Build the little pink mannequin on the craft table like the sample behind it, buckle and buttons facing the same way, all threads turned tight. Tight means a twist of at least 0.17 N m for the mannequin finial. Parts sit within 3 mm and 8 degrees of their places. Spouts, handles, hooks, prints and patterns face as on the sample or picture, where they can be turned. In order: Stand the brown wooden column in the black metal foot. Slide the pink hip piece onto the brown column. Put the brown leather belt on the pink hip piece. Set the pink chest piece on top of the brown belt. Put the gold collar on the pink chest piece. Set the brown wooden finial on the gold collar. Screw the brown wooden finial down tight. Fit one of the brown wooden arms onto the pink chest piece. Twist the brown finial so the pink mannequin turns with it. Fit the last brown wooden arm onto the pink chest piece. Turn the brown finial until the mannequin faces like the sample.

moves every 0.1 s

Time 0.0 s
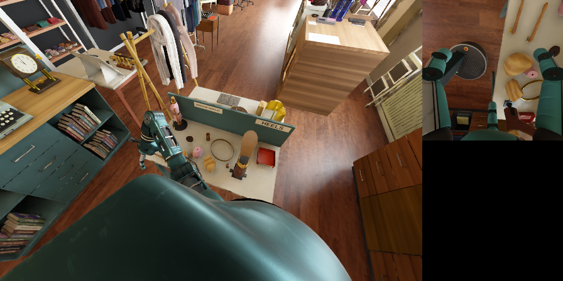C556 R431665335500600500572500569148t500416653i573542653m427542653e477624293

hold
R500502500
R500507500e500507500
R500514500e500515500
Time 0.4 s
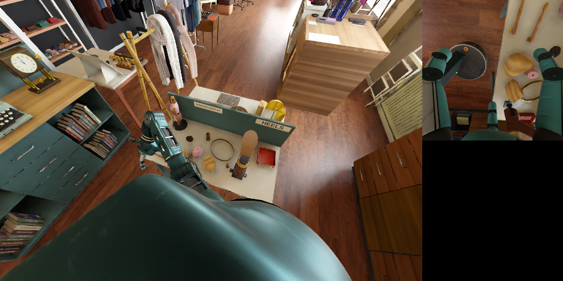C556 R431665335500600500572500569148t500416653i573542653m427542653e477623293

R500520500e500521500
R500524500e500523499
R500528500e501523499
R500525500e501522499
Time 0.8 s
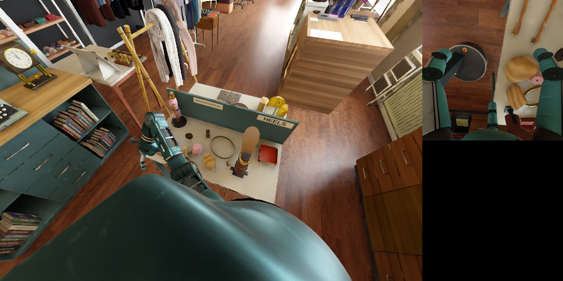C556 R431667335500600500572500569148t500416653i573542653m427542653e477623292

R500521500e500521500
R500519500e500521500
R500520500e500521500
R500520500e500521500
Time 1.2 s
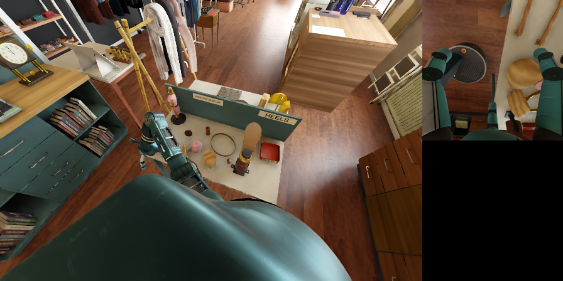C556 R431666335500600500572500569148t500416653i573542653m427542653e477623292

R500521500e500521500
R500520500e500521500
R500521500e500522500
R500520500e500522500
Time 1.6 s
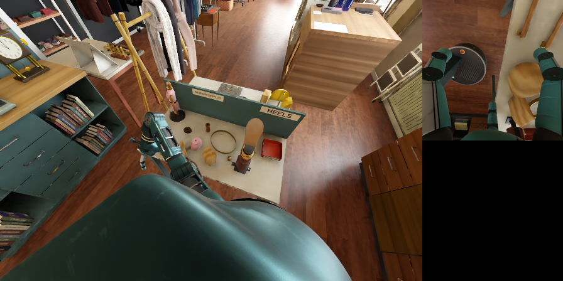C556 R431666335500600500572500569148t500416653i573542653m427542653e477623293

R500517499e500521500
R500510500e500516501
R500504500
hold
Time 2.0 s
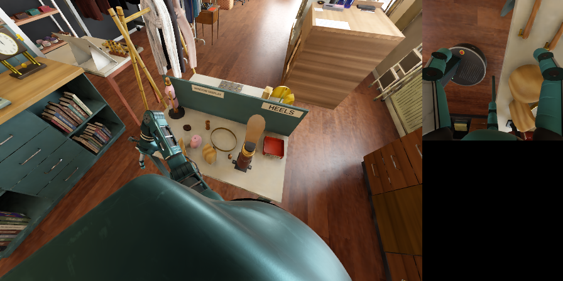C556 R431664335500600500572500569148t500416653i573542653m427542653e477623293

hold
hold
R495499504502498499500t500501500i499500500m501500500
R489496509504496497500t500507500i494497500m506497500
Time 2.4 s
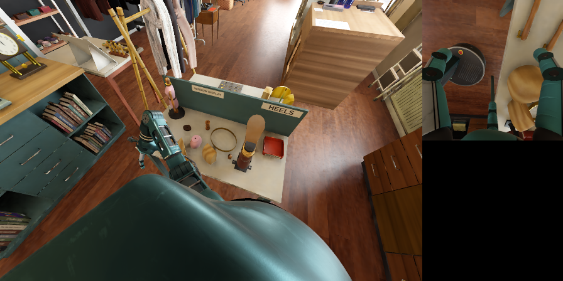C556 R430664337501600502571498571148t500417653i572542653m428542653e476623293

R482492515507493495500t500512500i490494500m510494500
R478490520510490494500t500511500i490494500m510494500
R479488524511487494500t500509500i491495500m509495500
R484488526511486495500t500506500i491495500m509495500
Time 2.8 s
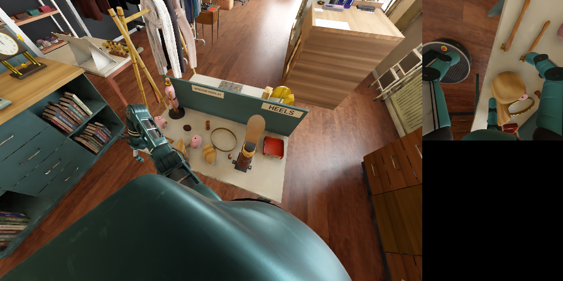C556 R422659346509598516558482579122t500430653i560535653m440535653e467612298

R491488526511485495500t500505500i491495500m509495500
R496489526511485495500t500505500i491495500m509495500
R500489526511485495500t500506500i491495500m509495500
R503489525510484495500t500508500i491495500m509495500
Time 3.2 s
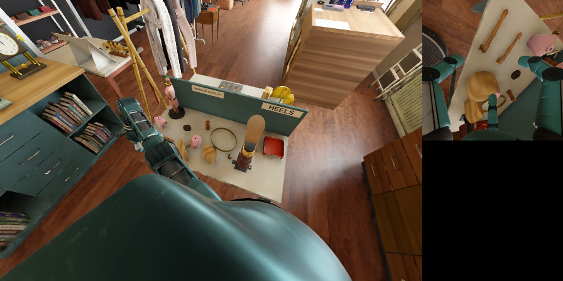C556 R421655358510594533537465586101t500437653i549528653m451528653e462602301

R505490524508484494500t500508500i490494500m510494500
R508490524508484494500t500508500i490494500m510494500
R510491524507483494500t500508500i490494500m510494500
R511491523507483494500t500508500i490494500m510494500
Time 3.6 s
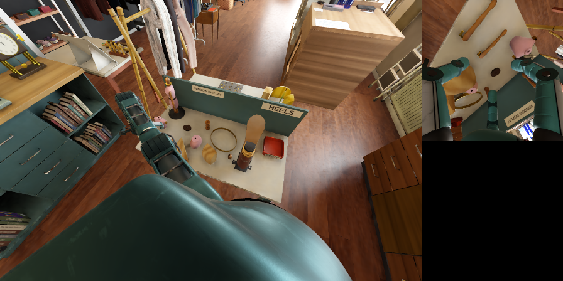C556 R424650368509589545512454588077t500447653i538522653m462522653e461596304

R513492522506483493500t500508500i490494500m510494500
R514492521505483493500t500511500i495497500m505497500
R515493520505483493500t500512500i496498500m504498500
R517494520504483492500t500512500
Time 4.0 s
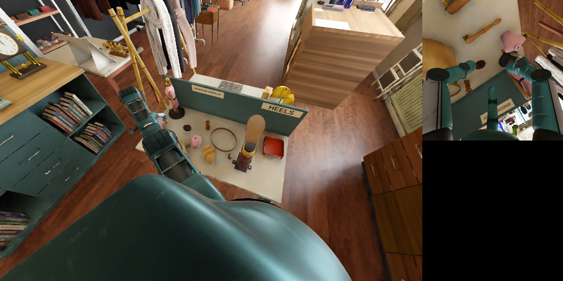C556 R431647377505584554485447584057t500460653i531518653m469518653e462593307

R518495519504483491500t500508498i488493496m512493496
R518494518503483492500t500502500i499500500m501500500
R520496517503484492500t500501500
R521496517503484491500
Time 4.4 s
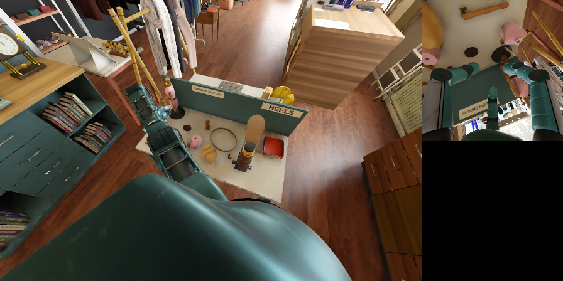C556 R439645385501581558459448574050t500465653i528516652m472516652e465593309

R521498516502483490500
R522498515502483491500
R523500514501483491500
R524501514501484490500
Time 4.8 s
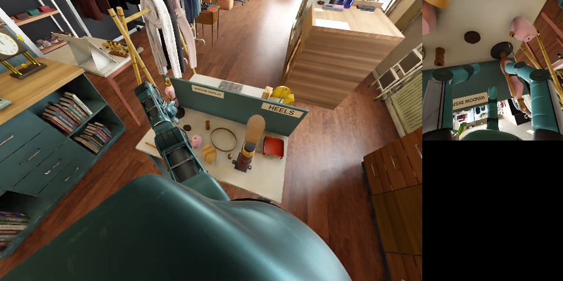C556 R448645392498581559435454560051t500466653i529517653m471517653e469595310

R524501514501484490500
R525503512501484490500
R525504511501484490500
R525504510501484490500
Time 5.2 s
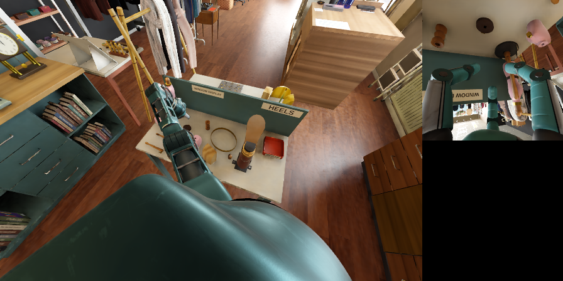C556 R459646397495581559416464542051t500466653i529517653m471517653e474599311

R526506509501484490500
R526507509501484489500
R525507508501484489500
R524508507501484489500
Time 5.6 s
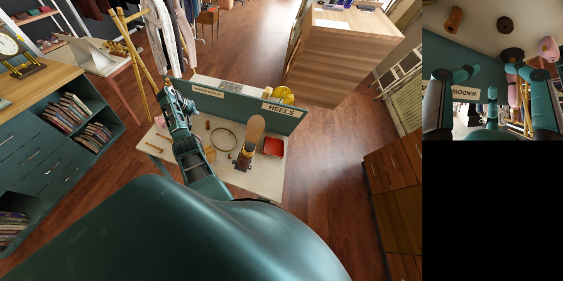C556 R470649400494581558404478520051t500466653i529517653m471517653e480606309

R524509506501484489500
R523510505501484489500
R523511503501485489500
R522512502502485489500
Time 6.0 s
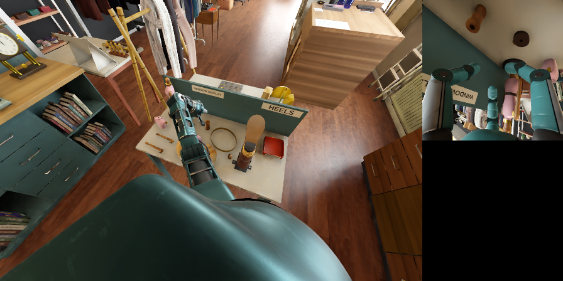C556 R480653402493582557400494497051t500466653i529517653m471517653e486613307

R521513502502485489500
R520514501501485489500
R519516500501485489500
R517518498502484489500
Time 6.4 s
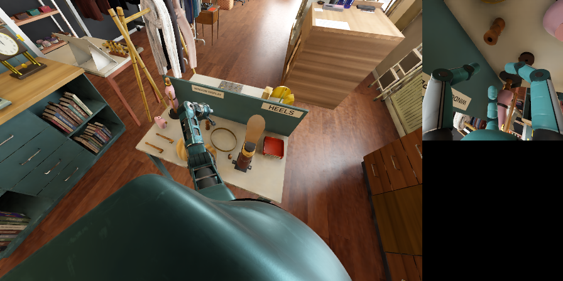C556 R488660402494582557404511474051t500466653i529517653m471517653e491620302

R515521496502484490500
R513522494502484490500
R510522493501486491500
R508521492501488492500
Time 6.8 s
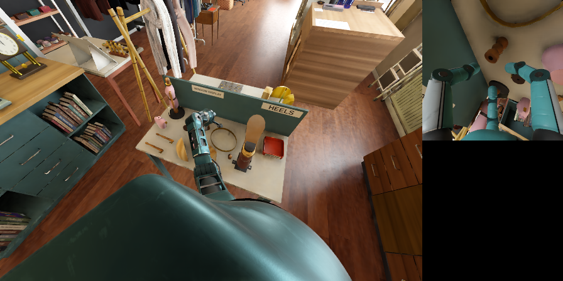C556 R493669400493582557415524454051t500466653i529517653m471517653e496628295

R505517494501491494500
R503512496501494496500
hold
R500501500500499500500
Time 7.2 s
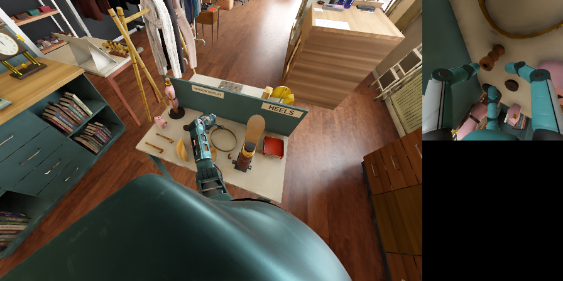C556 R494673398493582557420529448051t500466653i529517653m471517653e498631291

hold
R500500500
R501501500
R505504500
R509508502
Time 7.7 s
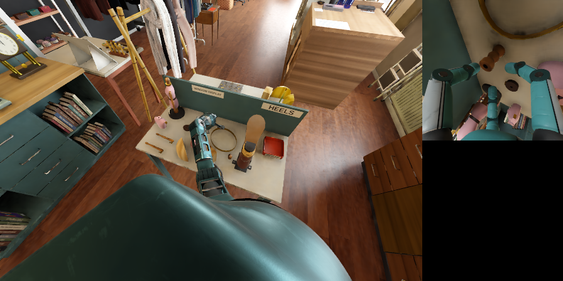C556 R495674398492582557420529448051t500466653i529517653m471517653e498631291

R508515507
R504520512
R501520513501500500500
R499517511
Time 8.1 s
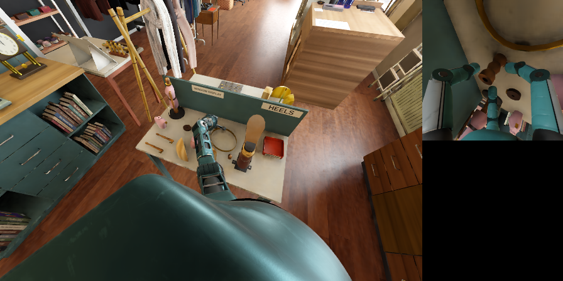C556 R497681402492582557420529448051t500466653i529517653m471517653e498628296

R498513508
R499509506
R499504503
R500501501
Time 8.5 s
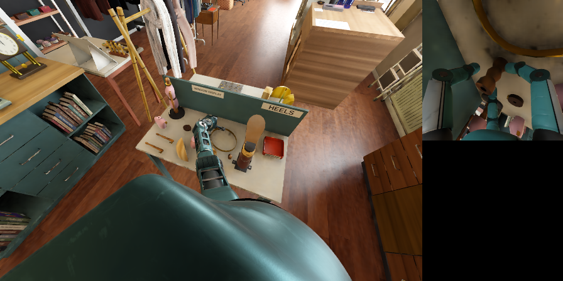C556 R497685405492582557420529448051t500466653i529517653m471517653e498623301

hold
R500500500t500503500i497498500m503498500
Rt500505500i495497500m505497500
Rt500505500
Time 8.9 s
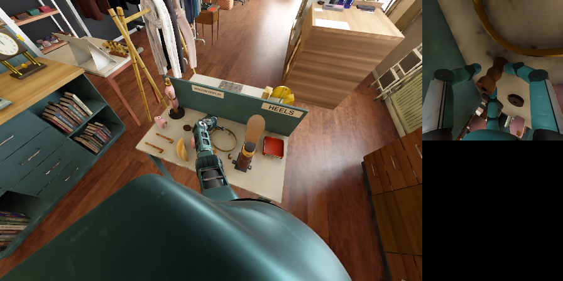C556 R496685405492582557420529448044t500469653i526515653m474515653e498623301

Rt500505500i495497500m505497500
Rt500505500i495497500m505497500
Rt500505500i495497500m505497500
Rt500505500i495497500m505497500
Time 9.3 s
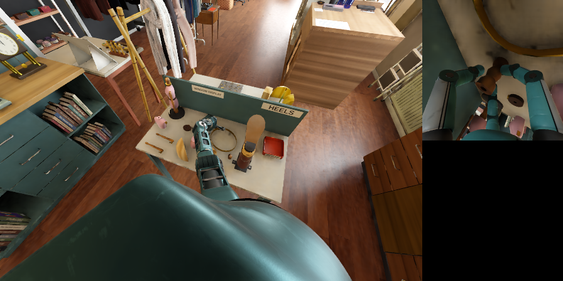C556 R496685405492582557420529448032t500475653i521512653m479512653e498623301

Rt500505500i495497500m505497500
Rt500505500i495497500m505497500
Rt500505500i495497500m505497500
Rt500502499i496498498m504498498
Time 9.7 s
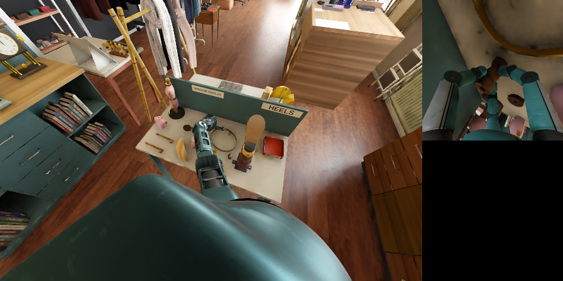C556 R496685405492582557420529448024t500479653i517510654m482510654e498623301

Rt500506497i491495495m509495495
Rt500510495i486492492m514492492
Rt500511495i486492492m515491492
hold
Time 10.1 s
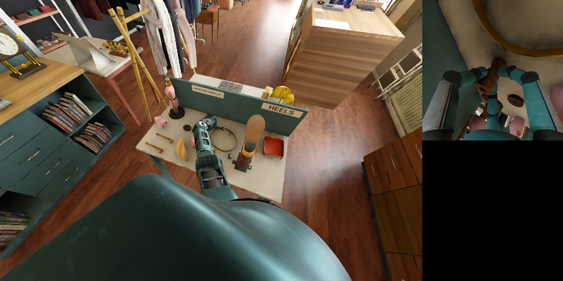C556 R496685405492582557420529448022t500480652i516509652m483510653e498623301

hold
R500491500
R500482500
R498473500499499500500
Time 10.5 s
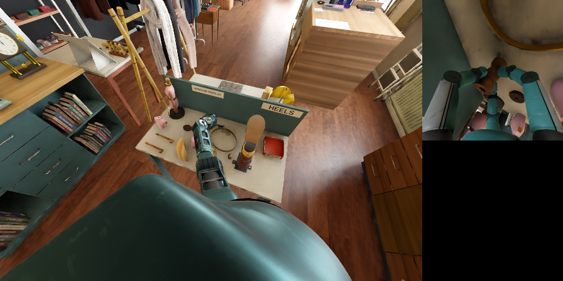C556 R496680405492582557420529448022t500480652i516509652m483510653e498624299

R496466501
R493458502500498500500
R490453503500497500500
R489449502500497500500
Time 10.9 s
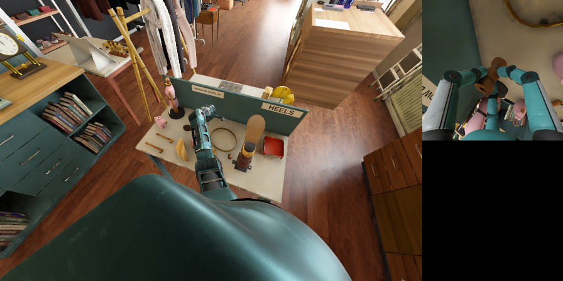C556 R493662406490582556422529445022t500480652i516509652m483510653e497625299

R489448501500496500500
R490448499500496500500
R491447498500495500500
R491448496500495500500
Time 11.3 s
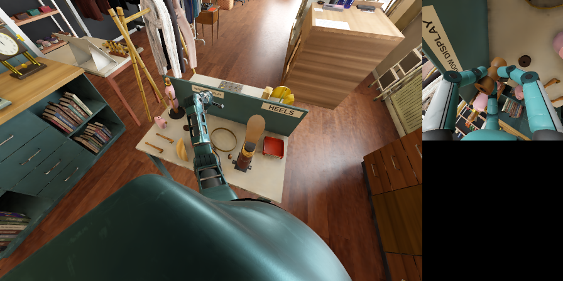C556 R489640405487582556425529440022t500480652i516509652m483510653e496622302

R492448495500495500500
R492448494500495500500
R493449494500494501500
R494453494500494501500
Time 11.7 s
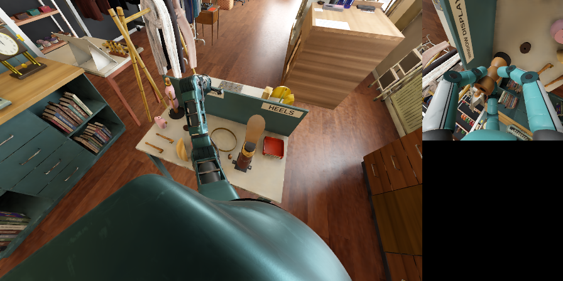C556 R485618403482582555430529434022t500480652i516509652m483510653e494616307

R495458494500495500500
R496468495500496500500
R497479496
R499490498
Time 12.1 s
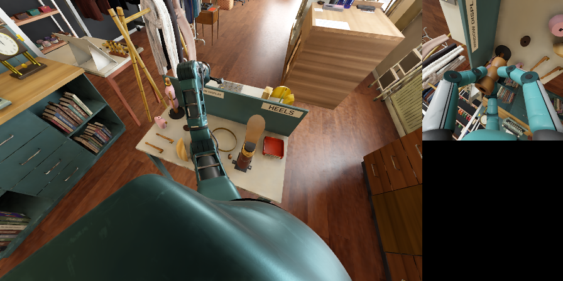C556 R483606401480582554433529431022t500480652i516509652m483510653e493610311

hold
hold
hold
B498500494
R500499500500499500500 B494500483
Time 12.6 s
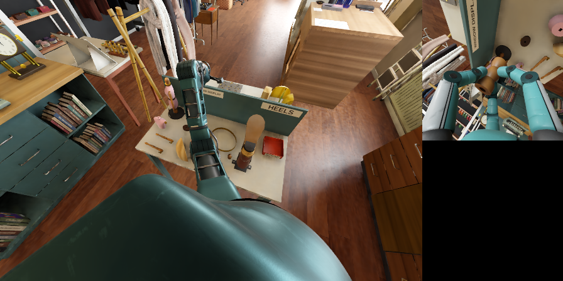C556 R483606401479582554433529431022t500480652i516509652m483510653e493610311

Rt500509496i487494494m515491492 B489500470
R501499499500500500500i487494494 B484501458
R501499498i487494494 B481501448
Ri487494493 B478501440
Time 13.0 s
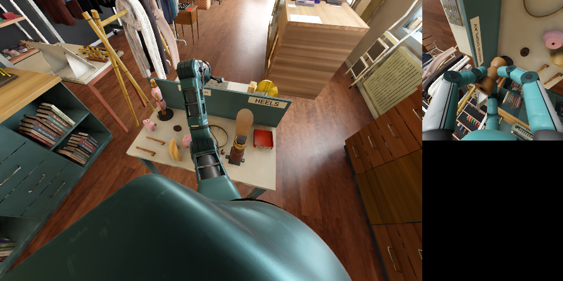C556 R484606401479582554434528431022t500480652i516509652m483510653e493610312

R501499499i487494493 B475502433
R501500500i487494493 B472502426
Ri487494494 B471502423
Ri487494494m515491492 B471502422
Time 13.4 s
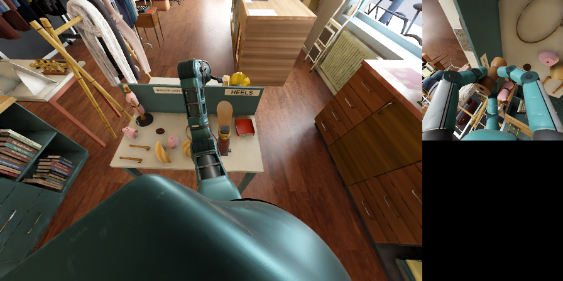C556 R484606401479582553434528431022t500480652i516509652m483510653e492610312

Ri487494494 B471502421
Ri487494493m515491491 B471502423
Ri487494493m515491491 B473502427
Ri486494494m515491492 B475502433
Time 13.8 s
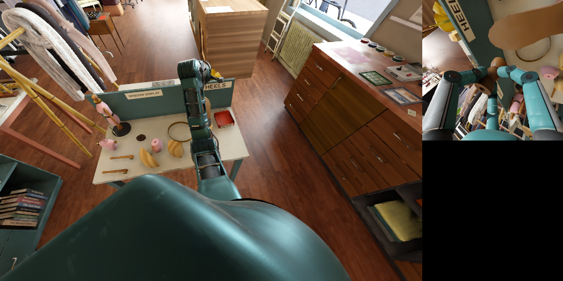C556 R484606401479582554434528431022t500480652i516509652m483510652e493610312

Ri487494494m514491492 B478502441
Ri487494494m514491492 B481501451
Ri486494493m514491492 B485501461
R499501501i486494493m514491492 B489501472
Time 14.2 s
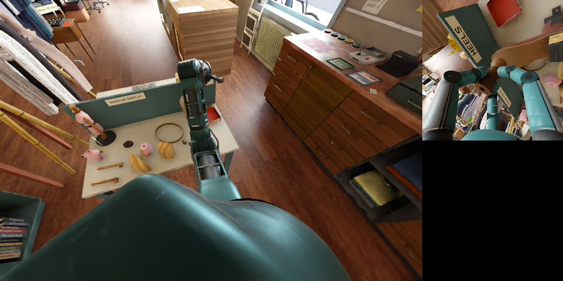C556 R484606401479582554434528431022t500480652i516509652m483510652e494610312

Ri486494493m514491492 B494501483
R498500501i486494493m514491492 B500501493
R499500501i486494493m514491492 B509500492
Ri486494493m514491492 B520500484
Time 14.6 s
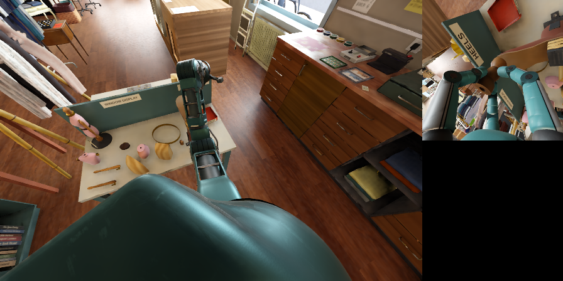C556 R484606401480582554434529431022t500480652i516509652m483510652e493610311

Ri486494493m514491492 B531500473
R506501503i486494493m514491492 B542499463
Ri486494493m514491492 B551498454
Ri486494493m514491492 B558497450
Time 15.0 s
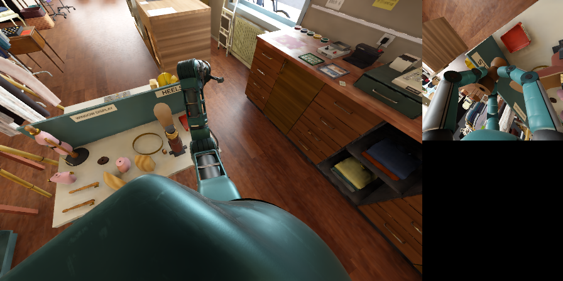C556 R484606401480582554434529431022t500480652i516509652m483510652e490609309

Ri486494493m514491492 B563497448
R502500499i486494493m514491492 B566497445
Ri486494493m514491492 B568496444
Ri486494493m514491492 B567496444
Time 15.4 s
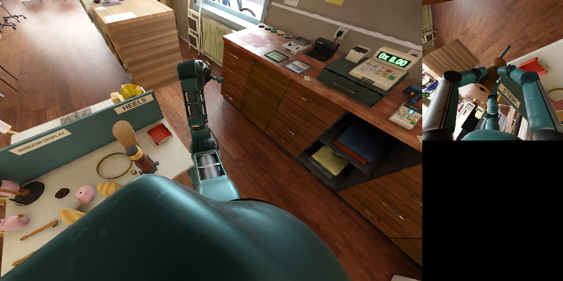C556 R484606401479582553434529431022t500480652i516509652m483510652e490610308

Ri486494493m514491492 B564496448
R500499499i486494493m514491492 B558497453
Ri486494493m514490492 B551497459
Ri486494493m514490492 B543498466
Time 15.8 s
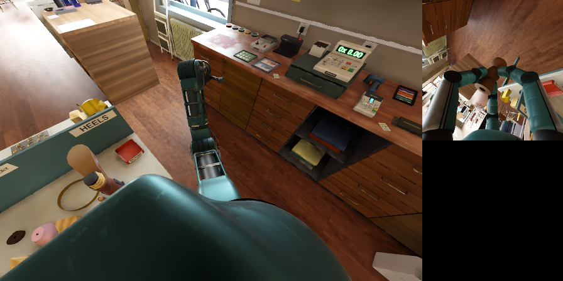C556 R484606401479582553434528431022t500480652i516509652m483510652e490609309

Ri486494493m514490492 B533498475
R497499498i486494493m514490492 B522499484
R496499498i486494493m514490492 B510499493
Ri486494493m514490492 B504499502
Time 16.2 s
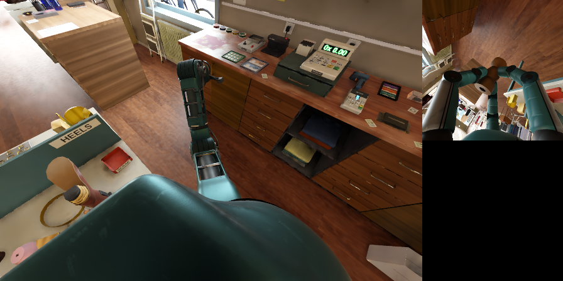C556 R483606401479582553434528430022t500480652i516509652m483510652e493609310

Ri486494493m514490492 B506499509
Ri486494493m514490492 B512499517
Ri486494493m514490492 B519500525
R504502503i486494493m514490492 B525500534
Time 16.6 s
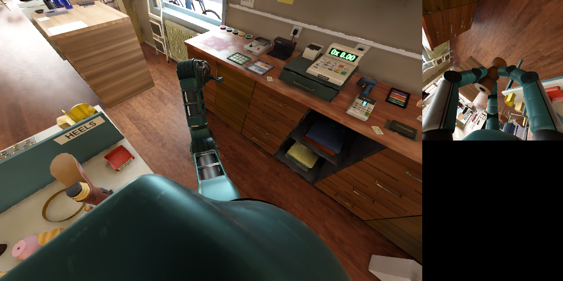C556 R484606401479582554434529431022t500480652i516509652m483510652e494610311

Ri486494493m514490492 B531500541
R499500501i486494493m514490492 B536501548
Ri486494493m514490492 B541502556
R499500500i486494493m514490492 B545502562
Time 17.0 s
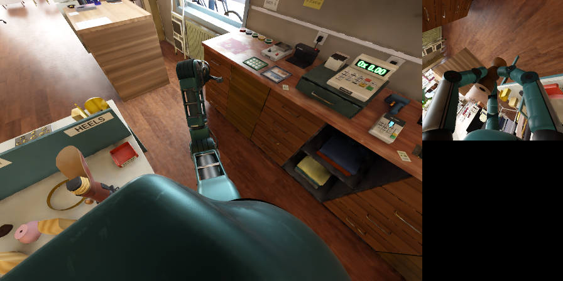C556 R483606401479582554434529431022t500480652i516509652m483510652e494609310

R500501501i486494493m514490492 B549503566
Ri486495493m514490492 B554504572
Ri486495493m514490492 B557504577
Ri486495493m514490492 B560505579
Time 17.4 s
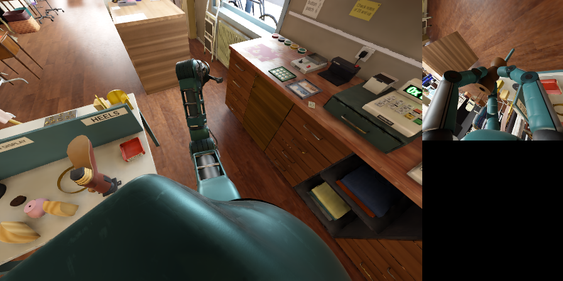C556 R483606401479582554434528431022t500480652i516509652m483510652e493610309

Ri486495494m514490492 B562505582
Ri486495494m514490492 B565506583
Ri486495494m514490492 B567506584
R499500501i486495493m514490492 B568506585
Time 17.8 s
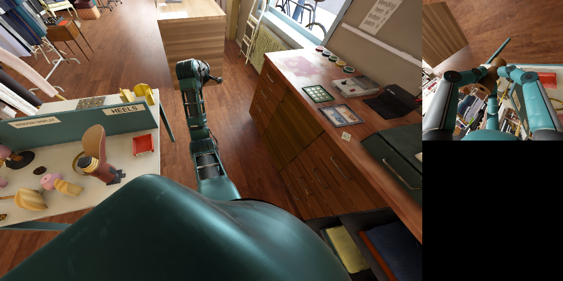C556 R483606401479582554434529431022t500480652i516509652m483510652e493610309

Ri486495493m514490492 B567506585
Ri486495493m514490492 B567506585
Ri486495493m514490492 B567506584
Ri486495494m514490492 B567506582
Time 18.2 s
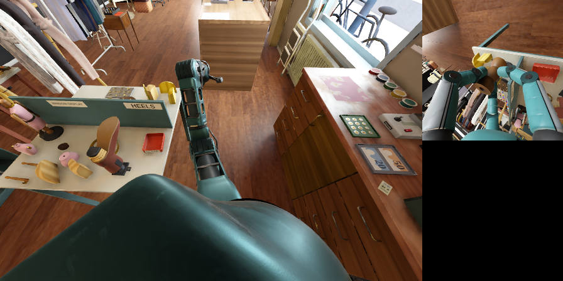C556 R483606401479582554434528431022t500480652i516509652m483510652e493609309

Ri487495494m514490492 B565506580
Ri487495494m514490492 B562505576
Ri486495493m514490492 B559505572
R499500499i486495493m514490492 B556505569
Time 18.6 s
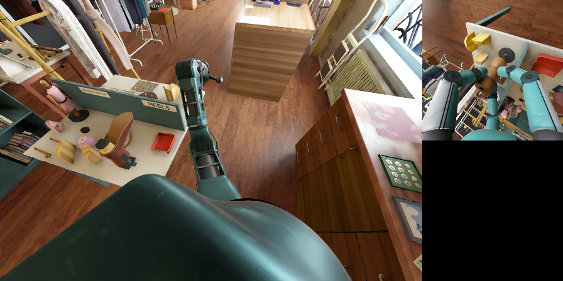C556 R483606401479582553434528431022t500480652i516509652m483510652e493609309

Ri486495493m514490492 B552504565
Ri487495494m514490492 B548504559
Ri487495494m514490492 B544503553
R500499500i487495494m514490492 B540503548
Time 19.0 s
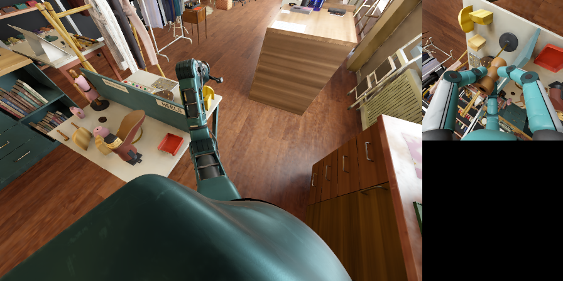C556 R483606401479582553434528431022t500480652i516509652m483510652e493609309

Ri487495494m514490492 B534503541
Ri487495494m514490492 B529502534
R499499498i487495494m514490492 B523502524
R500499498i487495494m514490492 B518501517
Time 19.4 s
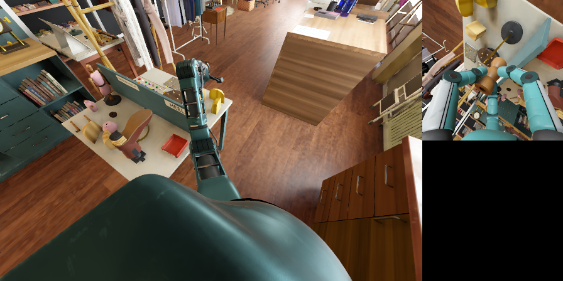C556 R483606401479582553434528431022t500480652i516509652m483510652e493609310

Ri487495494m514490492 B512501512
R501499499i487495494m514490492 B506501506
Ri487495494m514490492 B503501503
Rt499510496i487495494m514490492 B507501505
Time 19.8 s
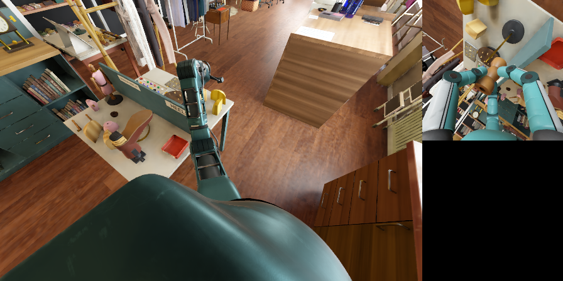C556 R484606401479582553434528431022t500480652i516509652m483510652e493609311

Rt499510496i487495494m514490492 B515501510
Ri487495494m514490492 B523501512
Ri487495494m514490492 B530501512
Ri487495494m514490492 B537501513
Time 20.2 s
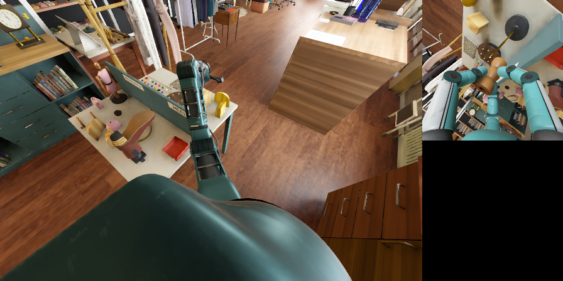C556 R484606401479582554434529431022t500480652i516509652m483510652e493609310

Ri487495494m514490492 B544501515
Ri487495494m514490492 B550501519
Ri487495494m514490492 B555501523
R500501501i487495494m514490492 B559501526
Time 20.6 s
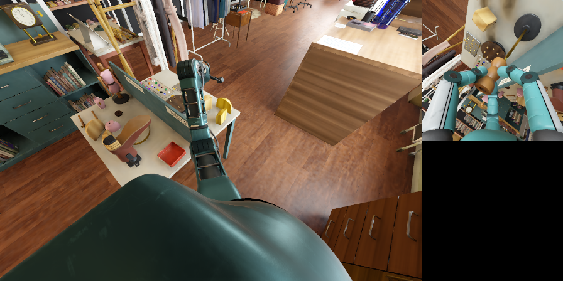C556 R484606401479582554434529431022t500480652i516509652m483510652e492609310

Rt499510496i487495494m514490492 B564501529
R500501501t499510496i487495494m514490492 B567501532
Rt499510496i487495494m514490492 B570501535
Rt499510496i487495494m514490492 B572501537
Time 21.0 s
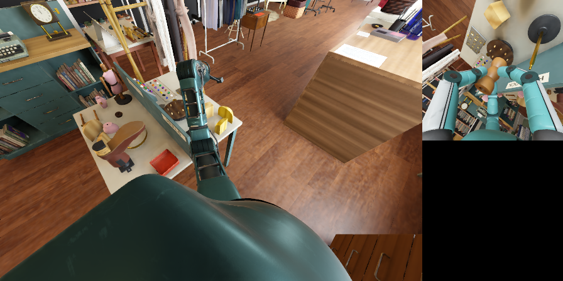C556 R483606401479582554434529431022t500480652i516509652m483510652e492610309

Rt499510496i487495494m514490492 B573502539
Rt499510496i487495494m514490492 B573502540
Rt499510496i487495494m514490492 B573502540
Rt499510496i487495494m514490492 B572502539
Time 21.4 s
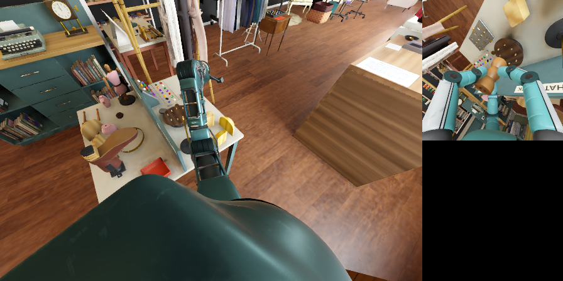C556 R483606401479582554434528431022t500480652i516509652m483510652e492610309

Rt499510496i487495494m514490492 B569502539
Rt499510496i487495494m514490492 B566502537
Rt499510496i487495494m514490492 B562501535
Rt499510496i487495494m514490492 B558501532
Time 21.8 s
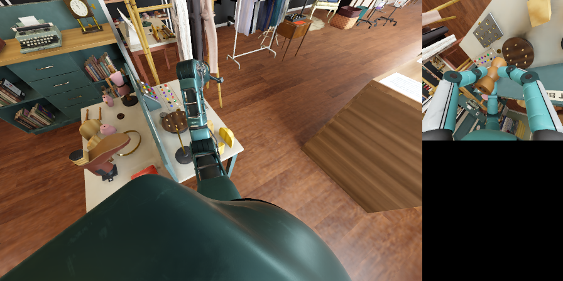C556 R483606401479582553434528431022t500480652i516509652m483510652e492609309

Rt499510496i487495494m514490492 B553501531
Rt499510496i487495494m514490492 B548501529
Rt499510496i487496494m514490492 B541501524
Rt499510496i487496494m514490492 B534501519
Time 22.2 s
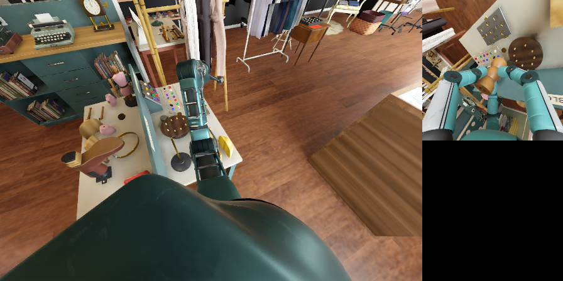C556 R483606401479582553434528431022t500480652i516509652m483510652e492609309

Rt499510496i487496494m514490492 B527500515
R500499498t499510496i487496494m514490492 B520500511
Ri487496494m514490492 B513500508
Ri487496494m514490492
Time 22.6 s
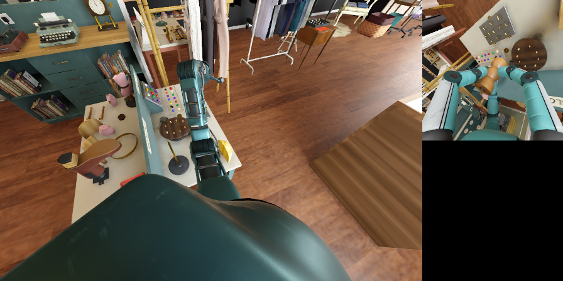C556 R483606401479582553434528431022t500480652i516509652m483510652e493610311

Ri487496494m514490492
Ri487496494m514490492
Ri487496494m514490492
Ri487496494m514490492
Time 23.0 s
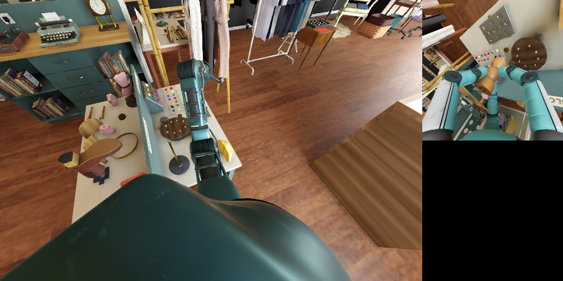C556 R484606401479582554434529431022t500480652i516509652m483510652e494610312

R501500501t499510495i487496494m514490492
Rt499510495i487496494m514490492
Ri487496494m514490492
Rt499509496i487496494m514490492
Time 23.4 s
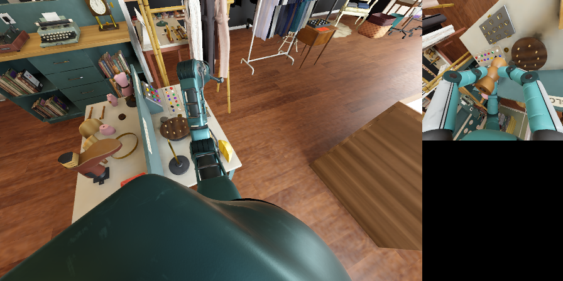C556 R484606401479582553434528431022t500480652i516509652m483510652e494610311

Rt499509496i487496494m514490492
Rt499509496i487496494m514490492
R499500496500499500500t499509496i487496494m514490492
R495500489500496500500t499510496i487496494m514490492
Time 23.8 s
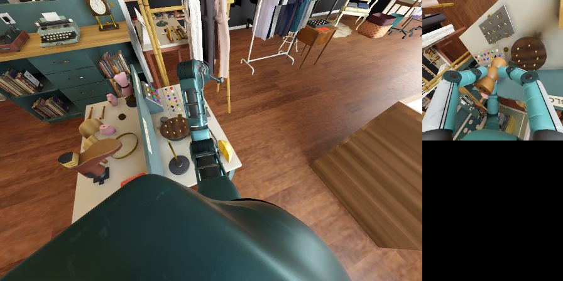C556 R483606400479582553435528430022t500480652i516509652m483510652e493610311

R489501478500493500500t499510496i487496494m514490492
R484501468500490500500t499509496i487496494m514490492
R481500460500487500500t499510496i487496494m514490492
R480501455500485500500t499510496i487496494m514490492
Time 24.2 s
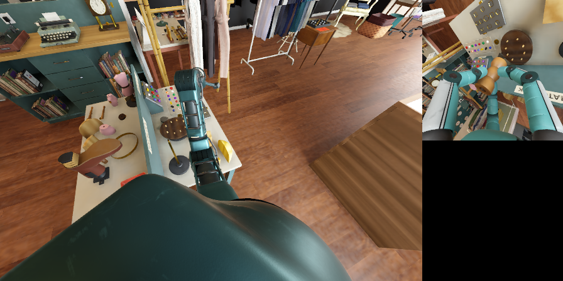C556 R476606386471582550446529421022t500480652i516509652m483510652e493616306

R479502453499484500500t499510496i487496494m513490492
R479502452499484500500t499510496i487496494m514490492
R479501452499484500500t499510496i487496494m514490492
R480502452499484500500t499509496i487496494m514490492
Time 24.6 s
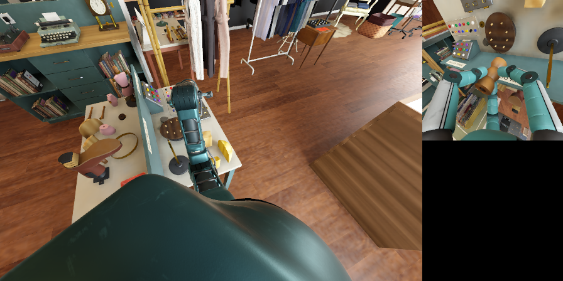C556 R466607365460582542466529411022t500480652i516509652m483510652e491624299

R481502452500484500500t499509496i487496494m514490492
R481503452500484500500t499510496i487496494m514490492
R482505454499485500500t499510496i487496494m513490492
R484507457499486500500t499510496i487496494m513490492
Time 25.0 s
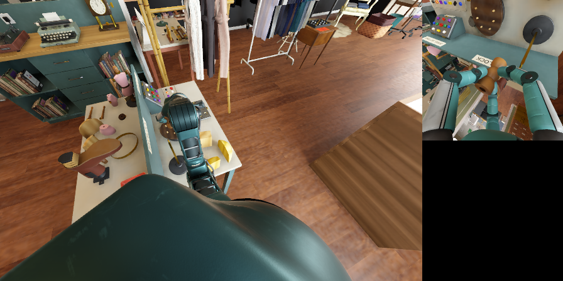C556 R458608345452582532486529405022t500480652i516509652m483510652e490629292

R488507465499489500500t499509496i487496494m514490492
R491505476499492500500t499509496i487496494m514490492
R495503486499495500500t499509496i487496494m514490492
Rt499510496i487496494m514490492
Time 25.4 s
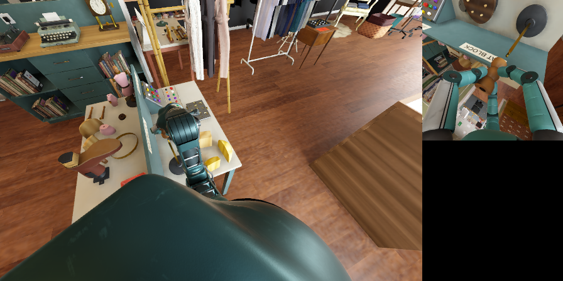C556 R455610336450582527496529404022t500480652i516509652m483510652e489632288

R499500499t499510496i487496494m514490492
Rt499509496i487496494m514490492
R500500500t499509496i487496494m513490492
R500502500499501500500t499509496i487496494m514490492
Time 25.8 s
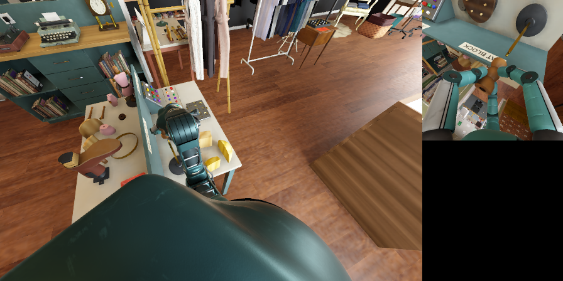C556 R455611336450582527496528404022t500480652i516509652m483510652e489632288

R501505499499504500500t499510496i487496494m514490492
R501509499499506500500t499510496i487496494m514490492
R500511499498508499500t499510496i487496494m513490492
R500512500498508499500t499509496i487496495m513490493
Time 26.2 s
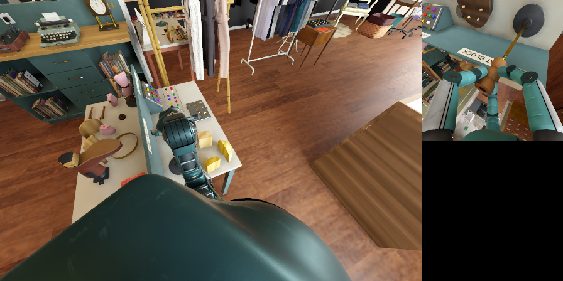C556 R455614336453583529487526404022t500480652i516509652m483510652e488634285

R500513500499505499500t499509496i487496495m513490493
R501513500500502500500t499509496i487496494m514490492
R500514499500501500500t499509496i487496494m514489492
R500514499t499509496i487496494m514489492
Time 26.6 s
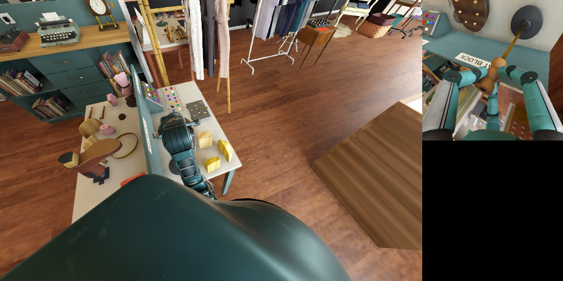C556 R455620336454583530483526405022t500480652i516509653m483510652e489637279

R500513500t499509496i487496494m514489492
R500515500t499509496i487496494m514489492
R500519500t499509496i487496494m514489492
R500527500t499509496i487496494m514489492
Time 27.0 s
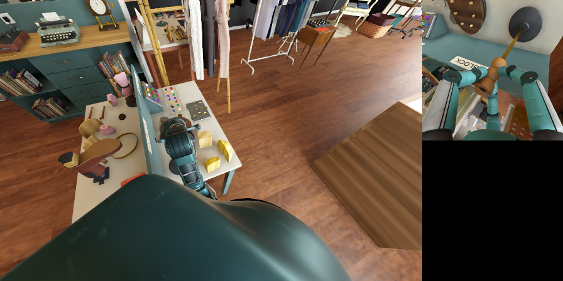C556 R455628336454584530484526405022t500480652i516509653m483510652e492641273

R500535500t499509496i487496494m514489492
R500542500t499509496i487497494m514490492
R500544499t499509496i487497494m514490492
R500545500t499509496i487497494m514490492
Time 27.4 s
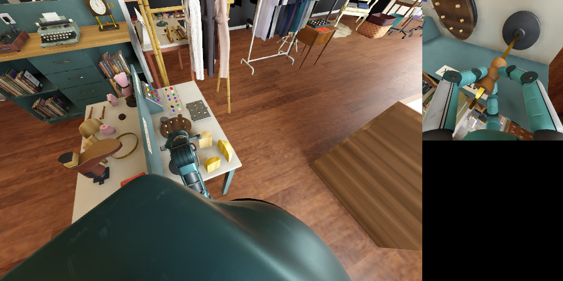C556 R455645336454584530484525405022t500480652i516509652m483510652e499646260

R500545500t499509496i487497494m514489492
R500544500t499509496i487497494m514490492
R500544499t499509496i487497494m514490492
R500543499t499509496i487497494m513490492
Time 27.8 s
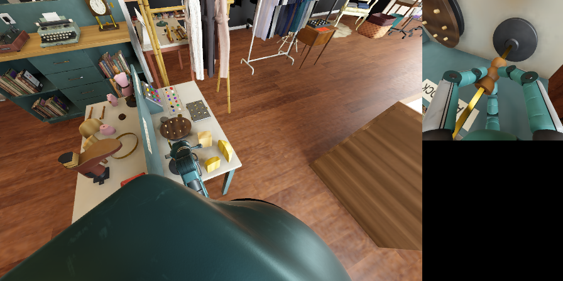C556 R455664336454584530484525405022t500480652i516509652m483510652e504648249

R500542500t499509496i487497494m514489492
R499535500t499509496i487497494m514489492
R500525500t499509496i487497495m513490493
R500517500t499510496i487497494m514490492
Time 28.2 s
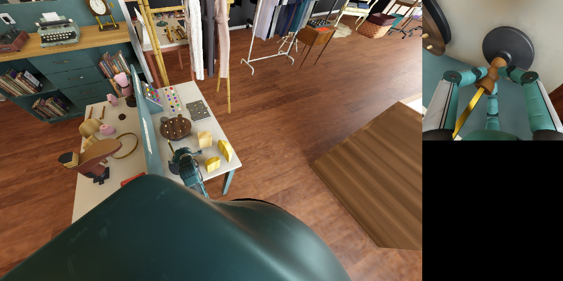C556 R455678336454583530484526405022t500480652i516509652m483510652e507648244

R500512500t499510496i487497494m513490492
R500507500t499509496i487497494m513490492
Rt499509496i487497494m513490492
Rt499509496i487497495m513490493
Rt499509496i487497495m513490493
Rt499509496i487497495m513490493
Rt500505498i493498497m507495496
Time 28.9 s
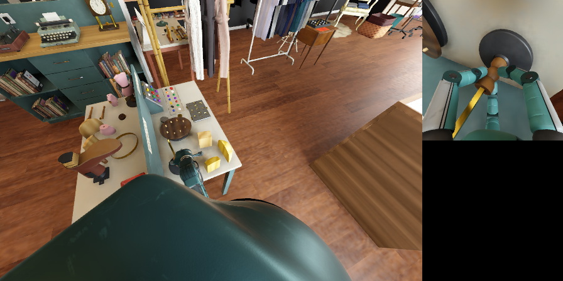C556 R455680336454583530483526405023t500480652i517510652m483510652e507648243

Rt500499500i500500499m501500500
Ri501500500m499500500
Rt500498500i501501500m499501500
Rt500498500i502501500m498501500
Rt500497500i502501500m498501500
Rt500492500i508505500m492504500
Rt500492500i508505500
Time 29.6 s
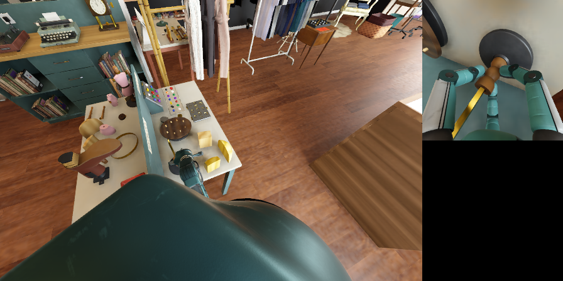C556 R455680336454583530483526405036t500473652i522513653m478513653e507648243

hold
Rm497502500
hold
hold
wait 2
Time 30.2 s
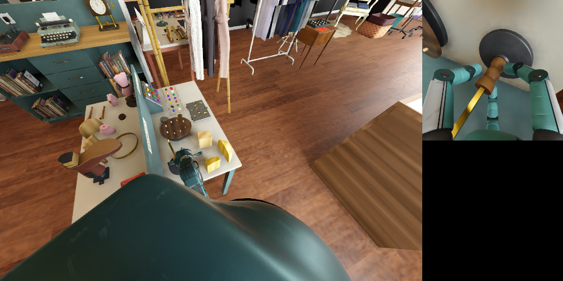C556 R455680336454583530483526405045t500469652i527515653m473516653e507648243

R504493497
R509484494
R515476490
R518470488t500497501i503502500m497502500
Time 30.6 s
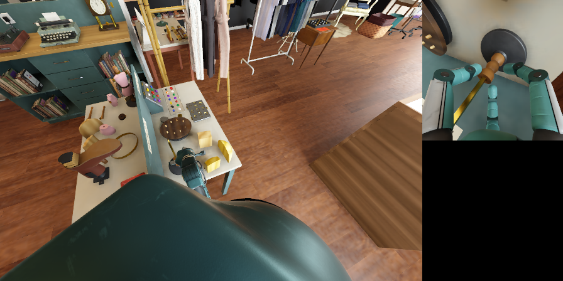C556 R459673333454583531483526405046t500469652i527516653m473516653e508649241

R517466490500499501500t500491501i508504500m493504500
R511463496502499502500t500486500i512507500m488507500
R497463508504498503500t500483500i515509500m485508500
R483463521506496505500t500486500i513507500m487507500
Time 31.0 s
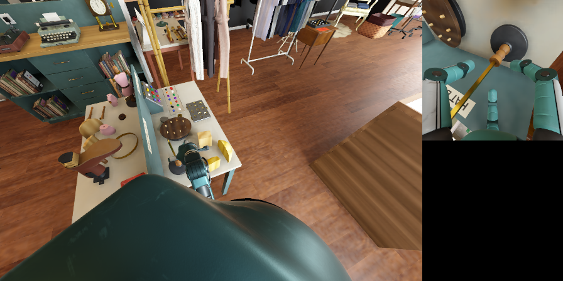C556 R461657334450580533485529406076t500453653i540523653m460523653e507649242

R476463528507496507500
R476463530507497508500
R480462530506499508500
R484462529504501509500
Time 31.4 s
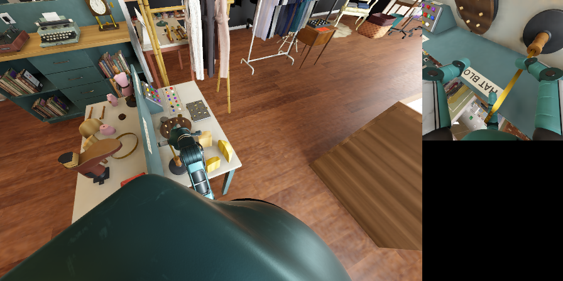C556 R452641346441571538484536408088t500447653i545526653m455526653e502647257

R489463529502504509500
R492463530500506510500
R496463531498508512500
R499464530496509514500
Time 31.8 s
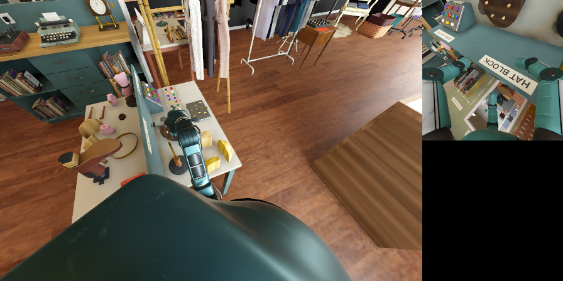C556 R449625359434561544470532410088t500447653i546526653m455526653e497642272

R502468527494510515500
R504473523493510514500
R505479519492510514500
R506483517492509515500
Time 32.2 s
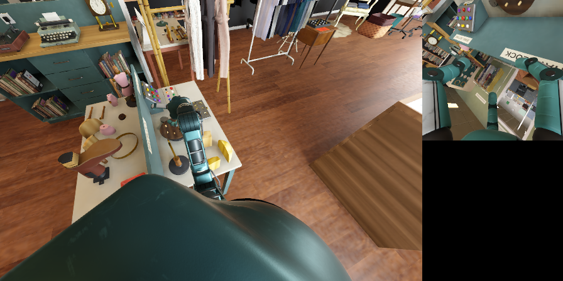C556 R450614369428551548452514413088t500447653i546526653m455526653e496636283

R505486514492508515500
R504490512491508515500
R503492511491507515500
R503495510491506515500
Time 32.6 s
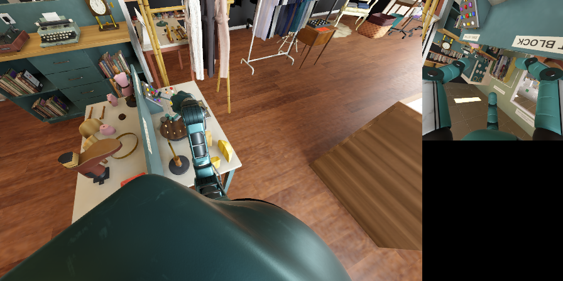C556 R452609374423540550443491419088t500447653i546526653m455526653e496634288

R502497508491505516500
R500499506491505516500
R499500506491504516500
R498501505491503516500
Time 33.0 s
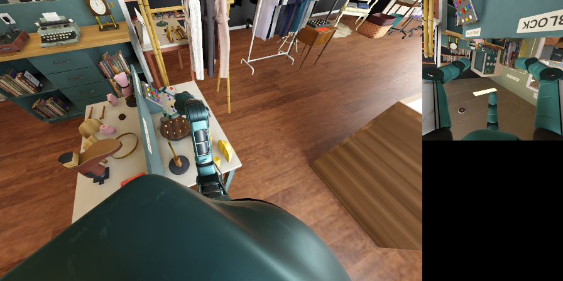C556 R452609377418527551443466425089t500447653i546526653m455526653e498633289

R497501505491503516500
R496501505490503516500
R495500506490502516500
R495499506490502516500
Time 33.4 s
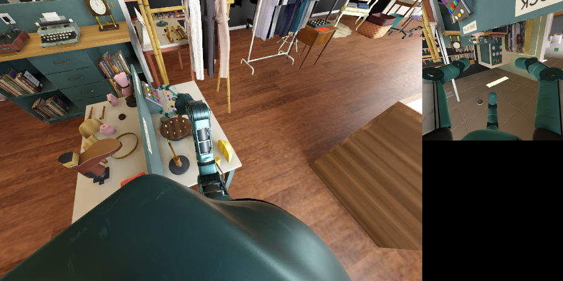C556 R450608380415514551451444434089t500447653i546526653m455526653e499633289

R495498507491502516500
R495497508491503516500
R495495509490503516500
R495493510490504516500
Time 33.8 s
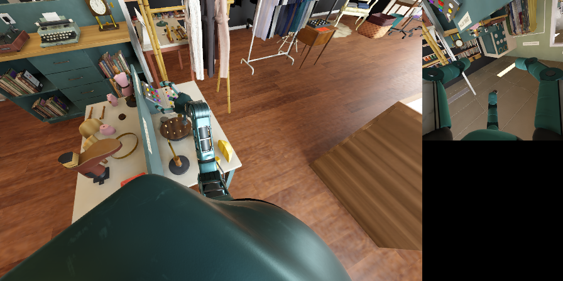C556 R448607383415501553464425445089t500447653i546526653m455526653e499632290

R497491512490505515500
R497489512490505515500
R498487511490505515500
R500487509489506514500
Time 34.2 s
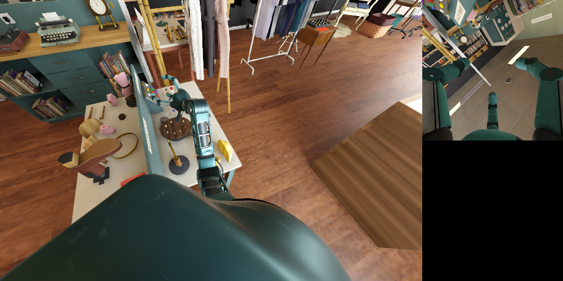C556 R447601388421491560479411459089t500447653i546526653m455526653e499630293

R501487506489507514500
R502488502490507514500
R502490498491506513500
R502493496491505511500
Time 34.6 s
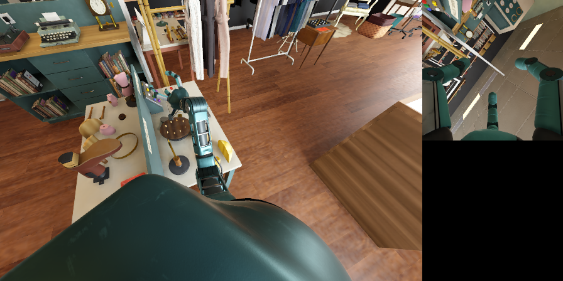C556 R448597389430485570495404474089t500447653i546526653m455526653e498629294

R502495496493503508500
R501496497496502506500
hold
hold
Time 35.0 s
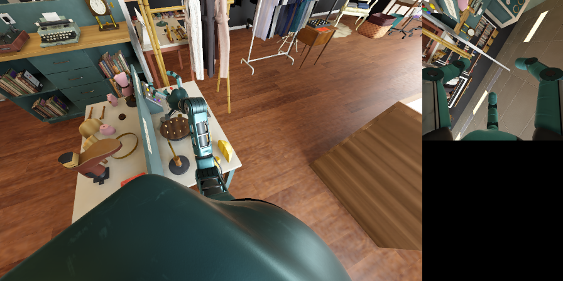C556 R448595388433484572501402479089t500447653i546526653m455526653e497630293

hold
B498500499
B491500496
R500500499 B482500491
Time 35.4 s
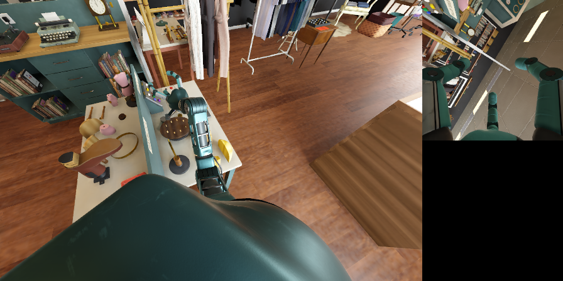C556 R448596388433484572501402479089t500447653i546526653m455526653e497630293

B472500485
B463501479
B455501475
R500499499 B448501473
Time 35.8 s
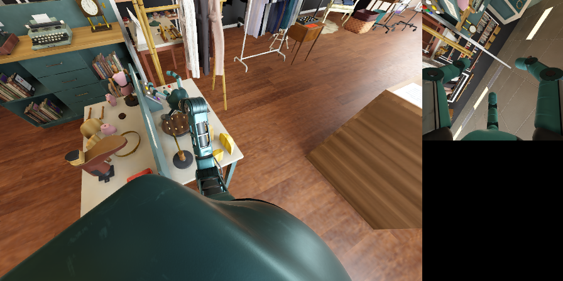C556 R448595388433484572501402479089t500447653i546526653m455526653e499630295

B442502471
B436502467
B432502466
B430502466
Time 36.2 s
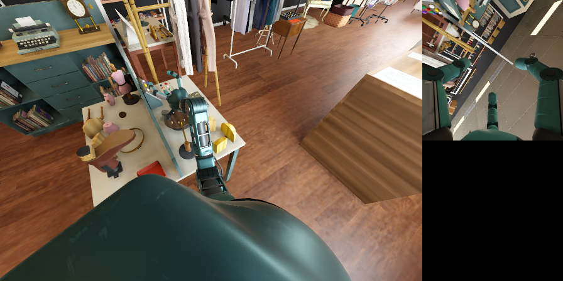C556 R449595388433484572501402479089t500447653i546526653m455526653e499630296

B429503464
B430503464
B431502466
B434502469
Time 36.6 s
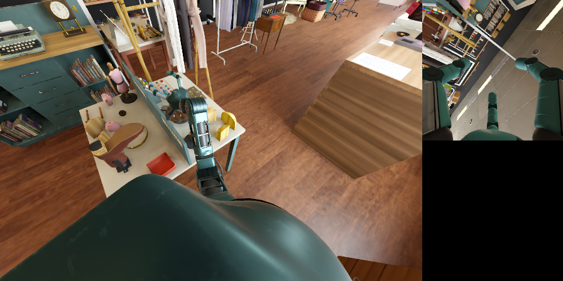C556 R449595388433484572501402479089t500447653i546526653m455526653e499630296

B438502469
B444502471
B450501476
B458501480
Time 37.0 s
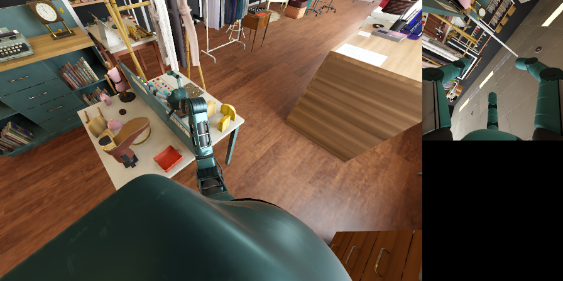C556 R449595389433484572501402479089t500447653i546526653m455526653e499630296

B466501483
R500501501 B476501488
B485501494
B493500497
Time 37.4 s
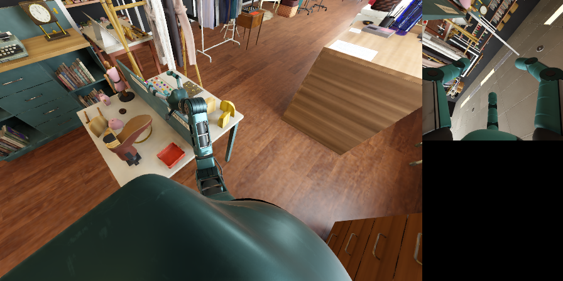C556 R448595388433484572501402479089t500447653i546526653m455526653e498630294

B494501494
B487501486
B477501475
R499498497 B467501467
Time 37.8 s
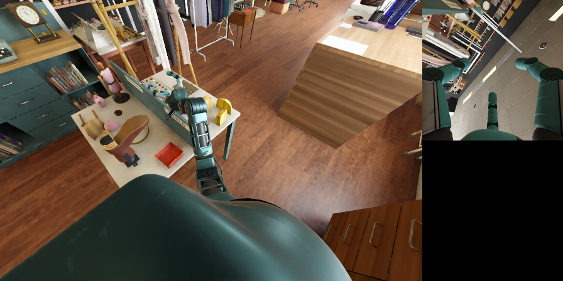C556 R448596388433484572501402479089t500447653i546526653m455526653e497630293

B458502459
B450502451
B443503444
R500500500 B438504438
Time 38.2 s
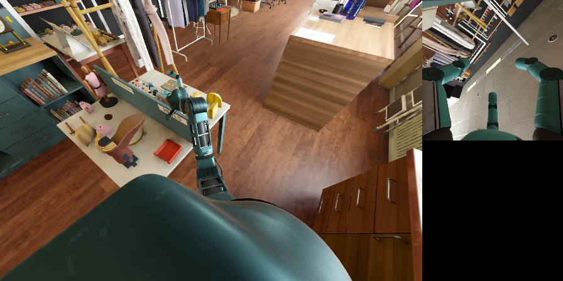C556 R448596388433484572501402479089t500447653i546526653m455526653e498630295

B435504433
B432504432
B430505429
B429505428
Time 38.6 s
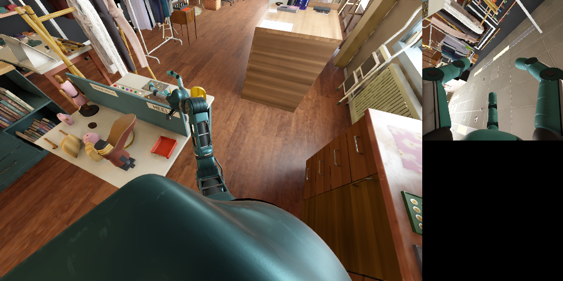C556 R449595389433484572501402479089t500447653i546526653m455526653e498630296

B430505430
B433505433
B437504436
B442504442
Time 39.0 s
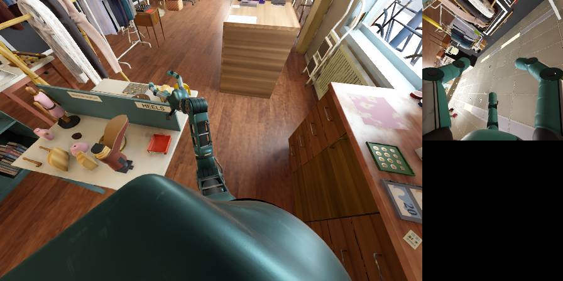C556 R449595389433484572501402479089t500447653i546526653m455526653e499630296

B448503448
B456503455
B464502464
R500501502 B472502474
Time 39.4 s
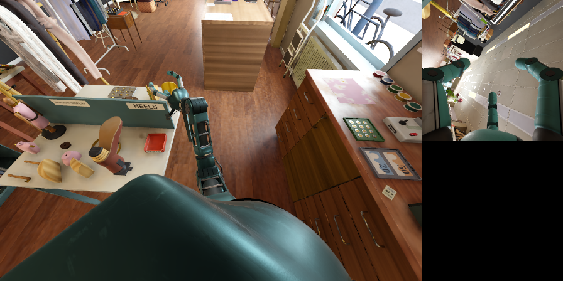C556 R449595389433484572501402479089t500447653i546526653m455526653e499630295

B481501484
R500501501 B491501494
B496501496
B493501488
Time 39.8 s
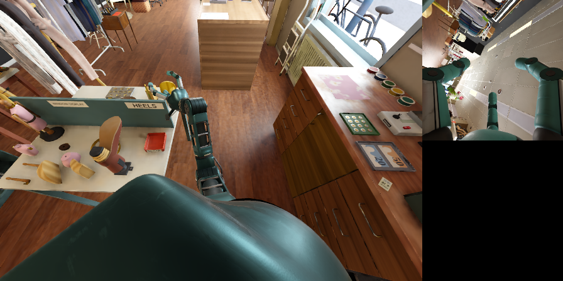C556 R448596388433484572501402479089t500447653i546526653m455526653e498630293

R501500501 B485501477
R500499498 B476502469
B468502463
R498498497 B461502457
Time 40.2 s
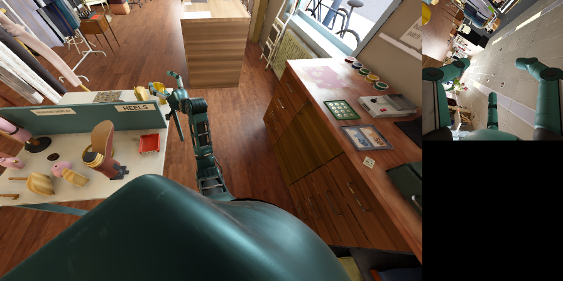C556 R448595388433484572501402479089t500447653i546526653m455526653e498630295

B456502451
R500500501 B451503442
B447503435
B443504430
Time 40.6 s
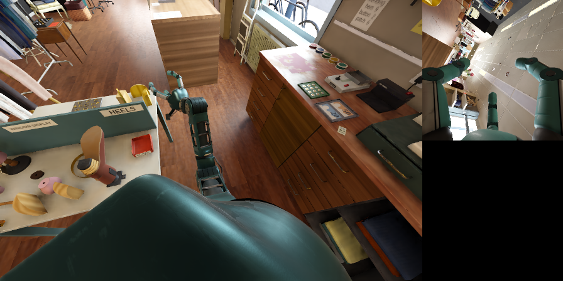C556 R449595388433484572501402479089t500447653i546526653m455526653e498630295

B440504426
R499500499 B438504423
B437504422
B437505420
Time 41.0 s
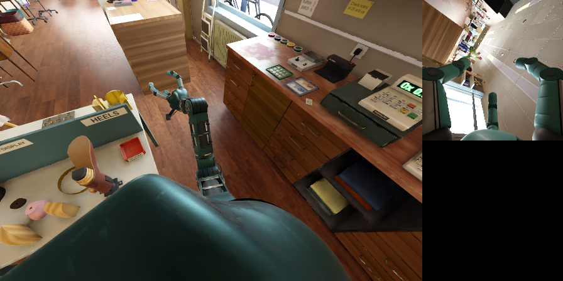C556 R449595388433484572501402479089t500447653i546526653m455526653e498630296

B438505421
B440504424
B443504429
B447504433
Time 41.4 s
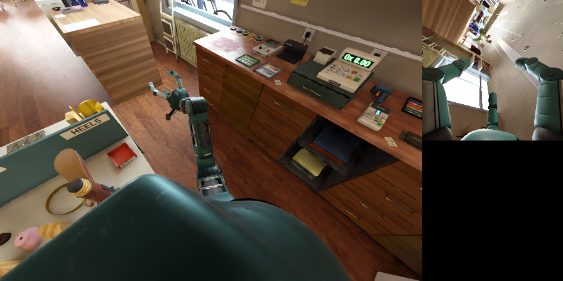C556 R449595389433484572501402479089t500447653i546526653m455526653e498630296

B452503439
B457502447
B463502455
B469501462
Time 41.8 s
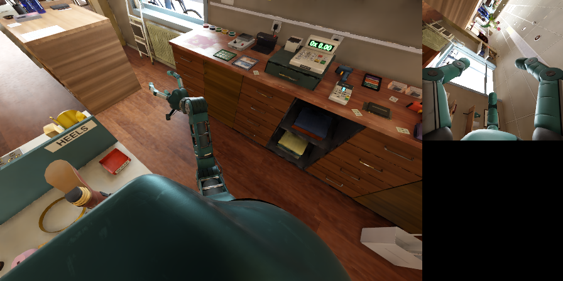C556 R449595389433484572501402479089t500447653i546526653m455526653e498630295

R500500501 B476501472
B484501482
R500501501 B492500491
R500501502 B496500498
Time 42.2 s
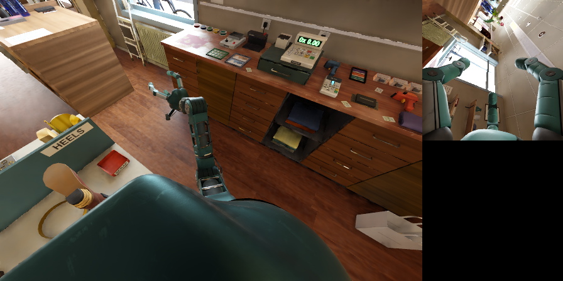C556 R449595388433484572501402479089t500447653i546526653m455526653e498630294

B492500502
B482500506
R498499497 B471500511
B461500519
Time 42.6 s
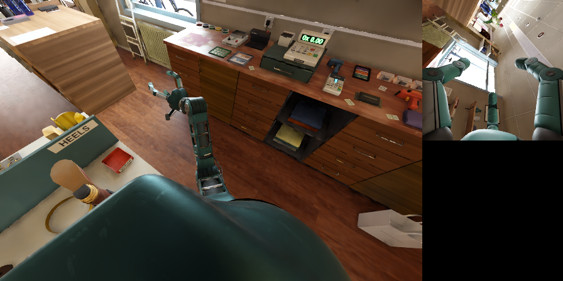C556 R448596388433484572501402479089t500447653i546526653m455526653e498630294

B453499524
R497499498 B446498528
B441498529
B436498529
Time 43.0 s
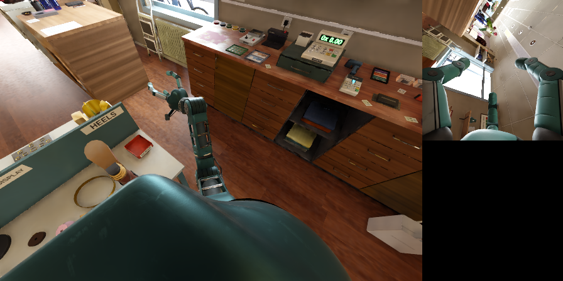C556 R448596388433484572501402479089t500447653i546526653m455526653e500630295

B432497530
B430497531
B430497530
B431497528
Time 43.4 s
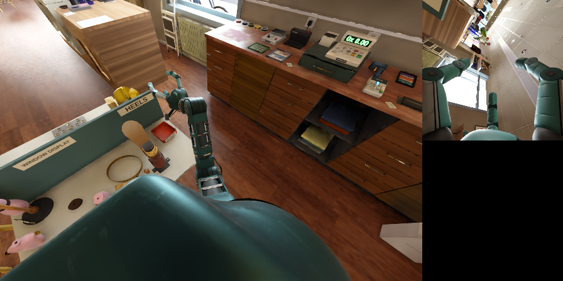C556 R448595388433484572501402479089t500447653i546526653m455526653e501630296

B433497527
B437498523
B443498521
B449498519
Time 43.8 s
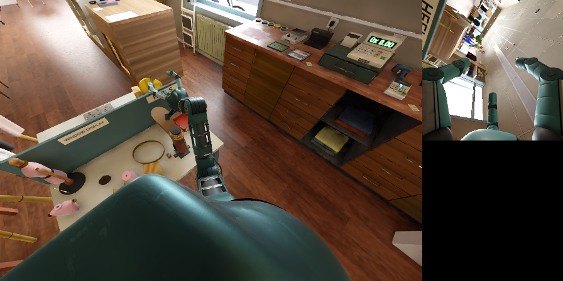C556 R448595388433484572501402479089t500447653i546526653m455526653e501630296

B456498516
R503501502 B465499511
B475499507
B485499505
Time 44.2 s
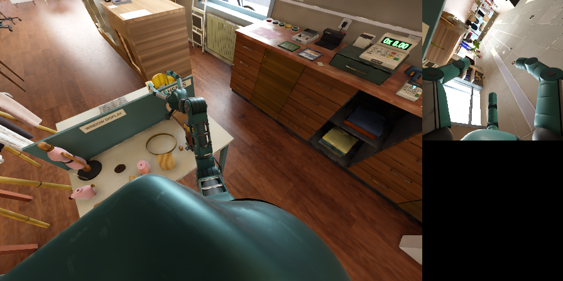C556 R449595389433484572501402479089t500447653i546526653m455526653e499630294

hold
B500499507
B502499516
B503499529
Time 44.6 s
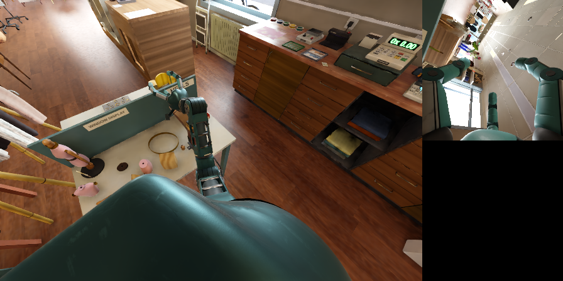C556 R448596388433484572501402479089t500447653i546526653m455526653e497630293

R497499499 B504499540
B504499550
B505499558
R500500500 B506499565
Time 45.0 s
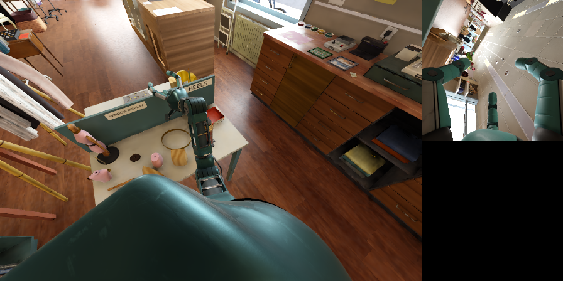C556 R448595388433484572501402479089t500447653i546526653m455526653e499630293

R500500500 B507499571
B507500577
R499500499 B508500581
B508500583
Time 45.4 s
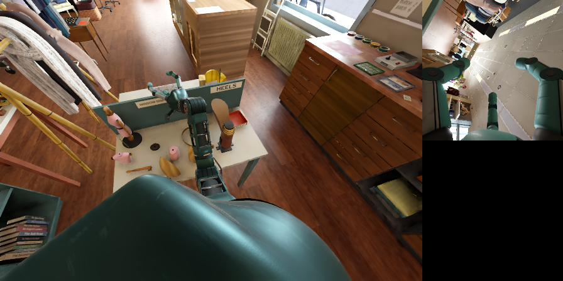C556 R448595388433484572501402479089t500447653i546526653m455526653e499630293

B508500584
R500500500 B508500583
R500500500 B508500580
B508500576
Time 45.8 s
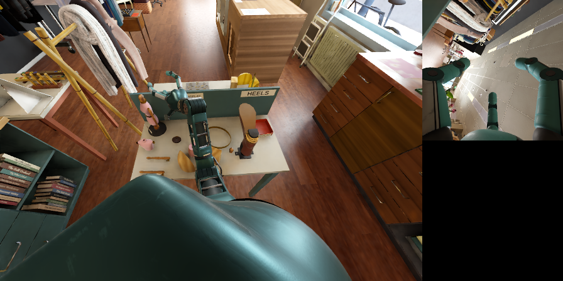C556 R448595388433484572501402479089t500447653i546526653m455526653e499630293

B507500571
B506499564
R501500500 B506499556
B505499546
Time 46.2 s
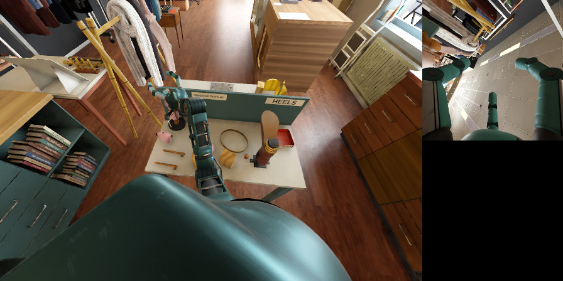C556 R448595388433484572501402479089t500447653i546526653m455526653e498630293

B504499536
R501500500 B503499524
B502499513
R502499500
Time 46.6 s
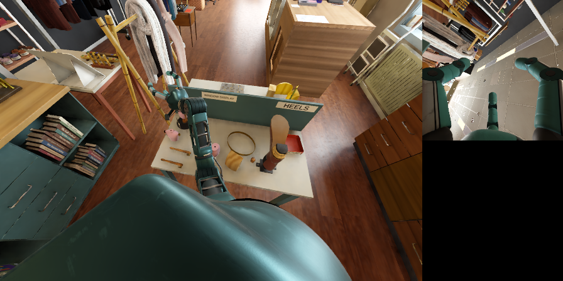C556 R448596388433484572501402479089t500447653i546526653m455526653e497630293

hold
hold
hold
R500500500
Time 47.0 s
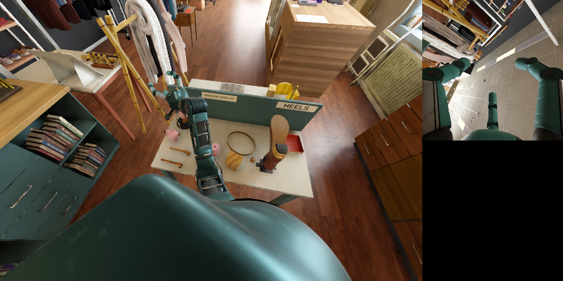C556 R448595388433484572501402479089t500447653i546526653m455526653e497630293

hold
hold
R502503500498501501500 B500500500
R505507500495503502500
R509512500492506503500
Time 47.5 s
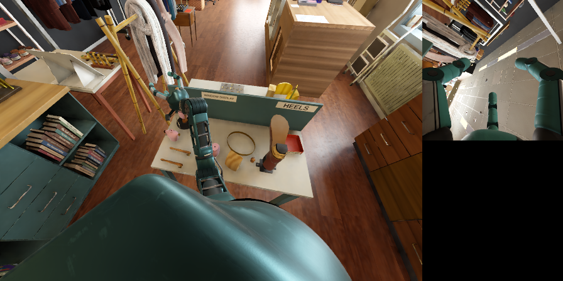C556 R449597388434485574502402482089t500447653i546526653m455526653e498630293

R511516500489508505500
R513519500487509506500
R514520501486509506500
R515520501485510506500
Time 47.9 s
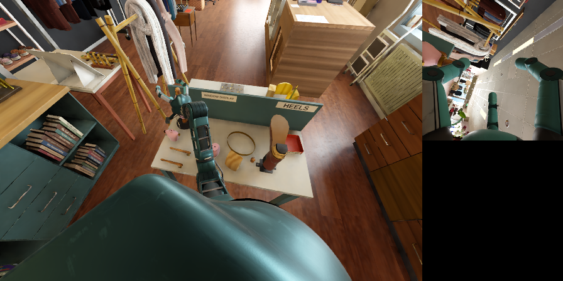C556 R455605389445494583509400499089t500447653i546526653m455526653e498632290

R515521500485510506500
R514521500485510506500
R514520500485510506500
R515520499486510506500
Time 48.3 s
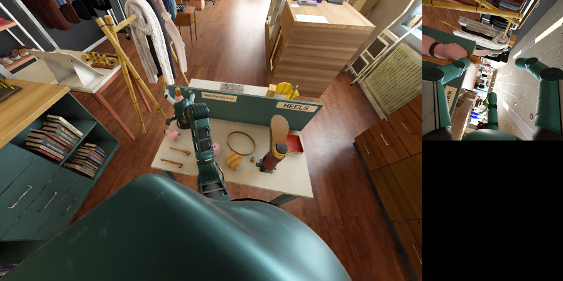C556 R461614389458509590520404519089t500447653i546526653m455526653e499633289

R515520499486510505500
R514520499485511505500
R514520499485511506500
R514520499486511506500
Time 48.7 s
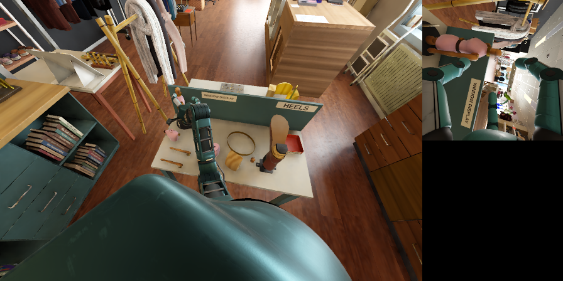C556 R468623388471525592532412534089t500447653i546526653m455526653e500633290

R515520498486511505500
R514519498486511505500
R514519498486511505500
R514519497486511505500
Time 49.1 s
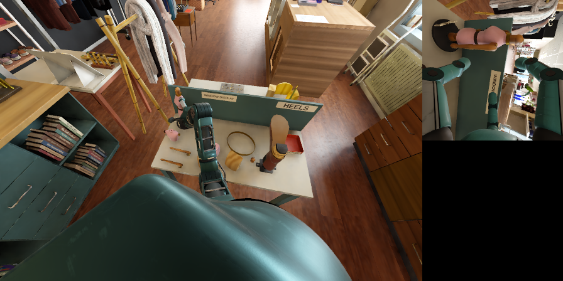C556 R474632387483542589545423545089t500447653i546526653m455526653e500632291

R514519497486511506500
R515519497486511506500
R515519496486511505500
R514519495486511505500
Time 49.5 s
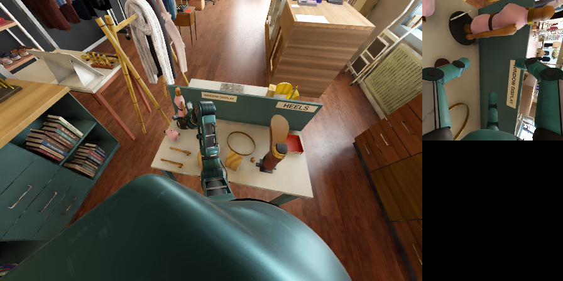C556 R481641386493559581559437551089t500447653i546526653m455526653e502631292

R514518496486512505500
R514517495486512505500
R514518494486511504500
R514518494486511504500
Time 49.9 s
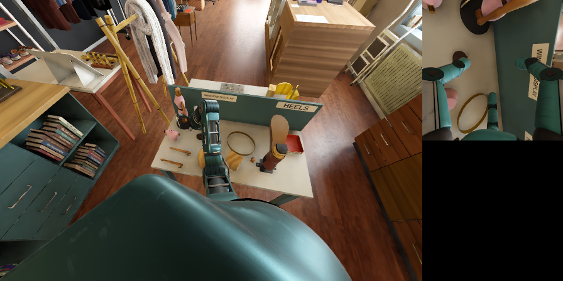C556 R487649383501574568572453551089t500447653i546526653m455526653e504629295

R515517494486511505500
R514516493486512505500
R515516492486512504500
R514516492486511504500
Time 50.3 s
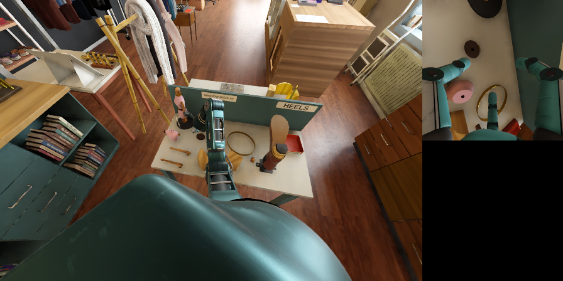C556 R493657379505586550583468545089t500447653i546526653m455526653e507627297

R514516492486511505500
R514516491486512505500
R515516490486512504500
R515516489486512504500
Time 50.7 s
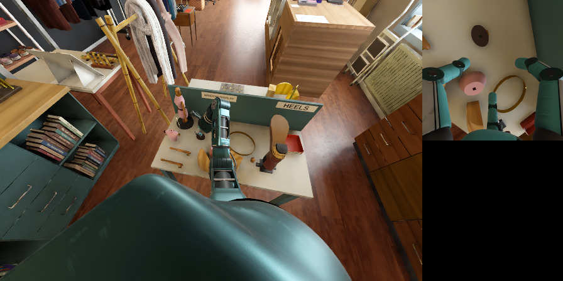C556 R499664375506595531592483535089t500447653i546526653m455526653e510625300

R514516489486511504500
R515517489486512504500
R515517488487512504500
R514516488488511504500
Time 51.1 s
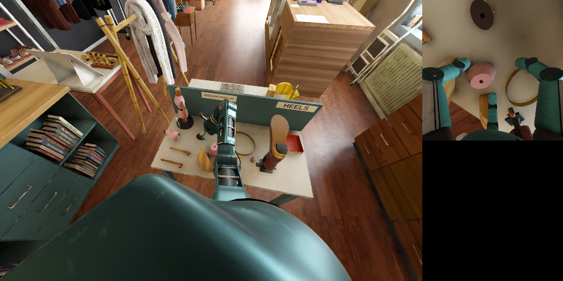C556 R505671369503599510598495521089t500447653i546526653m455526653e514622302

R511513490489509504500
R508509493492507503500
R506506495495504502500
R503504497498502501500
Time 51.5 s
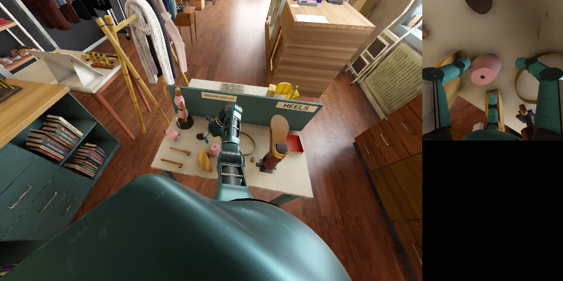C556 R509676365499600497599502510089t500447653i546526653m455526653e518621304

hold
hold
hold
R500506500
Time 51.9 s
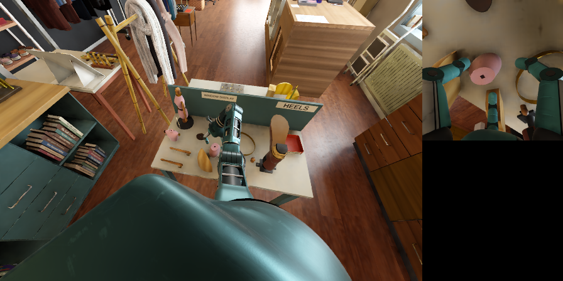C556 R509676365498600497600502510089t500447653i546526653m455526653e518621303

R500514499
R499522498
R499526498500501499500
R500525498
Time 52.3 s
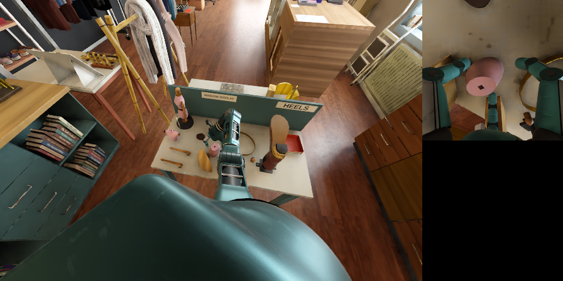C556 R509686364499600497600501509089t500447653i546526653m455526653e517621303

R500521499500500500500
R500516499
R500512500
R500507500
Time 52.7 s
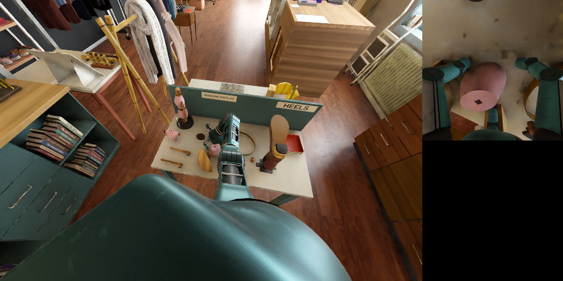C556 R509692364499600497600501509089t500447653i546526653m455526653e518620304

hold
hold
Rt500505500i495497500m505497500
Rt500511500i490494500m509495500
Rt500512500i490494500m510494500
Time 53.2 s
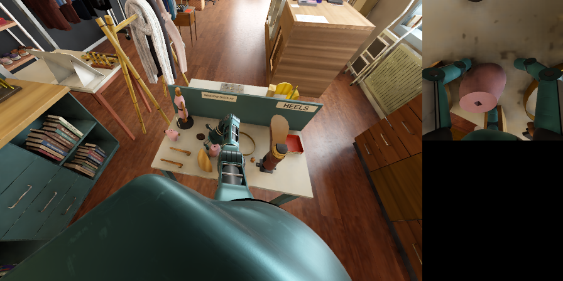C556 R509692364499600497600501509080t500452653i542524653m458524653e518620304

Rt500502499i497498499m503498499
Rt500507498i491495498m510494498
Rt500513497i485491496m517490496
Rt500518496i481489494m520488494
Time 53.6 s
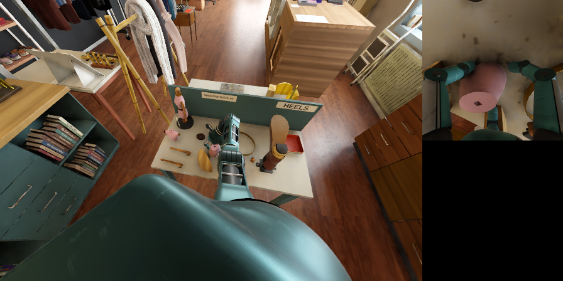C556 R509692364499600497600501509063t500457652i531518651m464521652e518620304

hold
Rt500519496i490494497m521488494
Rt500517496i493495498m519488494
Rt500516497i494496499m518489495
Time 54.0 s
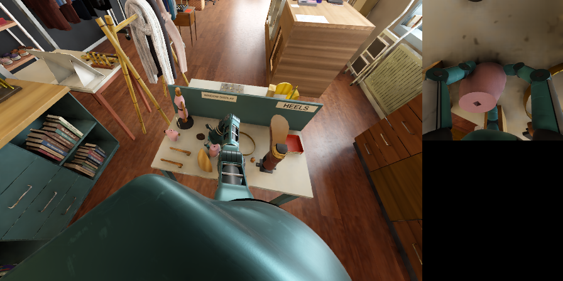C556 R509692364499600497600501509058t500458652i526515650m465520652e518620304

Rt500515497i495497499m516489496
Rt500513497i496497499m515490496
R500495500t500512497i498498499m513491496
R500486500t500511498i499499500m511492497
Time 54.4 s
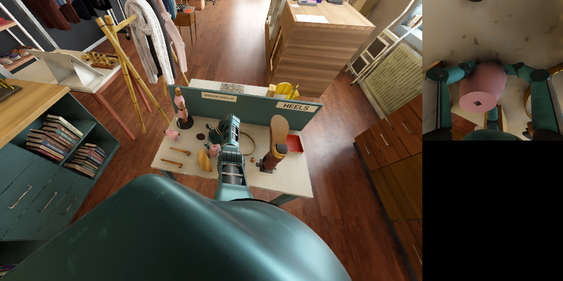C556 R509692364499600497600501509059t500458653i526515650m464521652e518620304

R501476502501500500500t500510498i500499500m510492497
R503468505502501499500i500499500m510492498
R505462511504501497500i499498499m510492497
R508456519507500495500i499498499m510492497
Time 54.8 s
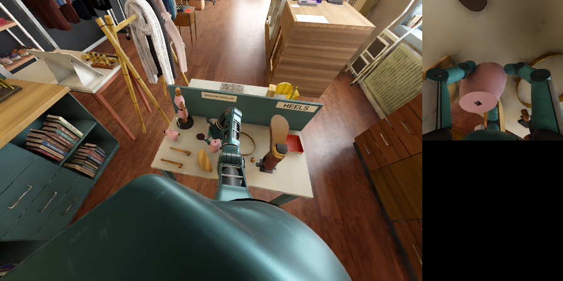C556 R510679367501600500600499508060t500458653i527516651m464521652e517621303

R510453524509500494500i499498499m510491497
R511452524511501493500i498498499m511491497
R510453523513501492500t500511498i498497499m512490497
R509454520515500491500t500512498i497497499m512490497
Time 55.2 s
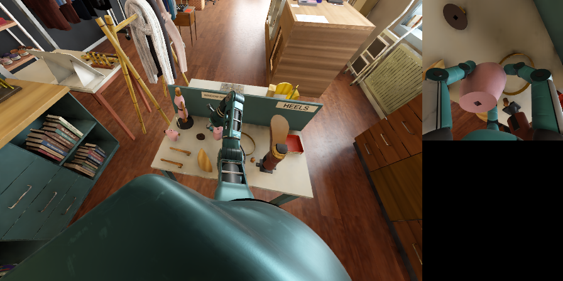C556 R515659377511598516599488507060t500458653i527515650m464521652e517618306

R509457517516499490500i497497499m512490496
R509462515516500490500i498497499m512490496
R508465514516500490500i498497500m511490497
R507465514517499490500t500511498i499497500m510490498
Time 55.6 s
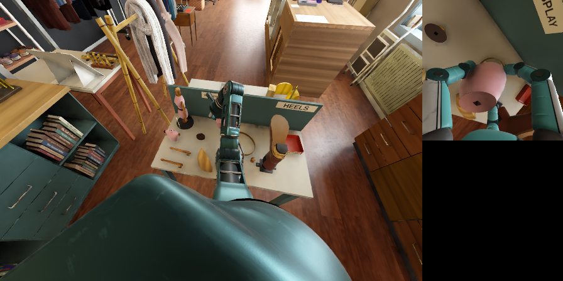C556 R519642385525589538596472502059t500458653i527515650m464521652e515618306

R507465513517499490500i499498500m510490498
R507465512517500490500t500510498i500498500m509491498
R507466512516500491500t500509498i501499500m508491498
R507466511516499491500t500508498i502499500m508492498
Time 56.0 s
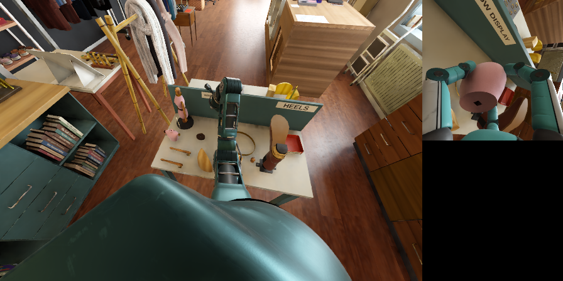C556 R523626391536573558591459495060t500458653i527516651m464521653e514619305

R506465510517499490500i502499500m507492498
R506465508517500490500i502499500m507492498
R506465507517500490500t500510498i497498499m510490497
R505465506517499491500t500512497i495497498m512489496
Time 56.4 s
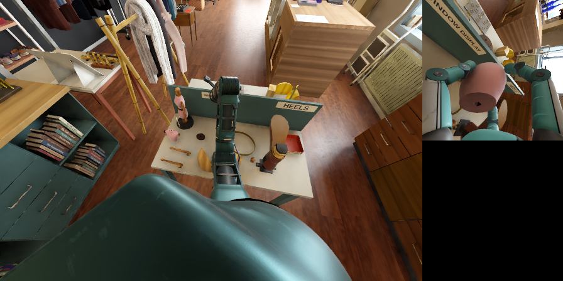C556 R526611395545550574584448484061t500458652i528516651m464521653e512621304

R505465505517499491500t500513497i494497498m513488496
R505465505517500490500t500512497i496498499m512488496
R505465505517500490500t500511498i497499500m512488497
R505464504516499490500i498499500m511488497
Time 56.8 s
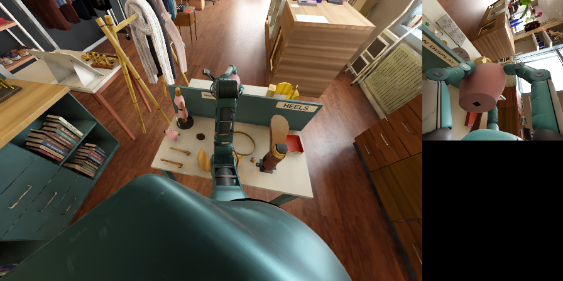C556 R528595397550524583576442471059t500458652i527515650m464521653e511622302

R505464502516500490500m511489497
R504464501516501489500t500510498i499499499m510489497
R502464499516501489500t500509498m510489497
R502464496516501489500i500500499m509490497
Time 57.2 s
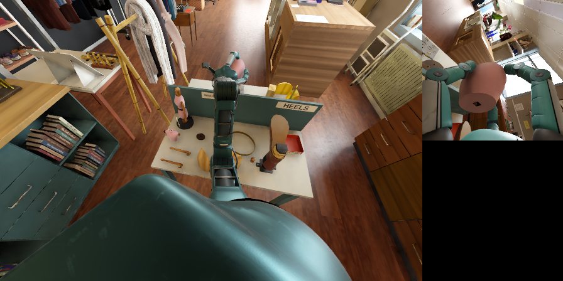C556 R530579398551496586567439457060t500458652i527516650m464521653e510623302

R502463494516501488500i499500500m510489497
R502463493515502488500t500511498i498498500m511488497
R501462492515502488500t500513497i495497499m513487496
R501462492515502488500m513487496
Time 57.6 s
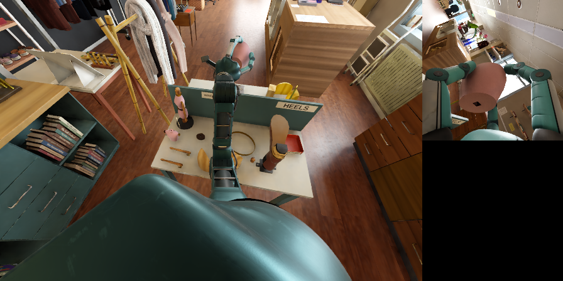C556 R530562395550469581555439442060t500458652i527515651m464521653e510624301

R501463492515502488500t500512498i497498499m512487496
R502463492515503488500t500511498i498499500m511488497
R502462492515503487500t500510498i500499500m510489497
R502462492515502487500t500509498m509489497
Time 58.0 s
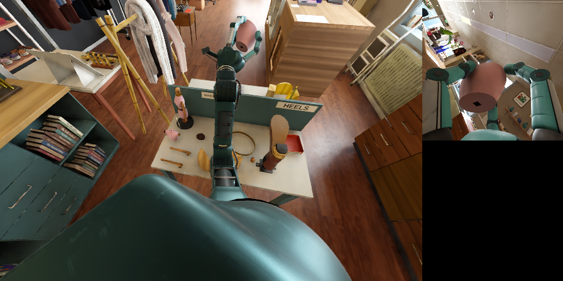C556 R531545391545443569541445428060t500458653i527516651m464521653e511623302

R502462492515502488500i501500500m509490498
R501461491515503488500t500508499i501500500m508490498
R501459489514504488500i501500500m508490498
R501458487514505488500t500509498i498499499m509490497
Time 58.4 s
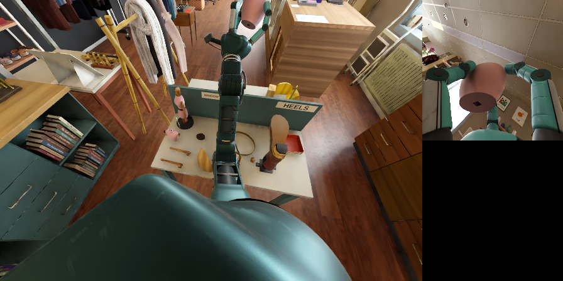C556 R531528387535423553529455416061t500458653i528516651m464521653e513619305

R501456485515505489500m510490497
R501456484514506489500m509490497
R501454483514506489500i499500500m509489497
R502452482513505489500t500510498i498499500m510489497
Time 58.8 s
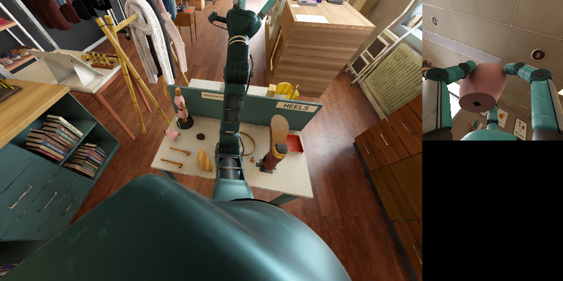C556 R531508380524409533514470406060t500458653i527516650m464521653e516612310

R503449482512504491500t500511498m511488497
R503448483509504493500m511488497
R504447483507503494500m510488497
R504447483506502495500t500510498i499499499m510489497
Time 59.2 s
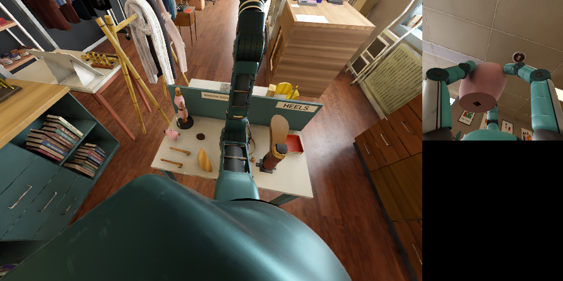C556 R532486372515403518506482402060t500458653i527516651m464521653e520600317

R504447483506502495500t500509498i500500499m509489497
R505448484506502496500m509490497
R504448484505502496500i500499500m509489497
R504448483504503496500t500512497i497498499m511488496
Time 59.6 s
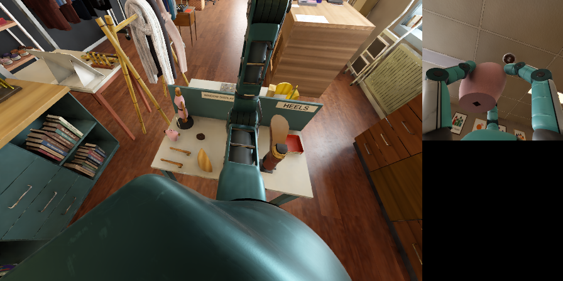C556 R533464365509401509502491400060t500458653i527516650m464521652e525582323

R503447482503503496500t500513497i495497499m513487496
R502447481502503496500i495496499m513487496
R502449481501503496500i496497499m513487496
R502453483501502497500t500512497i497498499m512487496
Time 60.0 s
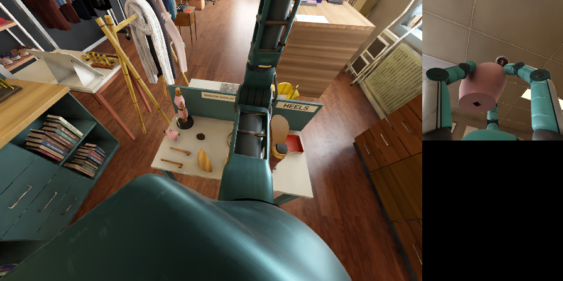C556 R534444358504400506498494400059t500458652i526515650m464521652e529563324

R502462486501502498500t500511498i499498500m511488497
R502473491500502498500t500510498i499499500m510488497
R501484495i500499500m510489497
R500493498t500509498m509489497
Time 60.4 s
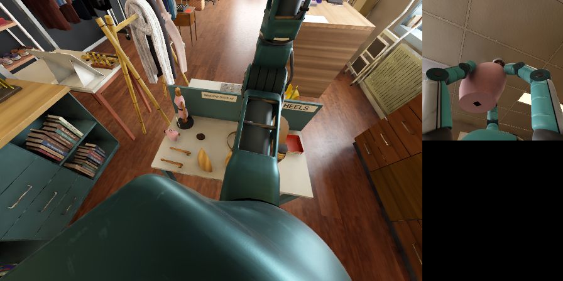C556 R534429352500400505495495400060t500458652i527516651m464521652e531551323

Ri500499499m509489497
Rm509490497
Rt500510498i499498499m509489497
Rt500513497i497497499m512488496 B500500498
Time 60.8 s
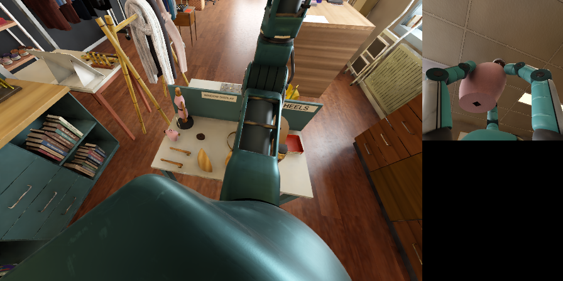C556 R534429352500400505495495400060t500458652i527516650m464521652e531551323

Rt500514497i495496499m513486496 B500500491
Ri495496499m513486496 B499500481
Rt500513497i496496499m513487496 B499500471
R502500498t500512498i498497499m512487496 B499500461
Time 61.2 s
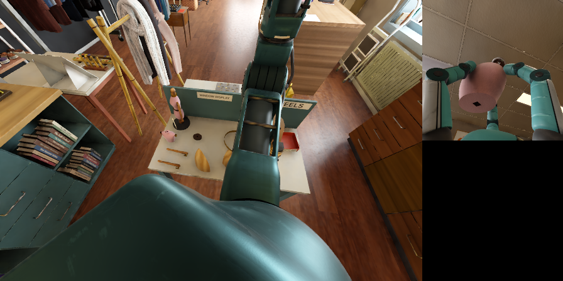C556 R534429352500400505495495400059t500458652i526515650m464521652e531551323

Rt500511498i499498500m511488497 B499500452
Rt500510498i500499500m510488497 B498500444
Ri500499500m509489497 B498500438
R501499499t500509499i501499500m509490498 B497500432
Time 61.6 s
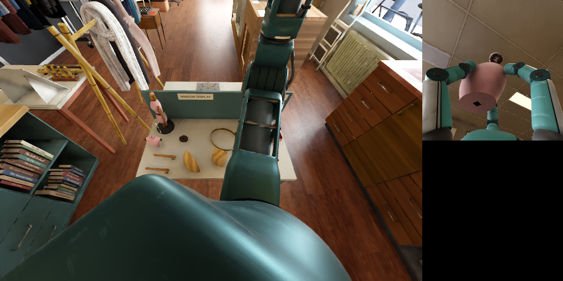C556 R535429352500400505495495400060t500458653i527516651m464521652e531551323

Ri501499500m508490498 B497500427
Ri501499500m508490498 B497500422
Rt500509498i501499500m508490498 B498500419
Rt500508498i501499500m508491498 B497500417
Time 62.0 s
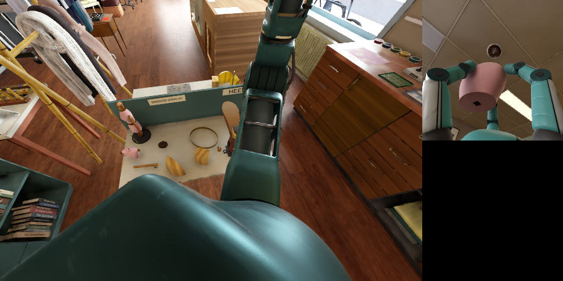C556 R535429352500400505495495400060t500458653i528516651m464521652e531551323

Rm508492498 B497500416
Rt500507498m508492498 B497500417
Rt500508499i499499500m509491498 B498500419
Rt500510498i497498499m510490497 B497500423
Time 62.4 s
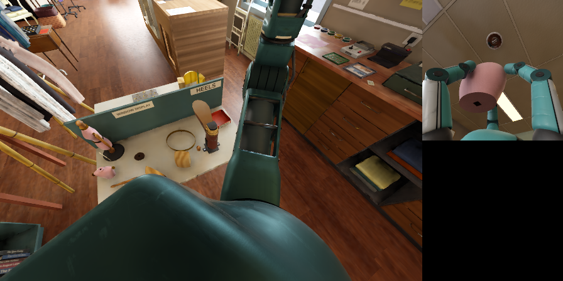C556 R535429352500400505495495400061t500458653i528516651m464521653e531551323

Rt500512498i496498499m512489497 B497500427
Rt500510498i497499499m511489497 B498500433
Ri499499500m510490497 B498500439
Rt500509498i501500500m509490497 B498500447
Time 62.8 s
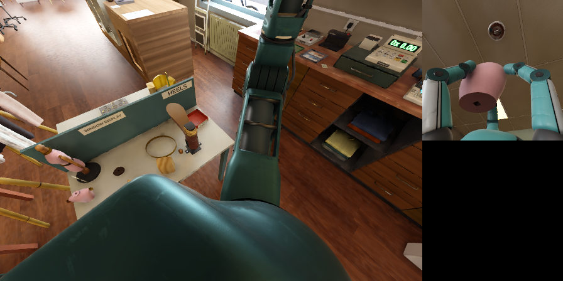C556 R535429352500400505495495400060t500458653i527515651m464521652e531551323

R499500501t500508498i501501500m508491498 B498500456
Rm508491498 B499500465
Ri499500500m508491498 B499500474
Rt500511498i496498499m511490497 B499500483
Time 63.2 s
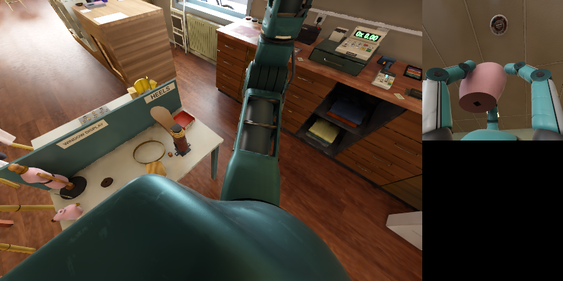C556 R535429352500400505495495400061t500458652i528516651m464521652e531551323

R498500500t500513497i495497498m512488496 B500500493
R498500500t500512497m512488496 B504500499
Rt500511498i497499499m511488497 B511500500
Rt500510498i499499500m511489497 B519500500
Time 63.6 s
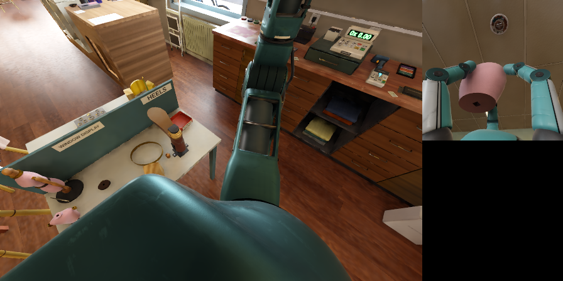C556 R534428352500400505495495400059t500458652i526515650m464521652e532551323

Rm511489497 B527500499
Rm510489497 B535500499
Rm510489497 B542500498
Rm510489497 B549500498
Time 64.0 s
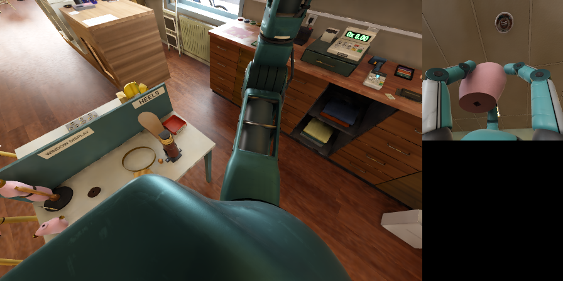C556 R534429352500400505495495400060t500458652i527516651m464521652e531551323

Rm510489497 B554500497
Rm510489497 B559500496
Ri499499499m510489497 B563500496
Rm510489497 B567500496
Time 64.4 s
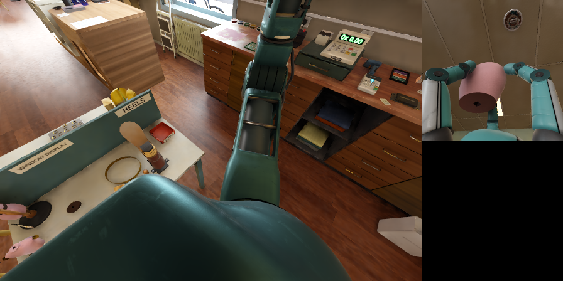C556 R534429352500400505495495400060t500458652i527516651m464521652e531551323

Rm510489497 B570500495
Ri498499500m510489497 B572500495
Rt500511498i497498500m512488497 B573500495
Ri497497499m512487496 B573500495
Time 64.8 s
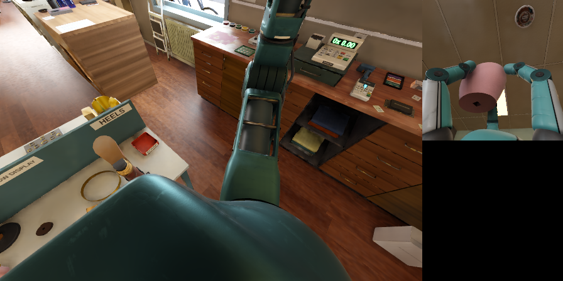C556 R534429352500400505495495400060t500458652i527516651m464521652e531551323

Rm512487497 B572499494
Ri498498499m511488497 B570499495
Rt500510498i500499500m510489497 B568500497
Ri500499500m509489497 B564500498
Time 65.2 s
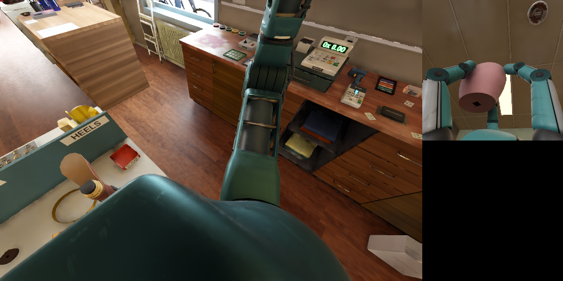C556 R534429352500400505495495400060t500458653i527515650m464521653e530551323

Rt500509498i500499500m509489497 B559500496
Ri500499500m509489497 B554500496
Ri500499500m509489497 B548500497
Rt500510498i499499499m509489497 B542500497
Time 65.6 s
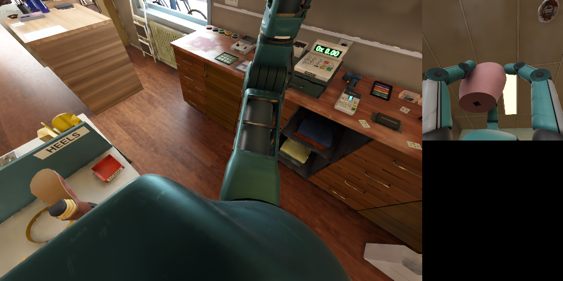C556 R534429352500400505495495400060t500458653i527516651m464521652e530551322

Ri499498499m509489497 B535500497
Ri499498499m510489497 B528500498
Rt500511498i499498500m510488497 B520500498
Ri498497500m511488497 B511500499
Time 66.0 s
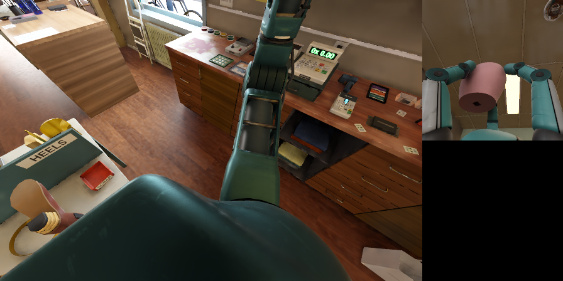C556 R534429352500400505495495400060t500458653i527516650m464521652e530551322

Ri498497500m511488497 B505500501
Ri499498499m510488497 B505500510
Rt500510498i500498499m509489497 B512500525
Rt500509498i501499499m509490497 B521501541
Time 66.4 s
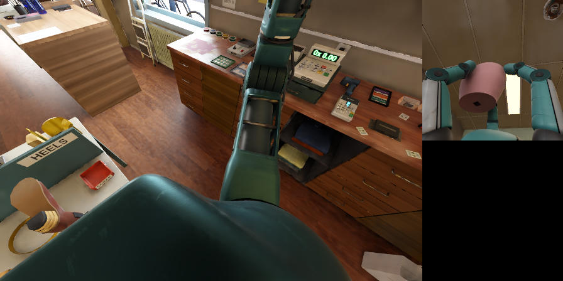C556 R534428352500400505495495400060t500458653i527515650m464521652e532551324

R503502507i500498500m509489497 B529501553
R503502508t500511498i499497500m510489497 B534502563
Rt500514497i496496499m512487496 B537502570
Rt500512497i497496498m512487496 B539502574
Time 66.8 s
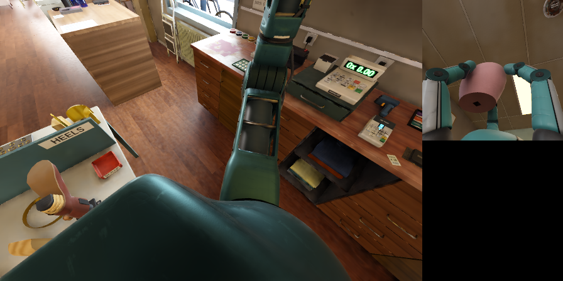C556 R534429353500400505495495400059t500458653i527515650m464521652e530551322

R496499498t500511498i498497499m511488497 B539502573
Rt500510498i500498500m510489497 B538502571
Ri500498500m510489497 B534502565
Ri500498500m509489497 B529502555
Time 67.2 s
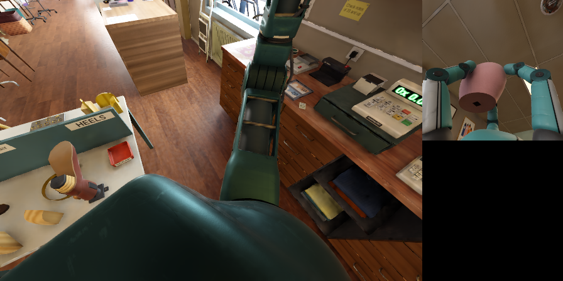C556 R534429352500400505495495400060t500458653i527516650m464521652e530551323

Ri500498500m509489497 B522501542
Ri500498500m509489497 B515501526
R498498495i500498499m509489497 B506500511
R500498495i500497499m509489497
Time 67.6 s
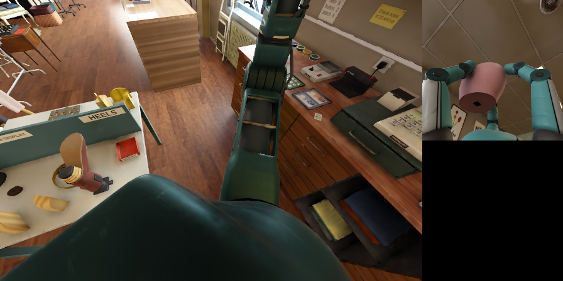C556 R534429353500400505495495400060t500458653i527516651m464521652e530551322

Ri500497499m509489497
Ri499497500m510489497
Rt500511498i498496500m511488497
Ri498496500m511488497
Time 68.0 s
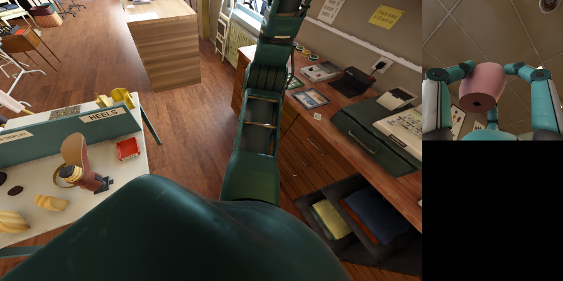C556 R534428352500400505495495400060t500458653i527515650m464521652e531551323

Ri499496499m511488497
Rt500510498i500497499m510489497
Ri501498499m509490497
Rt500509499i502498500m508490498
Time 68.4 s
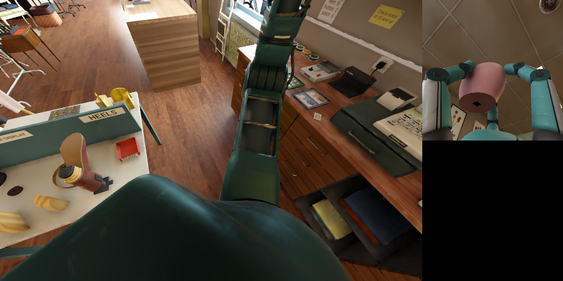C556 R534429352500400505495495400060t500458653i527516650m464521652e531551323

Rt500509498i501497500m509490497
Rt500511498i499496500m510489497 B501500501
Ri499496499m510489497 B503500506
Ri499496499m510489497 B507500513
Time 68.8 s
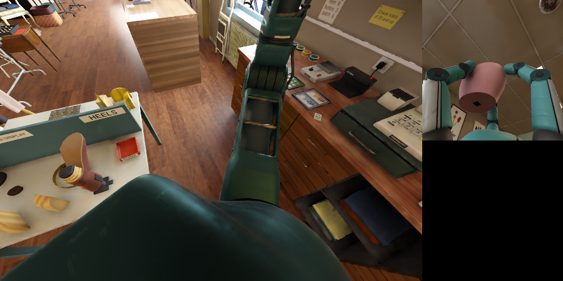C556 R534429352500400505495495400060t500458653i527515651m464521652e531551323

Rt500510498i501497500m509490498 B511500522
Rt500509498i501497500m509490498 B515500529
R500501503i502497500m508490498 B519501536
Ri501497500m508490498 B523501543
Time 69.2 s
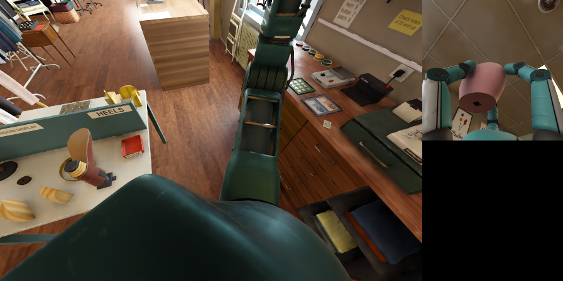C556 R534428352500400505495495400060t500458653i527516651m464521653e531551323

Ri501497500m508491498 B526501549
Ri501497499m509490497 B529501554
Ri501497499m509490497 B532502561
R500500501i501497499m509490497 B535502567
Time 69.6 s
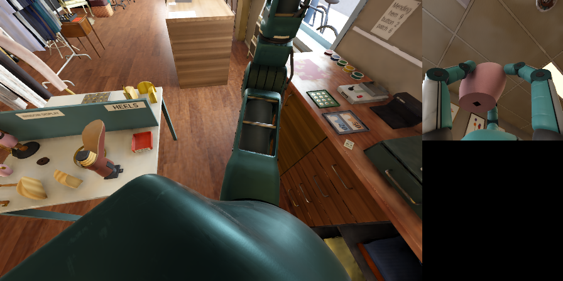C556 R534429352500400505495495400060t500458653i527516650m464521652e530551323

Rt500511498i499496500m510489497 B537503571
R499500502t500513497i498495499m511488496 B540503573
Ri498495499m512488496 B542503577
Rt500511498i499495500m511488497 B543503579
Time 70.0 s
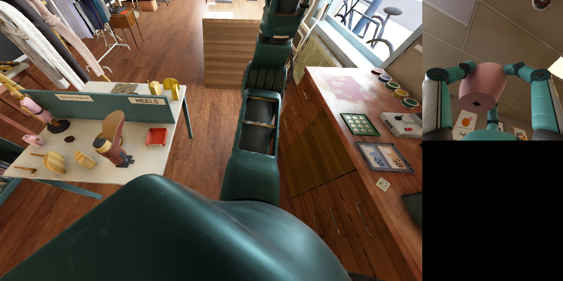C556 R534429352500400505495495400059t500458653i527515650m464521652e530551323

Ri500496500m510489497 B544504583
Ri500496500m510489497 B545504584
R498500501t500510498i501496499m509490497 B545504584
Rt500509498i502497500m508490498 B545504584
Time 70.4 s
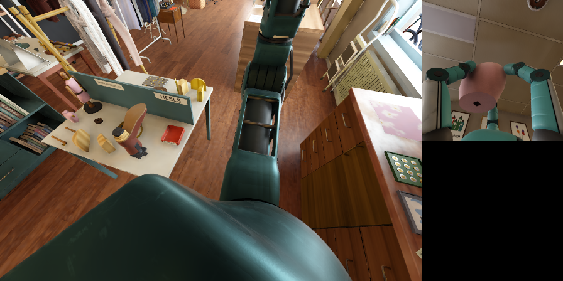C556 R534429352500400505495495400060t500458653i527515651m464521652e530551323

Ri502497500m508491498 B546504585
Ri501496500m509490498 B545504583
Rt500510498i500496499m510490497 B544504581
Ri500495499m510490497 B542504579
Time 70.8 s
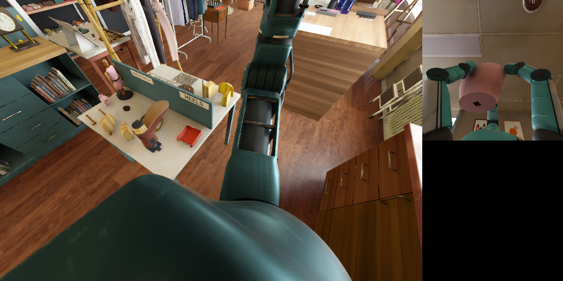C556 R534429353500400505495495400060t500458653i527516651m464521652e530551323

Ri500496499m510490497 B541504575
Ri501496500m510490497 B539503571
Ri501496500m510490497 B537503567
Ri501496500m510489497 B534503563
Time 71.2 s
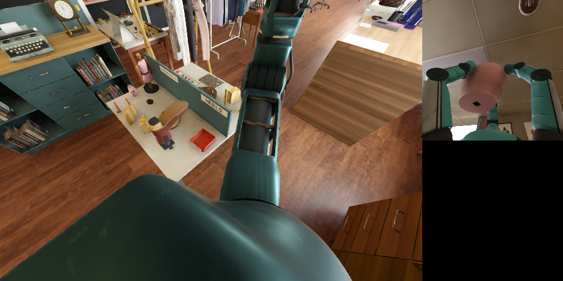C556 R534429353500400505495495400060t500458653i527516650m464521652e530551323

Ri500495499m510489497 B531503559
R499499499i500495499m510489497 B528502552
Ri501496500m509490498 B525502545
Ri501496500m509489497 B522502538
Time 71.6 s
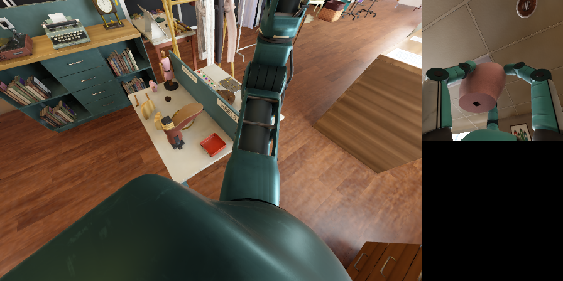C556 R534429353500400505495495400060t500458653i527515650m464521652e530551322

Ri501496500m510489497 B518501532
Ri501495499m509489497 B514501525
R500499498i501495500m509489498 B510501519
Ri501496500m509490498 B506501513
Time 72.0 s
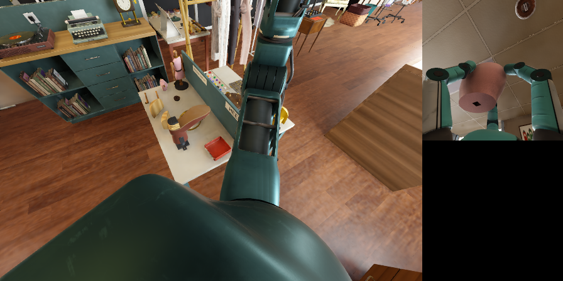C556 R534429353500400505495495400060t500458653i527516650m464521652e530551322

R500499497i501495500m509489497
Ri501495499m509489497
Ri501495499m509490497
Ri502496500m509490498
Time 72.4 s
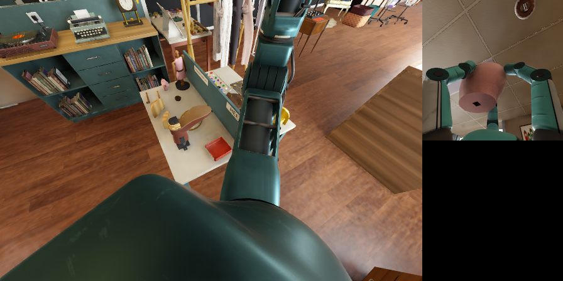C556 R534428352500400505495495400060t500458653i527516650m464521652e531551323

Ri501496500m509490497
Ri501495500m510489497
Ri500495499m510489497
R500500500i501495499m510490497
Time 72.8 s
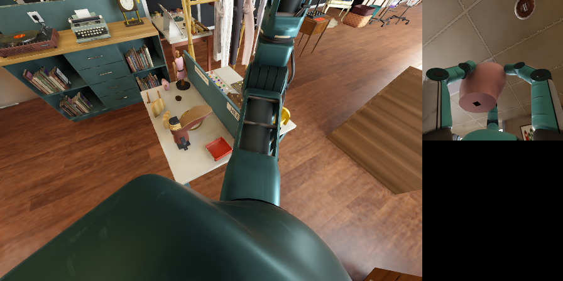C556 R534428352500400505495495400060t500458653i527516650m464521652e531551322

Ri501495500m509490498
Ri501495500m509490497
Rt500511498i501495500m510489497
R501504502i501495499m510489497 B500500500
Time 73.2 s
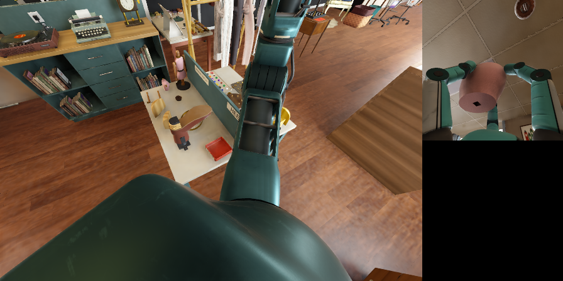C556 R534429352500400505495495400060t500458653i527516650m464521652e531551323

R502512505500501499500t500510498i501495500m509490498
R503524510499503497500i502496500m509490498
R505535515499504496500i502496500m509490498
R509543518498504495500t500509498i502496499m509490497
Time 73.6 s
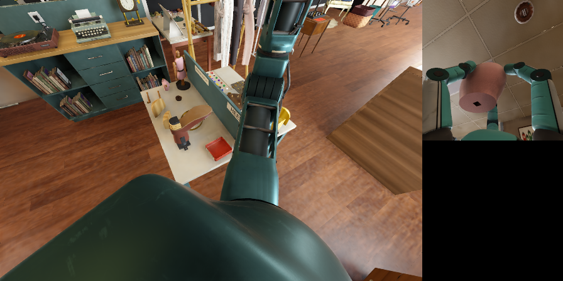C556 R535438356497400506491494401060t500458653i527516651m464521653e532559323

R512547519497503494500i502496499m509491497
R514549518495503492500i502496500m509491497
R514549517493504490500t500511498i500495500m510489497
R513546517491504488500t500513497i498494499m512488496
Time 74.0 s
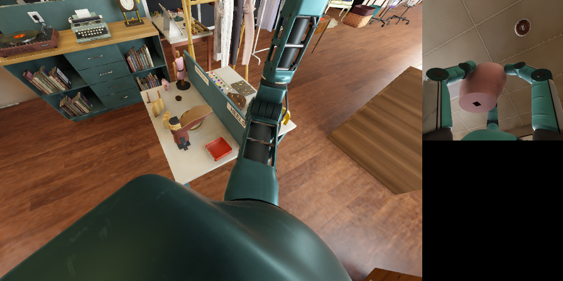C556 R540459364487402514485488402060t500458653i527516650m464521652e538576320

R511543518490505487500i495497499m513487496
R508539518489505486500t500512497i496498499m512487496
R506535517489505485500t500511498i498499500m511487497
R504531516490505484500t500510498m510488497
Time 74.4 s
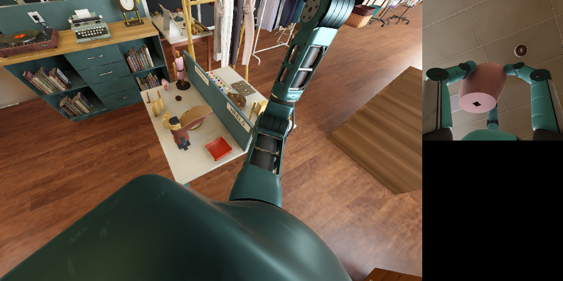C556 R544476372470410531475476406059t500458653i527515650m464521652e545585315

R502528515490505484500i499500500m510488497
R500525515490505484500t500509498m509489497
R499524514490505484500m509489498
R499523513491505484500i500500499m509490498
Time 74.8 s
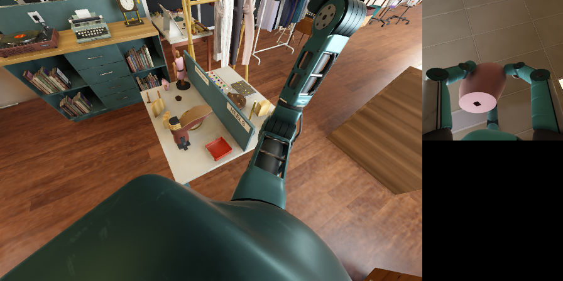C556 R544488379453425546462470413060t500458653i527516651m464521652e550585312

R499523513491504483500m509489498
R499523513491504483500m509489497
R499523511491503484500t500511498i497498500m511488497
R499523511491503484500t500513497i496497499m512487496
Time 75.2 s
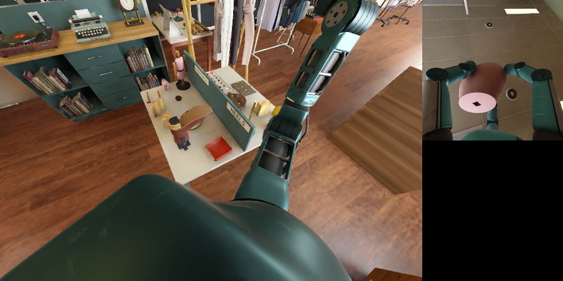C556 R543499385440445558450469419060t500458653i527516650m464521652e552584311

R500523510491503483500i495497499m513487496
R500524510491503483500t500512498i497498499m512487496
R501524509491502483500t500511498i498498500m511488497
R502524508490502483500t500510498i499499500m510488497
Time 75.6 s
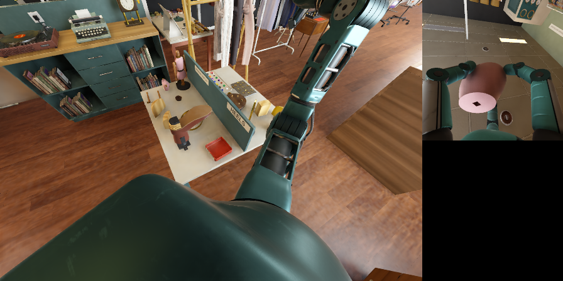C556 R543510390432469566440473425059t500458653i527515650m464521652e554580311

R502524507490502484500t500509498i500499500m509489497
R502525506491501484500i500499500m509490498
R502526506490500483500t500508499i501500500m508491498
R503525505490500483500i501500500m508491498
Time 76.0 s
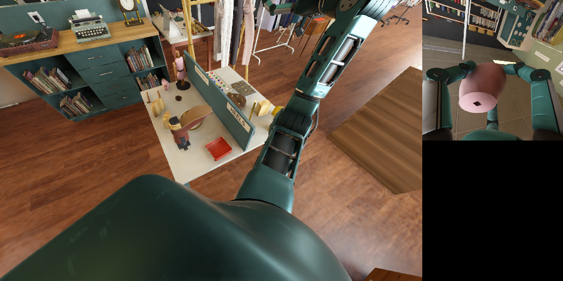C556 R544521393429496570432477430060t500458653i527516651m464521653e555576312

R504524504490501484500i500499500m508491498
R505525503490500484500m509491497
R505525502489500484500m509491498
R506525501489500484500t500508498m508491498
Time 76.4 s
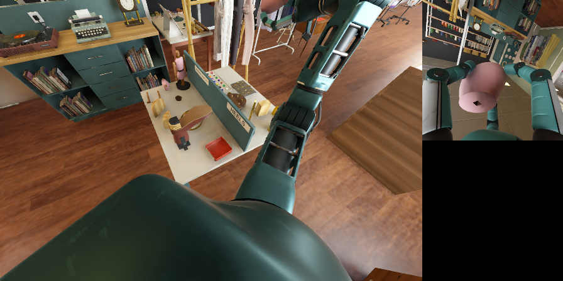C556 R546533394431523569428483433060t500458653i527516651m464521652e554572313

R506526500489499485500m508492498
R506526499489499485500m508492498
R506526499488499485500i501501500m508492498
R507525498488498485500i499500500m509491498
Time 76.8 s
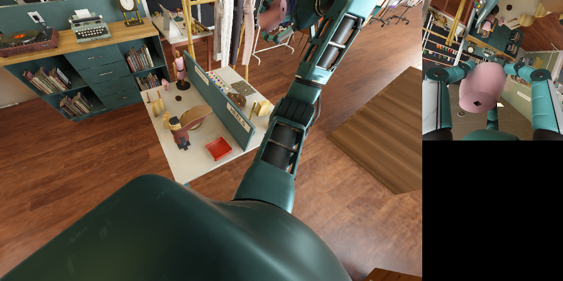C556 R549545393438549561426488434060t500458653i527516651m464521652e552569314

R507525498488498485500t500510498i498499499m510491497
R507526497488499485500i496498499m511490497
R507526497487498485500i498499499m510490497
R507527497487498486500m510490497
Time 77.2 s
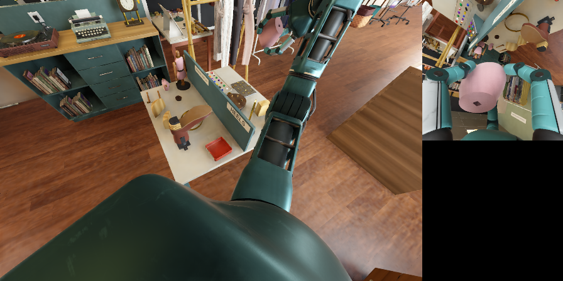C556 R553557392449571548425492434060t500458653i527515651m464521652e549566316

R507528497488498486500i499500500m510490497
R506531498488499486500m509490497
R506532500488499485500m509490497
R506534501487498485500m509490497
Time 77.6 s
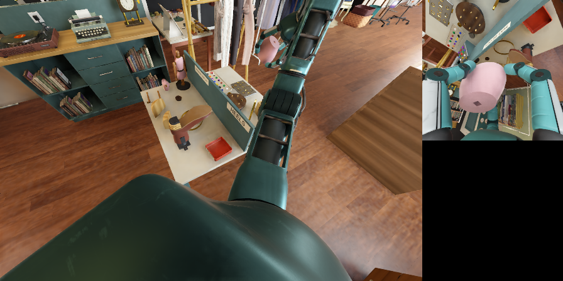C556 R556570391465588533426495433060t500458653i527516651m464521652e544566319

R506536501487498485500m509490497
R506540502488498485500t500509498m509490497
R506545505490498485500i500499500m509490498
R506548507491498486500m509490498
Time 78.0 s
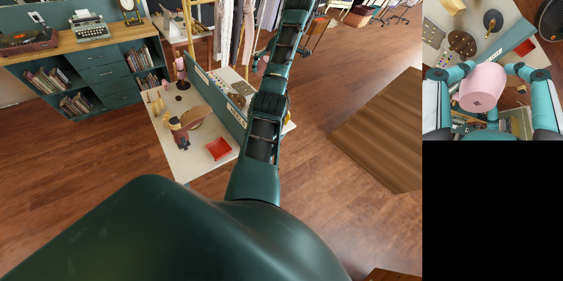C556 R559587391484598515427499432060t500458653i527516651m464521652e537571321

R506552507492498488500m509490497
R507551507494498491500m509490497
R508548505497498494500m509490497
R507539503498499496500m508490497
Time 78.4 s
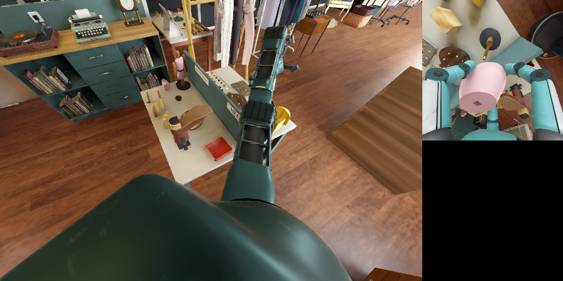C556 R563609394497600505429501429060t500458653i527516651m464521652e534579321

R505528502499499498500i500499499m508490497
R503515501i500499499m509490497
R501506500500500500500t500510498i499498499m509490497
Rt500513497i497497499m511488497
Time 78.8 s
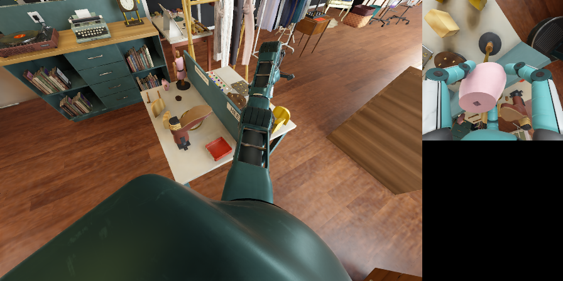C556 R564617394499600503430502429060t500458653i527516650m464521652e533583320

Rt500514497i496496499m512487496
Rt500513497i496496499m513487496
Rt500512497i497497499m512487496
R500501500t500511498i499498500m511488497
R501507501502499500500t500510498i500498500m510489497
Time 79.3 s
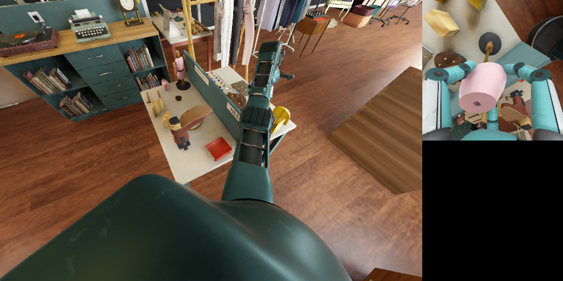C556 R564617394499600503430502429059t500458653i526515650m464521652e533583320

R501514503503498501500i500499500m510489497
R501516503503498501500i500498499m509489497
R501515502i500498500m509489498
R500514500i500498500m509489498
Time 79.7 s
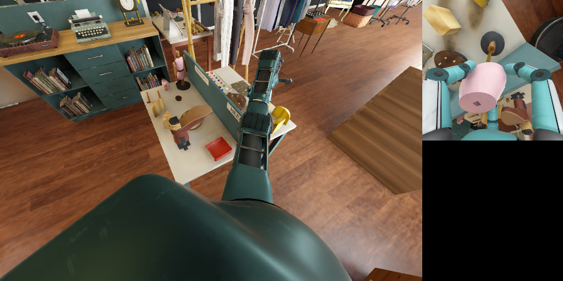C556 R564623395498600507432504427060t500458653i527516650m464521652e534587319

R500513500501500500500i499498500m510489497
R500513500i499497499m510489497
R500513499i499498499m510489497
R501512500501500500500i500498499m509489497
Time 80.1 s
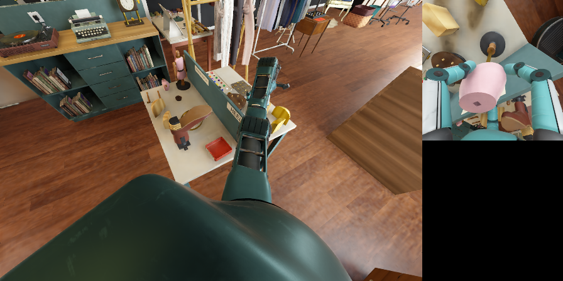C556 R564629395498600508431504427060t500458653i527515650m464521653e534591318

R501513500502500501500t500509498i500498500m509489497
R500515499506500502500t500510498i500498500m510489497
R500516499510500504500t500511498i499497500m510488497
R500521498514500505500i498497499m511488497
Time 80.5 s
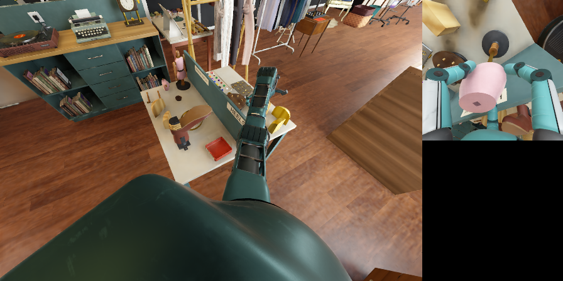C556 R564635395495599516431508428060t500458653i527516650m464521652e534599314

R501526498515500505500i499497500m510488497
R501531498513500505500t500510498i500498500m510489497
R500534499510500504500i500498500m509489497
R500538499i500498500m509490497
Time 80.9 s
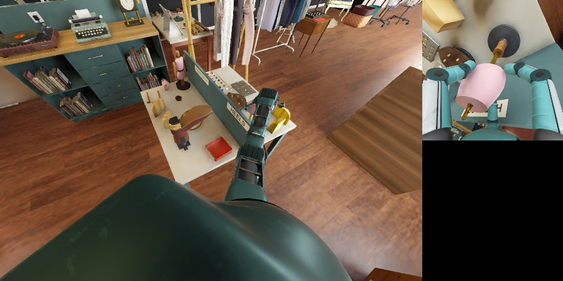C556 R564648395489593534431517430060t500458653i527516651m464521652e534614304

R500541500i501498500m509490498
R500541500t500509498i501498500m509490498
R500538500i501498500m508490498
R500529499i501498500m508490498
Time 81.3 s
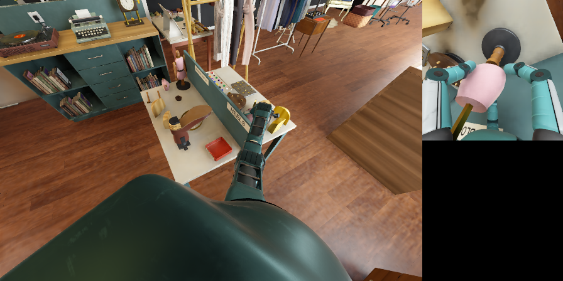C556 R564665395488593535430517430060t500458653i527516651m464521653e533617302

R500520499i501498500m509490498
R500513500i499499499m509490497
R500509500m509490497
R500504500m509490497
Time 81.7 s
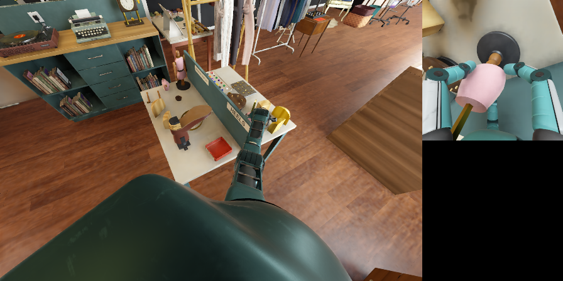C556 R564672395489593535430518430060t500458653i527515650m464521652e533617302

Ri499500500m510489497
Rt500510498i498499500m511489497
Rt500511498m511488497
Rt500508499m508491498
Rt500503500i499500500m503497500
Rt500499500i501500500m499500500
Rt500499500i502501500m499501500
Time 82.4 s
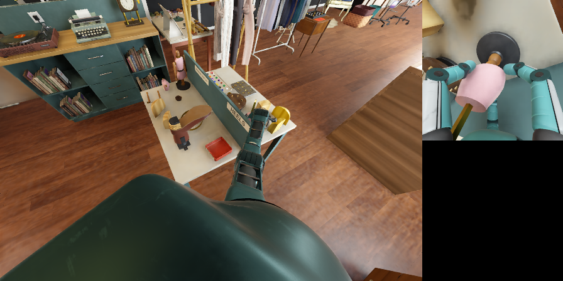C556 R564672395489593535430518430061t500457653i527515651m463521653e533618302

Rt500498500i503502500m499501500
Rt500498500i503502500m498501500
Rt500494500i507504501m495503500
Rt500491499i514508501m492505499
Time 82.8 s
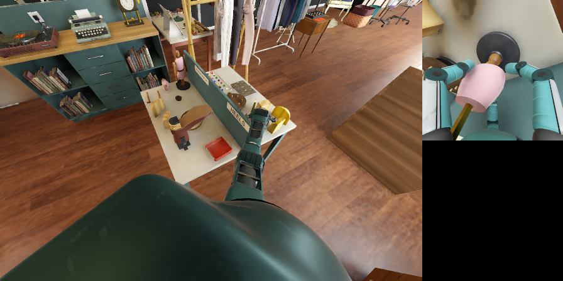C556 R564672395489593535430518430068t500454653i530518651m461523653e533618302

Rt500493500i513508502m494503500
Rt500497500i510506501
hold
Rt500501500
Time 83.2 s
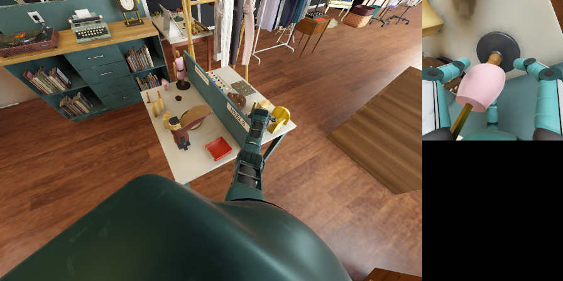C556 R564672395489593535430518430087t500448653i544525652m455526653e533618302

hold
hold
R503495492
R506490484t500503500i498499500m502499500
R509485474500501501500t500505500i496498500m504498500
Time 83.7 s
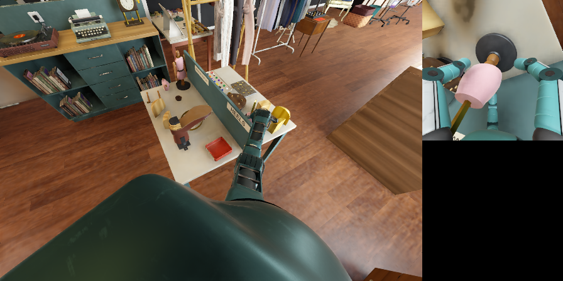C556 R566670392489593535430518430086t500449653i544525652m455526653e533621299

R511484468500502502500
R512492468499507506500t500502500i498499500
R512501471497512510500t500507499i491495499m509495499
R510507476497515511500t500502500i497498500m503498500
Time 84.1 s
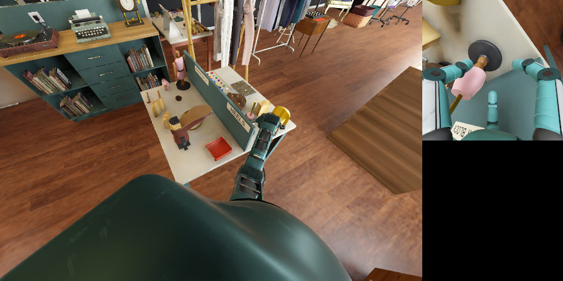C556 R570666379485592535423511438076t500454653i540523652m459523653e535628291

R509508480498516510500t500499500i501500500m501500500
R507507482498516509500t500497500m497502500
R506506483498517508500
R504505486499518508500
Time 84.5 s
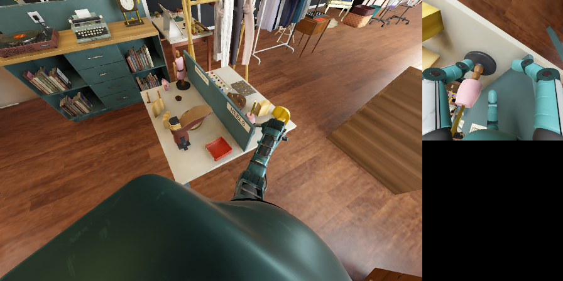C556 R573669371481591538409498458076t500453652i540523652m460523652e535630286

R504505488500518508500
R505504491500518507500
R506504493500518507500
R506504496500518507500
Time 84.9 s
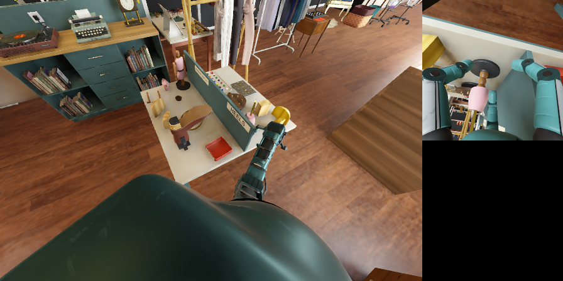C556 R575671367482588543402488484076t500453652i540523652m460523652e534632284

R506504497500518506500
R507503497500518506500
R507503497500517507500
R508503497500518507500
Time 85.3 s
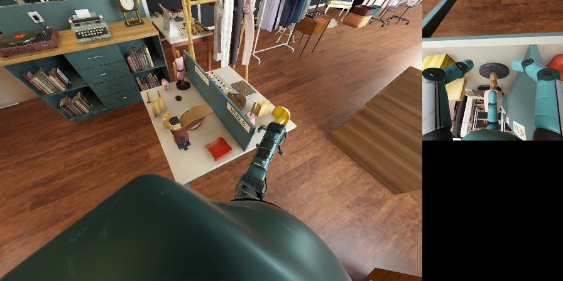C556 R578672366485586548403478510076t500453652i540523652m460523652e535631285

R508504498501518506500
R509504498501518506500
R510504497500518506500
R510503496500518506500
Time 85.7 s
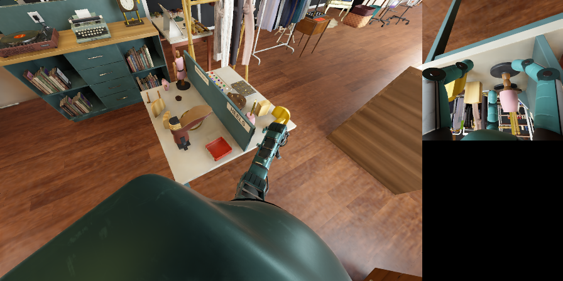C556 R582674365491585553412469535076t500453652i540523652m460523652e536630286

R510504495500518506500
R510504495500518506500
R511503494500518506500
R511503493500518506500
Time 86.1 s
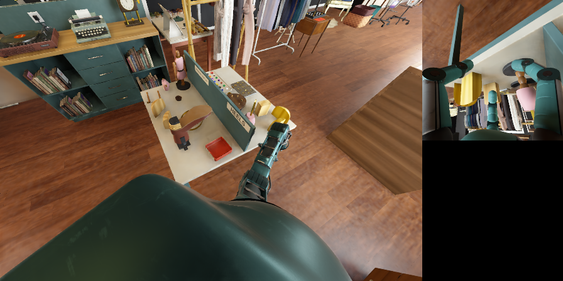C556 R586675362498584554427461556076t500453652i540523652m460523652e538629286

R510504492499518506500
R510504491499519505500
R510503490500519505500
R510503489500518505500
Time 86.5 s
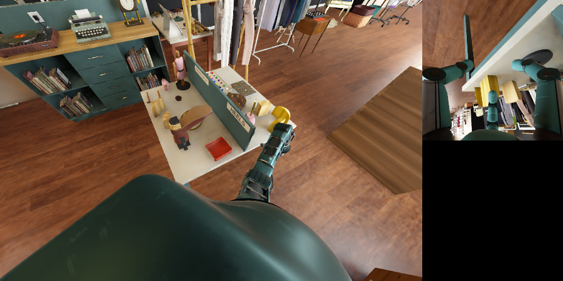C556 R591677359506584554449456574076t500453652i540523652m460523652e540628287

R510503489500518505500
R510503488500519505500
R509503487500519505500
R509503487500518505500
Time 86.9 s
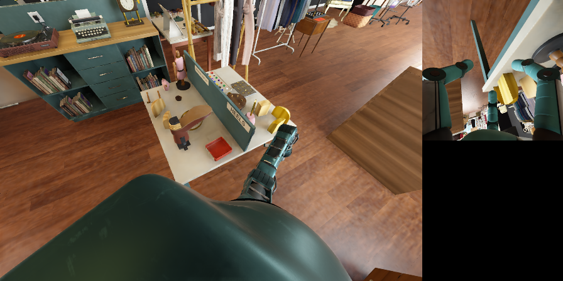C556 R595678353515585551474453585076t500453652i540523652m460523652e542627286

R509502487500518505500
R509502486500519505500
R510502486500519504500
R510502487500519504500
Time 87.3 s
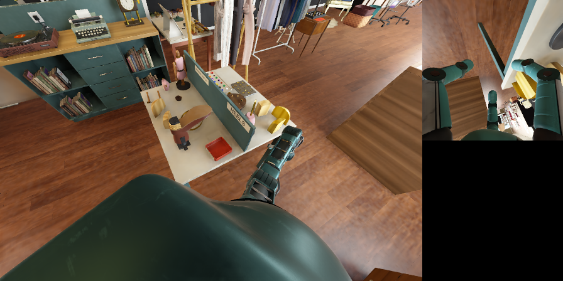C556 R599679347522586546502452588076t500453652i540523652m460523652e545626285

R510502488500518504500
R509501489500517504500
R509501490500515504500
R507501493500511503500
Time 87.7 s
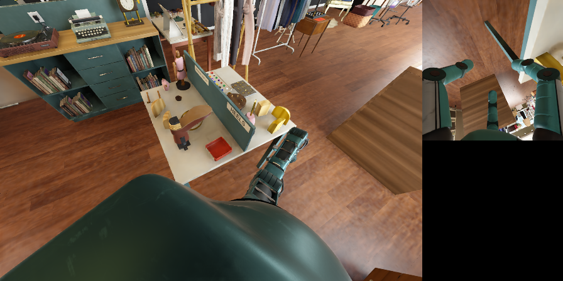C556 R603680342528587540526453584076t500453652i540523652m460523652e548625285

R504500496500507502500
R501500498
hold
R500500500
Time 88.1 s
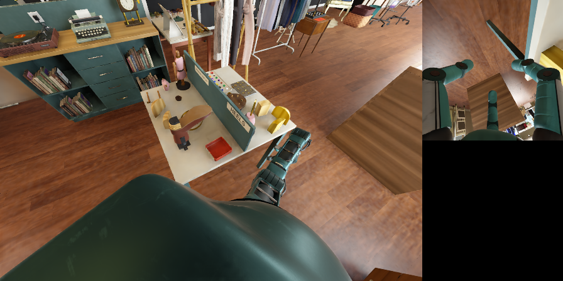C556 R605680341529588538532453582076t500453652i540523652m460523652e549624285

hold
hold
B498500497
B495500491
B492500483
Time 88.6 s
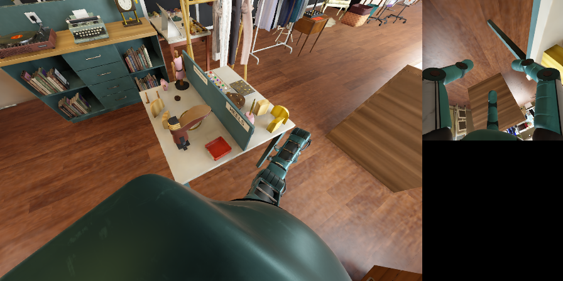C556 R604681341529588538532453582076t500453652i540523652m460523652e548624285

B488500475
R500499498 B485500469
B481501463
B478501457
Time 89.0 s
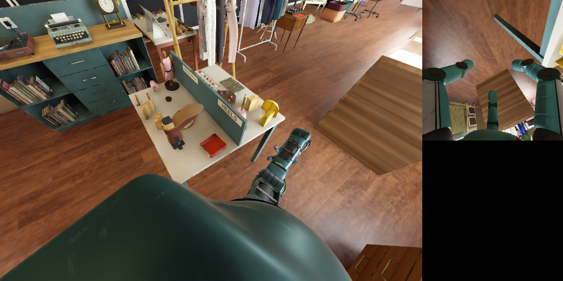C556 R605680341529588538532453582076t500453652i540523652m460523652e548624286

R500500499 B475501451
B473501446
R500499499500501500500 B470502440
B467502435
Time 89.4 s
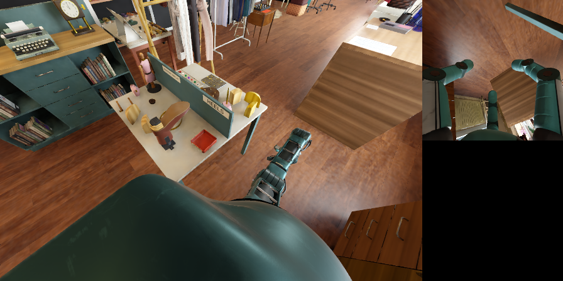C556 R605680340529588538533453582076t500453652i540523652m460523652e548624287

B465502432
B463502428
R500500500 B461503423
B459503420
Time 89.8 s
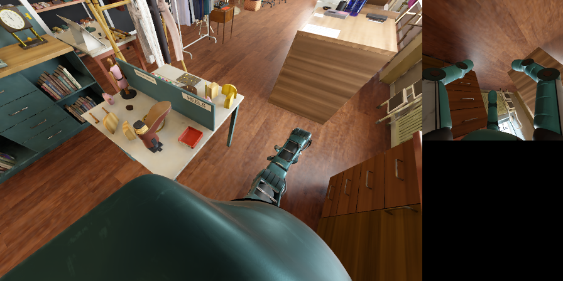C556 R605680341529588538533453582076t500453652i540523652m460523652e548624288

B458503418
B458503417
B457504415
B457504414
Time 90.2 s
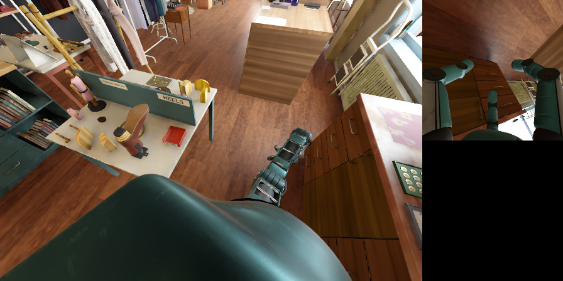C556 R605680341529588538533453582076t500453652i540523652m460523652e548624288

B456504415
B457504416
B457504417
B458504417
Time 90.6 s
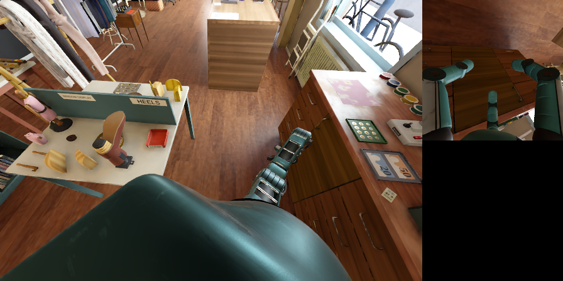C556 R605680341529588538533453582076t500453652i540523652m460523652e549624288

B458504420
B460503423
B461503426
B464503429
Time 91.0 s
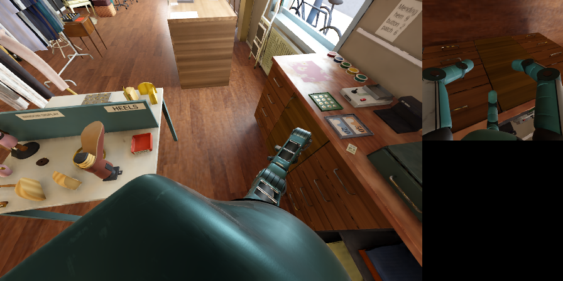C556 R605680341529588538533453582076t500453652i540523652m460523652e549624288

B466503432
B468503438
B470503443
R499500501 B473502449
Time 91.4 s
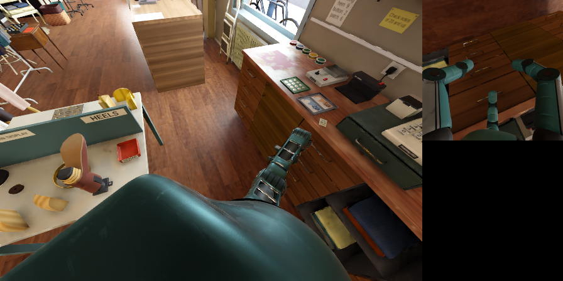C556 R605680341529588538533453582076t500453652i540523652m460523652e549624287

B476502455
B479502460
B482502466
B486501473
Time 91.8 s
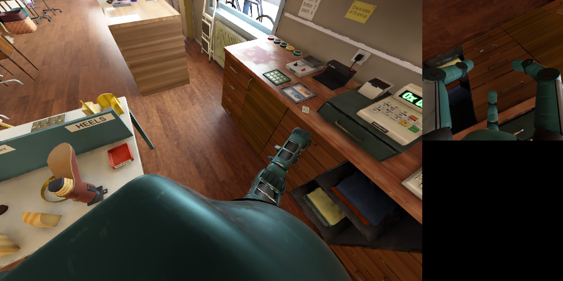C556 R605680341529588538533453582076t500453652i540523652m460523652e549624286

R500500501 B489501480
B493501485
R499500502 B496501491
B497501494
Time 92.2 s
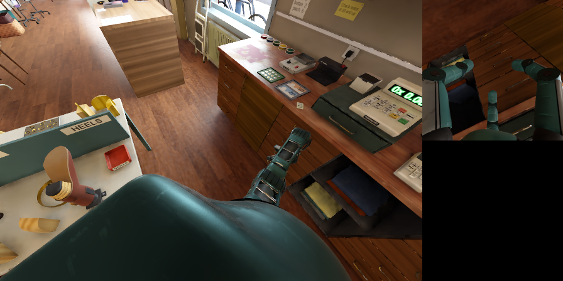C556 R605680341529588538533453582076t500453652i540523652m460523652e549624285

B493501491
B484501484
B474502477
R499498496 B465502474
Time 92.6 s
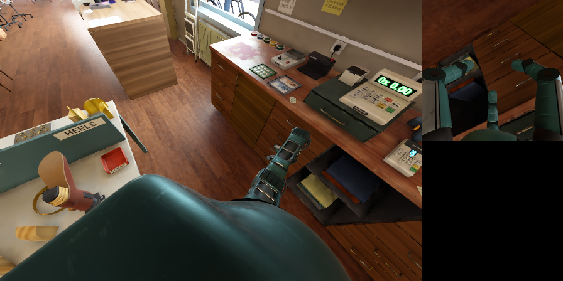C556 R604681341529588538533454582076t500453652i540523652m460523652e548624286

B457502471
B449502465
B443502458
R500499499 B439502452
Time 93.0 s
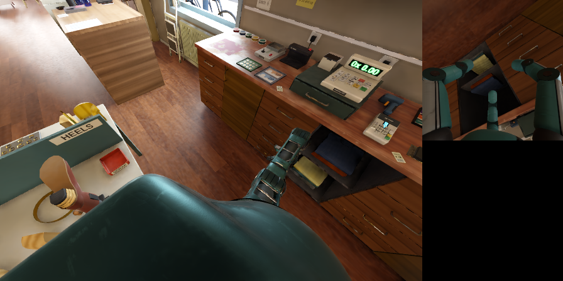C556 R605681341529588538533453582076t500453652i540523652m460523652e550624288

B435503447
B431503443
B429503442
B430503441
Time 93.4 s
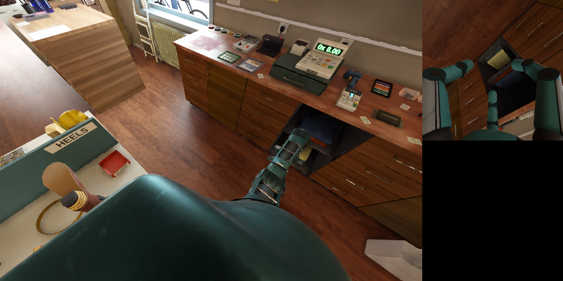C556 R605680341529588538533453582076t500453652i540523652m460523652e550624289

B431503440
B433503441
B435503444
B440502447
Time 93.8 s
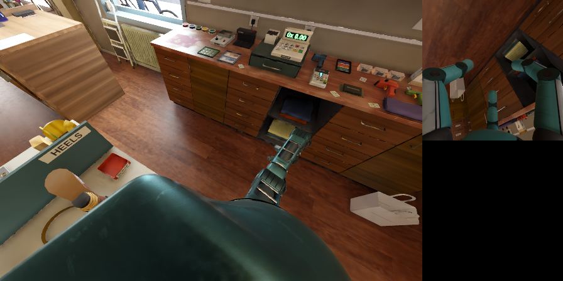C556 R605680341529588538533453582076t500453652i540523652m460523652e550624289

B445502453
B452501457
B460501464
B468501471
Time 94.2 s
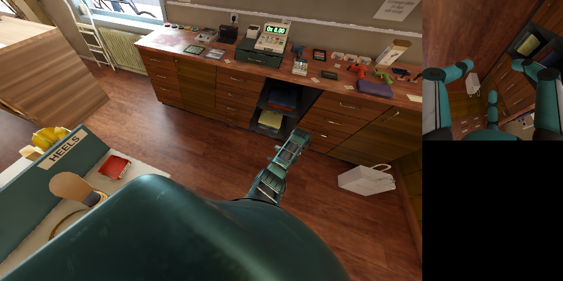C556 R605680341530587538533453582076t500453652i540523652m460523652e550624287

R501502502 B476500478
R500501502 B486500488
B493500496
B489500509
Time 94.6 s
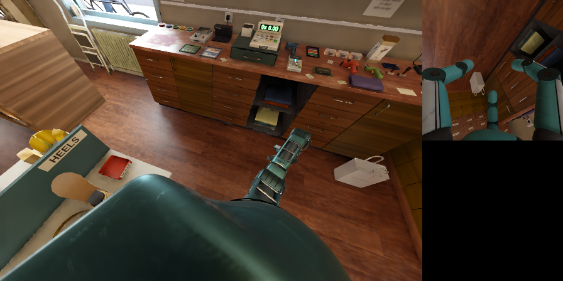C556 R605680341530588538533453582076t500453652i540523652m460523652e549624285

B475499527
R498499500500499499500 B460498546
R494495498 B451497556
B451497556
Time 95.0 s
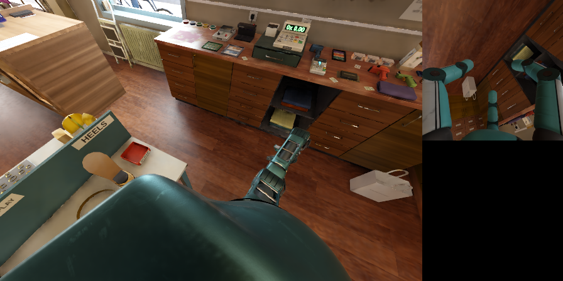C556 R605680341530587538532453582076t500453652i540523652m460523652e552624286

R498499499500500500500 B459498547
B474499529
R506504502
R506504502
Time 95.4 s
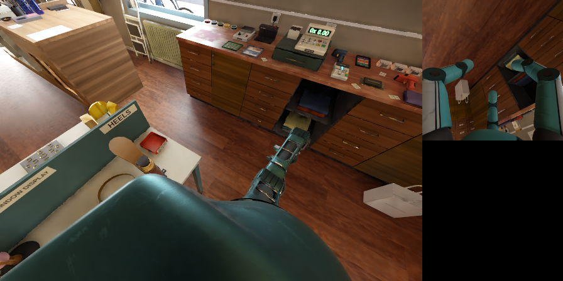C556 R605680342530587538532453582076t500453652i540523652m460523652e549624286

hold
R500500500
hold
hold
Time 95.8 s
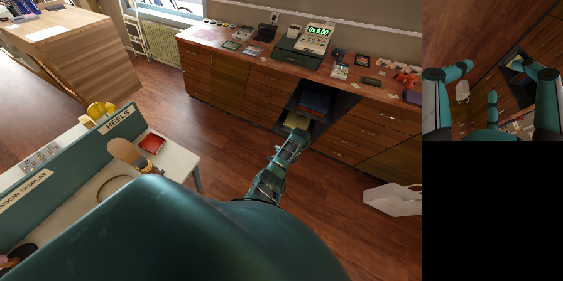C556 R605680341530588538532453582076t500453652i540523652m460523652e549624285

hold
hold
hold
hold
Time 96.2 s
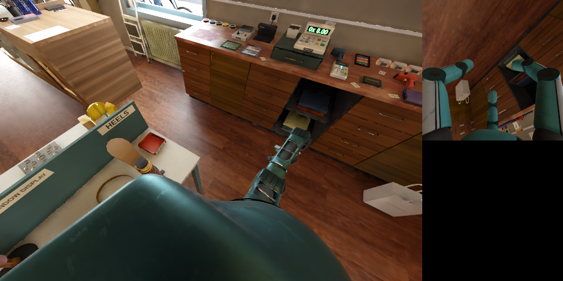C556 R604680341529588538532453583076t500453652i540523652m460523652e548624285

hold
B496500502
B486500507
B474500514
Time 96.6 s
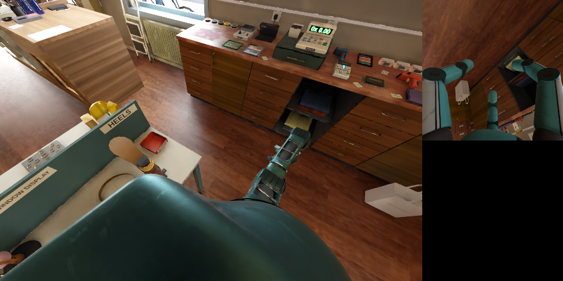C556 R604681340529588538532454583076t500453652i540523652m460523652e548624285

B464499520
B454499524
B445499528
R499499499 B439498531
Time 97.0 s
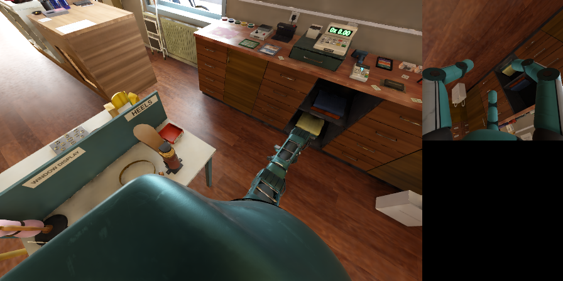C556 R605680341529588538532453583076t500453652i540523652m460523652e552624286

B435498535
B433498535
B432498534
B435498535
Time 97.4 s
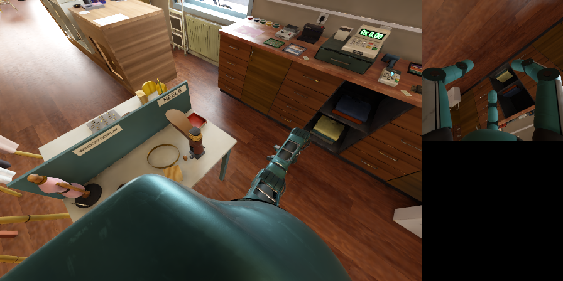C556 R605680341530588538532453582076t500453652i540523652m460523652e552624287

B438498532
B444498529
B452499525
B462499520
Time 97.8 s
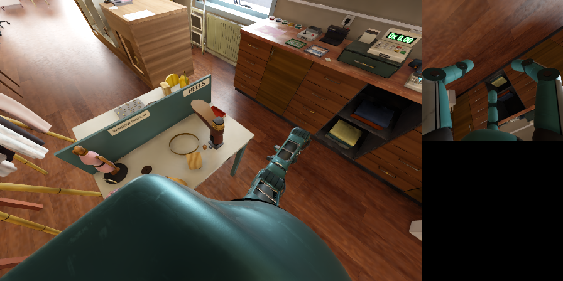C556 R605680341530587538532453582076t500453652i540523652m460523652e551624287

B472499514
B483500509
R502502501
hold
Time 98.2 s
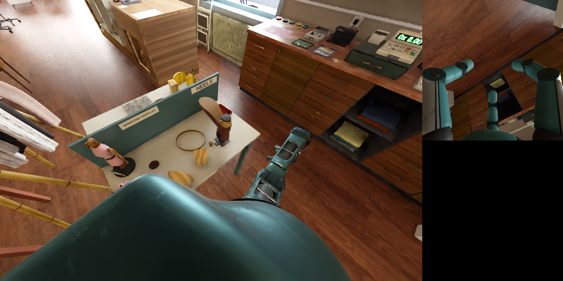C556 R605680341530587538532453582076t500453652i540523652m460523652e549624285

hold
hold
hold
hold
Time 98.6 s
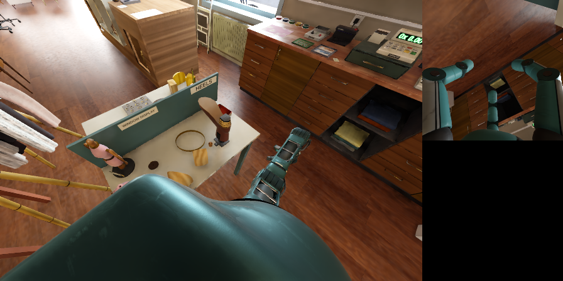C556 R605680341529588538532453582076t500453652i540523652m460523652e549624285

hold
hold
R496500500502501500500
R490499500506503501500
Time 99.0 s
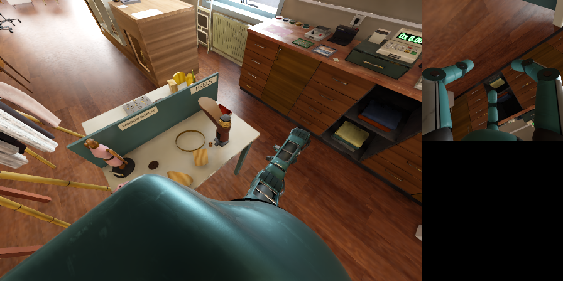C556 R603680341530587540533452581076t500453652i540523652m460523652e548625284

R481498499510505501500
R476496499513507502500
R472497499515508502500
R470496499517509502500
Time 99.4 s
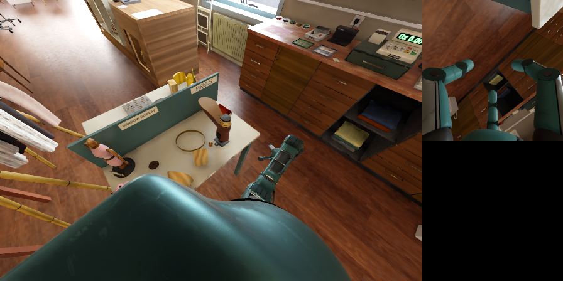C556 R593679341533578553542438566076t500453652i540523652m460523652e540634276

R468496499517509502500
R467496500517509503500
R467496502517508503500
R466496504518508502500
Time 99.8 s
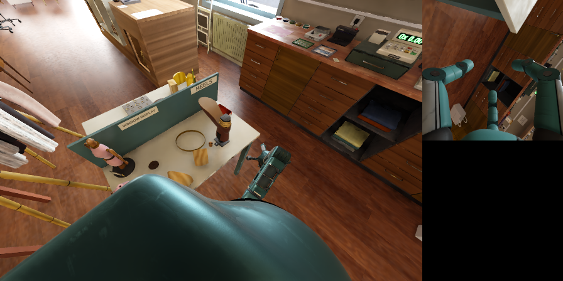C556 R579676342539565566551426543076t500453652i540523652m460523652e527643264

R466496505518509502500
R466496505517509503500
R466495505517509504500
R467495505517508504500
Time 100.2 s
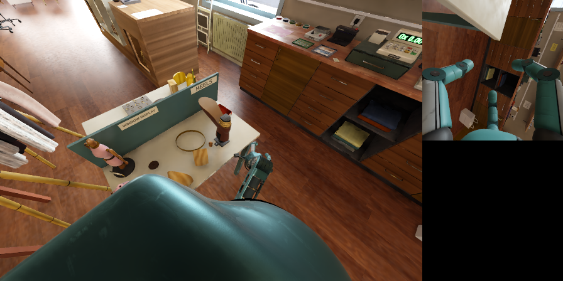C556 R565674345546549574559421515076t500453652i540523652m460523652e516647252

R469494504517508505500
R470494504517507506500
R470494504517507506500
R471493504517507506500
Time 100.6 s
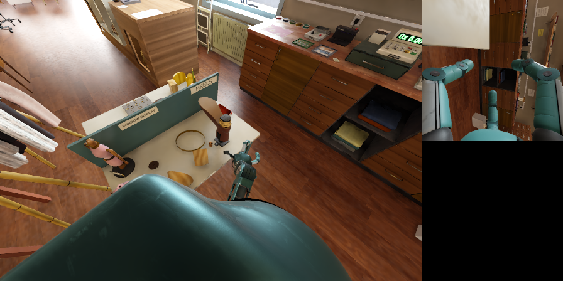C556 R552671347552533579565425489076t500453652i540523652m460523652e508649241

R471492504517507507500
R471490504517506507500
R470489504517504508500
R470487504517503509500
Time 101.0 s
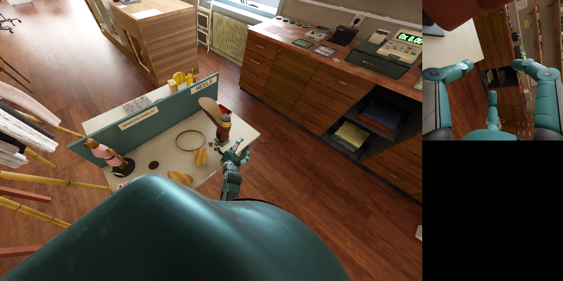C556 R540666349556520581571438466076t500453652i540523652m460523652e506648233

R470486504516502510500
R470484504516501511500
R469483505515499512500
R468482507514498513500
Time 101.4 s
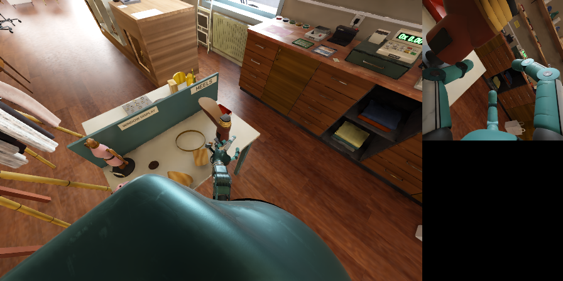C556 R527659351554510583579460453076t500453652i540523652m460523652e508648229

R466481509512497514500
R463480511511495515500
R461481514508494516500
R459483516505493517500
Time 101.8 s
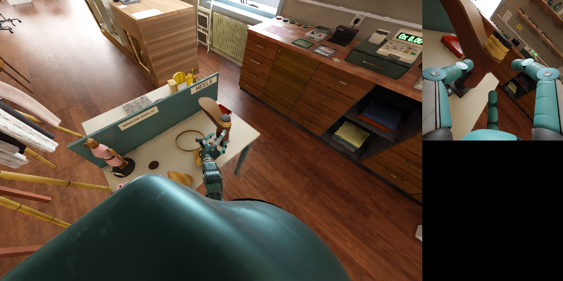C556 R511651357547510588588486455076t500453652i540523652m460523652e509648232

R456486519501493517500
R455490520497492517500
R455495520493492515500
R456500518490492514500
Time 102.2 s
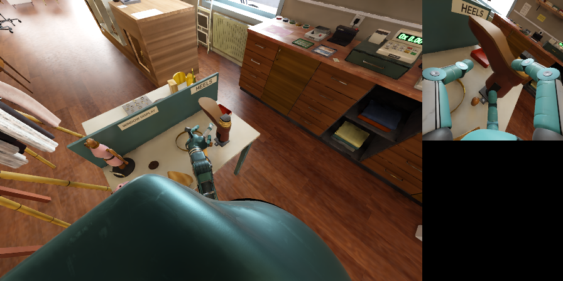C556 R492648366533524591593506465076t500453652i540523652m460523652e508648243

R457504515487493512500
R458507512485493511500
R460510508483494509500
R462512505482495507500
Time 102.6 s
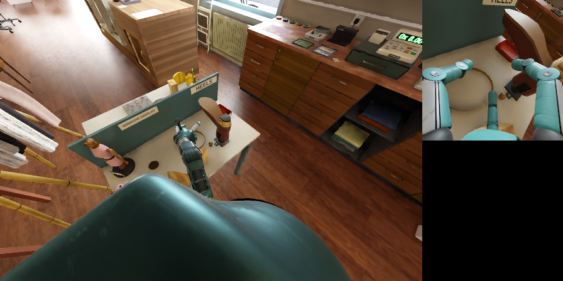C556 R474652370520548585595513471076t500453652i540523652m460523652e503647256

R464514501482495506500
R465515499482496506500
R465515497482496505500
R466515496481496504500
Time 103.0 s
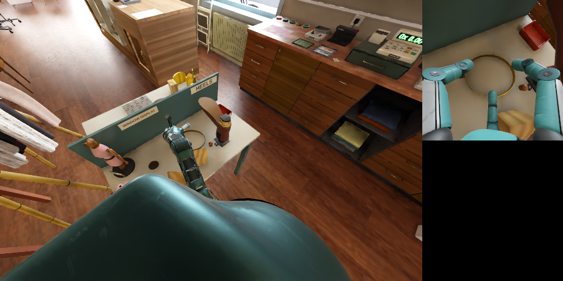C556 R458659370511570570595513473076t500453652i540523652m460523652e496644267

R466516493481497504500
R466516490481498504500
R467517486481499503500
R468517482481499503500
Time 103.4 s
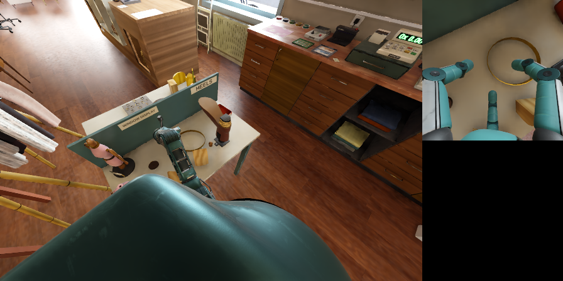C556 R444667364505587548595510471076t500453652i540523652m460523652e489639276

R468518478481500502500
R467518476480500502500
R466519472480501502500
R467521468481503502500
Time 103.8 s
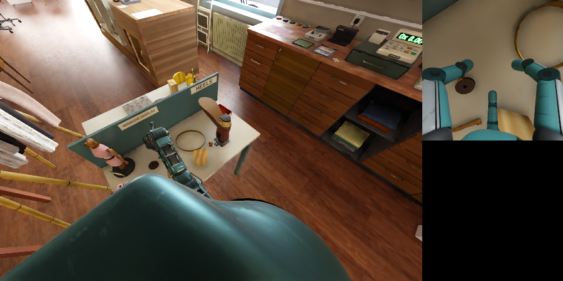C556 R429675353503598521595504468076t500453652i540523652m460523652e482634281

R469521467483503502500
R472518470486503502500
R478513477489503502500
R486509484492502501500
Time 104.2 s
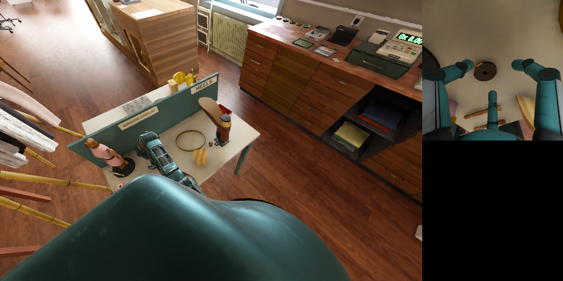C556 R419683341501600502593500463076t500453652i540523652m460523652e476631282

R493505492
hold
hold
hold
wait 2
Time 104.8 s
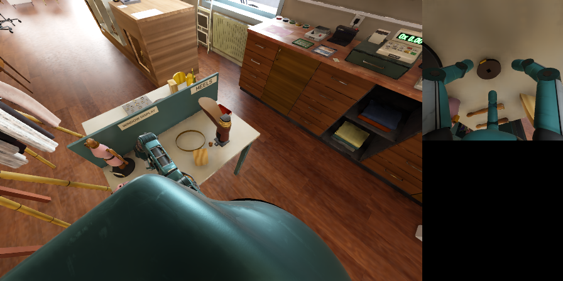C556 R417683339500600500593500463076t500453652i540523652m460523652e475630282

R504505502500501501500
R506511503
R505517502
R502518500
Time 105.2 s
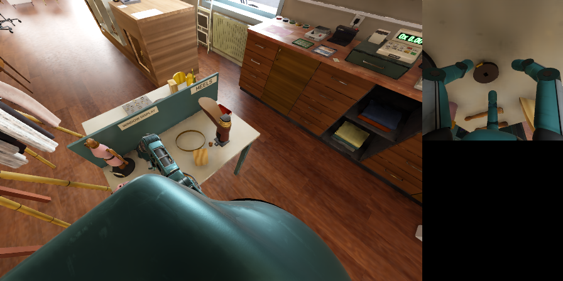C556 R419688340500600500593500462076t500453652i540523652m460523652e476631282

R500517500
R500513500
R500507500
hold
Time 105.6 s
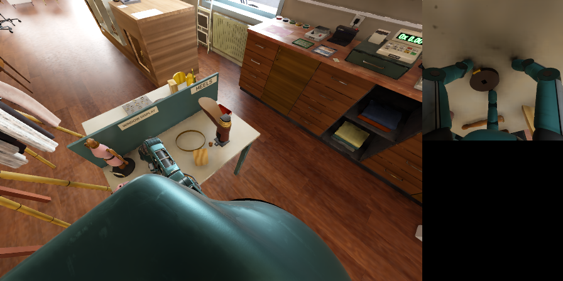C556 R419693340500600500593500462076t500453652i540523652m459523652e476631282

Rt500503500i498499500m502499500
Rt500508500i493496500m507496500
Rt500512500i490494500m510494500
Rt500501500i498499500m502499500
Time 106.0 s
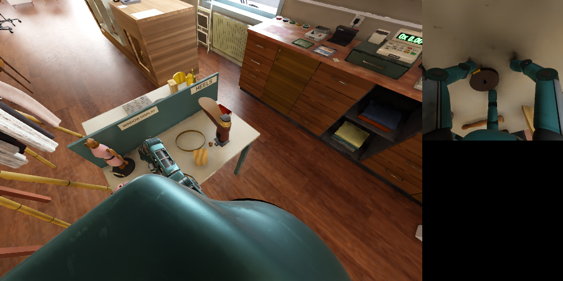C556 R419693340500600500593500462065t500460652i536521652m464521652e476631282

Rt500504499i494496499m507496499
Rt500508498i489494497m511494497
hold
hold
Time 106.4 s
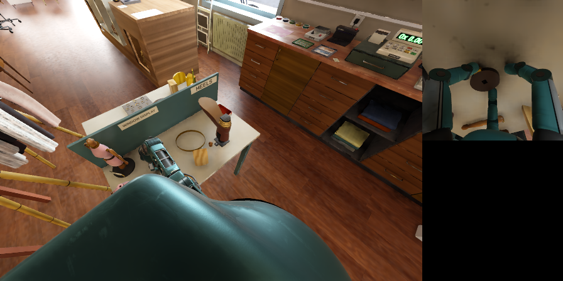C556 R419693340500600500593500462052t500464652i526515650m468519652e476631282

Rt500508499m510494498
hold
hold
R500492500t500507498
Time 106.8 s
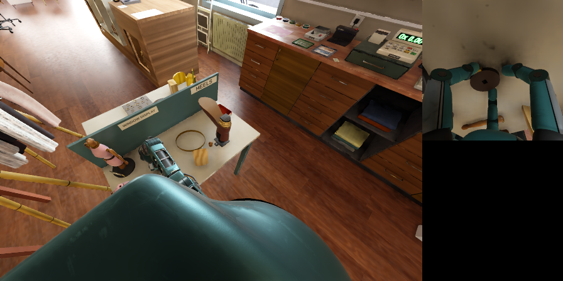C556 R419693340500600500593500462050t500464652i523513649m468519652e476631282

R501482501500501499500
R505473506500502499500
R512469511500504500500
R522468520500506500500
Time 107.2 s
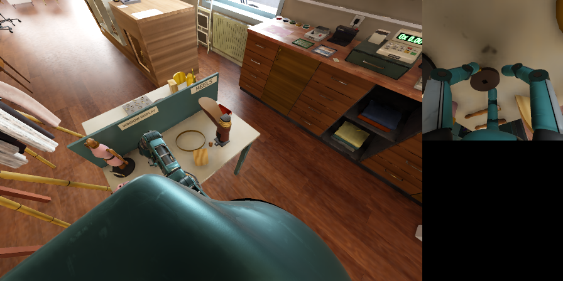C556 R423681343500600500591500459050t500464652i523513649m468519652e477631283

R530469527500508500500
R534469530499509500500
R534469529499509499500
R534468528500509499500
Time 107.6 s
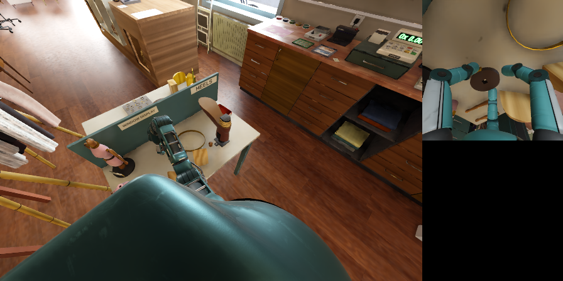C556 R437668355500600499585500447050t500464652i523513649m468519652e481628289

R534468528500509500500
R535468527500509500500
R536467526500509499500
R536467525500509499500
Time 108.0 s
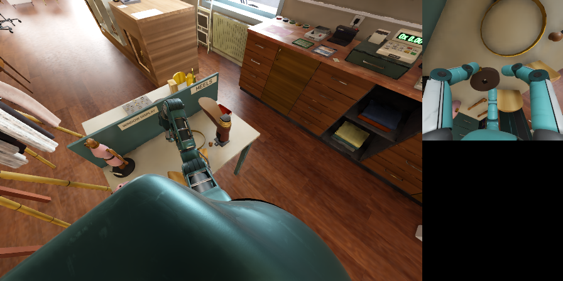C556 R452654367500600500577500436050t500464652i523513649m468518652e486623297

R536467524500509500500
R537467523500509500500
R538467523500509499500
R540469522500509499500
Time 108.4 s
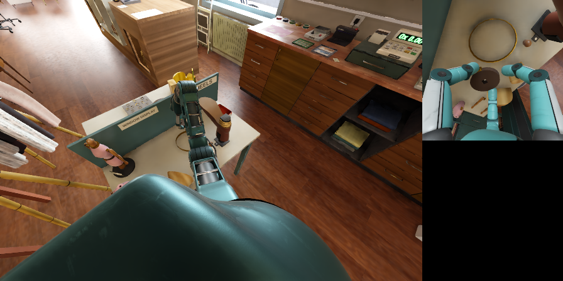C556 R466642375500600500569500428050t500464652i523513649m468518652e492616306

R541472521500509500500
R543474520500510500500
R544475520500510499500
R546478520501510499500
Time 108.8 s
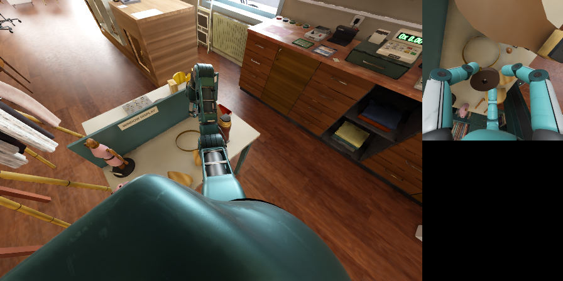C556 R487629385501600499557499418050t500464652i523513649m468518652e500607314

R546481520501510500500
R545484518501509500500
R541486516501508500500
R530491512501506500500
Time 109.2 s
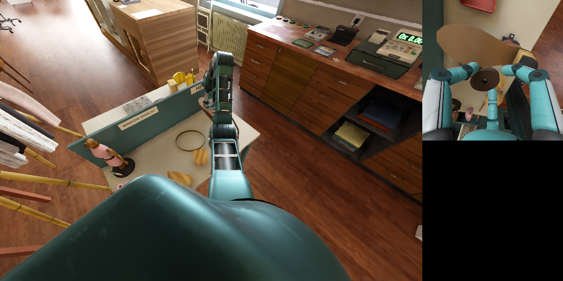C556 R505623392500600500545500411050t500464652i523513649m468518652e510599318

R520494508501504500500
R510497504
hold
hold
hold
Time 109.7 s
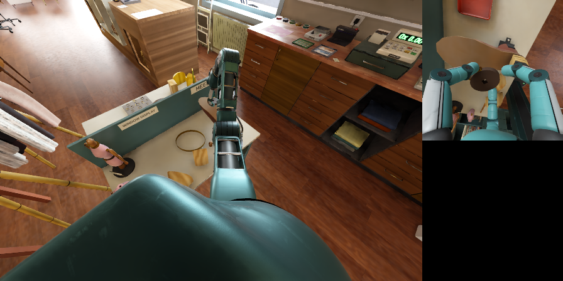C556 R509622393500600501543501410050t500464652i523513649m468518652e513597319

B502500499
B509500495
B518500489
B528500482
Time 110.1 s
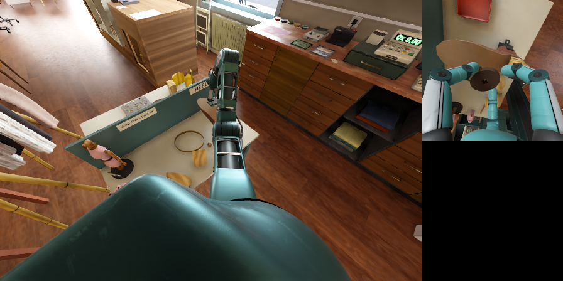C556 R509622394501600501543501410050t500464652i523513649m468518652e514597320

B537499476
R504501502499501501500 B545499471
B552498468
B558498465
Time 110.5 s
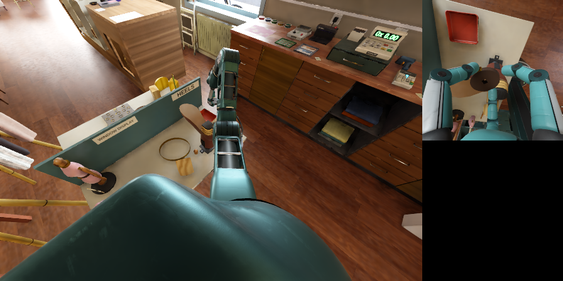C556 R509622393500600501543501410050t500464652i523513649m468518652e513597320

B563497463
B567497462
Rm510496498 B570497461
B571497461
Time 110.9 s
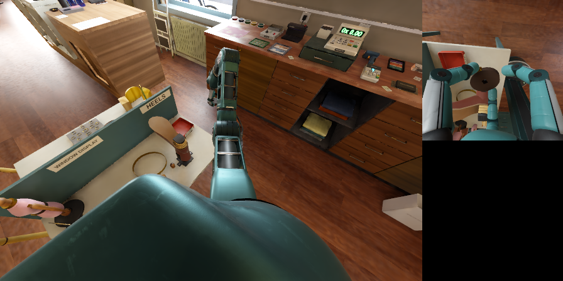C556 R509622393500600501543500410050t500464652i523513649m468519652e513597319

B571497460
B569497462
Rm510496497 B566497464
Rm510496497 B562498466
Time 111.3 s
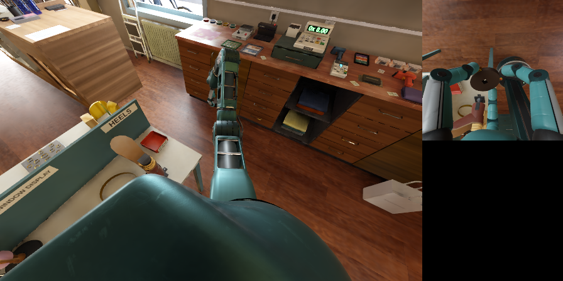C556 R509622393500600500543500410050t500464652i523513649m468519652e513597319

Rm510496497 B556498470
Rm510496498 B549498473
Rm510496498 B542499476
Rm510496498 B534499482
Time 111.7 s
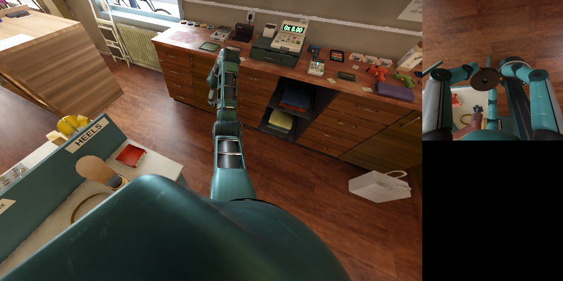C556 R509622393500600500543500410050t500464652i523513649m468519652e513597319

R497499498m510496497 B525499487
Rm510496497 B515499492
Rm510496497
Rm510496498 B503499502
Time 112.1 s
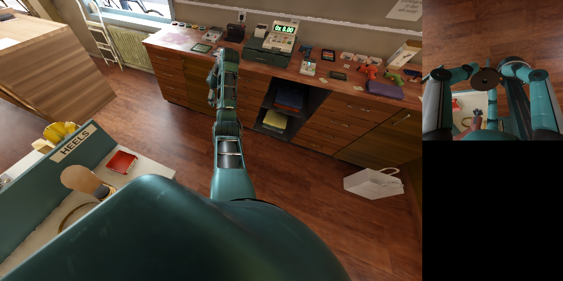C556 R509622393500600500543500410050t500464652i523513649m468519652e512597319

Rm510496498 B506499505
Rm510496498 B511500510
Rm510496497 B516500516
Rm511496497 B522500520
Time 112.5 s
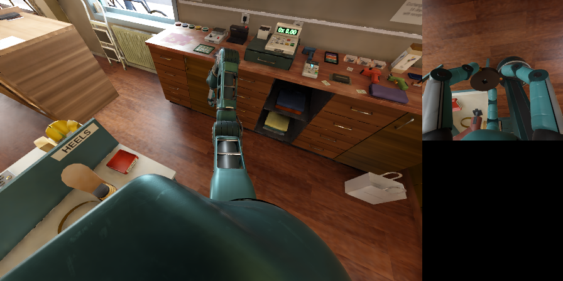C556 R509622393500600501543501410050t500464652i523513649m468519652e513597320

Rm511496497 B526500524
Rm510496498 B530500530
Rm510496498 B534501535
R499500500500499500500m510496498 B539501539
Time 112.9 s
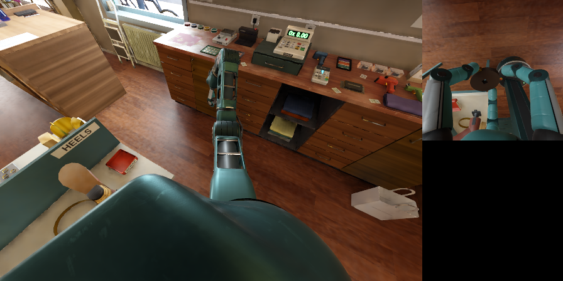C556 R509622393500600501543501410050t500464652i523513649m468519652e513597320

Rm511496497 B543502541
R501501502500500500500m511496497 B547502544
Rm511496497 B551502548
Rm510496497 B554503550
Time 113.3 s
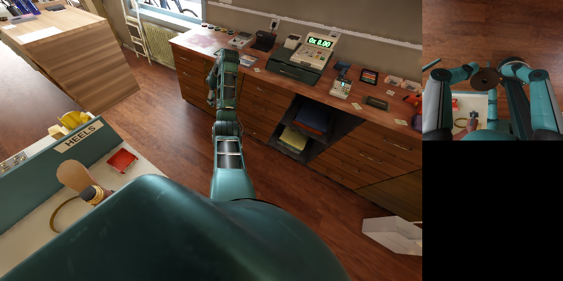C556 R509622393500600501543501410050t500464652i523513649m468519652e513597320

Rm510496497 B557503554
R499500501m510496497 B560504555
Rm510496498 B563504557
Rm510496498 B566504559
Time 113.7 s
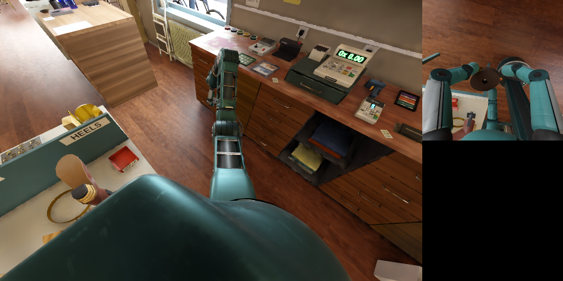C556 R508622394500600501543501410050t500464652i523513649m468518652e513597320

Rm510497498 B568504560
Rm511496497 B570505562
Rm511496497 B572505564
Rm511496497 B574505564
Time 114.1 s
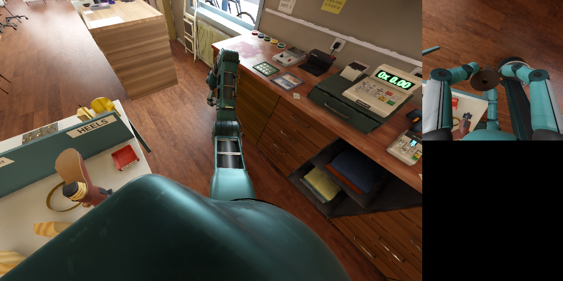C556 R508622394500600501543501410050t500464652i523513649m468519652e513597320

Rm511496497 B575505564
Rm510497497 B576505566
Rm510497497 B577505566
R499500500m510497498 B577505567
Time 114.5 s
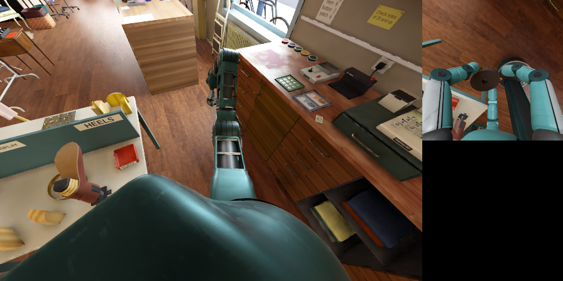C556 R508622394500600501543501410050t500464652i523513649m468519652e512597320

Rm511497498 B577506567
Rm511497498 B576506568
Rm511496497 B576506566
Rm511497497 B575505564
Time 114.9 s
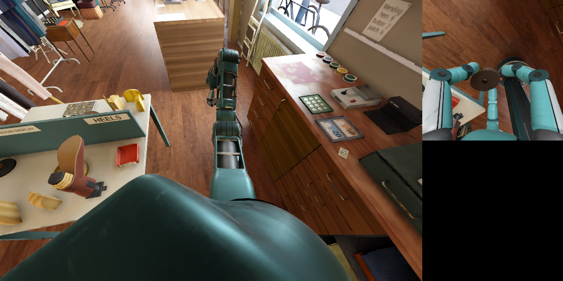C556 R508622393500600501543501410050t500464652i523513649m468519652e512597320

Rm511497497 B575505563
Rm511497497 B573505563
Rm510497497 B572505563
Rm510497498 B570505560
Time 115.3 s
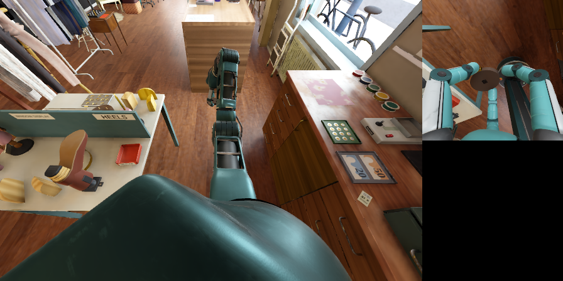C556 R508622393500600501543501410050t500464652i523513649m468518652e512597320

Rm510497498 B567504558
Rm511497498 B564504555
Rm511497497 B562504553
Rm511497497 B559504550
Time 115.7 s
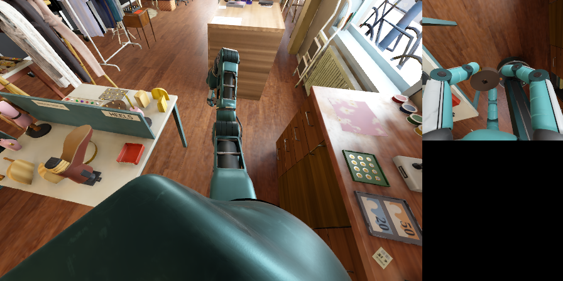C556 R508622393500600501543501410050t500464652i523513649m468519652e512597320

R500500500m511497497 B556503546
Rm511497497 B553503542
Rm511497497 B549502539
Rm511497498 B545502536
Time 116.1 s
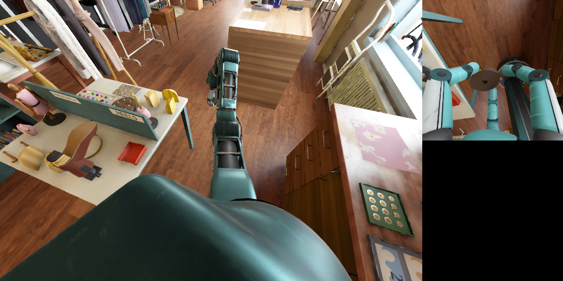C556 R508622393500600501543501410050t500464652i523513649m468518652e512597319

Rm511497498 B541502533
Rm511497498 B538501530
Rm511497497 B534501524
Rm511497497 B529501521
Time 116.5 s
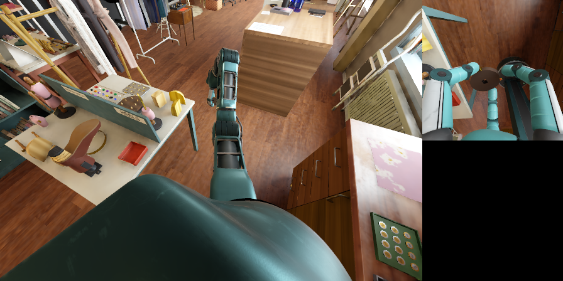C556 R509622393500600501543501410050t500464652i523513649m468519652e513597319

Rm511497497 B524500518
R501499499m511497497 B520500513
Rm511497497 B516500511
R500499499m511497497 B511500509
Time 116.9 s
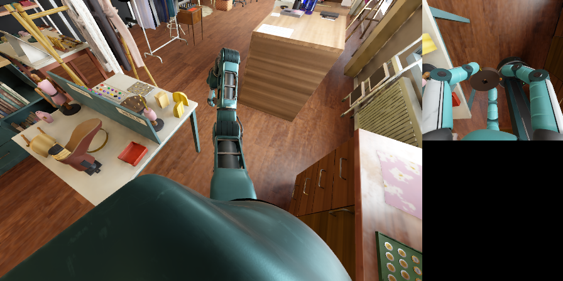C556 R509622393500600501543501410050t500464652i523513649m468518652e513597319

Rm511497497 B506500505
Rm511497497
Rm511497497 B503500504
Rm511497497 B506500506
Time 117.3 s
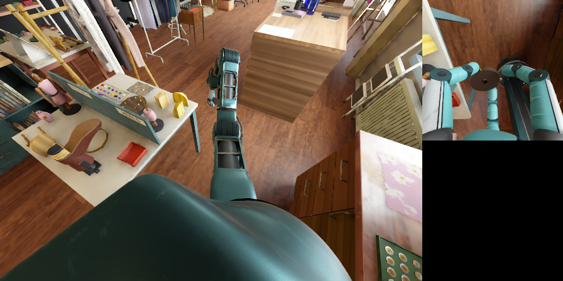C556 R509622393500600501543501410050t500464652i523513649m468518652e513597320

Rm511497497 B511500508
Rm511497497 B515500509
Rm511497497 B520500510
Rm511497497 B524500510
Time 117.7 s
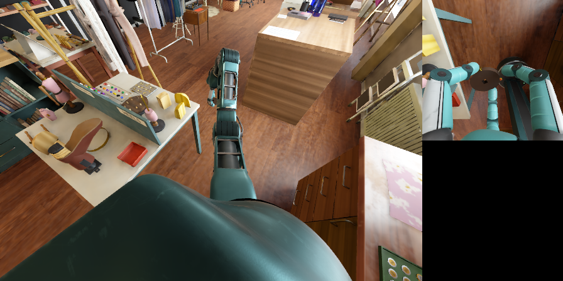C556 R509622393500600501543501410050t500464652i523513649m468518652e513597320

Rm511497497 B528500512
Rm511497497 B532500514
Rm511497497 B535500517
Rm511497497 B539501520
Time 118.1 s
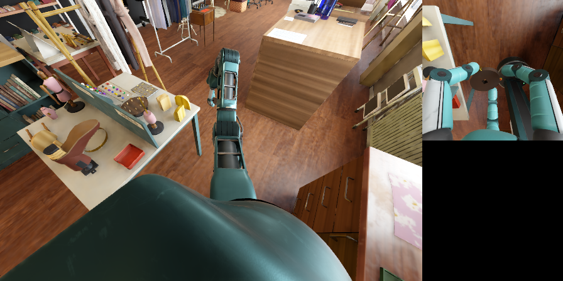C556 R509622393500600501543501410050t500464652i523513649m468518652e513597320

Rm511497497 B542501523
R499500500m511497497 B546501524
Rm511497498 B549501525
Rm511497498 B553501528
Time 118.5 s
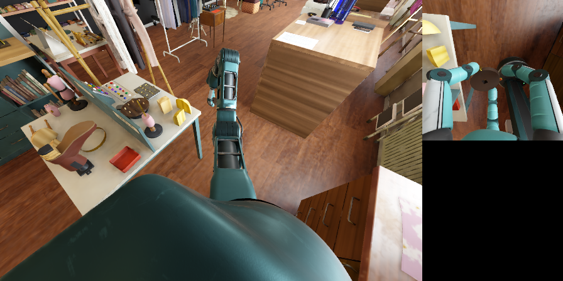C556 R509622393500600501543501410050t500464652i523513649m468518652e513597320

Rm511497497 B555501529
Rm511497497 B558502531
Rm511497497 B561502534
Rm511498497 B564502534
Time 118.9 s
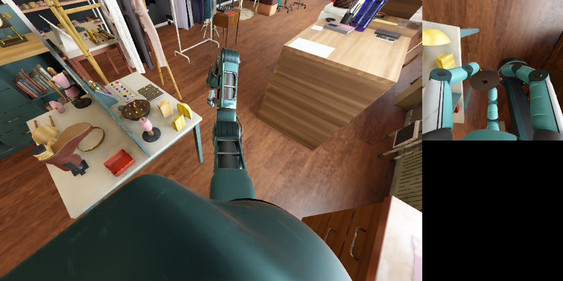C556 R509622393500600501543501410050t500464652i523513649m468518652e513597320

Rm511498497 B566502534
Rm511498497 B568502536
Rm511498497 B570502538
Rm511498497 B572503539
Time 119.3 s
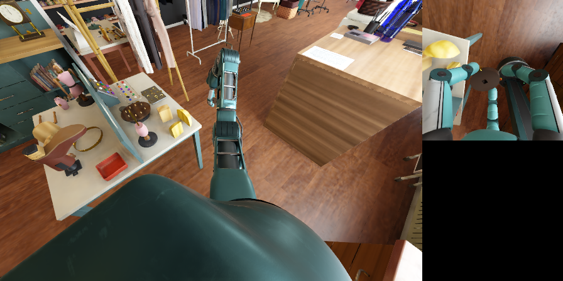C556 R509622393500600501543501410050t500464652i523513649m468518652e513597320

Rm511498498 B573503540
Rm511498498 B574503539
Rm511498498 B575503539
Rm511497497 B576503540
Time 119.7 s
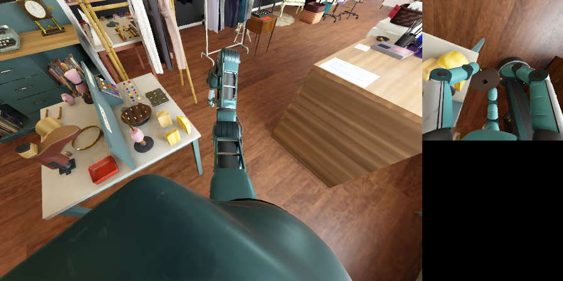C556 R509622393500600501543501410050t500464652i523513649m468519652e513597320

Rm511497497 B577503540
Rm511497497 B578503541
Rm511498497 B578503542
R499501501m511498497 B577503541
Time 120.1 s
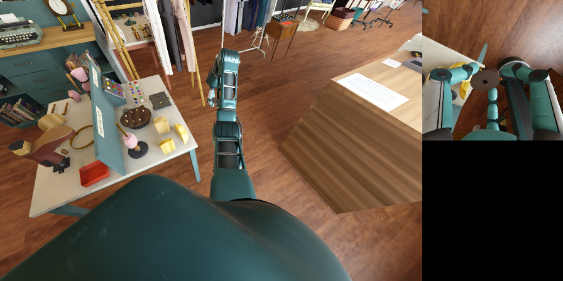C556 R509622393500600501543501410050t500464652i523513649m468518652e513597320

Rm511498498 B577503541
R499500500m511498498 B576503541
Rm511498498 B576503540
Rm511498497 B575503539
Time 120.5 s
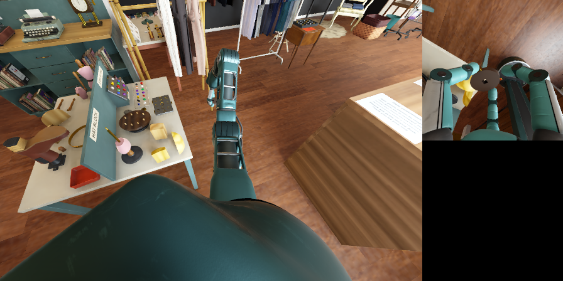C556 R509622393500600501543501410050t500464652i523513649m468519652e513597320

Rm511498497 B574503539
Rm511498497 B572503538
Rm511498498 B571503537
Rm511498498 B569503535
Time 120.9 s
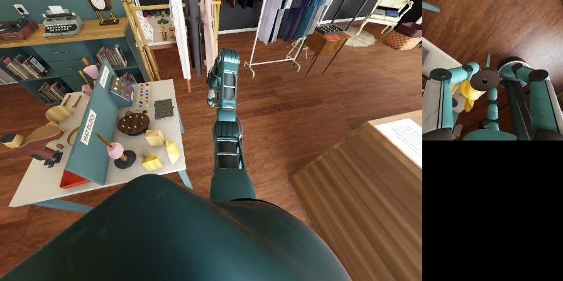C556 R509622393500600501543501410050t500464652i523513649m468518652e513597319

Rm511498498 B567503534
Rm511498497 B564502532
Rm511498497 B562502530
Rm511498497 B560502530
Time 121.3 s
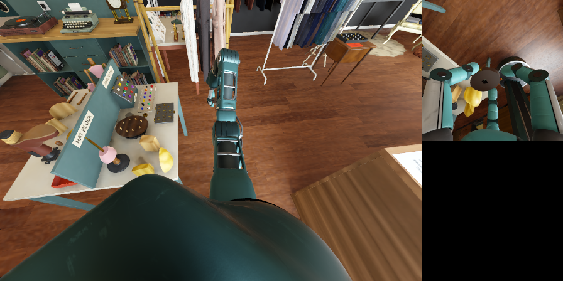C556 R509622393500600501543501410050t500464652i523513649m468518652e513597319

Rm511498498 B557502529
Rm511498498 B554502526
Rm511498498 B551501524
R500499499m511498497 B548501522
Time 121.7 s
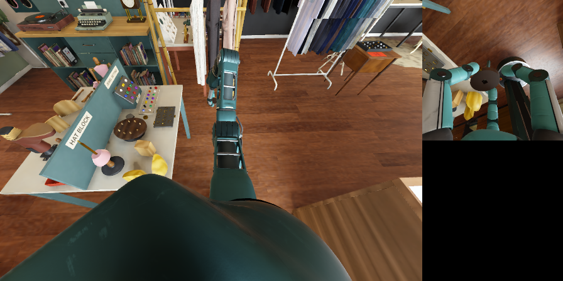C556 R509622393500600501543501410050t500464652i523513649m468519652e513597319

Rm511498497 B544501521
Rm512498497 B540501520
Rm511498497 B537501518
Rm511498498 B533501515
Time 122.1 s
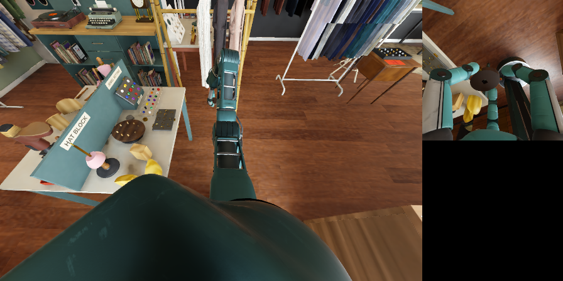C556 R509622393500600501543501410050t500464652i523513649m468518652e513597319

Rm511498498 B530500513
Rm511498498 B526500510
Rm512498497 B522500510
Rm512498497 B517500509
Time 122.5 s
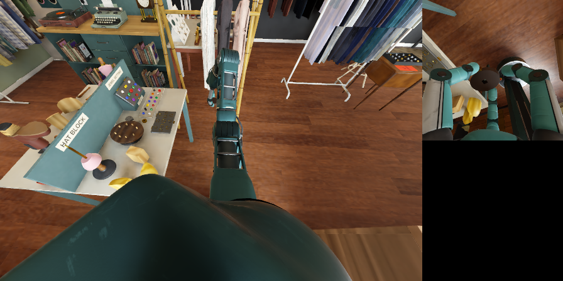C556 R509622393500600501543501410050t500464652i523513649m468519652e513597319

Rm512498497 B513500507
Rm511498497 B509500505
R500499499m511498497 B505500504
Rm511498497
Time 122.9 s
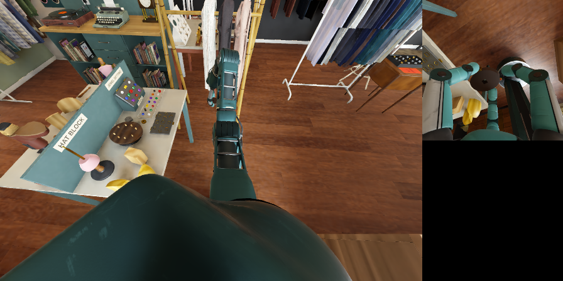C556 R509622393500600501543501410050t500464652i523513649m468518652e513597319

Rm511498498
Rm511498498
Rm511498498
Rm512498497
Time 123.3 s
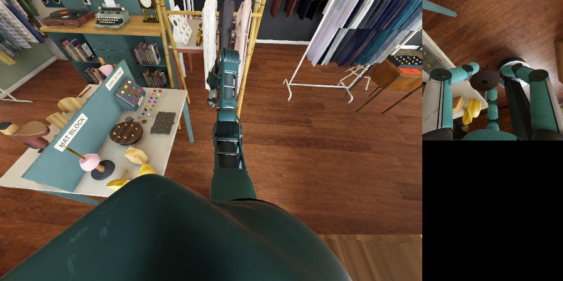C556 R509622393500600501543501410050t500464652i523513649m468519652e513597320

Rm512498497
Rm512498497
Rm511498497
Rm511498497
Rm511498498
Rm511498498
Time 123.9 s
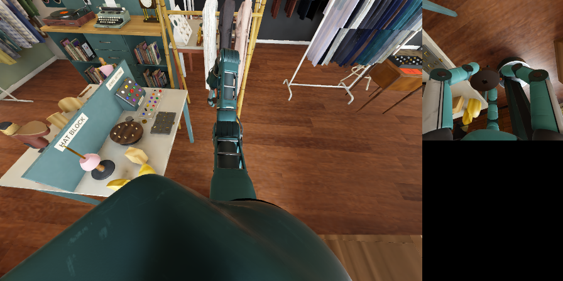C556 R509622393500600501543501410050t500464652i523513649m468518652e513597319

Rm511498498 B506500503
Rm512498497 B517500508
Rm512498497 B531500513
Rm512498497 B543500517
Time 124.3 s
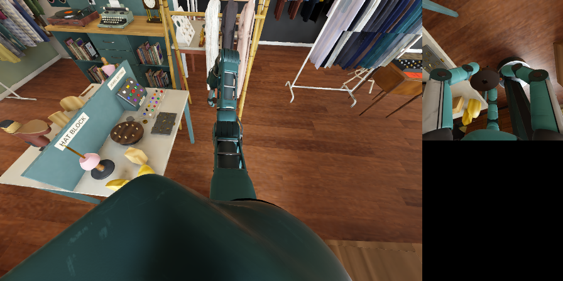C556 R509621394500600501543501410050t500464652i523513649m468518652e514597321

Rm512498497 B553501521
R502502503m511498497 B560501526
Rm511498497 B564501527
Rm511498498 B564501528
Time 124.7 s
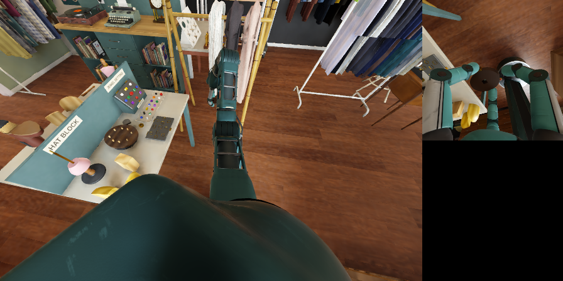C556 R509622393500600501543501410050t500464652i523513649m468518652e513597319

Rm511498498 B561501528
Rm511498498 B555501526
Rm512498497 B547501522
Rm512498497 B536501517
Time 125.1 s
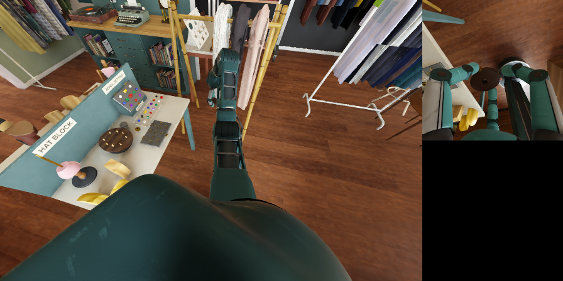C556 R508622393500600500543501410050t500464652i523513649m468519652e512597319

R499498498m512498497 B524500511
Rm512498497 B511500504
Rm511498497 B502500504
Rm511499497 B500500508
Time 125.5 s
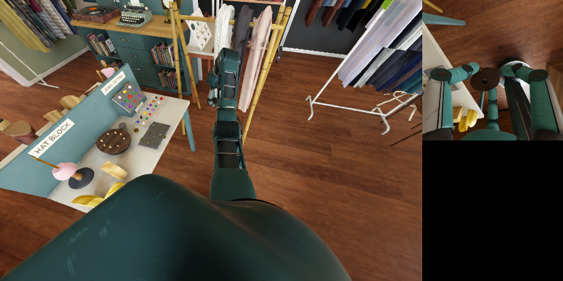C556 R509622393500600500543501410050t500464652i523513649m468518652e513596319

R498499498m511499498 B501500514
Rm511499498 B503500520
Rm512498498 B504500525
Rm512498497 B506500530
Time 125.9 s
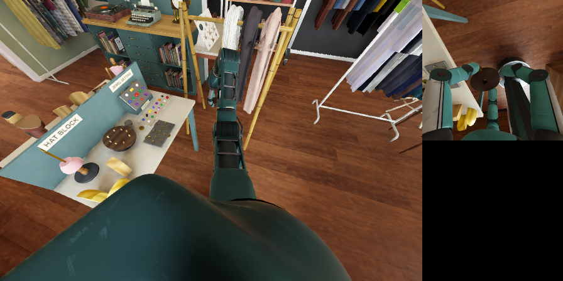C556 R509622393500600501543501410050t500464652i523513649m468519652e513597319

Rm512498497 B506500535
R498499499m512498497 B507500540
Rm511499497 B507500545
Rm511499497 B508501549
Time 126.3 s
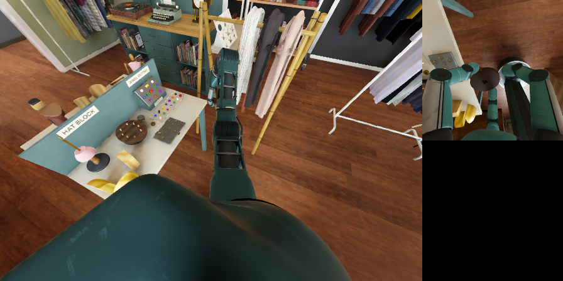C556 R509622393500600501543501410050t500464652i523513649m468518652e513597320

Rm511499497 B509501554
Rm512499498 B510501558
Rm512499498 B511501562
Rm512499498 B511501566
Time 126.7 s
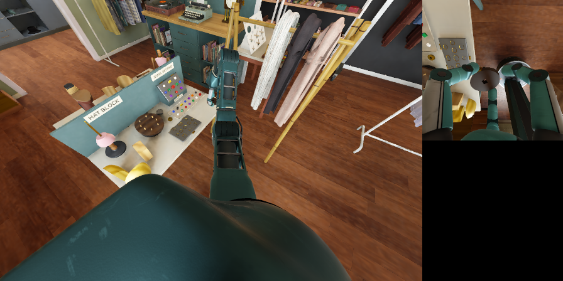C556 R509622393500600501543501410050t500464652i523513649m468519652e513597319

R499500500m512498497 B512501570
Rm512498497 B512501573
Rm512498497 B513501576
Rm512499497 B513501579
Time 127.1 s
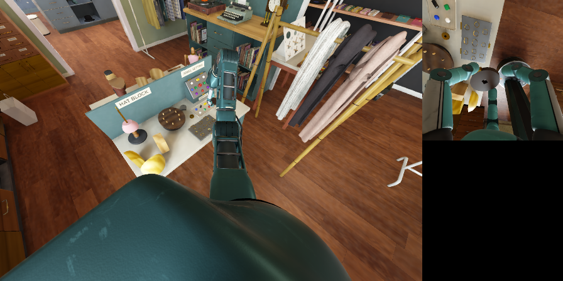C556 R508622393500600501543501410050t500464652i523513649m468518652e513597319

Rm511499497 B513501581
Rm511499498 B514501583
Rm511499498 B514501585
Rm512499498 B514502586
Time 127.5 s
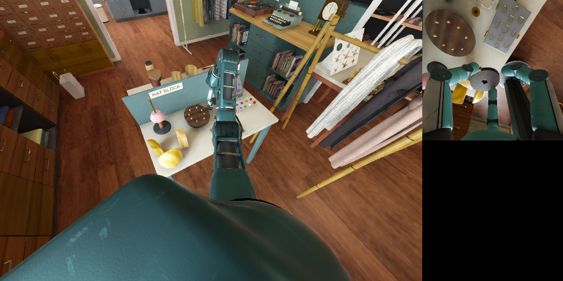C556 R508622393500600501543501410050t500464652i523513649m468519652e513597320

Rm513498497 B514502587
R499499500m513498497 B515502587
Rm512499497 B515502587
Rm512499497 B515502587
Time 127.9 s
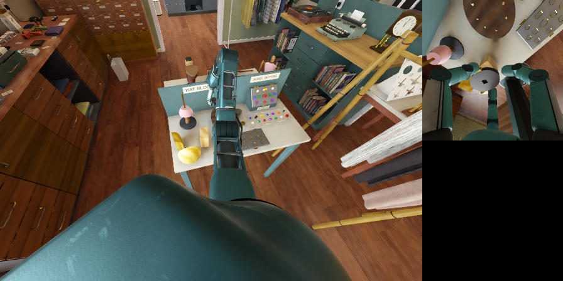C556 R508622393500600501543501410050t500464652i523513649m468518652e513597320

Rm512499497 B514502587
Rm511499498 B514502586
Rm511499498 B514502585
Rm511499498 B514502583
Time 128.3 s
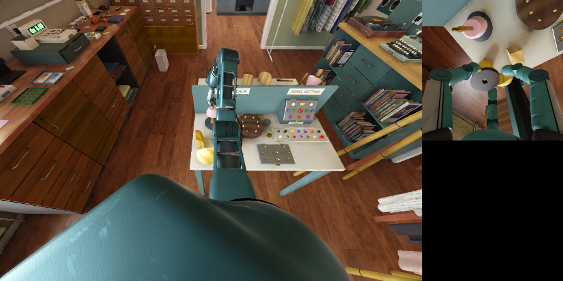C556 R508622393500600501543501410050t500464652i523513649m468519652e513597320

Rm512499497 B513502581
Rm513499497 B513502579
Rm512499497 B513502577
Rm512499497 B512502574
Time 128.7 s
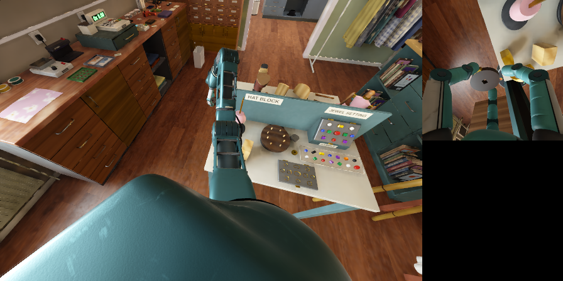C556 R508622393500600501543501410050t500464652i523513649m468518652e513597320

Rm512499497 B511502570
Rm511499498 B511502567
R500500499m511499498 B510502563
Rm511499498 B509502560
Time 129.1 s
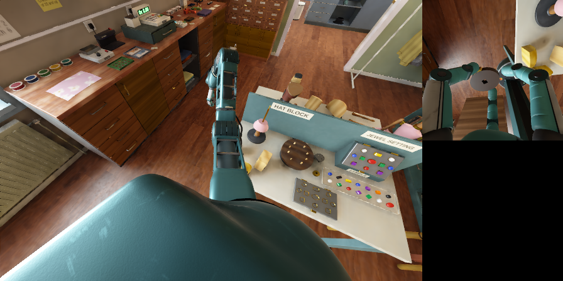C556 R508622393500600501543501410050t500464652i523513649m468519652e513597319

Rm512499497 B509502556
R501499500m513499497 B508502551
Rm512499497 B507502546
Rm512499497 B506502542
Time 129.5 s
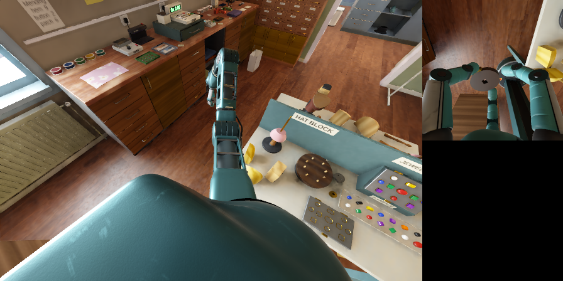C556 R509622393500600501543501410050t500464652i523513649m468518652e513597319

Rm512499497 B506502538
Rm512499498 B505502532
Rm511499498 B504502526
R501500499m511499498 B503502521
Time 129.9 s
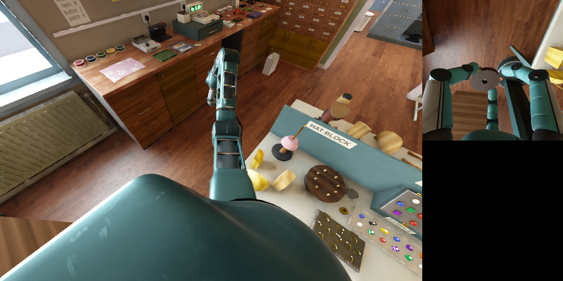C556 R509622393500600501543501410050t500464652i523513649m468519652e513597319

Rm513499497 B502502517
R501500499m513499497 B501501511
Rm513499497 B500501506
Rm512499497
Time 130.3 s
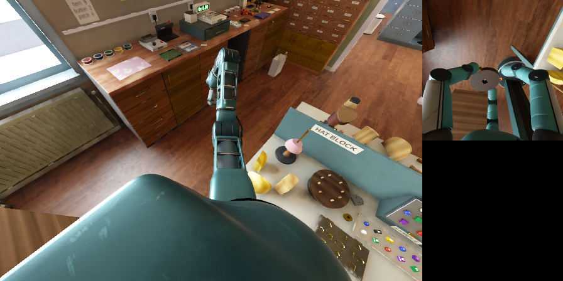C556 R509622393500600501543501410050t500464652i523513649m468518652e513597319

Rm512499497
Rm512499497
Rm512499498
Rm512499498
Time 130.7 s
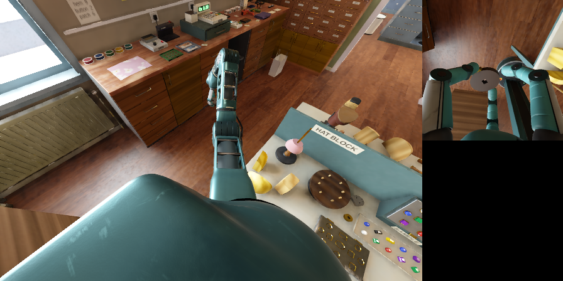C556 R509622393500600501543501410050t500464652i523513649m468519652e513597319

Rm512499498
Rm512499497
Rm512499497
Rm512499497
Rm512499497
R504499499500501500500m512499497 B500500500
R512499497500502500500m512499497
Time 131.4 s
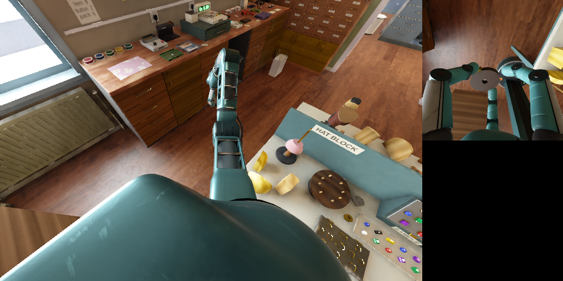C556 R510622393500600501542501409050t500464652i523513649m468518652e513597319

R524498494500505500500m512499497
R536496491499507500500m512499497
R545495489499509500500m512499497
R551495487499510500500m512499497
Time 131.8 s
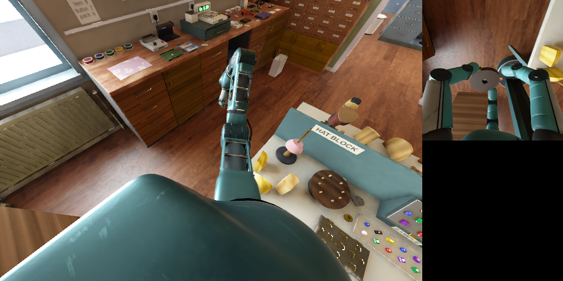C556 R526620389500600500532500405050t500464652i523513649m468518652e520598318

R553495485499511500500m512499497
R552495484500511500500m512499498
R552495484500511500500m512499498
R552496483500511500500m512499498
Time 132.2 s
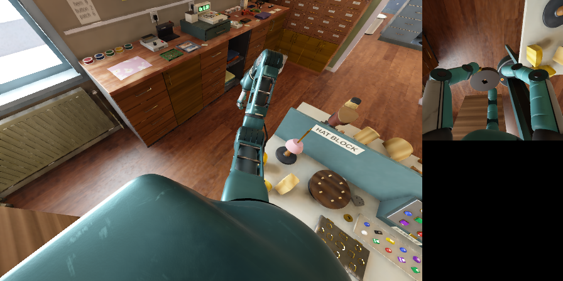C556 R548618382500600500516500401050t500464652i523513649m468519652e532600314

R552495483500511500500m512499497
R551495482499511500500m512499497
R551495480499511500500m512499497
R550496479500511499500m512499497
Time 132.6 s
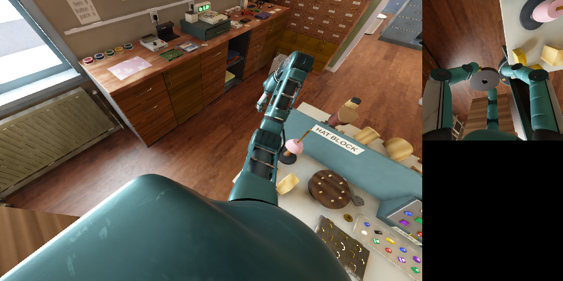C556 R570616373499600499500499400050t500464652i523513649m468518652e544598310

R550495478500511499500m512499497
R550494477500511499500m512499497
R549495476500511500500m512499497
R548497475500511500500m512499497
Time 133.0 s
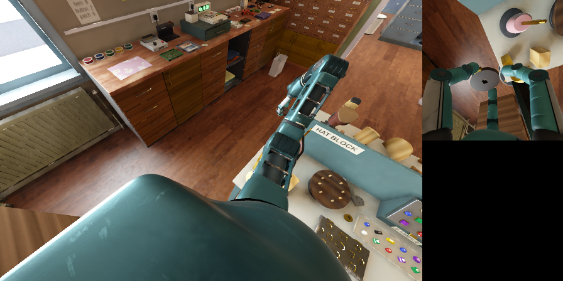C556 R591614363499600500484500401050t500464652i523513649m468518652e555596304

R548500475500511499500m512499497
R548503474500511499500m512499497
R546506475500511500500m512499497
R542508476500510500500m512499497
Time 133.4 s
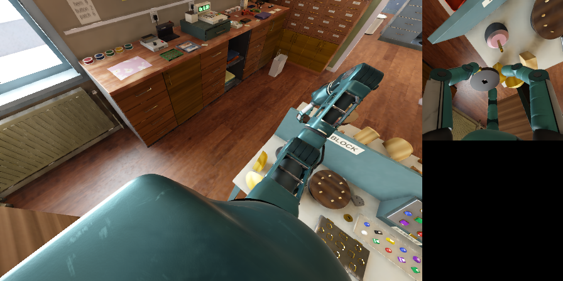C556 R610616352499600500468499405050t500464652i523513649m468518652e564594297

R534508480500509499500m512499498
R525506485500506499500m512499498
R515503492500504499500m512499498
R506501497m512499497
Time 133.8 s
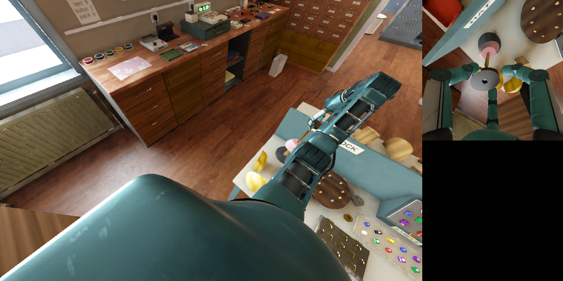C556 R620618346500600500460500408050t500464652i523513649m468519652e569593293

Rm512499497
Rm512499497
Rm512499497
R500503500m512499497
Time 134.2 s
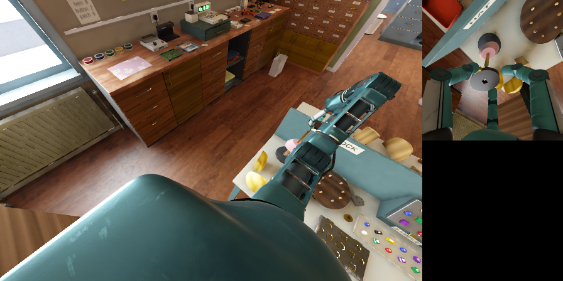C556 R620618346500600500460500408050t500464652i523513649m468518652e569593293

R501510501501499501500m512499497
R502515501501498501500m512499497
R502515501m512499497
R501513501m512499497
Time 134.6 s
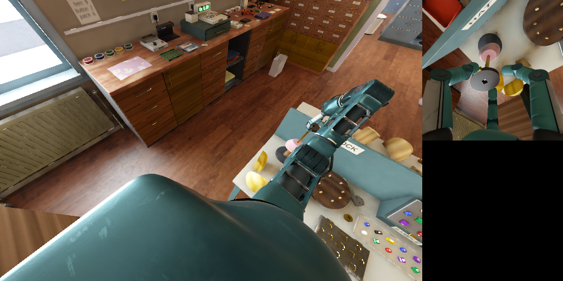C556 R621624347500600501462500408050t500464652i523513649m468518652e569595292

R500513500m512499497
R500513500m512499497
R500513500m512499497
R500512500501500500500m512499497
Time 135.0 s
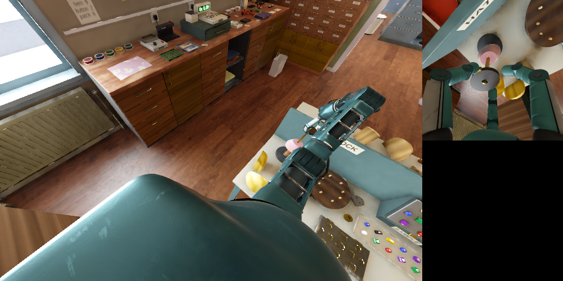C556 R621630347499600501462500408050t500464652i523513649m468518652e568598291

R500511500502500501500m512499498
R500511499504500503500m512499498
R501511499508500506500m511499498
R501513499511500509500m512499497
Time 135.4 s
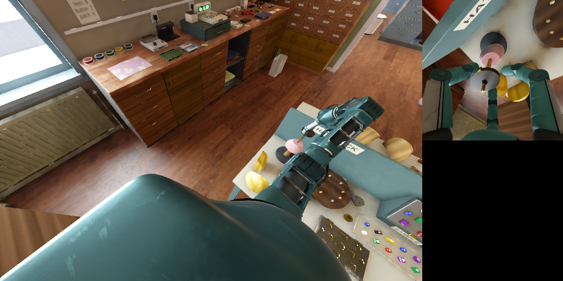C556 R621635347494599509461506408050t500464652i523513649m468518652e568601288

R501517498513500510500m512499497
R501521498513500510500m512499497
R501523499513500510500m512499497
R501527500510500508500m512499497
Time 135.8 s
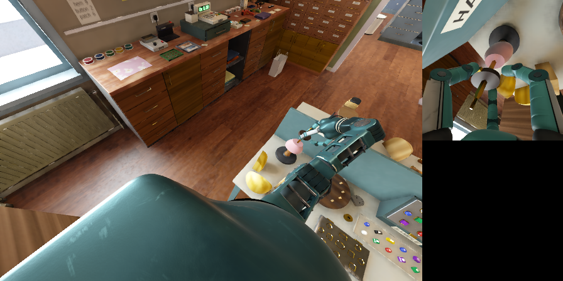C556 R621643347480594527460517410050t500464652i523513649m468518652e571605281

R500532500506500505500m511499498
R499532500m511499498
R499524500m511499498
R500516501m512499498
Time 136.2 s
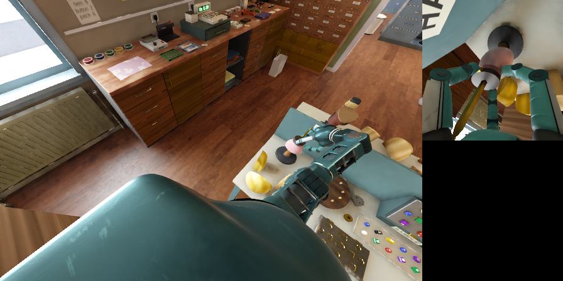C556 R621655347477592530459519411050t500464652i523513649m468518652e570608279

R500511501m512499498
R499507501m512499497
R499504500m512499497
Rm512499497
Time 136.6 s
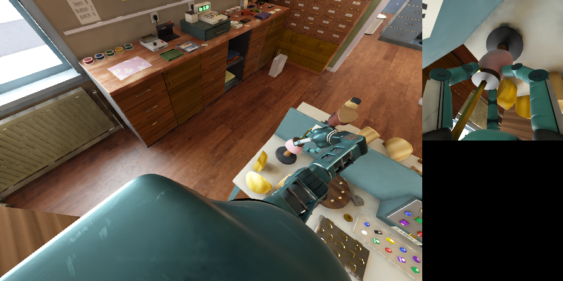C556 R621657347477592530459519411050t500464652i523513649m468518652e570608279

Rm511499498
Rm511499498
Rt500504499m506500499
Rt500501500m501500500
Rt500499500i501500500m499500500
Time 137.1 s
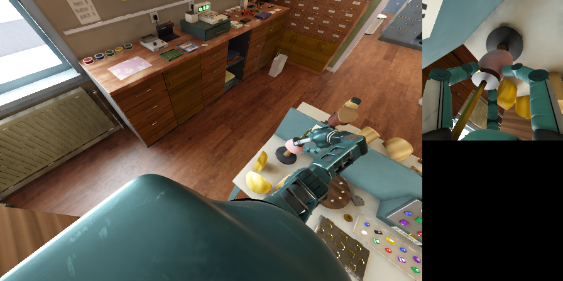C556 R621657347477593530459519411051t500463652i523513649m467519652e570608279

Rt500498500i502501500m499501500
Rt500498500i503502500m498501500
Rt500497500i503502500m498501500
Rt500492500i511506502m493504500
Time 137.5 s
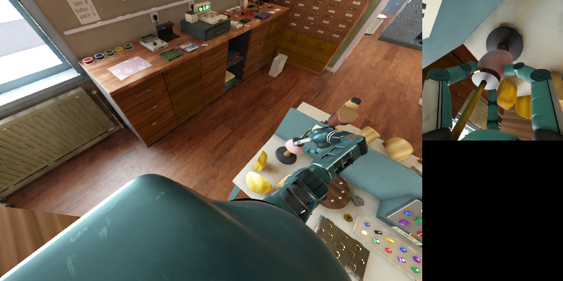C556 R621657347477592530459519411057t500460652i526515649m465520652e570608279

Rt500493500i512507502m495503500
Rt500496500i511506502
hold
Ri503502501
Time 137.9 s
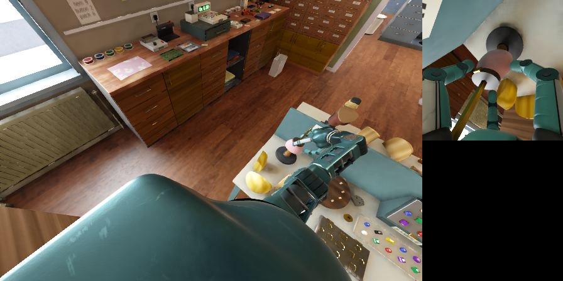C556 R621657347477592530459519411073t500455652i538522652m461523652e570608279

Ri502501501
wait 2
R505495495
R510490488
R516484481
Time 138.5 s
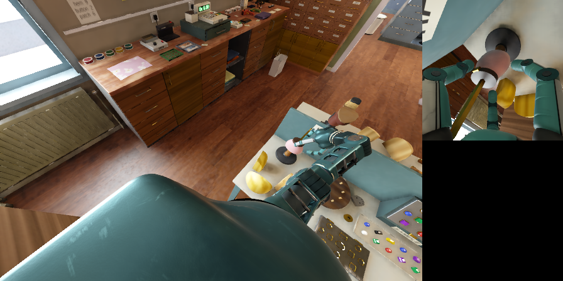C556 R623655344477593530459519411074t500455652i539523653m461523652e572607278

R517478478500499499500t500497500i502501500m497501500
R512467487500497498500t500496500i504502500m496502500
R504458499499494497500
R498451509498491496500
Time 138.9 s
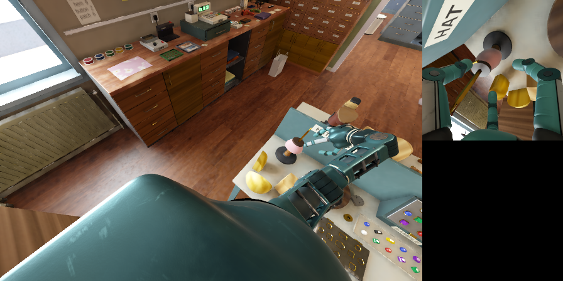C556 R627642339478593529464520409081t500451652i542524653m458524652e575602276

R493451516498489495500
R488456525498489494500
R484464533498490492500
R478477540498490491500
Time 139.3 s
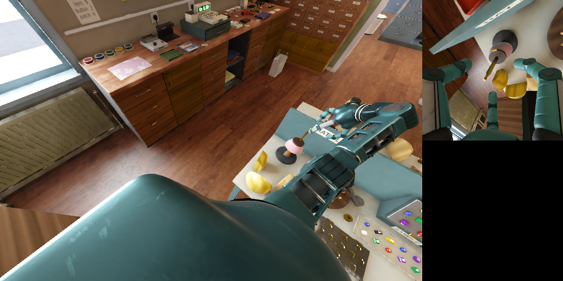C556 R623624349483596523480520404082t500451652i543525653m457525652e576591285

R473490544499491491500
R469505542498492493500
R467517536498493494500
R465526529497494495500
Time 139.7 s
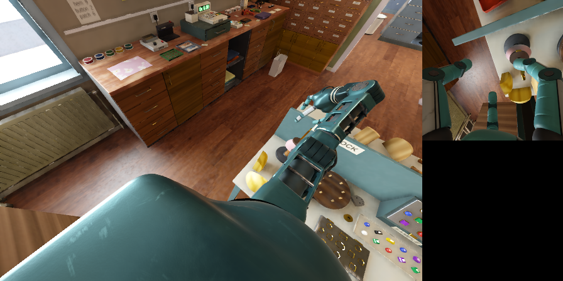C556 R611625366491598518495518402082t500451652i543525653m457525652e569590295

R464531524497496496500
R462533519497496498500
R461534515497496499500
R461535511496496499500
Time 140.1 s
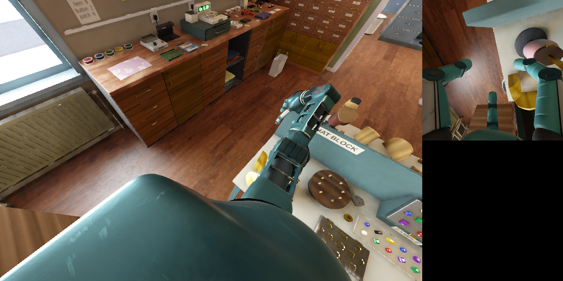C556 R596638375494599513501513401082t500451652i543525653m457525652e558599300

R462536507496496500500
R464534504496497500500
R468529503496498500500
R475522503497498500500
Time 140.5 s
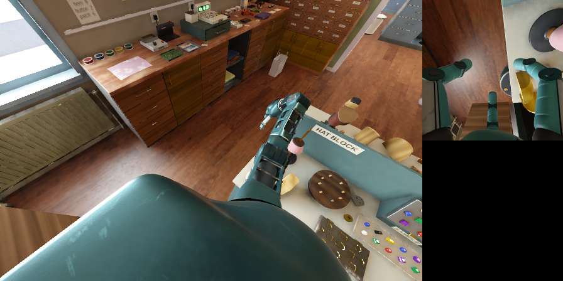C556 R580652377494600507506507400082t500451652i543525653m457525652e549608302

R484515502
R492508500
hold
hold
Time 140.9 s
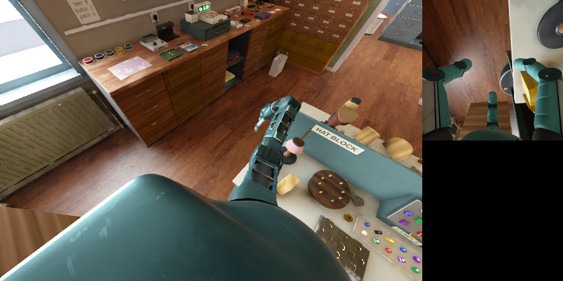C556 R576657377494600505507506400082t500451652i543525653m457525652e546610301

hold
B500500502
B499500506
B498500513
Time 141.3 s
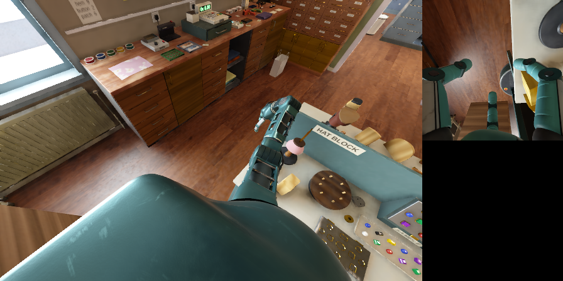C556 R576657377494600505507506400082t500451652i543525653m457525652e546610301

B497500521
R499499501 B496500529
R499500501500499500500 B494500536
B493500542
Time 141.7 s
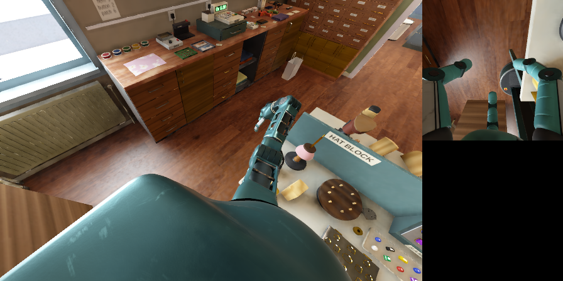C556 R576657378494600505508506400082t500451652i543525653m457525652e547610301

R499500500 B492500548
R499499500 B492500554
B491499560
R499500500 B490499565
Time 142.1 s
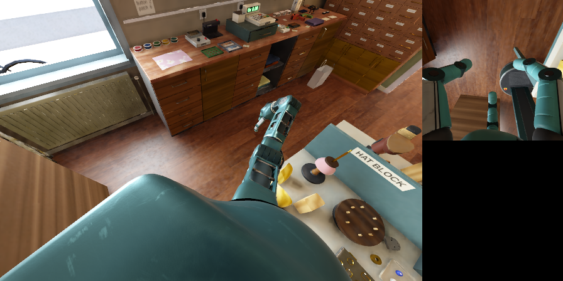C556 R576657378494600505508506400082t500451652i543525653m457525652e548610301

R499500500 B489499569
B489499573
B488499577
B487499579
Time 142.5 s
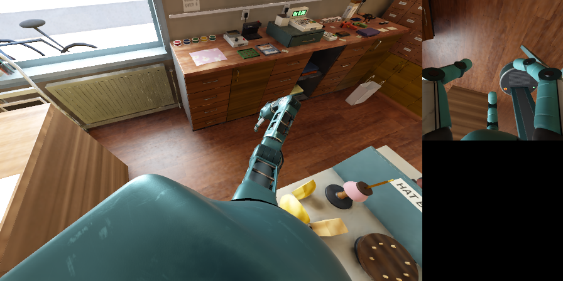C556 R575657378494600505508506400082t500451652i543525653m457525652e549610301

B487499582
R499499500 B487499585
B487499587
B486499587
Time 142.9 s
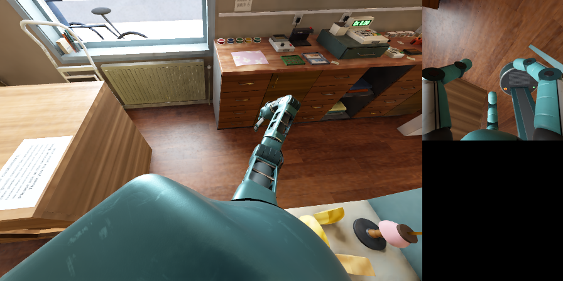C556 R575656378494600505508506400082t500451652i543525653m457525652e549610300

B486499587
B486499586
B487499585
B487499584
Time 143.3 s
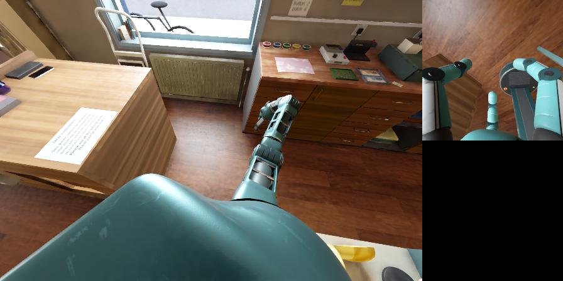C556 R575656378494600505508506400082t500451652i543525653m457525652e549610301

B488499582
B488499578
B488499574
B489499570
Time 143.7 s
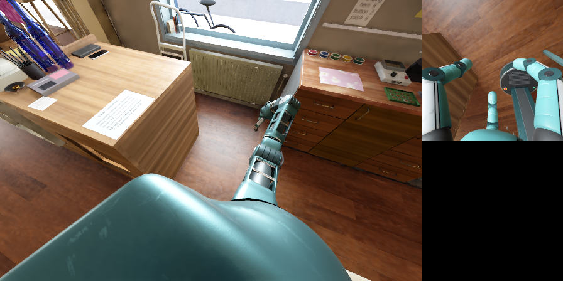C556 R575656378494600505508506400082t500451652i543525653m457525652e548610301

R501500499 B490499566
B491499561
B491499555
B492499549
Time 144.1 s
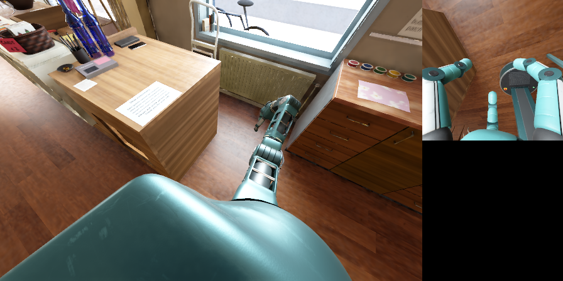C556 R575657378494600505508506400082t500451652i543525653m457525652e548610301

B493499543
B494499536
R501500499 B495499530
B497499523
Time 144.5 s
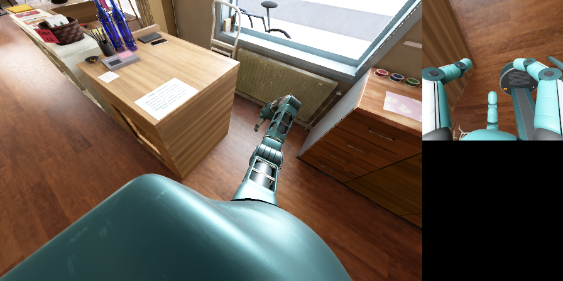C556 R576656378494600505508506400082t500451652i543525653m457525652e547610301

B498499516
R502500500 B499499509
hold
B503499499
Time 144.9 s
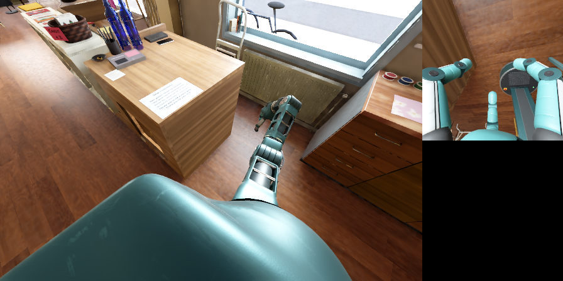C556 R576656378494600505508506400082t500451652i543525653m457525652e546610302

B506499496
B510499494
B513499492
B517499491
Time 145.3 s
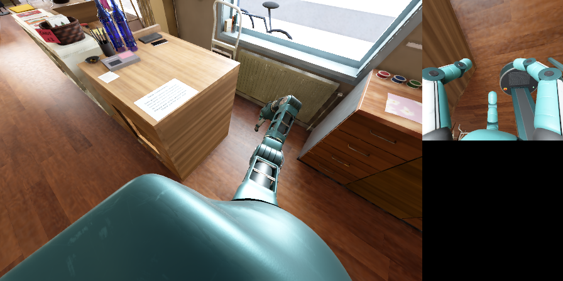C556 R576656378494600505508506400082t500451652i543525653m457525652e545610301

B521499490
B524499488
B527499487
B530499485
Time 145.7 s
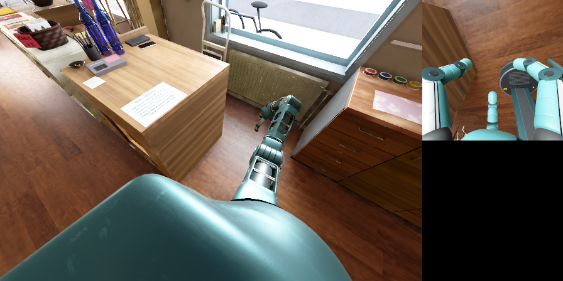C556 R576656378494600505508506400082t500451652i543525653m457525652e545610301

B534499483
B537499481
B540499480
R501501500 B543499478
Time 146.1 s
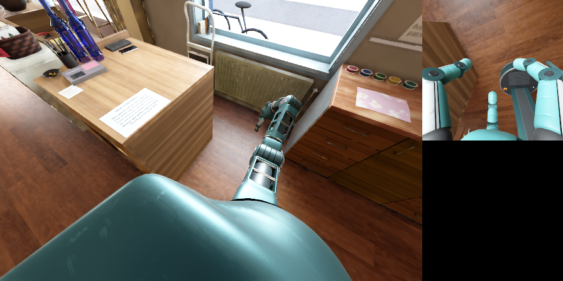C556 R576656378494600505508506400082t500451652i543525653m457525652e544610301

B546499475
B548499473
R501500500 B551499470
B554499468
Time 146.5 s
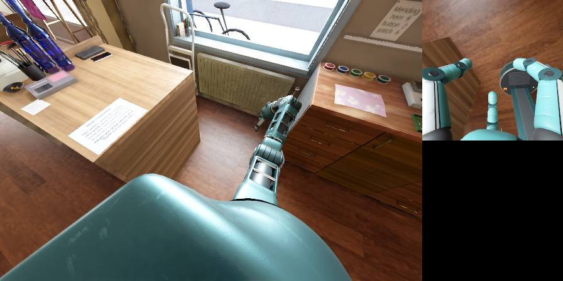C556 R576656378494600505508506400082t500451652i543525653m457525652e544610300

R501500500500501500500 B556499466
B559499464
B561499462
B563498460
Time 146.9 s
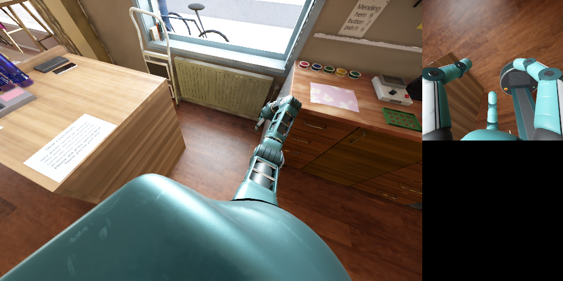C556 R576656378494600505507506400082t500451652i543525653m457525652e543610300

B565498458
R501500499 B567498457
B569498456
B571497454
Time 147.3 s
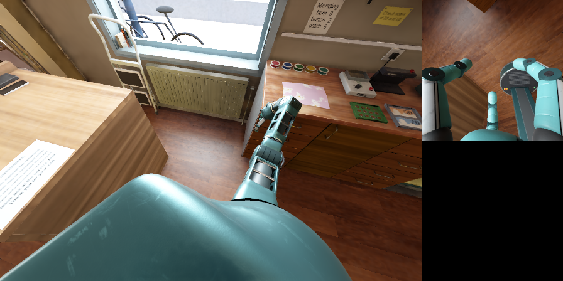C556 R576656377494600505507506400082t500451652i543525653m457525652e542610300

R501500500 B572497453
B573497453
B574497453
B576496451
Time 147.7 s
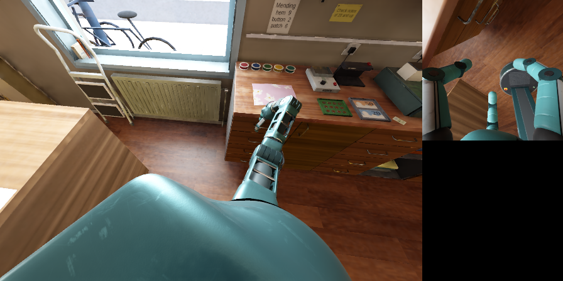C556 R576656377494600505507506400082t500451652i543525653m457525652e542610300

B577496451
B577496452
B577496453
B578496451
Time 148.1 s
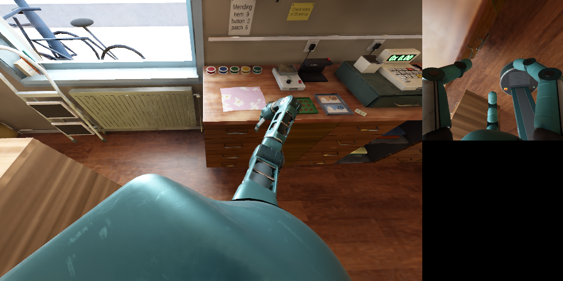C556 R576657377494600505507506400082t500451652i543525653m457525652e542610299

B578496452
B578496451
B578496451
B578496452
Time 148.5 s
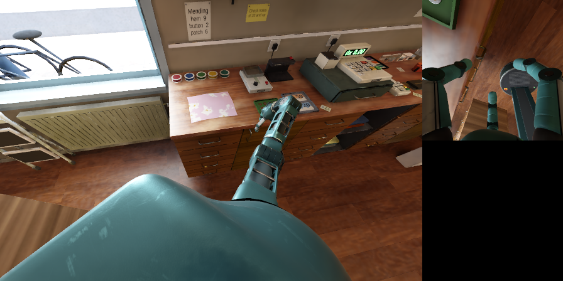C556 R576657377494600505507506400082t500451652i543525653m457525652e542610299

B578496453
B577496453
B576497454
B575497454
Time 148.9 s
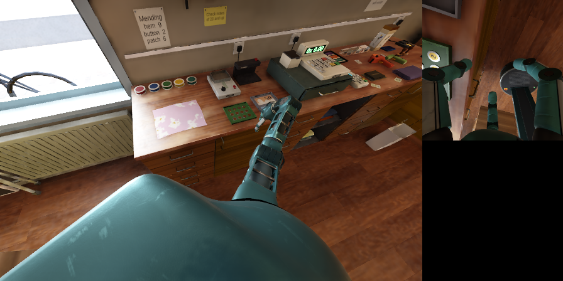C556 R576657377494600505507506400082t500451652i543525653m457525652e542610299

B574497454
B572497454
B571497457
B570497457
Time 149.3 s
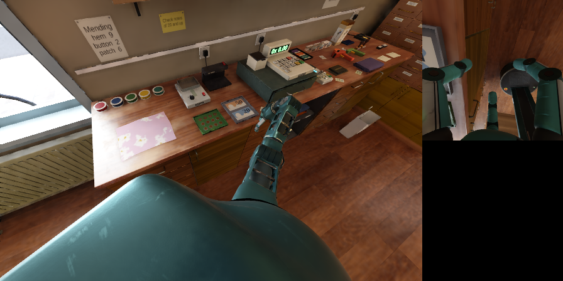C556 R576657377494600505507506400082t500451652i543525653m457525652e542610300

B568497458
B566497459
B564497461
B562497463
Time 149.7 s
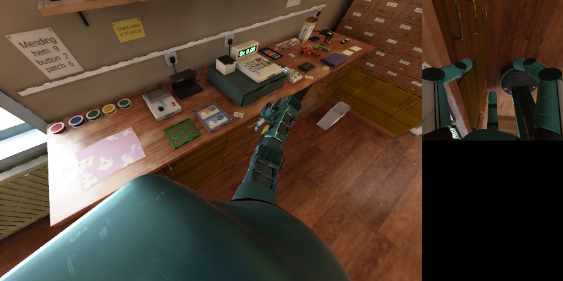C556 R576657377494600505507506400082t500451652i543525653m457525652e543610300

B560498464
B558498466
B556498467
B553498468
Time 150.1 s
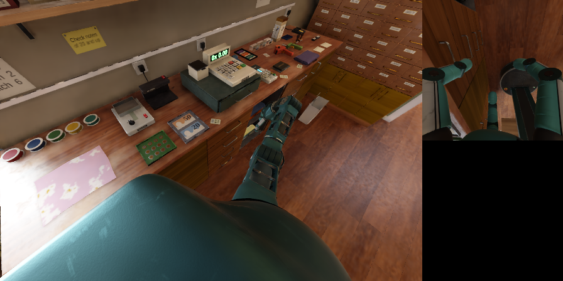C556 R576657377494600505507506400082t500451652i543525653m457525652e543610300

B550499471
B547499473
B545499474
B542499475
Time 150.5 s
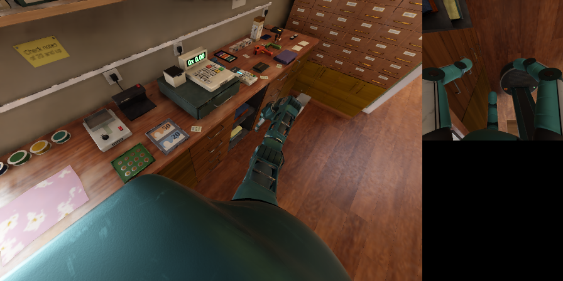C556 R576657377494600505507506400082t500451652i543525653m457525652e544610300

B539499477
B535499479
R499499499 B532500481
R498499500 B529500484
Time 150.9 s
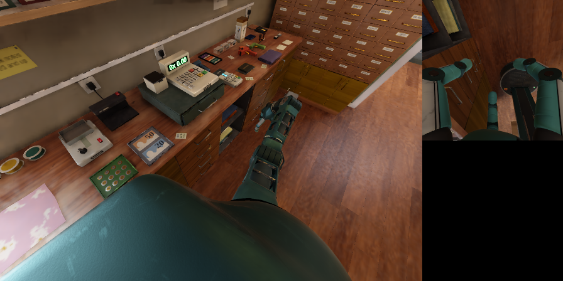C556 R576657377494600505507506400082t500451652i543525653m457525652e544610301

B526500485
B522500486
B519500488
B516500489
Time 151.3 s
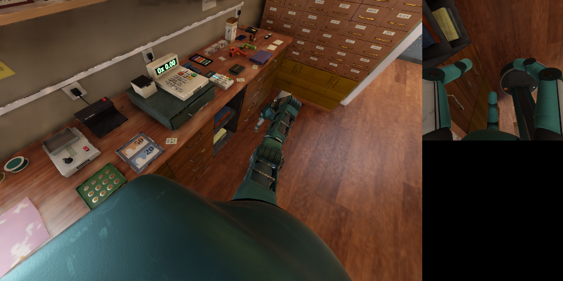C556 R576657378494600505507506400082t500451652i543525653m457525652e545610301

B512500491
B508500493
R499499499 B505500495
hold
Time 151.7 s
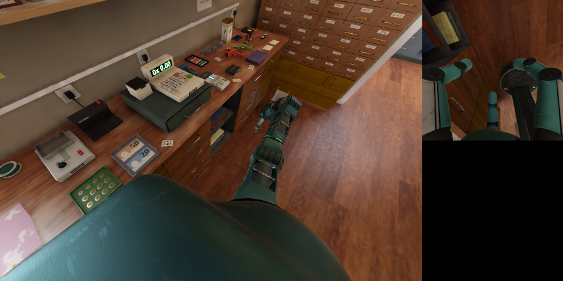C556 R576656378494600505507506400082t500451652i543525653m457525652e546610301

B504500496
B510500493
B517500490
B523500488
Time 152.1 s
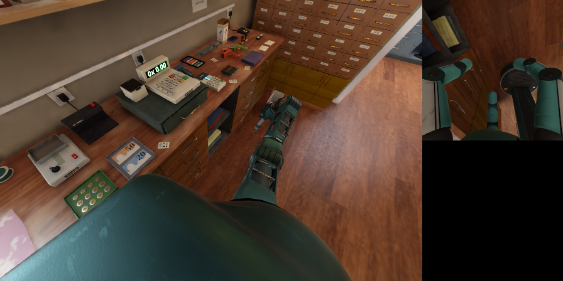C556 R576656378494600506507506400082t500451652i543525653m457525652e546610302

B529500485
B535499481
B540499477
R502500500 B545499475
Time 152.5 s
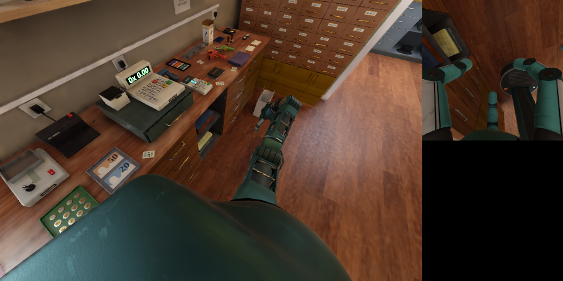C556 R576656378494600505507506400082t500451652i543525653m457525652e544610301

R502501500 B550499473
B555499469
B559498466
B563498463
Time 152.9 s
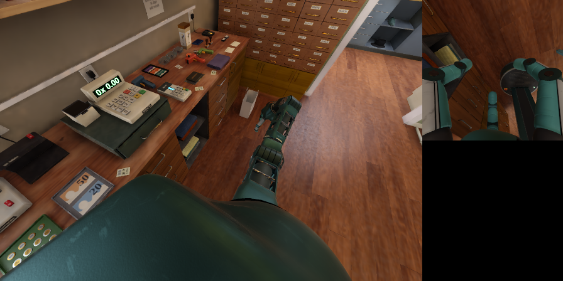C556 R576656377494600505507506400082t500451652i543525653m457525652e543610300

B566498462
B569498461
R501500500 B571497458
B573497457
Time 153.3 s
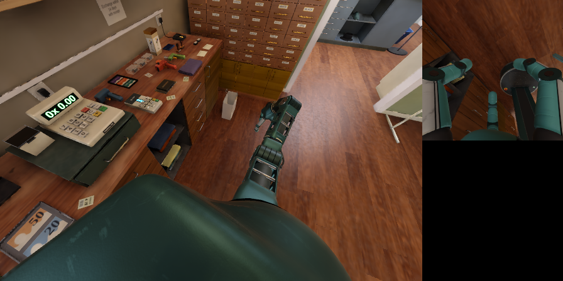C556 R576656377494600505507506400082t500451652i543525653m457525652e543610300

B574497458
B575497458
B575497456
B574497457
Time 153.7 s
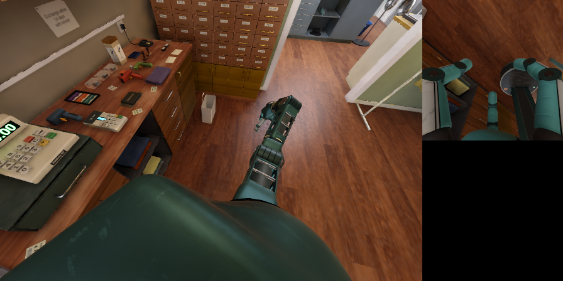C556 R576657377494600505507506400082t500451652i543525653m457525652e542610299

B573497458
B572497459
B571497460
B568497461
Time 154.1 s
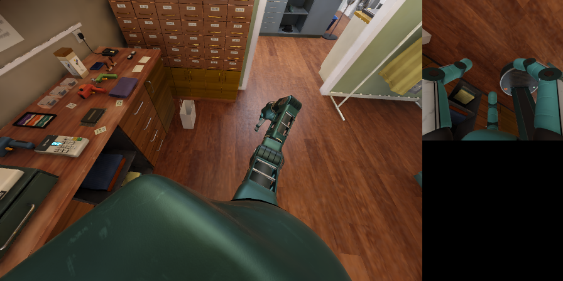C556 R576657377494600505507506400082t500451652i543525653m457525652e543610300

B564497463
B561497466
B557498469
B553498472
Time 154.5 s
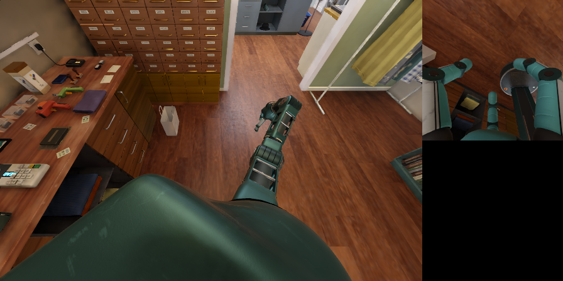C556 R576657377494600505507506400082t500451652i543525653m457525652e543610300

B548498473
B543498476
R499499499 B537499481
B532499485
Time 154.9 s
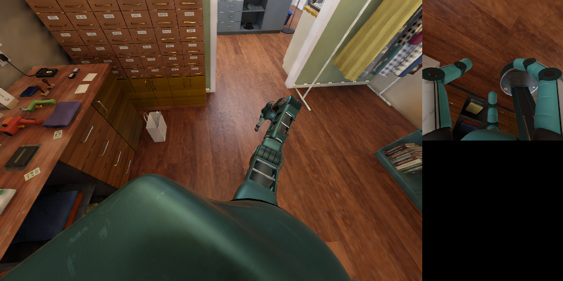C556 R576657377494600505507506400082t500451652i543525653m457525652e544610300

R497499499 B526499488
B520499491
B513499495
B507500497
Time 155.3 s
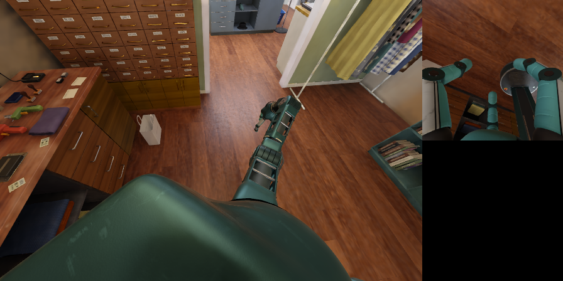C556 R576657377494600505507506400082t500451652i543525653m457525652e545610301

B505500494
B510499483
R501500500 B521499466
R505502501 B532498453
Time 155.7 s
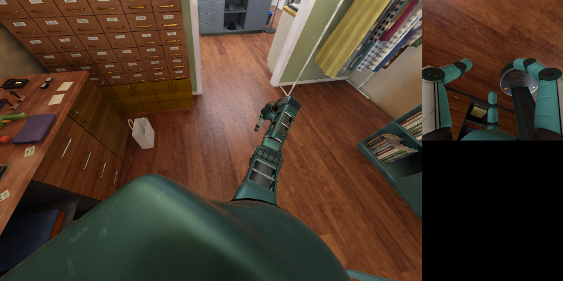C556 R577656378495600506507506400082t500451652i543525653m457525652e545610302

B540498445
B545497438
R501500500 B547497434
B545497436
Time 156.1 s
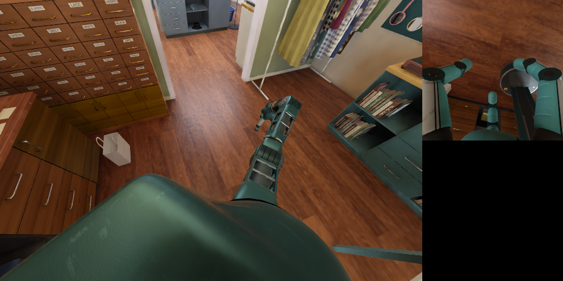C556 R576657377494600505507506400082t500451652i543525653m457525652e543610300

B541498443
B533498453
B523499466
B512500484
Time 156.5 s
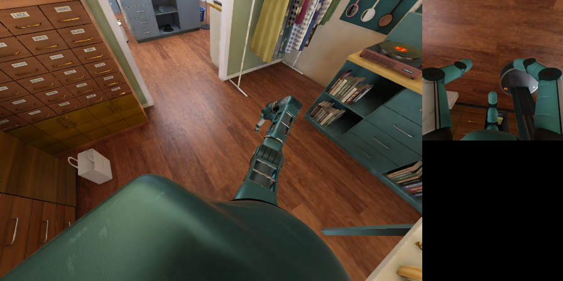C556 R576657377493600505507506400082t500451652i543525653m457525652e544610300

R495497499
hold
hold
hold
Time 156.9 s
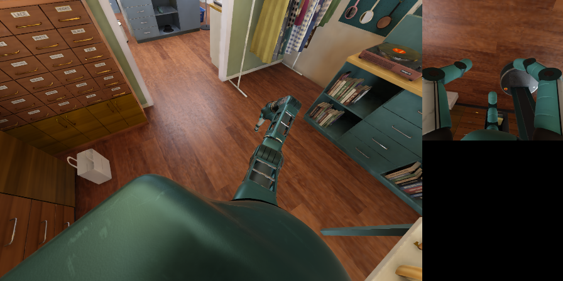C556 R576656378494600505507506400082t500451652i543525653m457525652e547610302

hold
hold
hold
hold
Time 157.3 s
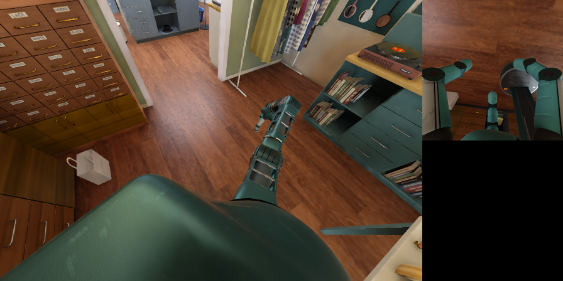C556 R576657378494600505507506400082t500451652i543525653m457525652e546610302

hold
hold
hold
B504500495
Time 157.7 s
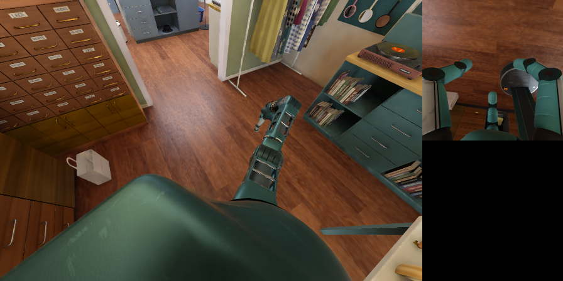C556 R576656378494600505507506400082t500451652i543525653m457525652e546610302

B510500487
B517500479
R503502501 B523499471
B529499463
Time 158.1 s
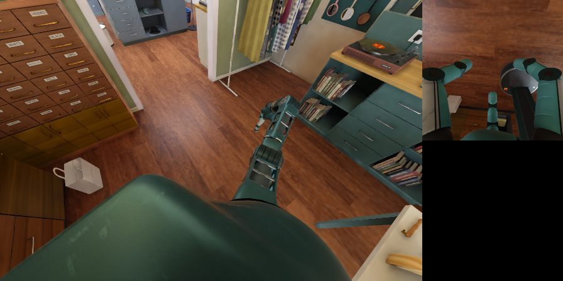C556 R576656378494600505507506400082t500451652i543525653m457525652e544610302

R503501500 B535499457
B541498450
B546498441
R502501500 B550497435
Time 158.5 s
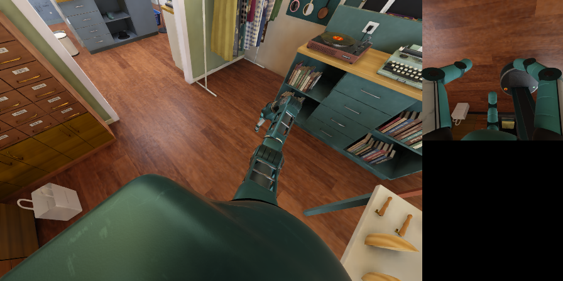C556 R577656378494600505507506400082t500451652i543525653m457525652e543610301

B554497430
B558496424
B560496421
R502500499 B562495418
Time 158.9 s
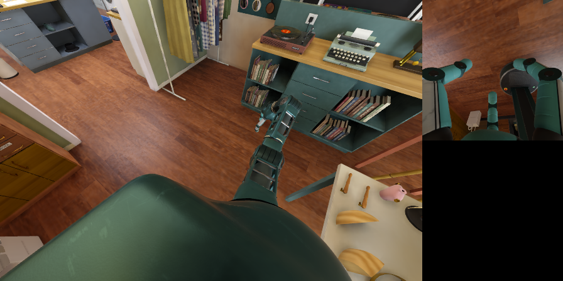C556 R576657377494600505507506400082t500451652i543525653m457525652e542610300

B563495417
B564495417
B563495418
B563495417
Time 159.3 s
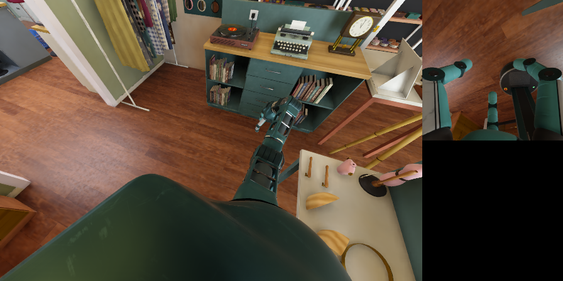C556 R577657377494600505507506400082t500451652i543525653m457525652e542610300

B562495419
B560495423
B557496427
B553496432
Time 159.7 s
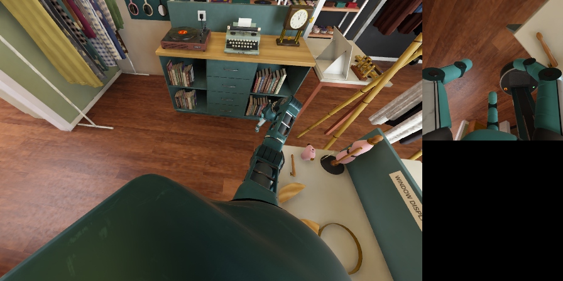C556 R576657377494600505507506400082t500451652i543525653m457525652e542610300

B548496437
B544497443
R498498499 B539497451
B533498458
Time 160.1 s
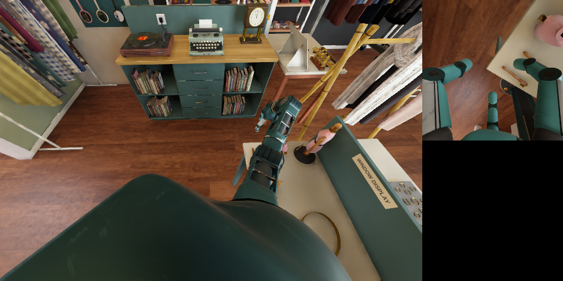C556 R576657377494600505507506400082t500451652i543525653m457525652e543610301

B527498466
R498499499 B521498476
B515499484
R497499500 B508499493
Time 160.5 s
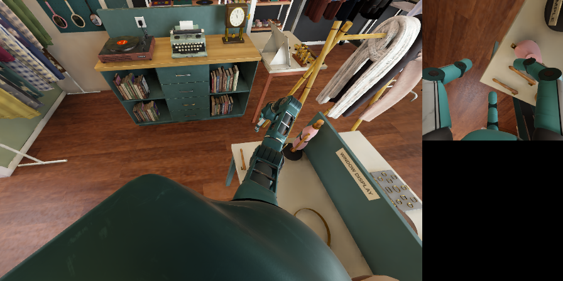C556 R576657377493600505507506400082t500451652i543525653m457525652e545610301

hold
hold
hold
hold
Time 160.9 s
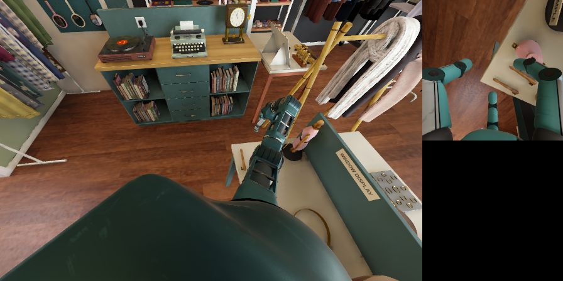C556 R576656378494600505507506400082t500451652i543525653m457525652e547610302

hold
hold
hold
hold
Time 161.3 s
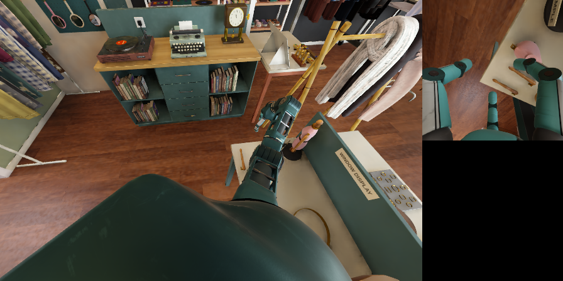C556 R576657378494600505507506400082t500451652i543525653m457525652e546610302

R506502495499503499500
R515506489498506498500
R525511481497510497500
R532514476497513497500
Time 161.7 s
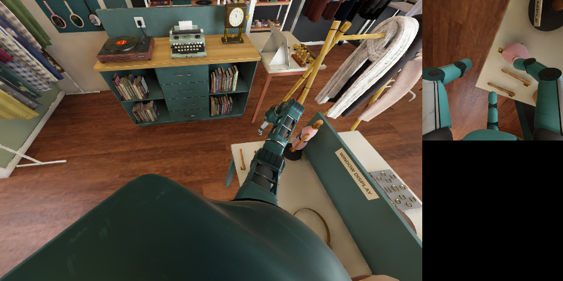C556 R583660372497600502496502400082t500451652i543525653m457525652e547612299

R530520474497513497500
R524526475498511498500
R515524481499508499500
R509517488499505499500
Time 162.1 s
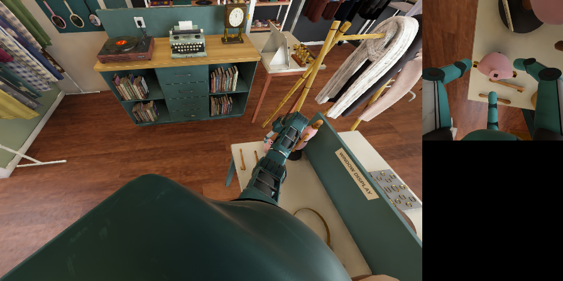C556 R592669363499600500482500402082t500451652i543525653m457525652e549617294

R504508494
hold
hold
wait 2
R500500501
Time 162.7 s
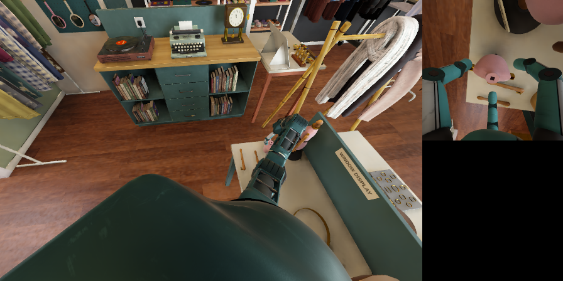C556 R593670361500600500481500402082t500451652i543525653m457525652e549618292

hold
hold
hold
R498508500
R497518500
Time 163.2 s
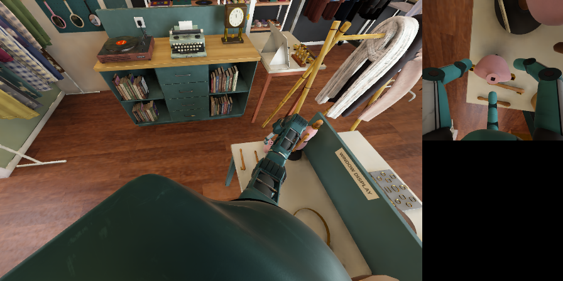C556 R593672362500600500481500402082t500451652i543525653m457525652e549618293

R497526500
R499526500
R499522500
R500516500
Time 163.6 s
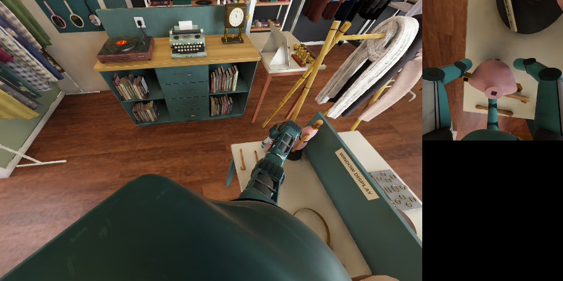C556 R592682362500600499481499402082t500451652i543525653m457525652e548618293

R500508500
hold
hold
Rt500503500i498499500m502499500
Rt500505500i496497500m504498500
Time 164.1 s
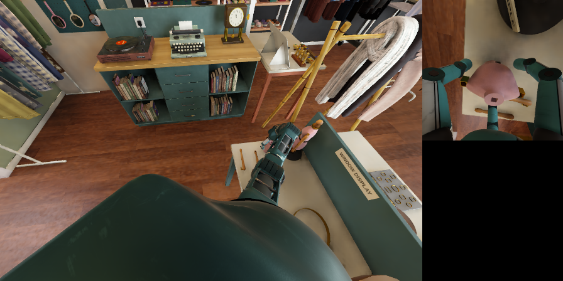C556 R592684362500600500481500402082t500451652i543525653m457525652e548618293

Rt500505500
Rt500505500i496497500m504498500
Rt500505500i496497500m504498500
Rt500505500i496497500m504498500
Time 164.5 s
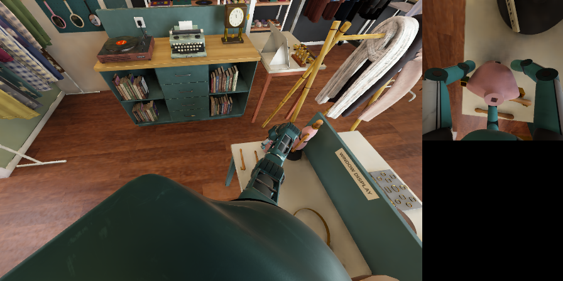C556 R592684362500600500481500402070t500458652i538522653m462522652e548618293

Rt500505500i495497500m504498500
Rt500505500i495497500m504498500
Rt500505500i495497500m504498500
Rt500505500i495497500m504498500
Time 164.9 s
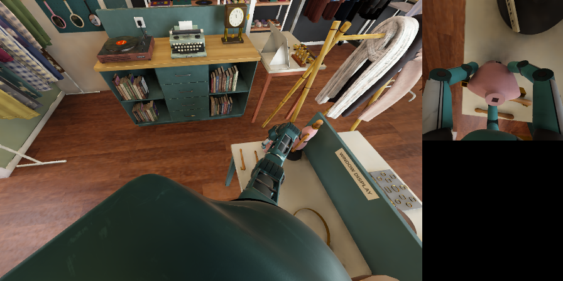C556 R592684362500600500481500402060t500463653i533519653m465520652e548618293

Rt500502499i498499499m502499499
Rt500506498i492496497m508496498
R500501500t500510497i487493496m513492496
Rt500511497i485492495m515491496
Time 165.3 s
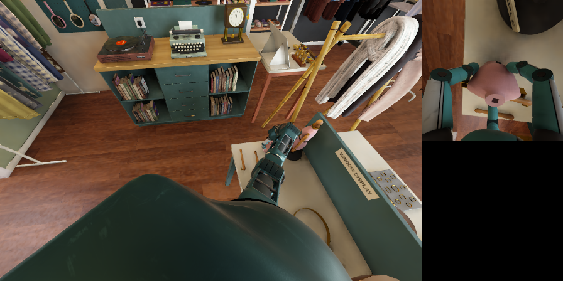C556 R592684362500600500481500402057t500465652i531518652m466519652e548618293

hold
hold
R500491500
R499481501500499501500
R496472504501498501500
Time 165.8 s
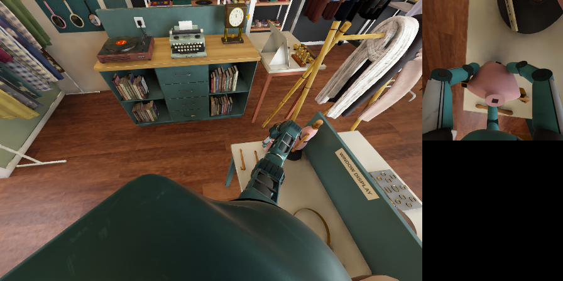C556 R592679362499600500482500402056t500465652i531518652m466519652e548618292

R492467508500496500500
R484463515500493500500
R477459522500491500500
R474459523500490501500
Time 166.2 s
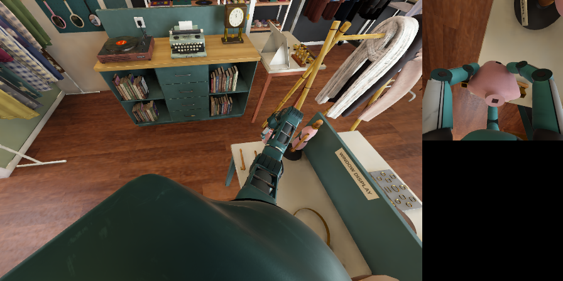C556 R584663369500600500493500400056t500465652i531518652m466519652e547616296

R473458523500490501500
R473458521499490500500
R472457520500490500500
R471458519500490500500
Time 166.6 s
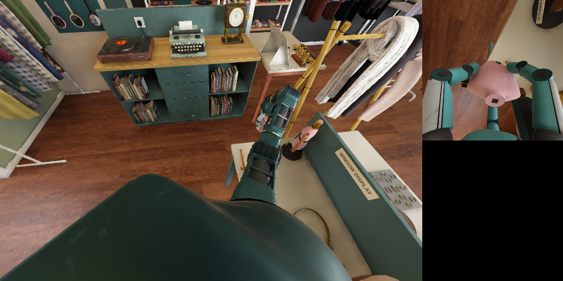C556 R573645378499600500507500400056t500465652i531518652m466519652e544608304

R471458518500490500500
R471457517500490500500i486493496
R471457516500490501500
R469457515500490501500
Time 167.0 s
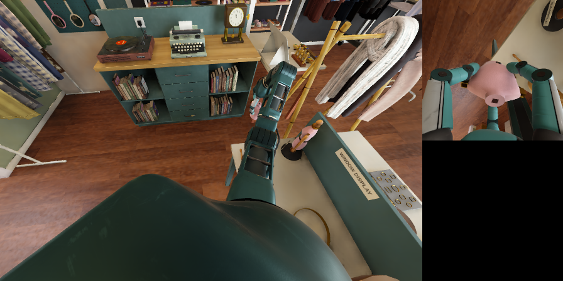C556 R560627386499600500522500402056t500465652i531518652m466519652e541598312

R469457513500490500500
R471460511501491500500i486494496
R475464510501492500500
R481473507500494500500i486494496
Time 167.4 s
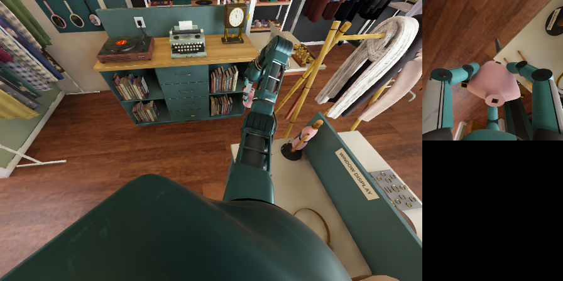C556 R549611391500600501535501406056t500465652i531518652m466519652e536587318

R488482504500497500500i486494496
R494492502500499501500i486494496
R498497501i486494496
Ri486494496
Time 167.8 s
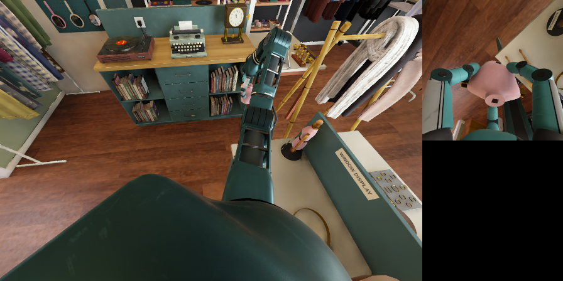C556 R546608391499600501536501407056t500465652i531518652m466519652e535583320

Ri486494496
Ri486494496
Ri486494496
R500500499i486494496
Ri486494496
Ri486494496
Ri486494496
Ri486494496
Ri486494496
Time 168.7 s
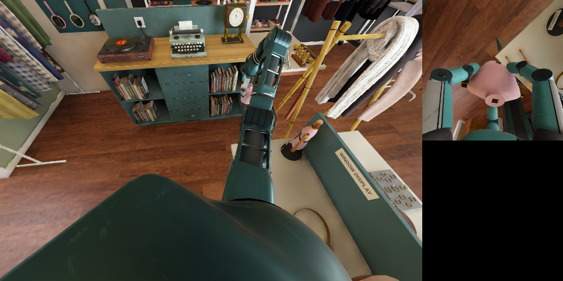C556 R546608391499600501536501407056t500465652i531518652m466519652e535583320

Ri486494496 B498500499
Ri486494496 B492500494
R500500499i486495496 B483500485
Ri486495496 B473501473
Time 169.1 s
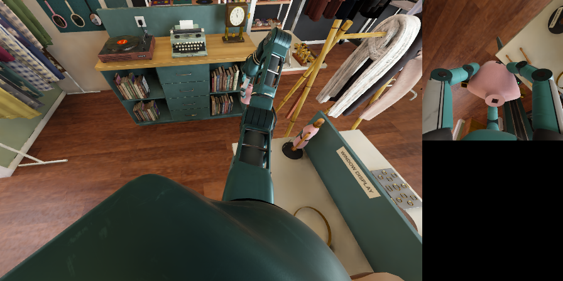C556 R546608391499600500536501407056t500465652i531518652m466519652e534583320

R498497496i486495496 B464502460
R500497496i486495496 B457503452
Ri486495496 B450504448
Ri486495496 B444504444
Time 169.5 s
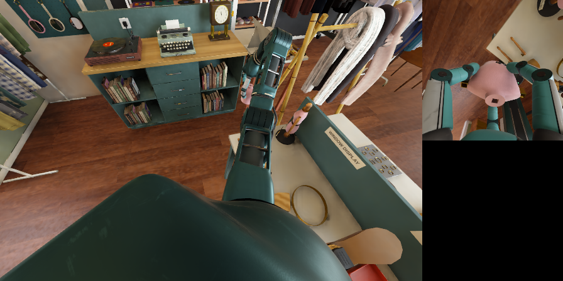C556 R547608391499600501536501407056t500465652i531518652m466519652e535583323

Ri486495496 B438505442
R498499499i486495496 B434506439
Ri486495496m515491495 B431506438
Ri486495496 B428506439
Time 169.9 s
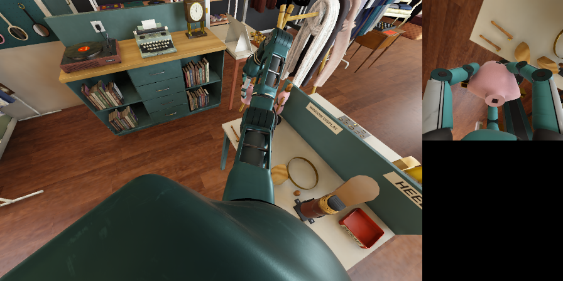C556 R547608391499600501536501407056t500465652i531518652m466519652e536583323

Ri486495496 B428506440
Ri486495496 B428506441
Ri486495496 B430506445
Ri486495496 B433505448
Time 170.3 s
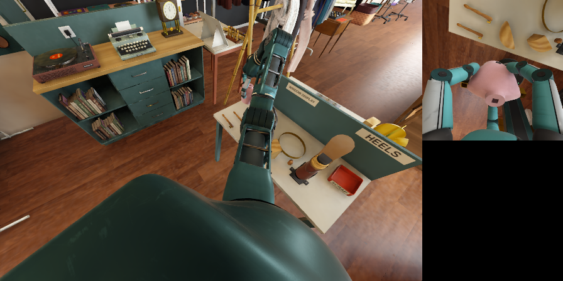C556 R547608391499600501536501407056t500465652i531518652m466519652e536583323

Ri486495496 B437505452
Ri486495496 B442504456
R500501502i486495496 B448504461
Ri486495496 B455503467
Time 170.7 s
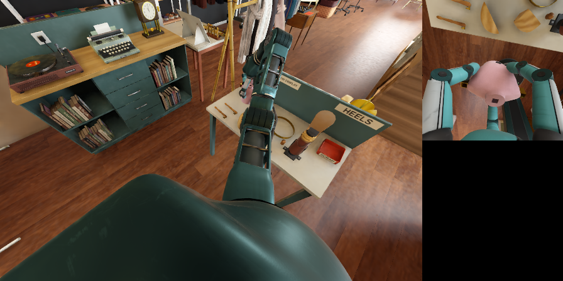C556 R547608391499600501536501407056t500465652i531518652m466519652e536583323

Ri486495496 B463503473
Ri486495496 B471502481
R501501502i486495496 B480502488
R500501502i486495496 B489502497
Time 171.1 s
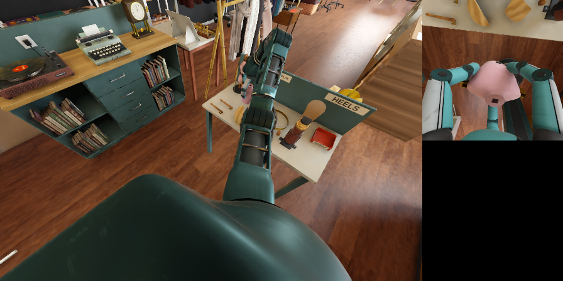C556 R547608391499600501536501407056t500465652i531518652m466519652e536583321

Ri486496496 B497502499
Ri486496496 B503502494
Ri486496496 B506502482
Ri486496496 B509501469
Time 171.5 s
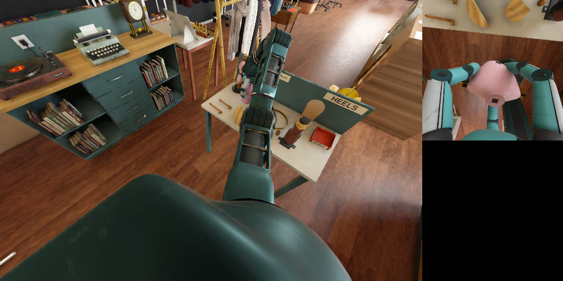C556 R546608391499600501536501407056t500465652i531518652m466519652e534583320

Ri486496496 B512501459
R503499499i486496496 B515501451
Ri486496496 B517501443
Ri486496496 B520500434
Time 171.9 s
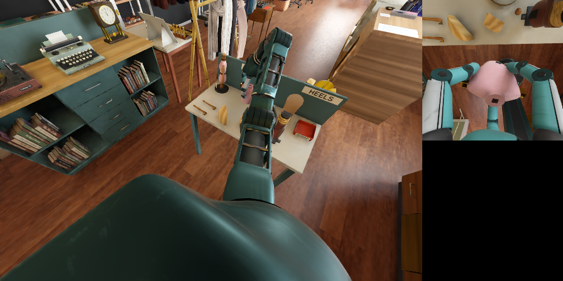C556 R547608391499600501536501407056t500465652i531518652m466519652e533583320

R501500500i486496496 B523500427
Ri486496496 B525499420
R502500499i486496496 B526499413
Ri486496496 B527498408
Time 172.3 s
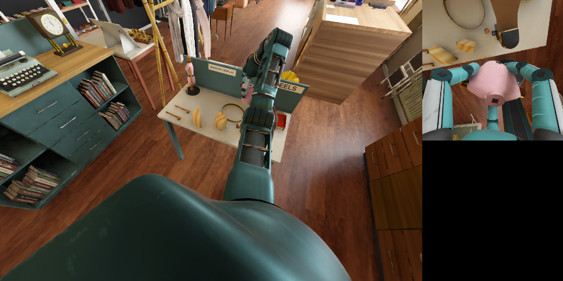C556 R547608391499600501536501407056t500465652i531518652m466519652e532583320

Ri486496496 B529498405
Ri486496496 B530497403
Ri486496496 B530497403
Ri486496496 B530497404
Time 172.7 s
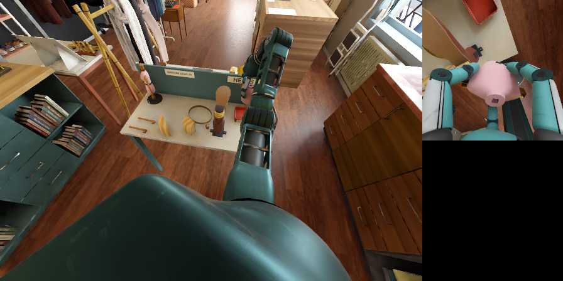C556 R547608391499600501536501407056t500465652i531518652m466519652e531583319

R501499499i486496496 B530497406
Ri486496496 B530497408
Ri486496497 B528497412
Ri486496497 B527497417
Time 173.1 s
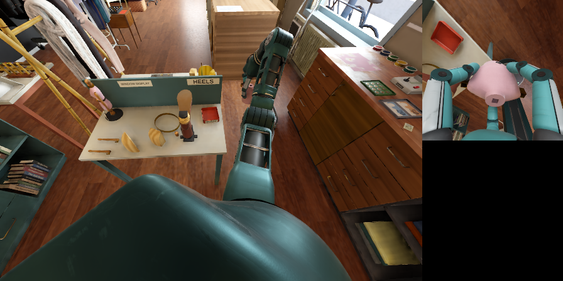C556 R547608391499600501536501407056t500465652i531518652m467519652e531583320

R499499499i486496497 B525497423
Ri486496496m515491495 B524497431
Ri486496496 B521497439
Ri486496496 B518497448
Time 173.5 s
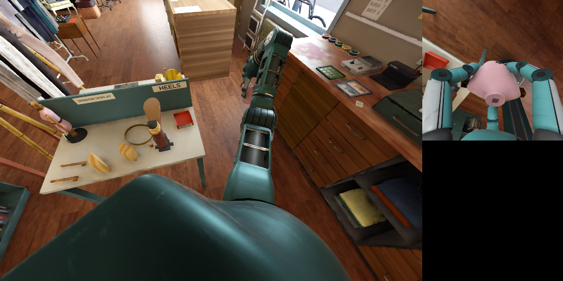C556 R547608391499600501536501407056t500465652i531518652m467519652e532583320

Ri486496496 B515498457
R498499499i486496496 B513498466
R497499500i486496496 B509498475
R498500500500500499500i486496496 B506498484
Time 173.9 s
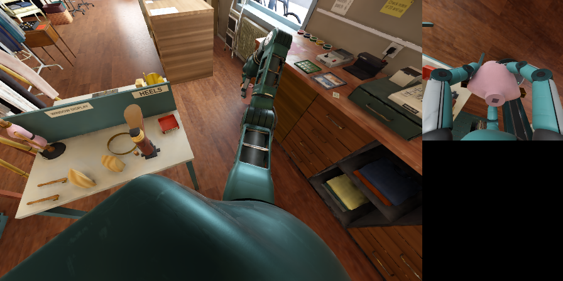C556 R546608391499600501536501407056t500465652i531518652m467519652e534583320

R497499500i486496496
Ri486496496 B502498500
Ri486496496 B504498503
Ri486496496 B508498504
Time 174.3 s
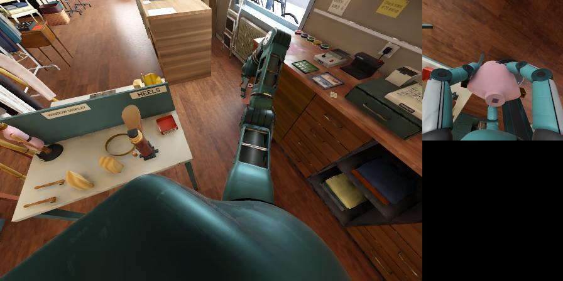C556 R546608391500600501536501407056t500465652i531518652m467519652e535583320

Ri486497496 B511498507
Ri486497496 B515498511
Ri486497496 B518499514
Ri486497496 B522499517
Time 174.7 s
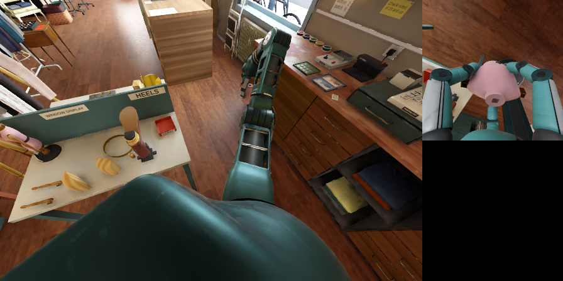C556 R546608391500600501536501407056t500465652i531518652m467519652e534583319

Ri486497496 B525499519
Ri486497496 B528499522
R501501501500499500500i486497496 B531500527
Ri486497496 B535500530
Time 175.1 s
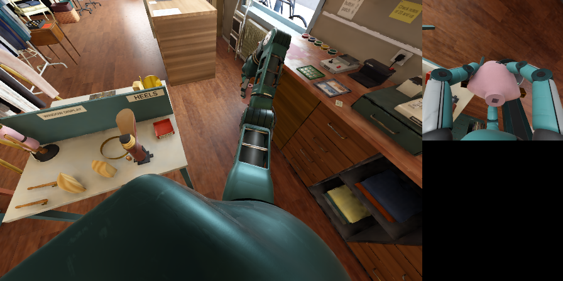C556 R546608391500600501537501407056t500465652i531518652m467519652e534583319

Ri486497496 B538501532
Ri486497496 B541501533
Ri486497496 B544502534
Ri486497496 B547502533
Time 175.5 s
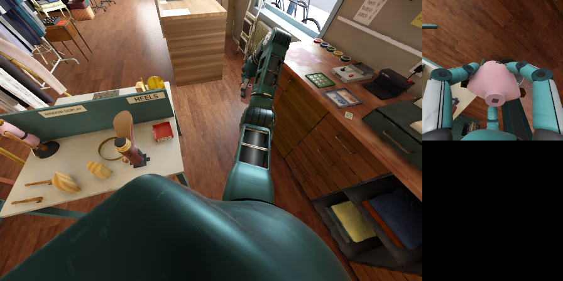C556 R546608391500600501537501407056t500465652i531518652m467519652e534583318

Ri486497496 B550502534
Ri486497496 B553503534
Ri486497496 B555503536
Ri486497496 B558503536
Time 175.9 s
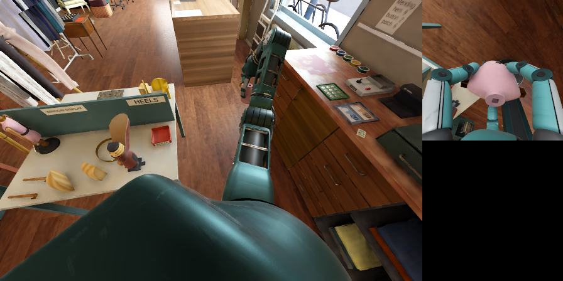C556 R546608391500600501537501407056t500465652i531518652m467519652e533583318

Ri486497496 B560504535
Ri486497496 B562504536
Ri486497496 B564504534
Ri486497496 B566504533
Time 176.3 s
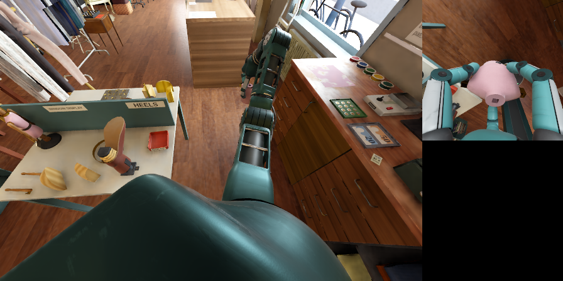C556 R546608391500600501537501407056t500465652i531518652m467519652e533583317

Ri486497496 B568504534
Ri486497496 B570504534
Ri486497496 B571504534
Ri486497496 B572504535
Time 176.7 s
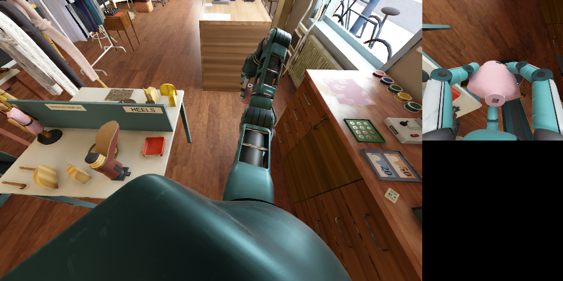C556 R546608391500600501537501407056t500465652i531518652m467519652e533583317

Ri486497496 B574504536
Ri486497496 B575503536
Ri486497496 B576503537
Ri486497496 B577504539
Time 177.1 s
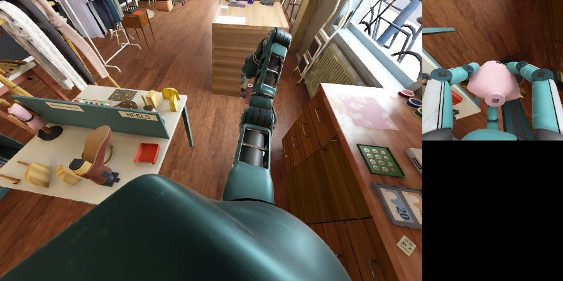C556 R546608391500600501537501407056t500465652i531518652m467519652e533583317

R499500500i486497496 B577504540
Ri486497497 B577503538
Ri486497497 B578503537
Ri486498496 B578503539
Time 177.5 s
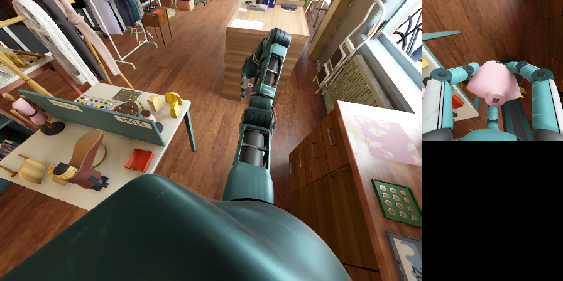C556 R546608391500600501537501407056t500465652i531518652m467519652e533583316

Ri486497496 B578503540
Ri486497496 B578503539
Ri486498497 B578503539
Ri486498497 B577503538
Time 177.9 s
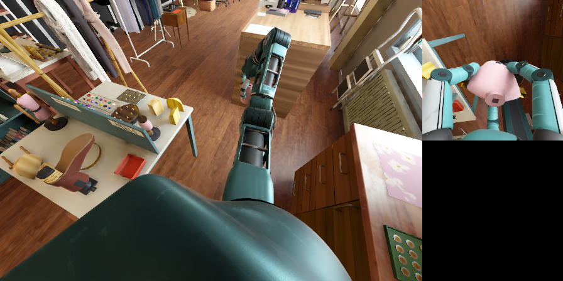C556 R546608391500600501537501407056t500465652i531518652m467519652e533583316

Ri486498497 B577503538
Rt499509497i486498496 B576503538
Ri486498496 B575503537
Ri486498496 B574503536
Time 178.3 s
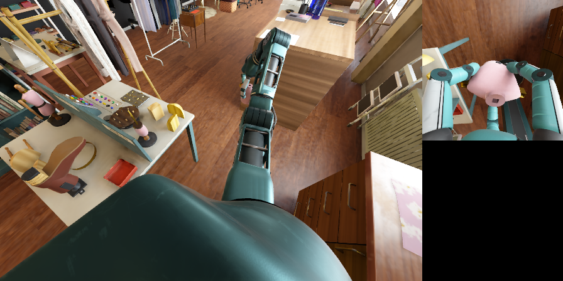C556 R546608391500600501537501407056t500465652i531518652m467519652e533583317

Ri486498497 B573502536
Ri486498497 B571502535
Ri486498497 B569502535
Ri486498497 B568502535
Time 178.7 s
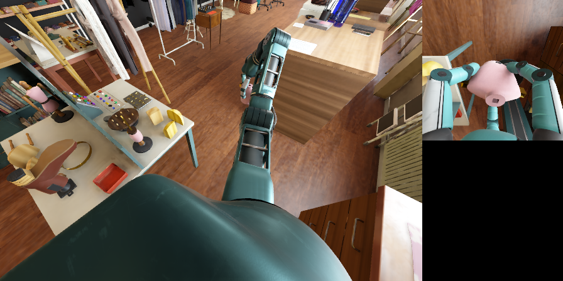C556 R546608391500600501537501407056t500465652i531518652m467519652e533583317

Ri486498497 B567502534
Ri486498497 B565502533
Ri486498497 B562502532
Ri486498497 B560502530
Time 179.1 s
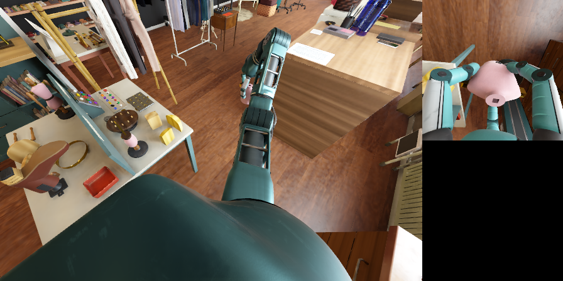C556 R546608391500600501537501407056t500465652i531518652m467519652e533583317

Ri486498497 B558501529
Ri486498497 B555501528
Ri486498497 B553501528
Ri486498497 B551501527
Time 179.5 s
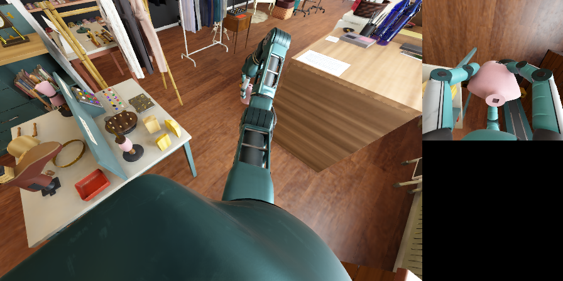C556 R546608391500600501537501407056t500465652i531518652m467519652e533583318

Ri486498497 B548501524
Ri486498497 B544501523
Ri486498497 B541501522
Ri486498496 B539501521
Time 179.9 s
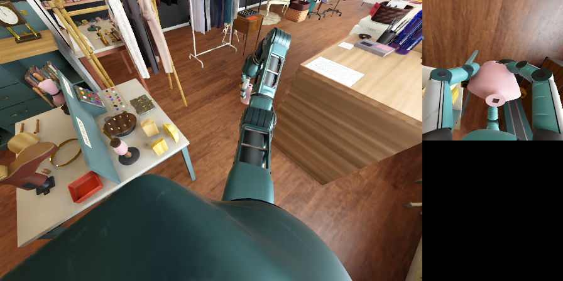C556 R546608391500600501537501407056t500465652i531518652m467519652e534583318

Ri486498496 B536501519
R501499500i486498496 B533501516
Ri486498497 B529501514
R500499499i486498497 B526500512
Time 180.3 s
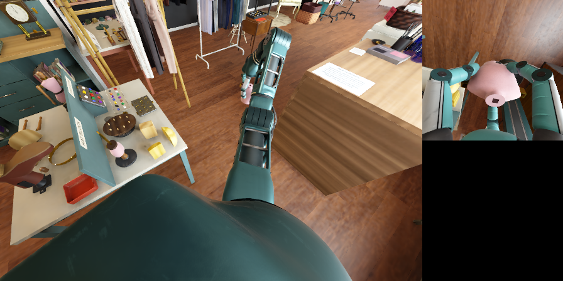C556 R546608391500600501537501407056t500465652i531518652m467519652e534583318

Ri486498497 B522500511
Ri486498497 B519500510
Ri486498497 B516500510
Rt499508498i486498497 B513500507
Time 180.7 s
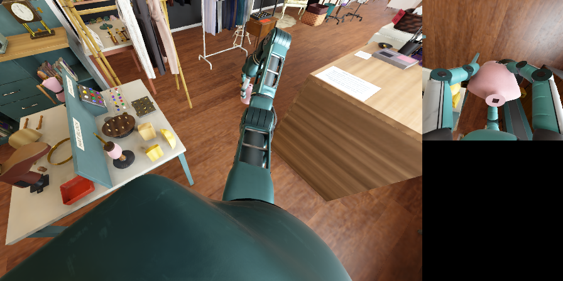C556 R546608391500600501537501407056t500465652i531518652m467519652e534583319

Ri486498497 B509500506
Ri486498497 B505500504
Ri486498497
Ri486498497 B504500504
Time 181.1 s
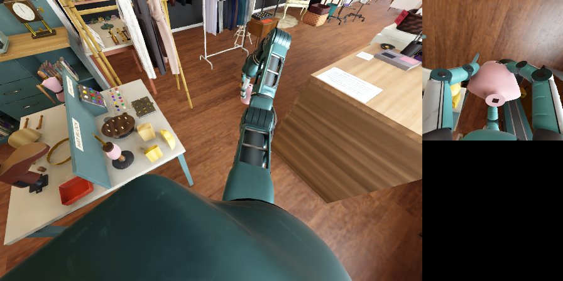C556 R546608391500600501537501407057t500465652i531518652m467519652e535583320

Ri486498497 B509500508
Ri486498497 B515500512
Ri486498497 B521500515
Ri486498496 B527501518
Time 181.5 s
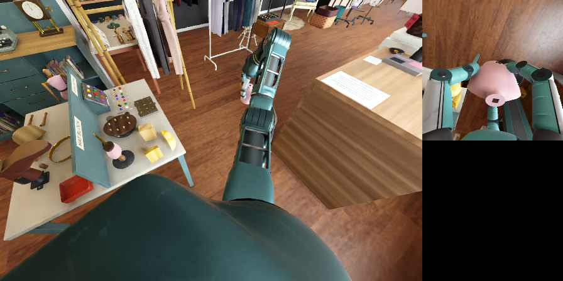C556 R546608391500600501537501407057t500465652i531518652m467519652e535583319

Ri486498496 B533501522
Ri486498496 B538501524
Ri486498497 B544501528
Ri486498497 B548501533
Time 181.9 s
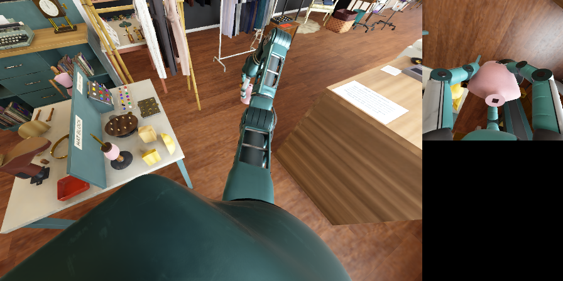C556 R546608391500600501537501407056t500465652i531518652m467519652e534583318

R500501502i486498497 B553502537
Ri486498497 B557502540
Ri486498497 B561502543
Ri486498497 B564503545
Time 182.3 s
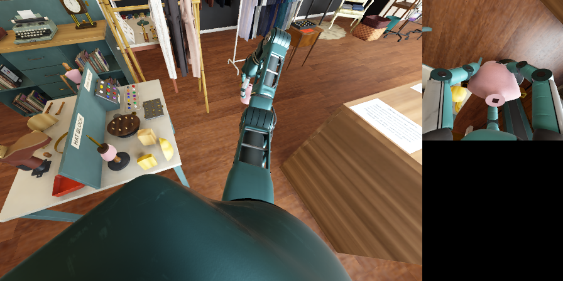C556 R546608391500600501537501407057t500465652i531518652m467519652e534583317

Ri486498497 B567503548
Ri486498497 B570503549
Ri486498497 B572503550
Ri486498497 B573504552
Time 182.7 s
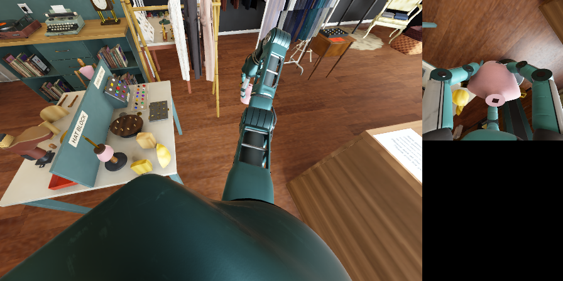C556 R546608391500600501537501407057t500465652i531518652m467519652e533583317

Ri486498496 B575504553
Ri486498496 B575504552
Ri486498496 B575504552
Ri486498497 B575504552
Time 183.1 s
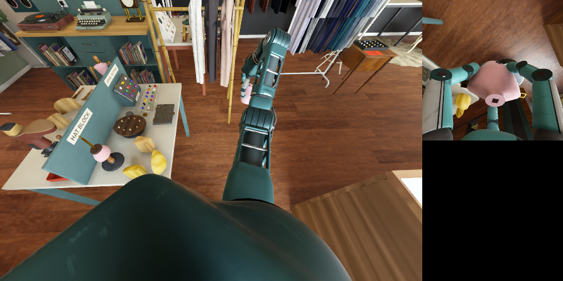C556 R546608391500600501537501407056t500465652i531518652m467519652e533583316

Ri486498497 B574504551
Ri486498497 B573504550
Ri486498497 B570504549
Ri486498497 B568503547
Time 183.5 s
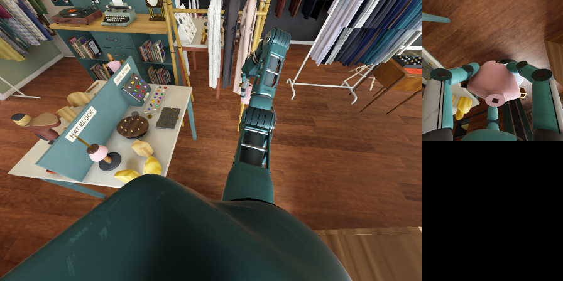C556 R546608391500600501537501407057t500465652i531518652m467519652e533583317

Ri486498497 B565503545
Ri486498497 B562503543
Ri486498497 B559503540
Ri486498497 B555502536
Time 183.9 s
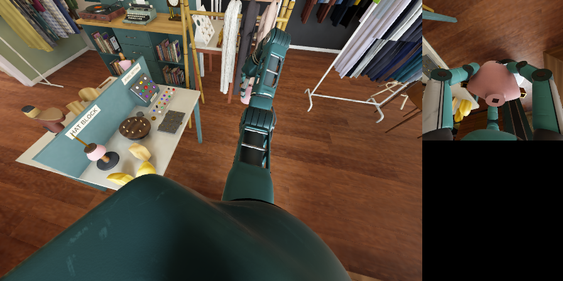C556 R546608391500600501537501407057t500465652i531518652m467519652e533583317

Ri486498496 B550502533
Ri486498496 B545502530
Ri486498496 B540502527
Ri486498497 B535501522
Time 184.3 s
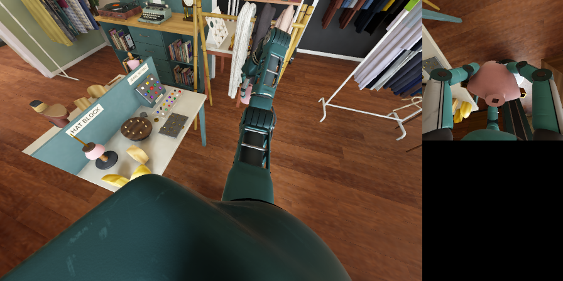C556 R546608391500600501537501407056t500465652i531518652m467519652e534583318

Ri486498497 B529501517
R501499498i486498497 B524501513
Ri486498497 B518500509
Ri486498497 B512500505
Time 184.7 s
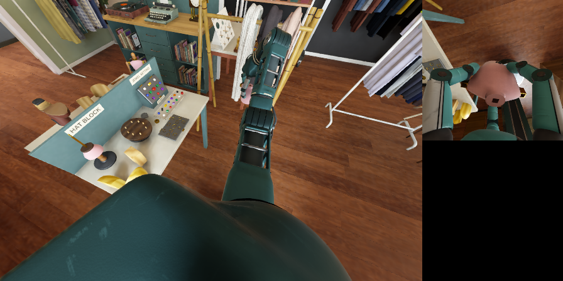C556 R546608391500600501537501407057t500465652i531518652m467519652e534583319

Ri486498497
Ri486498497
Ri486498496
Ri486498496
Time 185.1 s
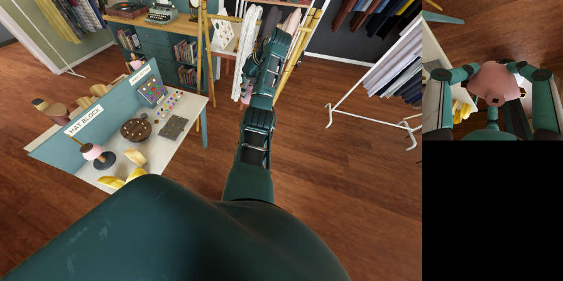C556 R546608391500600501537501407056t500465652i531518652m467519652e535583320

Ri486498496
Ri486498497
Ri486498497
Ri486498497
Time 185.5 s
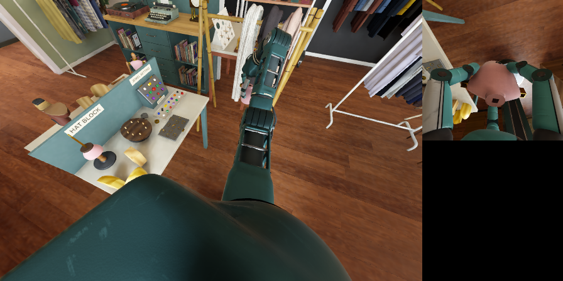C556 R546608391500600501537501407057t500465652i531518652m467519652e535583320

Ri486498497
Ri486498497
Ri486498497
Ri486498497 B500500501
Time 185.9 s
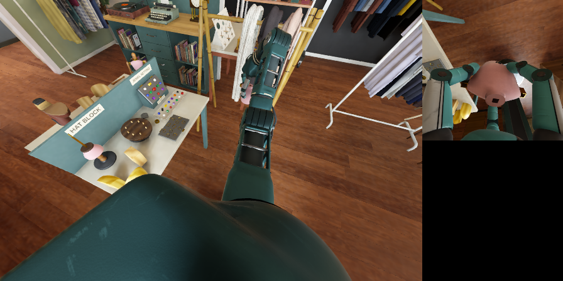C556 R546608391500600501537501407057t500465652i531518652m467519652e535583320

Ri486498496 B502500505
Ri486498496 B505500511
Ri486498496 B509500519
Ri486498497 B512500525
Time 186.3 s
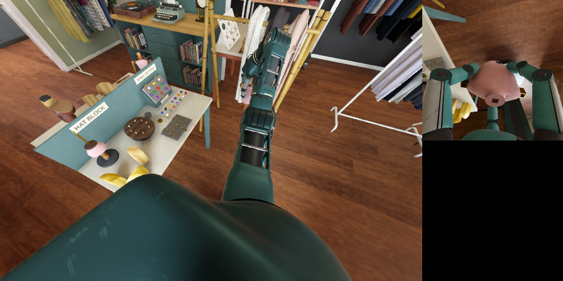C556 R546608391500600501537501407056t500465652i531518652m467519652e535583319

R500501502i486498497 B515500532
Ri486498497 B518501539
R499500500i486498497 B521501546
Ri486498497 B524501550
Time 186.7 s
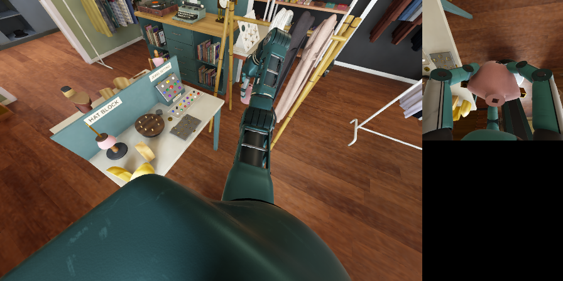C556 R546608391500600501537501407057t500465652i531518652m467519652e535583318

R499500501i486498497 B526501555
Ri486498497 B528501562
Ri486498497 B531502568
R499500500i486498496 B533502572
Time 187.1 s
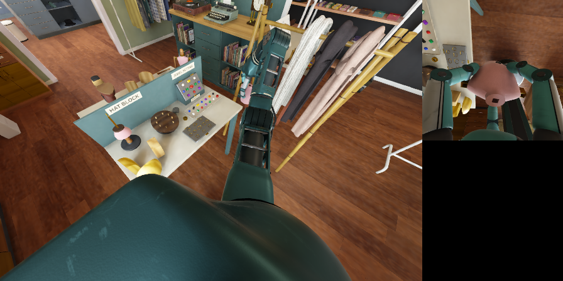C556 R546608391500600501537501407057t500465652i531518652m467519652e536583318

Ri486498496 B534502576
Ri486498496 B535503578
Ri486498497 B537503583
Ri486498497 B538503583
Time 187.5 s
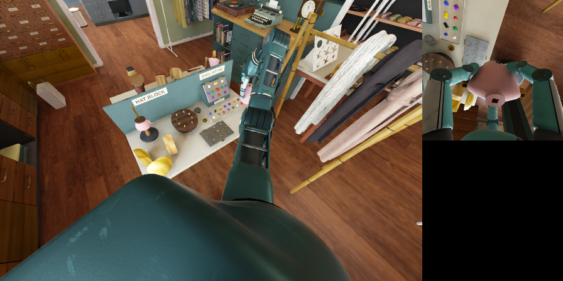C556 R546608391500600501537501407056t500465652i531518652m467519652e536583317

Ri486498497 B538503584
Ri486498497 B538503585
Ri486498497 B539503586
Ri486498497 B539503585
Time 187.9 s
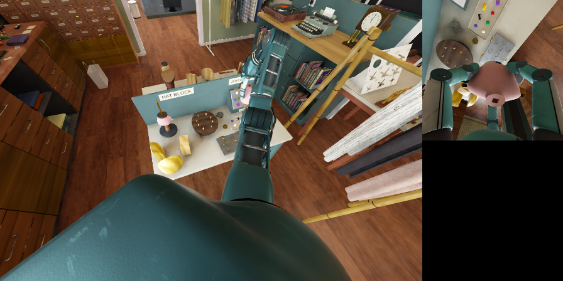C556 R546608391500600501537501407057t500465652i531518652m467519652e536583317

Ri486498497 B538503585
Ri486498496 B537503583
Ri486498496 B536503580
Ri486498496 B534503576
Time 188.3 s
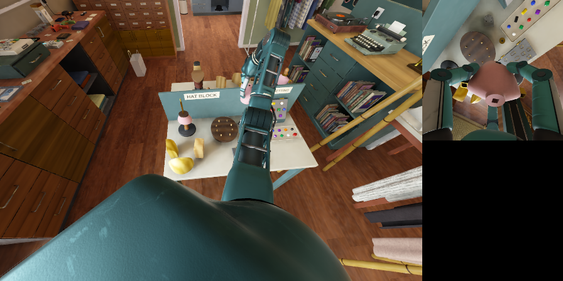C556 R546608391500600501537501407056t500465652i531518652m467519652e535583317

Ri486498497 B533503572
Ri486498497 B531503568
Ri486498497 B529503563
Ri486498497 B526502557
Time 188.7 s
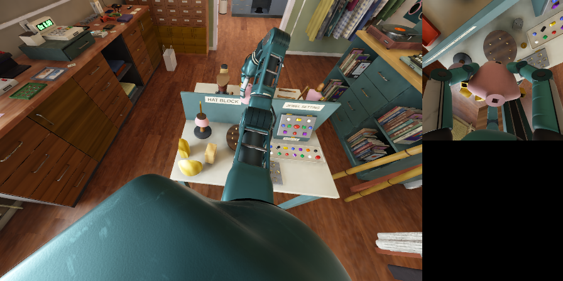C556 R546608391500600501537501407057t500465652i531518652m467519652e535583318

Ri486498497 B524502551
R500499499i486498497 B521502546
R500499499i486498497 B519502541
Ri486498496 B516502533
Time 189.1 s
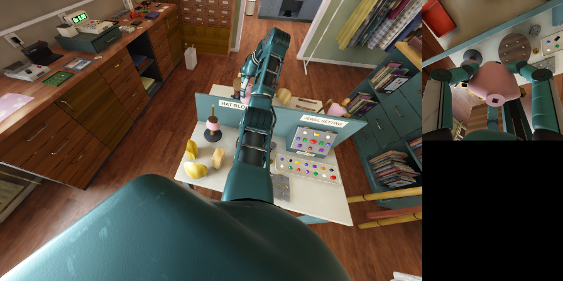C556 R546608391500600501537501407057t500465652i531518652m467519652e535583319

R501499499i486498496 B512501526
Ri486498496 B509501519
Ri486498497 B506501514
R500499498i486498497 B503501508
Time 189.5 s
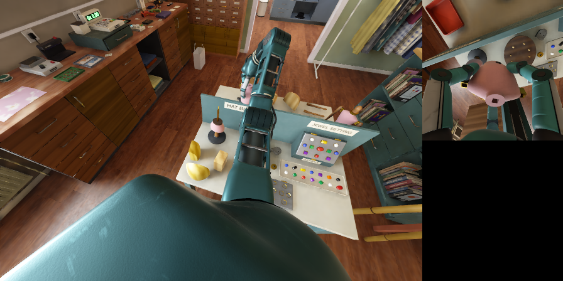C556 R546608391500600501537501407056t500465652i531518652m467519652e534583320

Ri486498497
Ri486498497
Ri486498497
Ri486498497
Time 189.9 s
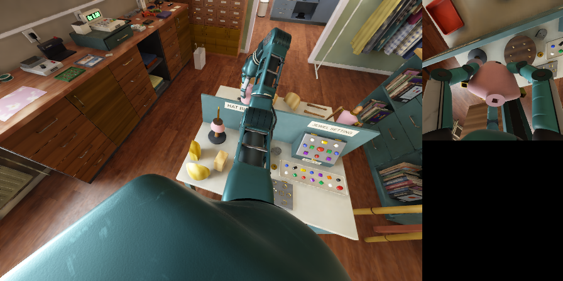C556 R546608391500600501537501407057t500465652i531518652m467519652e535583320

Ri486498497
Ri486498496
Ri486498496
Ri486498496
Ri486498497
Ri486498497
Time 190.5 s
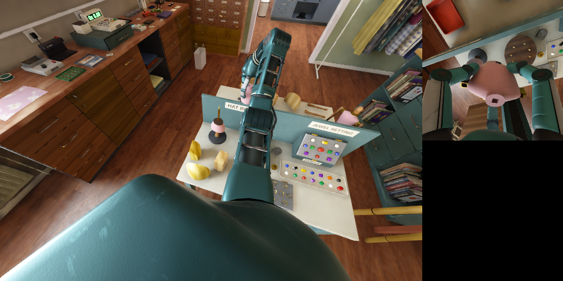C556 R546608391500600501537501407056t500465652i531518652m467519652e535583320

R497499500500499500500i486498497 B500500500
R490498500500496500500i486498497
R479497500500493500500i486498497
R468495500499489500500i486498497
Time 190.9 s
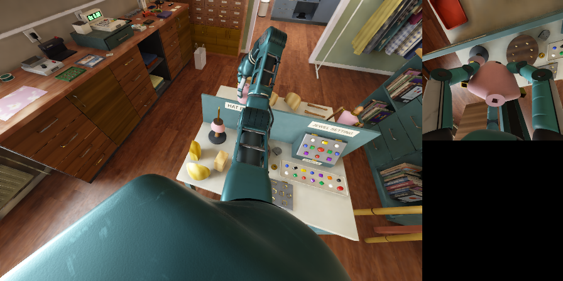C556 R540607391500600501543501410057t500465652i531518652m467519652e533584320

R459493501499485500500i486498497
R453493500500483500500i486498496
R452496499500483500500i486498496
R458504498500484500500i486498496
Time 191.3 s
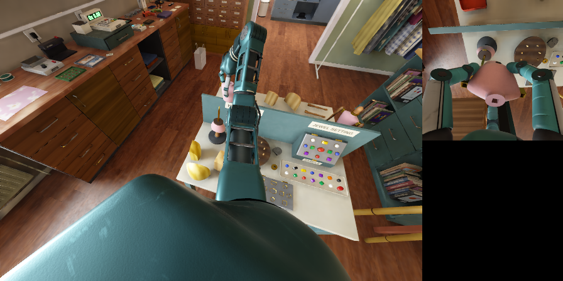C556 R521605391500600500564500423056t500465652i531518652m467519652e524583323

R467510497500486500500i486498497
R477512496500490500500i486498497
R486509498500494501500i486498497
Ri486498497
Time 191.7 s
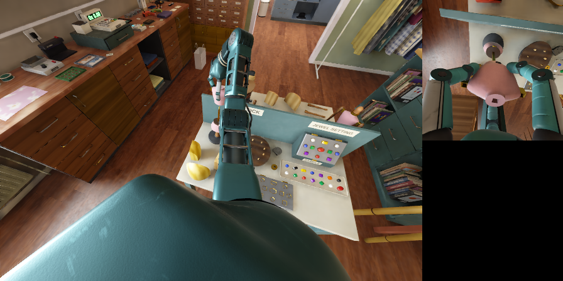C556 R512610391500600500574500432057t500465652i531518652m467519652e518587323

Ri486498497
R500499499500500500500i486498497
Ri486498497
R500500500i486498496
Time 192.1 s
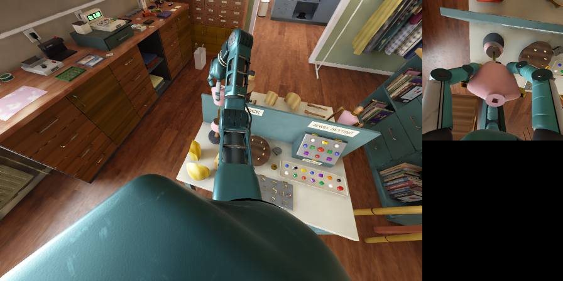C556 R512610390500600500574500432057t500465652i531518652m467519652e518587323

R500503500i486498496
R500509499499499499500i486498496
R500514498i486498497
R500515499i486498497
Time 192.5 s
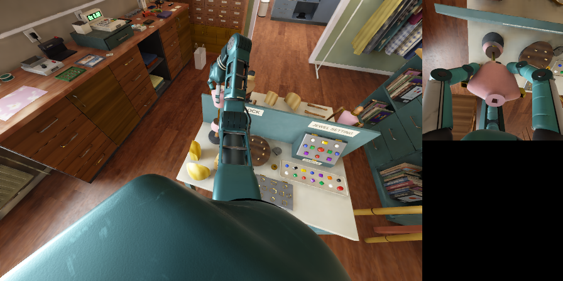C556 R512614390501600499574499433056t500465652i531518652m467519652e518589322

R500514499i486498497
R500513499i486498497
R500512500i486498497
R500512500i486498497
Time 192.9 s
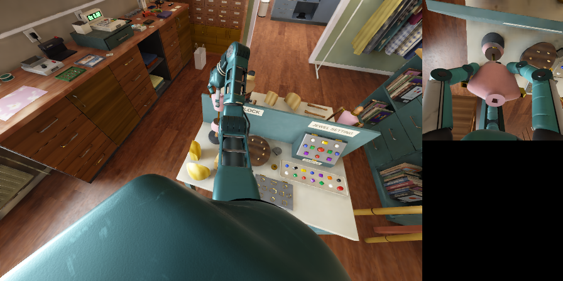C556 R512619390501600499574499433057t500465652i531518652m467519652e518592321

R500512500i486498497
R500514500i486498497
R501518500i486498497m516491495
R500525499i485498496
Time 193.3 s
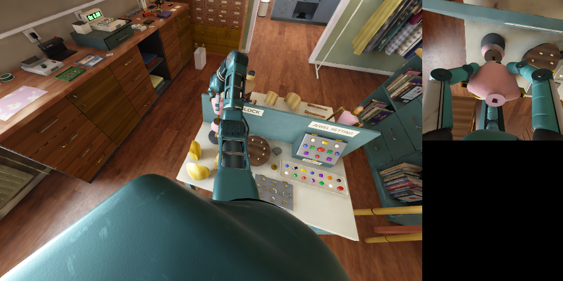C556 R512626390501600499574499433057t500465652i531518652m467519652e518596319

R500530499i485498496
R500534499i485498496
R500532499i486498497
R500524499i486498496m515492495
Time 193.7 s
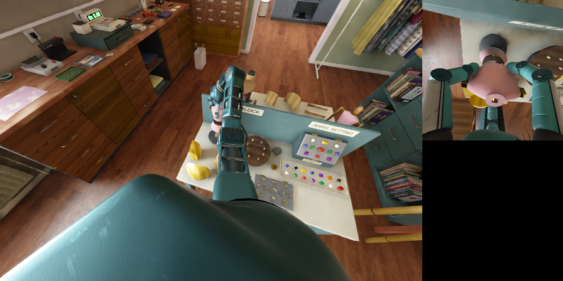C556 R512640390501600499574499433057t500465652i531518652m467519652e517602316

R500515499i486498496m516491494
R500510499i486498496m515492495
R500508499i486498497
R500504500i486498496
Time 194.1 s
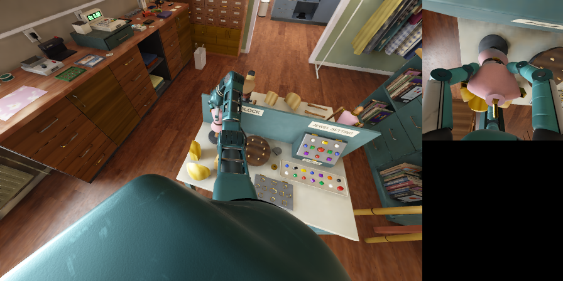C556 R512644390501600499574499433056t500465652i531518652m467519652e517604315

Ri486498496
Ri486498496
Ri486498497
Rt500505499i491499499m509495498
Rt500501500i498500500m502499500
Rt500499500i501500500m499500500
Rt500498500i501501500m499501500
Rt500498500i502501500m499501500
Rt500497500i502501500m498501500
Rt500492500i506504500m494504500
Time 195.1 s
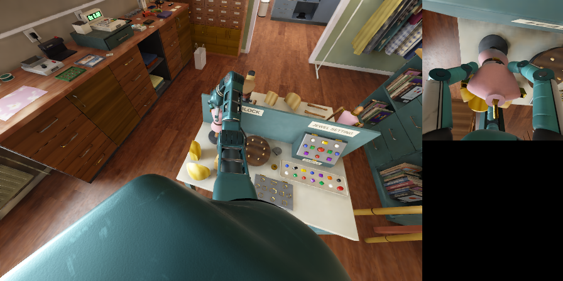C556 R512644390501600499574499433062t500462652i534519652m464521652e517604315

Rt500490500i508505500m493504500
Rm495503500
hold
Rt500498500
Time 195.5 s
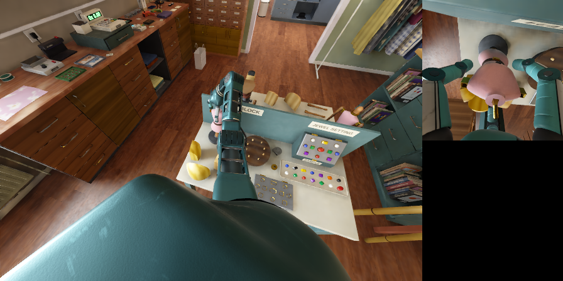C556 R512644390501600499574499433080t500452652i542524652m458524652e517604315

hold
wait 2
R500491500
R500480500500501500500
R500469500
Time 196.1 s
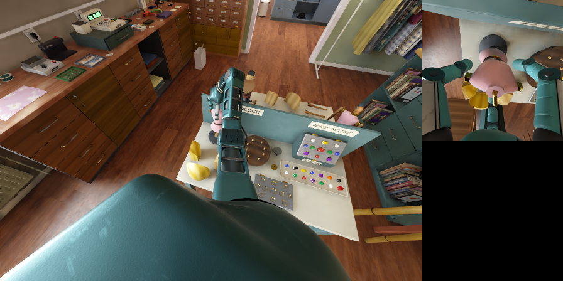C556 R512639390501600499574499432080t500452652i542524652m458524652e517603316

R501464499500502500500t500503500i498499500m502499500
R506462498500503500500t500508500i493496500m507496500
R514466496500506500500t500512500i490494500m510494500
R530480492500511501500t500512500i490494500m510494500
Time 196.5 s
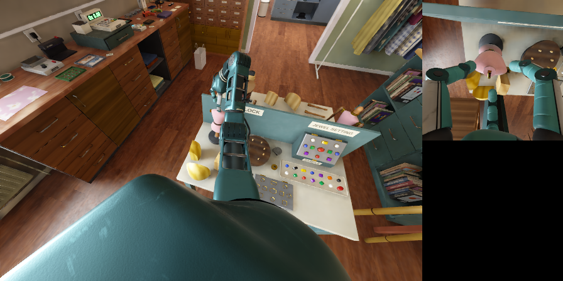C556 R516624389501600500569500428063t500461652i535520652m465520652e519598319

R544496488500516501500t500512500i490494500m510494500
R551509484500518501500t500502500i497498500m503498500
R551515482500518501500t500506499i492495498m508496498
R546522480499517501500t500502500i497498500m502499500
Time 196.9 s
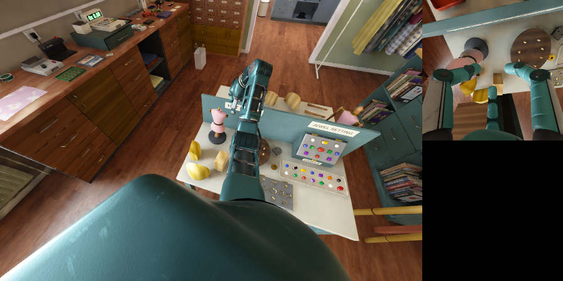C556 R537628382499600500548501412046t500469652i527515652m473516651e528604313

R542526479499516500500i497498499m502499499
R540530478499516499500t500506498i493496498m507496498
R539530477499515499500t500501500i499500500m500500501
R539531475499515500500t500504499i495497499m504497499
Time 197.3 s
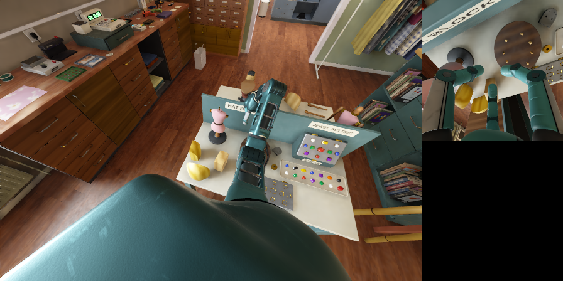C556 R554640372499600499527500404037t500473651i522513651m476514651e535614304

R538530474499515500500t500497502i504502502m497502502
R537530472499515500500
R536529471499515500500t500497501
R536529470500515499500
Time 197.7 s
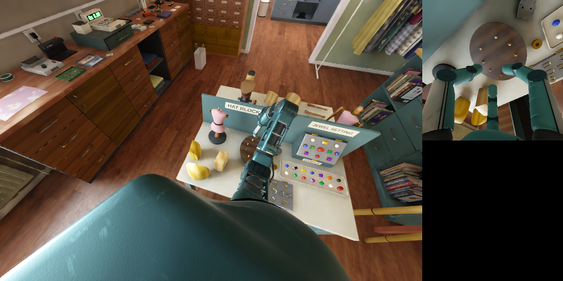C556 R569653359498600499504499400042t500470653i525515653m474515652e540623293

R535529469500515499500
R534529469500516499500
R533530469501516499500
R529533468501515499500
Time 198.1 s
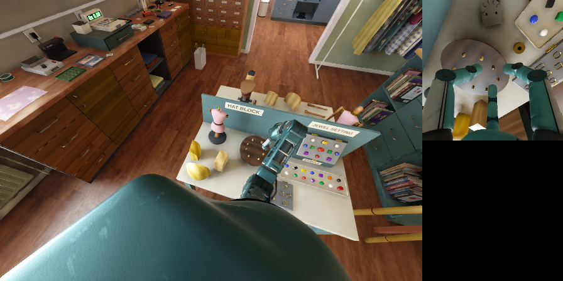C556 R583666346498600500481500402043t500470653i526515653m474515652e541630282

R526535468500515499500
R522535470500514499500
R518532473500512499500
R513525480500509499500
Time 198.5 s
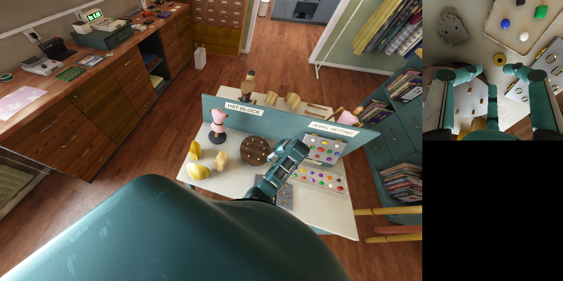C556 R592680334499600500463500407043t500470653i526515653m474515652e540636273

R508516487500506499500
R504508493
hold
hold
R500500501
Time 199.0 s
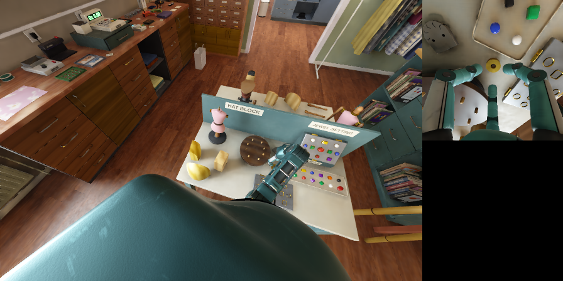C556 R594683331500600500459500409043t500470653i526515653m474515652e539637270

R500500501500501500500
hold
hold
R500504499500502500500
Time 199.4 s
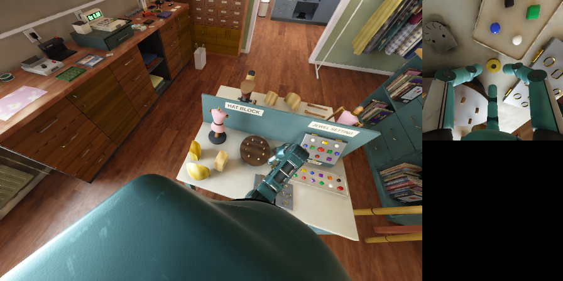C556 R594683331500600500458500409043t500470653i526515653m474515652e539637270

R501509499500505500500
R500516499500507500500
R500520499500507500500
R500519499
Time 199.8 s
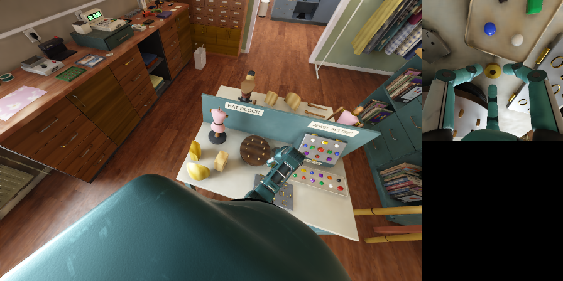C556 R594690331500600500450500413043t500470653i526515653m474515652e538638270

R500515500
R500508500
hold
Rt500503500i498499500m502499500
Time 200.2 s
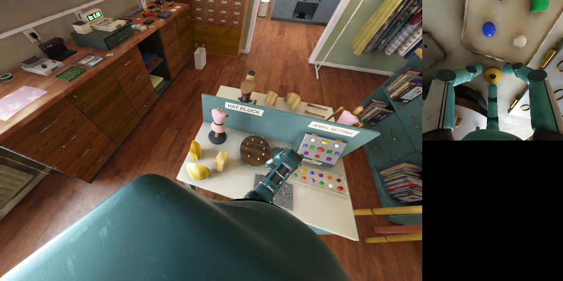C556 R594693331500600500450500413043t500470653i526515652m474515652e538638270

Rt500505500i496498500m504498500
Rt500505500
Rt500505500i496498500m504497500
Rt500505500i496498500m504498500
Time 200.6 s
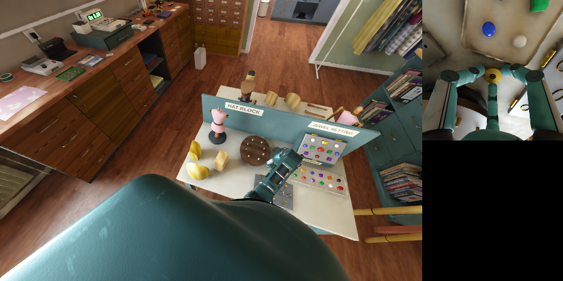C556 R594693331500600500450500413033t500476653i522513652m478513652e538638270

Rt500505500i496498500m504498500
Rt500501500i499500500m504497500
Rt500503498i496498498m504498498
Rt500507497i492495496m508495496
Rt500510495i488493494m511494494
Rt500509496
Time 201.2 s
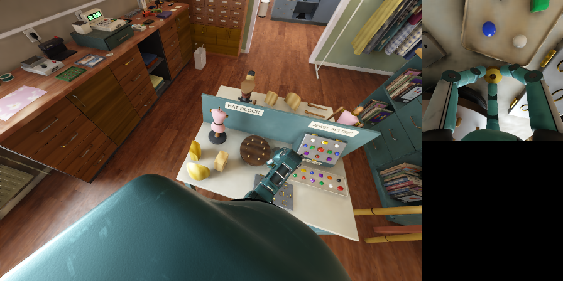C556 R594693331500600500450500413029t500478652i520512652m480511652e538638269

Ri489494495
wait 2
R501491500
R500481501
R498471504500499500500
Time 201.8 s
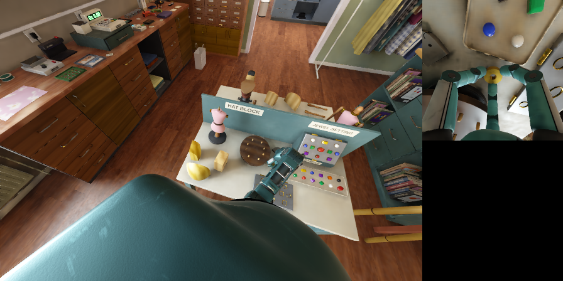C556 R594689331500600500450500413029t500478652i520512652m480511652e538638270

R494466508499496500500
R489459515499492500500
R484456521500488500500
R478457525500486500500
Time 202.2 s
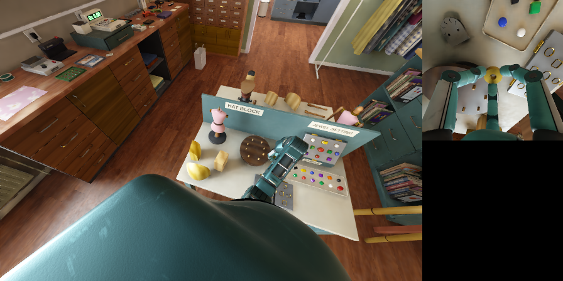C556 R590673337500600500460500408029t500478652i520512652m480511652e539635275

R474460527499486500500
R470464529499487501500
R466468530500487501500
R464471531500488501500
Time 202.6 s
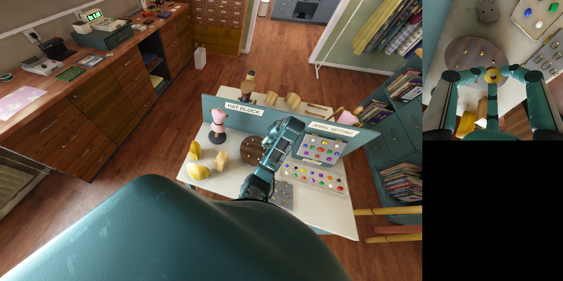C556 R577658349500600499479499402029t500478652i520512652m480511652e539630284

R463472530500488501500
R463472529500488500500
R463471528500488500500
R463470528500488500500
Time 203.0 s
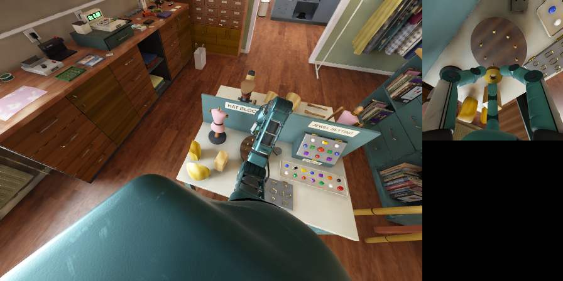C556 R562646362500600499496499400029t500478652i520512652m480511652e536623295

R462470527501488501500
R462470526501488501500
R462469524501488500500
R461470523501487500500
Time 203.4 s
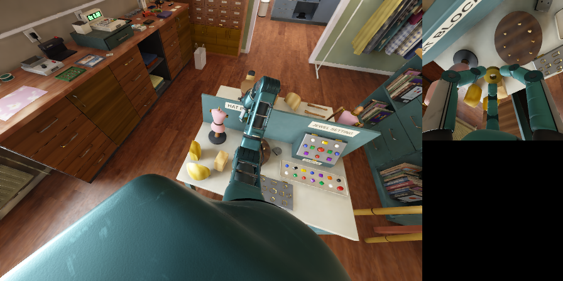C556 R546633373500600500514500401029t500478652i520512652m480511652e531614306

R459472523500487500500
R456476522500487501500
R453480520500487501500
R454485517500488500500
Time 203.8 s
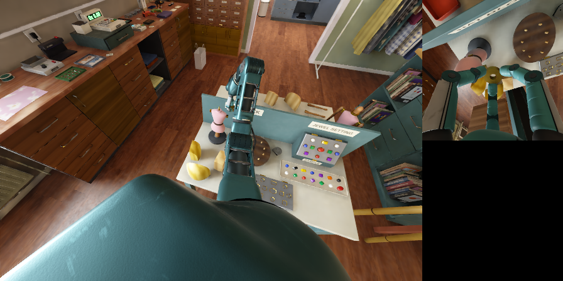C556 R527623383500600500533500406029t500478652i520512652m480511652e523604314

R458488514500489500500
R468492510500491500500
R479495507501494500500
R490497504
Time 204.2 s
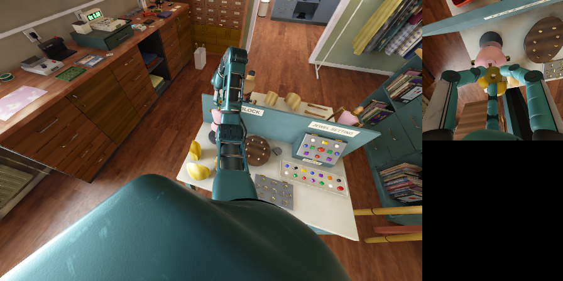C556 R513619388501600500545499411029t500478652i520512652m480511652e516599318

hold
R501500500500500501500
hold
hold
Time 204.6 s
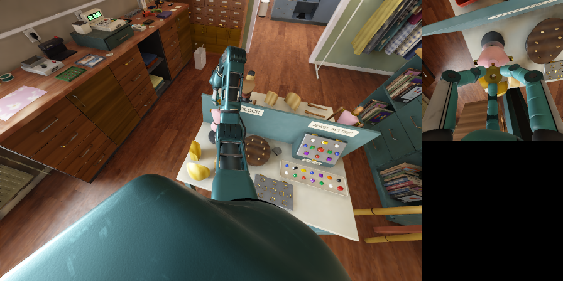C556 R513619388500600500546500411029t500478652i520512652m480511652e516599318

hold
hold
R500506498
R499512498
R499513498
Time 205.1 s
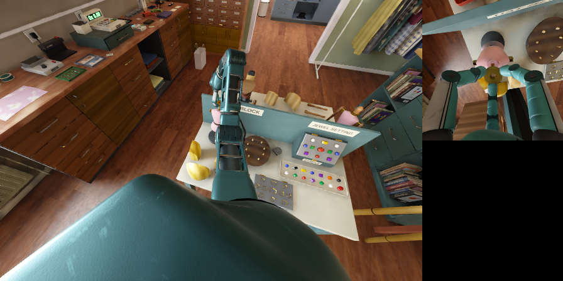C556 R512621388500600500546500411029t500478652i520512652m480511652e515600318

R500509499
R500508500
R500507500
R500508500
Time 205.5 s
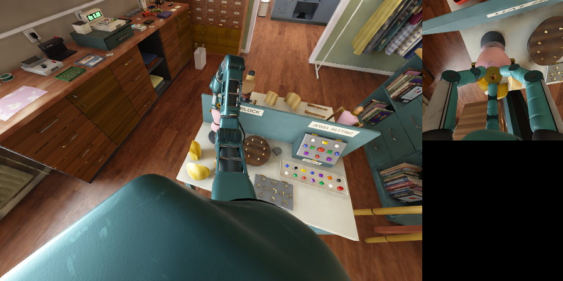C556 R512625388500600500546500411029t500478652i520512652m480511652e515603316

R500508500
R500508500
R500507500
R500507499
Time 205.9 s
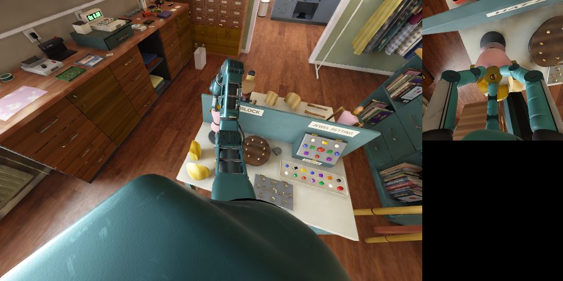C556 R512629388500600500546500411029t500478652i520512652m480511652e515605315

R500507499
hold
R500502500
R500500500
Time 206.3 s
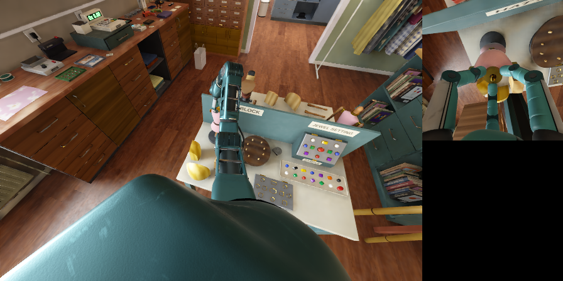C556 R512631388500600500546500411029t500478652i520512652m480511652e515606315

hold
Rt500506498i492495497m508496497
Rt500502499i497498499m503499499
Rt500499500i501500500m499500500
Rt500499500i501501500m499501500
Rt500498500i502501500m499501500
Rt500498500i502501500m498501500
Rt500494500i505503500m495503500
Rt500494500
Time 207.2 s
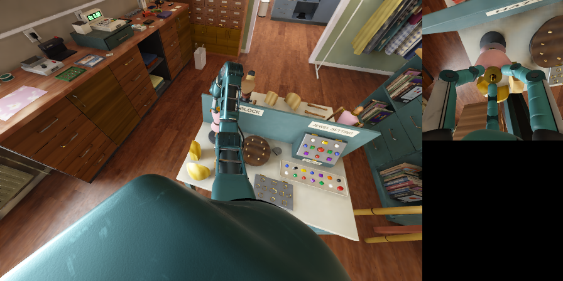C556 R512631388500600500546500411036t500474652i524514652m477513652e515606315

Rt500495500i503502500
Rm498501500
hold
hold
R500491500
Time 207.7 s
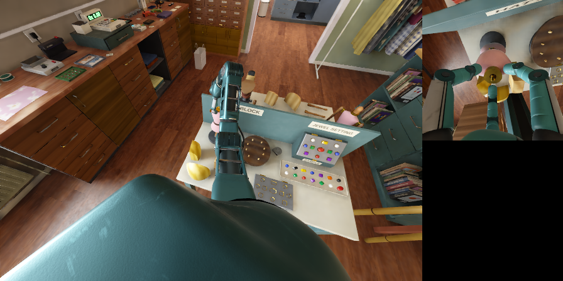C556 R512631388500600500546500411045t500469652i527515652m473515652e515606315

R501482501500499499500
R501478501
R500481500
R500489500
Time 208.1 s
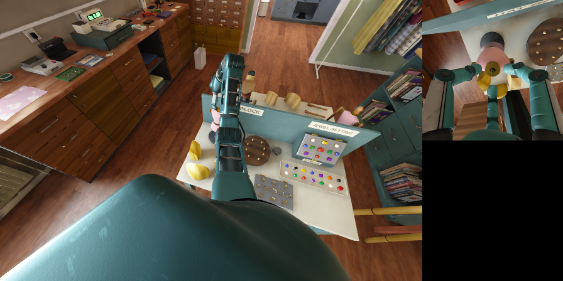C556 R513623388501600500547500411045t500469652i527515652m473515652e515601317

R500496500
hold
hold
R500498500
R500493500e500492500
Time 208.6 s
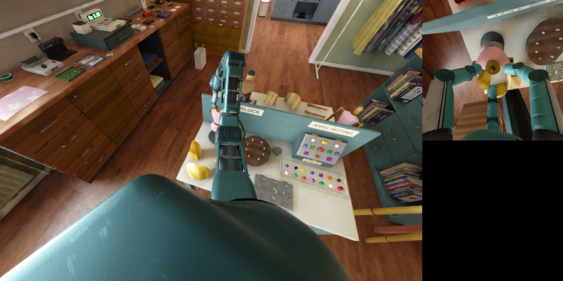C556 R513622388501600500547500412045t500469652i527515652m473515652e515601317

R500485500e500484500
R500478500e500478500
R500474499e500475501
R500471500e500473502
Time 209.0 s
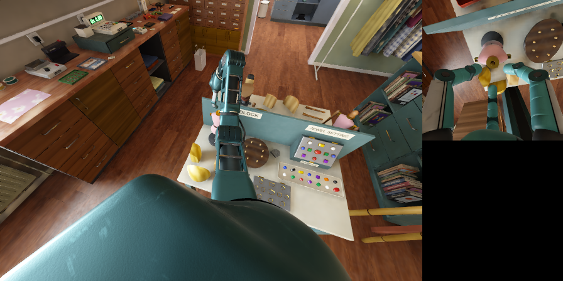C556 R513621388501600500547500412045t500469652i527515652m473515652e515600318

R500473500e500475502
R500479500e500479500
R500481500e500480500
R500480500e500479500
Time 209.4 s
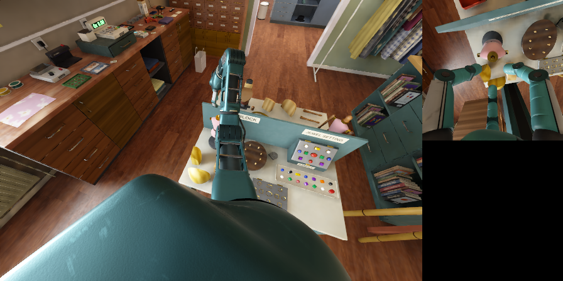C556 R512620388501600500547500412045t500469652i527515652m473515652e515600318

R500478500e500478500
R500479499e500478500
R500482499e500480499
R500488500e500485498
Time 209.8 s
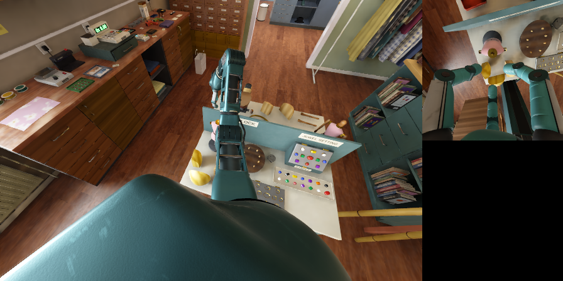C556 R512621388501600500547500412045t500469652i527515652m473515652e515600318

hold
hold
hold
hold
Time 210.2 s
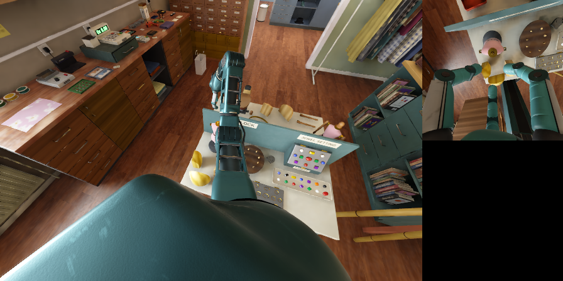C556 R512622388501600500547500412045t500469652i527515652m473515652e515601317

hold
B499500501
B494500506
B485500515
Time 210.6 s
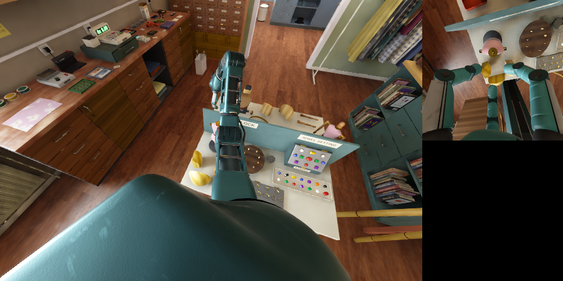C556 R512622388501600500547500412045t500469652i527515652m473515652e515601317

B474499526
R495498497 B465499537
B456498544
B449498551
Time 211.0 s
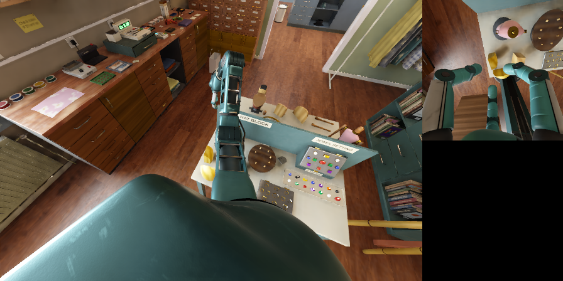C556 R512622388500600500547500412045t500469652i527515652m473515652e515601317

R498498498500500500500 B442497558
B437496563
B433496567
B431496568
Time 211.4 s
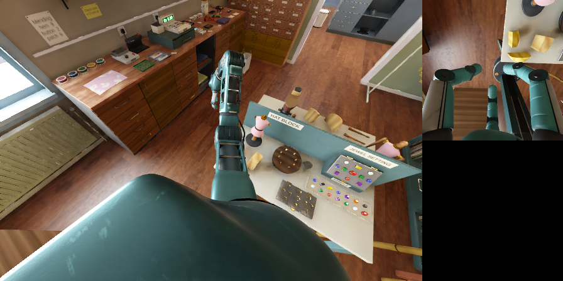C556 R512622388500600499547499412045t500469652i527515652m473515652e515600317

R499499498 B430495570
B430495571
B431495568
B434496564
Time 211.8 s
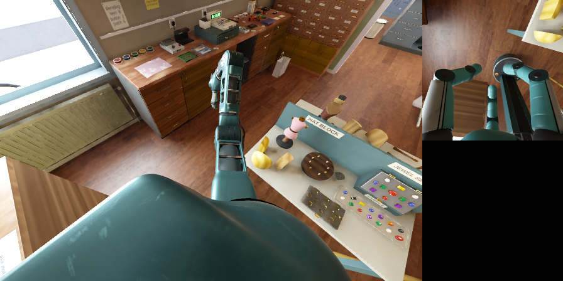C556 R512622388501600500547499411045t500469652i527515652m473515652e516601317

B439496560
B445497554
B452497547
B460498539
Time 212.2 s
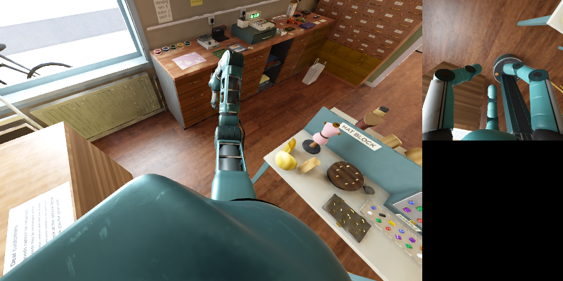C556 R512622388501600500547499411045t500469652i527515652m473515652e516601318

R504501501 B469498531
B478499521
B488499511
R505501502 B497499505
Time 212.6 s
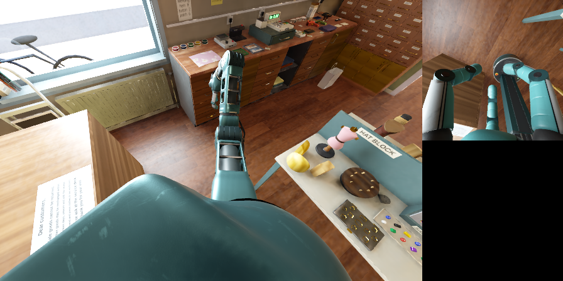C556 R513622388501600500547500411045t500469652i527515652m473515652e516601318

R504501502 B505499510
B512499521
B518500535
B524500547
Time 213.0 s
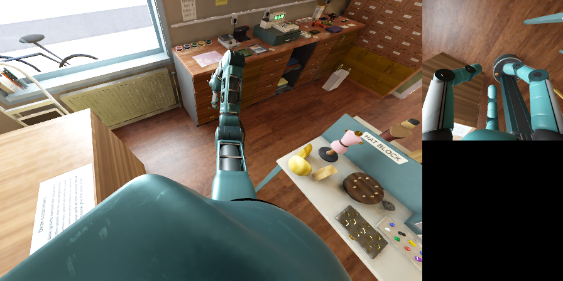C556 R512622388500600500547500411045t500469652i527515652m473515652e515601318

R498501501 B529501556
B534501564
B538502572
R500500501 B542503578
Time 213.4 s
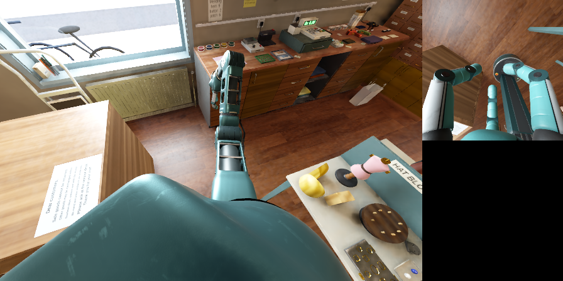C556 R512622388500600500547500411045t500469652i527515652m473515652e515601318

B545503583
B547504585
B548504587
B548505587
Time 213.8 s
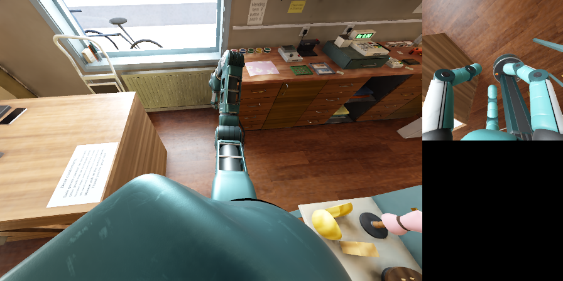C556 R512622388500600500547500412045t500469652i527515652m473515652e515601318

B548505585
B546505581
B544504575
B540504568
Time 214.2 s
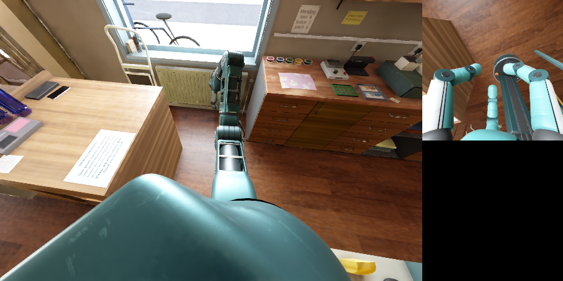C556 R512622388500600500547499412045t500469652i527515652m473515652e515601317

B537503561
B532503553
R500499499 B527502544
B521502534
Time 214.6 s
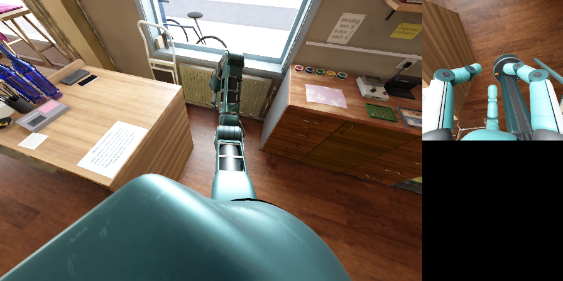C556 R512622388500600500547499412045t500469652i527515652m473515652e515601317

R500499499 B515502523
B508502513
R501499498 B503502504
B504501498
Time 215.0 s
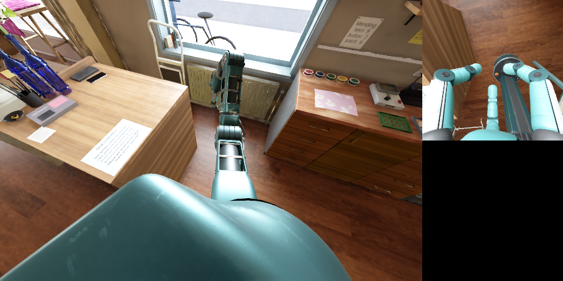C556 R512622388500600500547499411045t500469652i527515652m473515652e515601317

B509501495
B515501490
B521501485
B526501479
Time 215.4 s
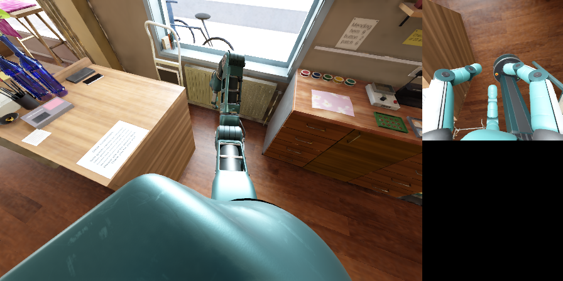C556 R513622388501600500547500411045t500469652i527515652m473515652e516601318

R503501502 B531500474
R502500500 B536500468
B541499466
B546499463
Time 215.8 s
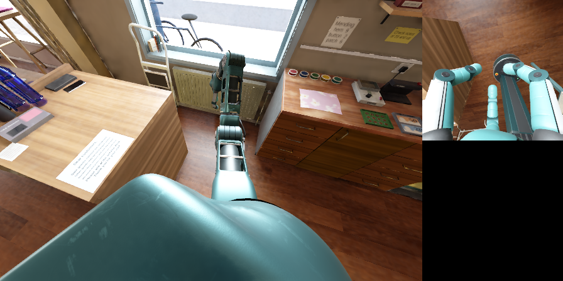C556 R513622388501600500547500412045t500469652i527515652m473515652e516601318

B551498460
B555498458
R503501501 B558497456
B561497454
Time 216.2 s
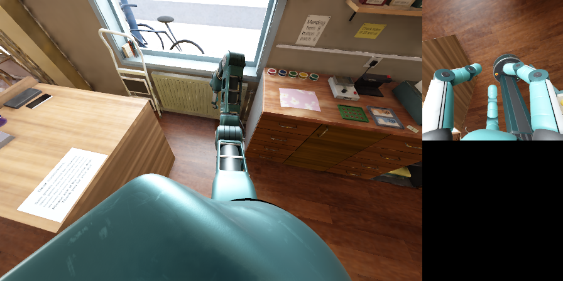C556 R513622388501600500547499412045t500469652i527515652m473515652e516601317

B565496453
B568496453
B571496452
B572495452
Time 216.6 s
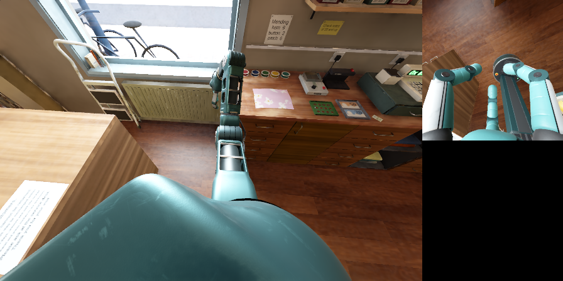C556 R513622388501600500547500412045t500469652i527515652m473515652e516601318

B574495451
B575495453
B576495455
B576495454
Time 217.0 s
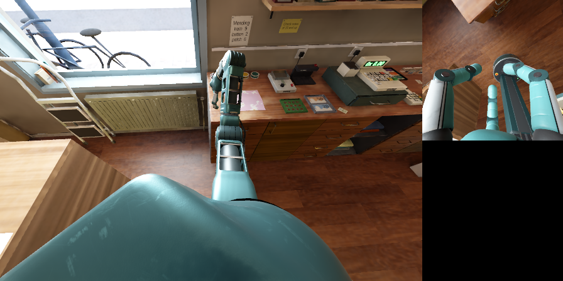C556 R513622388500600500547499412045t500469652i527515652m473515652e516601317

B576496455
B576496455
B575496454
B574496454
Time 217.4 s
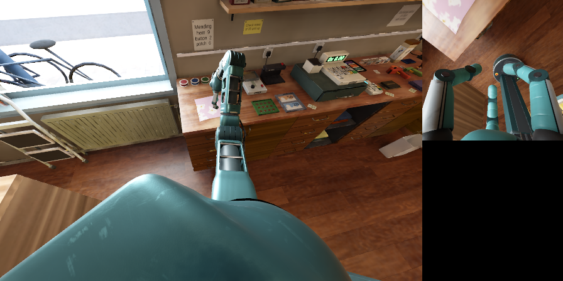C556 R513622388500600500547499411045t500469652i527515652m473515652e516601317

B572496457
B570496458
B567496459
B565497461
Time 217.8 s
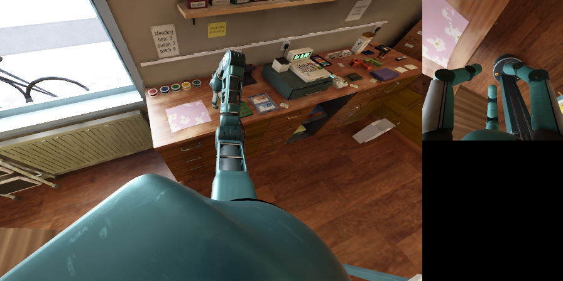C556 R513622388500600500547499412045t500469652i527515652m473515652e515601317

B562497464
R499499499 B558497466
B554498468
B550498473
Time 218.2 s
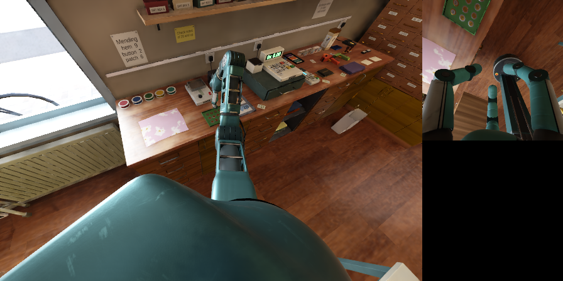C556 R513622388500600500547499411045t500469652i527515652m473515652e515601317

B545498475
B541499477
B536499482
R498499499 B531499485
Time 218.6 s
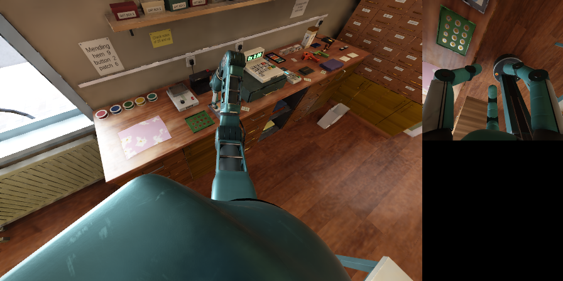C556 R513622388500600500547500412045t500469652i527515652m473515652e515601317

B526499487
B521500492
B515500495
B509500496
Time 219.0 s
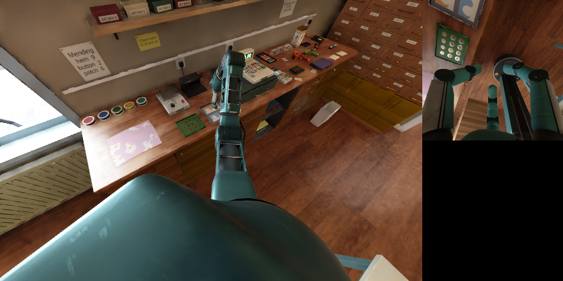C556 R512622388500600500547500412045t500469652i527515652m473515652e515601317

hold
B503500497
B507500495
B513500492
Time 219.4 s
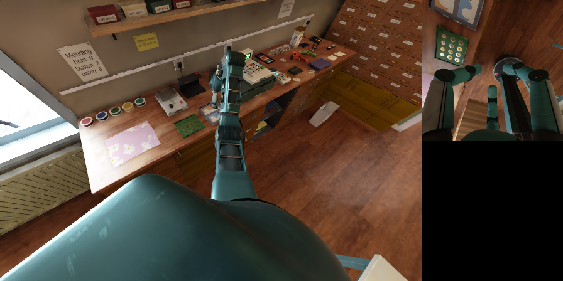C556 R513622388501600500547500412045t500469652i527515652m473515652e516601318

B518500491
B523500491
B529500490
B534500488
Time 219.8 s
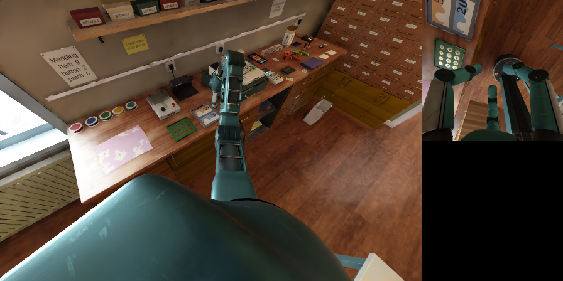C556 R512622388500600500547500411045t500469652i527515652m473515652e515601318

B539499485
B543499482
B548499480
R503501501 B552499479
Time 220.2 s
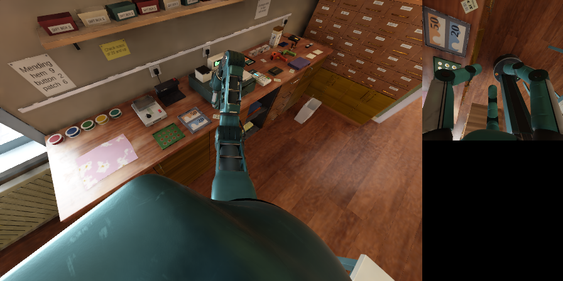C556 R513622388501600500547500411045t500469652i527515652m473515652e516601318

B556499476
B559499475
B563499472
B566498470
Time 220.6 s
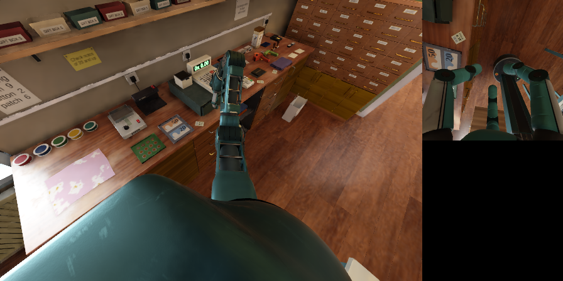C556 R513622388501600500547500412045t500469652i527515652m473515652e516601318

B568498469
B570498469
B573498468
B574498466
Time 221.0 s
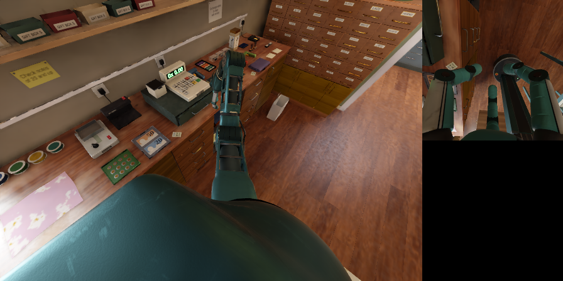C556 R513622388500600500547499411045t500469652i527515652m473515652e516601317

B575498466
B576498465
B576498465
B576497465
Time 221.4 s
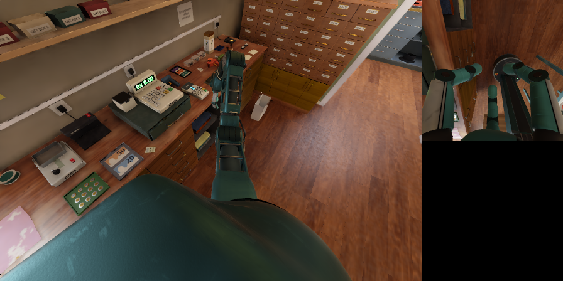C556 R513622388500600500547499411045t500469652i527515652m473515652e516601317

B576497465
B575498467
B573498468
B571498467
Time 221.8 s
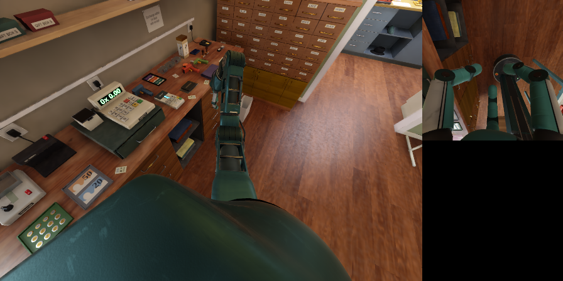C556 R512622388500600500547499412045t500469652i527515652m473515652e515601317

B569497467
B567498470
B564498472
B561498474
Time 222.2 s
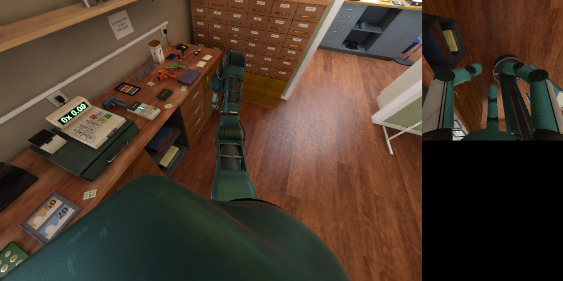C556 R512622388500600500547500412045t500469652i527515652m473515652e515601317

B558498474
B554498477
B549499479
B545499481
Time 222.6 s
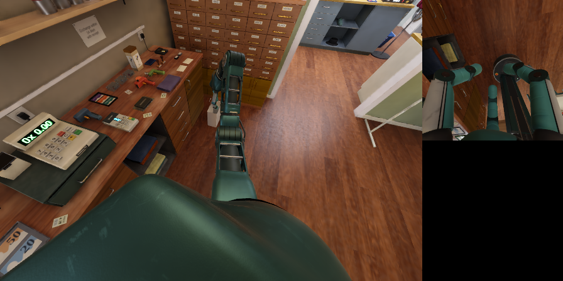C556 R512622388500600500547499411045t500469652i527515652m473515652e515601317

R498499498 B541499483
B536499485
B531499488
B526500491
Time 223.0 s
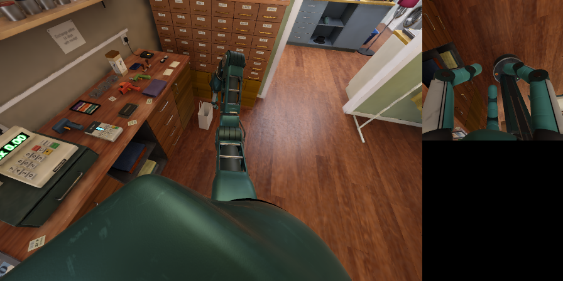C556 R512622388500600500547500412045t500469652i527515652m473515652e515601317

B520500494
B515500495
B509500495
hold
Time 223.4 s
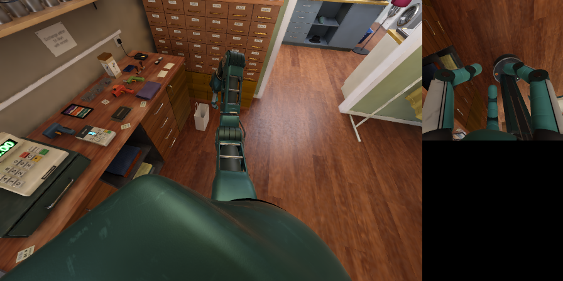C556 R512622388500600500547500412045t500469652i527515652m473515652e515601317

B503500495
B508500490
B515500484
B522499481
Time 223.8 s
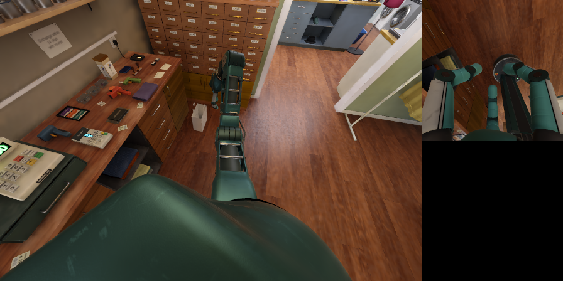C556 R513622388501600500547500411045t500469652i527515652m473515652e517601319

B528499476
B534499473
R502500501 B540499468
B545499462
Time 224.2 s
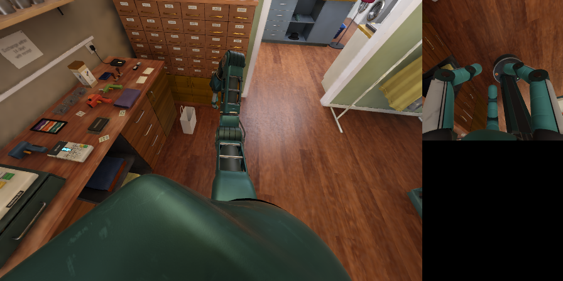C556 R513622388501600500547499412045t500469652i527515652m473515652e516601317

R502500500 B550498456
B555498450
B559497446
B563497443
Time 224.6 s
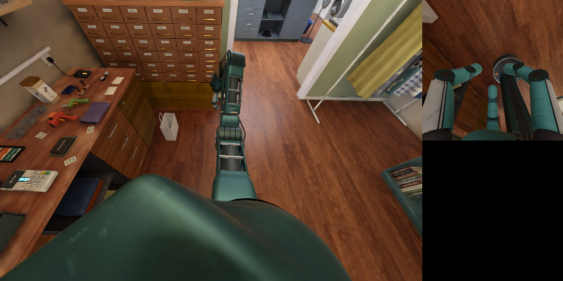C556 R513622388501600500547499412045t500469652i527515652m473515652e516601317

B566496441
B569496439
B571496436
B573495435
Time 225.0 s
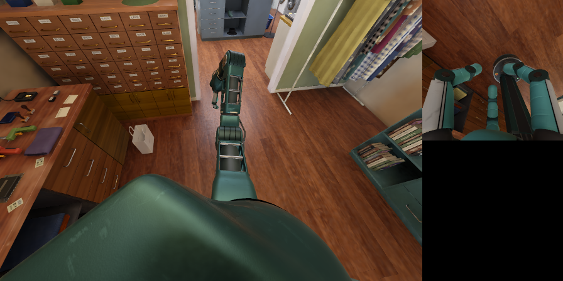C556 R513622388501600500547499412045t500469652i527515652m473515652e516601317

B574495433
B574495434
R502499499 B574495435
B574495434
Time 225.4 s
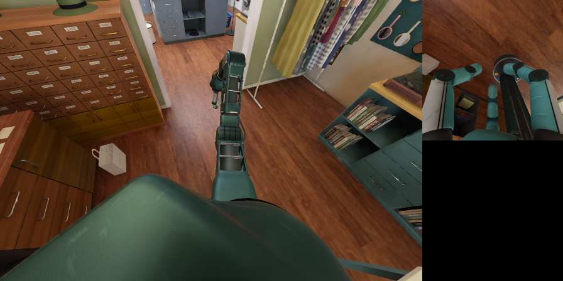C556 R513622388500600499547499411045t500469652i527515652m473515652e516601317

B573495436
B571495438
B568496440
B565496443
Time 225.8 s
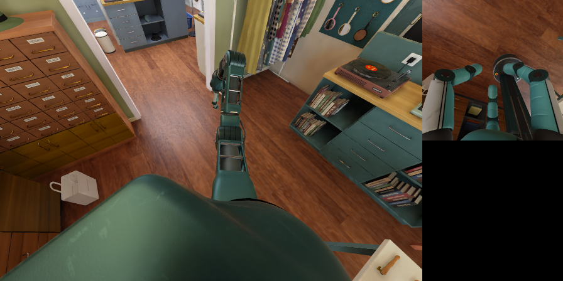C556 R513622388500600499547499411045t500469652i527515652m473515652e515600317

B563496446
B559497450
B554497454
B549497458
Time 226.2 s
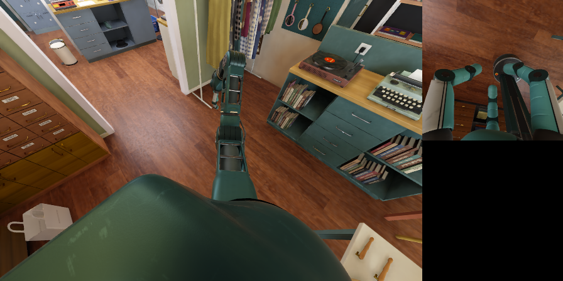C556 R513622388500600500547499412045t500469652i527515652m473515652e515601317

B544498463
R498499498 B539498470
B533499474
B527499480
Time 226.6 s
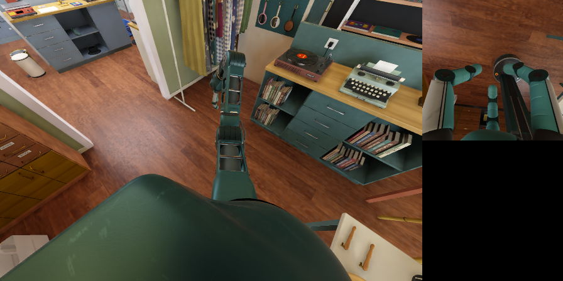C556 R513622388500600500547500411045t500469652i527515652m473515652e515601317

B521499486
R497499498 B514500491
B508500496
hold
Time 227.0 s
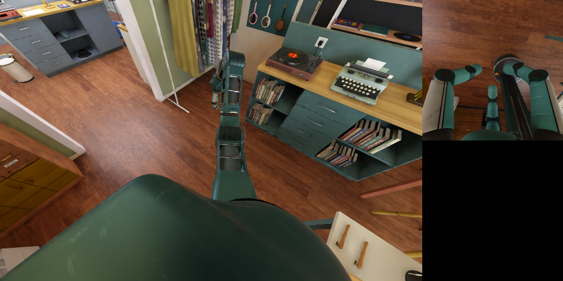C556 R512622388500600500547500412045t500469652i527515652m473515652e515601317

hold
hold
hold
hold
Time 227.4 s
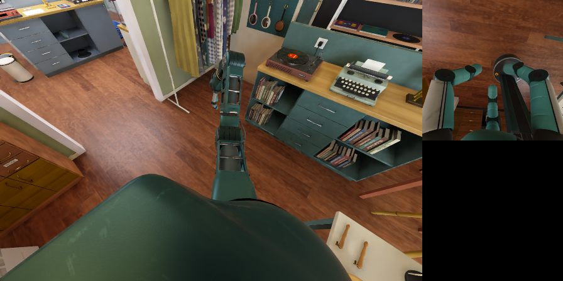C556 R513622388501600500547500412045t500469652i527515652m473515652e516601318

hold
hold
hold
hold
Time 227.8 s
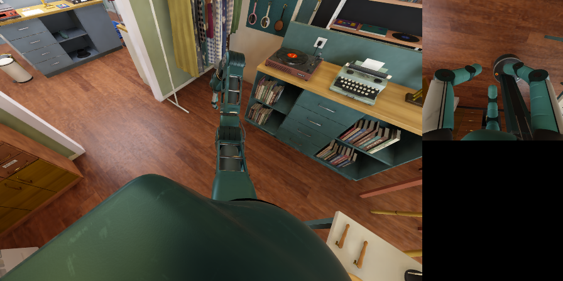C556 R512622388500600500547500412045t500469652i527515652m473515652e515601317

B502500498
B509500489
B520500477
R504501502 B531499465
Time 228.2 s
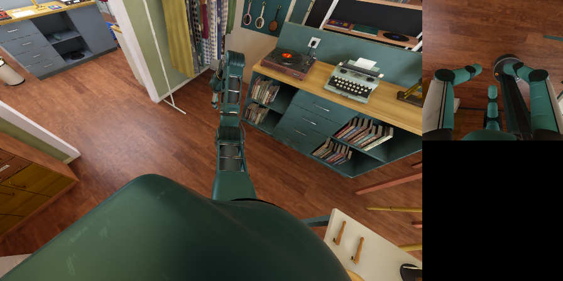C556 R513622388501600500547500411045t500469652i527515652m473515652e517601319

B541499455
R507502503 B550498444
B556497435
B560496428
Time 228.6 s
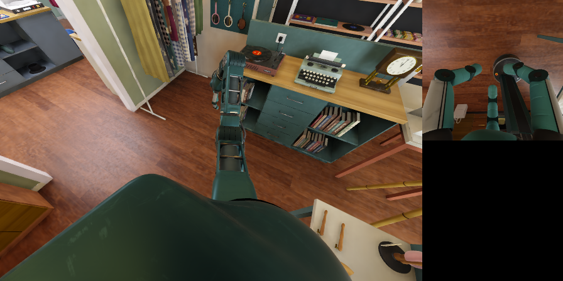C556 R513622387501600500547499411045t500469652i527515652m473515652e516601317

B563496425
B564496424
R502500499 B563496425
B559496428
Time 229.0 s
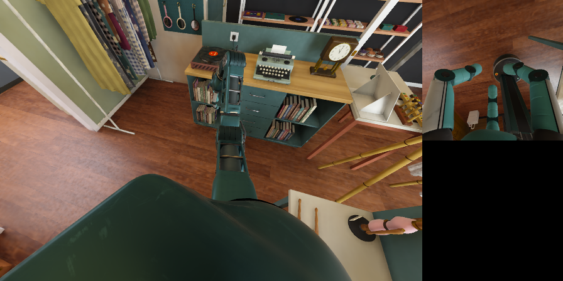C556 R513622388500600500547499411045t500469652i527515652m473515652e516601317

B554497434
B547497444
B538498454
R497498497 B528499466
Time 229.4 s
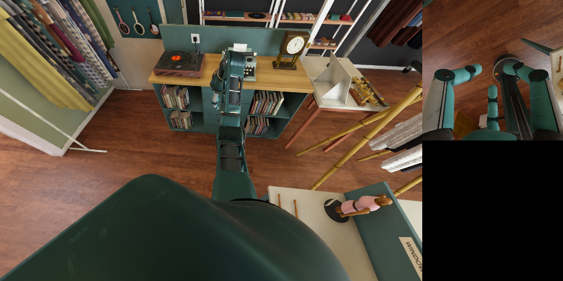C556 R513622387500600499547499411045t500469652i527515652m473515652e515601316

B517499480
R495498498 B507499491
R494498498 B502499492
B502499483
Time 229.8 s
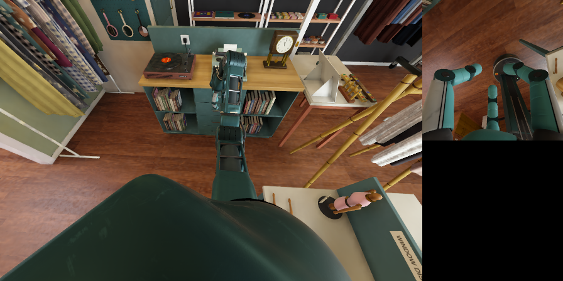C556 R512622388500600500547500412045t500469652i527515652m473515652e515601317

R500499499 B505499471
B507499462
R506502502 B510499455
R504501501 B511499447
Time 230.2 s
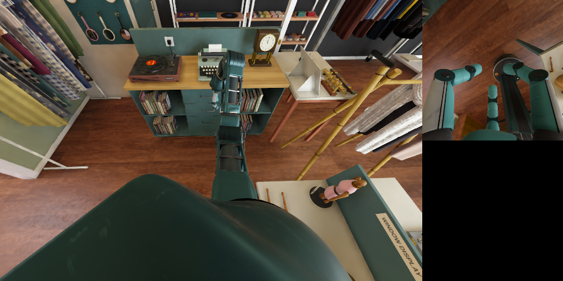C556 R513622388501600500547500411045t500469652i527515652m473515652e515601317

B513499440
B514499434
B515498429
R502500500 B516498424
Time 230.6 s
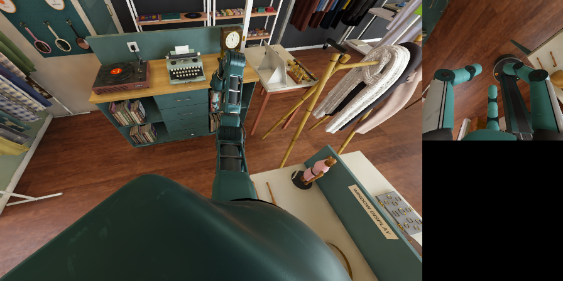C556 R513622388501600500547499412045t500469652i527515652m473515652e516601318

B516498422
B517498421
B517498420
B516498421
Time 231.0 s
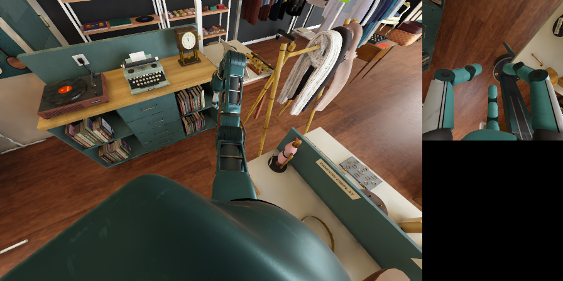C556 R513622388500600500547499411045t500469652i527515652m473515652e516601317

B515498423
B515498425
B515498430
B513498436
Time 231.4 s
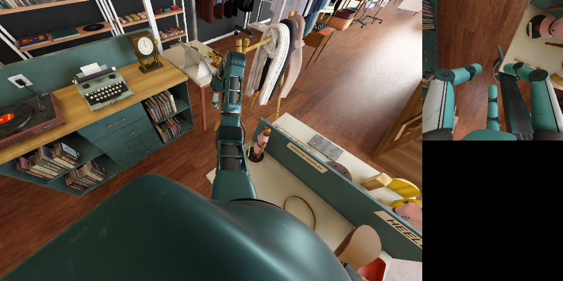C556 R513622388500600500547500411045t500469652i527515652m473515652e516601317

B511498444
B509498451
R498499498 B508498459
B506499468
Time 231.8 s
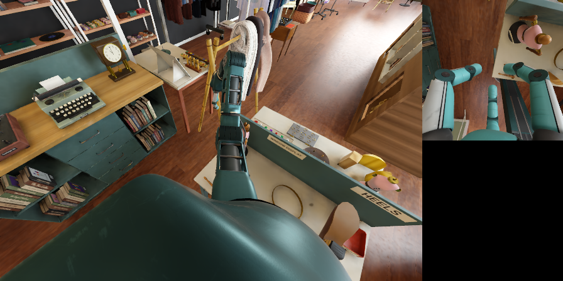C556 R513622388500600500547500411045t500469652i527515652m473515652e515601317

R498500500 B504499478
B502499488
R497500500
hold
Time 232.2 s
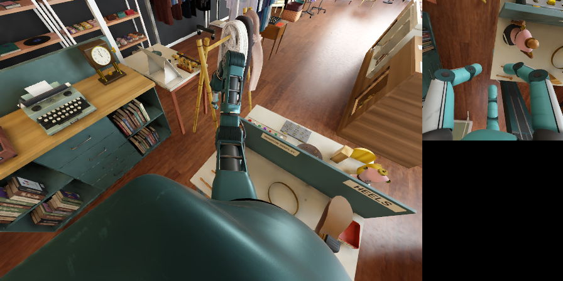C556 R512622388500600500547500412045t500469652i527515652m473515652e515601317

hold
hold
hold
hold
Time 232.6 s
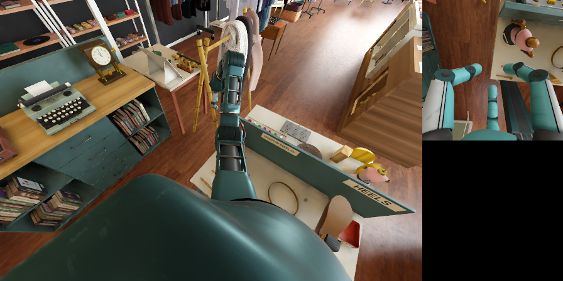C556 R512622388500600500547500411045t500469652i527515652m473515652e515601317

hold
R500500500
hold
hold
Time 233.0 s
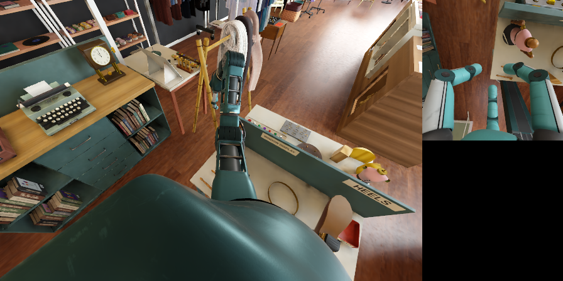C556 R512622388500600500547500412045t500469652i527515652m473515652e515601317

R509502496500498499500t500502500i498499500m502499500 B500500500
R519504493500496497500t500503499i496498499m504498499
R531508488500493496500t500502500i499499500m501499500
R539510484500490494500t500502499i497498499m503498499
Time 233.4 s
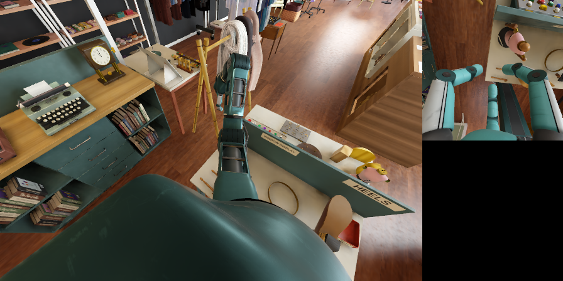C556 R520624385504600500552498414040t500471652i524514652m476514652e519603316

R546512481500489493500t500505499i494496498m506496498
R549514481500488492500t500501500i499499500m501499500
R549518480499487491500t500503500i496498499m504498499
R547521480499486491500t500497502i504502502m496502502
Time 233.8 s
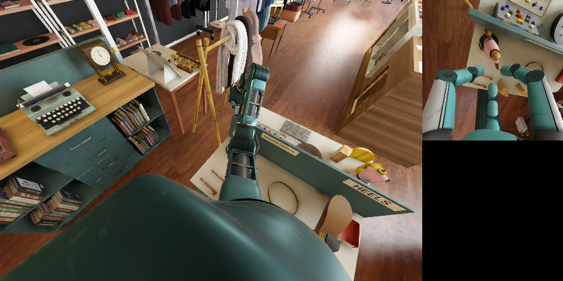C556 R540630376516599502565491425033t500474652i521512651m479512651e528609310

R545524480499486491500t500498501
R543526479499487491500
R541529478498486492500t500499500
R540531477498485492500
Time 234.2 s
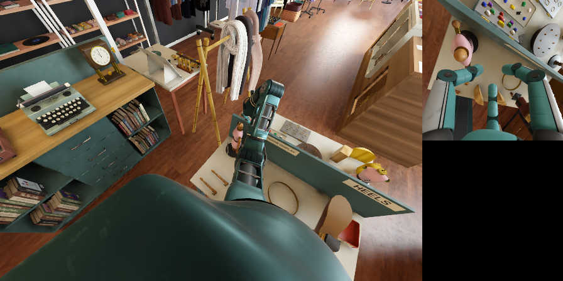C556 R559641367527596504577481440039t500472653i524514653m476514653e534617302

R537534476497485492500
R534536475497485492500
R531538475497485492500
R529539473497484492500
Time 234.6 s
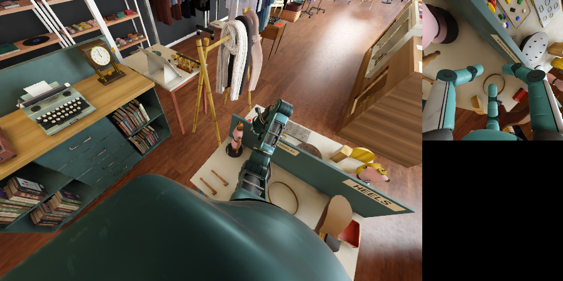C556 R574656357537593508586469459040t500472653i524514653m476514653e538624293

R526539471496483493500
R524539470496483494500
R522538470495483494500
R520537469495482494500
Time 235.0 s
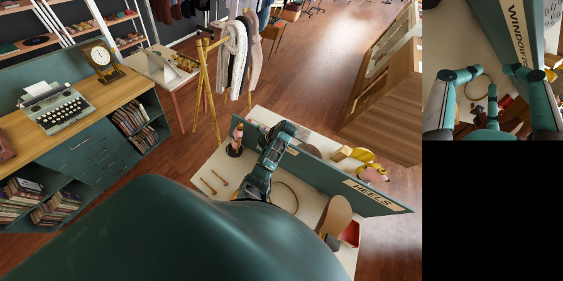C556 R584673344543590512590460483040t500472653i524514653m476514653e538631283

R518535469494482495500
R517532469494482496500
R516529470494482496500
R514528470493482497500
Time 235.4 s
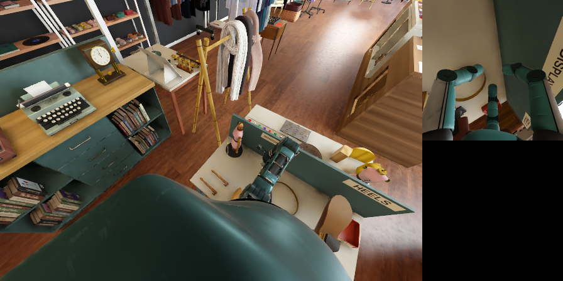C556 R591687331544588516588454511040t500472653i524514653m476514653e538636274

R513525471493482498500
R512522471492482499500
R512518472492483500500
R512517471492483500500
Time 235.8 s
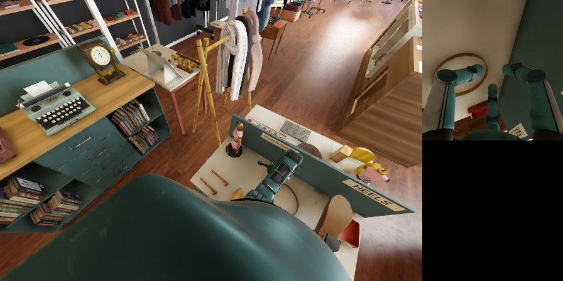C556 R596696320542589518582455536040t500472653i524514653m476514653e539637270

R512515471491483501500
R511513471491483502500
R511510471491483503500
R510510470491483503500
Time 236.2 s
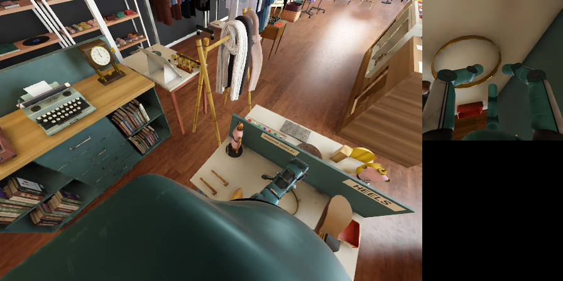C556 R601703305534593516569464563040t500472653i524514653m476514653e541637267

R511507469490484504500
R510506468490484505500
R510504468490485505500
R509503468490485505500
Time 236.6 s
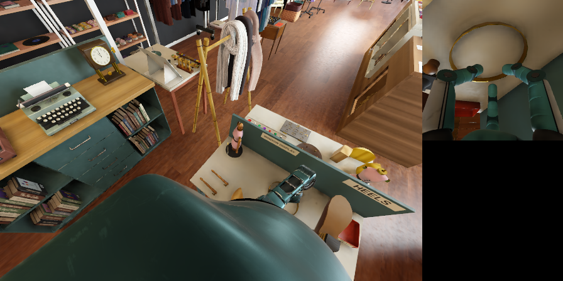C556 R605705292524597510554478581040t500472653i525514653m476514653e545636265

R508502467489485506500
R506502465489485507500
R503503464489485507500
R500505464490486507500
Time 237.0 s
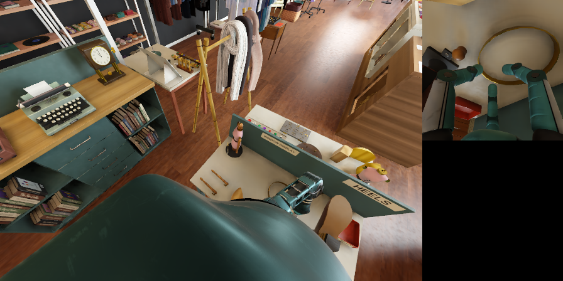C556 R607707276513599499535496594040t500472653i525514653m476514653e549635263

R497506465490487506500
R496505469491488505500
R497504477493491504500
R498503486495494503500
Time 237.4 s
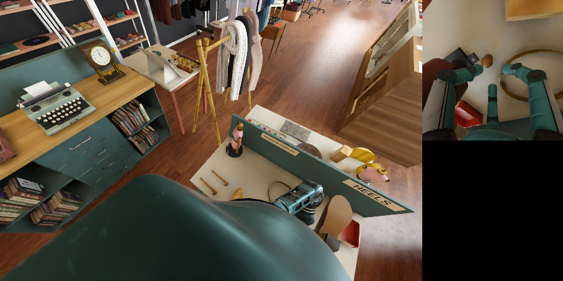C556 R605709263506599489518510598040t500472653i525514653m476514653e548637260

R499501494
R500500498
hold
hold
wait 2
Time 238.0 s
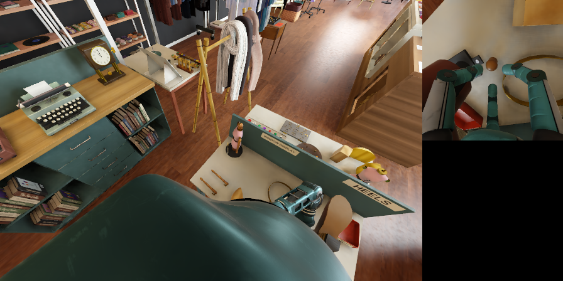C556 R605709261505599487516512598040t500472653i525514653m476514653e547637259

hold
R501500501
hold
hold
hold
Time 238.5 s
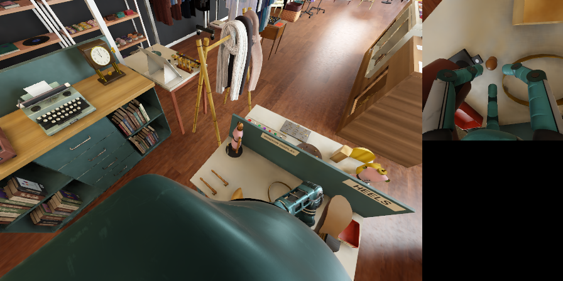C556 R605709262505599487516512598040t500472653i525514653m476514653e548636259

R499507498
R498515496
R499520495
R500521495
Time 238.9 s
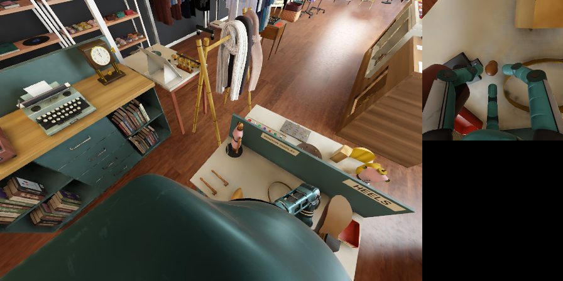C556 R605714260505599487516512598040t500472653i525514653m476514653e549636260

R501518496
R501513498
R500507500
R500502500
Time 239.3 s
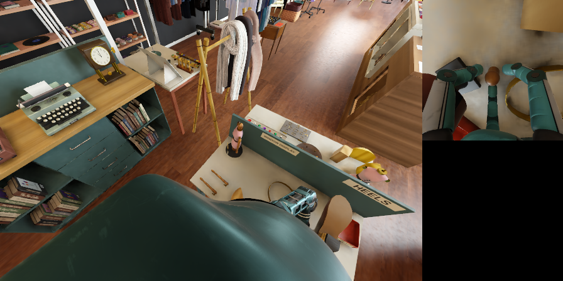C556 R605720259505599487516512598040t500472653i525514653m476514653e552634261

hold
Rt500503500i497498500m503498500
Rt500505500i495497500m505497500
Rt500505500
Rt500505500i495497500m505497500
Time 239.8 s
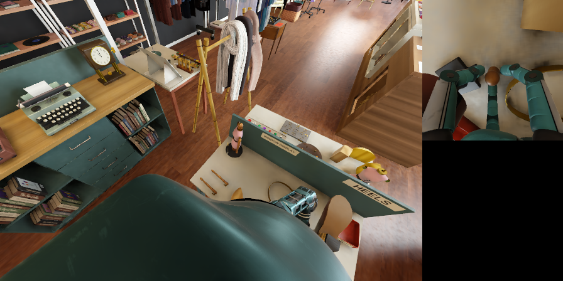C556 R605720259505599487516512598031t500476653i521512653m479512653e552634261

Rt500505500i495497500m505497500
Rt500505500i495497500m505497500
Rt500505500i495497500m505497500
Rt500503499i495497498m505497498
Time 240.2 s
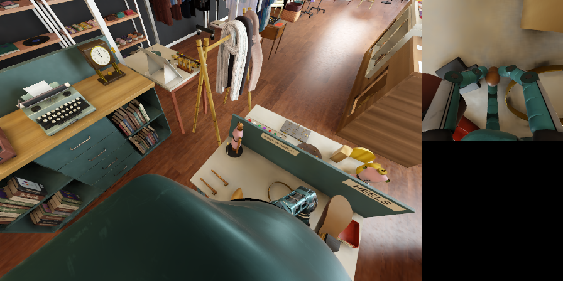C556 R605720259505599487516512598022t500481653i517510653m483510653e552634261

Rt500510495i486492492m514492492
Rt500517490i478487485m522487485
Rt500519490i476486484m524486484
hold
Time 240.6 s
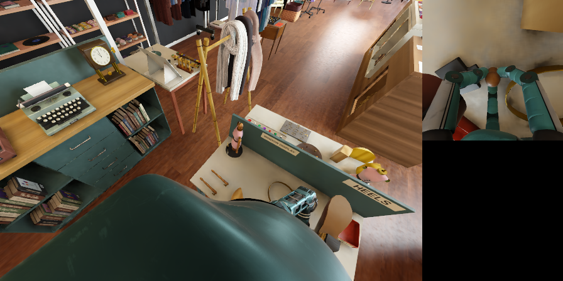C556 R605720259505599487516512598018t500483651i515509652m485509652e552634261

Rt500517491
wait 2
R500491501
R500482502500499499500
R500474507500497499500
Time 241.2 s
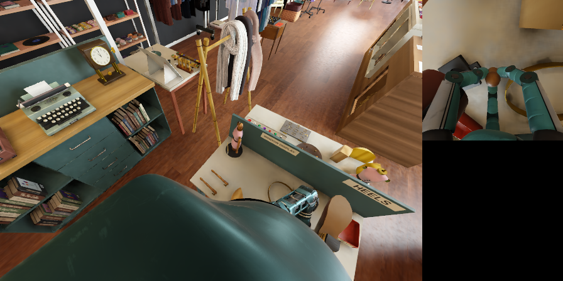C556 R605717260505599487516512598018t500483651i515509652m485509652e549636260

R500470514500494500500
R502469526500488501500
R503471536500484501500
R503471541500482500500
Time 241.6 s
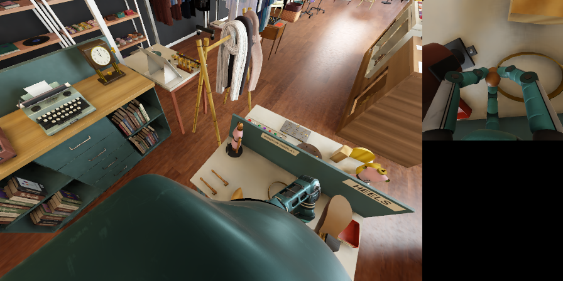C556 R606704270507599488500512599018t500483651i515509652m485509652e546637262

R502471541500481500500
R502471539500481500500
R502471537500482500500
R502471537500482500500
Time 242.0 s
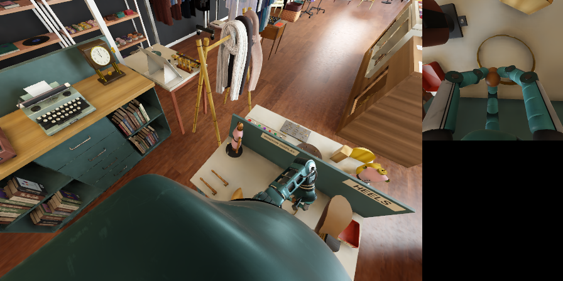C556 R607691286510599490473513595018t500483651i515509652m485509652e544635269

R502471537501481500500
R501472536501481500500
R501471536500482500500
R500470536500482500500
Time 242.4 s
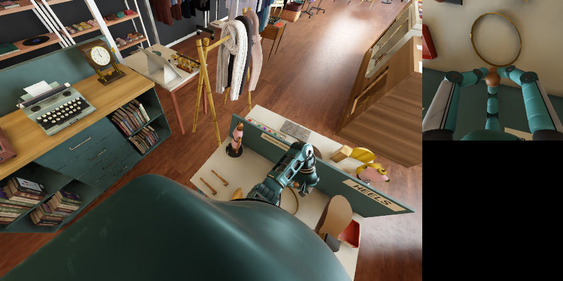C556 R608679302512599493448512585018t500483651i515509652m485509652e544632276

R499469535500481500500
R498470534500481500500
R498469534501482500500
R497469534501482500500
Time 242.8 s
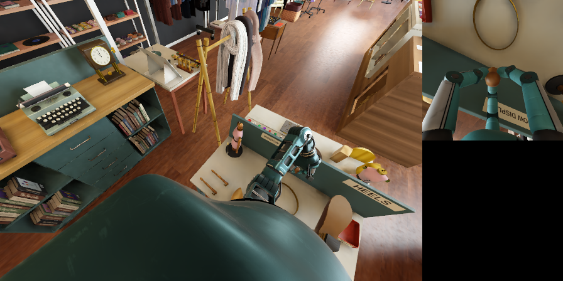C556 R608666317514599497427512567018t500483651i515509652m485509652e545628283

R497469534501481500500
R497469533500481500500
R497469532500482500500
R497472530501483500500
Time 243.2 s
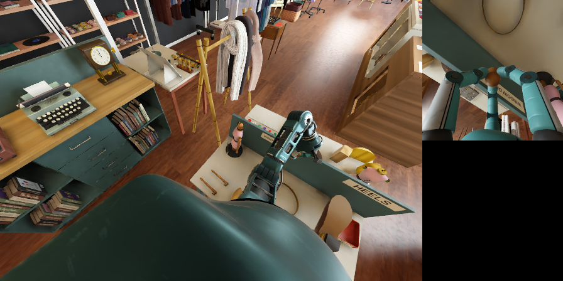C556 R607653331514599501412512545018t500483651i515509652m485509652e546622290

R497475526501485500500
R497481519501489500500
R498487512501493500500
R499494506501496500500
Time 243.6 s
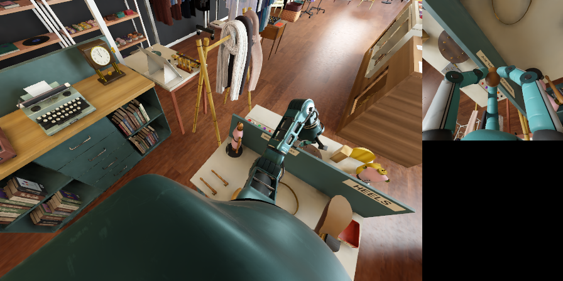C556 R606644340513599504405512529018t500483651i515509652m485509652e546618294

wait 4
Rt500516492i476487484m524488485
Ri476487484m524488485
R500500499i476487484m524488485
Ri476487484m524488485
Ri476487484m524488485
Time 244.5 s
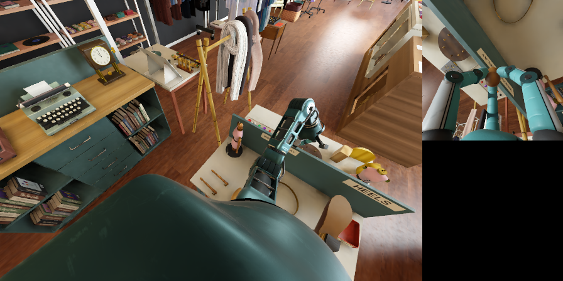C556 R606644340513599505405512528018t500483651i515509652m485509652e546618294

Ri476487484m524488485
Ri476487484m524488485
Ri476487484m524488485 B498500495
Ri476487484m524488485 B495500487
Ri476487484m524488485 B491500477
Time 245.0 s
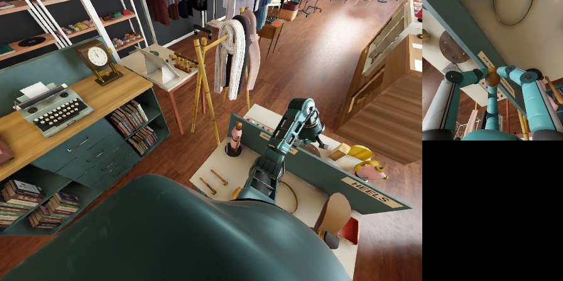C556 R606644340513599505405512528018t500483651i515509652m485509652e546618294

R500499498i476487484m524488485 B488500468
Ri476487484m524488485 B484501458
R500499498i476487484m524488485 B481501450
Ri476487484m524488485 B478501443
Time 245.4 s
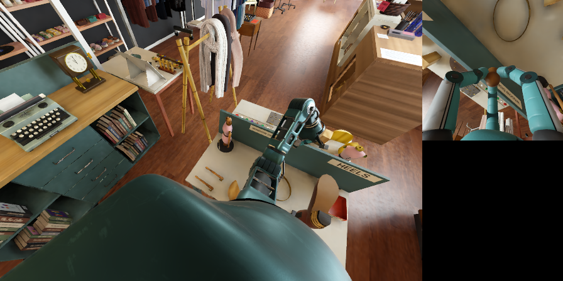C556 R606644340513599505405512528018t500483651i515509652m485509652e546618296

R500499499i476487484m524488485 B475501437
Ri476487484m524488485 B473502430
R500499499i476487484m524488485 B471502425
Ri476487484m524488484 B470502422
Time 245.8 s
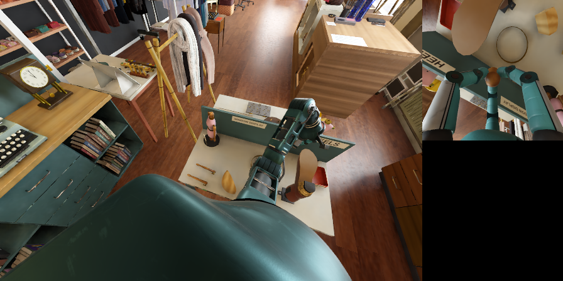C556 R606644340513599505405512528018t500483651i515509652m485509652e546618297

Ri476487484m524488484 B468502420
Ri476487484m524488485 B468503417
Ri476487484m524488485 B467503415
Ri476487484m524488485 B468503416
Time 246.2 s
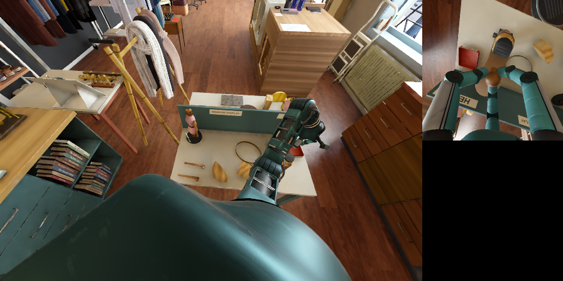C556 R606644340513599505405511528018t500483651i515509652m485509652e546618297

Ri476487484m524488485 B468503420
Ri476487484m524488485 B469503422
Ri475487484m524488485 B470502426
Ri475487484m524488485 B473502431
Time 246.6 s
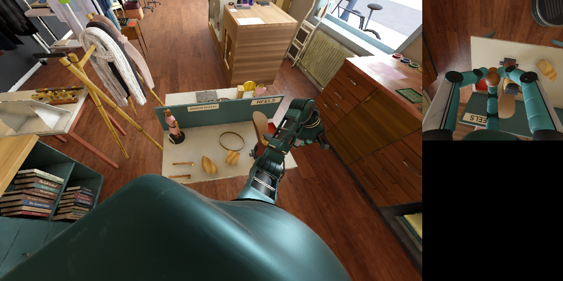C556 R606644340513599505405511528018t500483651i515509652m485509652e546618297

Ri475487484m524488485 B475502436
Ri475487484m524488485 B477502441
R500501501i475487484m524488485 B480502449
Ri475487484m524488485 B483501458
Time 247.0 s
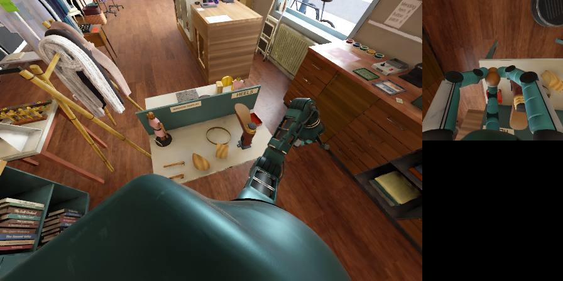C556 R606644340513599505405511528018t500483651i515509652m485509652e546618296

R499500501i475487484m524488485 B486501467
R499500502i475487484m524488485 B490501475
Ri475487484m524489485 B494501483
R500501502i475487484m524489485 B498501492
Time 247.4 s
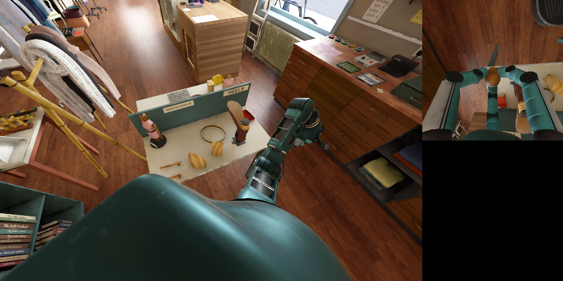C556 R606644340514599505405512528018t500483651i515509652m485509652e547618295

R500501502i475487484m524489485 B503501494
Ri475487484m524489485 B511501491
Ri475487484m524489485 B520500484
Ri475488484m524489485 B528500475
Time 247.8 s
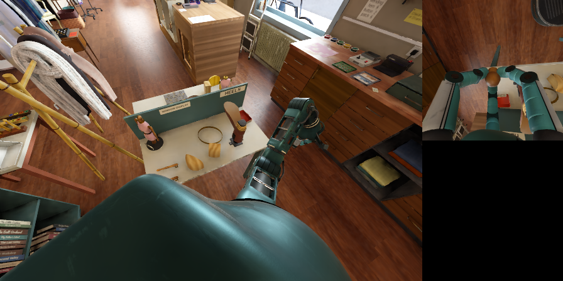C556 R606643341514599505405512528018t500483651i515509652m485509652e546618294

R504502501i475488484m524489485 B536500468
Ri475488484m524489485 B543499463
Ri475488484m524489485 B550498457
Ri475488484m524489485 B555498453
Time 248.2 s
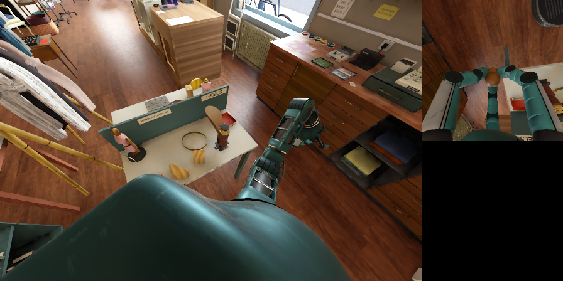C556 R606644340514599505405512528018t500483651i515509652m485509652e544618293

Ri475488484m524489485 B561497451
Ri475488484m524489485 B565496448
Ri475488484m524489485 B569496446
R503501500i475488484m524489485 B571496446
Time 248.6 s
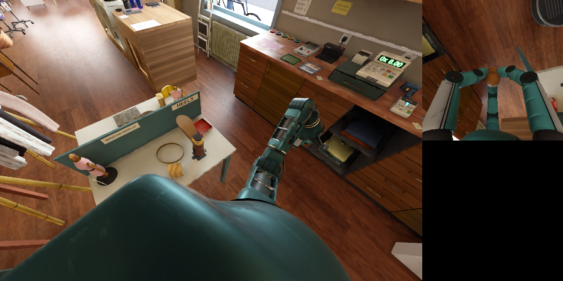C556 R606644340514599505405512528018t500483651i515509652m485509652e543618292

Ri475488484m524489485 B573495445
Ri475488484m524489485 B573495444
Ri475488484m524489485 B572495447
Ri475488484m524489485 B570496450
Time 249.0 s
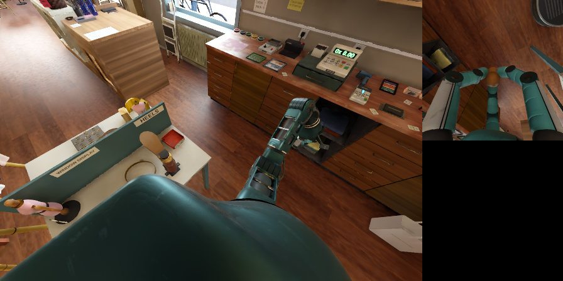C556 R606644340513599505405512528018t500483651i515509652m485509652e543618292

Ri475488484m524489485 B567496453
Ri475488484m524489485 B564496455
R499499499i475488484m524489485 B559497458
Ri475488484m524489485 B554497463
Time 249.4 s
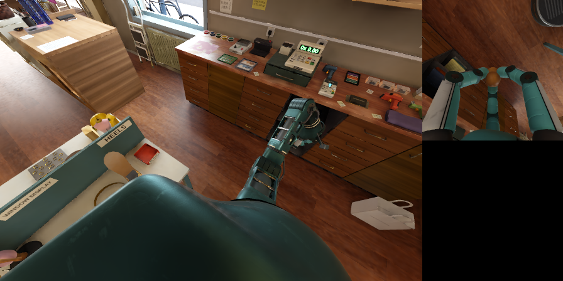C556 R606644340513599505405511528018t500483651i515509652m485509652e543618292

Ri475488483m524489484 B547498467
Ri475488483m524489484 B540498472
Ri475488484m524489485 B533498478
R497498499500500499500i475488484m524489485 B525499483
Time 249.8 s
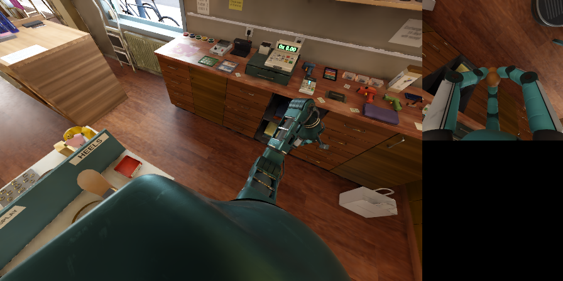C556 R606644340513599505405511528018t500483651i515509652m485509652e545618293

Ri475488484m524489485 B516499491
Ri475488483m524489485 B508499495
Ri475488483m524489485 B504499500
Ri475488483m524489485 B507499507
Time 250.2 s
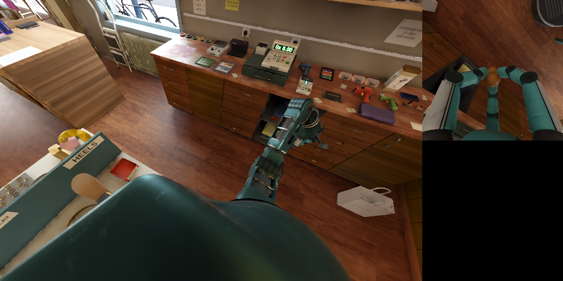C556 R606644340514599505405512528018t500483651i515509652m485509652e546618294

Ri475488484m524489485 B513499516
Ri475488484m524489485 B521499526
R502503504i475488484m524489485 B528500538
Ri475488483m524489485 B535501548
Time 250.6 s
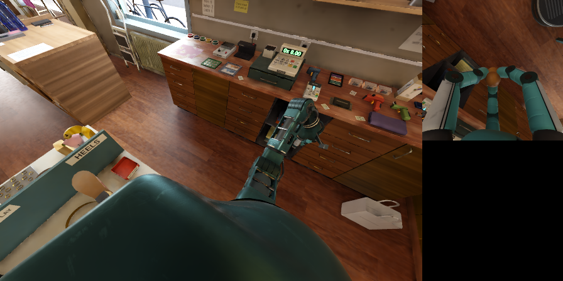C556 R605644341514599505405512528018t500483651i515509652m485509652e546618293

Ri475488483m524489485 B540501557
R499500502i475488483m524489485 B545502563
Ri475488484m524489485 B550503571
Ri475488484m524489485 B555504576
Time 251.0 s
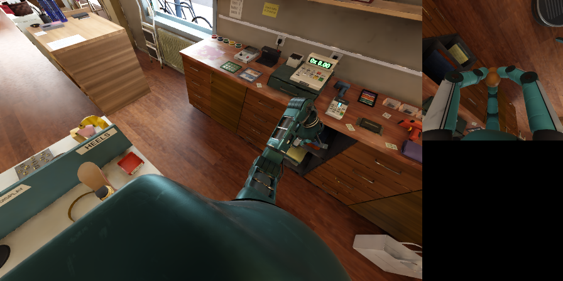C556 R605644341514599505405512528018t500483651i515509652m485509652e546618292

R500501502i475488484m524489485 B559505579
Ri475488483m524489485 B562506583
Ri475488483m524489485 B565506585
Ri475488483m524489485 B567507585
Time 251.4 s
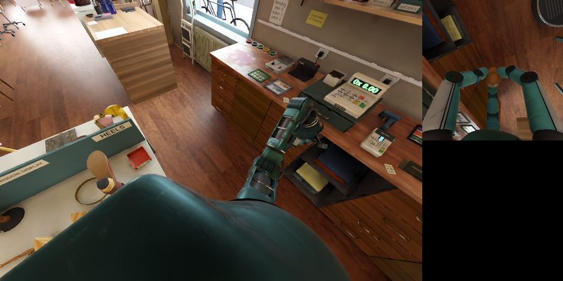C556 R605644341514599505405512528018t500483651i515509652m485509652e545618291

Ri475488484m524489485 B568507586
Ri475488484m524489485 B569507586
Ri475488484m524489485 B569507583
Ri475488483m524489485 B568507582
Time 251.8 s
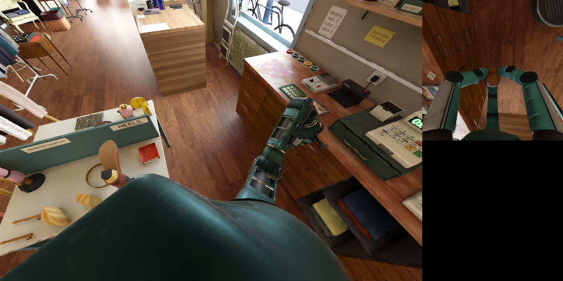C556 R605644341514599505405512528018t500483651i515509652m485509652e545618291

Ri475488483m524489485 B566506579
Ri475488483m524489485 B564506575
Ri475488483m524489485 B561506573
Ri475488484m524490485 B558505569
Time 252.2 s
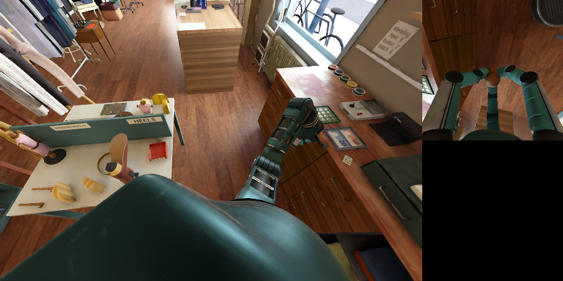C556 R605644341514599505405512528018t500483651i515509652m485509652e545618291

Ri475488484m524490485 B554505562
Ri475488483m525490485 B549504557
Ri475488483m525490485 B543504552
R499499498i475488483m525490485 B538503544
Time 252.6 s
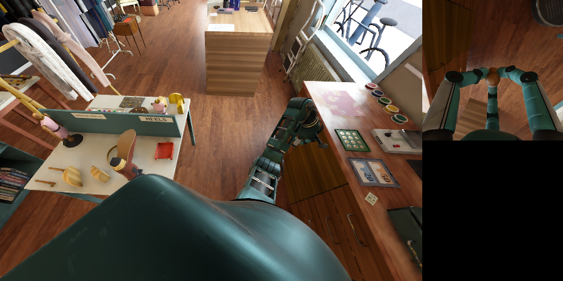C556 R605644341514599504405512528018t500483651i515509652m485509652e545618292

Ri475488484m525490485 B533503535
Ri475488484m525490485 B526502526
R500499499i475488483m525490485 B520502518
R501499497i475488483m525490485 B513502510
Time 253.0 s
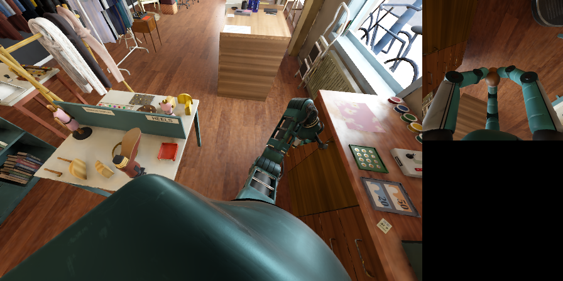C556 R605644340514599504405512528018t500483651i515509652m485509652e545618293

R500498497i475488483m525490485 B506501503
Ri475488483m525490485
Ri475488483m525490485
Ri475488484m525490485
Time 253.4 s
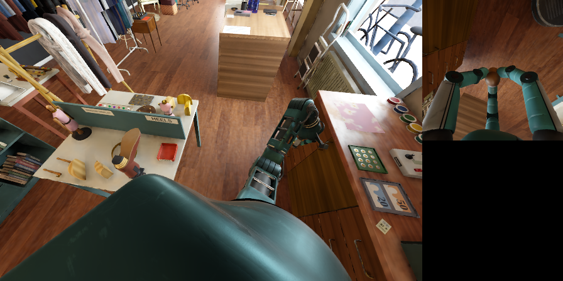C556 R606644341514599505405512528018t500483651i515509652m485509652e546618295

Ri475488484m525490485
Ri475488483m525490485
Ri475488483m525490485
Ri475488483m525490485
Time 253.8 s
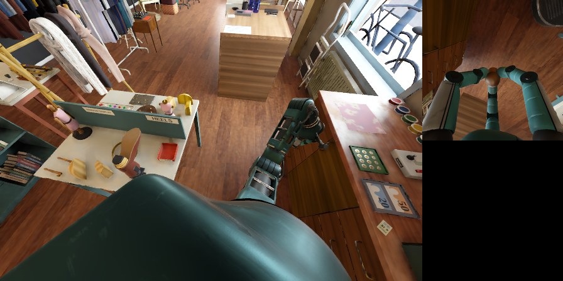C556 R606644340514599505405512528018t500483651i515509652m485509652e546618294

Ri475488484m525490485
Ri475488484m525490485
Ri475488483m525490485
Ri475488483m525490485 B501500501
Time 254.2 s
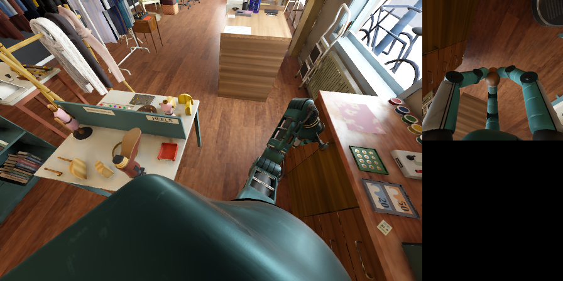C556 R606644340514599505405512528018t500483651i515509652m485509652e546618294

Ri475488483m525490485 B506500507
Ri475488483m525490485 B514500516
Ri475489483m525490485 B523500524
R501502504i475489484m525490485 B532501529
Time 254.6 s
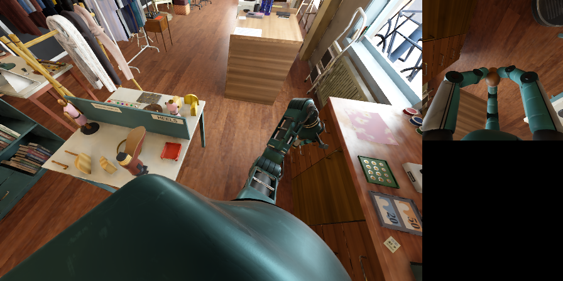C556 R606643341514599505405512528018t500483651i515509652m485509652e547618294

Ri475489484m525490485 B540501537
Ri475489484m525490485 B547501546
Ri475489484m525490485 B553501554
R499500501i475489484m525490485 B558502563
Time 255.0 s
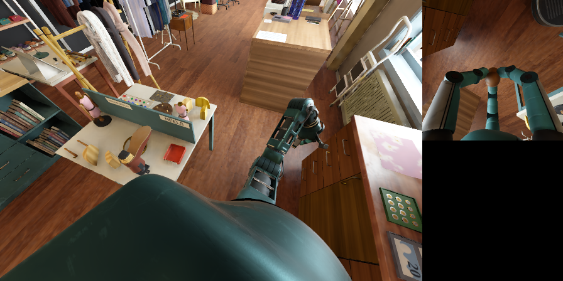C556 R605644341514599505405512528018t500483651i515509652m485509652e545618292

Ri475489484m525490485 B562503571
Ri475489484m525490485 B565503576
R499501502i475489484m525490485 B567504578
Ri475489484m525490485 B568504580
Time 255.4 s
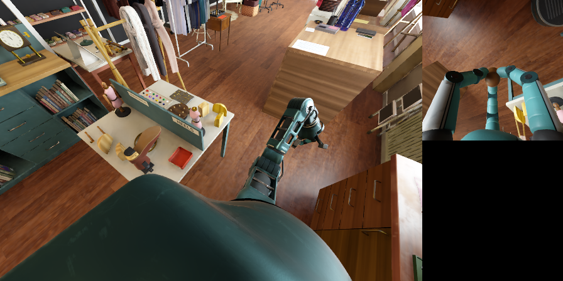C556 R605644341514599505405512528018t500483651i515509652m485509652e545618291

R499500501i475489484m525490485 B568504581
Ri475489484m525490485 B567504579
Ri475489484m525490485 B563504576
Ri475489484m525490485 B560504572
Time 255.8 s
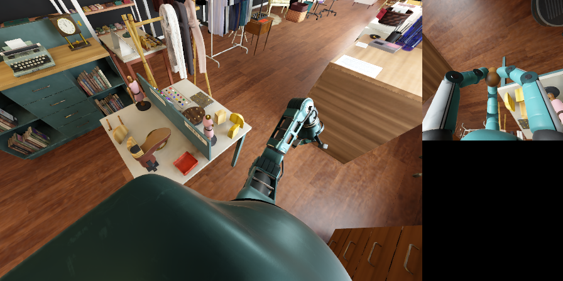C556 R605644341514599505405512528018t500483651i515509652m485509652e545618291

Ri475489484m525490485 B554503565
Ri475489484m525490485 B549503558
Ri475489484m525490485 B542502550
Ri475489484m525490485 B534502541
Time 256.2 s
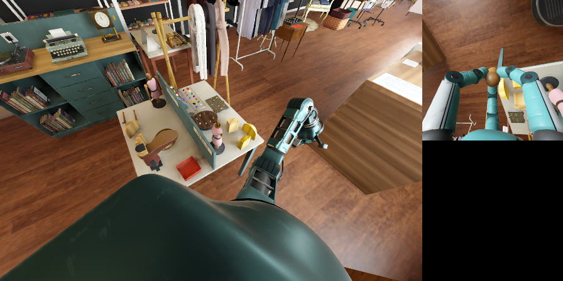C556 R605644341514599504405512528018t500483651i515509652m485509652e545618292

R499499498i475489484m525490485 B525501530
R499498497i475489484m525490485 B517501520
Ri475489484m525490485 B508500509
R500498497i475489484m525490485
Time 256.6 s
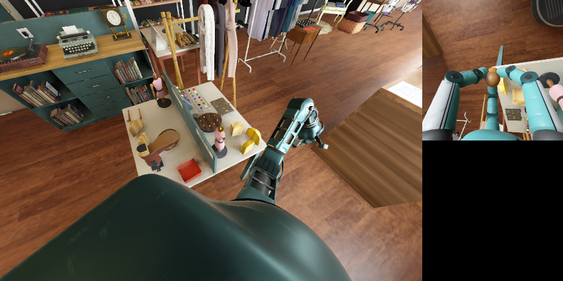C556 R605644340514599504405512528018t500483651i515509652m485509652e546618294

R500499497i475489484m525490485
Ri475489484m525490485
Ri475489484m525490485
Ri475489484m525490485
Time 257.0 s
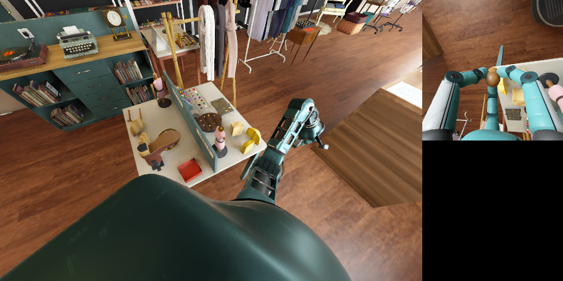C556 R606644340514599505405512528018t500483651i515509652m485509652e546618294

Ri475489484m525490485
Ri475489484m525490485
Ri475489484m525490485
Ri475489484m525490485
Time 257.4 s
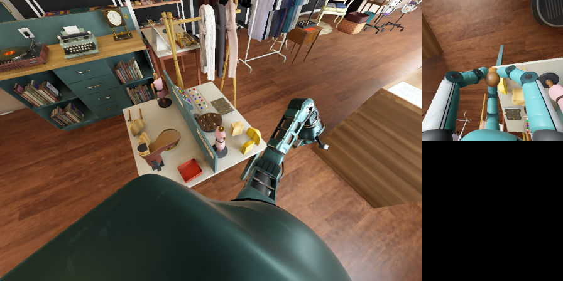C556 R606644340514599505405512528018t500483651i515509652m485509652e546618294

Ri475489484m525490485
R498500501500499500500i475489484m525490485
R492500504500496500500i475489484m525490485
R484500508500493500500i475489484m525490485
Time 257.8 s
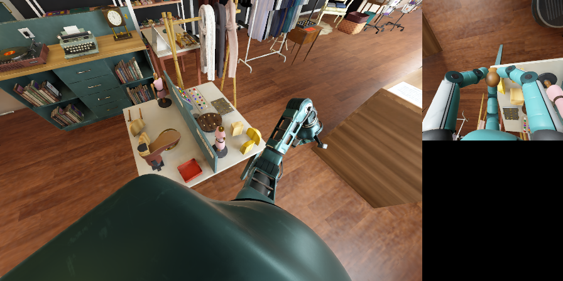C556 R603644341514599505404512524018t500483651i515509652m485509652e545619294

R475500513499488500500i475489484m525490485
R467499516499485500500i475489484m525490485
R462499519499482501500i475489484m525490485
R460499519499481501500i475489484m525490485
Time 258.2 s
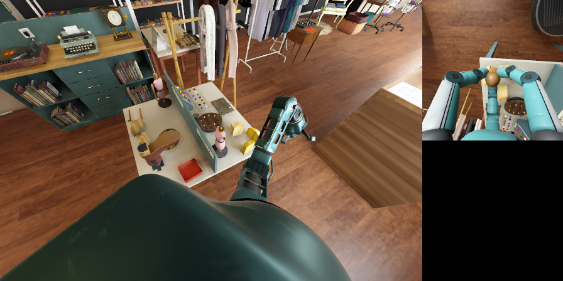C556 R589644349512599507401512501018t500483651i515509652m485509652e539622295

R460499519500481500500i475489484m525490485
R460499518500481500500i475489484m525490485
R459500517500481501500i475489484m525490485
R459499517500481501500i475489484m525490485
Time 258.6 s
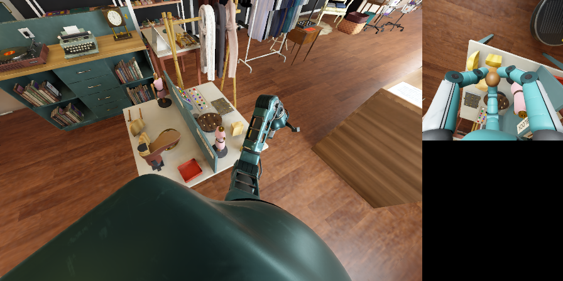C556 R572643357510599510404512474018t500483651i515509652m485509652e531625296

R459499517500481500500i475489484m525491485
R460499516500481500500i475489484m525491485
R459499515500481501500i475489484m525491485
R459498515500481501500i475489484m525491485
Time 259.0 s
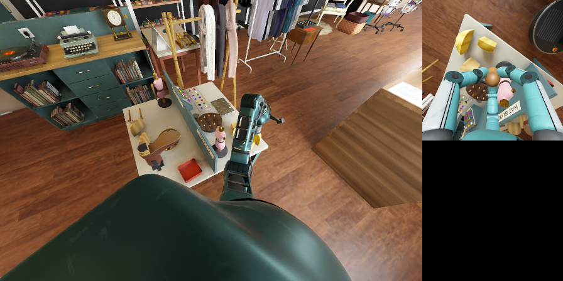C556 R555643364507599511415512448018t500483651i515509652m485509652e523626296

R459498514500481500500i475489484m525491485
R458499513501481500500i475489484m525491485
R458500513501481501500i475489484m525491485
R458500512500480501500i475489484m525491485
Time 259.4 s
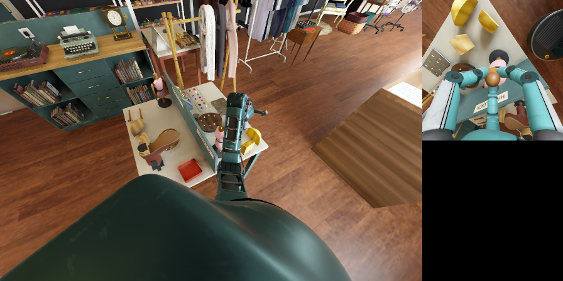C556 R537642370503599513433512427018t500483651i515509652m485509652e517627297

R458501512500481500500i475489484m525491485
R459503511500481500500i475489484m525491485
R461505510500483501500i475489484m525491485
R466505508500485501500t500515492i474489484m525491485
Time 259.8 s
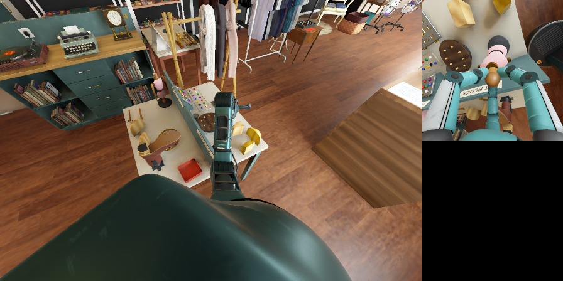C556 R520644375499599513455511412018t500483651i515509652m485509652e511627298

R476503506501489500500i474489484m525491485
R485502504501493500500i475489484m525491485
R493501502500497501500i475489484m525491485
R499500500i475489484m525491485
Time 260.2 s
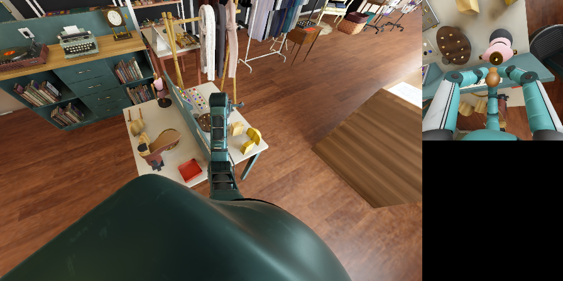C556 R514645377498599514463512408018t500483651i515509652m485509652e508627298

Ri474489484m525491485
Ri474489484m525491485
R501501500i475489484m525491485
R501503500499500500500i475489484m525491485
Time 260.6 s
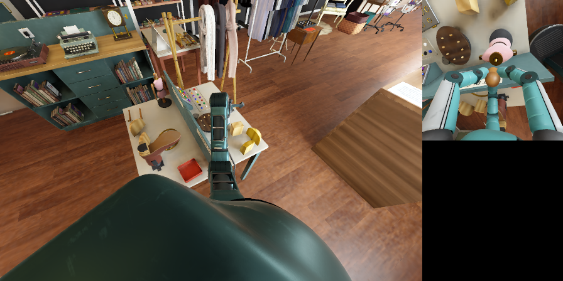C556 R514645376498599513463512408018t500483651i515509652m485509652e509627298

R502504500499500501500i475489484m525491485
R503504501498500501500i474489484m525491485
R503505501498500501500i474489484m525491485
R503505501498500501500i475489484m525491485
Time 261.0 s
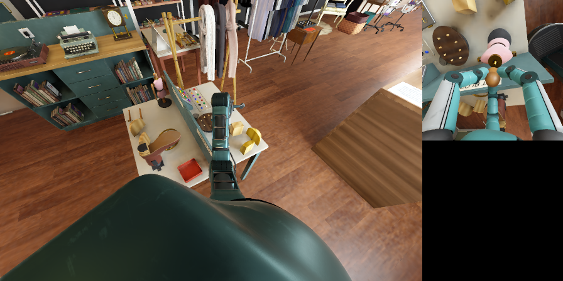C556 R515647377496599511463509408018t500483651i515509652m485509652e509626298

R503505500i475489484m525491485
R502505500499500501500i475489484m525491485
R501506500499500501500i474489484m525491485
R502506500499500501500i474489484m525491485
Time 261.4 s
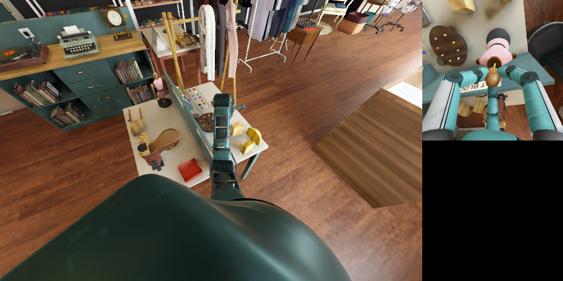C556 R516649377495599509463507407018t500483651i515509652m485509652e510626298

R503505500499500501500i474489484m525491485
R503505501498500501500i475489484m525491485
R502505501i475489484m525491485
R501506500i474489484m525491485
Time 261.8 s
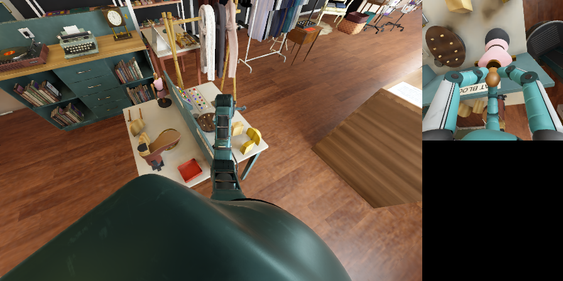C556 R517652377494600507463504407018t500483651i515509652m485509652e511626298

R500506500i474489484m525491485
R500506500i474489484m525491485
R500506500i475489484m525491485
R500508499i474489484m525491485
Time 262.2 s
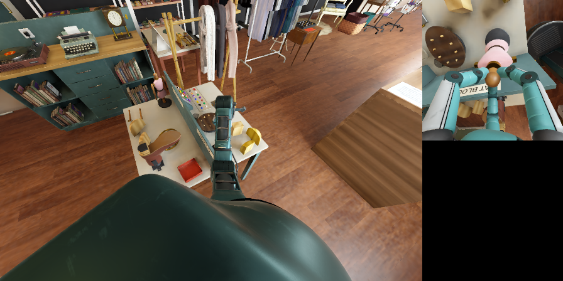C556 R517653378494599508463505407017t500483651i515509651m485508651e511627299

R500500500t500515493i475489484m525491486
Ri475489484m525491486
Ri475489484m525491486
Ri475489484m525491485
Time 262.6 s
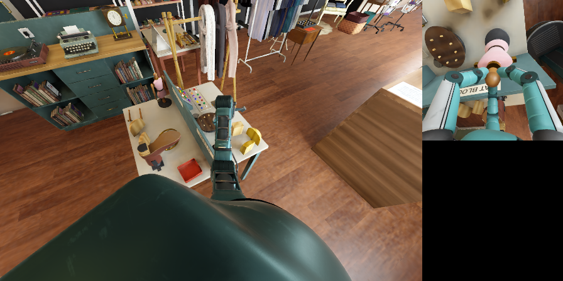C556 R517653377494600507463504407018t500483651i515509651m485509651e511627298

Ri475490485m525491486
Ri475490484m525491485
Ri474489484m525491485
R499502500i474489484m525491485
R499503500i475490484m525491485
Ri475490484m525491486
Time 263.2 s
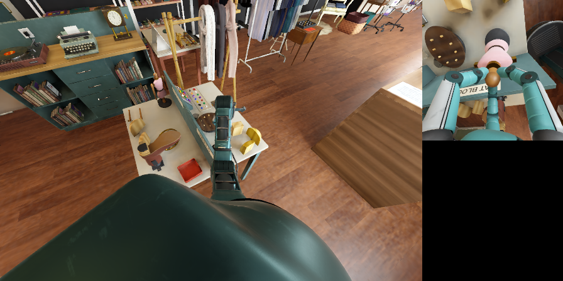C556 R517653377494600507463505407018t500483651i515509651m485509651e511627298

Ri475490484m525491486
Ri475490484m525491486
R500501500i475490484m525491486
R499501500i475490485m525491486
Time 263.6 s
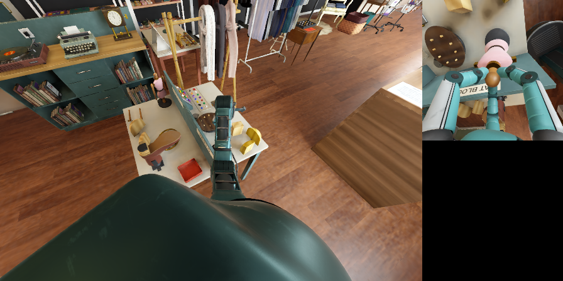C556 R517653377494600507463504407018t500483652i515509651m485509651e511627298

Ri475490485m525491486
R500499501i475490485m525491486
R501500501i475490485m525491486
R502500500i475490484m525491485
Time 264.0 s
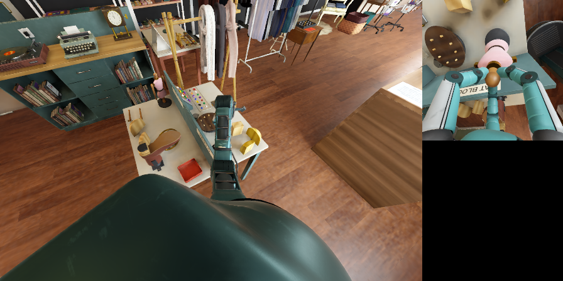C556 R517653377494600507463504407018t500483652i515509651m485509651e511626298

R501499498t500516492i475490485m525491486
Ri475490485m525491486
R500501499i475490485m525491486
R500503500i475490485m525491486
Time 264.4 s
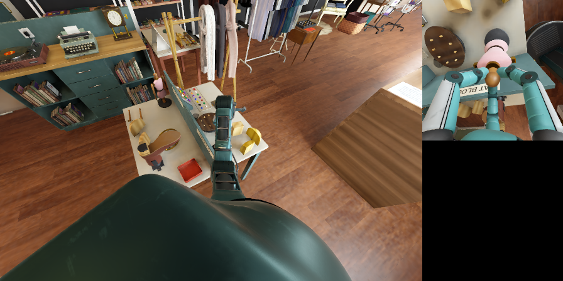C556 R517653377494600507463504407018t500483651i515509651m485509651e511627298

R500503500i475490484m525491485
R499504500i475490485m525491486
R500504501i475490485m525491486
R499502501i475490485m525491486
R498501500i475490485m525491486
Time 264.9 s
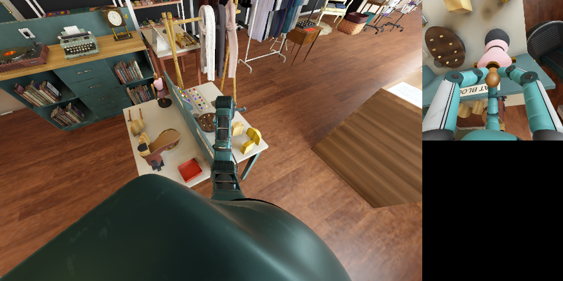C556 R517653377494600507463505407018t500483651i515509651m485509651e511627298

Ri475490485m525491486
R498501500i475490485m525491486
R497500501i475490485m525491486
Ri475490485m525491486
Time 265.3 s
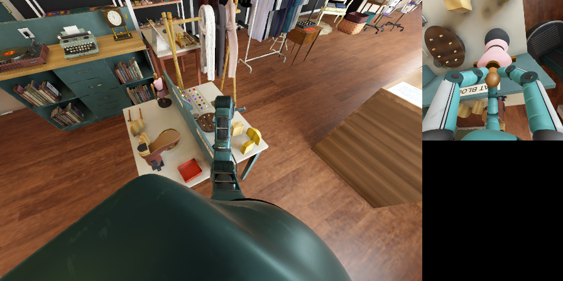C556 R516653377494600507463504407018t500483651i515509651m485509651e511627298

R500499501i475490485m525491486
R501499501i475490485m525491486
R500500501i475490485m525491486
R499502500i475490485m525491486
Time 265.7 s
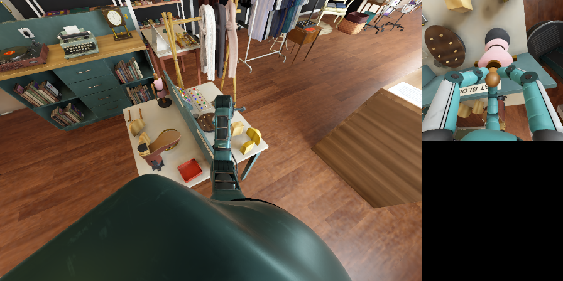C556 R516653377494600507463504407018t500483651i515509651m485509651e511627298

R499502500i475490485m525491486
R499503500i475490485m525491486
R500503501i475490485m525491486
R500503501i475490485m525491486
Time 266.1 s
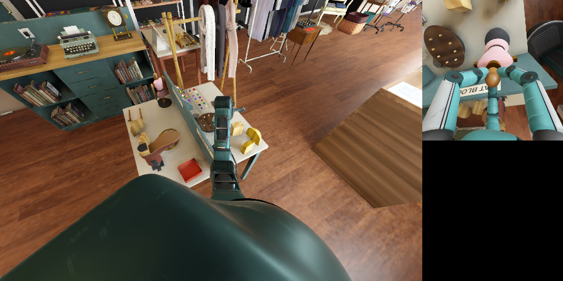C556 R516654377494600507463504407018t500483651i515509651m485509651e510627298

R499502500i475490485m525491485
R499502500i475490485m525491485
R500502501499500500500i475490485m525491485
R500503501i475490485m525491486
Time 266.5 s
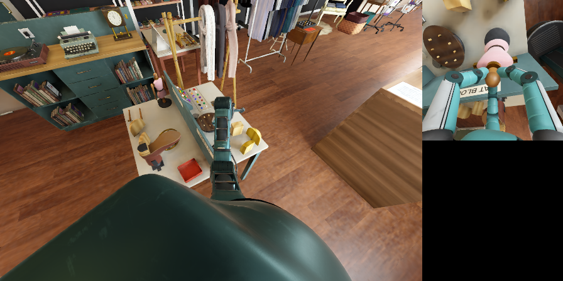C556 R516655377494600506463504407018t500483651i515509651m485509651e510627298

R499503500i475490485m525491486
R499503500500500499500i475490485m526491485
R500504501i475490485m526491485
Ri475490485m526491485
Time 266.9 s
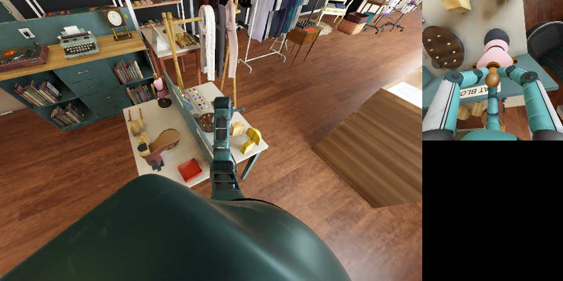C556 R516655378495600506463504407018t500483651i515509651m485509652e510627298

R500505500499500499500i475490485m526491485
Ri475490485m526491485
R500504500499500499500i475490485m526491485
Ri475490485m526491485
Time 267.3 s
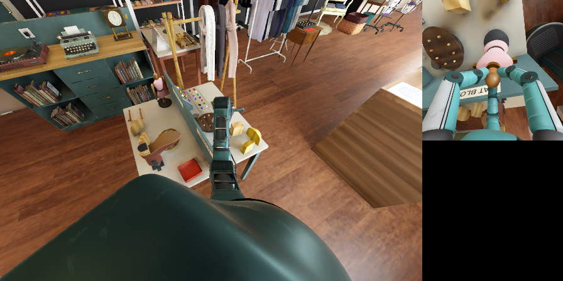C556 R516655378496600506463504407018t500483651i515509651m485509652e510627298

R500504500499500499500i475490485m526491485
Ri475490485m526491485
Ri475490485m526491485
R500501501500500500500i475490485m526491485
Ri475490485m526491485
R500501501i475490485m526491485
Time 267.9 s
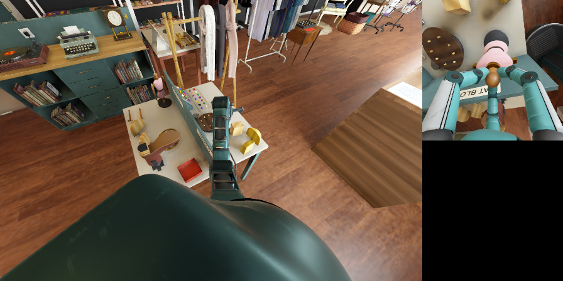C556 R516655377497600506463504407018t500483651i515509651m485509652e510627298

Ri475490485m526491485
Ri475490485m526491485
R500501501500501500500t500514493i477492487m524492487
R500501501500508500500t500511495i479493489m521494489
R500501501500515500500t500509496i482494491m519495491
R500501501500519500500t500508497i483495492m517496492
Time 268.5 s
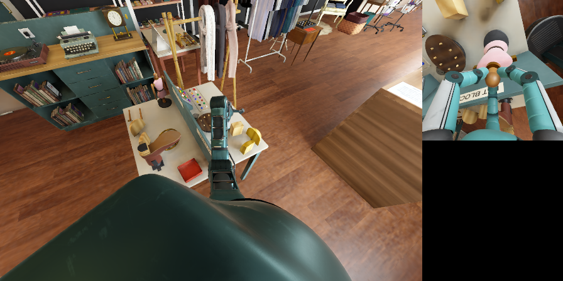C556 R516655377498600506450504414018t500483652i515509651m485509652e509626299

R500501501500520500500t500507497i484496493m516496493
R500501501500520500500t500506497i485496493m515497493
R500501501500520500500i486497494m514497494
R500501501500520500500t500505498i486497494m514497494
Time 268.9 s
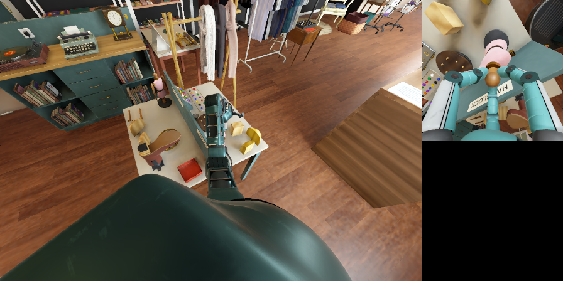C556 R516655377499600507427504432019t500482652i515509652m485509652e506625301

R500501501500520500500i486497494m514498494
R500501501500520500500i486497494m513498494
R500501501499520500500i487497494m513498494
R500501501499520500500i487497495m513498495
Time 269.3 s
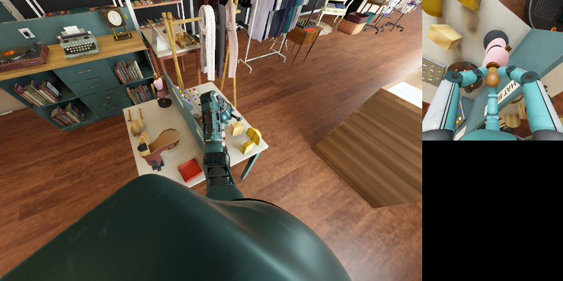C556 R516655377501600506410504456019t500482652i515509652m485509652e504621304

R500501501500520500500i487497495m513498495
R500501501500519500500t500505498i487497495m513498495
R500501501500519500500i487497495m514497494
R500501501500520500500i487497495m514497494
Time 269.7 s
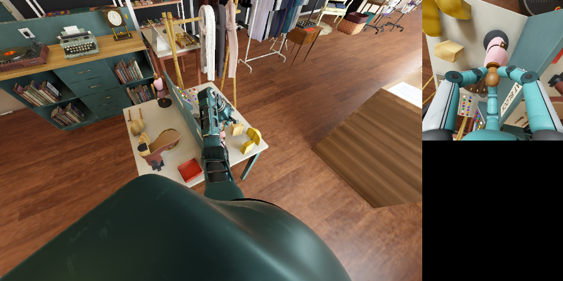C556 R516655377503600506402504483019t500482652i516509652m485509652e503617307

R500501501500520500500t500504499i490498496m510498496
R500501501500519500500t500501500i497499499m504499499
R501501501499518500500t500499500i501500500m499500500
R501502502497512502500m499501500
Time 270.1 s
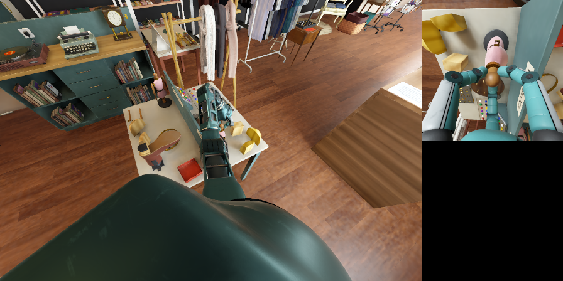C556 R516655377504600504401504510022t500481652i517510652m484509652e502611312

R502502502495501504500t500498500i501501500m498501500
R502501502496481504500t500497500i502501500m498501500
R501501501498464502500t500496500i503502500m496502500
R501501499500455500500i502501499
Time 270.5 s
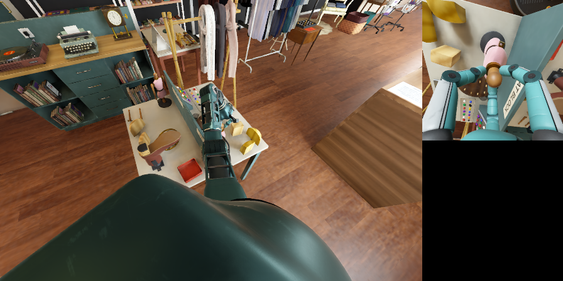C556 R516656378500600499403499476028t500477652i520512653m481511652e503612311

R500499499501453500500m498501500
R500499499500454500500m499501500
R500500499500454500500t500502500i498499500m502499500
R501501500500454500500t500504500m503498500
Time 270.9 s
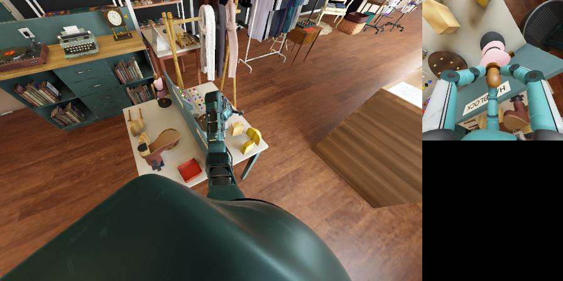C556 R516656378500600499440500420029t500478652i520512652m481511652e506622303

R501501500500456500500t500504500i497498500
R501500500501472500500t500504500i497498500m504498500
R501499500501494500500t500504500m504498500
R500500499500521500500t500504500i497498501m499500500
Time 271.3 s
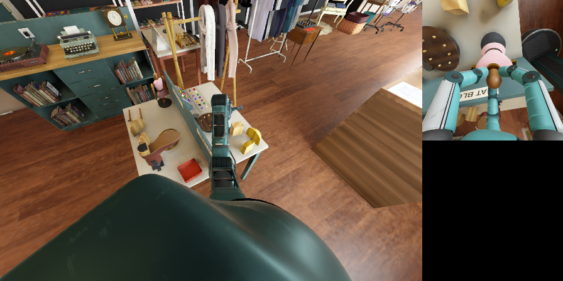C556 R517656378500600500464500407022t500483652i517510652m482510653e509625300

R500500499499543500500t500504500i497498500
R500500500500554500500t500499500i501500500m502499499
R499500501500556500500t500503498i496498497m507496497
R499500500500557500500t500506497i492495496m511494496
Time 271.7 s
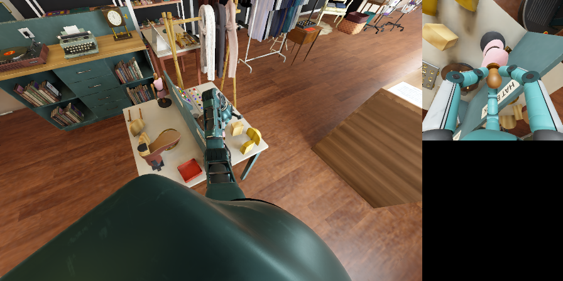C556 R516656377499600500409499458021t500483652i518510652m484509652e505619306

R500500500500556499500i492495496m509495496
R500499501500555499500t500502499i497498499m501499499
R499499501499549500500t500499501i501500501m497502501
R500499500499514500500t500498500i502501500
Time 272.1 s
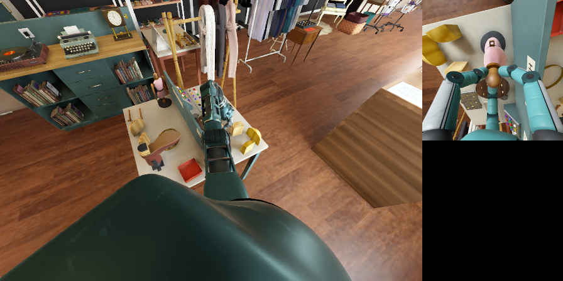C556 R517656378500600500404500528023t500482653i519511653m483510652e503603316

R500499500500474500500t500497500i502501500m496502500
R499500499500451500500t500497500i502501500m496502500
R500500499500445500500t500494500i504502500m495503500
R500500499500444500500t500495500i503501500m498501500
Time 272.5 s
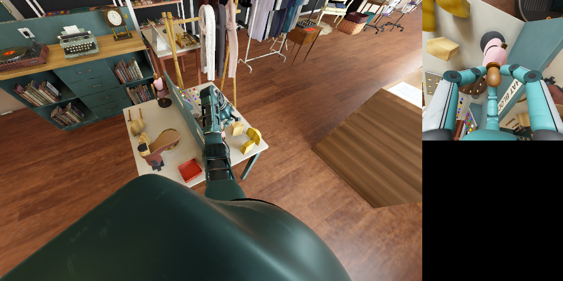C556 R516656378500600500408500460032t500478653i522513653m478512652e504615309

R501500499500445500500t500503500i497498499m502499500
R501501500500445500500i495497500m504497500
R501501500500446500500
R501500500500462500500t500506500i495497500m504497500
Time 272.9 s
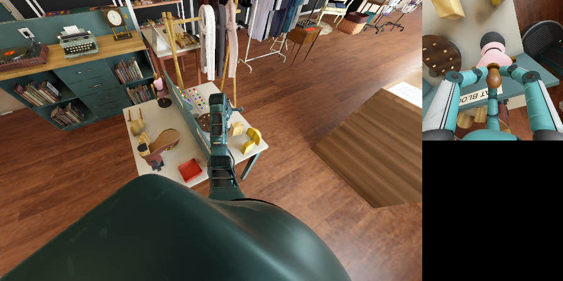C556 R516656378500600500462500407024t500482653i518510653m482511653e508624301

R501499500501485500500t500505500i495497500m504497500
R500500499500515500500t500505500i494497500m501500500
R500501499499540500500t500502499i496498498m504498498
R500501500500553500500t500506497i493496496m508495496
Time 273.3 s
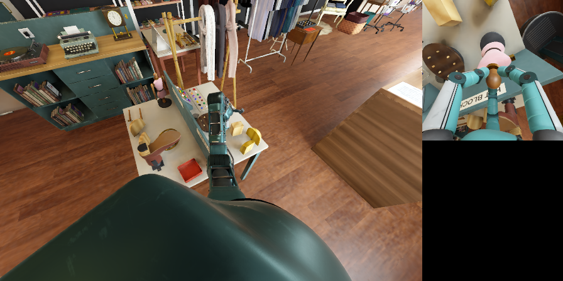C556 R517656378500600499437499423020t500484653i516509654m482510653e507623302

R499501500500557500500t500509495i489494493m512493494
R499500500500557500500i488493493m512493494
R499499501500556499500t500507496i490494494m510494495
R499499501500556499500t500503499i496498498m504498498
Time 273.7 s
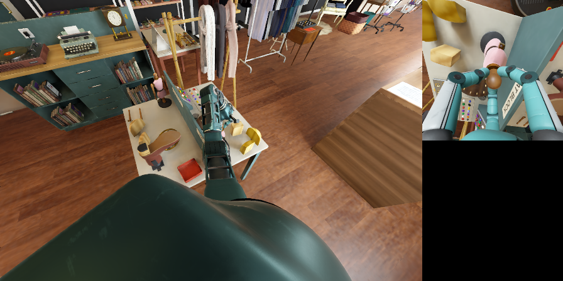C556 R516656378500600500400500493019t500485652i516509653m483510652e504613310

R499499501500554499500t500499500i500500501m499500500
R500499501499523499500t500499500i501501500m499501500
R500500501499481500500t500498500i501501500m498501500
R500500500500455501500t500498500i501501499m497502500
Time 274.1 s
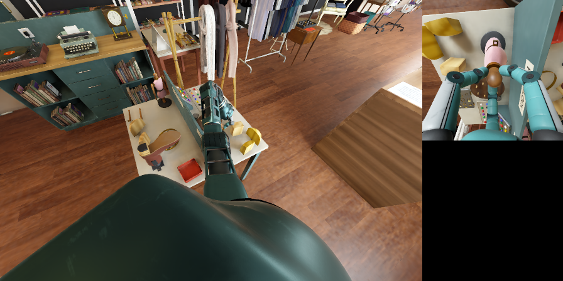C556 R516656378499600499400500504024t500482653i519511654m482510652e503606315

R500500499500446500500t500495500i502501499m496503500
R501500499500444500500t500492500i504502499m496503500
R501500499500444500500t500496500i500500499m501500500
R501500499500445500500t500506500i495497500m504498500
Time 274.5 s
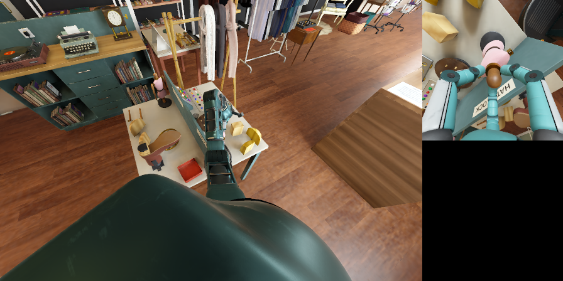C556 R516656378500600499429499430032t500476653i521512652m479512652e505620305

R501500499500445500500t500506500i496498500
R501500500501458500500t500506500i496498500m504497500
R501500500501480500500t500506500i495497500m504497500
R501500500500509500500t500506500m500500499
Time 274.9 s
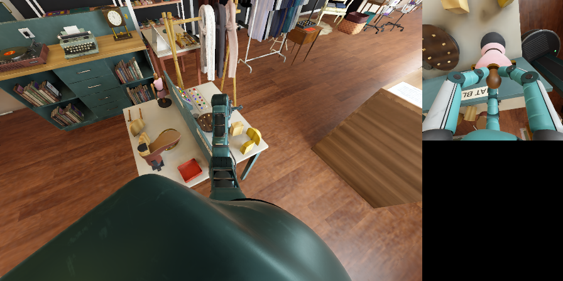C556 R516656378500600500467500405021t500484653i516509653m482511653e509624301

R500501499499536500500t500502499i499499499m502499499
R500501499500552500500t500504497i496498497m507496496
R499501500500556500500t500507496i492495495m512493495
R499500500500557500500t500509495i489494494m514492494
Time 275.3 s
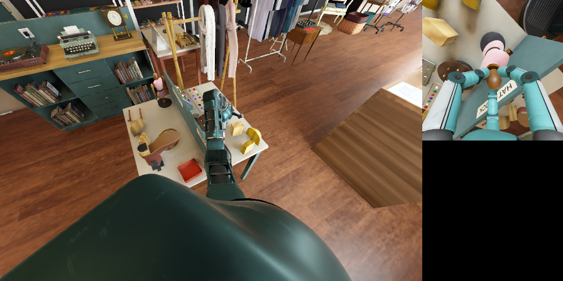C556 R517656377499600500413499451019t500485652i516509652m483510652e505620305

R499499501500556499500t500508496i489494495m512493495
R499499501500556499500t500504498i495497498m505497498
R499500502499555499500t500499500i501500500m499500500
R500500501499542500500t500499500m498501500
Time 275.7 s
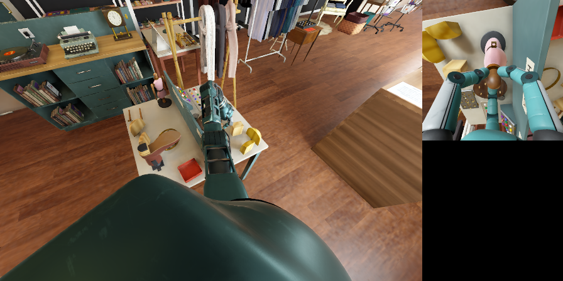C556 R516656378500600500404500527021t500484652i517510653m482510653e503605316

R501500500500521500500t500498500i501501500m498501500
R501500500500506500500t500498500i501501500m497501500
R500499500t500497500i502501499m497502500
Rt500493500i504502499m496502500
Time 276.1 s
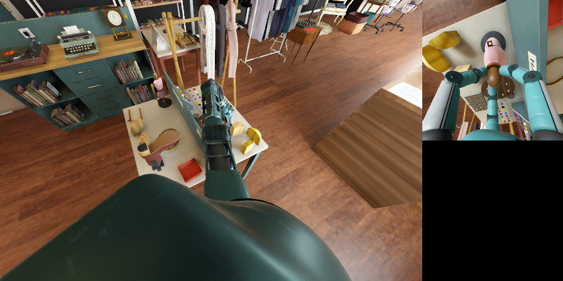C556 R517656378500600500407500537027t500481653i520512653m479512653e504600318

Ri504502499m498501500
R500500500i502501500
R500500499i500500501m501500500
R499499497
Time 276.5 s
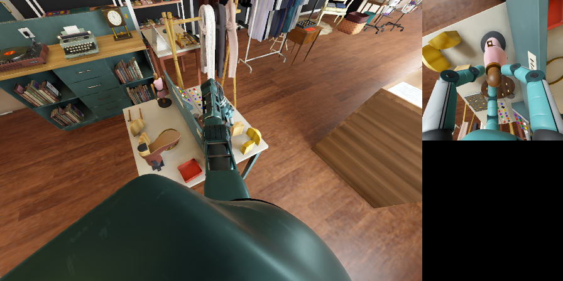C556 R516656377500600500407500537034t500475652i523513653m478513653e504600318

R498499495500494500500i499499500
R498499497500473500500
R499500498500454500500
R500500499500445500500
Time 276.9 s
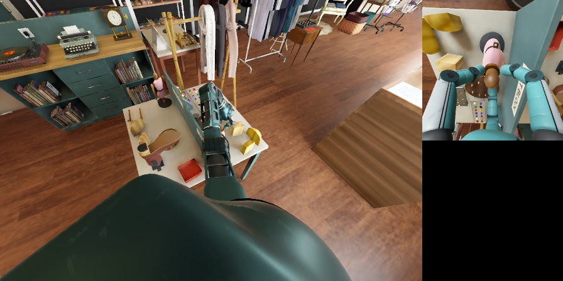C556 R516655376500600500400500492033t500475652i522512652m479512652e503610312

R501500499500444500500
R501500499500444500500
R501500499500444500500t500504500i497498500m503498500
R501500499500445500500t500505500i496498500m504497500
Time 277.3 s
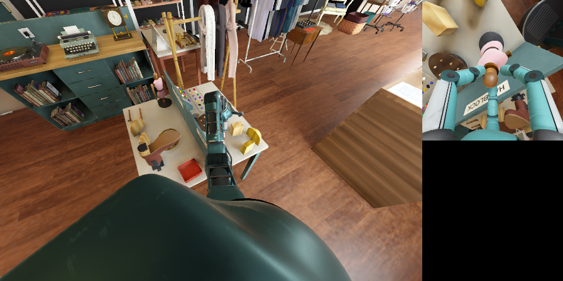C556 R516655376500600499438499422030t500477653i520512652m480512653e506622303

R501500500501451500500t500505500i496498500
R501500500501471500500t500500499i496498500m505497500
R500500500500497500500t500499500i496498500m505497500
R499501499499526500500i496498500m501500500
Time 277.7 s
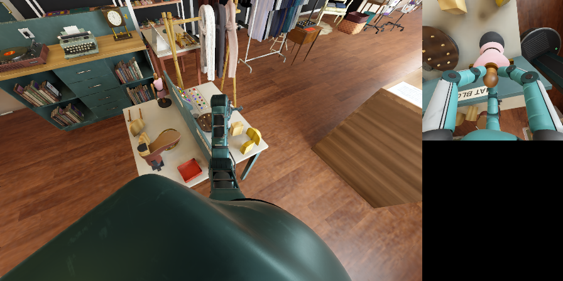C556 R516655376500600500462500408023t500478653i516509652m484510653e509625300

R499501499499547500500i496497500
R500500500500555500500i496497500
R500499501500556499500i496497500
R500500501500556499500i495497500
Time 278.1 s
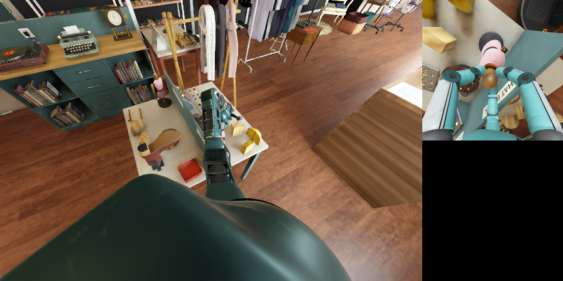C556 R516655376500600499407499462022t500477653i512507653m482510653e504619306

R501500501500556499500i498499499
R501500501500556500500t500500499i502501499m500500499
R501499501500542499500t500498499i507504499m498501499
R502499501500502500500i509505499m498501499
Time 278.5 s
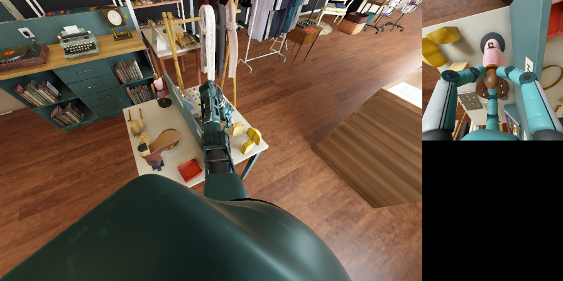C556 R516655376501600500404501526026t500477652i516509653m480511653e503605315

R500500500500464501500t500498500i508504499m498501499
R500500498500446500500i505503500
R500499498500444500500i502501500
R500500499500444500500
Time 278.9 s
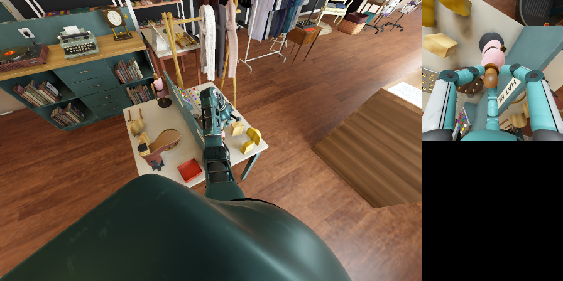C556 R516655376500600499412499453033t500475652i522512652m479512652e504617307

R500501500500444500500t500503500i497498500m503498500
R501501500500444500500t500504500i496498500
R501500500501451500500t500504500m504498500
R501500500501472500500t500499500i496498500m504498500
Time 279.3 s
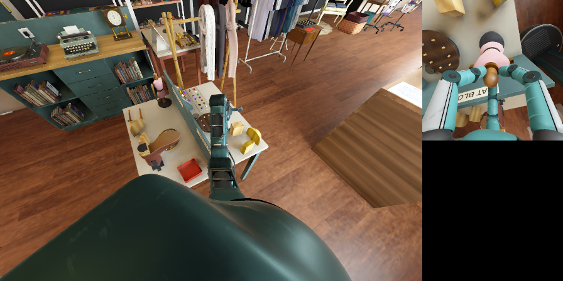C556 R516655376500600500466500406026t500478652i518511652m482511652e508625300

R500500499500497500500i496498500m504498500
R500500499499526500500i496498500m504498500
R500500500500546500500i496498500m499500500
R500500501500555500500i496498500
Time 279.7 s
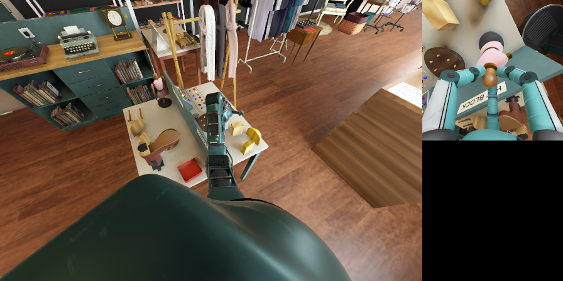C556 R516655376500600500430500428023t500476652i514508652m483510653e507623302

R500500501500556500500i496498500
R500500501500556499500i496498500
R501499501500556499500i499499500
R500499501500556500500i502501500m500500499
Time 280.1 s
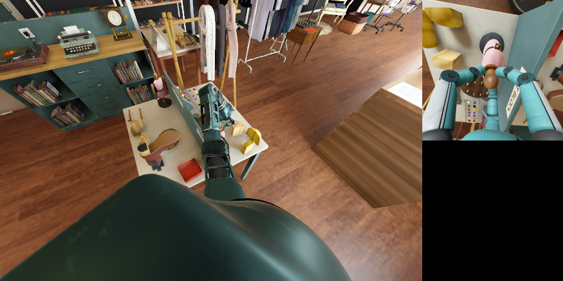C556 R516655376500600500400500502024t500476652i513508653m481511653e503612311

R501499500500542500500t500499500i506504499m499501499
R501500500500502500500i508505499m498501500
R500501500500464500500m498501500
R500500499500446500500
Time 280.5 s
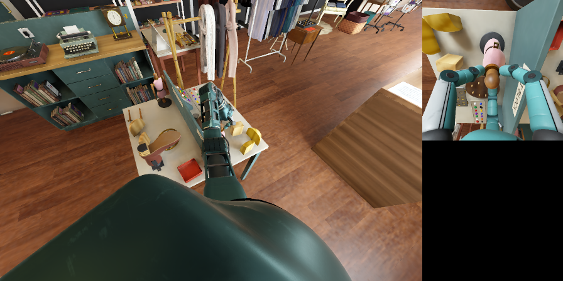C556 R516656376500600500400500492032t500475652i520512652m479512653e503610312

R500499498500444500500
R500500499500444500500
R500500500500444500500t500504500i496498500m504498500
R501500500500444500500t500505500
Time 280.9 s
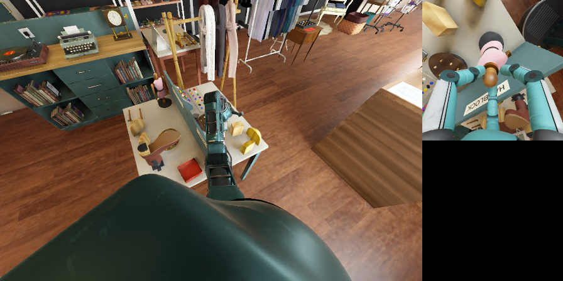C556 R516655376500600499438499422030t500477652i520512653m480512653e506622303

R501500500501451500500t500505500i496497500m505497500
R501500500501472500500t500499500i495497500m505497500
R500500499500497500500t500499500m505497500
R500500499499526500500i495497500m501500500
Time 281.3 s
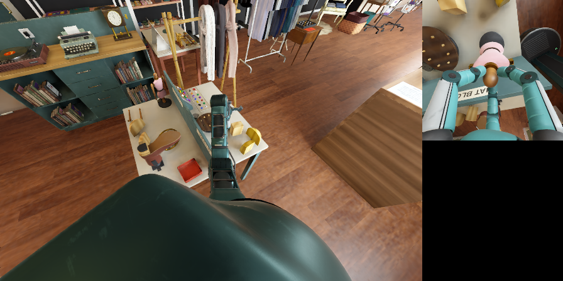C556 R516655376500600500461500408023t500477653i515509653m484509653e509625300

R500501500500546500500i495497500
R500501500500555500500i495497500
R500500500500556500500t500502499i499499499m502499499
R500499501500556499500t500505498i496497497m507496497
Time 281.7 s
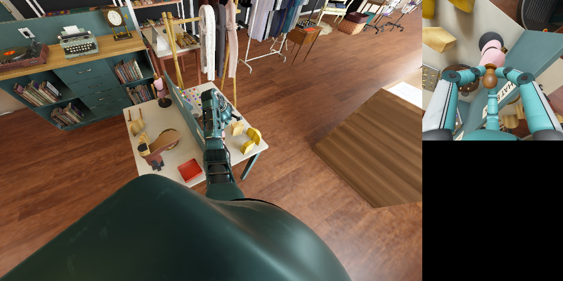C556 R516656376499600500407499462021t500478653i512507653m482510653e504619305

R501499501500556499500t500505498i495497496m508495496
R501499501500556499500t500502499i499500498m504497497
R501499501500543500500t500498500i506504500m499501499
R502499500500502500500t500496501i509505501m496503500
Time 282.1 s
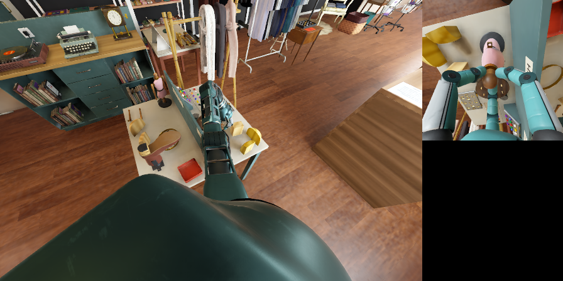C556 R516656376500600500404500527023t500478652i514508652m482511653e503605315

R501499499499464500500t500496500i510506501m496503500
R500500498499446500500i506503501m496502500
R500499498500444500500t500499500m498501500
R500500499500444500500
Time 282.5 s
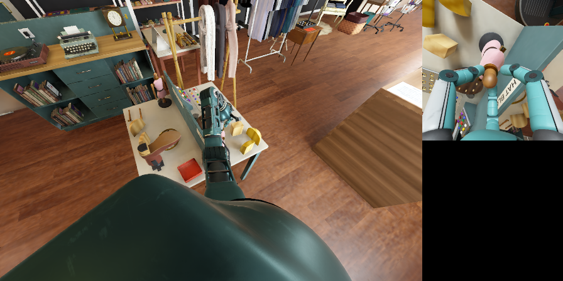C556 R516655376500600499412500453034t500475652i522512653m478513653e504617307

R500500500500444500500t500504500i496498500m504498500
R501501500500444501500t500505500i495497500m505497500
R502500500501451501500t500505500
R501500500501472500500t500499500i495497500m505497500
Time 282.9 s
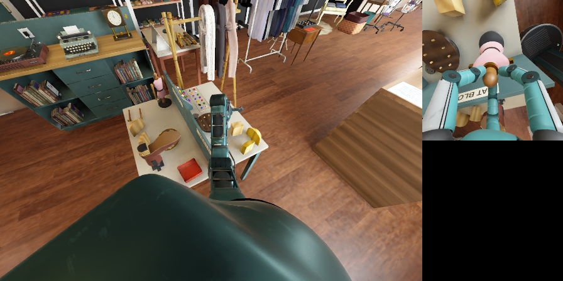C556 R516655376500600500466500406025t500478653i517510653m482510653e508625300

R499500499500497500500i495497500m505497500
R499500499499526500500i495497500m505497500
R499500499500546500500i495497499m500500499
R500500500500555500500i495497499
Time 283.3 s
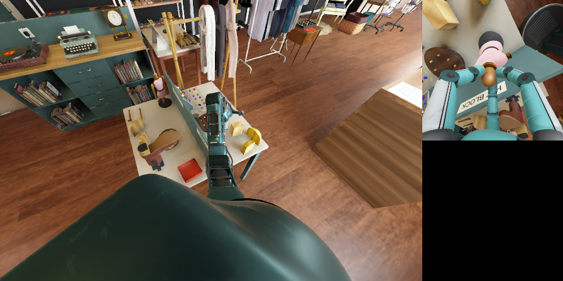C556 R516655376500600500430500428021t500475653i512507653m485509653e507623302

R501500501500556499500i495497499
R501500501500556499500t500503499i498499499m504498499
R500500501500556499500t500504498i498499498m506497498
R500500501500556500500t500502499i502501499m503498499
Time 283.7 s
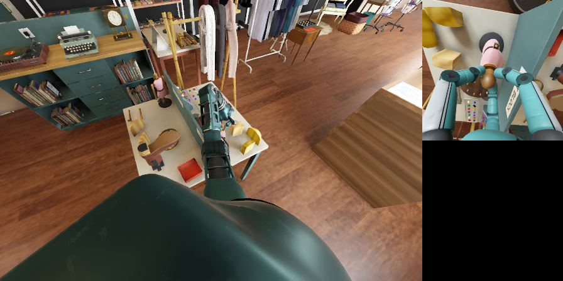C556 R516656376500600500400500502019t500477652i510506652m484509653e503613311

R501499501500549500500t500499500i508505500m498501499
R503499500499529499500i511506501m495503500
R503500498499510500500m495503500
R501500498t500499500
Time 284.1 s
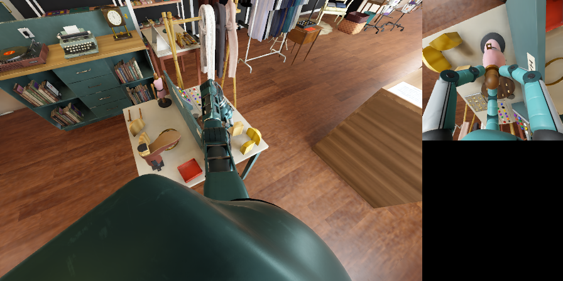C556 R516656376500600500407500538032t500476652i520512653m478512653e503602317

Rm498501499
R499499500
R499500501500498500500m500500499
R500500503500494500500m501499500
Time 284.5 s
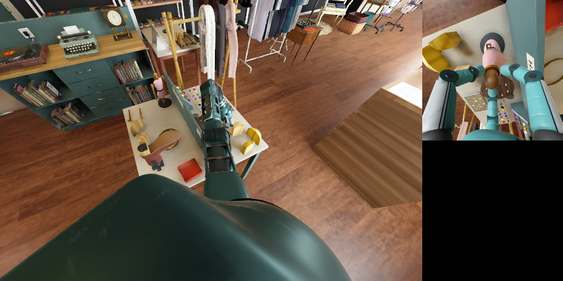C556 R516655376500600500407500536034t500475652i521512653m477513652e504602317

R500500504500485500500
R500499502500468500500
R499500500500453501500
R500500499500446500500
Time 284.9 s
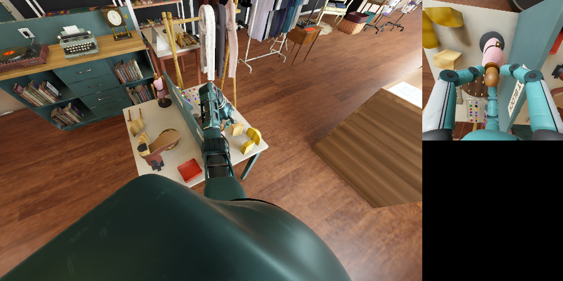C556 R516655377499600500401499485033t500475652i521512653m478512652e503610312

R500500499500445500500
R501500499500445500500
R501500499500445500500t500503500i496497499m503498500
R501500500500445500500t500504500i495497499m504498500
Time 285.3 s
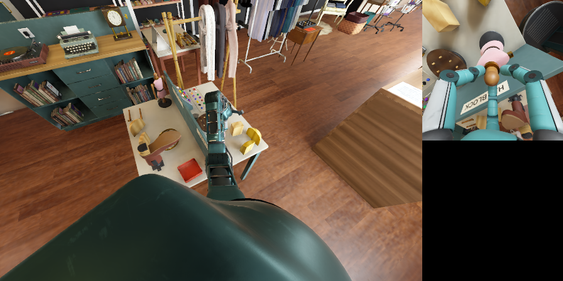C556 R516655377500600499443499418030t500477652i520511653m480512652e506622303

R501500500501452500500t500504500
R501500500501472500500t500504500i496498500m504498500
R501500500500497500500t500504500i496498500m504498500
R500501499499526500500t500502500i496498500m504498500
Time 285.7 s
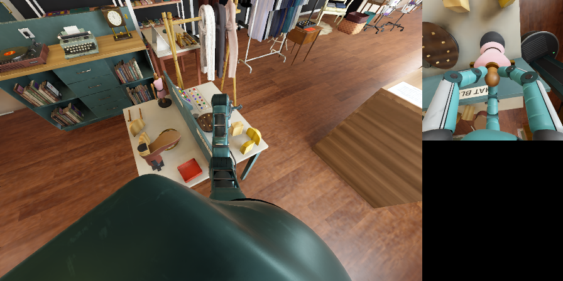C556 R516655377500600500467500406022t500480653i516509653m483510653e509625300

R499501499499546500500i499499500m501500500
R499500500500554500500t500504498i496498498m505497498
R499500500500555500500t500508496i492495495m508495495
R500500500500555499500t500510495i489494494m510494494
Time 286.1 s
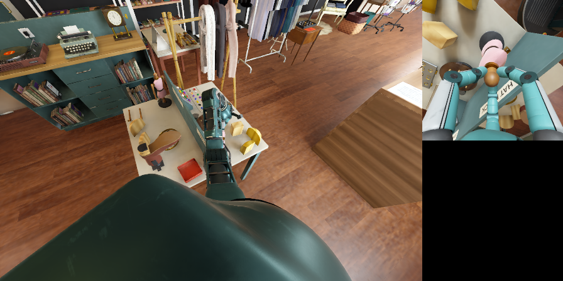C556 R516655377499600499410499456019t500480652i515508652m485509652e505619305

R500499500500555499500t500506498i494496497m506496497
R500499500500555499500t500501500i499499500m501499500
R500499499500541500500t500499501i501501501m499501501
R501499499500501500500t500498500i502501500m498501500
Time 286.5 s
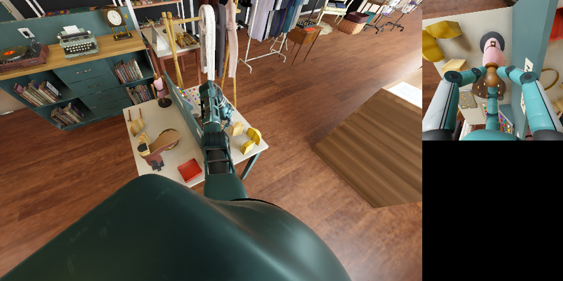C556 R516655377500600500402500518022t500479653i516509653m483510653e503606315

R500500499500464500500t500497500i503501500m498501500
R500500499500448500500t500497500i503502500m497501500
R500499499500445500500t500496500i505503500m496503500
R501500500500445500500t500498500
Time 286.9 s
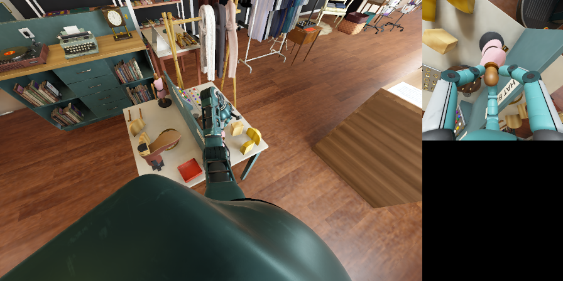C556 R516655377500600499415500447030t500475653i520511653m480511652e504617307

R501501500500445500500t500506500i495497500m504498500
R501500500500445501500t500506500i495497500m504498500
R501500500501452501500t500506500
R501500500501472500500t500501500i495497500m505497500
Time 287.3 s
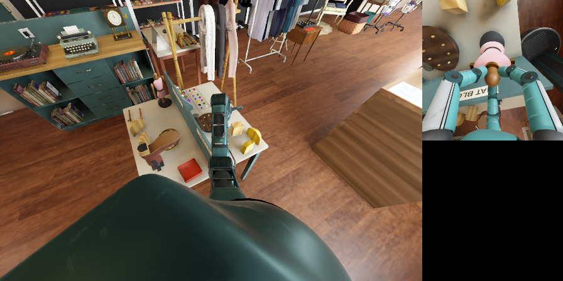C556 R516655377500600500471500404022t500480653i516509653m483510653e509624301

R500500499500497500500t500500499i499499499
R499500499500525500500t500504499i497498499m502499499
R499500500500546500500t500508497i494496496m505497496
R500500500500554500500t500512496i490494495m509495495
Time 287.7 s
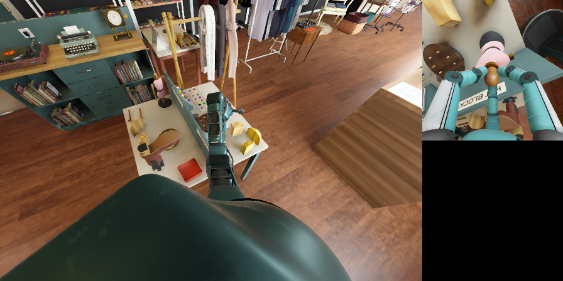C556 R516655377500600500435500424020t500480653i515509653m485509652e507623302

R500500500500555500500t500512495i489493494m510494494
R500499500500555499500
R500499500499555499500t500507497i493496497m506496497
R500499500500555500500t500501499i499499499m502499499
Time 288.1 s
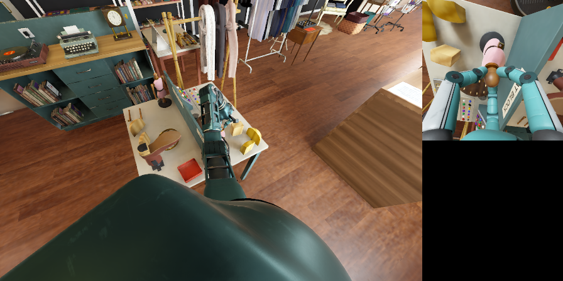C556 R516655377500600500400500494019t500481653i515508652m484509652e503613310

R500499500500542500500t500499500i501501500m499500500
R500499500500502500500t500499500i502501500m499501500
R500499499500464500500t500498500i502501500m498501500
R500500498500447500500t500497500i502501500m498501500
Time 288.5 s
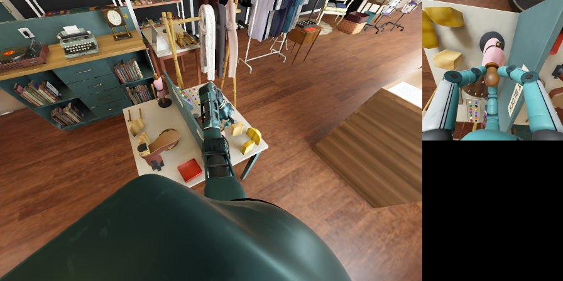C556 R516655377500600500401500484024t500479653i517510653m483510652e503611312

R500500499500445500500t500495500i505503500m495503500
R501500500500445500500t500497499m496502500
R501500500500445500500t500507499i496497500m504498500
R501500500500446500500t500507499i496497500m504498500
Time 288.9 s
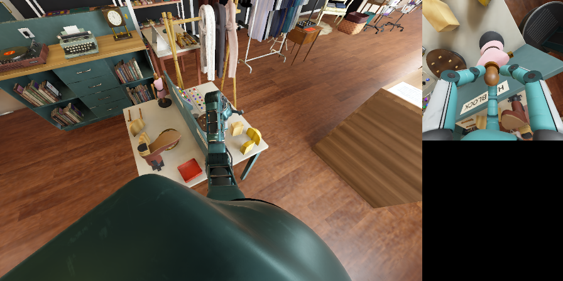C556 R516655377500600499443499418026t500479653i518511653m481511652e506622303

R501500500501452500500
R501500500501472500500t500499500i495497500m504498500
R500500499500497500500i499500500
R499500499500526501500t500503499i497498499m502499499
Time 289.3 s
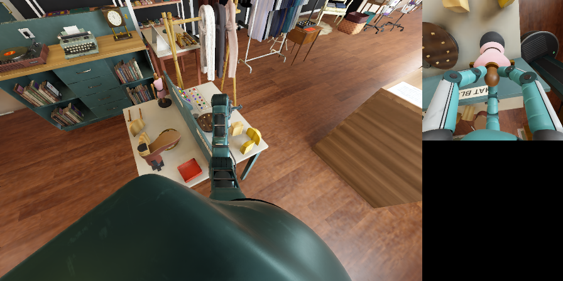C556 R516655377500600500467500406022t500479653i516509653m484509653e509625300

R499501500500546501500t500507498i493496496m506497497
R500500500500554500500t500511496i489494494m509495495
R500500500499555499500i489494494m510494495
R500499500499555499500
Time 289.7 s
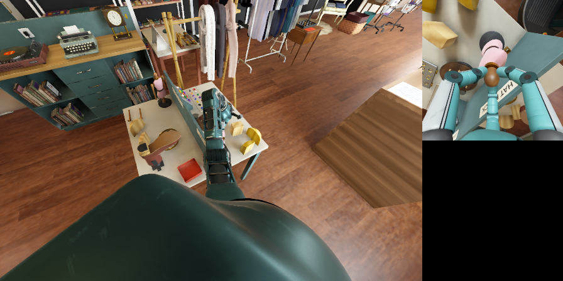C556 R516655377500600499410499456019t500481653i514508652m485509652e505619305

R500499500500555499500t500506498i493496497m506496497
R500499500500555499500t500501499i499499499m501499499
R501499499500542499500t500499500i501500500m499500500
R501499499500501500500t500499500i502501500m499501500
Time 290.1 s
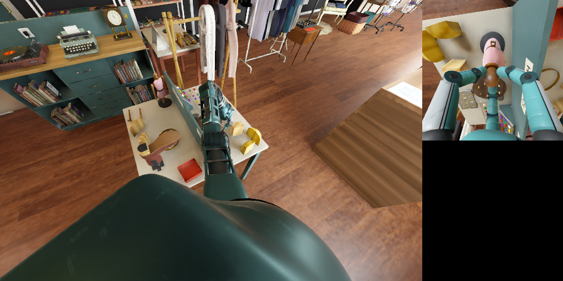C556 R516655377500600500402501519022t500479653i516509652m483510652e503606315

R500499500500464501500t500498500i502501500m499501500
R500500499500447501500t500497500i502501500m498501500
R500500499500445500500t500495500i505503500m496502500
R501500499500445500500t500497500m496502500
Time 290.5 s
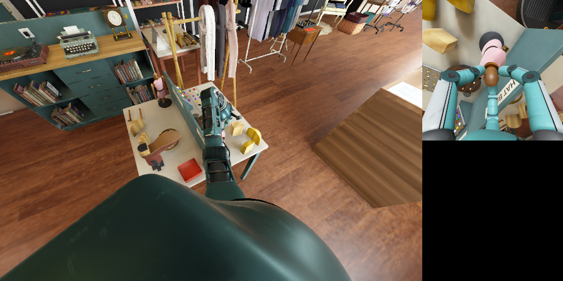C556 R516655377500600499415499447029t500475653i519511652m481511652e504617307

R501500500501445500500t500506500i496498500m504498500
R501500500501445500500t500506499i496498500m504498500
R501500500500452500500t500506500
R501500500500472500500t500501500i495497500m504497500
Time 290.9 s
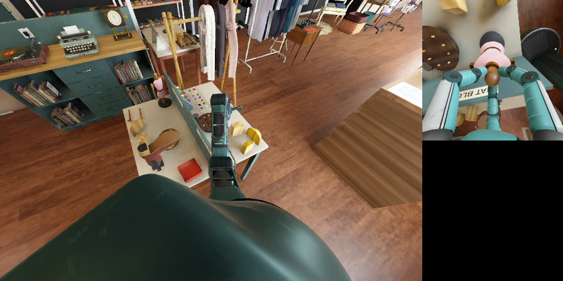C556 R516655377500600499471500404022t500480653i517510653m484510653e509624301

R500500500500497500500i499500500m504498500
R499500499500525500500t500503498i496498498m504498498
R499501499500546500500t500507497i493496496m507496496
R500500500500554500500t500509496i492495495m507496495
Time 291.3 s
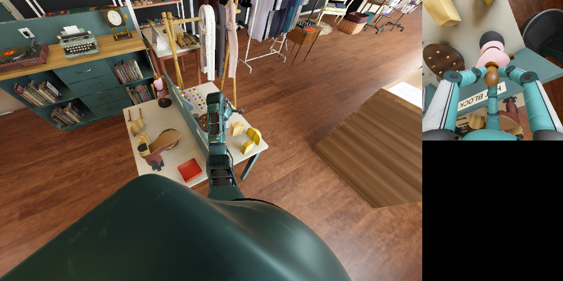C556 R516655377500600500435500424020t500480653i515509652m485508652e507623302

R500500500500555500500t500509496i492495496m508495496
R500499500500555499500t500510496i491495495m508495495
R500499500500555499500t500506497i494496497m506496497
R500499500500555500500t500501500i499499500m501499500
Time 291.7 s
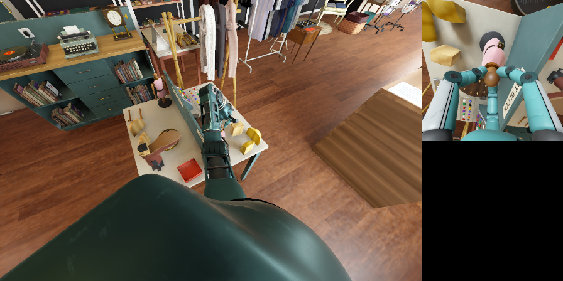C556 R516656377500600500400500495019t500480652i515509652m485509652e503613310

R501499499500548500500t500499500i501500500m499500500
R501499499500528499500t500498500i502501500m499501500
R501499499t500498500i502501500m499501500
Rt500497500i502501500m499501499
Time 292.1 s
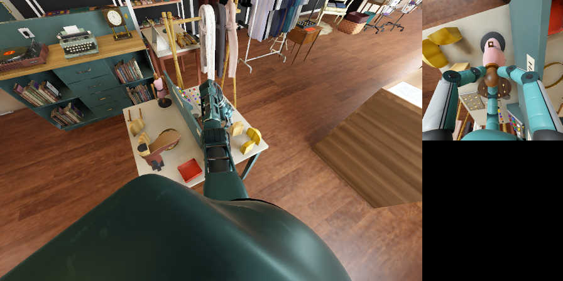C556 R516655377501600500404501529024t500478653i517510652m482510653e503603316

Rt500497500i504502500m497502499
hold
hold
R500500500500500501500i502501500m498501500
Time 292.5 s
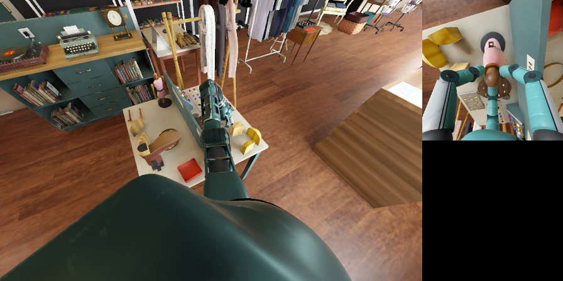C556 R516655377501600500404501529031t500475653i520512652m480512652e503603317

R501501501500497502500
R501501501500478501500m499501501
R501500500500457500500
R500500499501447500500
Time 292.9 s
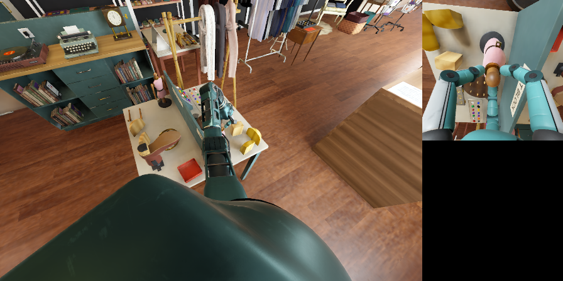C556 R516655377499600500401499488032t500475653i521512652m478512653e503610312

R500500499501445500500
R501500499500445500500
R501500499500446500500t500503500i498499500m503498500
R501500500501446500500t500505500i496498500m505497500
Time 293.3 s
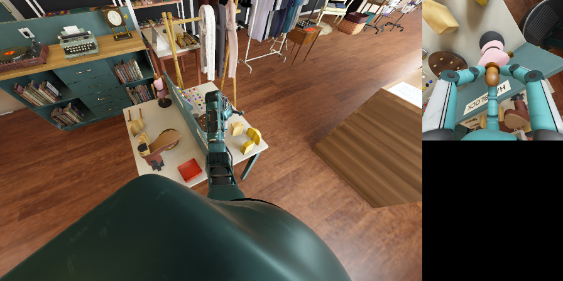C556 R516655377499600499439499420030t500477653i520512652m480512653e506621304

R501500500501449500500t500505500
R501500500501467500500t500505500i496498500m505497500
R501500499500491500500t500505500i496498500m505497500
R500500499499520500500t500505500i496498500m501500499
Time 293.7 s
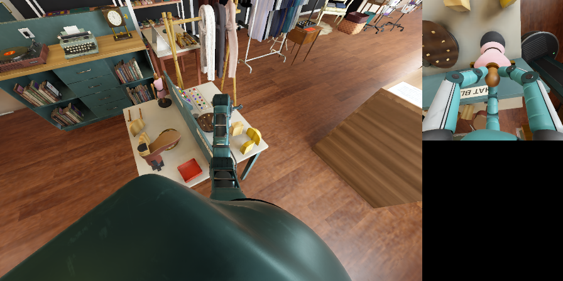C556 R516655377500600500470500405021t500482653i516509653m483510654e510625300

R500501499499543500500t500500499i496498500
R500501499500553500500t500504498i497498498m506497497
R499500500500555500500t500508496i493496496m511494496
R499499500499555500500t500511495i490494494m514492494
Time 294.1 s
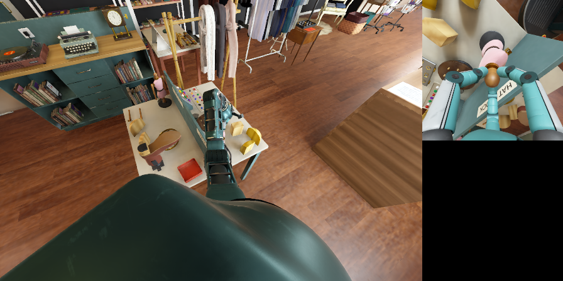C556 R516656377499600500412499452019t500482653i515509652m484509653e505620305

R500499500499555500500t500508497i493496496m510494496
R500499500500555499500t500502499i498499499m503498498
R500499500500548499500t500499501i501500501m499501500
R500499500500510499500t500498500i501501500m498501500
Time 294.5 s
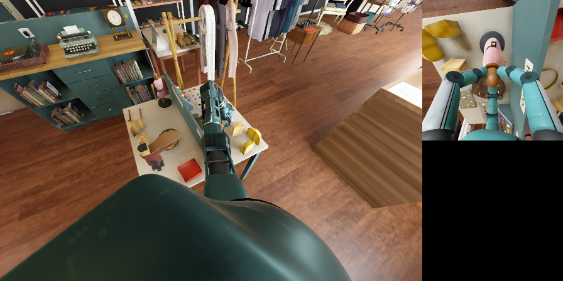C556 R516655377499600500402499520022t500481653i516509653m483510653e504606314

R500499500500470500500t500497500i502501500m498501500
R500500500500449501500t500497500i502501500m497502500
R500500500500445500500t500494500i505503500m495503500
R501500499501445500500t500496500m497502500
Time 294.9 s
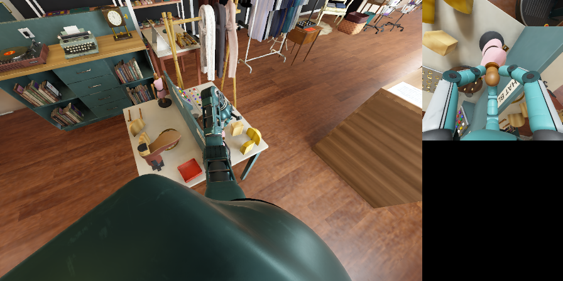C556 R516655377499600499413499450030t500476653i519511653m479512653e504616308

R501500499501445500500t500505500i496498500m504498500
R501500500501445500500i495497500
R501500500501449500500
R501500500501468500500t500502499i495497499m505497499
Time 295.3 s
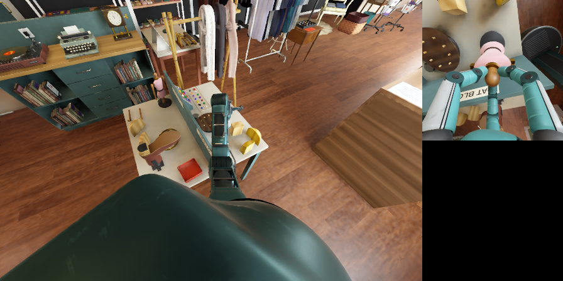C556 R516655377500600500470500405022t500481654i516509653m483510653e509624301

R500500500500492500500i499499500m505497500
R500501499499520500500t500506498i496497498m505497498
R500500499499542500500t500509497i492495496m509495495
R500500500500553500500
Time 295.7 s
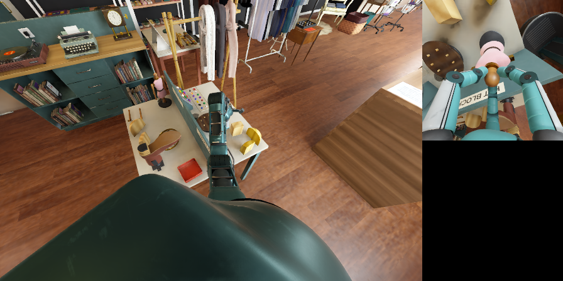C556 R517655377499600499438499421019t500482653i515509653m484509653e508623302

R500500500500555500500t500510496i491495496m509494495
R500500500500555500500i490494495m510494495
R500500500499555500500t500508497i492495496m508495496
R500499501499555500500t500502499i498499499m503498499
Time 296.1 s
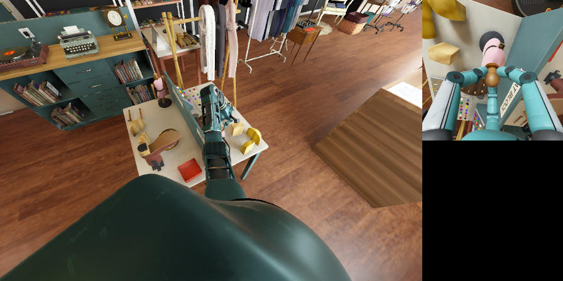C556 R516656377498600500400498490019t500482653i515508652m484509653e504614310

R500499501499548499500t500499500i501500500m499500500
R501500500500510499500t500498500i501501500m499501500
R501500500500470500500t500498500i502501500m498501500
R500500499500449501500t500498500m498501500
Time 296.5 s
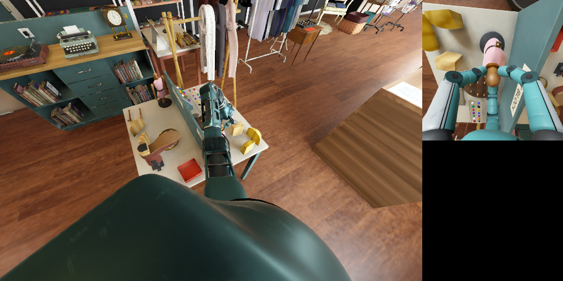C556 R516655377499600499401499489024t500480653i517510653m482510653e504610312

R500499499501445500500t500495500i504503500m495503500
R501500499501445500500i504503500m496502500
R501500500501445500500t500506499i496498499m504498499
R501500500501445500500t500507499
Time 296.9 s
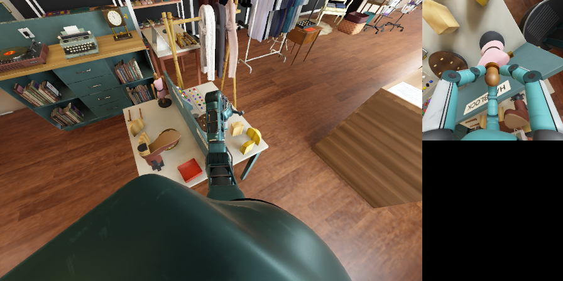C556 R516655377499600500440499420026t500479653i518511653m481511653e506622303

R500500500501449500500i495497500
R500500500501468500500t500500499i496498500m502499500
R500500500500491500500t500504498i496498498m503498498
R500500499499520500500t500507497i492496495m508495496
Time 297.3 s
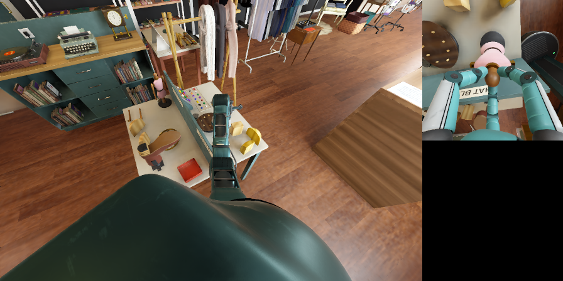C556 R516655377500600500470500405021t500481652i515509653m483510652e510625300

R500500499499543501500t500510496i490494494m512493494
R500500500500553500500
R500499500500555499500m510494495
R499499500499555499500
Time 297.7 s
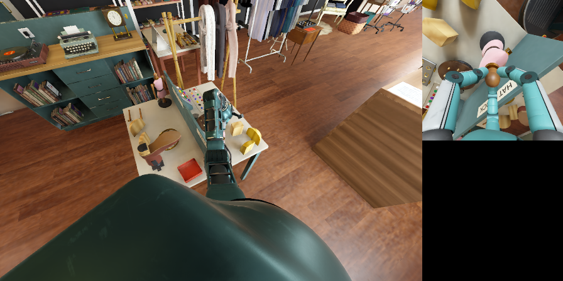C556 R516656377499600500412499452019t500483652i515509652m484509652e505620305

R499499500499555500500t500506497i493496496m508495496
R500499500500555500500t500502499i497499499m503498499
R500499500500548499500t500499500i501500500m499500500
R500499500499511499500t500499500i501501500m499501500
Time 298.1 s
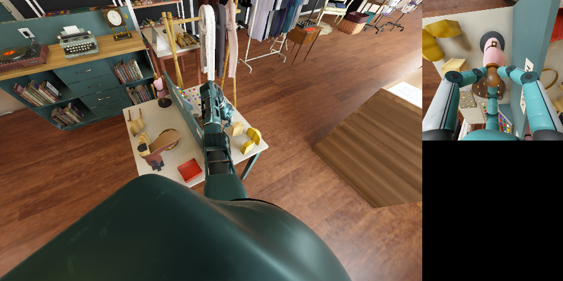C556 R516655377500600500402500519022t500481652i516509652m483510652e503606314

R500499500500470500500t500498500i501501500m498501500
R500500500500449501500t500498500i502501500m498501500
R500500499501445500500t500496500i504502500m496502500
R501500499501445500500t500496500
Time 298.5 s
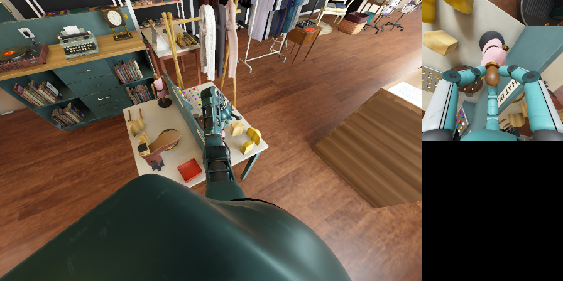C556 R516655377499600500413499450028t500478652i519511652m480511652e504617308

R501500499501445500500t500503500i497498500m503498500
R501500500500445500500m504498500
R501500500501449500500
R501500500501468500500t500499500i495497500m504498500
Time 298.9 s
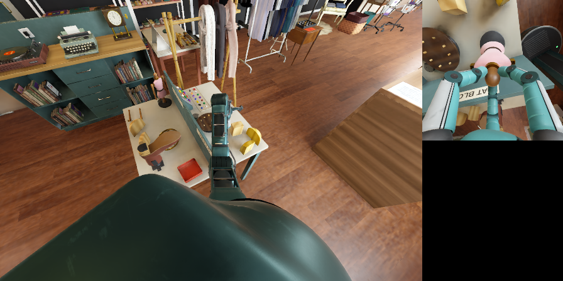C556 R516655377499600500470500405022t500480653i516509653m483510653e509624301

R501500500500491500500t500499500i499500500m504498500
R500500500499520500500t500504499i496498498m504498498
R499501500499543500500t500508497i492495495m508495495
R499500500500553500500t500510496i489494494m511493494
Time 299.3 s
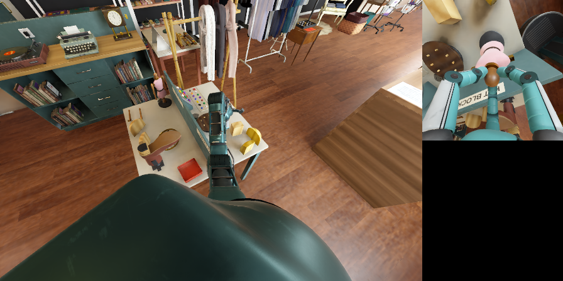C556 R516656377499600499438499421020t500481652i515508652m484509652e508623302

R500500500500555500500
R500499501500555499500
R500499501499555499500t500506497i493496496m508496496
R500499501499556500500t500502499i497499499m503498499
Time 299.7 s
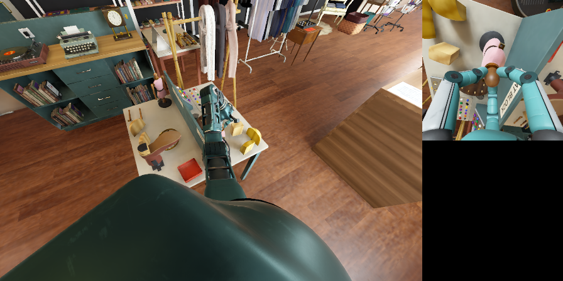C556 R516656377499600500401499490019t500481652i515508652m484509652e504614310

R501499501499552500500t500499500i501500500m499500500
R501499500499533499500t500499500i501501500m499501500
Rt500498500i501501500m498501500
R500499499500502500500t500497500i501501500m498501500
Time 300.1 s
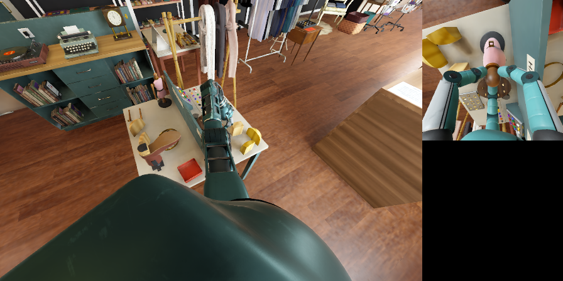C556 R516655377500600500404500529024t500479652i517510653m482510652e504603317

Rt500496500i503502499m496502500
Rm497502500
Ri503502500
R500501500500496500500
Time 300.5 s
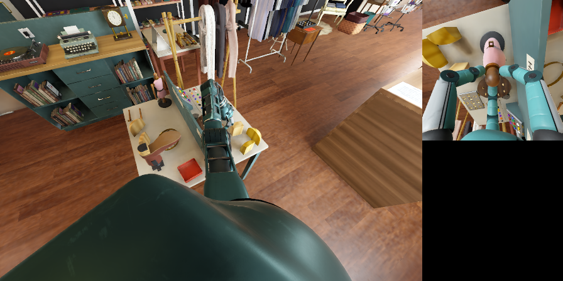C556 R516655377499600500404499529031t500476652i520512652m479512652e504603317

R500501501500478500500t500499500
R500500500500458500500
R500500499500447500500
R500500499501445500500
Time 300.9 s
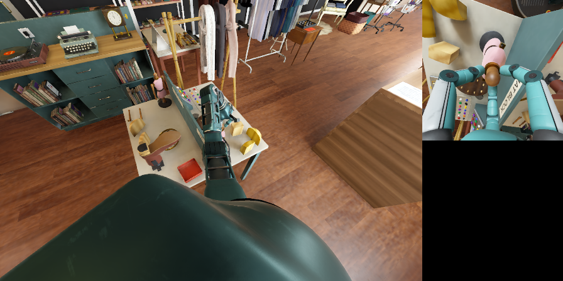C556 R516655377499600500405499468032t500475652i521512652m479512652e504613310

R501500499501445500500
R501500499500446500500t500502500i498499500m502499500
R501500499500446500500t500504500i496498500m504498500
R501500500501449500500t500504500
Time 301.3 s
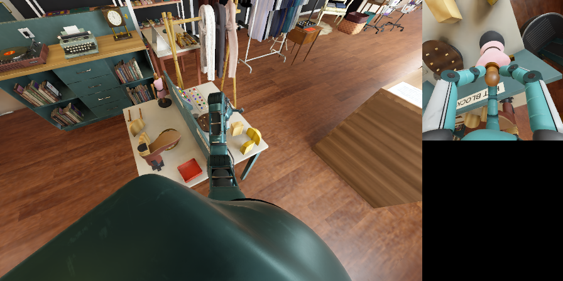C556 R516655377499600500456499410027t500478652i519511652m481511653e508623302

R501500500501467500500t500504500i496498500m504497500
R500500500500491500500t500504500i496498500m504497500
R500500499499520500500t500504500i496498500m501500500
R500500499499543500500t500501500i499499500m502499499
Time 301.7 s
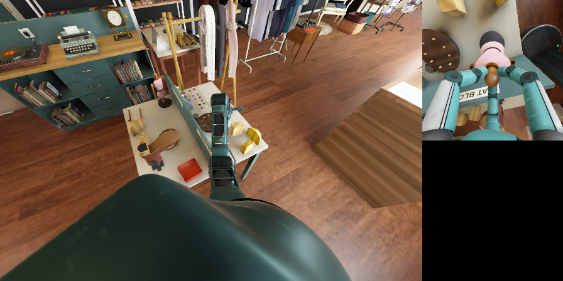C556 R516655377499600499455499411022t500481653i516509653m483510653e509624301

R499500500500553500500t500503498i496498497m506496497
R499500500500555500500t500507497i492495496m511494495
R500500501500555500500t500509496i490494494m512493494
R500499501499555499500t500506497i493496496m508495496
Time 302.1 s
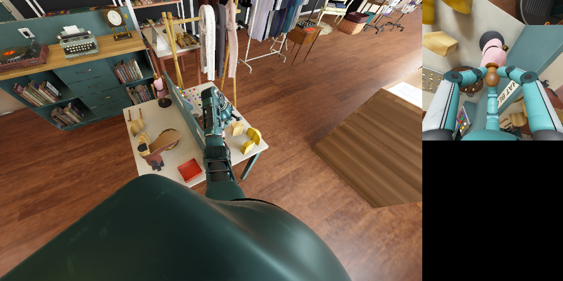C556 R516656377499600500404499471019t500481652i515509652m484509652e504617307

R500499500499555499500t500501499i498499499m502499499
R501499500500547499500t500499500i501501500m499501500
R501499500500510500500t500498500i502501500m498501500
R501499500500470501500t500497500i502501500m498501500
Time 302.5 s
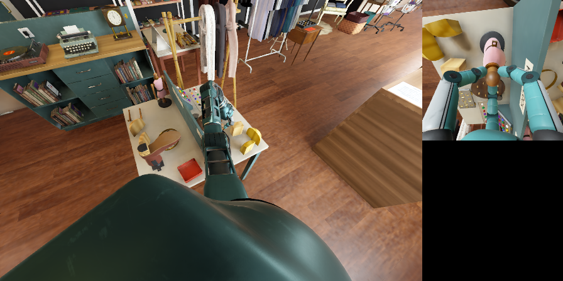C556 R516656377499600500400499508024t500480652i517510652m483510652e504606314

R500500499501449501500t500497500i502501500m498501500
R500500499501445500500t500496500i503502500m496502500
R500500499501445500500
R501500500501445500500t500502500i498499500m503498500
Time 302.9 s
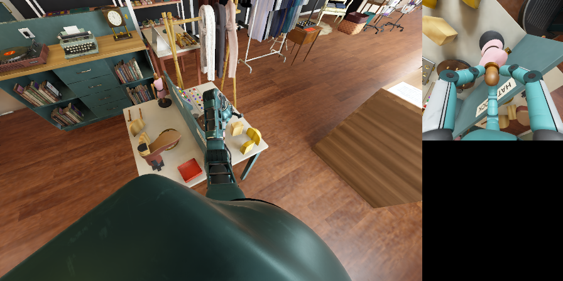C556 R516655377499600500425499434031t500476652i520512652m479512652e505619305

R501500500501445500500t500504500i496498500
R501500500501449500500
R501500500501468500500t500504500i496498500m505497500
R501500500500491500500t500504500i498499500m505497500
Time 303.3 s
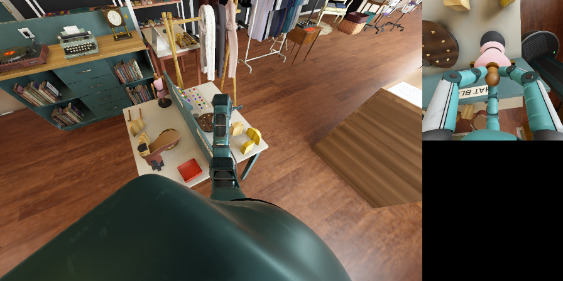C556 R516655378499600500474500404022t500480652i517510653m483510653e510625300

R500500499499520500500t500504500i500500499m501500499
R500501499499543500500t500502499i496498498m505497497
R500501500500553500500t500505497i492495496m509495495
R500500500500555499500t500508496i488493495m513493494
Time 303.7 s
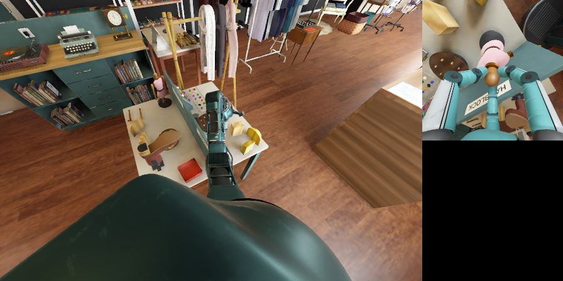C556 R516656377498600500424499435020t500481652i515509652m484509653e507622303

R500499500499555499500i490494495
R500499501499555500500t500506498i493496497m509495496
R501499501500555500500t500502499i498499499m503498499
R501499500500547499500t500499500i501500500m499500500
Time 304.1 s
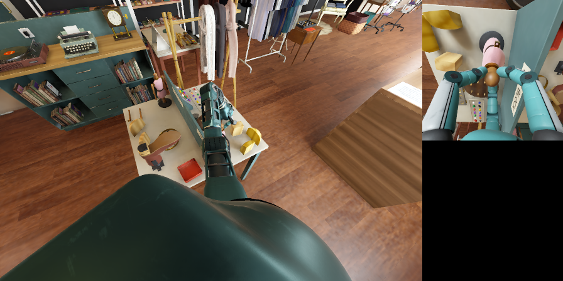C556 R516656377499600500400499509020t500481652i515509652m484509653e504610312

R501499500500510499500t500498500i501501500m498501500
R501499500500470500500t500498500i502501500
R500500499500449501500t500497500m498501500
R500500499500445500500t500497500i503502499m497502500
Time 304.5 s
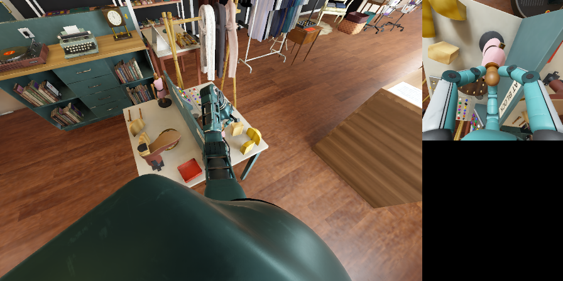C556 R516655377499600499405498469025t500478652i517510652m482510653e504613310

R501500499501445500500m497502500
R501500500501445500500t500503500i498499500m504498499
R501500500501445500500t500505500m505497500
R501500500501449500500i497498501
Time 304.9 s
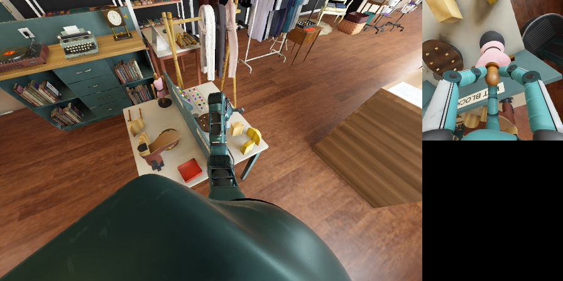C556 R516655377499600500456499410023t500480652i517510652m483510653e508623302

R501500500501468500500t500505500i496498500m501500500
R501500500500492500500t500501500i499499500m503498499
R500500499499520500500t500504498i495497497m508495496
R499500499499542500500t500505497i493496496m511494494
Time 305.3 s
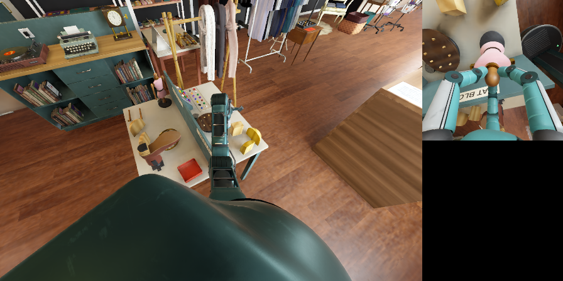C556 R516655377499600499455499411020t500481653i516509652m484509653e509624301

R500500500500553500500t500506497i493496496
R500499500500555500500t500507497i492496496m511494495
R500499500500555500500t500508497i491495496m511493495
R500499500499555499500t500506498i493496497m509495496
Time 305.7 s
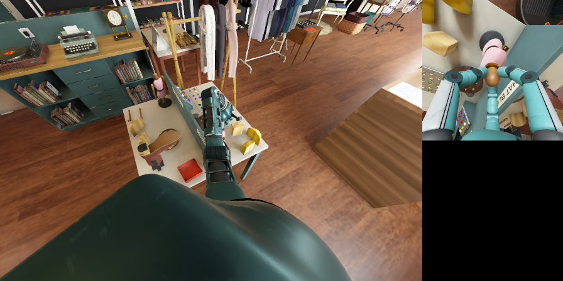C556 R516656377499600500405499470019t500482652i515509652m485509653e504617307

R500499500499555499500t500502499i498499499m503498498
R500499500500548499500t500499500i501500500m499500500
R501499500500510500500t500498500i501501500m499501500
R501499500500470501500t500498500i502501500m498501500
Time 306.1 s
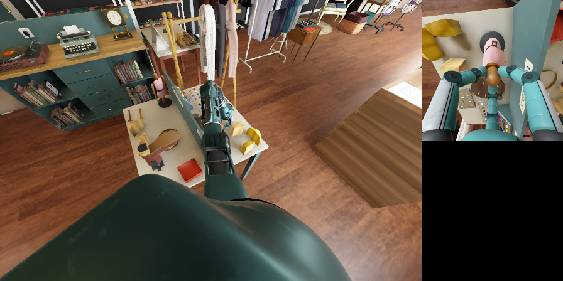C556 R516655377499600500400499508023t500480652i517510652m483510653e504606314

R500500499500449501500t500498500m498501500
R500500499501445500500t500497500i503502500m497502500
R501500500501445500500t500497500m496502500
R501500500501445500500t500503500i498499500m504498500
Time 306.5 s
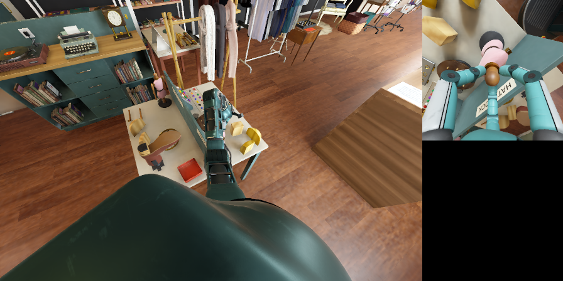C556 R516655378499600499425499434030t500477652i520511652m480512653e505619306

R501500500501445500500t500505500i496498500
R501500499501449500500
R501500500501468500500t500505500i496498500m506497499
R501500500500491500500t500501499i499499499m503498498
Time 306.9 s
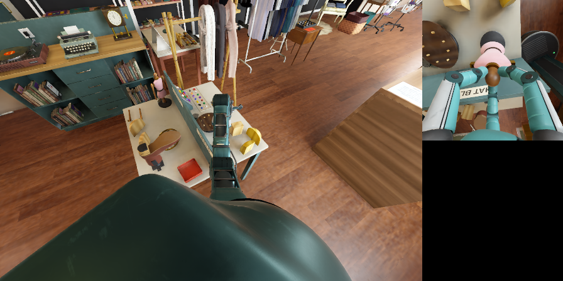C556 R516655378499600500474500404021t500481653i517510653m483510654e510625300

R500500499499520500500t500504498i495497497m508495496
R500500499499543500500t500507496i491495495m512493493
R500500500500553500500t500509496i490494495m513492493
R500499500500555500500t500509496
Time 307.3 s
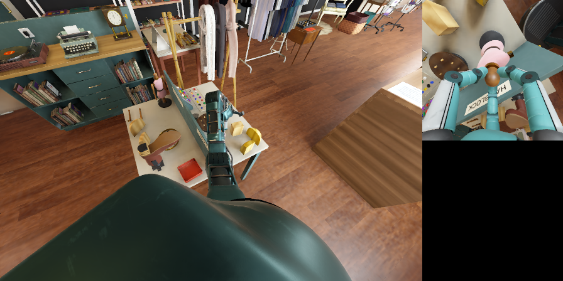C556 R516656377499600500424499435019t500482652i515509652m485509652e507622303

R500499500500555499500m512493494
R500499500499555499500t500506498i493496497m509495496
R500499500499555500500t500502499i498499499m503498499
R501499500500551500500t500499500i501500500m499500500
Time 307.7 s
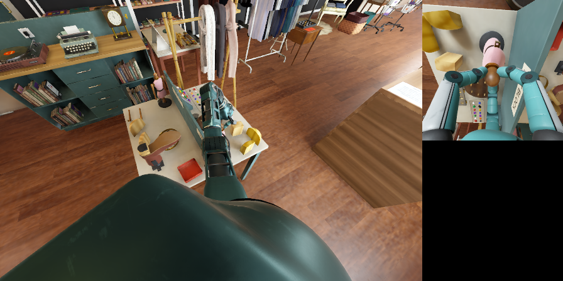C556 R516656377499600500401499510020t500481652i516509652m484509653e504609313

R501499499500532499500t500499500i501501500
R501499499500512499500t500498500i501501500m498501500
R500499500500502500500t500497500i502501500
Rt500496499i503502499m497502499
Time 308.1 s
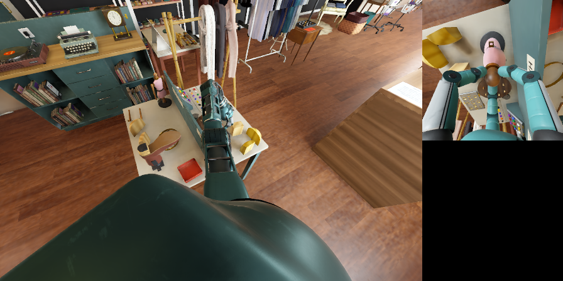C556 R516655377500600500404500529026t500478652i518510652m482511653e504603317

hold
Rt500499500
Rt500499501i501501501m498501500
hold
R500500501i501501501
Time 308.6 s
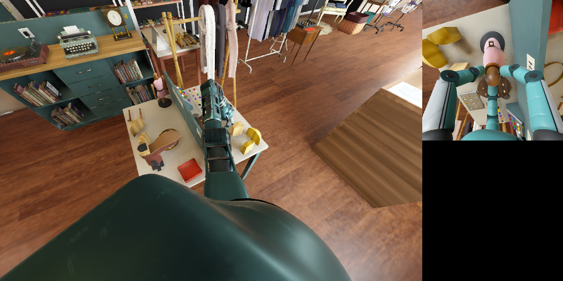C556 R516655377499600500404499529031t500476652i521512652m479512652e504603317

hold
hold
hold
R499500500500478500500
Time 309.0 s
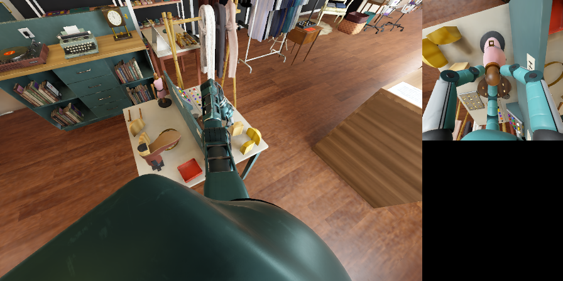C556 R516655378499600500404499529032t500476653i521512652m479512652e504602317

R499500500500455501500
R500501498500446500500
R501500498501445500500
R501500499501445500500
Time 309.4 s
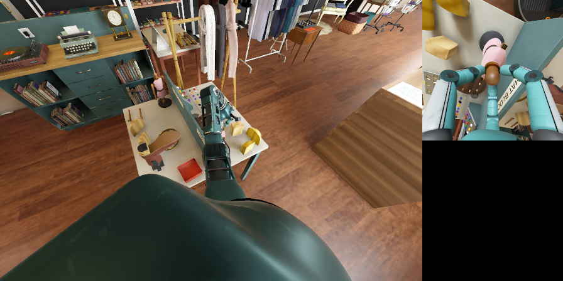C556 R516655378499600500409499459032t500476653i521512652m479512652e504617308

R501500500501445500500t500503500i498499500m502499500
R501500500500446500500t500505500i496498500m504498500
R501500500501449500500t500505500
R501500500501468500500t500505500i496498500m504498500
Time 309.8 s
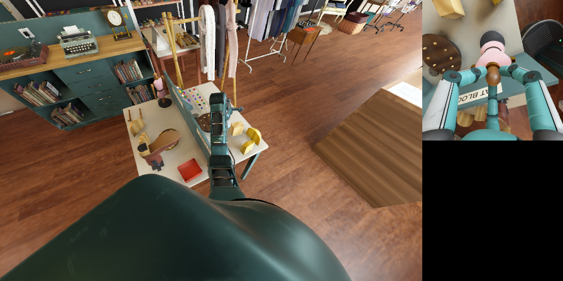C556 R516655378499600500464499407025t500480653i519511653m481511652e509624301

R500500499500491500500t500505500i496497500m504498500
R499500499499520500500t500505500i496497500m504497500
R499500499499543500500t500503498i497498498m504498498
R499500500500553500500t500506497i493496496m507496496
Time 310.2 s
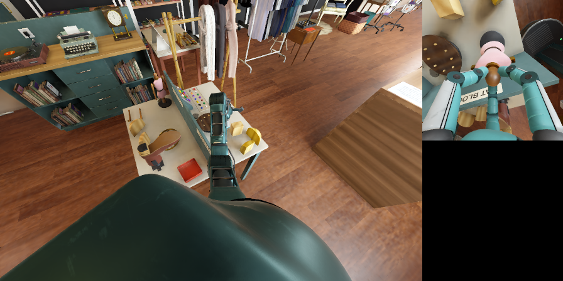C556 R516655377499600499446499416021t500482653i517510653m483510653e508623302

R499500500500555500500t500509495i489494494m511494494
R500499500499555499500m510494495
R499499500499556499500t500507497i492495496m507496496
R499499500499556499500t500502499i498499499m502499499
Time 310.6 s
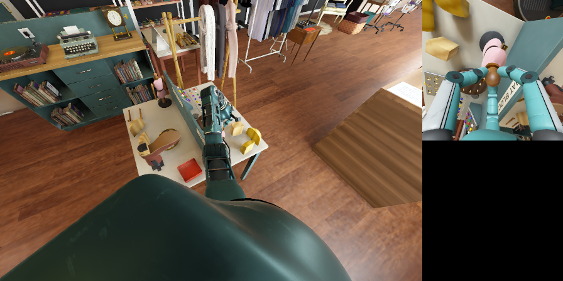C556 R516656378499600500402499480019t500483652i516509652m484509652e504613310

R500499500500548499500t500499500i501500500m499500500
R500499500500511500500t500498500i501501500m499501500
R499499500500470500500t500498500i502501500m498501500
R500499499500449500500t500498500i502501500m497501500
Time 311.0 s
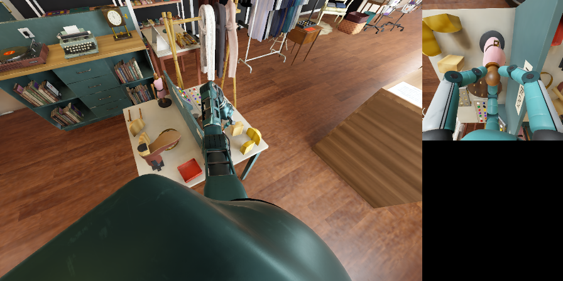C556 R516656378499600500400499498024t500480653i518510653m483510652e503610312

R500499499500445500500t500495500i504502500m496503500
R501500499500445500500t500495500
R501501499501445500500t500504500i497498500m502499501
R501500500501445500500t500506500
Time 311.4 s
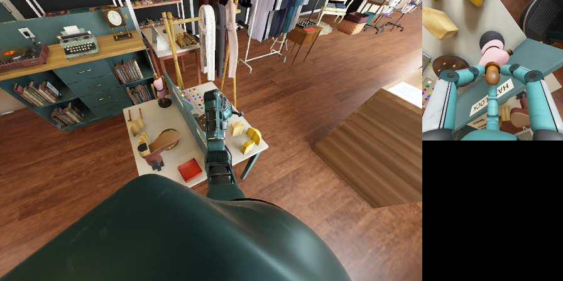C556 R516655378499600499432499427031t500476653i521512653m480512652e506621304

R501500500501449500500m504498500
R501500500501468500500t500506500i495497500m505497500
R501500500500492500500t500501499i500500499m505497499
R500500499499520500500t500503498i497498498m504498498
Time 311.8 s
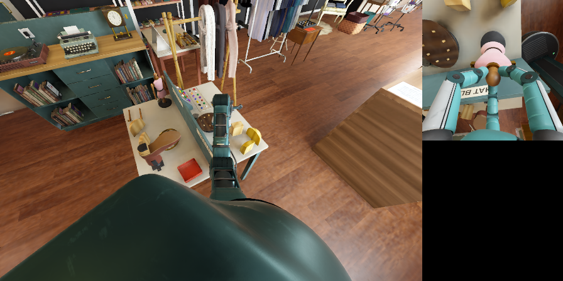C556 R516655378499600500473500404022t500482653i517510653m483510654e510624301

R499500499499542500500t500505497i492496496m508496496
R500500500500553500500t500509496i489494495m510494494
R500500500500555500500t500510496i489493495m510494495
R500499500499555499500m510494495
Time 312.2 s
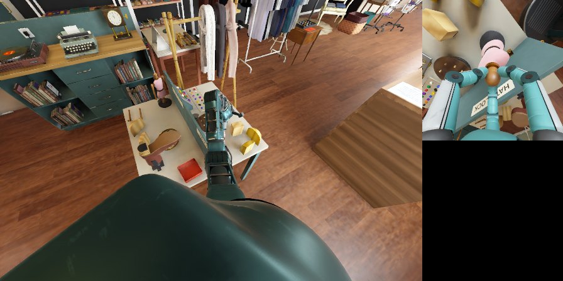C556 R516656377498600500418499443019t500482652i516509652m485509652e505619305

R500499500499555499500t500507497i492495496m508496496
R500499500500555500500t500502499i498499499m503498499
R500499500500551500500t500499500i501500500m499500500
R500499500499533499500t500499500i501501500m499501500
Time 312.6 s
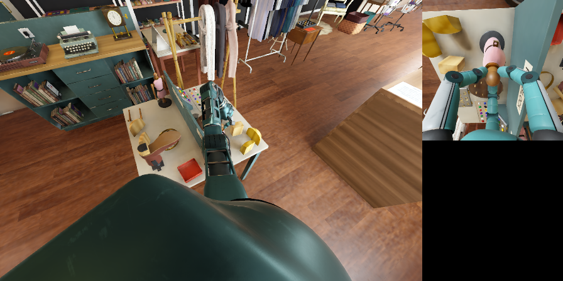C556 R516656377499600500402499518021t500481653i517510652m484509653e504605315

Rt500498500i502501500m498501500
R500499500500502500500t500498500m498501500
Rt500495500i504502500m496502500
hold
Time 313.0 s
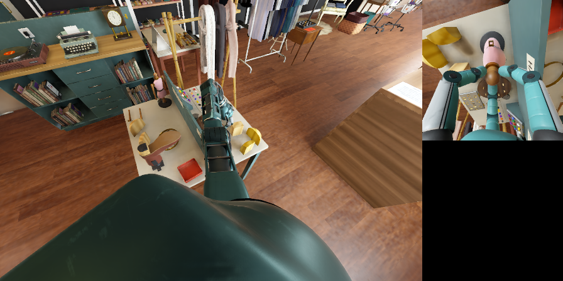C556 R516655378500600500404500529027t500478653i519511652m481511653e504602317

hold
R500496499m498501500
R500492498501496500500t500498500i502501500m497501500
R500494499501478500500
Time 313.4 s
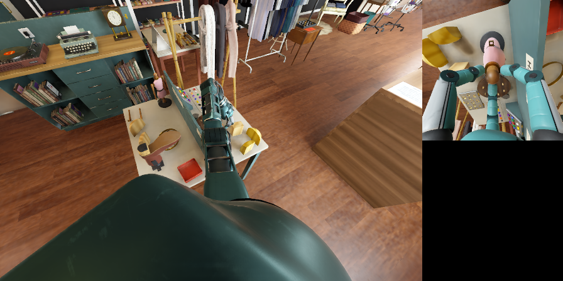C556 R516654377499600500404499527033t500475653i522513653m478512653e504603316

R500498499500459500500
R500500499500448500500
R500500499500446500500
R501500499500446499500
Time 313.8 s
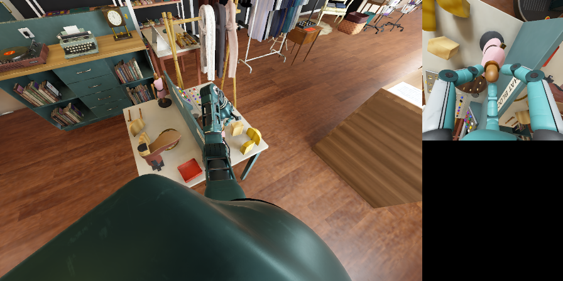C556 R516653377499600500408499460037t500473653i523513653m477513653e504616308

R501500500501447500500
R501500500501447500500
R501500500501450500500
R501500500501468500500
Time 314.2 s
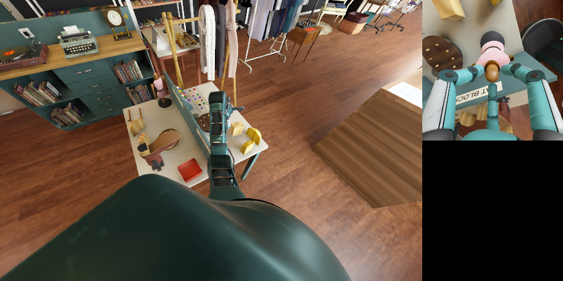C556 R516653377500600500461500408037t500473653i523513653m477513653e509624301

R501500500500488500500
hold
Rt500503500i497498500m503498500
Rt500506500i495497500m505497500
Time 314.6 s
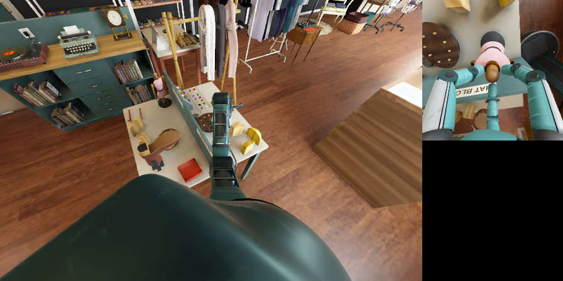C556 R516653377500600500471500404036t500474653i523513653m477513653e510624301

R500500499
Rt500506500i495497500m505497500
Rt500506500i495497500m505497500
Rt500501500i495497500m505497500
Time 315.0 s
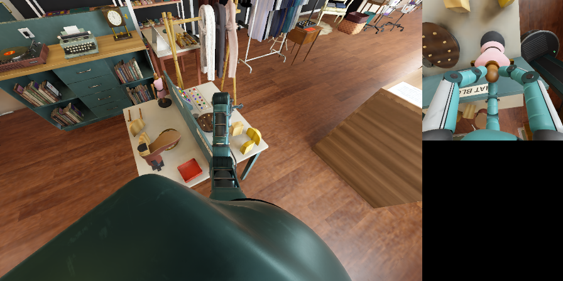C556 R516653377500600500471500404024t500480653i517510653m482510653e510624301

Rt500503499i498499499m502499499
Rt500513494i486492492m515491492
Rt500524487i474485482m527484481
Rt500531481i467481473m534480472
R500501500t500529482i468481474m534480473
R500506500m533481474
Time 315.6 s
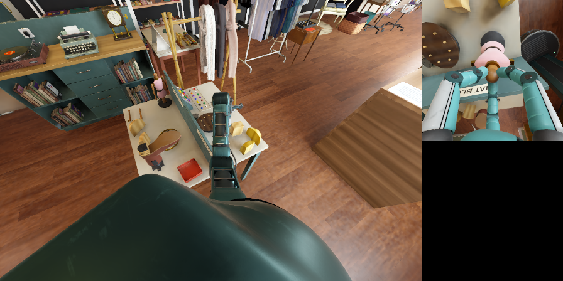C556 R516653377500600500471500404019t500482652i515508651m484509652e510624301

R500512499500502500500t500528483i468482475
R500513499499513500500
R500513500498525500500
R500513500498531500500
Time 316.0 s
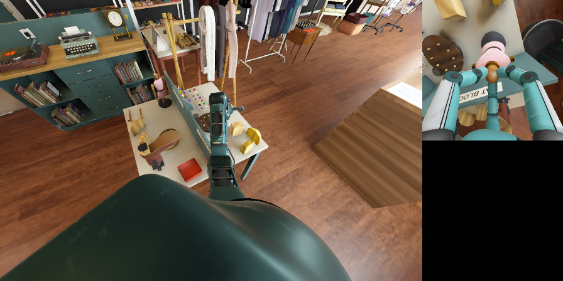C556 R516654379500600502449501414019t500482652i515508651m484509652e508624303

R500512500498532500500
R500512500498533501500
R500512500498533501500
R500512500498533500500
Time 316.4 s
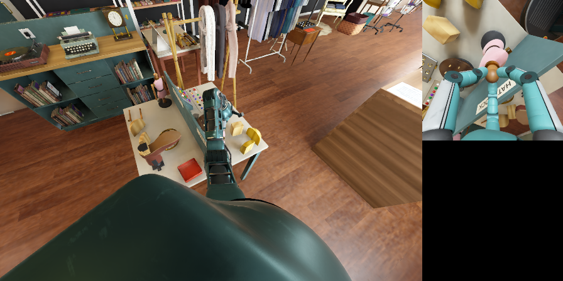C556 R516653378500600502416501446019t500482652i515508651m484509652e505620306

R500512500498533500500
R501512500498533500500
R501512500498533501500
R501512500498533501500
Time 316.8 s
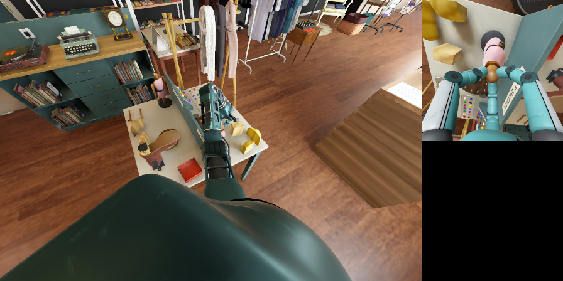C556 R517653378500600502401500490019t500482652i515508651m484509652e504613312

R501512500498533500500
R501512500498533500500
R501512499499531500500
R501512499499520501500
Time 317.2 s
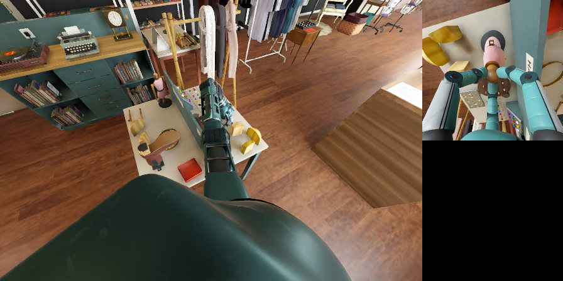C556 R516653378501600502405500532019t500482652i515508651m484509652e504603318

hold
hold
R501512499498502500500
hold
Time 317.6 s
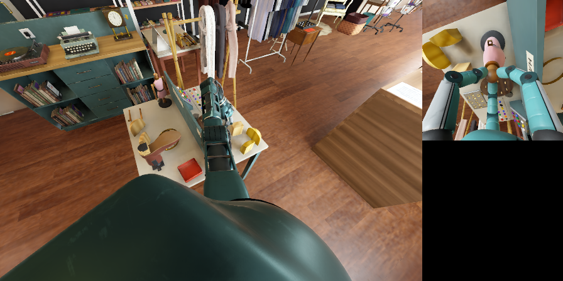C556 R516653378500600501406500535019t500482652i515508651m484509652e504601319

hold
R501507499499501501500t500522488i475485483m526485482
R501502499t500508497i491495496m510494496
Rt500499500i501500500m500500501
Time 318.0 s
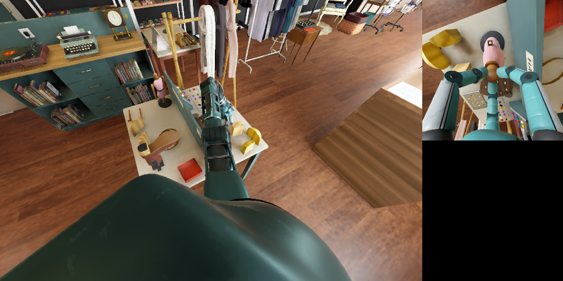C556 R516653377500600500406500535020t500481652i515509652m484509652e504601318

R501502499t500499500m499500500
Rt500499499i501501499m499501499
Rt500498499m498501499
Rt500495500i505503500m495503500
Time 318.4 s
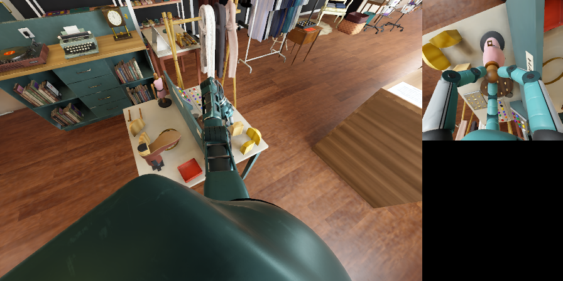C556 R516653377500600500406500535025t500478652i517510651m481511652e504601318

Rt500493500i507504501m494503500
Rt500496500m494503500
Rt500498500i503502501m498501500
hold
hold
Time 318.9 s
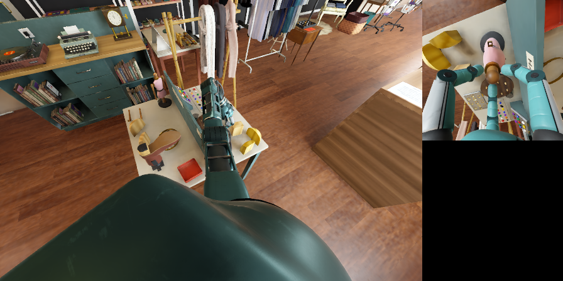C556 R516654377500600500407500536038t500473652i523513652m476514652e504601317

R500499501
R500497501t500502500i498499500m502499500
Rt500504500i496498500m504498500
Ri496498500
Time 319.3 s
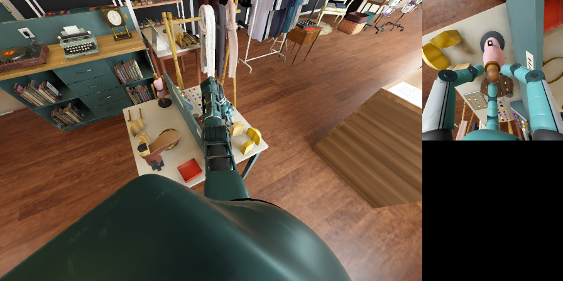C556 R516653377500600500407500536034t500475652i522513652m478513652e504601318

Rt500504500i496497500m504498500
Rt500504500i496497500m504498500
Ri496497500m504498500
Rt500504500i496497500m504498500
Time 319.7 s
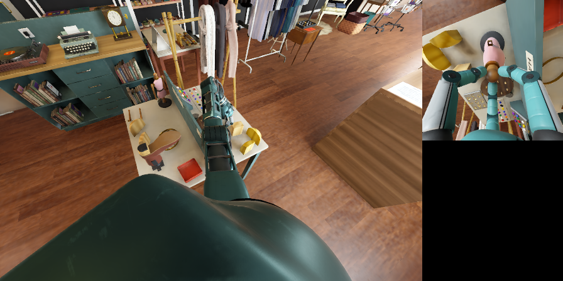C556 R516653377500600500407500536024t500479652i517510653m482510652e504601318

Rt500504501i499500500m500500501
Rt500504499i493496497m506496497
Rt500514493i480488488m520489488
Rt500523486i469482477m531482477
Rt500526483i467481473m533481474
R501501500t500525484i467481474
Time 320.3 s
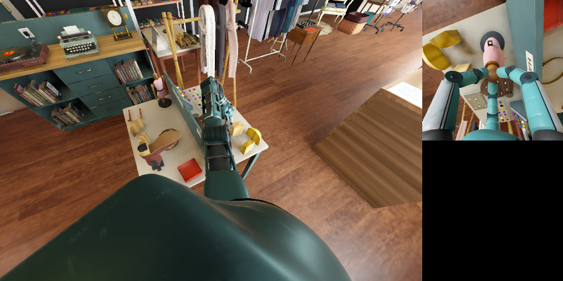C556 R516653377500600500407500536018t500483651i515508652m485509651e504601318

R501507500t500524485m532482476
R500512500
R500513500i468482475
hold
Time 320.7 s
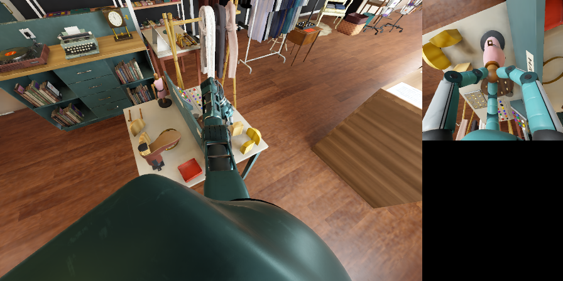C556 R516653379500600502407499536018t500483651i515508651m484509651e504600320

hold
R501507500t500519490i475485483m525486483
R501502500t500507497i491495496m509495496
R501501500t500499500i501500500m500500501
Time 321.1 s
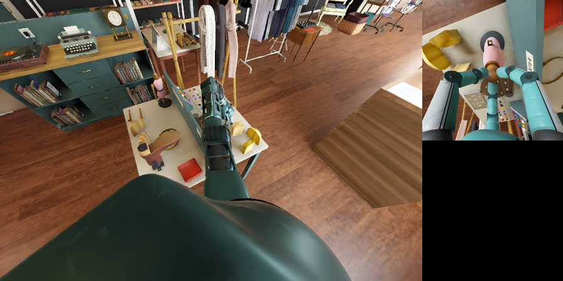C556 R516653377500600500407499536020t500482651i515509652m484509651e504601318

Rt500499500m499501500
Rt500498500i501500500m498501500
Rt500498500i501501500
Rt500495500i505503500m496502500
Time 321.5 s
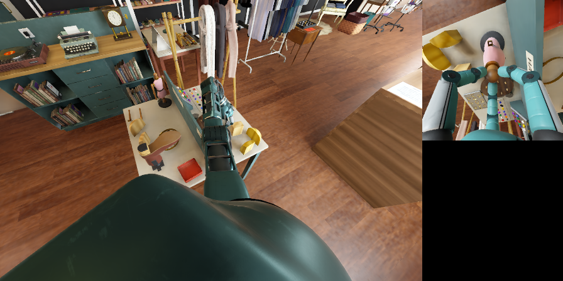C556 R516653377500600500407500536025t500479651i517510652m482511652e504601318

Rt500494500i507504500m495503500
Rt500496501m494503500
Rt500498501i503502501m497502501
Rt500499501
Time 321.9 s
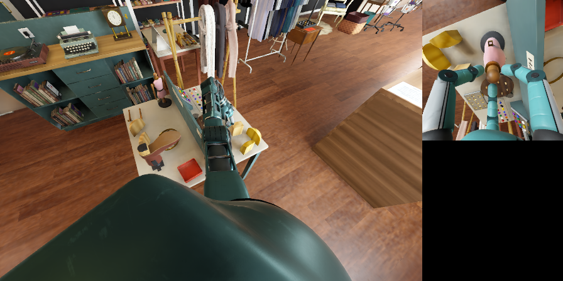C556 R516653377500600500407500536037t500474652i524514652m476514652e504601318

hold
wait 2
R500499500500500499500
Rt500503500i497498500m503498500
R499499500t500505500i495497500m505497500
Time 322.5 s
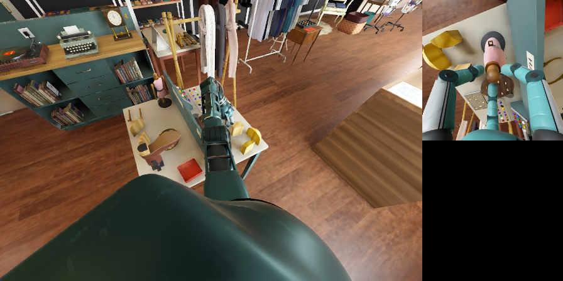C556 R516653377501600500407500536035t500475652i522513653m478513653e504601318

Rt500505500
Rt500505500i495497500m505497500
Rt500505500i495497500m505497500
Rt500505500i495497500m505497500
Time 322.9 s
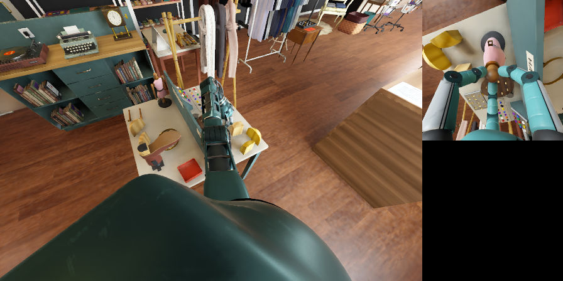C556 R516653377501600500407500536024t500480653i517510653m482510653e503601318

Rt500501499i498499499m502499499
Rt500511495i485492492m515491492
Rt500521488i473485481m527484481
Rt500528483i466480473m535480473
Ri467481474m533481474
R500506500
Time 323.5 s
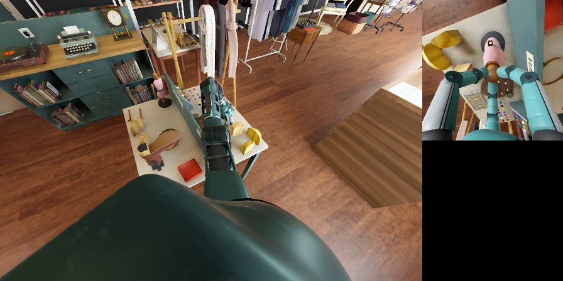C556 R516653377501600500407500536019t500482652i515509652m484509652e503601318

R500511500
R500512499
hold
hold
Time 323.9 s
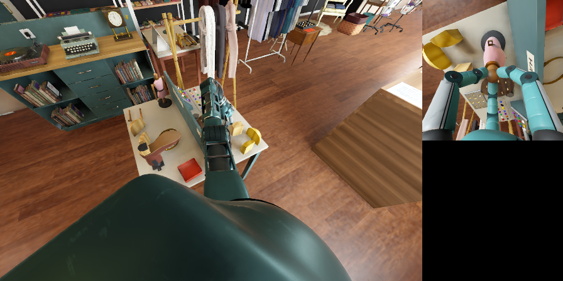C556 R516654379501600501407500536019t500482651i515509651m484509652e504600319

R500507500t500514494i482490490m518489490
R500502500t500500501i499500500m500500501
R500501500t500499500i501500500m499500500
R500502500499500500500t500499500i501501500m499501500
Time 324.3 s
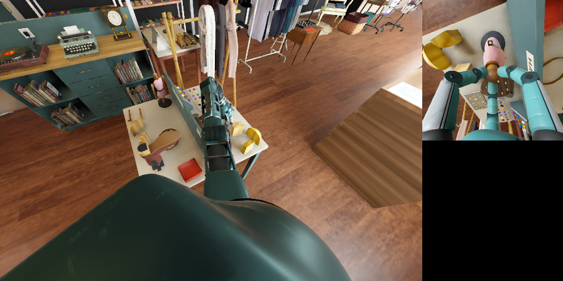C556 R516653377501600500407500536022t500480652i517510652m483510653e503600318

R500502499t500498499i501501499m499501499
Rt500498499i502501499m498501499
Rt500494500i506503500m495503500
Rt500494500m494503500
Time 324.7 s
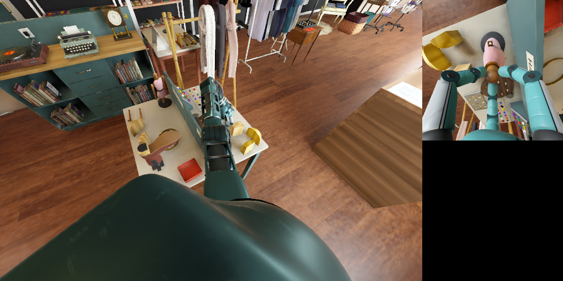C556 R516653377501600500407501536028t500477651i519511651m480511652e503600318

Rt500496501
Rm498501501
hold
Rm501500500
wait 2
R501499500
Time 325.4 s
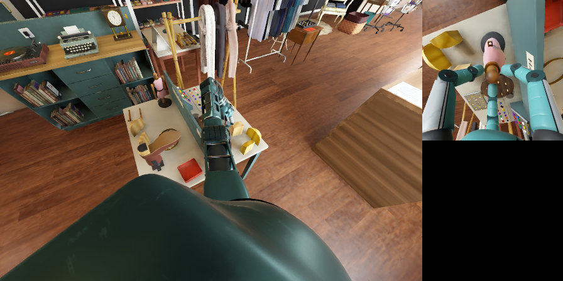C556 R516654377501600500407501536037t500473652i523513652m477513652e503600318

R501498500500500501500t500503500i498499500m502499500
R501498500t500505500i496498500m504498500
hold
Rt500505500i496498500m504498500
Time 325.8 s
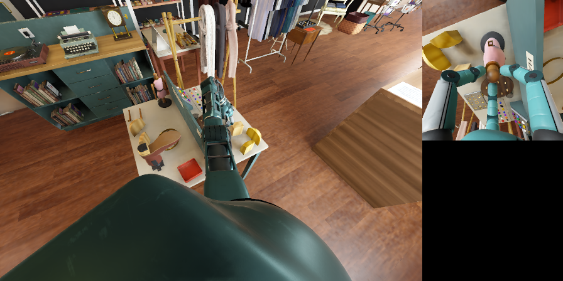C556 R516653377500600500407500536030t500478652i520512652m480512652e504600318

Rt500505500i496498500m504498500
Rt500505500m504498500
Rt500502500i496498500m504498500
R500500500t500505498i494497498m506496497
Rt500516492i481489489m519489488
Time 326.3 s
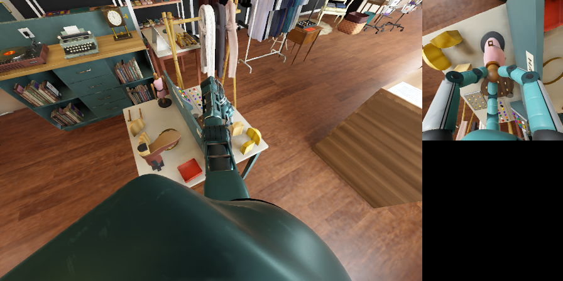C556 R516653377500600500407500536022t500482653i517510653m483510653e504600318

Rt500525485i470483478m531482477
R500501500t500527483i468481475m533481475
R500506500
R500512500t500521488i474485482m526485482
R500513500t500520489
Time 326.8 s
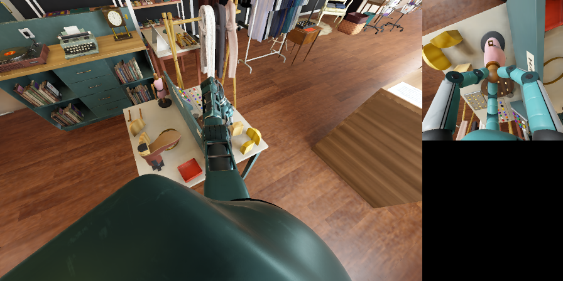C556 R517653378500600501407500536019t500484651i516509651m484509651e504600319

Rt500523486i471483479m529483479
Rt500526485i469482477m532482476
hold
Ri469482476
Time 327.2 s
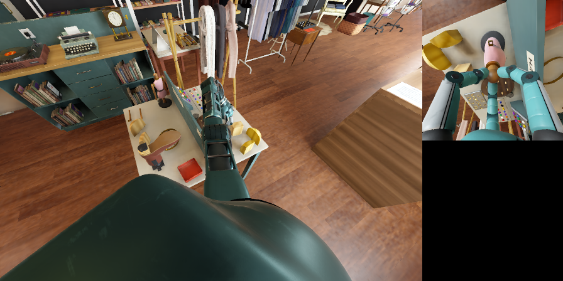C556 R517653379500600501407500536018t500484651i516509651m484509651e504600320

hold
R500511500t500520490i475486484m525486484
R500507500t500507497i491495496m509495496
R500502500t500499500i500500501m499500500
R500501500t500499500i501501500
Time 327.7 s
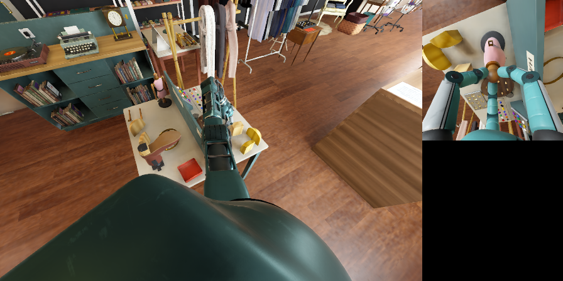C556 R517653378500600500407500536021t500482652i517510652m483510652e504600318

Rt500498500i501501500m499501500
Rt500498500i501501500m498501500
Rt500494500i504502500m495503500
Rt500493500i506503500m494503500
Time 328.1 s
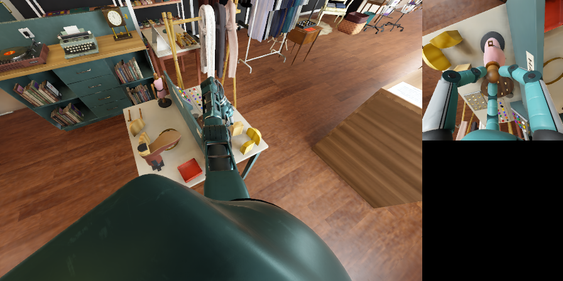C556 R517653377500600500407500536029t500478652i520511652m480512652e504600318

hold
Ri502501501m498501501
Rt500499501
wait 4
R500499500
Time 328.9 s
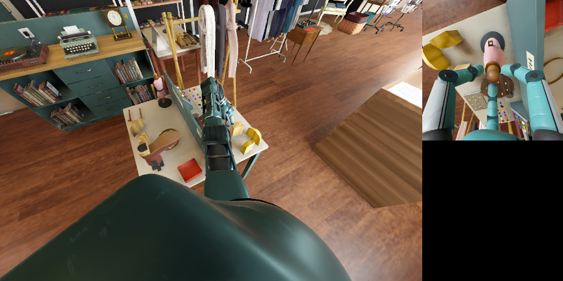C556 R517653377500600500407500536037t500473653i523513653m477513653e504600318

Rt500503500i497498500m503498500
Rt500506500i495497500m505497500
hold
Rt500506500i495497500m505497500
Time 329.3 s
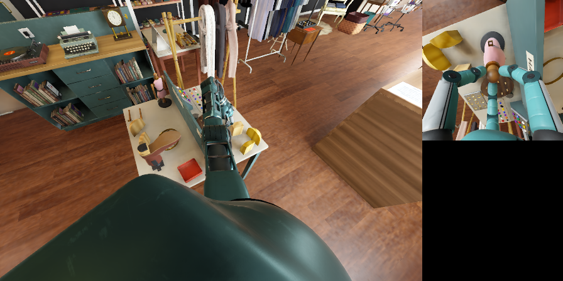C556 R517653377500600500407500536027t500479653i519511653m481511653e504600318

Rt500506500i495497500m505497500
Rt500506500i499499500m501500500
Rt500506497i492495496m508496496
R500500500t500516491i478488486m521488487
R499500500t500525484i467481475m532482476
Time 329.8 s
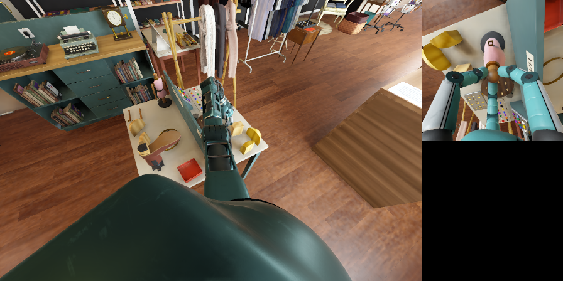C556 R516653377500600500407500536020t500483652i517510652m483510652e504600318

Rt500527483i466480473m534481474
R499500500t500526484
R499506499
R499511499m532482475
R499512500500500500500
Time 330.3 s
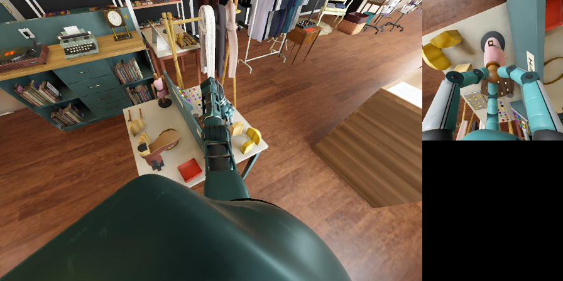C556 R516654378500600501407500536019t500483651i516509652m484509651e504600319

hold
hold
R500507500t500520489i474485483m526485483
R499502500t500507497i490494496m509495496
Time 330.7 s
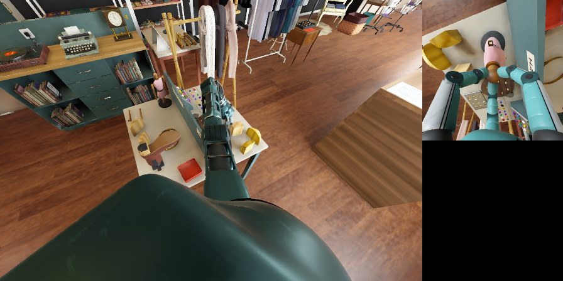C556 R516654378500600501407500536019t500483651i516509652m484509651e504600319

R499501500t500499500i500500501m499500500
Rt500499500i501500500
Rt500499500i501501500m499501500
Rt500499499i502501499m498501499
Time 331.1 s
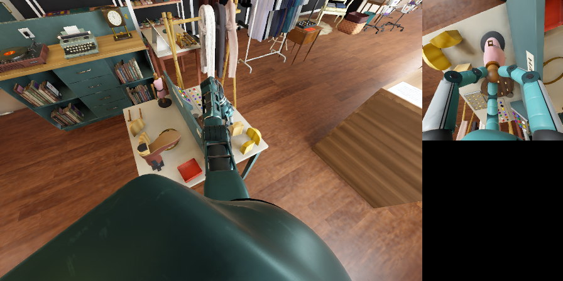C556 R516653377500600500407500536024t500481652i518510652m482510652e504600318

Rt500494500i505503500m495503500
Rt500493500i505503500m494503500
Rt500493501
Rt500497500m498501500
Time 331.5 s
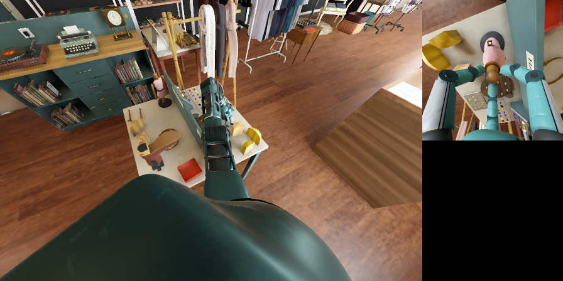C556 R516654377500600500407500536036t500474652i522513652m477513652e504600318

R501500499
Rm501500501
hold
hold
hold
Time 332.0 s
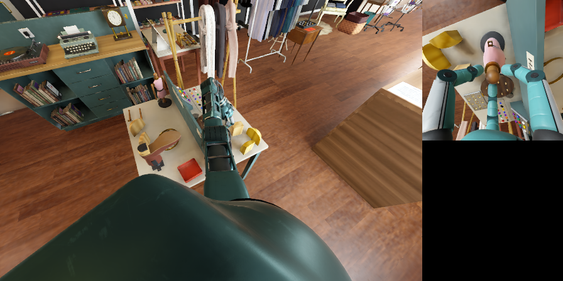C556 R516654377500600500407500536037t500473652i523513652m477513653e504601318

hold
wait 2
R501498500
R501497500t500502501i498499500m503498500
Rt500504501i496498500m505497500
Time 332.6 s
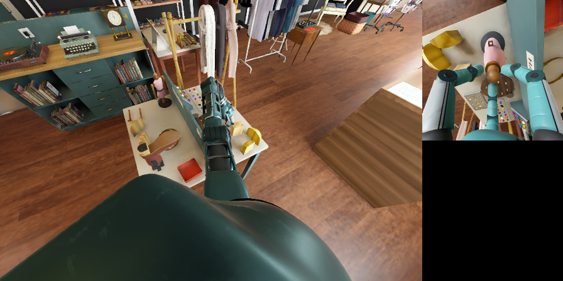C556 R517653377500600500407500536035t500474652i523513652m478513653e504601318

hold
Rt500506500i496498500m505497500
Rt500506500i496498500m505497500
Rt500506499i496498500m501499499
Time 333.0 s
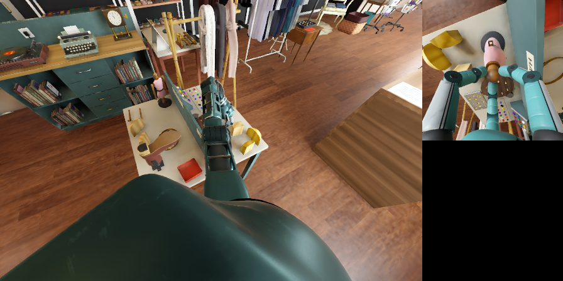C556 R517653377500600500407500536024t500481653i518511653m482510654e504601318

R500500499t500506500i496497500
Rt500505498i494496497m509495496
Rt500515492i481489489m522487488
Rt500520488i475486483m529483482
R500501499t500521488i474485482m529484481
R500506499t500519490i475486484m527485483
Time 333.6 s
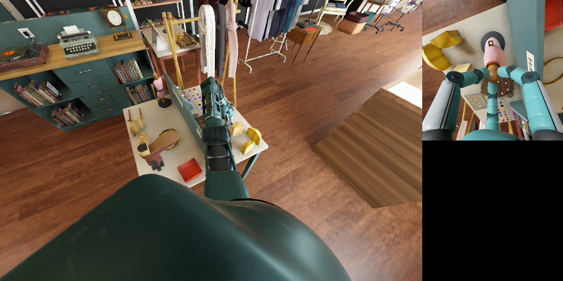C556 R517653377500600500407500536019t500484652i516509652m484509652e504601317

R500512499t500519489i474486483m528484482
R500512499t500522487i471484480m530483479
Rt500525485i469482477m533481475
R500512500t500526484i468481475m535480473
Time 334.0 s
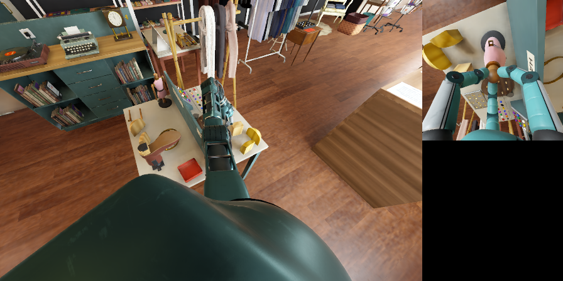C556 R517653378500600501407500536019t500484651i516509651m484509652e504600319

hold
Rm534480474
hold
Rt500520489i475485483m527484482
R500506499t500507497i491495496m510494496
R499502499t500499500i500500501m500500501
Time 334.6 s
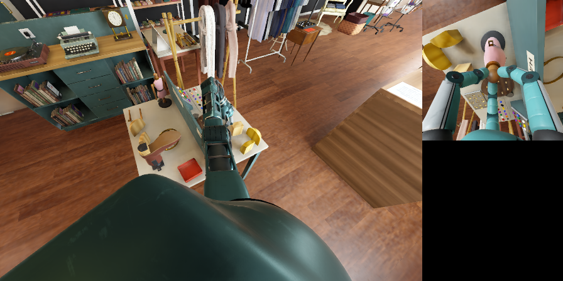C556 R517653378500600501407500536020t500483652i517510652m483510652e504601318

R499501499t500499500i501500500m499500500
Rt500499500i501501500m499501500
Rt500498499i502501499m498501499
Rt500494500i505503500m496503500
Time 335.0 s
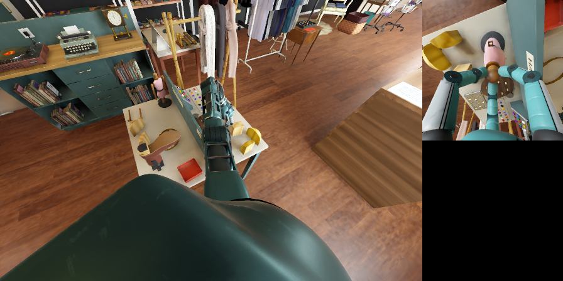C556 R516653377500600500407500536025t500481652i519511652m481511652e504601318

R500501500t500492500i506503500m495503499
Ri504502501m495503500
Rm498501500
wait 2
R500499500t500500501
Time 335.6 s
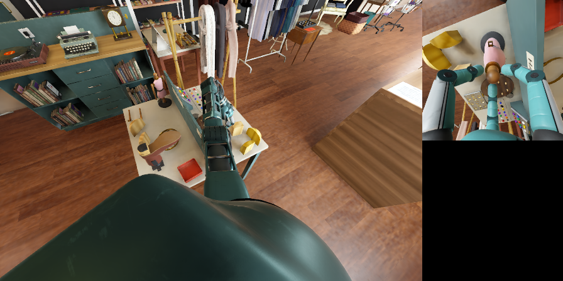C556 R517653377500600500407500536037t500473652i523513653m477514652e504601318

R500499501500496500500
R500499501500478500500
R500500500500458500500
R500500499500447500500
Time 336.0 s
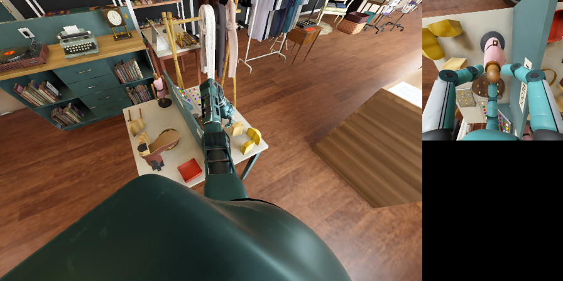C556 R516653377499600500400499506037t500473653i523513653m477514652e503608313

R500499499501449499500
R501499499501467499500
hold
R500501500
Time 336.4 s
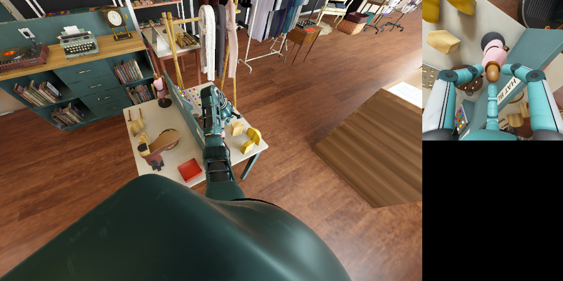C556 R517653377500600501410501457037t500473653i523513653m477514652e504617308

Rt500504500i497498500m502499500
Rt500506500i495497500m504498500
Rt500506500
Rt500506500i495497500m504498500
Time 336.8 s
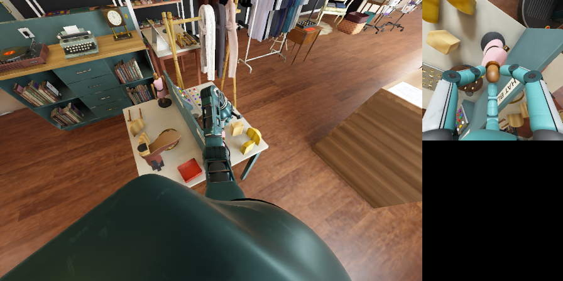C556 R517653377500600500409501458029t500478653i520511653m479512652e504617307

Rt500506500i495497500m504498500
Rt500506500i495497500m504498500
Rt500500499i498499500m500500501
Rt500511494i486492492m513493493
Rt500522487i474485482m526485483
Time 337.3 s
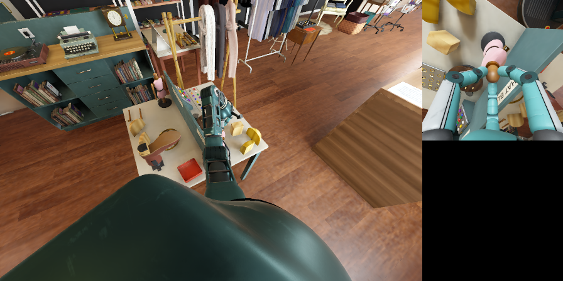C556 R517653377500600500409501458022t500482653i516509653m482510653e504617307

Rt500529482i466481473m534481474
R500501500t500528483
R500506500t500527484
R499512500500502500500m532482476
R499513500499513500500i468482475
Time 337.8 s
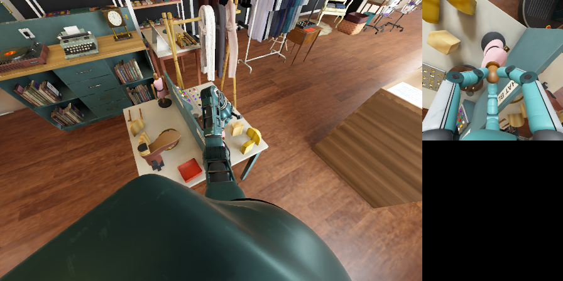C556 R517653378501600502409501459018t500484652i514508651m483510651e504617308

R499513500498524501500
R500513501498531501500
R500512501498533500500
R500512501499533500500
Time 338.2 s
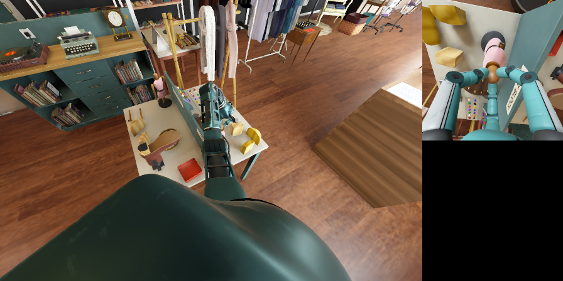C556 R517653379500600501400500496018t500484651i514508651m483510651e503610314

R500512500499531500500
R501512499498521500500
hold
hold
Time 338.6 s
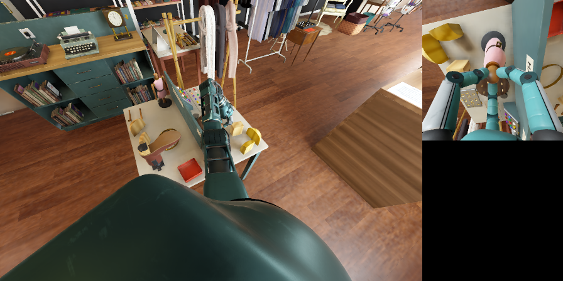C556 R517653378501600501403501524018t500484651i514508651m483510651e503603317

hold
R501507499t500521489i475486483m525485484
R501502499t500507497i491495496m509495496
R501501499499501501500t500499500i501500500m500500501
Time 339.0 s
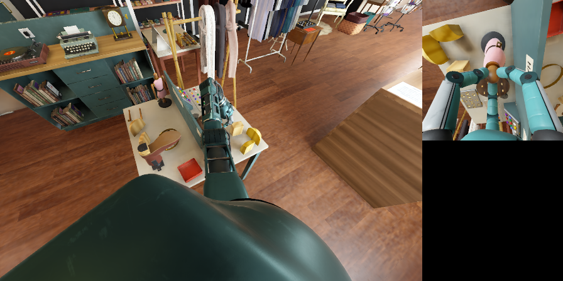C556 R517653378501600500403501525020t500483652i515509652m483510652e503603316

Rt500499500m499500500
Rt500498500i501500500m499501500
Rt500498499i501501499m499501499
Rt500494500i506503500m496502500
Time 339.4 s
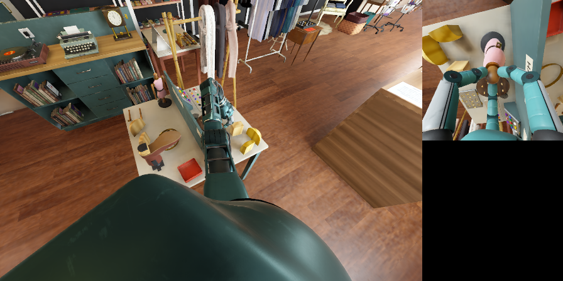C556 R517653377500600500403500525025t500480651i517510652m480512652e504604316

Rt500493500i507504500m495503500
Rt500494501m494503500
Rm497502501
Rm501500501
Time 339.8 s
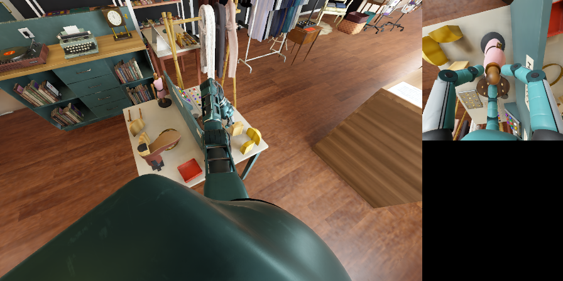C556 R517654377500600500403500526038t500474652i523513652m475515652e503604316

hold
Ri500500501m502499500
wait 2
Rt500497501i502501501m498501501
Rt500483505i514508504m486508504
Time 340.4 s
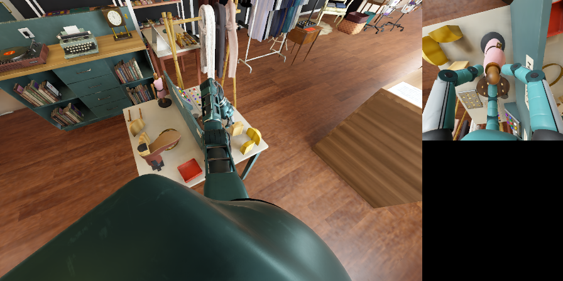C556 R517653377500600500403500526039t500472653i524514653m476514653e504604316

Rt500463505i532518504m468518504
Rt500453501i543525500m457525500
Rt500460496i537521496m463521496
Rt500476495
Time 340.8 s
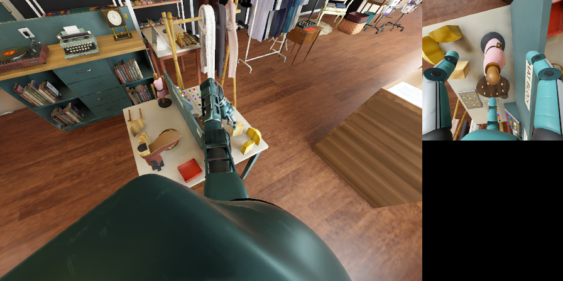C556 R517653377500600500403500526139t500422655i567539655m433539655e504604316

Rt500489496
hold
hold
hold
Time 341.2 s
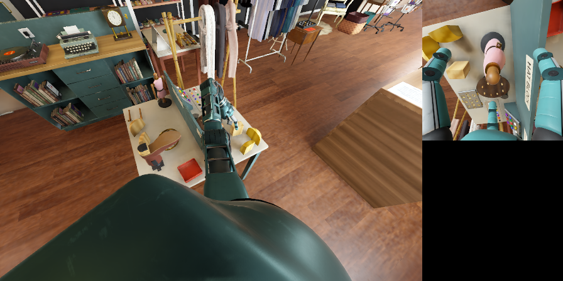C556 R517653377500600500403500526148t500415652i572542653m428542653e504604316

R500497500500498500500
R500494500500495500500
R500491499500491500500
R500488499500488500500
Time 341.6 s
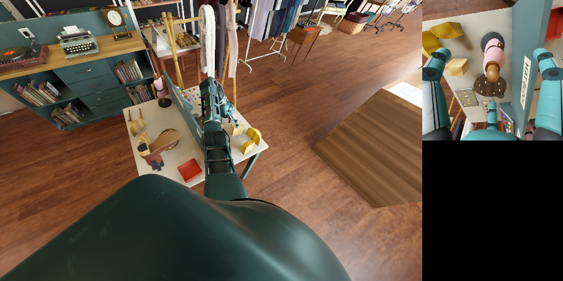C556 R517651377500600500401500516148t500415652i572542653m428542653e503605315

R500484500500485499500
R499483500500484499500t500504501i498499500m502499500
R492486501501485500500t500510501i493496500m507496500
R486490502503487500500t500513500i490495499m509495499
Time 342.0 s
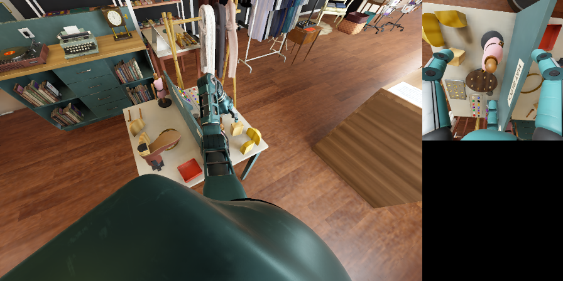C556 R514644378500600501400500494140t500422653i568539653m432539653e502608314

R485493502503491500500t500511499i491495499m509495499
R489496502503495500500t500507499i491495499m509495499
R494498501502497500500t500505500i490494500m510494500
Rt500505500i489494500m511494500
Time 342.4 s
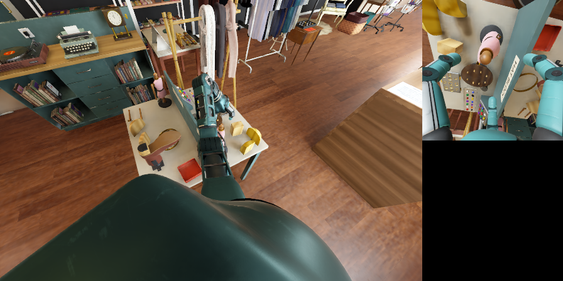C556 R511643378501600505401501486115t500432652i556532652m444532652e500610312

Rt500506500i489494500m511494500
Rt500507500i489494500m511494500
R500500500t500508500i489494500m511494500
Rt500508500i489494499m511494499
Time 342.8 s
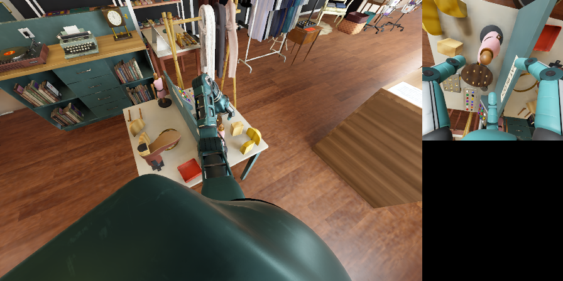C556 R511643378500600505401501487089t500441652i543525652m457525652e500610312

Rt500509500i490494494m510494494 B494500496
Rt500509500i490494489m510494489 B485500489
Rt500509500i489494486m511494486 B473501479
Rt500512495i490494489m510494489 B463501470
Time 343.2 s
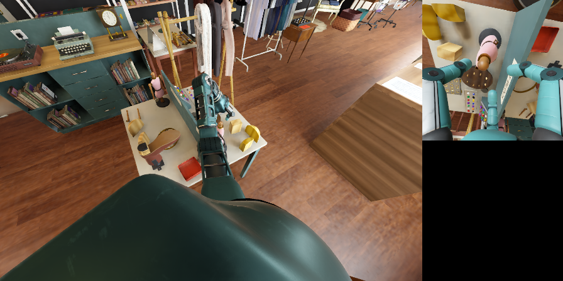C556 R510643378500600504401501487060t500452652i529517640m471517640e499610312

R498497496t500512491i497498494m504498494 B453502464
Rt500511488i497498498m503498498 B446502459
Rt500512489 B440503455
R500500500t500509496i497498499m503498499 B435503452
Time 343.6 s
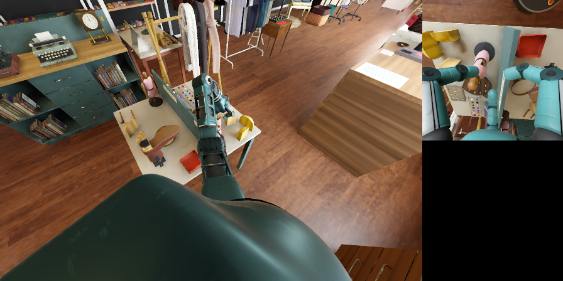C556 R511643378500600505401501487044t500468639i525515636m475515636e500610315

Rt500506501i489494495m511494495 B432503449
Rt500496502i500500501m501500500 B431503449
Rt500499496i502501501 B432503449
Rt500501496 B435503452
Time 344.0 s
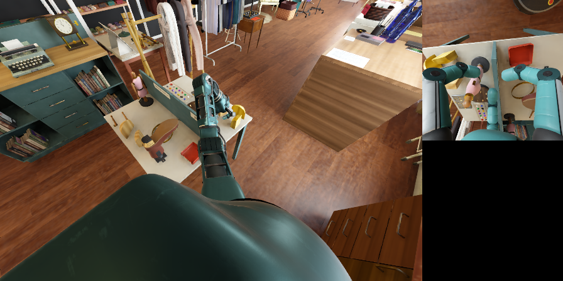C556 R511642379500600505401501487039t500469638i523513636m477513636e501610315

Rt500500498i501500500m499501501 B440503455
Rt500505498i491495496m508495496 B447502460
Rt500499499i501500500m499501500 B455502467
Rt500502499i499500500m501500500 B464501474
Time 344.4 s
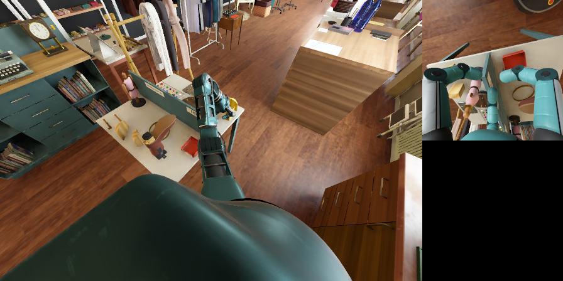C556 R511642378501600505401501487034t500471636i520512635m479512635e501610314

R501501502i505503502m495503502 B474501481
B485501489
R501501502 B494501495
B497501495
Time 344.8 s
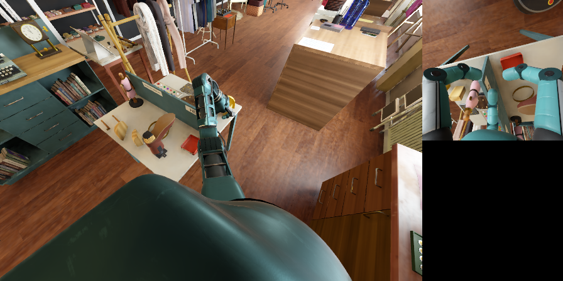C556 R511642378501600505401501487039t500472636i524514636m476514636e500610313

B493501488
B488501478
B483501471
B479501465
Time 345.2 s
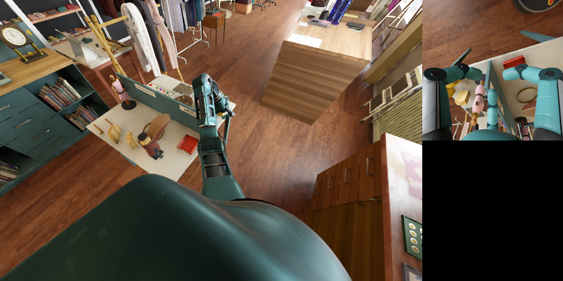C556 R511643378500600505401501487039t500472636i524514636m476514636e499610313

R500499498 B475502459
B472502453
B468502448
B465502443
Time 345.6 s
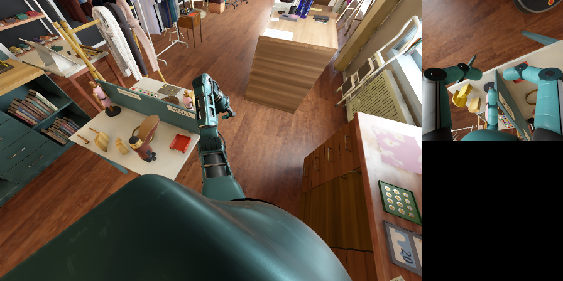C556 R511643378500600505401501487039t500472636i524514636m476514636e499610313

R499499499500501500500 B462503436
B459503430
B457503427
B455504423
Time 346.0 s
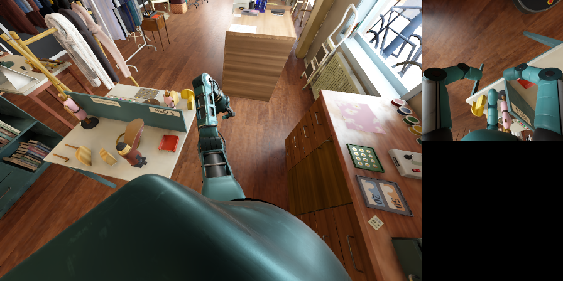C556 R511643378500600505401501487039t500472636i524514636m476514636e499610315

R500500500 B454504419
B452504418
B452504418
B451504416
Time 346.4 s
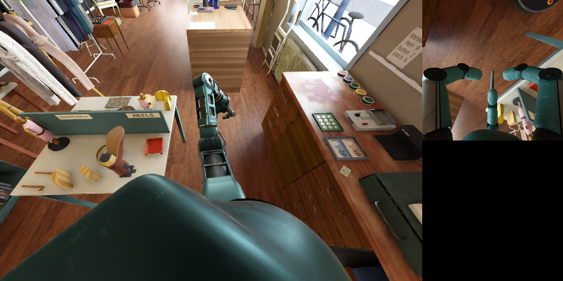C556 R511643378500600505401501488039t500472636i524514636m476514636e499610314

B451505416
B452505417
B453504420
B455504424
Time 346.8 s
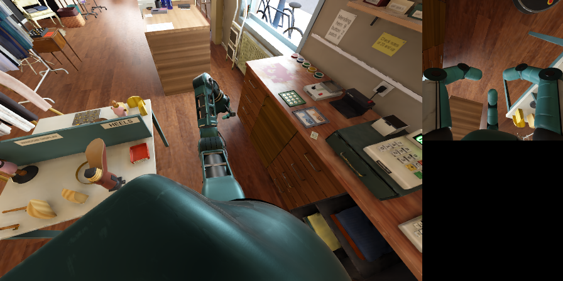C556 R511643378500600505401501487039t500472636i524514636m476514636e499610315

B456504426
B458504429
B460503435
B463503441
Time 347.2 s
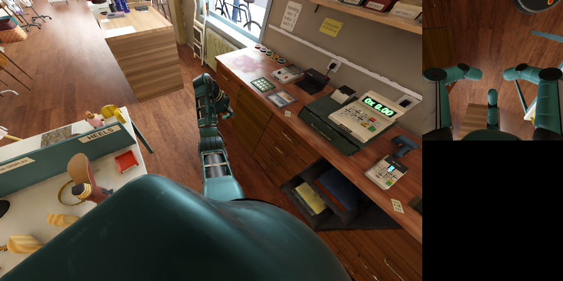C556 R511642378500600505401501488039t500472636i524514636m476514636e500610314

R499501501 B466502446
B470502451
B474502458
B477502465
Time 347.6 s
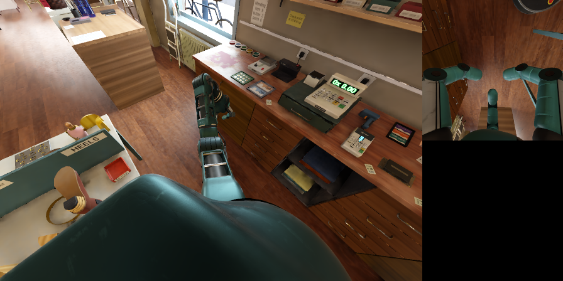C556 R511643378500600505401501487039t500472636i524514636m476514636e500610314

R500500501 B481501473
B485501479
B490501485
R499501501 B494501491
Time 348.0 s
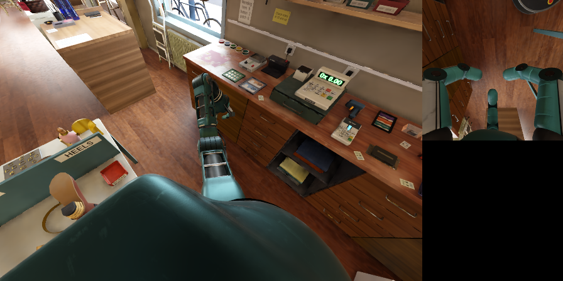C556 R511642378500600505401501488039t500472636i524514636m476514636e500610313

B497501496
B494501496
R501500500500499500500 B487501493
B477501492
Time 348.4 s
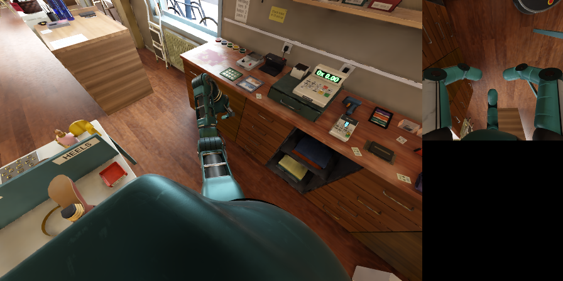C556 R510643378500600504401501487039t500472636i524514636m476514636e499610312

B468501494
B460500496
R497498498 B452500494
B446500490
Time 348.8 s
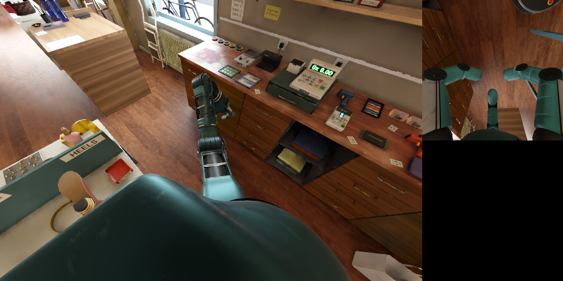C556 R510643378500600505401501487039t500472636i524514636m476514636e501610314

B441500487
B436500485
B432500482
B430500480
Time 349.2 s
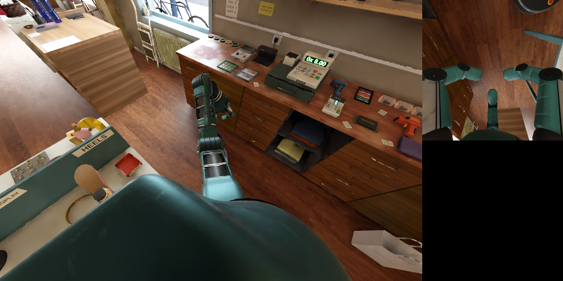C556 R510643378500600505401501487039t500472636i524514636m476514636e501610315

B429500479
R500500500 B429500478
B429500477
B432500477
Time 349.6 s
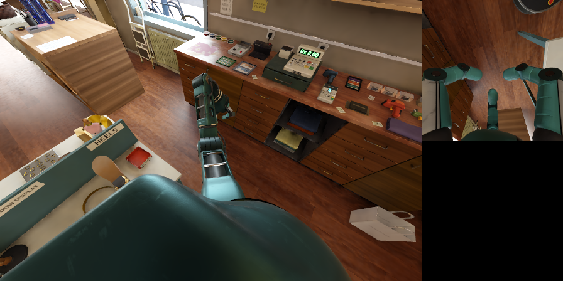C556 R511643378500600505401501487039t500472636i524514636m476514636e502610315

B436500477
B440500478
B445500479
B452500481
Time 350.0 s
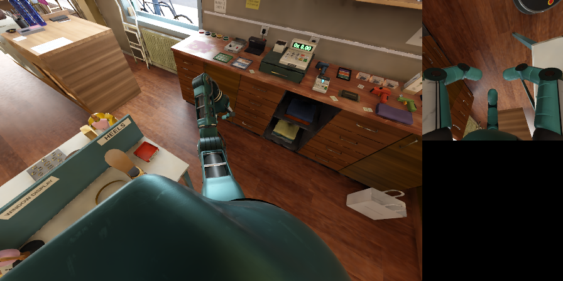C556 R511642379500600505401501487039t500472636i524514636m476514636e502610315

R500501501 B459500484
B467500487
B476500490
B484499493
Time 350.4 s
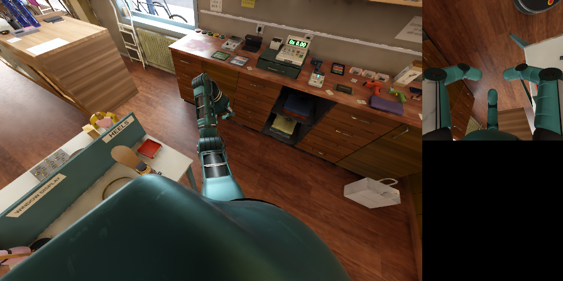C556 R511642379501600505401501487039t500472636i524514636m476514636e501610313

hold
B497499502
B496499510
B491499520
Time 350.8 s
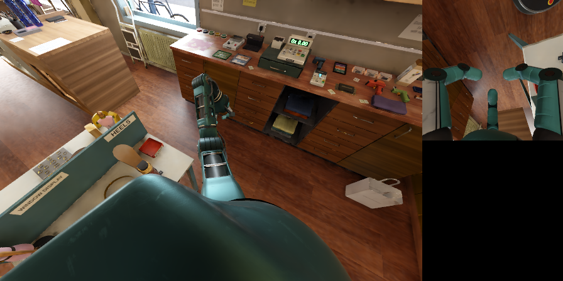C556 R510643378500600505401501487039t500472636i524514636m476514636e500610312

B487499529
R496498498 B482499536
R496498498 B479499542
B475498549
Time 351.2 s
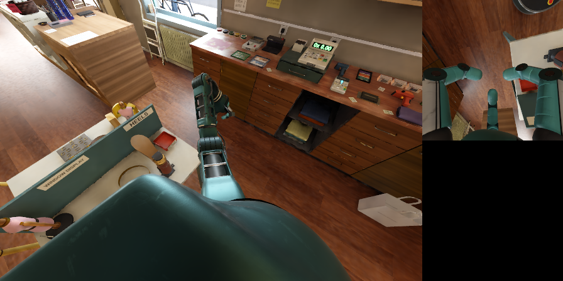C556 R510643378500600505401501487039t500472636i524514636m476514636e503610313

B473498556
R500500500 B470498560
B468498565
B465497572
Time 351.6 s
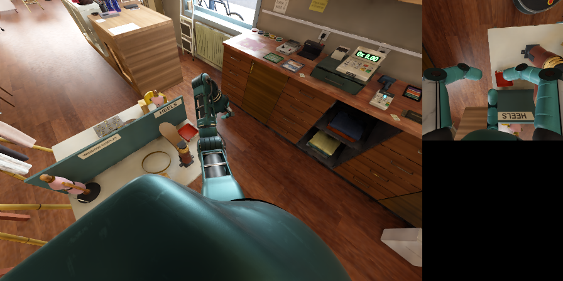C556 R510643378500600505401501487039t500472636i524514636m476514636e503609313

R498499498 B463497577
B461497578
B461497580
B460496584
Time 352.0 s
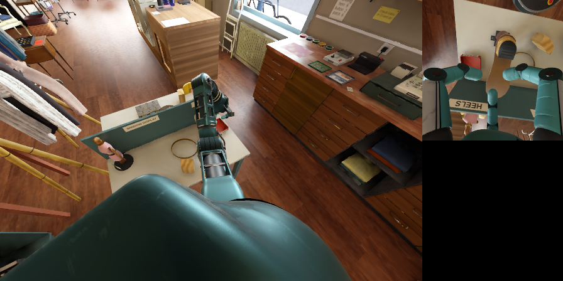C556 R510643378500600505401501487039t500472636i524514636m476514636e504610313

B460496585
B460496582
B460496580
B461497579
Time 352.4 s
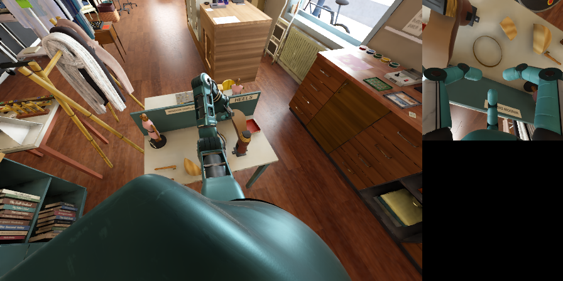C556 R510643378500600505401501487039t500472636i524514636m476514636e504610313

B463497577
B465497574
B467497569
B469497563
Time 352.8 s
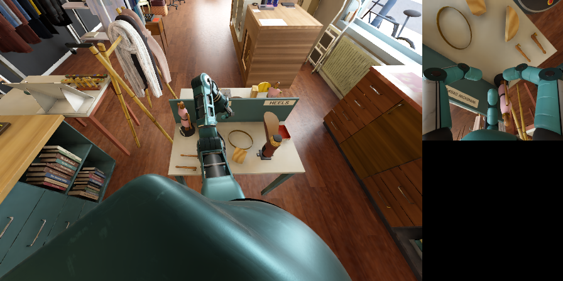C556 R510643378501600505401501487039t500472636i524514636m476514636e503610313

R502500500 B472498556
B475498549
B478498542
B482498536
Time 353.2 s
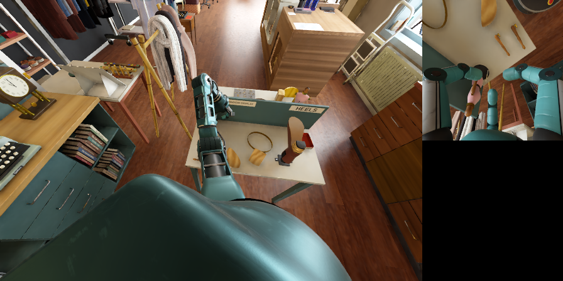C556 R510643378501600505401501487039t500472636i524514636m476514636e502610313

B486499527
B489499520
R503501501 B493499514
hold
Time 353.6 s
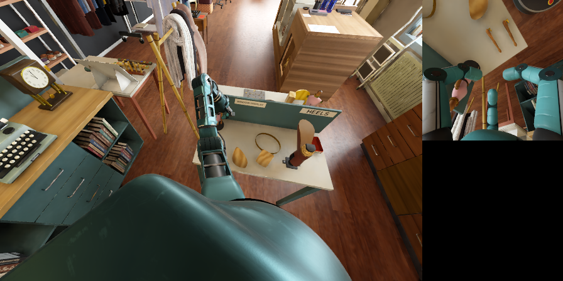C556 R511643378501600505401501487039t500472636i524514636m476514636e500610313

R502500500
hold
hold
hold
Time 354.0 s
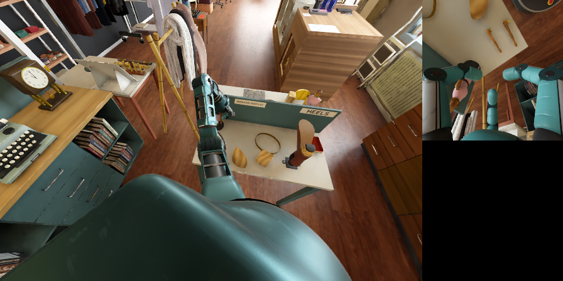C556 R510643378500600505401501487039t500472636i524514636m476514636e500610312

hold
hold
hold
hold
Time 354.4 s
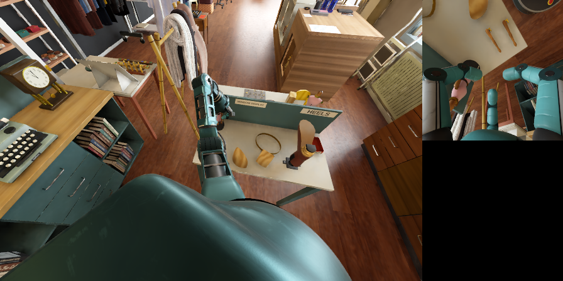C556 R511643378500600505401501487039t500472636i524514636m476514636e500610312

B500500500
R500503500e500503500
R500510500e500510500
R500517499e500518500
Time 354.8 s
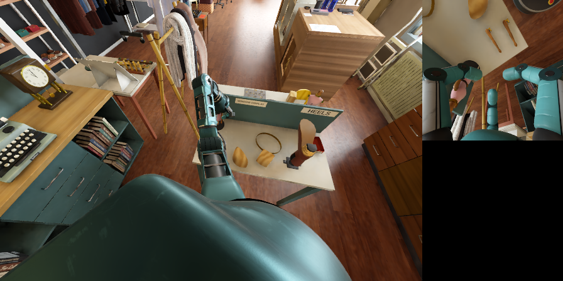C556 R511643378500600505401501487039t500472636i524514636m476514636e500609312

R500523500e500522499
R500527500e500523499
R500524500e500522499
R500522500e500521500
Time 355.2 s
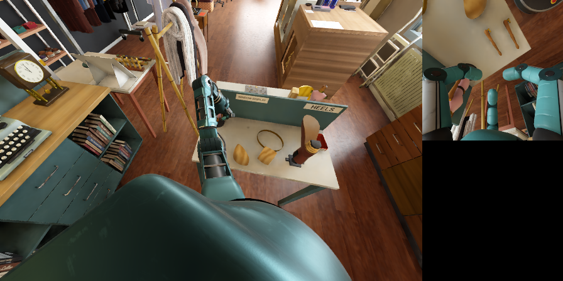C556 R510644378500600505401501487039t500472636i524514636m476514636e500609312

R500520500e500521500
R500521500e500522500
R500522500e500522500
R500521500e500521500
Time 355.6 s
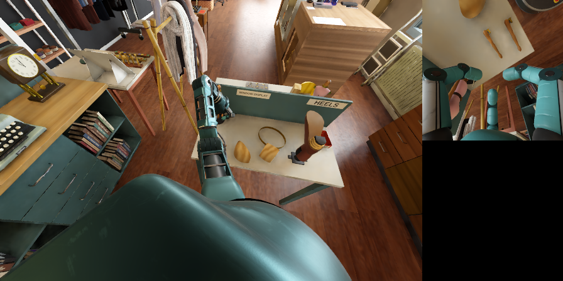C556 R510644378500600505401501487039t500472636i524514636m476514636e500609312

R500520500e500521500
R500517500e500520501
R500512500e500516501
hold
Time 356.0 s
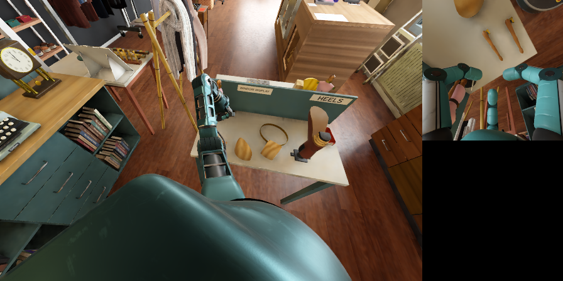C556 R510643378500600505401501487039t500472636i524514636m476514636e500609312

hold
hold
hold
hold
R499508497499500500500
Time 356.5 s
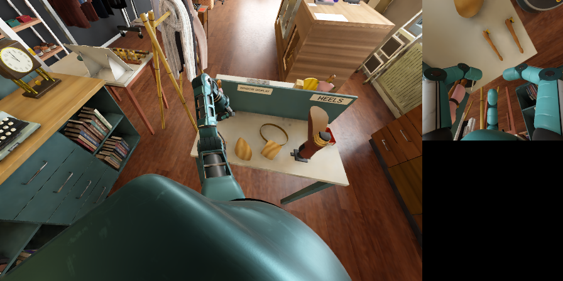C556 R510643378500600505401501487039t500472636i524514636m476514636e500610312

R497516494498499500500
R494527491497499501500
R492535488496498501500
R490541485495498501500
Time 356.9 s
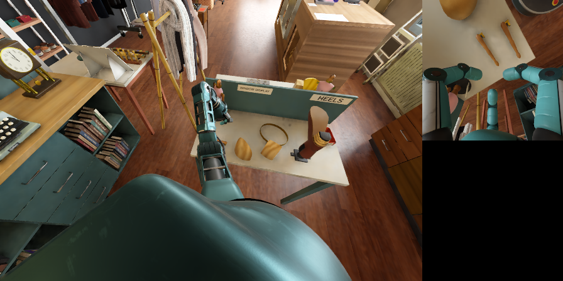C556 R508653375499600501401499485039t500472636i524514636m476514636e499614309

R490544483495498501500
R490546482495497501500
R490545481495497501500
R490541482496498502500
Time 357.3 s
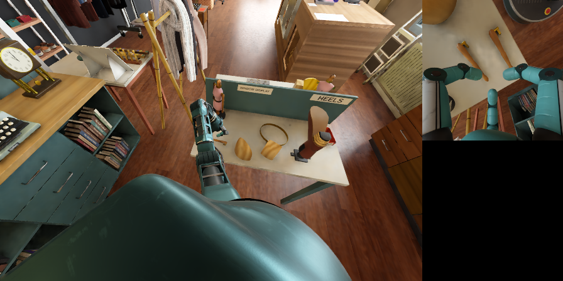C556 R504672367498600493402497481039t500472636i524514636m476514636e498621303

R492536484496498502500
R494526488
R496517492498499500500
R498509496
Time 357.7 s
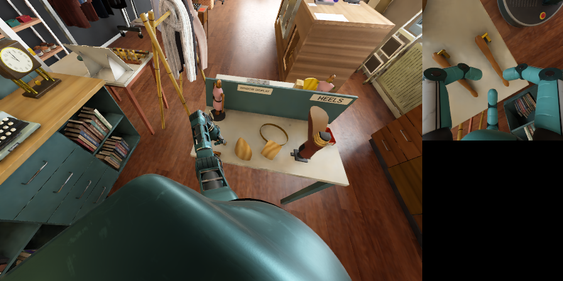C556 R501684362497599488402494480039t500472636i524514636m476514636e497624300

hold
hold
hold
R500508500
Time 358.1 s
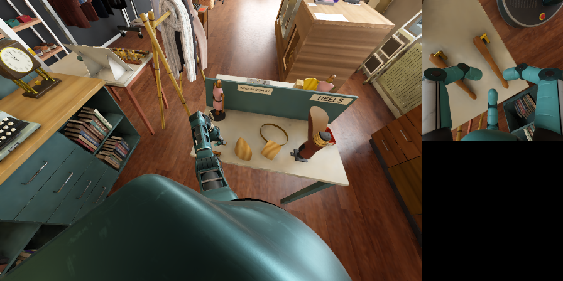C556 R500685361497599488402494479039t500472636i524514636m476514636e497624300

R499518499501501501500
R498524498
R498525497
R499521498
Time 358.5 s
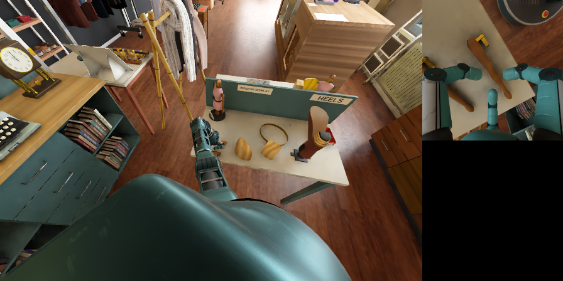C556 R500695360496599489402494480039t500472636i524514636m476514636e497624299

R499516498
R500508499500500500500
hold
Rt500506501i496497500m504498501
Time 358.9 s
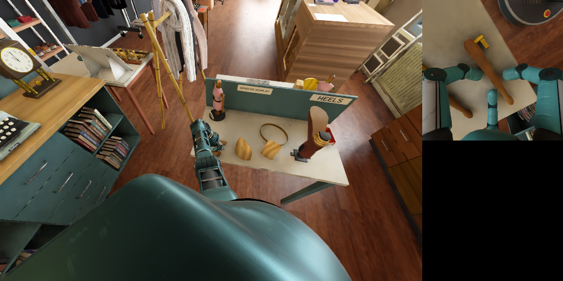C556 R500697361496599489402494480039t500472635i524514636m476514635e497624301

Rt500511501i491495500m509495501
Rt500511501i490494500m509495501
Rt500509501i490494500m510494501
R500503498t500497500i499499499m501500500
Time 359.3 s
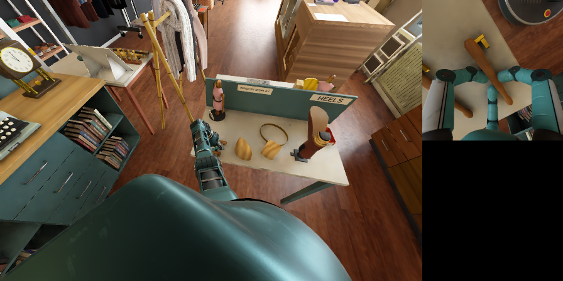C556 R500697361496599490402494480017t500484636i516509637m485508636e497624300

Rt500497499i498499497m501499498
Rt500498498i495497495m503498496
hold
Rt500502500i494497497m504498498
Rm504498499
hold
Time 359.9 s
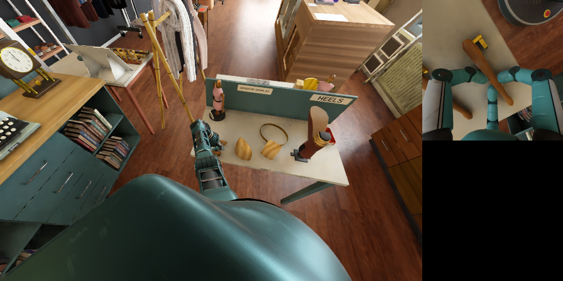C556 R500698360496599489402494480018t500483634i515509635m486508634e497624300

hold
hold
R500492499t500504498i491495494m507496496
R500482500t500508496i486492490m512493492
R499472505502503503500t500506497i488493492m510494494
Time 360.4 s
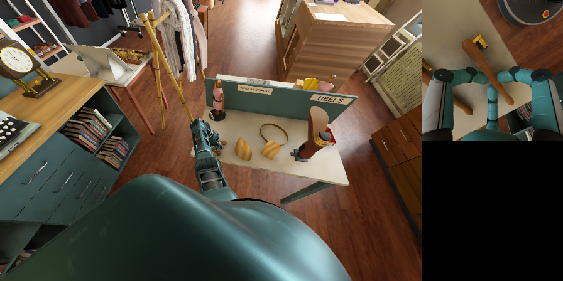C556 R500694360496599489402494480015t500485633i515509635m488507634e497625299

R499469508503506506500t500502499i490494494m506496496
R499469513505509509500
R499471517507511512500
R498472518508512513500
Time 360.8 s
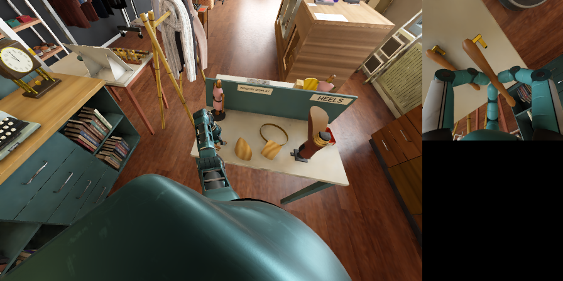C556 R499682366483598498402483491013t500486633i516509636m489506634e500624300

R498471517508512513500
R498471517508512513500
R499471517508512513500
R499471516508512513500
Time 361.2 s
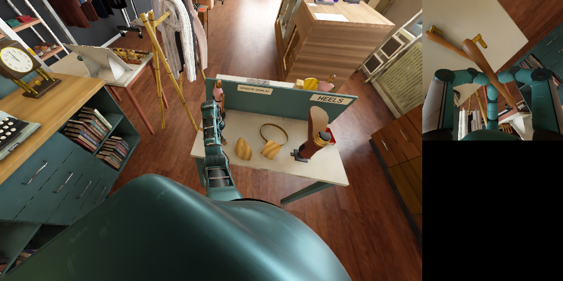C556 R498669374466593515407465505013t500486633i516509636m489506634e505623302

R499471516508511513500
R499470515508511513500
R499469515508511514500
R499469514508512514500
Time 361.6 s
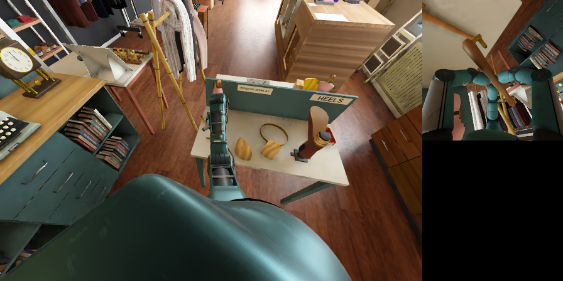C556 R497656381453582532417446515013t500486633i516509636m489506634e509622303

R499469514508512513500
R499469513508511513500
R499469513508511513500
R499471512508510513500
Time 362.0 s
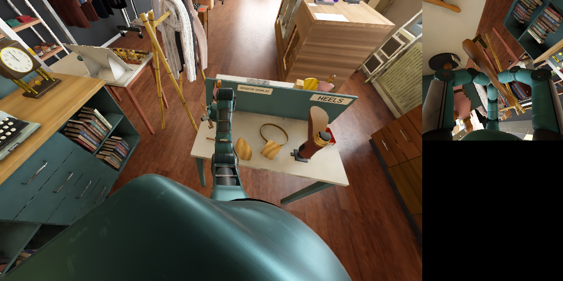C556 R496642387446567550432430520013t500486633i516509636m489506634e512622303

R499474510507509511500
R500481507505507508500
R500487505503504506500
R500494503502502503500
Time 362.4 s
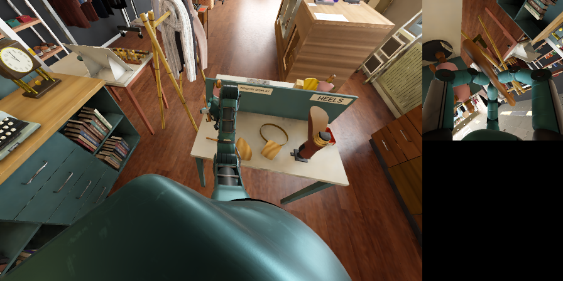C556 R496633391444556561444420521013t500486633i516509636m489506634e514622303

hold
hold
hold
hold
B500500495
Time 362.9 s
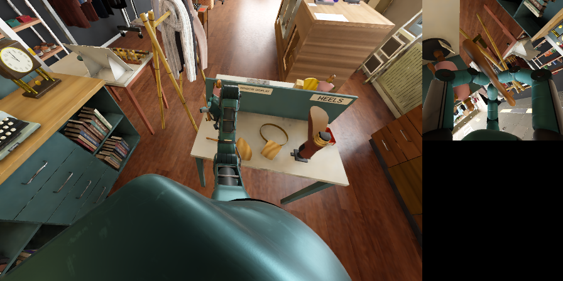C556 R496633391444555562444420520013t500486633i516509636m489506634e514622303

B500500485
B500500473
R502500500 B499500462
B499500452
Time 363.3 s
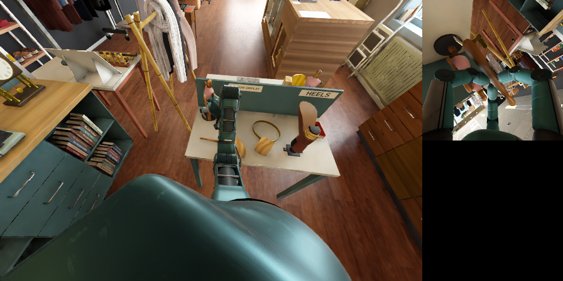C556 R496633391444555562444420521013t500486633i516509636m489506634e512622303

B499500443
R501499499 B500500436
B500500431
B499500426
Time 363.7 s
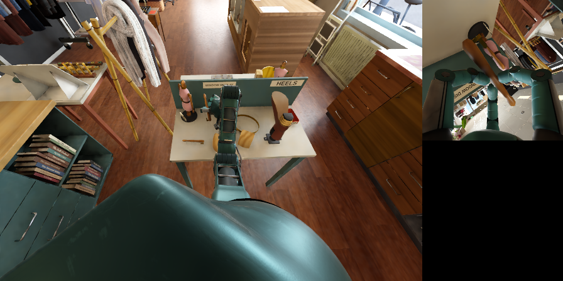C556 R496633391444555562444420521013t500486633i516509636m489506634e512622303

B499500421
B499500418
B499500418
R501500500 B499500419
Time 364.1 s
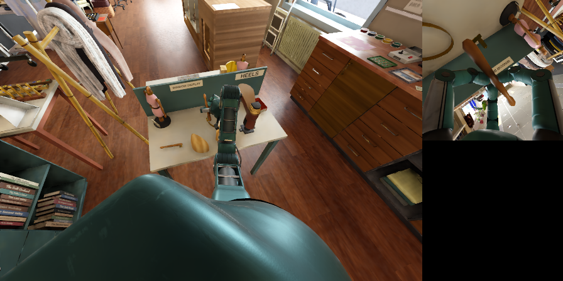C556 R496633391444555562444420520013t500486633i516509636m489506634e514622303

B499500422
B499500426
B499500431
B499500437
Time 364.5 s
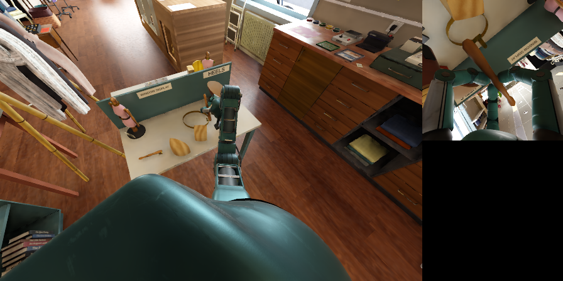C556 R497633391444555562444420520013t500486633i516509636m489506634e512622303

R499500500 B499500446
B499500455
R498500500 B500500465
B500500475
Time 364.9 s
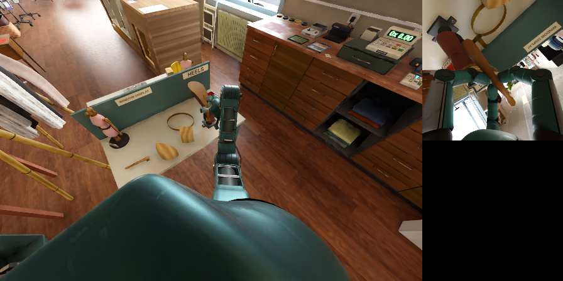C556 R496633391444555562444420520013t500486633i516509636m489506634e513622303

B500500486
R499500500 B501500495
B507500499
R499500500 B516500499
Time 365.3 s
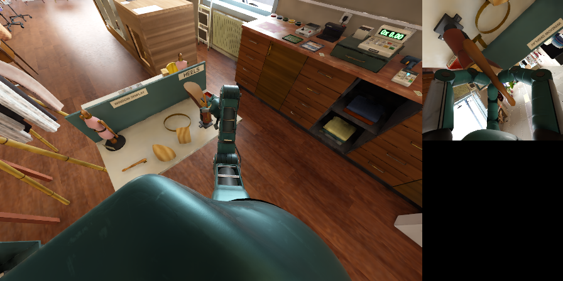C556 R496633391444555562444420520013t500486633i516509636m489506634e514622303

B526500498
B535500497
B543500495
B550500493
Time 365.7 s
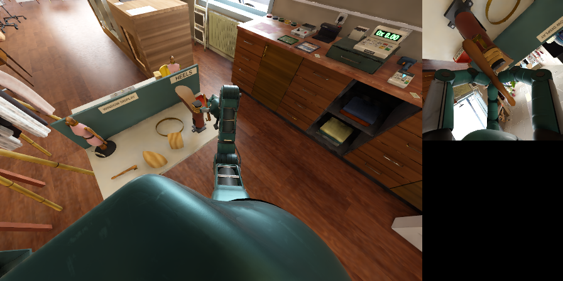C556 R496633391444555562444420521013t500486633i516509636m489506634e511622301

B556500492
B561499492
B565499491
B569499491
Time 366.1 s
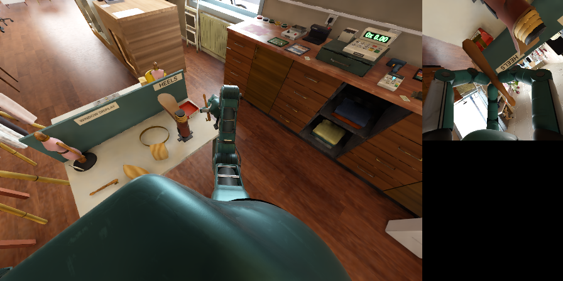C556 R496633391444555562444420520013t500486633i516509636m489506634e511622301

B571500492
B572499491
B571499490
B569499490
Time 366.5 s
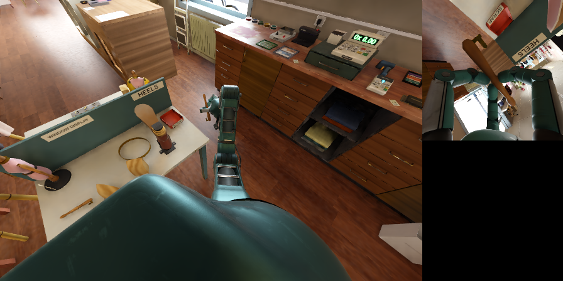C556 R496633391444555562444420521013t500486633i516509636m489506634e511622300

B566500492
B561500492
B556500492
B550500492
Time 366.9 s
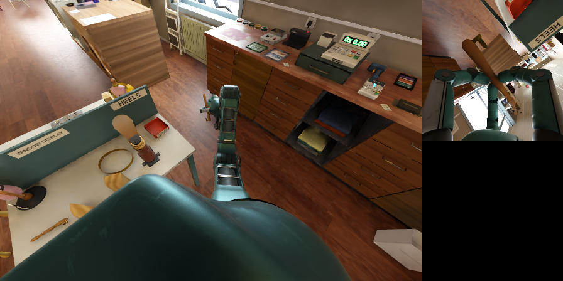C556 R496633391444555562444420521013t500486633i516509636m489506634e511622301

B543500493
B534500495
B526500496
B517500497
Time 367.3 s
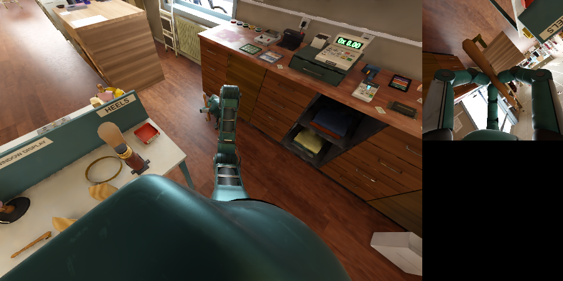C556 R496633391444555562444420521013t500486633i516509636m489506634e512622302

B508500498
B503500500
B503500503
B507500506
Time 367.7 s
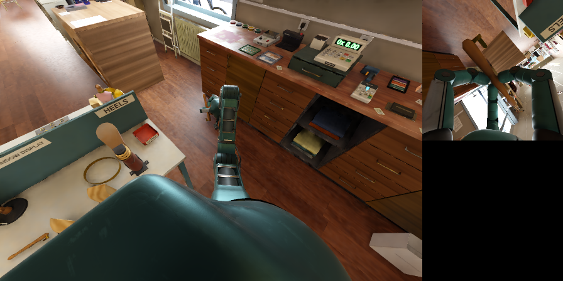C556 R496633391444555562444420520013t500486633i516509636m489506634e514622303

B511500509
B515500511
B518500514
B522500517
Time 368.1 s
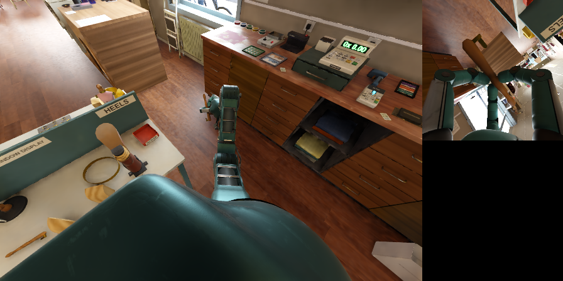C556 R496633391444555562444420520013t500486633i516509636m489506634e513622302

B525500519
B528500522
B531501524
R500500501 B535501527
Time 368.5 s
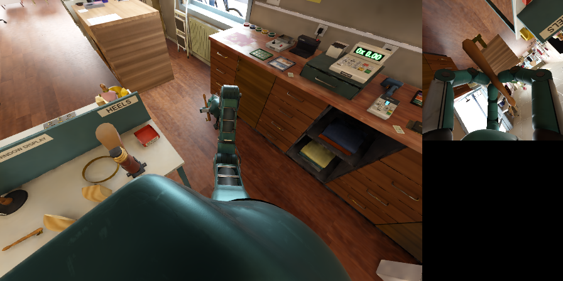C556 R496633391444555562444420520013t500486633i516509636m489506634e513622302

B538501528
B541501529
B543501532
B546501535
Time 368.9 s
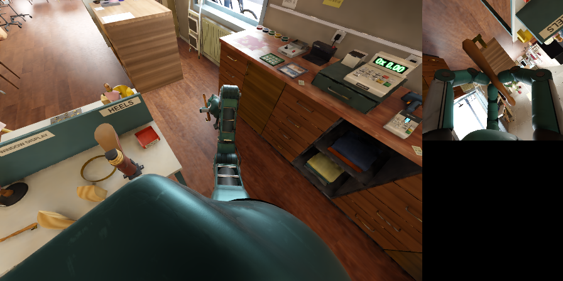C556 R496633391444555562444420520013t500486633i516509636m489506634e513622301

B549502537
B552502539
B555502540
R500501500 B557502541
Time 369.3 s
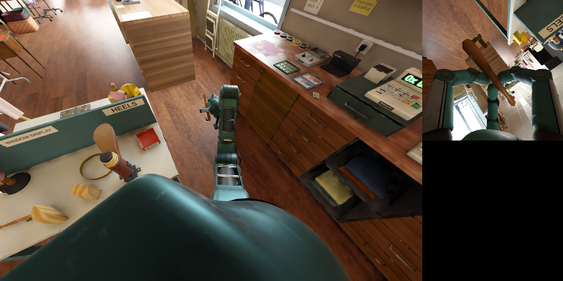C556 R496633391444555562444420520013t500486633i516509636m489506634e512622301

B559503544
B561503546
R499500501 B564503546
B566503547
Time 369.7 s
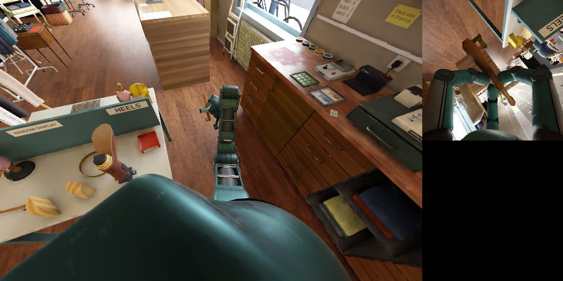C556 R496633391444555562444420520013t500486633i516509636m489506634e512622300

B568503549
B569503551
B570504552
B572504554
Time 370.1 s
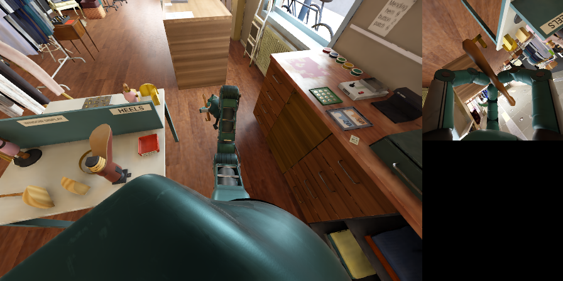C556 R495633391444555562444420520013t500486633i516509636m489506634e512622300

B574504553
B575504554
B575504555
B576504555
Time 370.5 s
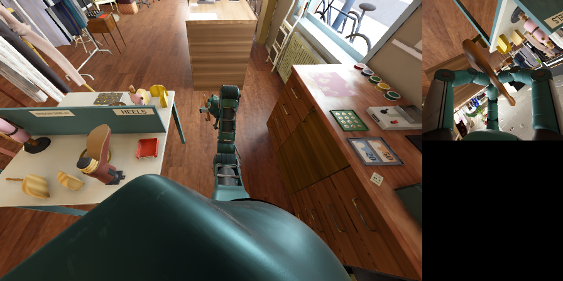C556 R495633391444555562444420520013t500486633i516509636m489506634e511622300

B577504556
B578505557
B578505557
B578505557
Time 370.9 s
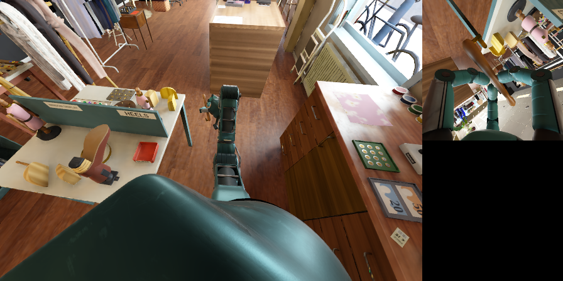C556 R495633391444555562444420520013t500486633i516509636m489506634e512622300

B578505556
B578505556
B578505555
B578505555
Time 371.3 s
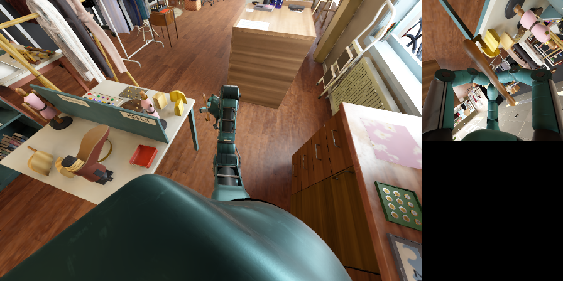C556 R495633391444555562444420520013t500486633i516509636m489506634e512622300

B577504555
B576504554
B575504555
B574504554
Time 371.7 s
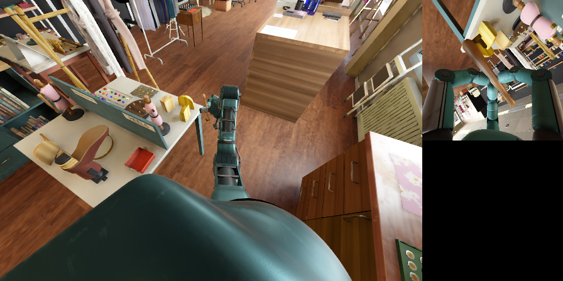C556 R495633391444555562444420520013t500486633i516509636m489506634e512622300

B573504552
B572504551
B570504550
B569504549
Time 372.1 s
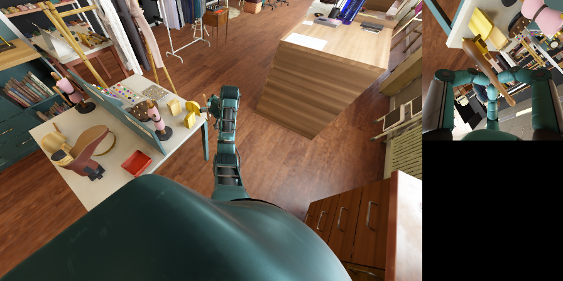C556 R495633391444555562444420521013t500486633i516509636m489506634e512622300

B567503547
B566503545
B563503544
B561503543
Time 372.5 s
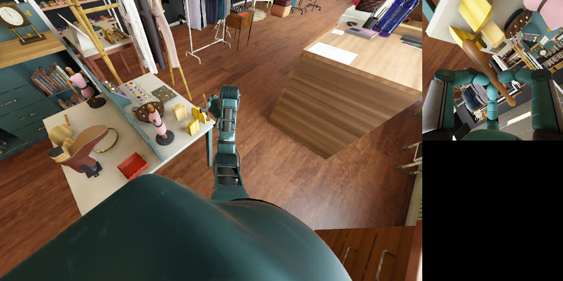C556 R495633391444555562444420521013t500486633i516509636m489506634e512622300

B559502540
B557502538
B554502537
B551502536
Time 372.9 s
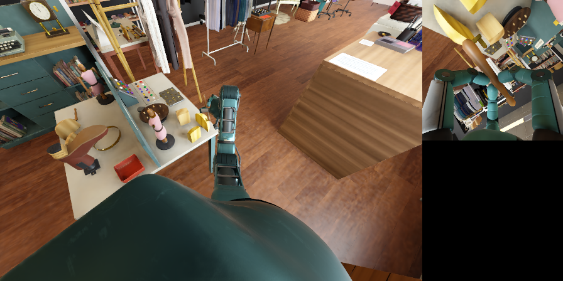C556 R495633391444555562444420521013t500486633i516509636m489506634e512622301

B549502534
B546501532
B543501529
B540501527
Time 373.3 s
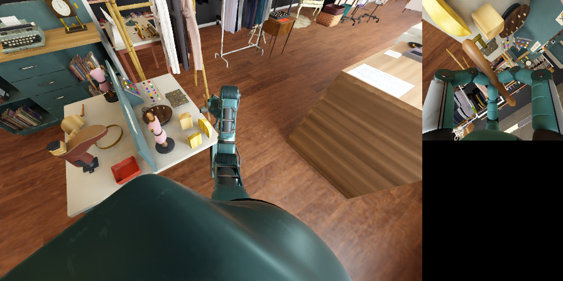C556 R495633391444555562444420521013t500486633i516509636m489506634e512622301

R500499499 B538501526
B535501523
B531500521
R500500500 B528500518
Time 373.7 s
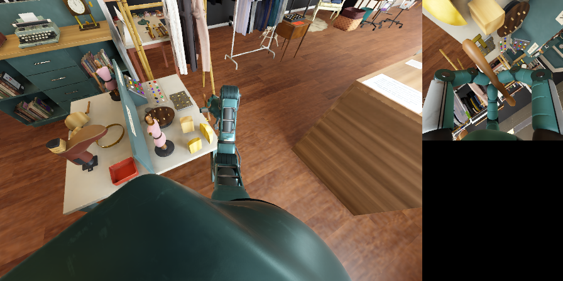C556 R495633391444555562444420521013t500486633i516509636m489506634e512622301

R501500499 B525500517
B521500515
B517500513
R499499499 B514500511
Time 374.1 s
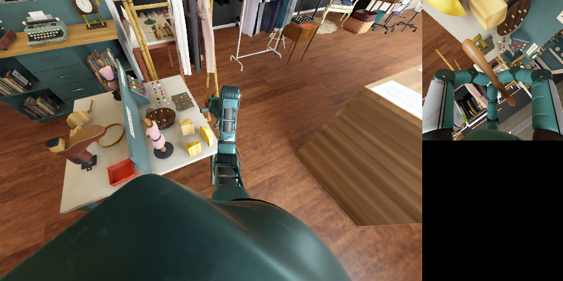C556 R496633391444555562444420521013t500486633i516509636m489506634e513622302

B511500510
B508500507
B505500505
hold
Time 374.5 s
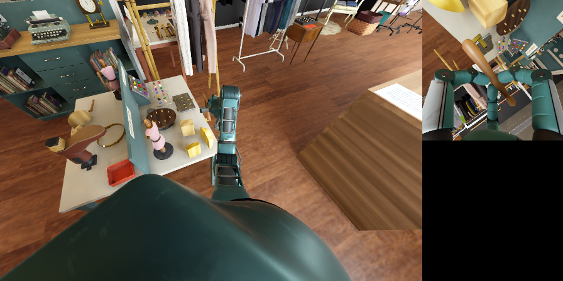C556 R496633391444555562444420521013t500486633i516509636m489506634e513622303

hold
hold
R497501498499501502500 B500500500
R494504497497502505500
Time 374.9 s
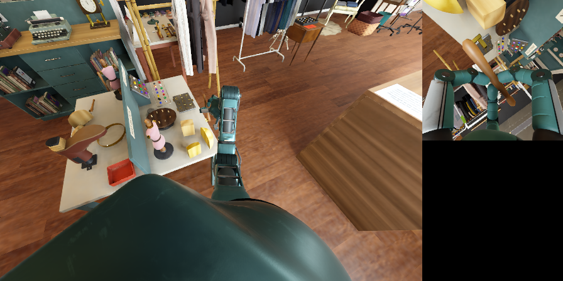C556 R495633391443554562446419522013t500486633i516509636m489506634e514622303

R489507496495503509500
R485508494494504512500
R482510492492505515500
R481511491491505516500
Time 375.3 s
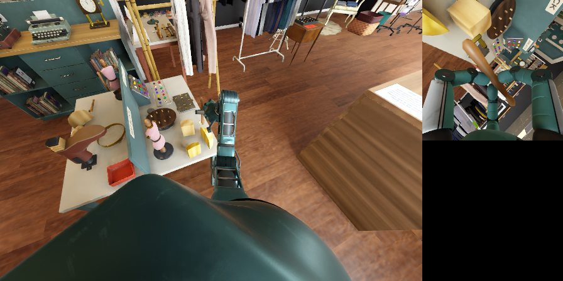C556 R488637388438549561464413533013t500486633i516509636m489506634e513624301

R481510490491505516500
R481509490491505515500
R481509489490505515500
R481508489489505515500
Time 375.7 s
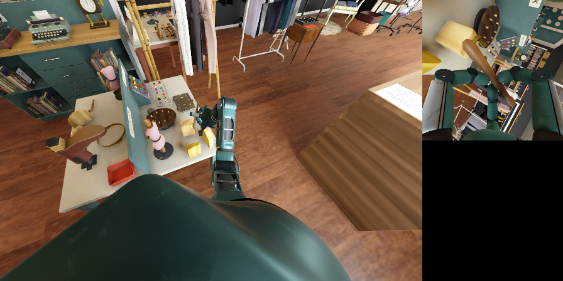C556 R480641384432543560487413547013t500486633i516509636m489506634e512627298

R482507488488505514500
R483506488488505514500
R483505487488504514500
R484504487488504514500
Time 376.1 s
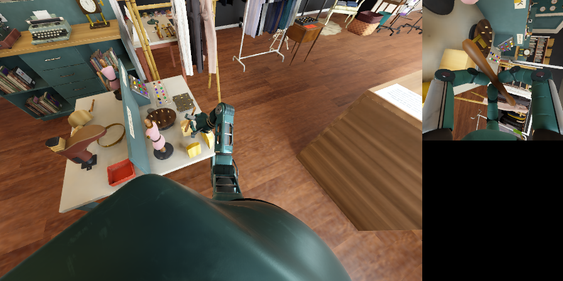C556 R472643379428538558508422562013t500486633i516509636m489506634e511629295

R484503487488504513500
R484504486487504513500
R484503486487503513500
R485502486487503513500
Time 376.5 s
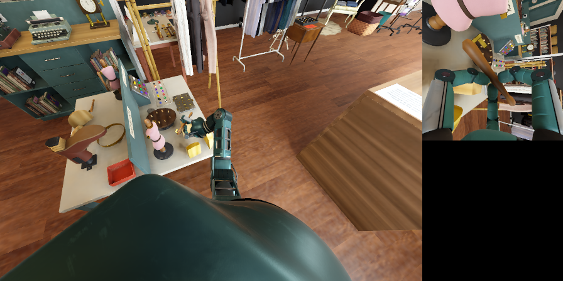C556 R465644373424534555526438574013t500486633i516509636m489506634e511632291

R486502485486503513500
R486502485486503513500
R487502485486503512500
R487501485486503512500
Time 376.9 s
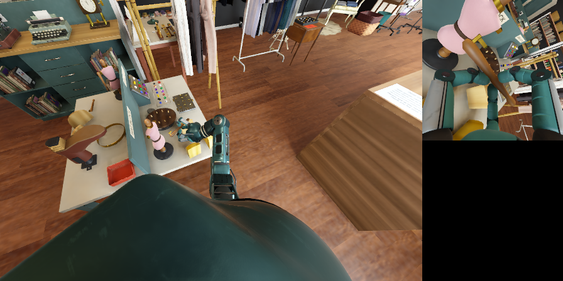C556 R459645367421531552539461583013t500486633i516509636m489506634e510635287

R487500484486502512500
R487500484486502512500
R487500484486502512500
R488500483485502512500
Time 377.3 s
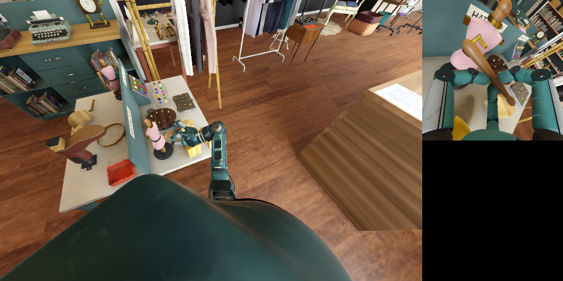C556 R453645360417527549547486587013t500486633i516509636m489506634e509638282

R488500484485501512500
R488500484485501511500
R488501484485502511500
R488500484485502511500
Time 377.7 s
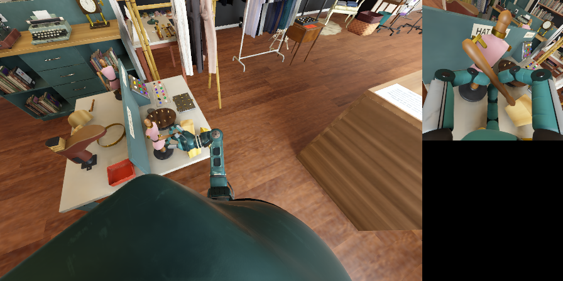C556 R448645353414524546549514586013t500486633i516509636m489506634e508641277

R488500484485501511500
R489500485485501511500
R489500485485501511500
R488500485485501511500
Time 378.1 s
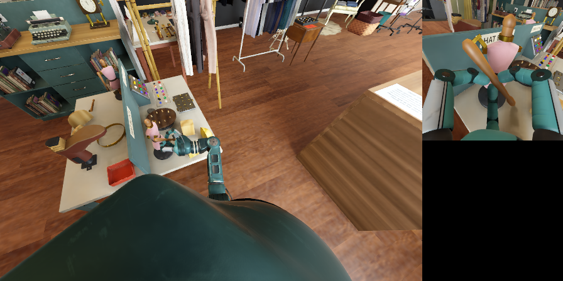C556 R443645346411519542546541579013t500486633i516509636m489506634e506643271

R488500486485502511500
R488501486484502511500
R488501487484501511500
R487501489485501510500
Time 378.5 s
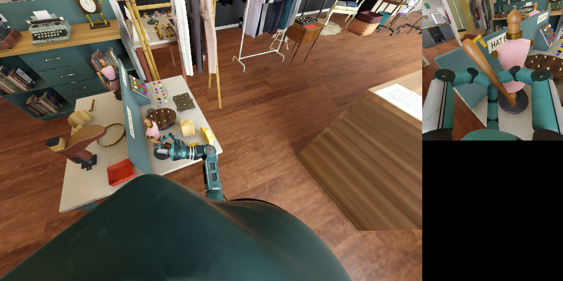C556 R437645341410514540539564566013t500486633i516509636m489506634e505645264

R487501491485502510500
R486501492484502510500
R485501494484501509500
R484500497484501509500
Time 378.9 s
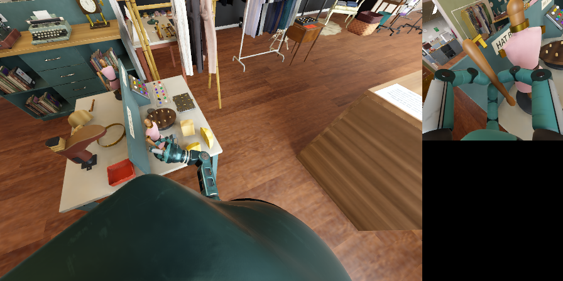C556 R431645338409511539530583548013t500486633i516509636m489506634e504646260

R483501499484502509500
R483501500484502509500
R484500500485501509500
R486500501487501508500
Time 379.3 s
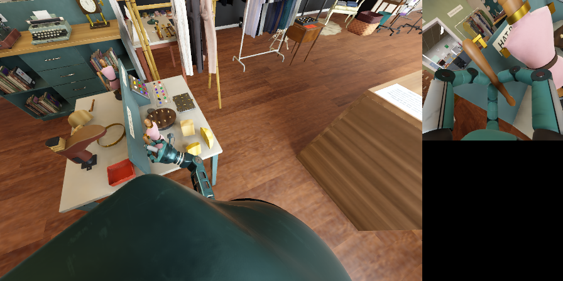C556 R424645338408507539519595527013t500486633i516509636m489506634e502646259

R489500501491501505500
R493500500494501503500
hold
hold
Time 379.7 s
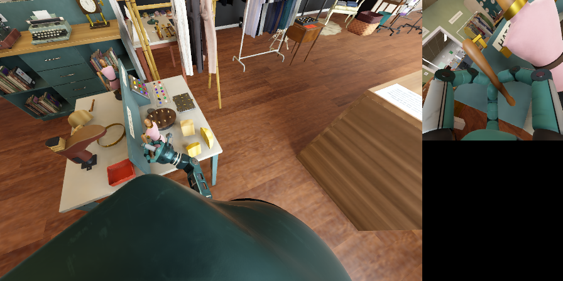C556 R421645338408506540515597519013t500486633i516509636m489506634e501646259

R500500500500500500500
hold
R500500501t500502499i489493493m506497496
R500503504500502500500i488493492m506496495
R500506508500504499500
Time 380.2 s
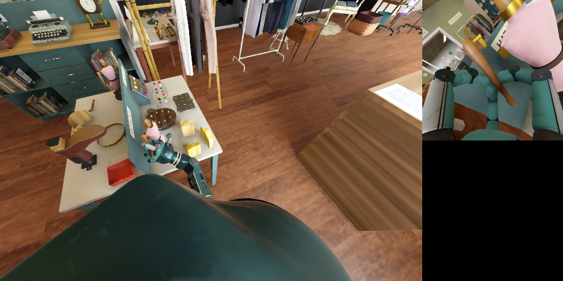C556 R421646340409507541516597519013t500486633i516509636m489506634e501646259

R500508508500505499500
R500509507500504499500
R500508505502502499500
R500507503504501499500
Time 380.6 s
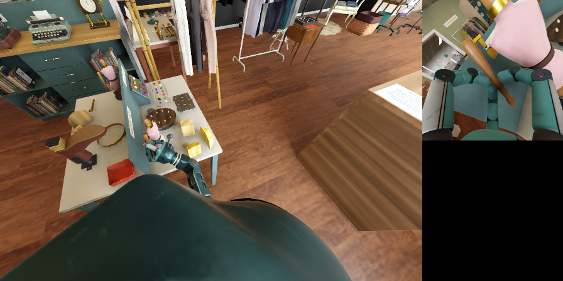C556 R421650342411507546518596520013t500486633i516509636m489506634e500646260

R500507503506500500500
R500507502507500500500
R501507503507500499500
R501507503506500499500
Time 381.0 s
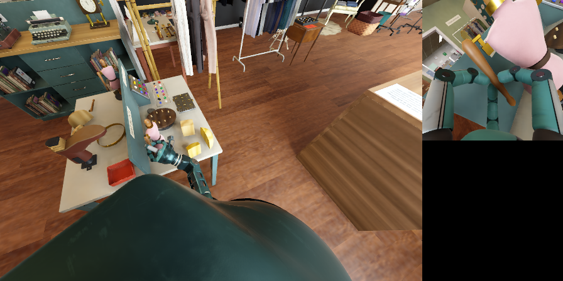C556 R422652344411503546519594529013t500486633i516509636m489506633e499645264

R500508502505500499500t500503498i487493491
R500508502504500499500t500504498i486492490m508495494
R500509501t500505496i484491488m510494492
R500510500501500500500t500506496
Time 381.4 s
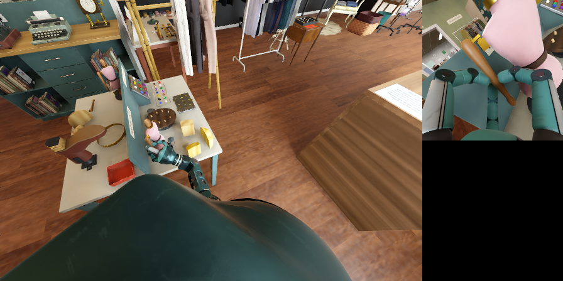C556 R422655344411501546519592534013t500486633i516509636m489506633e498644267

R500510500500500500500
R500510499
Ri483490488
R500509499i483490488
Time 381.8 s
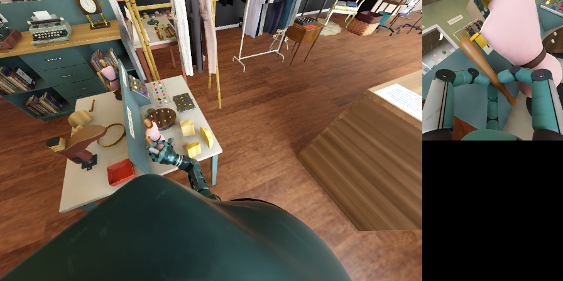C556 R421656345411500546519592536011t500487633i516509636m491505633e497643269

hold
R500508498
Ri484490488m508496493
R500506497498501499500t500505497m507496494
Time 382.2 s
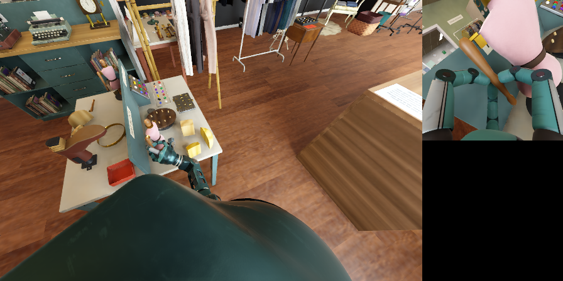C556 R421656345411500547519592535011t500487633i516509636m491505633e497643269

R499504497498503499500
R499502497498504499500
R500501497499503500500t500504497i485491489
R500501497499502500500i485491489
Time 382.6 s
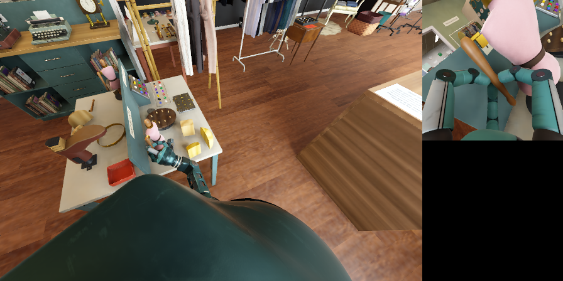C556 R422656344414501550521592534011t500487633i516509636m491505633e498644265

Ri485490489m507497494
hold
Rm507497494
R500500500m507497494
Ri485490489m507497494
Ri485490489m507497494
Ri485490489m507497494
Rt500503497i487492491m506497495
R500501499t500501499i494496497m503499498
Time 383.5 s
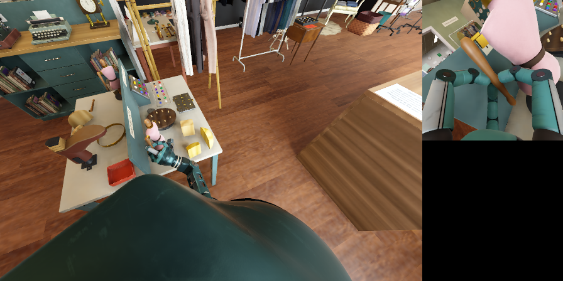C556 R421656344414502551522592533012t500487633i516509636m491505633e498645264

Rt500499500i499500500m499500500
Ri501500500
R500502499t500498500i501500500m498501500
Rt500497500i501501499m498501500
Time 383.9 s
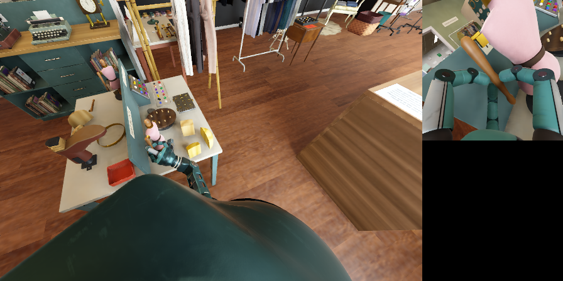C556 R421656344414502551522592533015t500486633i518511637m490506633e498645264

Rt500495500i503502499m495503500
R500499500t500494502i504502499m493504502
Rt500495503i503501500m493504503
Rt500496503i500500501
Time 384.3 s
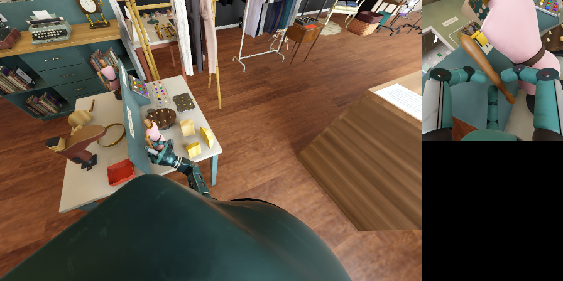C556 R421656344414502551522592533026t500480635i521512636m483510635e498645264

Ri498499501m497502502
hold
hold
R508500495
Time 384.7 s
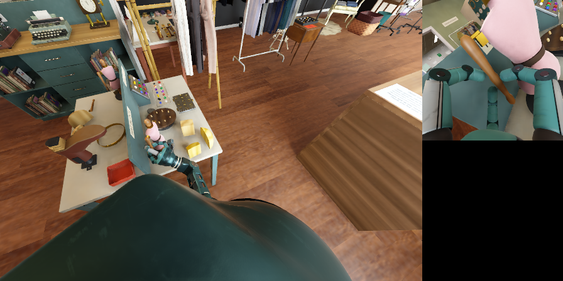C556 R422656344414502551522592533028t500478636i520511637m481511636e498645264

R517499490501500500500t500497500i502501500m498501500
R525497485504500500500t500492500i507504500m493504500
R527494483507500500500t500492500m493504500
R519491485512499499500t500494500
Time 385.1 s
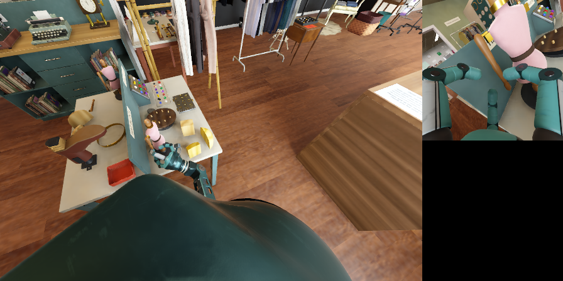C556 R432654337414499551522589539042t500470636i525515637m475514636e503647257

R509487489517499499500m497502500
R504485493519499499500
R502485493519499498500
R502485493519499498500
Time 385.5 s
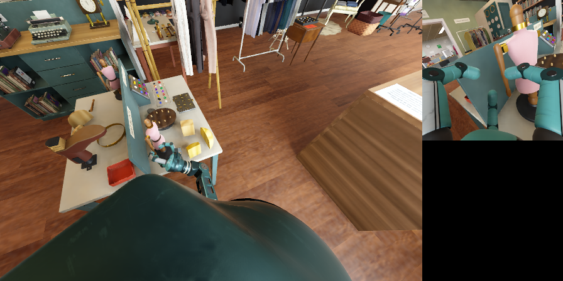C556 R433648333413488548524575562046t500469636i527515637m473516636e504647256

R502484493519500499500
R502484493519500499500
R502485493519500499500
R502486494519499499500
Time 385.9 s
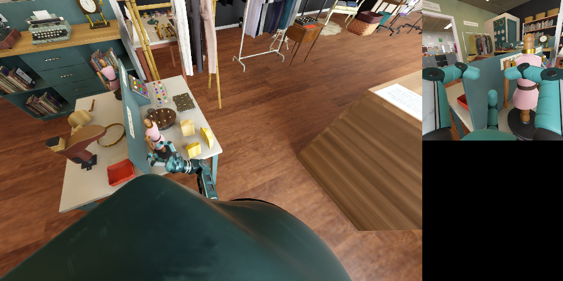C556 R434641330413477543525554580046t500469636i527515637m473516636e504647257

R501486495519499499500
R501485495519500499500
R500485495520500499500
R499486495520500499500
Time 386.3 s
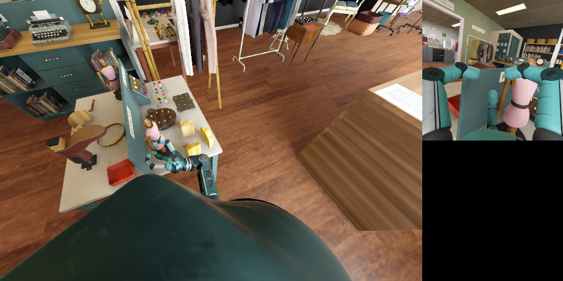C556 R434635328412467534526528593046t500469636i527515637m473516636e504646260

R499487495519500499500
R499487496519500499500
R498487497519500499500
R498487498519500500500
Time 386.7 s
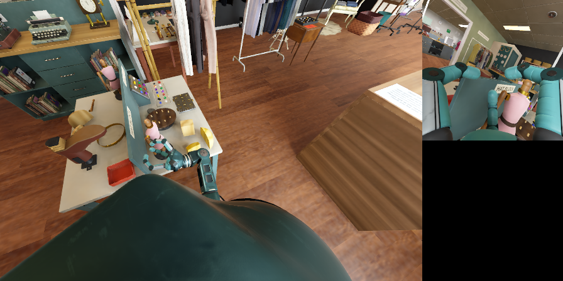C556 R434629326411461525527501596046t500469636i527515637m473516637e503645264

R497487498519500500500
R496488498519499499500
R495488499519499499500
R494488500519499499500
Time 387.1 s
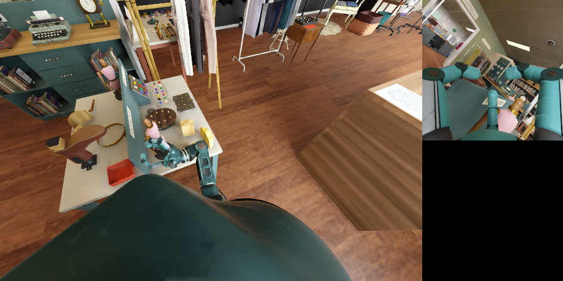C556 R432624325411456512526473593046t500469636i527515637m473516636e502643269

R494489501519500500500
R493489501519500500500
R493489502519499499500
R492489502519499499500
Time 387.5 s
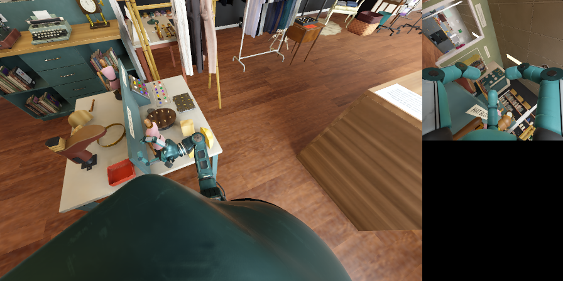C556 R429619325410456499524448582046t500469636i527515637m473516636e500641276

R491490503519499499500
R491490503519499499500
R491490504519498499500
R490490504519498499500
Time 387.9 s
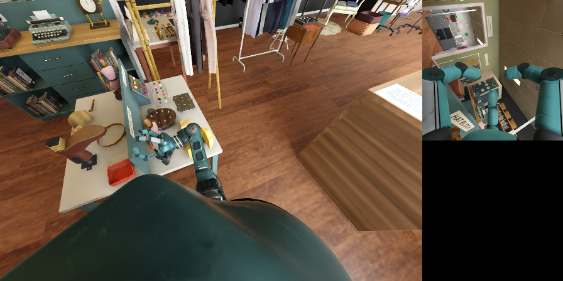C556 R425615326410460484522427564046t500469636i527515637m473516636e498637283

R489491505519498499500
R489492505519498498500
R489491505519498498500
R489491505519498498500
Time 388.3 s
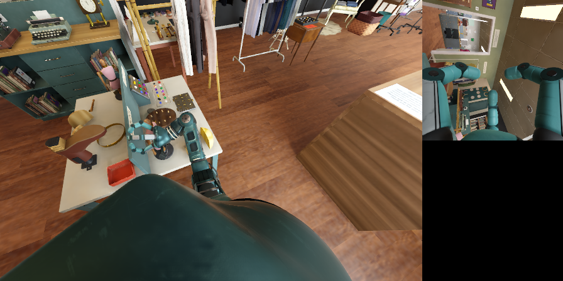C556 R420611328410468471518411542046t500469636i527515637m473516637e494632290

R489492506519497498500
R489492506518497498500
R489492506518497498500
R489493506519496498500
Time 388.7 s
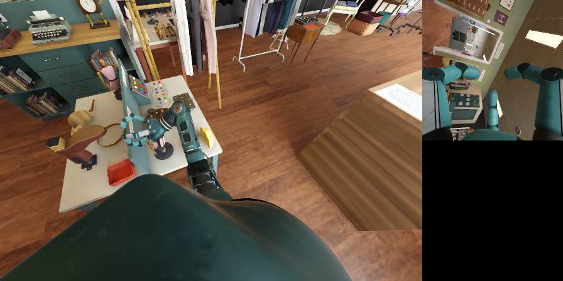C556 R416608330411481460514402517046t500469636i527515637m473516636e490625297

R489493506519496497500
R490493506518496497500
R491493507518496497500
R491494507518496496500
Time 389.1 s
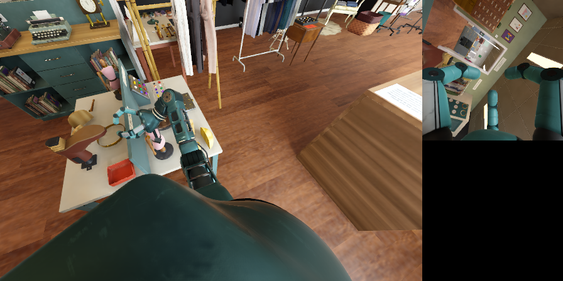C556 R412606333413497451509401490046t500469636i527515637m473516636e485618303

R492495507518495496500
R493496507518495495500
R494496507518495495500
R494496507518495495500
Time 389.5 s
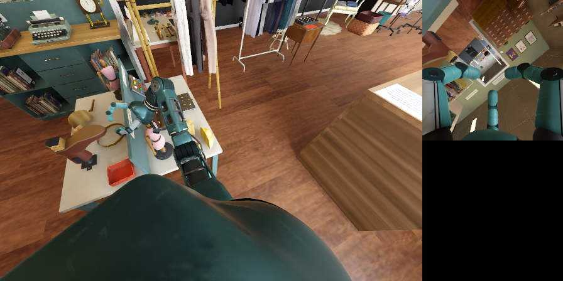C556 R409605336418517446503406465046t500469636i527515637m473516636e480610307

R496497508517494494500
R497498509517494494500
R498498509517494493500
R499498509517494493500
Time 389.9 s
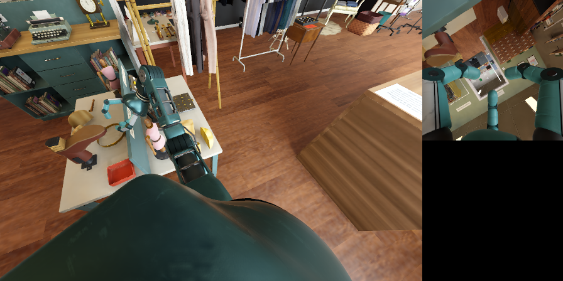C556 R408605339424536445500416446046t500469636i527515637m473516636e476602310

R501499509516494492500
R502501509516494492500
R503501509516494491500
R505502510516494491500
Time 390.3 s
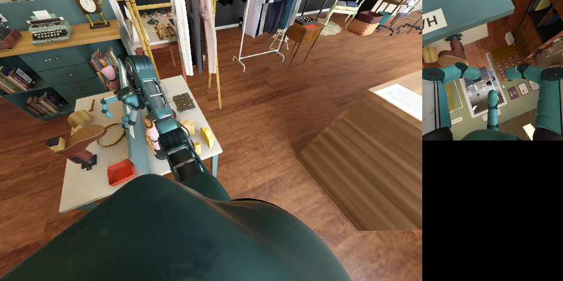C556 R409606344437560451496434425046t500469636i527515637m473516636e471597311

R506502510515493490500
R507503510515493490500
R508504510515494489500
R509506511515494489500
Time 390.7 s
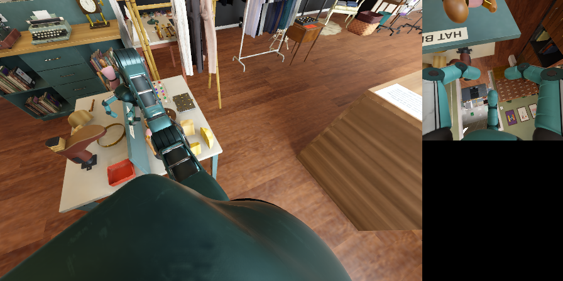C556 R413608349452578460495452412046t500469636i527515637m473516636e468593310

R510506511514493489500
R511506511514493488500
R511507511514494488500
R511508511514494488500
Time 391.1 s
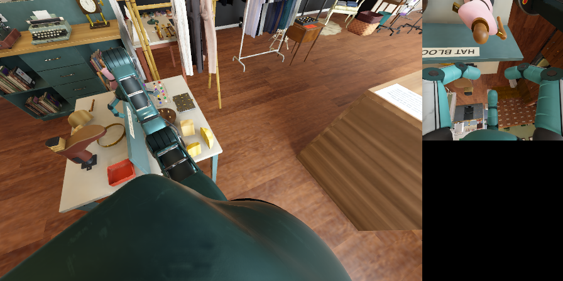C556 R418611354471592474497472404046t500469636i527515637m473516636e464592308

R511510510513493488500
R511510510513493488500
R510510510513494488500
R509509509513494489500
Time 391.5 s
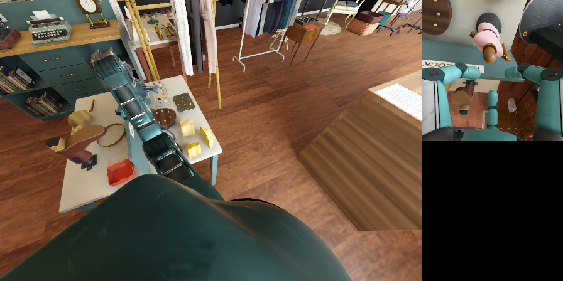C556 R423616359489599490503490401046t500469636i527515637m473516636e462596305

R508509508511495490500
R506507506508496492500
R504504504505497495500
hold
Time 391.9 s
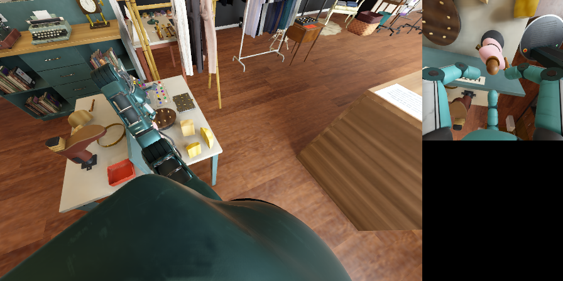C556 R426618362500600500508500400046t500469636i527515637m473516636e461599302

R501501500
hold
hold
R501508501t500500501i499500500
R501516501t500502500i495497498m505497498
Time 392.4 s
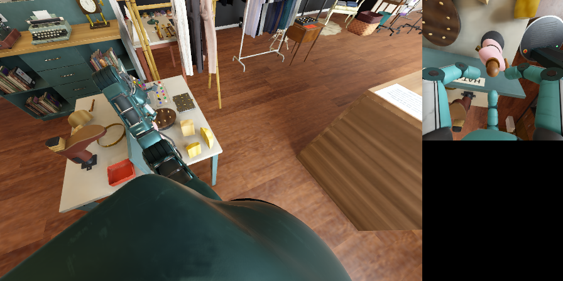C556 R426621362500600500508500400046t500468637i526515637m473516636e461600302

R501520501t500501500i498499500m502499500
R500521500501501500500t500501499i497498499m503498499
R500520500t500507497i492496496m508495497
R500517499500500500500t500502500i501500500m500500501
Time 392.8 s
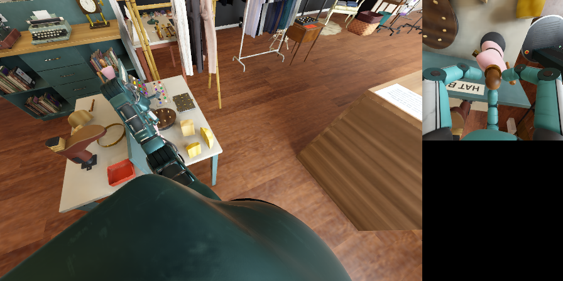C556 R426629362500600500507500400033t500473635i520512634m479512635e462605300

R500509500
hold
hold
hold
R500500500500499500500
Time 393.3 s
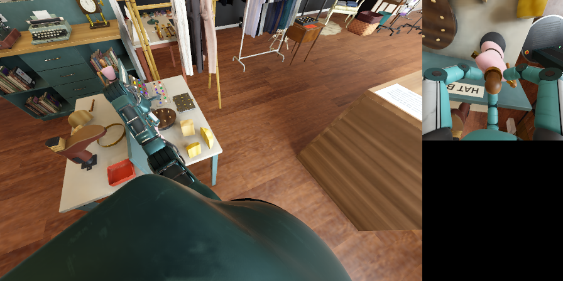C556 R426631362500600500508500400040t500472636i524514636m476514637e463606299

Rt500502500i498499500m503498500
R501500500500499500500t500505500i496498500m505497500
hold
Rt500504500i496498500m505497499
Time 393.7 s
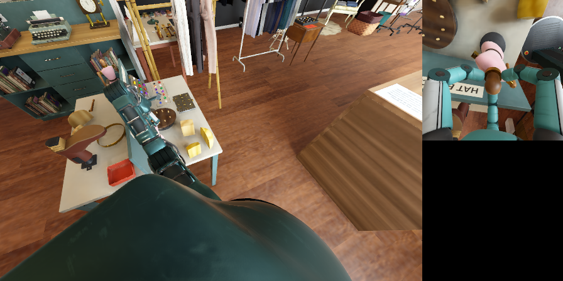C556 R427631362500600500509500400031t500476636i521512636m480512637e463606299

Rt500503500i496498500m505497499
Rt500503500i496498500m504497500
Rt500503500i496498500m499500500
Rt500504500i496498500
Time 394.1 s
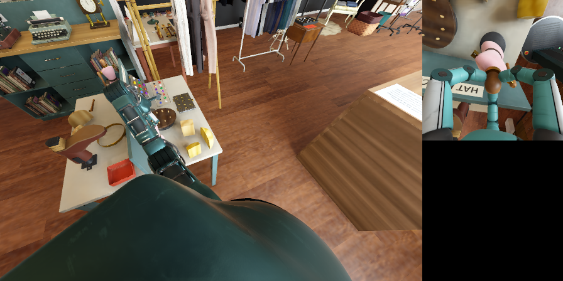C556 R426631362500600500509500400024t500480636i517510636m482511637e463606299

Rt500504500i496498500
R500500500t500504500i501500500
Rt500499500i499500500m501500500
Rt500505496i491495494m510494494
Rt500512491i481489485m519489486
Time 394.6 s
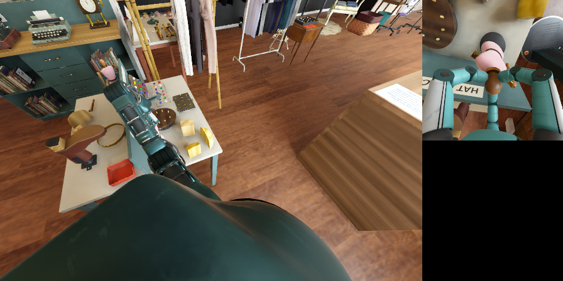C556 R426631362500600500509500400021t500482636i516509636m482511636e463606299

Rt500515489i479488482m521488483
R500498500t500511492i484491487m516491488
R500497500
R500496500500502500500
R500495500501512500500t500511492i483490486m517490487
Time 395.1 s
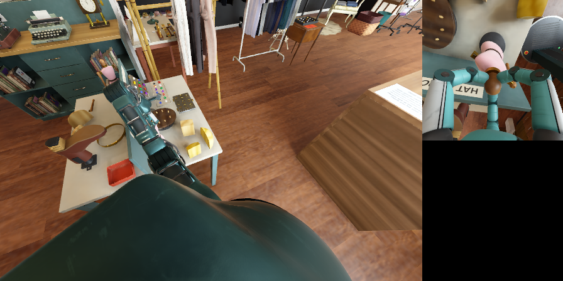C556 R427631362500600500508500400019t500484635i515508636m483510636e463606299

R500495500501524500500t500513491i481489484m519489485
R500496499500530501500t500515489i479488481m521488483
R500496499500531500500t500516488i478487479m522487481
R500496499501531500500
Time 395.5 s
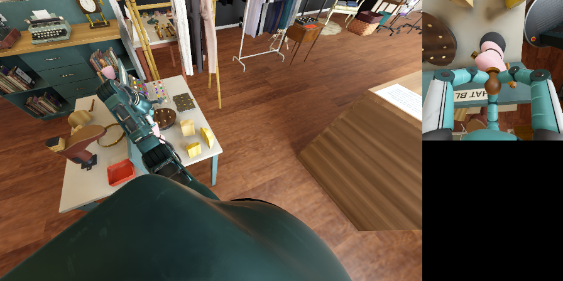C556 R426631362500600500469499405018t500484635i514508636m483510636e459602299

R501496499501531500500
R500496499500530500500
R500496500500530500500
R501496499500531500500
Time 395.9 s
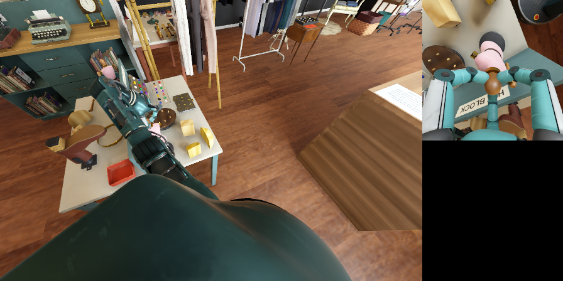C556 R427631362500600500431500428018t500484636i514508636m483510636e456593301

R501497499500529500500
R501498500500518500500
R501499499500507500500t500512491i482490485m518490486
Rt500504497i493496496m507496496
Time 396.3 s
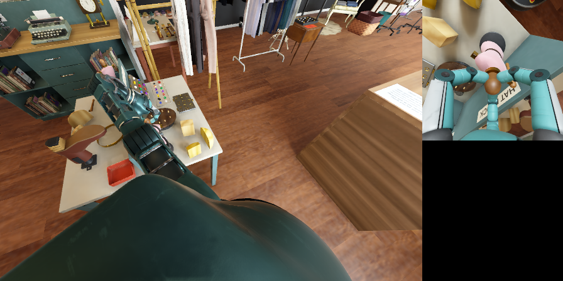C556 R427631362500600500414500450018t500484636i514508636m483510636e454584303

Rt500499500i500500501m500500501
Ri501501500m499501500
Rt500498500i502501500m498501500
Rt500498499i502501499m498501499
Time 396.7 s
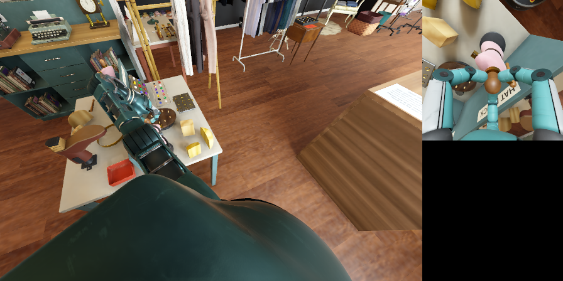C556 R426631362500600500414500450023t500481636i517510637m481511637e454584304

Rt500494499i505503499m496503499
Rt500490500i508504500m494504500
Rt500493500i506504500m495503500
Rm498501500
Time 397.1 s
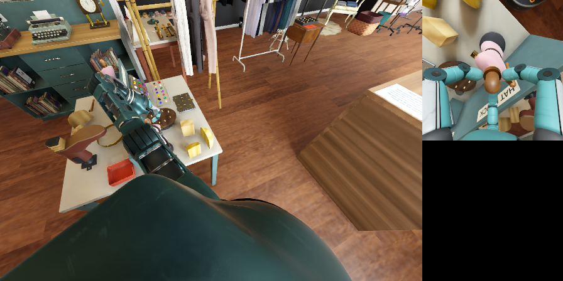C556 R426630362500600500414500449038t500473636i523513636m476514636e454584304

hold
hold
Rt500500501
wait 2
R500500500500481500500
R500500500500461500500
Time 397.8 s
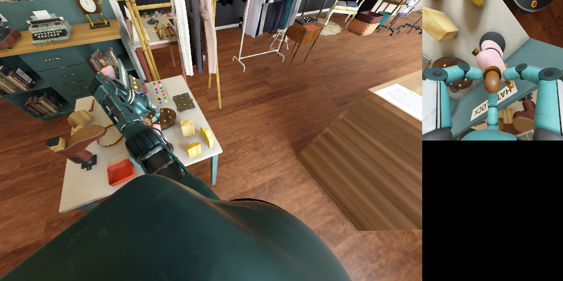C556 R426631362500600500424500434039t500472637i524514636m476514636e454587303

R501501499500453500500
R501500500500453500500
R501500500500453500500
R501500500501456500500
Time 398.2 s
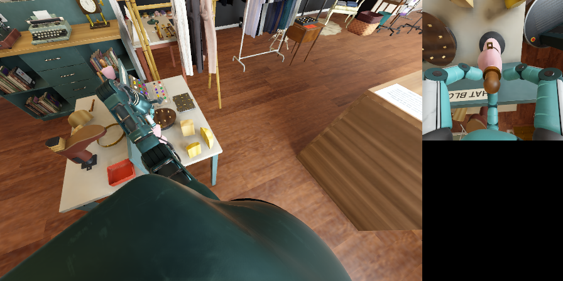C556 R426631362500600500483500401039t500472637i524514636m476514636e460602300

R501500500501472500500
R501500500500489500500
hold
Rt500503500i498499500m502499500
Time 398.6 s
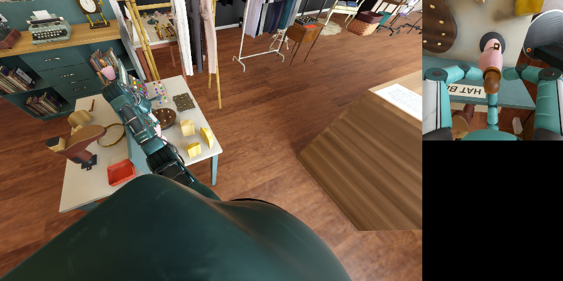C556 R426631362500600500501500400039t500472637i524514636m476514636e462606299

Rt500505500i496498500m504498500
hold
Rt500504500i496498500m504498500
Rt500503500i496498500m504498500
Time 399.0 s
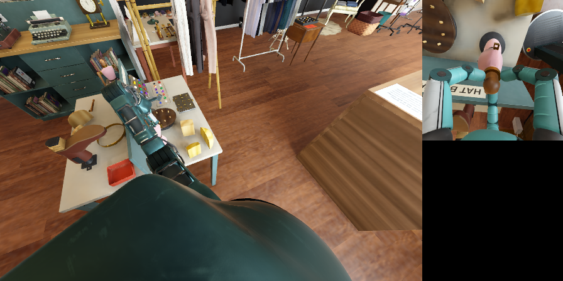C556 R426631362500600500501500400029t500478637i520511636m480512636e462606299

Rt500503500i496498500m504498500
Rt500503500i496498500m504498500
Rt500504500i496498500m504498500
Rt500499499i496498500m499500500
Ri496498500
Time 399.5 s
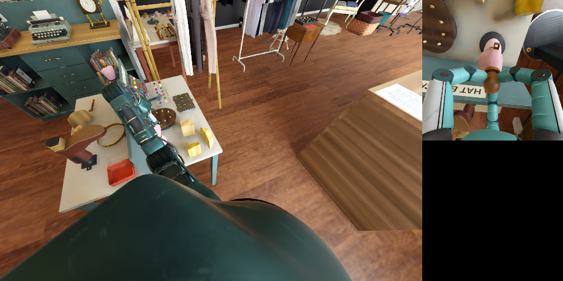C556 R426631362500600500500500400022t500480637i515509637m482510637e462606299

Rt500507495i492495494m510494494
Rt500514492i485491488m517490488
R499499500t500513493i486492488
R500497500t500513492i485491487m517490487
R500496500500502500500
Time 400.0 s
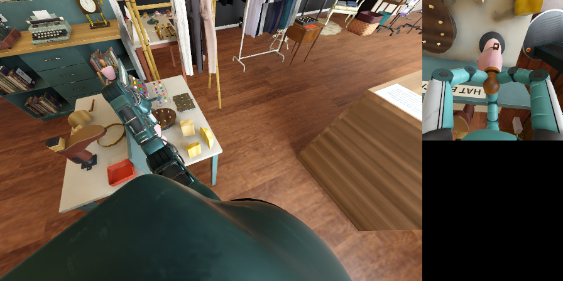C556 R427631362500600500500500400019t500481636i513508636m484509636e462606299

R500496500500515500500t500514491i483490485m519489485
R500496500501528500500t500516489i481489482m522488482
R500496499501534500500t500518487i479488480m524487479
R500496499500535500500
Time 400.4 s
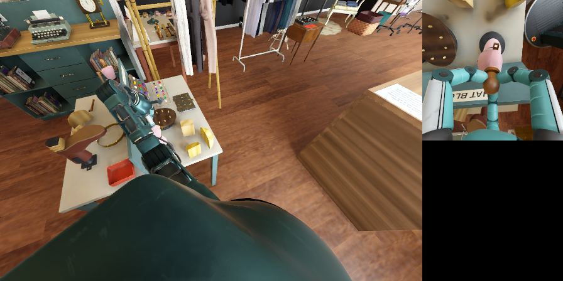C556 R427631362500600500468500405018t500482636i513508636m484509636e459602299

R500496499500536500500
R500496500500536500500
R501496500500536500500
R501496499500533499500
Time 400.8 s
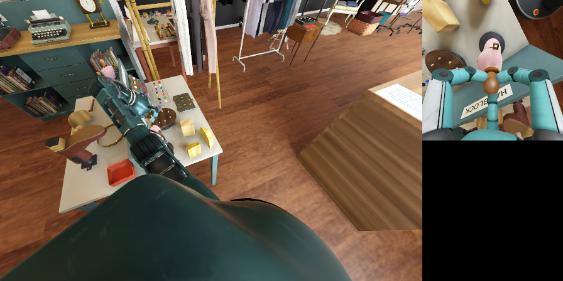C556 R426631362499600500425499434018t500482636i513508636m484509636e455591302

R501497499501521499500
R501499499t500514490i483490485m519490485
R500499499500501501500t500505497i494496496m507496496
R500499499t500499500i500500501m500500501
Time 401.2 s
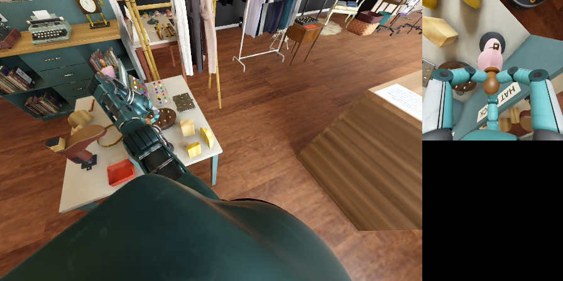C556 R426631362500600500414500450018t500481636i513508636m484509636e454585304

Ri501501500m499501500
Rt500498500i502501500m498501500
Rt500498499i502501499m498501499
Rt500495499i506503499m495503499
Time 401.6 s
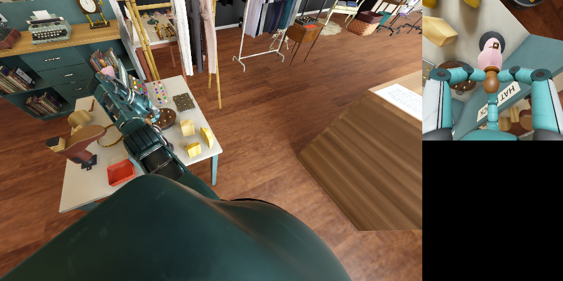C556 R426631362499600500414500449025t500478636i516509637m481511637e454585304

Rt500492499i509505499m494503499
Rt500494500i507504500m496503500
Rt500498500
hold
hold
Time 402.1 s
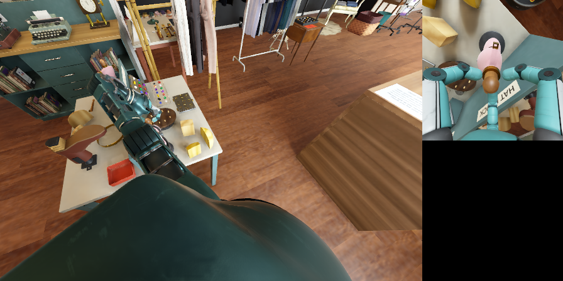C556 R426631362499600500414500449038t500472636i523513636m477513636e454585304

hold
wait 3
R501500501500500499500
R502500502500497499500
R502499502500482500500
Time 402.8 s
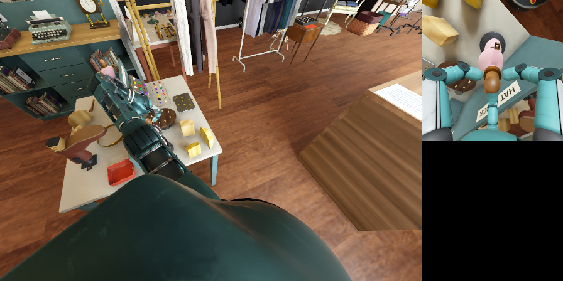C556 R427631362500600500415500448038t500472636i523513636m477513636e454584304

R501500500499466500500
R501500499500458500500
R501500499500456500500
R501500500500455500500
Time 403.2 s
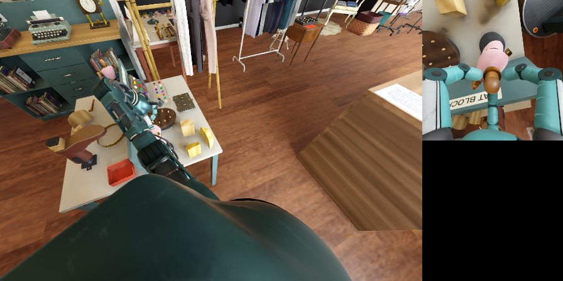C556 R427631362500600500463500407038t500472636i523513636m477513636e458599300

R500500500500458500500
R500500500500474500500
hold
R500500500500499500500
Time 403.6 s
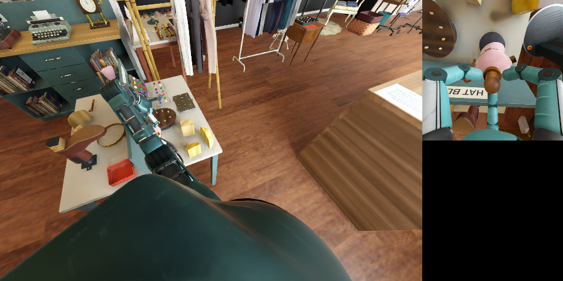C556 R427631362500600500493500400038t500472636i523513636m477513636e461605299

Rt500503500i498499500m502499500
Rt500505500i496498500m504498500
hold
Rt500504500i496498500m504498500
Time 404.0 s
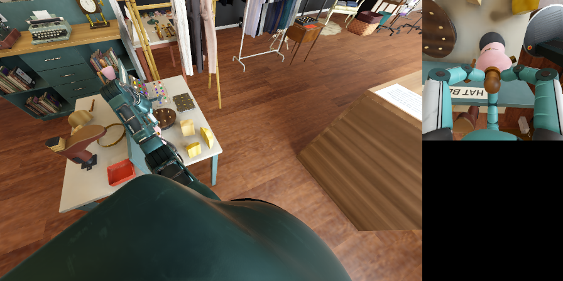C556 R427631362500600500493500400030t500477636i520512636m480512636e461605299

Ri496498500m504498500
Rt500503500i496498500m504498500
Rt500503500i496498500m504498500
Rt500503500i496498500m499500500
R501499500t500499500i499500500m501500500
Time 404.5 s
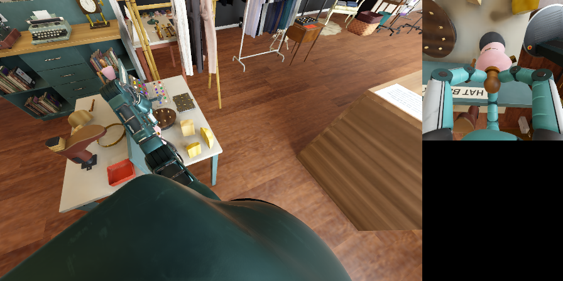C556 R427631362501600500493500400022t500480636i516509637m482510637e462605300

Rt500506496i491495493m510494493
Rt500511492i485491487m518490486
Rt500512492i484491487m518490486
hold
R501497500
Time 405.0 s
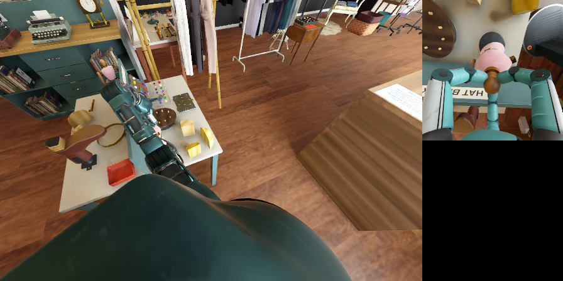C556 R427631362501600500493500400019t500482635i514508635m484509635e462605299

R501495500500502500500m516490488
R500495500500514500500t500511493i484491488m517490487
R500495500501527500500t500513491i482490485m519489484
R500496499501533500500t500515489i480489482m521487481
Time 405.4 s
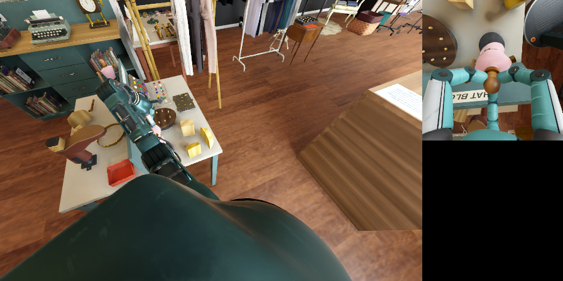C556 R427631362500600500468500405019t500482635i514508635m484509636e460602299

R501496499501534500500t500516489i479488481m522487480
R500496498500534500500
R500496499500534500500
R500496500500534500500
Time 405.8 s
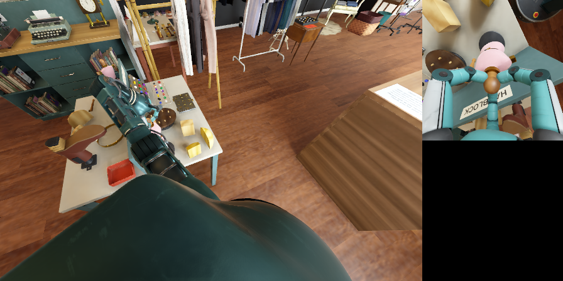C556 R427631362500600499426500432019t500482635i514508635m484509636e456592301

R500497499501532500500
R501498499501521500500
R501499499t500512492i483491487m518489486
R501499499t500504497i494496496m507496496
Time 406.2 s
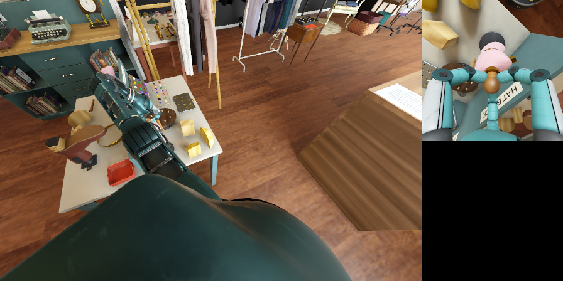C556 R427631362500600500412500453019t500482635i514508635m484509636e454583304

Rt500499500i500500501m500500501
Rt500499500i501501500m499501500
Rt500498500i501501500
Rt500498499i502501499m498501499
Rt500495500i506503499m496503499
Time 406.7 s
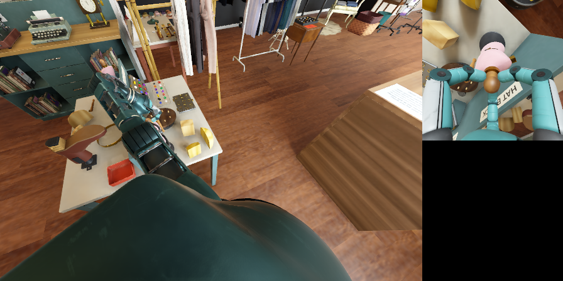C556 R427631362500600500412500452024t500479636i516509636m482510637e454583304

Rt500493500i508505500m493504499
Rt500495501i506504501
Rm497502501
hold
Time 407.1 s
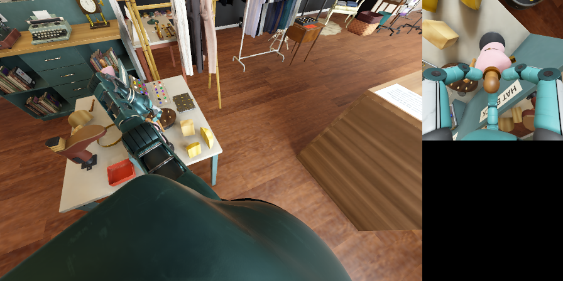C556 R427630362500600500412500452039t500472637i523514637m476514637e454583304

hold
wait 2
R500494500500498500500
R500488500500495500500t500499500i501501500
R501479501500491500500
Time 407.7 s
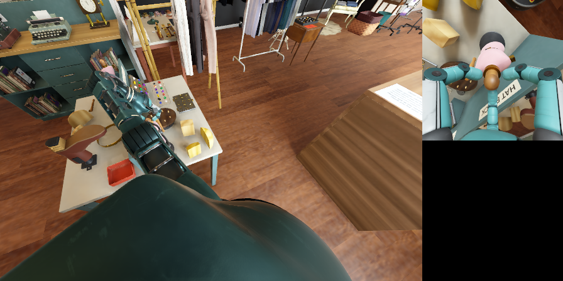C556 R427628362500600500414500449039t500472637i524514637m476514637e454583304

R504473504500489500500
R512469513501492500500
R521469521502497501500
R532479526503502502500
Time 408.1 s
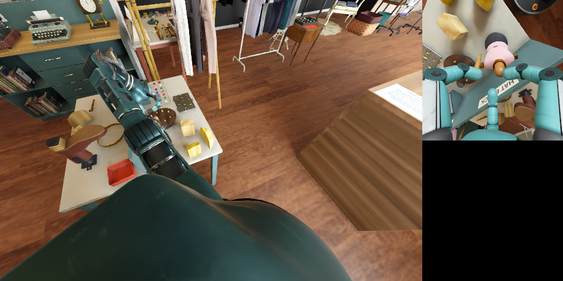C556 R432616367500600502420501440040t500472637i525514637m476514637e456580307

R539493527504506502500
R539502524504506502500
R535503520503506502500
R526503514502504502500
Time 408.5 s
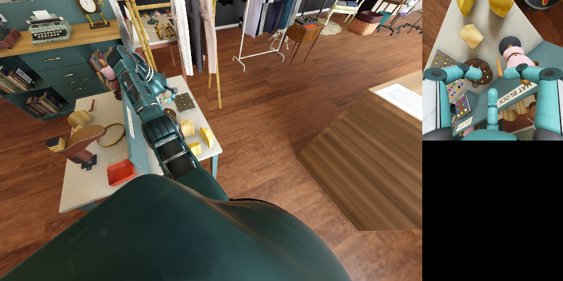C556 R447615377497600507415501447040t500471637i525514637m476514637e465584312

R518502509502503501500
R509501504
hold
R500500499500500500500
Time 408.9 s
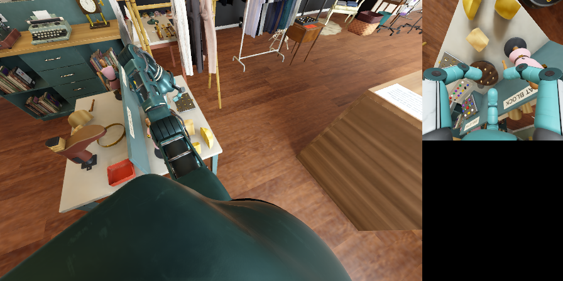C556 R452615380496600509414501449040t500471637i525514637m476514637e468585313

hold
hold
hold
B495500497
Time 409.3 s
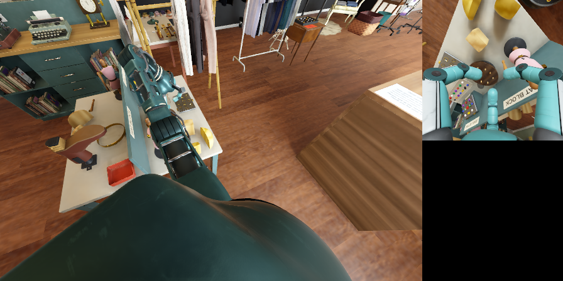C556 R452615380496600509414501449040t500471637i525514637m476514637e468586313

B487500491
B478500483
B469501476
B461501470
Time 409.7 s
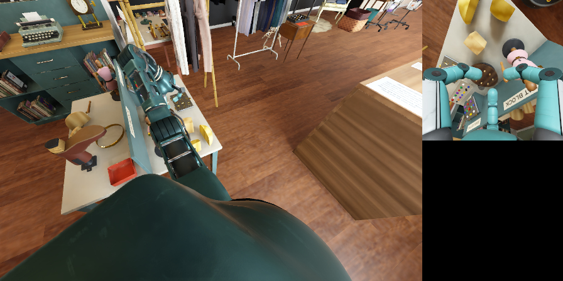C556 R452615380496600508414501449040t500471637i525514637m476514637e468586314

R500499499 B453502465
B446502461
B440502456
B436503454
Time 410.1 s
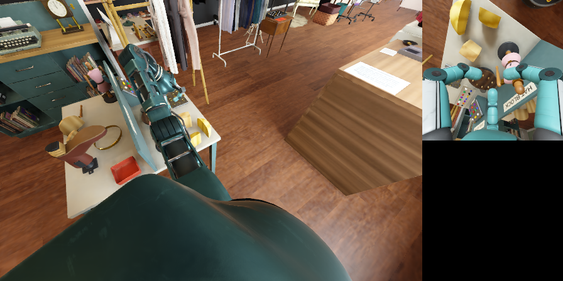C556 R452615380496600508414500449040t500471637i525514637m476514637e469586315

B433503449
B430503449
B429504448
B429504447
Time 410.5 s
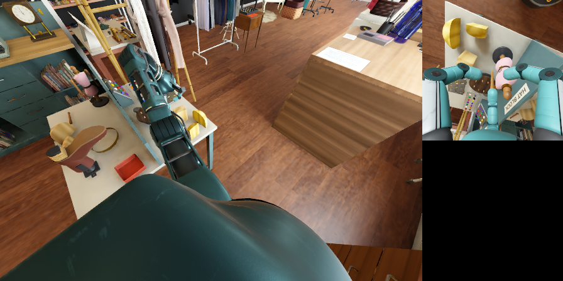C556 R453615380496600509414501449040t500471637i525514637m476514637e469586316

B431504450
B433503453
B437503454
B441503457
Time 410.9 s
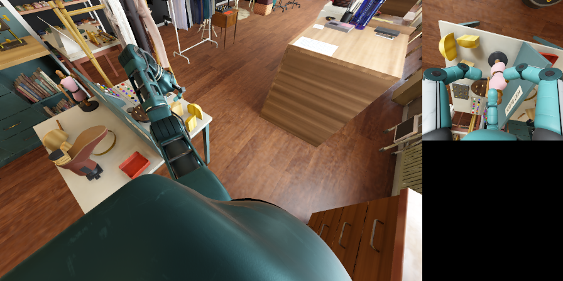C556 R453615380496600509414501449040t500471637i525514637m476514637e470586316

B447502462
B455502468
B463501473
B470501479
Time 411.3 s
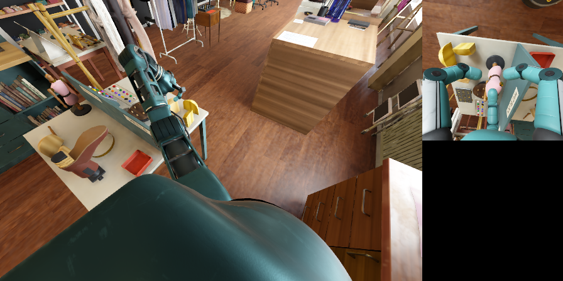C556 R453615380496600509414501449040t500471637i525514637m476514637e470586315

R501501502 B479501486
R500500501 B489501491
B495501496
B493501494
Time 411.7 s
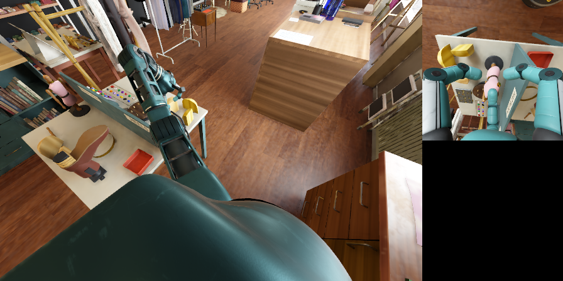C556 R452615380496600509414501449040t500471637i525514637m476514637e469585314

R501501501 B485501489
B475501483
B465501481
B457501478
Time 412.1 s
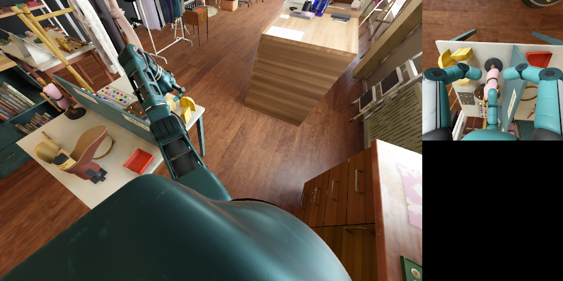C556 R452615380496600508414500449040t500471637i525514637m476514637e469585314

R499499498 B450501473
B444502468
B439502464
B435503461
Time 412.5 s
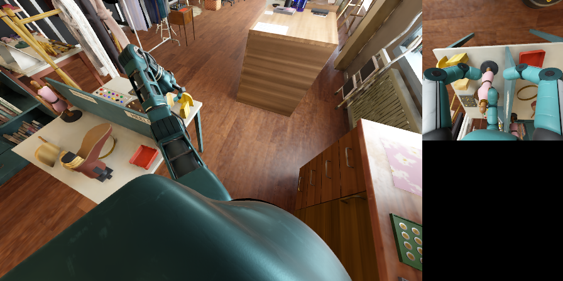C556 R452615380496600508414500449040t500471637i525514637m476514637e469586315

B432503459
B430503458
B429503459
B429503458
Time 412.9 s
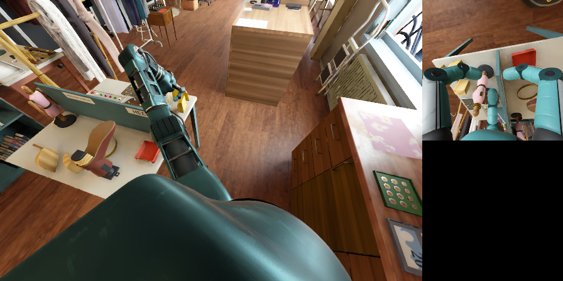C556 R453615380496600509414501449040t500471637i525514637m476514637e470586316

B431503459
B434502461
B438502464
B442502466
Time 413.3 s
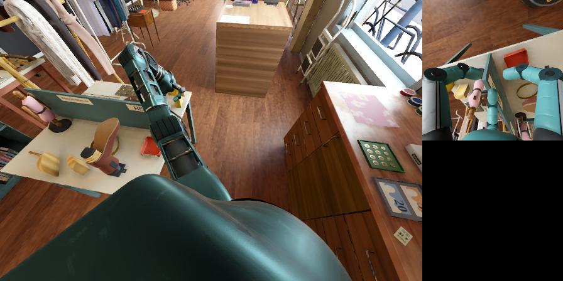C556 R453615380496600509414501449040t500471637i525514637m476514637e470586316

B448502469
B456501475
B464501480
B472500484
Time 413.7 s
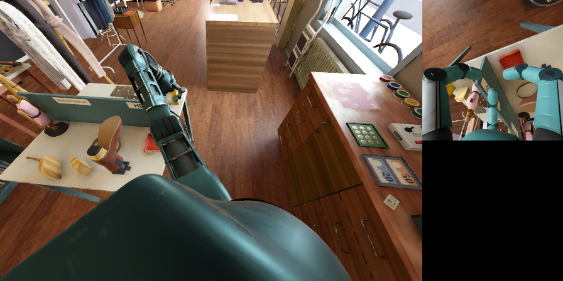C556 R453615380496600509414501449040t500471637i525514637m476514637e470586315

R501501501 B480500489
B490500495
B495500496
B494500490
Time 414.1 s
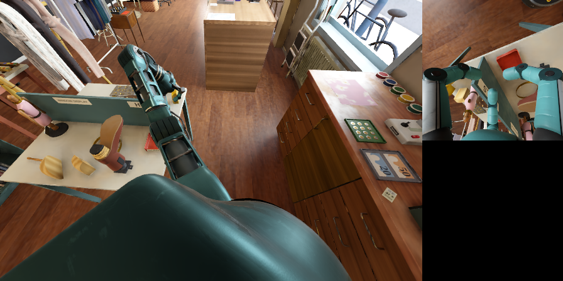C556 R452615380496600509414501449040t500471637i525514637m476514637e469586313

B486500479
R500499499 B478501470
R499498497 B470501463
B463501457
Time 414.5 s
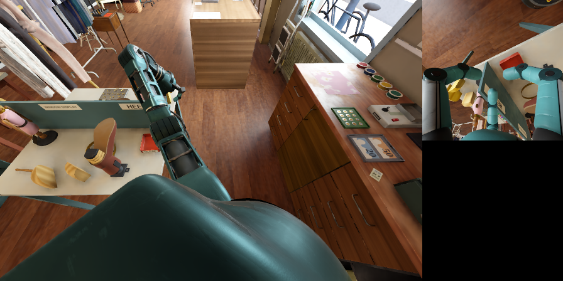C556 R452615380496600509414501449040t500471637i525514637m476514637e468586314

R499499499 B456502449
B451503439
B447503433
B443504429
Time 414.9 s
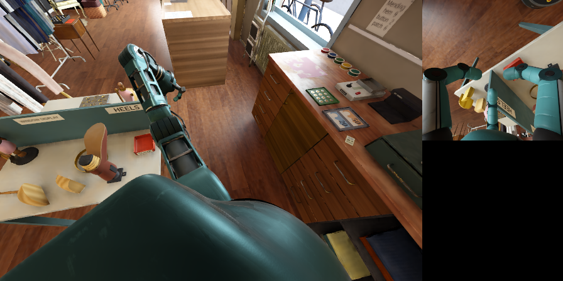C556 R452615380496600508414501449040t500471637i525514637m476514637e468586315

R500500499 B439504424
B436505420
B435505418
B434505417
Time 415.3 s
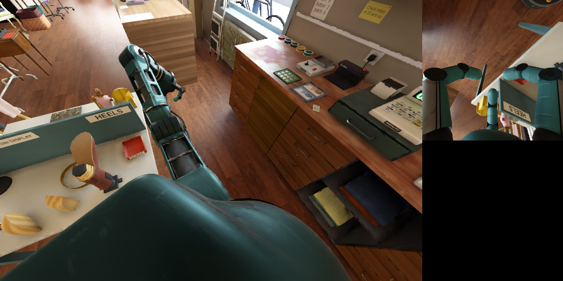C556 R453615380496600509414501449040t500471637i525514637m476514637e468586316

B435505419
B436505420
B438505422
R500500501 B441505426
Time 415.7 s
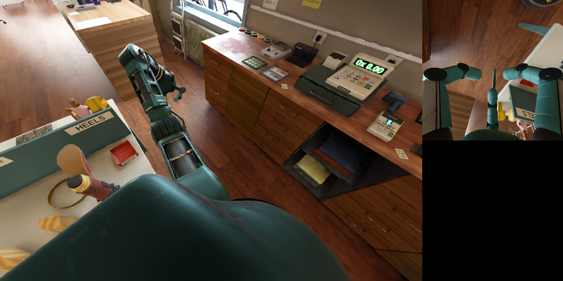C556 R453615380496600509414501449040t500471637i525514637m476514637e468586315

B446504432
B450504439
B455503446
R500501501 B461503454
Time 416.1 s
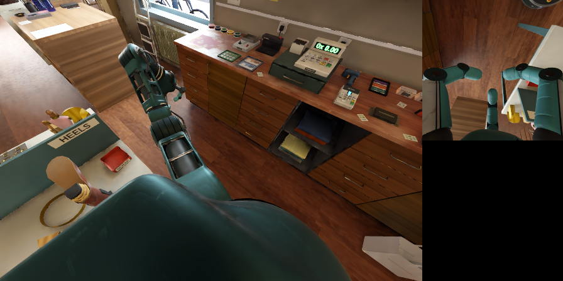C556 R453615380496600509414501449040t500471637i525514637m476514637e469586315

B469502463
R500500501 B476502472
B483501483
R500501501 B491501492
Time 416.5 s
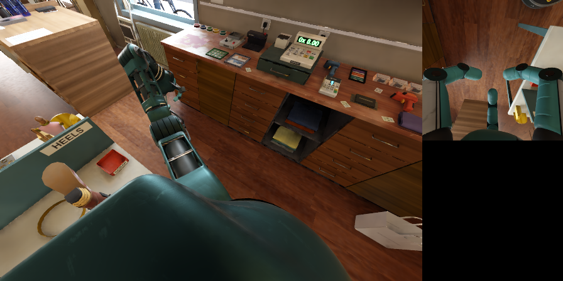C556 R453615380496600509414501449040t500471637i525514637m476514637e469586314

B496501498
B493501500
R501500501 B484501501
B473501505
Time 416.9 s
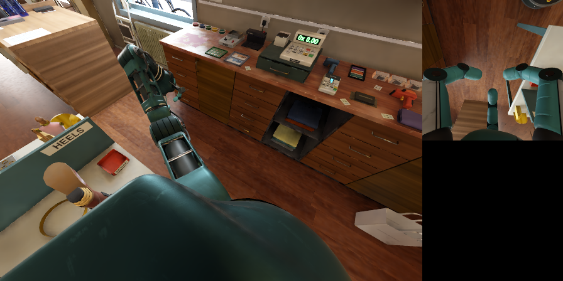C556 R452615379495600508414500449040t500471637i525514637m476514637e468586313

B464500511
B456500516
B449499518
B443499519
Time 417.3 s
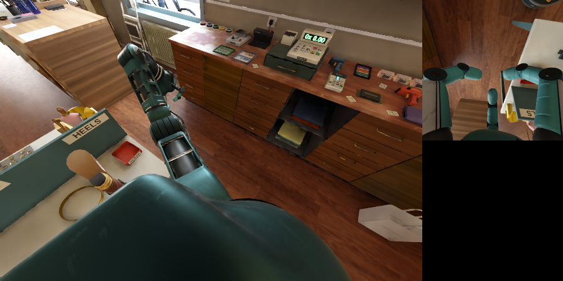C556 R452615380496600508414501449040t500471637i525514637m476514637e471586315

B437498519
B433498518
B431498518
B429498516
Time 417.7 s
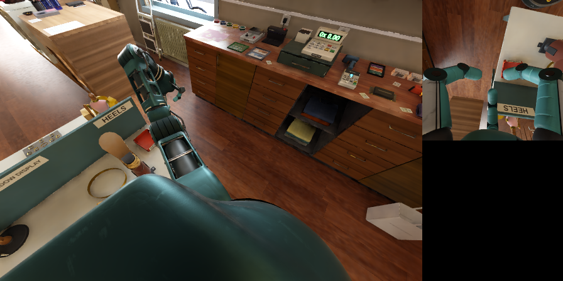C556 R452615380496600509414501449040t500471637i525514637m476514637e472586316

B429497516
B431497515
B433498512
B437498509
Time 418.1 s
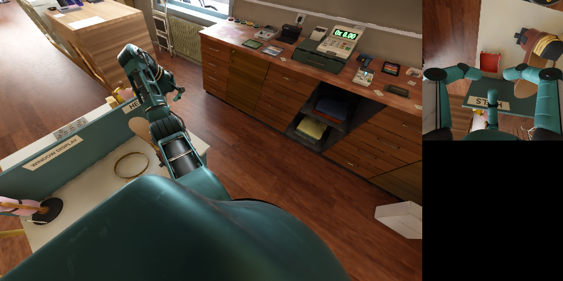C556 R452615380496600509414501449040t500471637i525514637m476514637e471586316

B443498509
B449498508
B456498504
B464499503
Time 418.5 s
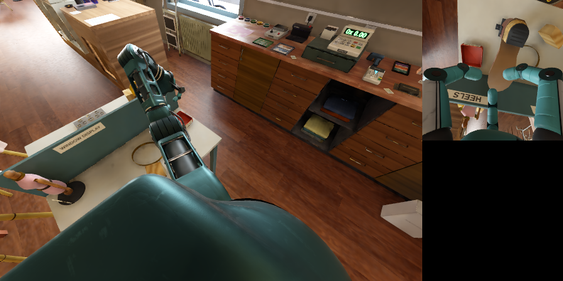C556 R452615380496600509414501449040t500471637i525514637m476514637e471586315

B473499501
B482499501
B492499500
B498499503
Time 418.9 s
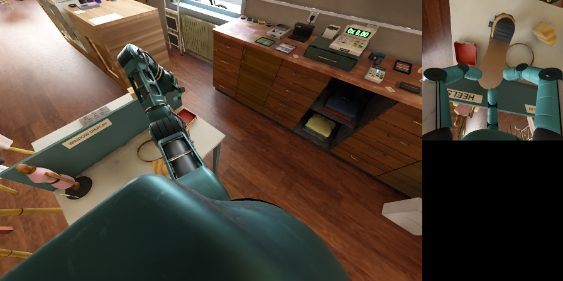C556 R453615380496600509414501449040t500471637i525514637m476514637e469586314

B499499511
B498499523
B497499533
R496499498 B495499541
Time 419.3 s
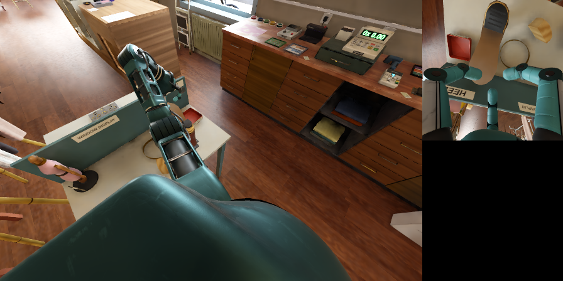C556 R452615380496600508414501449040t500471637i525514637m476514637e470586314

B494498549
R499500499 B493498556
B493498562
B492498567
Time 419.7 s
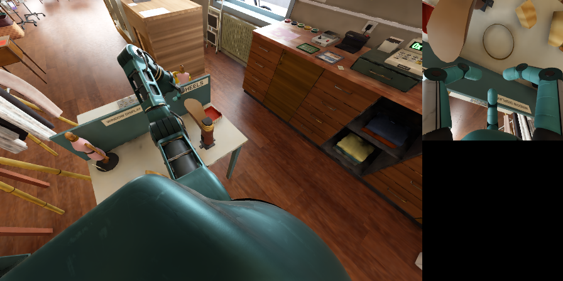C556 R452615380496600509414501449040t500471637i525514637m476514637e470585314

R499499499 B492498572
B491498576
B491498579
B491498581
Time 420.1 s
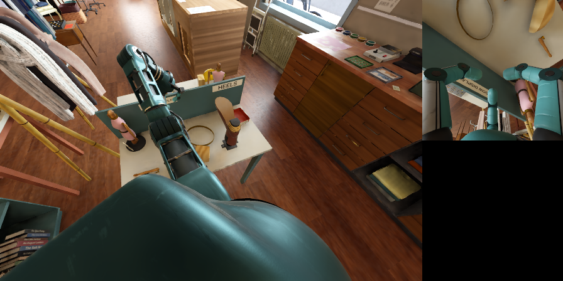C556 R452615380496600508414501449040t500471637i525514637m476514637e471585314

B491498581
B491498581
B492498579
B492498577
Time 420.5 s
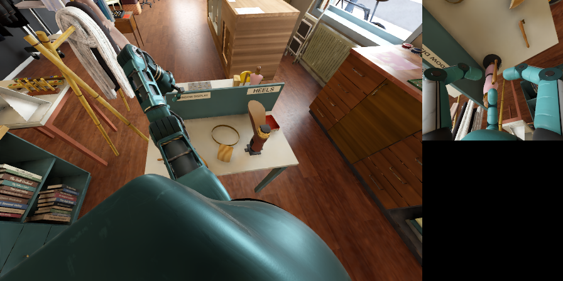C556 R452615380496600509414501449040t500471637i525514637m476514637e471585314

B493498573
B493498568
B494498562
R501500500 B494498556
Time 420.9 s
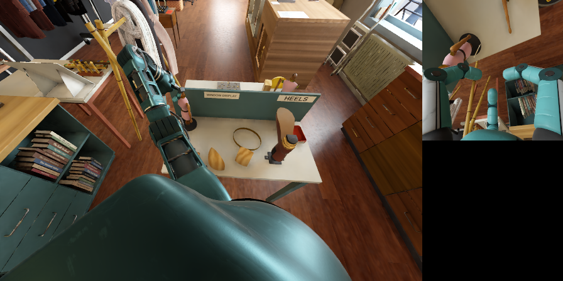C556 R452615380496600509414501449040t500471637i525514637m476514637e470585314

B495498548
B496498540
R502500500 B498498531
B499498523
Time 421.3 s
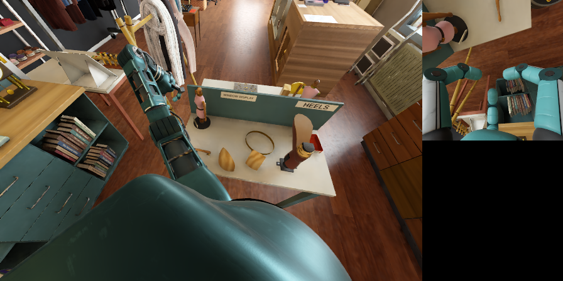C556 R452615380496600509414501449040t500471637i525514637m476514637e469585314

B500498514
R502500501
hold
hold
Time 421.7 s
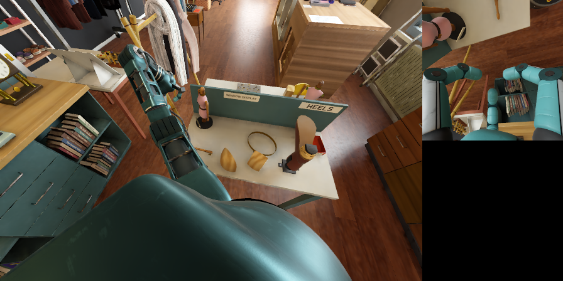C556 R452615380496600509414501449040t500471637i525514637m476514637e468586313

hold
R500502500 B500500500
R500508500e500508500
R500517499e500517500
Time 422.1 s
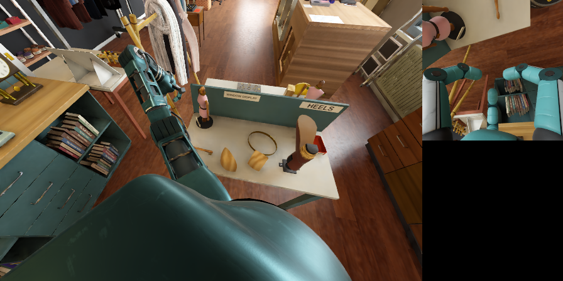C556 R452616380496600509414501449040t500471637i525514637m476514637e468585313

R500522499e500522500
R501520501e500520500
R500515501e500516501
R500506500
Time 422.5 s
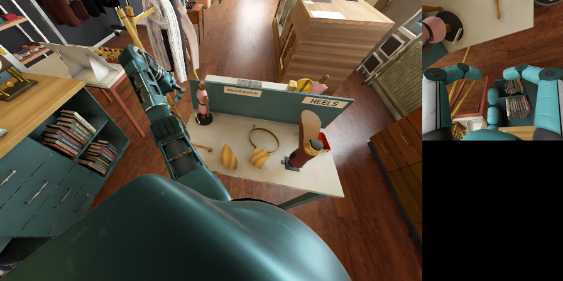C556 R452615380496600508414501449040t500471637i525514637m476514637e468585313

hold
hold
hold
hold
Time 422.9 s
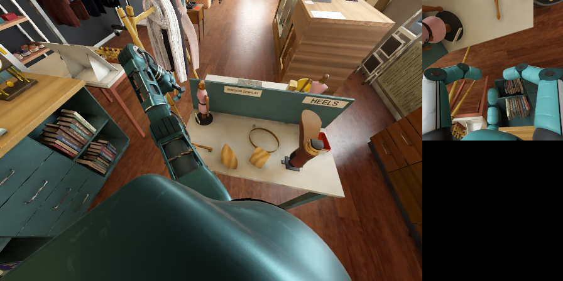C556 R452615380496600509414501449040t500471637i525514637m476514637e468585314

R504508499499501500500
R509516497498503500500
R515526496497504499500
R520534495496505499500
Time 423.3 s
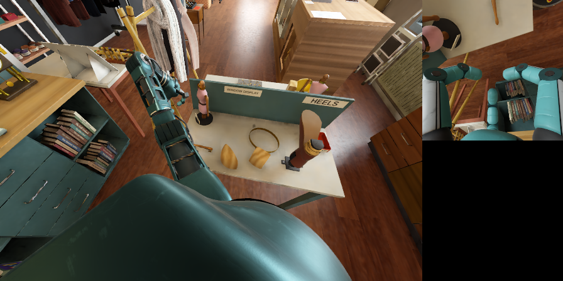C556 R457623379497600505412500453040t500471637i525514637m476514637e470590313

R523541493495506500500
R525544492495507500500
R526544491495507499500
R526544490495507499500
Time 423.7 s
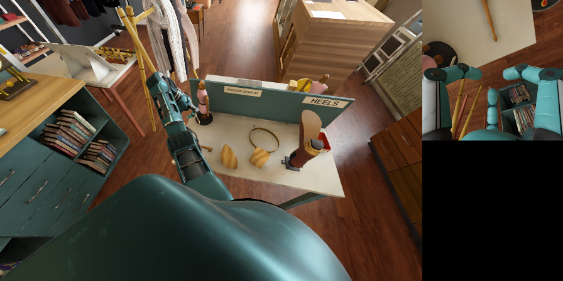C556 R467641375497600498407497462040t500471637i525514637m476514637e477601311

R526544489496507500500
R526544488496507500500
R527543488496507500500
R527541487496506500500
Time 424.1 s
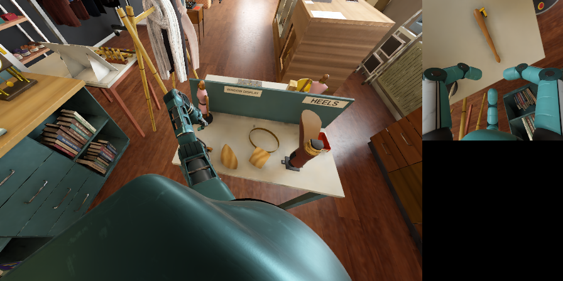C556 R479660369497600492404495472040t500471637i525514637m476514637e484611308

R525538487497506500500
R522534488497505499500
R516526491498504499500
R511517494499503500500
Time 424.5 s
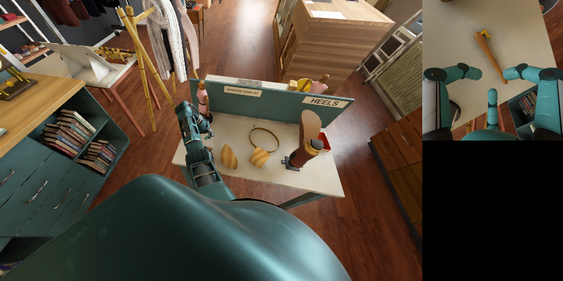C556 R487673365497599489402494479040t500471637i525514637m476514637e489618304

R505508497
hold
hold
R499509499
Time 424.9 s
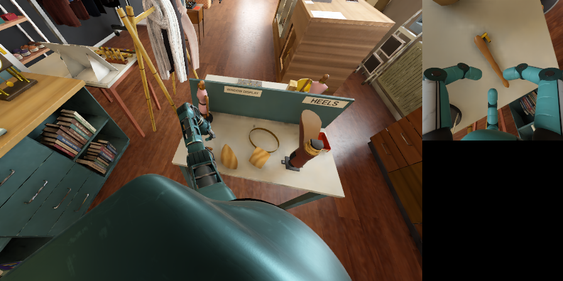C556 R487675364496599489402494480040t500471637i525514637m476514637e490619303

R498518498
R498525497499500500500
R499526497
R499522497
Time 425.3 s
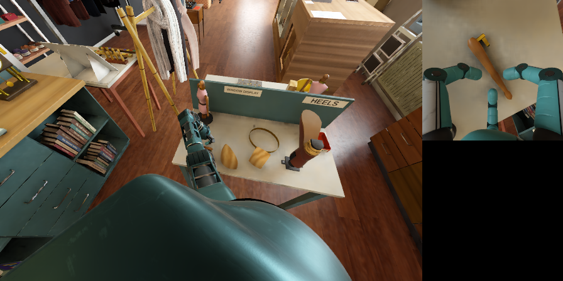C556 R487685363496599488402494480040t500471637i525514637m476514637e490619303

R499516498
R499508499
R500504499
Rt500506501i495497500m504498501
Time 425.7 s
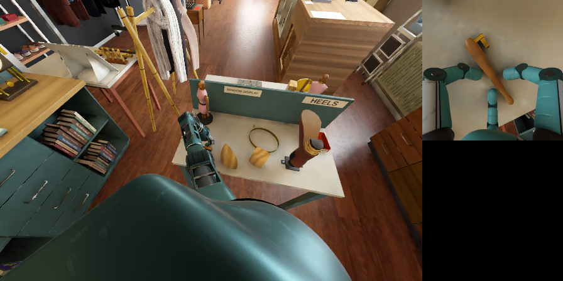C556 R486687363496599489402494480039t500472636i525514637m477513636e490619304

Rt500511501i490494500m509495501
Rt500511501i489494500m510494501
Rt500509501i490494500m509495501
Rt500506500i498499499m504498500
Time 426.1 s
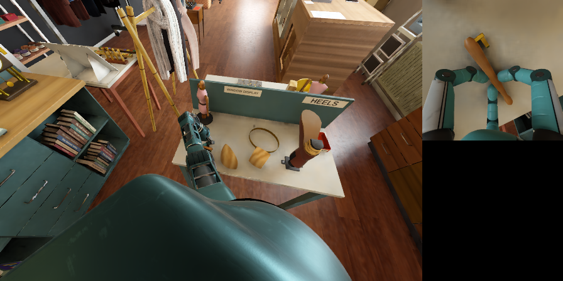C556 R486687363496599489402494480017t500484636i516509638m486508637e490619304

Rt500496500i498499498m501500499
Rt500496498i495497495m503498497
Rt500497498i493496495m504498497
hold
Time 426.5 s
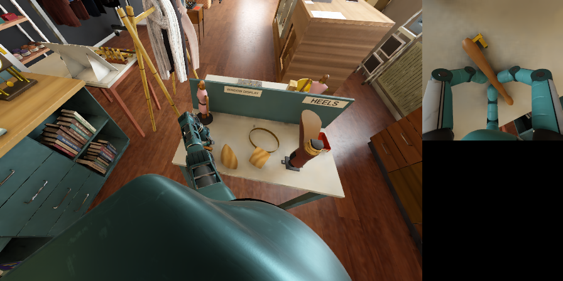C556 R486687363496599489402494480018t500482634i515509636m486508634e490619303

hold
R501493498t500501499i493496495m505497497
R500483499t500505497i488493492m510494494
R495474504500503502500i488493491m510494493
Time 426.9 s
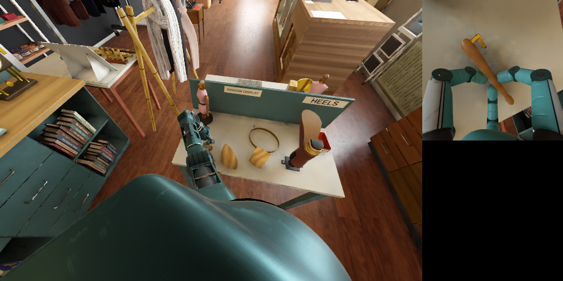C556 R486683363496599488402494480015t500483633i515509636m488507634e490619303

R489471507501507505500t500503498i490494493m507496495
R483473511501511508500
R479476513501514510500t500501500
R477478515501515511500
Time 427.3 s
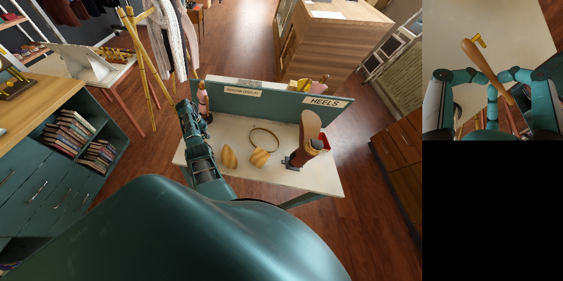C556 R478672368482598492402482497015t500484633i515509636m488507634e489614307

R477478515501515511500
R477477514501515511500
R476477514501515512500
R476477514501515512500
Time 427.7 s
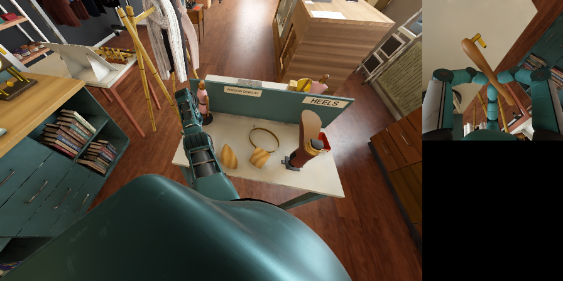C556 R468662374465594500408466518015t500484633i515509636m488507634e489605313

R476477514501516511500
R476477514500516511500
R476476514500515511500
R477475513500515511500
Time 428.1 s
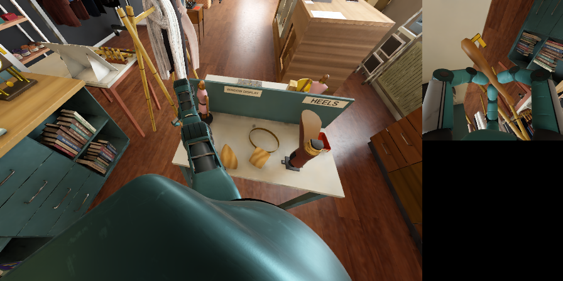C556 R457652381452587510421452537015t500484633i515509636m488507634e488596317

R476474512500515511500
R476474512500515511500
R476473512500516511500
R477472511499516511500
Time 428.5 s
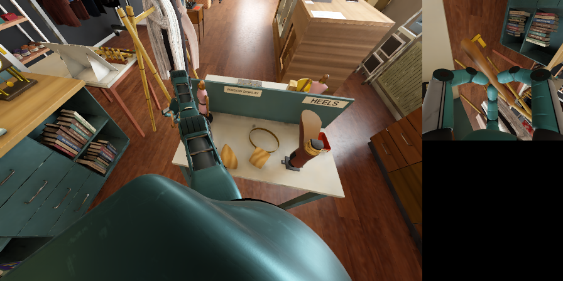C556 R447641386443579523440441554015t500484633i515509636m488507634e487590319

R477471511499515511500
R478469510499515511500
R478469509498516511500
R478468508497516511500
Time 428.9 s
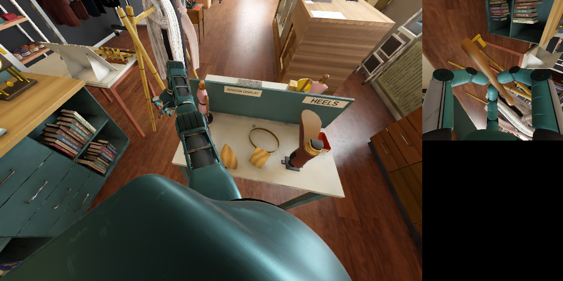C556 R437627391438570535464435567015t500484633i515509636m488507634e485586320

R479467507497515510500
R479465506497515510500
R480464504497516510500
R481463503497516511500
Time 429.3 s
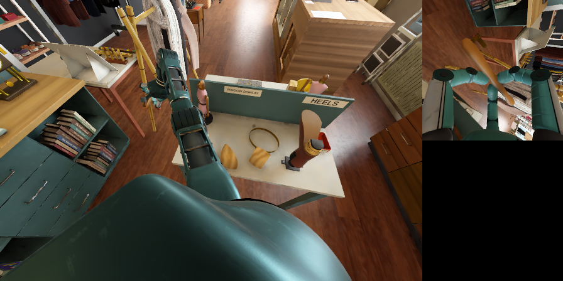C556 R428612394438563547490434575015t500484633i515509636m488507634e483583320

R482463501497515510500
R483465500497514509500
R486469499497513509500
R490476499497510507500
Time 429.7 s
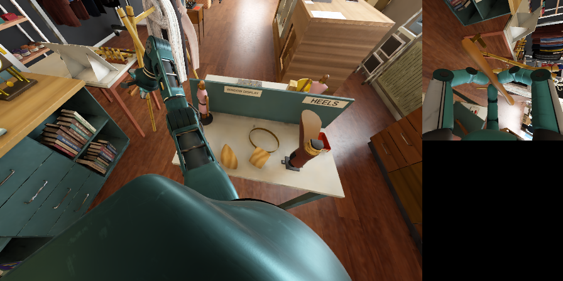C556 R422598394440557557514438577015t500484633i515509636m488507634e480582319

R493484500498506504500
R497492500
R499498500500501501500
R500500500500500501500
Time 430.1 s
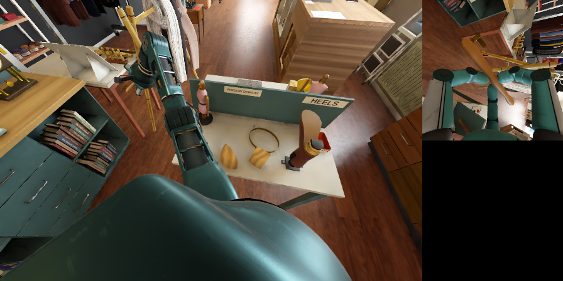C556 R420595394441556558519439577015t500484633i515509636m488507634e478581319

hold
hold
B501500496
B503500490
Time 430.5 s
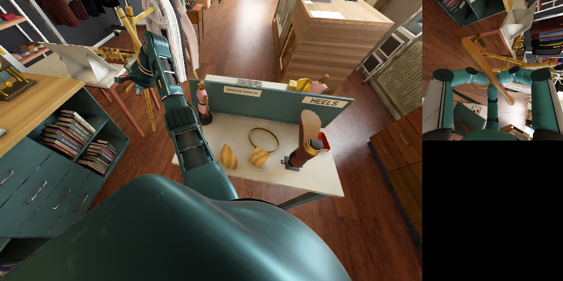C556 R420595395441556558519439577015t500484633i515509636m488507634e478581319

R501500500 B505500482
B508500476
R503500501 B510500469
B512500463
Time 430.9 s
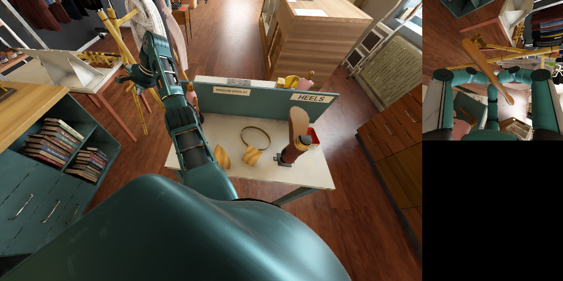C556 R421595395441556558519439577015t500484633i515509636m488507634e477581319

B514499456
B516499450
B517499444
R502500500 B519499440
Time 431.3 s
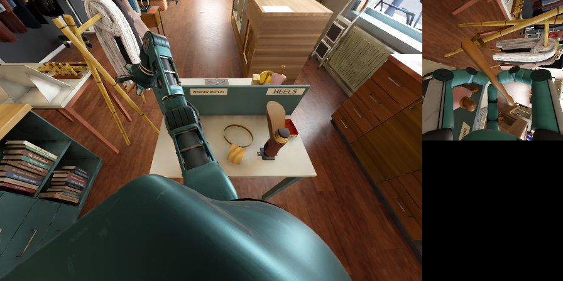C556 R421595395441556558519439577015t500484633i515509636m488507634e476581318

B521499434
B522499430
B523498426
R501499500 B524498422
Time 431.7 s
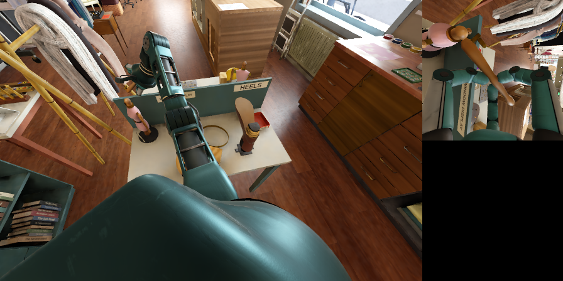C556 R421595395441556558519439577015t500484633i515509636m488507634e475582318

B525498420
B526498418
B527498416
B527498415
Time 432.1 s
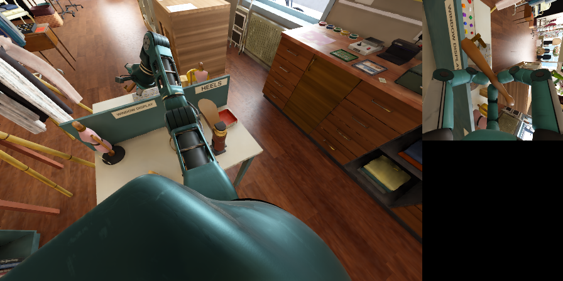C556 R421595395441556558519439577015t500484633i515509636m488507634e475581318

B527498414
B527498414
R501499499 B527497414
B526497416
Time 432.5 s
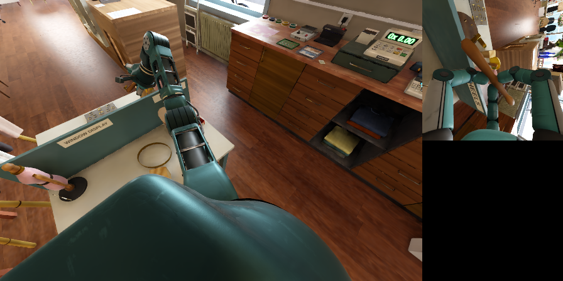C556 R421595395441556558519440577015t500484633i515509636m488507634e475581318

B525498419
B525498423
B524498424
B523498427
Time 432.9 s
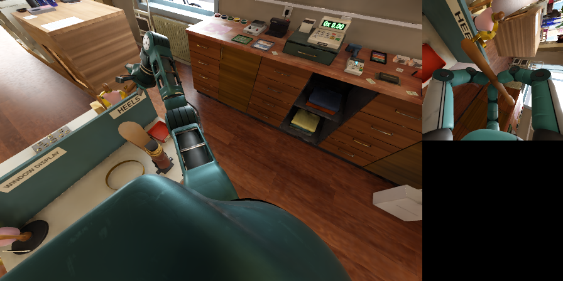C556 R421595395441556558519440577015t500484633i515509636m488507634e476581318

B521498431
B520498436
R499500499 B518498441
B517498447
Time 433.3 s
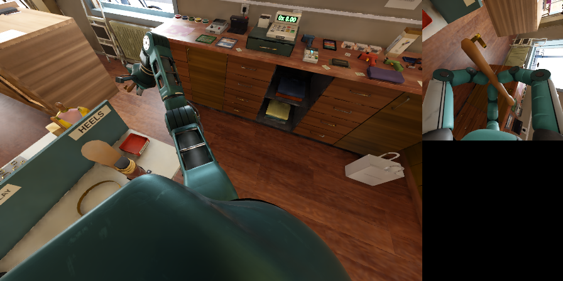C556 R421595395441556558519440577015t500484633i515509636m488507634e476581318

B515498453
R499499499 B513499459
B511499465
B509499471
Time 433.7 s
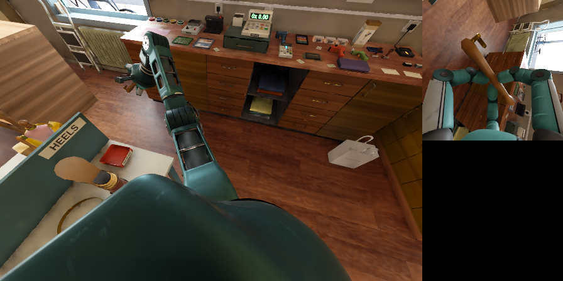C556 R421595395441556558519440577015t500484633i515509636m488507634e477581319

B506499477
R499500499 B504499484
R498500498 B502499491
B502499498
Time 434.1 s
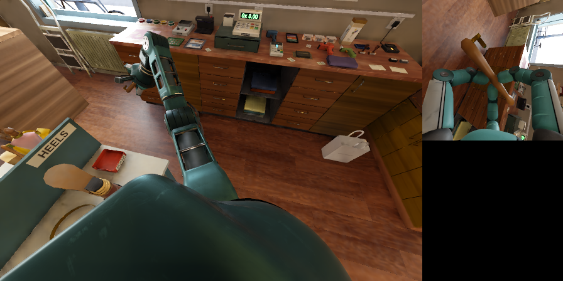C556 R420595394441556558519440577015t500484633i515509636m488507634e479581319

Rt500502499i489494493m507496495 B504499503
Ri490494493 B509499509
R501500501 B515499516
B520499523
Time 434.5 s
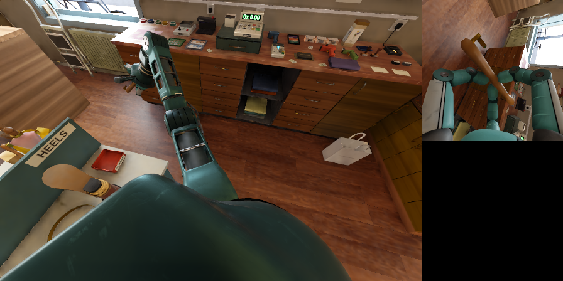C556 R420595395441556558519439577015t500484633i515509636m488507634e479582319

R501500501 B524500530
B529500537
B534501543
R499500500 B538501548
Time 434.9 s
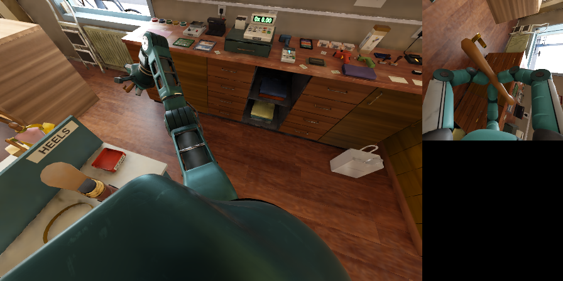C556 R420595394441556558519439577015t500484633i515509636m488507634e479582318

B542502552
B546503555
B550504559
B554504561
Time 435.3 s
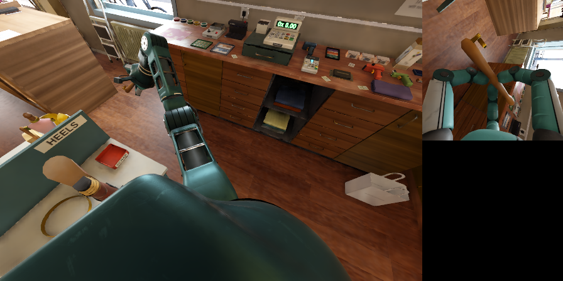C556 R420595394441556558519439577015t500484633i515509636m488507634e478582318

B558505562
B561505565
B563506566
B566506567
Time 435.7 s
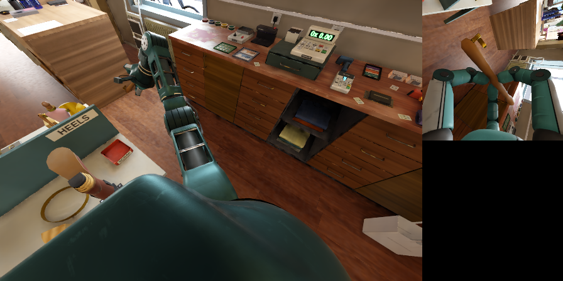C556 R420595394441556558519439577015t500484633i515509636m488507634e478582317

B569506567
B571506567
R500501501 B572506569
B574507571
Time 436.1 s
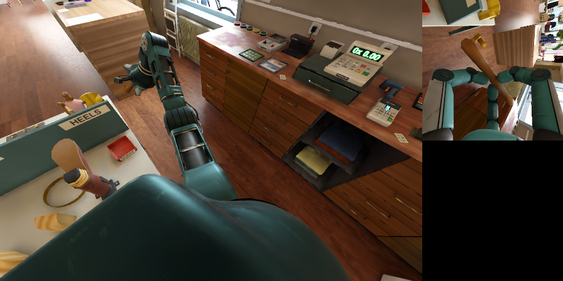C556 R420595394441556558519439577015t500484633i515509636m488507634e478582317

B575507572
B576507571
B576506570
B577506571
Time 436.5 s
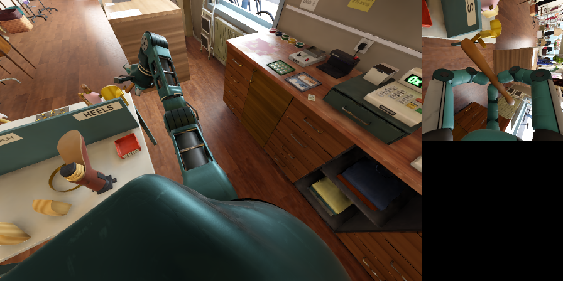C556 R420595394441556558519439577015t500484633i515509636m488507634e478582319

B577506573
R499500500 B576506573
B575506572
B574506571
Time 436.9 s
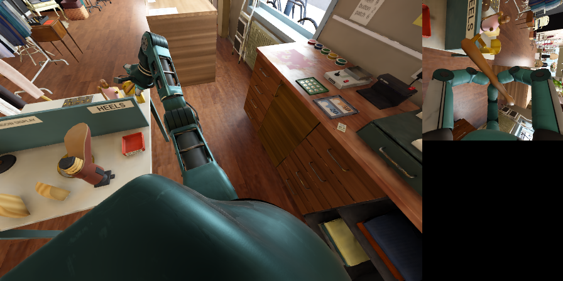C556 R419595394441556558519439577015t500484633i515509636m488507634e478582317

B573506569
B572505566
B570505563
B567505562
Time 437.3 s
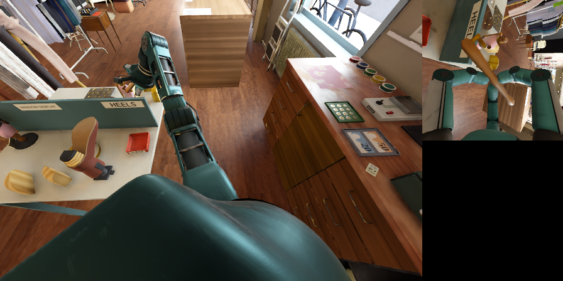C556 R419595394441556558519439577015t500484633i515509636m488507634e478582317

B565505560
R499500500 B562504556
B559503552
B556503549
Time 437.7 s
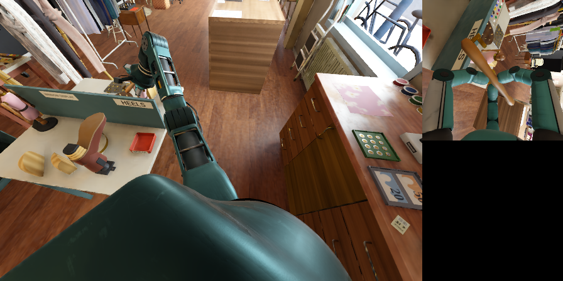C556 R420595394441556558519439577015t500484633i515509636m488507634e478582317

B553503547
B549502543
B545502538
B541501535
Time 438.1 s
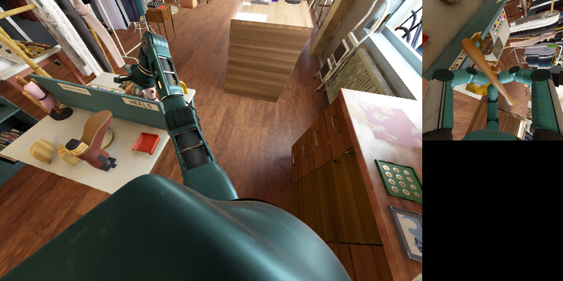C556 R420595394441556558519440577015t500484633i515509636m488507634e478581318

R500500499 B536501532
B532501527
B528501524
B524500518
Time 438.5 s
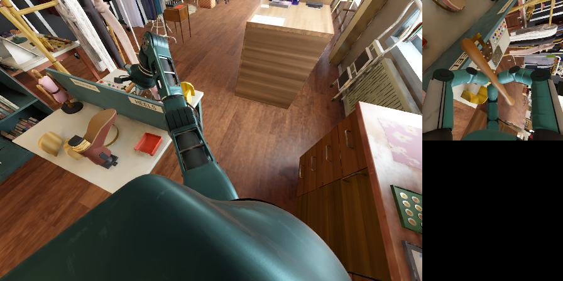C556 R420595394441556558519439577015t500484633i515509636m488507634e478582318

R501499500 B519500513
R501499500 B514500510
B509500508
B504500505
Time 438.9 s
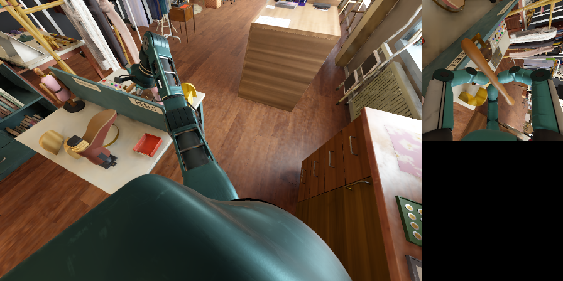C556 R420595394441556558519440577015t500484633i515509636m488507634e478581319

B503500505
B507500508
R500500500 B515500512
B524500515
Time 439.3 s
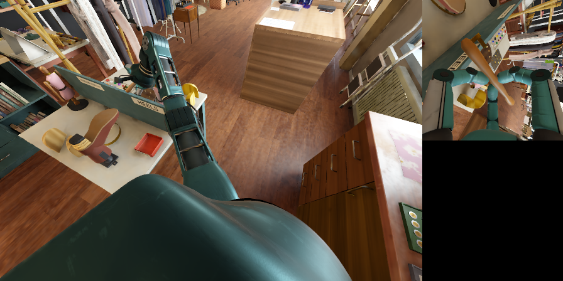C556 R420595395441556558519439577015t500484633i515509636m488507634e479582319

B531500517
B538500521
R501500501 B544501526
B550501531
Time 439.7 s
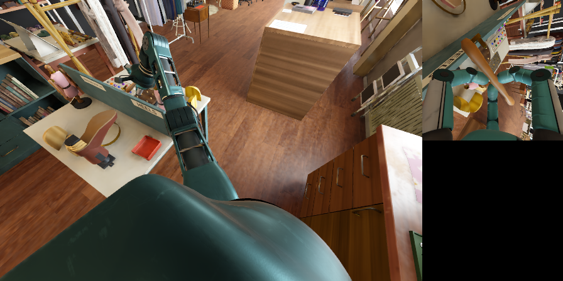C556 R420595395441556558519439577015t500484633i515509636m488507634e478581318

R499500500 B555501534
B560502538
B564502542
B568502544
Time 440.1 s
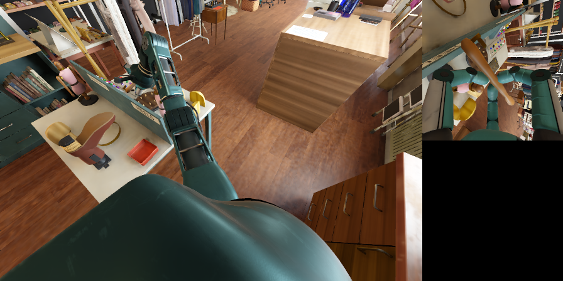C556 R420595394441556558519439577015t500484633i515509636m488507634e477581317

B570503545
B572503548
B573503547
B574503547
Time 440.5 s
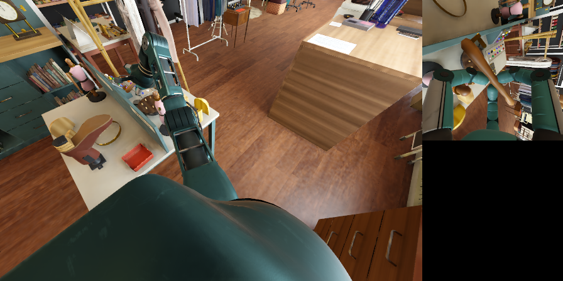C556 R420595394441556558519439577015t500484633i515509636m488507634e477581317

B573503548
R499500500 B572503547
B569503545
B566503543
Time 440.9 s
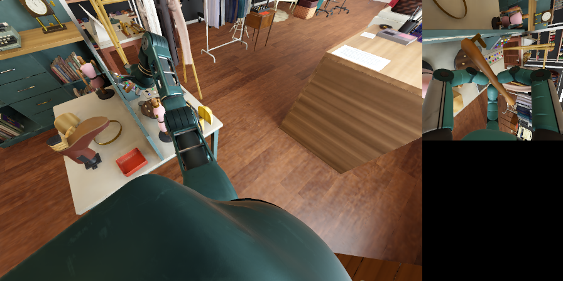C556 R420595394441556558519439577015t500484633i515509636m488507634e477581317

B563503540
B559502537
B554502534
B548502531
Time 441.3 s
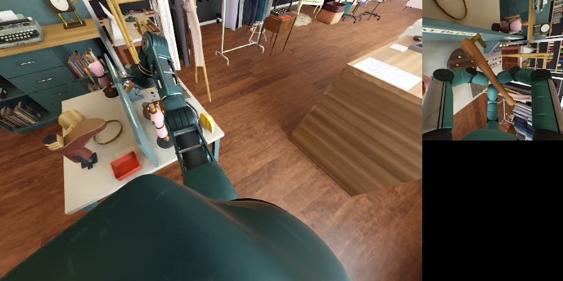C556 R420595394441556558519440577015t500484633i515509636m488507634e477581317

B542502527
R499500499 B536501522
B529501517
R501499499 B521501512
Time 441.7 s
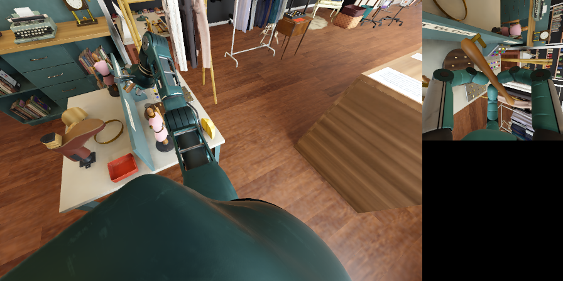C556 R420595394441556558519440577015t500484633i515509636m488507634e478581318

B513501508
B506501504
hold
hold
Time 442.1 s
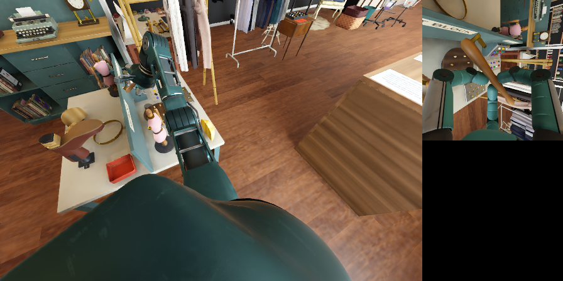C556 R420595394441556558519439577015t500484633i515509636m488507634e479581319

hold
hold
hold
hold
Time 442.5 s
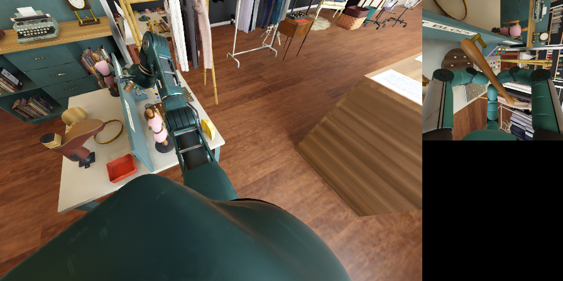C556 R420595394441556558519439577015t500484633i515509636m488507634e479581319

hold
hold
hold
hold
R502501498498501502500 B500500500
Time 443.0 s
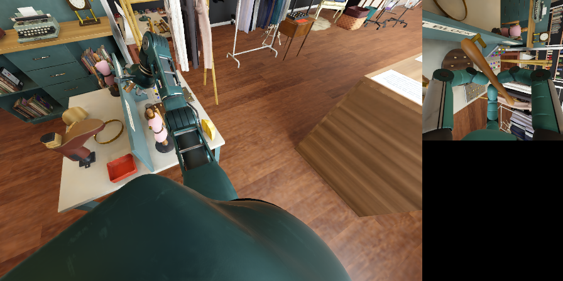C556 R420595394441556558519439577015t500484633i515509636m488507634e479581319

R505502495496501504500
R508504492494502508500
R511505490492504511500
R514506488490505512500i489494493
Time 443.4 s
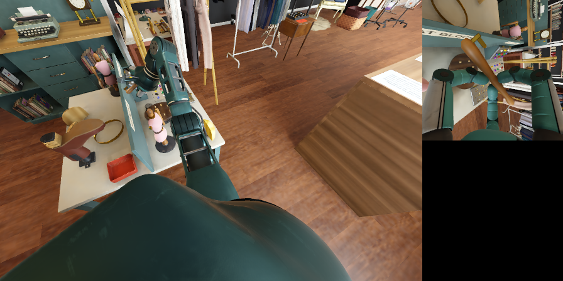C556 R423596391437554556528449581015t500484633i515509636m488507634e483588319

R515506485489504513500i490494493
R516506483488504513500
R516506483488504513500i489494493
R516506482487503513500t500503498i488493491m509495494
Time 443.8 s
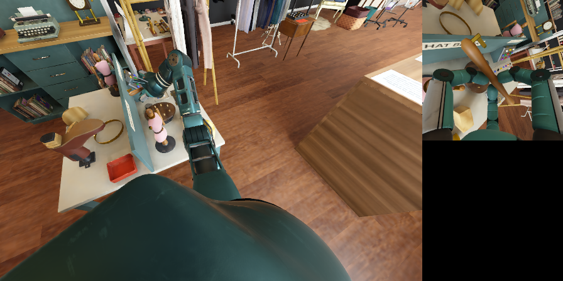C556 R429599384431550552541469586015t500484633i515509636m488507634e490600316

R517507481487503514500t500502499i489494493m507496495
R516507481487503514500
R515509480487503513500t500503499i488493492m508495494
R514510478487504512500t500502499i489494493m507496495
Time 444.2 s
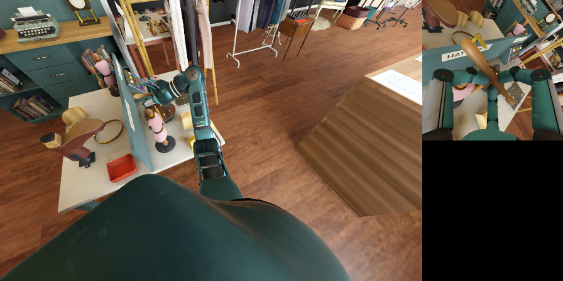C556 R436602376423545546549495587014t500485633i515509636m488507634e497612310

R513511477487504512500t500501499i490494493
R511512477487503512500
R508513477487503513500
R507514476487503513500
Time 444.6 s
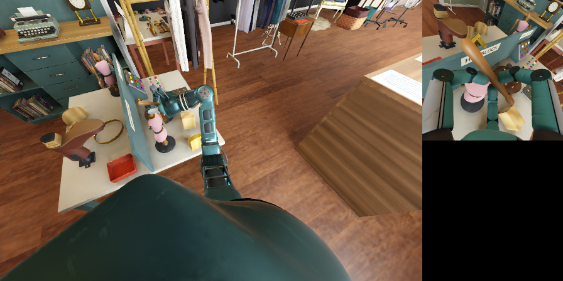C556 R440607366418539542553520583015t500485633i515509636m488507634e502624301

R505514476487503512500
R503515476486502512500
R502516477486502512500
R500517478486502512500
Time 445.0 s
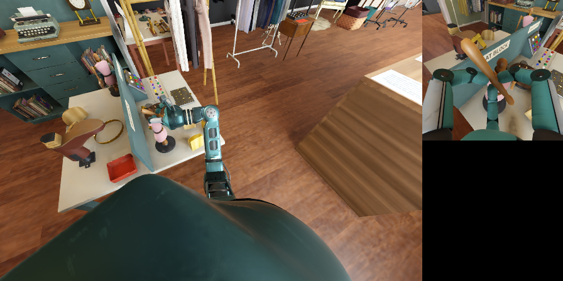C556 R441613355413532539550546574015t500485633i515509636m488507634e505634288

R497517479487502512500
R494517481487502512500
R493518483486503512500
R491518486486502512500
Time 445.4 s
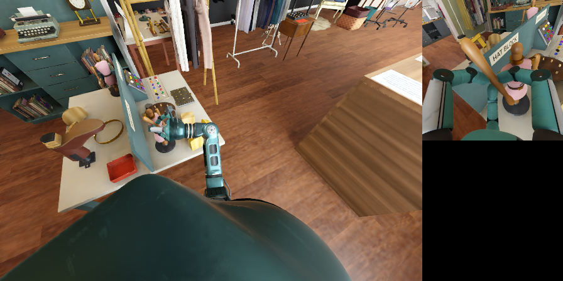C556 R439620347410523536542567561015t500485633i515509636m488507634e505641275

R489518488486502512500
R488518491486503511500
R488519493485503511500
R486518496486503511500
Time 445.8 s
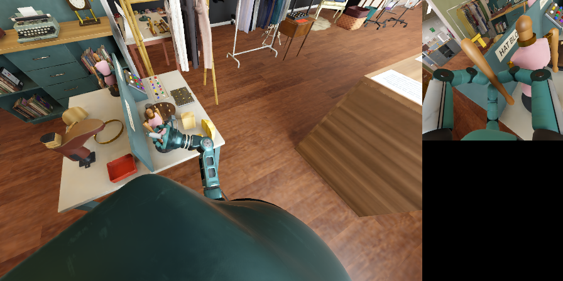C556 R434627343408515536531585543015t500485633i515509636m488507634e504645266

R485517499486503510500
R485515502487504509500
R486513504488504507500
R490510504491502505500
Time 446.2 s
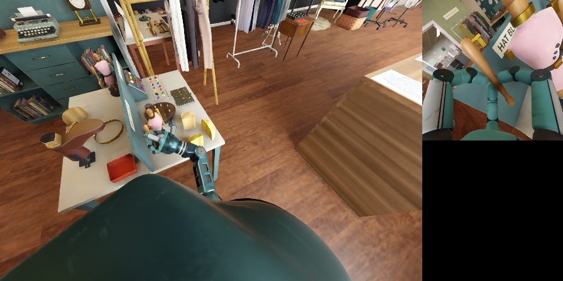C556 R428634344408509538520595525015t500485633i515509636m488507634e502646262

R494506502494501503500
R497502501
hold
R500500500
hold
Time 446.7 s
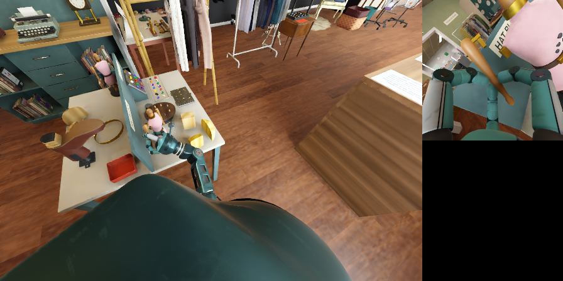C556 R426636345408509539517597519015t500485633i515509636m488507634e501645263

R500500501500501500500i489494493
R500503505t500502499
R500507508500501500500i489493492
R500508509500502499500
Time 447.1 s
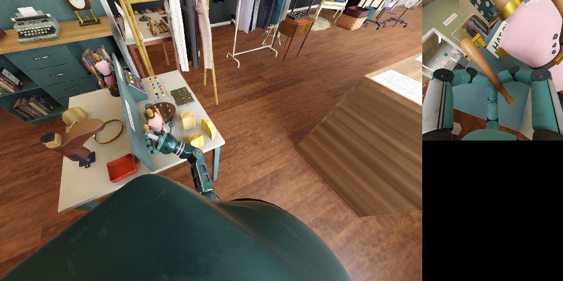C556 R426637346409509540518597519014t500485633i515509636m488507634e501645264

R500508507
R500508504502501500500
R501507502504500500500
R500507502506500499500
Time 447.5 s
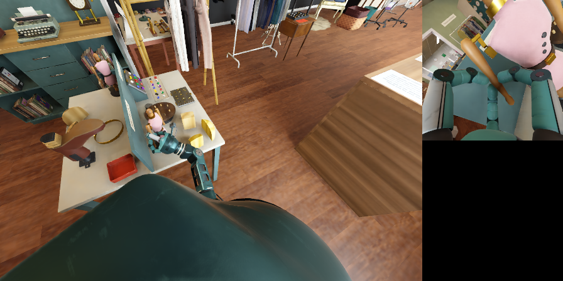C556 R426640348409508541519596521014t500485633i515509636m488507634e501645266

R500507503507500499500
R500507503507500499500
R500507503506500500500
R500507502505500500500
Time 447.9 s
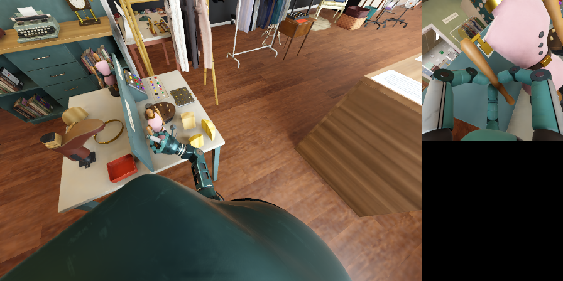C556 R426643350409505542520593531014t500485633i515509636m488507634e500643269

R500507502504500500500
R500508501503500499500t500503498i487493491m509495493
R500508501t500504497i485492489m510494492
R500508500t500505497i484491488m512493491
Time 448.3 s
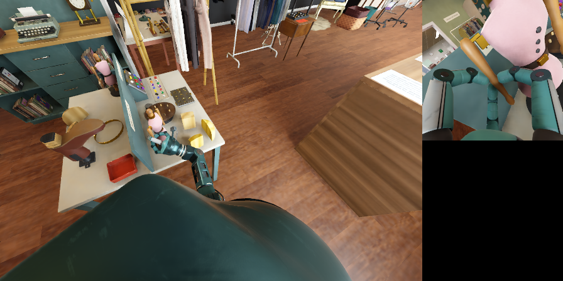C556 R426646350409503542520591536014t500485632i515509636m489506634e500643271

R500509500
R500509499m510494492
hold
hold
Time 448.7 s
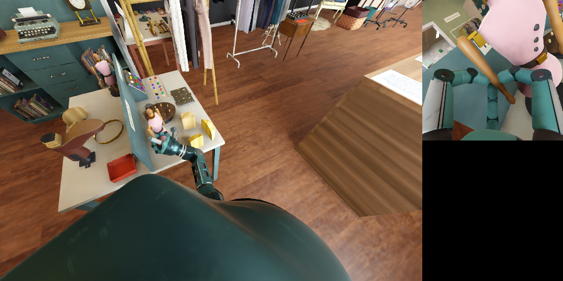C556 R426646351409503542520591536012t500486632i516509636m491505633e499642272

hold
R500503497m508496493
R500500496
Ri484490489m507496494
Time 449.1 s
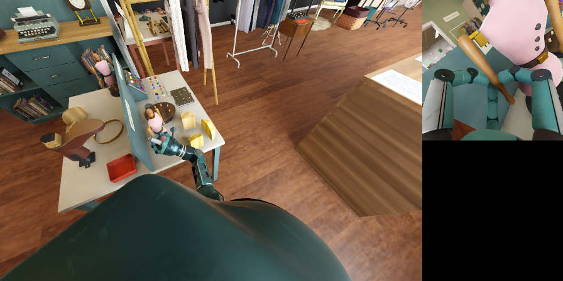C556 R426646350409504542521591535012t500486632i516509636m491505633e500643271

Ri485490489
Rt500503498
Ri485490489
R500500500i485490489m507497494
Ri485490489
Ri485490489
Ri485490489
Ri485490489
R500500500i485490489
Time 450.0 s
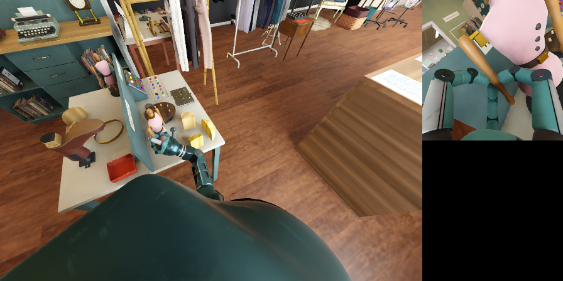C556 R426646350409504542520591535012t500486632i516509636m491505633e500643270

Ri485490489m507497495
Ri485490489m507497495
Ri486490489m507497495
R500500499t500501499i493495496m503499498
R500501498t500499500i499500500m501500500
Ri501500500m499501500
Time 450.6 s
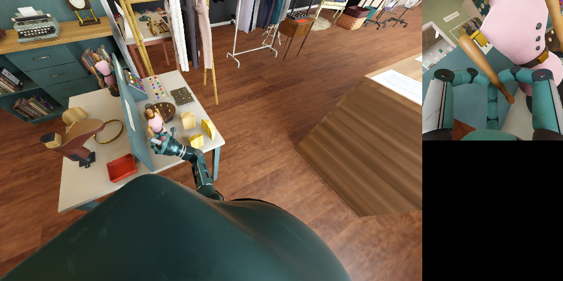C556 R426646350409504542520591535014t500485633i517510637m491505634e500643270

Rt500498500m498501500
Rt500497500i501500499m497501500
Rt500496500i502501499m497502500
Ri503502499m496502500
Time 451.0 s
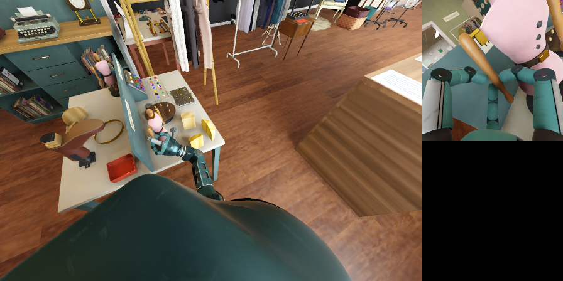C556 R426646350409504542520591535020t500482633i519511636m488507633e500643270

hold
Rt500498501i500500501m495503501
Rt500497503m495503502
Rm496502502
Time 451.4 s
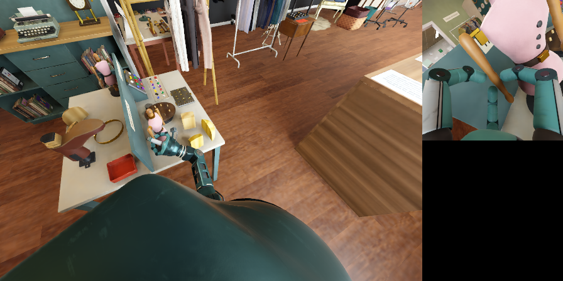C556 R426646350409504542520591535026t500479634i520511637m483510635e500643270

Rm497502502
hold
Rt500499501
hold
R505500498
R513499494i501500500
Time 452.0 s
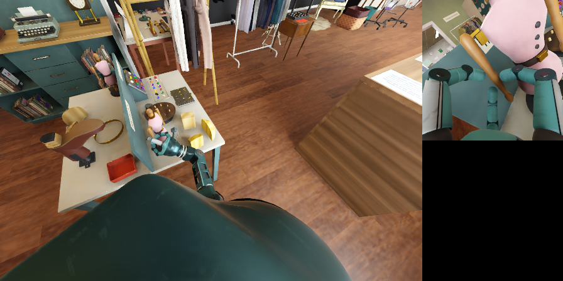C556 R428646349409504542520591535029t500477636i520511637m480511636e500643270

R524497491500499499500t500494500i505503499m495503500
R531494488500497497500t500491500i508504499m492504500
R531486492500495493500i507504500
R524477499501493488500t500496500
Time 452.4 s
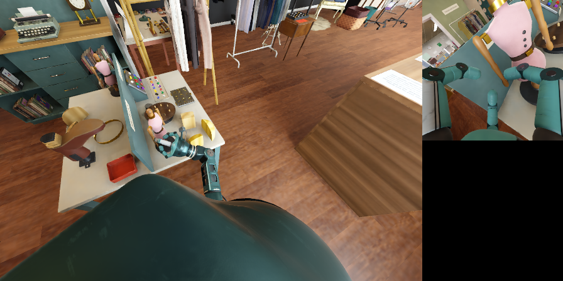C556 R440642345408511538525590536044t500469636i526515636m474515636e505645265

R516469506501492484500
R511464509500493482500
R508462510499495482500
R504462510499496482500
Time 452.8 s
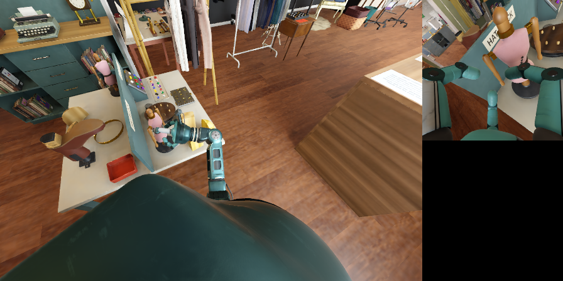C556 R444628348411535529544581539046t500468636i527516636m473516636e507642273

R499464511499497482500
R495467513499498481500
R492472514498498481500
R490475515497499482500
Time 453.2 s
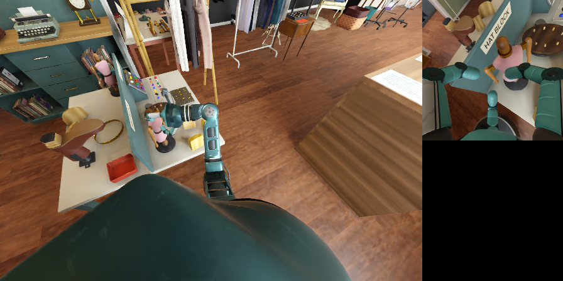C556 R442615354423559525564567539046t500468636i527516636m473516636e504633290

R489478515496500482500
R490480514496500481500
R491483514496500481500
R491486514495500482500
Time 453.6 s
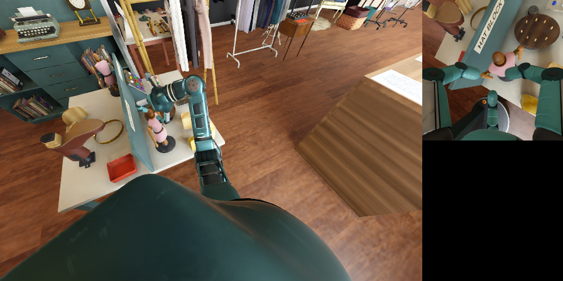C556 R439608360442579521580550535046t500468636i527516636m473516636e497618305

R491489513494501483500
R491492511493501483500
R492495509493501482500
R491496508493501482500
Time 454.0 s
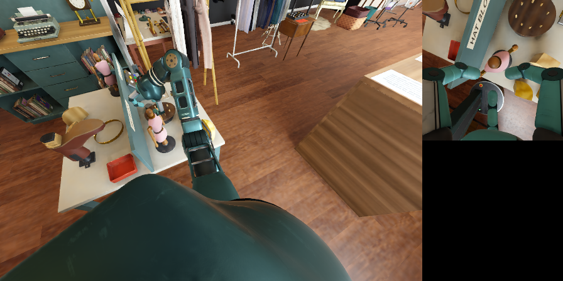C556 R436606365464593511590531530046t500468636i527516636m473516636e488602314

R490498507494501482500
R490501507494500482500
R490503506495500484500
R490505504496500485500
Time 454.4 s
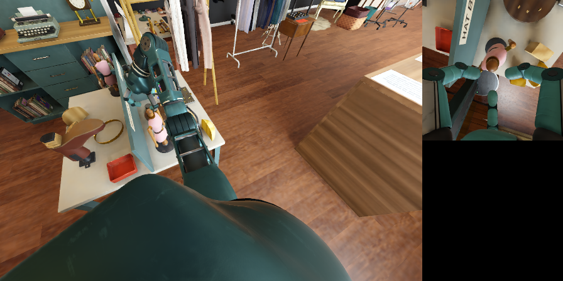C556 R433607367489599502596510527046t500468636i527516636m473516636e478586318

R492505503497500488500
R495503501498500492500
R498502501499501495500
hold
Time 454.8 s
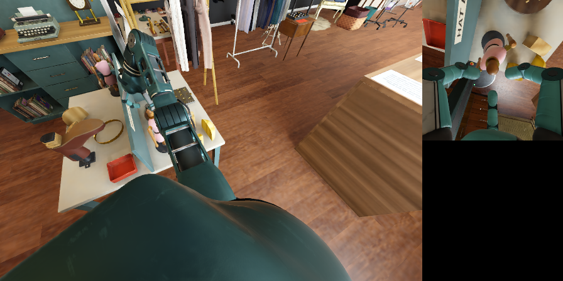C556 R431608368500600499596500527046t500468636i527516636m473516636e473577318

R500500500501500500500
hold
hold
R500501500
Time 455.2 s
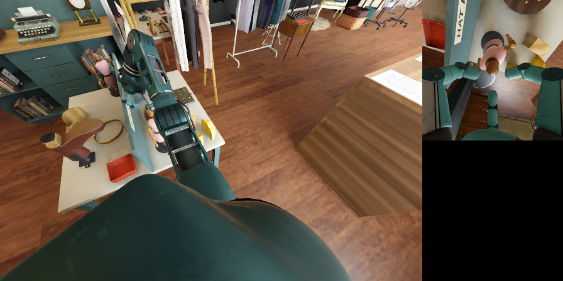C556 R431608368500600500596500527046t500468636i527516636m473516636e473577318

R499507500i499500499
R499515500t500503499i495497498m504497498
R499520500t500501500i498499500m502499500
R499521500i498499500m502499500
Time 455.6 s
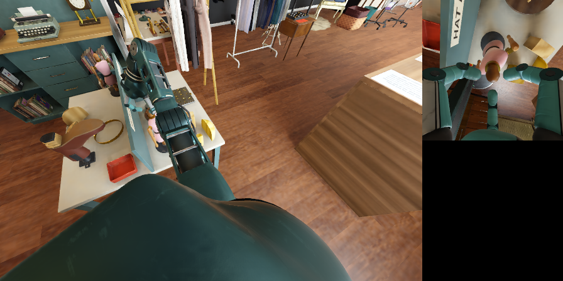C556 R430614368500600500596500527041t500470636i525514636m475514635e473581317

R500520500t500506498i492495497m508495497
R500517500t500502500i499499500m501499500
R500509500t500506498i494497498m505497498
R500503500t500498501i504502502m496502502
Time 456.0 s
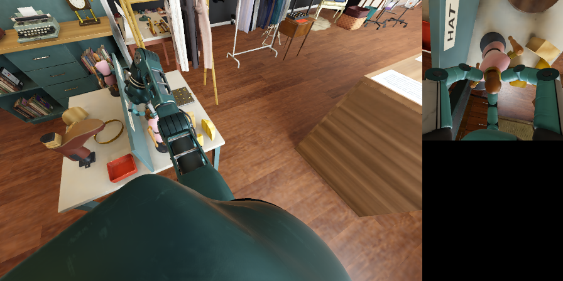C556 R430620368500600500596500527032t500474635i520512634m479512634e473585316

hold
hold
R500499500500494500500t500499501
R500499499500488500500t500504501i498499501m502499501
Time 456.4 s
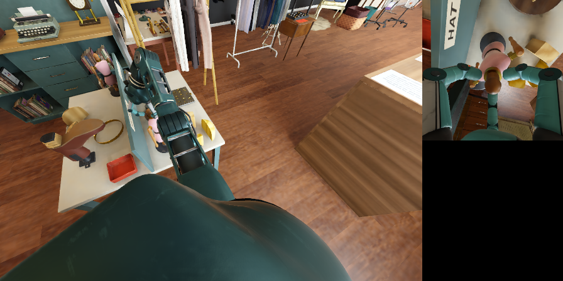C556 R430620368500600500595500532039t500472636i524514636m476514636e473584316

R500500499500490500500t500507500i496498500m504498500
R501500500t500506500m504498500
Rt500504500i496497500m504498500
Rt500502500i496498500m504498500
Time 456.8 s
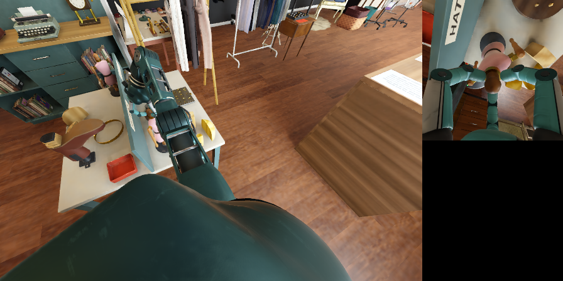C556 R430620368500600500592500538028t500478637i520511636m480512636e473581317

Rt500502500i496498500m504498500
Rt500503500i496497500m504498500
Rt500504500i496498500m499500500
Rt500504500i499500500m499500500
Rt500502498i495497497m506497497
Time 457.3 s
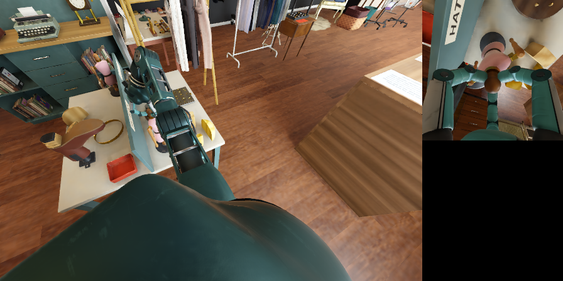C556 R430620368500600500593500538023t500482637i516509637m481511637e473581317

Rt500508493i487492489m516491489
Rt500511490i482490485m520489485
Rt500511492i483491487m518490487
R499497500
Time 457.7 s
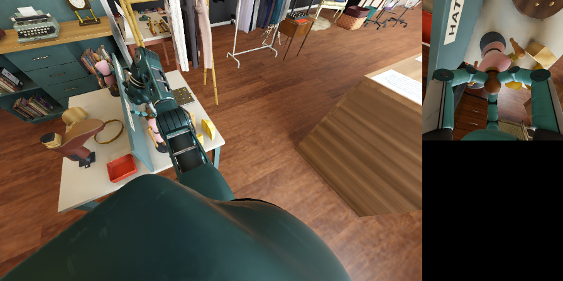C556 R431621368500600500593500538019t500483635i515508635m483510635e473581317

R499496500500502500500i483491487m518490487
R500495500500513501500t500511492i483490486m518490486
R500496500500525501500t500513491i481489484m521488484
R501496499500532500500t500515489i479488481m522487481
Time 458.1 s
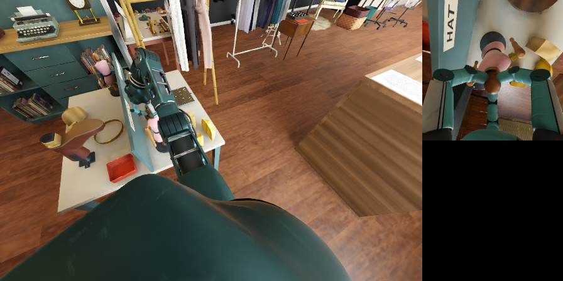C556 R431620368500600499598500520019t500483635i515508636m483510636e474586315

R500496498501533500500i478488480m523487480
R500496498501533500500
R500496499500533500500
R500496499500533500500
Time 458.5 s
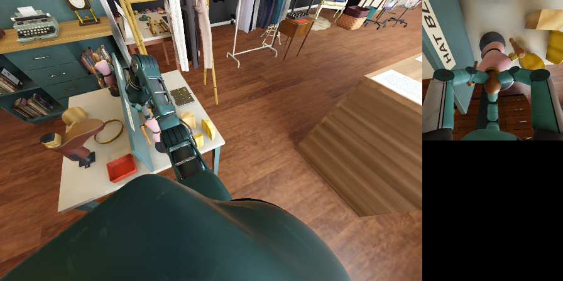C556 R430620368500600499596499472019t500483635i515508636m483510636e473595312

R500496499501533500500
R500497499501532500500
R500497498500530500500
R500498499500519500500
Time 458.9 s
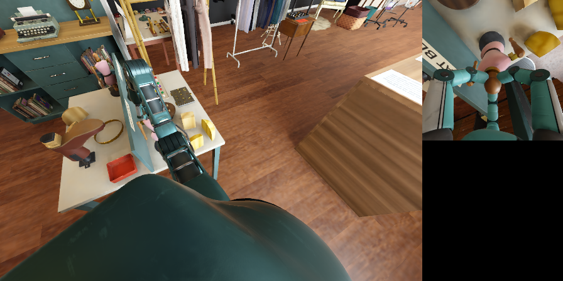C556 R430620368500600499573499432019t500483635i515508636m483510636e470599308

R500499499501507500500t500511492i482490486m518490486
Rt500504497i493496496m507496496
R501499498500500500500t500499500i500500501m500500501
Rt500499500i501501500m499501500
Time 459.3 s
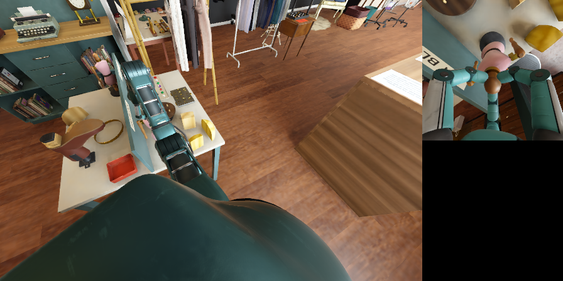C556 R430620368500600500569500427020t500482636i515509636m483510636e470600308

Rt500498500i501501500m499501500
R501500499t500498499i502501499m498501499
Rt500495499i505503499m495503499
Rt500492500i508504500m494504500
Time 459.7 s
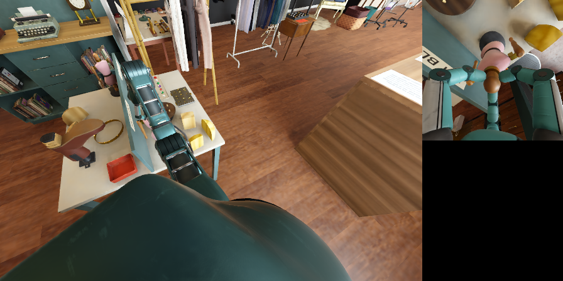C556 R430620368500600500568500427029t500477636i519511636m479512636e470600308

Rm496502500
Rt500497500i503502500
hold
R500500500
hold
Rt500500501
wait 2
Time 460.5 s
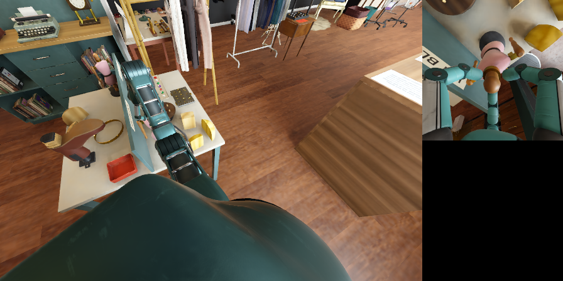C556 R430620368500600500569500427038t500473637i523513636m477513636e470600308

R499500500
R499500501500496500500
R499500501500478500500
R500500500500458500500
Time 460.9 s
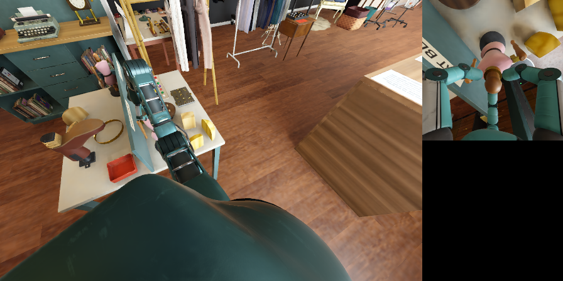C556 R430620368500600500582499443038t500473637i523513636m477513636e471599309

R501500500500447500500
R501499501500445501500
R500499501500446501500
R500499500500450501500
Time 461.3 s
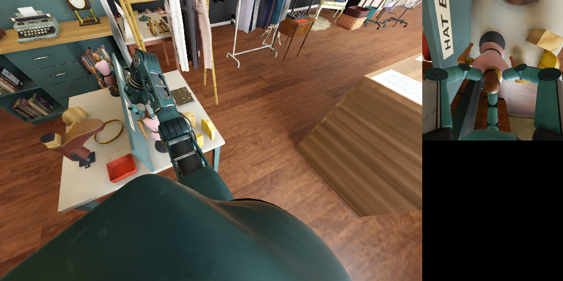C556 R430620368501600500598500519038t500473637i523513636m477513636e473588315

R499499499500467501500
R500500500500487501500
hold
Rt500503499i498499500m502499500
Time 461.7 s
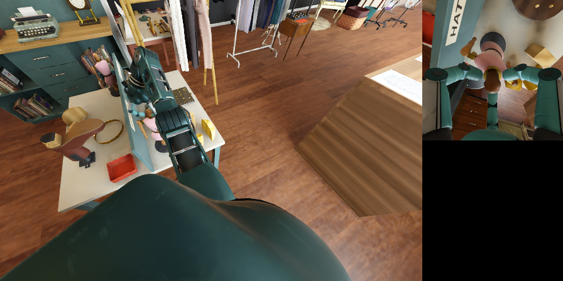C556 R430620368499600500592501538038t500473637i523513636m477513636e473580317

Rt500505499i496498500m504498500
Rt500505500
Rt500504500i496498500m504498500
Ri496498500m504498500
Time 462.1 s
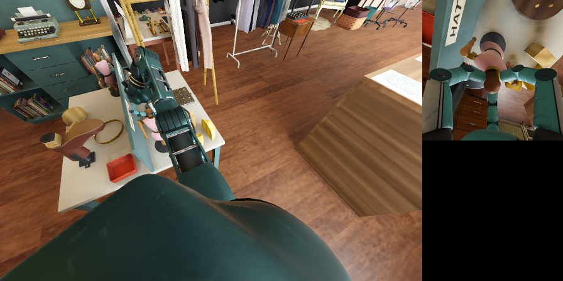C556 R430620368500600500593500538027t500478636i519511636m481511636e473580317

Rt500503500i496498500m504498500
Rt500503500i496498500m504498500
Rt500503500i496498500m499500500
Rt500499500i499500500m501500500
Rt500505496i492495494m509495494
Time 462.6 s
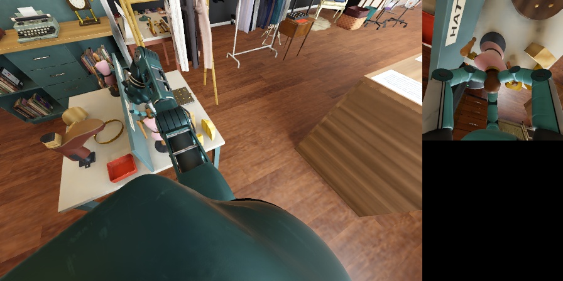C556 R430620368500600500593500538023t500480637i516509637m482510637e473580317

Rt500511492i485491488m517490487
Rt500513491i484491486m518490486
Rt500511493i485491488m516490488
R500496500
R500495500500501500500
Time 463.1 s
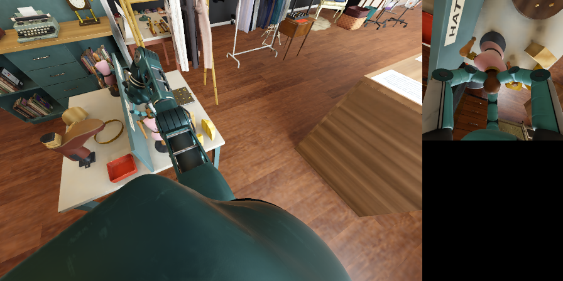C556 R430621368500600500593500538019t500482635i514508635m484509635e473580317

R500495500500512500500t500512492i484491487m517490486
R500495500501525500500t500513491i482490485m519489484
R500495499501531500500t500515489i480489482m521487481
R500495498501532500500t500516488i479488481m522487480
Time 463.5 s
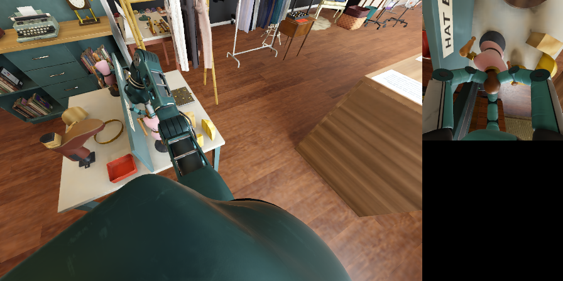C556 R430620368500600500600500509019t500482635i514508635m484509636e474588314

R500496498501533501500
R500496498501533501500
R500496499500533500500
R501496499500533500500
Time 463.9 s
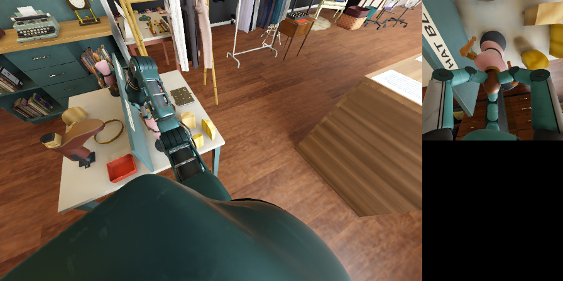C556 R430620368500600500592500462019t500482635i514508635m484509636e472596311

R500496499500533500500
R500496499501531500500
R500497499501520500500
R501499498t500513491i482490485m519489484
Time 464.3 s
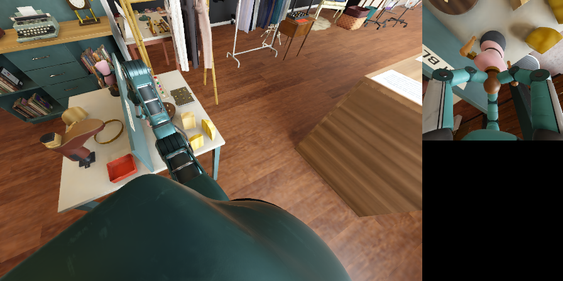C556 R430620368500600500569500428019t500482635i514508635m484509636e470600308

R501499498500501500500t500505497i492496495m508495495
Rt500499500i500500501m500500501
Rt500499500i501500500m499501500
Rt500498499i501501499
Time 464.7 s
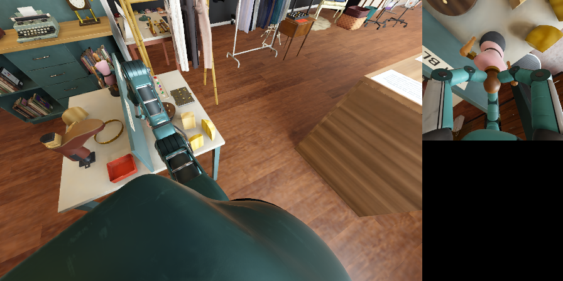C556 R430620368500600500569500427022t500480636i516509637m483510637e470600308

Rt500498499i501501499m498501499
Rt500496499i505503499m496502499
Rt500492501i508505500m493504500
Rt500493500m495503500
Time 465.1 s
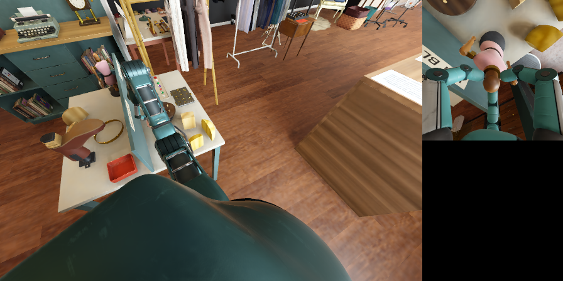C556 R430620368500600500569500427034t500473636i521512636m478513636e470600308

Rt500497501i504502501
hold
hold
R500500500t500501500
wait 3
R500500501
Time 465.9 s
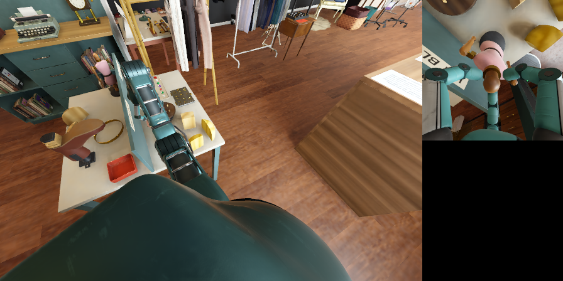C556 R430620368500600500569500427038t500473637i524514637m477514636e470600308

R499500502500497500500
R499500502500478500500
R500499501500458500500
R501500501500448500500
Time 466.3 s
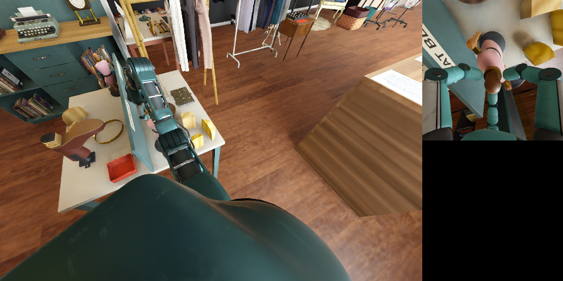C556 R430620369501600500592499460038t500473637i524514637m477514636e471597311

R501499501500447500500
R500499500500448501500
R500499500500451501500
R499500500500467501500
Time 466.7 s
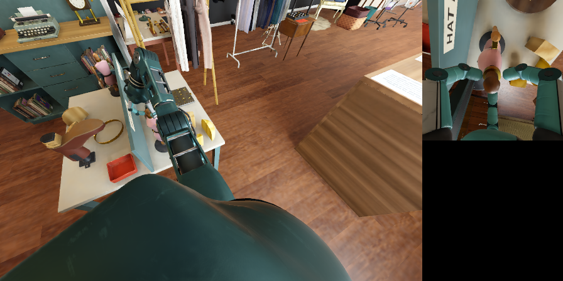C556 R430620369500600500595500531038t500473637i524514637m477514636e473583316

R500499500500486501500
hold
Rt500502500i498499500m501499500
R500500500t500505500i496497500m504498500
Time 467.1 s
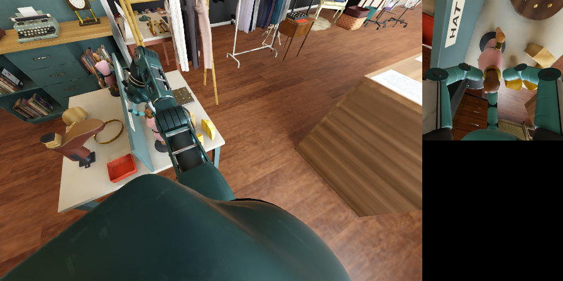C556 R430620369500600500593500537036t500474637i523513637m477513636e473579317

hold
Rt500504500i495497500m504498500
Rt500503500i495497500m504498500
Rt500503500m504498500
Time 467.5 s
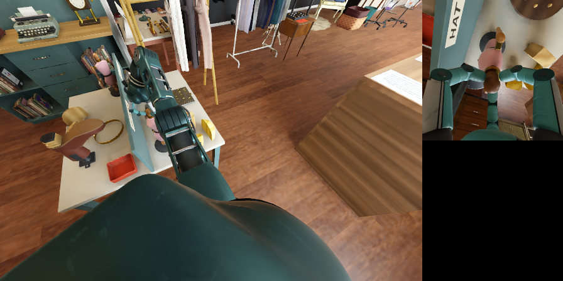C556 R430620369500600500593500537025t500479637i517510637m481511636e473580317

Rt500503500i495497500m504498500
Rt500501500i495497500m499500500
Rt500501498i497498498m503498498
Rt500508494i489494491m512493492
Rt500513491i483490485m519489486
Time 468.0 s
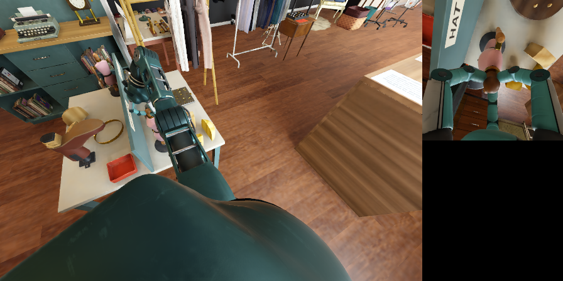C556 R430620369500600500593500537021t500480636i515508636m483510636e473580317

R500498500m517490487
R500496500500501500500i485491488m516491488
R500495500500511500500t500512492i484491487m517490487
R500495500501523500500t500514491i482489485m519489485
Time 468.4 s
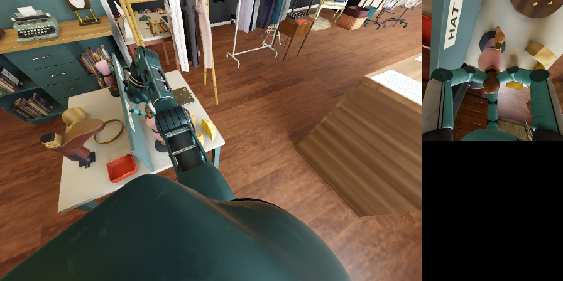C556 R430620369500600499595500531019t500481635i514508636m484509636e473581317

R500496499501530500500t500516489i480488482m521488482
R501496498500532500500i479488480m522487480
R500496498500533500500t500516488
R500496499501533500500
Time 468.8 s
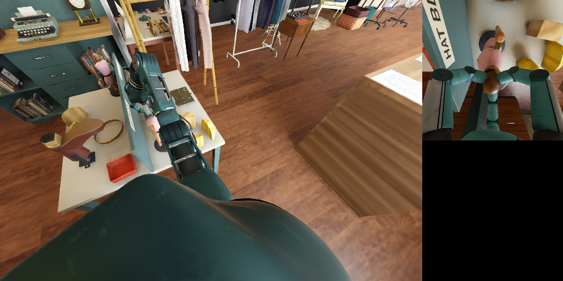C556 R430620369500600499599500486019t500481635i514508636m484509636e473592313

R500496499501532500500
R500496499500532500500
R500496499501532500500
R500496498501531500500
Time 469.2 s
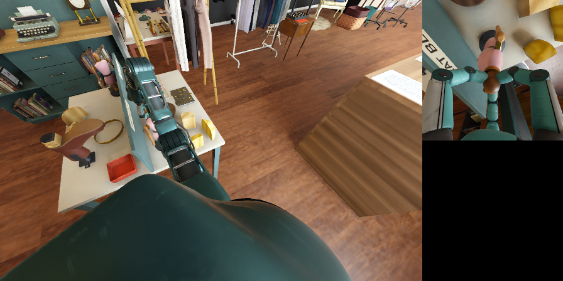C556 R430620369500600500581500442019t500481635i514508636m484509636e471598309

R501498498500522500500
R500499499t500514491i481489484m519488484
Rt500506496i491495494m509495494
Rt500499500i499500500m501500500
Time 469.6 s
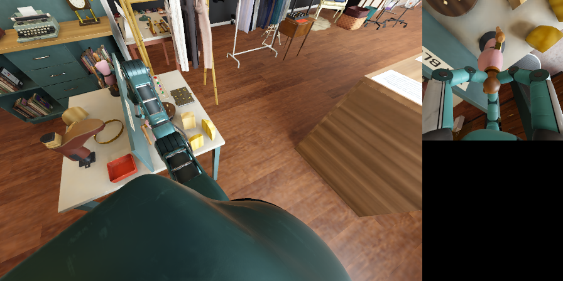C556 R430620369500600500568500427019t500481636i514508636m484509636e470599308

Rt500499500i501500500m499500500
Rt500498500i501501500m499501500
Rt500498499i502501499m498501499
R501500499500500500500t500496499i504502499m497502499
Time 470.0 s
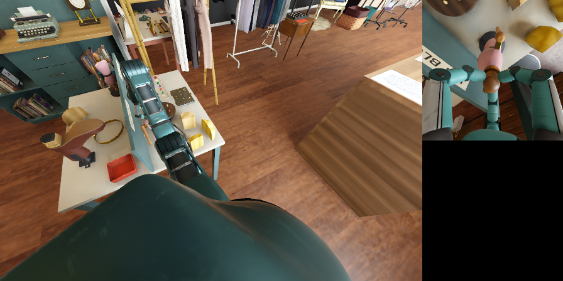C556 R430620369500600500569500427025t500478636i516509636m482510636e469599308

Rt500493499i509505499m493504499
Rt500494500i507504500m495503500
Rt500497501m497502501
Rt500500501
hold
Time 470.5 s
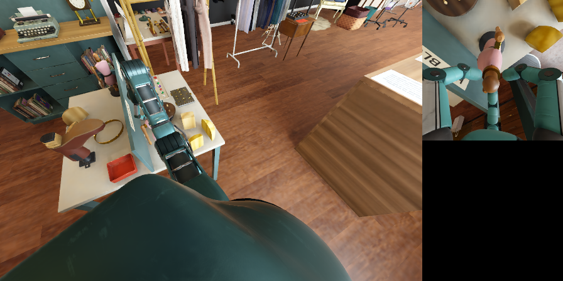C556 R430620369500600500569500427038t500472636i524514636m476514636e469599308

hold
hold
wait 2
R500492500500499500500
R501483500500498500500t500498500i502501500m497501500
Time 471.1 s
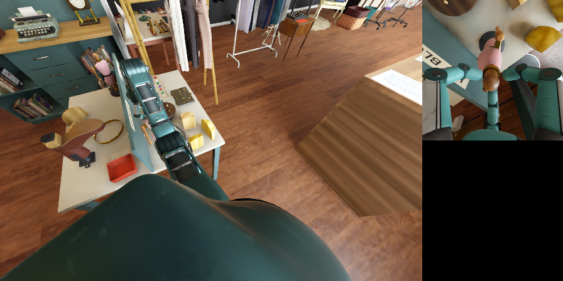C556 R430618369500600500569500428038t500472636i524514636m476514636e469598309

R504473502500497500500t500493503i507504505m493504504
R509468504500496500500t500490509i511507512m488507512
R520467509t500488514i512507514m491505512
R531471515m492505510
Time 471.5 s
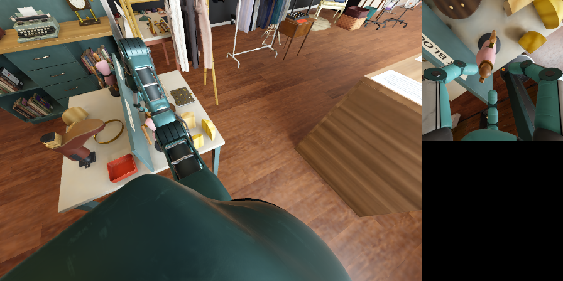C556 R436605372500600500572500431064t500460648i536521649m465520648e471590313

R539481520
R543492521
R541497519
R535498517t500498499
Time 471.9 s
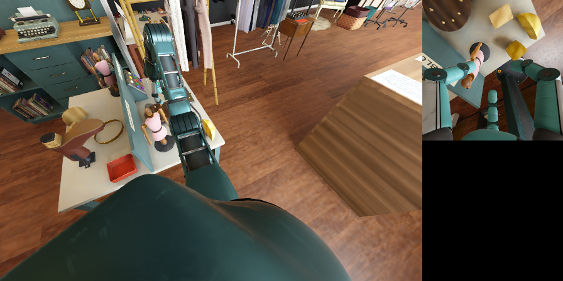C556 R453602380500600500572500431069t500458651i538522651m462522651e480586319

R525498513t500498500
R517499508
R509499504
hold
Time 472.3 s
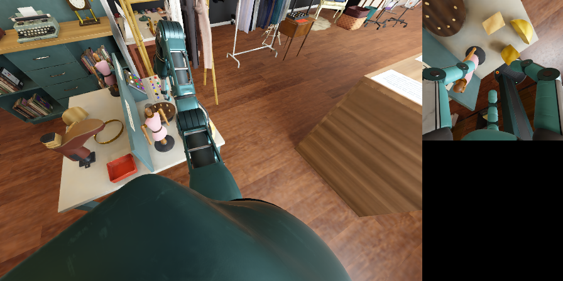C556 R459601383500600500572500431071t500456651i538522651m462522651e486585321

hold
hold
hold
hold
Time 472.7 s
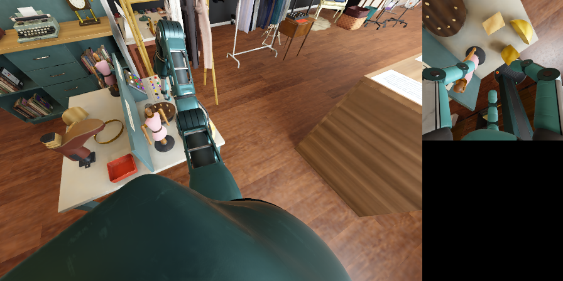C556 R459601383500600500572500431071t500456651i538522651m462522651e486584321

hold
hold
hold
hold
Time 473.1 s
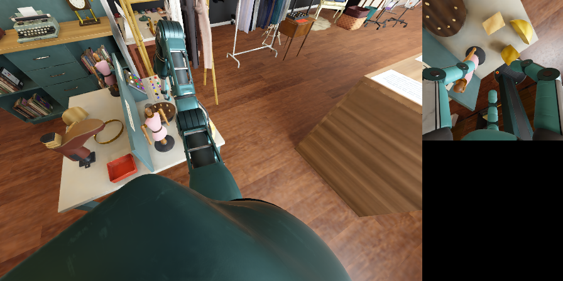C556 R459601383500600500572500431071t500456651i538522651m462522651e486584321

done
